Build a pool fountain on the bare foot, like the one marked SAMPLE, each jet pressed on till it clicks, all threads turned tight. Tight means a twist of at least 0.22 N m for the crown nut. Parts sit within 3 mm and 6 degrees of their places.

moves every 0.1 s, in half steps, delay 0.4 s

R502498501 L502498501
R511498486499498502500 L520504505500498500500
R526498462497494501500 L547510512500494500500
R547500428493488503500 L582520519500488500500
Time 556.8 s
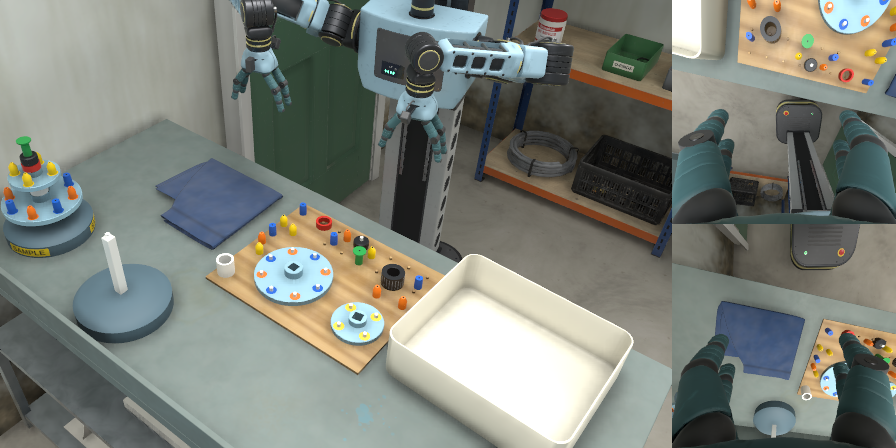C539 R456707623500600500590500457112t519434631i519566631m481566631r481434631e440665697 L545704568500600500410500543112t519566631i519434631m481434631r481566631e618662589

R568500396491482504500 L610526527500482500500
R583500375485476505500 L627532530500476500500
R588502367482470506500 L635532533502470501500
R590506365478466505500 L634532535503468499500
R587510366476464504500e564496396 L632534536503468499500
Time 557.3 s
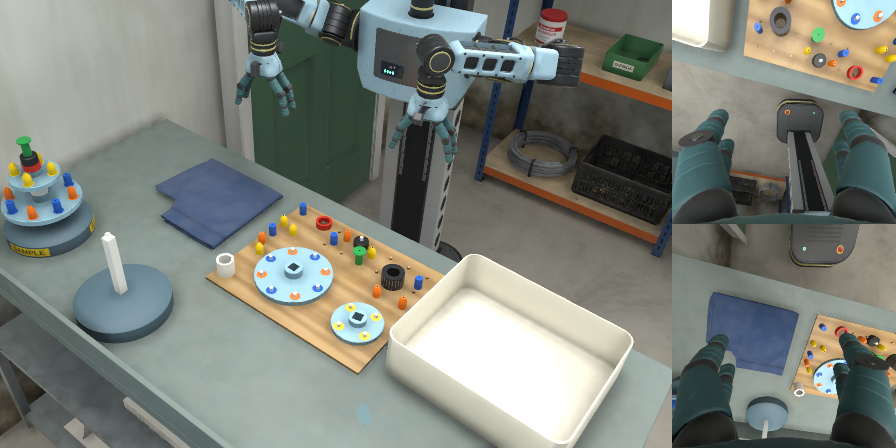C539 R462707613499600498593500462112t519434631i519566631m481566631r481434631e443661687 L556706571500600500407500538112t519566631i519434631m481434631r481566631e629665590

R587510366477464503500e569506399 L632534536501470498500
R584510366477464503500e574514402 L632534536501472498500
R584510366478468501500e582524405 L618530532501476498500
R582512370478470501500 L595524528502484497500
R572512387482476498500 L561514519502490497500
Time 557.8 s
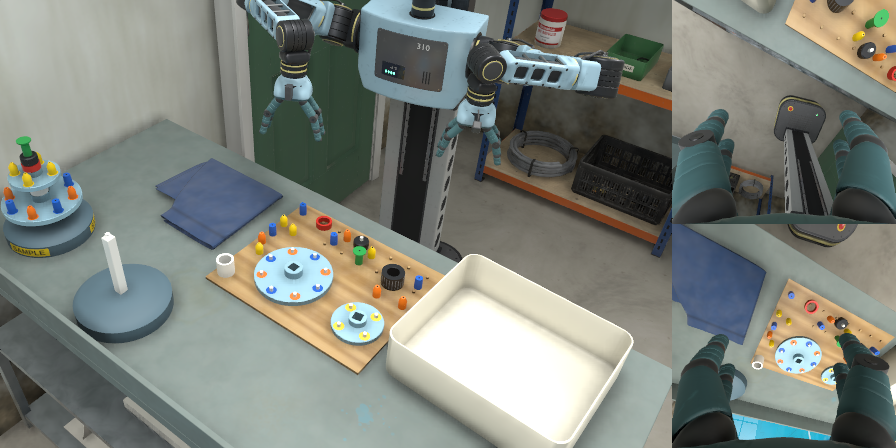C539 R480708583497599485599500486112t519434631i519566631m481566631r481434631e456659664 L585714577499600500401499516112t519566631i519434631m481434631r481566631e656677602

R554510411487484499500 L531506510
R533506443491492499500
hold
hold
hold
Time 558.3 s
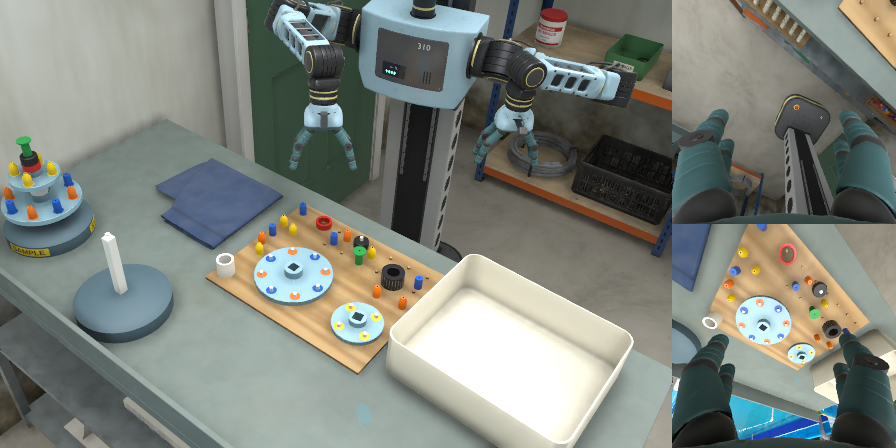C539 R497711556502596473600500506112t519434631i519566631m481566631r481434631e475665644 L604719582500600500400500504112t519566631i519434631m481434631r481566631e669688615

hold
hold
hold
hold
R499498506 L500498504
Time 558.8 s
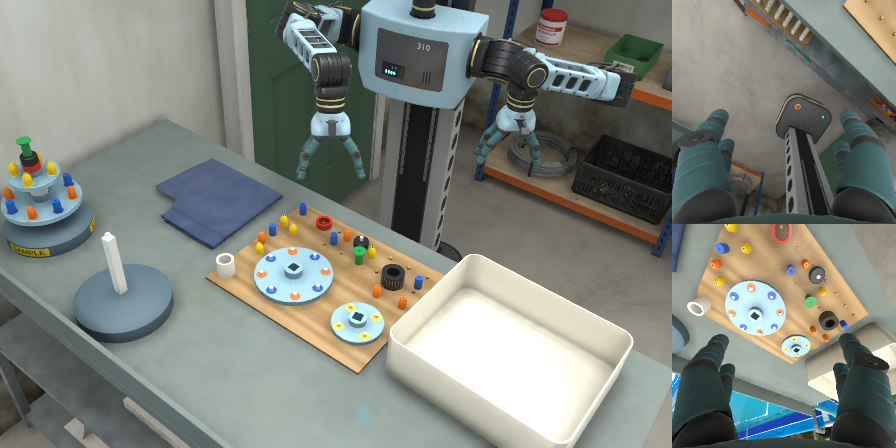C539 R499711552502596471600500508112t519434631i519566631m481566631r481434631e478666642 L604719582500600500400500504112t519566631i519434631m481434631r481566631e669688615

hold
hold
L498498503
hold
hold
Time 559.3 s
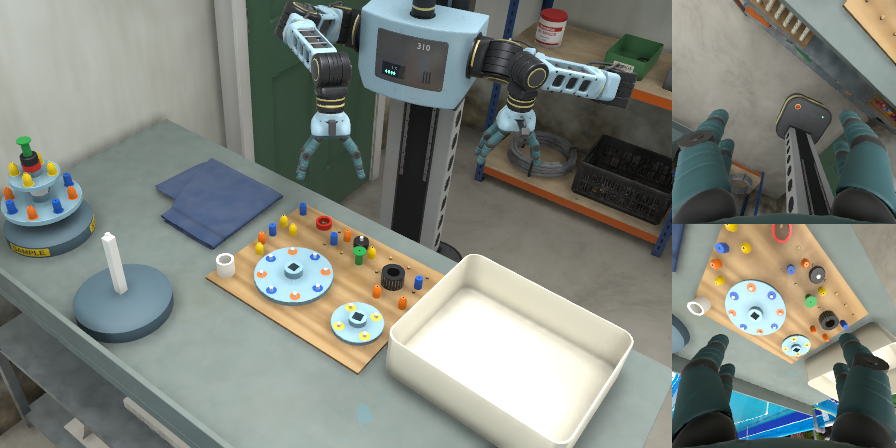C539 R499711552502596471600500508112t519434631i519566631m481566631r481434631e478666642 L604719582500600501400500504112t519566631i519434631m481434631r481566631e669688615

B500500501
B501499506
B503496516
B506494528
B508491539
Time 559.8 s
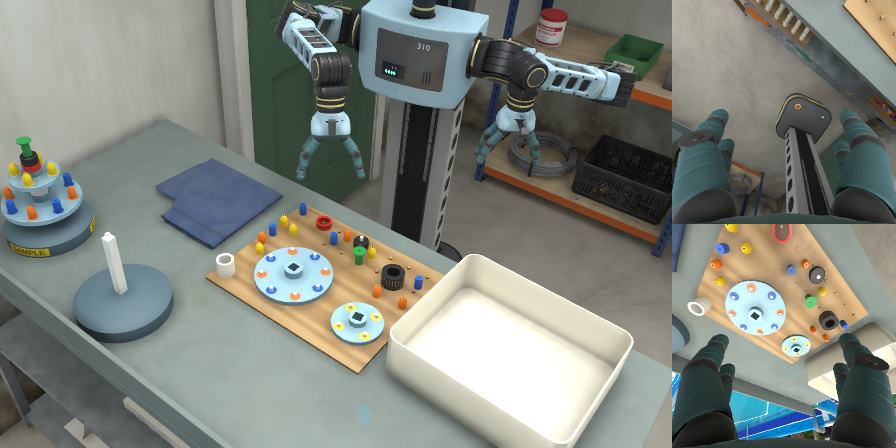C539 R499711552502596471600500508112t519434631i519566631m481566631r481434631e478666642 L604719582500600501400500504112t519566631i519434631m481434631r481566631e669688615

L499498502 B510489548
B512488556
B514487564
B515485570
B516484574
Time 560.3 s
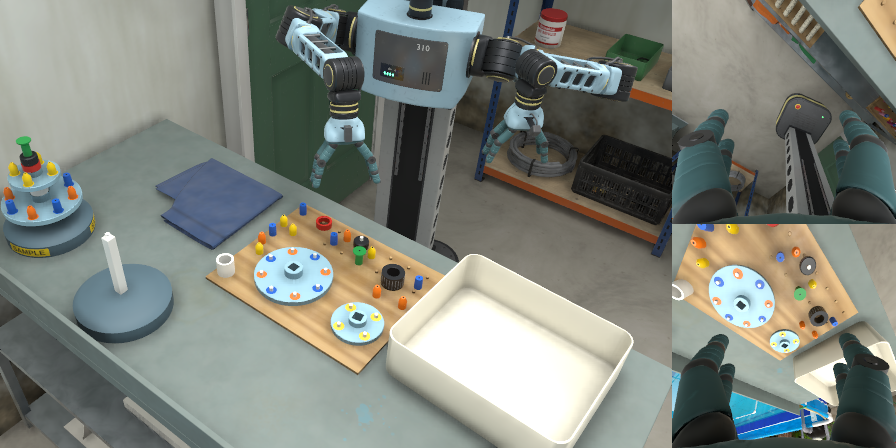C539 R511711544506596471598500519112t519434631i519566631m481566631r481434631e479666631 L612719586500600501400500492112t519566631i519434631m481434631r481566631e672688626

B516484577
B516484579
B517484578
B517484576
B515485573
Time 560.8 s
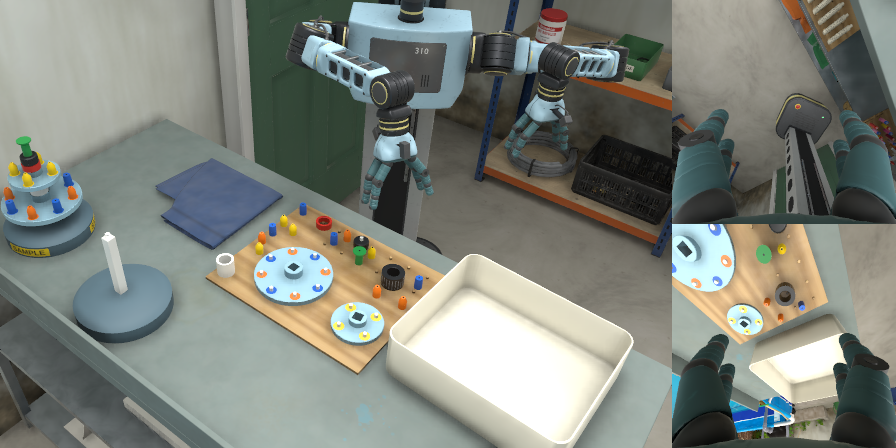C539 R541711531513596474590500544112t519434631i519566631m481566631r481434631e488666606 L627719598500600501406500466112t519566631i519434631m481434631r481566631e675688652

B514486568
B513487561
B511488553
B509490544
B507493534
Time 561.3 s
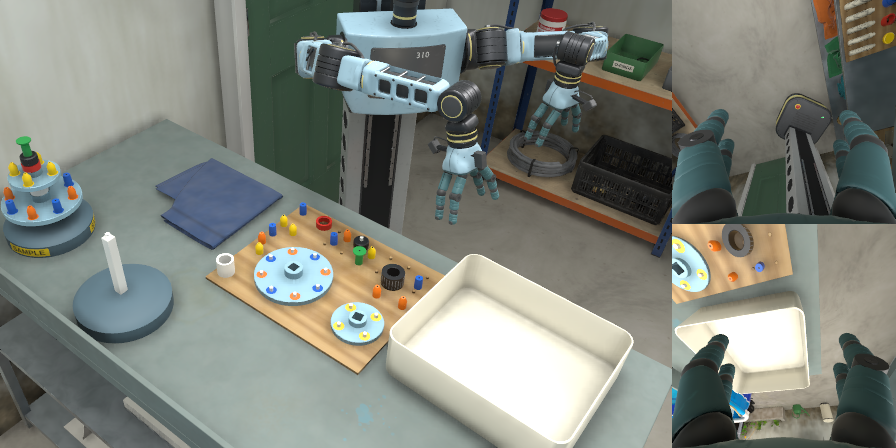C539 R576711526520596479574500568112t519434631i519566631m481566631r481434631e504666583 L640719615500600501419500441112t519566631i519434631m481434631r481566631e671688680

B505495523
B502497512
hold
hold
hold
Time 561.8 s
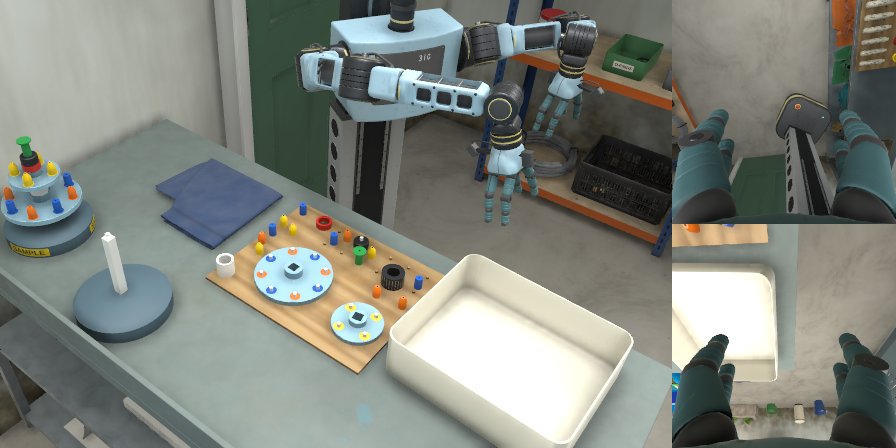C539 R595711527523596482562500578112t519434631i519566631m481566631r481434631e515666573 L645719625500600500429500429112t519566631i519434631m481434631r481566631e665688694

hold
hold
R486500527500496500500t500512500i500488500m500488500r500512500
R472500558500492500500
R454502594500486500500t500511500i500489500m500489500r500511500
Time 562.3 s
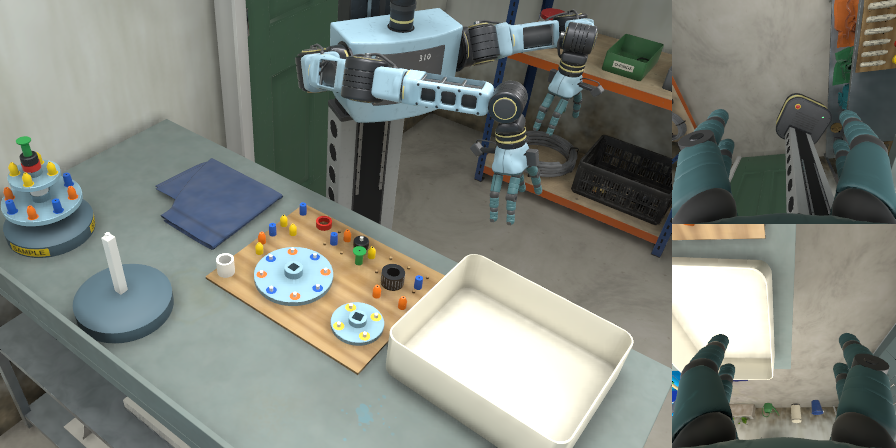C539 R596711528523596482562500579112t519434631i519566631m481566631r481434631e515666573 L645719625500600500430500429112t519566631i519434631m481434631r481566631e665688695

R441506619500480500500t500510499i500490499m500490499r500510499
R430516633500474500500t500511500i500490500m500490500r500510500
R425530635502468501500t500511500i500489500m500489500r500511500
R420554615503466499500t500512500i500489500m500489500r500511500
R419578587503464502500t500512500i500489500m500489500r500511500
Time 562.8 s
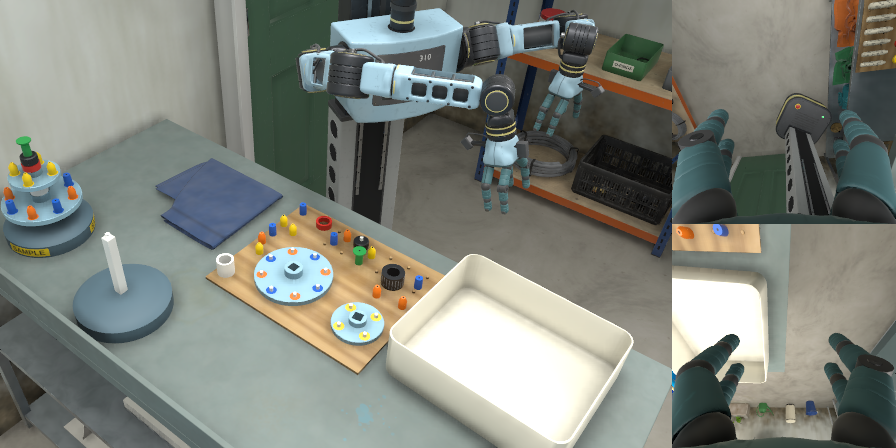C539 R590712541524595483556501583089t519448631i519553632m481553632r481447631e503661571 L645719625500600501430500429112t519566631i519434631m481434631r481566631e665688695

R420602543503462502500t500505500i500489500m500489500r500511500
R422614501503462502500t500505500i500496500m500496500r500504500e429556485
R429616459502462501500i500495500m500495500r500505500e438564486
R437608426502462501500t500506499i500493499m500493499r500507499e453564488
R446598401500464500500t500517496i500474494m500474494r500526494
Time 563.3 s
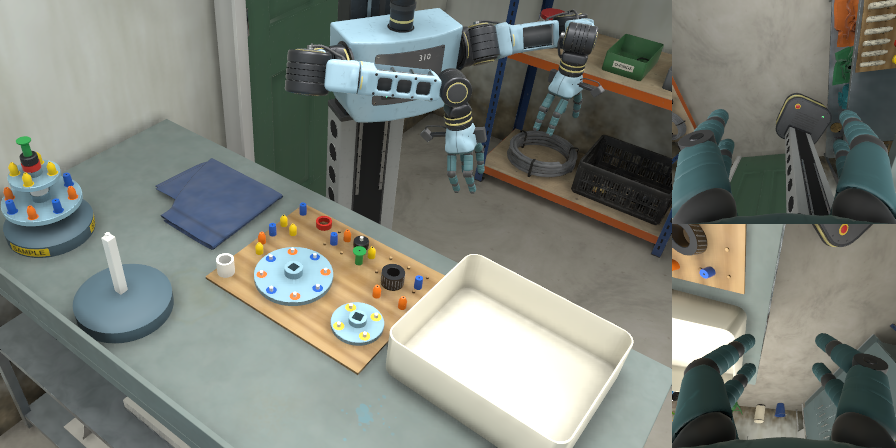C539 R574724563528595489534501594057t519465631i519538631m481538631r481462631e483663569 L645718625500600500430500429112t519566631i519434631m481434631r481566631e665688695

R454588387500466500500t500506499i500491498m500491498r500509498
R458580381498470499500t500496501i500504501m500504501r500496501
R461574383497474501500
R468558403497482501500i500510502m500510502r500490502
R477542427497488501500
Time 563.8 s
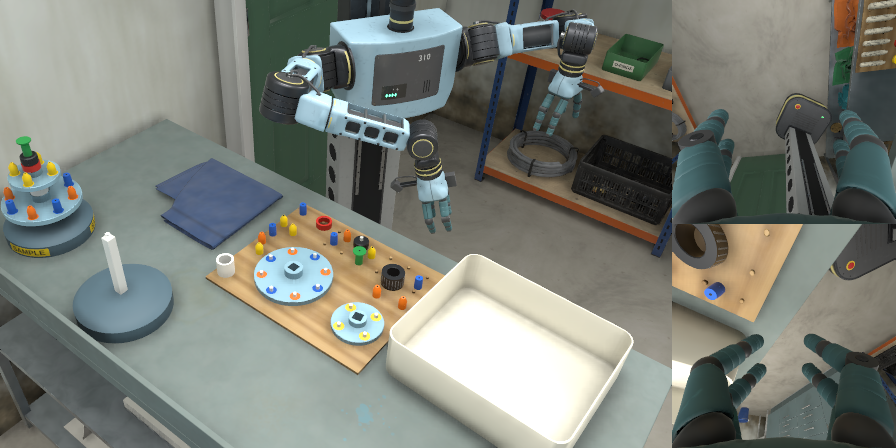C539 R562747547530595499506499600027t519477629i519520629m481520629r481480629e473677566 L645718625500600500430500429112t519566631i519434631m481434631r481566631e665688695

R487522459
R494508482498498499500
hold
hold
hold
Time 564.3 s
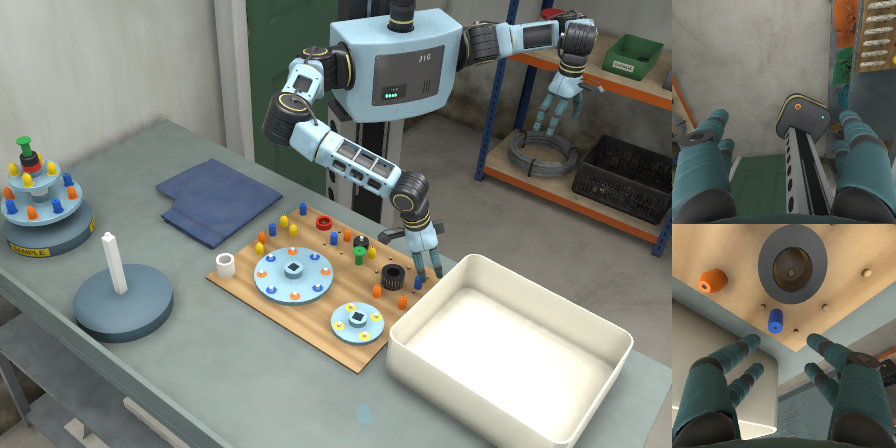C539 R555760528529596503492499600048t519468631i519532631m481532631r481468631e476687564 L645719625500600500430500429112t519566631i519434631m481434631r481566631e665688695

hold
hold
R500498500
hold
hold
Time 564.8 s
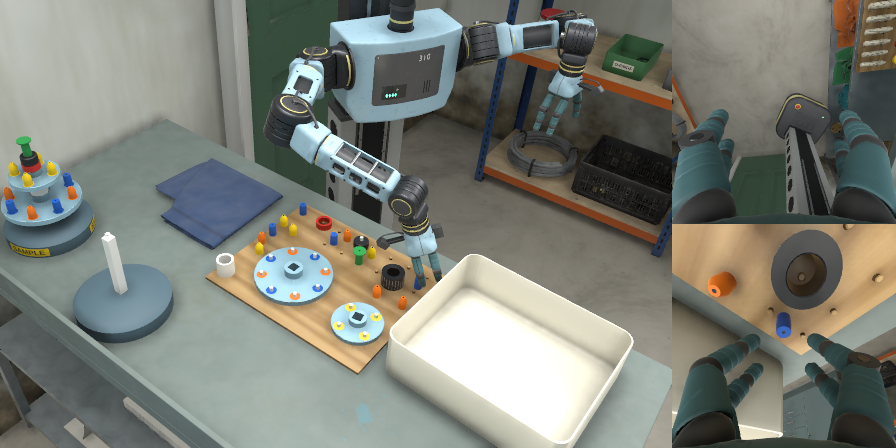C539 R555760527530595502492500600048t519468631i519532631m481532631r481468631e476687564 L645719625500600501430500429112t519566631i519434631m481434631r481566631e665688695

hold
R499522502t500506500i500494500m500494500r500506500
R498542503t500512500i500488500m500488500r500512500
R498544503t500512500i500488500m500488500r500512500
R499532502t500512500i500487500m500487500r500513500
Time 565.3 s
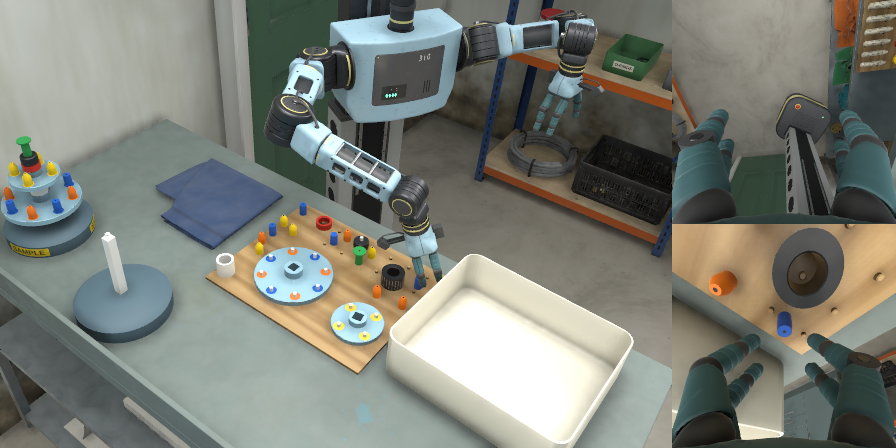C539 R556760527530595502492500600048t519468631i519532631m481532631r481468631e476687564 L645719625500600501430500429112t519566631i519434631m481434631r481566631e665688695

Rt500510497i500484495m500484495r500516495
R498502503t500504500i500495500m500495500r500505500
R496476502t500512496i500482493m500482493r500518493
R491450499500502500500t500520491i500473486m500475487r500525487
R472436497500506500500t500522489i500469482m500473484r500527484
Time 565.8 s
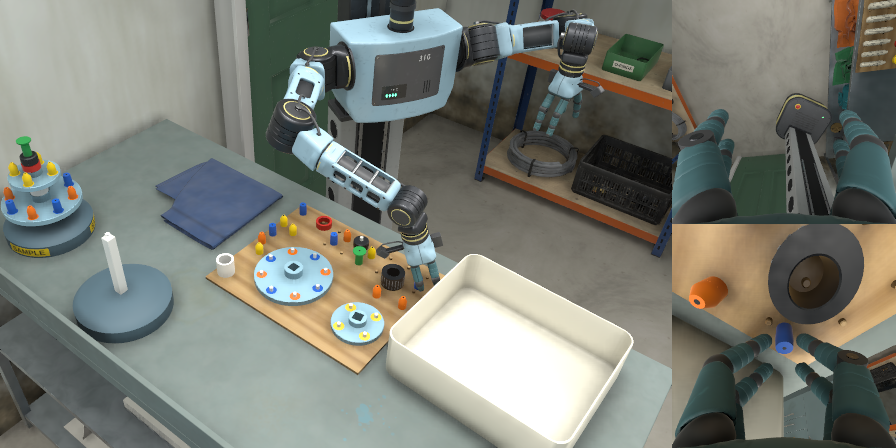C539 R556767527530595503492500600017t519483631i519517631m481517631r481483631e477690564 L645719625500600501430500429112t519566631i519434631m481434631r481566631e665688695

R443436493500512500500t500515493i500476488m500486492r500514492
R407456490500518500500t500510497i500483493m500493497r500507497
R377478486500524500500t500506498i500488495m500498499r500502499e409486534
R358494484500526500500t500504498i500491496m500501500r500499500
R351498484500530500500t500503499i500494498m500503501r500497501
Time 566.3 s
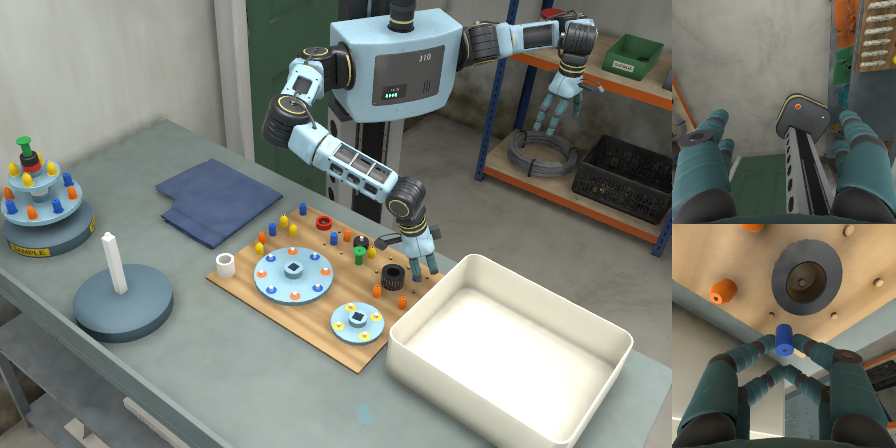C539 R552758526530595501495500600012t519486630i519515630m481505627r481495627e472686565 L645719625500600501430500429112t519566631i519434631m481434631r481566631e665688695

R351500484502530501500t500502499i500496498m500504501r500496501
R352500485502530501500t500504499i500494498m500502501r500498501
R361502486501526503500t500507498i500489496m500496499r500504499
R375504487499520502500t500510496i500484493m500491496r500509496
R406512489501514503500t500511496i500483493m500490496r500510496
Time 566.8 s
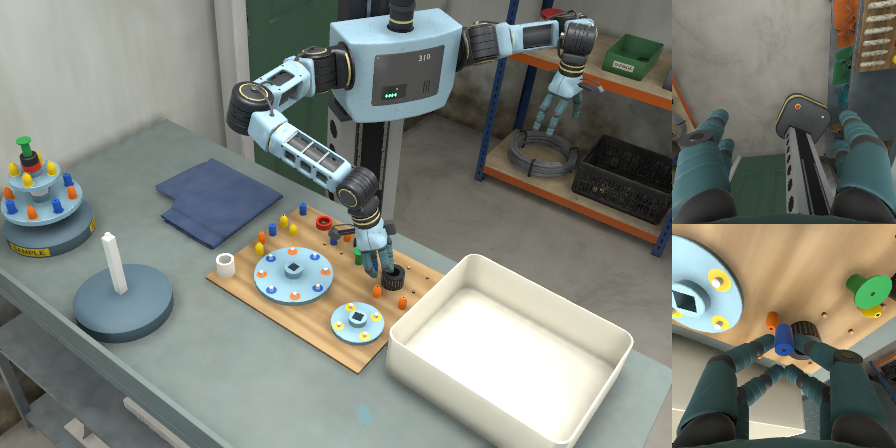C539 R523755522530595495516500599015t519484630i519515630m481508628r481492628e450686575 L645718625500600501430500429112t519566631i519434631m481434631r481566631e665688695

R439520493502510501500t500510496i500485494m500494497r500506497
R471518498t500508498i500488496m500497499r500503499
Rt500506499i500490497m500499500r500501500
R496502502499500502500t500503499i500494498m500503501r500497501
R499500502t500502500i500495499m500504502r500496502
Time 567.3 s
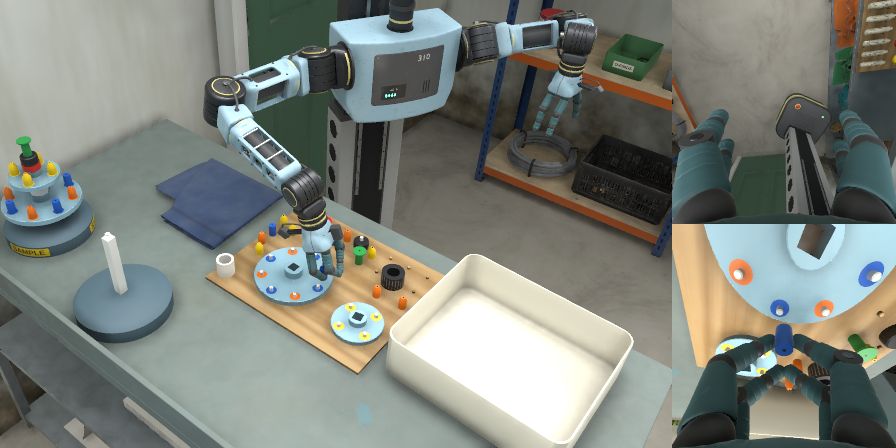C539 R498757520529595491530500595013t519485630i519515630m481506627r481494627e439689585 L645718625500600501430500429112t519566631i519434631m481434631r481566631e665688695

hold
Rt500505499i500492498m500501500r500499500
R503506502t500512495i500482492m500489494r500511494
R504512500t500520490i500471484m500477487r500523487
R504518500t500523488i500466480m500475484r500525484
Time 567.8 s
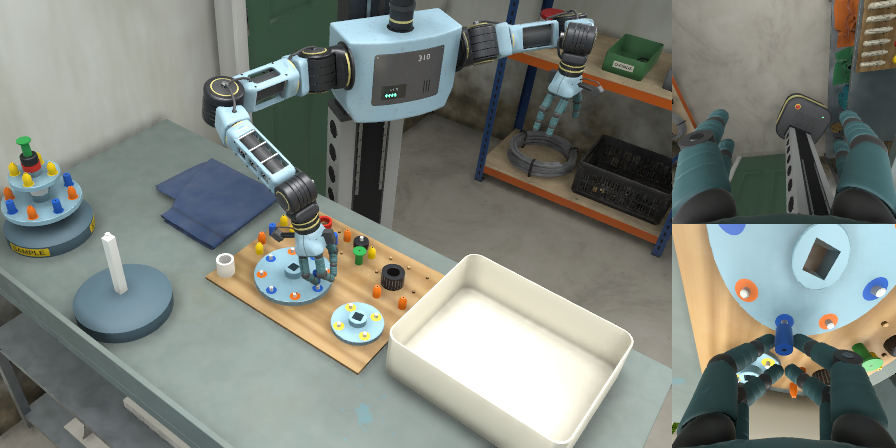C539 R497758519528596491531500595015t519484631i519516631m481509629r481491629e438689585 L645718625500600501430500429112t519566631i519434631m481434631r481566631e665688695

R502518501t500520490i500469482m500480488r500520488
R499518502t500518492i500471484m500482490r500518490
R499518502
R499520502
R499522502498500499500
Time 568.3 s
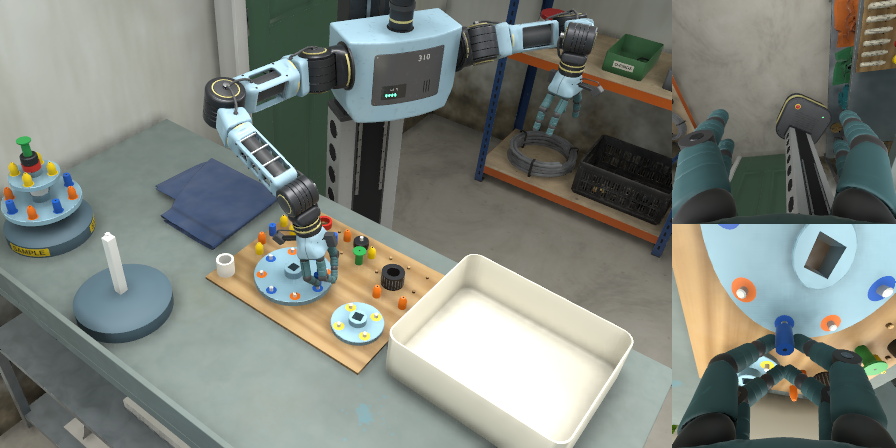C539 R498761519528596491531500595012t519487630i519515631m481505627r481495627e439690585 L645718625500600501430500429112t519566631i519434631m481434631r481566631e665688695

R499524502
R499530502t500522489i500466480m500477485r500523485e509500494
R499530502t500526486i500462475m500472480r500528480
R497526501t500529483i500458470m500468475r500532475
R497516501t500532479i500455463m500465469r500535469
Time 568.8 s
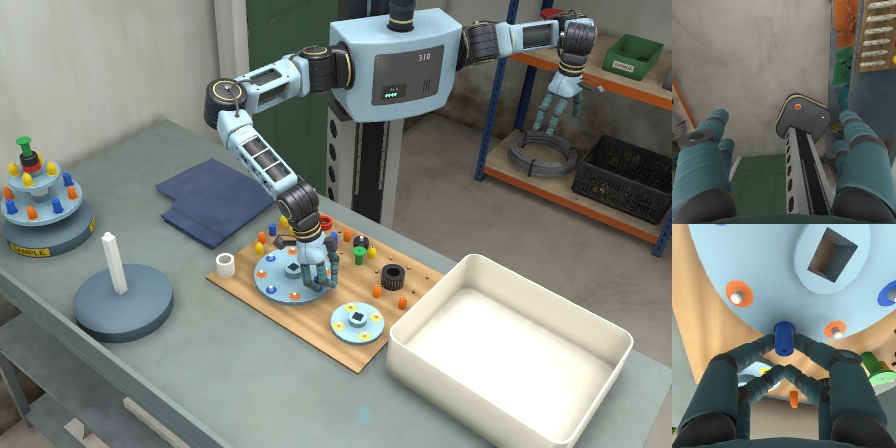C539 R498764519528595490531501595011t518487630i519514630m481505627r481495627e439690584 L645718626500600500430500429112t519566631i519434631m481434631r481566631e665688695

R497506501t500534476i500453458m500462464r500538464
R497498501t501536475i500452455m500461461r500539461
R496490502
hold
Rt500534477i500453458m500463464r500537464
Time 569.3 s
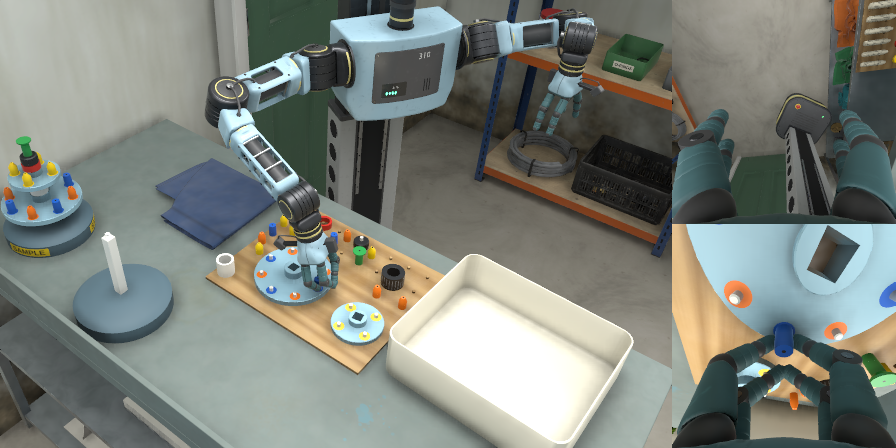C539 R498764519527596490531501595010t518487629i519514630m481505627r481495627e440689583 L645719626500600500430500429112t519566631i519434631m481434631r481566631e665688695

Rt499529482i500457467m500468473r500532473
R501494503t499525486i500463475m500473480r500527480
Rt500519491i500469483m500480487r500520487
Rt500517492i500472485m500483489r500517489
hold
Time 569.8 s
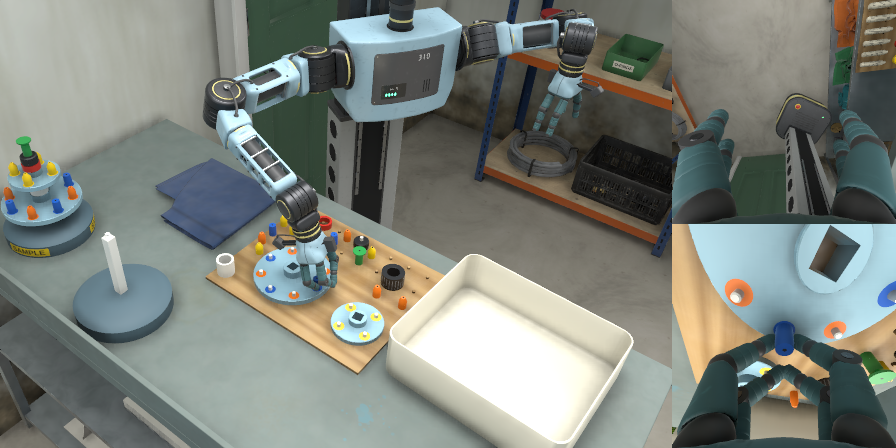C539 R498763519528595490530500595011t519487629i519514630m481505627r481495627e439689584 L645718625500600501430500429112t519566631i519434631m481434631r481566631e665688695

Rt500514494i500478489m500486492r500514492
R499502502t500505498i500492497m500495498r500505498
R501500503t500499500i500501500m500501500r500499500
R501478505t500497500i500503500m500503500r500497500
R502452513t500495500i500505500m500505500r500495500
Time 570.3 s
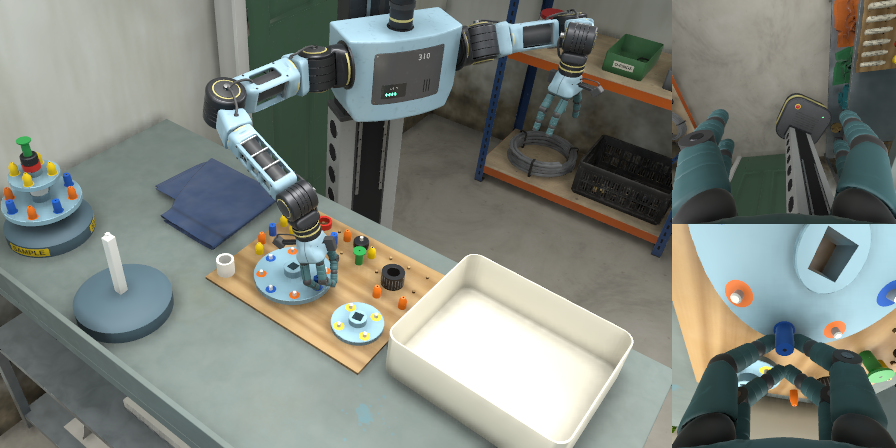C539 R498763519528595490531500595012t518487630i519515631m481505627r481495627e439689584 L645718625500600501430500429112t519566631i519434631m481434631r481566631e665688695

R504446543498496492500t500482500i500517500m500520502r500480502
R511458577494488482500t500483501i500515500m500522503r500478503
R517482618492480467500t500488500m500519502r500481502
R520500644490472454500t500496500m500512501r500488501e432540627
R521512658492470448500e438546640
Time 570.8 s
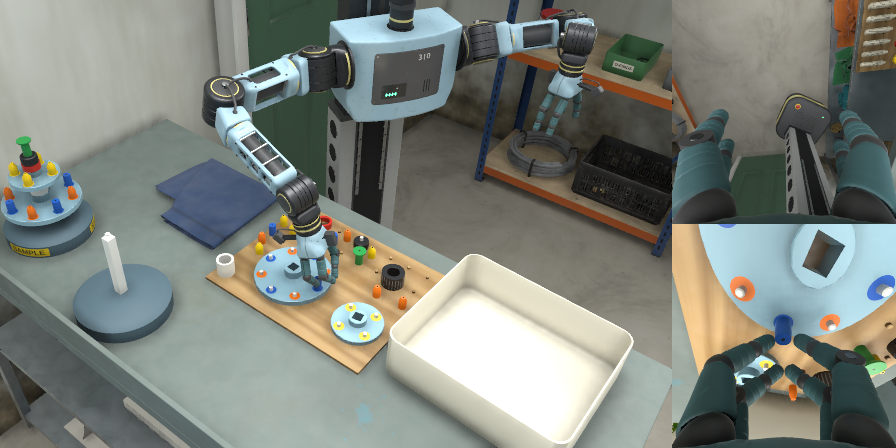C539 R498758522529595490530501595025t518479630i519521631m481512628r481488628e437689587 L645718625500600501430500429112t519566631i519434631m481434631r481566631e665688695

R523516655493470446500e456548637
R521514630496476457500
R517510595499484471500
R511506556500490484500
R505504526
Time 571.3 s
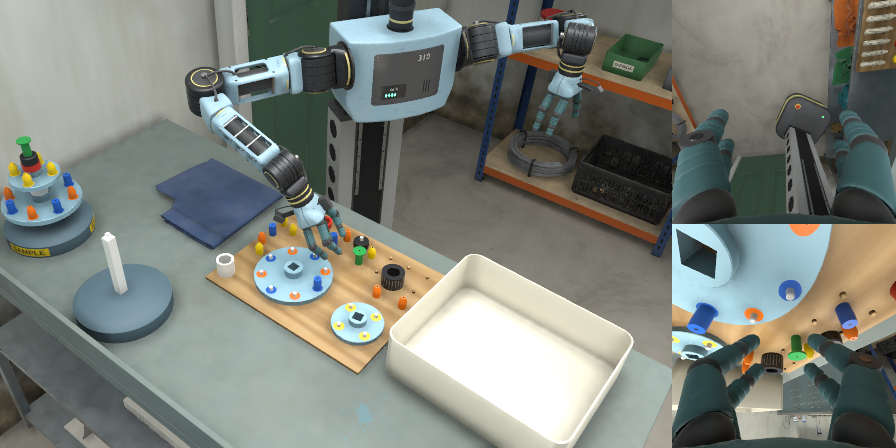C539 R503757551558581492513501599049t518467631i519532631m481531631r481469631e423697613 L645718625500600501430500429112t519566631i519434631m481434631r481566631e665688695

hold
hold
hold
hold
hold
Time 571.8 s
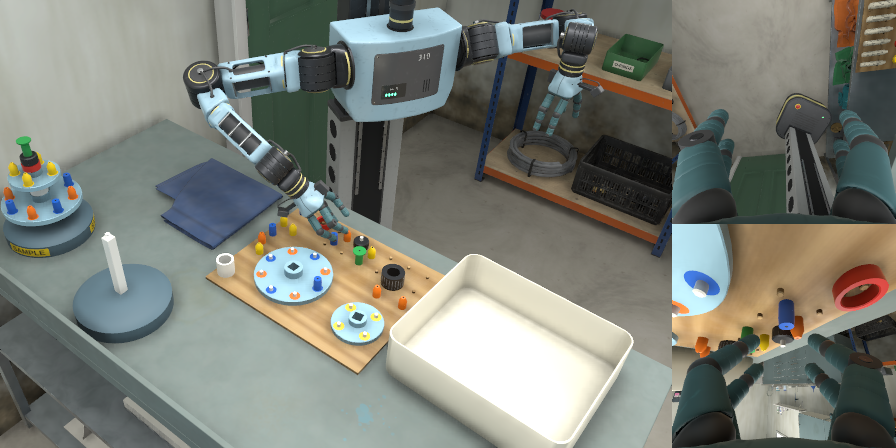C539 R505758563569572496505501600049t518467631i519533631m481532631r481468631e421699623 L645718625500600501430500429112t519566631i519434631m481434631r481566631e665688695

R498500503
hold
hold
R501500503
hold
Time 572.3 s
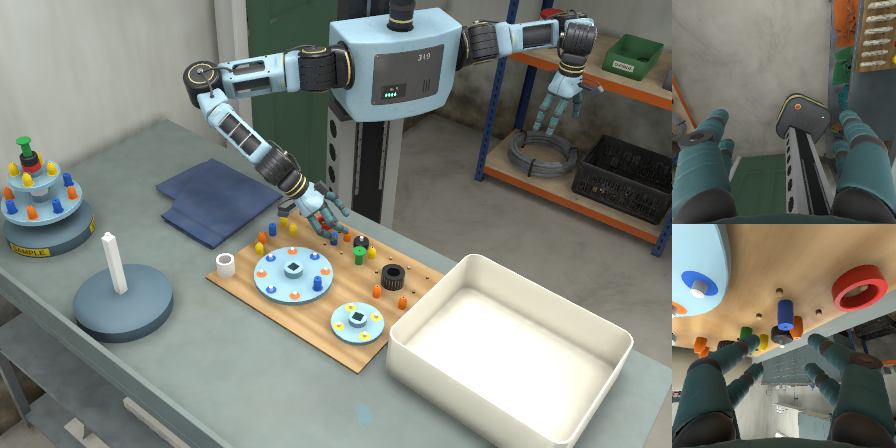C539 R505758563569572496505501600049t518467631i519533631m481532631r481468631e421699623 L645718625500600501430500429112t519566631i519434631m481434631r481566631e665688695

hold
R499500502
R499512502t500511500i500488500m500488500r500512500
R498536503
R498546503t500511500i500488500m500488500r500512500
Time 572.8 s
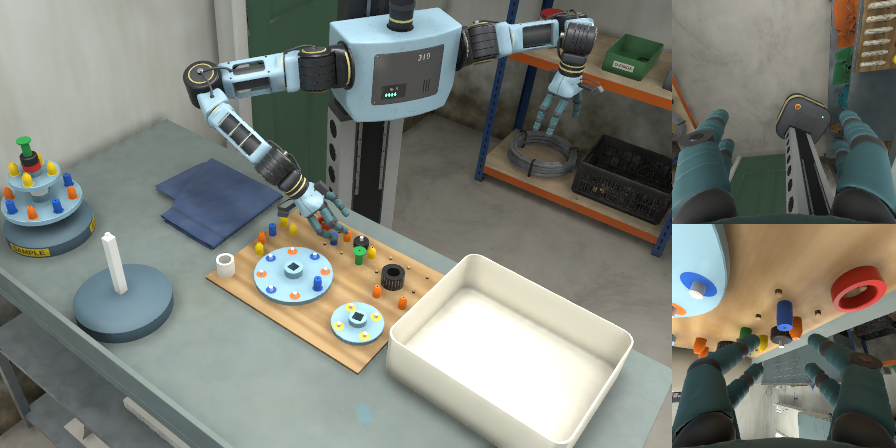C539 R505758563569572496505501600049t518467631i519533631m481532631r481468631e421699624 L645718625500600501430500429112t519566631i519434631m481434631r481566631e665688695

R498540503502502501500i500495500m500496500r500504500e501486479
R499524502t500510497i500484495m500485495r500515495
Rt500503500i500496500m500496500r500504500
R499490502t500503501i500497501m500497501r500503501
R499468502500502500500t500506498i500490496m500492497r500508497
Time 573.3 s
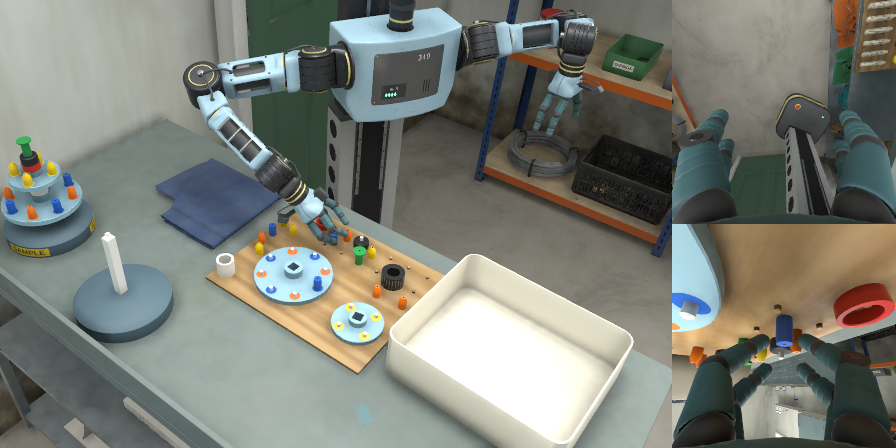C539 R505765563569572496505500600025t518479631i519521631m481520631r481480631e422698621 L645718625500600501430500429112t519566631i519434631m481434631r481566631e665688695

R491452492498506499500t500522489i500467481m500469482r500531482
R481450474498514499500t500532479i500454462m500456463r500544463
R466462451500526500500t500527484i500459470m500468475r500532475
R451480430500536500500t500526486i500461472m500471479r500529479e501504505
R447492426500536500500t500524488i500462475m500473481r500527481e502508501
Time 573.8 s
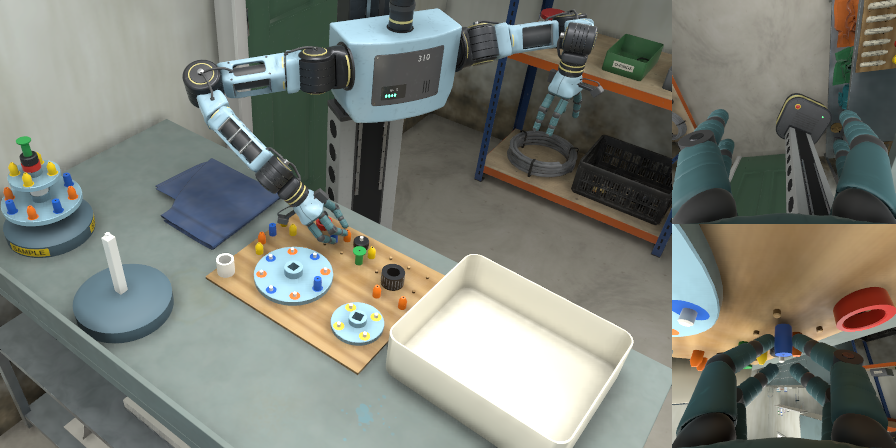C539 R505762563569573495507500600013t518485630i519514630m481507627r481493627e421697622 L645718625500600501430500429112t519566631i519434631m481434631r481566631e665688695

R452498436500528500500t500523489i500463476m500475482r500526482e501504494
R468500457500518500500t500522490i500465478m500476484r500524484
Rt500520491i500467481m500478486r500522486
R495498492t500519492i500469483m500480488r500520488
Rt500517493i500472485m500482490r500518490
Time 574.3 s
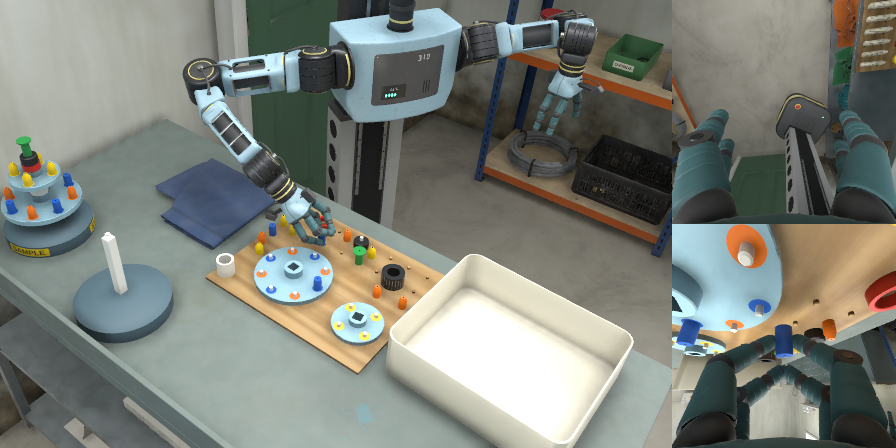C539 R495757549566573481528500596012t518486629i519514630m481505626r481495626e421698624 L645718625500600501430500429112t519566631i519434631m481434631r481566631e665688695

Rt500516493i500474486m500485491r500515491
Rt500514494i500477488m500487493r500513493
R498504503t500523488i500465477m500475483r500525483
R498510503501500498500t500534478i500453458m500463465r500537465
R500516504502500497500t500534476i500453455m500462463r500538463
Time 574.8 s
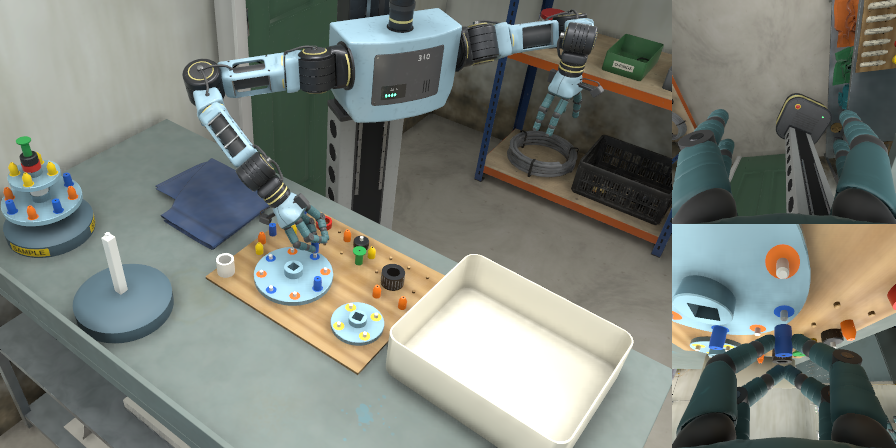C539 R494757546565573478532500595012t518485630i519514630m481505627r481495627e421698623 L645718625500600501430500429112t519566631i519434631m481434631r481566631e665688695

R501518503t500535476i500452454m500462462r500538462
R501518503
R499520502t500534477
R499520502
R499520502
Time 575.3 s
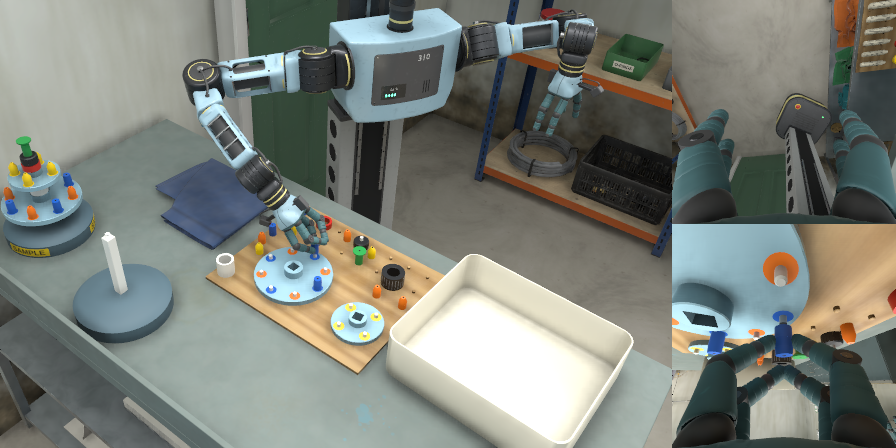C539 R494759546566572479532498595011t518486629i519514630m481504627r481496627e421698622 L645718625500600501430500429112t519566631i519434631m481434631r481566631e665688695

R499522502
R499528502
R499532502
hold
R499522502
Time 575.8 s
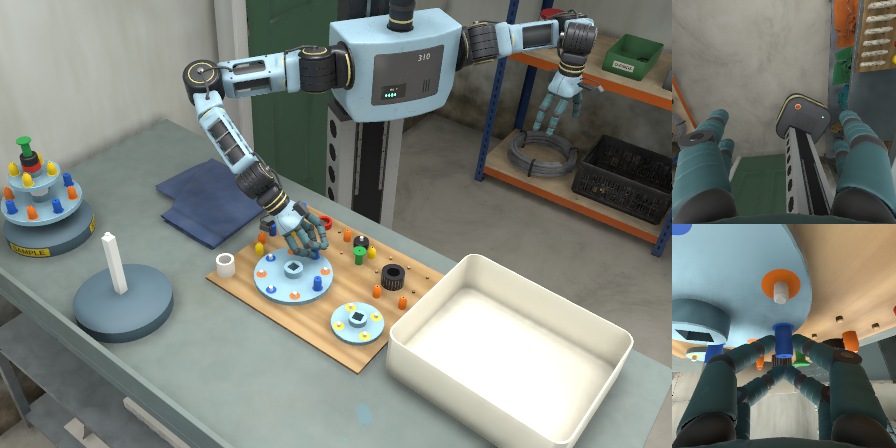C539 R493762546566572479532499595011t518486629i519513630m481504627r481496627e422697621 L645718626500600500430500429112t519566631i519434631m481434631r481566631e665688695

R500512500
R500504500
R499496502
R499492502
hold
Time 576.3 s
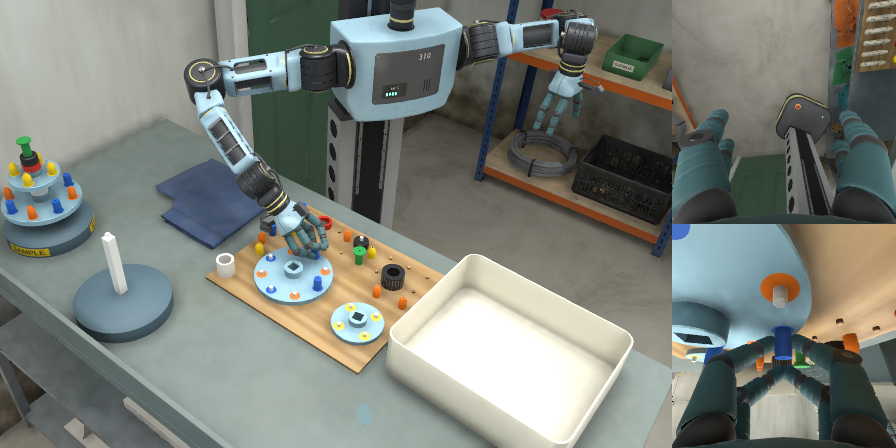C539 R493763546566572478532499595011t517486629i519513629m481504627r481496627e422697620 L645719626500600500430500429112t519566631i519434631m481434631r481566631e665688695

hold
hold
R501496503
hold
hold
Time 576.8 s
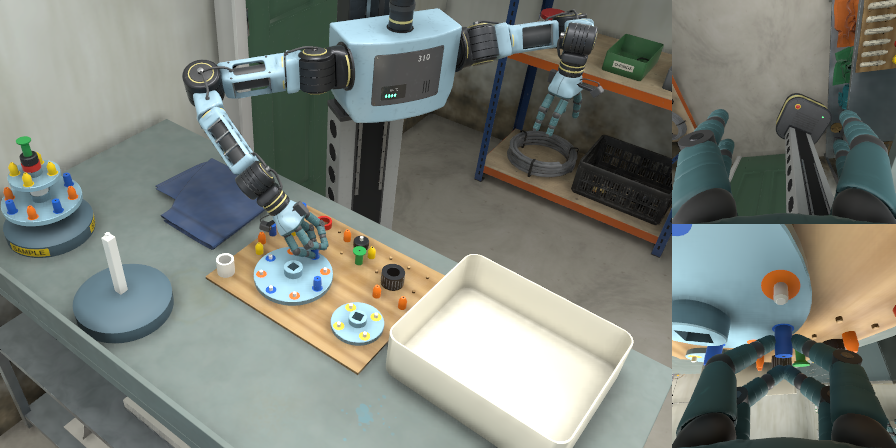C539 R493762546566572479532498595011t518486629i519513630m481504627r481496627e421697621 L645718625500600501430500429112t519566631i519434631m481434631r481566631e665688694

Rt500521489i500468480m500475482r500525482
R499496502t500502499i500497499m500497499r500503499
R499476502t500498500i500502500m500502500r500498500e499504509
R498456503t500496500i500504500m500504500r500496500e497506520
R492450516501500503500t500491501i500509500m500513501r500487501e496506533
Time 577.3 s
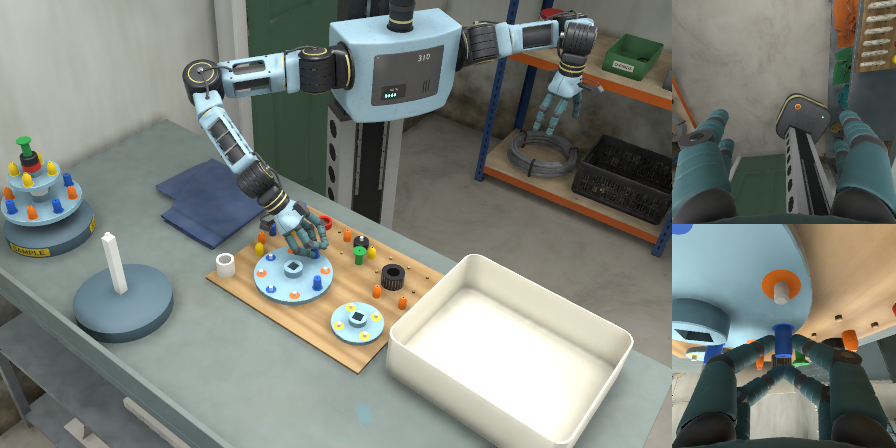C539 R494762546566572479532498595011t518486629i519513630m481505627r481495627e421697621 L645718625500600501430500429112t519566631i519434631m481434631r481566631e665688695

R483458536500500507500t500482501i500518500m500521503r500479503
R467476566503498514500t500487501i500515500m500521503r500479503
R451490592505498522500t500492501i500510500m500516502r500484502
R444502604508498526500i500504501m500509501r500491501e505490606
R447508601506498525500m500505501e513488602
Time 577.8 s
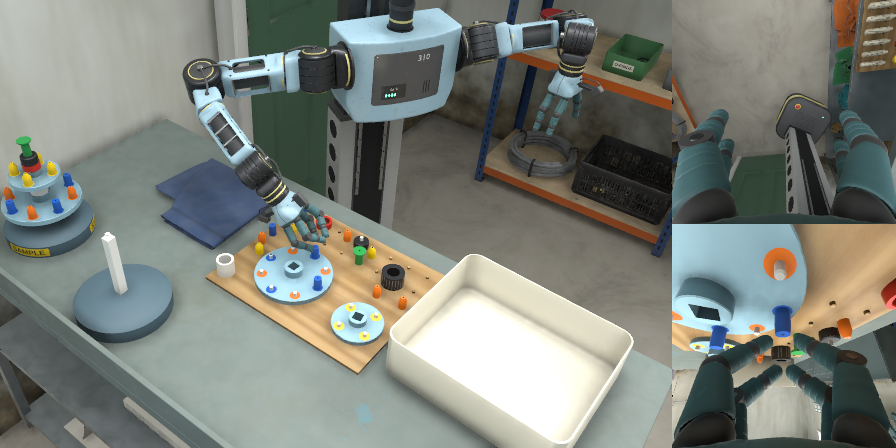C539 R492755549565573479532499595030t518476630i519523630m481516628r481484629e421698626 L645718625500600501430500429112t519566631i519434631m481434631r481566631e665688695

R461522575505498519500e512488568
R476534546504498512500e507488535
R488530523r500499500e504496509
hold
hold
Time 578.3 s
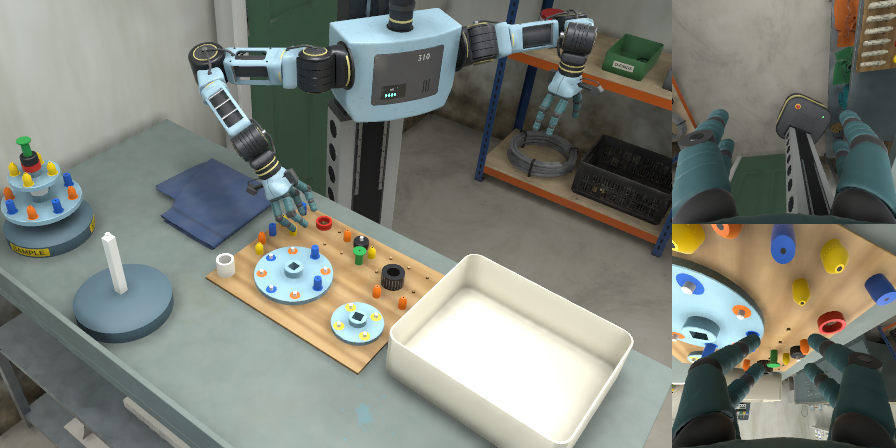C539 R482755568552583482532501595049t518468631i519533631m481532631r481469631e422696647 L645718626500600501430500429112t519566631i519434631m481434631r481566631e665688694

hold
hold
R502524501501500503500t500506500i500494500m500494500r500506500
R502546501t500512500i500488500m500488500r500512500
R501548503t500512500i500487500m500488500
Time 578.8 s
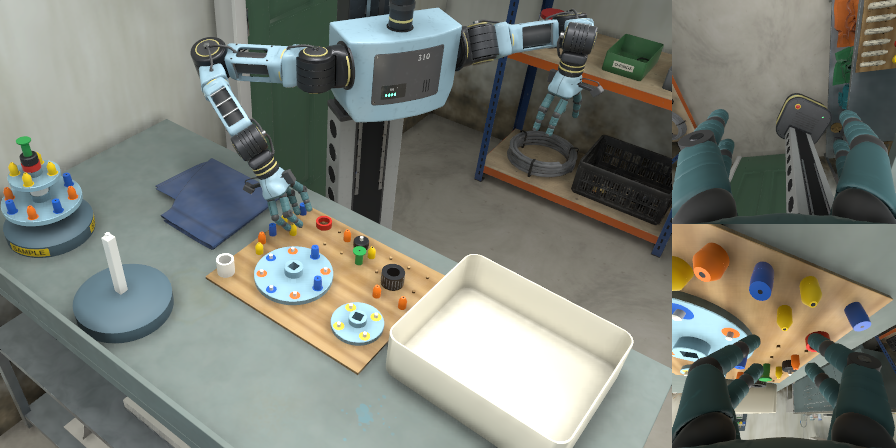C539 R480759571550585483531500595049t518468631i519533631m481532631r481468631e423695648 L645718625500600501430500429112t519566631i519434631m481434631r481566631e665688695

R499534502t500512500i500487500m500487500r500512500
Rt500505499i500492498m500492498r500507499
R500502500t500517493i500473488m500473488r500526489
R500480496t500504498i500492497m500493497r500506498
R503458483500502500500t500515494i500477489m500479490r500521490e499504497
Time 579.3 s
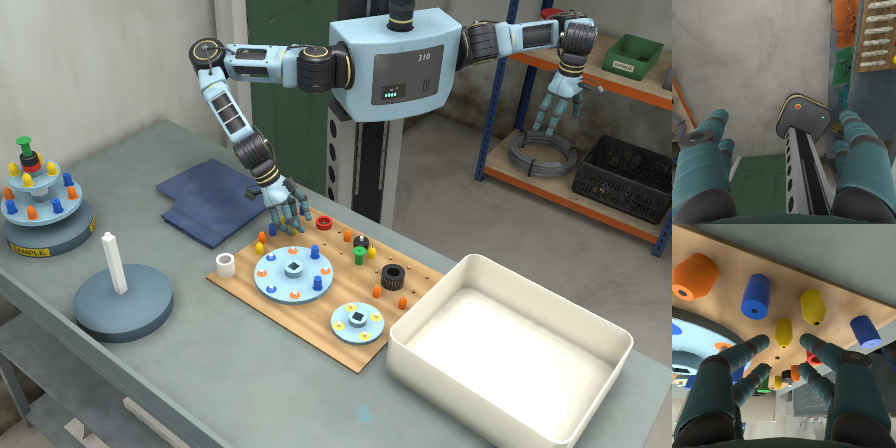C539 R480766571550585484531500595024t518480631i519521632m481521631r481479631e422695645 L645718625500600501430500429112t519566631i519434631m481434631r481566631e665688695

R509448451500506500500t501526487i500463476m500473482r500527482e495510466
R516448416500512500500t501529483i500459470m500469476r500532476e491510427
R524454384500516500500t500527485i500460472m500472479r500529479e490506393
R530458366500520500500t500524487i500464476m500476483r500525483
R538466357498524499500t500521490i500466480m500478486r500522486
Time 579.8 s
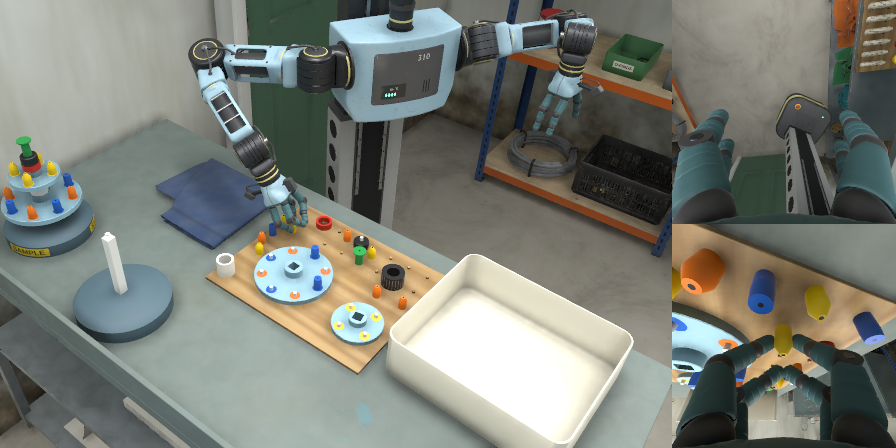C539 R481761568549586483532500595012t518486629i519514630m481505626r481494626e422695644 L645718625500600500430500429112t519566631i519434631m481434631r481566631e665688695

R545474354498528499500t500519491i500469482m500481488r500520488
R553484356498530499500t500518492i500470484m500482490r500518490
R560492359497532501500t500517493i500472485m500484491r500517491
R567498363497532501500t500516493i500473486m500485491r500516491
R575502365497532501500t500516494i500474487m500486492r500514492
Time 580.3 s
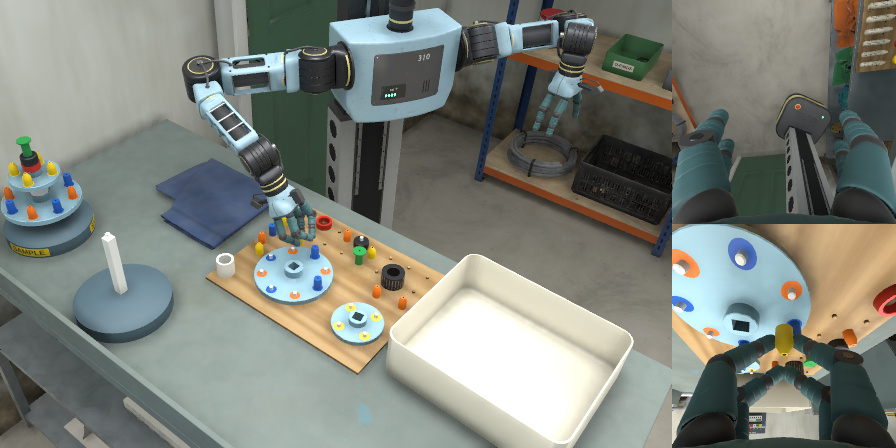C539 R487753539546586477546499589012t519486629i519514630m481504626r481494627e422694616 L645718625500600500430500429112t519566631i519434631m481434631r481566631e665688695

R581508371497530501500t500515494i500476488m500487493r500513493e587486380 Le502500501
R585516376497528501500t500514495i500477489m500489494r500512494
R587520380496526500500t500513495i501479491m500490495r500510495
R586524391496522500500t500511496i501481492m500492496r500508496
R573524411497518501500t500510496i501483493m500494497r500506497
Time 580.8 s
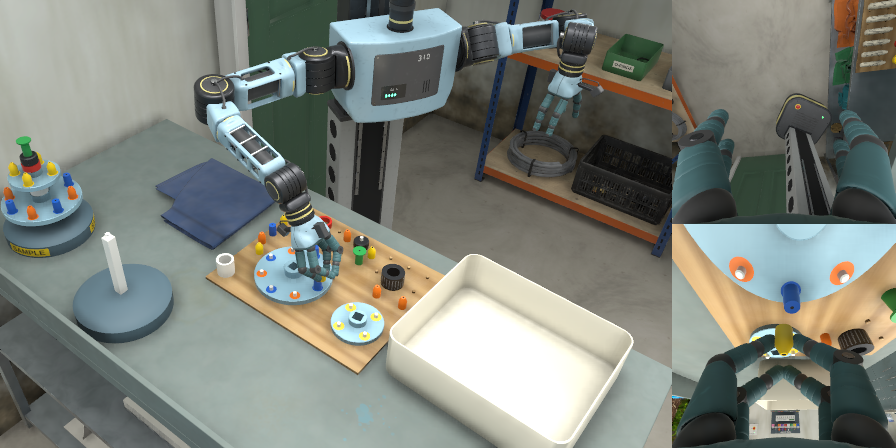C539 R502753509540586468564499577012t519486630i519515630m481505627r481494627e436692588 L645718625500600500430500429112t519566631i519434631m481434631r481566631e665688695

R553520436497512501500t500509497i501484494m500496498r500504498
R531512465t500508498i501486495m500497499r500503499
Rt500507498i501486495m500498499r500503499
Ri501487495r500502499
R497500501t500506498i501490496m500501500r500499500
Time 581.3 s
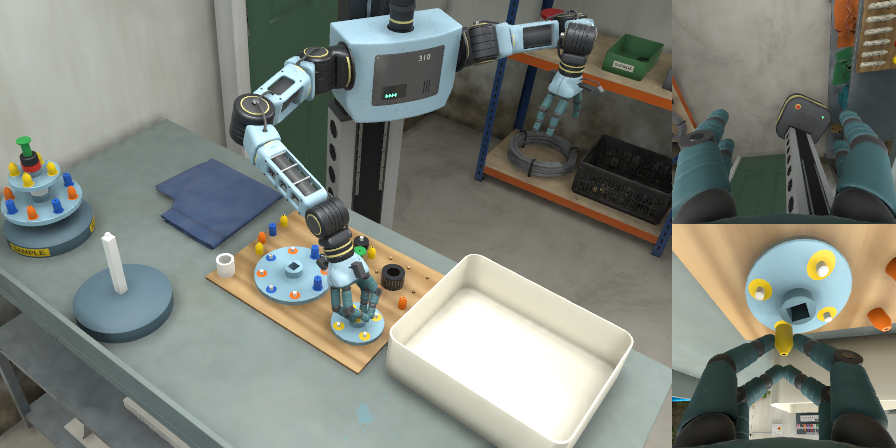C539 R519758486534586462575499566013t519486630i519515630m481505627r481493627e459692570 L645719625500600501430500429112t519566631i519434631m481434631r481566631e665688695

Rt500504499i501493498m500503501r500497501
R499502502t500506498i501489496m500499500r500501500
R500508500497500501500t500519491i501472485m500482489r500519489
R500514500495500501500t500531480i501456466m500466472r500535472
R500518500t500536474i501452454m500462462r500539462
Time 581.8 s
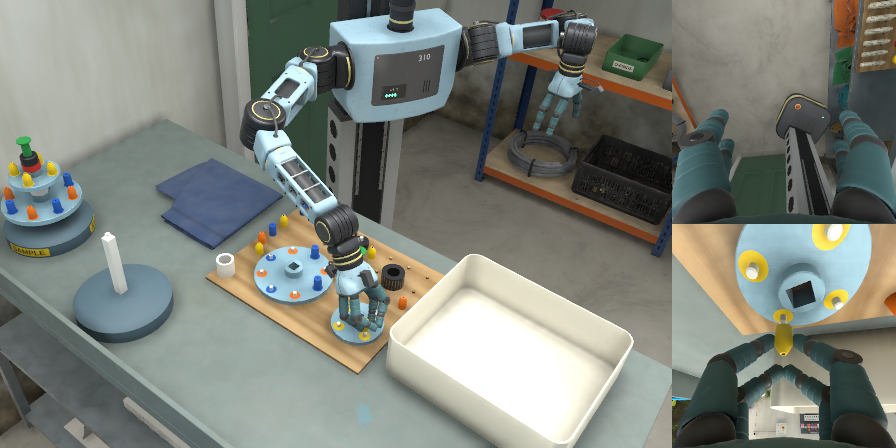C539 R521758484534585461576500565014t519485631i519515631m481507627r481491628e461693569 L645718625500600500430500429112t519566631i519434631m481434631r481566631e665688695

R500518500t500534475i501452454m500463464r500538463
R499518502t500534477i501451453m500463464
R499518502t500532479i501452456m500465467r500537466
R499520502t500527484i501456465m500470475r500532474
R499520502t500523489i501461474m500475483r500526482
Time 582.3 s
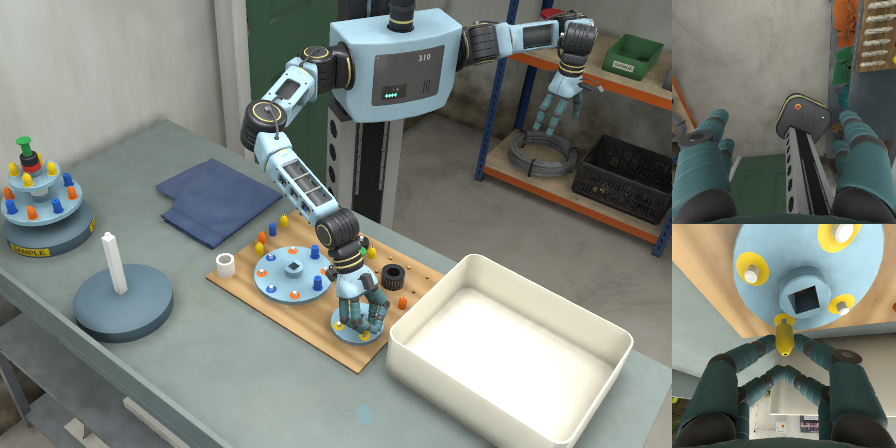C539 R521761484533585459576502565011t519488629i519515630m481503626r481494627e462694568 L645718625500600501430500429112t519566631i519434631m481434631r481566631e665688695

R499524502t500517493i501468482m500482490r500519489
R499530502t500521490i501463476m500477485r500524484
R497530501t500526486i501460471m500472479r500529479
R497528501t500530482i500457467m500468474r500533474
R497520501t501533478i500454461m500465468r500536468
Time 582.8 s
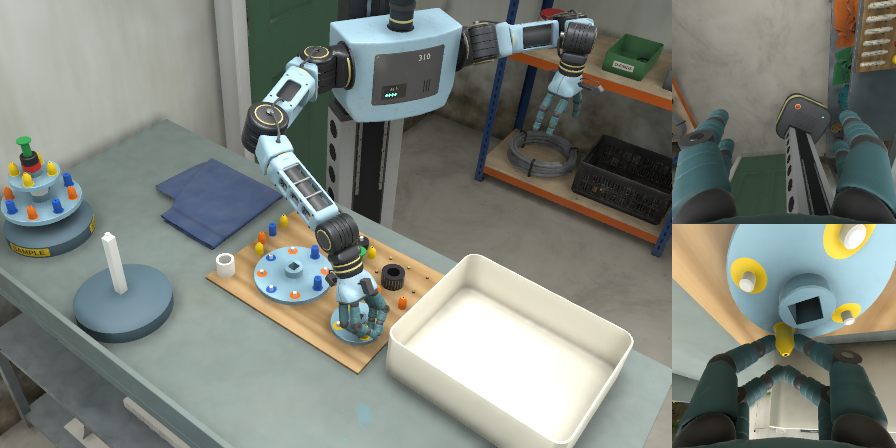C539 R521764484534584458576502565011t518487629i519514630m481504626r481494627e463696568 L645718626500600500430500429112t519566631i519434631m481434631r481566631e665688695

R497510501t501536475i500452455m500463463r500539462
R497500501
R497494501
R497492501
hold
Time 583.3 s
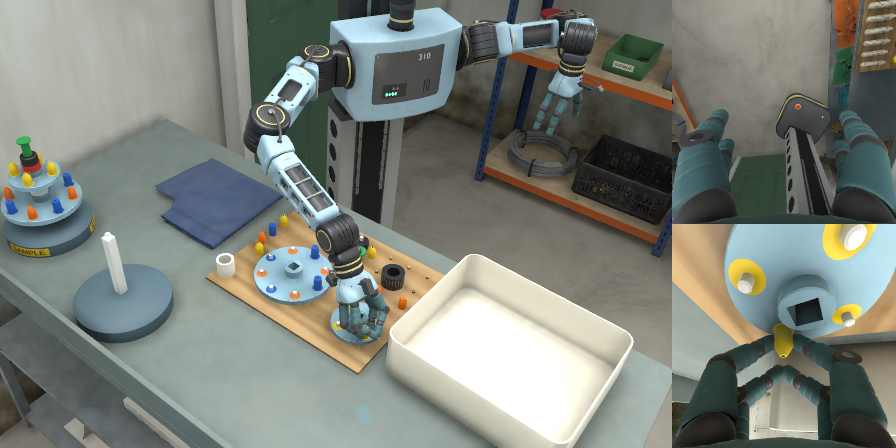C539 R521764484533585458576502565011t518487629i519513630m481503626r481494627e463696568 L645719626500600500430500429112t519566631i519434631m481434631r481566631e665688695

hold
hold
Rt499531480i500455463m500467470r500535470
Rt499527485i500460471m500472478r500529478
Rt500522489i500466479m500479485r500523485
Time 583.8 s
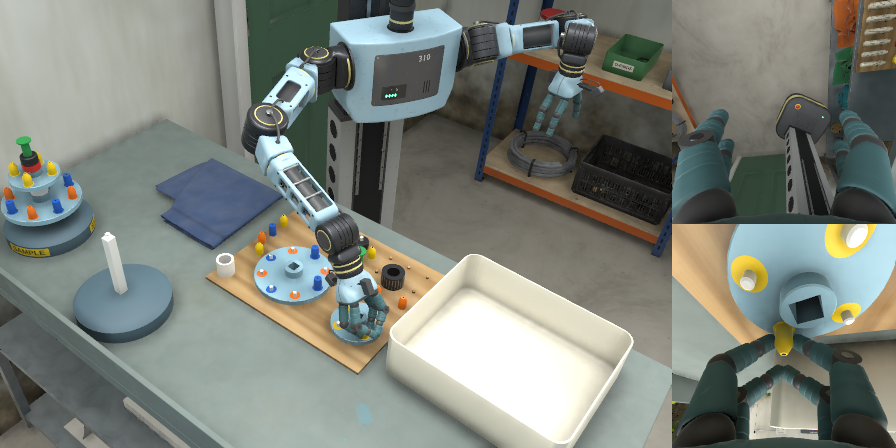C539 R521763484533585459576502565011t519487629i519514630m481503626r481494627e462695568 L645718625500600501430500429112t519566631i519434631m481434631r481566631e665688695

Rt500517493i500472486m500485491r500517491
Rt500510496i500484493m500491495r500510495
R498502503t500501499i500498499m500499499r500501499
R500492504t500499500i500501500m500501500r500499500
R500470504t500497500i500503500m500503500r500497500
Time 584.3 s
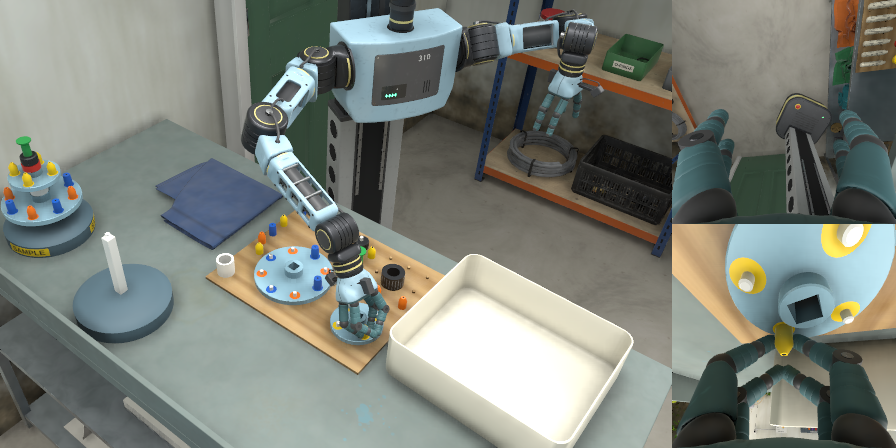C539 R521763484533585459576502565012t519486630i519514630m481504627r481494627e462695568 L645718625500600501430500429112t519566631i519434631m481434631r481566631e665688695

R508452510502498501500t500491500i500509500m500513502r500489501
R520450524505494503500t500480500i500518499m500522503r500480502e499472497
R541466544509488508500t500485501i500515500m500522503r500480503
R564488567515478514500t500491501i500510500m500517502r500485502
R582508585521470520500t500499501r500491501
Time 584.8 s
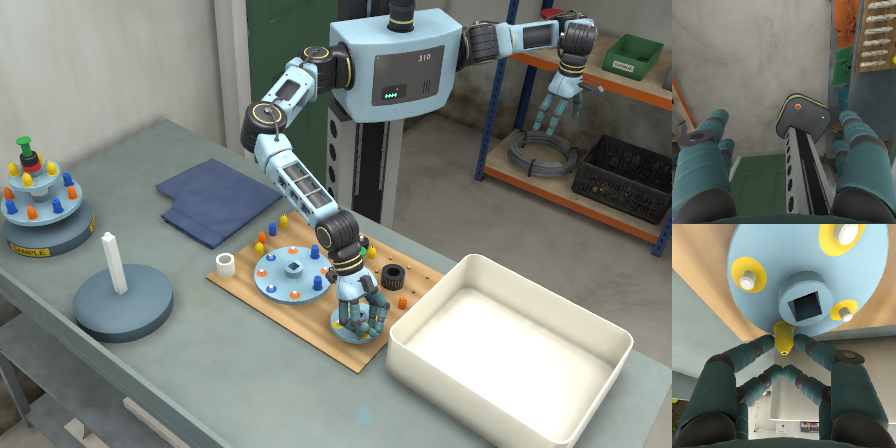C539 R521759484533585459576502565020t518482630i519518631m481508627r481490628e461694569 L645718625500600501430500429112t519566631i519434631m481434631r481566631e665688695

R588518594523466523500
R582520588520468521500m500503500
R566516573514476516500
R543512549509486508500
R521506527
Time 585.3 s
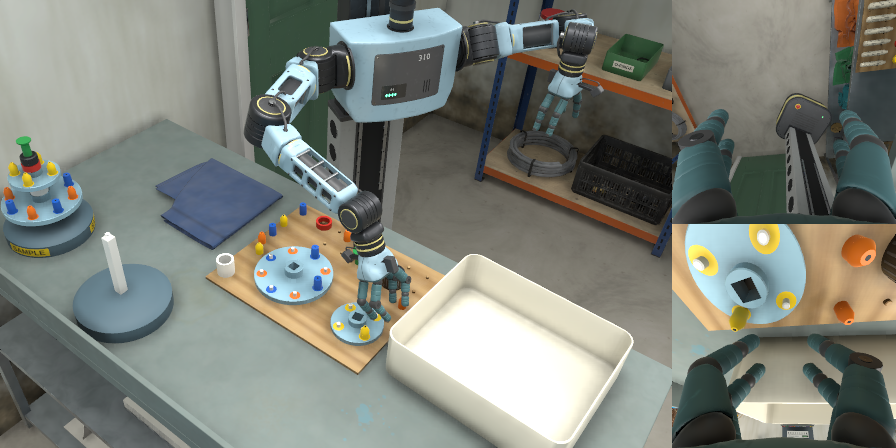C539 R535757498529592474564502577049t518468631i519532631m481531631r481469631e466690566 L645718625500600501430500429112t519566631i519434631m481434631r481566631e665688695

R507502511503498502500
hold
hold
hold
R497522501t500511499i500490500m500490500r500510500
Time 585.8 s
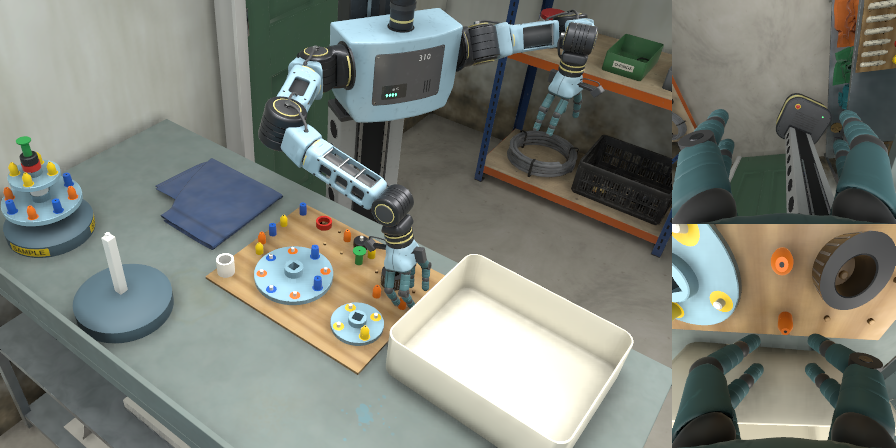C539 R544760509525595483555500584048t518468631i519533631m481532631r481468631e472689565 L645718625500600501430500429112t519566631i519434631m481434631r481566631e665688695

R497544501499498497500t500512499i500488500m500488500r500512500
R497546501t500512500r500512500
R499532502t500507500i500489500m500489500r500510500
R499514502t500509498i500485496m500486496r500515496
R498502503t500504500i500497500m500497500r500504500
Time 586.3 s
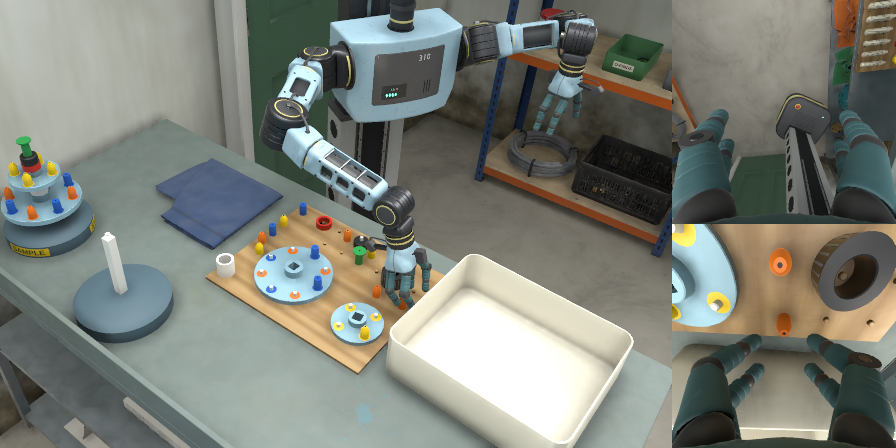C539 R544763509524596484554500584035t518475631i519527631m481526631r481474631e473691564 L645718625500600500430500429112t519566631i519434631m481434631r481566631e665688695

R493478503t500507498i500490497m500490497r500511497
R486456508t500520491i500472485m500474486r500526485e484474504 Le501500498
R463438522t500530482i500457469m500460471r500539470
R435432538t500526485i500462474m500470479r500529478
R408440551t500522489i500466480m500477485r500523485
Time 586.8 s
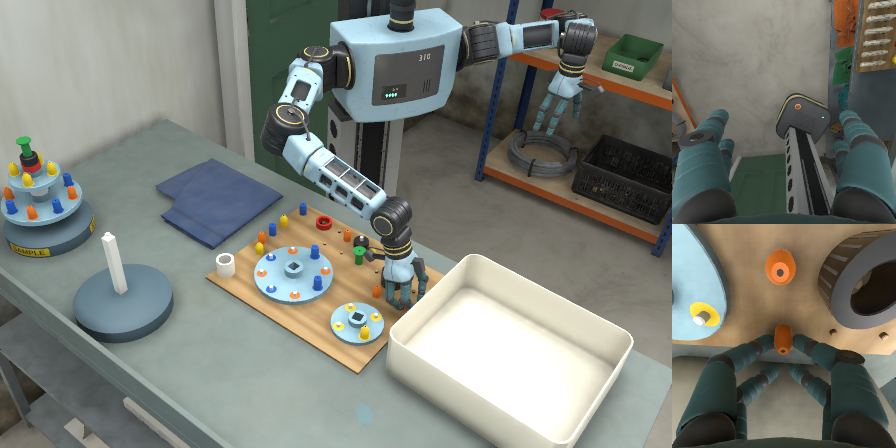C539 R544766509525595484554500584016t518484631i519516630m481514629r481487630e473692565 L645719625500600501430500429112t519566631i519434631m481434631r481566631e665688695

R391454560t500519491i500470483m500481488r500519488
R382474566502500501500t500517492i500472485m500483490r500517490
R378492569t500516494i500474487m500485492r500516492
R381514568t500515494i500475488m500486493r500514492
R389528563t500514495i500476489m500487494r500514493
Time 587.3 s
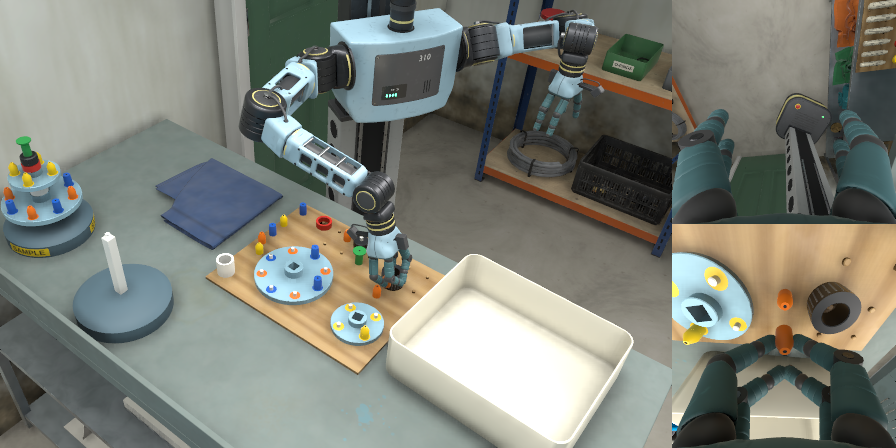C539 R530754516526595483554500584012t518487629i519515630m481505626r481495626e456686571 L645718625500600501430500429112t519566631i519434631m481434631r481566631e665688695

R409534552t500512495i500479490m500489495r500511494
R434530539t500510497i500483493m500492497r500507497
R463518522t500508497i500486494m500496498r500504498
R482508510t500506498i500489496m500498499r500502499
Rt500505498i500492497m500501500r500499500
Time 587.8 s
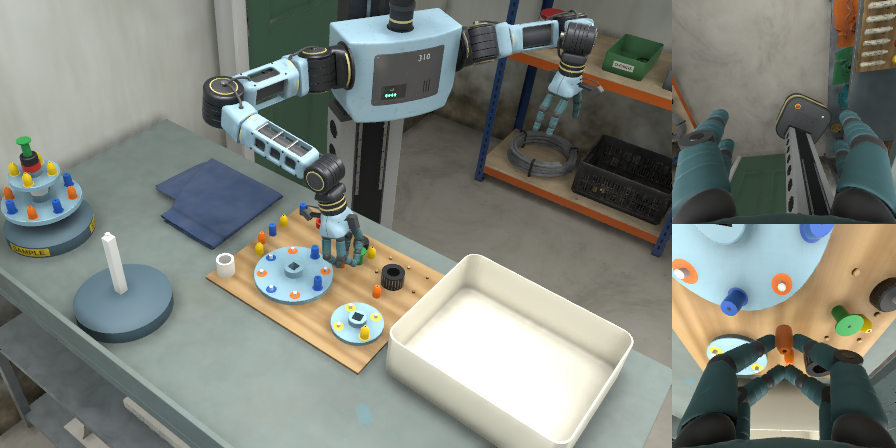C539 R506756530526595483554500584013t518486630i519515630m481506627r481495627e435690589 L645718625500600501430500429112t519566631i519434631m481434631r481566631e665688695

R499500502t500504499i500494498m500502501r500498501
Rt500503499m500503501r500497501
Rt500508497i500487495m500496498r500504498
R499506502t500520491i500470484m500478487r500522487
R501512503t500532480i500456465m500463470r500536469
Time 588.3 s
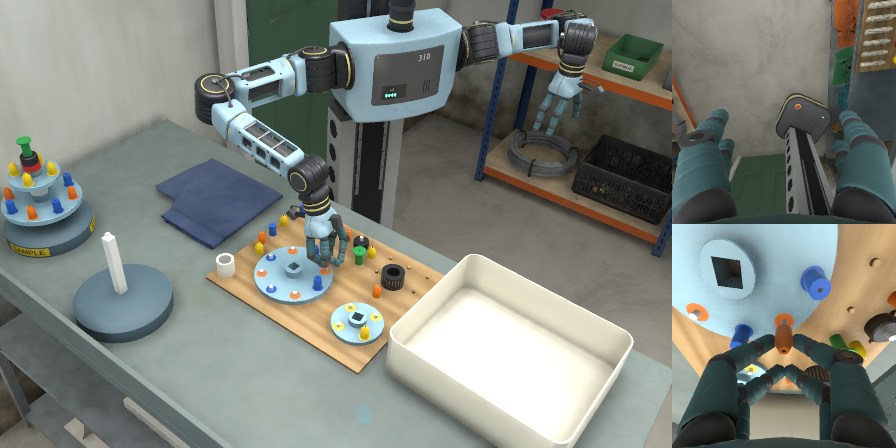C539 R501759532525595484554500584014t518485630i519515630m481508628r481493628e432691593 L645718625500600501430500429112t519566631i519434631m481434631r481566631e665688695

R501516503t500536475i500452455m500461462r500539462
R499518502i500452454m500461462r500538462
R499520502r500538462
R499520502
R499520502
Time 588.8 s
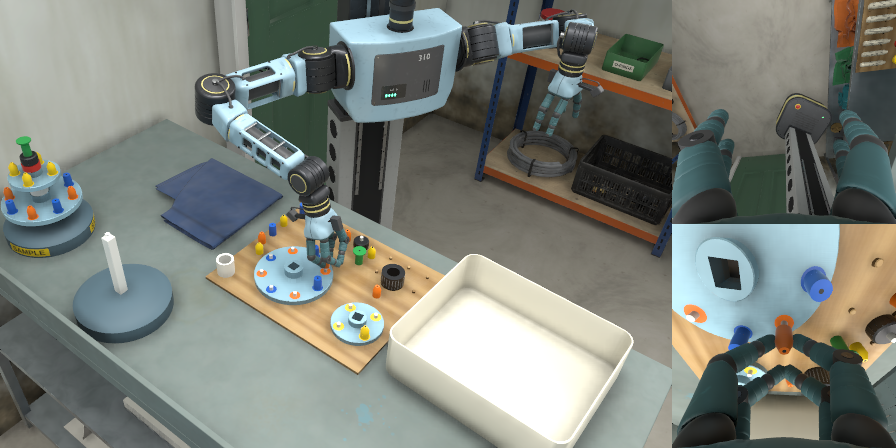C539 R501760532525595484554500584011t518487629i519514630m481505627r481496627e433691592 L645718625500600501430500429112t519566631i519434631m481434631r481566631e665688695

R499520502
R499524502
R499530502
R499530502
R497526501i500453456
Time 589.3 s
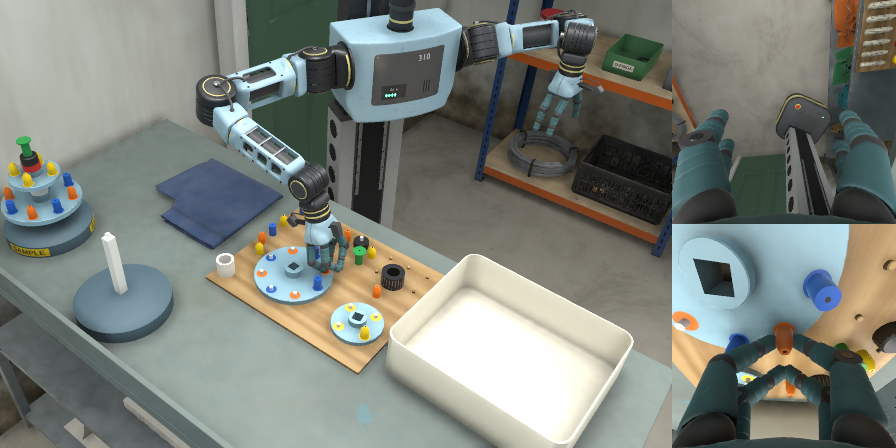C539 R501764532525595484554500584011t518487629i519514630m481505627r481496627e433692592 L645718625500600500430500429112t519566631i519434631m481434631r481566631e665688695

R497518501
R497508501
R497498501
R497492501
R497492501
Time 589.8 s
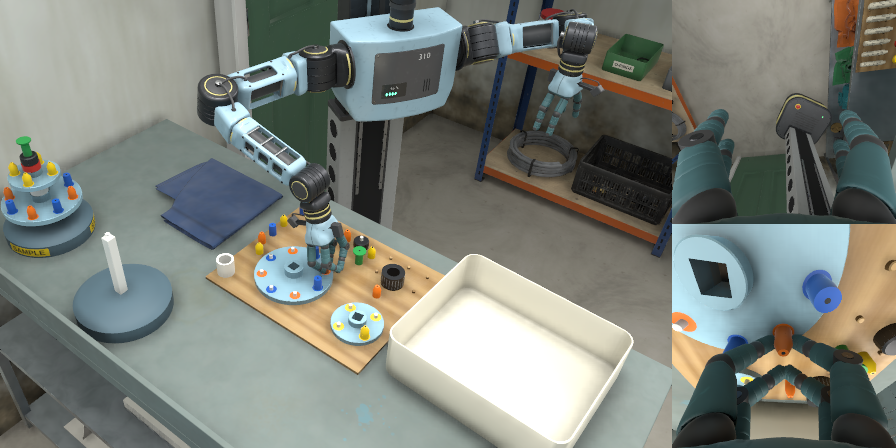C539 R502764533524596484554501584011t518486629i519513629m481505627r481496627e434692591 L645719626500600500430500429112t519566631i519434631m481434631r481566631e665688695

hold
hold
hold
R501496503
hold
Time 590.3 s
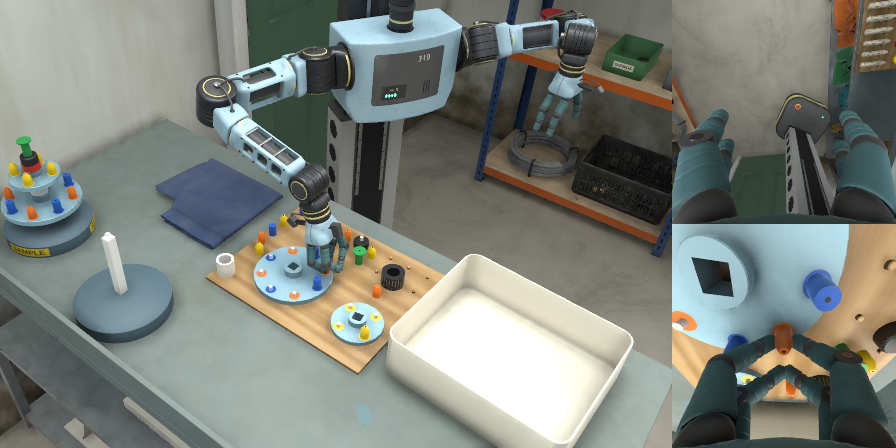C539 R501764532525596484554500584011t518486629i519514629m481505627r481496627e433692592 L645718625500600501430500429112t519566631i519434631m481434631r481566631e665688695

Rt500528484i500460470m500468474r500532474
R499500502t500510496i500484493m500488493r500512493
R499498502t500499500i500501500m500501500r500499500
R501478503t500497500i500503500m500503500r500497500
R503454507500496500500t500495500i500505500m500505500r500495500
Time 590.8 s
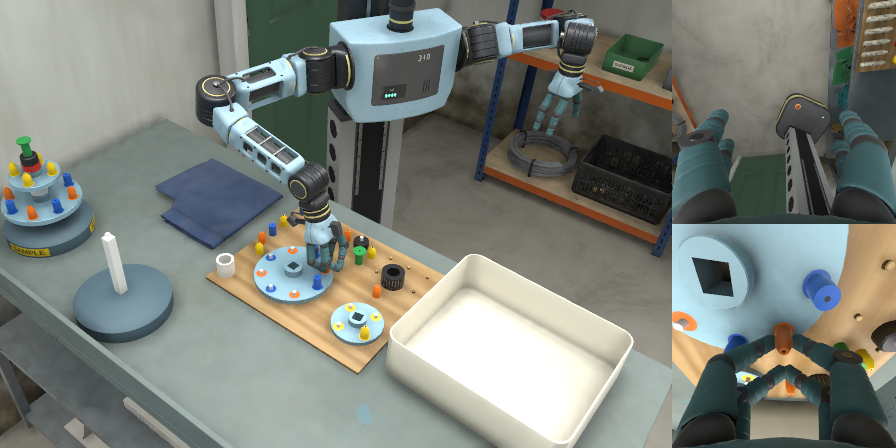C539 R501763532525595484554500584011t518486629i519514630m481505627r481496627e433692592 L645718625500600501430500429112t519566631i519434631m481434631r481566631e665688695

R506448520500476500500t500482500i500517500m500520502r500479502
R511458535500452500500t500485501i500516501m500521503r500478503
R516476543500434500500t500489501i500512501m500519503r500480503
R517490545500424500500m500512502r500488502
R515498544500420500500
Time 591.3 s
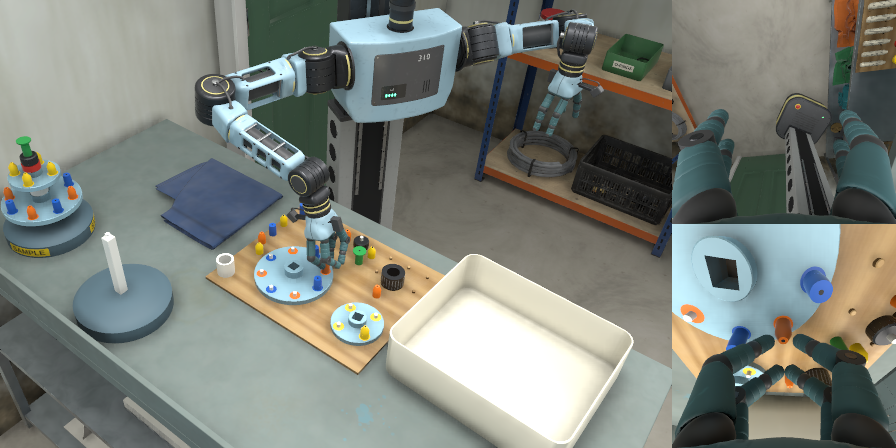C539 R502758534526595485551500586025t518479630i519520630m481512628r481489628e432691593 L645718625500600501430500429112t519566631i519434631m481434631r481566631e665688695

R514502542500420500500i500501500
R513502541500420500500r500498500e512492484 Le500500500
R509504538502420501500m500501500
R508502537500418500500
R505504538500418500500
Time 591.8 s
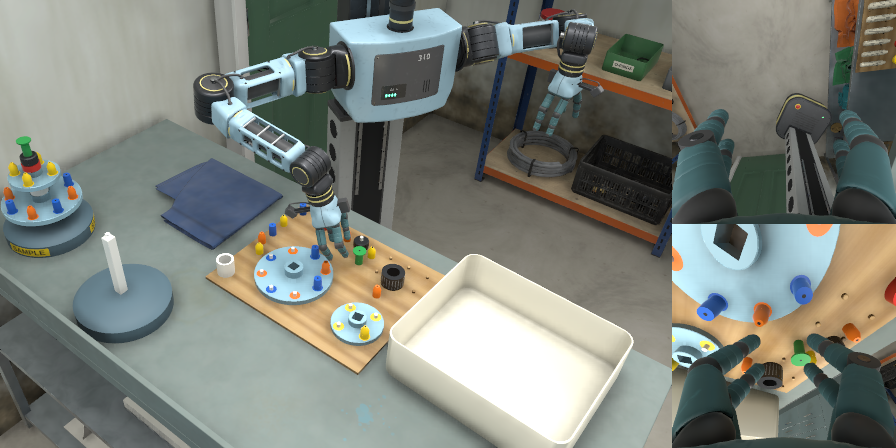C539 R505755543530596500498500600048t518468631i519532631m481531631r481469631e432691593 L645718625500600501430500429112t519566631i519434631m481434631r481566631e665688695

R504504535500418500500
R504504535500420500500
R504504533500420500500
R504504533500420500500
R502504532500418500500e525492475
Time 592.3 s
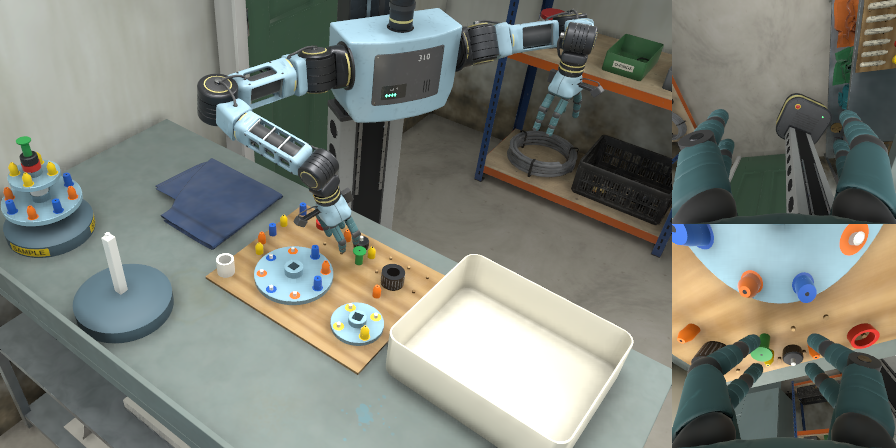C539 R507756551524596517441500581048t518468631i519532631m481532631r481468631e435690589 L645718625500600501430500429112t519566631i519434631m481434631r481566631e665688695

R500504531500418500500e525488475
R500504531500420500500e525492475
R500504531500420500500e522494479
R502506532500420500500
R503506530500420500500
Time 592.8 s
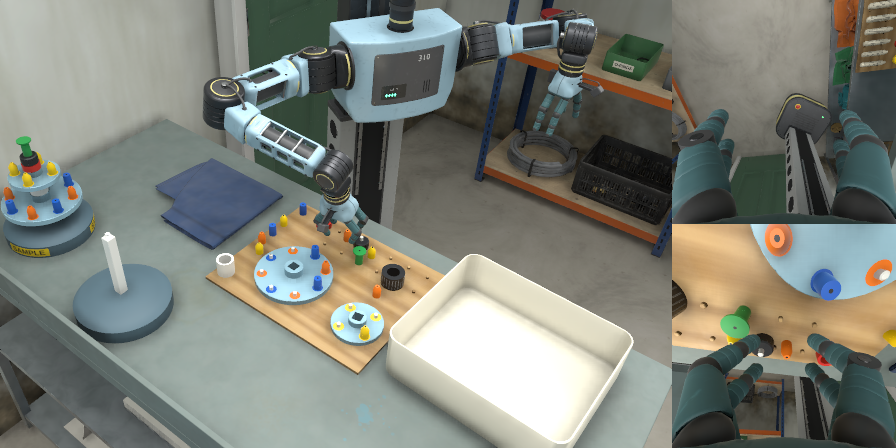C539 R507757558509596528405500531048t518468631i519532631m481532631r481468631e439689584 L645718625500600501430500429112t519566631i519434631m481434631r481566631e665688695

R503506530500420500500
R505506531502420501500
R505506534500424500500
R506506532500432500500
R506504525500456500500
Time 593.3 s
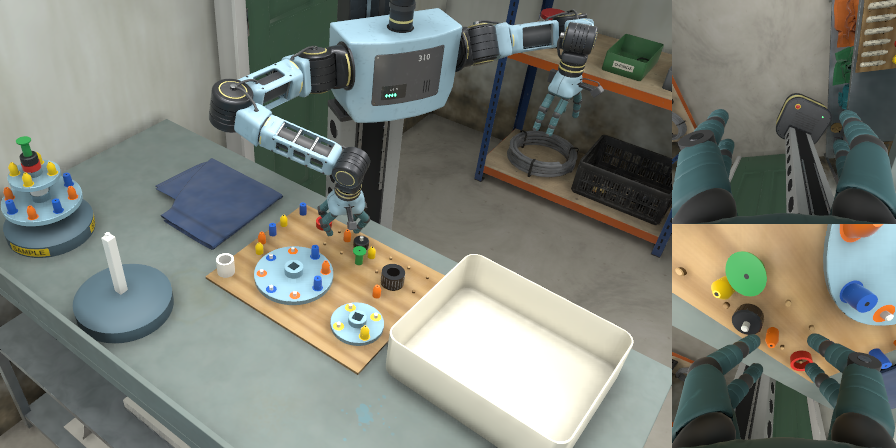C539 R507758565492596528404500471048t518468631i519532631m481532631r481468631e444688580 L645718625500600501430500429112t519566631i519434631m481434631r481566631e665688695

R502502513500478500500
R500500504
hold
hold
R498524503t500512500i500488500m500488500r500512500
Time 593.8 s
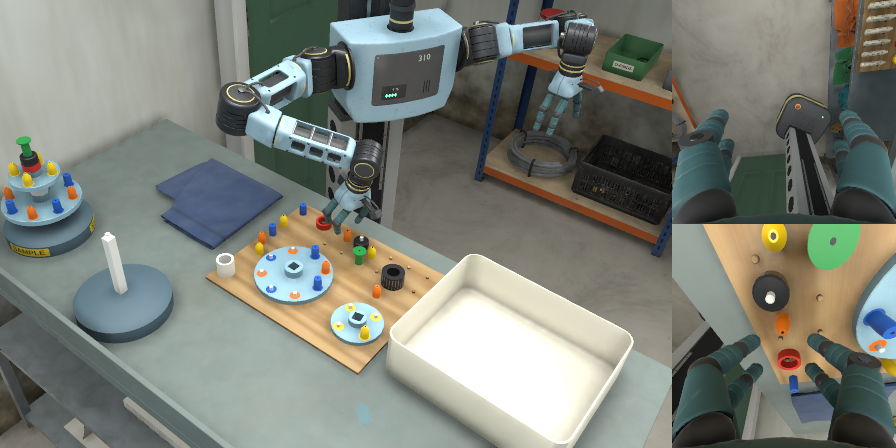C539 R509760570480596522425500434048t518468631i519532631m481532631r481468631e447688577 L645718625500600501430500429112t519566631i519434631m481434631r481566631e665688695

R498546503
R498548503t500512500i500488500m500488500r500512500
R497532501t500502500i500498500m500498500r500502500e508504495
R497516501501500498500t500510496i500483494m500483494r500516494
R497502501t500504500i500495500m500495500r500504500
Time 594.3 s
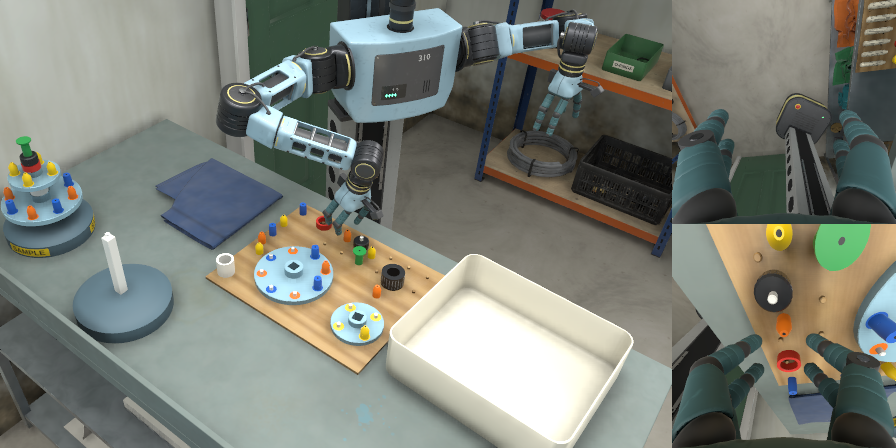C539 R508763570480596522426500433033t518476631i519525631m481525631r481475631e448689576 L645718625500600500430500429112t519566631i519434631m481434631r481566631e665688695

R496482500500504500500
R488464497500510500500t500504499i500492497m500494498r500506498
R470462488500528500500t500520490i500469482m500471483r500529484
R451472480500548500500t500531480i500455464m500457465r500543466
R442482476500566500500t500527483i500459469m500467474r500533474
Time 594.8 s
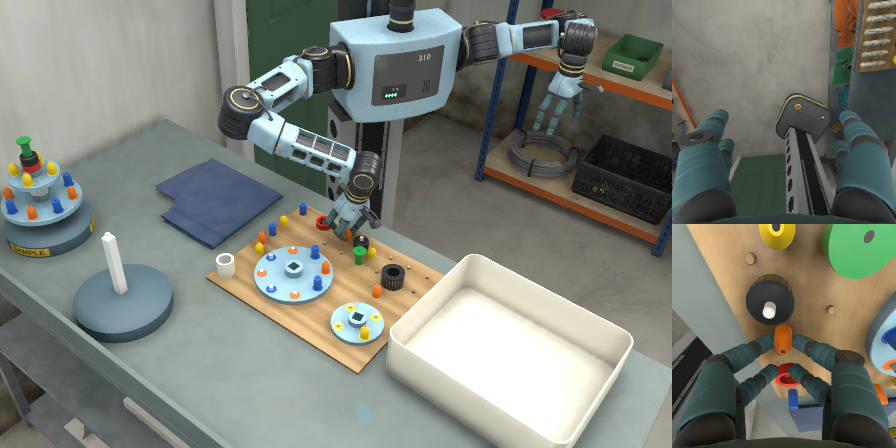C539 R508767570481596522425500433017t518483630i519516631m481514630r481485630e448690576 L645718625500600501430500429112t519566631i519434631m481434631r481566631e665688695

R442488476500574500500t500526485i500460471m500471478r500529478
R448490478500578500500t500524487i500461473m500473480r500528480
R451490477502578501500
R454490476501578503500t501524488i500462474m500473481r500527481
R452492475501578503500t501523488i500462475m500474481
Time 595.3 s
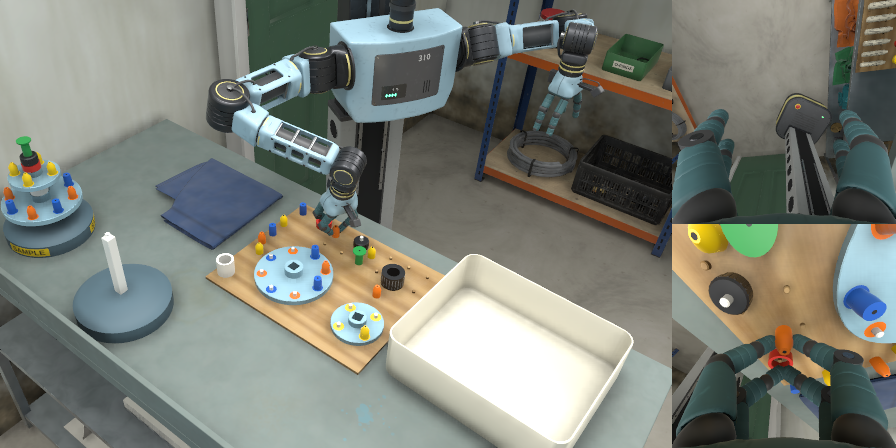C539 R499761566490596528407501464011t518486628i519514630m481504626r481495626e438690585 L645718625500600501430500429112t519566631i519434631m481434631r481566631e665688695

R448494473499578502500i500463476m500474482r500526482
R443494470500576500500t500522489i500464477m500475483r500525483
R445496471500564500500i500465478m500476484r500524484
R450498474500550500500t500521490i500466479m500477485r500523485
R465498484499530502500t500520491i500467480m500478486r500522486
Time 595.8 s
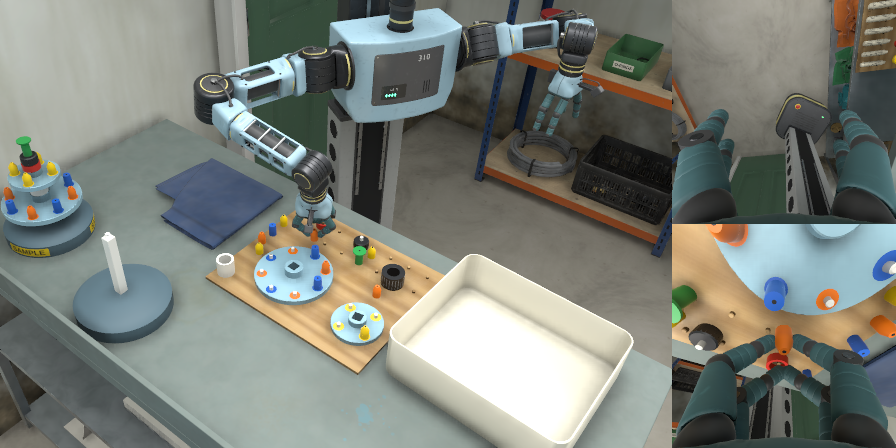C539 R489759560507595529403500523012t519486629i519514630m481504626r481495626e430692596 L645718625500600501430500429112t519566631i519434631m481434631r481566631e665688695

hold
Rt500519491i500468481m500479487r500521487
Ri500469482m500480487
Rt500518492i500470483m500481488r500519488
Ri500471484m500482489r500519489
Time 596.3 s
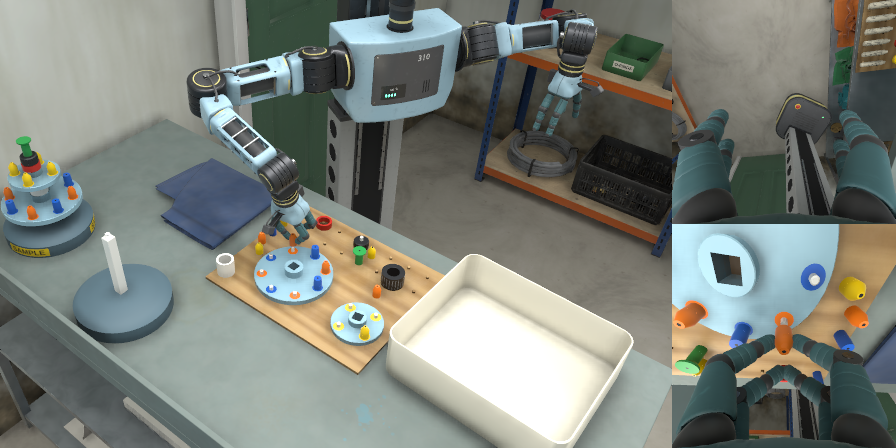C539 R480758555517595525417500555012t519486629i519514630m481505627r481494627e427693603 L645718625500600501430500429112t519566631i519434631m481434631r481566631e665688695

Rr500518489
R502504501502500501500t500526485i500460470m500471477r500530477
R502510501504500500500t500533478i500453457m500463465r500537465
R502516501i500452456m500463464r500538464
R501520503503500499500t500534477i500452455m500463463r500538463
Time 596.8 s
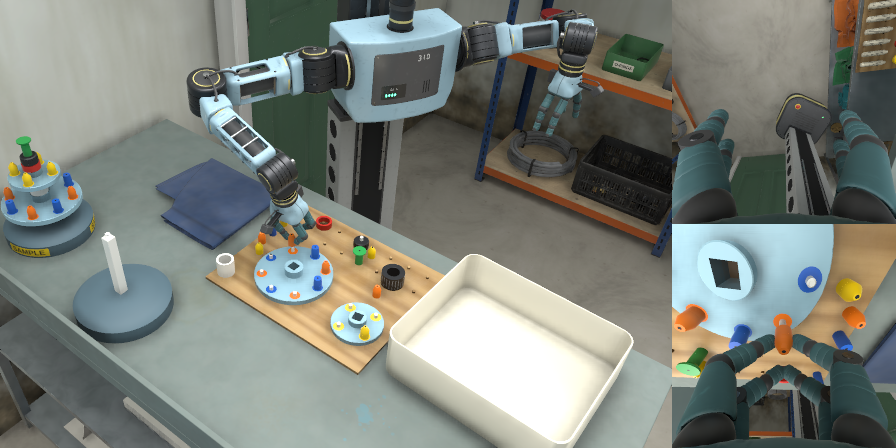C539 R480758555516596525417500555012t519486629i519514630m481505627r481494627e427693603 L645718625500600501430500429112t519566631i519434631m481434631r481566631e665688695

R501520503m500463463
R501518503
R499518502
R499520502
R499522502
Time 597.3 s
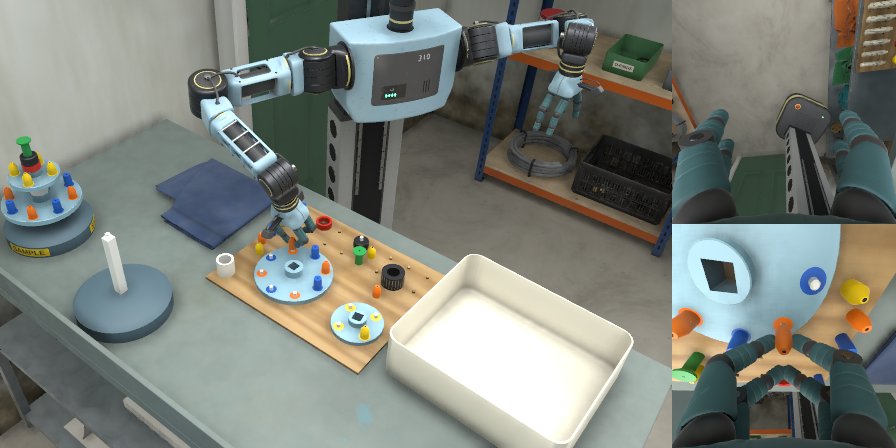C539 R480762555516595527417498555011t519486629i519514630m481504626r481495626e428693601 L645718625500600501430500429112t519566631i519434631m481434631r481566631e665688695

R499528502
R499530502
hold
R497522501
R497512501
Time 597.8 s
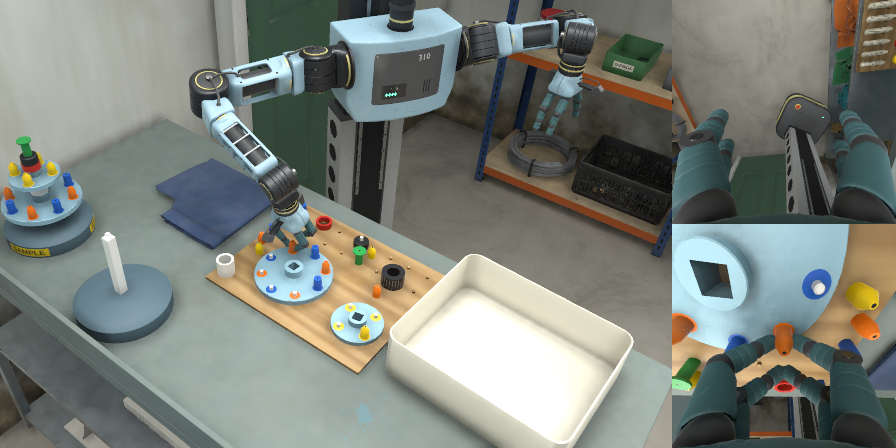C539 R480764555516595526416499555011t519487628i519514630m481504626r481495626e428693600 L645718626500600500430500429112t519566631i519434631m481434631r481566631e665688695

R497504501
R497496501
R497492501
R499492502
hold
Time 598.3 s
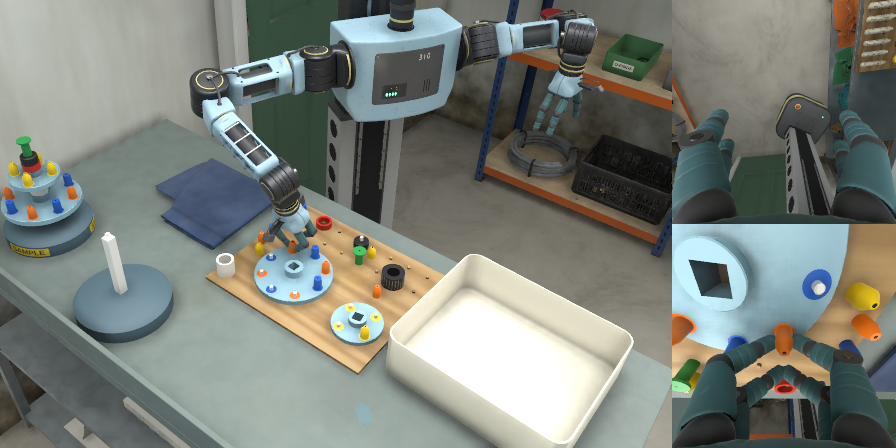C539 R480764555515595526417498555011t519487628i519514629m481504626r481495626e428693600 L645719626500600500430500429112t519566631i519434631m481434631r481566631e665688695

hold
hold
hold
hold
R499500502t500519491i500470483m500477485r500523485
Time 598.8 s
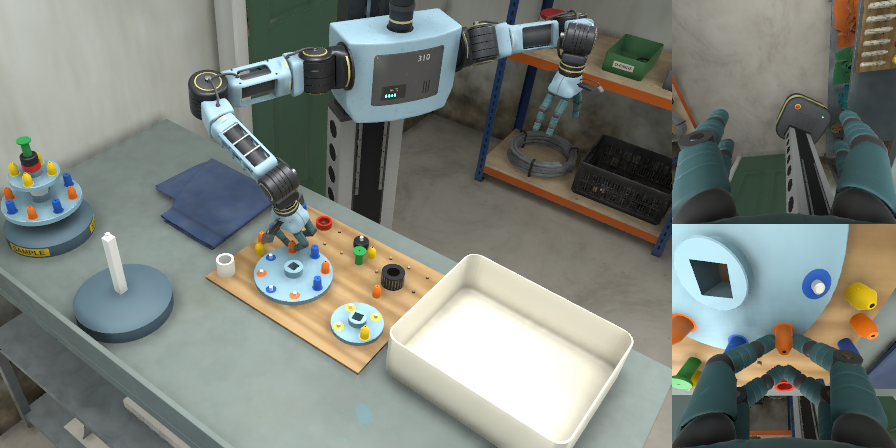C539 R480763555516595527416498555011t519487628i519514630m481504626r481495626e428693601 L645718625500600501430500429112t519566631i519434631m481434631r481566631e665688695

R499498502t500499500i500499500m500501500r500501500
R499476502t500498500i500502500m500502500r500498500
R500454504500502500500t500496500i500504500m500504500r500496500
R496448521502508497500t500490501i500511500m500514502r500486502
R491458541506518494500t500483501i500516500m500521503r500479503e480512549 Le502500501
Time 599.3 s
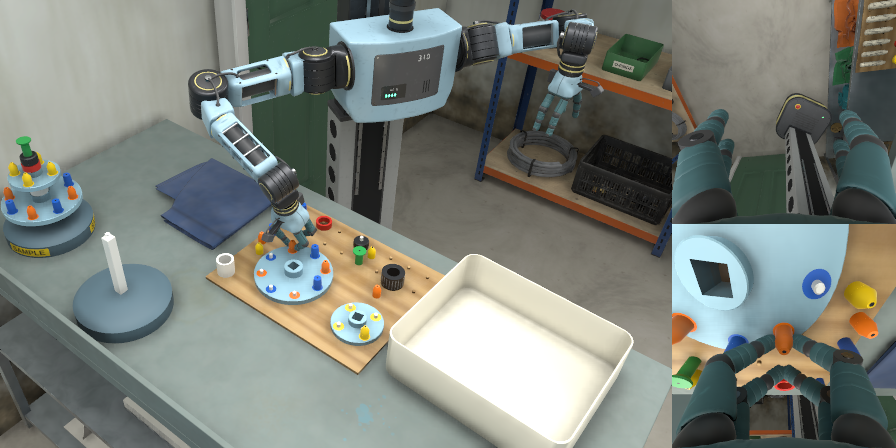C539 R480763555516595527416498555013t519486629i519514630m481505627r481494627e428693601 L645718625500600501430500429112t519566631i519434631m481434631r481566631e665688695

R481474573512536488500t500487502i500514501m500521503r500480503e470526587
R475488599518552483500m500515502r500485502
R471498613520560479500m500509501
R471504609518560478500t500499500r500495501
R478516582513548482500e500522627
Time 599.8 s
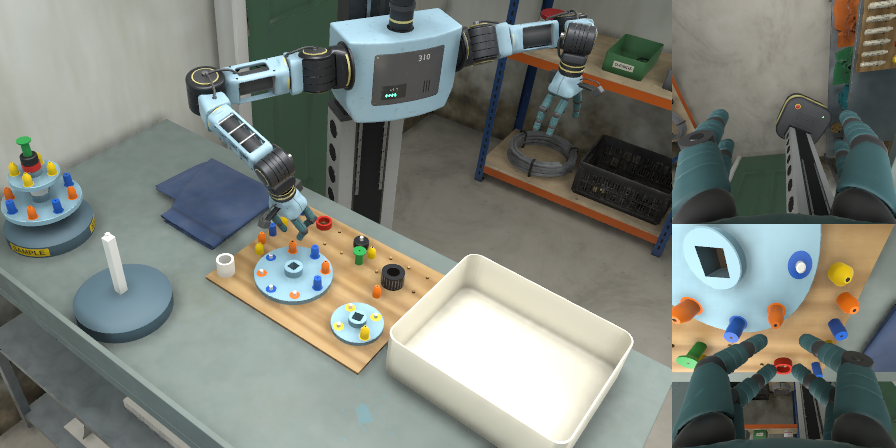C539 R479755561522594527423499563042t519470630i519528631m481523630r481477630e424695609 L645719625500600501430500429112t519566631i519434631m481434631r481566631e665688695

R487530553508532486500e506514583
R493526526504516493500m500501500e506510541
hold
R498504503
hold
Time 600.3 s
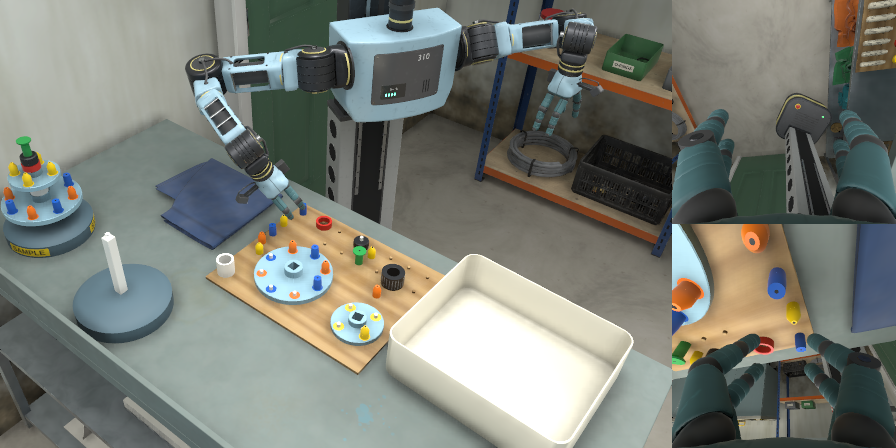C539 R474757581545586524452501588048t519468631i519532631m481532631r481468631e421701638 L645718626500600500430500429112t519566631i519434631m481434631r481566631e665688695

hold
R500524500t500506500i500494500m500494500r500506500
R500546500t500512500i500488500m500488500r500512500
R499550502502500501500i500488500r500512500
R499534502t500512500i500488500m500488500r500512500
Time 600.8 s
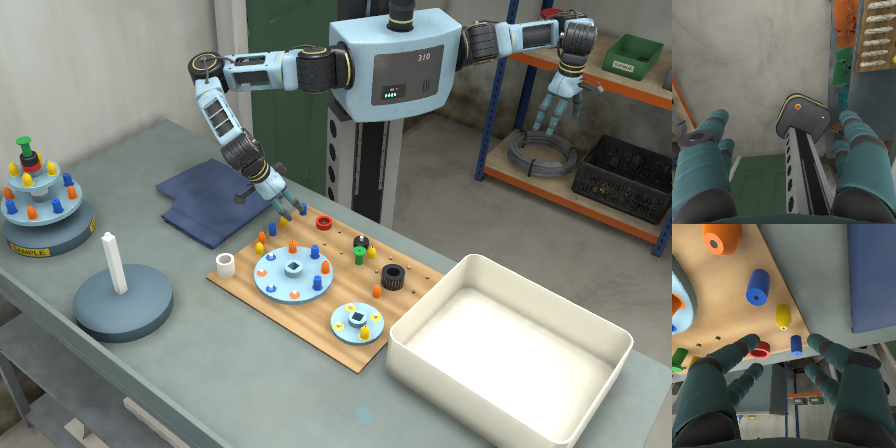C539 R474759582547585523455500589048t519468631i519532631m481532631r481468631e422701640 L645718625500600501430500429112t519566631i519434631m481434631r481566631e665688695

R499516502t500504499i500492498m500493498r500508498
R500502500t500517493i500474488m500474489r500527488
R502480497498502499500t500504499i500493498m500494499r500508498
R509458485498506499500t500518492i500475487m500476488r500525487e501506498
R525446455500514500500t500530483i500459470m500468475r500532475e498508473
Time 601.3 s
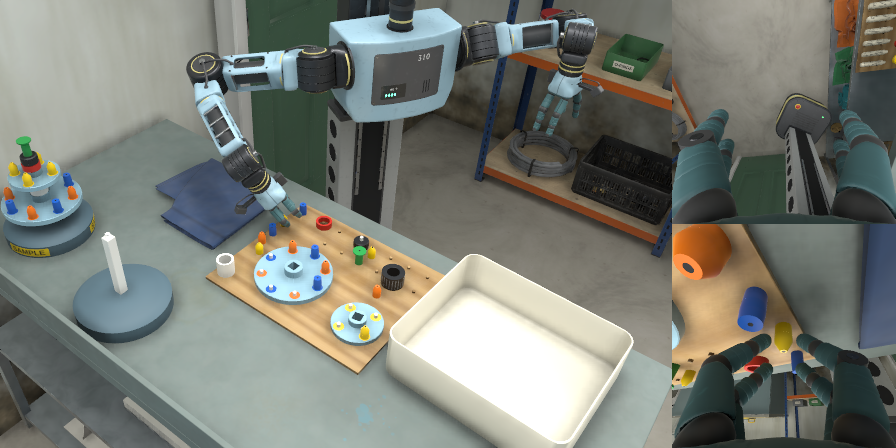C539 R474766582546585524455499589020t519482631i519518631m481518631r481482631e421700638 L645718625500600501430500429112t519566631i519434631m481434631r481566631e665688695

R542446423500526500500t500533478i500455462m500463467r500536467
R558450393500538500500t499530482i500458467m500467473r500532473
R569456376500548500500t499527485i500461472m500471478r500529478
R573466364500558500500t499525487i500462474m500473480r500527480
R575478361498564499500t500524488i500464476m500474482r500526482
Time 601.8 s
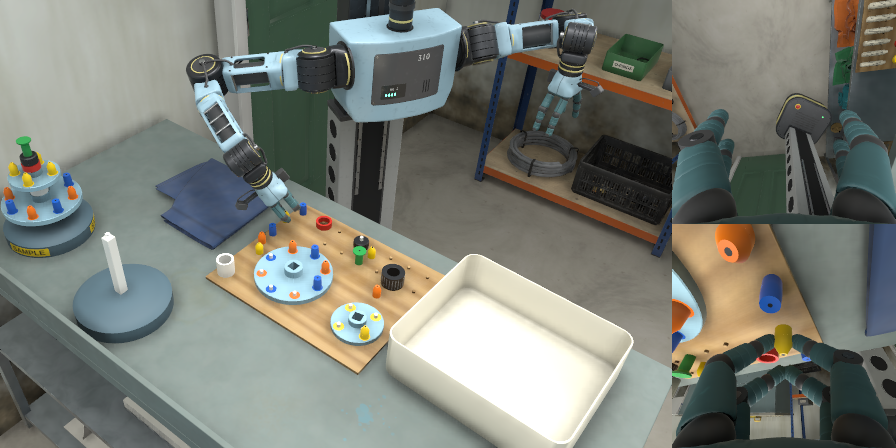C539 R478759575548585520461500592011t519486629i519513629m481506626r481496626e421701633 L645718626500600500430500429112t519566631i519434631m481434631r481566631e665688695

R575488361498568499500t501523488i500465477m500475483r500524482
R575496361498568499500t501523489i500466478m500476484r500524483
R575504361498566499500t500522490i500467480m500477485r500523485
R574512360497564498500t500521490r500522485e559470391
R572522363496558500500i500468481m500478486r500521486e572470394 Le499496502
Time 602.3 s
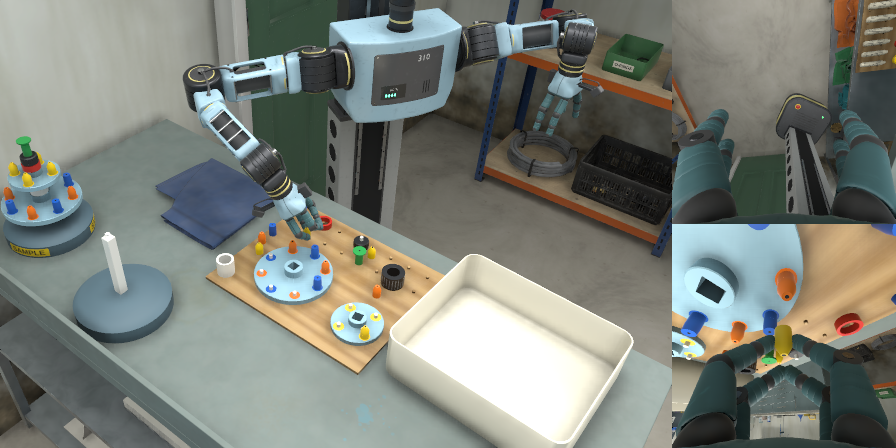C539 R493752546552586500502499600012t518486629i519514629m481506626r481496626e424695610 L645718625500600501430500429112t519566631i519434631m481434631r481566631e665688695

R568528373496550500500t500519491i500470483m500480488r500519488e579476401
R555526398497538501500t500518492i500471484m500481489r500518489e576484418
R540520423497526501500i500472485m500482490r500517490
R522512457t500517493i500473485m500483490
Ri500473486r500516490
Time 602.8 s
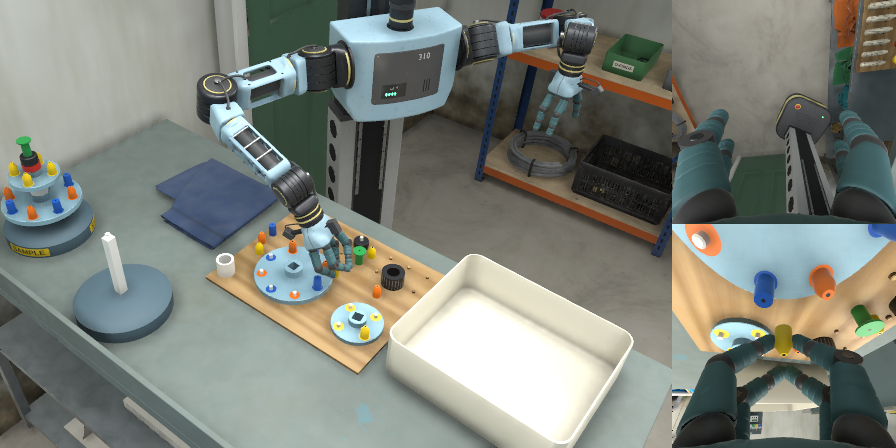C539 R509755515547586478545498589012t519486629i519514630m481506627r481496626e438689586 L645719625500600501430500429112t519566631i519434631m481434631r481566631e665688695

Rt500516493i500474486m500484491r500515491
Rt500516494i500475488m500485492r500514492
Rt500515494i500476488m500486492
R500500500498502499500t500518492i500471484m500481489r500518489
R502506501t500529483i500457467m500468474r500532474
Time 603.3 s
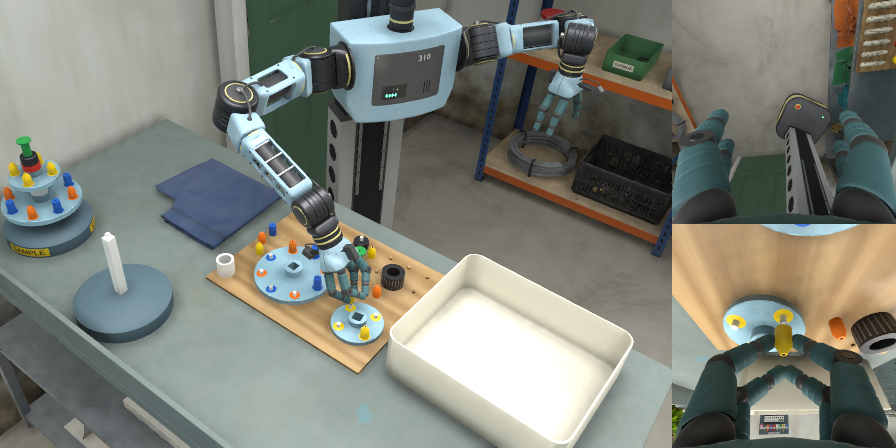C539 R514758505544585472555499584012t519485629i519514630m481506627r481496627e446688578 L645718625500600500430500429112t519566631i519434631m481434631r481566631e665688695

R502514501t500534477i500453457m500462464r500537464
R501520503t500535476i500452455m500462463r500538463
R499520502
R499520502m500462463
R499520502
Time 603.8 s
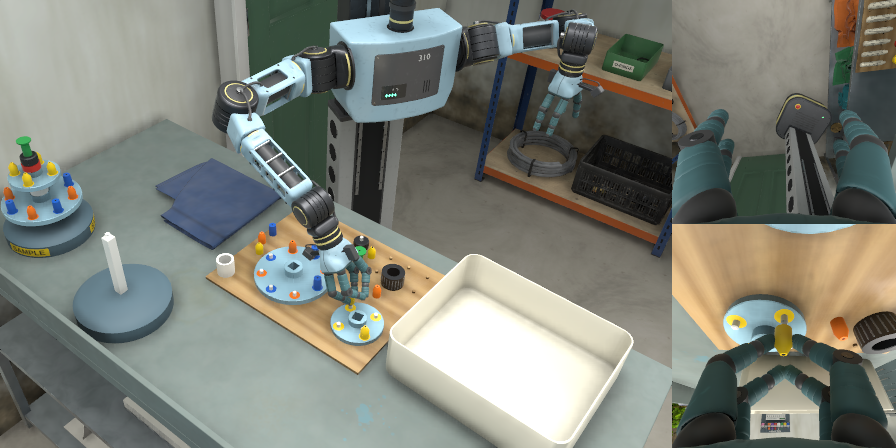C539 R515759505544585471555500583011t519486629i519513630m481506627r481496626e446688578 L645718625500600501430500429112t519566631i519434631m481434631r481566631e665688695

R499520502
R499520502
R499526502
R499532502
R500532500
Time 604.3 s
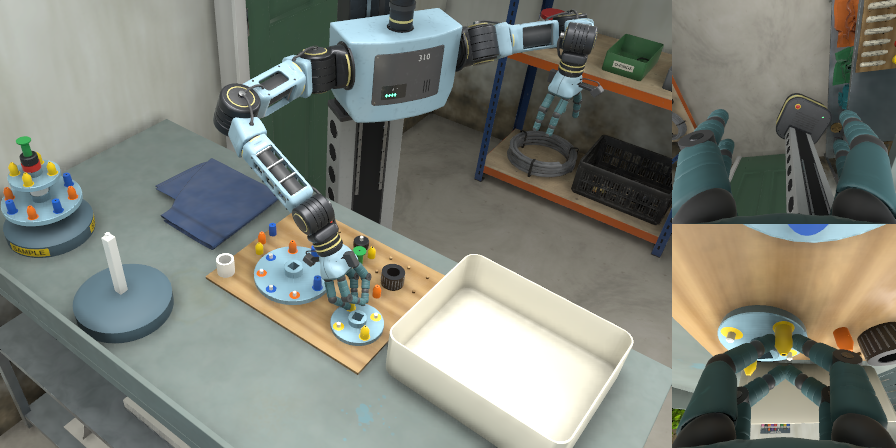C539 R515764505544585471556500583011t519486629i519513630m481506627r481497626e447690577 L645718625500600500430500429112t519566631i519434631m481434631r481566631e665688695

R498528499
R498520499
R498510499
R498502499
R500496500
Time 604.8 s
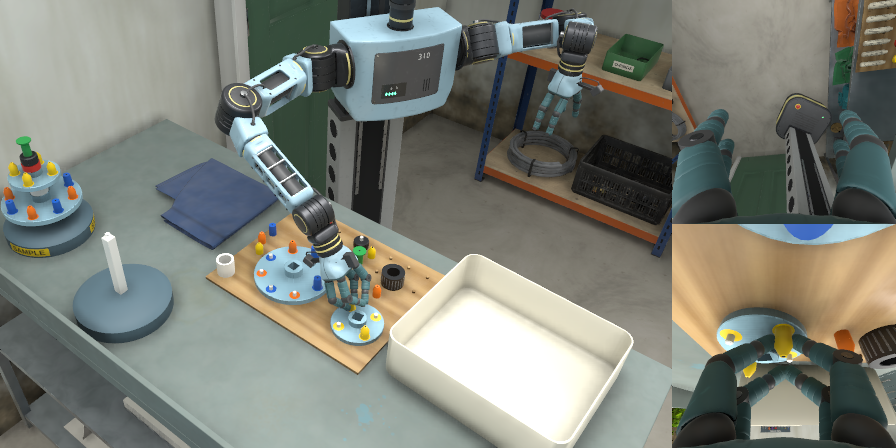C539 R515764505544585470556500583011t519486629i519513629m481506627r481497626e447690577 L645718626500600500430500429112t519566631i519434631m481434631r481566631e665688695

R499494502
hold
hold
hold
R499496502
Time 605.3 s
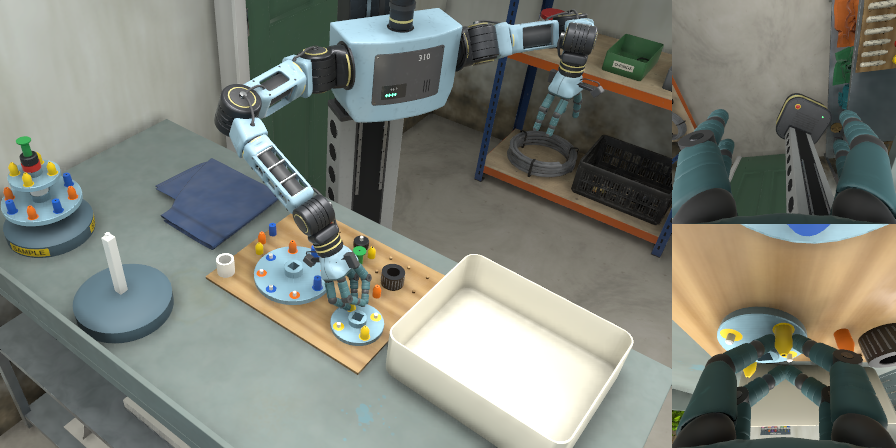C539 R515764505544585471556499583011t519486629i519513630m481506627r481497626e447690577 L645719625500600501430500429112t519566631i519434631m481434631r481566631e665688695

hold
hold
R499496502
R499494502
R499492502
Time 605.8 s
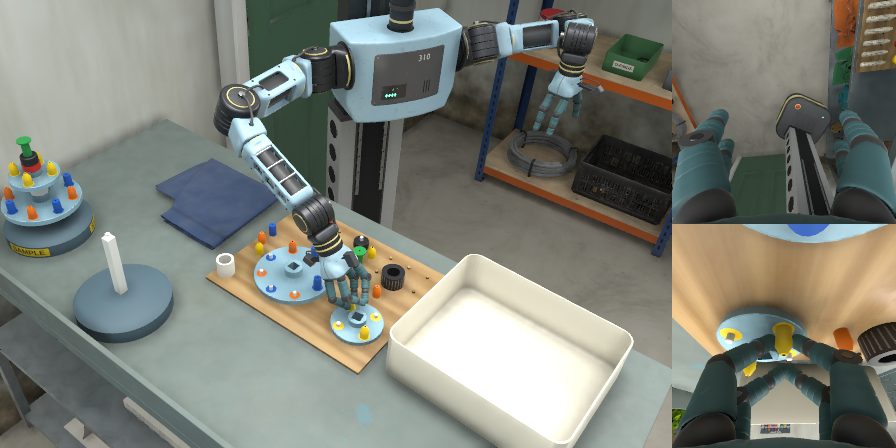C539 R515763505544585471556500583011t519486629i519513630m481506627r481497626e446690578 L645718625500600500430500429112t519566631i519434631m481434631r481566631e665688695

hold
hold
hold
hold
hold
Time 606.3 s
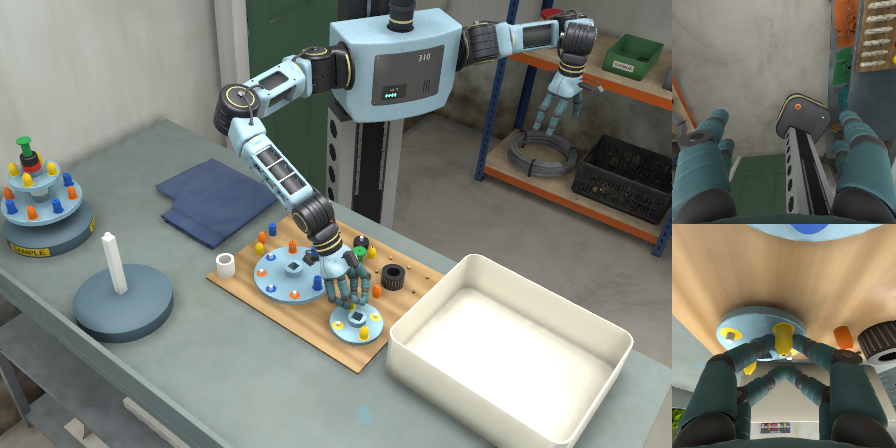C539 R515763505544585471556500583011t519486629i519513630m481506627r481497626e446690578 L645718625500600501430500429112t519566631i519434631m481434631r481566631e665688695

R501504503t499521489i500468480m500475482r500524482
Rt500502499i500497499m500497499r500503499
R499482502t500498500i500502500m500502500r500498500
R499458502500496500500t500496500i500504500m500504500r500496500
R503450507502476501500t500491500i500509500m500512501r500487501
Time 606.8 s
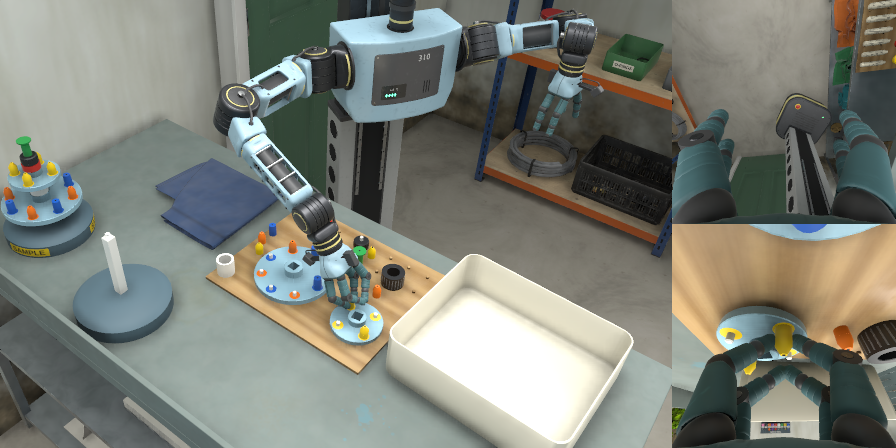C539 R515763505544585471556500583011t519486629i519514630m481506627r481497626e446690578 L645718625500600501430500429112t519566631i519434631m481434631r481566631e665688695

R509460512501454503500t500481501i500518500m500520503r500478503
R514474516502434504500t500486501i500515500m500520503r500478503
R517488518502422504500t500492502i500510501m500515503r500483503
R517494518502418504500m500509501e550502467
R516498519500416504500r500495501
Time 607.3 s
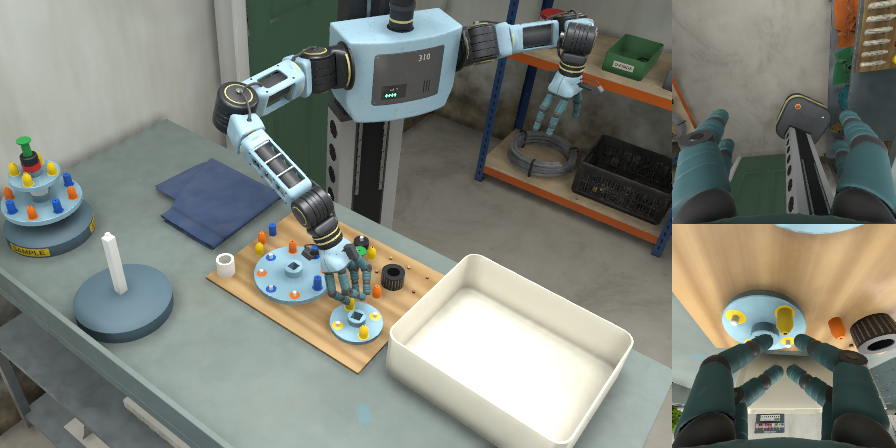C539 R515756505546586477545500589031t519476630i519523630m481516628r481485628e446689578 L645718625500600500430500429112t519566631i519434631m481434631r481566631e665688695

R514498520497414505500
R512498519497414505500
R511500521497414505500m500501500r500499500
R509500520497416505500
R507500519497416505500
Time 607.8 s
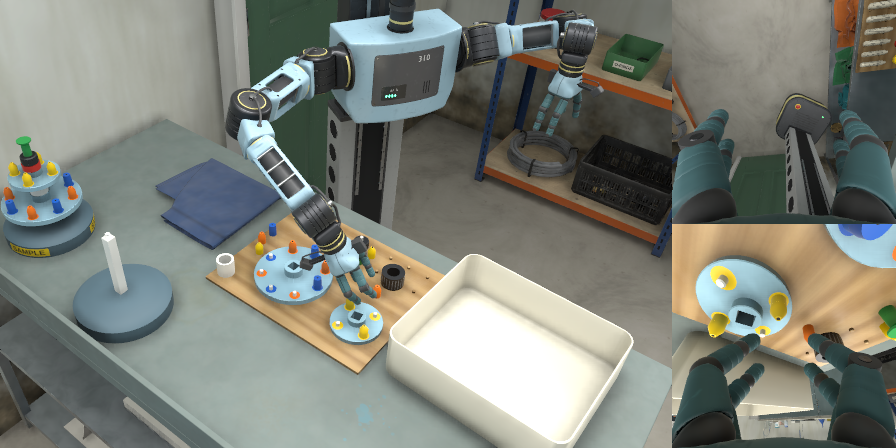C539 R519755510548587507486499599049t519468631i519533631m481532631r481469631e456690571 L645718625500600501430500429112t519566631i519434631m481434631r481566631e665688695

R507500516497416505500
R507498516497414505500
R504500516495414504500
R504500516496414502500
R502500515495416501500
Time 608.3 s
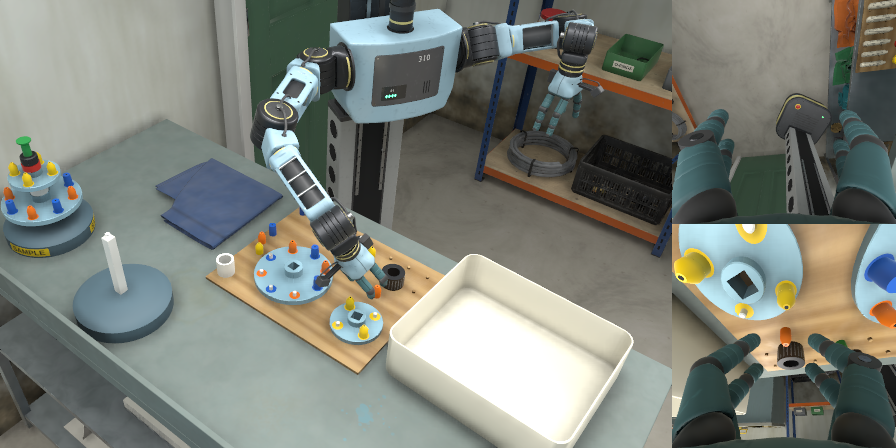C539 R520755514532589532430500571049t519468632i519533631m481532631r481468631e471692565 L645718625500600501430500429112t519566631i519434631m481434631r481566631e665688695

R502498515495416501500
R502498513495416501500
R500498512495414501500
R501500510494414499500
R499500509494416499500e510482499
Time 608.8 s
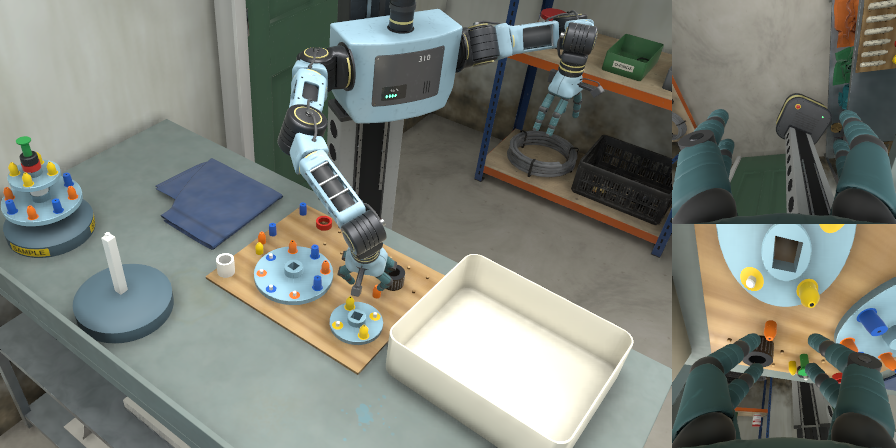C539 R521755517506591541401500514049t519468632i519533631m481532631r481468631e485693563 L645718625500600501430500429112t519566631i519434631m481434631r481566631e665689695

R501500510495416497500
R500500507495416497500
R502500508498416496500
R501500505498416496500
R504500505498416496500
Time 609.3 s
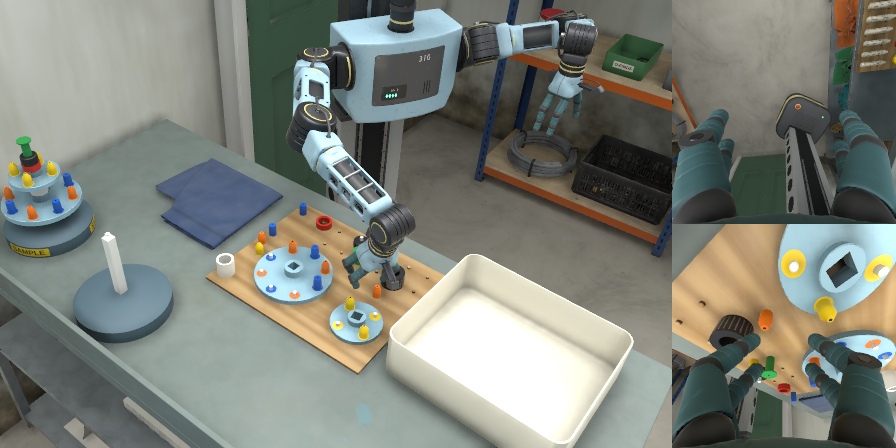C539 R521755518481593532412499452049t519468632i519533631m481532631r481468631e488689563 L645718625500600501430500429112t519566631i519434631m481434631r481566631e665688695

R505502503498416496500
R507504504499416495500
R506508501499416495500
R506512501499416495500e476488504
R505516499500416496500
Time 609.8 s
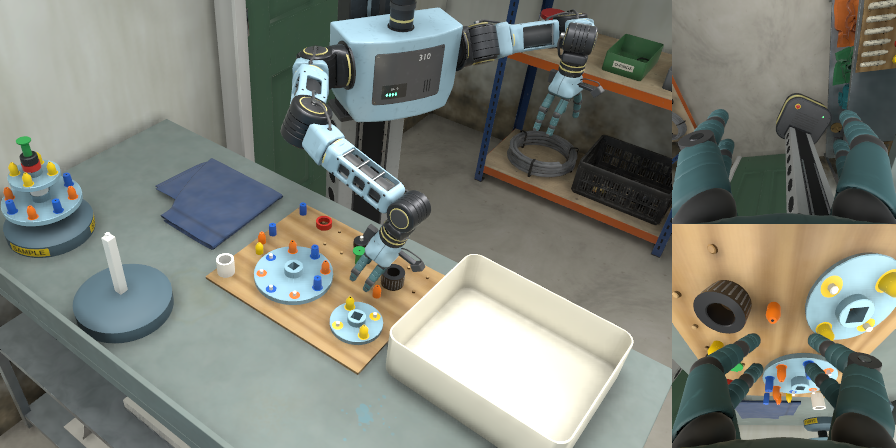C539 R521756519469594514459499409049t519468632i519533631m481532631r481468631e484686563 L645719625500600501430500429112t519566631i519434631m481434631r481566631e665688695

R504518498501422494500
R501514498502446497500
hold
hold
hold
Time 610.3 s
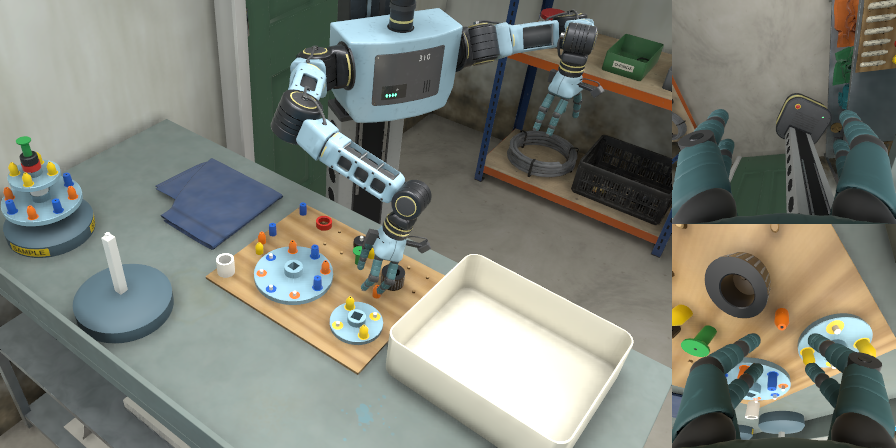C539 R523759518470595493521500402049t519468632i519533631m481532631r481468631e479684564 L645719625500600501430500429112t519566631i519434631m481434631r481566631e665688695

hold
R497524501t499513500i500488500m500488500r500512500
R497544501499498497500
R497548501t500513499i500488500m500488500r500512500
R499532502i500493500m500493500r500505500
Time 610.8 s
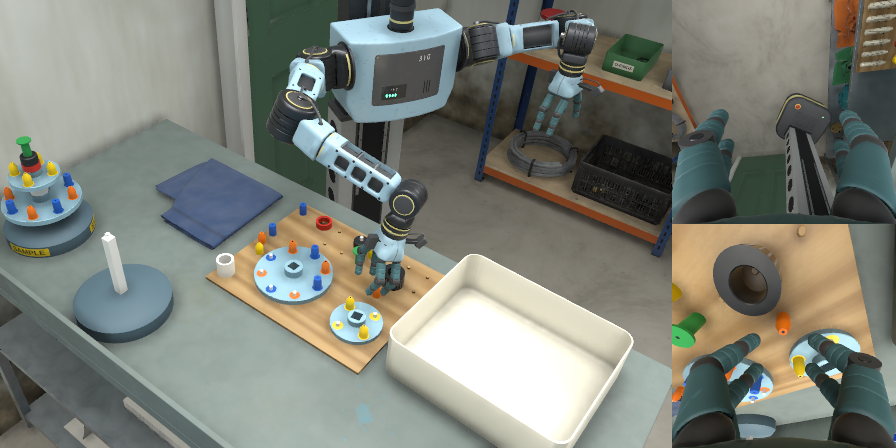C539 R523760518472595490533500406049t519468632i519533631m481532631r481468631e478684564 L645719625500600501430500429112t519566631i519434631m481434631r481566631e665688695

R498516503500500500500t500504500i500494500m500495500r500505500
R498500503i500495500m500495500r500505500
R490474501500504500500t500510497i500485495m500485495r500516495
R477448500500510500500t500501500i500498500m500498500r500503500
R439428500500528500500t500507497i500490496m500493497r500508497
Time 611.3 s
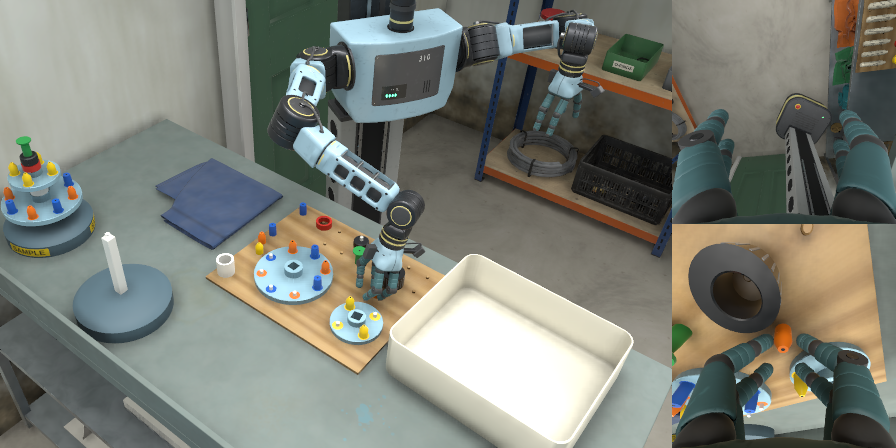C539 R523767518473596490533500406021t519483631i519519631m481519631r481480631e478688564 L645719625500600501430500429112t519566631i519434631m481434631r481566631e665688695

R401424498500548500500t500510496i500484494m500490496r500509496
R367440499500568500500t500508497i500487495m500493497r500507497
R349466497500578500500t500505498i500490496m500498499r500501499
R345496497502582501500t500504499i500493497m500503501r500497501e431502528
R350520495502576501500t500503500i500495499m500505502r500495502
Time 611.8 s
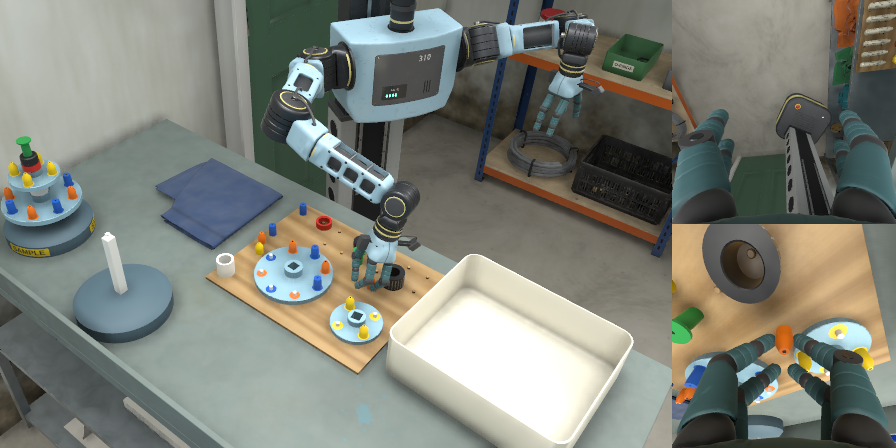C539 R515757518471596494520499402014t519486630i519516631m481509628r481491628e471684566 L645719625500600501430500429112t519566631i519434631m481434631r481566631e665688695

R377530498502560501500t500502500i500496499m500505502r500495502
R409532499500540500500t500503499r500497501
R448522501499522502500t500502499m500503501r500497501
R476510502499508502500i500497499m500503501
Rt500501500r500497501
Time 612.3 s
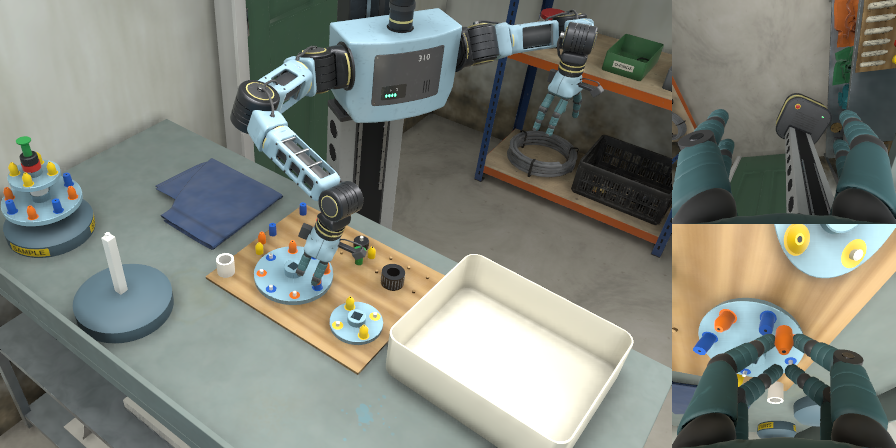C539 R483756517473596510465500406015t519485631i519516631m481510629r481490629e455684572 L645718625500600501430500429112t519566631i519434631m481434631r481566631e665688695

Rt500503499i500495498m500499500r500500499
Rt500504499i500493498m500497499r500503499
R499500502t500508497i500488496m500491497r500509497
R501506503t500520490i500470484m500475486r500525486
R500514504498500499500t500532480i500456466m500462470r500538470
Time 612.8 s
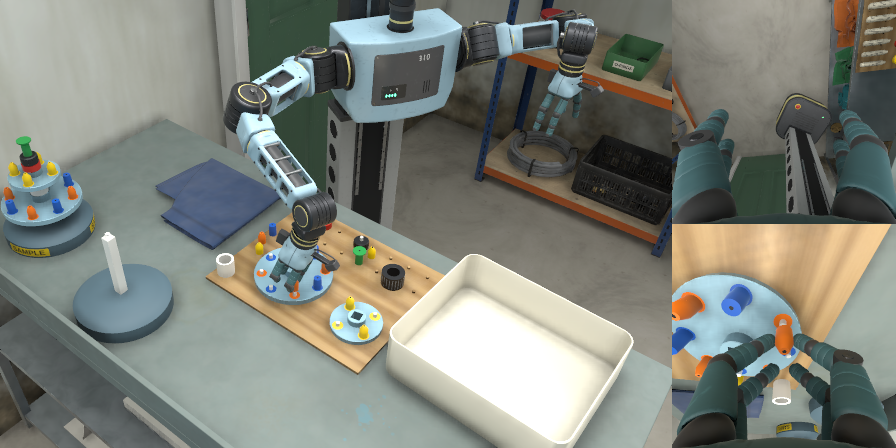C539 R477759517474596513456500410016t519484631i519516631m481514630r481486630e453686573 L645718625500600501430500429112t519566631i519434631m481434631r481566631e665688695

R500518504t500536474i500451454m500462462r500538463
R498520503m500463463
R499518502i500451453m500462463r500537464
R499518502t500534477
R501520503
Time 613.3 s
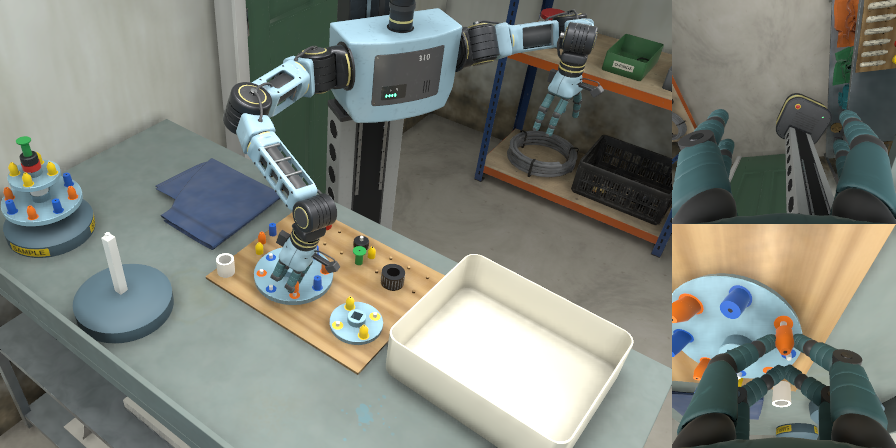C539 R477761517474596512456500410011t519487629i519515631m481505627r481496626e453686573 L645718625500600501430500429112t519566631i519434631m481434631r481566631e665688695

R499522502
R499522502
R499528502
R497528501t500534476
R497526501
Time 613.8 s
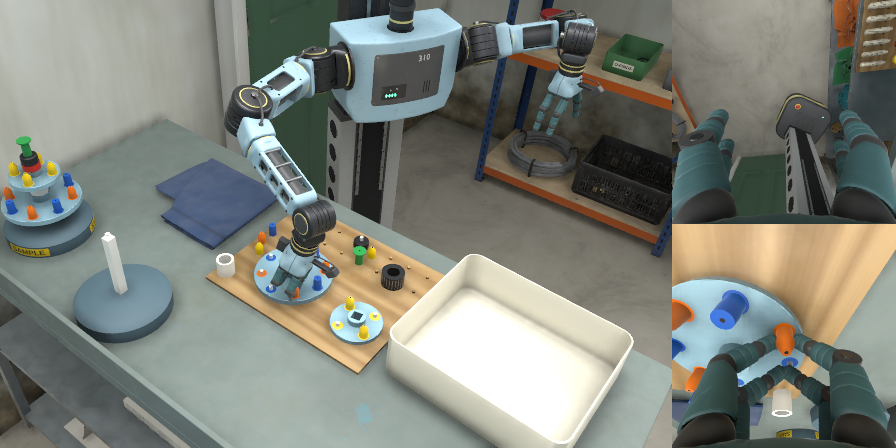C539 R477764517474596512456499410011t519488629i519515631m481505626r481496626e453688573 L645718625500600500430500429112t519566631i519434631m481434631r481566631e665688695

R497516501
R497506501
R497496498
R497488498
R497488501
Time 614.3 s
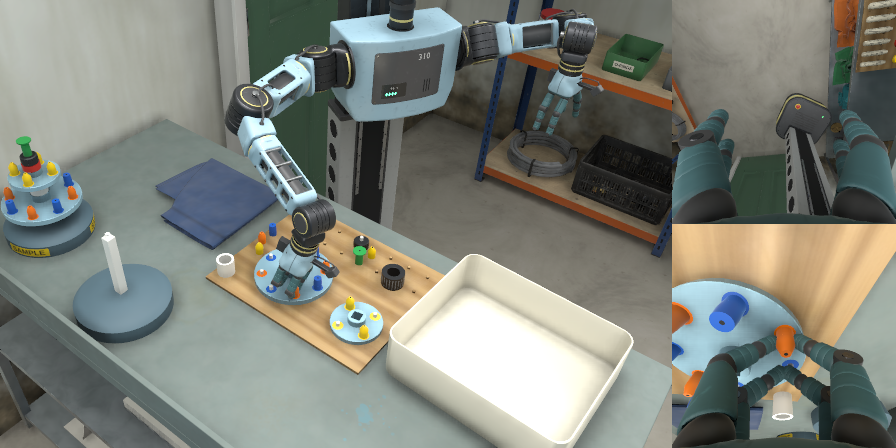C539 R477765517475596510456498410010t518489628i519515630m481505626r481496626e453688573 L645719626500600500430500429112t519566631i519434631m481434631r481566631e665688695

hold
hold
hold
hold
R499502502t500527484i500457469m500469475r500531475
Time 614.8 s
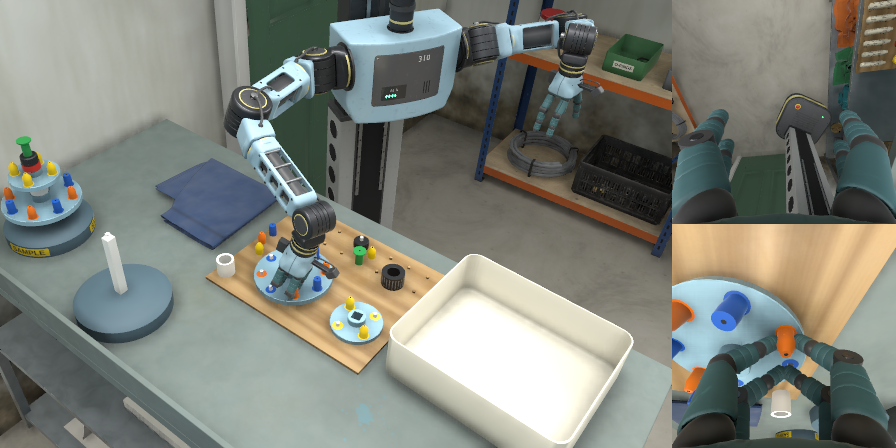C539 R477764517474596512457499410011t518489628i519516631m481505626r481496626e453688573 L645718625500600501430500429112t519566631i519434631m481434631r481566631e665688695

Rt500510496i500483493m500488493r500512493
R501488503t500499500i500501500m500501500r500499500
R501468503t500497500i500503500m500503500r500497500
R501452503t500495500i500504499m500504500r500495500
R501450503t500491501i500506499m500511502r500489502
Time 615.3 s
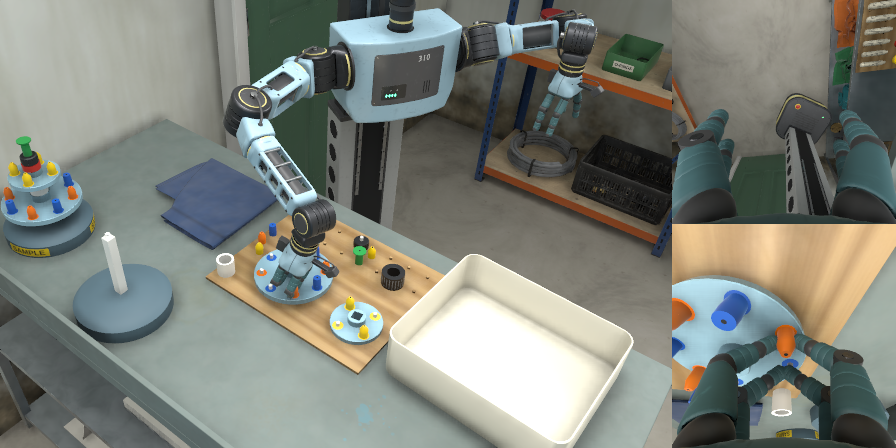C539 R477764517474596512456499410012t518488629i519516631m481505627r481495626e453688573 L645718625500600501430500429112t519566631i519434631m481434631r481566631e665688695

R499464502i500505500m500513503r500487504
Rm500512503r500488503
Rt500498501m500508502r500492502
Rm500505501r500495501
Rm500503501r500497501
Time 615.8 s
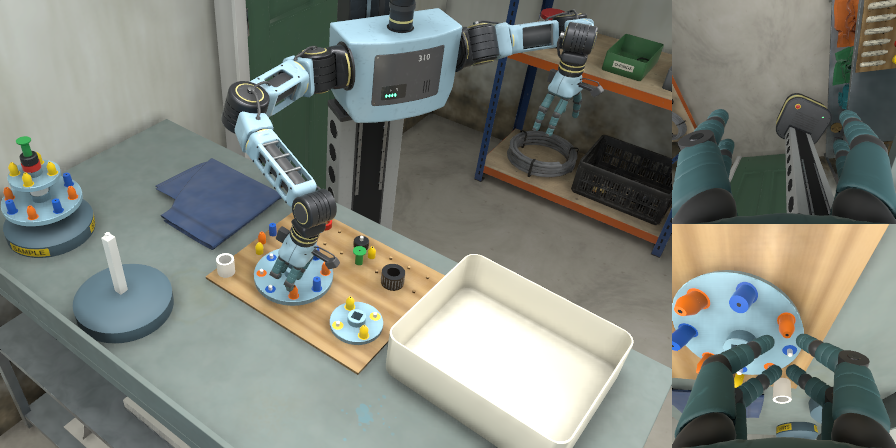C539 R477756517474596512457499410027t518479630i519522631m481514628r481486628e452685574 L645718625500600501430500429112t519566631i519434631m481434631r481566631e665688695

R500498504t500493501i500506500m500508501r500492501
R501496517500506500500t500490500i500509500m500510500r500490500
R502492534501512503500m500509500r500491500
R505492569505530508500
R507494600508546510500e470496522
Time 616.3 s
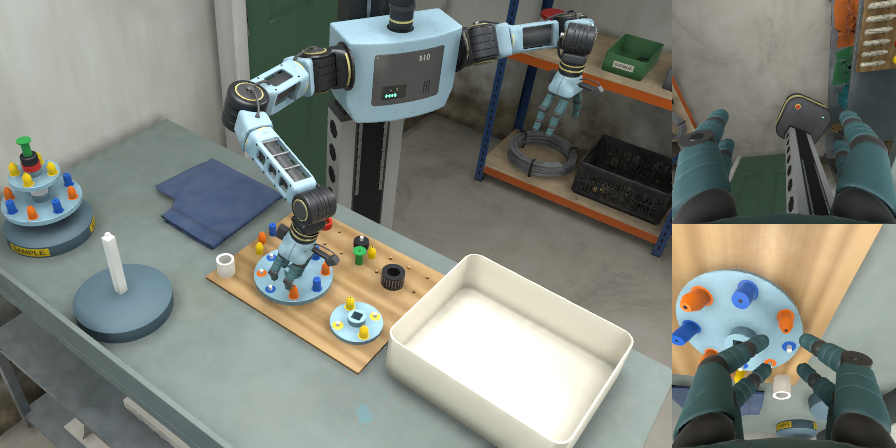C539 R477755517474596512456499410032t518476631i519524631m481523631r481477631e452685574 L645718625500600501430500429112t519566631i519434631m481434631r481566631e665688695

R510498618513562513500
R510500621515572514500
R509502616519578514500
R511504609520578513500
R509504604523578509500
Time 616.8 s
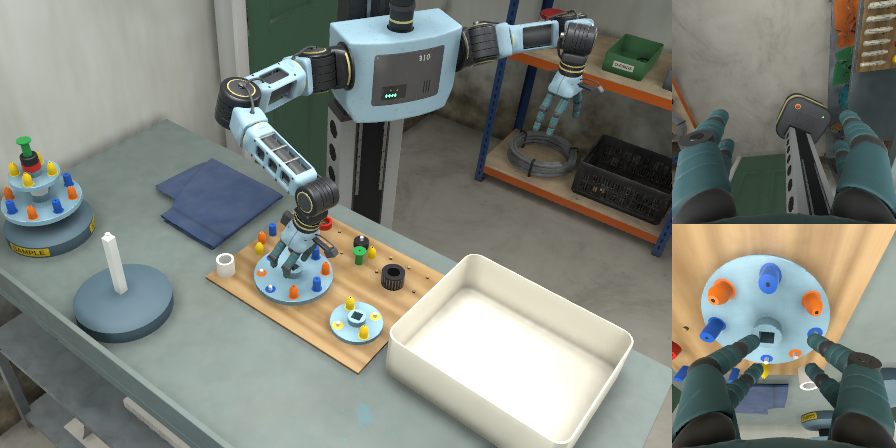C539 R478754532473594521436499423049t518467631i519532631m481532631r481468631e446685579 L645718625500600501430500429112t519566631i519434631m481434631r481566631e665688695

R510506600522578506500
R508506599523580505500
R507506600524580503500
R507506603525578501500
R507508607525578497500
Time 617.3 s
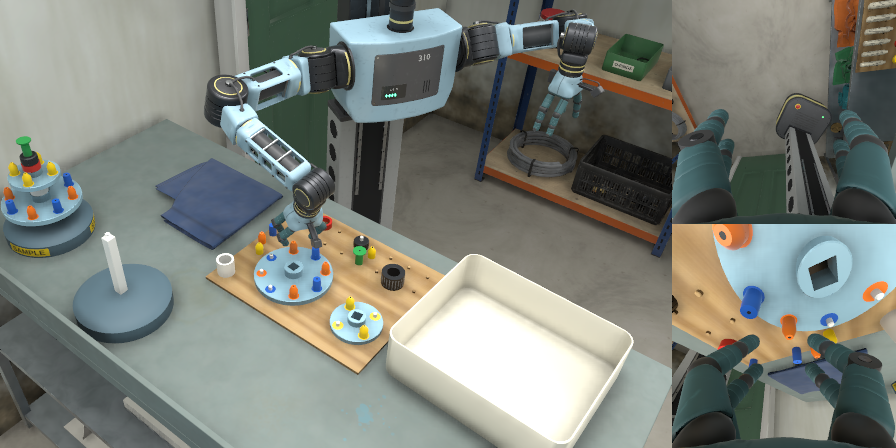C539 R481755556486587546404500471049t518467631i519532631m481532631r481468631e438688585 L645718625500600501430500429112t519566631i519434631m481434631r481566631e665688695

R506508614522576495500
R505508615520572494500e449540638
R503508603516558493500e465540631
R505506580511540493500
R503504549508522495500
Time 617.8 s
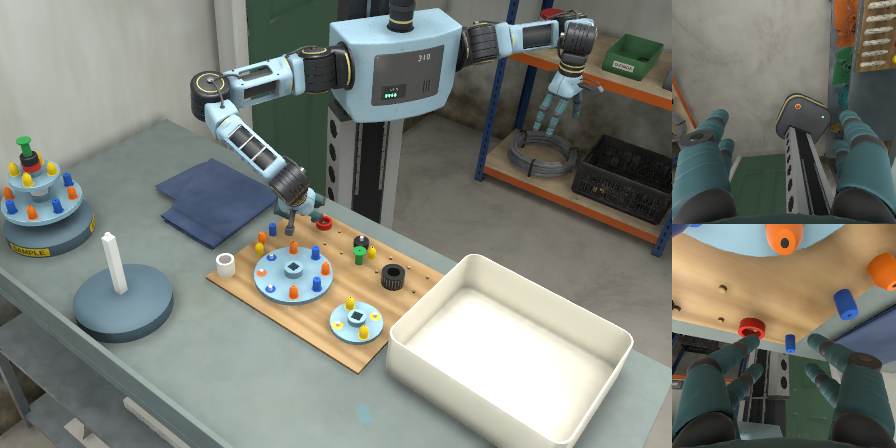C539 R483757579518578560404500528049t518467631i519532631m481532631r481468631e426694603 L645718625500600501430500429112t519566631i519434631m481434631r481566631e665688695

hold
hold
hold
hold
R499524502t500506500i500494500m500494500r500506500
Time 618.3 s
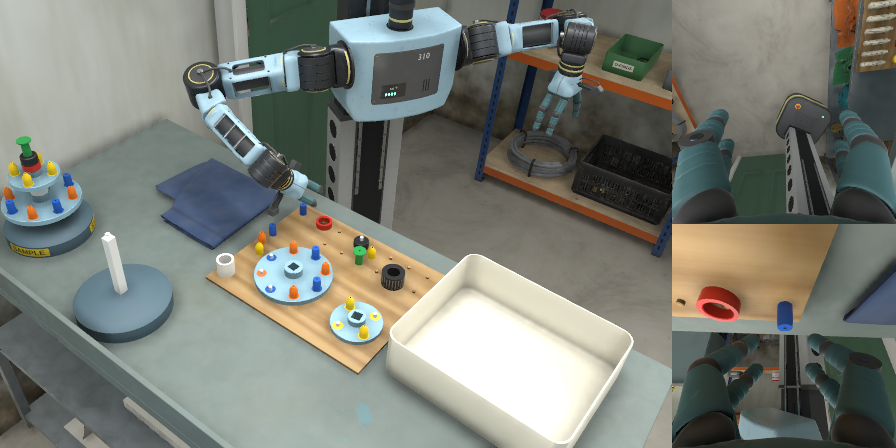C539 R484758594538573557416500555049t518467631i519532631m481532631r481468631e421700624 L645718625500600501430500429112t519566631i519434631m481434631r481566631e665688695

R498544503t500512500i500488500m500488500r500512500
R498548503i500488500
R499534502t500512500i500488500m500488500r500511500e500488484
Rt500504500i500493499m500494499r500506499e501490487
R500502500t500517494i500475489m500475490r500525490
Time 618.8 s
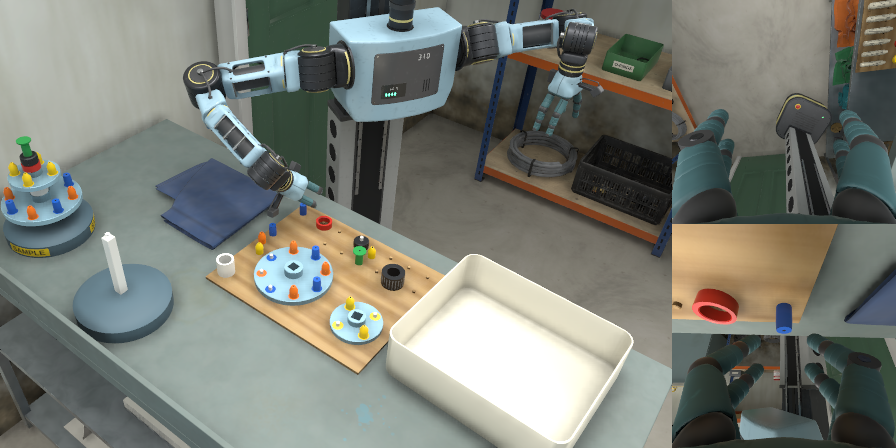C539 R484761594538572558416500554040t518472631i519528631m481528631r481472631e422699622 L645718625500600501430500429112t519566631i519434631m481434631r481566631e665688695

R498480496499502502500t500504499i500493498m500494498r500506498
R493464484500508500500t500518492i500474487m500475488r500525488
R483462452500524500500t501530482i500460470m500468475r500532475
R472472420500546500500t501533479i500456464m500465470r500535470
R464480398500564500500t500530481i500458467m500468474r500532474
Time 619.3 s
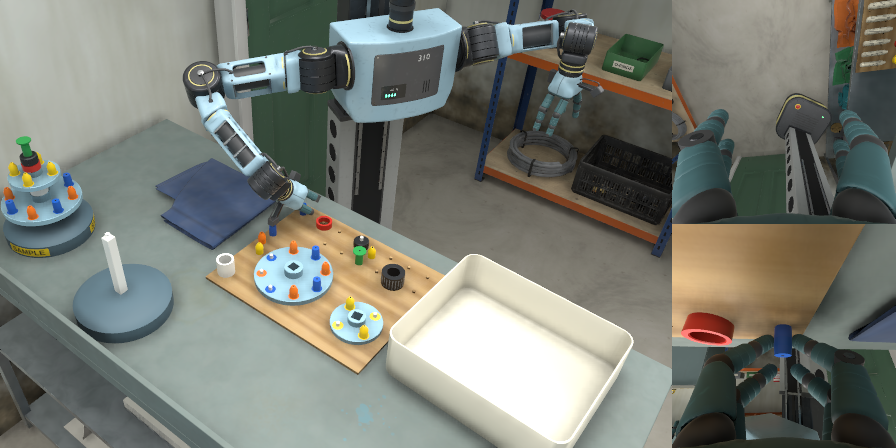C539 R484765594538572558416500555014t518484630i519514629m481507626r481493626e422698620 L645718625500600501430500429112t519566631i519434631m481434631r481566631e665688695

R461484392500576500500t500528485i500460471m500471478r500529478e500512516
R461486392498584499500t499526486i500461472m500472479r500528479
R461488392498586499500i500462473m500473480r500527480
R458492388500586500500t500525487i500463475m500474481r500526482
R458492385500582500500t500524488i500464476m500475482r500525483
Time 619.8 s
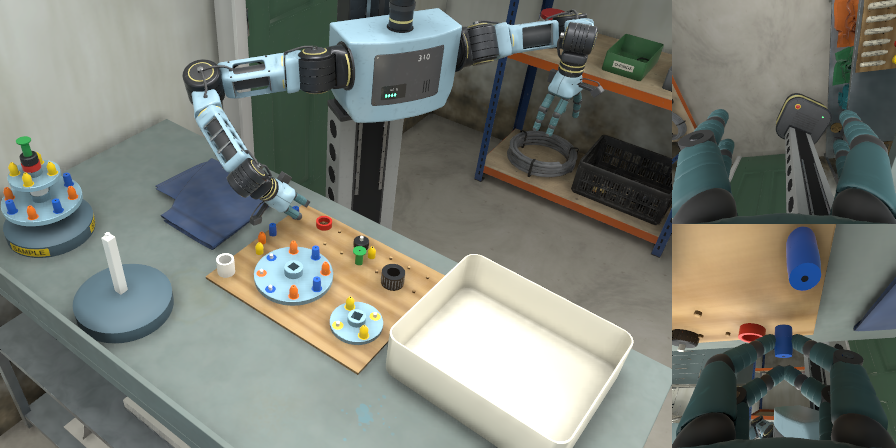C539 R479759577555572542440499580011t519486629i519514629m481505626r481495626e421698622 L645718625500600501430500429112t519566631i519434631m481434631r481566631e665688695

R462496397499566502500i500464477m500475483
R470496418497548501500t500523489m500476484r500524484e502504485
R483498452497528501500i500465478m500477484r500523484
R492498479t500522489i500466479m500477485r500522485
Rt500521491i500468481m500479487r500521487
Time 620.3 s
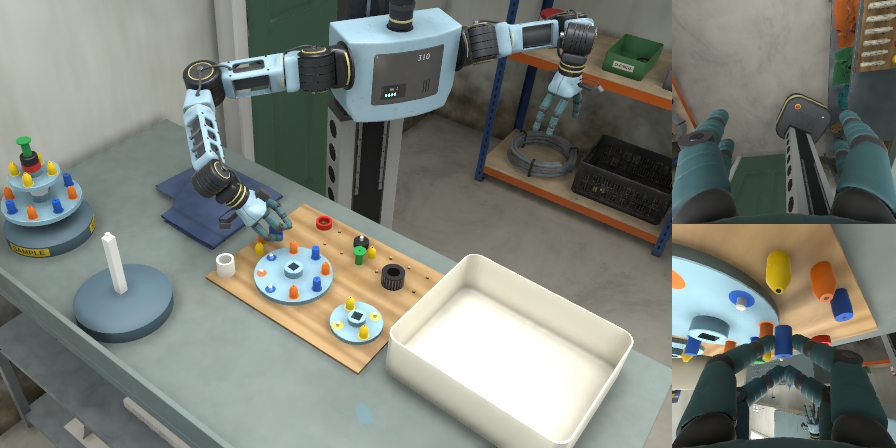C539 R470757552569572504496499600012t518486629i519514629m481505626r481495626e421699623 L645718625500600501430500429112t519566631i519434631m481434631r481566631e665688695

Rt500520491i500469482m500480488r500520488
Rt500519492i500470483m500481489r500519489
R499502502t500522489i500466479m500477485r500523485
R499508502t500532479i500454460m500465468r500535468
R501516503503500499500t500534477i500453457m500463465r500537465
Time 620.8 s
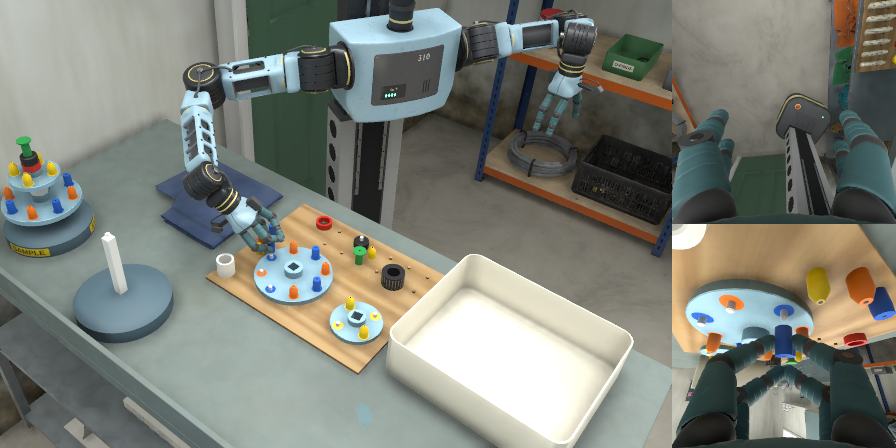C539 R468757545569572494508500600012t518486629i519514630m481505626r481495626e422699622 L645718625500600501430500429112t519566631i519434631m481434631r481566631e665688695

R501520503t500535476i500452455m500463463r500537464
R501520503
R499520502
R499520502
R499520502
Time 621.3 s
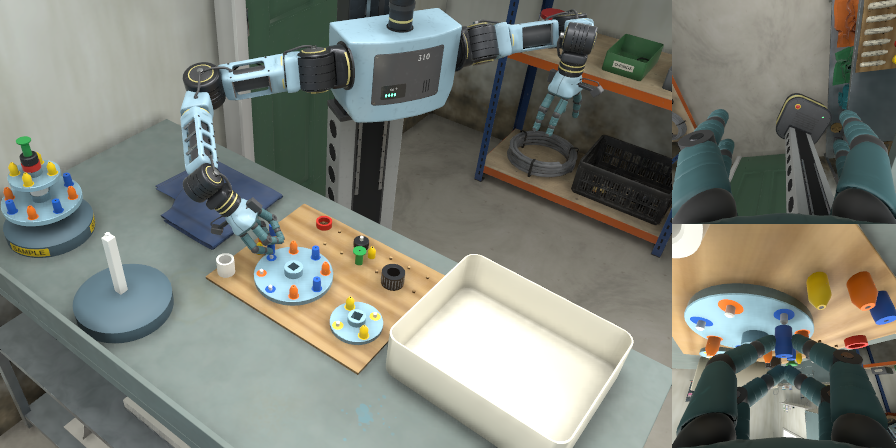C539 R468759545569572495508499600011t518486629i519514630m481504626r481495626e422699621 L645718625500600501430500429112t519566631i519434631m481434631r481566631e665688695

R499520502
R501524503
R501530503
R499530502
hold
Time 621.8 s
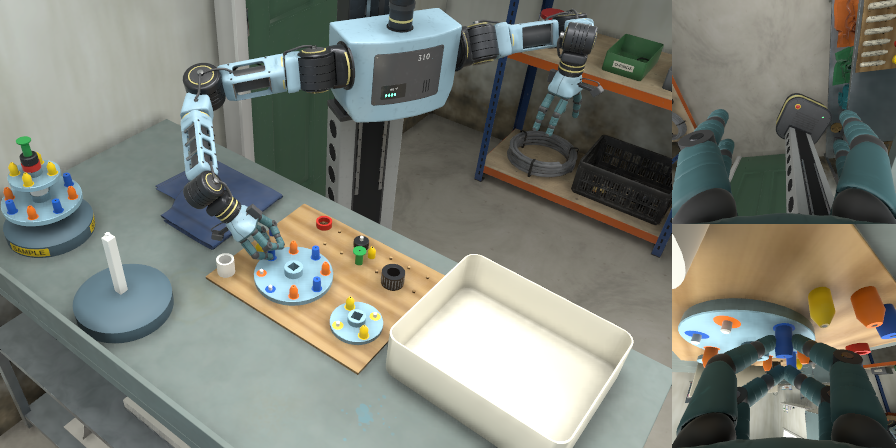C539 R468763545569572495508499600011t518487629i519514630m481504626r481495626e422699620 L645718626500600500430500429112t519566631i519434631m481434631r481566631e665688695

R499518502
R499508502
R499498502
R501492503
R501492503
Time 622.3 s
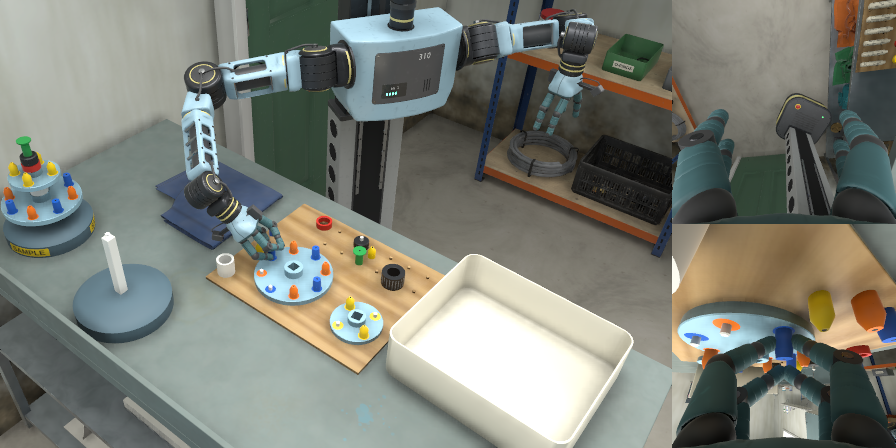C539 R468763545569573495508500600011t517487629i519514629m481504626r481495626e422699619 L645719626500600500430500429112t519566631i519434631m481434631r481566631e665688695

hold
hold
hold
R499496502
Rt501527484i500459470m500469475r500531475
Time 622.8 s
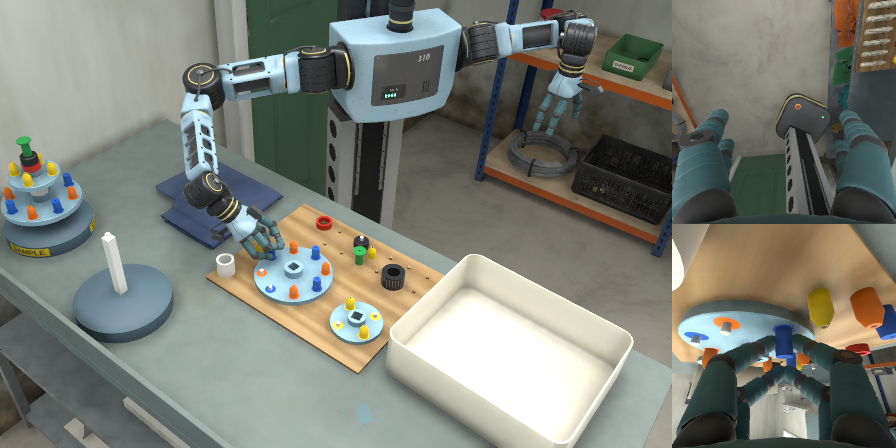C539 R468762545569572496508499600011t518487629i519514630m481504626r481495626e422699620 L644718625500600501430500429112t519566631i519434631m481434631r481566631e665688695

R499500502t500510496i500484493m500488493r500512493
R501498503t500499500i500501500m500501500r500499500
R501476503t500497500i500503500m500503500r500497500e499506509
R501452505499498502500t500495500i500504500m500505500r500495500e499508513
R501448522499484509500t500482501i500516500m500520503r500480503
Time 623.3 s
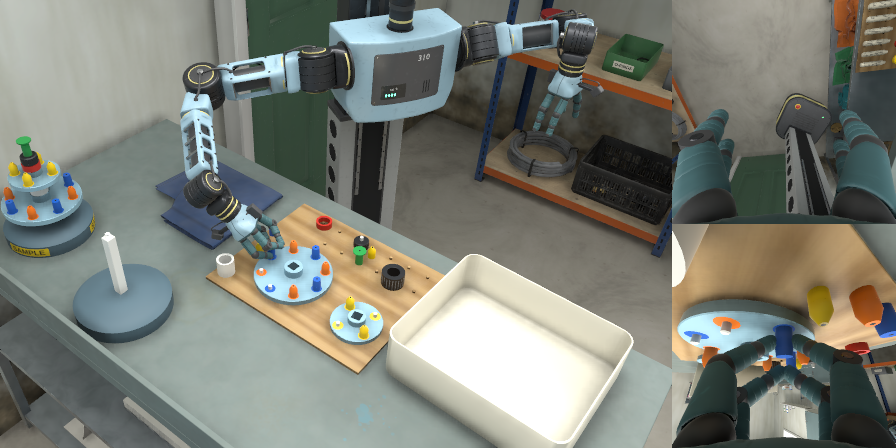C539 R468762545569572496508499600012t518487629i519514630m481505627r481495626e422699620 L645718625500600501430500429112t519566631i519434631m481434631r481566631e665688695

R503460542500466516500t500484502m500522504r500478504
R503478560497448524500m500520503r500480503
R504490570496436530500r500488502
R504498575491428534500m500506501
R503502577488424535500e499496506
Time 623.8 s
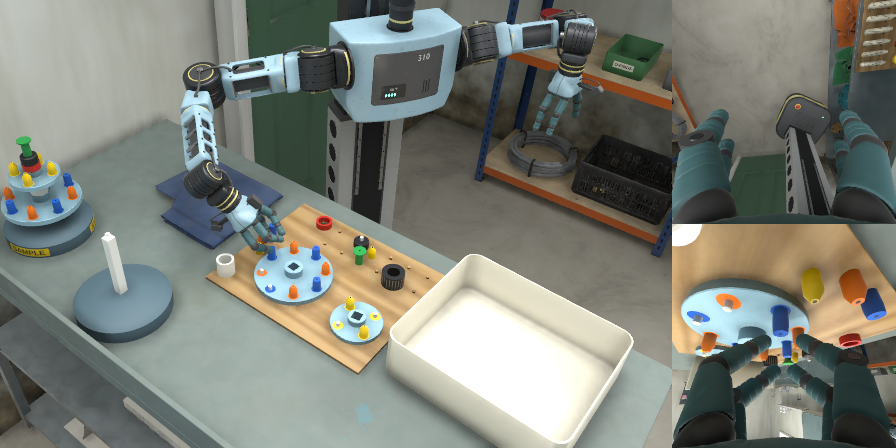C539 R468755549566575500500499600039t518472630i519527631m481520629r481480629e421699623 L645718625500600501430500429112t519566631i519434631m481434631r481566631e665688695

R500504580485424533500m500502500r500498500e497500520
R499508579481426531500e499502525
R499522567483436525500i500500501m500501500
R499532548484448518500
R498528529491468511500
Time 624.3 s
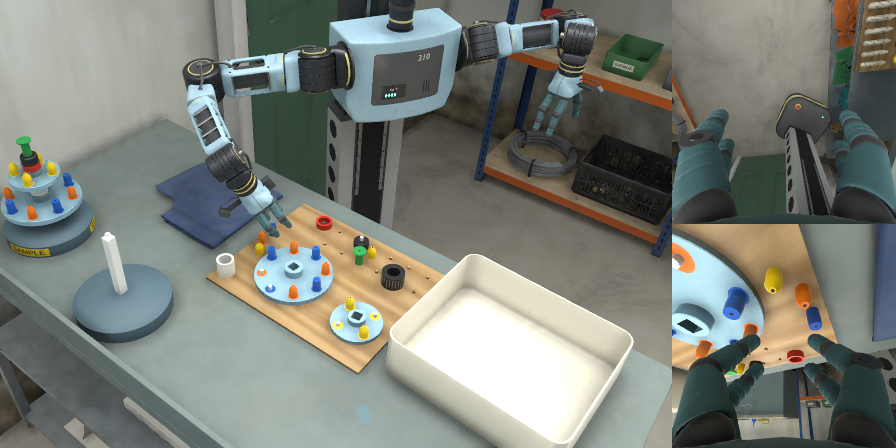C539 R468754565539589522451501587049t518468631i519533631m481531631r481469631e421698625 L645718625500600501430500429112t519566631i519434631m481434631r481566631e665688695

hold
hold
hold
hold
R501524503t500512500i500488500m500488500r500512500
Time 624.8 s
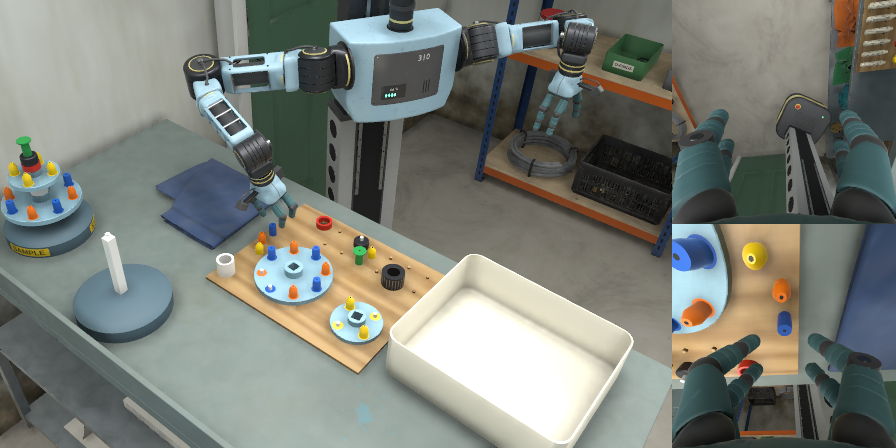C539 R467759574519596522424500565049t518468631i519533631m481533631r481468631e421697629 L645718625500600501430500429112t519566631i519434631m481434631r481566631e665688695

R502546501
R499548502t500512500i500487500m500488500r500512500
R499534502t500502500i500497499m500498500r500502500
Rt500511496i500482493m500483494r500517494
R499502502t500504500i500495500m500495500r500505500
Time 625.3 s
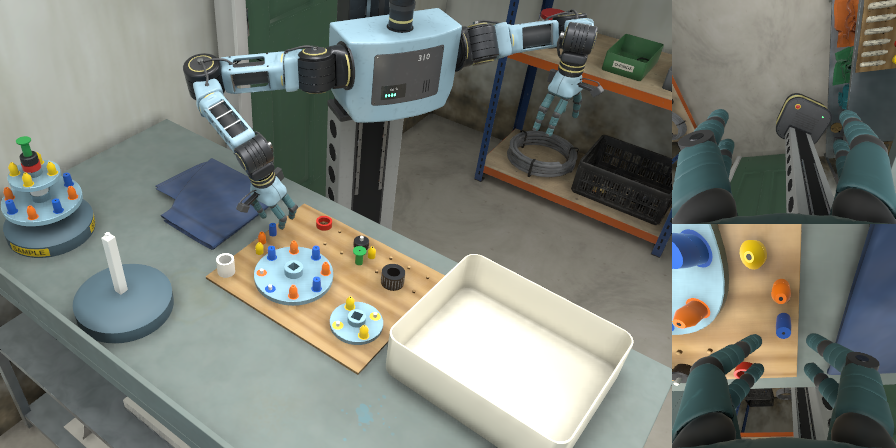C539 R467763574519595523424500565034t518476631i519526632m481526631r481474631e421697628 L645718625500600501430500429112t519566631i519434631m481434631r481566631e665688695

R500478496
R501454487t500507498i500488496m500490497r500510497e500508500
R503438457t500523488i500466479m500468481r500532481
R504434425t500530481i500457466m500459468r500541468
R505442393500502500500t500524487i500464475m500474481r500526481
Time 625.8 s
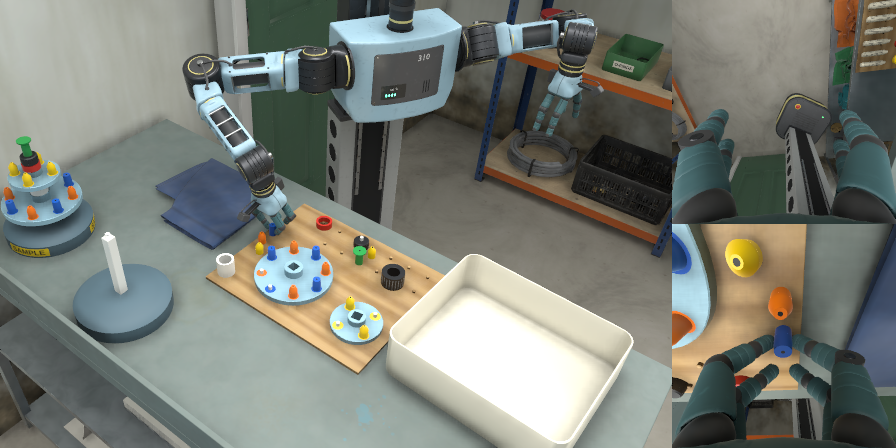C539 R467766574519596523424500565017t518483631i519516631m481514630r481486630e421696627 L645718625500600501430500429112t519566631i519434631m481434631r481566631e665688695

R507454373t500521490i500467480m500478486r500522486
R507472361500504500500t500519492i500470483m500481489r500519489
R507490359t500517493i500472485m500483491r500517491
R507512361497504501500t500516494i500474487m500485492r500515492
R506526370t501515494i500477488m500487493r500513493
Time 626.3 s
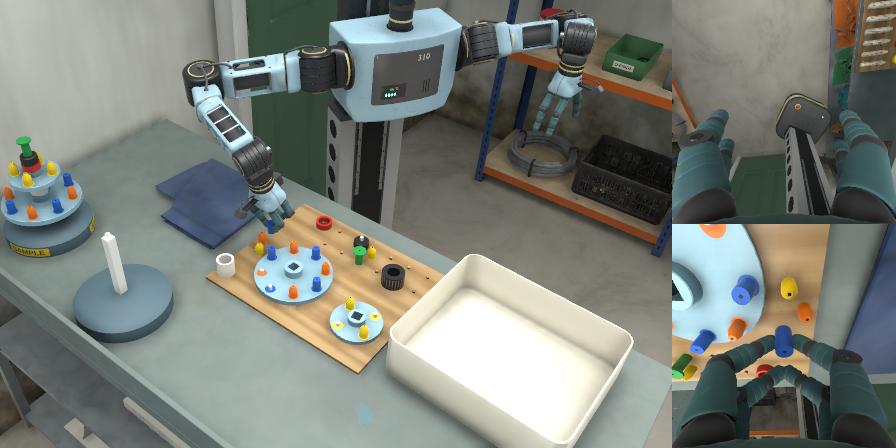C539 R468754557519595523425500566012t518486629i519514630m481505626r481495626e423695613 L645718625500600500430500429112t519566631i519434631m481434631r481566631e665688695

R505532395t501513495i500479490m500489494r500511494
R504530425497502501500t500511496i500482492m500492496r500508496
R502520459t500509497i500484494m500494498r500505498
Rt500508497i500486494m500496498r500504498
Rt500507498i500487495m500497499r500503499
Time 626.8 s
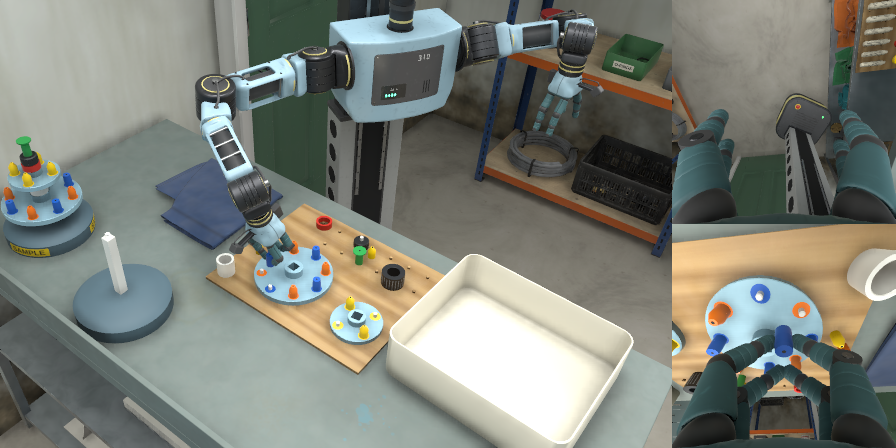C539 R469756528520595523426499567013t519485630i519514630m481505627r481495627e436691588 L645718625500600500430500429112t519566631i519434631m481434631r481566631e665688695

Rt500506499i500489496m500499500r500501500
R499500502497500501500t500505499i500490497m500499500r500500501
Ri500492497m500501500r500499500e501492498 Le502498497
Rt500504499i500494498m500503501r500497501
Rt500503499i500495498m500504501r500496501
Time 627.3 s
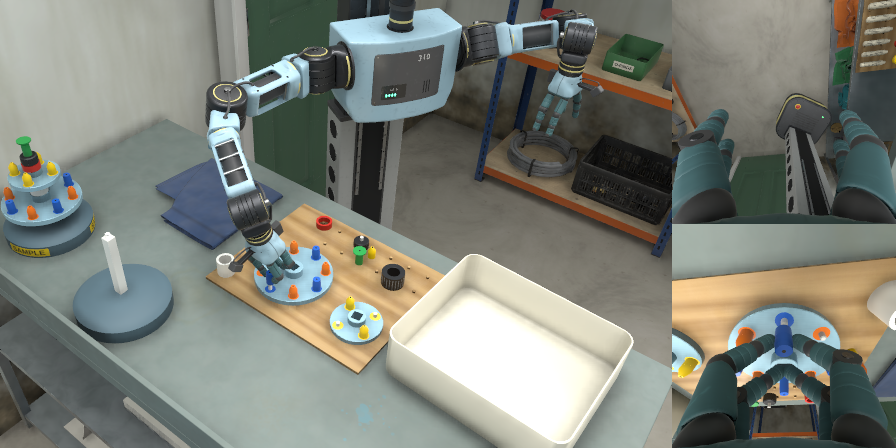C539 R470758523520595522426500568014t519485630i519515630m481507628r481494628e440691583 L645718625500600500430500429112t519566631i519434631m481434631r481566631e665688695

Rt500502499i500496498m500504501r500496501
Ri500497499m500504501r500496501
Rt500505498i500492497m500498499r500502499
R498504503t500517492i500474487m500480489r500520489
R498512503499500497500t500530483i500458470m500463473r500537473
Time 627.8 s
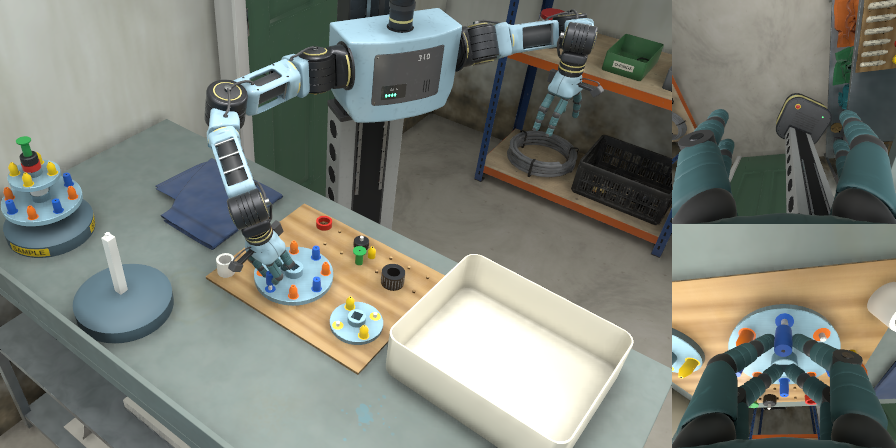C539 R470759523520596521426500567015t519484631i519515631m481510629r481490629e440690584 L645718625500600501430500429112t519566631i519434631m481434631r481566631e665688695

R498516503t500536475i500452454m500459461r500541461
R501518503i500452454m500462463r500538463
R501518503
R501520503
R499520502i500452453
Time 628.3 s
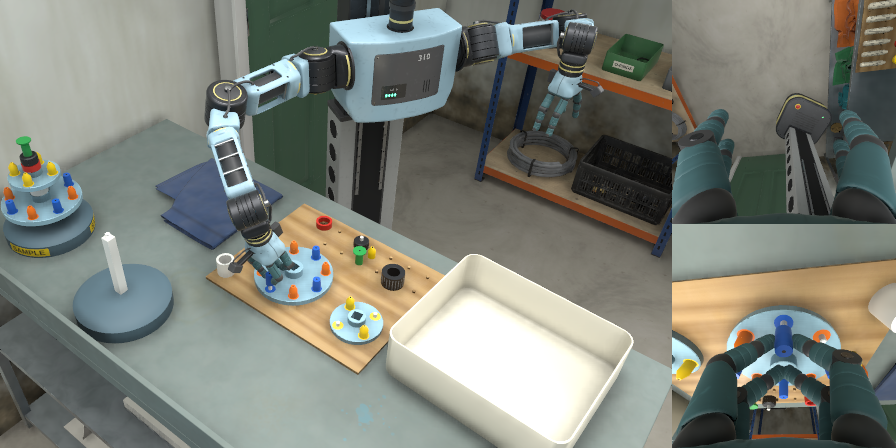C539 R469760523521595521426501567011t519486630i519514630m481504626r481495627e440691584 L645718625500600501430500429112t519566631i519434631m481434631r481566631e665688695

R499520502
R499522502
R499528502
R499528502
Rt500535476i500453456
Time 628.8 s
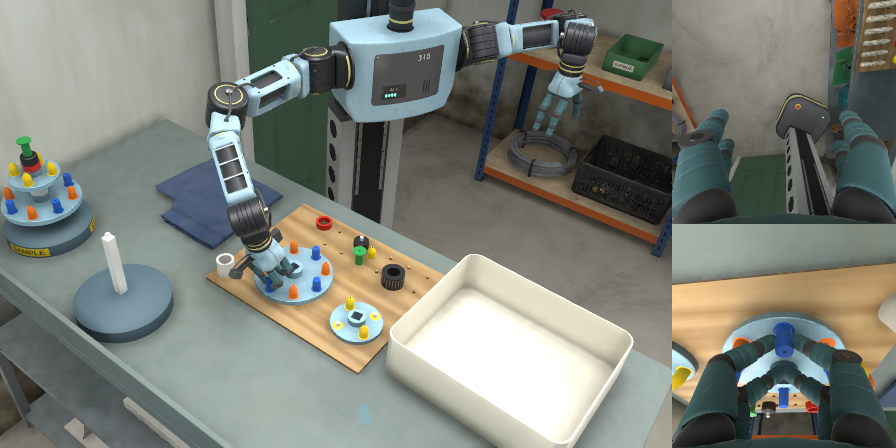C539 R470764523521595521426501567011t519487629i519514630m481504626r481495627e440692583 L645718625500600500430500429112t519566631i519434631m481434631r481566631e665688695

R499516502
R499506502
R498498503
R498492503
R498490503
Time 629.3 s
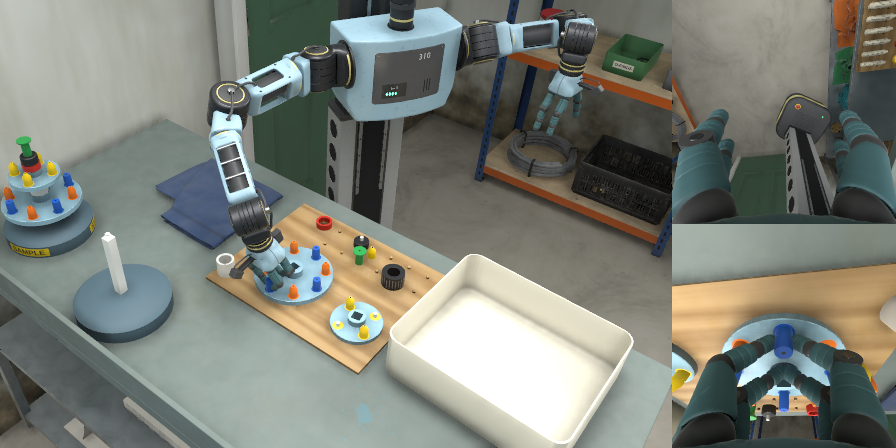C539 R470764523520596520426501568011t519487629i519513629m481504626r481495627e441692583 L645719626500600500430500429112t519566631i519434631m481434631r481566631e665688695

hold
hold
hold
hold
hold
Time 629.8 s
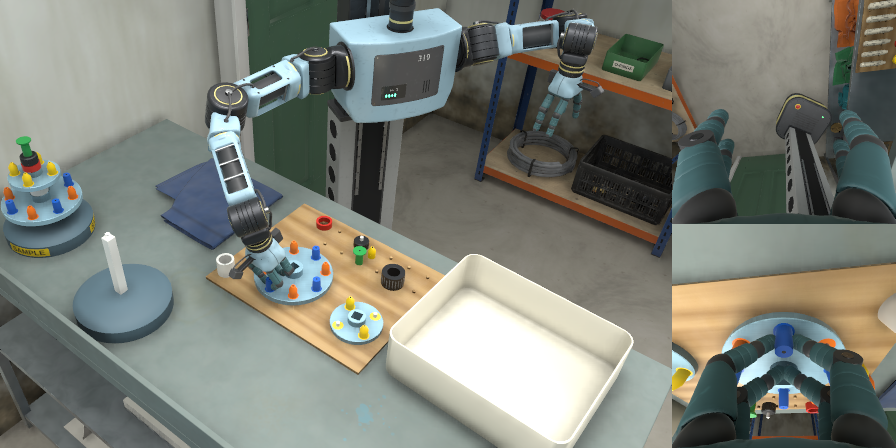C539 R469764523521595521426501568011t519487629i519514630m481504626r481495627e440692583 L645718625500600501430500429112t519566631i519434631m481434631r481566631e665688695

hold
R500500500t500519490i500470482m500477484r500523484
Rt500501500i500501500m500499500r500499500
R499478502t500498500i500502500m500502500r500498500
R499454506t500496500i500504500m500504500r500496500
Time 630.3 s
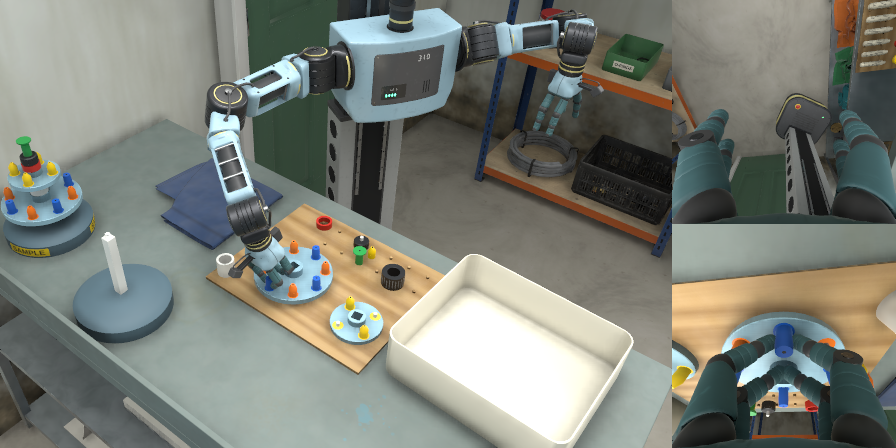C539 R469763523521595521426501568011t519487629i519514630m481504626r481495627e440692583 L645718625500600501430500429112t519566631i519434631m481434631r481566631e665688695

R496446521501500498500t500489500i500510500m500514501r500487501
R492456544504496498500t500483501i500516500m500522503r500479503
R483474581509492494500t500487502i500514501m500521504r500480504
R476488612513488489500m500515503r500485503
R471494637520484486500t500497501m500509501
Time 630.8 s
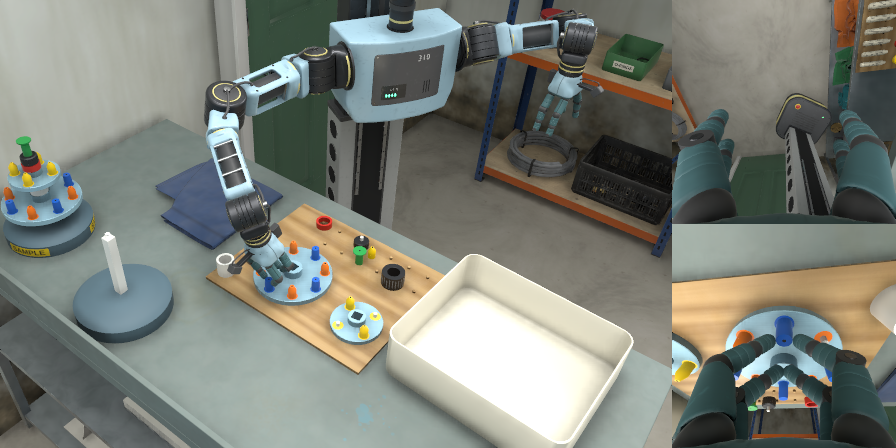C539 R469758524521595521426501568021t519481629i519519630m481509627r481490627e438691585 L645718625500600501430500429112t519566631i519434631m481434631r481566631e665688695

R468496645524482484500r500495500
R470498641523484486500m500503500
R474504627520486486500e470518584
R482516595515490491500r500499500e481516559
R490528559511492493500
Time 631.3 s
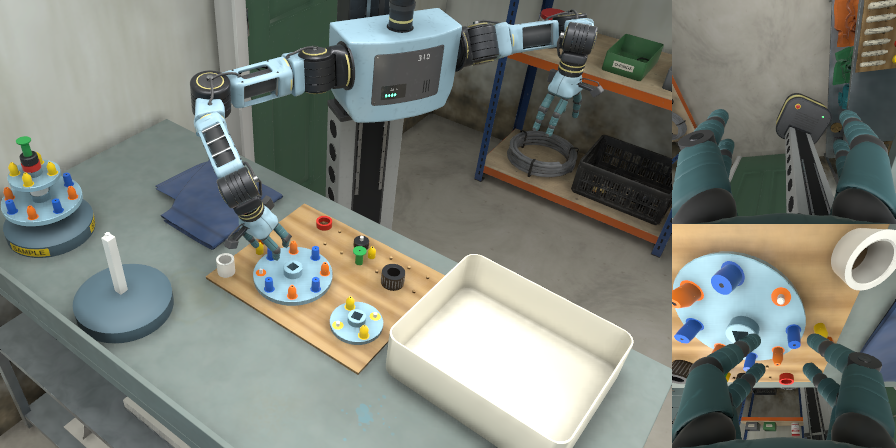C539 R464754547526591532421501561048t519468631i519532631m481531631r481469631e427692601 L645718625500600501430500429112t519566631i519434631m481434631r481566631e665688695

R494526529
hold
hold
hold
hold
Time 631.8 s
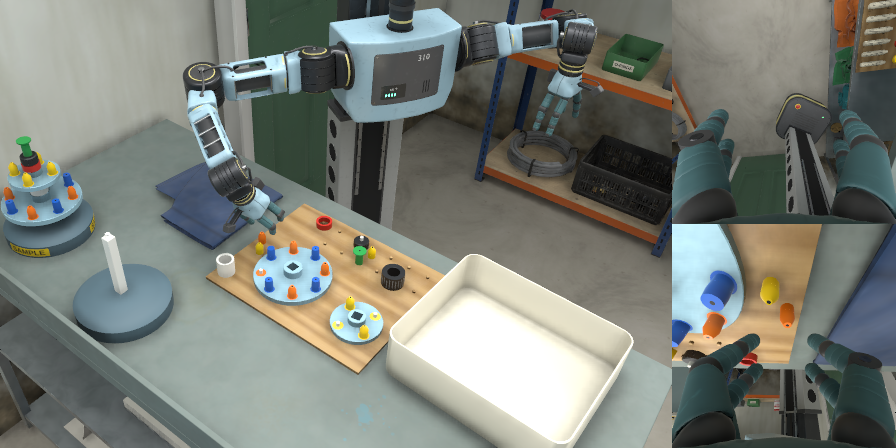C539 R461758566529585543416500555048t519468631i519532631m481532631r481468631e423695614 L645718625500600501430500429112t519566631i519434631m481434631r481566631e665688695

R501524503t500512500i500488500m500488500r500512500
R501546503
R499548502t500512500i500488500m500488500r500512500
R499534502t500502500i500498500m500498500r500502500
R499516502t500512496i500483495m500483495r500517495
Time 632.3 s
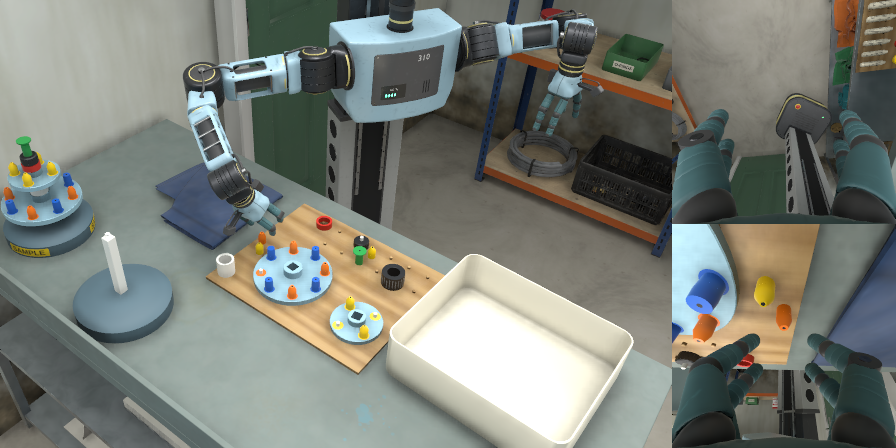C539 R460759566529585544416500555045t519469631i519531631m481531631r481469631e423695613 L645718625500600501430500429112t519566631i519434631m481434631r481566631e665688695

R499502502t500505500i500496500m500496500r500505500
R500472496499506502500i500496500m500496500
R502444485500516500500t500509497i500485494m500488495r500512495
R505426461500540500500t500523487i500465478m500468480r500532480
R508426437500564500500t500526484i500461473m500464475r500536474
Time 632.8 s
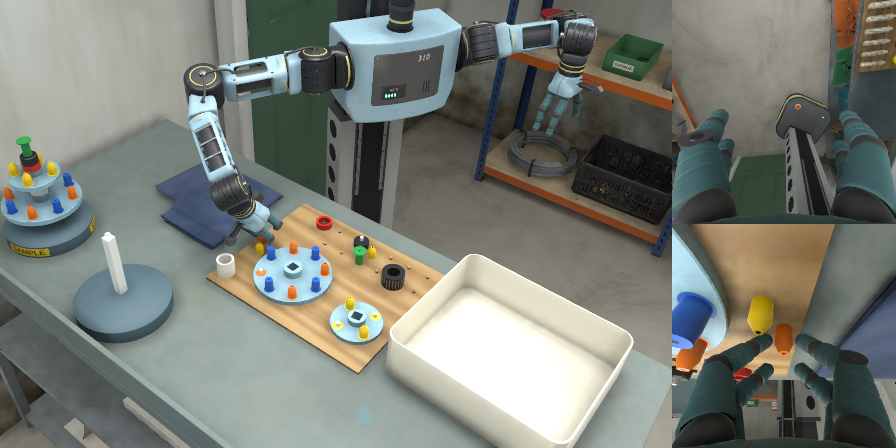C539 R460766566529585544416500555015t519484630i519516630m481513629r481486629e424695611 L645718625500600501430500429112t519566631i519434631m481434631r481566631e665688695

R508442418500580500500t500519490i500469482m500480487r500520487
R510466407500584500500t499515493i500474486m500485491r500515491
R508494402500586500500t499514493m500486492r500514492
R508514402500584500500
R505528414498572499500
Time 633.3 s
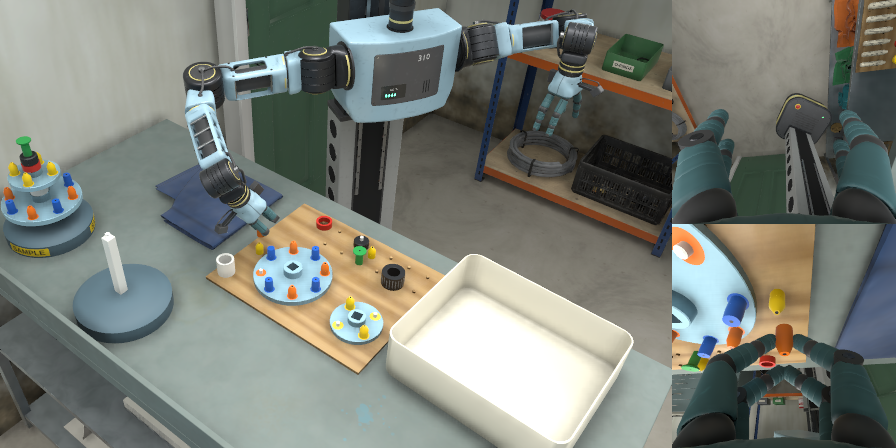C539 R462753556541585532439500579012t519487629i519515630m481505626r481495626e423694612 L645718625500600501430500429112t519566631i519434631m481434631r481566631e665688695

R505534430498554499500t500516493i500473485m500484491r500516491
R500526458497532501500t500517492i500471483m500482489r500518489
R501514479t500520491i500468481m500479487r500521487
Ri500469482m500480488
hold
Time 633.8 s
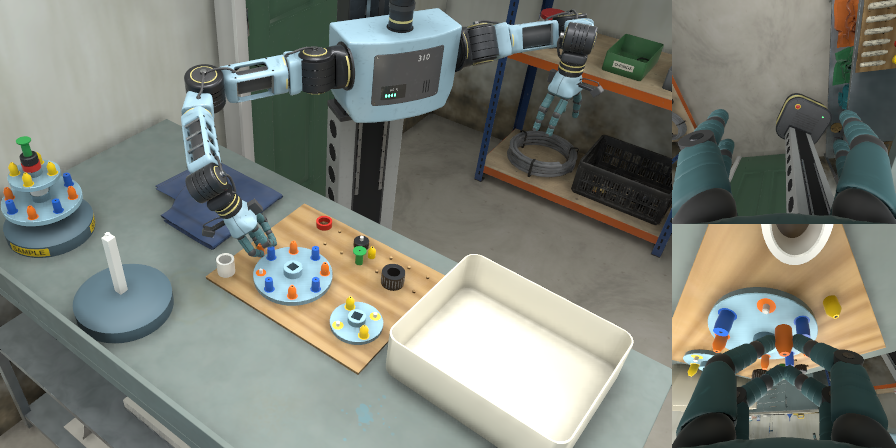C539 R464756536552585506490499600012t518486629i519515630m481505626r481495626e425693607 L645718625500600501430500429112t519566631i519434631m481434631r481566631e665688695

Rt500519491m500481488r500520488
Rt500518492i500471484m500482489r500518489
Rt500517493i500472485m500483490r500517490
R501498503m500484491r500516491
R502498504t500516493i499473486
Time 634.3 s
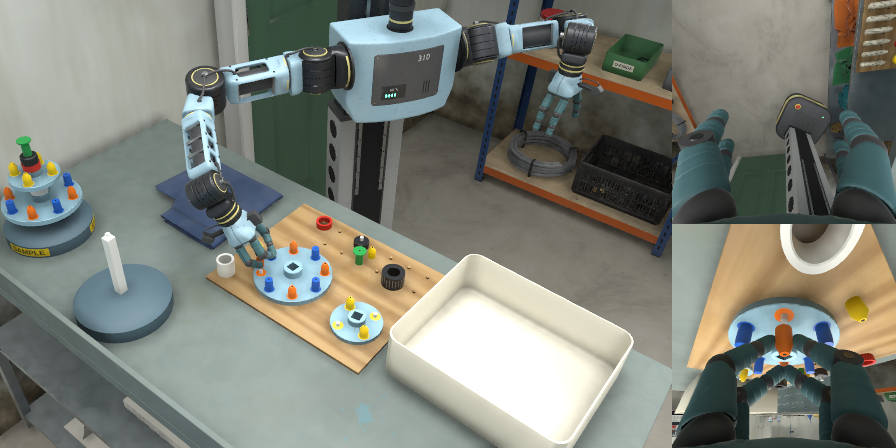C539 R464757533552585502497500600012t518486629i519514630m481505626r481495626e425693606 L645718625500600501430500429112t519566631i519434631m481434631r481566631e665688695

Ri499474487m500485492r500515492
Rt500515494i499475487m500486492r500514492
Ri499476488m500487493r500514493
Rt500514494i499476488r500513493
Rt500514495i499477489m500488494
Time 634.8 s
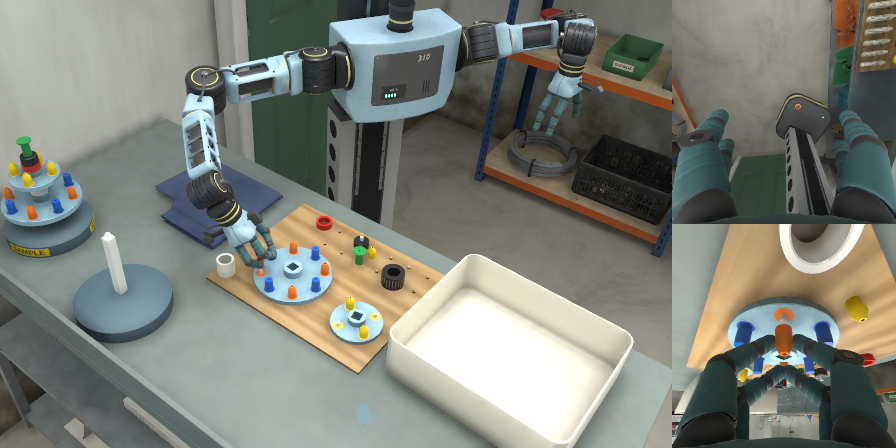C539 R464757533552585502497500600012t518486629i519514630m481505626r481495627e425693606 L645718625500600501430500429112t519566631i519434631m481434631r481566631e665688695

R499502502503502499500t500523488i499465477m500476483r500525483
R500510500504502500500t501533478i499453458m500463466r500537466
R500518500506500501500t501534477i499452456m500463464r500537464
R500520500t500534476i499452455m500462463r500538463
R499518502t499534477i499452455
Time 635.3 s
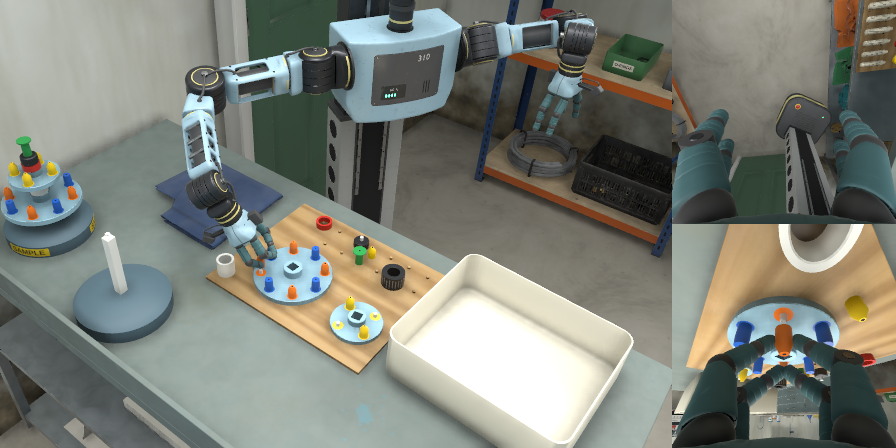C539 R464758533552585502497500600012t518486630i519514630m481505627r481495627e425693606 L645718625500600501430500429112t519566631i519434631m481434631r481566631e665688695

R501518503
R501518503
R501520503
R499522502
R499528502
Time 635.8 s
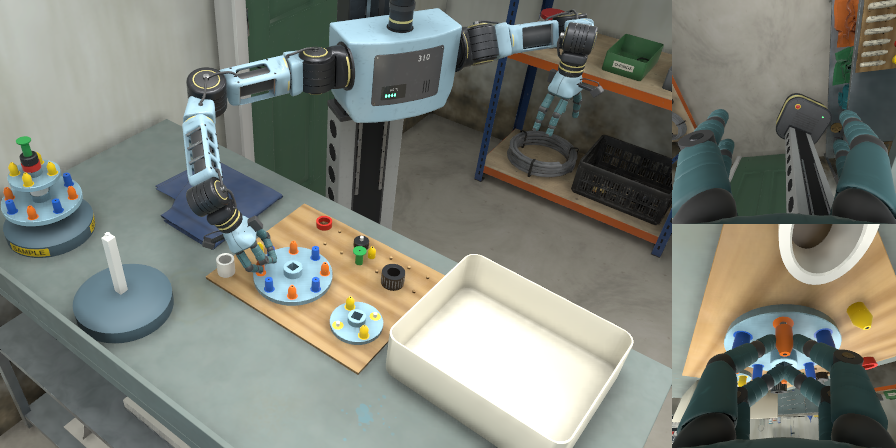C539 R464762533552585504497497600011t518487629i519514630m481504626r481495627e426693603 L645718625500600501430500429112t519566631i519434631m481434631r481566631e665688695

R499530502
hold
R499522502
R499512502501500498500
R499504502
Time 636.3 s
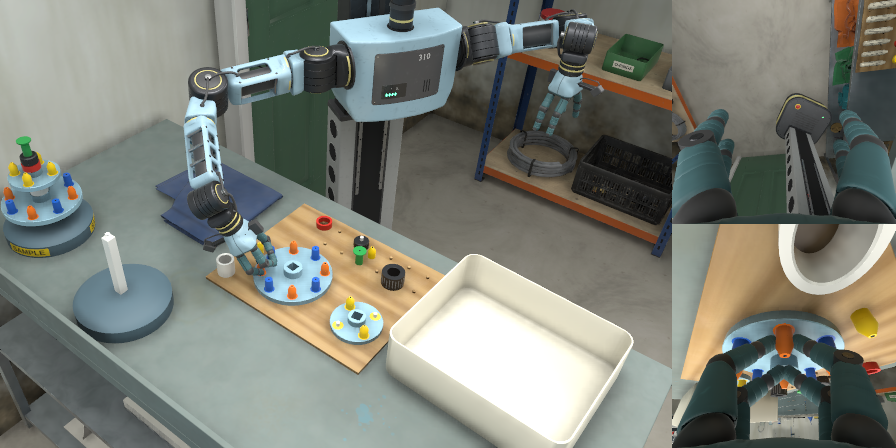C539 R464764533551586503497498600011t518487629i519514629m481504626r481495627e427693602 L645719626500600500430500429112t519566631i519434631m481434631r481566631e665688695

R499496502
R499492502
hold
R501492503
hold
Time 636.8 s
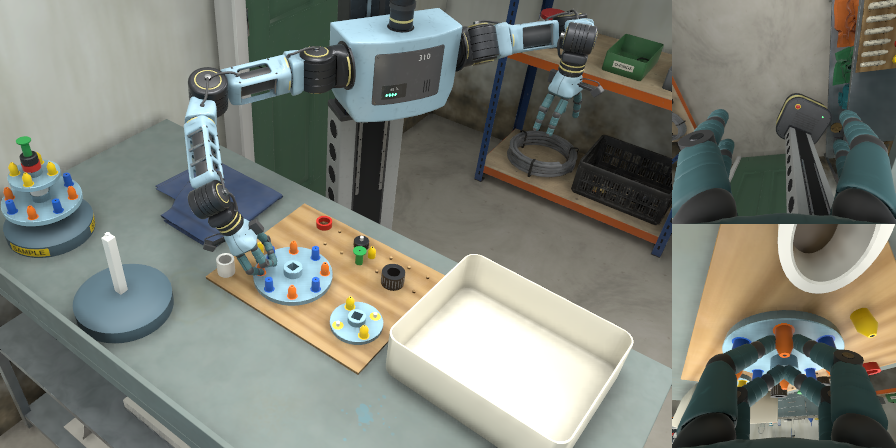C539 R464763533551586504497497600011t518487629i519514629m481504626r481495627e427694603 L645719625500600501430500429112t519566631i519434631m481434631r481566631e665688695

hold
hold
R499500502t500519491i500470483m500478485r500523485
Rt499500500i500499500m500501500r500501500
R501484503t500498500i500502500m500502500r500498500
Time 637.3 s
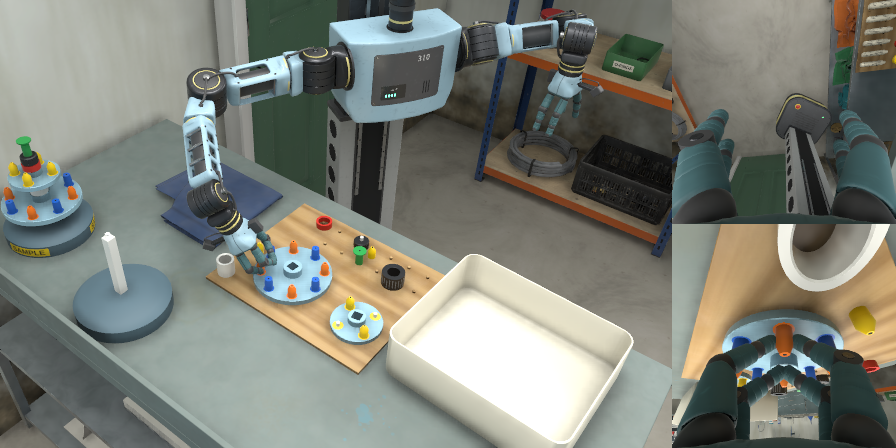C539 R464763533552586504497497600011t518487629i519514630m481504626r481495627e426693603 L645718625500600501430500429112t519566631i519434631m481434631r481566631e665688695

R501466503t500496500i500504500m500504500r500496500
R501452503t500493500i500506500m500509501r500490501
R501450503t500493501i500506500m500512502r500488502
R499466502m500512503r500488503
Ri500503501m500509503r500491503
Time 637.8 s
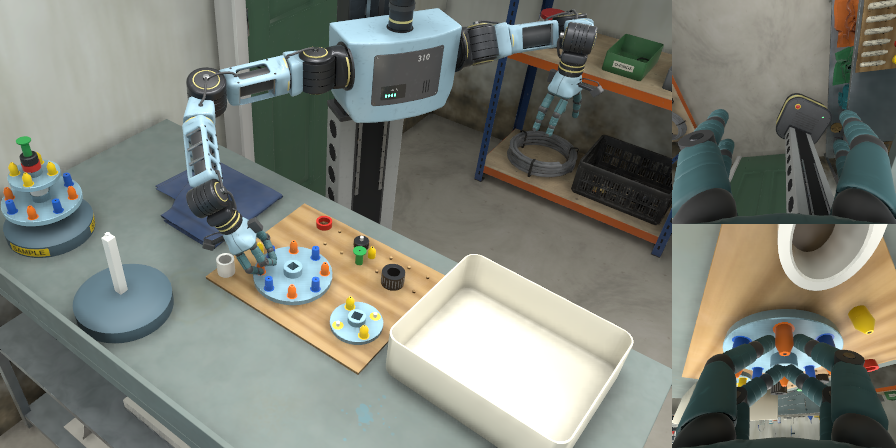C539 R464760533552585504497497600017t518484629i519517630m481508627r481493627e426693604 L645718625500600501430500429112t519566631i519434631m481434631r481566631e665688695

Rt501499501m500506502r500494502
R502498501r500496501
hold
R501498505500498500500t500494500i500506500m500507500r500493500
R498494518500482504500t500491500i500509500m500510500r500490500
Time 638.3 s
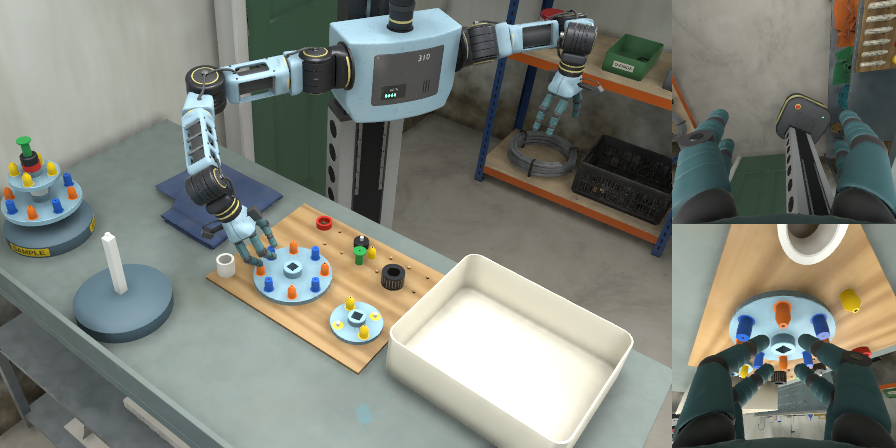C539 R464754533552586504497497600030t518477630i519523631m481521630r481479631e426693605 L645718625500600501430500429112t519566631i519434631m481434631r481566631e665688695

R499492532498464511500
R497494543496444518500t500495500
R498496546492432521500
R498500546492426521500
R498500546489424522500
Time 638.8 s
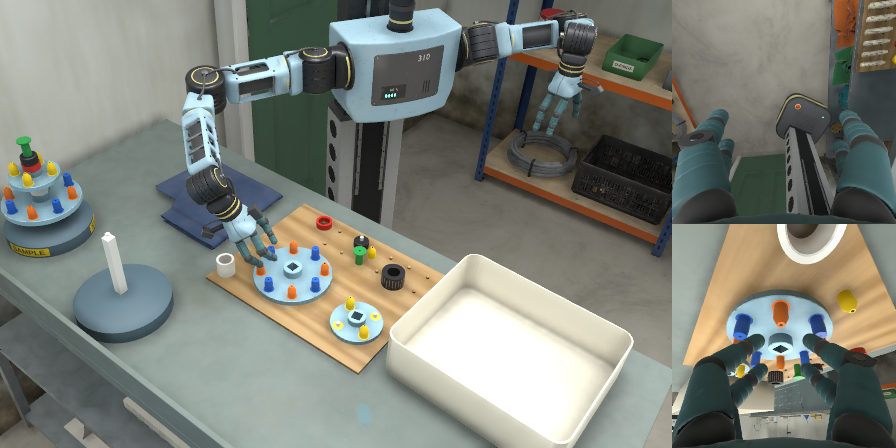C539 R464754535549587508488498599044t519470631i519530631m481530631r481470631e426693605 L645718625500600501430500429112t519566631i519434631m481434631r481566631e665688695

R496502545486424519500
R493502542484422518500
R491502541482422515500
R491502541483424513500
R489502540479424511500e488508539 Le500500500
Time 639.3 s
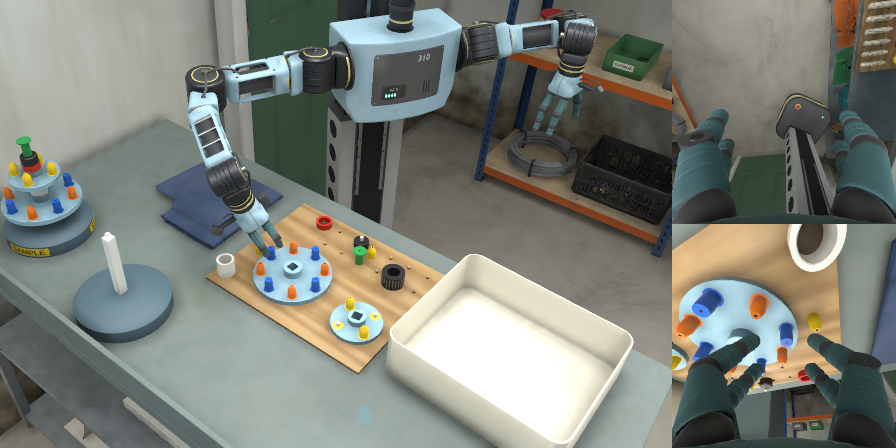C539 R463754545526594522439499579048t519468631i519532631m481532631r481468631e425692606 L645718625500600501430500429112t519566631i519434631m481434631r481566631e665688695

R488504539479424508500
R488510539476424504500
R487518537477424503500
R487528529478428501500
R487534520479436499500
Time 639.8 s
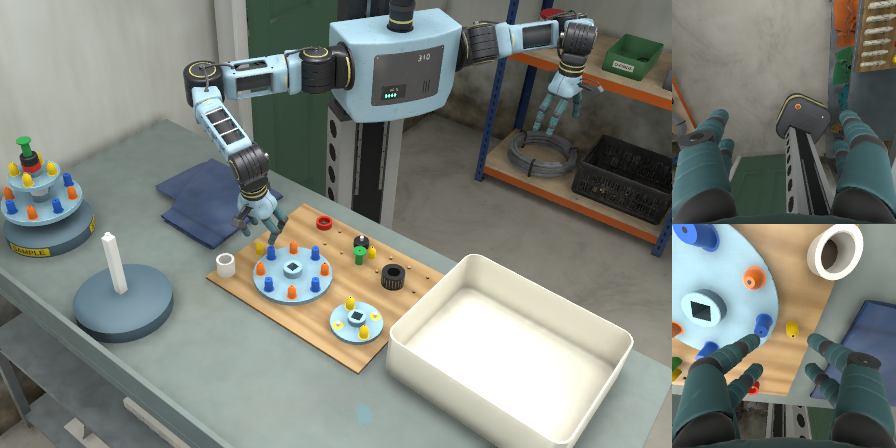C539 R460755553505599516405500532048t519468631i519532631m481532631r481468631e423693613 L645718625500600501430500429112t519566631i519434631m481434631r481566631e665688695

R491526511487458499500
hold
R498502503498494499500
hold
R501500503
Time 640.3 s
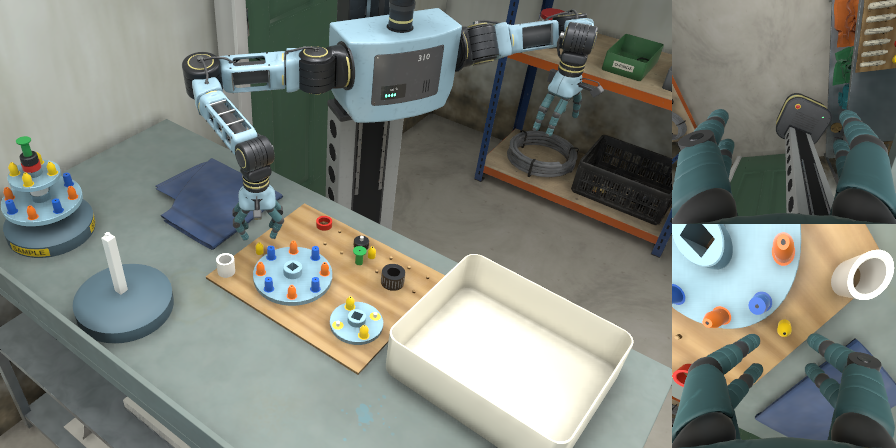C539 R457760558500600501402500482048t519468631i519532631m481532631r481468631e421693624 L645718625500600501430500429112t519566631i519434631m481434631r481566631e665688694

R501504503t500506500i500494500m500494500r500506500
R499524502t500512500i500488500m500488500r500512500
R499544502t500512500i500488500e501506494
R499546502t500512500i500487500m500489500r500512500
R499532502t500505499i500492498m500493499r500507499
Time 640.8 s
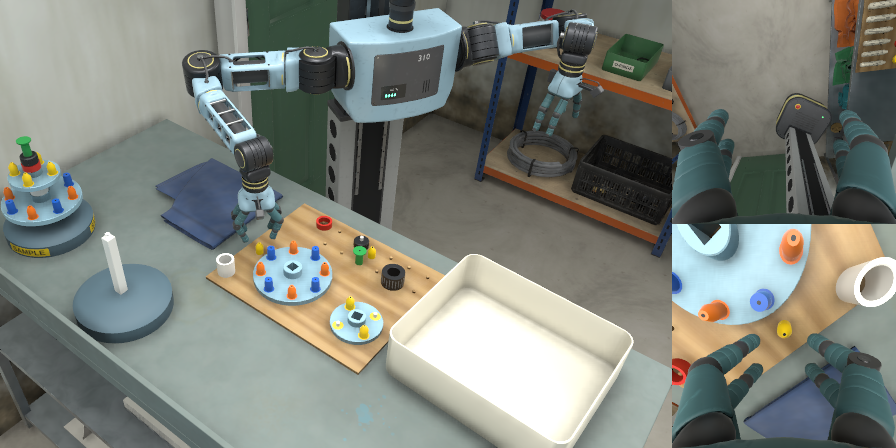C539 R457761559500600500402500480047t519468631i519532631m481531631r481468631e421693625 L645718625500600501430500429112t519566631i519434631m481434631r481566631e665688695

R499516502t500517493i500474488m500474489r500526489
R501502503t500505498i500493497m500494498r500507498
R502472501500496500500t500518492i500474487m500477488r500524488
R503442495500492500500t500529483i500459470m500470477r500531476
R512424472500484500500t500533479i500455463m500465471r500535470
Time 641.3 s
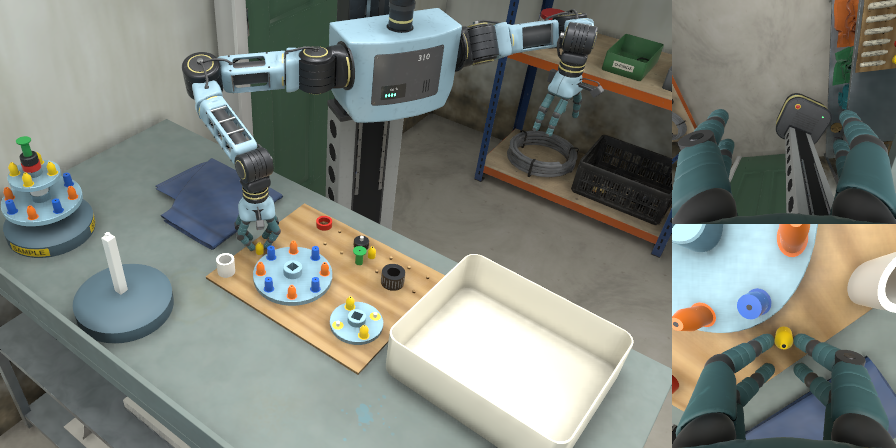C539 R457769559500600500402500480015t519484630i519515630m481514629r481485629e421693623 L645718625500600501430500429112t519566631i519434631m481434631r481566631e665688695

R524424442500474500500t500530482i500458468m500469476r500531475
R541444406500462500500t500528484i500460471m500472479r500528478
R555470379500452500500t500526486i500461473m500474481r500527480
R568490366500442500500t500525487i500463475m500475483r500526482
R577498362498438499500i500464477m500476484r500525483
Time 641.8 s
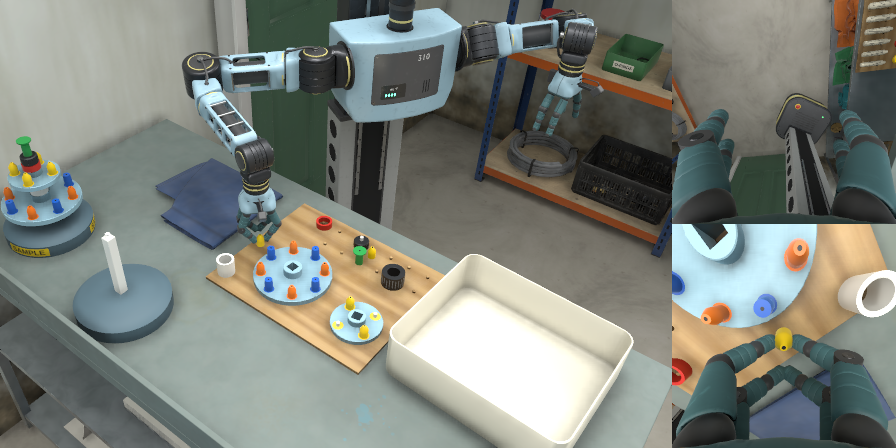C539 R459758554500600500404500471011t519486629i519514629m481505625r481495626e421693620 L645718625500600500430500429112t519566631i519434631m481434631r481566631e665688695

R585498364498434499500t500524488r500524483
R592498369496434500500t500523489i500465478m500477485r500523484e600492374 Le501500498
R602500375496434500500t500522489i500466479m500478486r500522485
R606500380496438500500t500521490i500467481m500480487r500521487
R603504392497448501500t499520491i500469482m500481488r500519488
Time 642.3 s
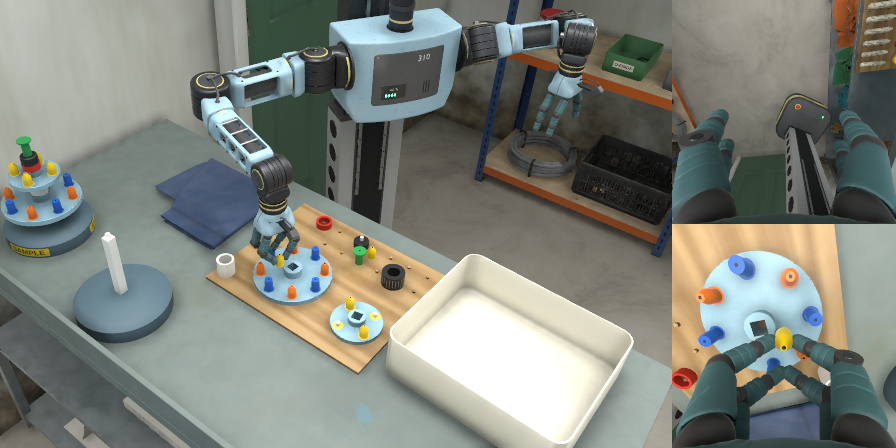C539 R473754526500600502424501435012t519486629i519514629m481505626r481495626e434692591 L645718625500600501430500429112t519566631i519434631m481434631r481566631e665688695

R594510407497458501500i500470483m500482489r500518489
R568526434496468500500t500519492i500470484m500483490
R540538461496478500500t500518492i500472485m500484491r500516490
R515534483m500485492r500515491
R503520495t500516493i500474487m500486493r500514492
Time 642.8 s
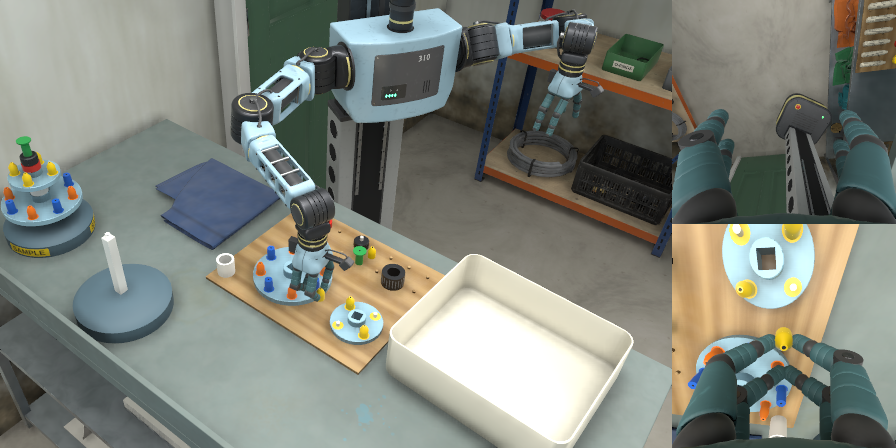C539 R495755501500600502458502409012t518486629i519514630m481505626r481495626e461692568 L645718625500600501430500429112t519566631i519434631m481434631r481566631e665688695

Ri500475488m500487494r500513493
Rt500515494i500476488m500488494r500512494
Rt500514495i500477489m500489494r500511494
Rt500513495i500478490m500490495r500510495
Rt500512495i500479490m500491495r500509495
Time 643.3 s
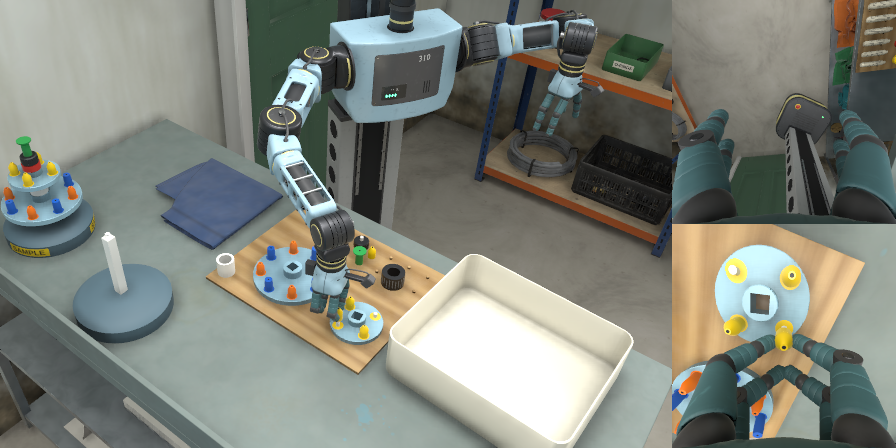C539 R500760495500600501467501406012t518486630i519514630m481506627r481495627e470695565 L645718625500600500430500429112t519566631i519434631m481434631r481566631e665688695

R497498501t500511496i500481492m500493497r500507497
Rt500510497i500483493m500495498r500505498
Rt500509497i500484494m500496498r500504498
Ri500485494m500497498r500504498
R498498503t500507497i500488495m500499499r500501499
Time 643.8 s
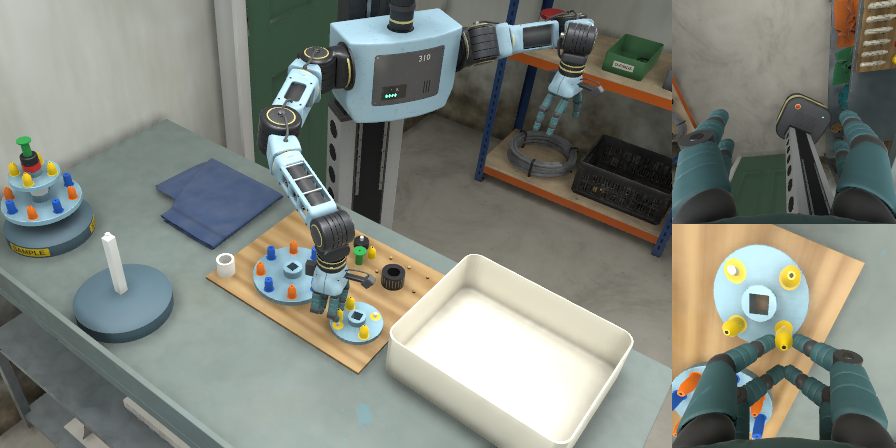C539 R500760495500600500467500406013t518485630i519514630m481506627r481494627e470695565 L645718625500600501430500429112t519566631i519434631m481434631r481566631e665688695

Rt500506498i500490496m500501500r500499500
Rt500505498m500502500
R499502502t500515494i500477489m500488494r500513493
R501510503t500527484i500461472m500471479r500529478
R500516504t500536475i500452456m500462465r500538464
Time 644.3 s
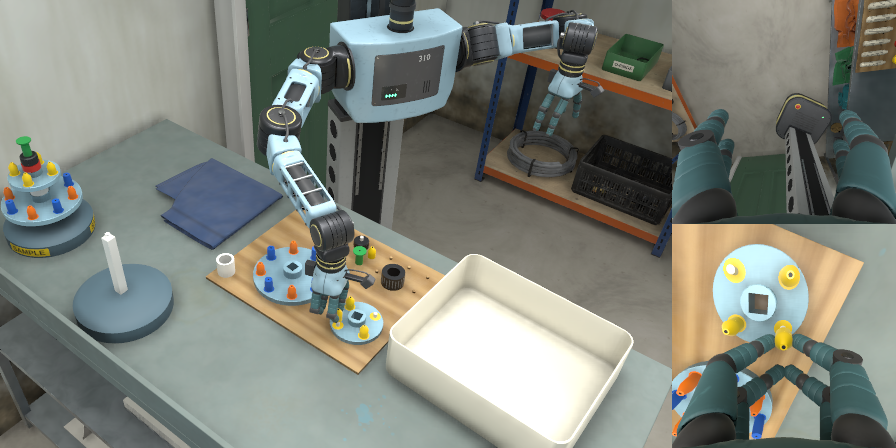C539 R500760495500600500467500406014t518485630i519515630m481507627r481493627e470695565 L645718625500600501430500429112t519566631i519434631m481434631r481566631e665688695

R500518504i500452455m500463465
R498518503i500451454m500463465r500537464
R499518502
R499520502
R499520502
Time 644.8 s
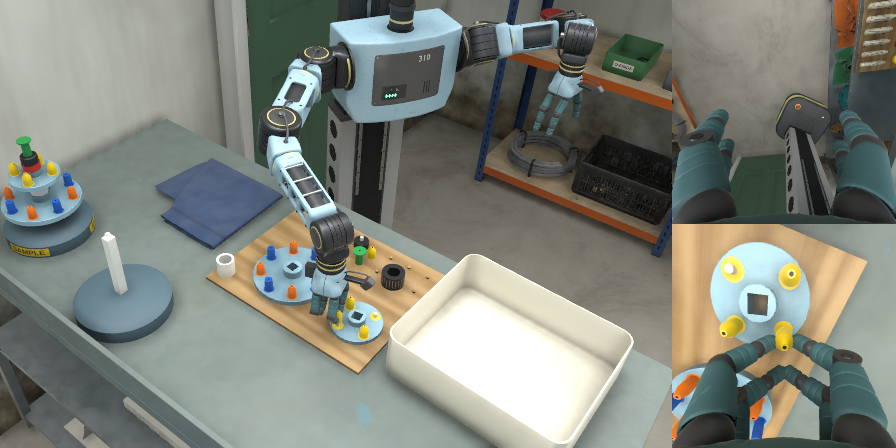C539 R500763495500600500467500406011t518487629i519514630m481505626r481496626e470696565 L645718625500600501430500429112t519566631i519434631m481434631r481566631e665688695

R499522502
R499528502499500502500
R499530502
hold
R497522501
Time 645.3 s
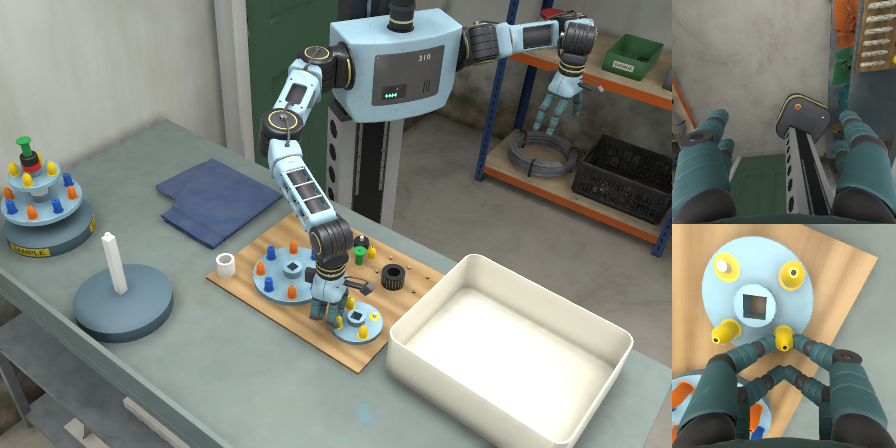C539 R500766495501600500467500406011t518487629i519514630m481505626r481496626e471697565 L645718626500600500430500429112t519566631i519434631m481434631r481566631e665688695

R497512501
R497504501
R497496501
R499492502
R498492503
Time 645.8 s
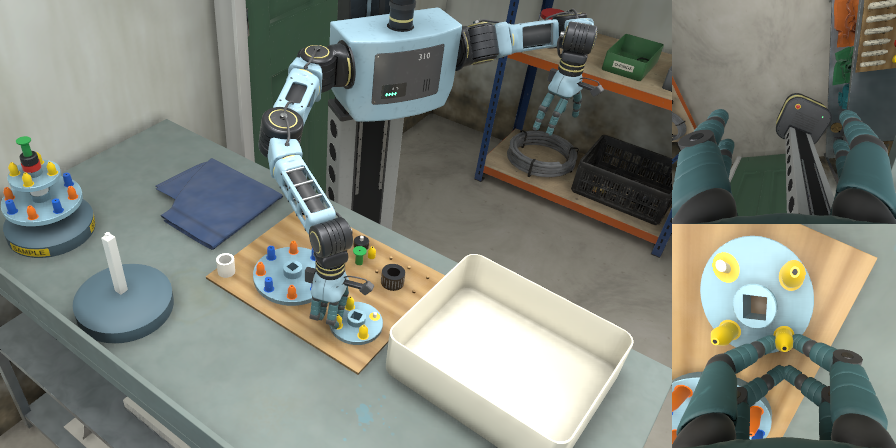C539 R500766495501600498467499406011t518487629i519514630m481505626r481496626e471698565 L645719626500600500430500429112t519566631i519434631m481434631r481566631e665688695

hold
hold
hold
hold
R500500500t500520490i500470482m500478485r500522485
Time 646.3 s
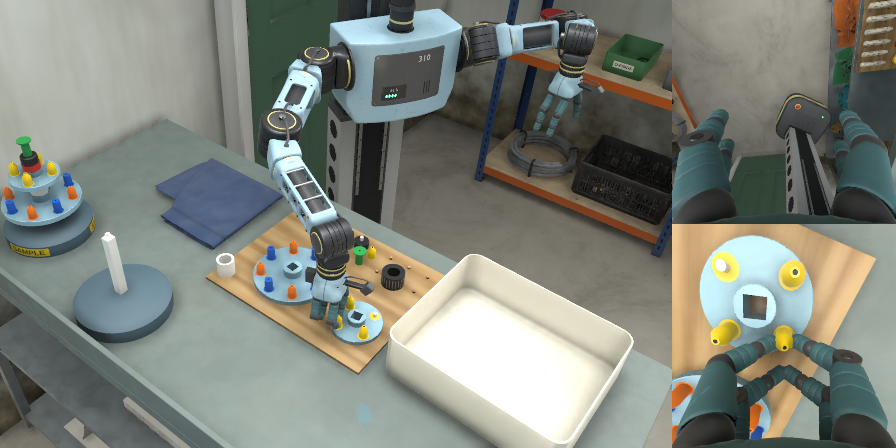C539 R500765495500600499467499406011t518487629i519514630m481505626r481496626e470697565 L645719625500600501430500429112t519566631i519434631m481434631r481566631e665688695

Rt501500500i500500499m500499500r500499500
R501486503t500498500i500502500m500502500r500498500
R500468504t500496500i500504500m500504500r500496500
R498452503t500493500i500506500m500510501r500491501
R498450503t500491501i500507500m500512503r500488503
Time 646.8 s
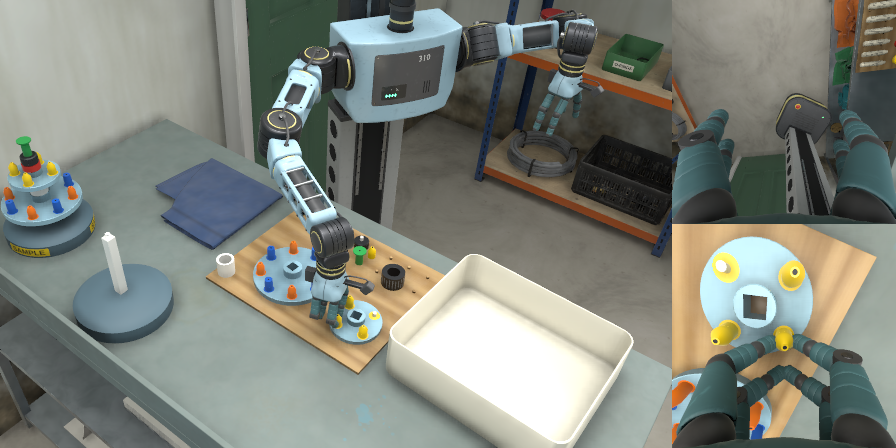C539 R500765495500600500467500406013t518486629i519515630m481505626r481495627e471697565 L645718625500600501430500429112t519566631i519434631m481434631r481566631e665688695

R499464502t500495502i500505501m500512504r500488504
Rm500509503r500491503
Rt500500501m500506502r500494502
Rm500504501r500496501
hold
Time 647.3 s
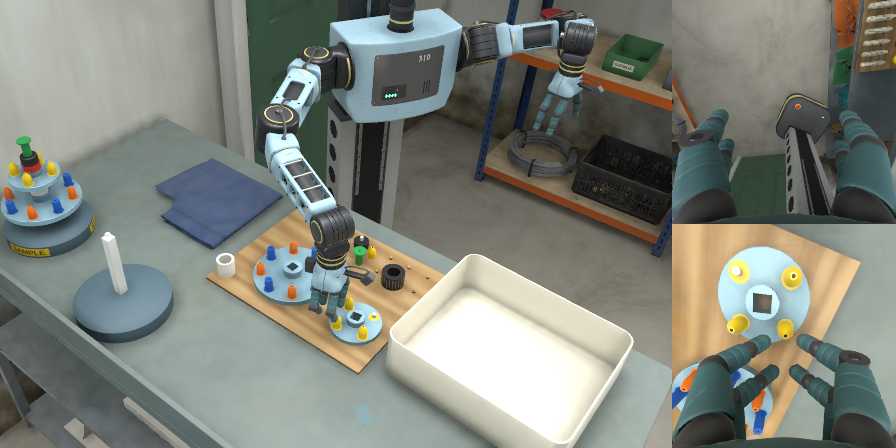C539 R500757495500600499467499406030t518477630i519523630m481517629r481483629e469693566 L645718625500600501430500429112t519566631i519434631m481434631r481566631e665688695

R500498504t500494500i500505500m500507500r500493500
R501492517500502500500t500482500i500517500m500518500r500482500
R507486535501504503500t500482500i500518500m500518500r500481500
R515482568501512505500m500514500
R523480601504520509500r500493500e442478523 Le502498497
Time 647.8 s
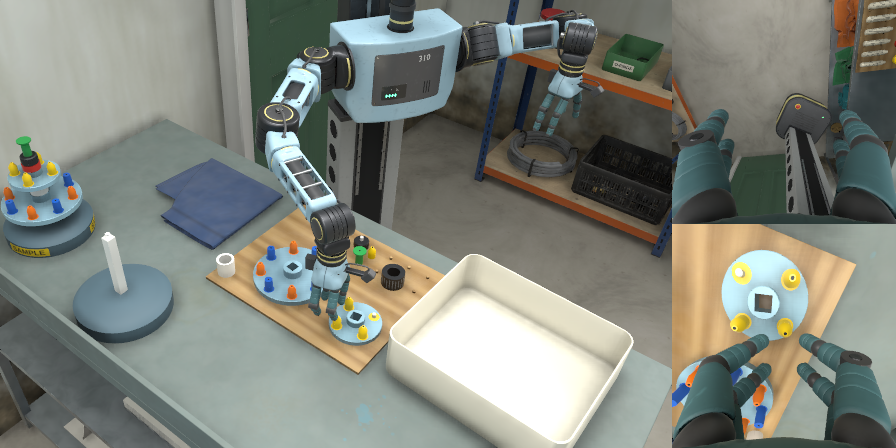C539 R500756495500600500467500406032t518476631i519524631m481524631r481476631e469693566 L645718625500600501430500429112t519566631i519434631m481434631r481566631e665688695

R530484628507530511500
R532488644511538513500
R536496648513544517500
R538502649515546518500
R538510649517546518500
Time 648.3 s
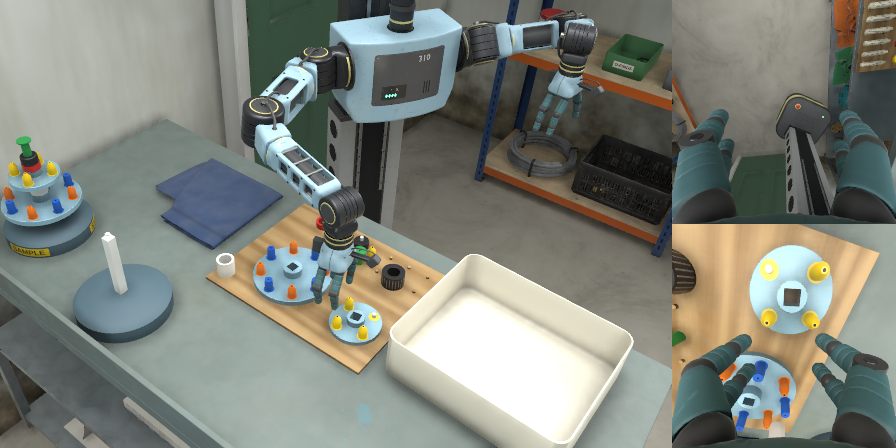C539 R504753511495600501457499410067t518458631i519541631m481541631r481459631e459690570 L645718625500600501430500429112t519566631i519434631m481434631r481566631e665688695

R535518646518546516500
R533526642518542513500
R531530634515536509500e502510497
R525528609512526507500e505506496
R518522581509518505500
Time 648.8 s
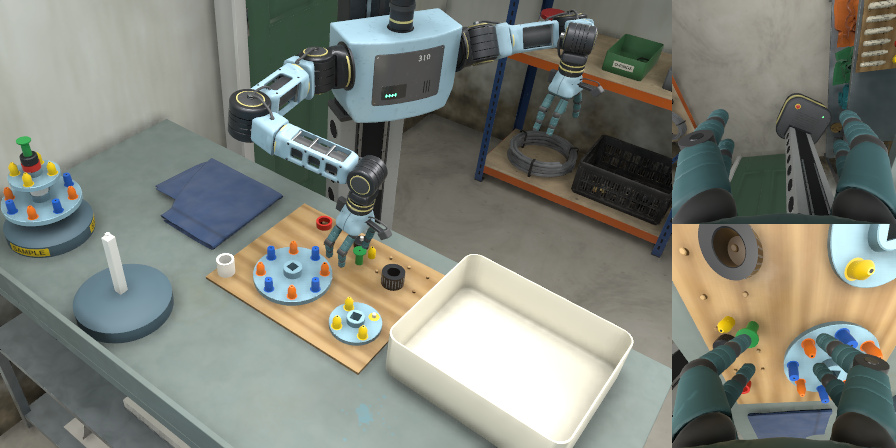C539 R512754543485598513430499429067t518458631i519542631m481541631r481458631e454690573 L645718625500600501430500429112t519566631i519434631m481434631r481566631e665688695

R510514546
R504506521504504500500
hold
hold
hold
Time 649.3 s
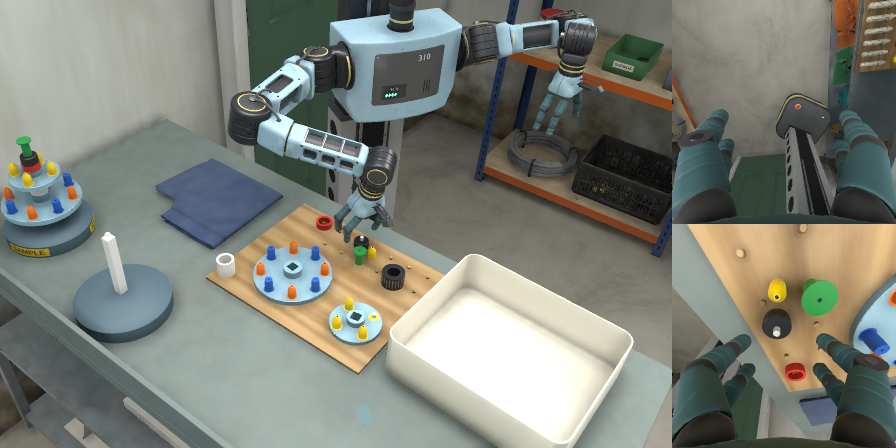C539 R517759564483596523418499443067t518458631i519542631m481541631r481458631e454691572 L645719625500600501430500429112t519566631i519434631m481434631r481566631e665688695

R501526503t500512500i500488500m500488500r500512500
R501550503
R501552503t500512500i500488500m500488500r500512500
R500536500t500510500i500489500m500489500r500511500
R499518502t500511497i500484496m500484496r500516496
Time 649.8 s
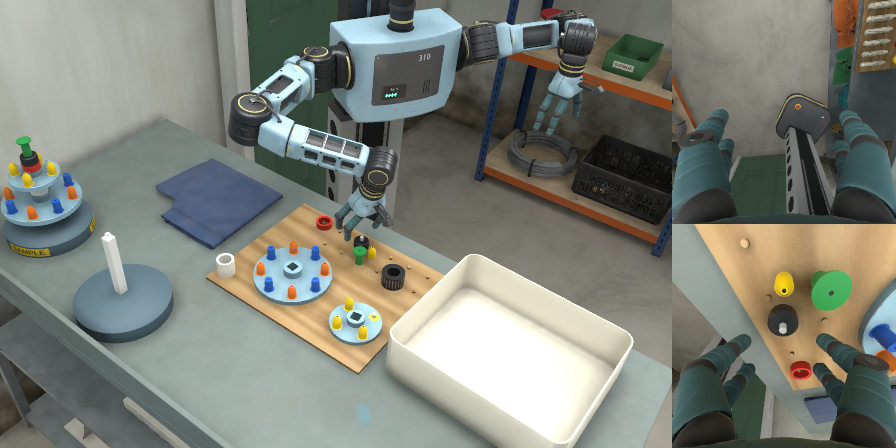C539 R517761565483595524418500443064t518460631i519540631m481540631r481460631e454692572 L645718625500600501430500429112t519566631i519434631m481434631r481566631e665688695

Rt500504500i500495500m500496500r500505500
Rt500510497i500485496m500486496r500515496
R499496502t500522492i500469486m500473488r500527487
R497482501t500529487i500458477m500462479r500538478
R495466501500504500500t500523490i500464482m500477487r500523487
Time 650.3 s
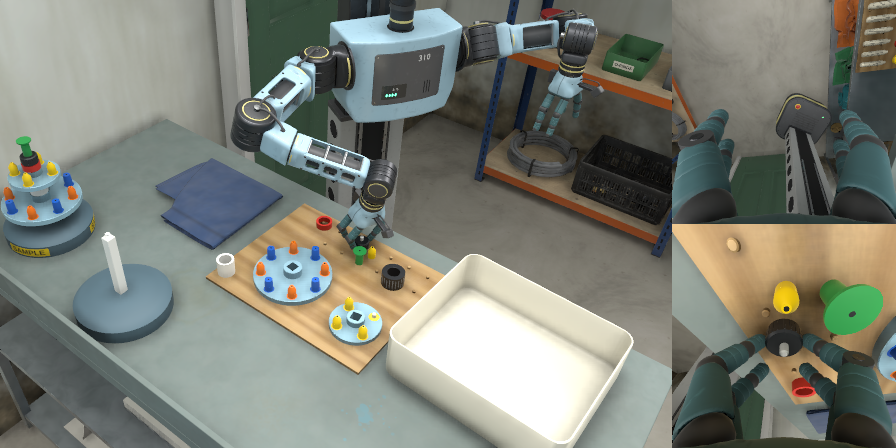C539 R517768565483595525418500443034t518475630i519525631m481521630r481479630e456695571 L645718625500600501430500429112t519566631i519434631m481434631r481566631e665688695

R477466507500516500500t500519494i500470488m500492497r500508497
R461476514500528500500t500513497i500478493m500499501r500501501
R450488516500532500500t500510499i500483496m500504503r500496503
R451496515500528500500t500507499i500487497m500507503r500493503
R466500510500518500500t500506499i500489498m500508503r500492503
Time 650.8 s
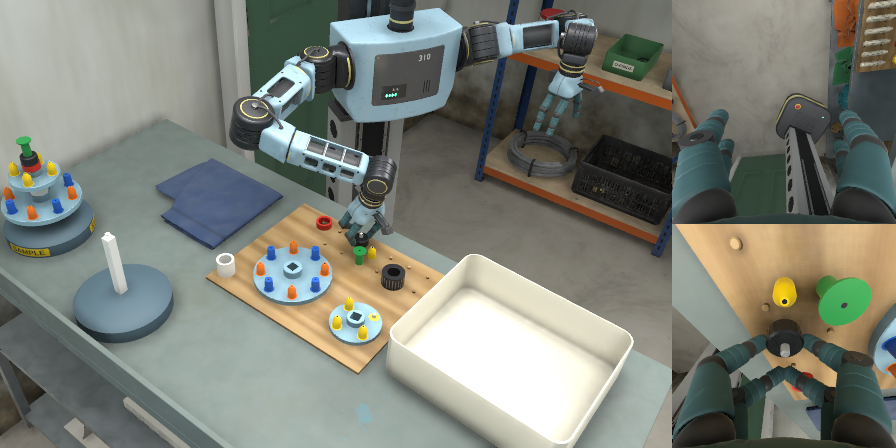C539 R516764565484596525416500446031t518477630i519524631m481506624r481495624e454693573 L645719625500600501430500429112t519566631i519434631m481434631r481566631e665688695

R482500506500510500500t500505499i500491498m500508503r500492503
Rt500504499i500492498m500507502r500493502
Rt500503500i500493499m500506502r500494502
Ri500494499m500505501r500495501
R499500502t500502500i500495499m500504501r500496501
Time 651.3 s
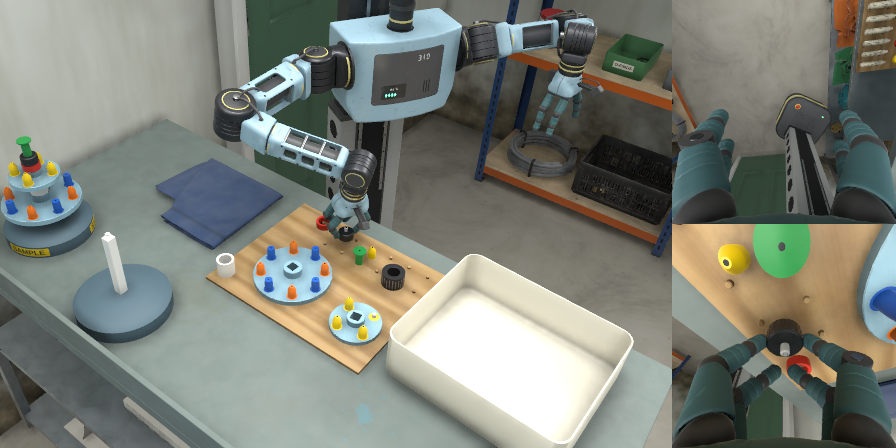C539 R508763568489596527408500462033t518477631i519526632m481514629r481487628e444693579 L645718625500600501430500429112t519566631i519434631m481434631r481566631e665688695

R501510503501500503500
R501520503m500502500
R501524503501500503500i500496499r500498500
R501522503
R499516502m500501500
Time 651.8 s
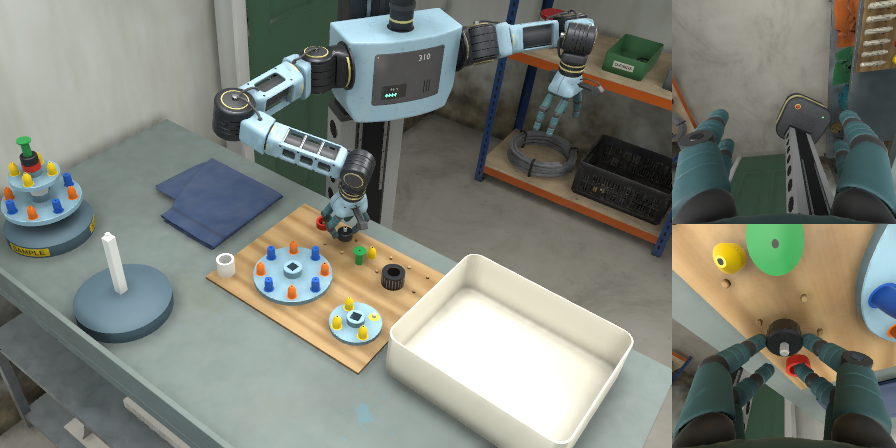C539 R508763568489596527407500462034t518476632i519526632m481520631r481480630e444693579 L645718625500600501430500429112t519566631i519434631m481434631r481566631e665688695

R499512502
hold
hold
hold
Rt500501500i500496499
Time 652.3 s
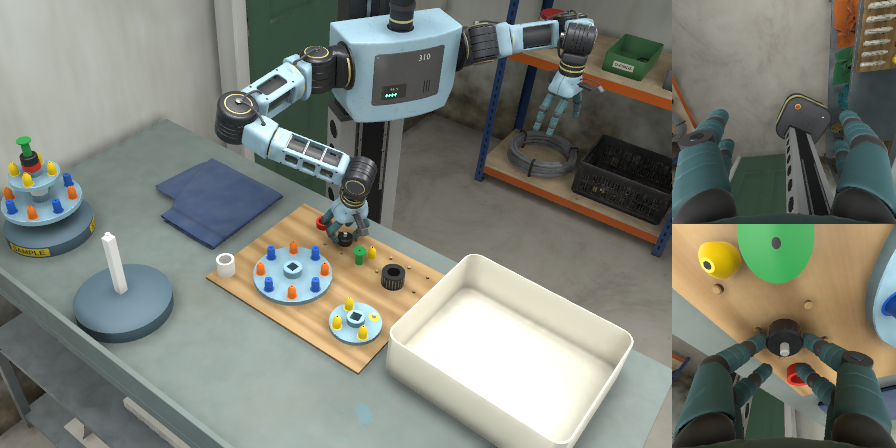C539 R508767568487595528407499462034t518476631i519526632m481522630r481479630e446695578 L645718625500600500430500429112t519566631i519434631m481434631r481566631e665688695

Rt501500500i500499500
Rt500499500i500501500m500501500r500499500
Rt500496500i500503500m500504500r500496500
R500502500t500494500i500505500m500506500r500494500
Rt501489500i500508499m500509500r500491500
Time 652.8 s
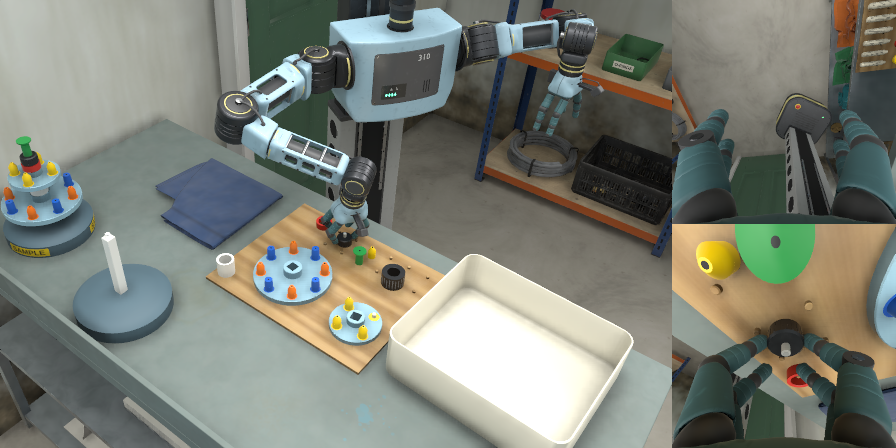C539 R508768568488595528407499462034t518477631i519527632m481522630r481478630e446695578 L645718625500600501430500429112t519566631i519434631m481434631r481566631e665688695

Rt501488500i500505499
Rt501486501i500501500m500506501r500494501
Rt501487501
Rt501490501i500498500
R499496502t501497500m500501500r500499500
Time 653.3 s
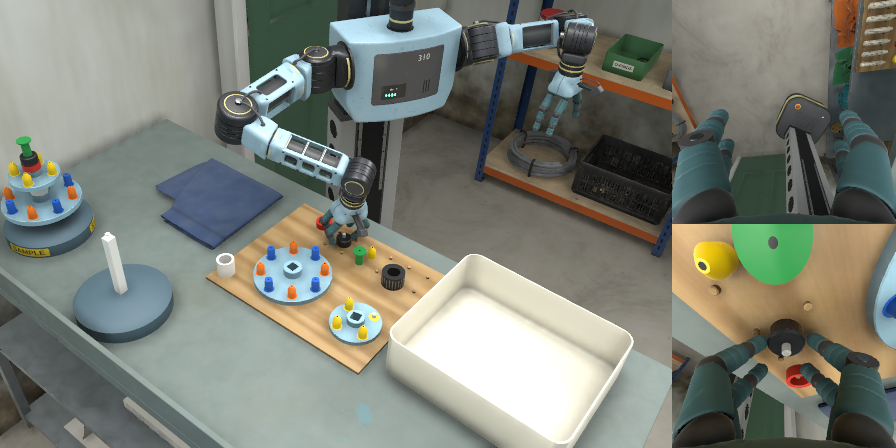C539 R508768568488595528407499462044t518474630i519534631m481529631r481471630e446695578 L645718625500600501430500429112t519566631i519434631m481434631r481566631e665688695

R498476503t500503500
R499456502500502500500t500506500
R510450495500516500500
R523458486500532500500t500504500
R536476480500550500500e514490488
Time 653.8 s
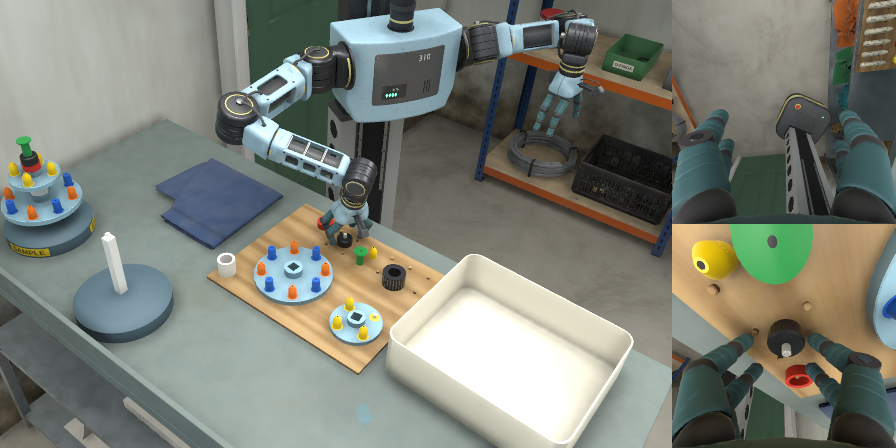C539 R508767568487595528407499462055t519462631i519533631m481533631r481468631e446694578 L645719625500600501430500429112t519566631i519434631m481434631r481566631e665688695

R543488475500562500500e516492486
R544496473498570499500e517496487
R543500472498574499500e510500492
R543498472498574499500e509500494
R545500472499574497500
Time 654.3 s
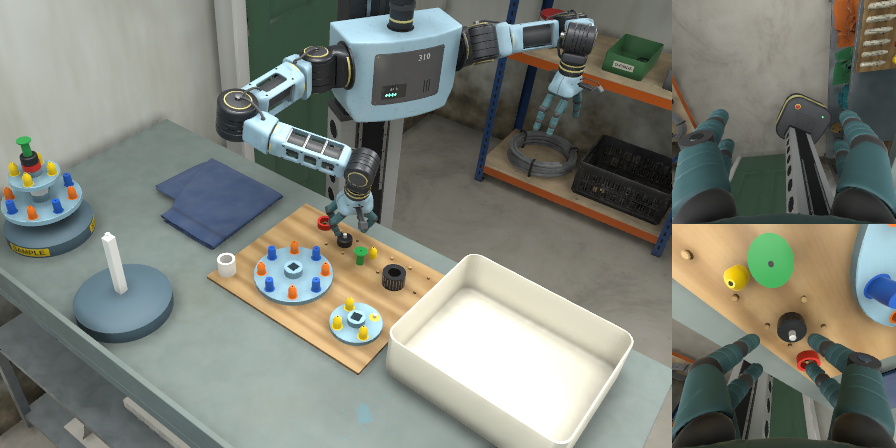C539 R514759565495595530401499487049t519467631i519532631m481533631r481467631e447692577 L645718625500600501430500429112t519566631i519434631m481434631r481566631e665688695

R544500470499566497500
R540500473498554499500
R528500482498534499500
hold
hold
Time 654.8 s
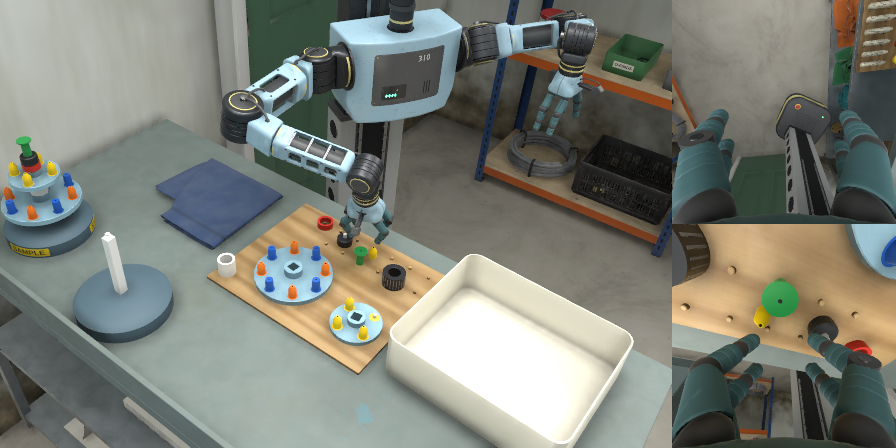C539 R524759558512595528409499541049t519468631i519532631m481533631r481467631e450692575 L645718625500600500430500429112t519566631i519434631m481434631r481566631e665688695

hold
R499498502500500500500
R500502500t500506500i500494500m500494500r500506500
R501524498t500512500i500488500m500488500r500512500
R501544498t500512500i500488500m500488500r500512500
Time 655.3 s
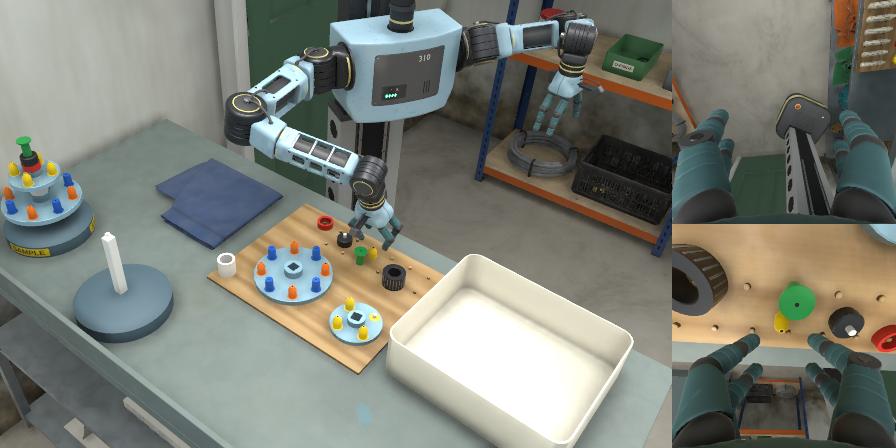C539 R528760556516596525416500554049t519468631i519532631m481533631r481467631e451693574 L645718625500600501430500429112t519566631i519434631m481434631r481566631e665688695

R500546500t500512500i500487500m500488500r500512500
R500532500t500505499i500492498m500492498r500508498
R499516502498502499500t500518492i500473488m500473488r500527488
R499502502t500507498i500490497m500490497r500509497
R500474500498504499500t500519492i500474487m500475488r500525488
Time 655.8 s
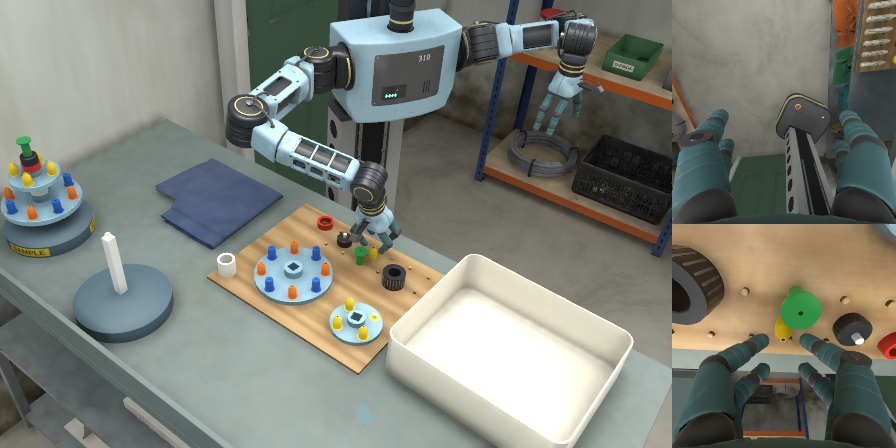C539 R528765555516595525416499554025t519480631i519521631m481521631r481479631e452694573 L645718625500600501430500429112t519566631i519434631m481434631r481566631e665688695

R500446493500506500500t500529483i500459470m500469477r500530477
R499436464500514500500t500530482i500458468m500468475r500532475
R498442433500526500500t500526486i500462474m500473481r500527481
R498464391500540500500t500522489i500466479m500478485r500522485e528486482
R499482363500552500500t499519491i500469482m500481488r500519488e543490475
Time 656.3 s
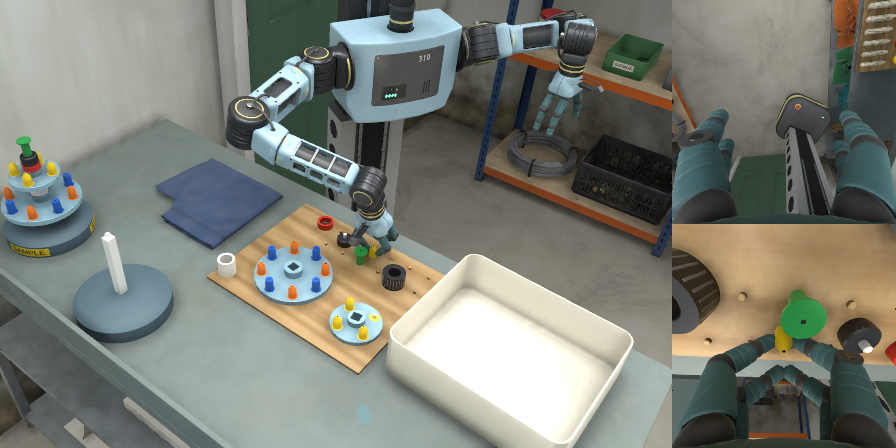C539 R529763555517596524417500556012t519486630i519514630m481505626r481495626e452694574 L645718625500600501430500429112t519566631i519434631m481434631r481566631e665688695

R499494345500560500500t499518492i500471484m500483490r500517490
R497498339500562500500t500516493i500473486m500485492r500515492
R498500346497558501500t500516494i500474488m500486493r500514493
R496502361497550501500t500515494i500476488m500487493r500513493
R495512396497536501500t500514495i500477490m500489494r500511495
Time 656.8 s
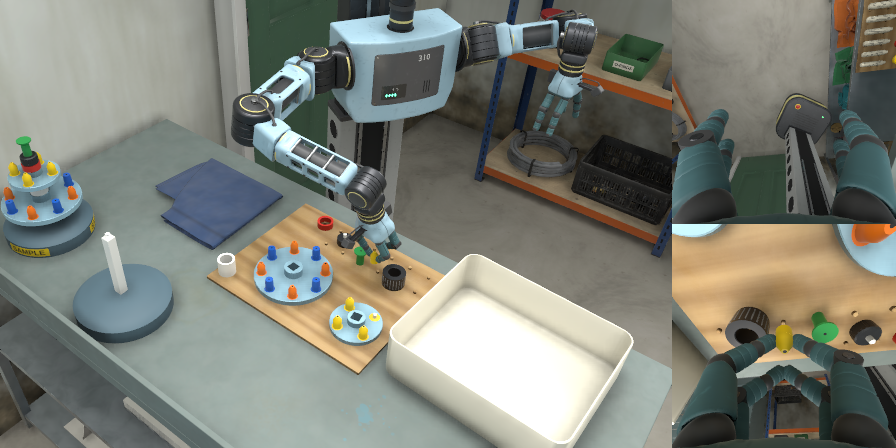C539 R529756531523595519437499578012t518486629i519515630m481505626r481495626e458692570 L645718625500600500430500429112t519566631i519434631m481434631r481566631e665688695

R497520432496524500500t500512496i500480491m500492496r500508496
R498520468t500510497i500484494m500495498r500505498
Rt500508497i500487495m500498499r500502499
Rt500505498i500490496m500501500r500499500
Rt500504499i500493497m500503501r500497501
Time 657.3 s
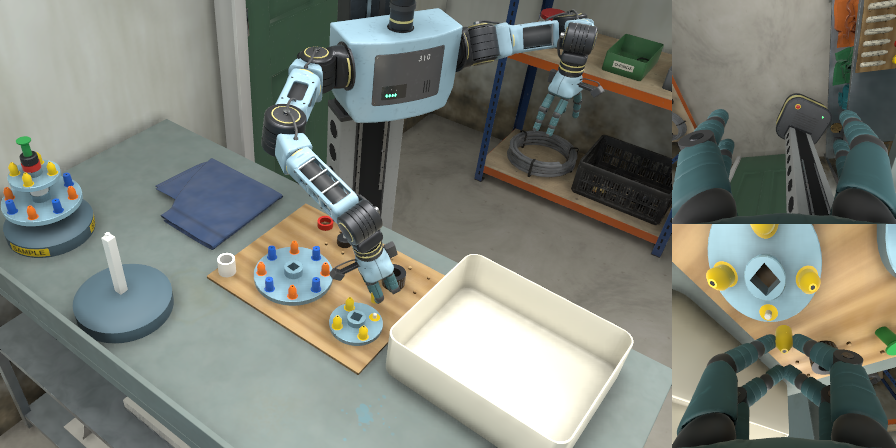C539 R528757504528595511466499594013t519486630i519515630m481505627r481494627e475694564 L645719625500600500430500429112t519566631i519434631m481434631r481566631e665688695

R499500502t500503500i500494499m500504502r500496502
Rt500506498i500490496m500499500r500501500
R499502497t500519491i500472485m500481489r500519489
R500504496501500503500t500531481i500457467m500465472r500535472
R500508496t500536474i500451454m500461462r500539462
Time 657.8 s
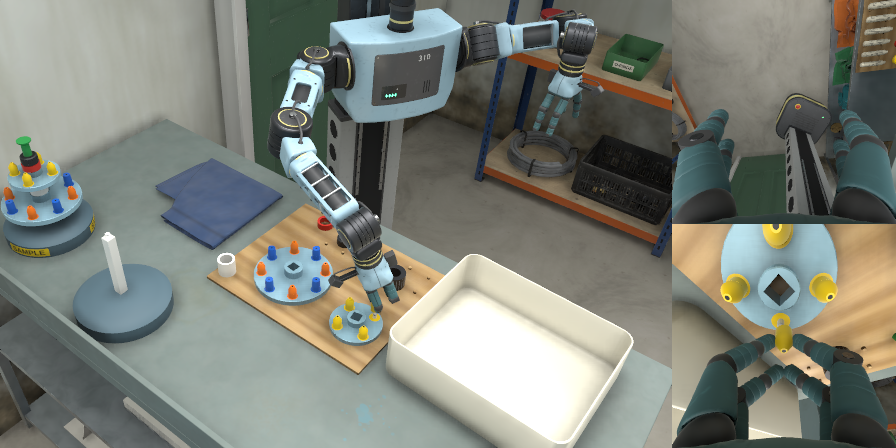C539 R528759502528595509469500595015t519485631i519515630m481508628r481491628e476695564 L645718625500600500430500429112t519566631i519434631m481434631r481566631e665688695

R501510498r500537464
R497514501i500451453r500538464
R499516502t500534476
R499518502
R499518502
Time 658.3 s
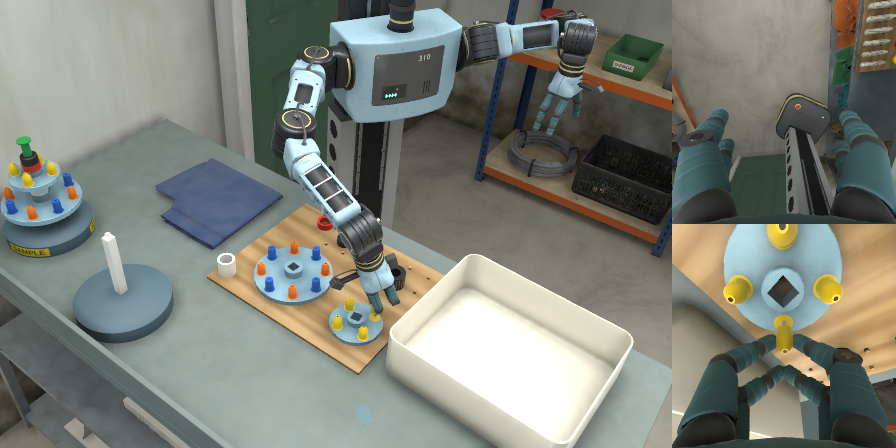C539 R529760501527596510469499595011t519487629i519515630m481504626r481495626e479696564 L645719625500600501430500429112t519566631i519434631m481434631r481566631e665688695

R499520502
R498520503
R498524503
R498530503
R497530501501500498500
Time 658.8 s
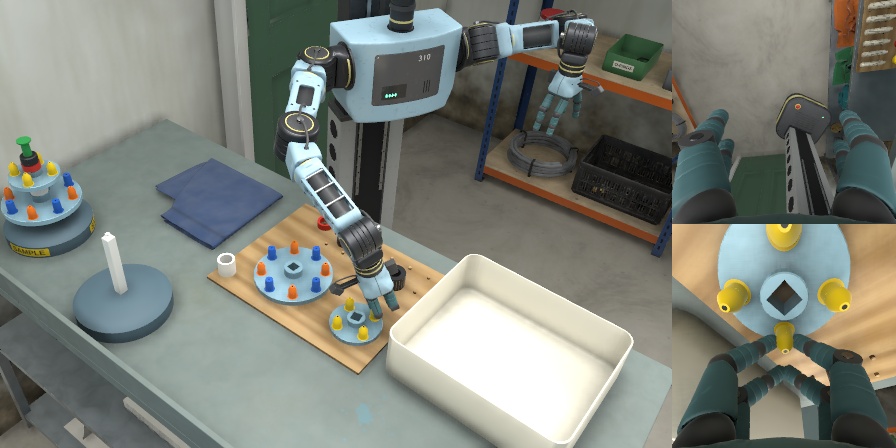C539 R529764501527596510469499595011t519487629i519515630m481505626r481496626e480698564 L645718625500600500430500429112t519566631i519434631m481434631r481566631e665688695

R497528501
R497518501t500535476i500452456
R497508501
R497500501
R497492501
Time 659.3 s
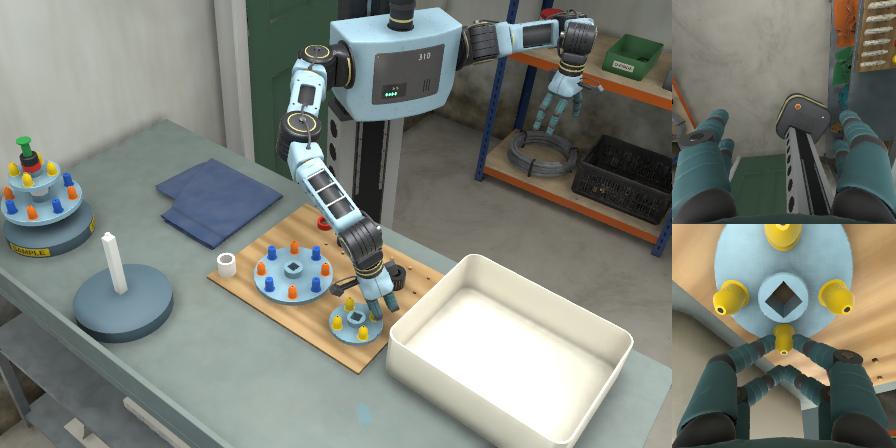C539 R529765501527596509469500595011t518487629i519514629m481505626r481496626e481698563 L645719626500600500430500429112t519566631i519434631m481434631r481566631e665688695

R497492501
hold
R498494503
hold
hold
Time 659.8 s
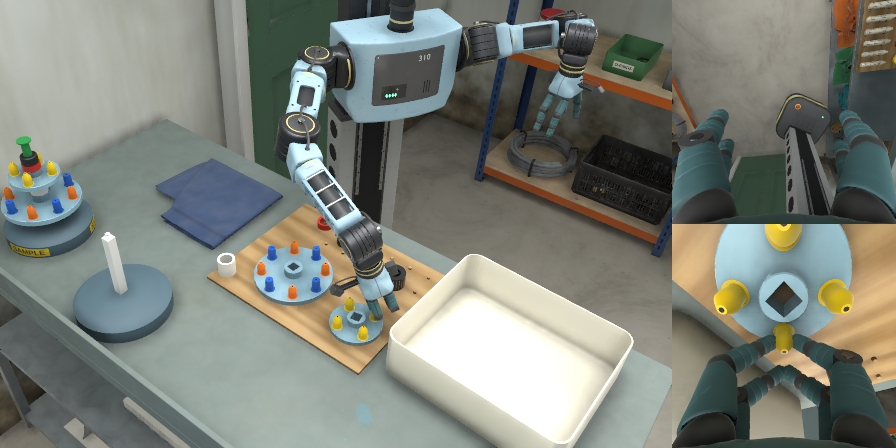C539 R528764501527596510469499595011t518487629i519514630m481505626r481496626e480698564 L645719625500600501430500429112t519566631i519434631m481434631r481566631e665688695

hold
R499500502t500528483i500459469m500469474r500531474
Rt500510496i500483493m500488493r500512493
R500480504t500499500i500501500m500501500r500499500
R502458508t500497500i500503500m500503500r500497500
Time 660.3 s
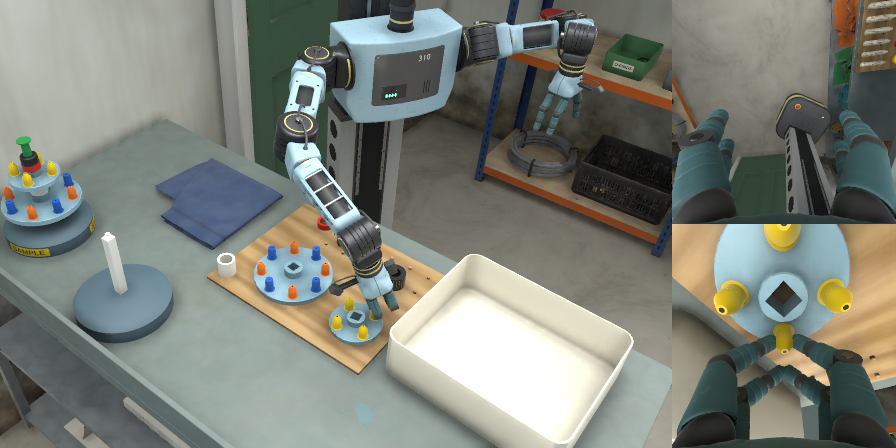C539 R528764501528596510469500595011t518487629i519514630m481505626r481496626e479698564 L645718625500600500430500429112t519566631i519434631m481434631r481566631e665688695

R507448523501504494500t500495500i500505500m500504500r500495500
R512454542504508486500t500481501i500517500m500521503r500479503
R520474571509516470500t500469501i500530500m500534504r500466504
R527490594511522455500t500471501i500530500m500537504r500463504
R531502610512528446500i500521500m500528501r500473502e378516554
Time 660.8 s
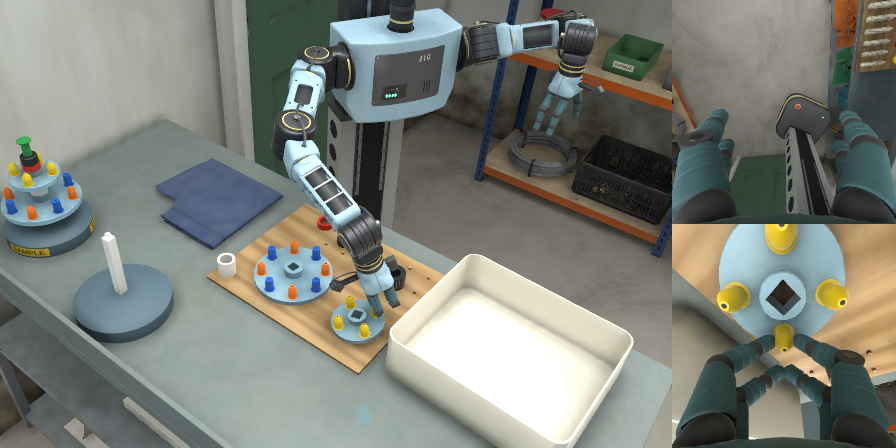C539 R529759502529595509469500595018t518483629i519518630m481508627r481492627e477695564 L645718625500600501430500429112t519566631i519434631m481434631r481566631e665688695

R532506613511528443500r500484500
R527508598509524454500
R522506575507516469500
R513502543503508483500m500502500
R506502520
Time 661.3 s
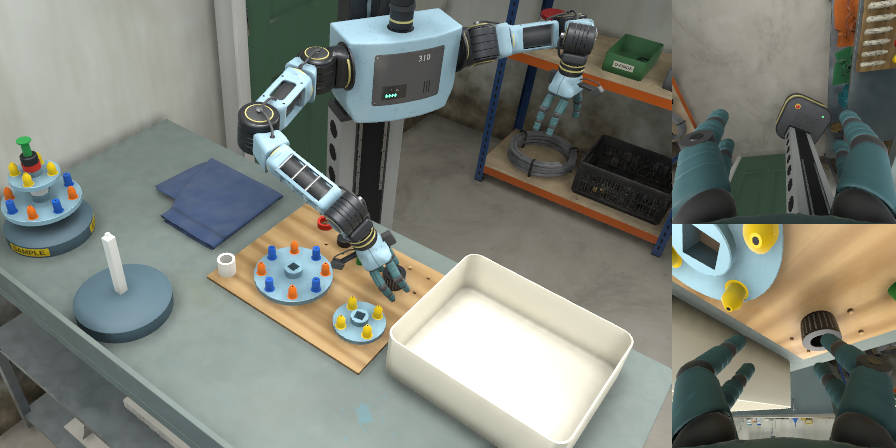C539 R536756521557582507485501599081t518451631i519549631m481547631r481454632e454696573 L645718625500600501430500429112t519566631i519434631m481434631r481566631e665688695

Rr500499500
hold
hold
R500522500501500498500t500513500i500488500m500488500r500512500
R503544499
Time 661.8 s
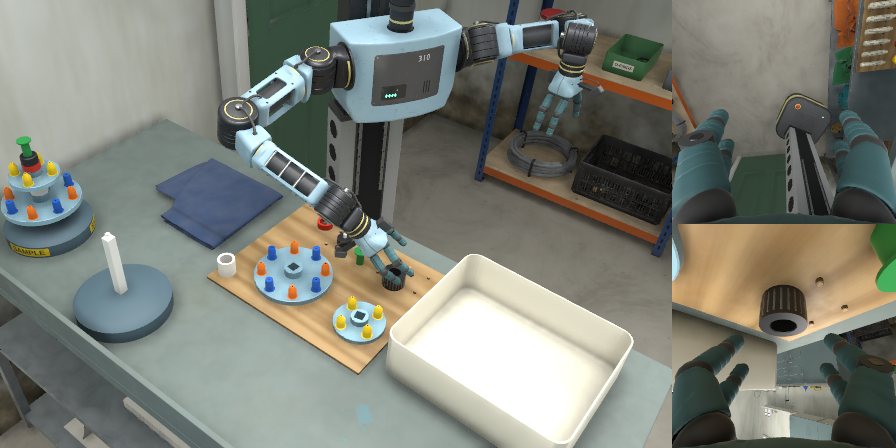C539 R539756530568573505493500600083t518451631i519550631m481550631r481451631e446698578 L645718625500600501430500429112t519566631i519434631m481434631r481566631e665688695

R503546499t500512500i500488500m500488500r500511500
R502532501i500489500m500488500r500511500
Rt500505500i500495500m500495500r500505500
Rt500505500i500495500m500495500r500505500
R499500502i500493499m500494499r500506499
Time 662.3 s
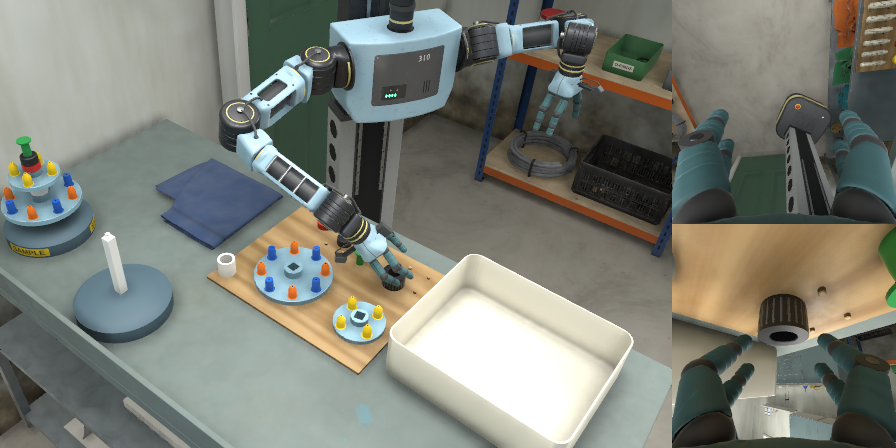C539 R539762530569572505493500600061t518462631i519540631m481540631r481460631e448700577 L645718625500600501430500429112t519566631i519434631m481434631r481566631e665688695

R497496501t500517496i500473493m500473493r500527493
R491478499t500528490i500457482m500458482r500542482
R478454498500504500500t500527491i500461484m500465485r500535485
R443440493500512500500t500523494i500466488m500485494r500515494
R406436489500520500500t500516497i500475493m500504503r500496503
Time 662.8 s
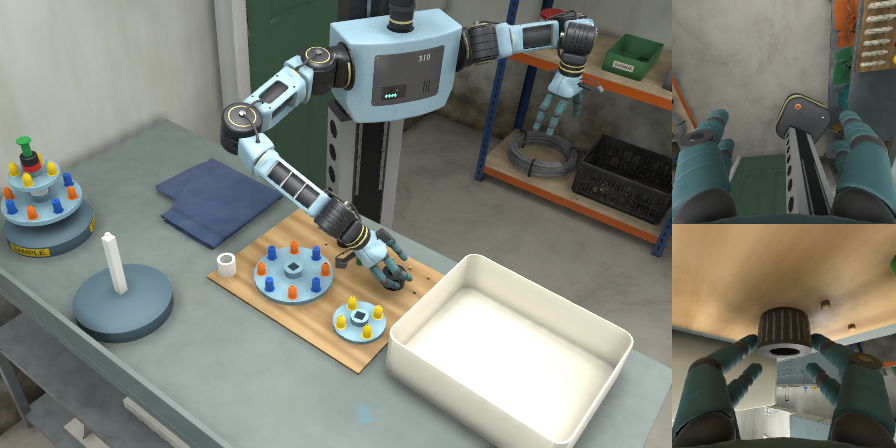C539 R540764530569572505493500600048t518468631i519532631m481528630r481472630e448701577 L645718625500600500430500429112t519566631i519434631m481434631r481566631e665688695

R376434485500530500500t500512499i500480496m500509505r500491505
R362432481500538500500t500510499i500484497m500511505r500488505
R355430480500544500500t500508499i500488498m500512504r500488504
R355430480500548500500t500506499i500489498m500510503r500490503
R353430480500552500500t500505500i500491499m500508502r500492502
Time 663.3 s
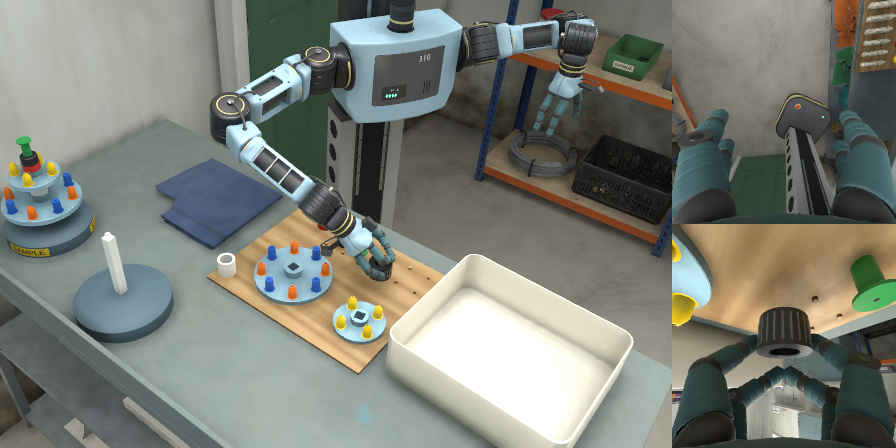C539 R526752528569573498504500600046t518469630i519532631m481508625r481491625e438696585 L645718625500600501430500429112t519566631i519434631m481434631r481566631e665688695

R353430480500556500500i500492499m500506502r500494502
R353430480501560498500t500504500i500493499m500505501r500495501
R351430479500562500500m500504501r500496501e474492578
R351430479500564500500i500494499r500497500e483498567
R351430479500564500500m500502500
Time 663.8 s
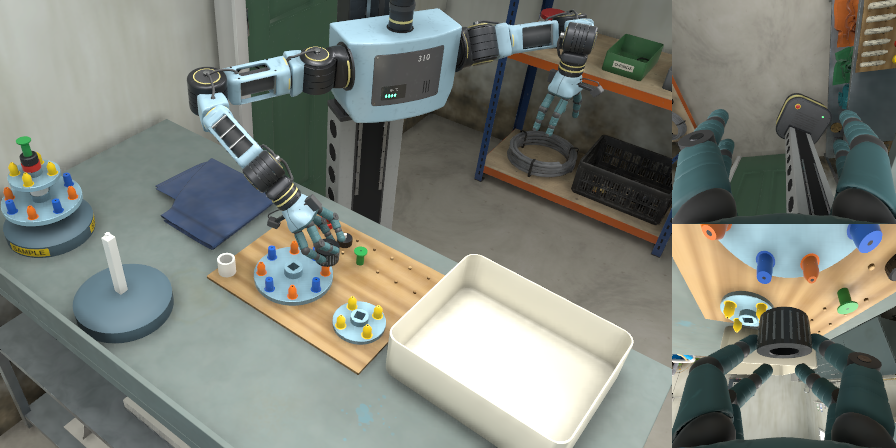C539 R494738522563572473539500592048t518468631i519533631m481522630r481478630e425691606 L645718625500600501430500429112t519566631i519434631m481434631r481566631e665688695

R351432479500564500500m500502500r500498500
R348434480502564501500t501504499
R346436479500564500500
R345440481500562500500e499490513
R344450480499560502500i500494499e500494500
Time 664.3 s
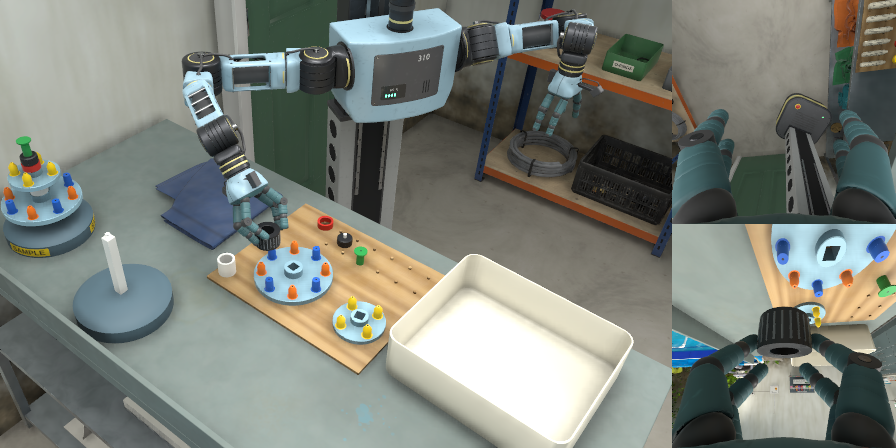C539 R461723517545572447577499564048t518468631i519533631m481526631r481473631e421689621 L645718625500600501430500429112t519566631i519434631m481434631r481566631e665688695

R341460480499558502500t500503500e501500491
R339470479499554502500
R338476478499552502500
R339484479499546502500i500495500r500499500
R345488481499540502500m500501500
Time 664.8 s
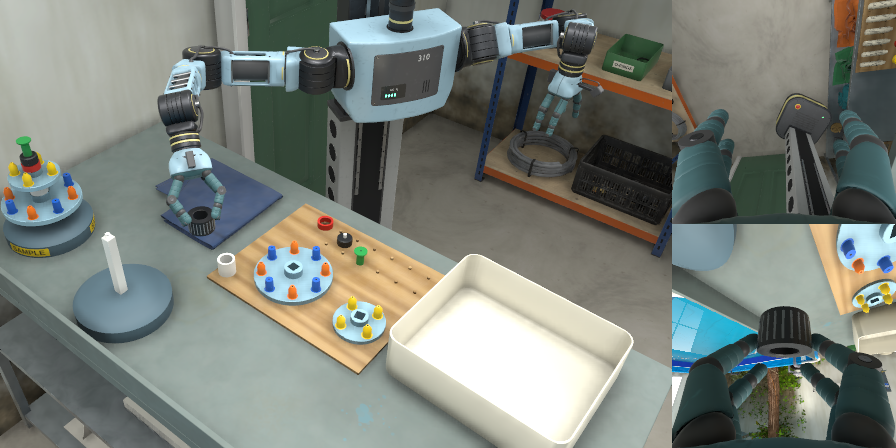C539 R427711512517573434597499524048t519468631i519533631m481527631r481473631e421688623 L645718625500600501430500429112t519566631i519434631m481434631r481566631e665688695

R371494485499532502500
R405498491501522503500
R444500496501514503500
hold
hold
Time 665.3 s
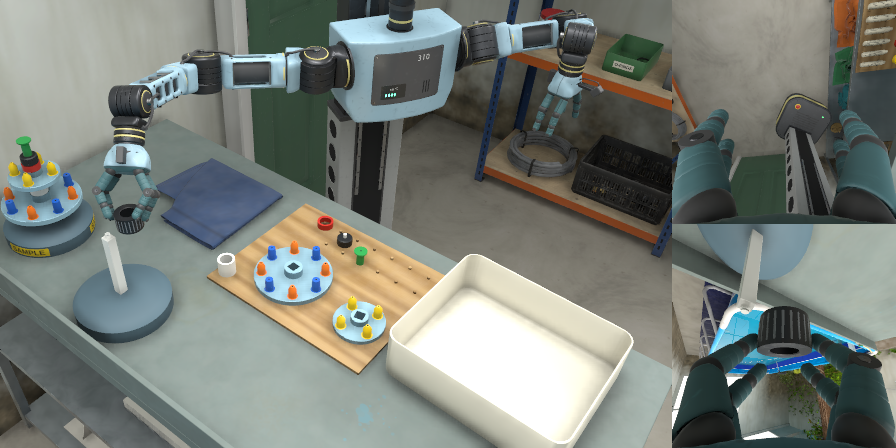C539 R393708507496573431600499493049t519468631i519533632m481527631r481472631e423687614 L644718625500600501430500429112t519566631i519434631m481434631r481566631e665688695

hold
hold
hold
hold
R503496502
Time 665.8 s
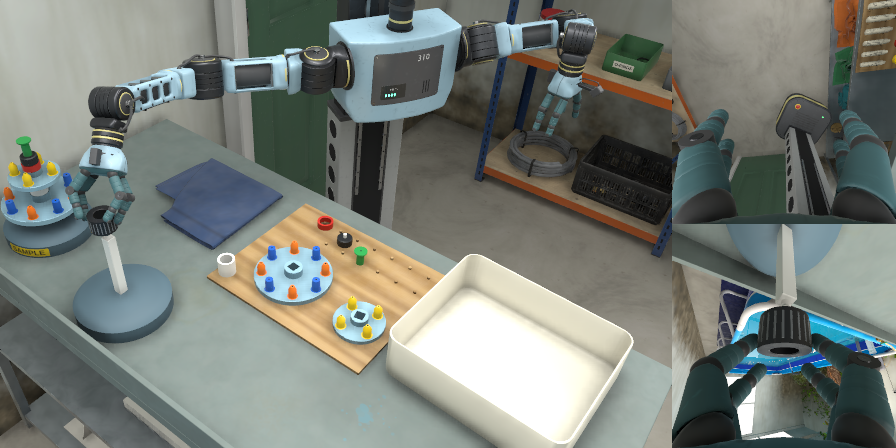C539 R386708506491573432599500487049t519468631i519533632m481528631r481472631e424687610 L644718625500600501430500429112t519566631i519434631m481434631r481566631e665688695

R503494502
hold
hold
hold
R503512507497500501500
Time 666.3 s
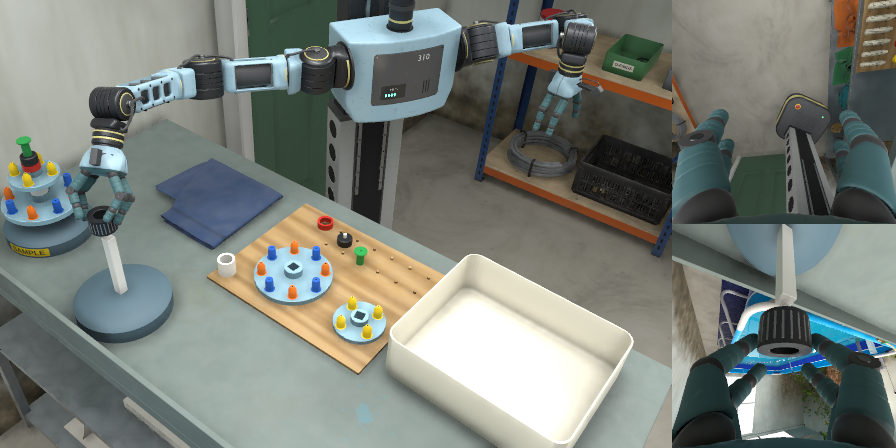C539 R386708506491573432599500487049t519468631i519533632m481528631r481472631e424687610 L644718625500600501430500429112t519566631i519434631m481434631r481566631e665688695

R505526508
R504534509
R503532507499500502500
R501530505
R501534503
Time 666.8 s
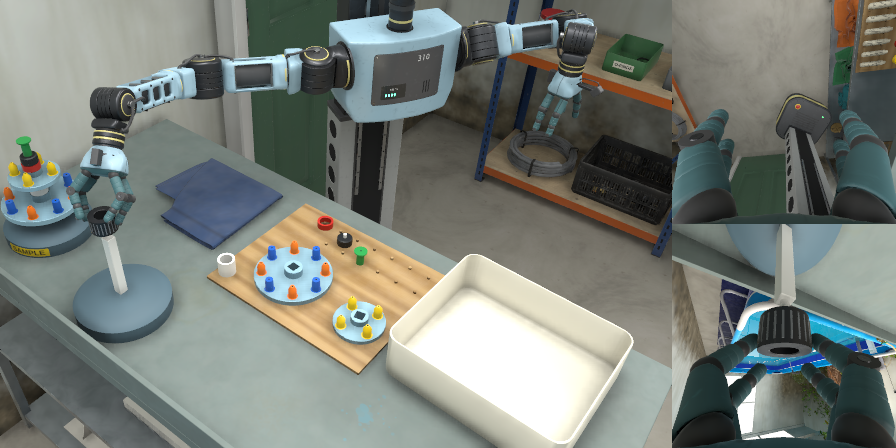C539 R386710506490572431599500487049t519468631i519533632m481528631r481472631e423687612 L644718625500600501430500429112t519566631i519434631m481434631r481566631e665688695

R501556503
R501584503
R501602503e498512503
R501610503e499516497
R502610504e500518493
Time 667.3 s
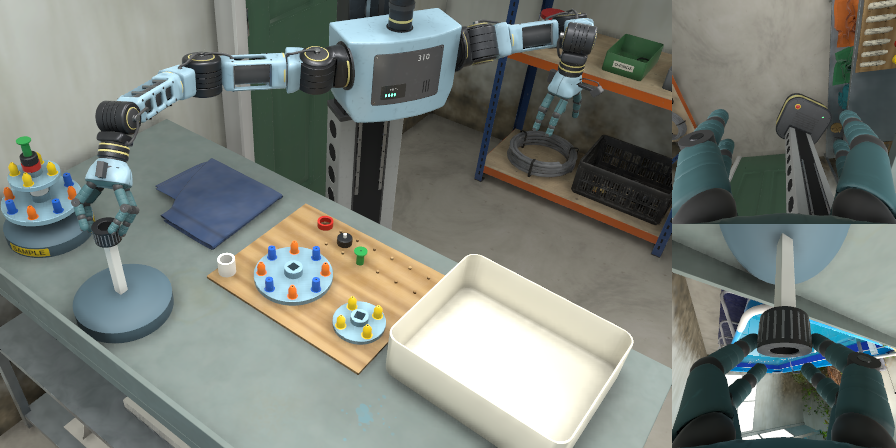C539 R387718507490572431599501487049t519468631i519533632m481528631r481472631e423687615 L645718625500600501430500429112t519566631i519434631m481434631r481566631e665688695

R502604504
R500584504
R500560504
R501538503
R502524504
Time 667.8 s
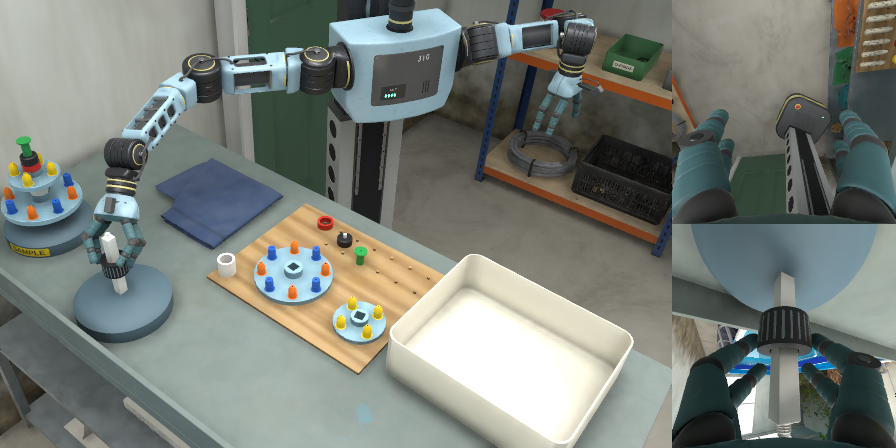C539 R387742507490572431599501487049t519468631i519533632m481528631r481472631e423690614 L644718625500600501430500429112t519566631i519434631m481434631r481566631e665688695

R500516504
R501510503
R501506503
hold
hold
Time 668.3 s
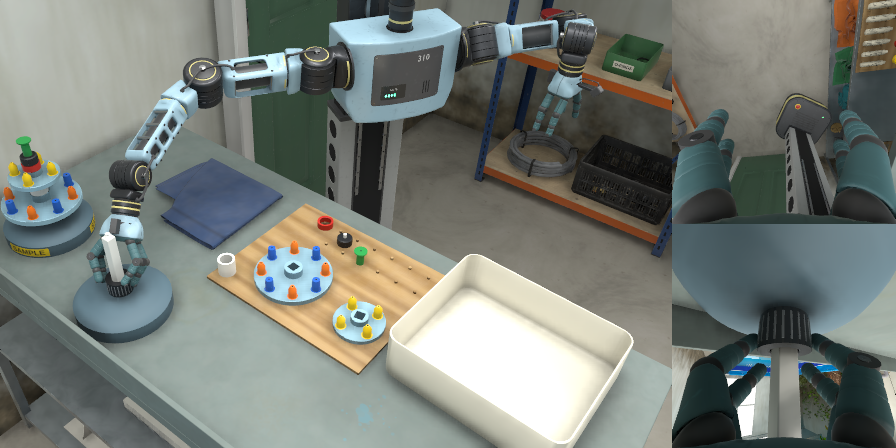C539 R387752507490572431599501487049t519468631i519533632m481528631r481472631e423692612 L644718625500600501430500429112t519566631i519434631m481434631r481566631e665688695

hold
hold
Rt499507499i501489498m500494499r500505499
Rt500520495i501469491m500475492r500525492
Rt500534486i501450475m500457477r500544477
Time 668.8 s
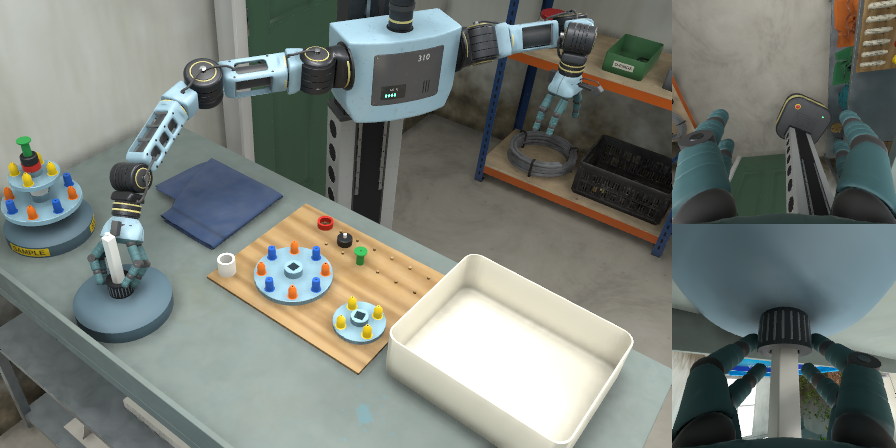C539 R387753507490572431599501487049t519468631i519533632m481528631r481472631e423692612 L645718625500600501430500429112t519566631i519434631m481434631r481566631e665688694

Rt500543477i500441458m500452463r500549463
Rm500467473r500533473
Rt500543477i501439456m500469475r500530476
hold
hold
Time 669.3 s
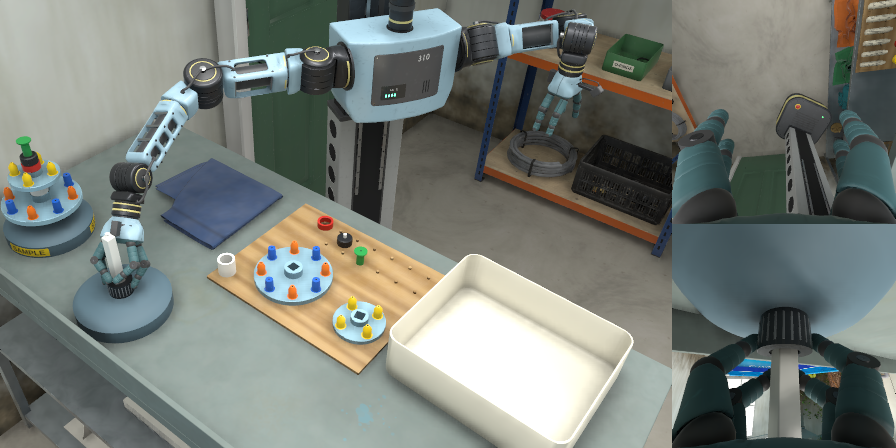C539 R387753507490572431599501487045t519471630i519532631m481505623r481495623e423692611 L645718625500600501430500429112t519566631i519434631m481434631r481566631e665688694

hold
R503498507
R505498510
R510498518
R514498527
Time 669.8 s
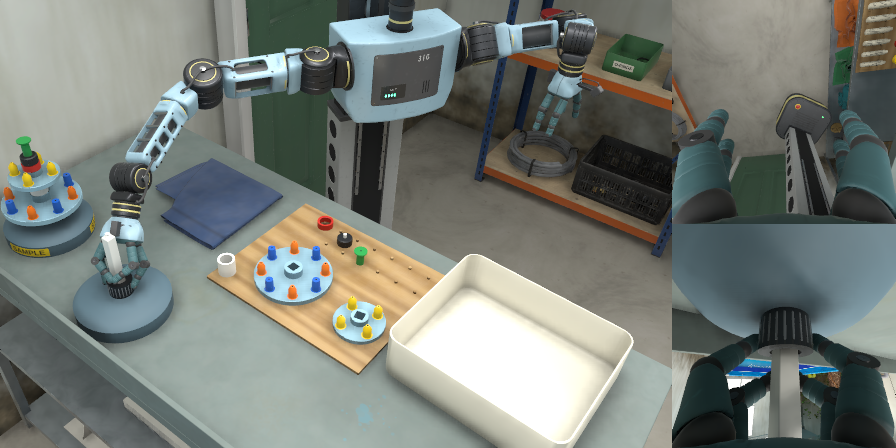C539 R387753507490572431599501487044t519471630i519532631m481505624r481496624e423692611 L644718625500600501430500429112t519566631i519434631m481434631r481566631e665688694

R519498535
R519498538
R518498536
R516498535
R518498536
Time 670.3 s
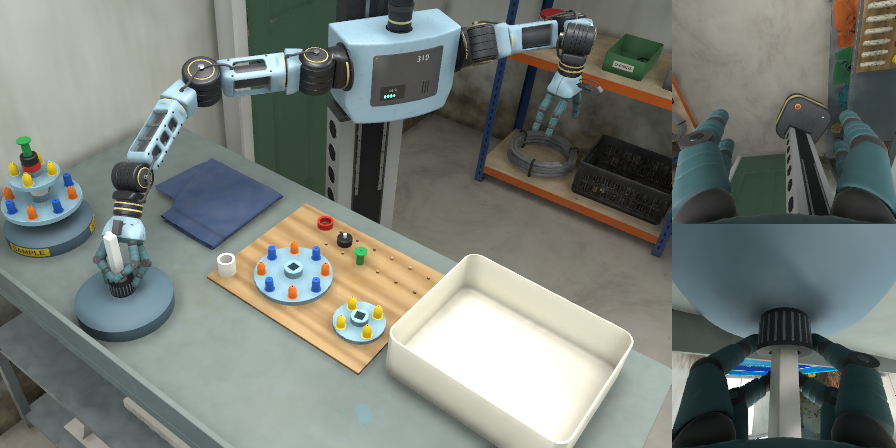C539 R388753509490571431599501487044t519471630i519531631m481505624r481496624e422690615 L644718625500600501430500429112t519566631i519434631m481434631r481566631e665688695

R518498539
R518498539
R517498538
R518498536
R518498536i501440456m500469473r500530474
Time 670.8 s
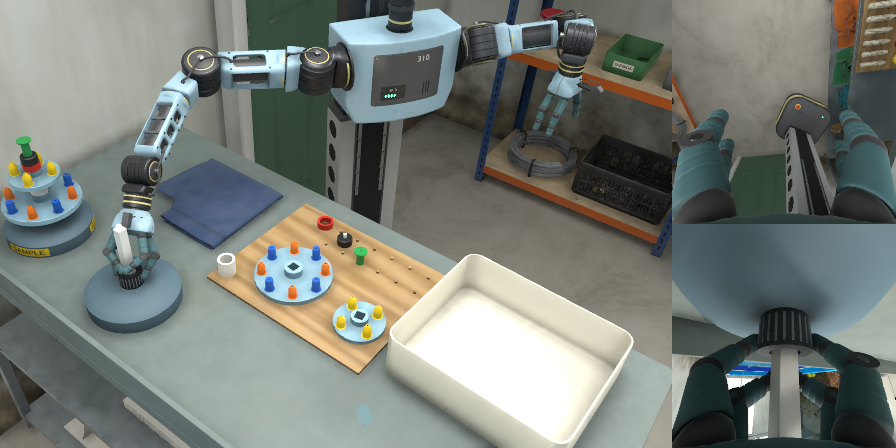C539 R391753515490571431599501487044t519471630i519531631m481505624r481496624e421688622 L644718625500600501430501429112t519566631i519434631m481434631r481566631e665688695

R519498538e499490532
R518498539
R519498538
R518498536i501440456
R518498536i501440456
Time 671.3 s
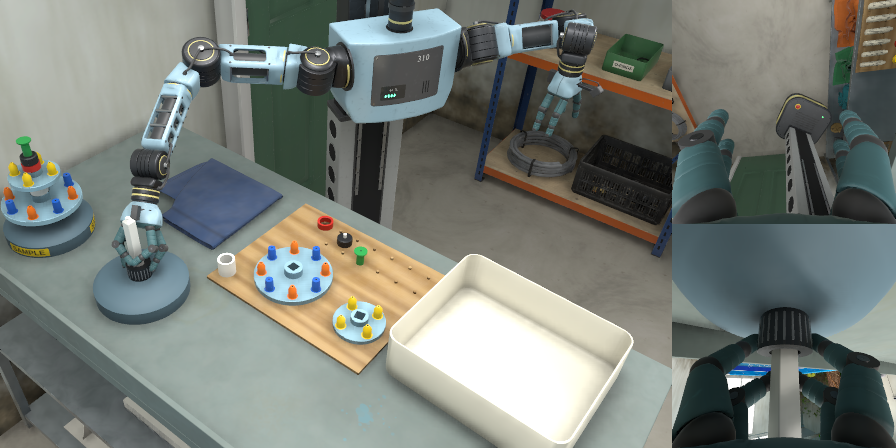C539 R395753522490571431599501486044t519471630i519531631m481505624r481496624e421685628 L644718625500600501430501429112t519566631i519434631m481434631r481566631e665688695

R518498536i501440456
R513498529i501440456
Ri501440456
R504498509i502440456
R500498504i502440456
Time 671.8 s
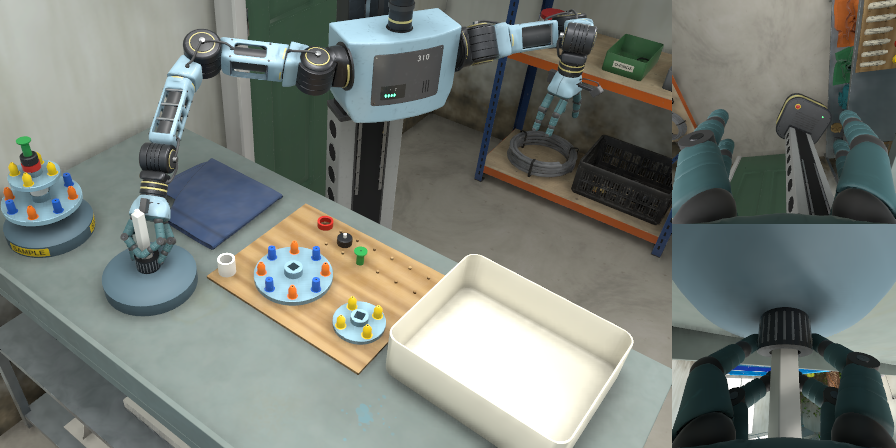C539 R398753528490571431599501487044t519471630i519531631m481505624r481496624e421682634 L644718625500600501430501429112t519566631i519434631m481434631r481566631e665688695

Ri502440456
Rt499543478i502440456
Ri502440456
Ri502440456
Ri502440456
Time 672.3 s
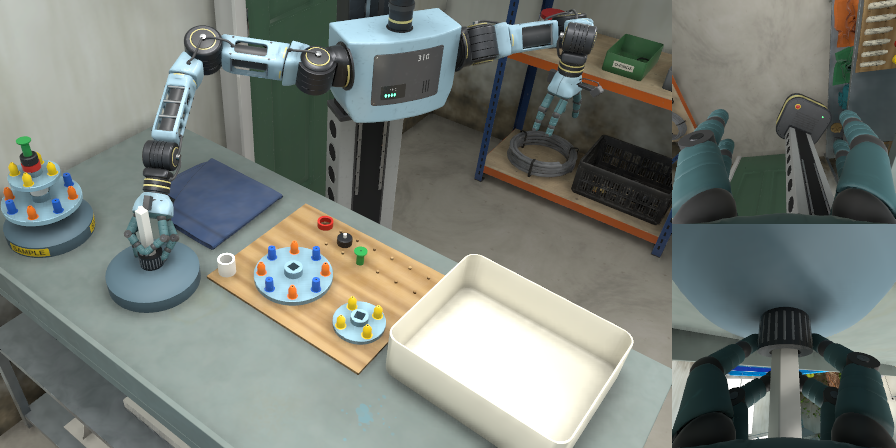C539 R399753529490572431599501487044t519471630i519532631m481505624r481496624e421681634 L644718625500600501430500429112t519566631i519434631m481434631r481566631e665688695

Rt501534486i502449472m500475481r500524482
Rt500512497i501480495m500491495r500509495
Rt500499500i500501500m500501500r500499500
Rt500497500i500503500m500503500r500497500
Rt500495500i500504500m500504500r500496500
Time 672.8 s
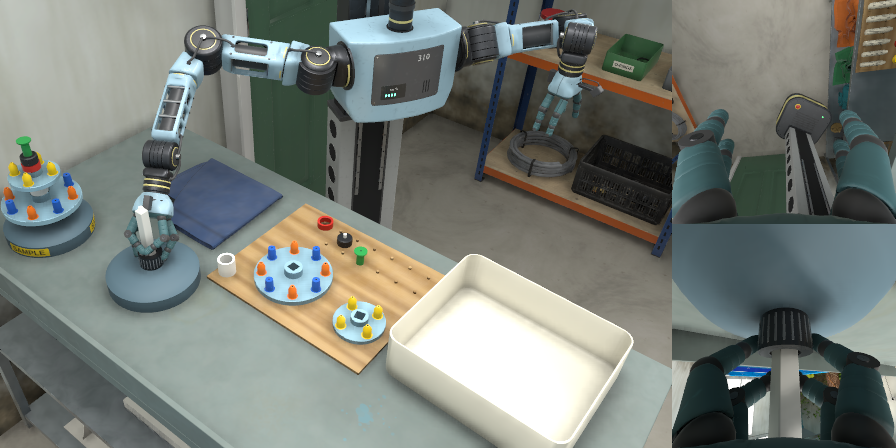C539 R399753529490572431599501487044t518471630i519532631m481505624r481495624e421681634 L645718625500600501430500429112t519566631i519434631m481434631r481566631e665688695

Rt500483500i500516499m500528505r500472505
Rt500483500i500516499m500531506r500469506
Rt501491500i500509499m500529505r500471505
Rt501501500i500499500m500517502r500482502
Ri500495500m500509500
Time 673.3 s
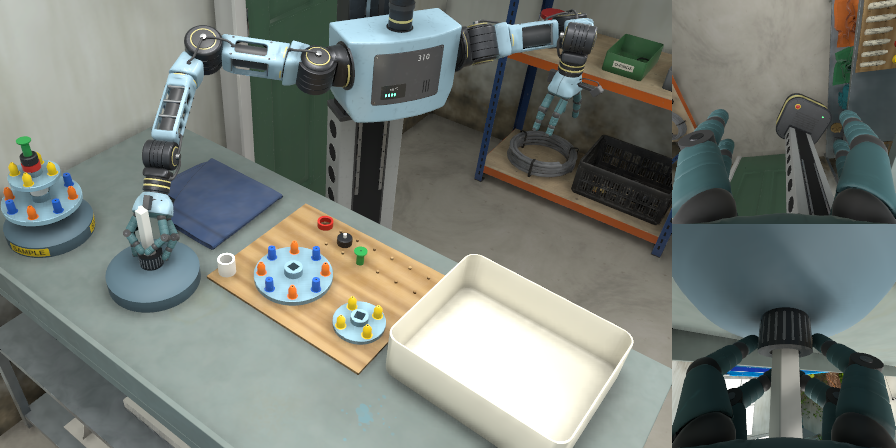C539 R398753529490572431599501487058t518464630i519538631m481512626r481488626e421681635 L645718625500600501430500429112t519566631i519434631m481434631r481566631e665688695

R502494501r500495500
R501472503m500503500
R500448507
R504430528
R509426555500498500500
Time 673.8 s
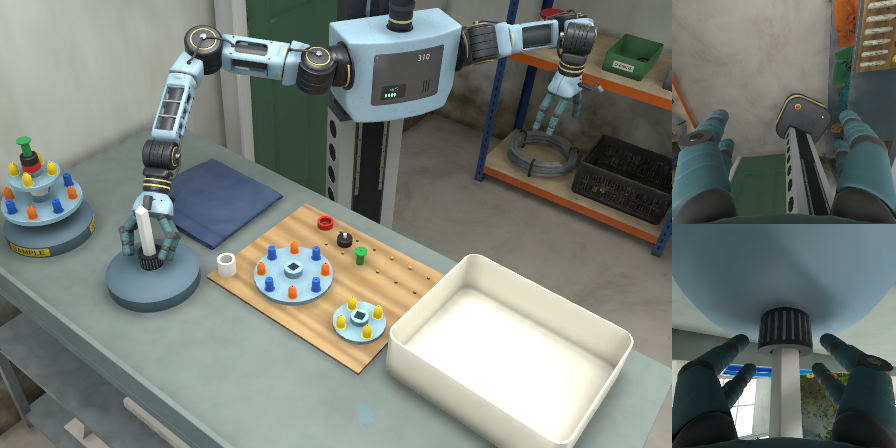C539 R398753529490572431599501487071t519457631i519544631m481541631r481459631e421681635 L645718625500600501430500429112t519566631i519434631m481434631r481566631e665688695

R520432582500490500500e521490597
R532444597500478500500e526514612
R563466592499462497500e527536606
R595486579499448497500e527544589
R622502561501434498500e521554565
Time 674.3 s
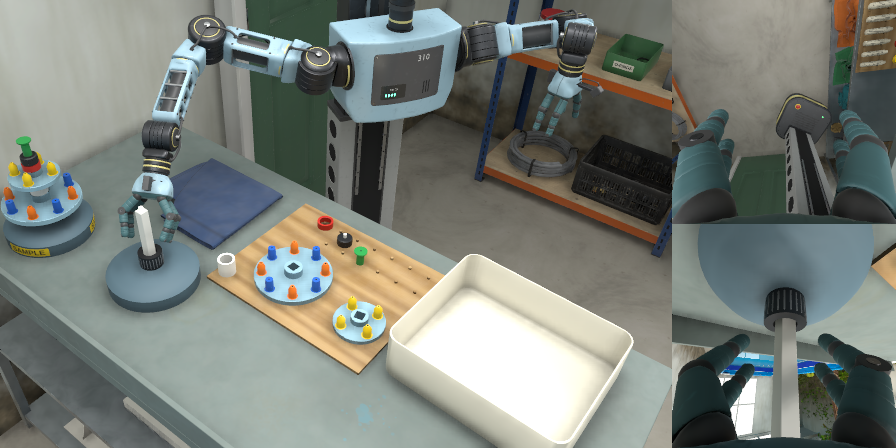C539 R400740537491572431599501488070t519457631i519543631m481543631r481458631e423677645 L645718625500600501430500429112t519566631i519434631m481434631r481566631e665688694

R633512546501424498500
R634522530501420498500
R631528516501418498500
R625534499501416498500
R622536485501416498500
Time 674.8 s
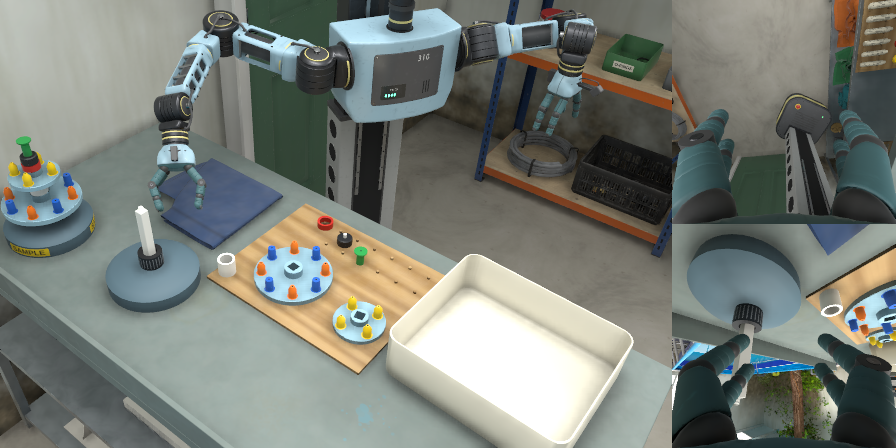C539 R420736553517572433597501525070t519457631i519543631m481543631r481458631e429685663 L645718626500600501430500429112t519566631i519434631m481434631r481566631e665688694

R619536470501416498500e464534401
R617536459501418498500
R613536445500420500500
R615536434500422500500
R613536426500428500500
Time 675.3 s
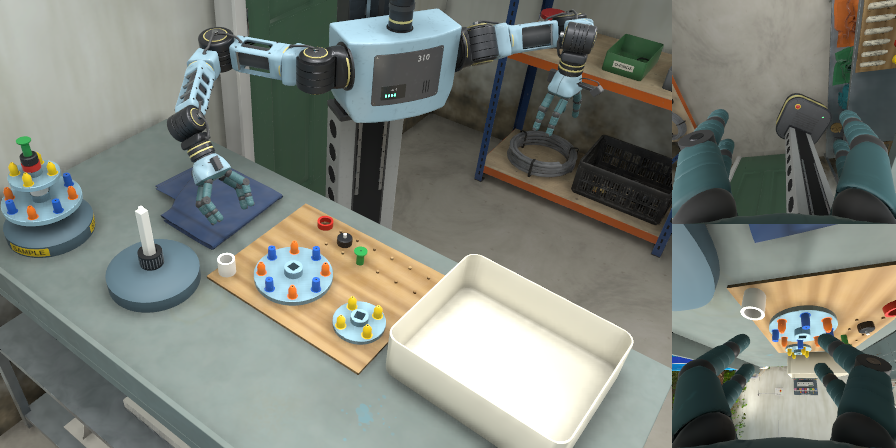C539 R448744553553572455564500577070t519457631i519543631m481543631r481458631e424693653 L645718625500600500430500429112t519566631i519434631m481434631r481566631e665688694

R609534426500436500500
R588528437499452502500
R565520451499470502500
R537510474499486502500
hold
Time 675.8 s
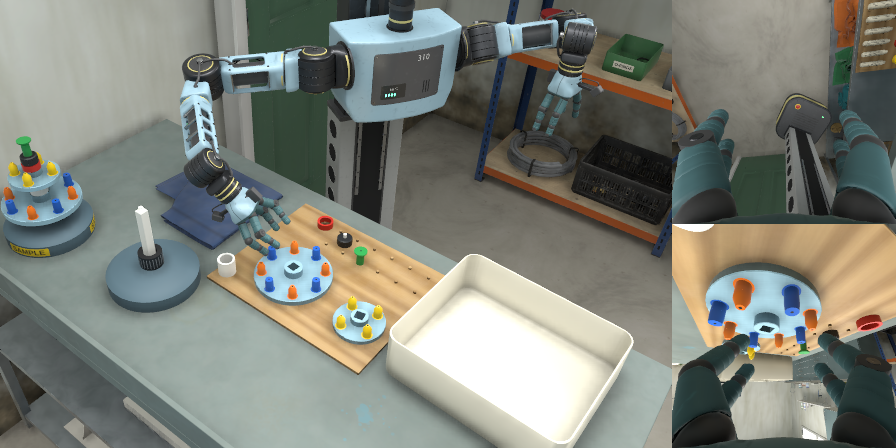C539 R473752540569572492512499599070t519457631i519543631m481543631r481458631e422695617 L645718625500600500430500429112t519566631i519434631m481434631r481566631e665688695

hold
hold
hold
hold
hold
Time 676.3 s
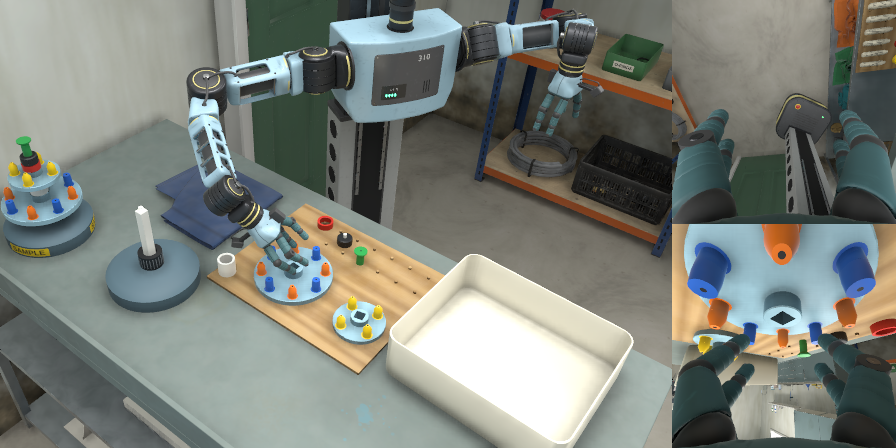C539 R482754533569572502498500600070t519457631i519543631m481543631r481458631e426694604 L645718625500600500430500429112t519566631i519434631m481434631r481566631e665688695

hold
R499500502
hold
hold
R499498502
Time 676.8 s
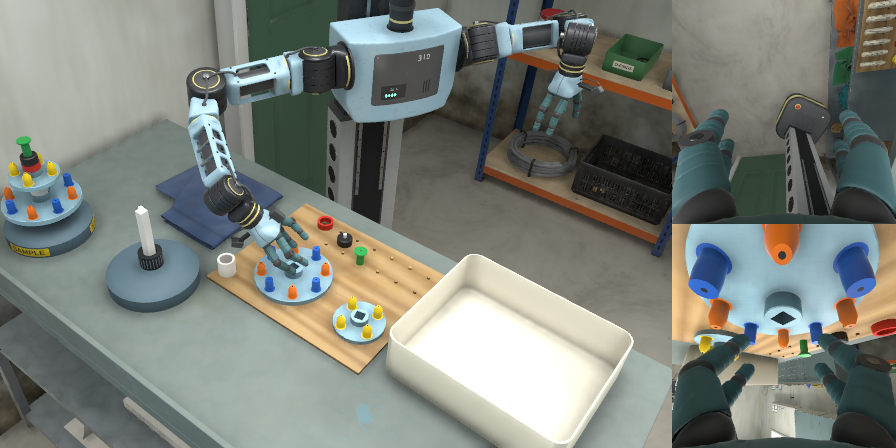C539 R482754533569573502498500600070t519457631i519543631m481543631r481458631e426694604 L645718625500600501430500429112t519566631i519434631m481434631r481566631e665688695

R499498502
hold
R499512502t500513500i500488500m500488500r500512500
R502538501
R502550501t500512500i500488500m500488500r500512500
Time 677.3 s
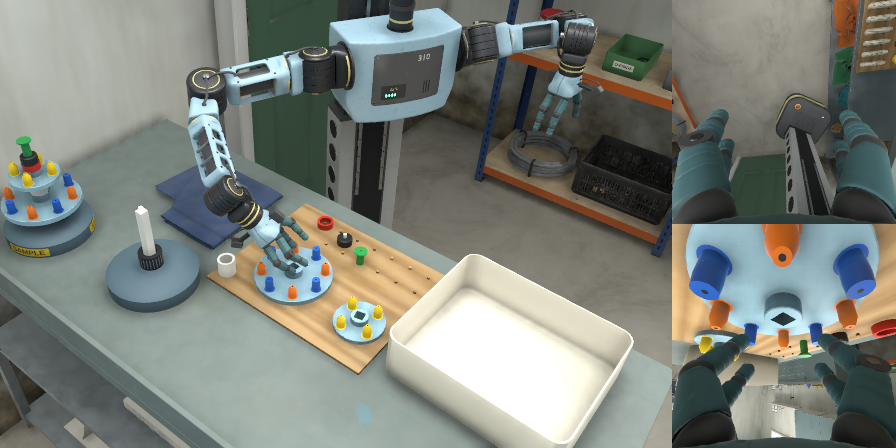C539 R481755533569573502498500600070t519457631i519543631m481543631r481458631e426694604 L645718625500600501430500429112t519566631i519434631m481434631r481566631e665688695

R502544501t500512500i500488500m500488500r500512500
R499526502t500504499i500494499m500494499r500506499
Rt500517495i500474492m500474492r500526492
Rt500530487i500455477m500457477r500543477
Rt500539479i500446462m500450463r500549463
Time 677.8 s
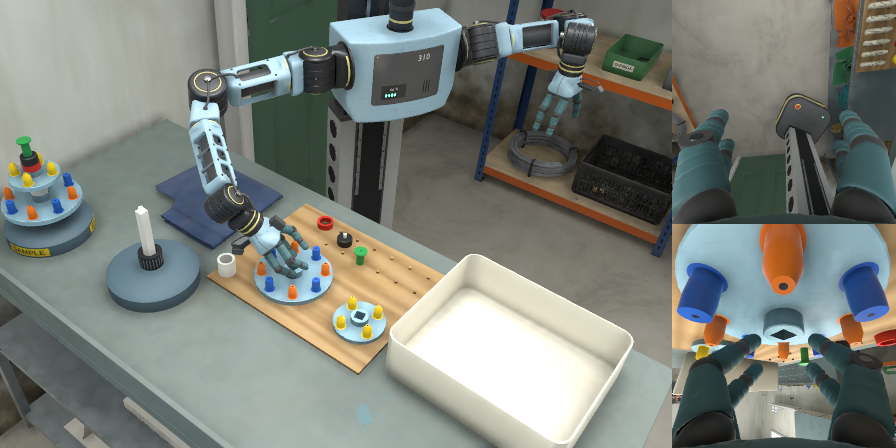C539 R482761533569572502498500600043t519471631i519531631m481531631r481470631e427694602 L645718625500600501430500429112t519566631i519434631m481434631r481566631e665688695

R499486502498502499500m500466473r500534473
R493462503498504499500t500540479i500446462m500471477r500529478
R476432502498512499500t500538481i500447464m500472480r500527481
R451408500500524500500t500537482i500448466m500473481r500526482e479506562
R429396501500536500500t499532486i500452473m500478486r500521486
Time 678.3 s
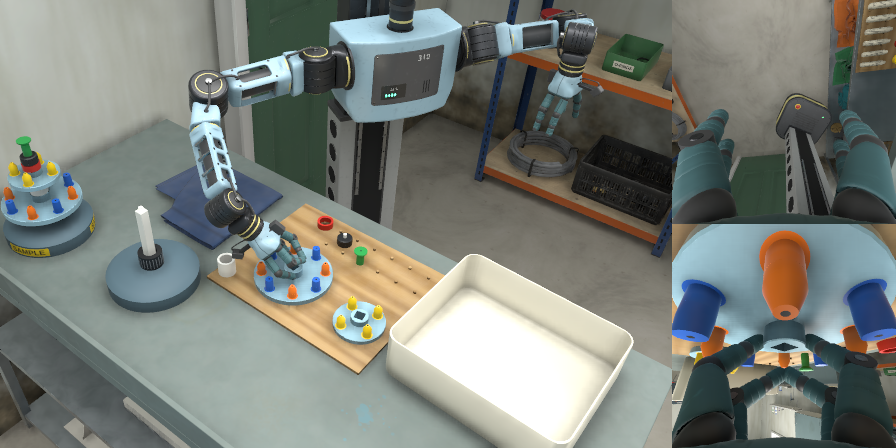C539 R481763533569572501498500600036t519475629i519527630m481505623r481496623e427694602 L645718625500600501430500429112t519566631i519434631m481434631r481566631e665688695

R417392501500544500500t499533485i500450470m500476483r500523483
R411394500500552500500t499531487i500452473m500478485r500521486
R409394499501556498500t500530488i500454475m500480487r500519487
R408396498501562498500t500529489i500455477m500481488r500518489
R405400498501564498500t500528489i500457478m500482489r500517489e495506558
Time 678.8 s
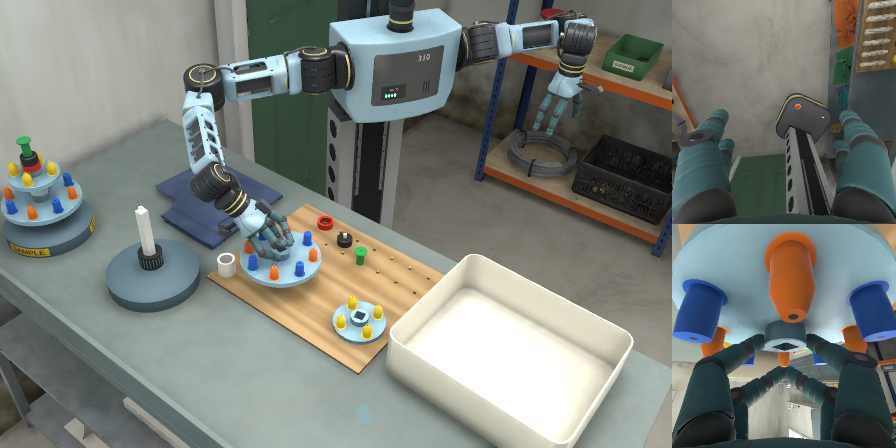C539 R471744533568572488517501598036t519476629i519528631m481505625r481496624e423695615 L644718625500600501430500429112t519566631i519434631m481434631r481566631e665688695

R400404500500566500500t500527490i500458480m500484491r500515491
R397408500500568500500t500525491i500460482m500486492r500513492
R392412500500568500500t500524492i500462483m500487493r500512494
R391416499498566499500t500523493i500463485m500489494r500510495
R386428498498564499500t500522493i500464485m500490495r500509495e500488519
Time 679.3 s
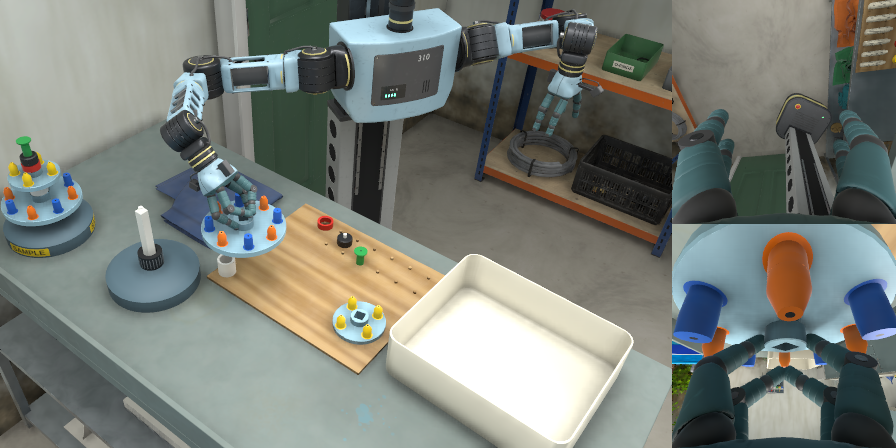C539 R450723531556572459559500581036t518475630i519528631m481506625r481495624e421696629 L645718625500600501430500429112t519566631i519434631m481434631r481566631e665688695

R377444498500560500500t500521494i500466487m500491496r500508496e500488512
R372468499500556500500t500519494i500469488m500494497r500506497e501494503
R367490499500550500500t500518495i500471490m500496498r500504498
R381506500499542502500t500516495i500473491m500497498r500502499
R404514500499530502500t500515496i500475492m500499499r500501500
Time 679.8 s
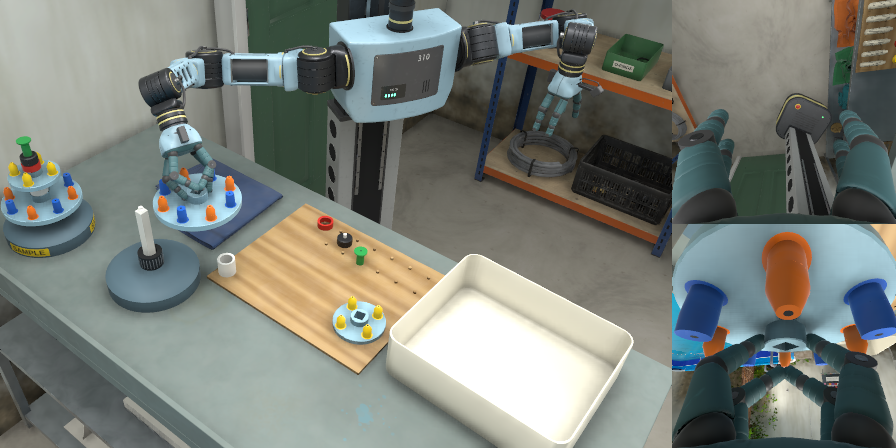C539 R425707530530572438590500543037t518475631i519528631m481506625r481495625e421693635 L645718625500600501430500429112t519566631i519434631m481434631r481566631e665688695

R436512501499518502500m500499500r500500501
R467506501r500501500
Rm500498499
Rt500515496i500476493m500499499r500501499
hold
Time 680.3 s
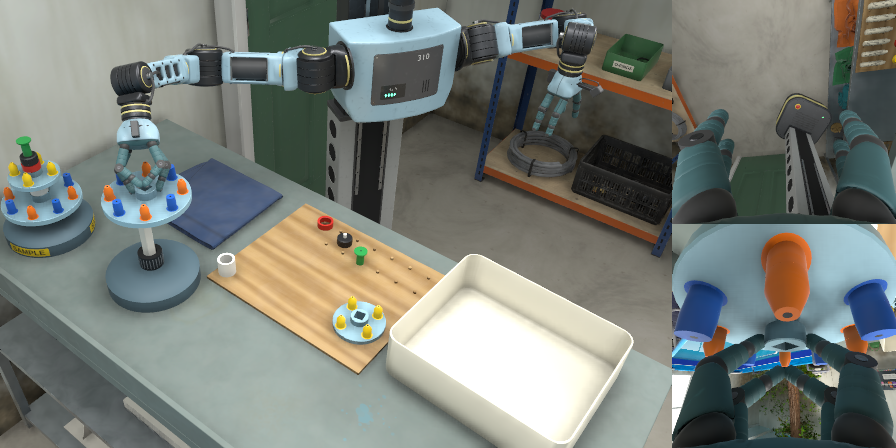C539 R400707529512572432599499517038t519475631i519528631m481507626r481494626e421692634 L644718625500600501430500429112t519566631i519434631m481434631r481566631e665688695

Rt500514496i500478493m500501500r500499500
Ri500477493
Rt500515496i500476493m500499500r500501500
R503496502t500516496i500474492m500497499r500503499
Rt500516495i500473491m500496498r500504498
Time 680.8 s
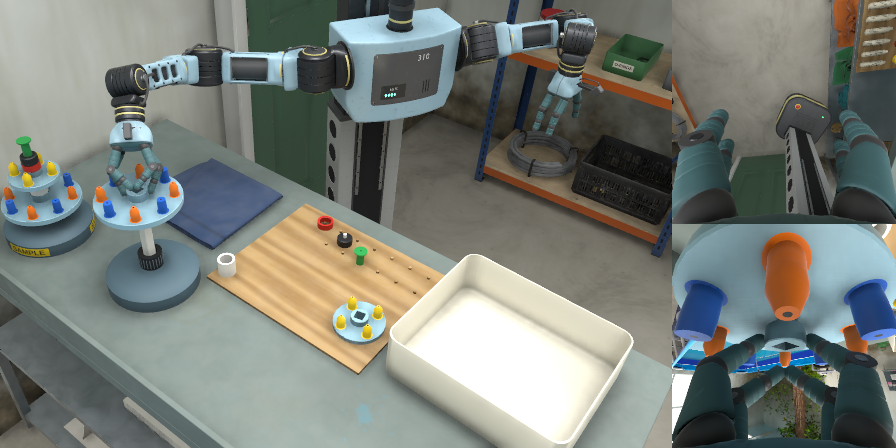C539 R399708529511572432599500515038t519475631i519529631m481508626r481493626e420692634 L644718625500600501430500429112t519566631i519434631m481434631r481566631e665688695

Rr500503498
R502494504t500515495i500475492m500499499r500501499
Rt500514496i500476493r500499500
R502496504
R502498504t500516495i500473491m500497499r500503499
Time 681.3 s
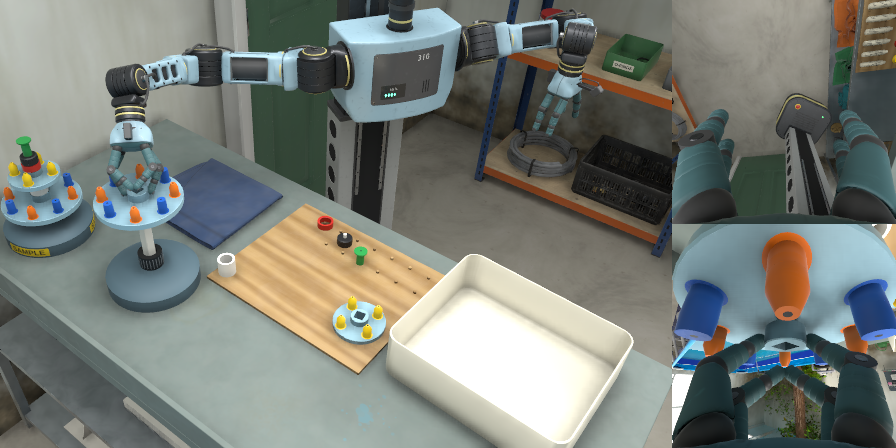C539 R399708529511572432599500515037t519475631i519528631m481507625r481494625e420692634 L644718625500600501430500429112t519566631i519434631m481434631r481566631e665688695

R500506504i500472491m500496499
R499514506497500501500r500504498
R499522506m500497499
R501526505i500474491m500498499r500503499
R501526503t499515496i500475492m500499500r500501500
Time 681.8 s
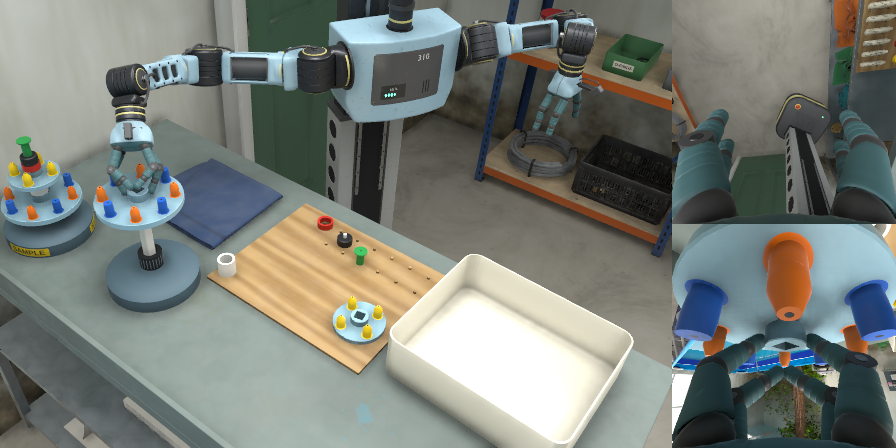C539 R399708529511572432599500515037t519475631i519529631m481507625r481493626e421692634 L644718625500600501430500429112t519566631i519434631m481434631r481566631e665688695

R501526503500498500500
R502516504t500514496i500476493m500499500
R502508504m500500499r500500499
Rt500513497i500478494m500501500r500499500
hold
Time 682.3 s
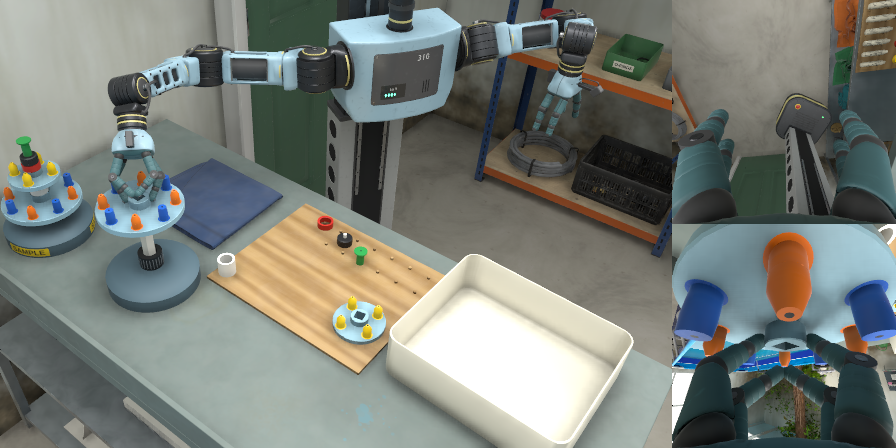C539 R399714529511571431599500516038t519475631i519529631m481507626r481493626e421693636 L644718625500600501430500429112t519566631i519434631m481434631r481566631e665688695

Rt499514496i500475492m500499500r500501500
R501502503t500515496i500474492m500498499r500503499
R501534503i500475492r500502499e501514505
R501572503e503524511
R501598503t500514496i500477493m500501500r500501500
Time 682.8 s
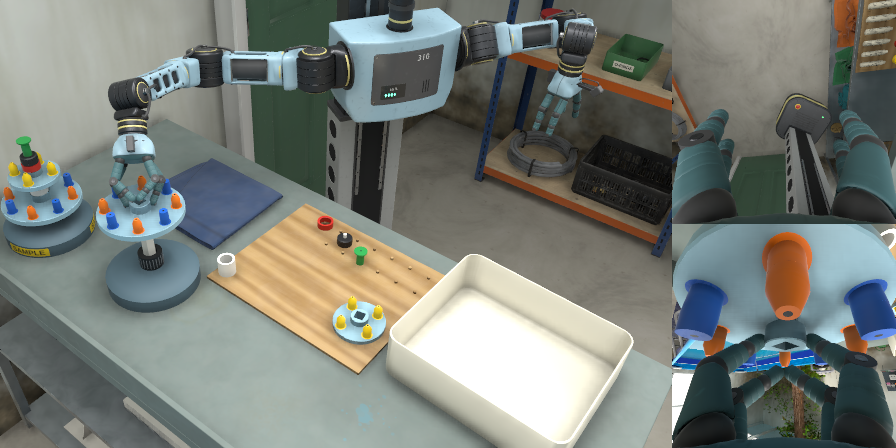C539 R399716529511571431599500516038t519475631i519529631m481508626r481492626e421693637 L644718625500600501430500429112t519566631i519434631m481434631r481566631e665688695

R500604504r500499500
R501590505
R501568505
R502544504
R501528503t500515496i500475492m500498500r500502500
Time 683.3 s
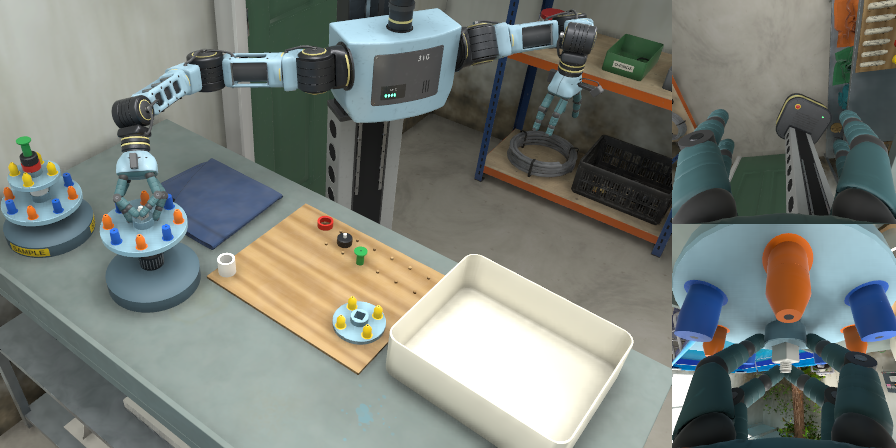C539 R399731529511571431599500516038t519475631i519529631m481508626r481493626e421697638 L644718625500600501430500429112t519566631i519434631m481434631r481566631e665688695

R501516503
R501510503
hold
Rt499513496i500477493m500501500r500499500
Rt499512497i500479494m500502501r500498501
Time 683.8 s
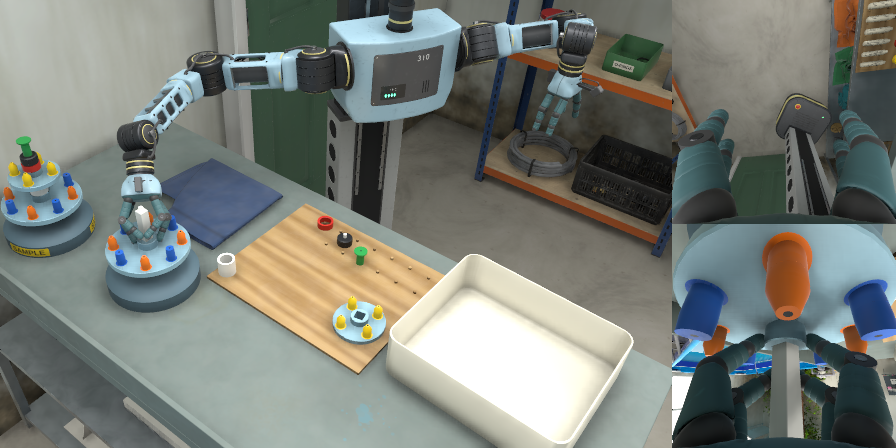C539 R399742529511571431599500516038t519475631i519528631m481508626r481493626e421699638 L644718625500600501430500429112t519566631i519434631m481434631r481566631e665688695

Rt500511497i500481495m500503501r500497501
Ri500480495
R501498503t500509498i500484496m500501500r500499500
Rt500503500i500495499m500499500r500501500
Rt500499500i500501500m500500499r500500499
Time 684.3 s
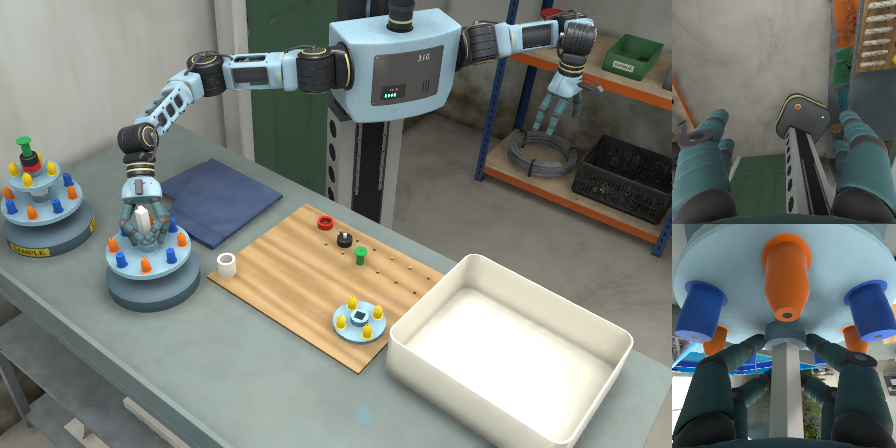C539 R399743529511571431599500516038t518474631i519529631m481509627r481492627e421699638 L644718625500600501430500429112t519566631i519434631m481434631r481566631e665688695

Rt500497500i500503500m500502500r500498500
Rt500495500i500505500m500505501r500495501
Rt500483500i500517500m500525504r500475504
Rt500483500i500517500m500530504r500470504
Rt500489499i500510499m500527503r500473503
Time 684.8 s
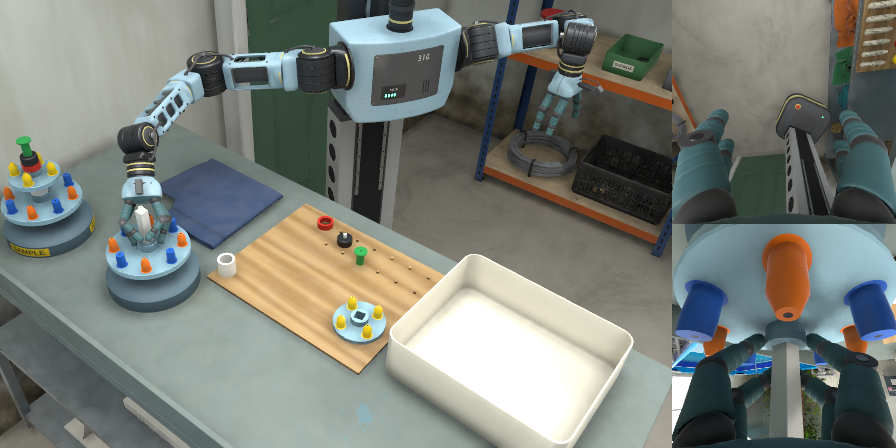C539 R399743529511571431599500516042t519473631i519531631m481510627r481491626e421699638 L644718625500600501430500429112t519566631i519434631m481434631r481566631e665688695

Ri500502499r500483501
Rm500508500
R501496503m500504500
R501474503r500498500
R501446503e498494499
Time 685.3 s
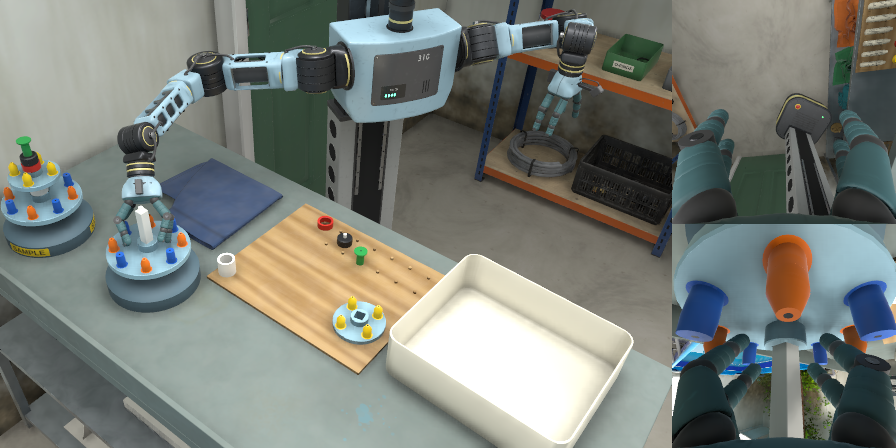C539 R399743530511571431599500516072t519456631i519545631m481539631r481461631e421699638 L644718625500600501430500429112t519566631i519434631m481434631r481566631e665688695

R502408501m500501500r500499500e498486499
R504382500e499484495
R514370499503496499500
R528376501506490501500
R549410500511482502500
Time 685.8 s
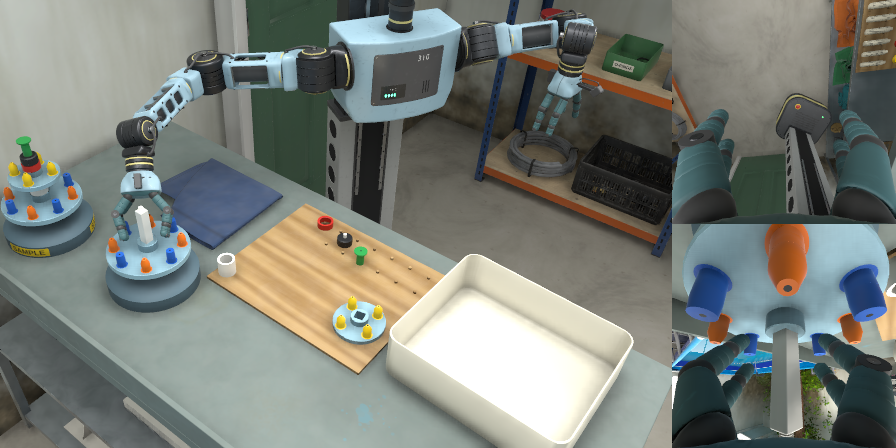C539 R399735530511572431599500516071t519457631i519544631m481543631r481457631e421698639 L644718625500600501430500429112t519566631i519434631m481434631r481566631e665688694

R569452498512474503500
R588508498517464506500
R599554499523454509500e500498469
R600588505528446512500e500502465
R598606508530440516500e502500459
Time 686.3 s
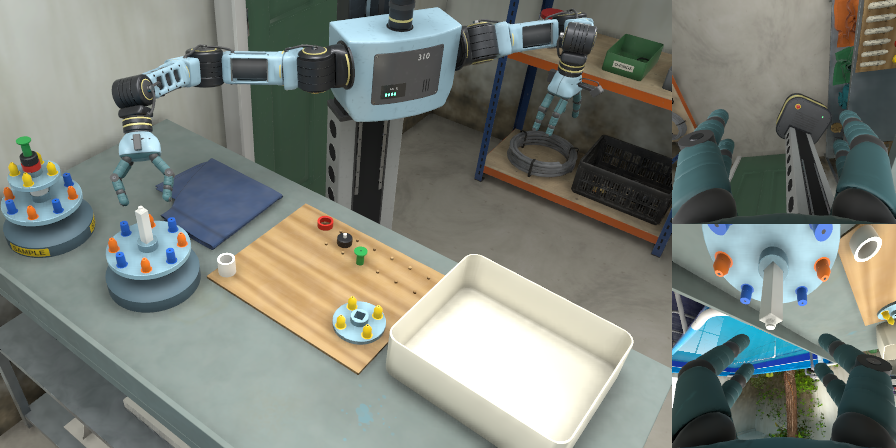C539 R406713529516575436597500525071t519457631i519544631m481543631r481457631e421692634 L645718625500600501430500429112t519566631i519434631m481434631r481566631e665688695

R591618511529438518500e500496458
R587622515527440521500e503494453
R580622518522446521500e504496455
R573616519519454519500e504498458
R558596517512466514500e504500467
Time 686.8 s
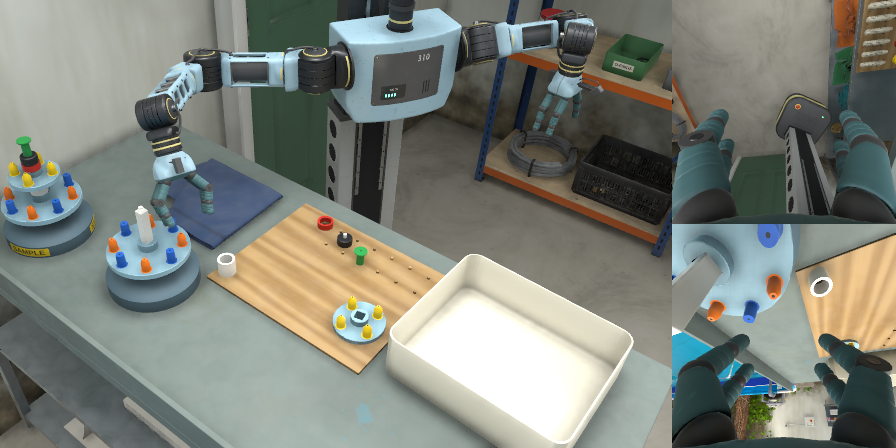C539 R428731530528588462580501561071t519457631i519544631m481543631r481457631e421692627 L645718625500600501430500429112t519566631i519434631m481434631r481566631e665688695

R541570513508478510500e504500479
R523538509e502502489
hold
R502502504
hold
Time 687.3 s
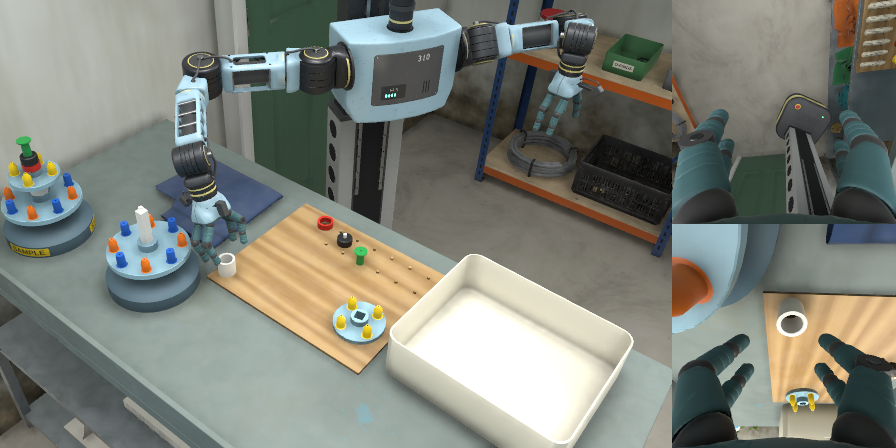C539 R442755534525595483556500583071t519457631i519544631m481543631r481457631e422691619 L645718625500600501430500429112t519566631i519434631m481434631r481566631e665688695

hold
hold
hold
R499498502
R497498501
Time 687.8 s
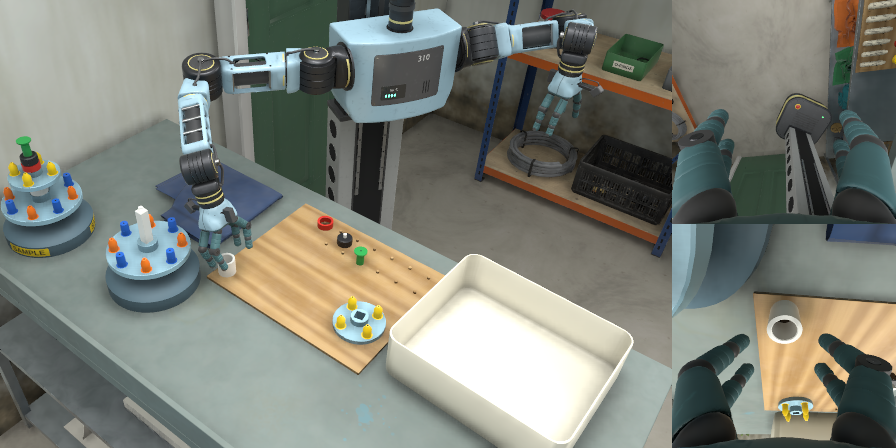C539 R443757534525595484555500584071t519457631i519544631m481543631r481457631e422691618 L645718625500600501430500429112t519566631i519434631m481434631r481566631e665688694

hold
R499500502
hold
hold
hold
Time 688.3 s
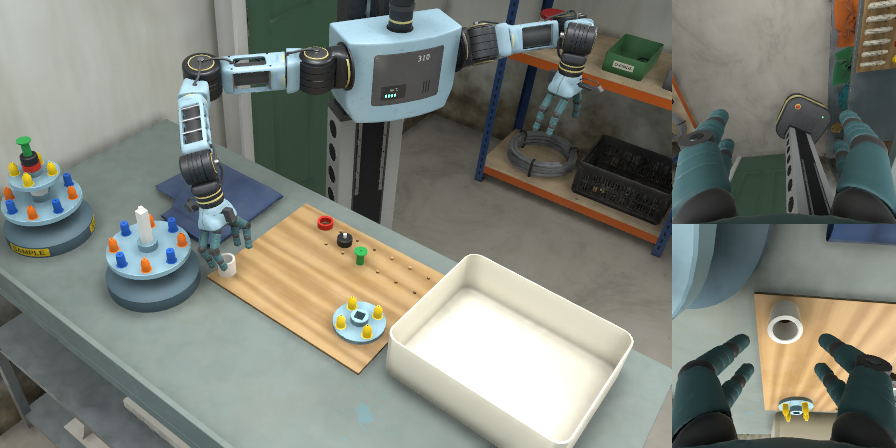C539 R443757534525595484555500584071t519457631i519544631m481543631r481457631e422691618 L645718625500600501430500429112t519566631i519434631m481434631r481566631e665688694

R502520504t500513500i500488500m500488500r500512500
R504538505
R502542504t500513500i500488500m500488500r500512500
R501528503i500488500m500489500r500511500
R501514503499498502500t500504500i500495500m500495500r500505500
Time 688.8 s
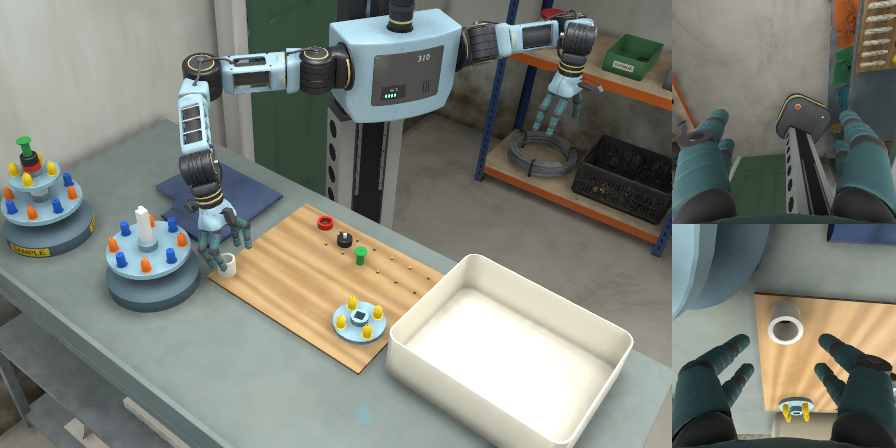C539 R443758534525595484555500584068t519459631i519542631m481542631r481458631e422691618 L645718625500600501430500429112t519566631i519434631m481434631r481566631e665688694

Rt500504500i500495500m500495500r500505500
Rt500504500i500494499m500493499r500507499
R499494502500500500500t500518495i500472491m500472490r500528490
R496472502500502500500t500531486i500454475m500455474r500545474
R490444501500504500500t500533484i500453471m500458472r500542472
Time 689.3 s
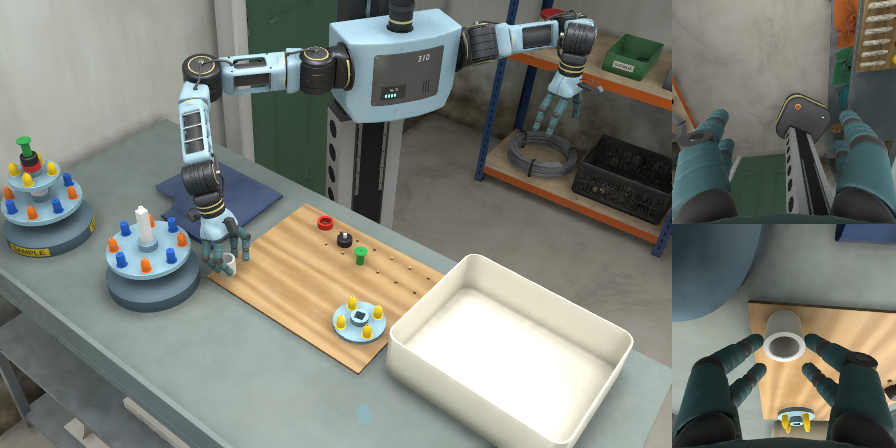C539 R444764535525596484554500584040t519472631i519528631m481528631r481472631e422691617 L645718625500600501430500429112t519566631i519434631m481434631r481566631e665688695

R473410498500510500500t500529488i500457477m500479487r500521487
R455384493500516500500t500523492i500464483m500487494r500513494e495500516
R440370491500522500500t500517496i500472490m500495499r500505499e499502509
R432366492500528500500t500510499i500482495m500503503r500497503
R426366490500532500500t500508499i500486497m500506503r500494503
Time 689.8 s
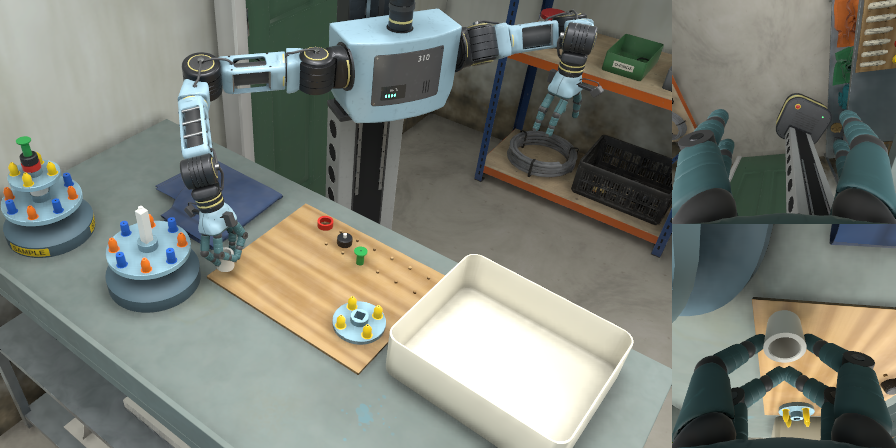C539 R442756534524596483556500583033t519476630i519525631m481505624r481495624e422691619 L645718625500600501430500429112t519566631i519434631m481434631r481566631e665688695

R424366491500532500500t499507499i500488497m500508503r500492503
R422368490500532500500t499506499i500490498m500508503r500492503
R417374489500532500500t500505499i500492498m500508502r500492502
R407396488500530500500t500504499i500493499m500506502r500494502
R398422487500524500500m500505501r500495501
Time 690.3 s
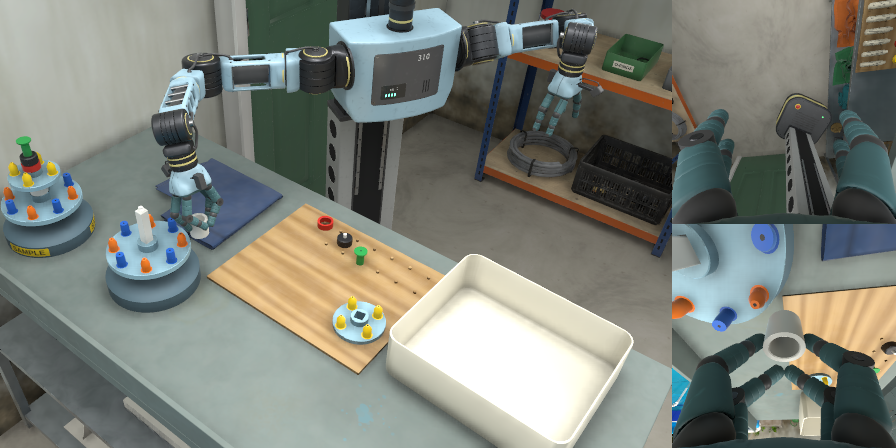C539 R427727532520596478572501570035t519475631i519526631m481510627r481490628e422690619 L645718625500600501430500429112t519566631i519434631m481434631r481566631e665688695

R409460489500518500500i500494499
R427488493500512500500t500503500m500503501r500497501
R455502496i500494499
hold
Ri500495499
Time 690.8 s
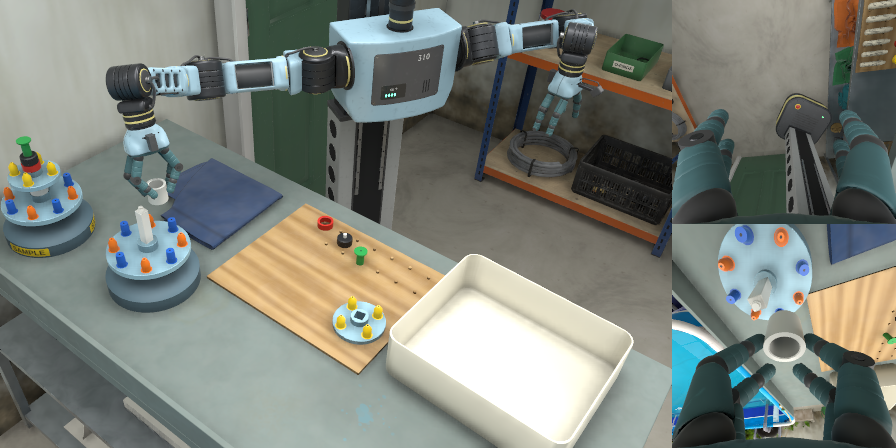C539 R407707529517595475584500554036t519475631i519527632m481519630r481482630e426687606 L645718625500600501430500429112t519566631i519434631m481434631r481566631e665688695

Rm500501500r500499500
hold
R501502503
R502516501501500503500
R500530500500500504500
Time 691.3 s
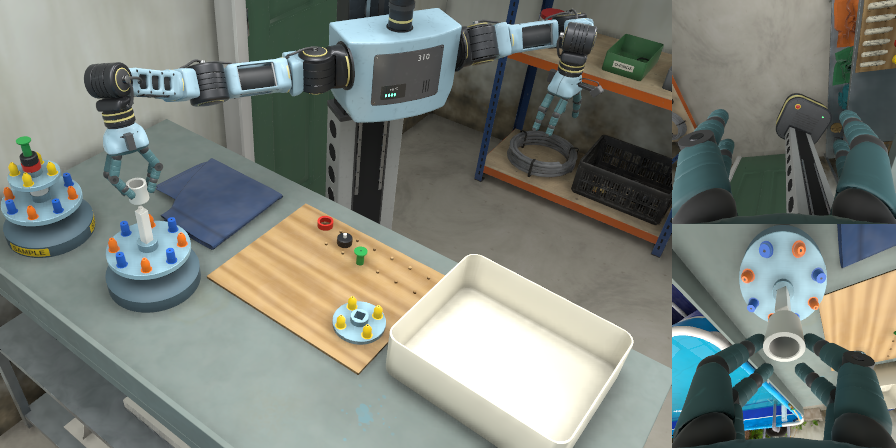C539 R401707528516595474586500552036t519474632i519527632m481520631r481480631e427687602 L644718625500600501430500429112t519566631i519434631m481434631r481566631e665688695

R502536501
R501532503
R501530503
R501532503
R501558503
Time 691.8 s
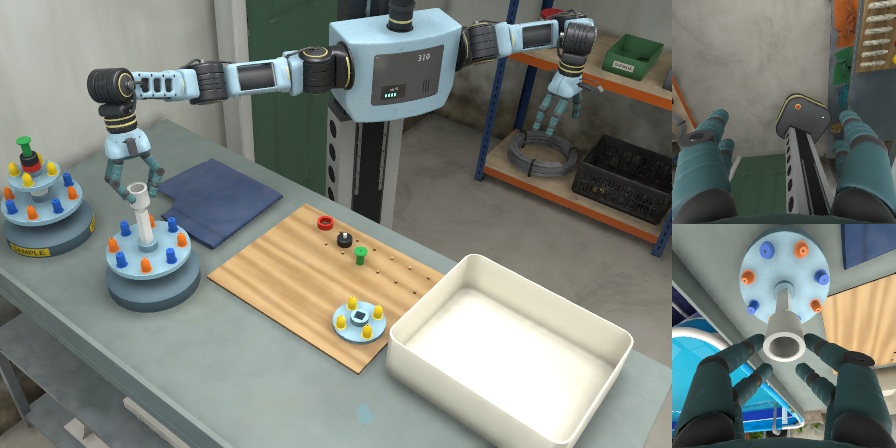C539 R401711528514596475586502552036t519474632i519527632m481521631r481479631e426687605 L645718625500600501430500429112t519566631i519434631m481434631r481566631e665688695

R501580503e489512526
R501584503
R499572502
R501552503
R500534504
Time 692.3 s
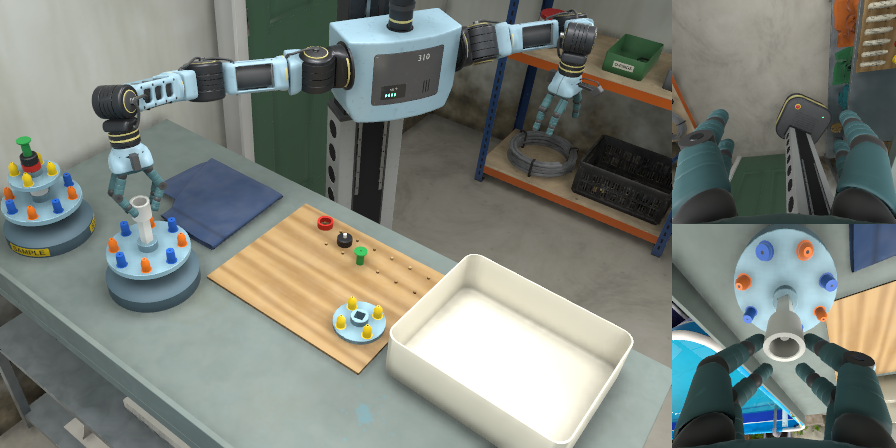C539 R401723528513596475586502552036t519474632i519527632m481521631r481479631e424688609 L645718625500600501430500429112t519566631i519434631m481434631r481566631e665688695

R501518503
R501508503
R501506503
R501506503
hold
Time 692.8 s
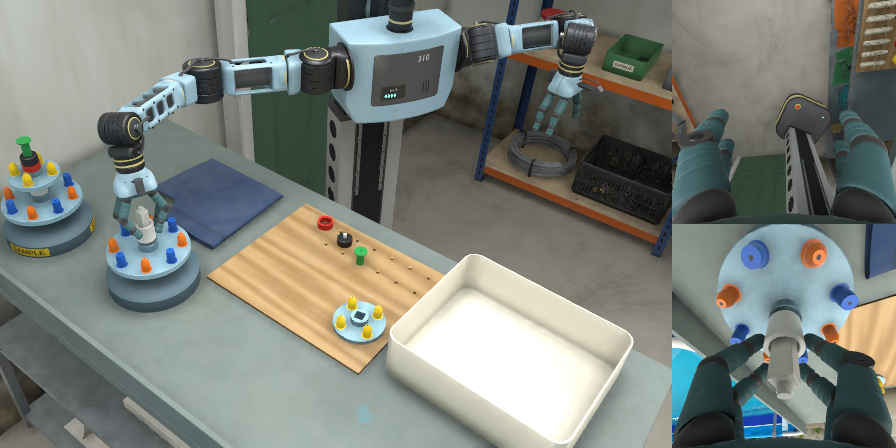C539 R401734528514596474586502552037t519474632i519527632m481521631r481479631e423690612 L644718625500600501430500429112t519566631i519434631m481434631r481566631e665688694

hold
hold
Rt500502499i500496499
Rt500501500i500499500
Rt500499500i500501500m500501500r500499500
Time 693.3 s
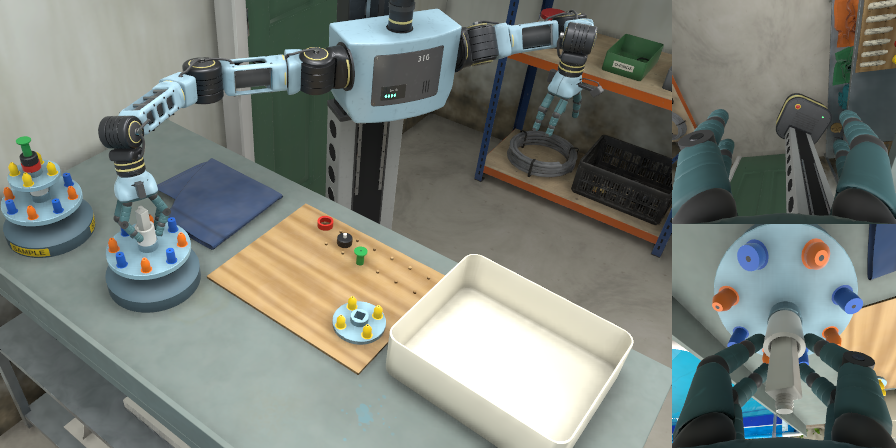C539 R401736528514596474586502552037t519474632i519527632m481521631r481479631e423690612 L645718625500600501430500429112t519566631i519434631m481434631r481566631e665688694

Rt500497500i500503500m500504500r500496500
Rt500495500i500505500m500506500r500494500
Rt500489499i500511499m500513500r500487500
Rt500492499i500507499r500488500
Rt500496499m500509500
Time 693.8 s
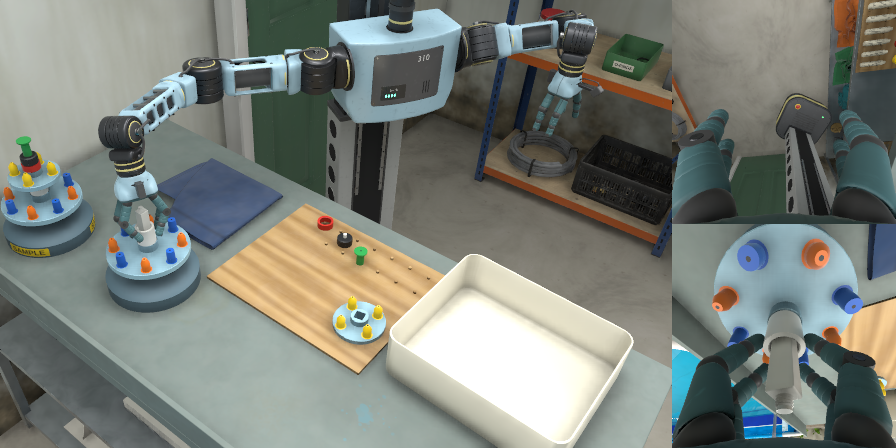C539 R401736528514596474586502552039t519473632i519528632m481522631r481478631e423690612 L645718625500600501430500429112t519566631i519434631m481434631r481566631e665688694

Ri500501500
Ri500499500
R501496503
R504480500
R514466492500498500500
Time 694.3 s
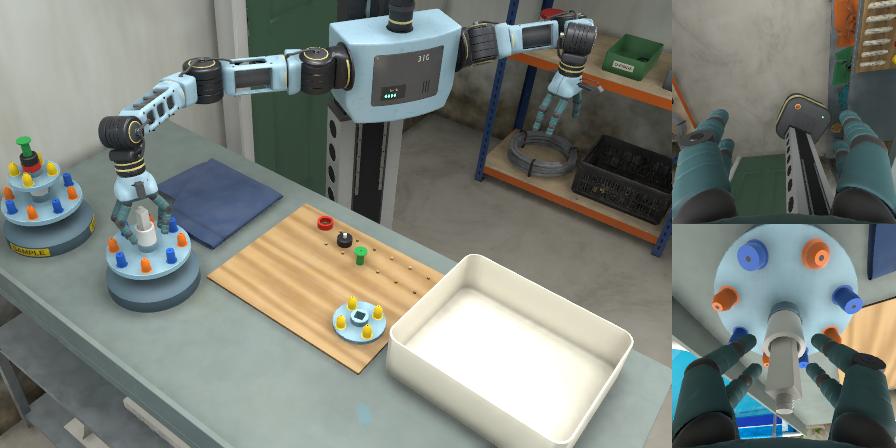C539 R401736528514596474586502552056t519464631i519536631m481534631r481465631e423690612 L645718625500600501430500429112t519566631i519434631m481434631r481566631e665688694

R541468476502492501500
R569480456503482502500
R600496437505472503500
R619504425507464504500
R629510424506458506500
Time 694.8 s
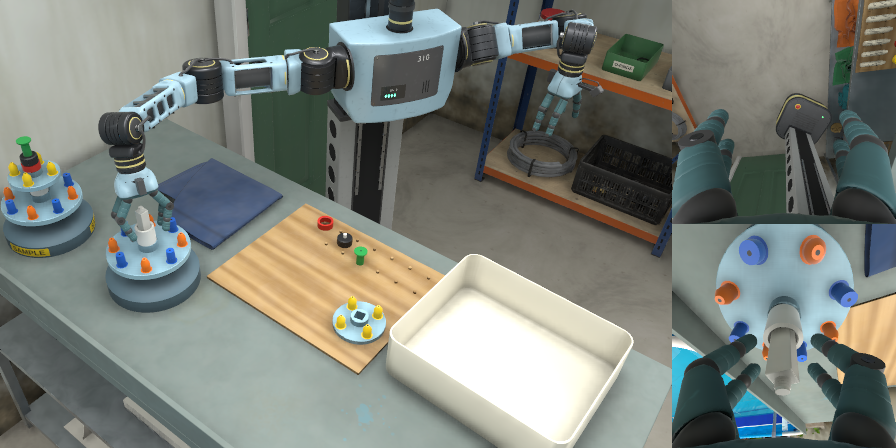C539 R403732526514596475585502553055t519464631i519536631m481535631r481465631e424689610 L644718625500600501430500429112t519566631i519434631m481434631r481566631e665688694

R634514427507452507500
R637522433506448509500e556504417
R640530440506444509500e564502417 Le499496502
R642536448505442510500
R642538455505442510500
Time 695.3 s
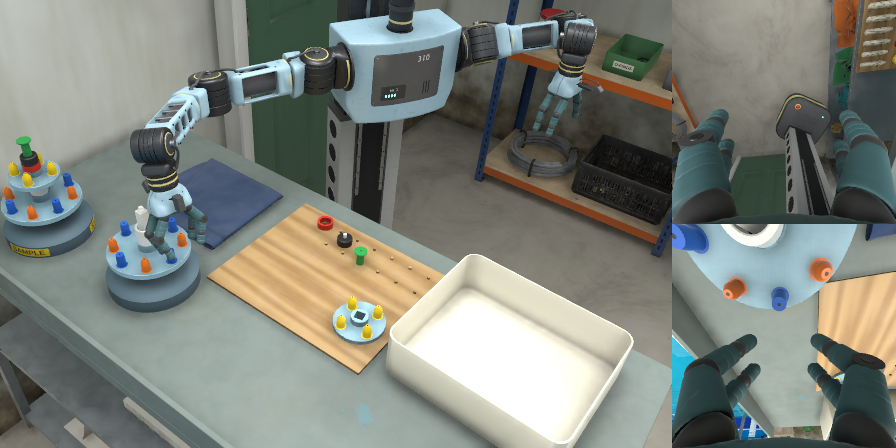C539 R428733510516597484568501574055t519464631i519536631m481535631r481465631e431691594 L645718625500600501430500429112t519566631i519434631m481434631r481566631e665688694

R645540462504442512500
R645542469504442512500
R647544477502442513500
R647546486500444512500
R649544495500448512500
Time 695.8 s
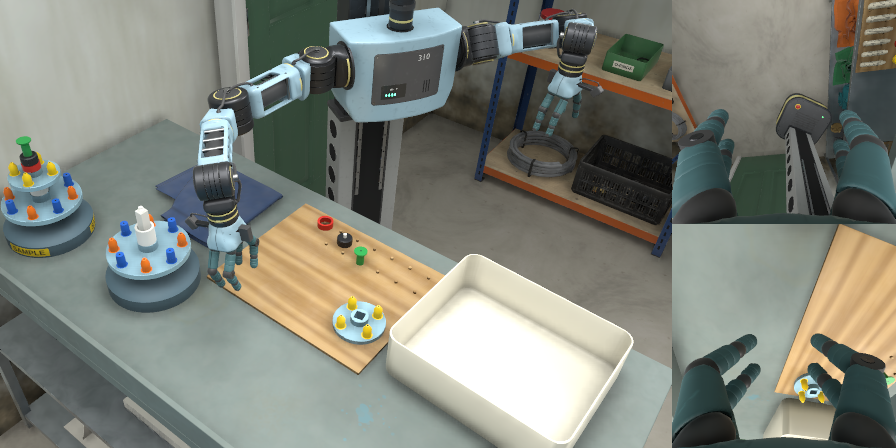C539 R459741499512599496530500595055t519464631i519536631m481535631r481465631e446692578 L645718625500600501430500429112t519566631i519434631m481434631r481566631e665688695

R647544501499452509500
R645544504499458509500
R637542506499462506500
R613534506497472505500
R583524506498482503500
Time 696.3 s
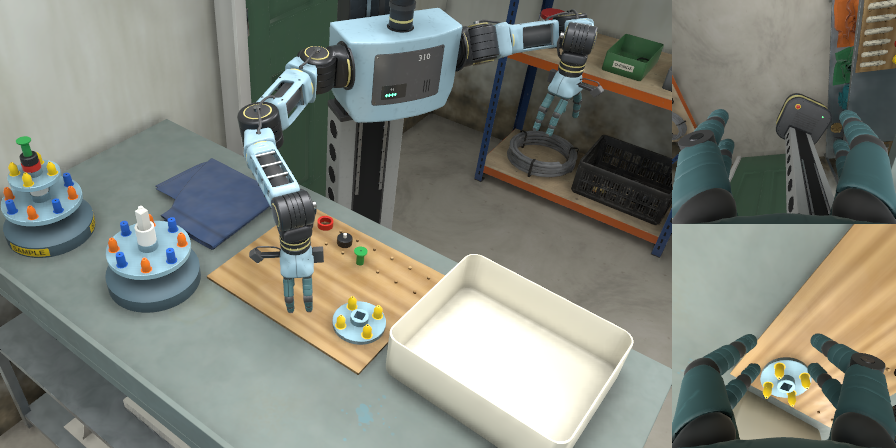C539 R491751495504600501489500599055t519464631i519536631m481535631r481465631e464696568 L645718625500600501430500429112t519566631i519434631m481434631r481566631e665688695

R546514505
R520504505500496500500
hold
hold
hold
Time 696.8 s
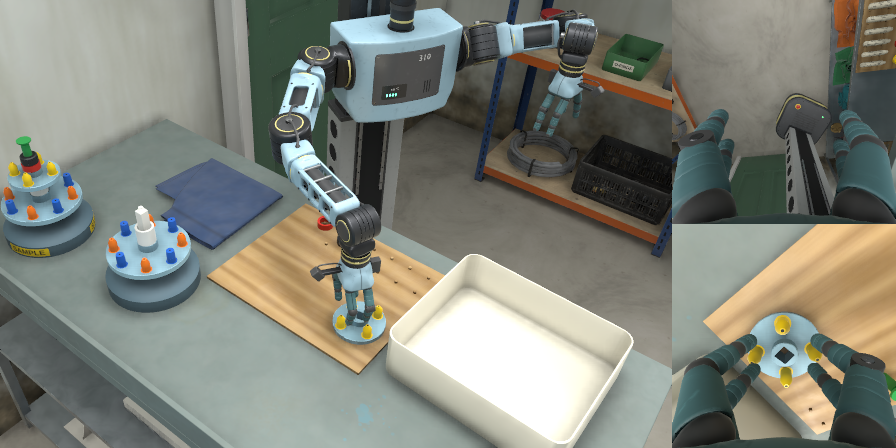C539 R514758496499600500469500595055t519464631i519536631m481535631r481465631e478699564 L645719625500600501430500429112t519566631i519434631m481434631r481566631e665688695

R506498506499496497500
R510498511499494497500
R510498511
hold
hold
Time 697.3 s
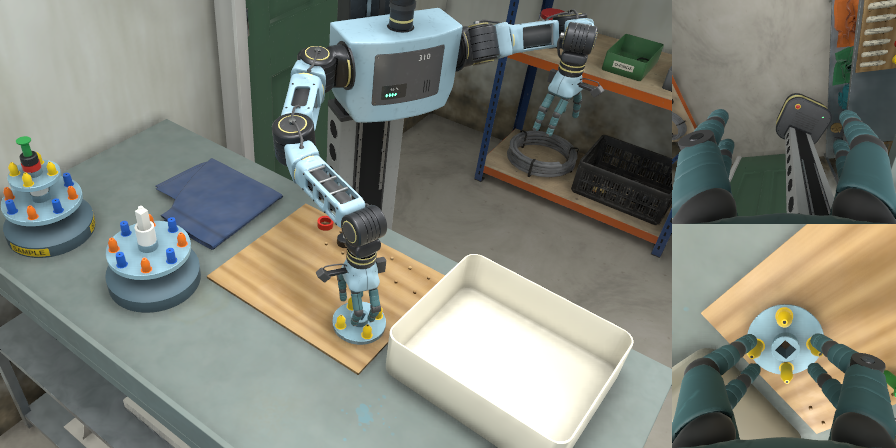C539 R515758496500600500468500595055t519464631i519536631m481535631r481465631e479699564 L645718625500600501430500429112t519566631i519434631m481434631r481566631e665688695

hold
R499526502500498500500t500506500i500494500m500494500r500506500
R499548502t500512500i500488500m500488500r500512500
R499552502t500512500i500488500m500488500r500512500
R499536502t500512500i500488500m500488500r500512500
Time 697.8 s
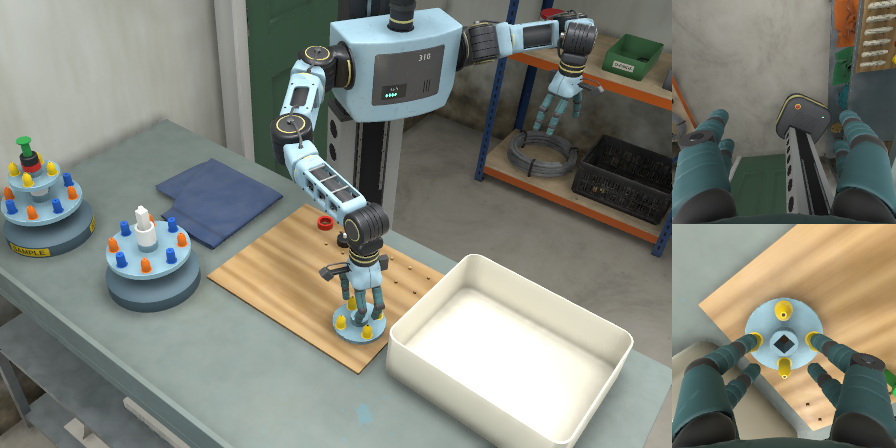C539 R516758497500600500466500594055t519464631i519536631m481535631r481465631e478699564 L645718625500600501430500429112t519566631i519434631m481434631r481566631e665688695

Rt500511500i500488500m500489500r500511500
R499506502t500509497i500485495m500485495r500515495
Rt500503500i500496500m500496500r500504500
R498496503t500510496i500484494m500484494r500516494
R493476503t500525488i500464479m500464479r500536479
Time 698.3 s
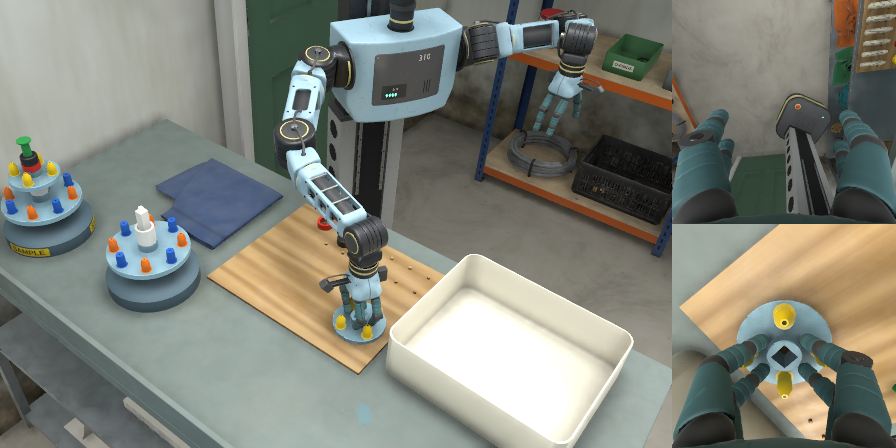C539 R516766497500600500465500594025t519480631i519521631m481521631r481479631e479702564 L645718625500600501430500429112t519566631i519434631m481434631r481566631e665688695

R482454506t500536476i500451458m500451458r500549458
R456434515500502500500t499535476i500452457m500451457r500549457
R424424524500504500500t498532479m500453458
R399420532500504500500t497530480r500547458e402464527
R383416534500504500500
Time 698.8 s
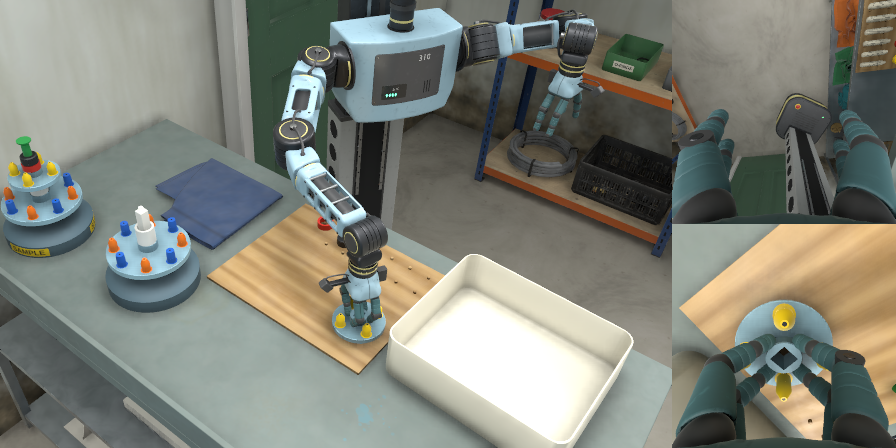C539 R515764497500600500465500594013t520486629i519515630m481515630r481484630e478701564 L645719625500600501430500429112t519566631i519434631m481434631r481566631e665688695

R378416535502506501500
R377416537502506501500
R377418537502506501500
R376418539503508499500
R374420538503508499500
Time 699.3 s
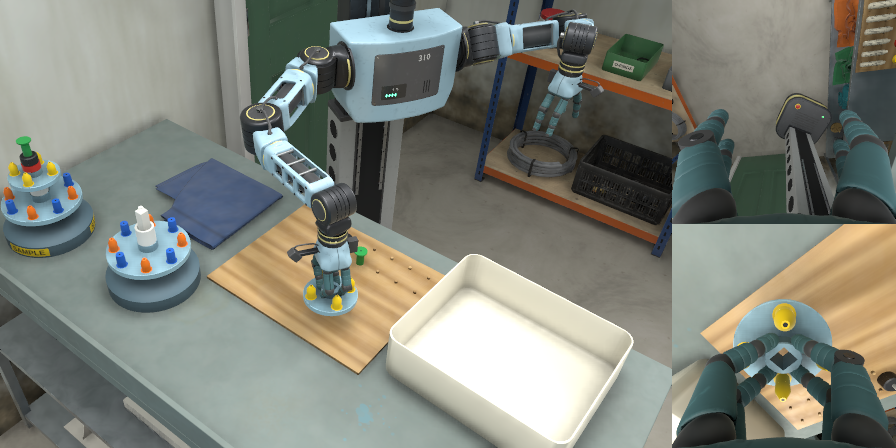C539 R495746503500600499468501595011t521488628i519515629m481514629r481485630e457694571 L645718625500600501430500429112t519566631i519434631m481434631r481566631e665688695

R373422540502508501500
R371426538500508500500
R371428538500508500500
R370430540502508501500
R370432540502508501500
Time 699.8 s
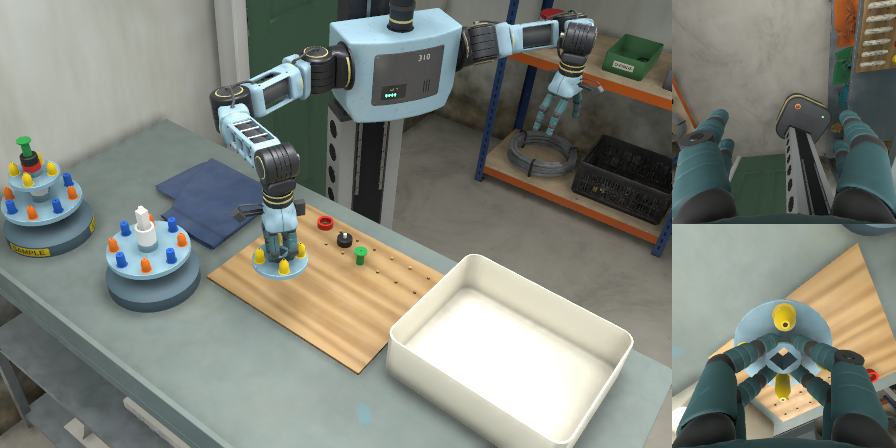C539 R468729511500600500474500596011t521488628i519515629m481514629r481485630e442689582 L645718625500600501430500429112t519566631i519434631m481434631r481566631e665688695

R366442540502506501500
R362454542501506503500
R358470545501506503500
R356480544501506503500t497530481i501453458m501454458r501547458
R359492543500506500500
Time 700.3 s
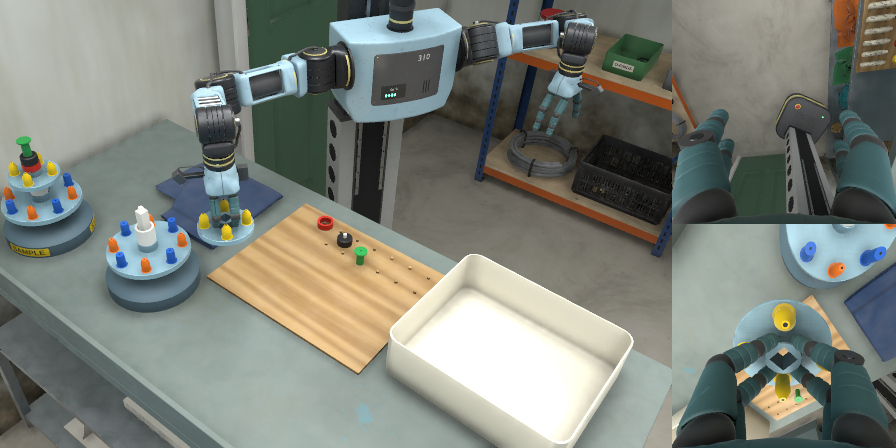C539 R440715519501600500479501598011t521488628i519515629m481514629r481485630e434687590 L645718625500600501430500429112t519566631i519434631m481434631r481566631e665688695

R365498542
R389504536501504503500
R418504527
R455502517i501454458m501454458r501547458
R480498509i501454458m501454458r501547458
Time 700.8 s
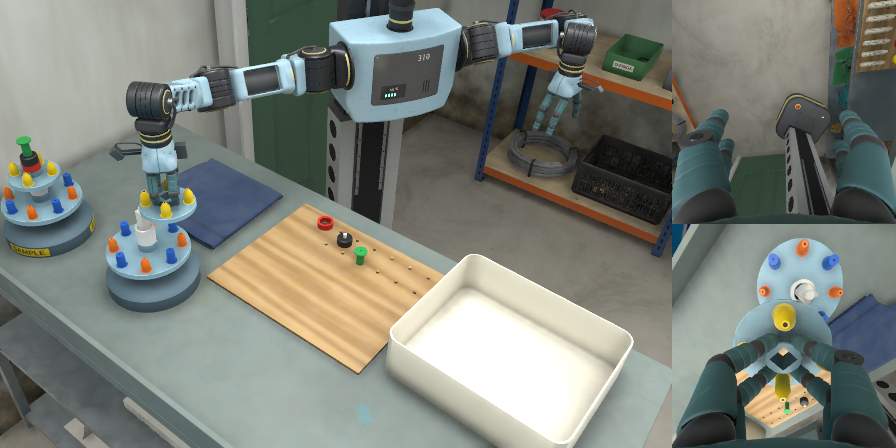C539 R409711527501600500483501599011t521488628i519515630m481514629r481485630e432686594 L644718625500600501430500429112t519566631i519434631m481434631r481566631e665688695

R495498504i501454458m501454458r501547458
Rt496529482i501453458m501454458r501547458
Ri501453458m501454458r501547458
Ri501454457m501454457r501547457
Rt497530481i502454458m502454458r502547457
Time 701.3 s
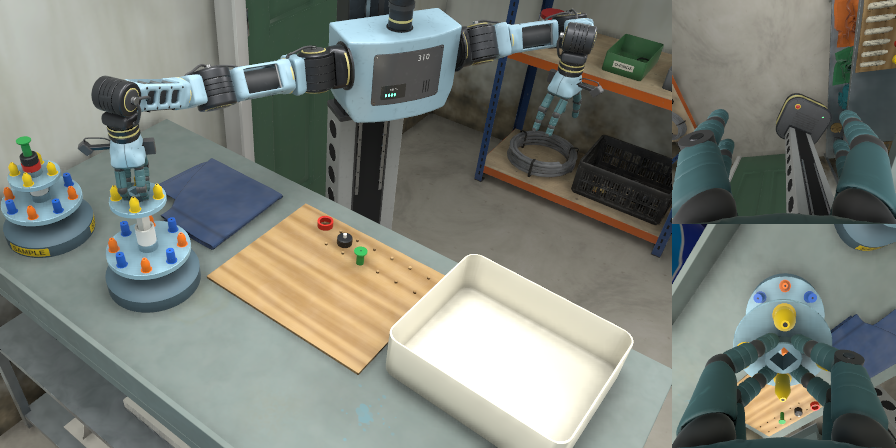C539 R398711531500600500484500599011t521488628i519515629m481514629r481485630e432685593 L644718625500600501430500429112t519566631i519434631m481434631r481566631e665688695

Ri502454458m502454458r502547457
R502496504i502454458m502454458r502547457
Ri502454458m502454458r502547457
Ri502454458m502454458r502547457
R502498504i502454458m502454458r502547458
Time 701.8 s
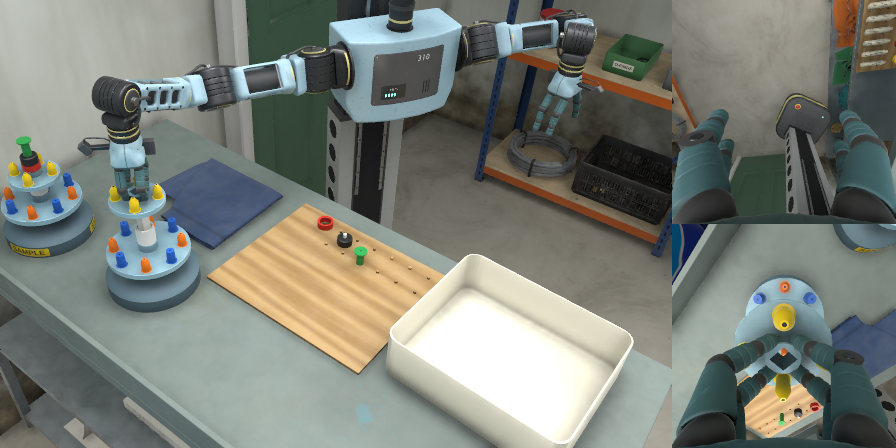C539 R398712531500600500484500599011t520487628i519515629m481514630r481485630e432685593 L644718625500600501430500429112t519566631i519434631m481434631r481566631e665688695

Ri502454458m502454458r502547458
Ri502454458m502454458r502547458
R501500503t497530482i502454458m502454458r502547458
R501506505501498498500i502454458m502454458r502547457
R501512505502496497500i502454458m502454458r502547457
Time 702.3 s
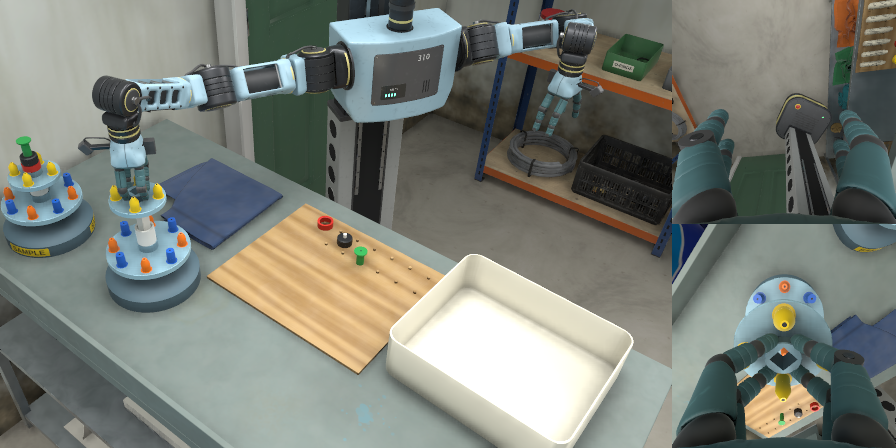C539 R399712531500600500484500599011t520487628i519515629m481514630r481485630e432685594 L644718625500600501430500429112t519566631i519434631m481434631r481566631e665688695

R501514505502494497500i502454459m502454459r502547458
R501518505502494497500t497529482i502454459m502455459r502546459
R501522505i502455460m502455460r502546459
R502526504t497528483i502455461m502455461r502546460
R502526504i502455461m502456461r502545460
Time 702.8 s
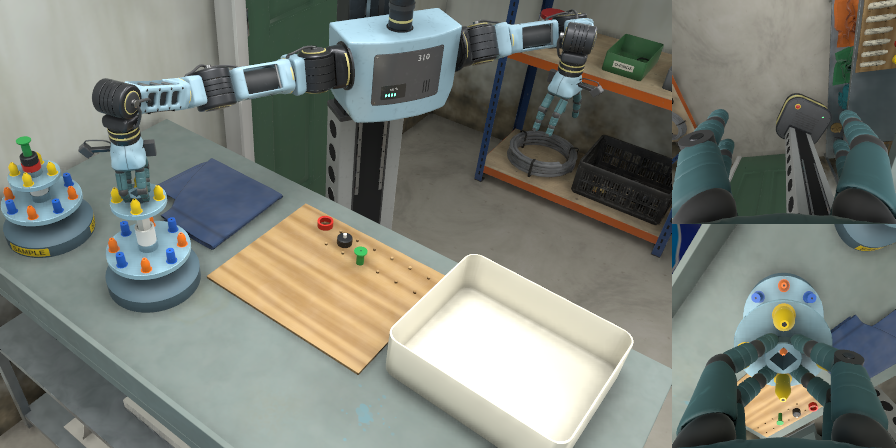C539 R399714531501600501482499598011t520487628i519515629m481514629r481485630e432685594 L644718625500600501430500429112t519566631i519434631m481434631r481566631e665688695

R502522504i502455461m502456461r502545460
Ri502455461m502456461r502545460
Ri502455461m502455461r502546460
Ri503455461m503455461r502546460
Ri503455461m503455461r503546460
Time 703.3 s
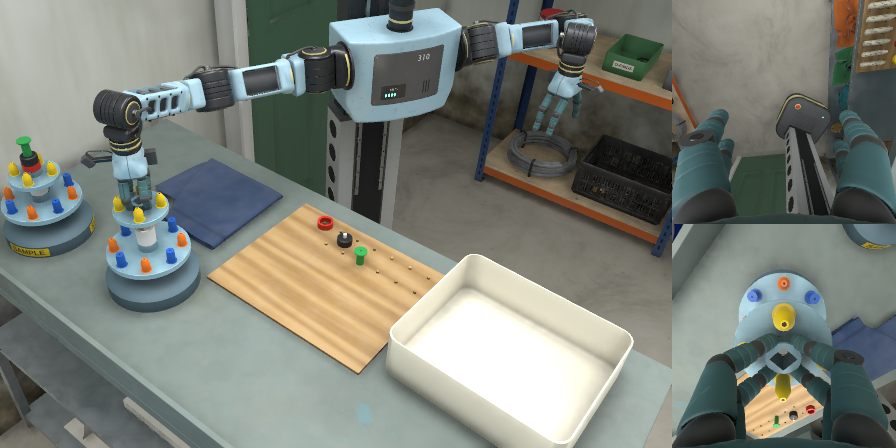C539 R399719531502600502481498598011t520487628i519515629m481514629r481485630e430687596 L644718625500600501430500429112t519566631i519434631m481434631r481566631e665688695

Ri503455461m503455461r503546460
R501508503t496528483i503455461m503455461r503546460
R501528503i503455461m503456461r503546460
R501540503i503455461m503455460r503546460
R501536503i503455461m503455460r503546460
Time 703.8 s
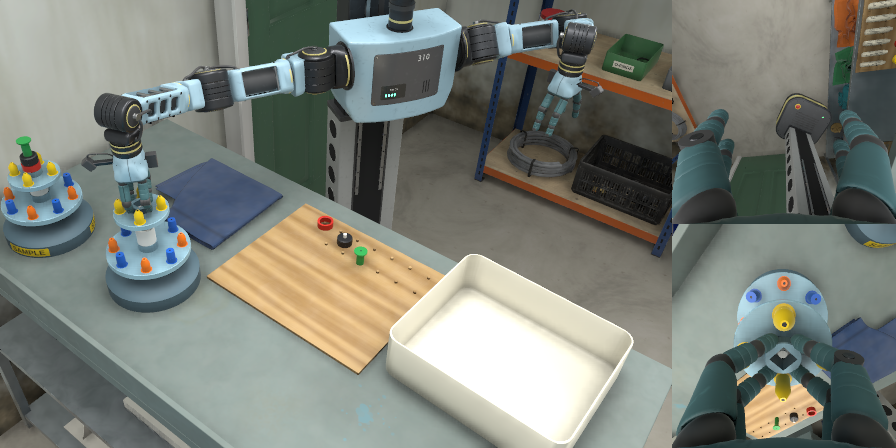C539 R399720531502600502481499598011t520487628i519515629m481514630r481485630e430687596 L644718625500600501430500429112t519566631i519434631m481434631r481566631e665688695

R501524503i503455461m503455460r503546460
R501512503i503455460m503455460r503546459
R502508504i503455460m503455460r503546459
R501506503i503455460m503455460r503546459
R501506503i503455460m503455460r503546459
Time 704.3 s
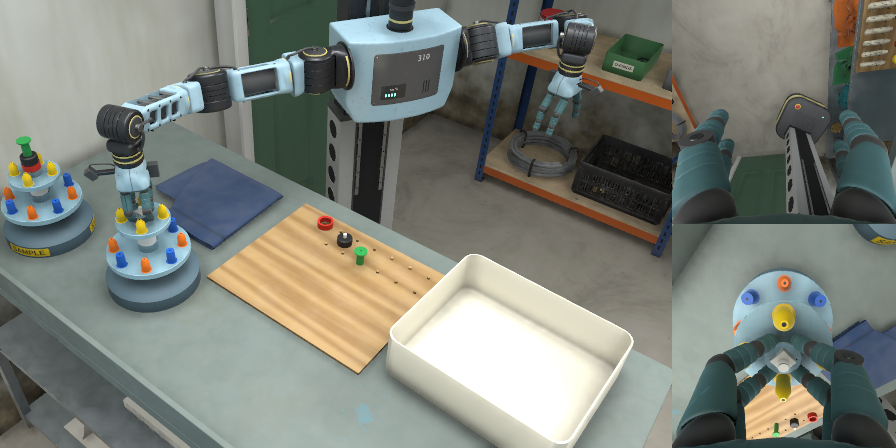C539 R399727531502600502481498598012t520487629i519515629m481515630r481485630e429689598 L644718625500600501430500429112t519566631i519434631m481434631r481566631e665688695

Ri503455460m503455459r503546459
Ri503455460m503455459r503546459
Ri503455460m503455459r503546459
Ri503455460m503455459r503546459
Ri503455460m503455459r503546459
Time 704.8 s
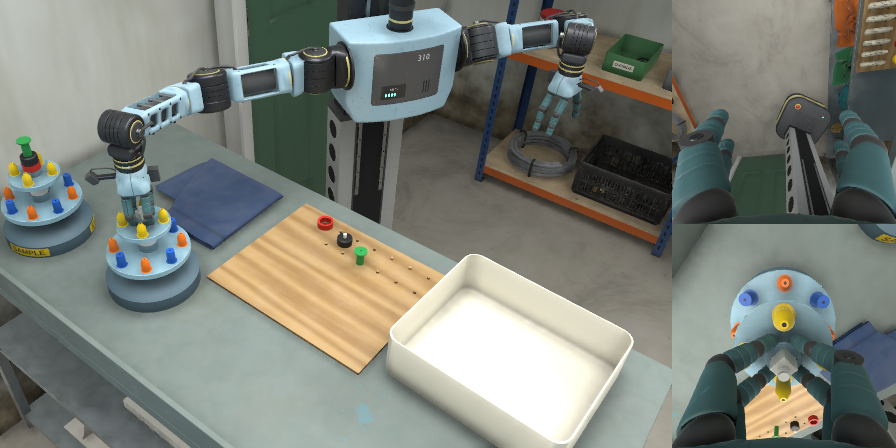C539 R399729531502600502481499598012t520487629i519514629m481514630r481485630e429689599 L645718625500600501430500429112t519566631i519434631m481434631r481566631e665688695

Rt499515493i502472484m502472484r502528484
Rt500501500i500501500m500501500r500501500
R501500503t500498500i500502500m500502500r500498500
Rt499496500i500504500m500504500r500497500
Rt499492501i500507500m500507500r500494500
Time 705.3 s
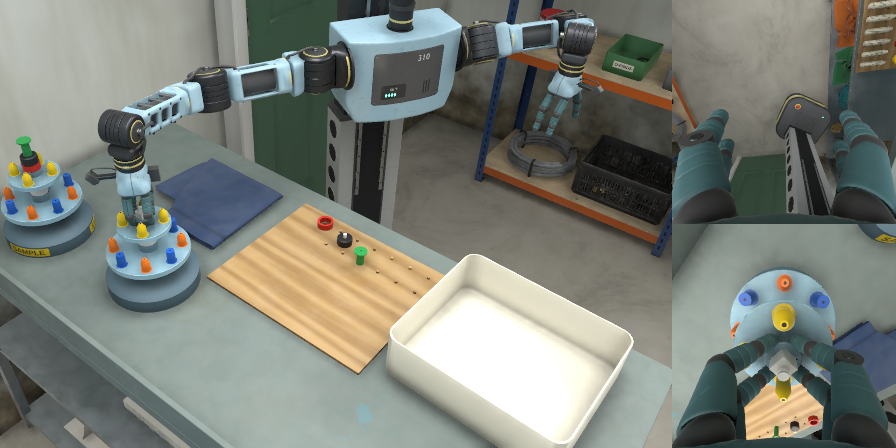C539 R399729531502600502481499598012t520487629i519515629m481515630r481485630e429689599 L645718625500600501430500429112t519566631i519434631m481434631r481566631e665688695

Rt499489502i500509501m500508501r500492501
R501500503t498489502i500509501m500508501r500492501
Rt499494501i500504501m500504501r500495501
R501490503t499496501r500499500
R501474503t499498501
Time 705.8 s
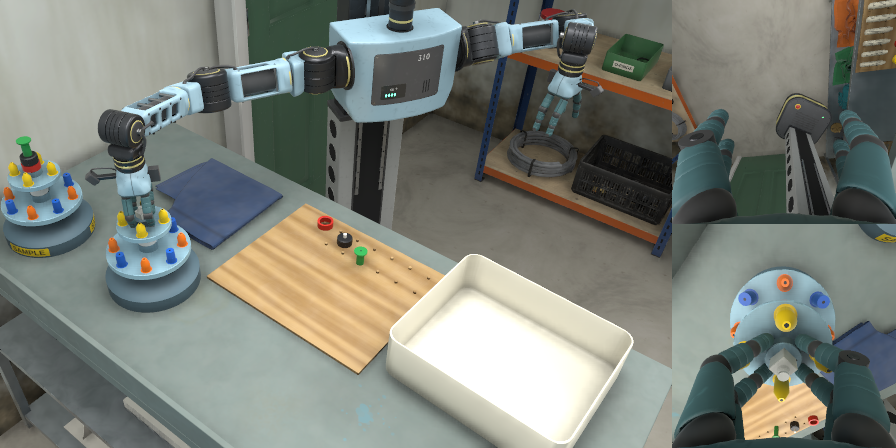C539 R399729531502600502481499598027t520479630i519522630m481522630r481478630e429689599 L644718625500600501430500429112t519566631i519434631m481434631r481566631e665688695

R501458503t499500500
R501450503t500502500
R502456501
R503472502
hold
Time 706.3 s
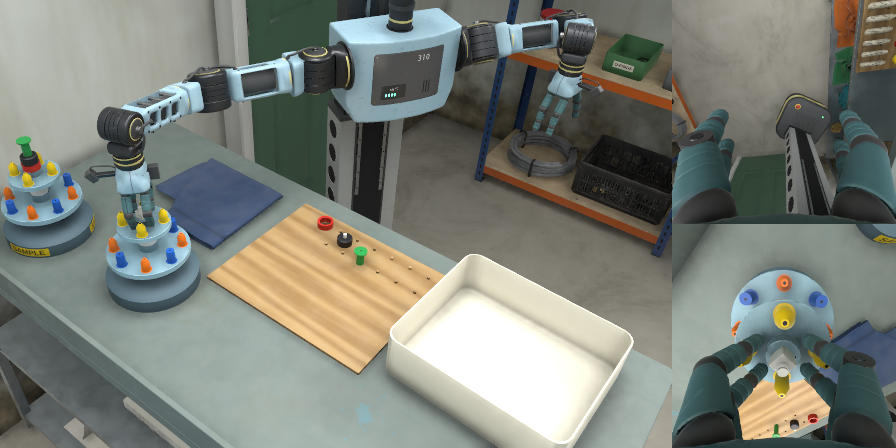C539 R399725532502600502481499598038t518472631i519526631m481526631r481474631e429688598 L644718625500600501430500429112t519566631i519434631m481434631r481566631e665688695

R501496503
hold
hold
R514494508500498500500t500488500i500512500m500512500r500488500
R532488517499496497500t500482500i500517500m500517500r500483500
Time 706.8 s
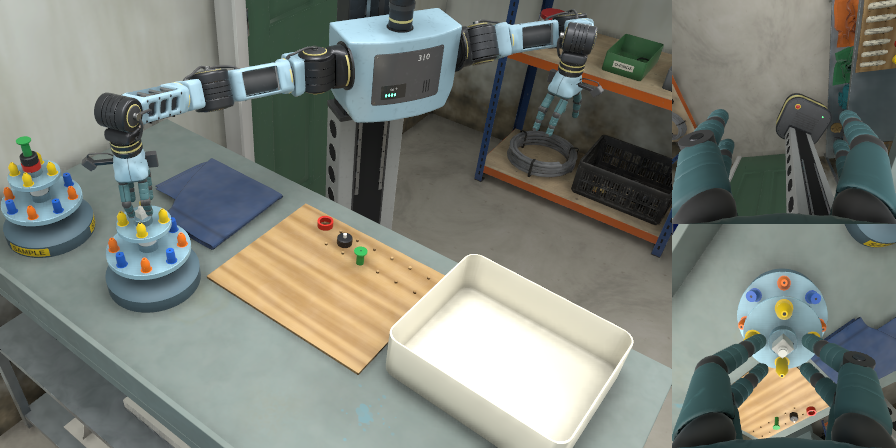C539 R399720532502600502481499598036t518474631i519526631m481526631r481474631e430687596 L645718625500600501430500429112t519566631i519434631m481434631r481566631e665688695

R562484533501488494500t500484500r500484500
R591486551502480489500
R613492564504472486500
R627500573506466483500
R630512575508460479500
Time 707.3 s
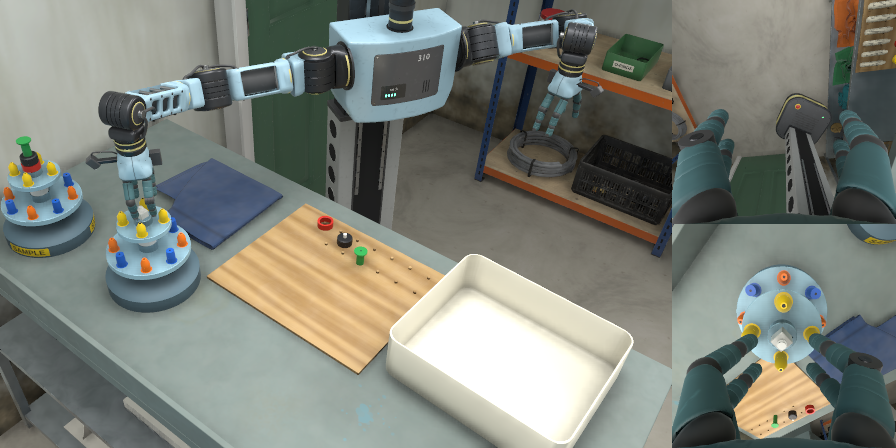C539 R404719533503600502478499598064t518459631i519539631m481539631r481461631e428688600 L644718625500600501430500429112t519566631i519434631m481434631r481566631e665688695

R630522575511456478500
R625536572514454478500
R622548570515452476500
R618556567516450477500
R618560565518450478500
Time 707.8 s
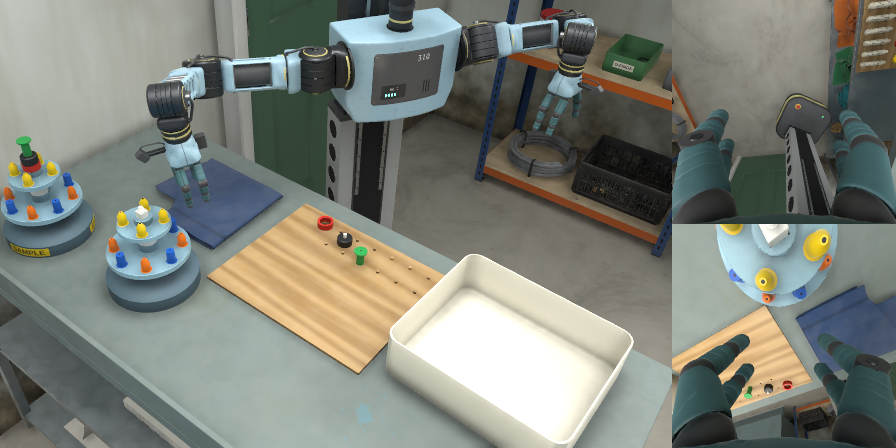C539 R430720548512599507454499589070t518457631i519543631m481543631r481457631e422689616 L645718625500600501430500429112t519566631i519434631m481434631r481566631e665688695

R618562565520448479500
R616566564521450480500
R615568561520450482500
R613572560521452485500
R613574557520456486500
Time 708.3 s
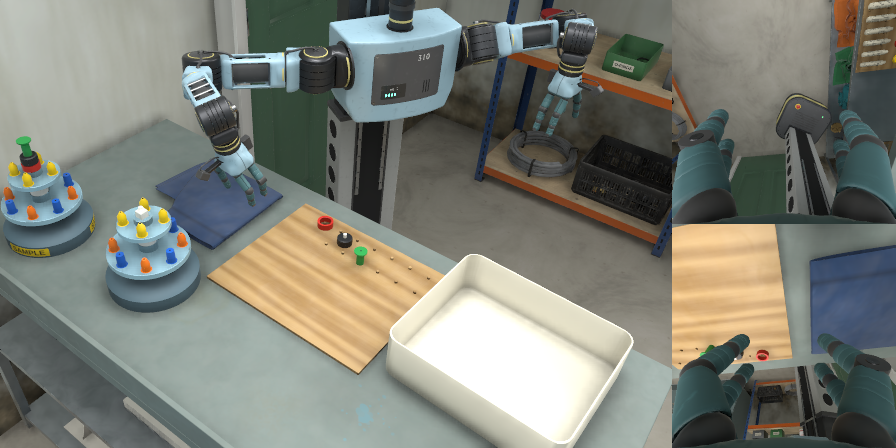C539 R456731562520595525424499565070t518456631i519543631m481543631r481457631e421689620 L645718625500600501430500429112t519566631i519434631m481434631r481566631e665688695

R611576556519460488500
R609576555517464492500
R603574554513468494500
R585562545510476495500
R564546534508484495500
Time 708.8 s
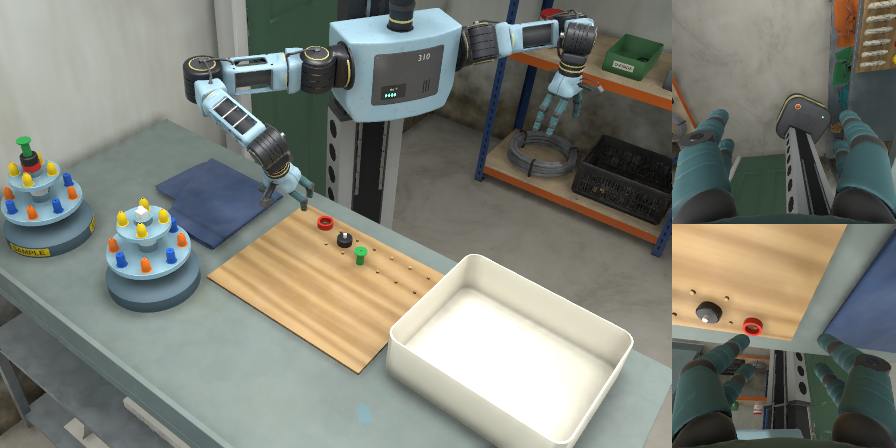C539 R481747574517587546406499535070t518456631i519543631m481543631r481457631e424690609 L645718625500600501430500429112t519566631i519434631m481434631r481566631e665688695

R537526520
R516512512
hold
hold
hold
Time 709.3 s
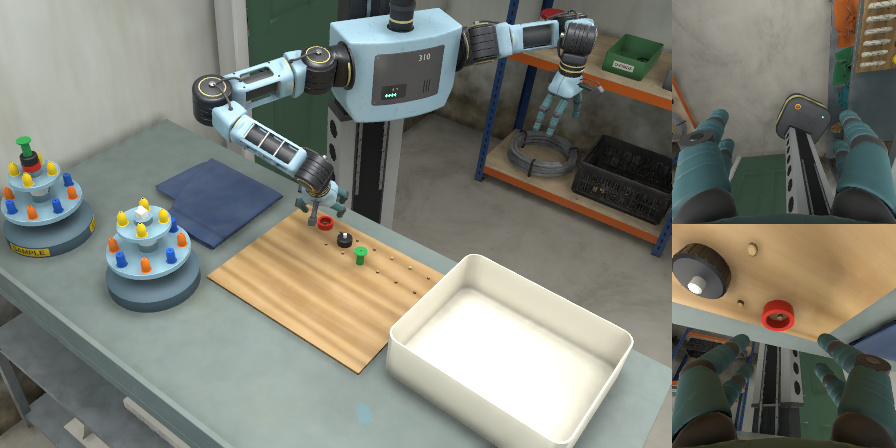C539 R497759583510583555402500518070t518456631i519543631m481543631r481457631e431695595 L645718625500600501430500429112t519566631i519434631m481434631r481566631e665688695

hold
hold
R498500499
hold
R498500499
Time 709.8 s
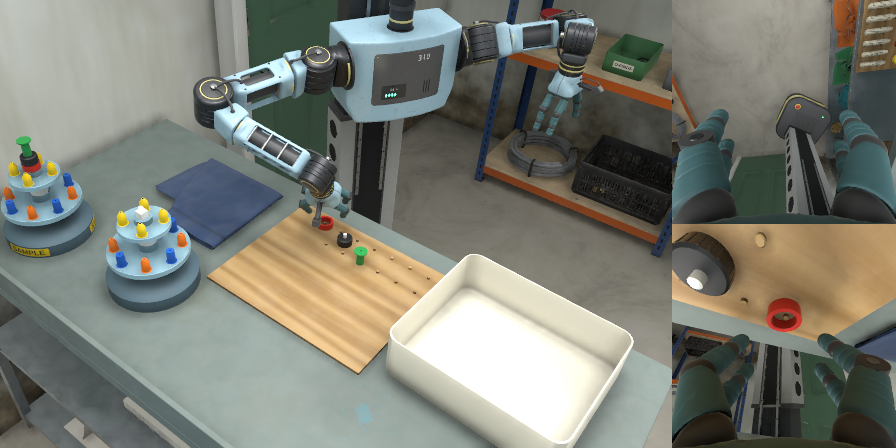C539 R498760584511583555402500518070t518456631i519543631m481543631r481457631e431695595 L645718625500600501430500429112t519566631i519434631m481434631r481566631e665688695

hold
hold
hold
R501522503t500512500i500488500m500488500r500512500
R501544503
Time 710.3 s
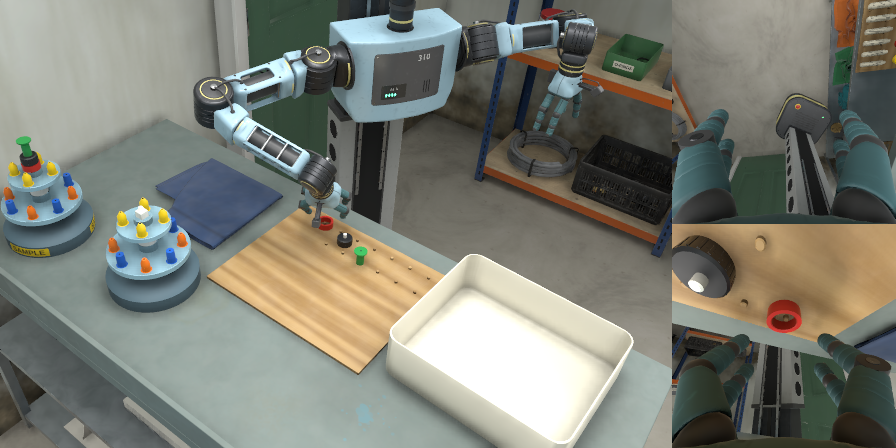C539 R498760583511583555402500518070t518456631i519543631m481543631r481457631e431695595 L645718625500600501430500429112t519566631i519434631m481434631r481566631e665688695

R499546502t500512500i500488500m500488500r500512500
R499532502t500508500i500492500m500492500r500508500
R499516502t500511498i500483497m500483497r500517497
Rt500504500i500496500m500495500r500504500
Rt500507499i500490498m500490498r500510498
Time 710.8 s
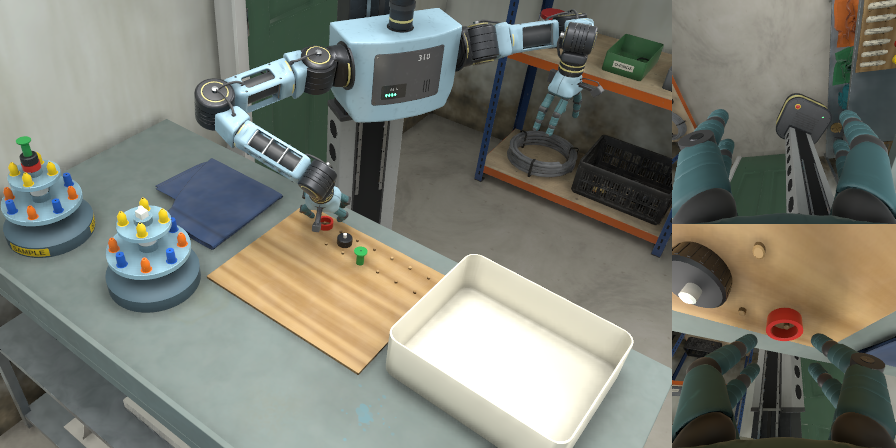C539 R498765583511582556402500518049t518468631i519533631m481533631r481467631e432696593 L645718625500600501430500429112t519566631i519434631m481434631r481566631e665688695

R497496501t500518494i500475491m500477491r500522492
R494476499499502502500t500527489i500462482m500465482r500535483
R483452494500508500500t500521492i500469487m500477489r500523489
R454434479500520500500t500513496i500477492m500499500r500501500
R424424463500536500500t500508498i500484495m500506503r500494503
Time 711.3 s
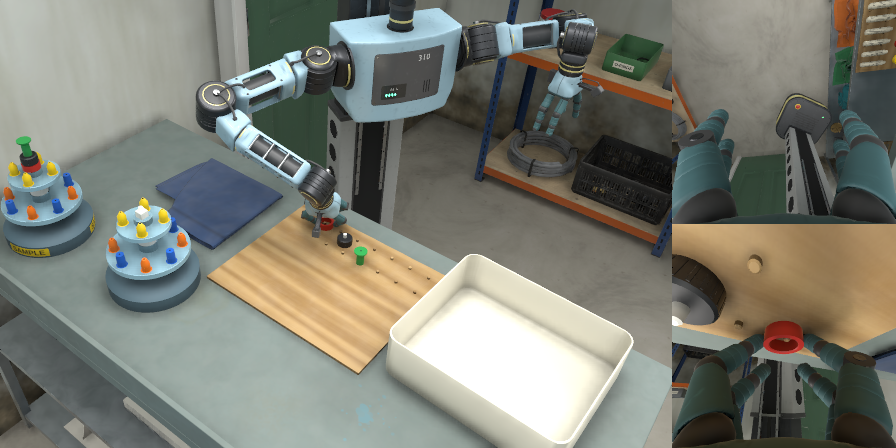C539 R498767583511583555402500518035t518475631i519526631m481518629r481481629e432697593 L645718625500600500430500429112t519566631i519434631m481434631r481566631e665688695

R401420451500552500500t500505499i500488497m500510504r500490504
R391416445500564500500t500504500i500492498m500512504r500489504e462476589
R386414442500574500500t500503500i500494499m500511504r500489503e471486586
R386414442503580499500t500502500i500496499m500509503r500491502
R389416444503584499500t500502500i500498500m500507502r500493502
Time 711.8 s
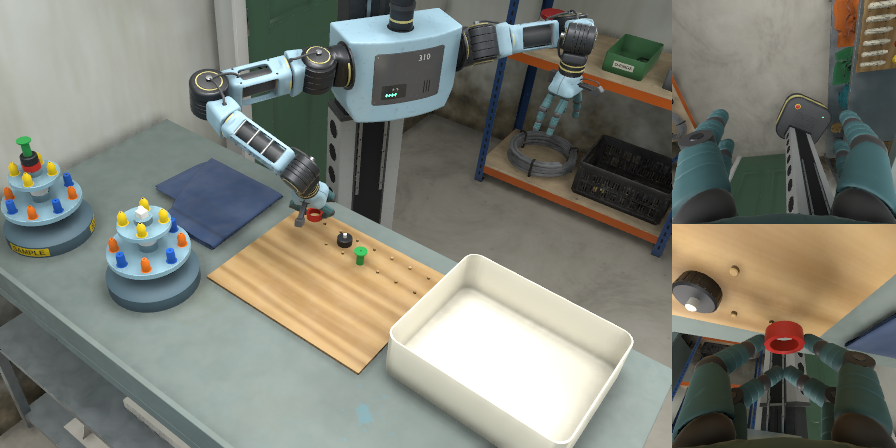C539 R487754577521583552407500536034t518475630i519526631m481509626r481490627e426691604 L645718625500600501430500429112t519566631i519434631m481434631r481566631e665688695

R393420444502586501500t500501500m500505501r500495501
R395422445500586500500t500503499i500495499m500501500r500499500
R395424445500586500500t500506499i500491498m500495499r500505499
R395426445500586500500t500509497i500487496m500491497r500510497e497498524
R393428444500586500500t500510497i500484495m500489496r500511496e498502518
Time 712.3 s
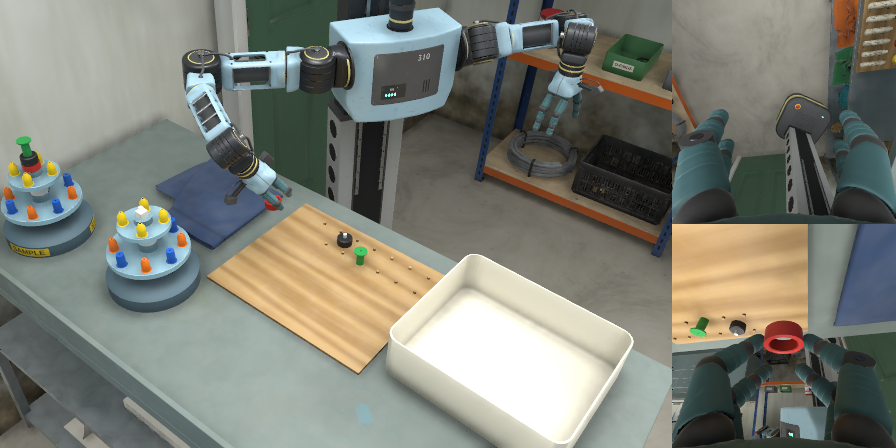C539 R464736564547582532443500582037t518474631i519527631m481522630r481477630e421688621 L645718625500600501430500429112t519566631i519434631m481434631r481566631e665688695

R388430441500586500500t500507498i500488497m500495498r500505499
R382434440500586500500t500505499i500491498m500502501r500498501
R374444435500584500500t500503500i500494499m500507503r500493503
R367456430500580500500t500502500i500496499m500508502r500492502
R363470428499574502500t500501500i500497500m500507502r500493502
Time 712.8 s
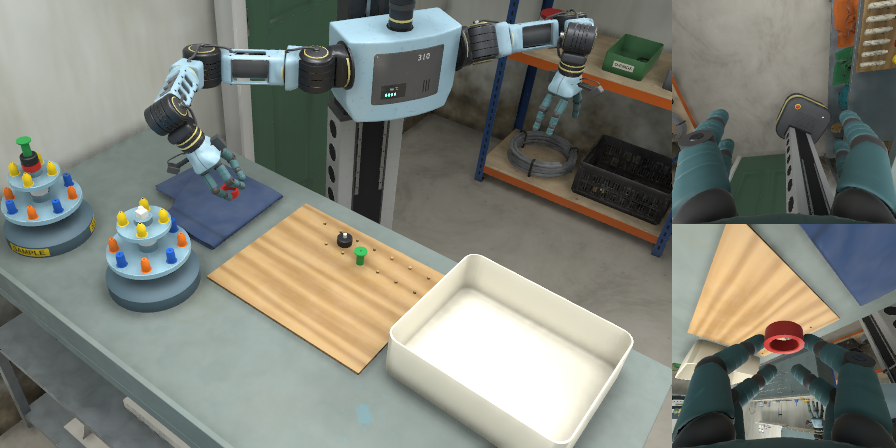C539 R441720551557582498504500600035t518475630i519526631m481513627r481486627e421688627 L645718625500600501430500429112t519566631i519434631m481434631r481566631e665688695

R366480432499564502500i500498500m500506501r500494501
R387488443499548502500t500503499i500496499m500502500r500498500
R416496458499534502500t500506499i500490498m500495499r500505499
R452500475t500510498i500485496m500489497r500511497
Rt500513497i500480494m500485495r500515495
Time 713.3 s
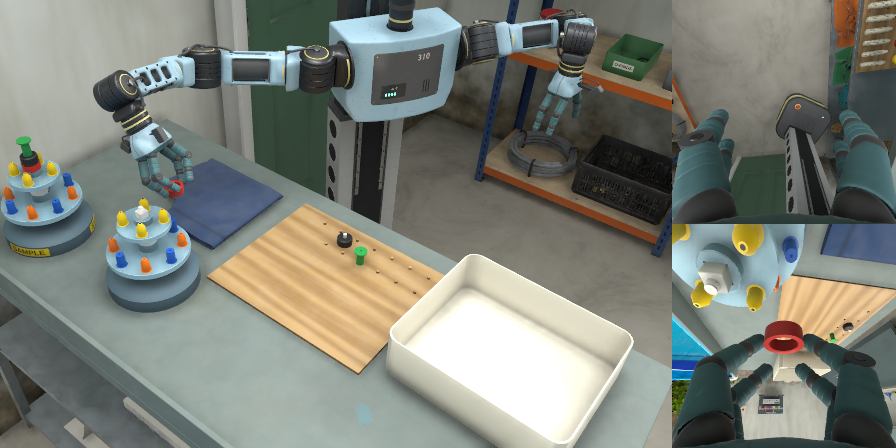C539 R412711535547582468557500582037t518474631i519527631m481522630r481478630e422686617 L644718625500600500430500429112t519566631i519434631m481434631r481566631e665688695

Rt500510497i500484495m500491497r500509497
Rt500506498i500488497m500501500r500499500
Rt500504499i500492498m500508503r500492503
R501500503500502500500t500502499i500494498m500510503r500490503
Rt500502500i500496499m500509503r500491503
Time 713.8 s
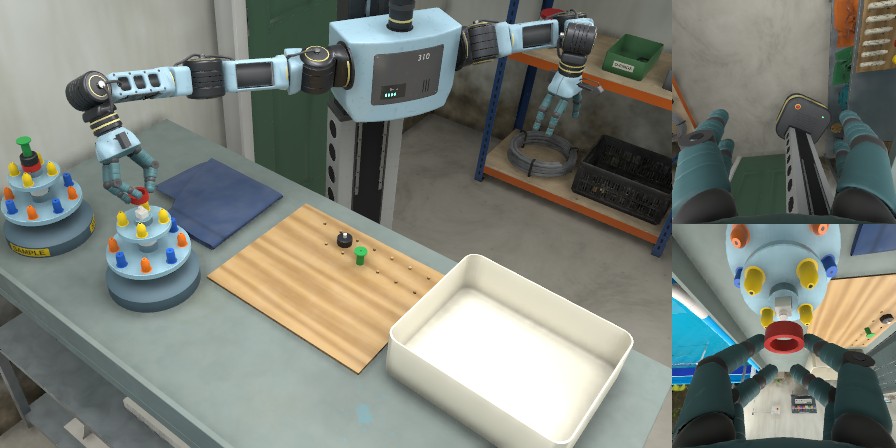C539 R401710529541582461569500573034t518475631i519526631m481511627r481489627e425686608 L644718625500600501430500429112t519566631i519434631m481434631r481566631e665688695

R501508503t500501500i500498499m500507501r500492501
R501522503501500498500t500503500i500496499m500503501r500497501
R500534504t500506499i500491498m500496499r500504499
R500534504t500511497i500484495m500488496r500512496
R501532503t500514496i500479493m500484494r500517494
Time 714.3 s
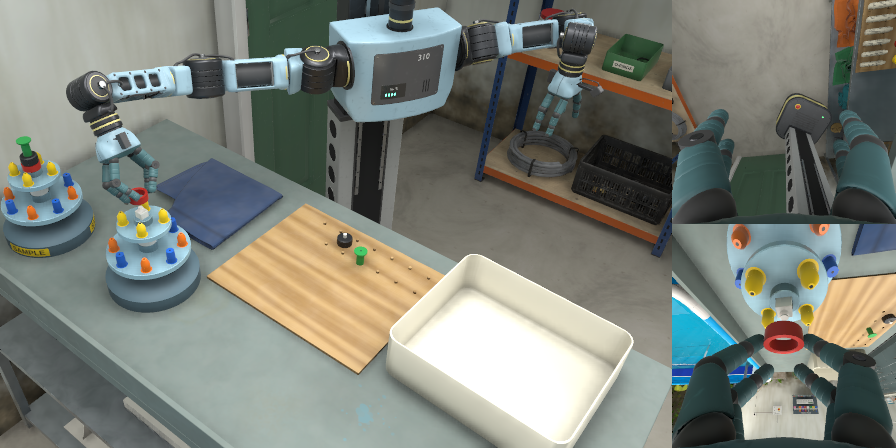C539 R401711529541582461569500572036t518474631i519526631m481521630r481479630e425686608 L644718625500600501430500429112t519566631i519434631m481434631r481566631e665688695

R501530503t500510497i500483495m500491497r500509497
R501526503t500510498i500485496m500498500r500502500
R500518504t500507499i500489498m500506503r500494503
R501512503t500505499i500491498m500508503r500492503
R501508503t500504500i500493499m500508503r500491503
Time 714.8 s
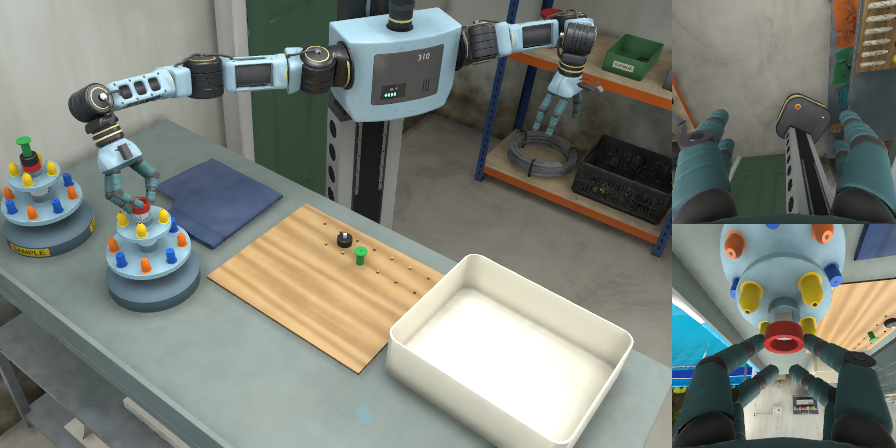C539 R401719529542582461569499572034t518475630i519525630m481509626r481490626e424686610 L644718625500600501430500429112t519566631i519434631m481434631r481566631e665688695

R501506503i500494499m500507502r500493502
Rt500503500i500495500m500506502r500494502
Rr500496501
Rt500502500i500496500m500503501r500497501
R501500503i500496499m500502500
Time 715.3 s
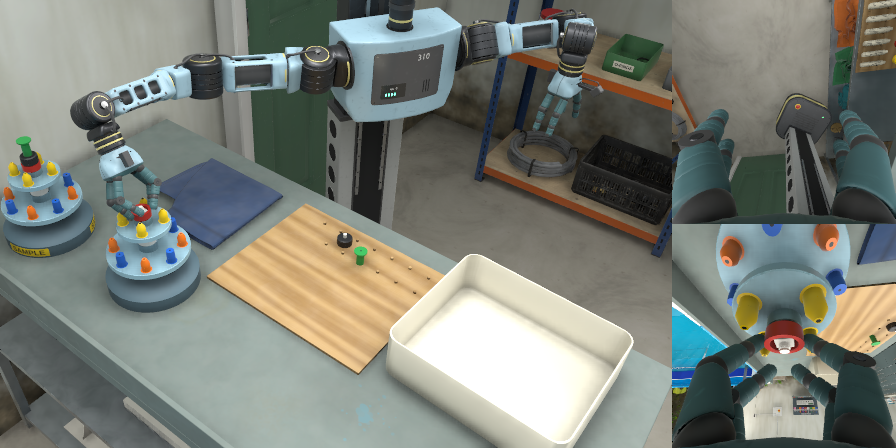C539 R401722529542582461569499572036t518474631i519526631m481517629r481482630e424687611 L644718625500600501430500429112t519566631i519434631m481434631r481566631e665688695

Rm500502500r500498500
Rt500501500i500498500m500501500r500499500
Rt500501500i500500501m500499500r500501500
Rt500498500i500502500m500501500r500499500
Rt500496500i500504500m500503500r500496500
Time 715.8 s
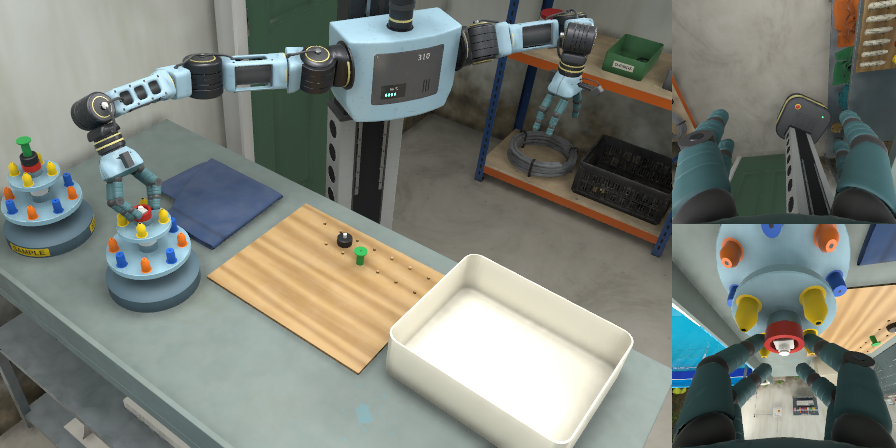C539 R401722529541582461569499572036t518474632i519527631m481522631r481478631e424687611 L645718625500600501430500429112t519566631i519434631m481434631r481566631e665688695

Rt500490499i500509499m500511500r500489500
Rt500493499i500507499m500511500
Ri500504499r500492500
Rt500499500
R505488503
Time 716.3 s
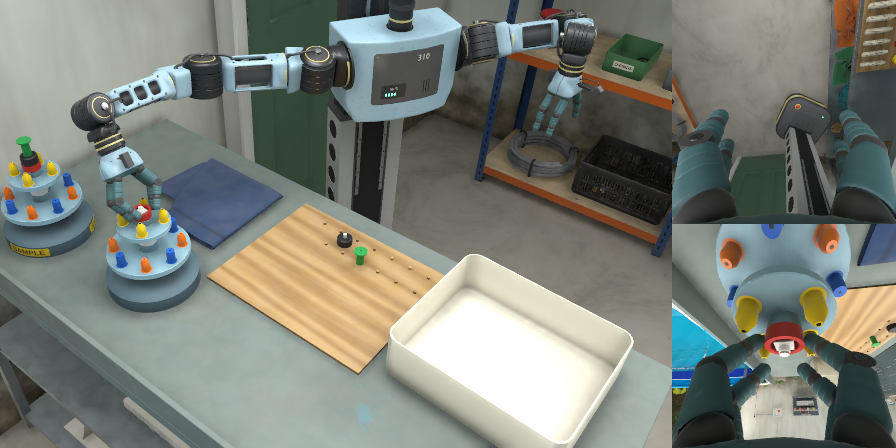C539 R401722529541582461569499572045t518470632i519531632m481525631r481474631e424687611 L644718625500600501430500429112t519566631i519434631m481434631r481566631e665688695

R509470505500498500500
R530460512502488501500e499502506
R562466521504476505500e494502525
R594478530506460509500
R620490538507442511500
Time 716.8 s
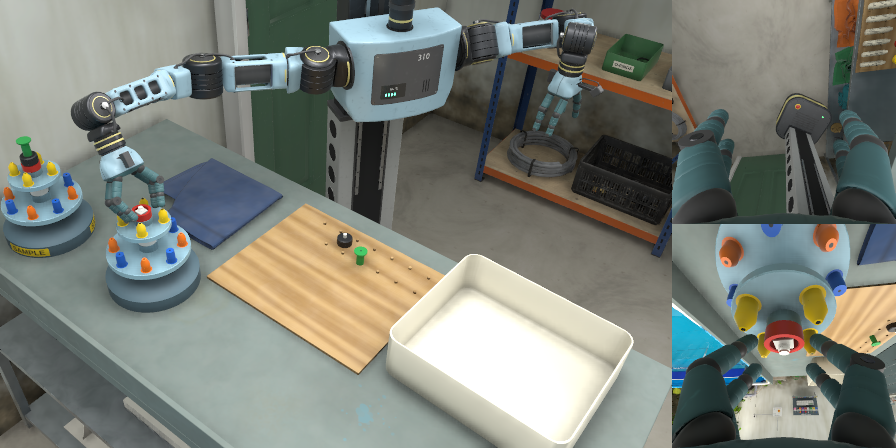C539 R401721529542582461569499572053t518465631i519535631m481533631r481466631e424686612 L644718625500600501430500429112t519566631i519434631m481434631r481566631e665688695

R632498541508430514500
R632508541508424514500
R625518537505420515500
R617528534504420516500
R611536533501420517500
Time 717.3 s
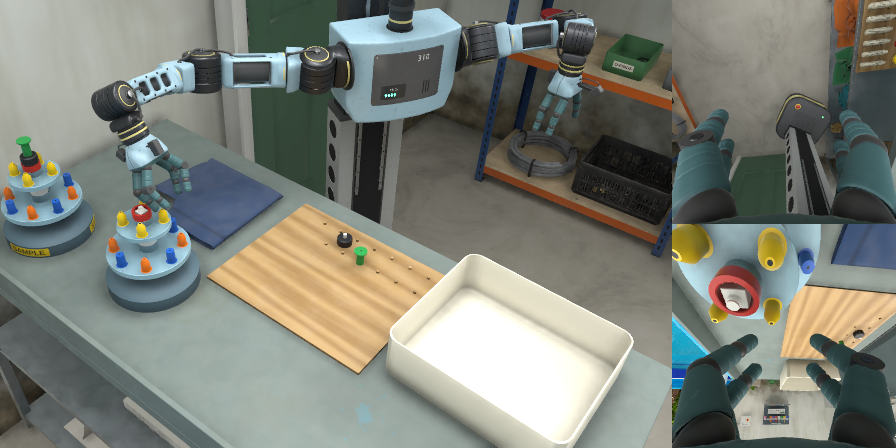C539 R421716535545587479543500590053t518465631i519535631m481533631r481466631e422686617 L644718625500600501430500429112t519566631i519434631m481434631r481566631e665688694

R605540531498420518500
R602544532497420517500
R600546533495418516500
R598546532493420515500
R596548531491420515500
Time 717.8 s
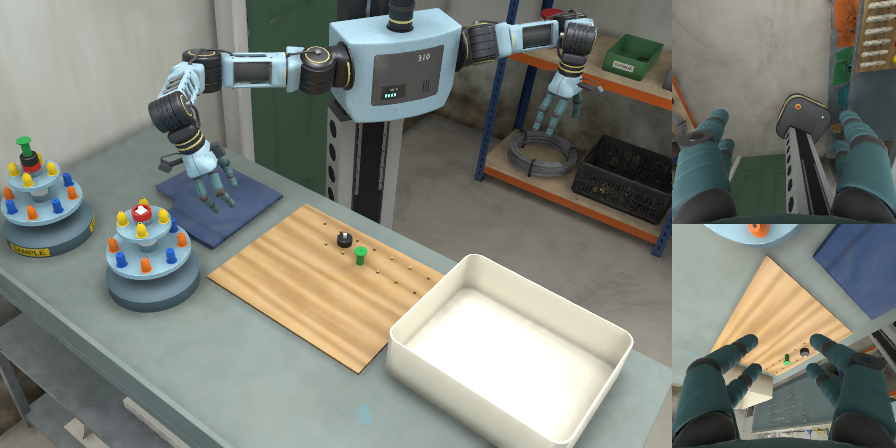C539 R446723543537593505486500599053t518465631i519535631m481533631r481466631e423686615 L645718625500600501430500429112t519566631i519434631m481434631r481566631e665688694

R596548531487422513500
R595552532487422511500
R597554533485422509500
R599558534484420507500
R602562536482420506500
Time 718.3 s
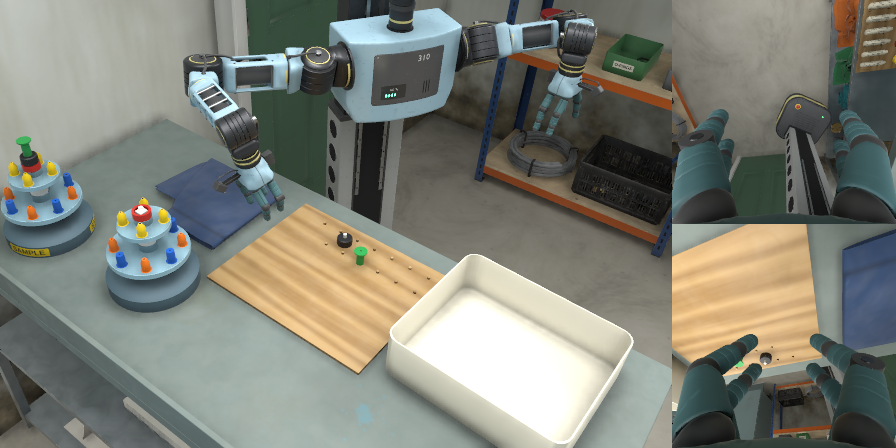C539 R467733549517597516432499573053t518465631i519535631m481533631r481466631e424687609 L645718625500600501430500429112t519566631i519434631m481434631r481566631e665688695

R607566540484422504500
R610572542483426501500
R612574540484430500500e540534435
R600568535485442498500
R581554528489458498500
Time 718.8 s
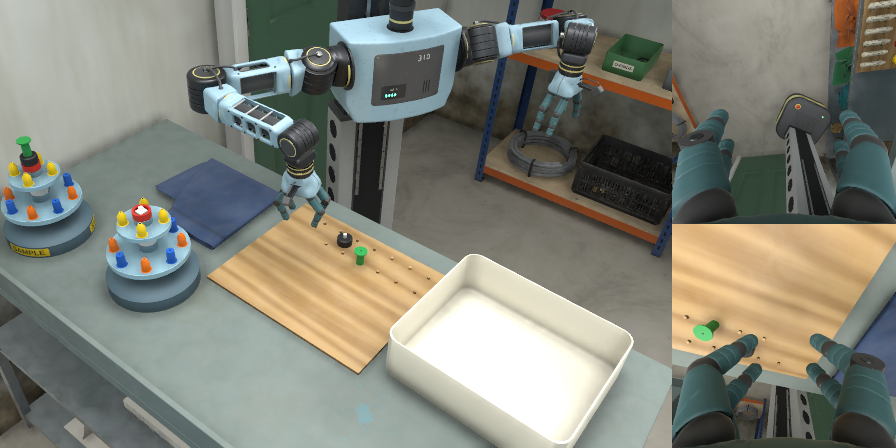C539 R489747556501600510402499521053t518465631i519535631m481533631r481466631e428691599 L645718625500600501430500429112t519566631i519434631m481434631r481566631e665688695

R553536521493476496500
hold
hold
hold
R499500502500500500500
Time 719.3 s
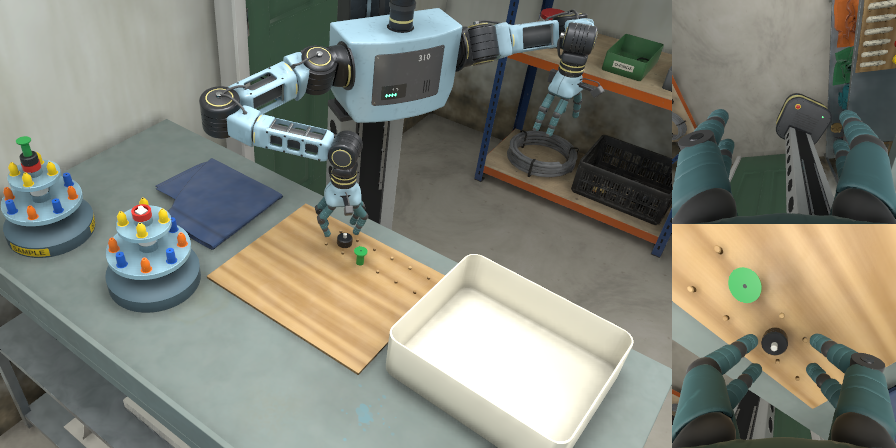C539 R509760563499600501402499481053t518465631i519535631m481533631r481466631e437698587 L645719625500600501430500429112t519566631i519434631m481434631r481566631e665688695

hold
hold
R499524502t500512500i500488500m500489500r500512500
R496548502
R496550502t500512500i500488500m500488500r500512500
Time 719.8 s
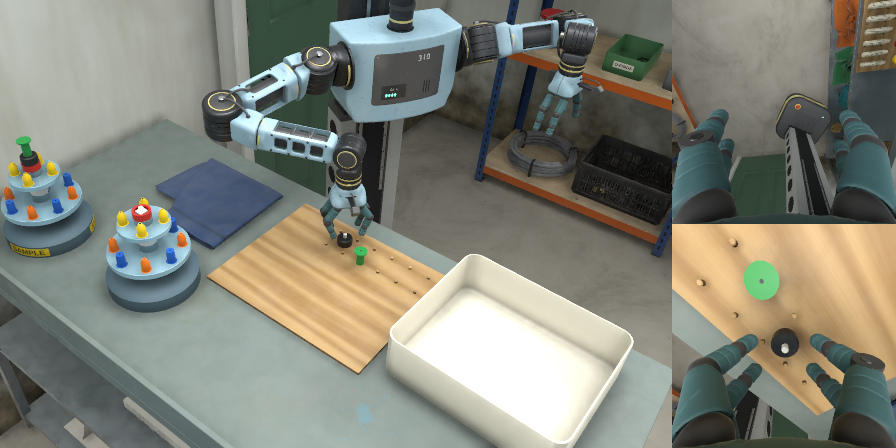C539 R510761564500600500402500479053t518465631i519535631m481533631r481466631e437699587 L645718625500600501430500429112t519566631i519434631m481434631r481566631e665688695

R496536502t500508500i500489500m500489500r500510500
Rt500510497i500485496m500485496r500515496
R499506502t500504500i500497500m500497500r500504500
Rt500507498i500490497m500490497r500511497
R499496502t500518492i500473487m500473487r500527486
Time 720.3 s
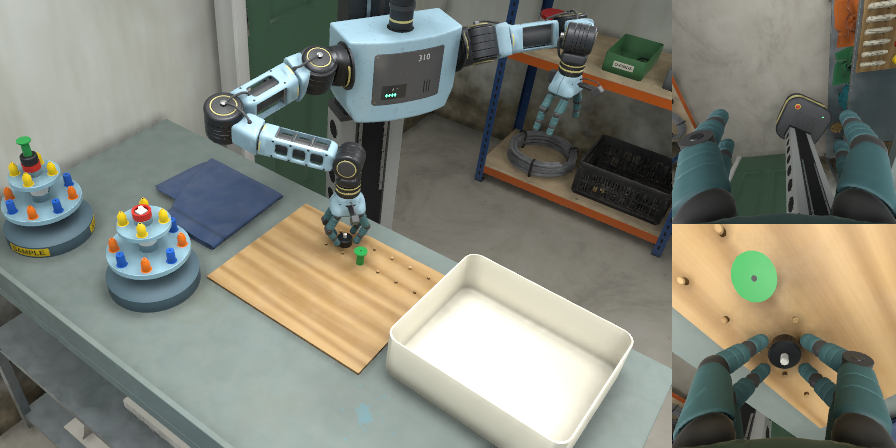C539 R510768564500600500402500480028t518479631i519522631m481522631r481479631e438701587 L645718625500600501430500429112t519566631i519434631m481434631r481566631e665688695

R493476500t500529483i500458471m500459471r500541471
R482454496500498500500t500527484i500460472m500461472
R452436487500496500500t499523488i500463475m500466477r500535476
R418430478500494500500
R392426469500490500500r500533478
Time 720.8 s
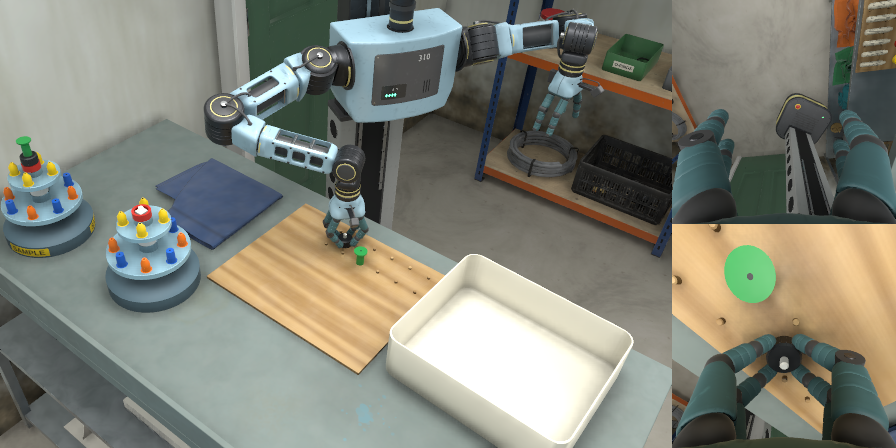C539 R509768564500600500402500480014t519486629i519515630m481513629r481486629e437701587 L645718625500600501430500429112t519566631i519434631m481434631r481566631e665688695

R378422465500488500500t498521489i500464476m500469479r500532479
R372420464499486502500i500465477m500470480
R372418464499486502500t498520490m500470481r500531481
R371418466501486503500
R372418464502484501500i501466478m501471481e483490551
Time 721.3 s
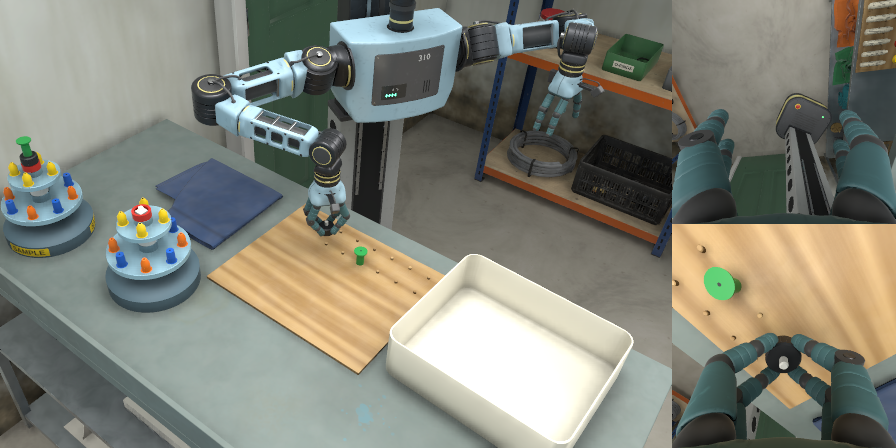C539 R492753558501600500403501474012t521487628i519515630m481511628r481488628e428692600 L645718625500600501430500429112t519566631i519434631m481434631r481566631e665688695

R370420463502482501500i501466478m501471481e489492540
R370420463500482500500t497520490i501466478m501471482r501531481e493496526
R368422464501484503500i501466478m501472482r501530481e497498512
R368424464499484502500e500504496
R366430463501484503500e504502486
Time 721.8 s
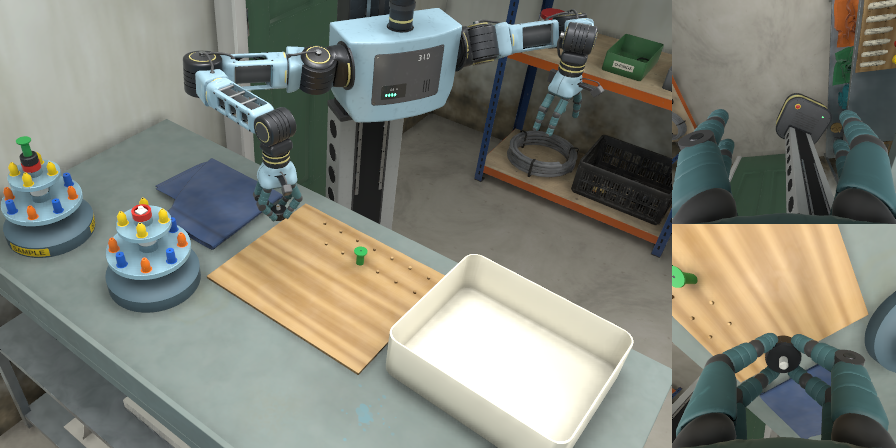C539 R464735550501600500407501463013t521486628i519515630m481511629r481488629e423686614 L645718625500600501430500429112t519566631i519434631m481434631r481566631e665688695

R364438462501484503500e508502472
R358452460500484504500t498519490i501466478m501472482r501530481e511504460
R356462459498486503500t498519491i501466479m501472483r501530482
R355474458498488503500i501466478m501472482r501530481
R361484460500490504500i501466478m501471482r501530481
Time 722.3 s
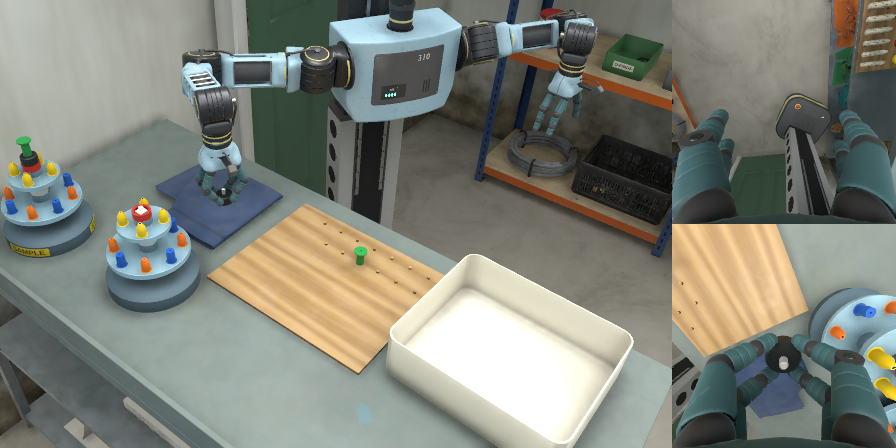C539 R435719542501600500412501452013t520486629i519515630m481512629r481488629e423686614 L645718625500600501430500429112t519566631i519434631m481434631r481566631e665688695

R386494468501492503500i501466478m501472482r501530481
R418500478501494503500i502467479m502472483r502529482
R455502489i502467479m502473483r502529483
R480500497501498505500i502467479m502473484r502529483
Rt497519491i502467479m502473484r502529483
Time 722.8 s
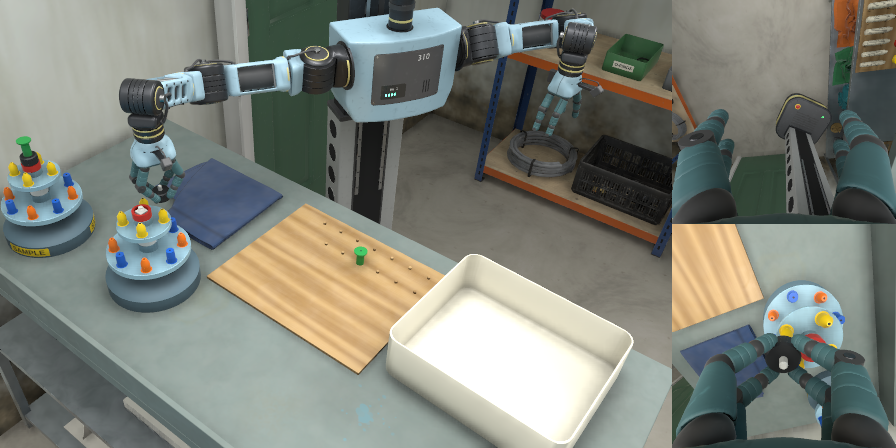C539 R405713533502600499417501444013t520486629i519515630m481511629r481488629e428688599 L644718625500600500430500429112t519566631i519434631m481434631r481566631e665688695

R500498500i502467479m502473484r502529483
Rt497518491i502468479m502473484r502528483
Ri502468479m502474484r502528483
R501500503t498516493i502471483m502477487r502525486
R501510503t498512495i502476487m502482491r502520490
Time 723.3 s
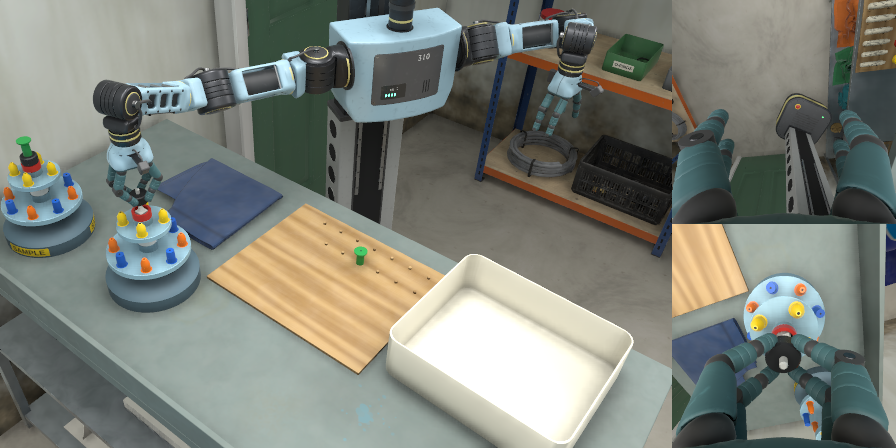C539 R399714531500600500418500443013t520486629i519515630m481512629r481487629e432687594 L644718625500600500430500429112t519566631i519434631m481434631r481566631e665688695

R501520503t498510497i502480490m503486494r503516493
R501524503t498508497i503482491m503489495r503513494
R501522503t498507498i503484493m503491496r503511496
R501514503t498507498i503486494m503492497r503510496
R501508503498508499500t498506498i503487494m503493497r503509496
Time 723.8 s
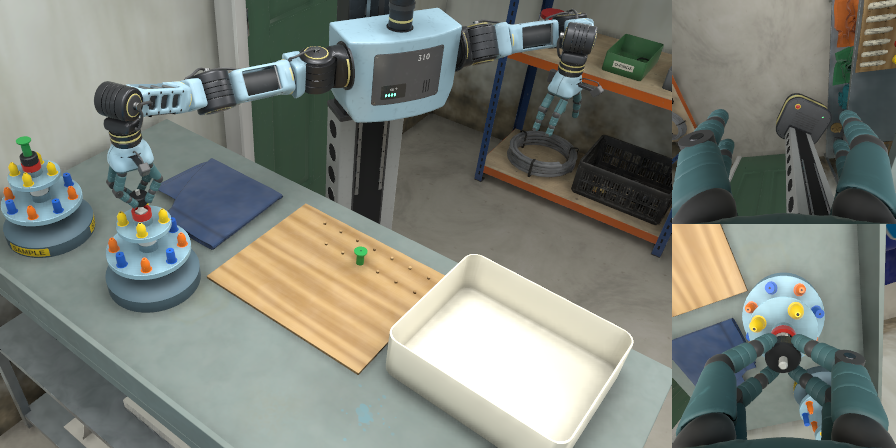C539 R399716531500600500418500443014t520485629i519515630m481512629r481487629e431688595 L645718625500600501430500429112t519566631i519434631m481434631r481566631e665688695

R502502501498548499500i503488495m503494498r503509497
R502500501500592500500t498506498i503488495m503495498r503508497
R502500501500624500500i503488495m503495498r503507497
R502500501500636500500t498505498i503489495m503495498r503507497
R500500500500640500500i503489496m503495498r503507498
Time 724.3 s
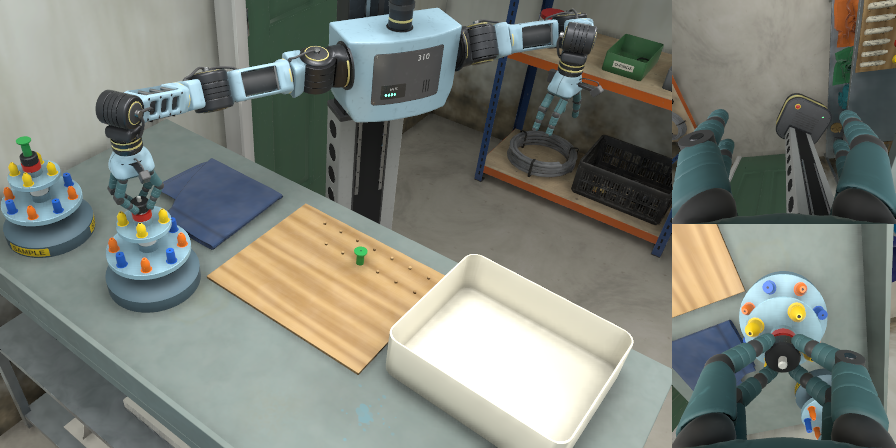C539 R398719531500600500414500450016t520484630i519516629m481513629r481486629e430688597 L644718625500600500430500429112t519566631i519434631m481434631r481566631e665688695

R500500500500640500500i503489496m503495498r503507498
R500500500500642500500i503489496m503495498r503507498
R500500500499642502500i503489496m504495498r504507497
R498500499500642500500i503489496m504495498r504507498
R498500499500640500500i503489496m504495498r504506498
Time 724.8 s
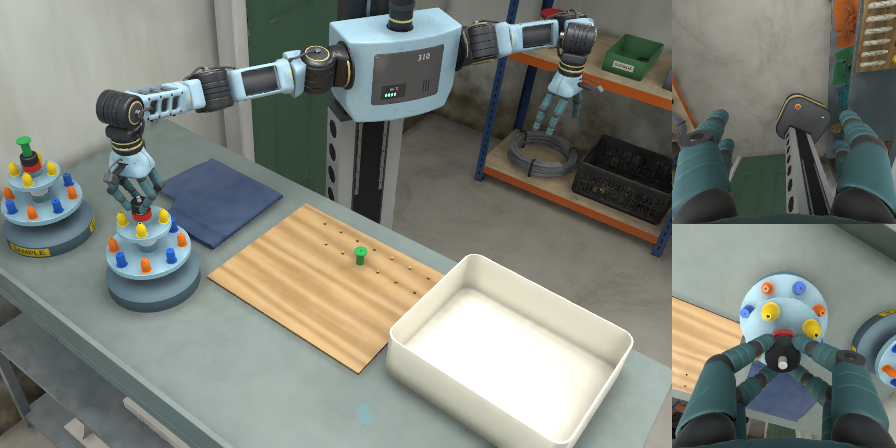C539 R399719532500600500410500544016t519483630i519516629m481513629r481486630e430688597 L645718625500600500430500429112t519566631i519434631m481434631r481566631e665688695

R498500499500640500500i504489496m504494498r504506498
R497500501500642500500i504489496m504494498r504506498
R497500501500642500500i504489496m504494498r504506498
R497500501500642500500i504489496m504494498r504506498
R497500501500642500500i504489496m504494498r504506498
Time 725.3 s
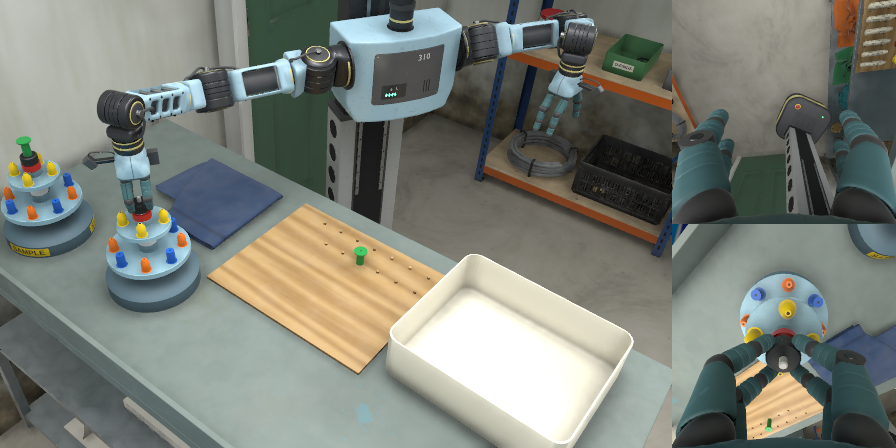C539 R399719531500600500494500600016t519484630i519516630m481514629r481486630e430689597 L645718625500600500430500429112t519566631i519434631m481434631r481566631e665688695

R496500502500642500500i504489496m504494498r504506498
R496500502500640500500i504489496m504494498r504505498
R496500502500640500500i504489496m504494498r504505498
R498500503500640500500i504489496m504494498r504505498
R498500503500642500500i504489496m504494498r504505498
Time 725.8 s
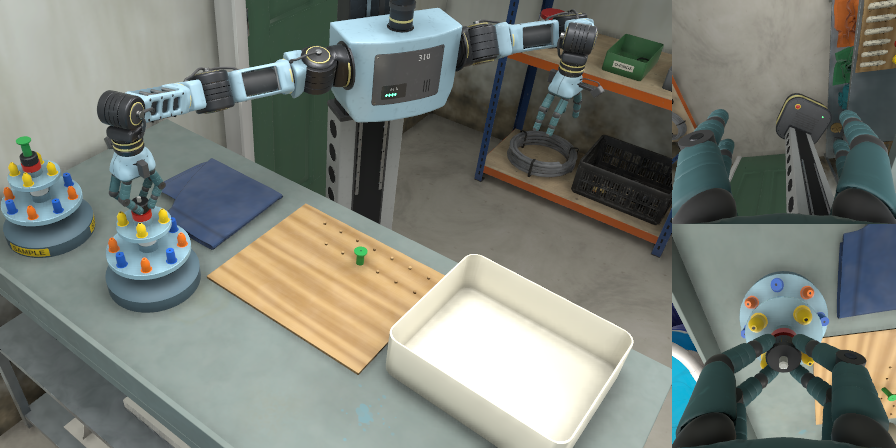C539 R399719531500600500585500553016t519484630i519516630m481514630r481486630e430689596 L645718625500600501430500429112t519566631i519434631m481434631r481566631e665688695

R498500503500642500500i504489496m504494498r504506498
R498500503500642500500i504489496m504494498r504506498
R498500503500642500500i504489496m504494498r504505498
R500500504500640500500i504489496m504494498r504505498
R500500504500640500500i504489496m504494498r504505498
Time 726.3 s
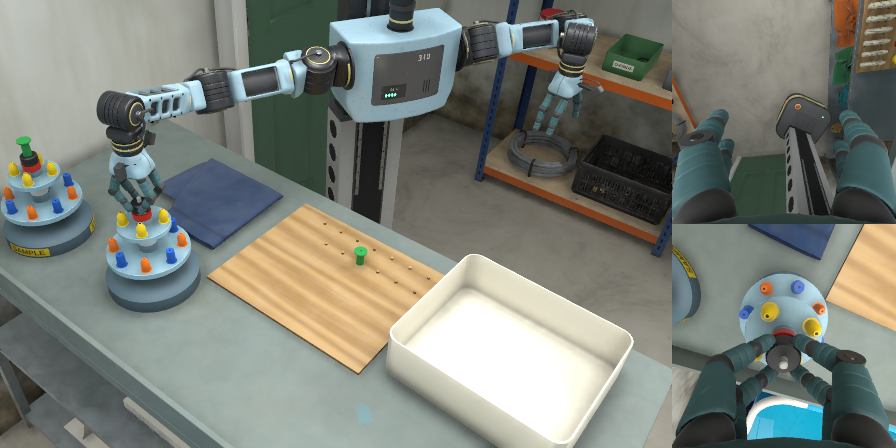C539 R399719531500600500588500453016t519484630i519516630m481514630r481486630e430689596 L645718625500600501430500429112t519566631i519434631m481434631r481566631e665688695

R500500504500632500500i503489496m504494498r504506498
R501500503500594500500i503489496m504494498r504506498
R501500503i503489496m504494498r504506498
R501500503500516500500i503489496m504494498r504506498
Ri503489496m504494498r504506498
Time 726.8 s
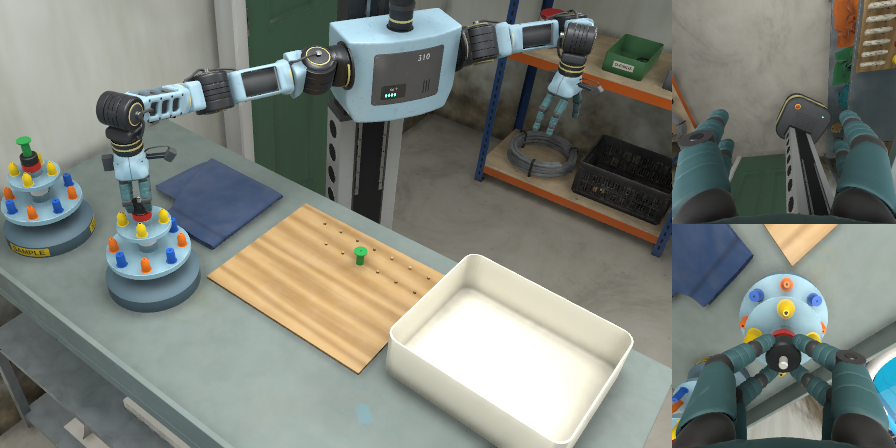C539 R399719531500600500503500400016t519484630i519516630m481514630r481486630e430689596 L645718625500600501430500429112t519566631i519434631m481434631r481566631e665688695

Ri503489496m504494498r504506498
R501500503500492500500t499504499i503492497m503496498r503504498
R501500503500450500500t500501500i501497499m501499500r501501500
R501500503500402500500t500499500i500501500m500501500r500499500
R501500503500368500500t500496500i500503500m500503500r500497500
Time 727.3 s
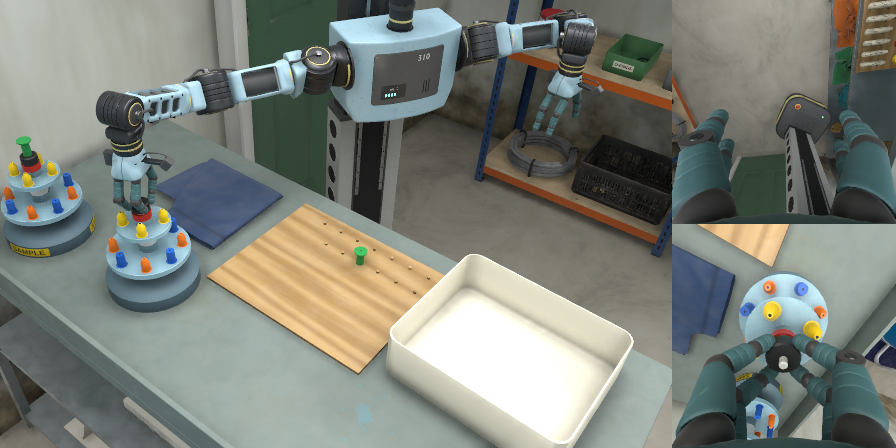C539 R399719531500600500481500402016t519484630i519516630m481514630r481486630e430689596 L645718625500600501430500429112t519566631i519434631m481434631r481566631e665688695

R501500503500354500500t499495500i500504500m500505500r500495500
R501500503500350500500r500496500
R502498504500350500500
R502498504500350500500
R501498503500352500500m500502500r500497500
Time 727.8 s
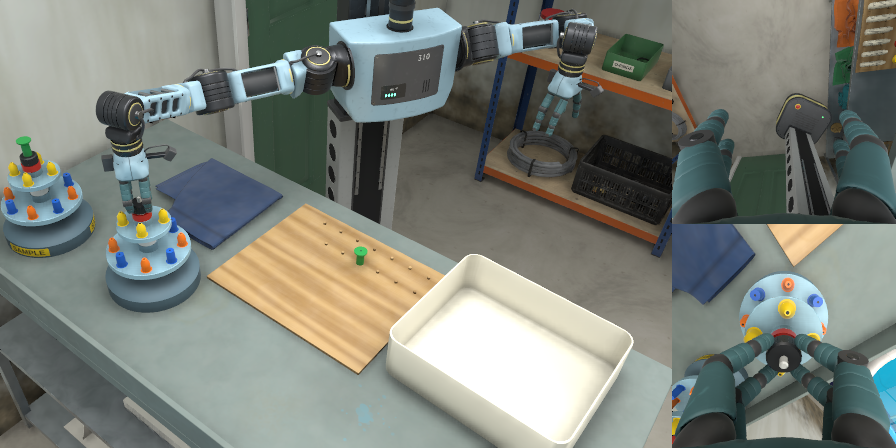C539 R398719531500600500546500411024t519480630i519520630m481516629r481484630e430689596 L644718625500600501430500429112t519566631i519434631m481434631r481566631e665688695

R501498503500352500500m500503500
R501498503500352500500
R501498503499352502500t500499501m500502501
R501498503499352502500t500498501i500502501m500502501r500498501
R501498503500352500500r500498501
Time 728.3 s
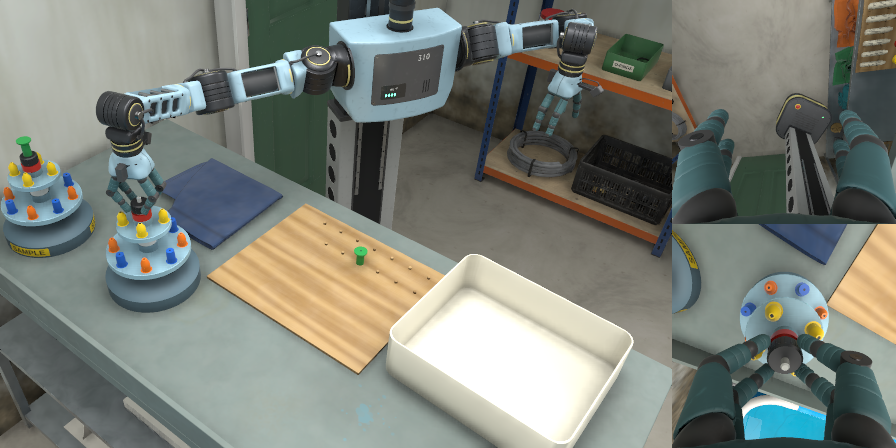C539 R399719531500600500600500504026t519479630i519521630m481520630r481480630e430689596 L645718625500600501430500429112t519566631i519434631m481434631r481566631e665688695

R502498501500350500500i500502501r500498501
R502498501500350500500t500499500m500501500
R501498503500352500500r500499500
R501498503500352500500i500501500
R501498503500352500500r500499500
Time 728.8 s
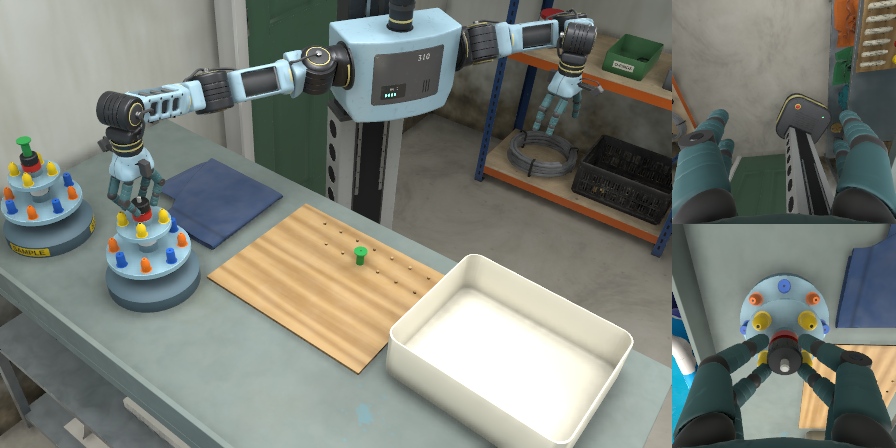C539 R399719531500600500540500592030t519477631i519523631m481523631r481477631e430689596 L644718625500600501430500429112t519566631i519434631m481434631r481566631e665688695

R501498503500352500500
R501498503500352500500
R501498503500352500500
R501498503498352499500
R501498503500352500500
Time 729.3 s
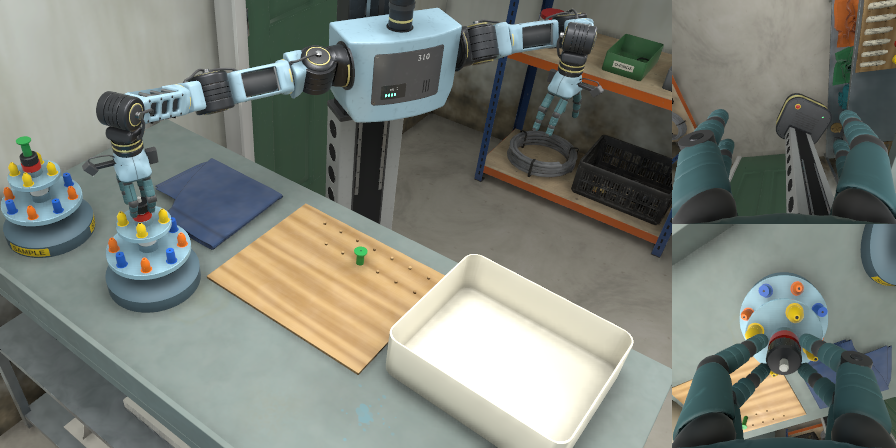C539 R399719531500600500435500576031t519476631i519524631m481524631r481476631e430689596 L644718625500600501430500429112t519566631i519434631m481434631r481566631e665688695

R501498503500352500500
R501498503500352500500
R501498503500360500500
R501498503500400500500
hold
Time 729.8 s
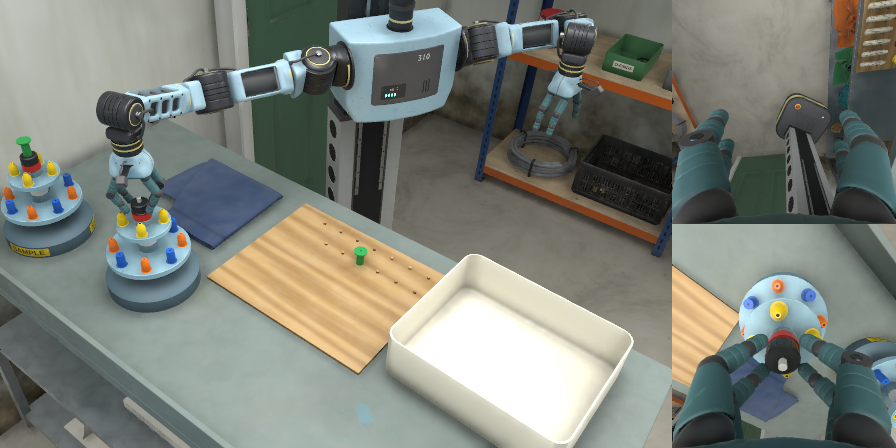C539 R399719531500600500403500475032t519476631i519524631m481524631r481476631e430689596 L644718625500600501430500429112t519566631i519434631m481434631r481566631e665688695

hold
hold
hold
hold
hold
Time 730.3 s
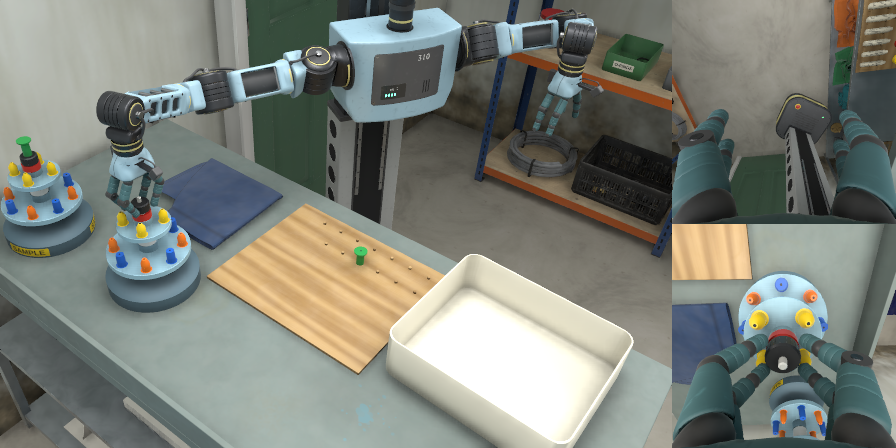C539 R399719531500600500439500421032t519476631i519524631m481524631r481476631e430689597 L644718625500600501430500429112t519566631i519434631m481434631r481566631e665688695

R502498504
hold
hold
hold
Rt500505500i500494500m500495500r500505500
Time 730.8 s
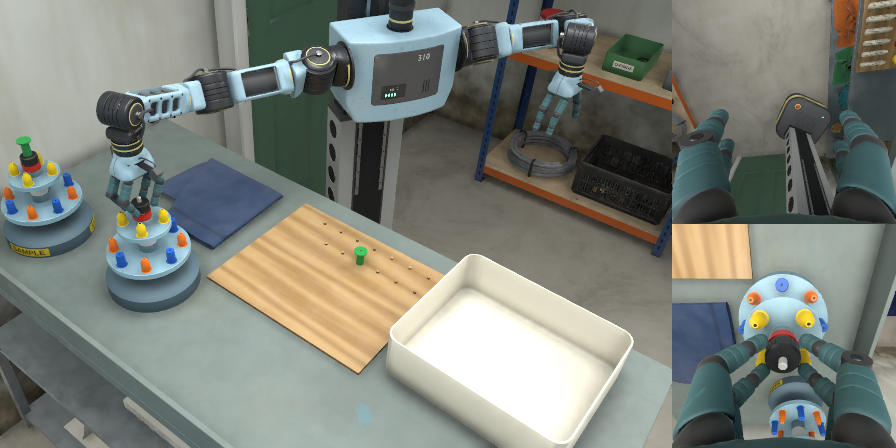C539 R399719531500600500439500421032t519476631i519524631m481524631r481476631e430689597 L644718625500600501430500429112t519566631i519434631m481434631r481566631e665688695

Rt500511500i500488500m500489500r500511500
Rt500511500r500511500
Rt500502499i500496499m500496499r500504499
Rt500503498i500493497m500494498r500506497
R501498503i500493496m500494497r500506497
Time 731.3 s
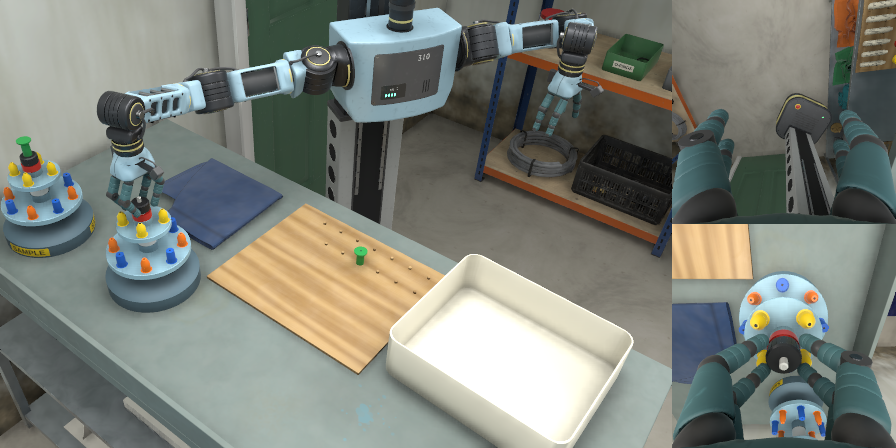C539 R399719531500600500439500421023t519480631i519520631m481520631r481480631e430689597 L645718625500600501430500429112t519566631i519434631m481434631r481566631e665688695

R501498503500508500500
R501496505500548500500m500495498
R501496505500596500500i500495498m500496498
R502496504498630499500
R501496503498642499500t500504499i500493498m500494498r500507498
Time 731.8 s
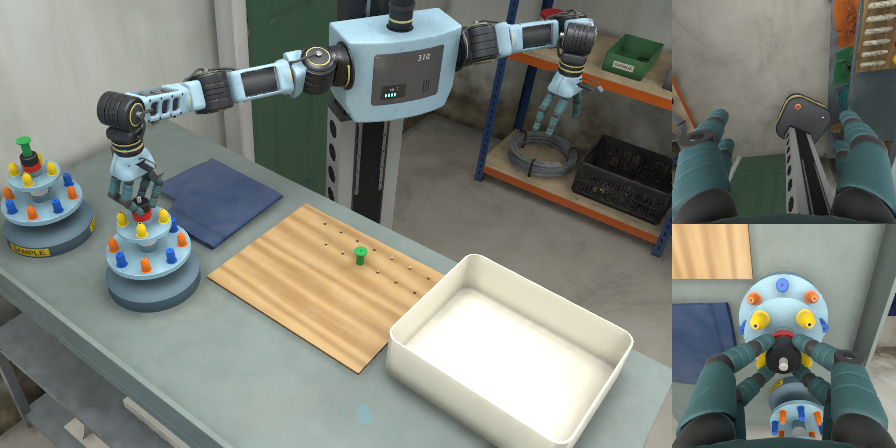C539 R399720531500600500438500421017t519483630i519516630m481516630r481483630e430689597 L644718625500600501430500429112t519566631i519434631m481434631r481566631e665688695

R501496503500646500500t500505498i500492497m500493497r500508497
R501496503500646500500t500506498i500491497m500491497r500509497
R502496504499648502500m500492497r500510496
R501496503499648502500
R501496503500648500500
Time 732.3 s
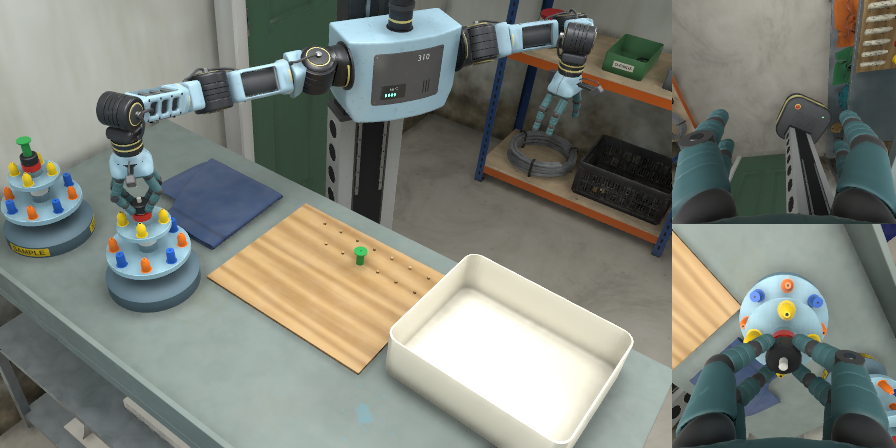C539 R399720531500600500400500498017t519483630i519516630m481516630r481484630e430689597 L644718625500600501430500429112t519566631i519434631m481434631r481566631e665688695

R501496503500648500500
R501496503500646500500
R501496503500646500500
R501496503500646500500
R500496504500648500500m500491497r500509497
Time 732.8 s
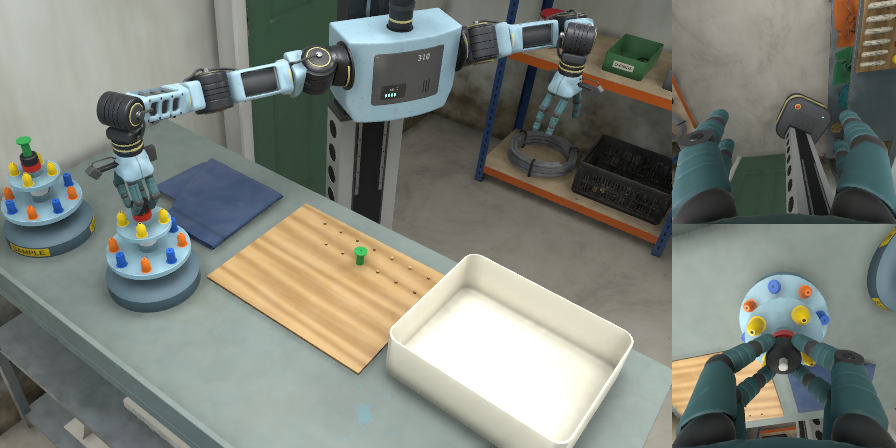C539 R399720531500600500454500589016t519484630i519516630m481516630r481484630e430689597 L645718625500600501430500429112t519566631i519434631m481434631r481566631e665688695

R500496504499648502500
R500496504499648502500i500491496
R500496504500648500500
R500496504500648500500
R500496504500648500500
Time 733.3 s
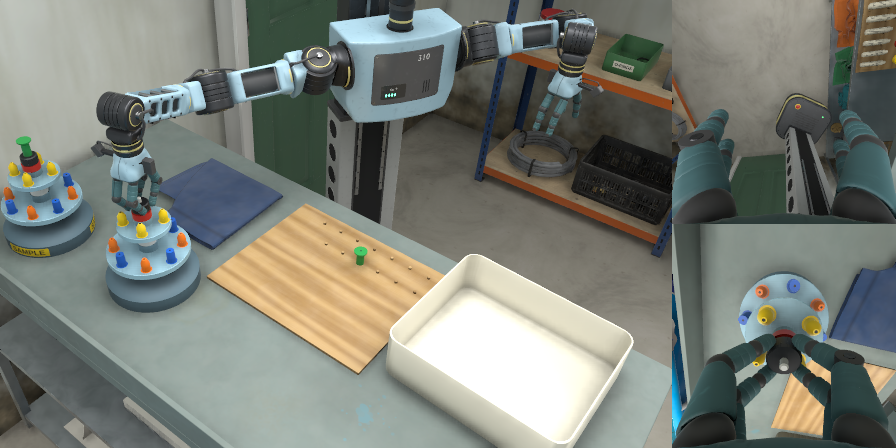C539 R399720531500600500558500581016t519484630i519516630m481516630r481484630e430689597 L645718625500600501430500429112t519566631i519434631m481434631r481566631e665688695

R500496504500646500500i500490496r500508497
R501496505500646500500
R501496505500648500500
R500496504500648500500
R500496504498648499500
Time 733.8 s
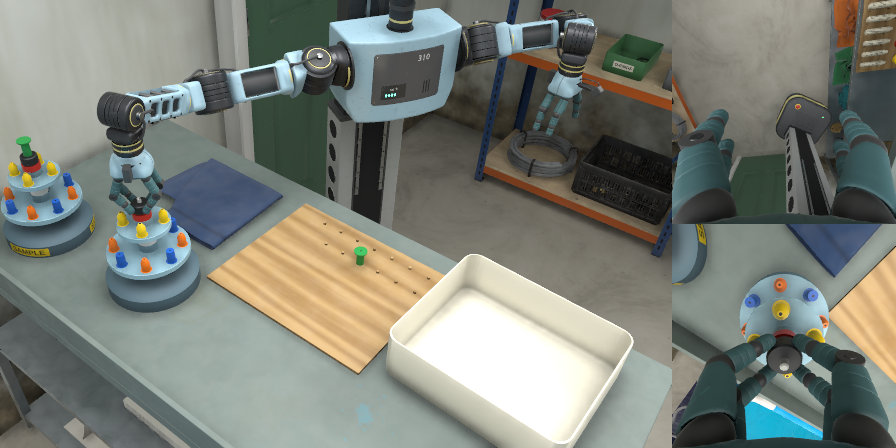C539 R399720531500600500599500484016t519484630i519516630m481516630r481485630e430689597 L644718625500600501430500429112t519566631i519434631m481434631r481566631e665688695

R502496504500646500500
R501496503500638500500
R501496503500598500500
hold
R501496505499518502500
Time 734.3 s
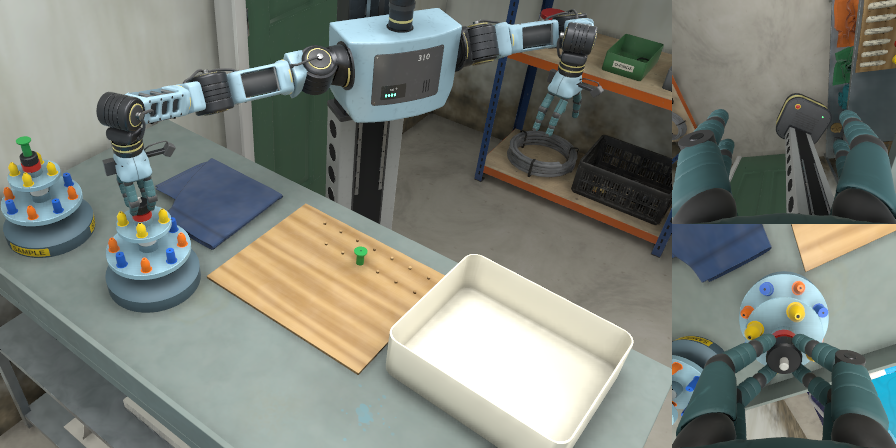C539 R399720531500600500530500404016t519484630i519516630m481516630r481485630e430690597 L645718625500600501430500429112t519566631i519434631m481434631r481566631e665688695

hold
hold
hold
R500496504500450500500t499503499i500495498m500495498r500505498
R501496503500400500500t500501500i500498500m500498500r500502500
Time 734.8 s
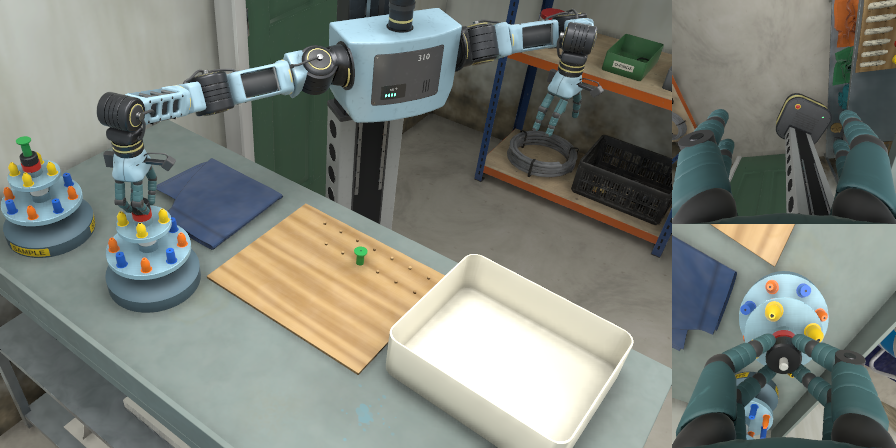C539 R399720531499600500486500401016t519484630i519516630m481516630r481484630e430690597 L644718625500600501430500429112t519566631i519434631m481434631r481566631e665688695

R502496504500364500500t500499500i500501500m500501500r500499500
R502496504500354500500t500497500i500503500m500503500r500497500
R500498504500352500500t500495500i500504500m500505500r500496500
R501498503500352500500
R502498504500352500500
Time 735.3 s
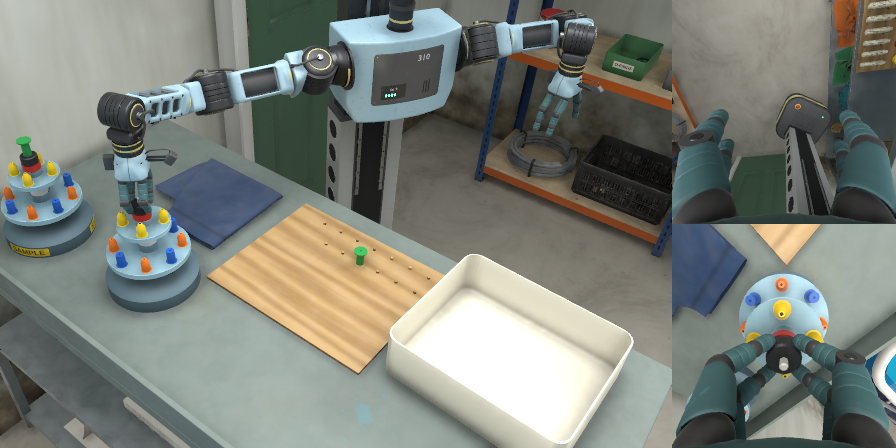C539 R399720531499600500532500405018t519483630i519517630m481516630r481483631e430690597 L645718625500600501430500429112t519566631i519434631m481434631r481566631e665688695

R502498504500352500500
R501498503500352500500t500499500i500501500m500501500r500498500
R501498503500352500500t500498500i500502500m500502500r500497500
R502498501500352500500
R501498503499352502500
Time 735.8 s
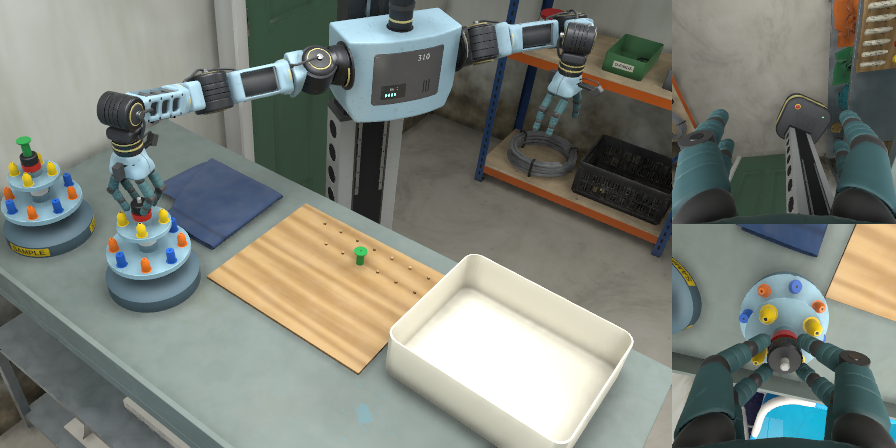C539 R399720531500600500599500487026t519479630i519521631m481521630r481479631e430689597 L645718625500600501430500429112t519566631i519434631m481434631r481566631e665688695

R501498503499352502500t499499501m500501501
R501498503499352502500i500501501
R501498503500352500500
R501498503500352500500m500501500
R501498503500352500500
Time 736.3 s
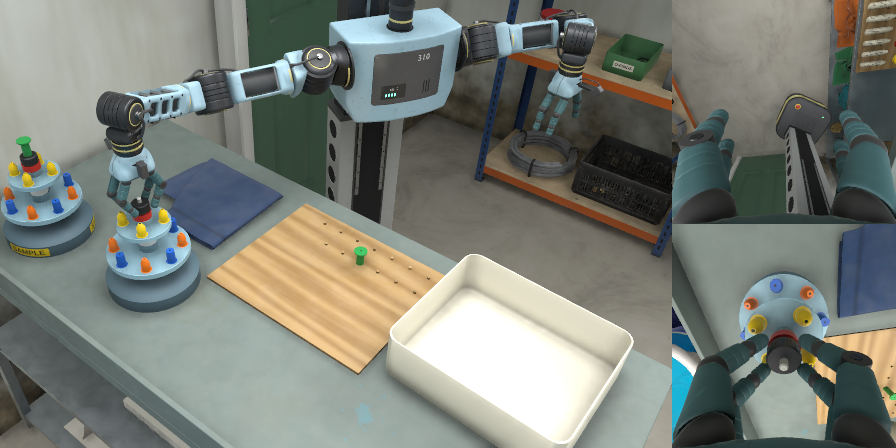C539 R399720531500600500555500583030t519477631i519523631m481523631r481477631e430689597 L645718625500600501430500429112t519566631i519434631m481434631r481566631e665688695

R501498503499352502500
R501498503499352502500
R501498503500352500500
R501498503500352500500
R502498501500352500500
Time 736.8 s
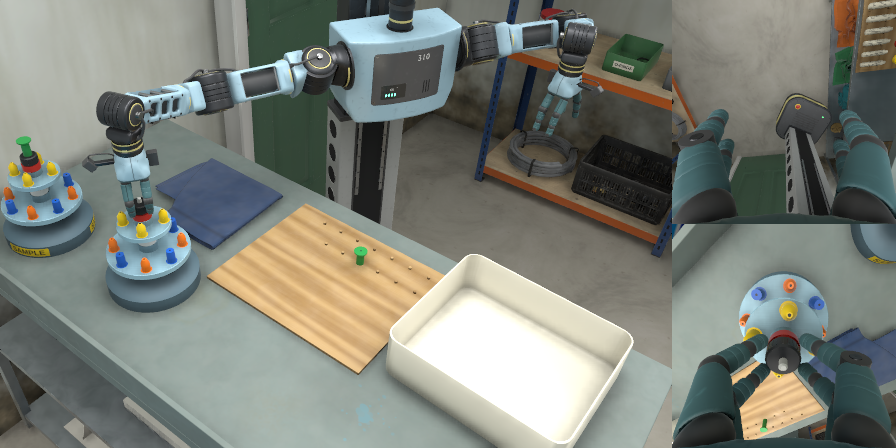C539 R399720531500600500449500586032t518476631i519524631m481524631r481477631e430689597 L644718625500600501430500429112t519566631i519434631m481434631r481566631e665688695

R501498503500352500500
R501498503500352500500
R501498503500352500500
R501498503500360500500
R501498503500400500500
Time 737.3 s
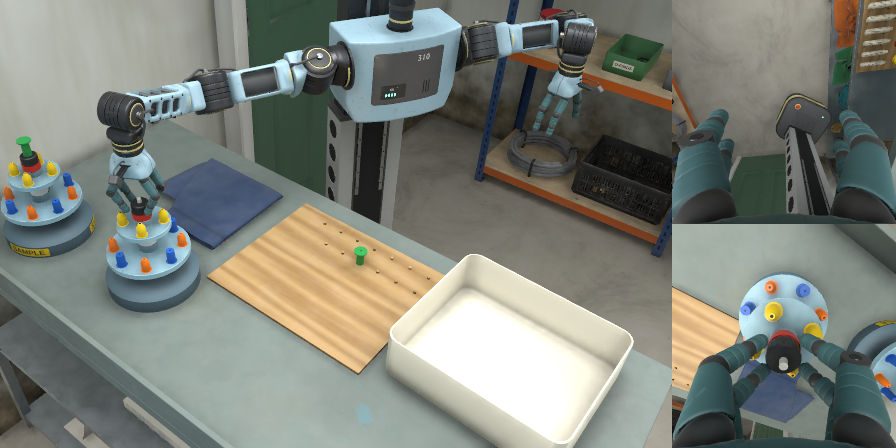C539 R399720531500600500400500492032t518476631i519524632m481524631r481477631e430689597 L645718625500600501430500429112t519566631i519434631m481434631r481566631e665688695

hold
hold
hold
hold
Rt500507500i500493500m500494500r500505501
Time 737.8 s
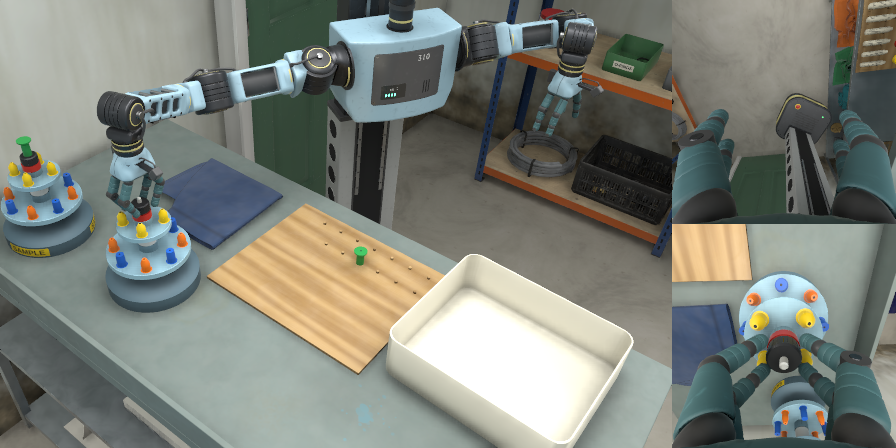C539 R399720531500600500442500419032t518476631i519524632m481524631r481477631e430689597 L645718625500600501430500429112t519566631i519434631m481434631r481566631e665688695

Rt500512500i500488500m500488500r500511501
Rt500507499i500494499m500493500r500506500
Ri500494498m500494498r500506498
Rt500505497i500490495m500493496r500507496
Ri500491496m500494497r500506497
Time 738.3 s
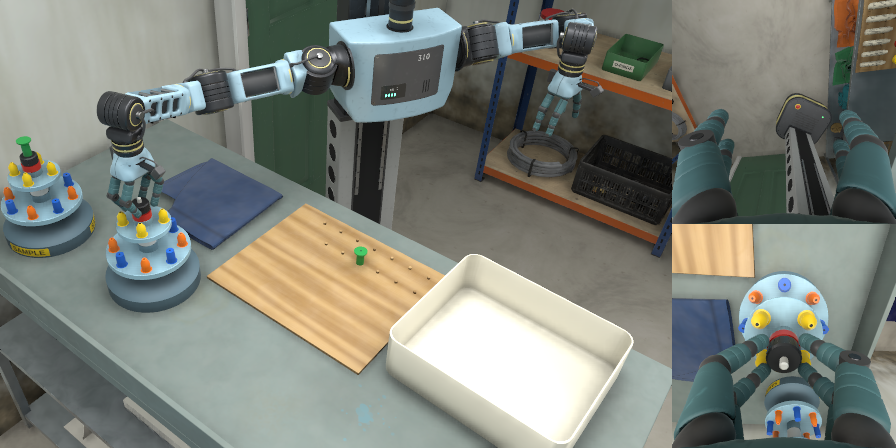C539 R399720531500600500443500418022t518481632i519519632m481520631r481480631e430689597 L644718625500600501430500429112t519566631i519434631m481434631r481566631e665688695

R501496503500508500500t500505498
R502496504500548500500i500494498m500496499
R502496504500596500500
R502496504500630500500
R501496503500644500500t500505498i500492497m500494498r500506498
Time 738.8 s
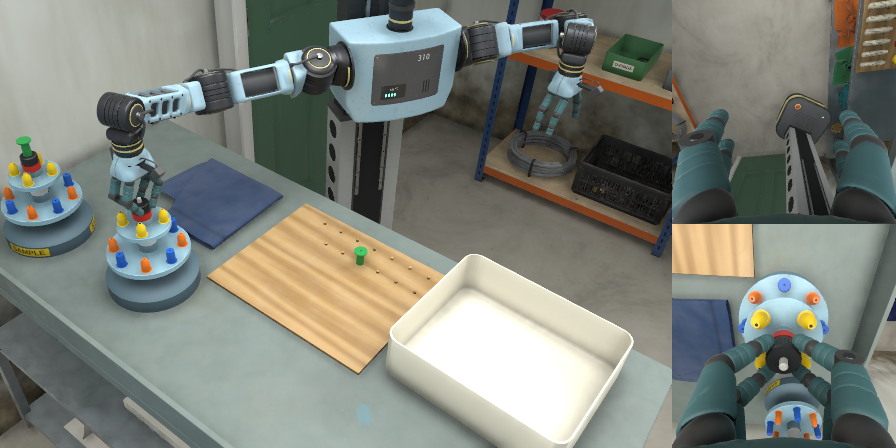C539 R399720531500600500442500419017t519483631i519516630m481516630r481483630e430689597 L644718625500600501430500429112t519566631i519434631m481434631r481566631e665688695

R501496503499648502500t500506498i500491497m500493498r500508498
R501496503499648502500t500507498i500490497m500492497r500509497
R501496503499648502500m500492497
R501496503498648499500
R501496503498650499500
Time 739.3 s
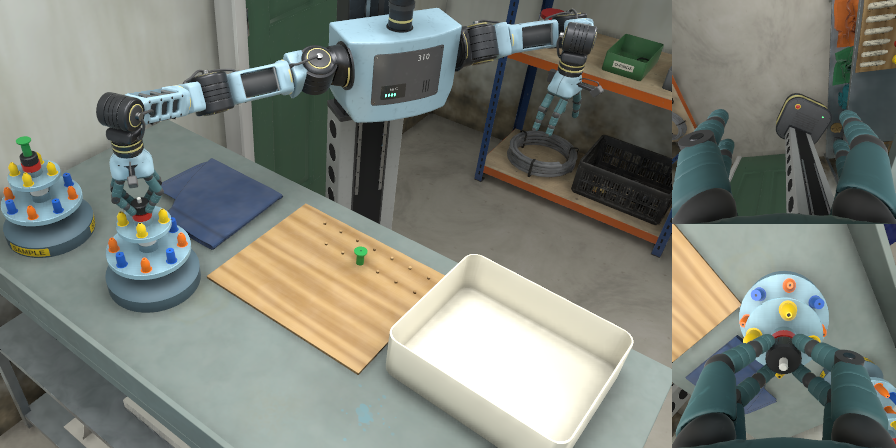C539 R399720531500600501400500494017t519483630i519516630m481516630r481483630e430690596 L644718625500600501430500429112t519566631i519434631m481434631r481566631e665688695

R501496503500650500500
R501496503500648500500
R501496503499648502500
R500496504499648502500
R500496504500650500500
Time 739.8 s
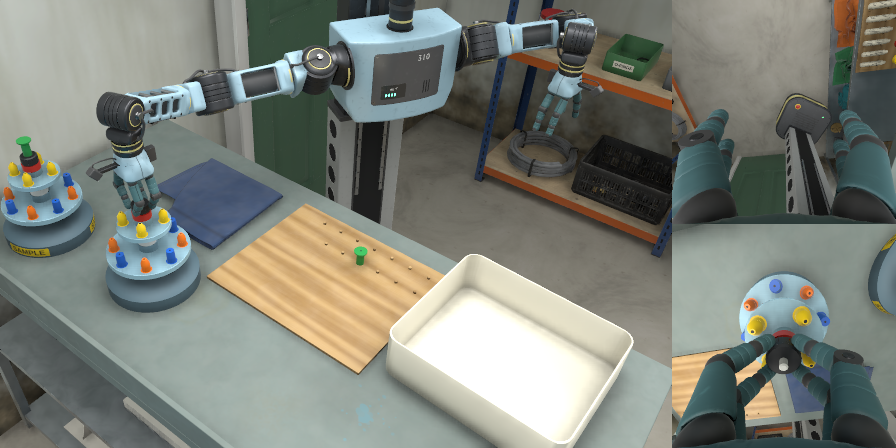C539 R399720531500600500451500587016t519484630i519516631m481516630r481484630e430690596 L645718625500600501430500429112t519566631i519434631m481434631r481566631e665688695

R500496504500650500500
R500496504500648500500
R500496504500648500500
R500498504500648500500i500489496m500491497
R500498504500648500500
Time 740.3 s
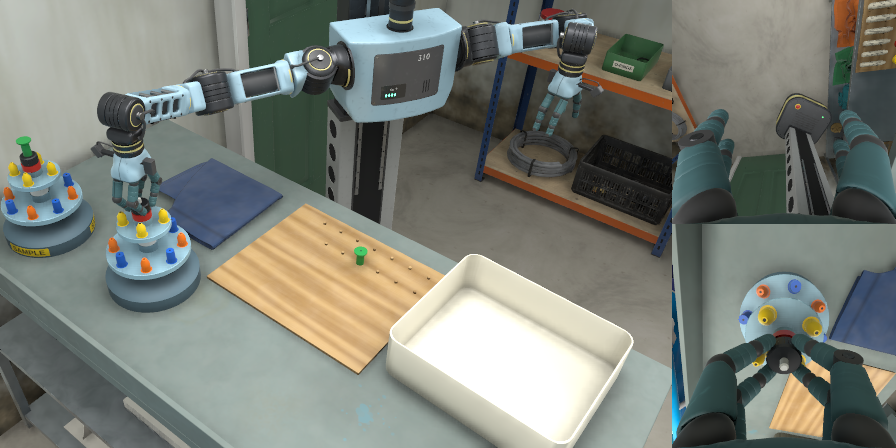C539 R399720531500600500557500582016t519484630i519516631m481516630r481484630e430690597 L645718625500600501430500429112t519566631i519434631m481434631r481566631e665688695

R501496503500648500500
R501496503500650500500
R500496504500650500500
R500496504499650502500
R500496504499648502500
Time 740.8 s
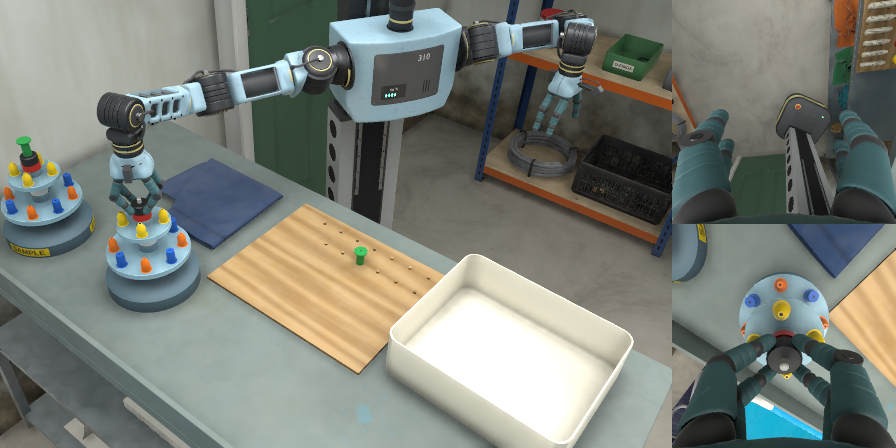C539 R399720531500600500599500485016t519484630i519516631m481516630r481484630e430690596 L645718625500600501430500429112t519566631i519434631m481434631r481566631e665688695

R500496504499648502500
R500496504498640499500
R500496504498600499500
hold
hold
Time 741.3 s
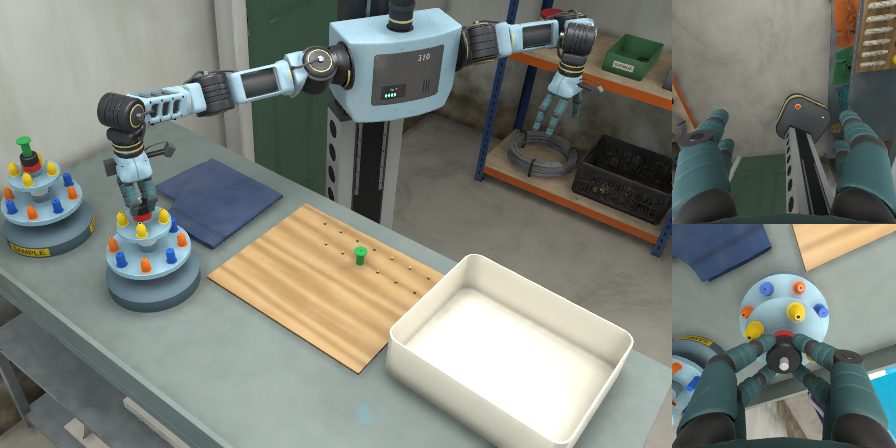C539 R399720531499600500530500404016t519484630i519516631m481516630r481484630e430690596 L645718625500600501430500429112t519566631i519434631m481434631r481566631e665688695

hold
hold
R501496503500450500500t500504498i500492497m500494498r500506498
R501496503500400500500t500501499i500497499m500498499r500502499
R501496505500364500500t500499500i500501500m500501500r500499500
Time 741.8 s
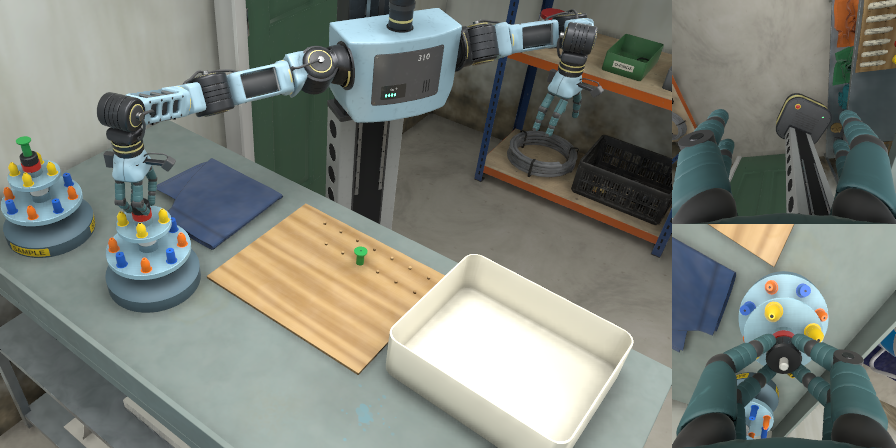C539 R399720531500600500486500401016t519484630i519516631m481516630r481484630e430690597 L645718625500600501430500429112t519566631i519434631m481434631r481566631e665688695

R501496505499354502500t500497500i500503500m500504500r500497500
R500496504499352502500t500495500i500505500m500505500r500495500
R502498504500352500500t499493500i500507499m500507500r500494500
R502500504502352501500i500506500m500508501
R502500501502352501500t500497501i500503500m500505501
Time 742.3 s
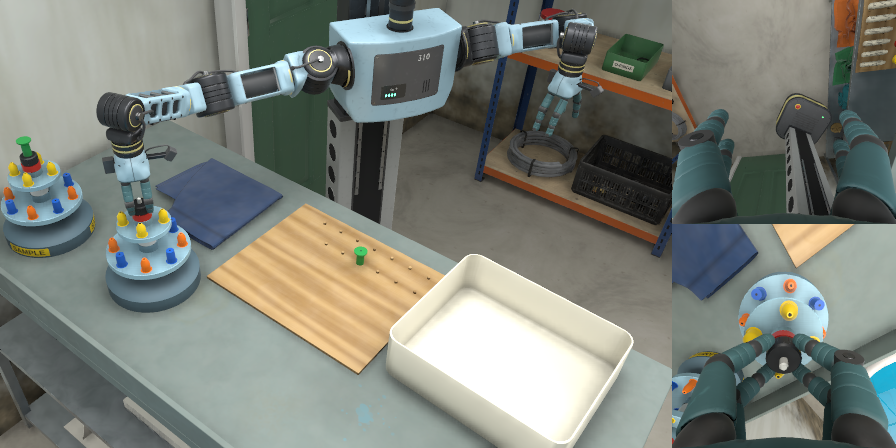C539 R399720531500600500551500414019t519483630i519518631m481517630r481482631e430690597 L644718625500600501430500429112t519566631i519434631m481434631r481566631e665688695

R501498503500352500500m500501500
R501498503500352500500m500499500
R501498503500352500500
R501498503499352502500
R501498503500352500500
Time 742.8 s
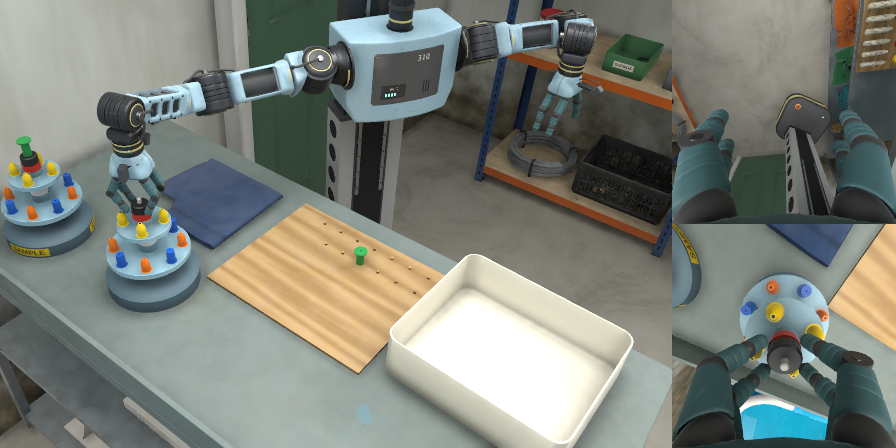C539 R399720531500600500600500509033t519476631i519525631m481525631r481476631e430690596 L644718625500600501430500429112t519566631i519434631m481434631r481566631e665688695

R501498503500352500500
R501498503500352500500
R501498503500352500500
R501498503500352500500
R501498503500352500500
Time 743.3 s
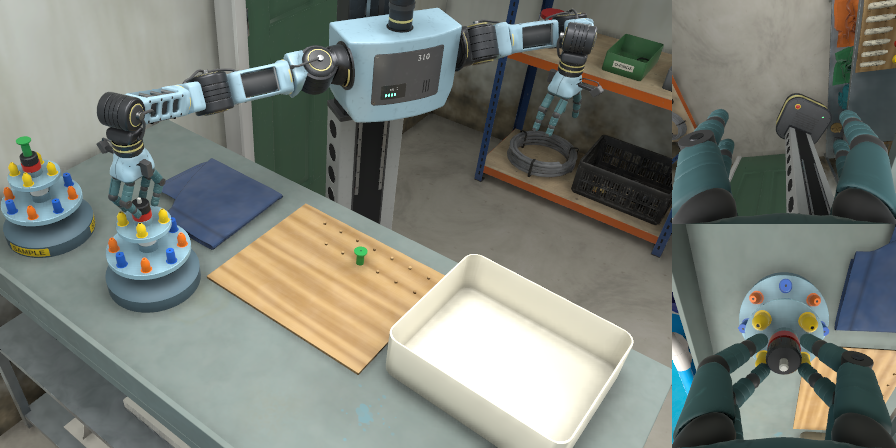C539 R399720531500600500536500593032t519476631i519524631m481524631r481476631e430690596 L644718625500600501430500429112t519566631i519434631m481434631r481566631e665688695

R502498501498352499500
R501498503498352499500
R501498503500352500500
R501498503499352502500
R501498503500352500500
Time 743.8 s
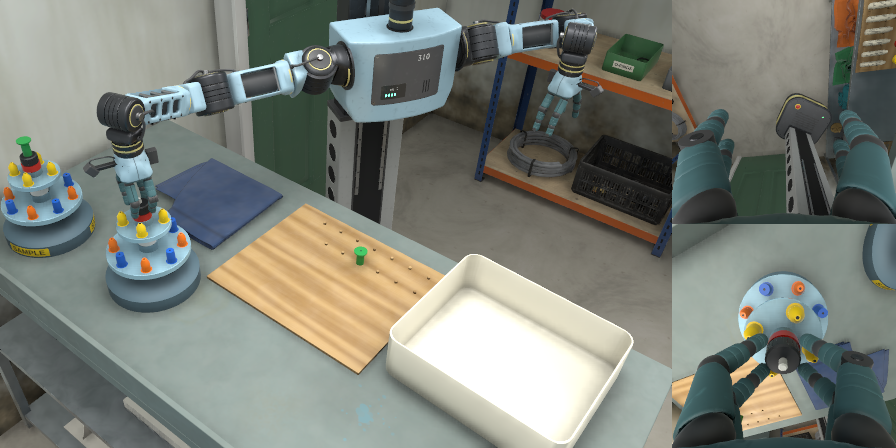C539 R399720531500600500432500573032t519476631i519524631m481524631r481476631e430690596 L645718625500600501430500429112t519566631i519434631m481434631r481566631e665688695

R501498503500352500500
R501498503500352500500
R501498503500360500500
R501498503500402500500
R502498504500450500500
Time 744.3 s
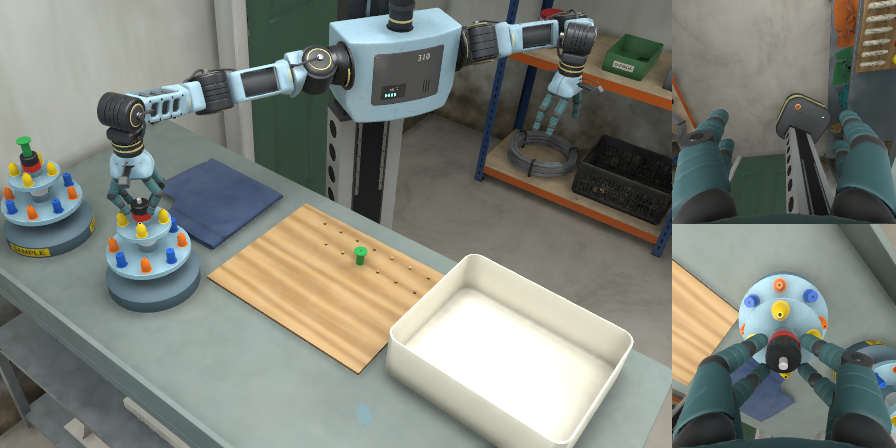C539 R399720531500600500404500471032t519476631i519524631m481524631r481476631e430690597 L645718625500600501430500429112t519566631i519434631m481434631r481566631e665688695

hold
hold
R501498503
hold
hold
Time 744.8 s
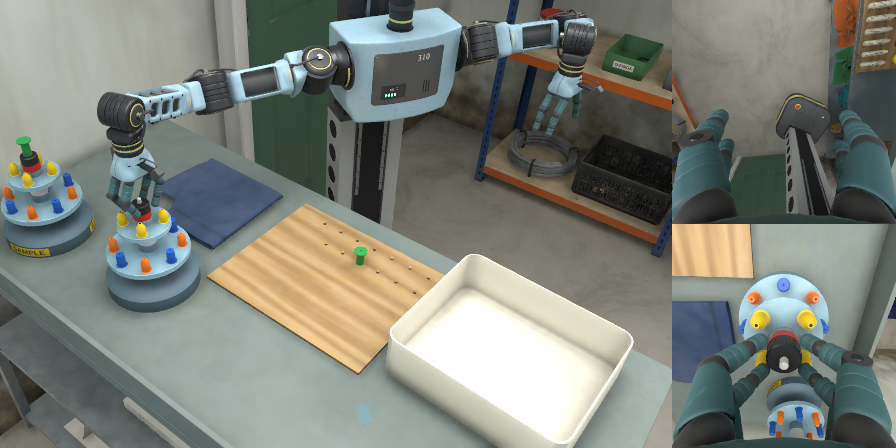C539 R399720531500600500442500418032t519476631i519524631m481524631r481476631e430690597 L644718625500600501430500429112t519566631i519434631m481434631r481566631e665688695

Rt500507499i500494500m500495500r500505500
Rt500512499i500488500m500489500r500511500
Rt500511500m500489500
Rt500502499i500496499m500496499r500504499
Rt500503498i500493496m500494497r500505497
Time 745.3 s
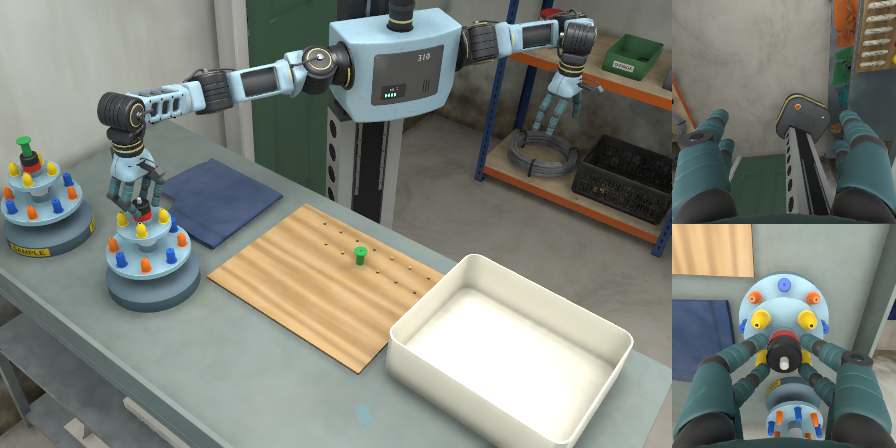C539 R399720531500600500442500419031t519477631i519524631m481523631r481477631e430690597 L644718625500600501430500429112t519566631i519434631m481434631r481566631e665688695

Ri500492496r500505497
R501498503500508500500i500493497
R501496503500546500500
R501496503500588500500t499504499m500496499
R501498503500620500500
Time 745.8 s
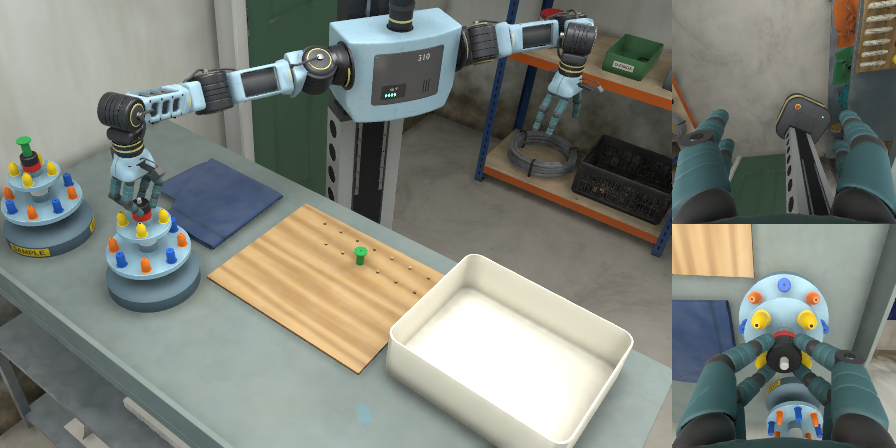C539 R399720531500600500442500419017t519483630i519517630m481516630r481483630e430690597 L644718625500600501430500429112t519566631i519434631m481434631r481566631e665688695

R502498504500632500500t499505498i500493498m500495498r500506498
R501498503499636502500t500506498i500492498m500493498r500508498
R501496503499638502500t500507498i500491497m500491497r500509497
R501496503499638502500
R501498503498638499500m500492497
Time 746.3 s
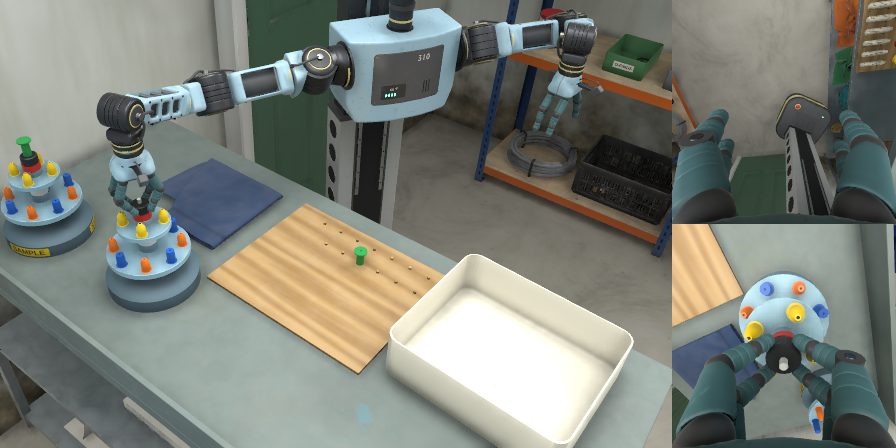C539 R399720531500600501405500468017t519483630i519517630m481516630r481484630e430690596 L645718625500600501430500429112t519566631i519434631m481434631r481566631e665688695

R501498503498636499500
R500496504500636500500
R501498503500636500500
R501498503500638500500
R500496504499638502500
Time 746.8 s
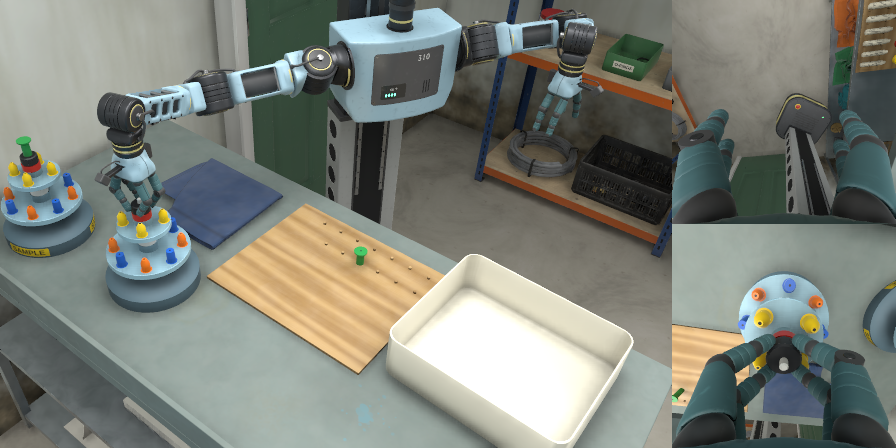C539 R399720531500600500424500565016t519484630i519516630m481516630r481484630e430690597 L645718625500600501430500429112t519566631i519434631m481434631r481566631e665688695

R500496504500638500500
R500498504500638500500
R500498504500634500500
R500498504500618500500
R500498504500602500500
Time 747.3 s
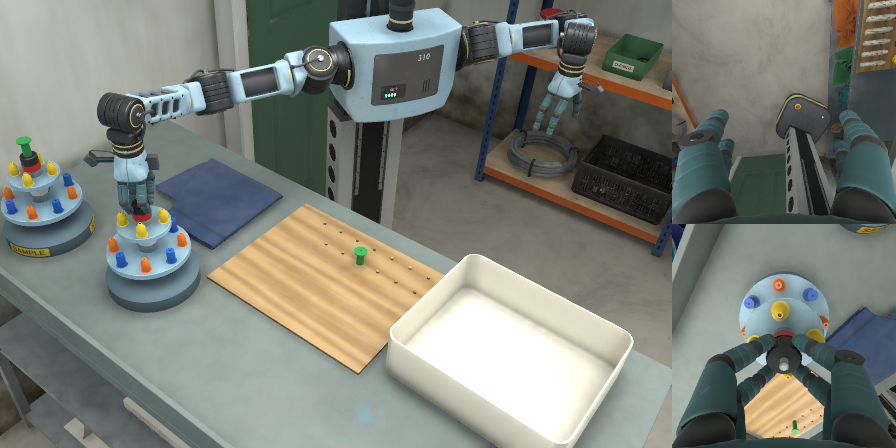C539 R399720531500600500517500599016t519484630i519516630m481516630r481484630e430690597 L645718625500600501430500429112t519566631i519434631m481434631r481566631e665688695

R500496504500590500500
R500496504500584500500
R500498504500582500500
R501498505500582500500
R501498505500584500500
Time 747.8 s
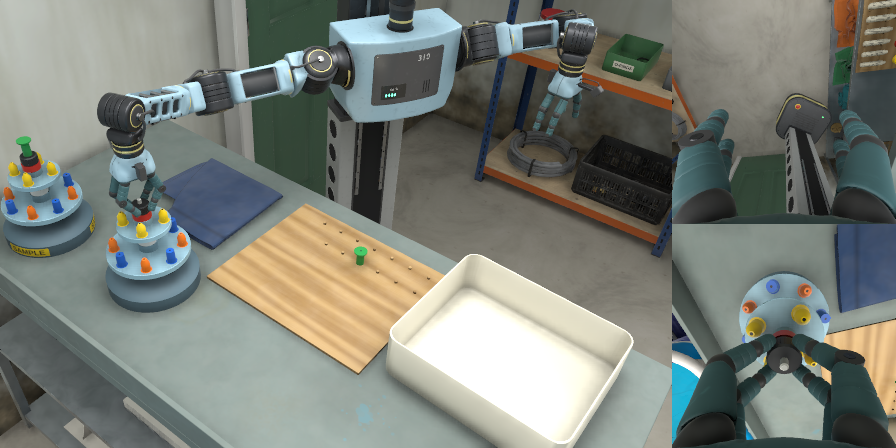C539 R399720531500600500586500551016t519484630i519516630m481516630r481484630e430690597 L645718625500600501430500429112t519566631i519434631m481434631r481566631e665688695

R501498503500578500500
R501496503500556500500
Rm500490497r500506498
hold
hold
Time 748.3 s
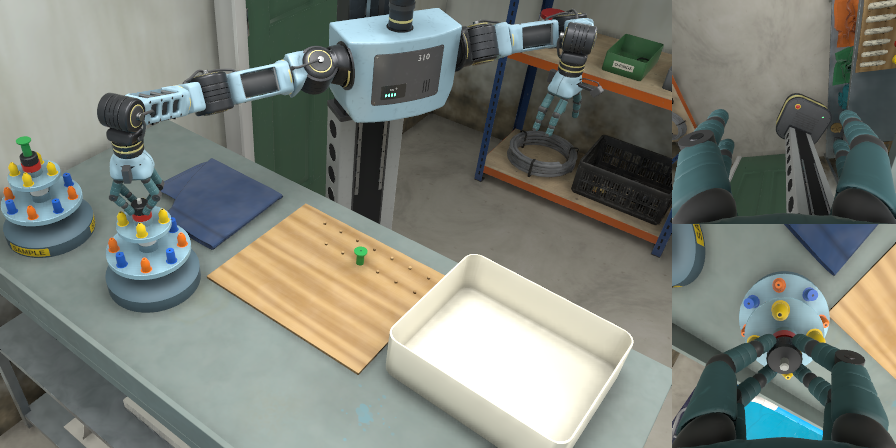C539 R399720531500600500600500492016t519484630i519516630m481517630r481485630e430690597 L644718625500600501430500429112t519566631i519434631m481434631r481566631e665688695

hold
R501498505500524500500
R501498505500550500500
R501496505500566500500
R501496503500572500500
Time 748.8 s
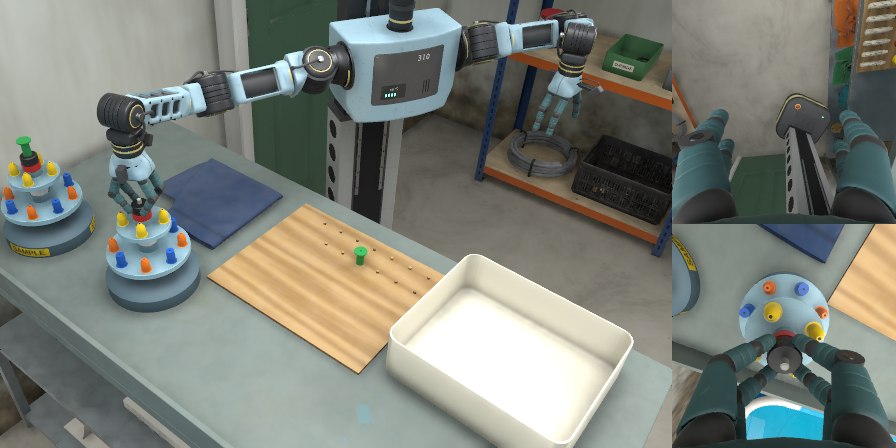C539 R399720531500600500598500480016t519484630i519516630m481517630r481485630e430690596 L644718625500600501430500429112t519566631i519434631m481434631r481566631e665688695

R501496503500572500500
R502496504500570500500
R502496504499550502500
hold
hold
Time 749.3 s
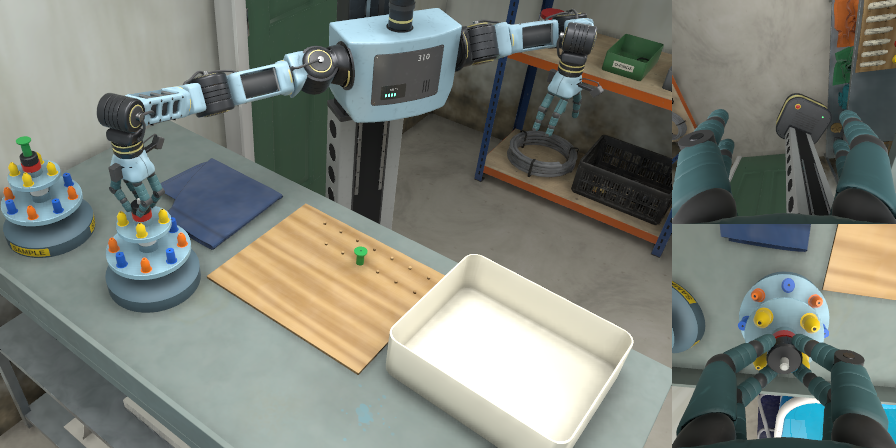C539 R399720531500600500580500440015t519484630i519516630m481517630r481486630e430691596 L644718625500600501430500429112t519566631i519434631m481434631r481566631e665688695

hold
hold
hold
hold
hold
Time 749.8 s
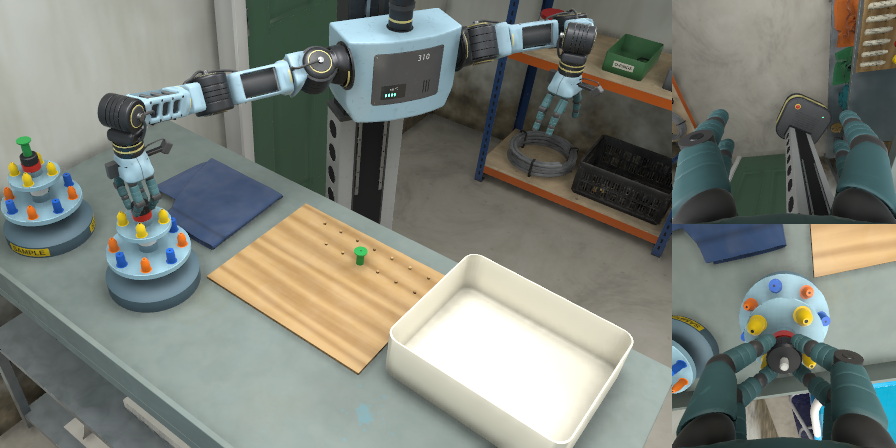C539 R399720531499600500567501425014t519484630i519515630m481516630r481486630e430690597 L644718625500600501430500429112t519566631i519434631m481434631r481566631e665688695

hold
R501494505
hold
hold
hold
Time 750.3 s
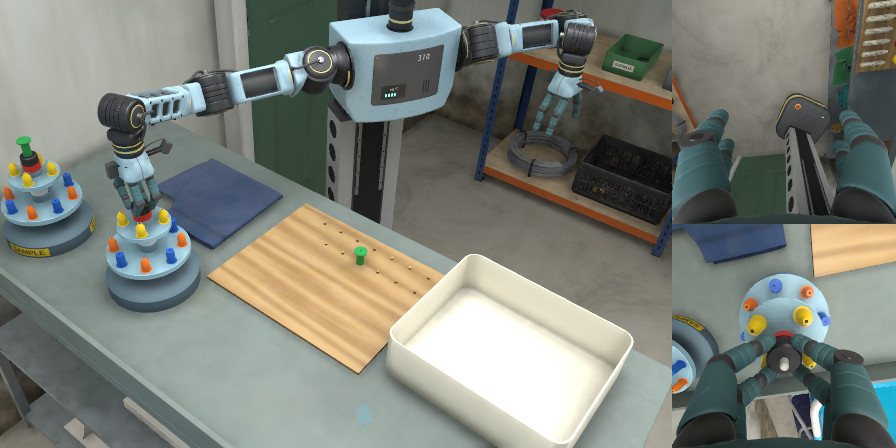C539 R399720531499600500567501425014t519484630i519515630m481516630r481486630e430690597 L644718625500600501430500429112t519566631i519434631m481434631r481566631e665688695

Rt500503499i500497499m500495498r500502499
Rt500499500i500499500m500499500r500501500
Rt500498500i500502500m500502500r500498500
Rt500496500i500504500m500504500r500496500
Rt500489500i500512500m500510500r500488500
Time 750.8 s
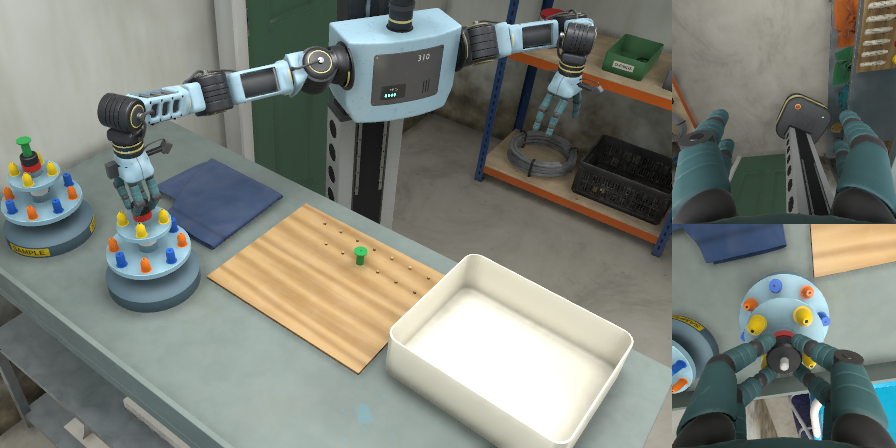C539 R399720531500600500567500425015t519484630i519515630m481516630r481486630e430690597 L644718625500600501430500429112t519566631i519434631m481434631r481566631e665688695

Rt500482500i500521500m500519500r500478500
Rt500485500i500522499m500520499
Ri500512500m500511500r500489501
Ri500503500m500503500
Rm500498501
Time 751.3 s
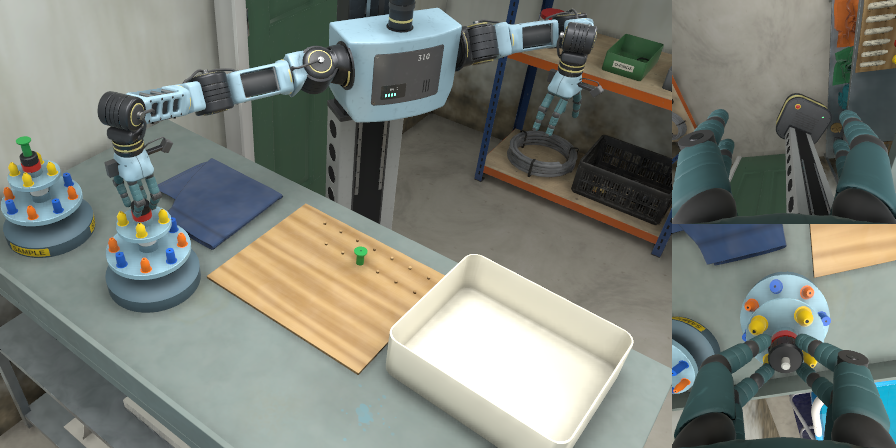C539 R399720532499600500566501425035t519473631i519525631m481526631r481476630e430690597 L645718625500600501430500429112t519566631i519434631m481434631r481566631e665688695

R501492503m500498500
R502478501
R505464499e510492483 Le500500500
R511458497500498500500e507478488 Le498500499
R533456492497490501500e504472498
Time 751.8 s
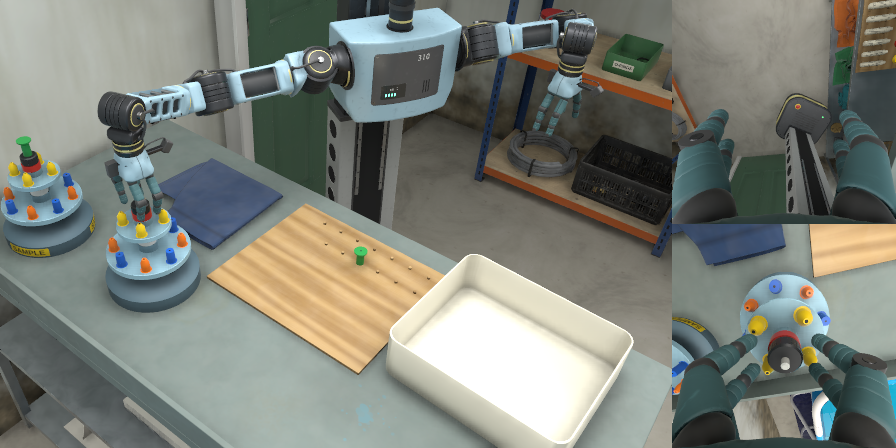C539 R399720532499600500565501424055t519465631i519536631m481536631r481465631e430690597 L644718625500600501430500429112t519566631i519434631m481434631r481566631e665688695

R562460484497478501500e501480503
R599472472496462502500e500490504
R628486463495446504500e503496499
R643498461493434503500e504502498
R648506464493426503500e505504491
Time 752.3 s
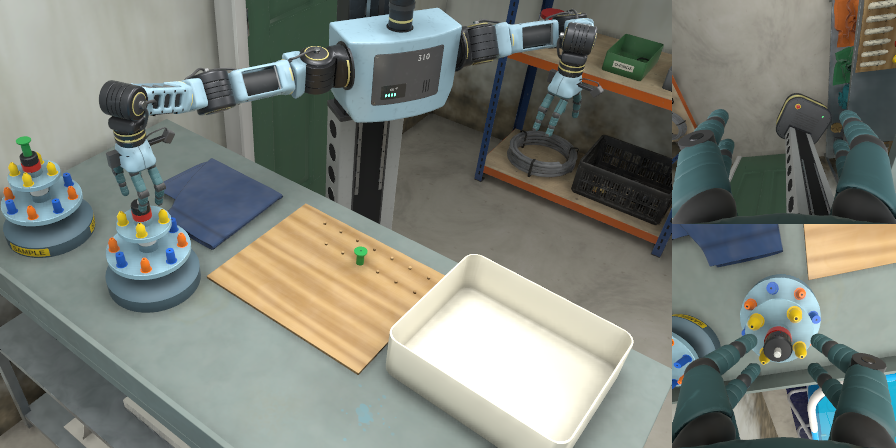C539 R404712529499600499570500428055t519465631i519536631m481535631r481465631e431687595 L644718625500600501430500429112t519566631i519434631m481434631r481566631e665688695

R644514471493422500500
R639522479493422500500
R631532489492422498500
R624540496492420498500
R620546503490420496500
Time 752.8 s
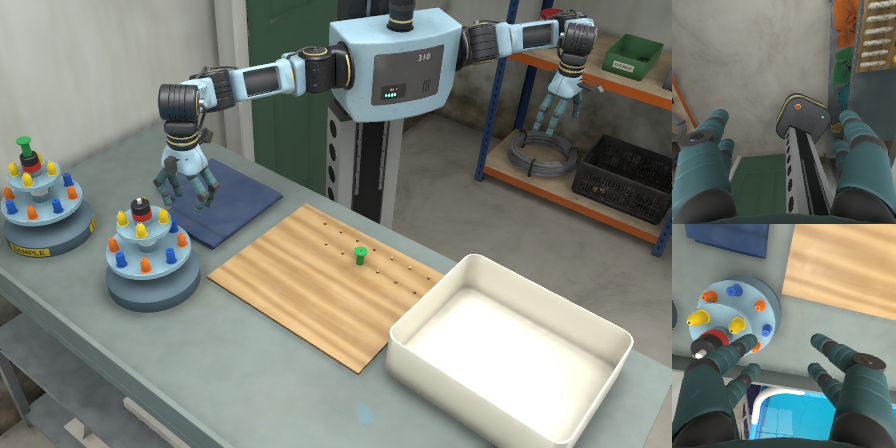C539 R433711521497600494595501468055t519465631i519536631m481535631r481465631e431687594 L645718625500600501430500429112t519566631i519434631m481434631r481566631e665688695

R616548510491420495500
R613548515491420495500
R610550520493420493500
R606550525493420493500
R605552531494420491500
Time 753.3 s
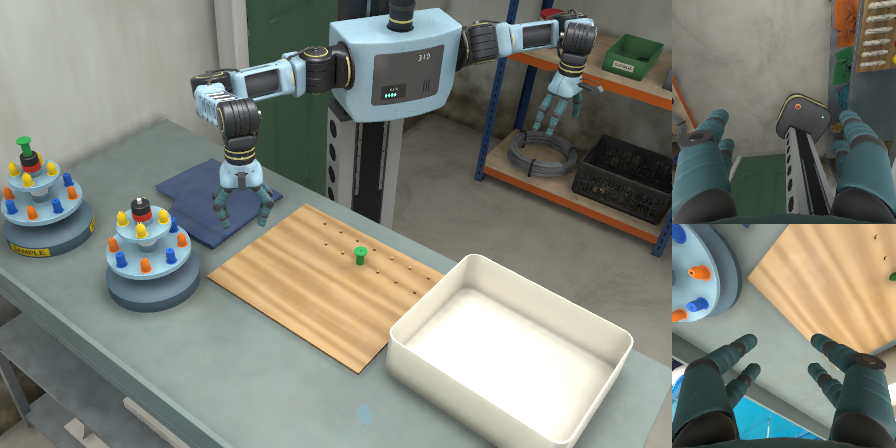C539 R460720519502599488596501526055t519465631i519536631m481535631r481465631e432689594 L645718625500600501430500429112t519566631i519434631m481434631r481566631e665688695

R604554537494420491500
R604558545495422490500
R603560551495422490500
R602564555496422491500
R606568560497422489500e518510474
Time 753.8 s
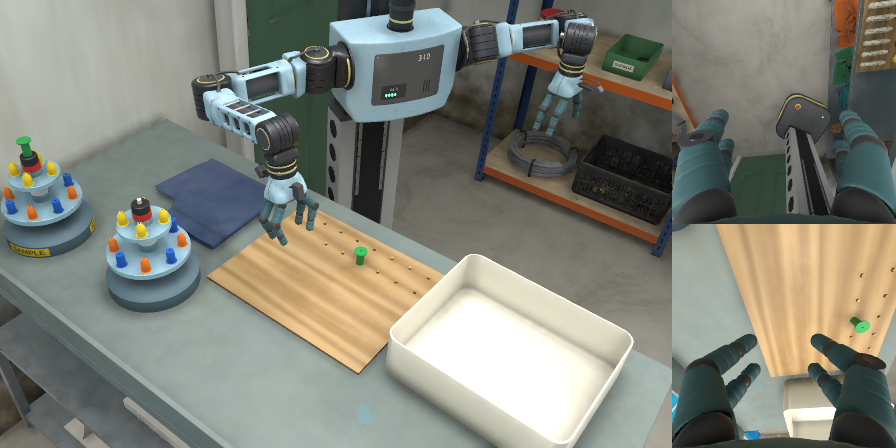C539 R483731525514598488565500576055t519465631i519536631m481535631r481465631e432691593 L645718625500600501430500429112t519566631i519434631m481434631r481566631e665688695

R609572564499424490500e525512466
R606572565499430490500
R598568562501440491500
R580556553500456493500
R558542540500470496500
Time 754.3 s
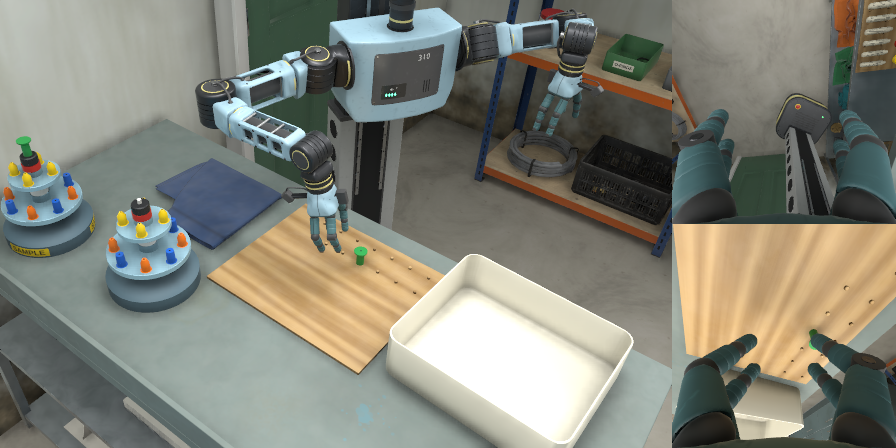C539 R506745536525597497513500599055t519465631i519536631m481535631r481465631e435693589 L645718625500600501430500429112t519566631i519434631m481434631r481566631e665688695

R532522524499484497500
hold
R502502504
hold
hold
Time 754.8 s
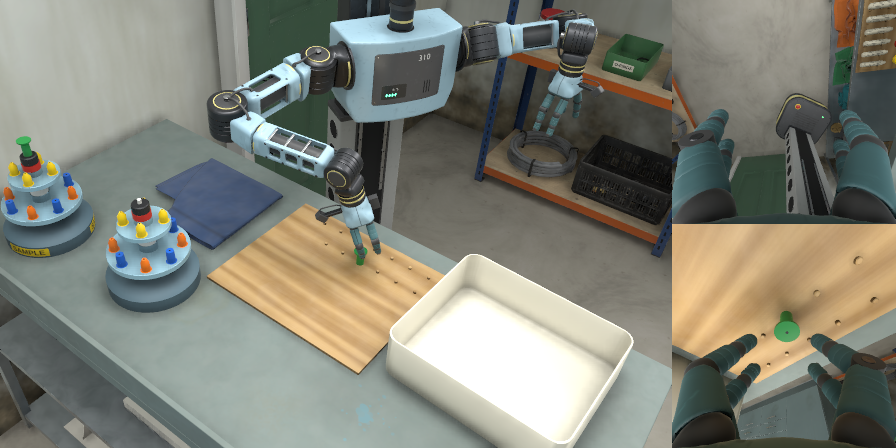C539 R522757547528596506481500598055t519465631i519536631m481535631r481465631e441697582 L645718625500600501430500429112t519566631i519434631m481434631r481566631e665688695

hold
hold
R497500501
R498502499
hold
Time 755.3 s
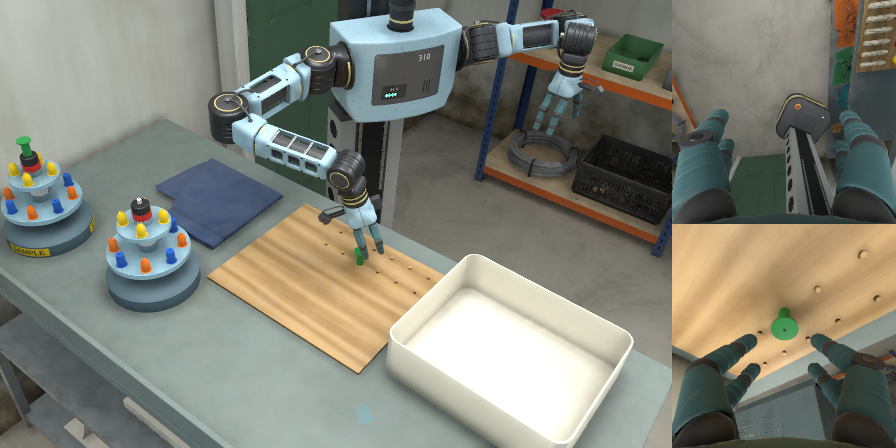C539 R523757547528596506480500598055t519465631i519536631m481535631r481465631e441697582 L645718625500600501430500429112t519566631i519434631m481434631r481566631e665688695

hold
hold
R496528502t500505500i500495500m500495500r500505500
R495556504501498498500t500512500i500488500m500488500r500512500
R495560504r500512500
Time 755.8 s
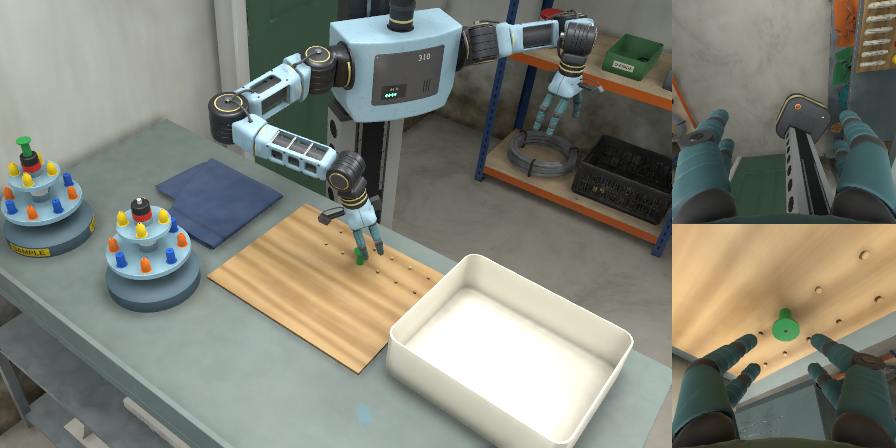C539 R523758546528596506480500598055t519465631i519536631m481535631r481465631e441697582 L645718625500600501430500429112t519566631i519434631m481434631r481566631e665688695

R498542503t500511500i500488500m500488500r500512500
Rt500511500i500488500m500488500r500512499
R499506502t500504500i500493499m500493499r500508498
Rt500517494i500475490m500474489r500527489
R497496501t500504499i500494498m500493498r500507498
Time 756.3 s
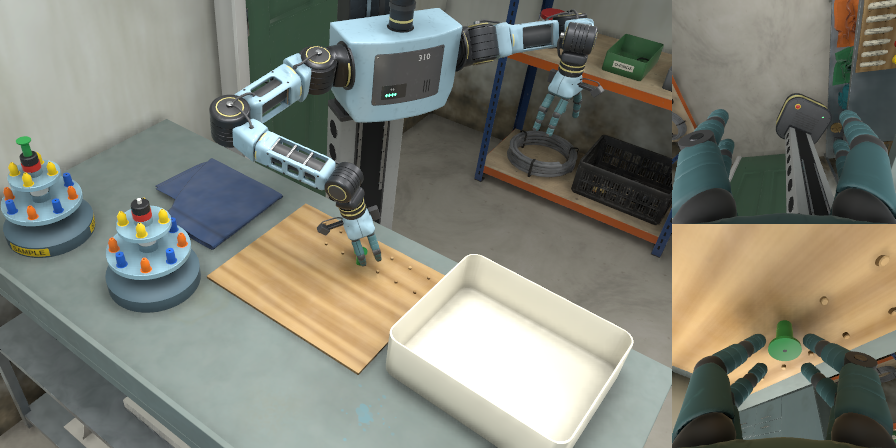C539 R522766547529595507479499598032t519476631i519525631m481525631r481476631e442700582 L645718625500600501430500429112t519566631i519434631m481434631r481566631e665688695

R493478500500502500500t500518492i500475487m500475487r500524487
R484456500500504500500t500529483i500460470m500468475r500531475
R455438493498512499500t500532480i500456465m500465470r500535470
R424430491500518500500t500529483i500458469m500468475r500531475
R396426486500528500500t499526485i500460472m500471478r500529478
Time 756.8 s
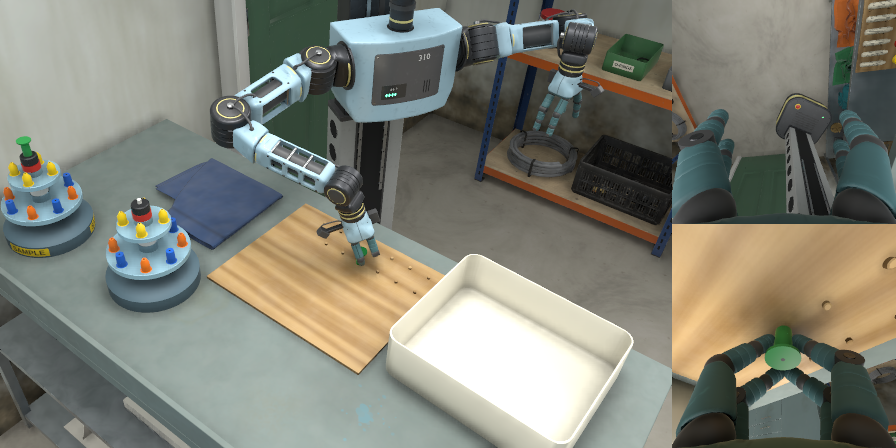C539 R522766547529595507479500598014t519485630i519515629m481507627r481494627e442699582 L645718625500600501430500429112t519566631i519434631m481434631r481566631e665688695

R381424484500534500500t499525486i500462474m500472479r500527480
R376422481500542500500t500524487i500464476m500474481r500526482
R373420481502546501500t500523488i500465477m500475482r500525483
R373420481502548501500t500522489i500465479m500476484r500524484
R372420480502552501500i500466479
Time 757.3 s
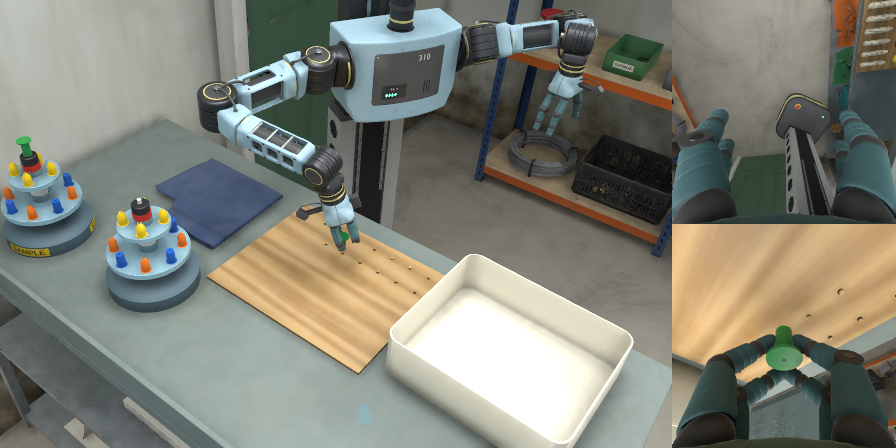C539 R506752544530595501495500600012t518486629i519514629m481505626r481495626e432693594 L645718625500600501430500429112t519566631i519434631m481434631r481566631e665688695

R372420480500554500500t500521490i500467480m500477485r500523485e478490559
R372420480500556500500e483498551
R369422481500556500500t500520491i500468481m500478486r500521487
R367424480502558501500i500469482m500479487
R367424480502558501500t500519492i500470483m500480488r500520488
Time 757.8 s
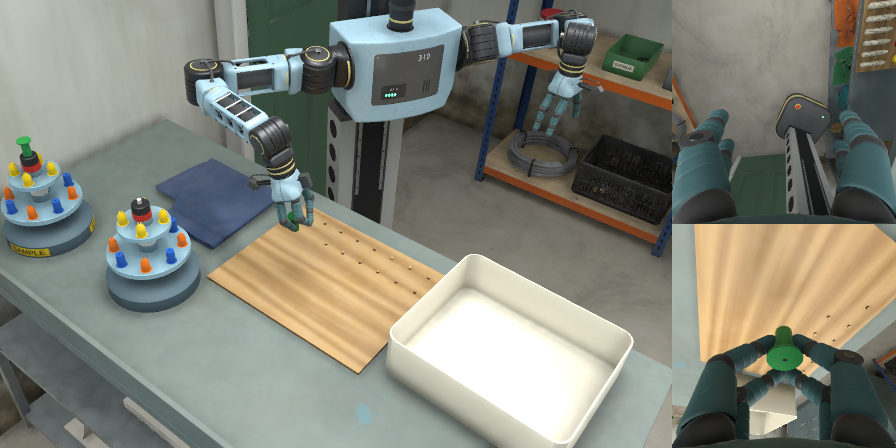C539 R478734539529595491531500595012t518486629i519514629m481505626r481495626e424688610 L645718625500600501430500429112t519566631i519434631m481434631r481566631e665688695

R367428480502556501500t500518492i500471484m500481489r500519489
R362434481501554503500t500517493i500472485m500482490r500517490
R356444482499552502500t500516493i500474487m500484491r500516491
R352458482499550502500t500515494i500475488m500485492r500514492
R350468481499546502500i500476488m500486492e507502474
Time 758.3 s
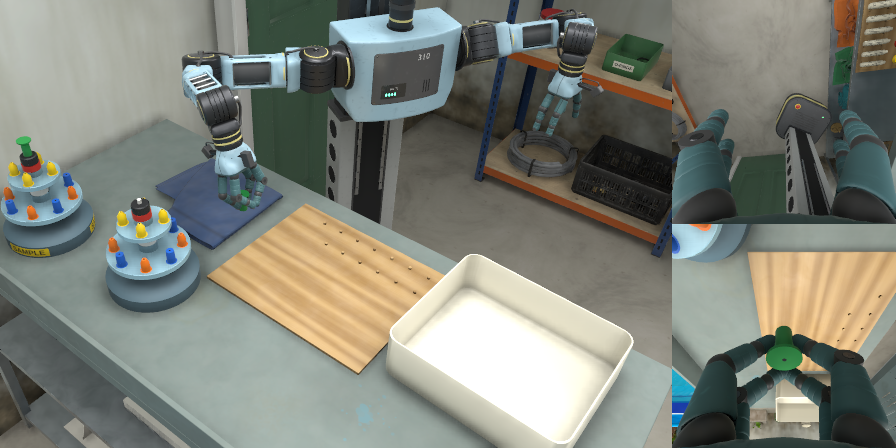C539 R449718534523595480568499574012t518486629i519514629m481505627r481495627e422688617 L645718625500600501430500429112t519566631i519434631m481434631r481566631e665688695

R353478480501540503500t500514495i499477489m500487493r500513493e513504456
R361486483501536503500t500513495i499478490r500512494
R386494487501528503500i499479490m500488494r500511494
R416498491501518503500t500512495i499481491m500490495r500509495
R451500496501510503500t500510496i499482492m500492496r500508496
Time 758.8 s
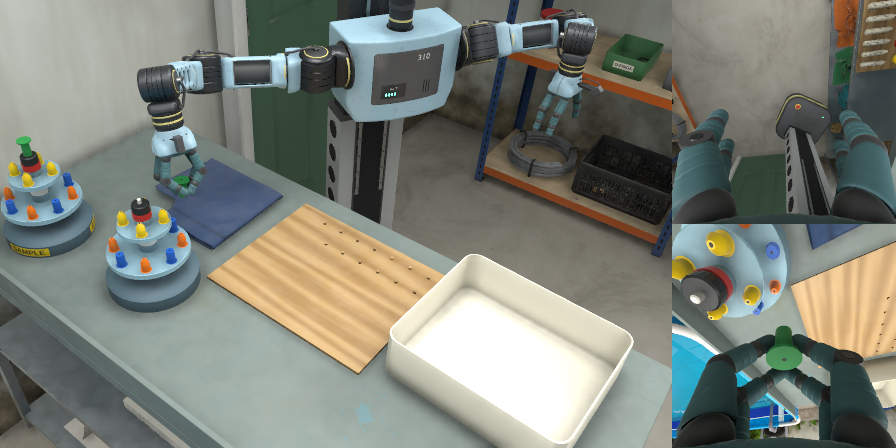C539 R417708530515595473589499546013t518486630i519514630m481506627r481495627e423687612 L645718625500600500430500429112t519566631i519434631m481434631r481566631e665688695

Ri499484493m500493497r500507497
Rt500509497i499484493r500506497
Ri499484493m500494497
Ri499485494r500506497
Rt500509497i499486494m500495497r500505497
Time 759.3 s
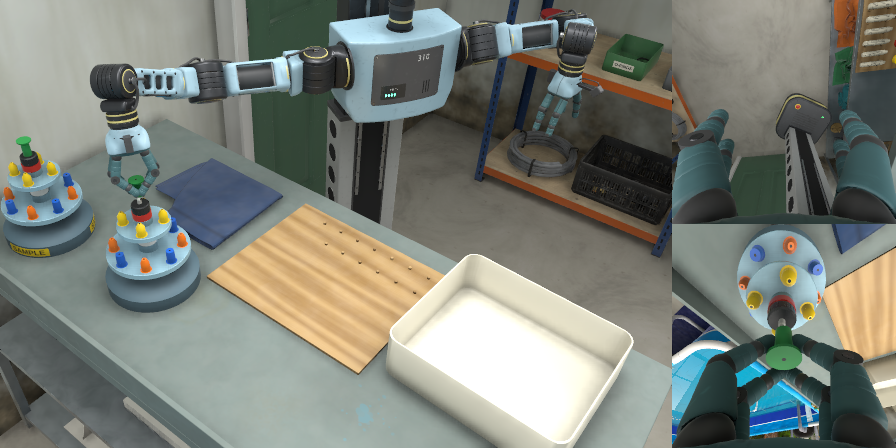C539 R400708527511596473594499534013t518485630i519514630m481506627r481494627e426687604 L644718625500600501430500429112t519566631i519434631m481434631r481566631e665688695

Rt500508497i499487495m500495498r500504498
Ri499487495m500496498
R502498504i499487495r500503498
Ri499487495
Ri499487494r500504498
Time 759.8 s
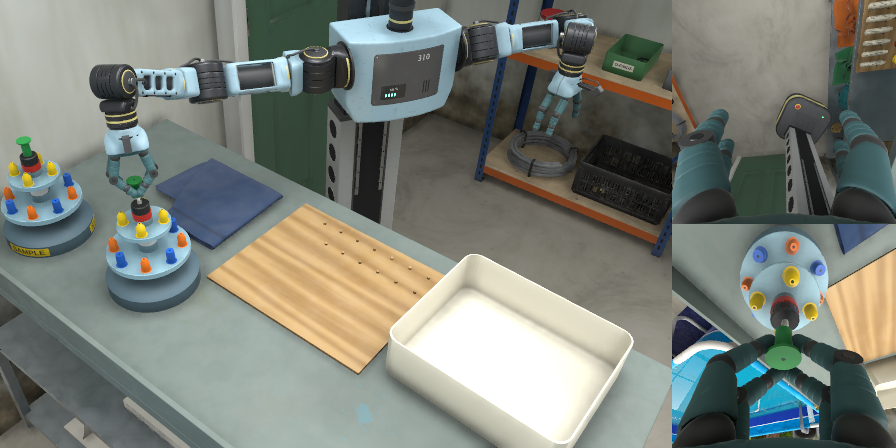C539 R400708527510596473594500533013t518485630i519515630m481506627r481494627e426687604 L644718625500600501430500429112t519566631i519434631m481434631r481566631e665688695

Ri499486494
Rt500509497i499485494m500494497r500506498
Ri499485494
R501502503t500519491i499471484m500481488r500519489
R502508504502500501500t500530481i499457466m500466472r500533472
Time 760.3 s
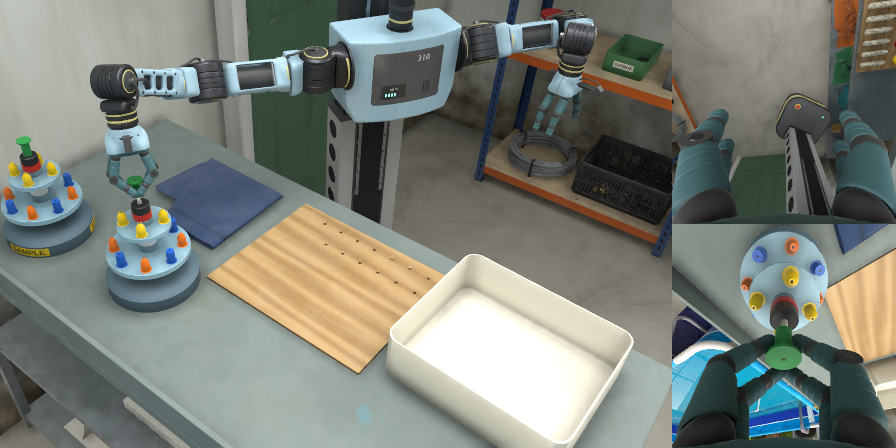C539 R400708527510596473594500533013t518485630i519515630m481506627r481494627e426687604 L644718625500600501430500429112t519566631i519434631m481434631r481566631e665688695

R502514504t500535476i499453456m500462463r500538463
R502518504t500535476i499452455m500462463r500538463
R501518503i499452455
R501518503i499452455
R502518501i499452455
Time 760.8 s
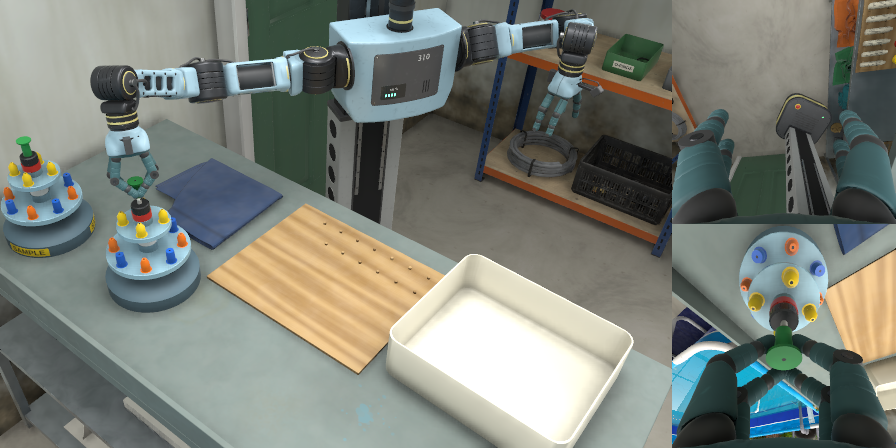C539 R400709527510596473594500533011t518486629i519514630m481505627r481495627e426687605 L644718625500600501430500429112t519566631i519434631m481434631r481566631e665688695

R501518503
R501516503
R501522503
R499524502
Rt501535476i500454457
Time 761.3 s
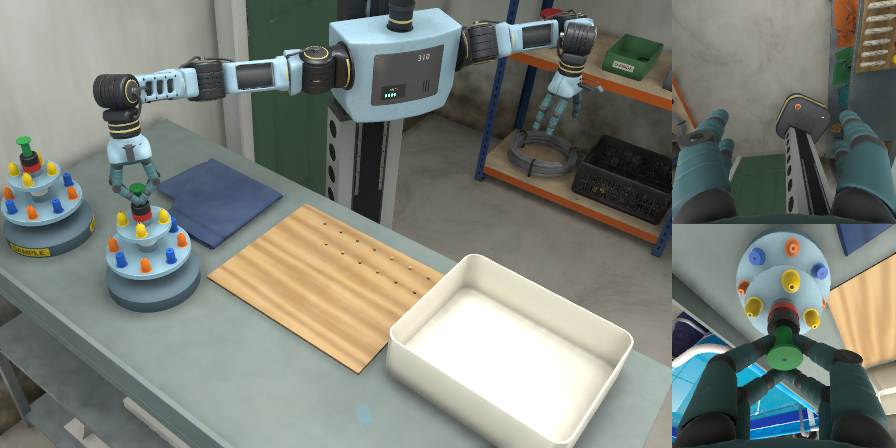C539 R400713527509596473594500533011t518486629i519514630m481505627r481496626e425687607 L645718625500600501430500429112t519566631i519434631m481434631r481566631e665688695

R500516500
R498508499
R497504501
hold
hold
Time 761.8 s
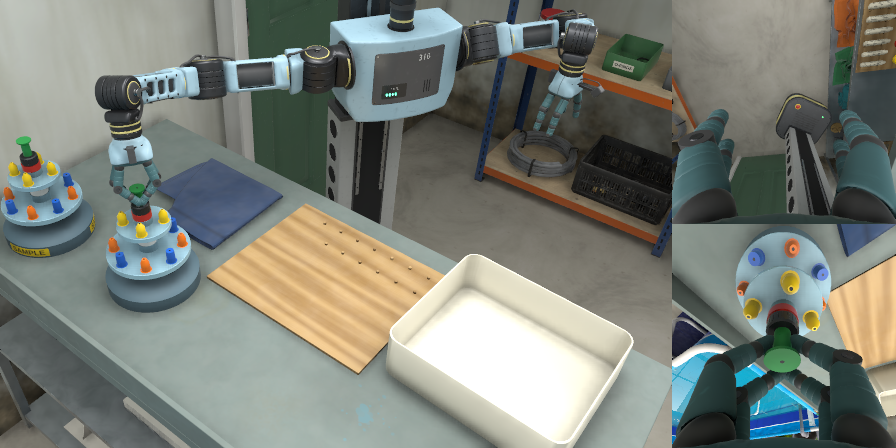C539 R401714528509596473594501534011t518485629i519512629m481505627r481496626e425687608 L645719626500600500430500429112t519566631i519434631m481434631r481566631e665688695

hold
R499500502t500534478i500456461m500464466r500536466
R499496502t500530483i500460470m500468474r500531474
R499492502t500525488i500466478m500474482r500525482
R499490502t500520491i500472484m500480488r500519488
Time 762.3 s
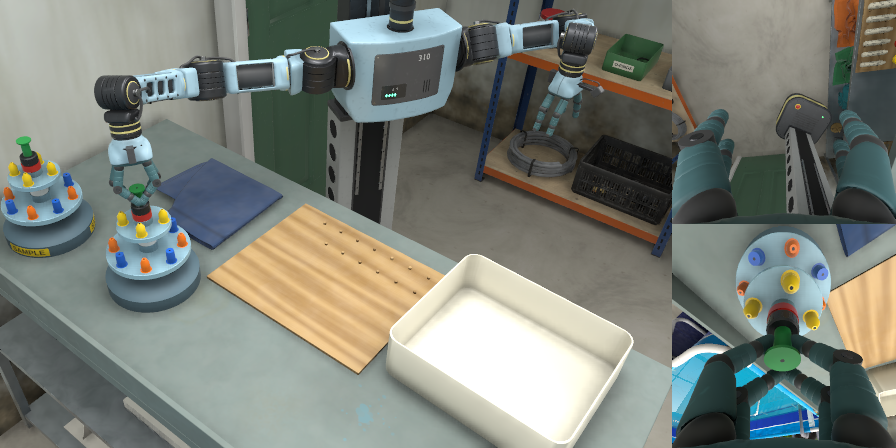C539 R401714527509596474594500534011t519485629i519512629m481505627r481496626e425687607 L645719625500600501430500429112t519566631i519434631m481434631r481566631e665688695

R501488503t500517493i500475487m500484491r500516491
R501486503t500513495i500479490m500489494r500511494
Rt500509497i500484493m500494497r500506497
Rt500506498i500488495m500498499r500502499
Rt500504499i500491496m500501500r500499500
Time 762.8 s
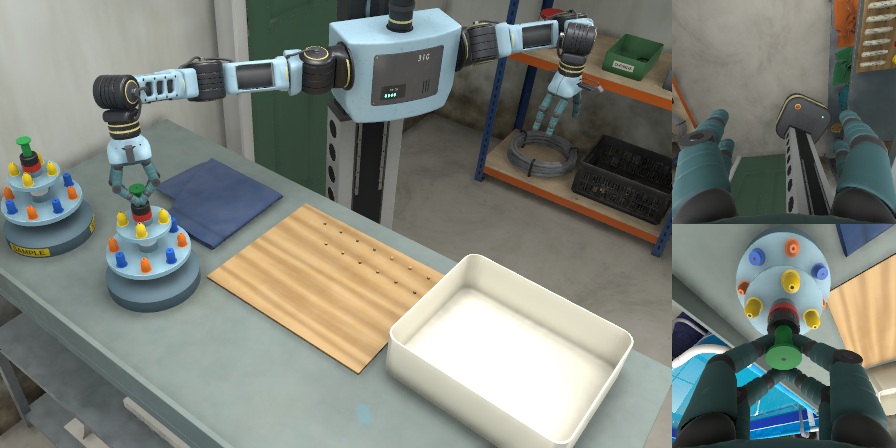C539 R400713527510596474594500533012t519486629i519514630m481505627r481495627e425687607 L644718625500600501430500429112t519566631i519434631m481434631r481566631e665688695

R502490504t500503499i500493497m500502501r500497501
Rt500502500i500494498m500503502r500496502
Rt500501500i500496499
Rt500501500i500499500m500500499r500501500
Rt500500499i500501500r500501499
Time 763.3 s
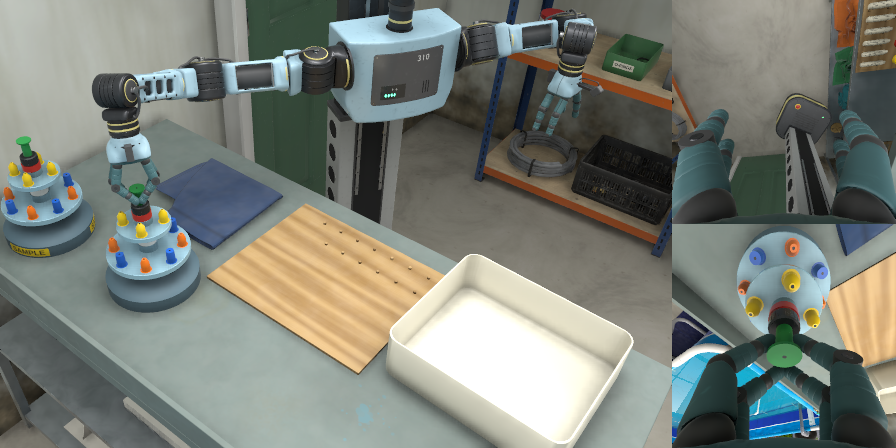C539 R400712527510596473594500533015t519485630i519516631m481507628r481493628e425687607 L644718625500600501430500429112t519566631i519434631m481434631r481566631e665688695

Rt500497500i500503500m500502499r500499499
Rt500495500i500505500m500505500r500496500
Rt500483500i500516500m500520503r500480502
Rt500473500i500527500m500532503r500467503
Rt500465500i500536500m500542503r500458503
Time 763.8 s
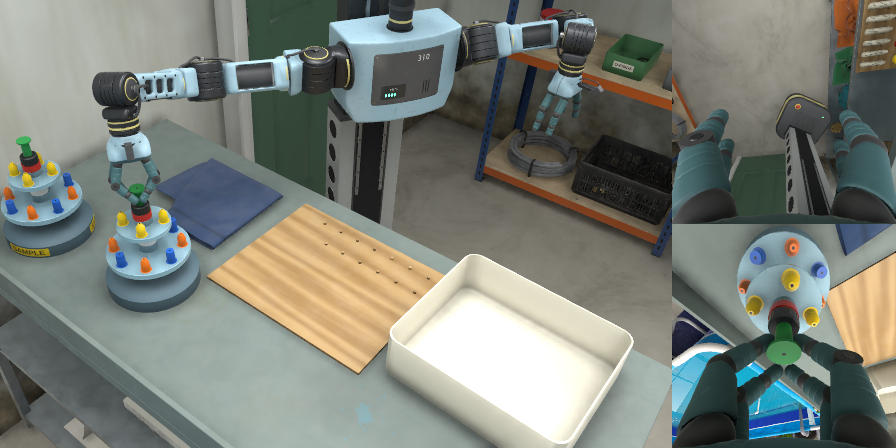C539 R400712527510596473594500533018t519483631i519517631m481508628r481492628e425687606 L644718625500600501430500429112t519566631i519434631m481434631r481566631e665688695

Rt500468501i500537500m500542501r500458501
Rt500477500i500526499r500470499
Rt499487499m500517498
hold
R501494503m500503499
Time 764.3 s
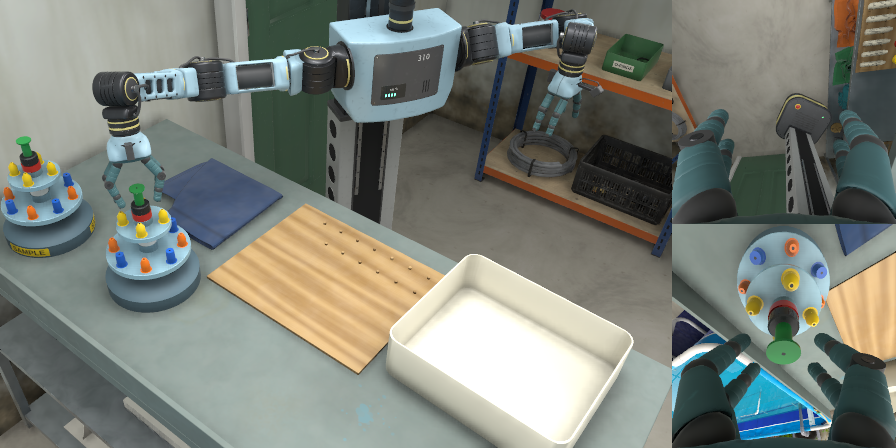C539 R400712527510596473594500533089t519447632i519551633m481548633r481452633e425687606 L644718625500600501430500429112t519566631i519434631m481434631r481566631e665688695

R501474503
R503450507i500501500r500499500
R508438521500504500500
R514440542500510500500
R523460573499520502500
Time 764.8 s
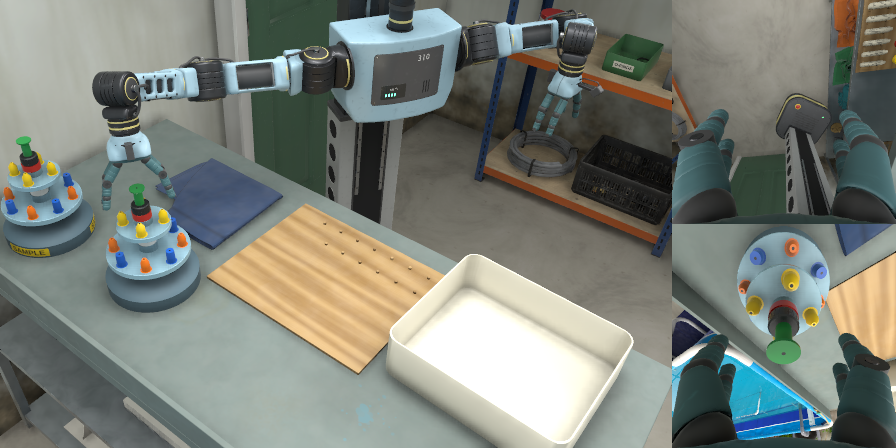C539 R400710527510596474594500533112t518434631i519565631m481565631r481435631e426687606 L644718625500600501430500429112t519566631i519434631m481434631r481566631e665688695

R534486598500526500500e466508617
R543510618500532500500e470502646
R548528621502536497500e485492655
R548548614502540497500e500492657
R545566600500542496500e512504638
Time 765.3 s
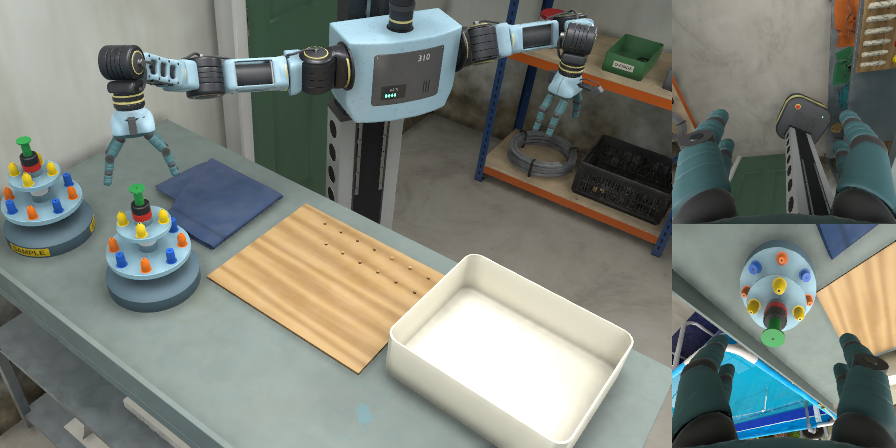C539 R403700537505596472597502524112t518434631i519566631m481566631r481434631e423687615 L644718625500600501430500429112t519566631i519434631m481434631r481566631e665688695

R536590578500544496500e517518611
R528608554500544496500
R520620529500544496500
R513624510500542496500
R509626501501540498500e503512514
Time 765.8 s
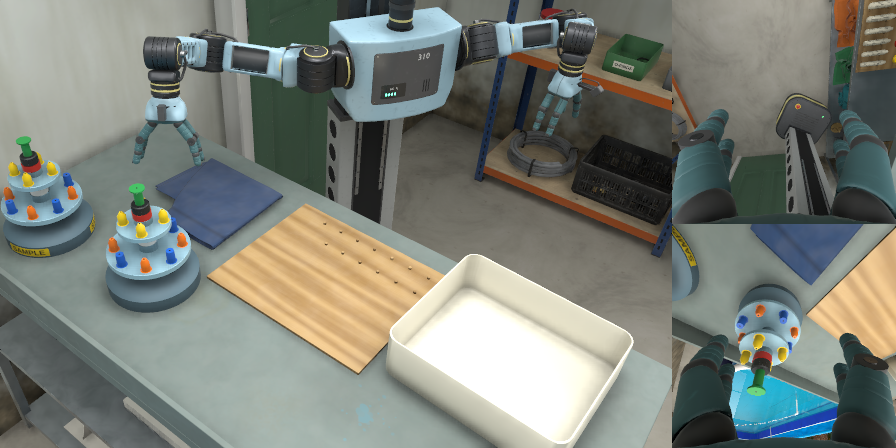C539 R412711560497596471600502494112t518434631i519566631m481566631r481434631e422687646 L645718625500600501430500429112t519566631i519434631m481434631r481566631e665688695

R507626497501536498500
R506624494500530500500
R501624491498524499500
R495620485e492514471 Le501500498
R489614479500506500500e489520460 Le501500498
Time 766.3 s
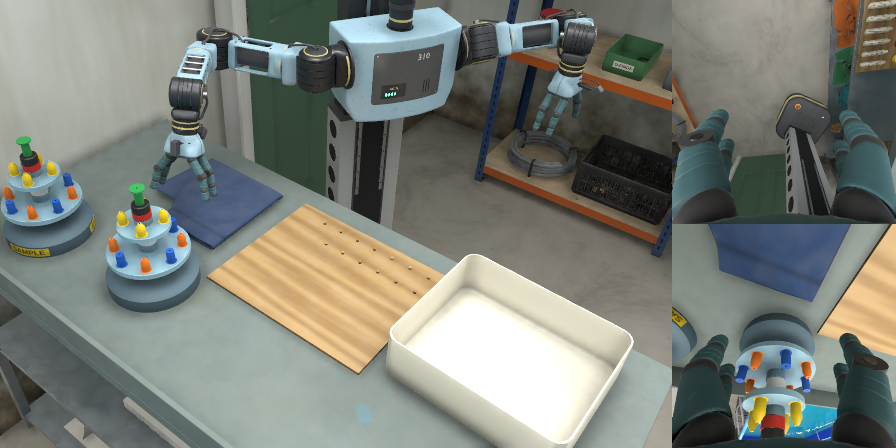C539 R415738563489596473593500463112t518434631i519566631m481566631r481434631e424690654 L645718625500600500430500429112t519566631i519434631m481434631r481566631e665688695

R489594477
R487570478
R492538486
R496516495
hold
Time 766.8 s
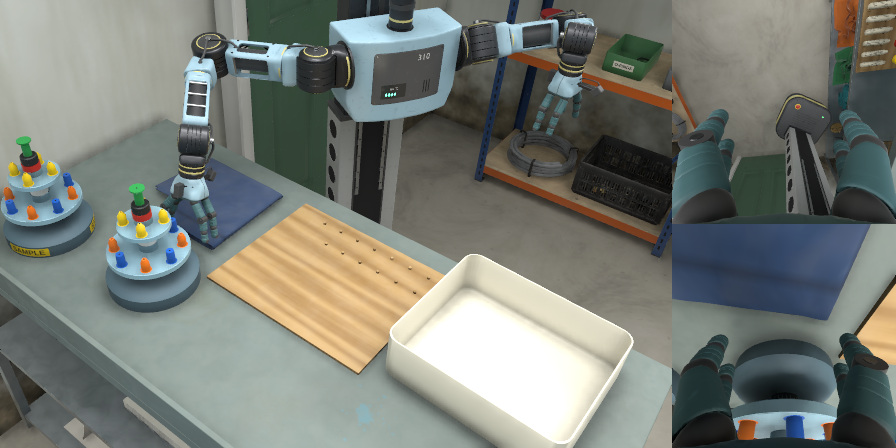C539 R414764559487596475588499453112t518434631i519566631m481566631r481434631e422693647 L645718625500600500430500429112t519566631i519434631m481434631r481566631e665688695

hold
hold
R498498496
R495498490
R492498483
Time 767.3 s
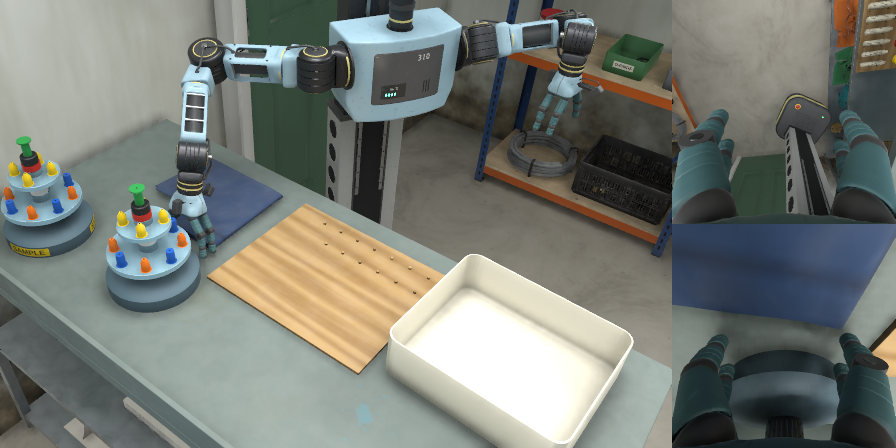C539 R413769557487596475588500453112t518434631i519566631m481566631r481434631e422693644 L645718625500600500430500429112t519566631i519434631m481434631r481566631e665688695

R489500479
R487500476
R484498472
R481498462m500498501
R477498453m500496502r500505502
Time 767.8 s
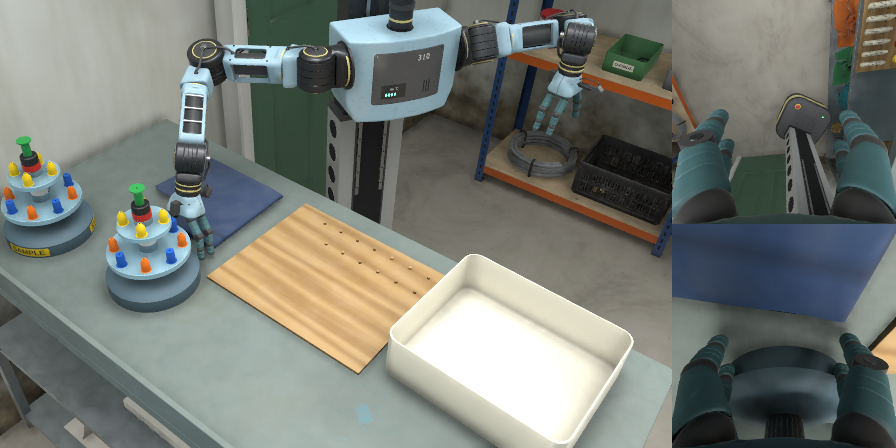C539 R412769555487596475588500453112t518434631i519566631m481566631r481433631e421694642 L645718625500600500430500429112t519566631i519434631m481434631r481566631e665688695

R475500449m500495503r500506503
R475498449m500494503r500507503
R475498449m500493503r500508503
R474500451m500492503e502510459
R476500455r500509503
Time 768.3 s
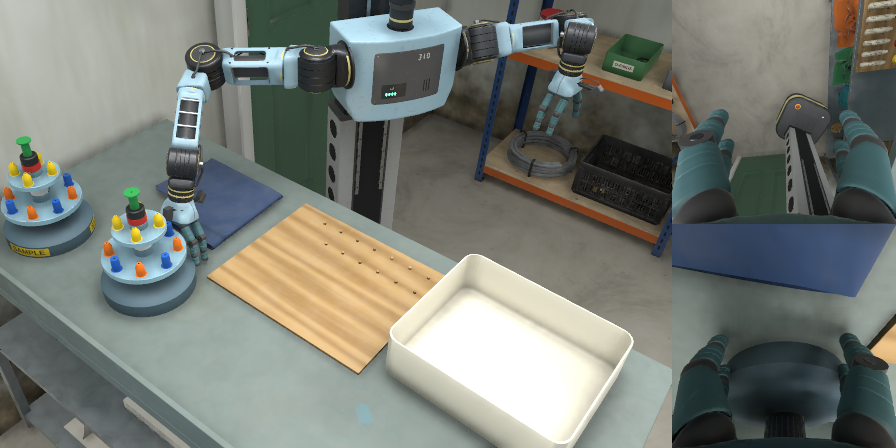C539 R408769549487596475588500453112t518434631i519566631m481570629r481430629e421694635 L645718626500600500430500429112t519566631i519434631m481434631r481566631e665688695

R478498459m500491504r500510504
R483498466m500490504
R486500473m500489504r500511504
R492500483m500489504
Rm500488504r500512504
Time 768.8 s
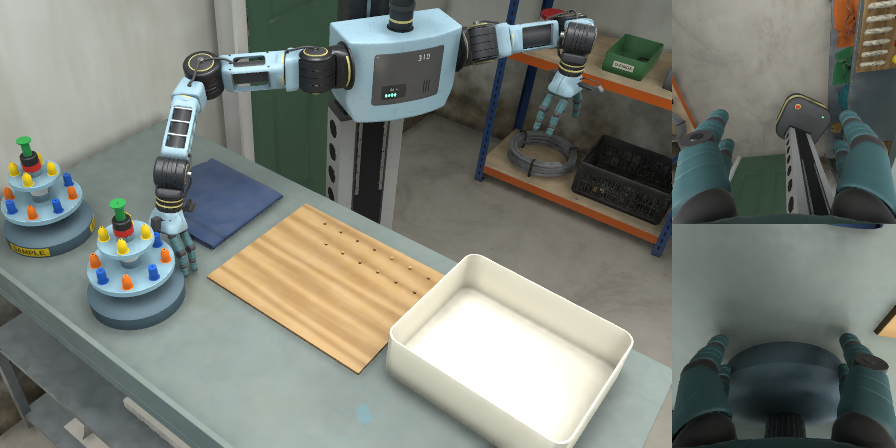C539 R403769540487596475588500453112t518434631i519566631m481570630r481431630e421695626 L645718626500600500430500429112t519566631i519434631m481434631r481566631e665688694

Rm500487504
Rr500513505
Rm500486505r500514505
hold
R498498499m500485505r500515505
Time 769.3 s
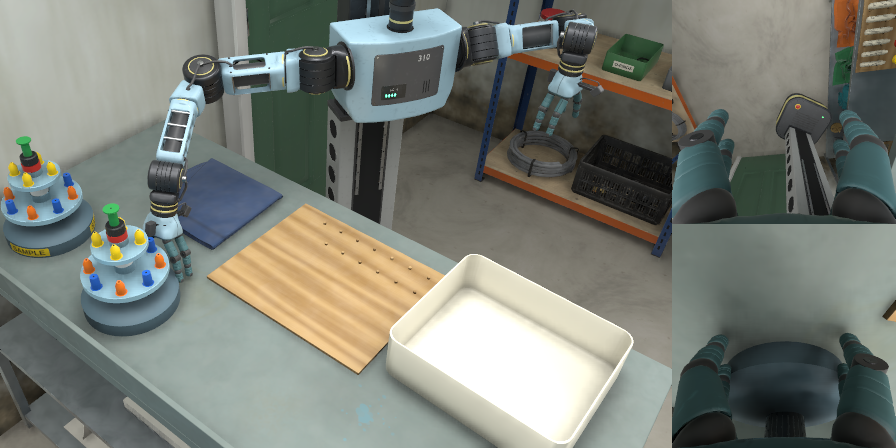C539 R402769537487596475588500453112t518434631i519566631m481569630r481431630e421695623 L645718626500600500430500429112t519566631i519434631m481434631r481566631e665688694

R508492517r500516505
R520484540m500484505
R532458559r500515505
R537428570m500494502r500504501
R534398560m500507498r500492498e503494579
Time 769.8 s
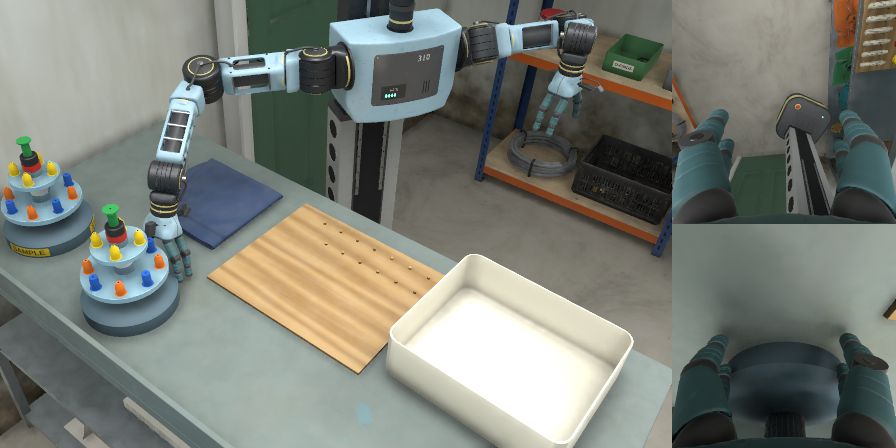C539 R402769537487596475588500453112t518434631i519566631m481567631r481433631e421695624 L645718625500600501430500429112t519566631i519434631m481434631r481566631e665688694

R524380545m500511497r500489497e504496554
R516372531r500490497e504494540
R512370526m500506498e503490523
R511370523e501490514
R513368524m500502499e500490504
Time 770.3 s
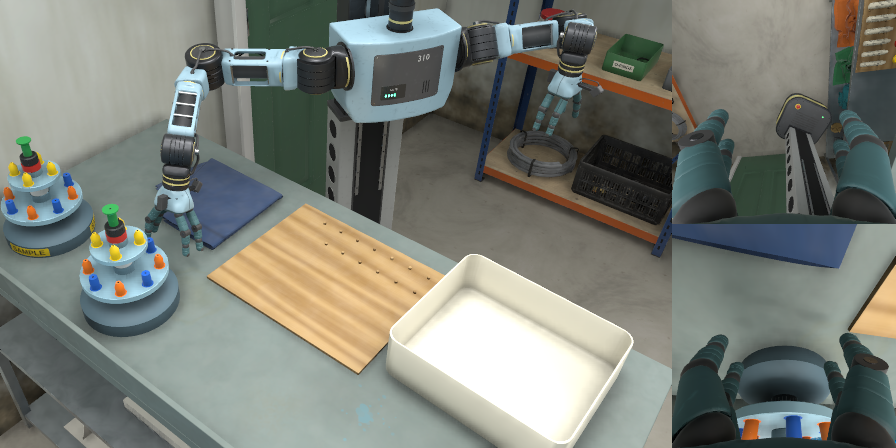C539 R409753549486596474588500453112t518434631i519566631m481560633r481439633e421694639 L645718625500600501430500429112t519566631i519434631m481434631r481566631e665688694

R513370524e498490496
R513372524e497490489
R511390521
R508414517
R505448510e500484493
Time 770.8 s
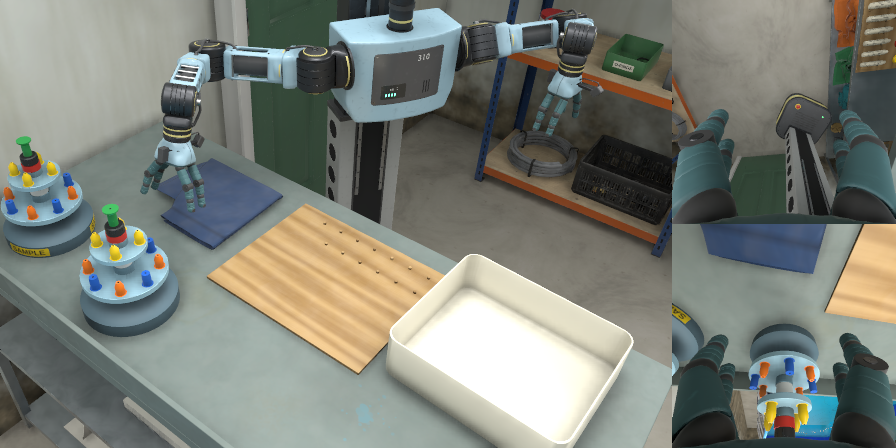C539 R412725554487596474588500453112t518434631i519566631m481566631r481434632e421692642 L645718625500600501430500429112t519566631i519434631m481434631r481566631e665688695

Re500488500
R501492503
hold
hold
hold
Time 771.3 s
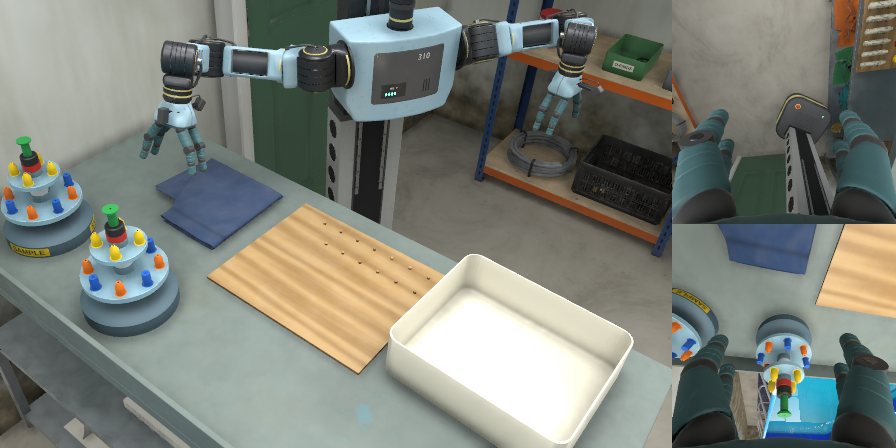C539 R413709557487596475588500453112t518434631i519566631m481566631r481434631e421689640 L645718625500600501430500429112t519566631i519434631m481434631r481566631e665688695

hold
hold
hold
hold
hold
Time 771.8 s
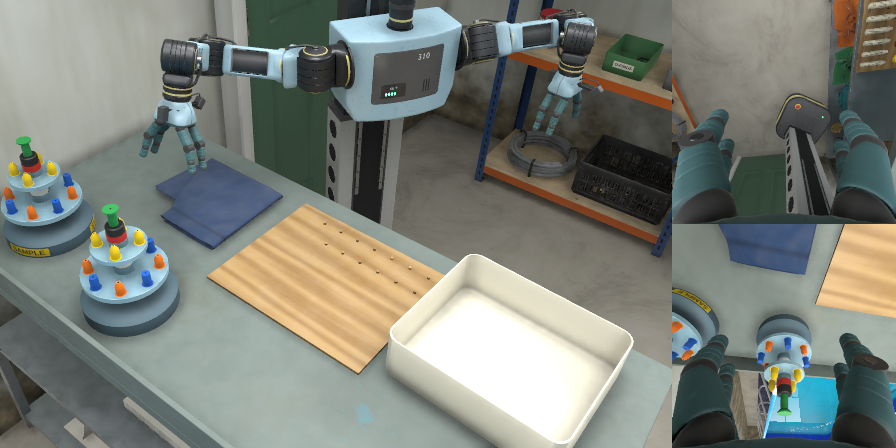C539 R413708557487596475588500453112t518434631i519566631m481566631r481434631e421688640 L645718625500600501430500429112t519566631i519434631m481434631r481566631e665688695

hold
hold
hold
hold
hold
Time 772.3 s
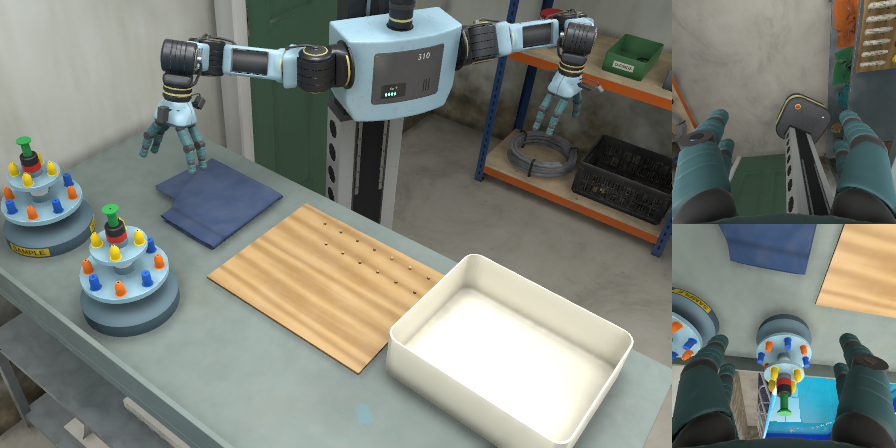C539 R413708557487596475588500453112t518434631i519566631m481566631r481434631e421688640 L645718625500600501430500429112t519566631i519434631m481434631r481566631e665688695

hold
hold
hold
hold
hold
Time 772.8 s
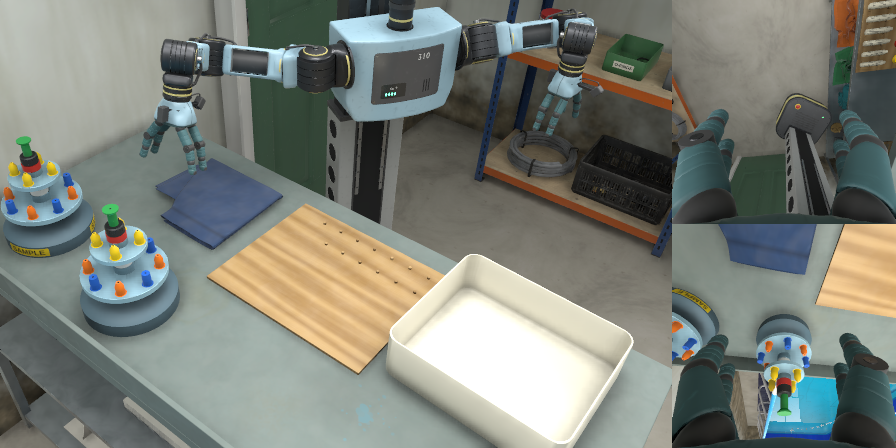C539 R413708557487596475588500453112t518434631i519566631m481566631r481434631e421688640 L645718625500600501430500429112t519566631i519434631m481434631r481566631e665688695

done
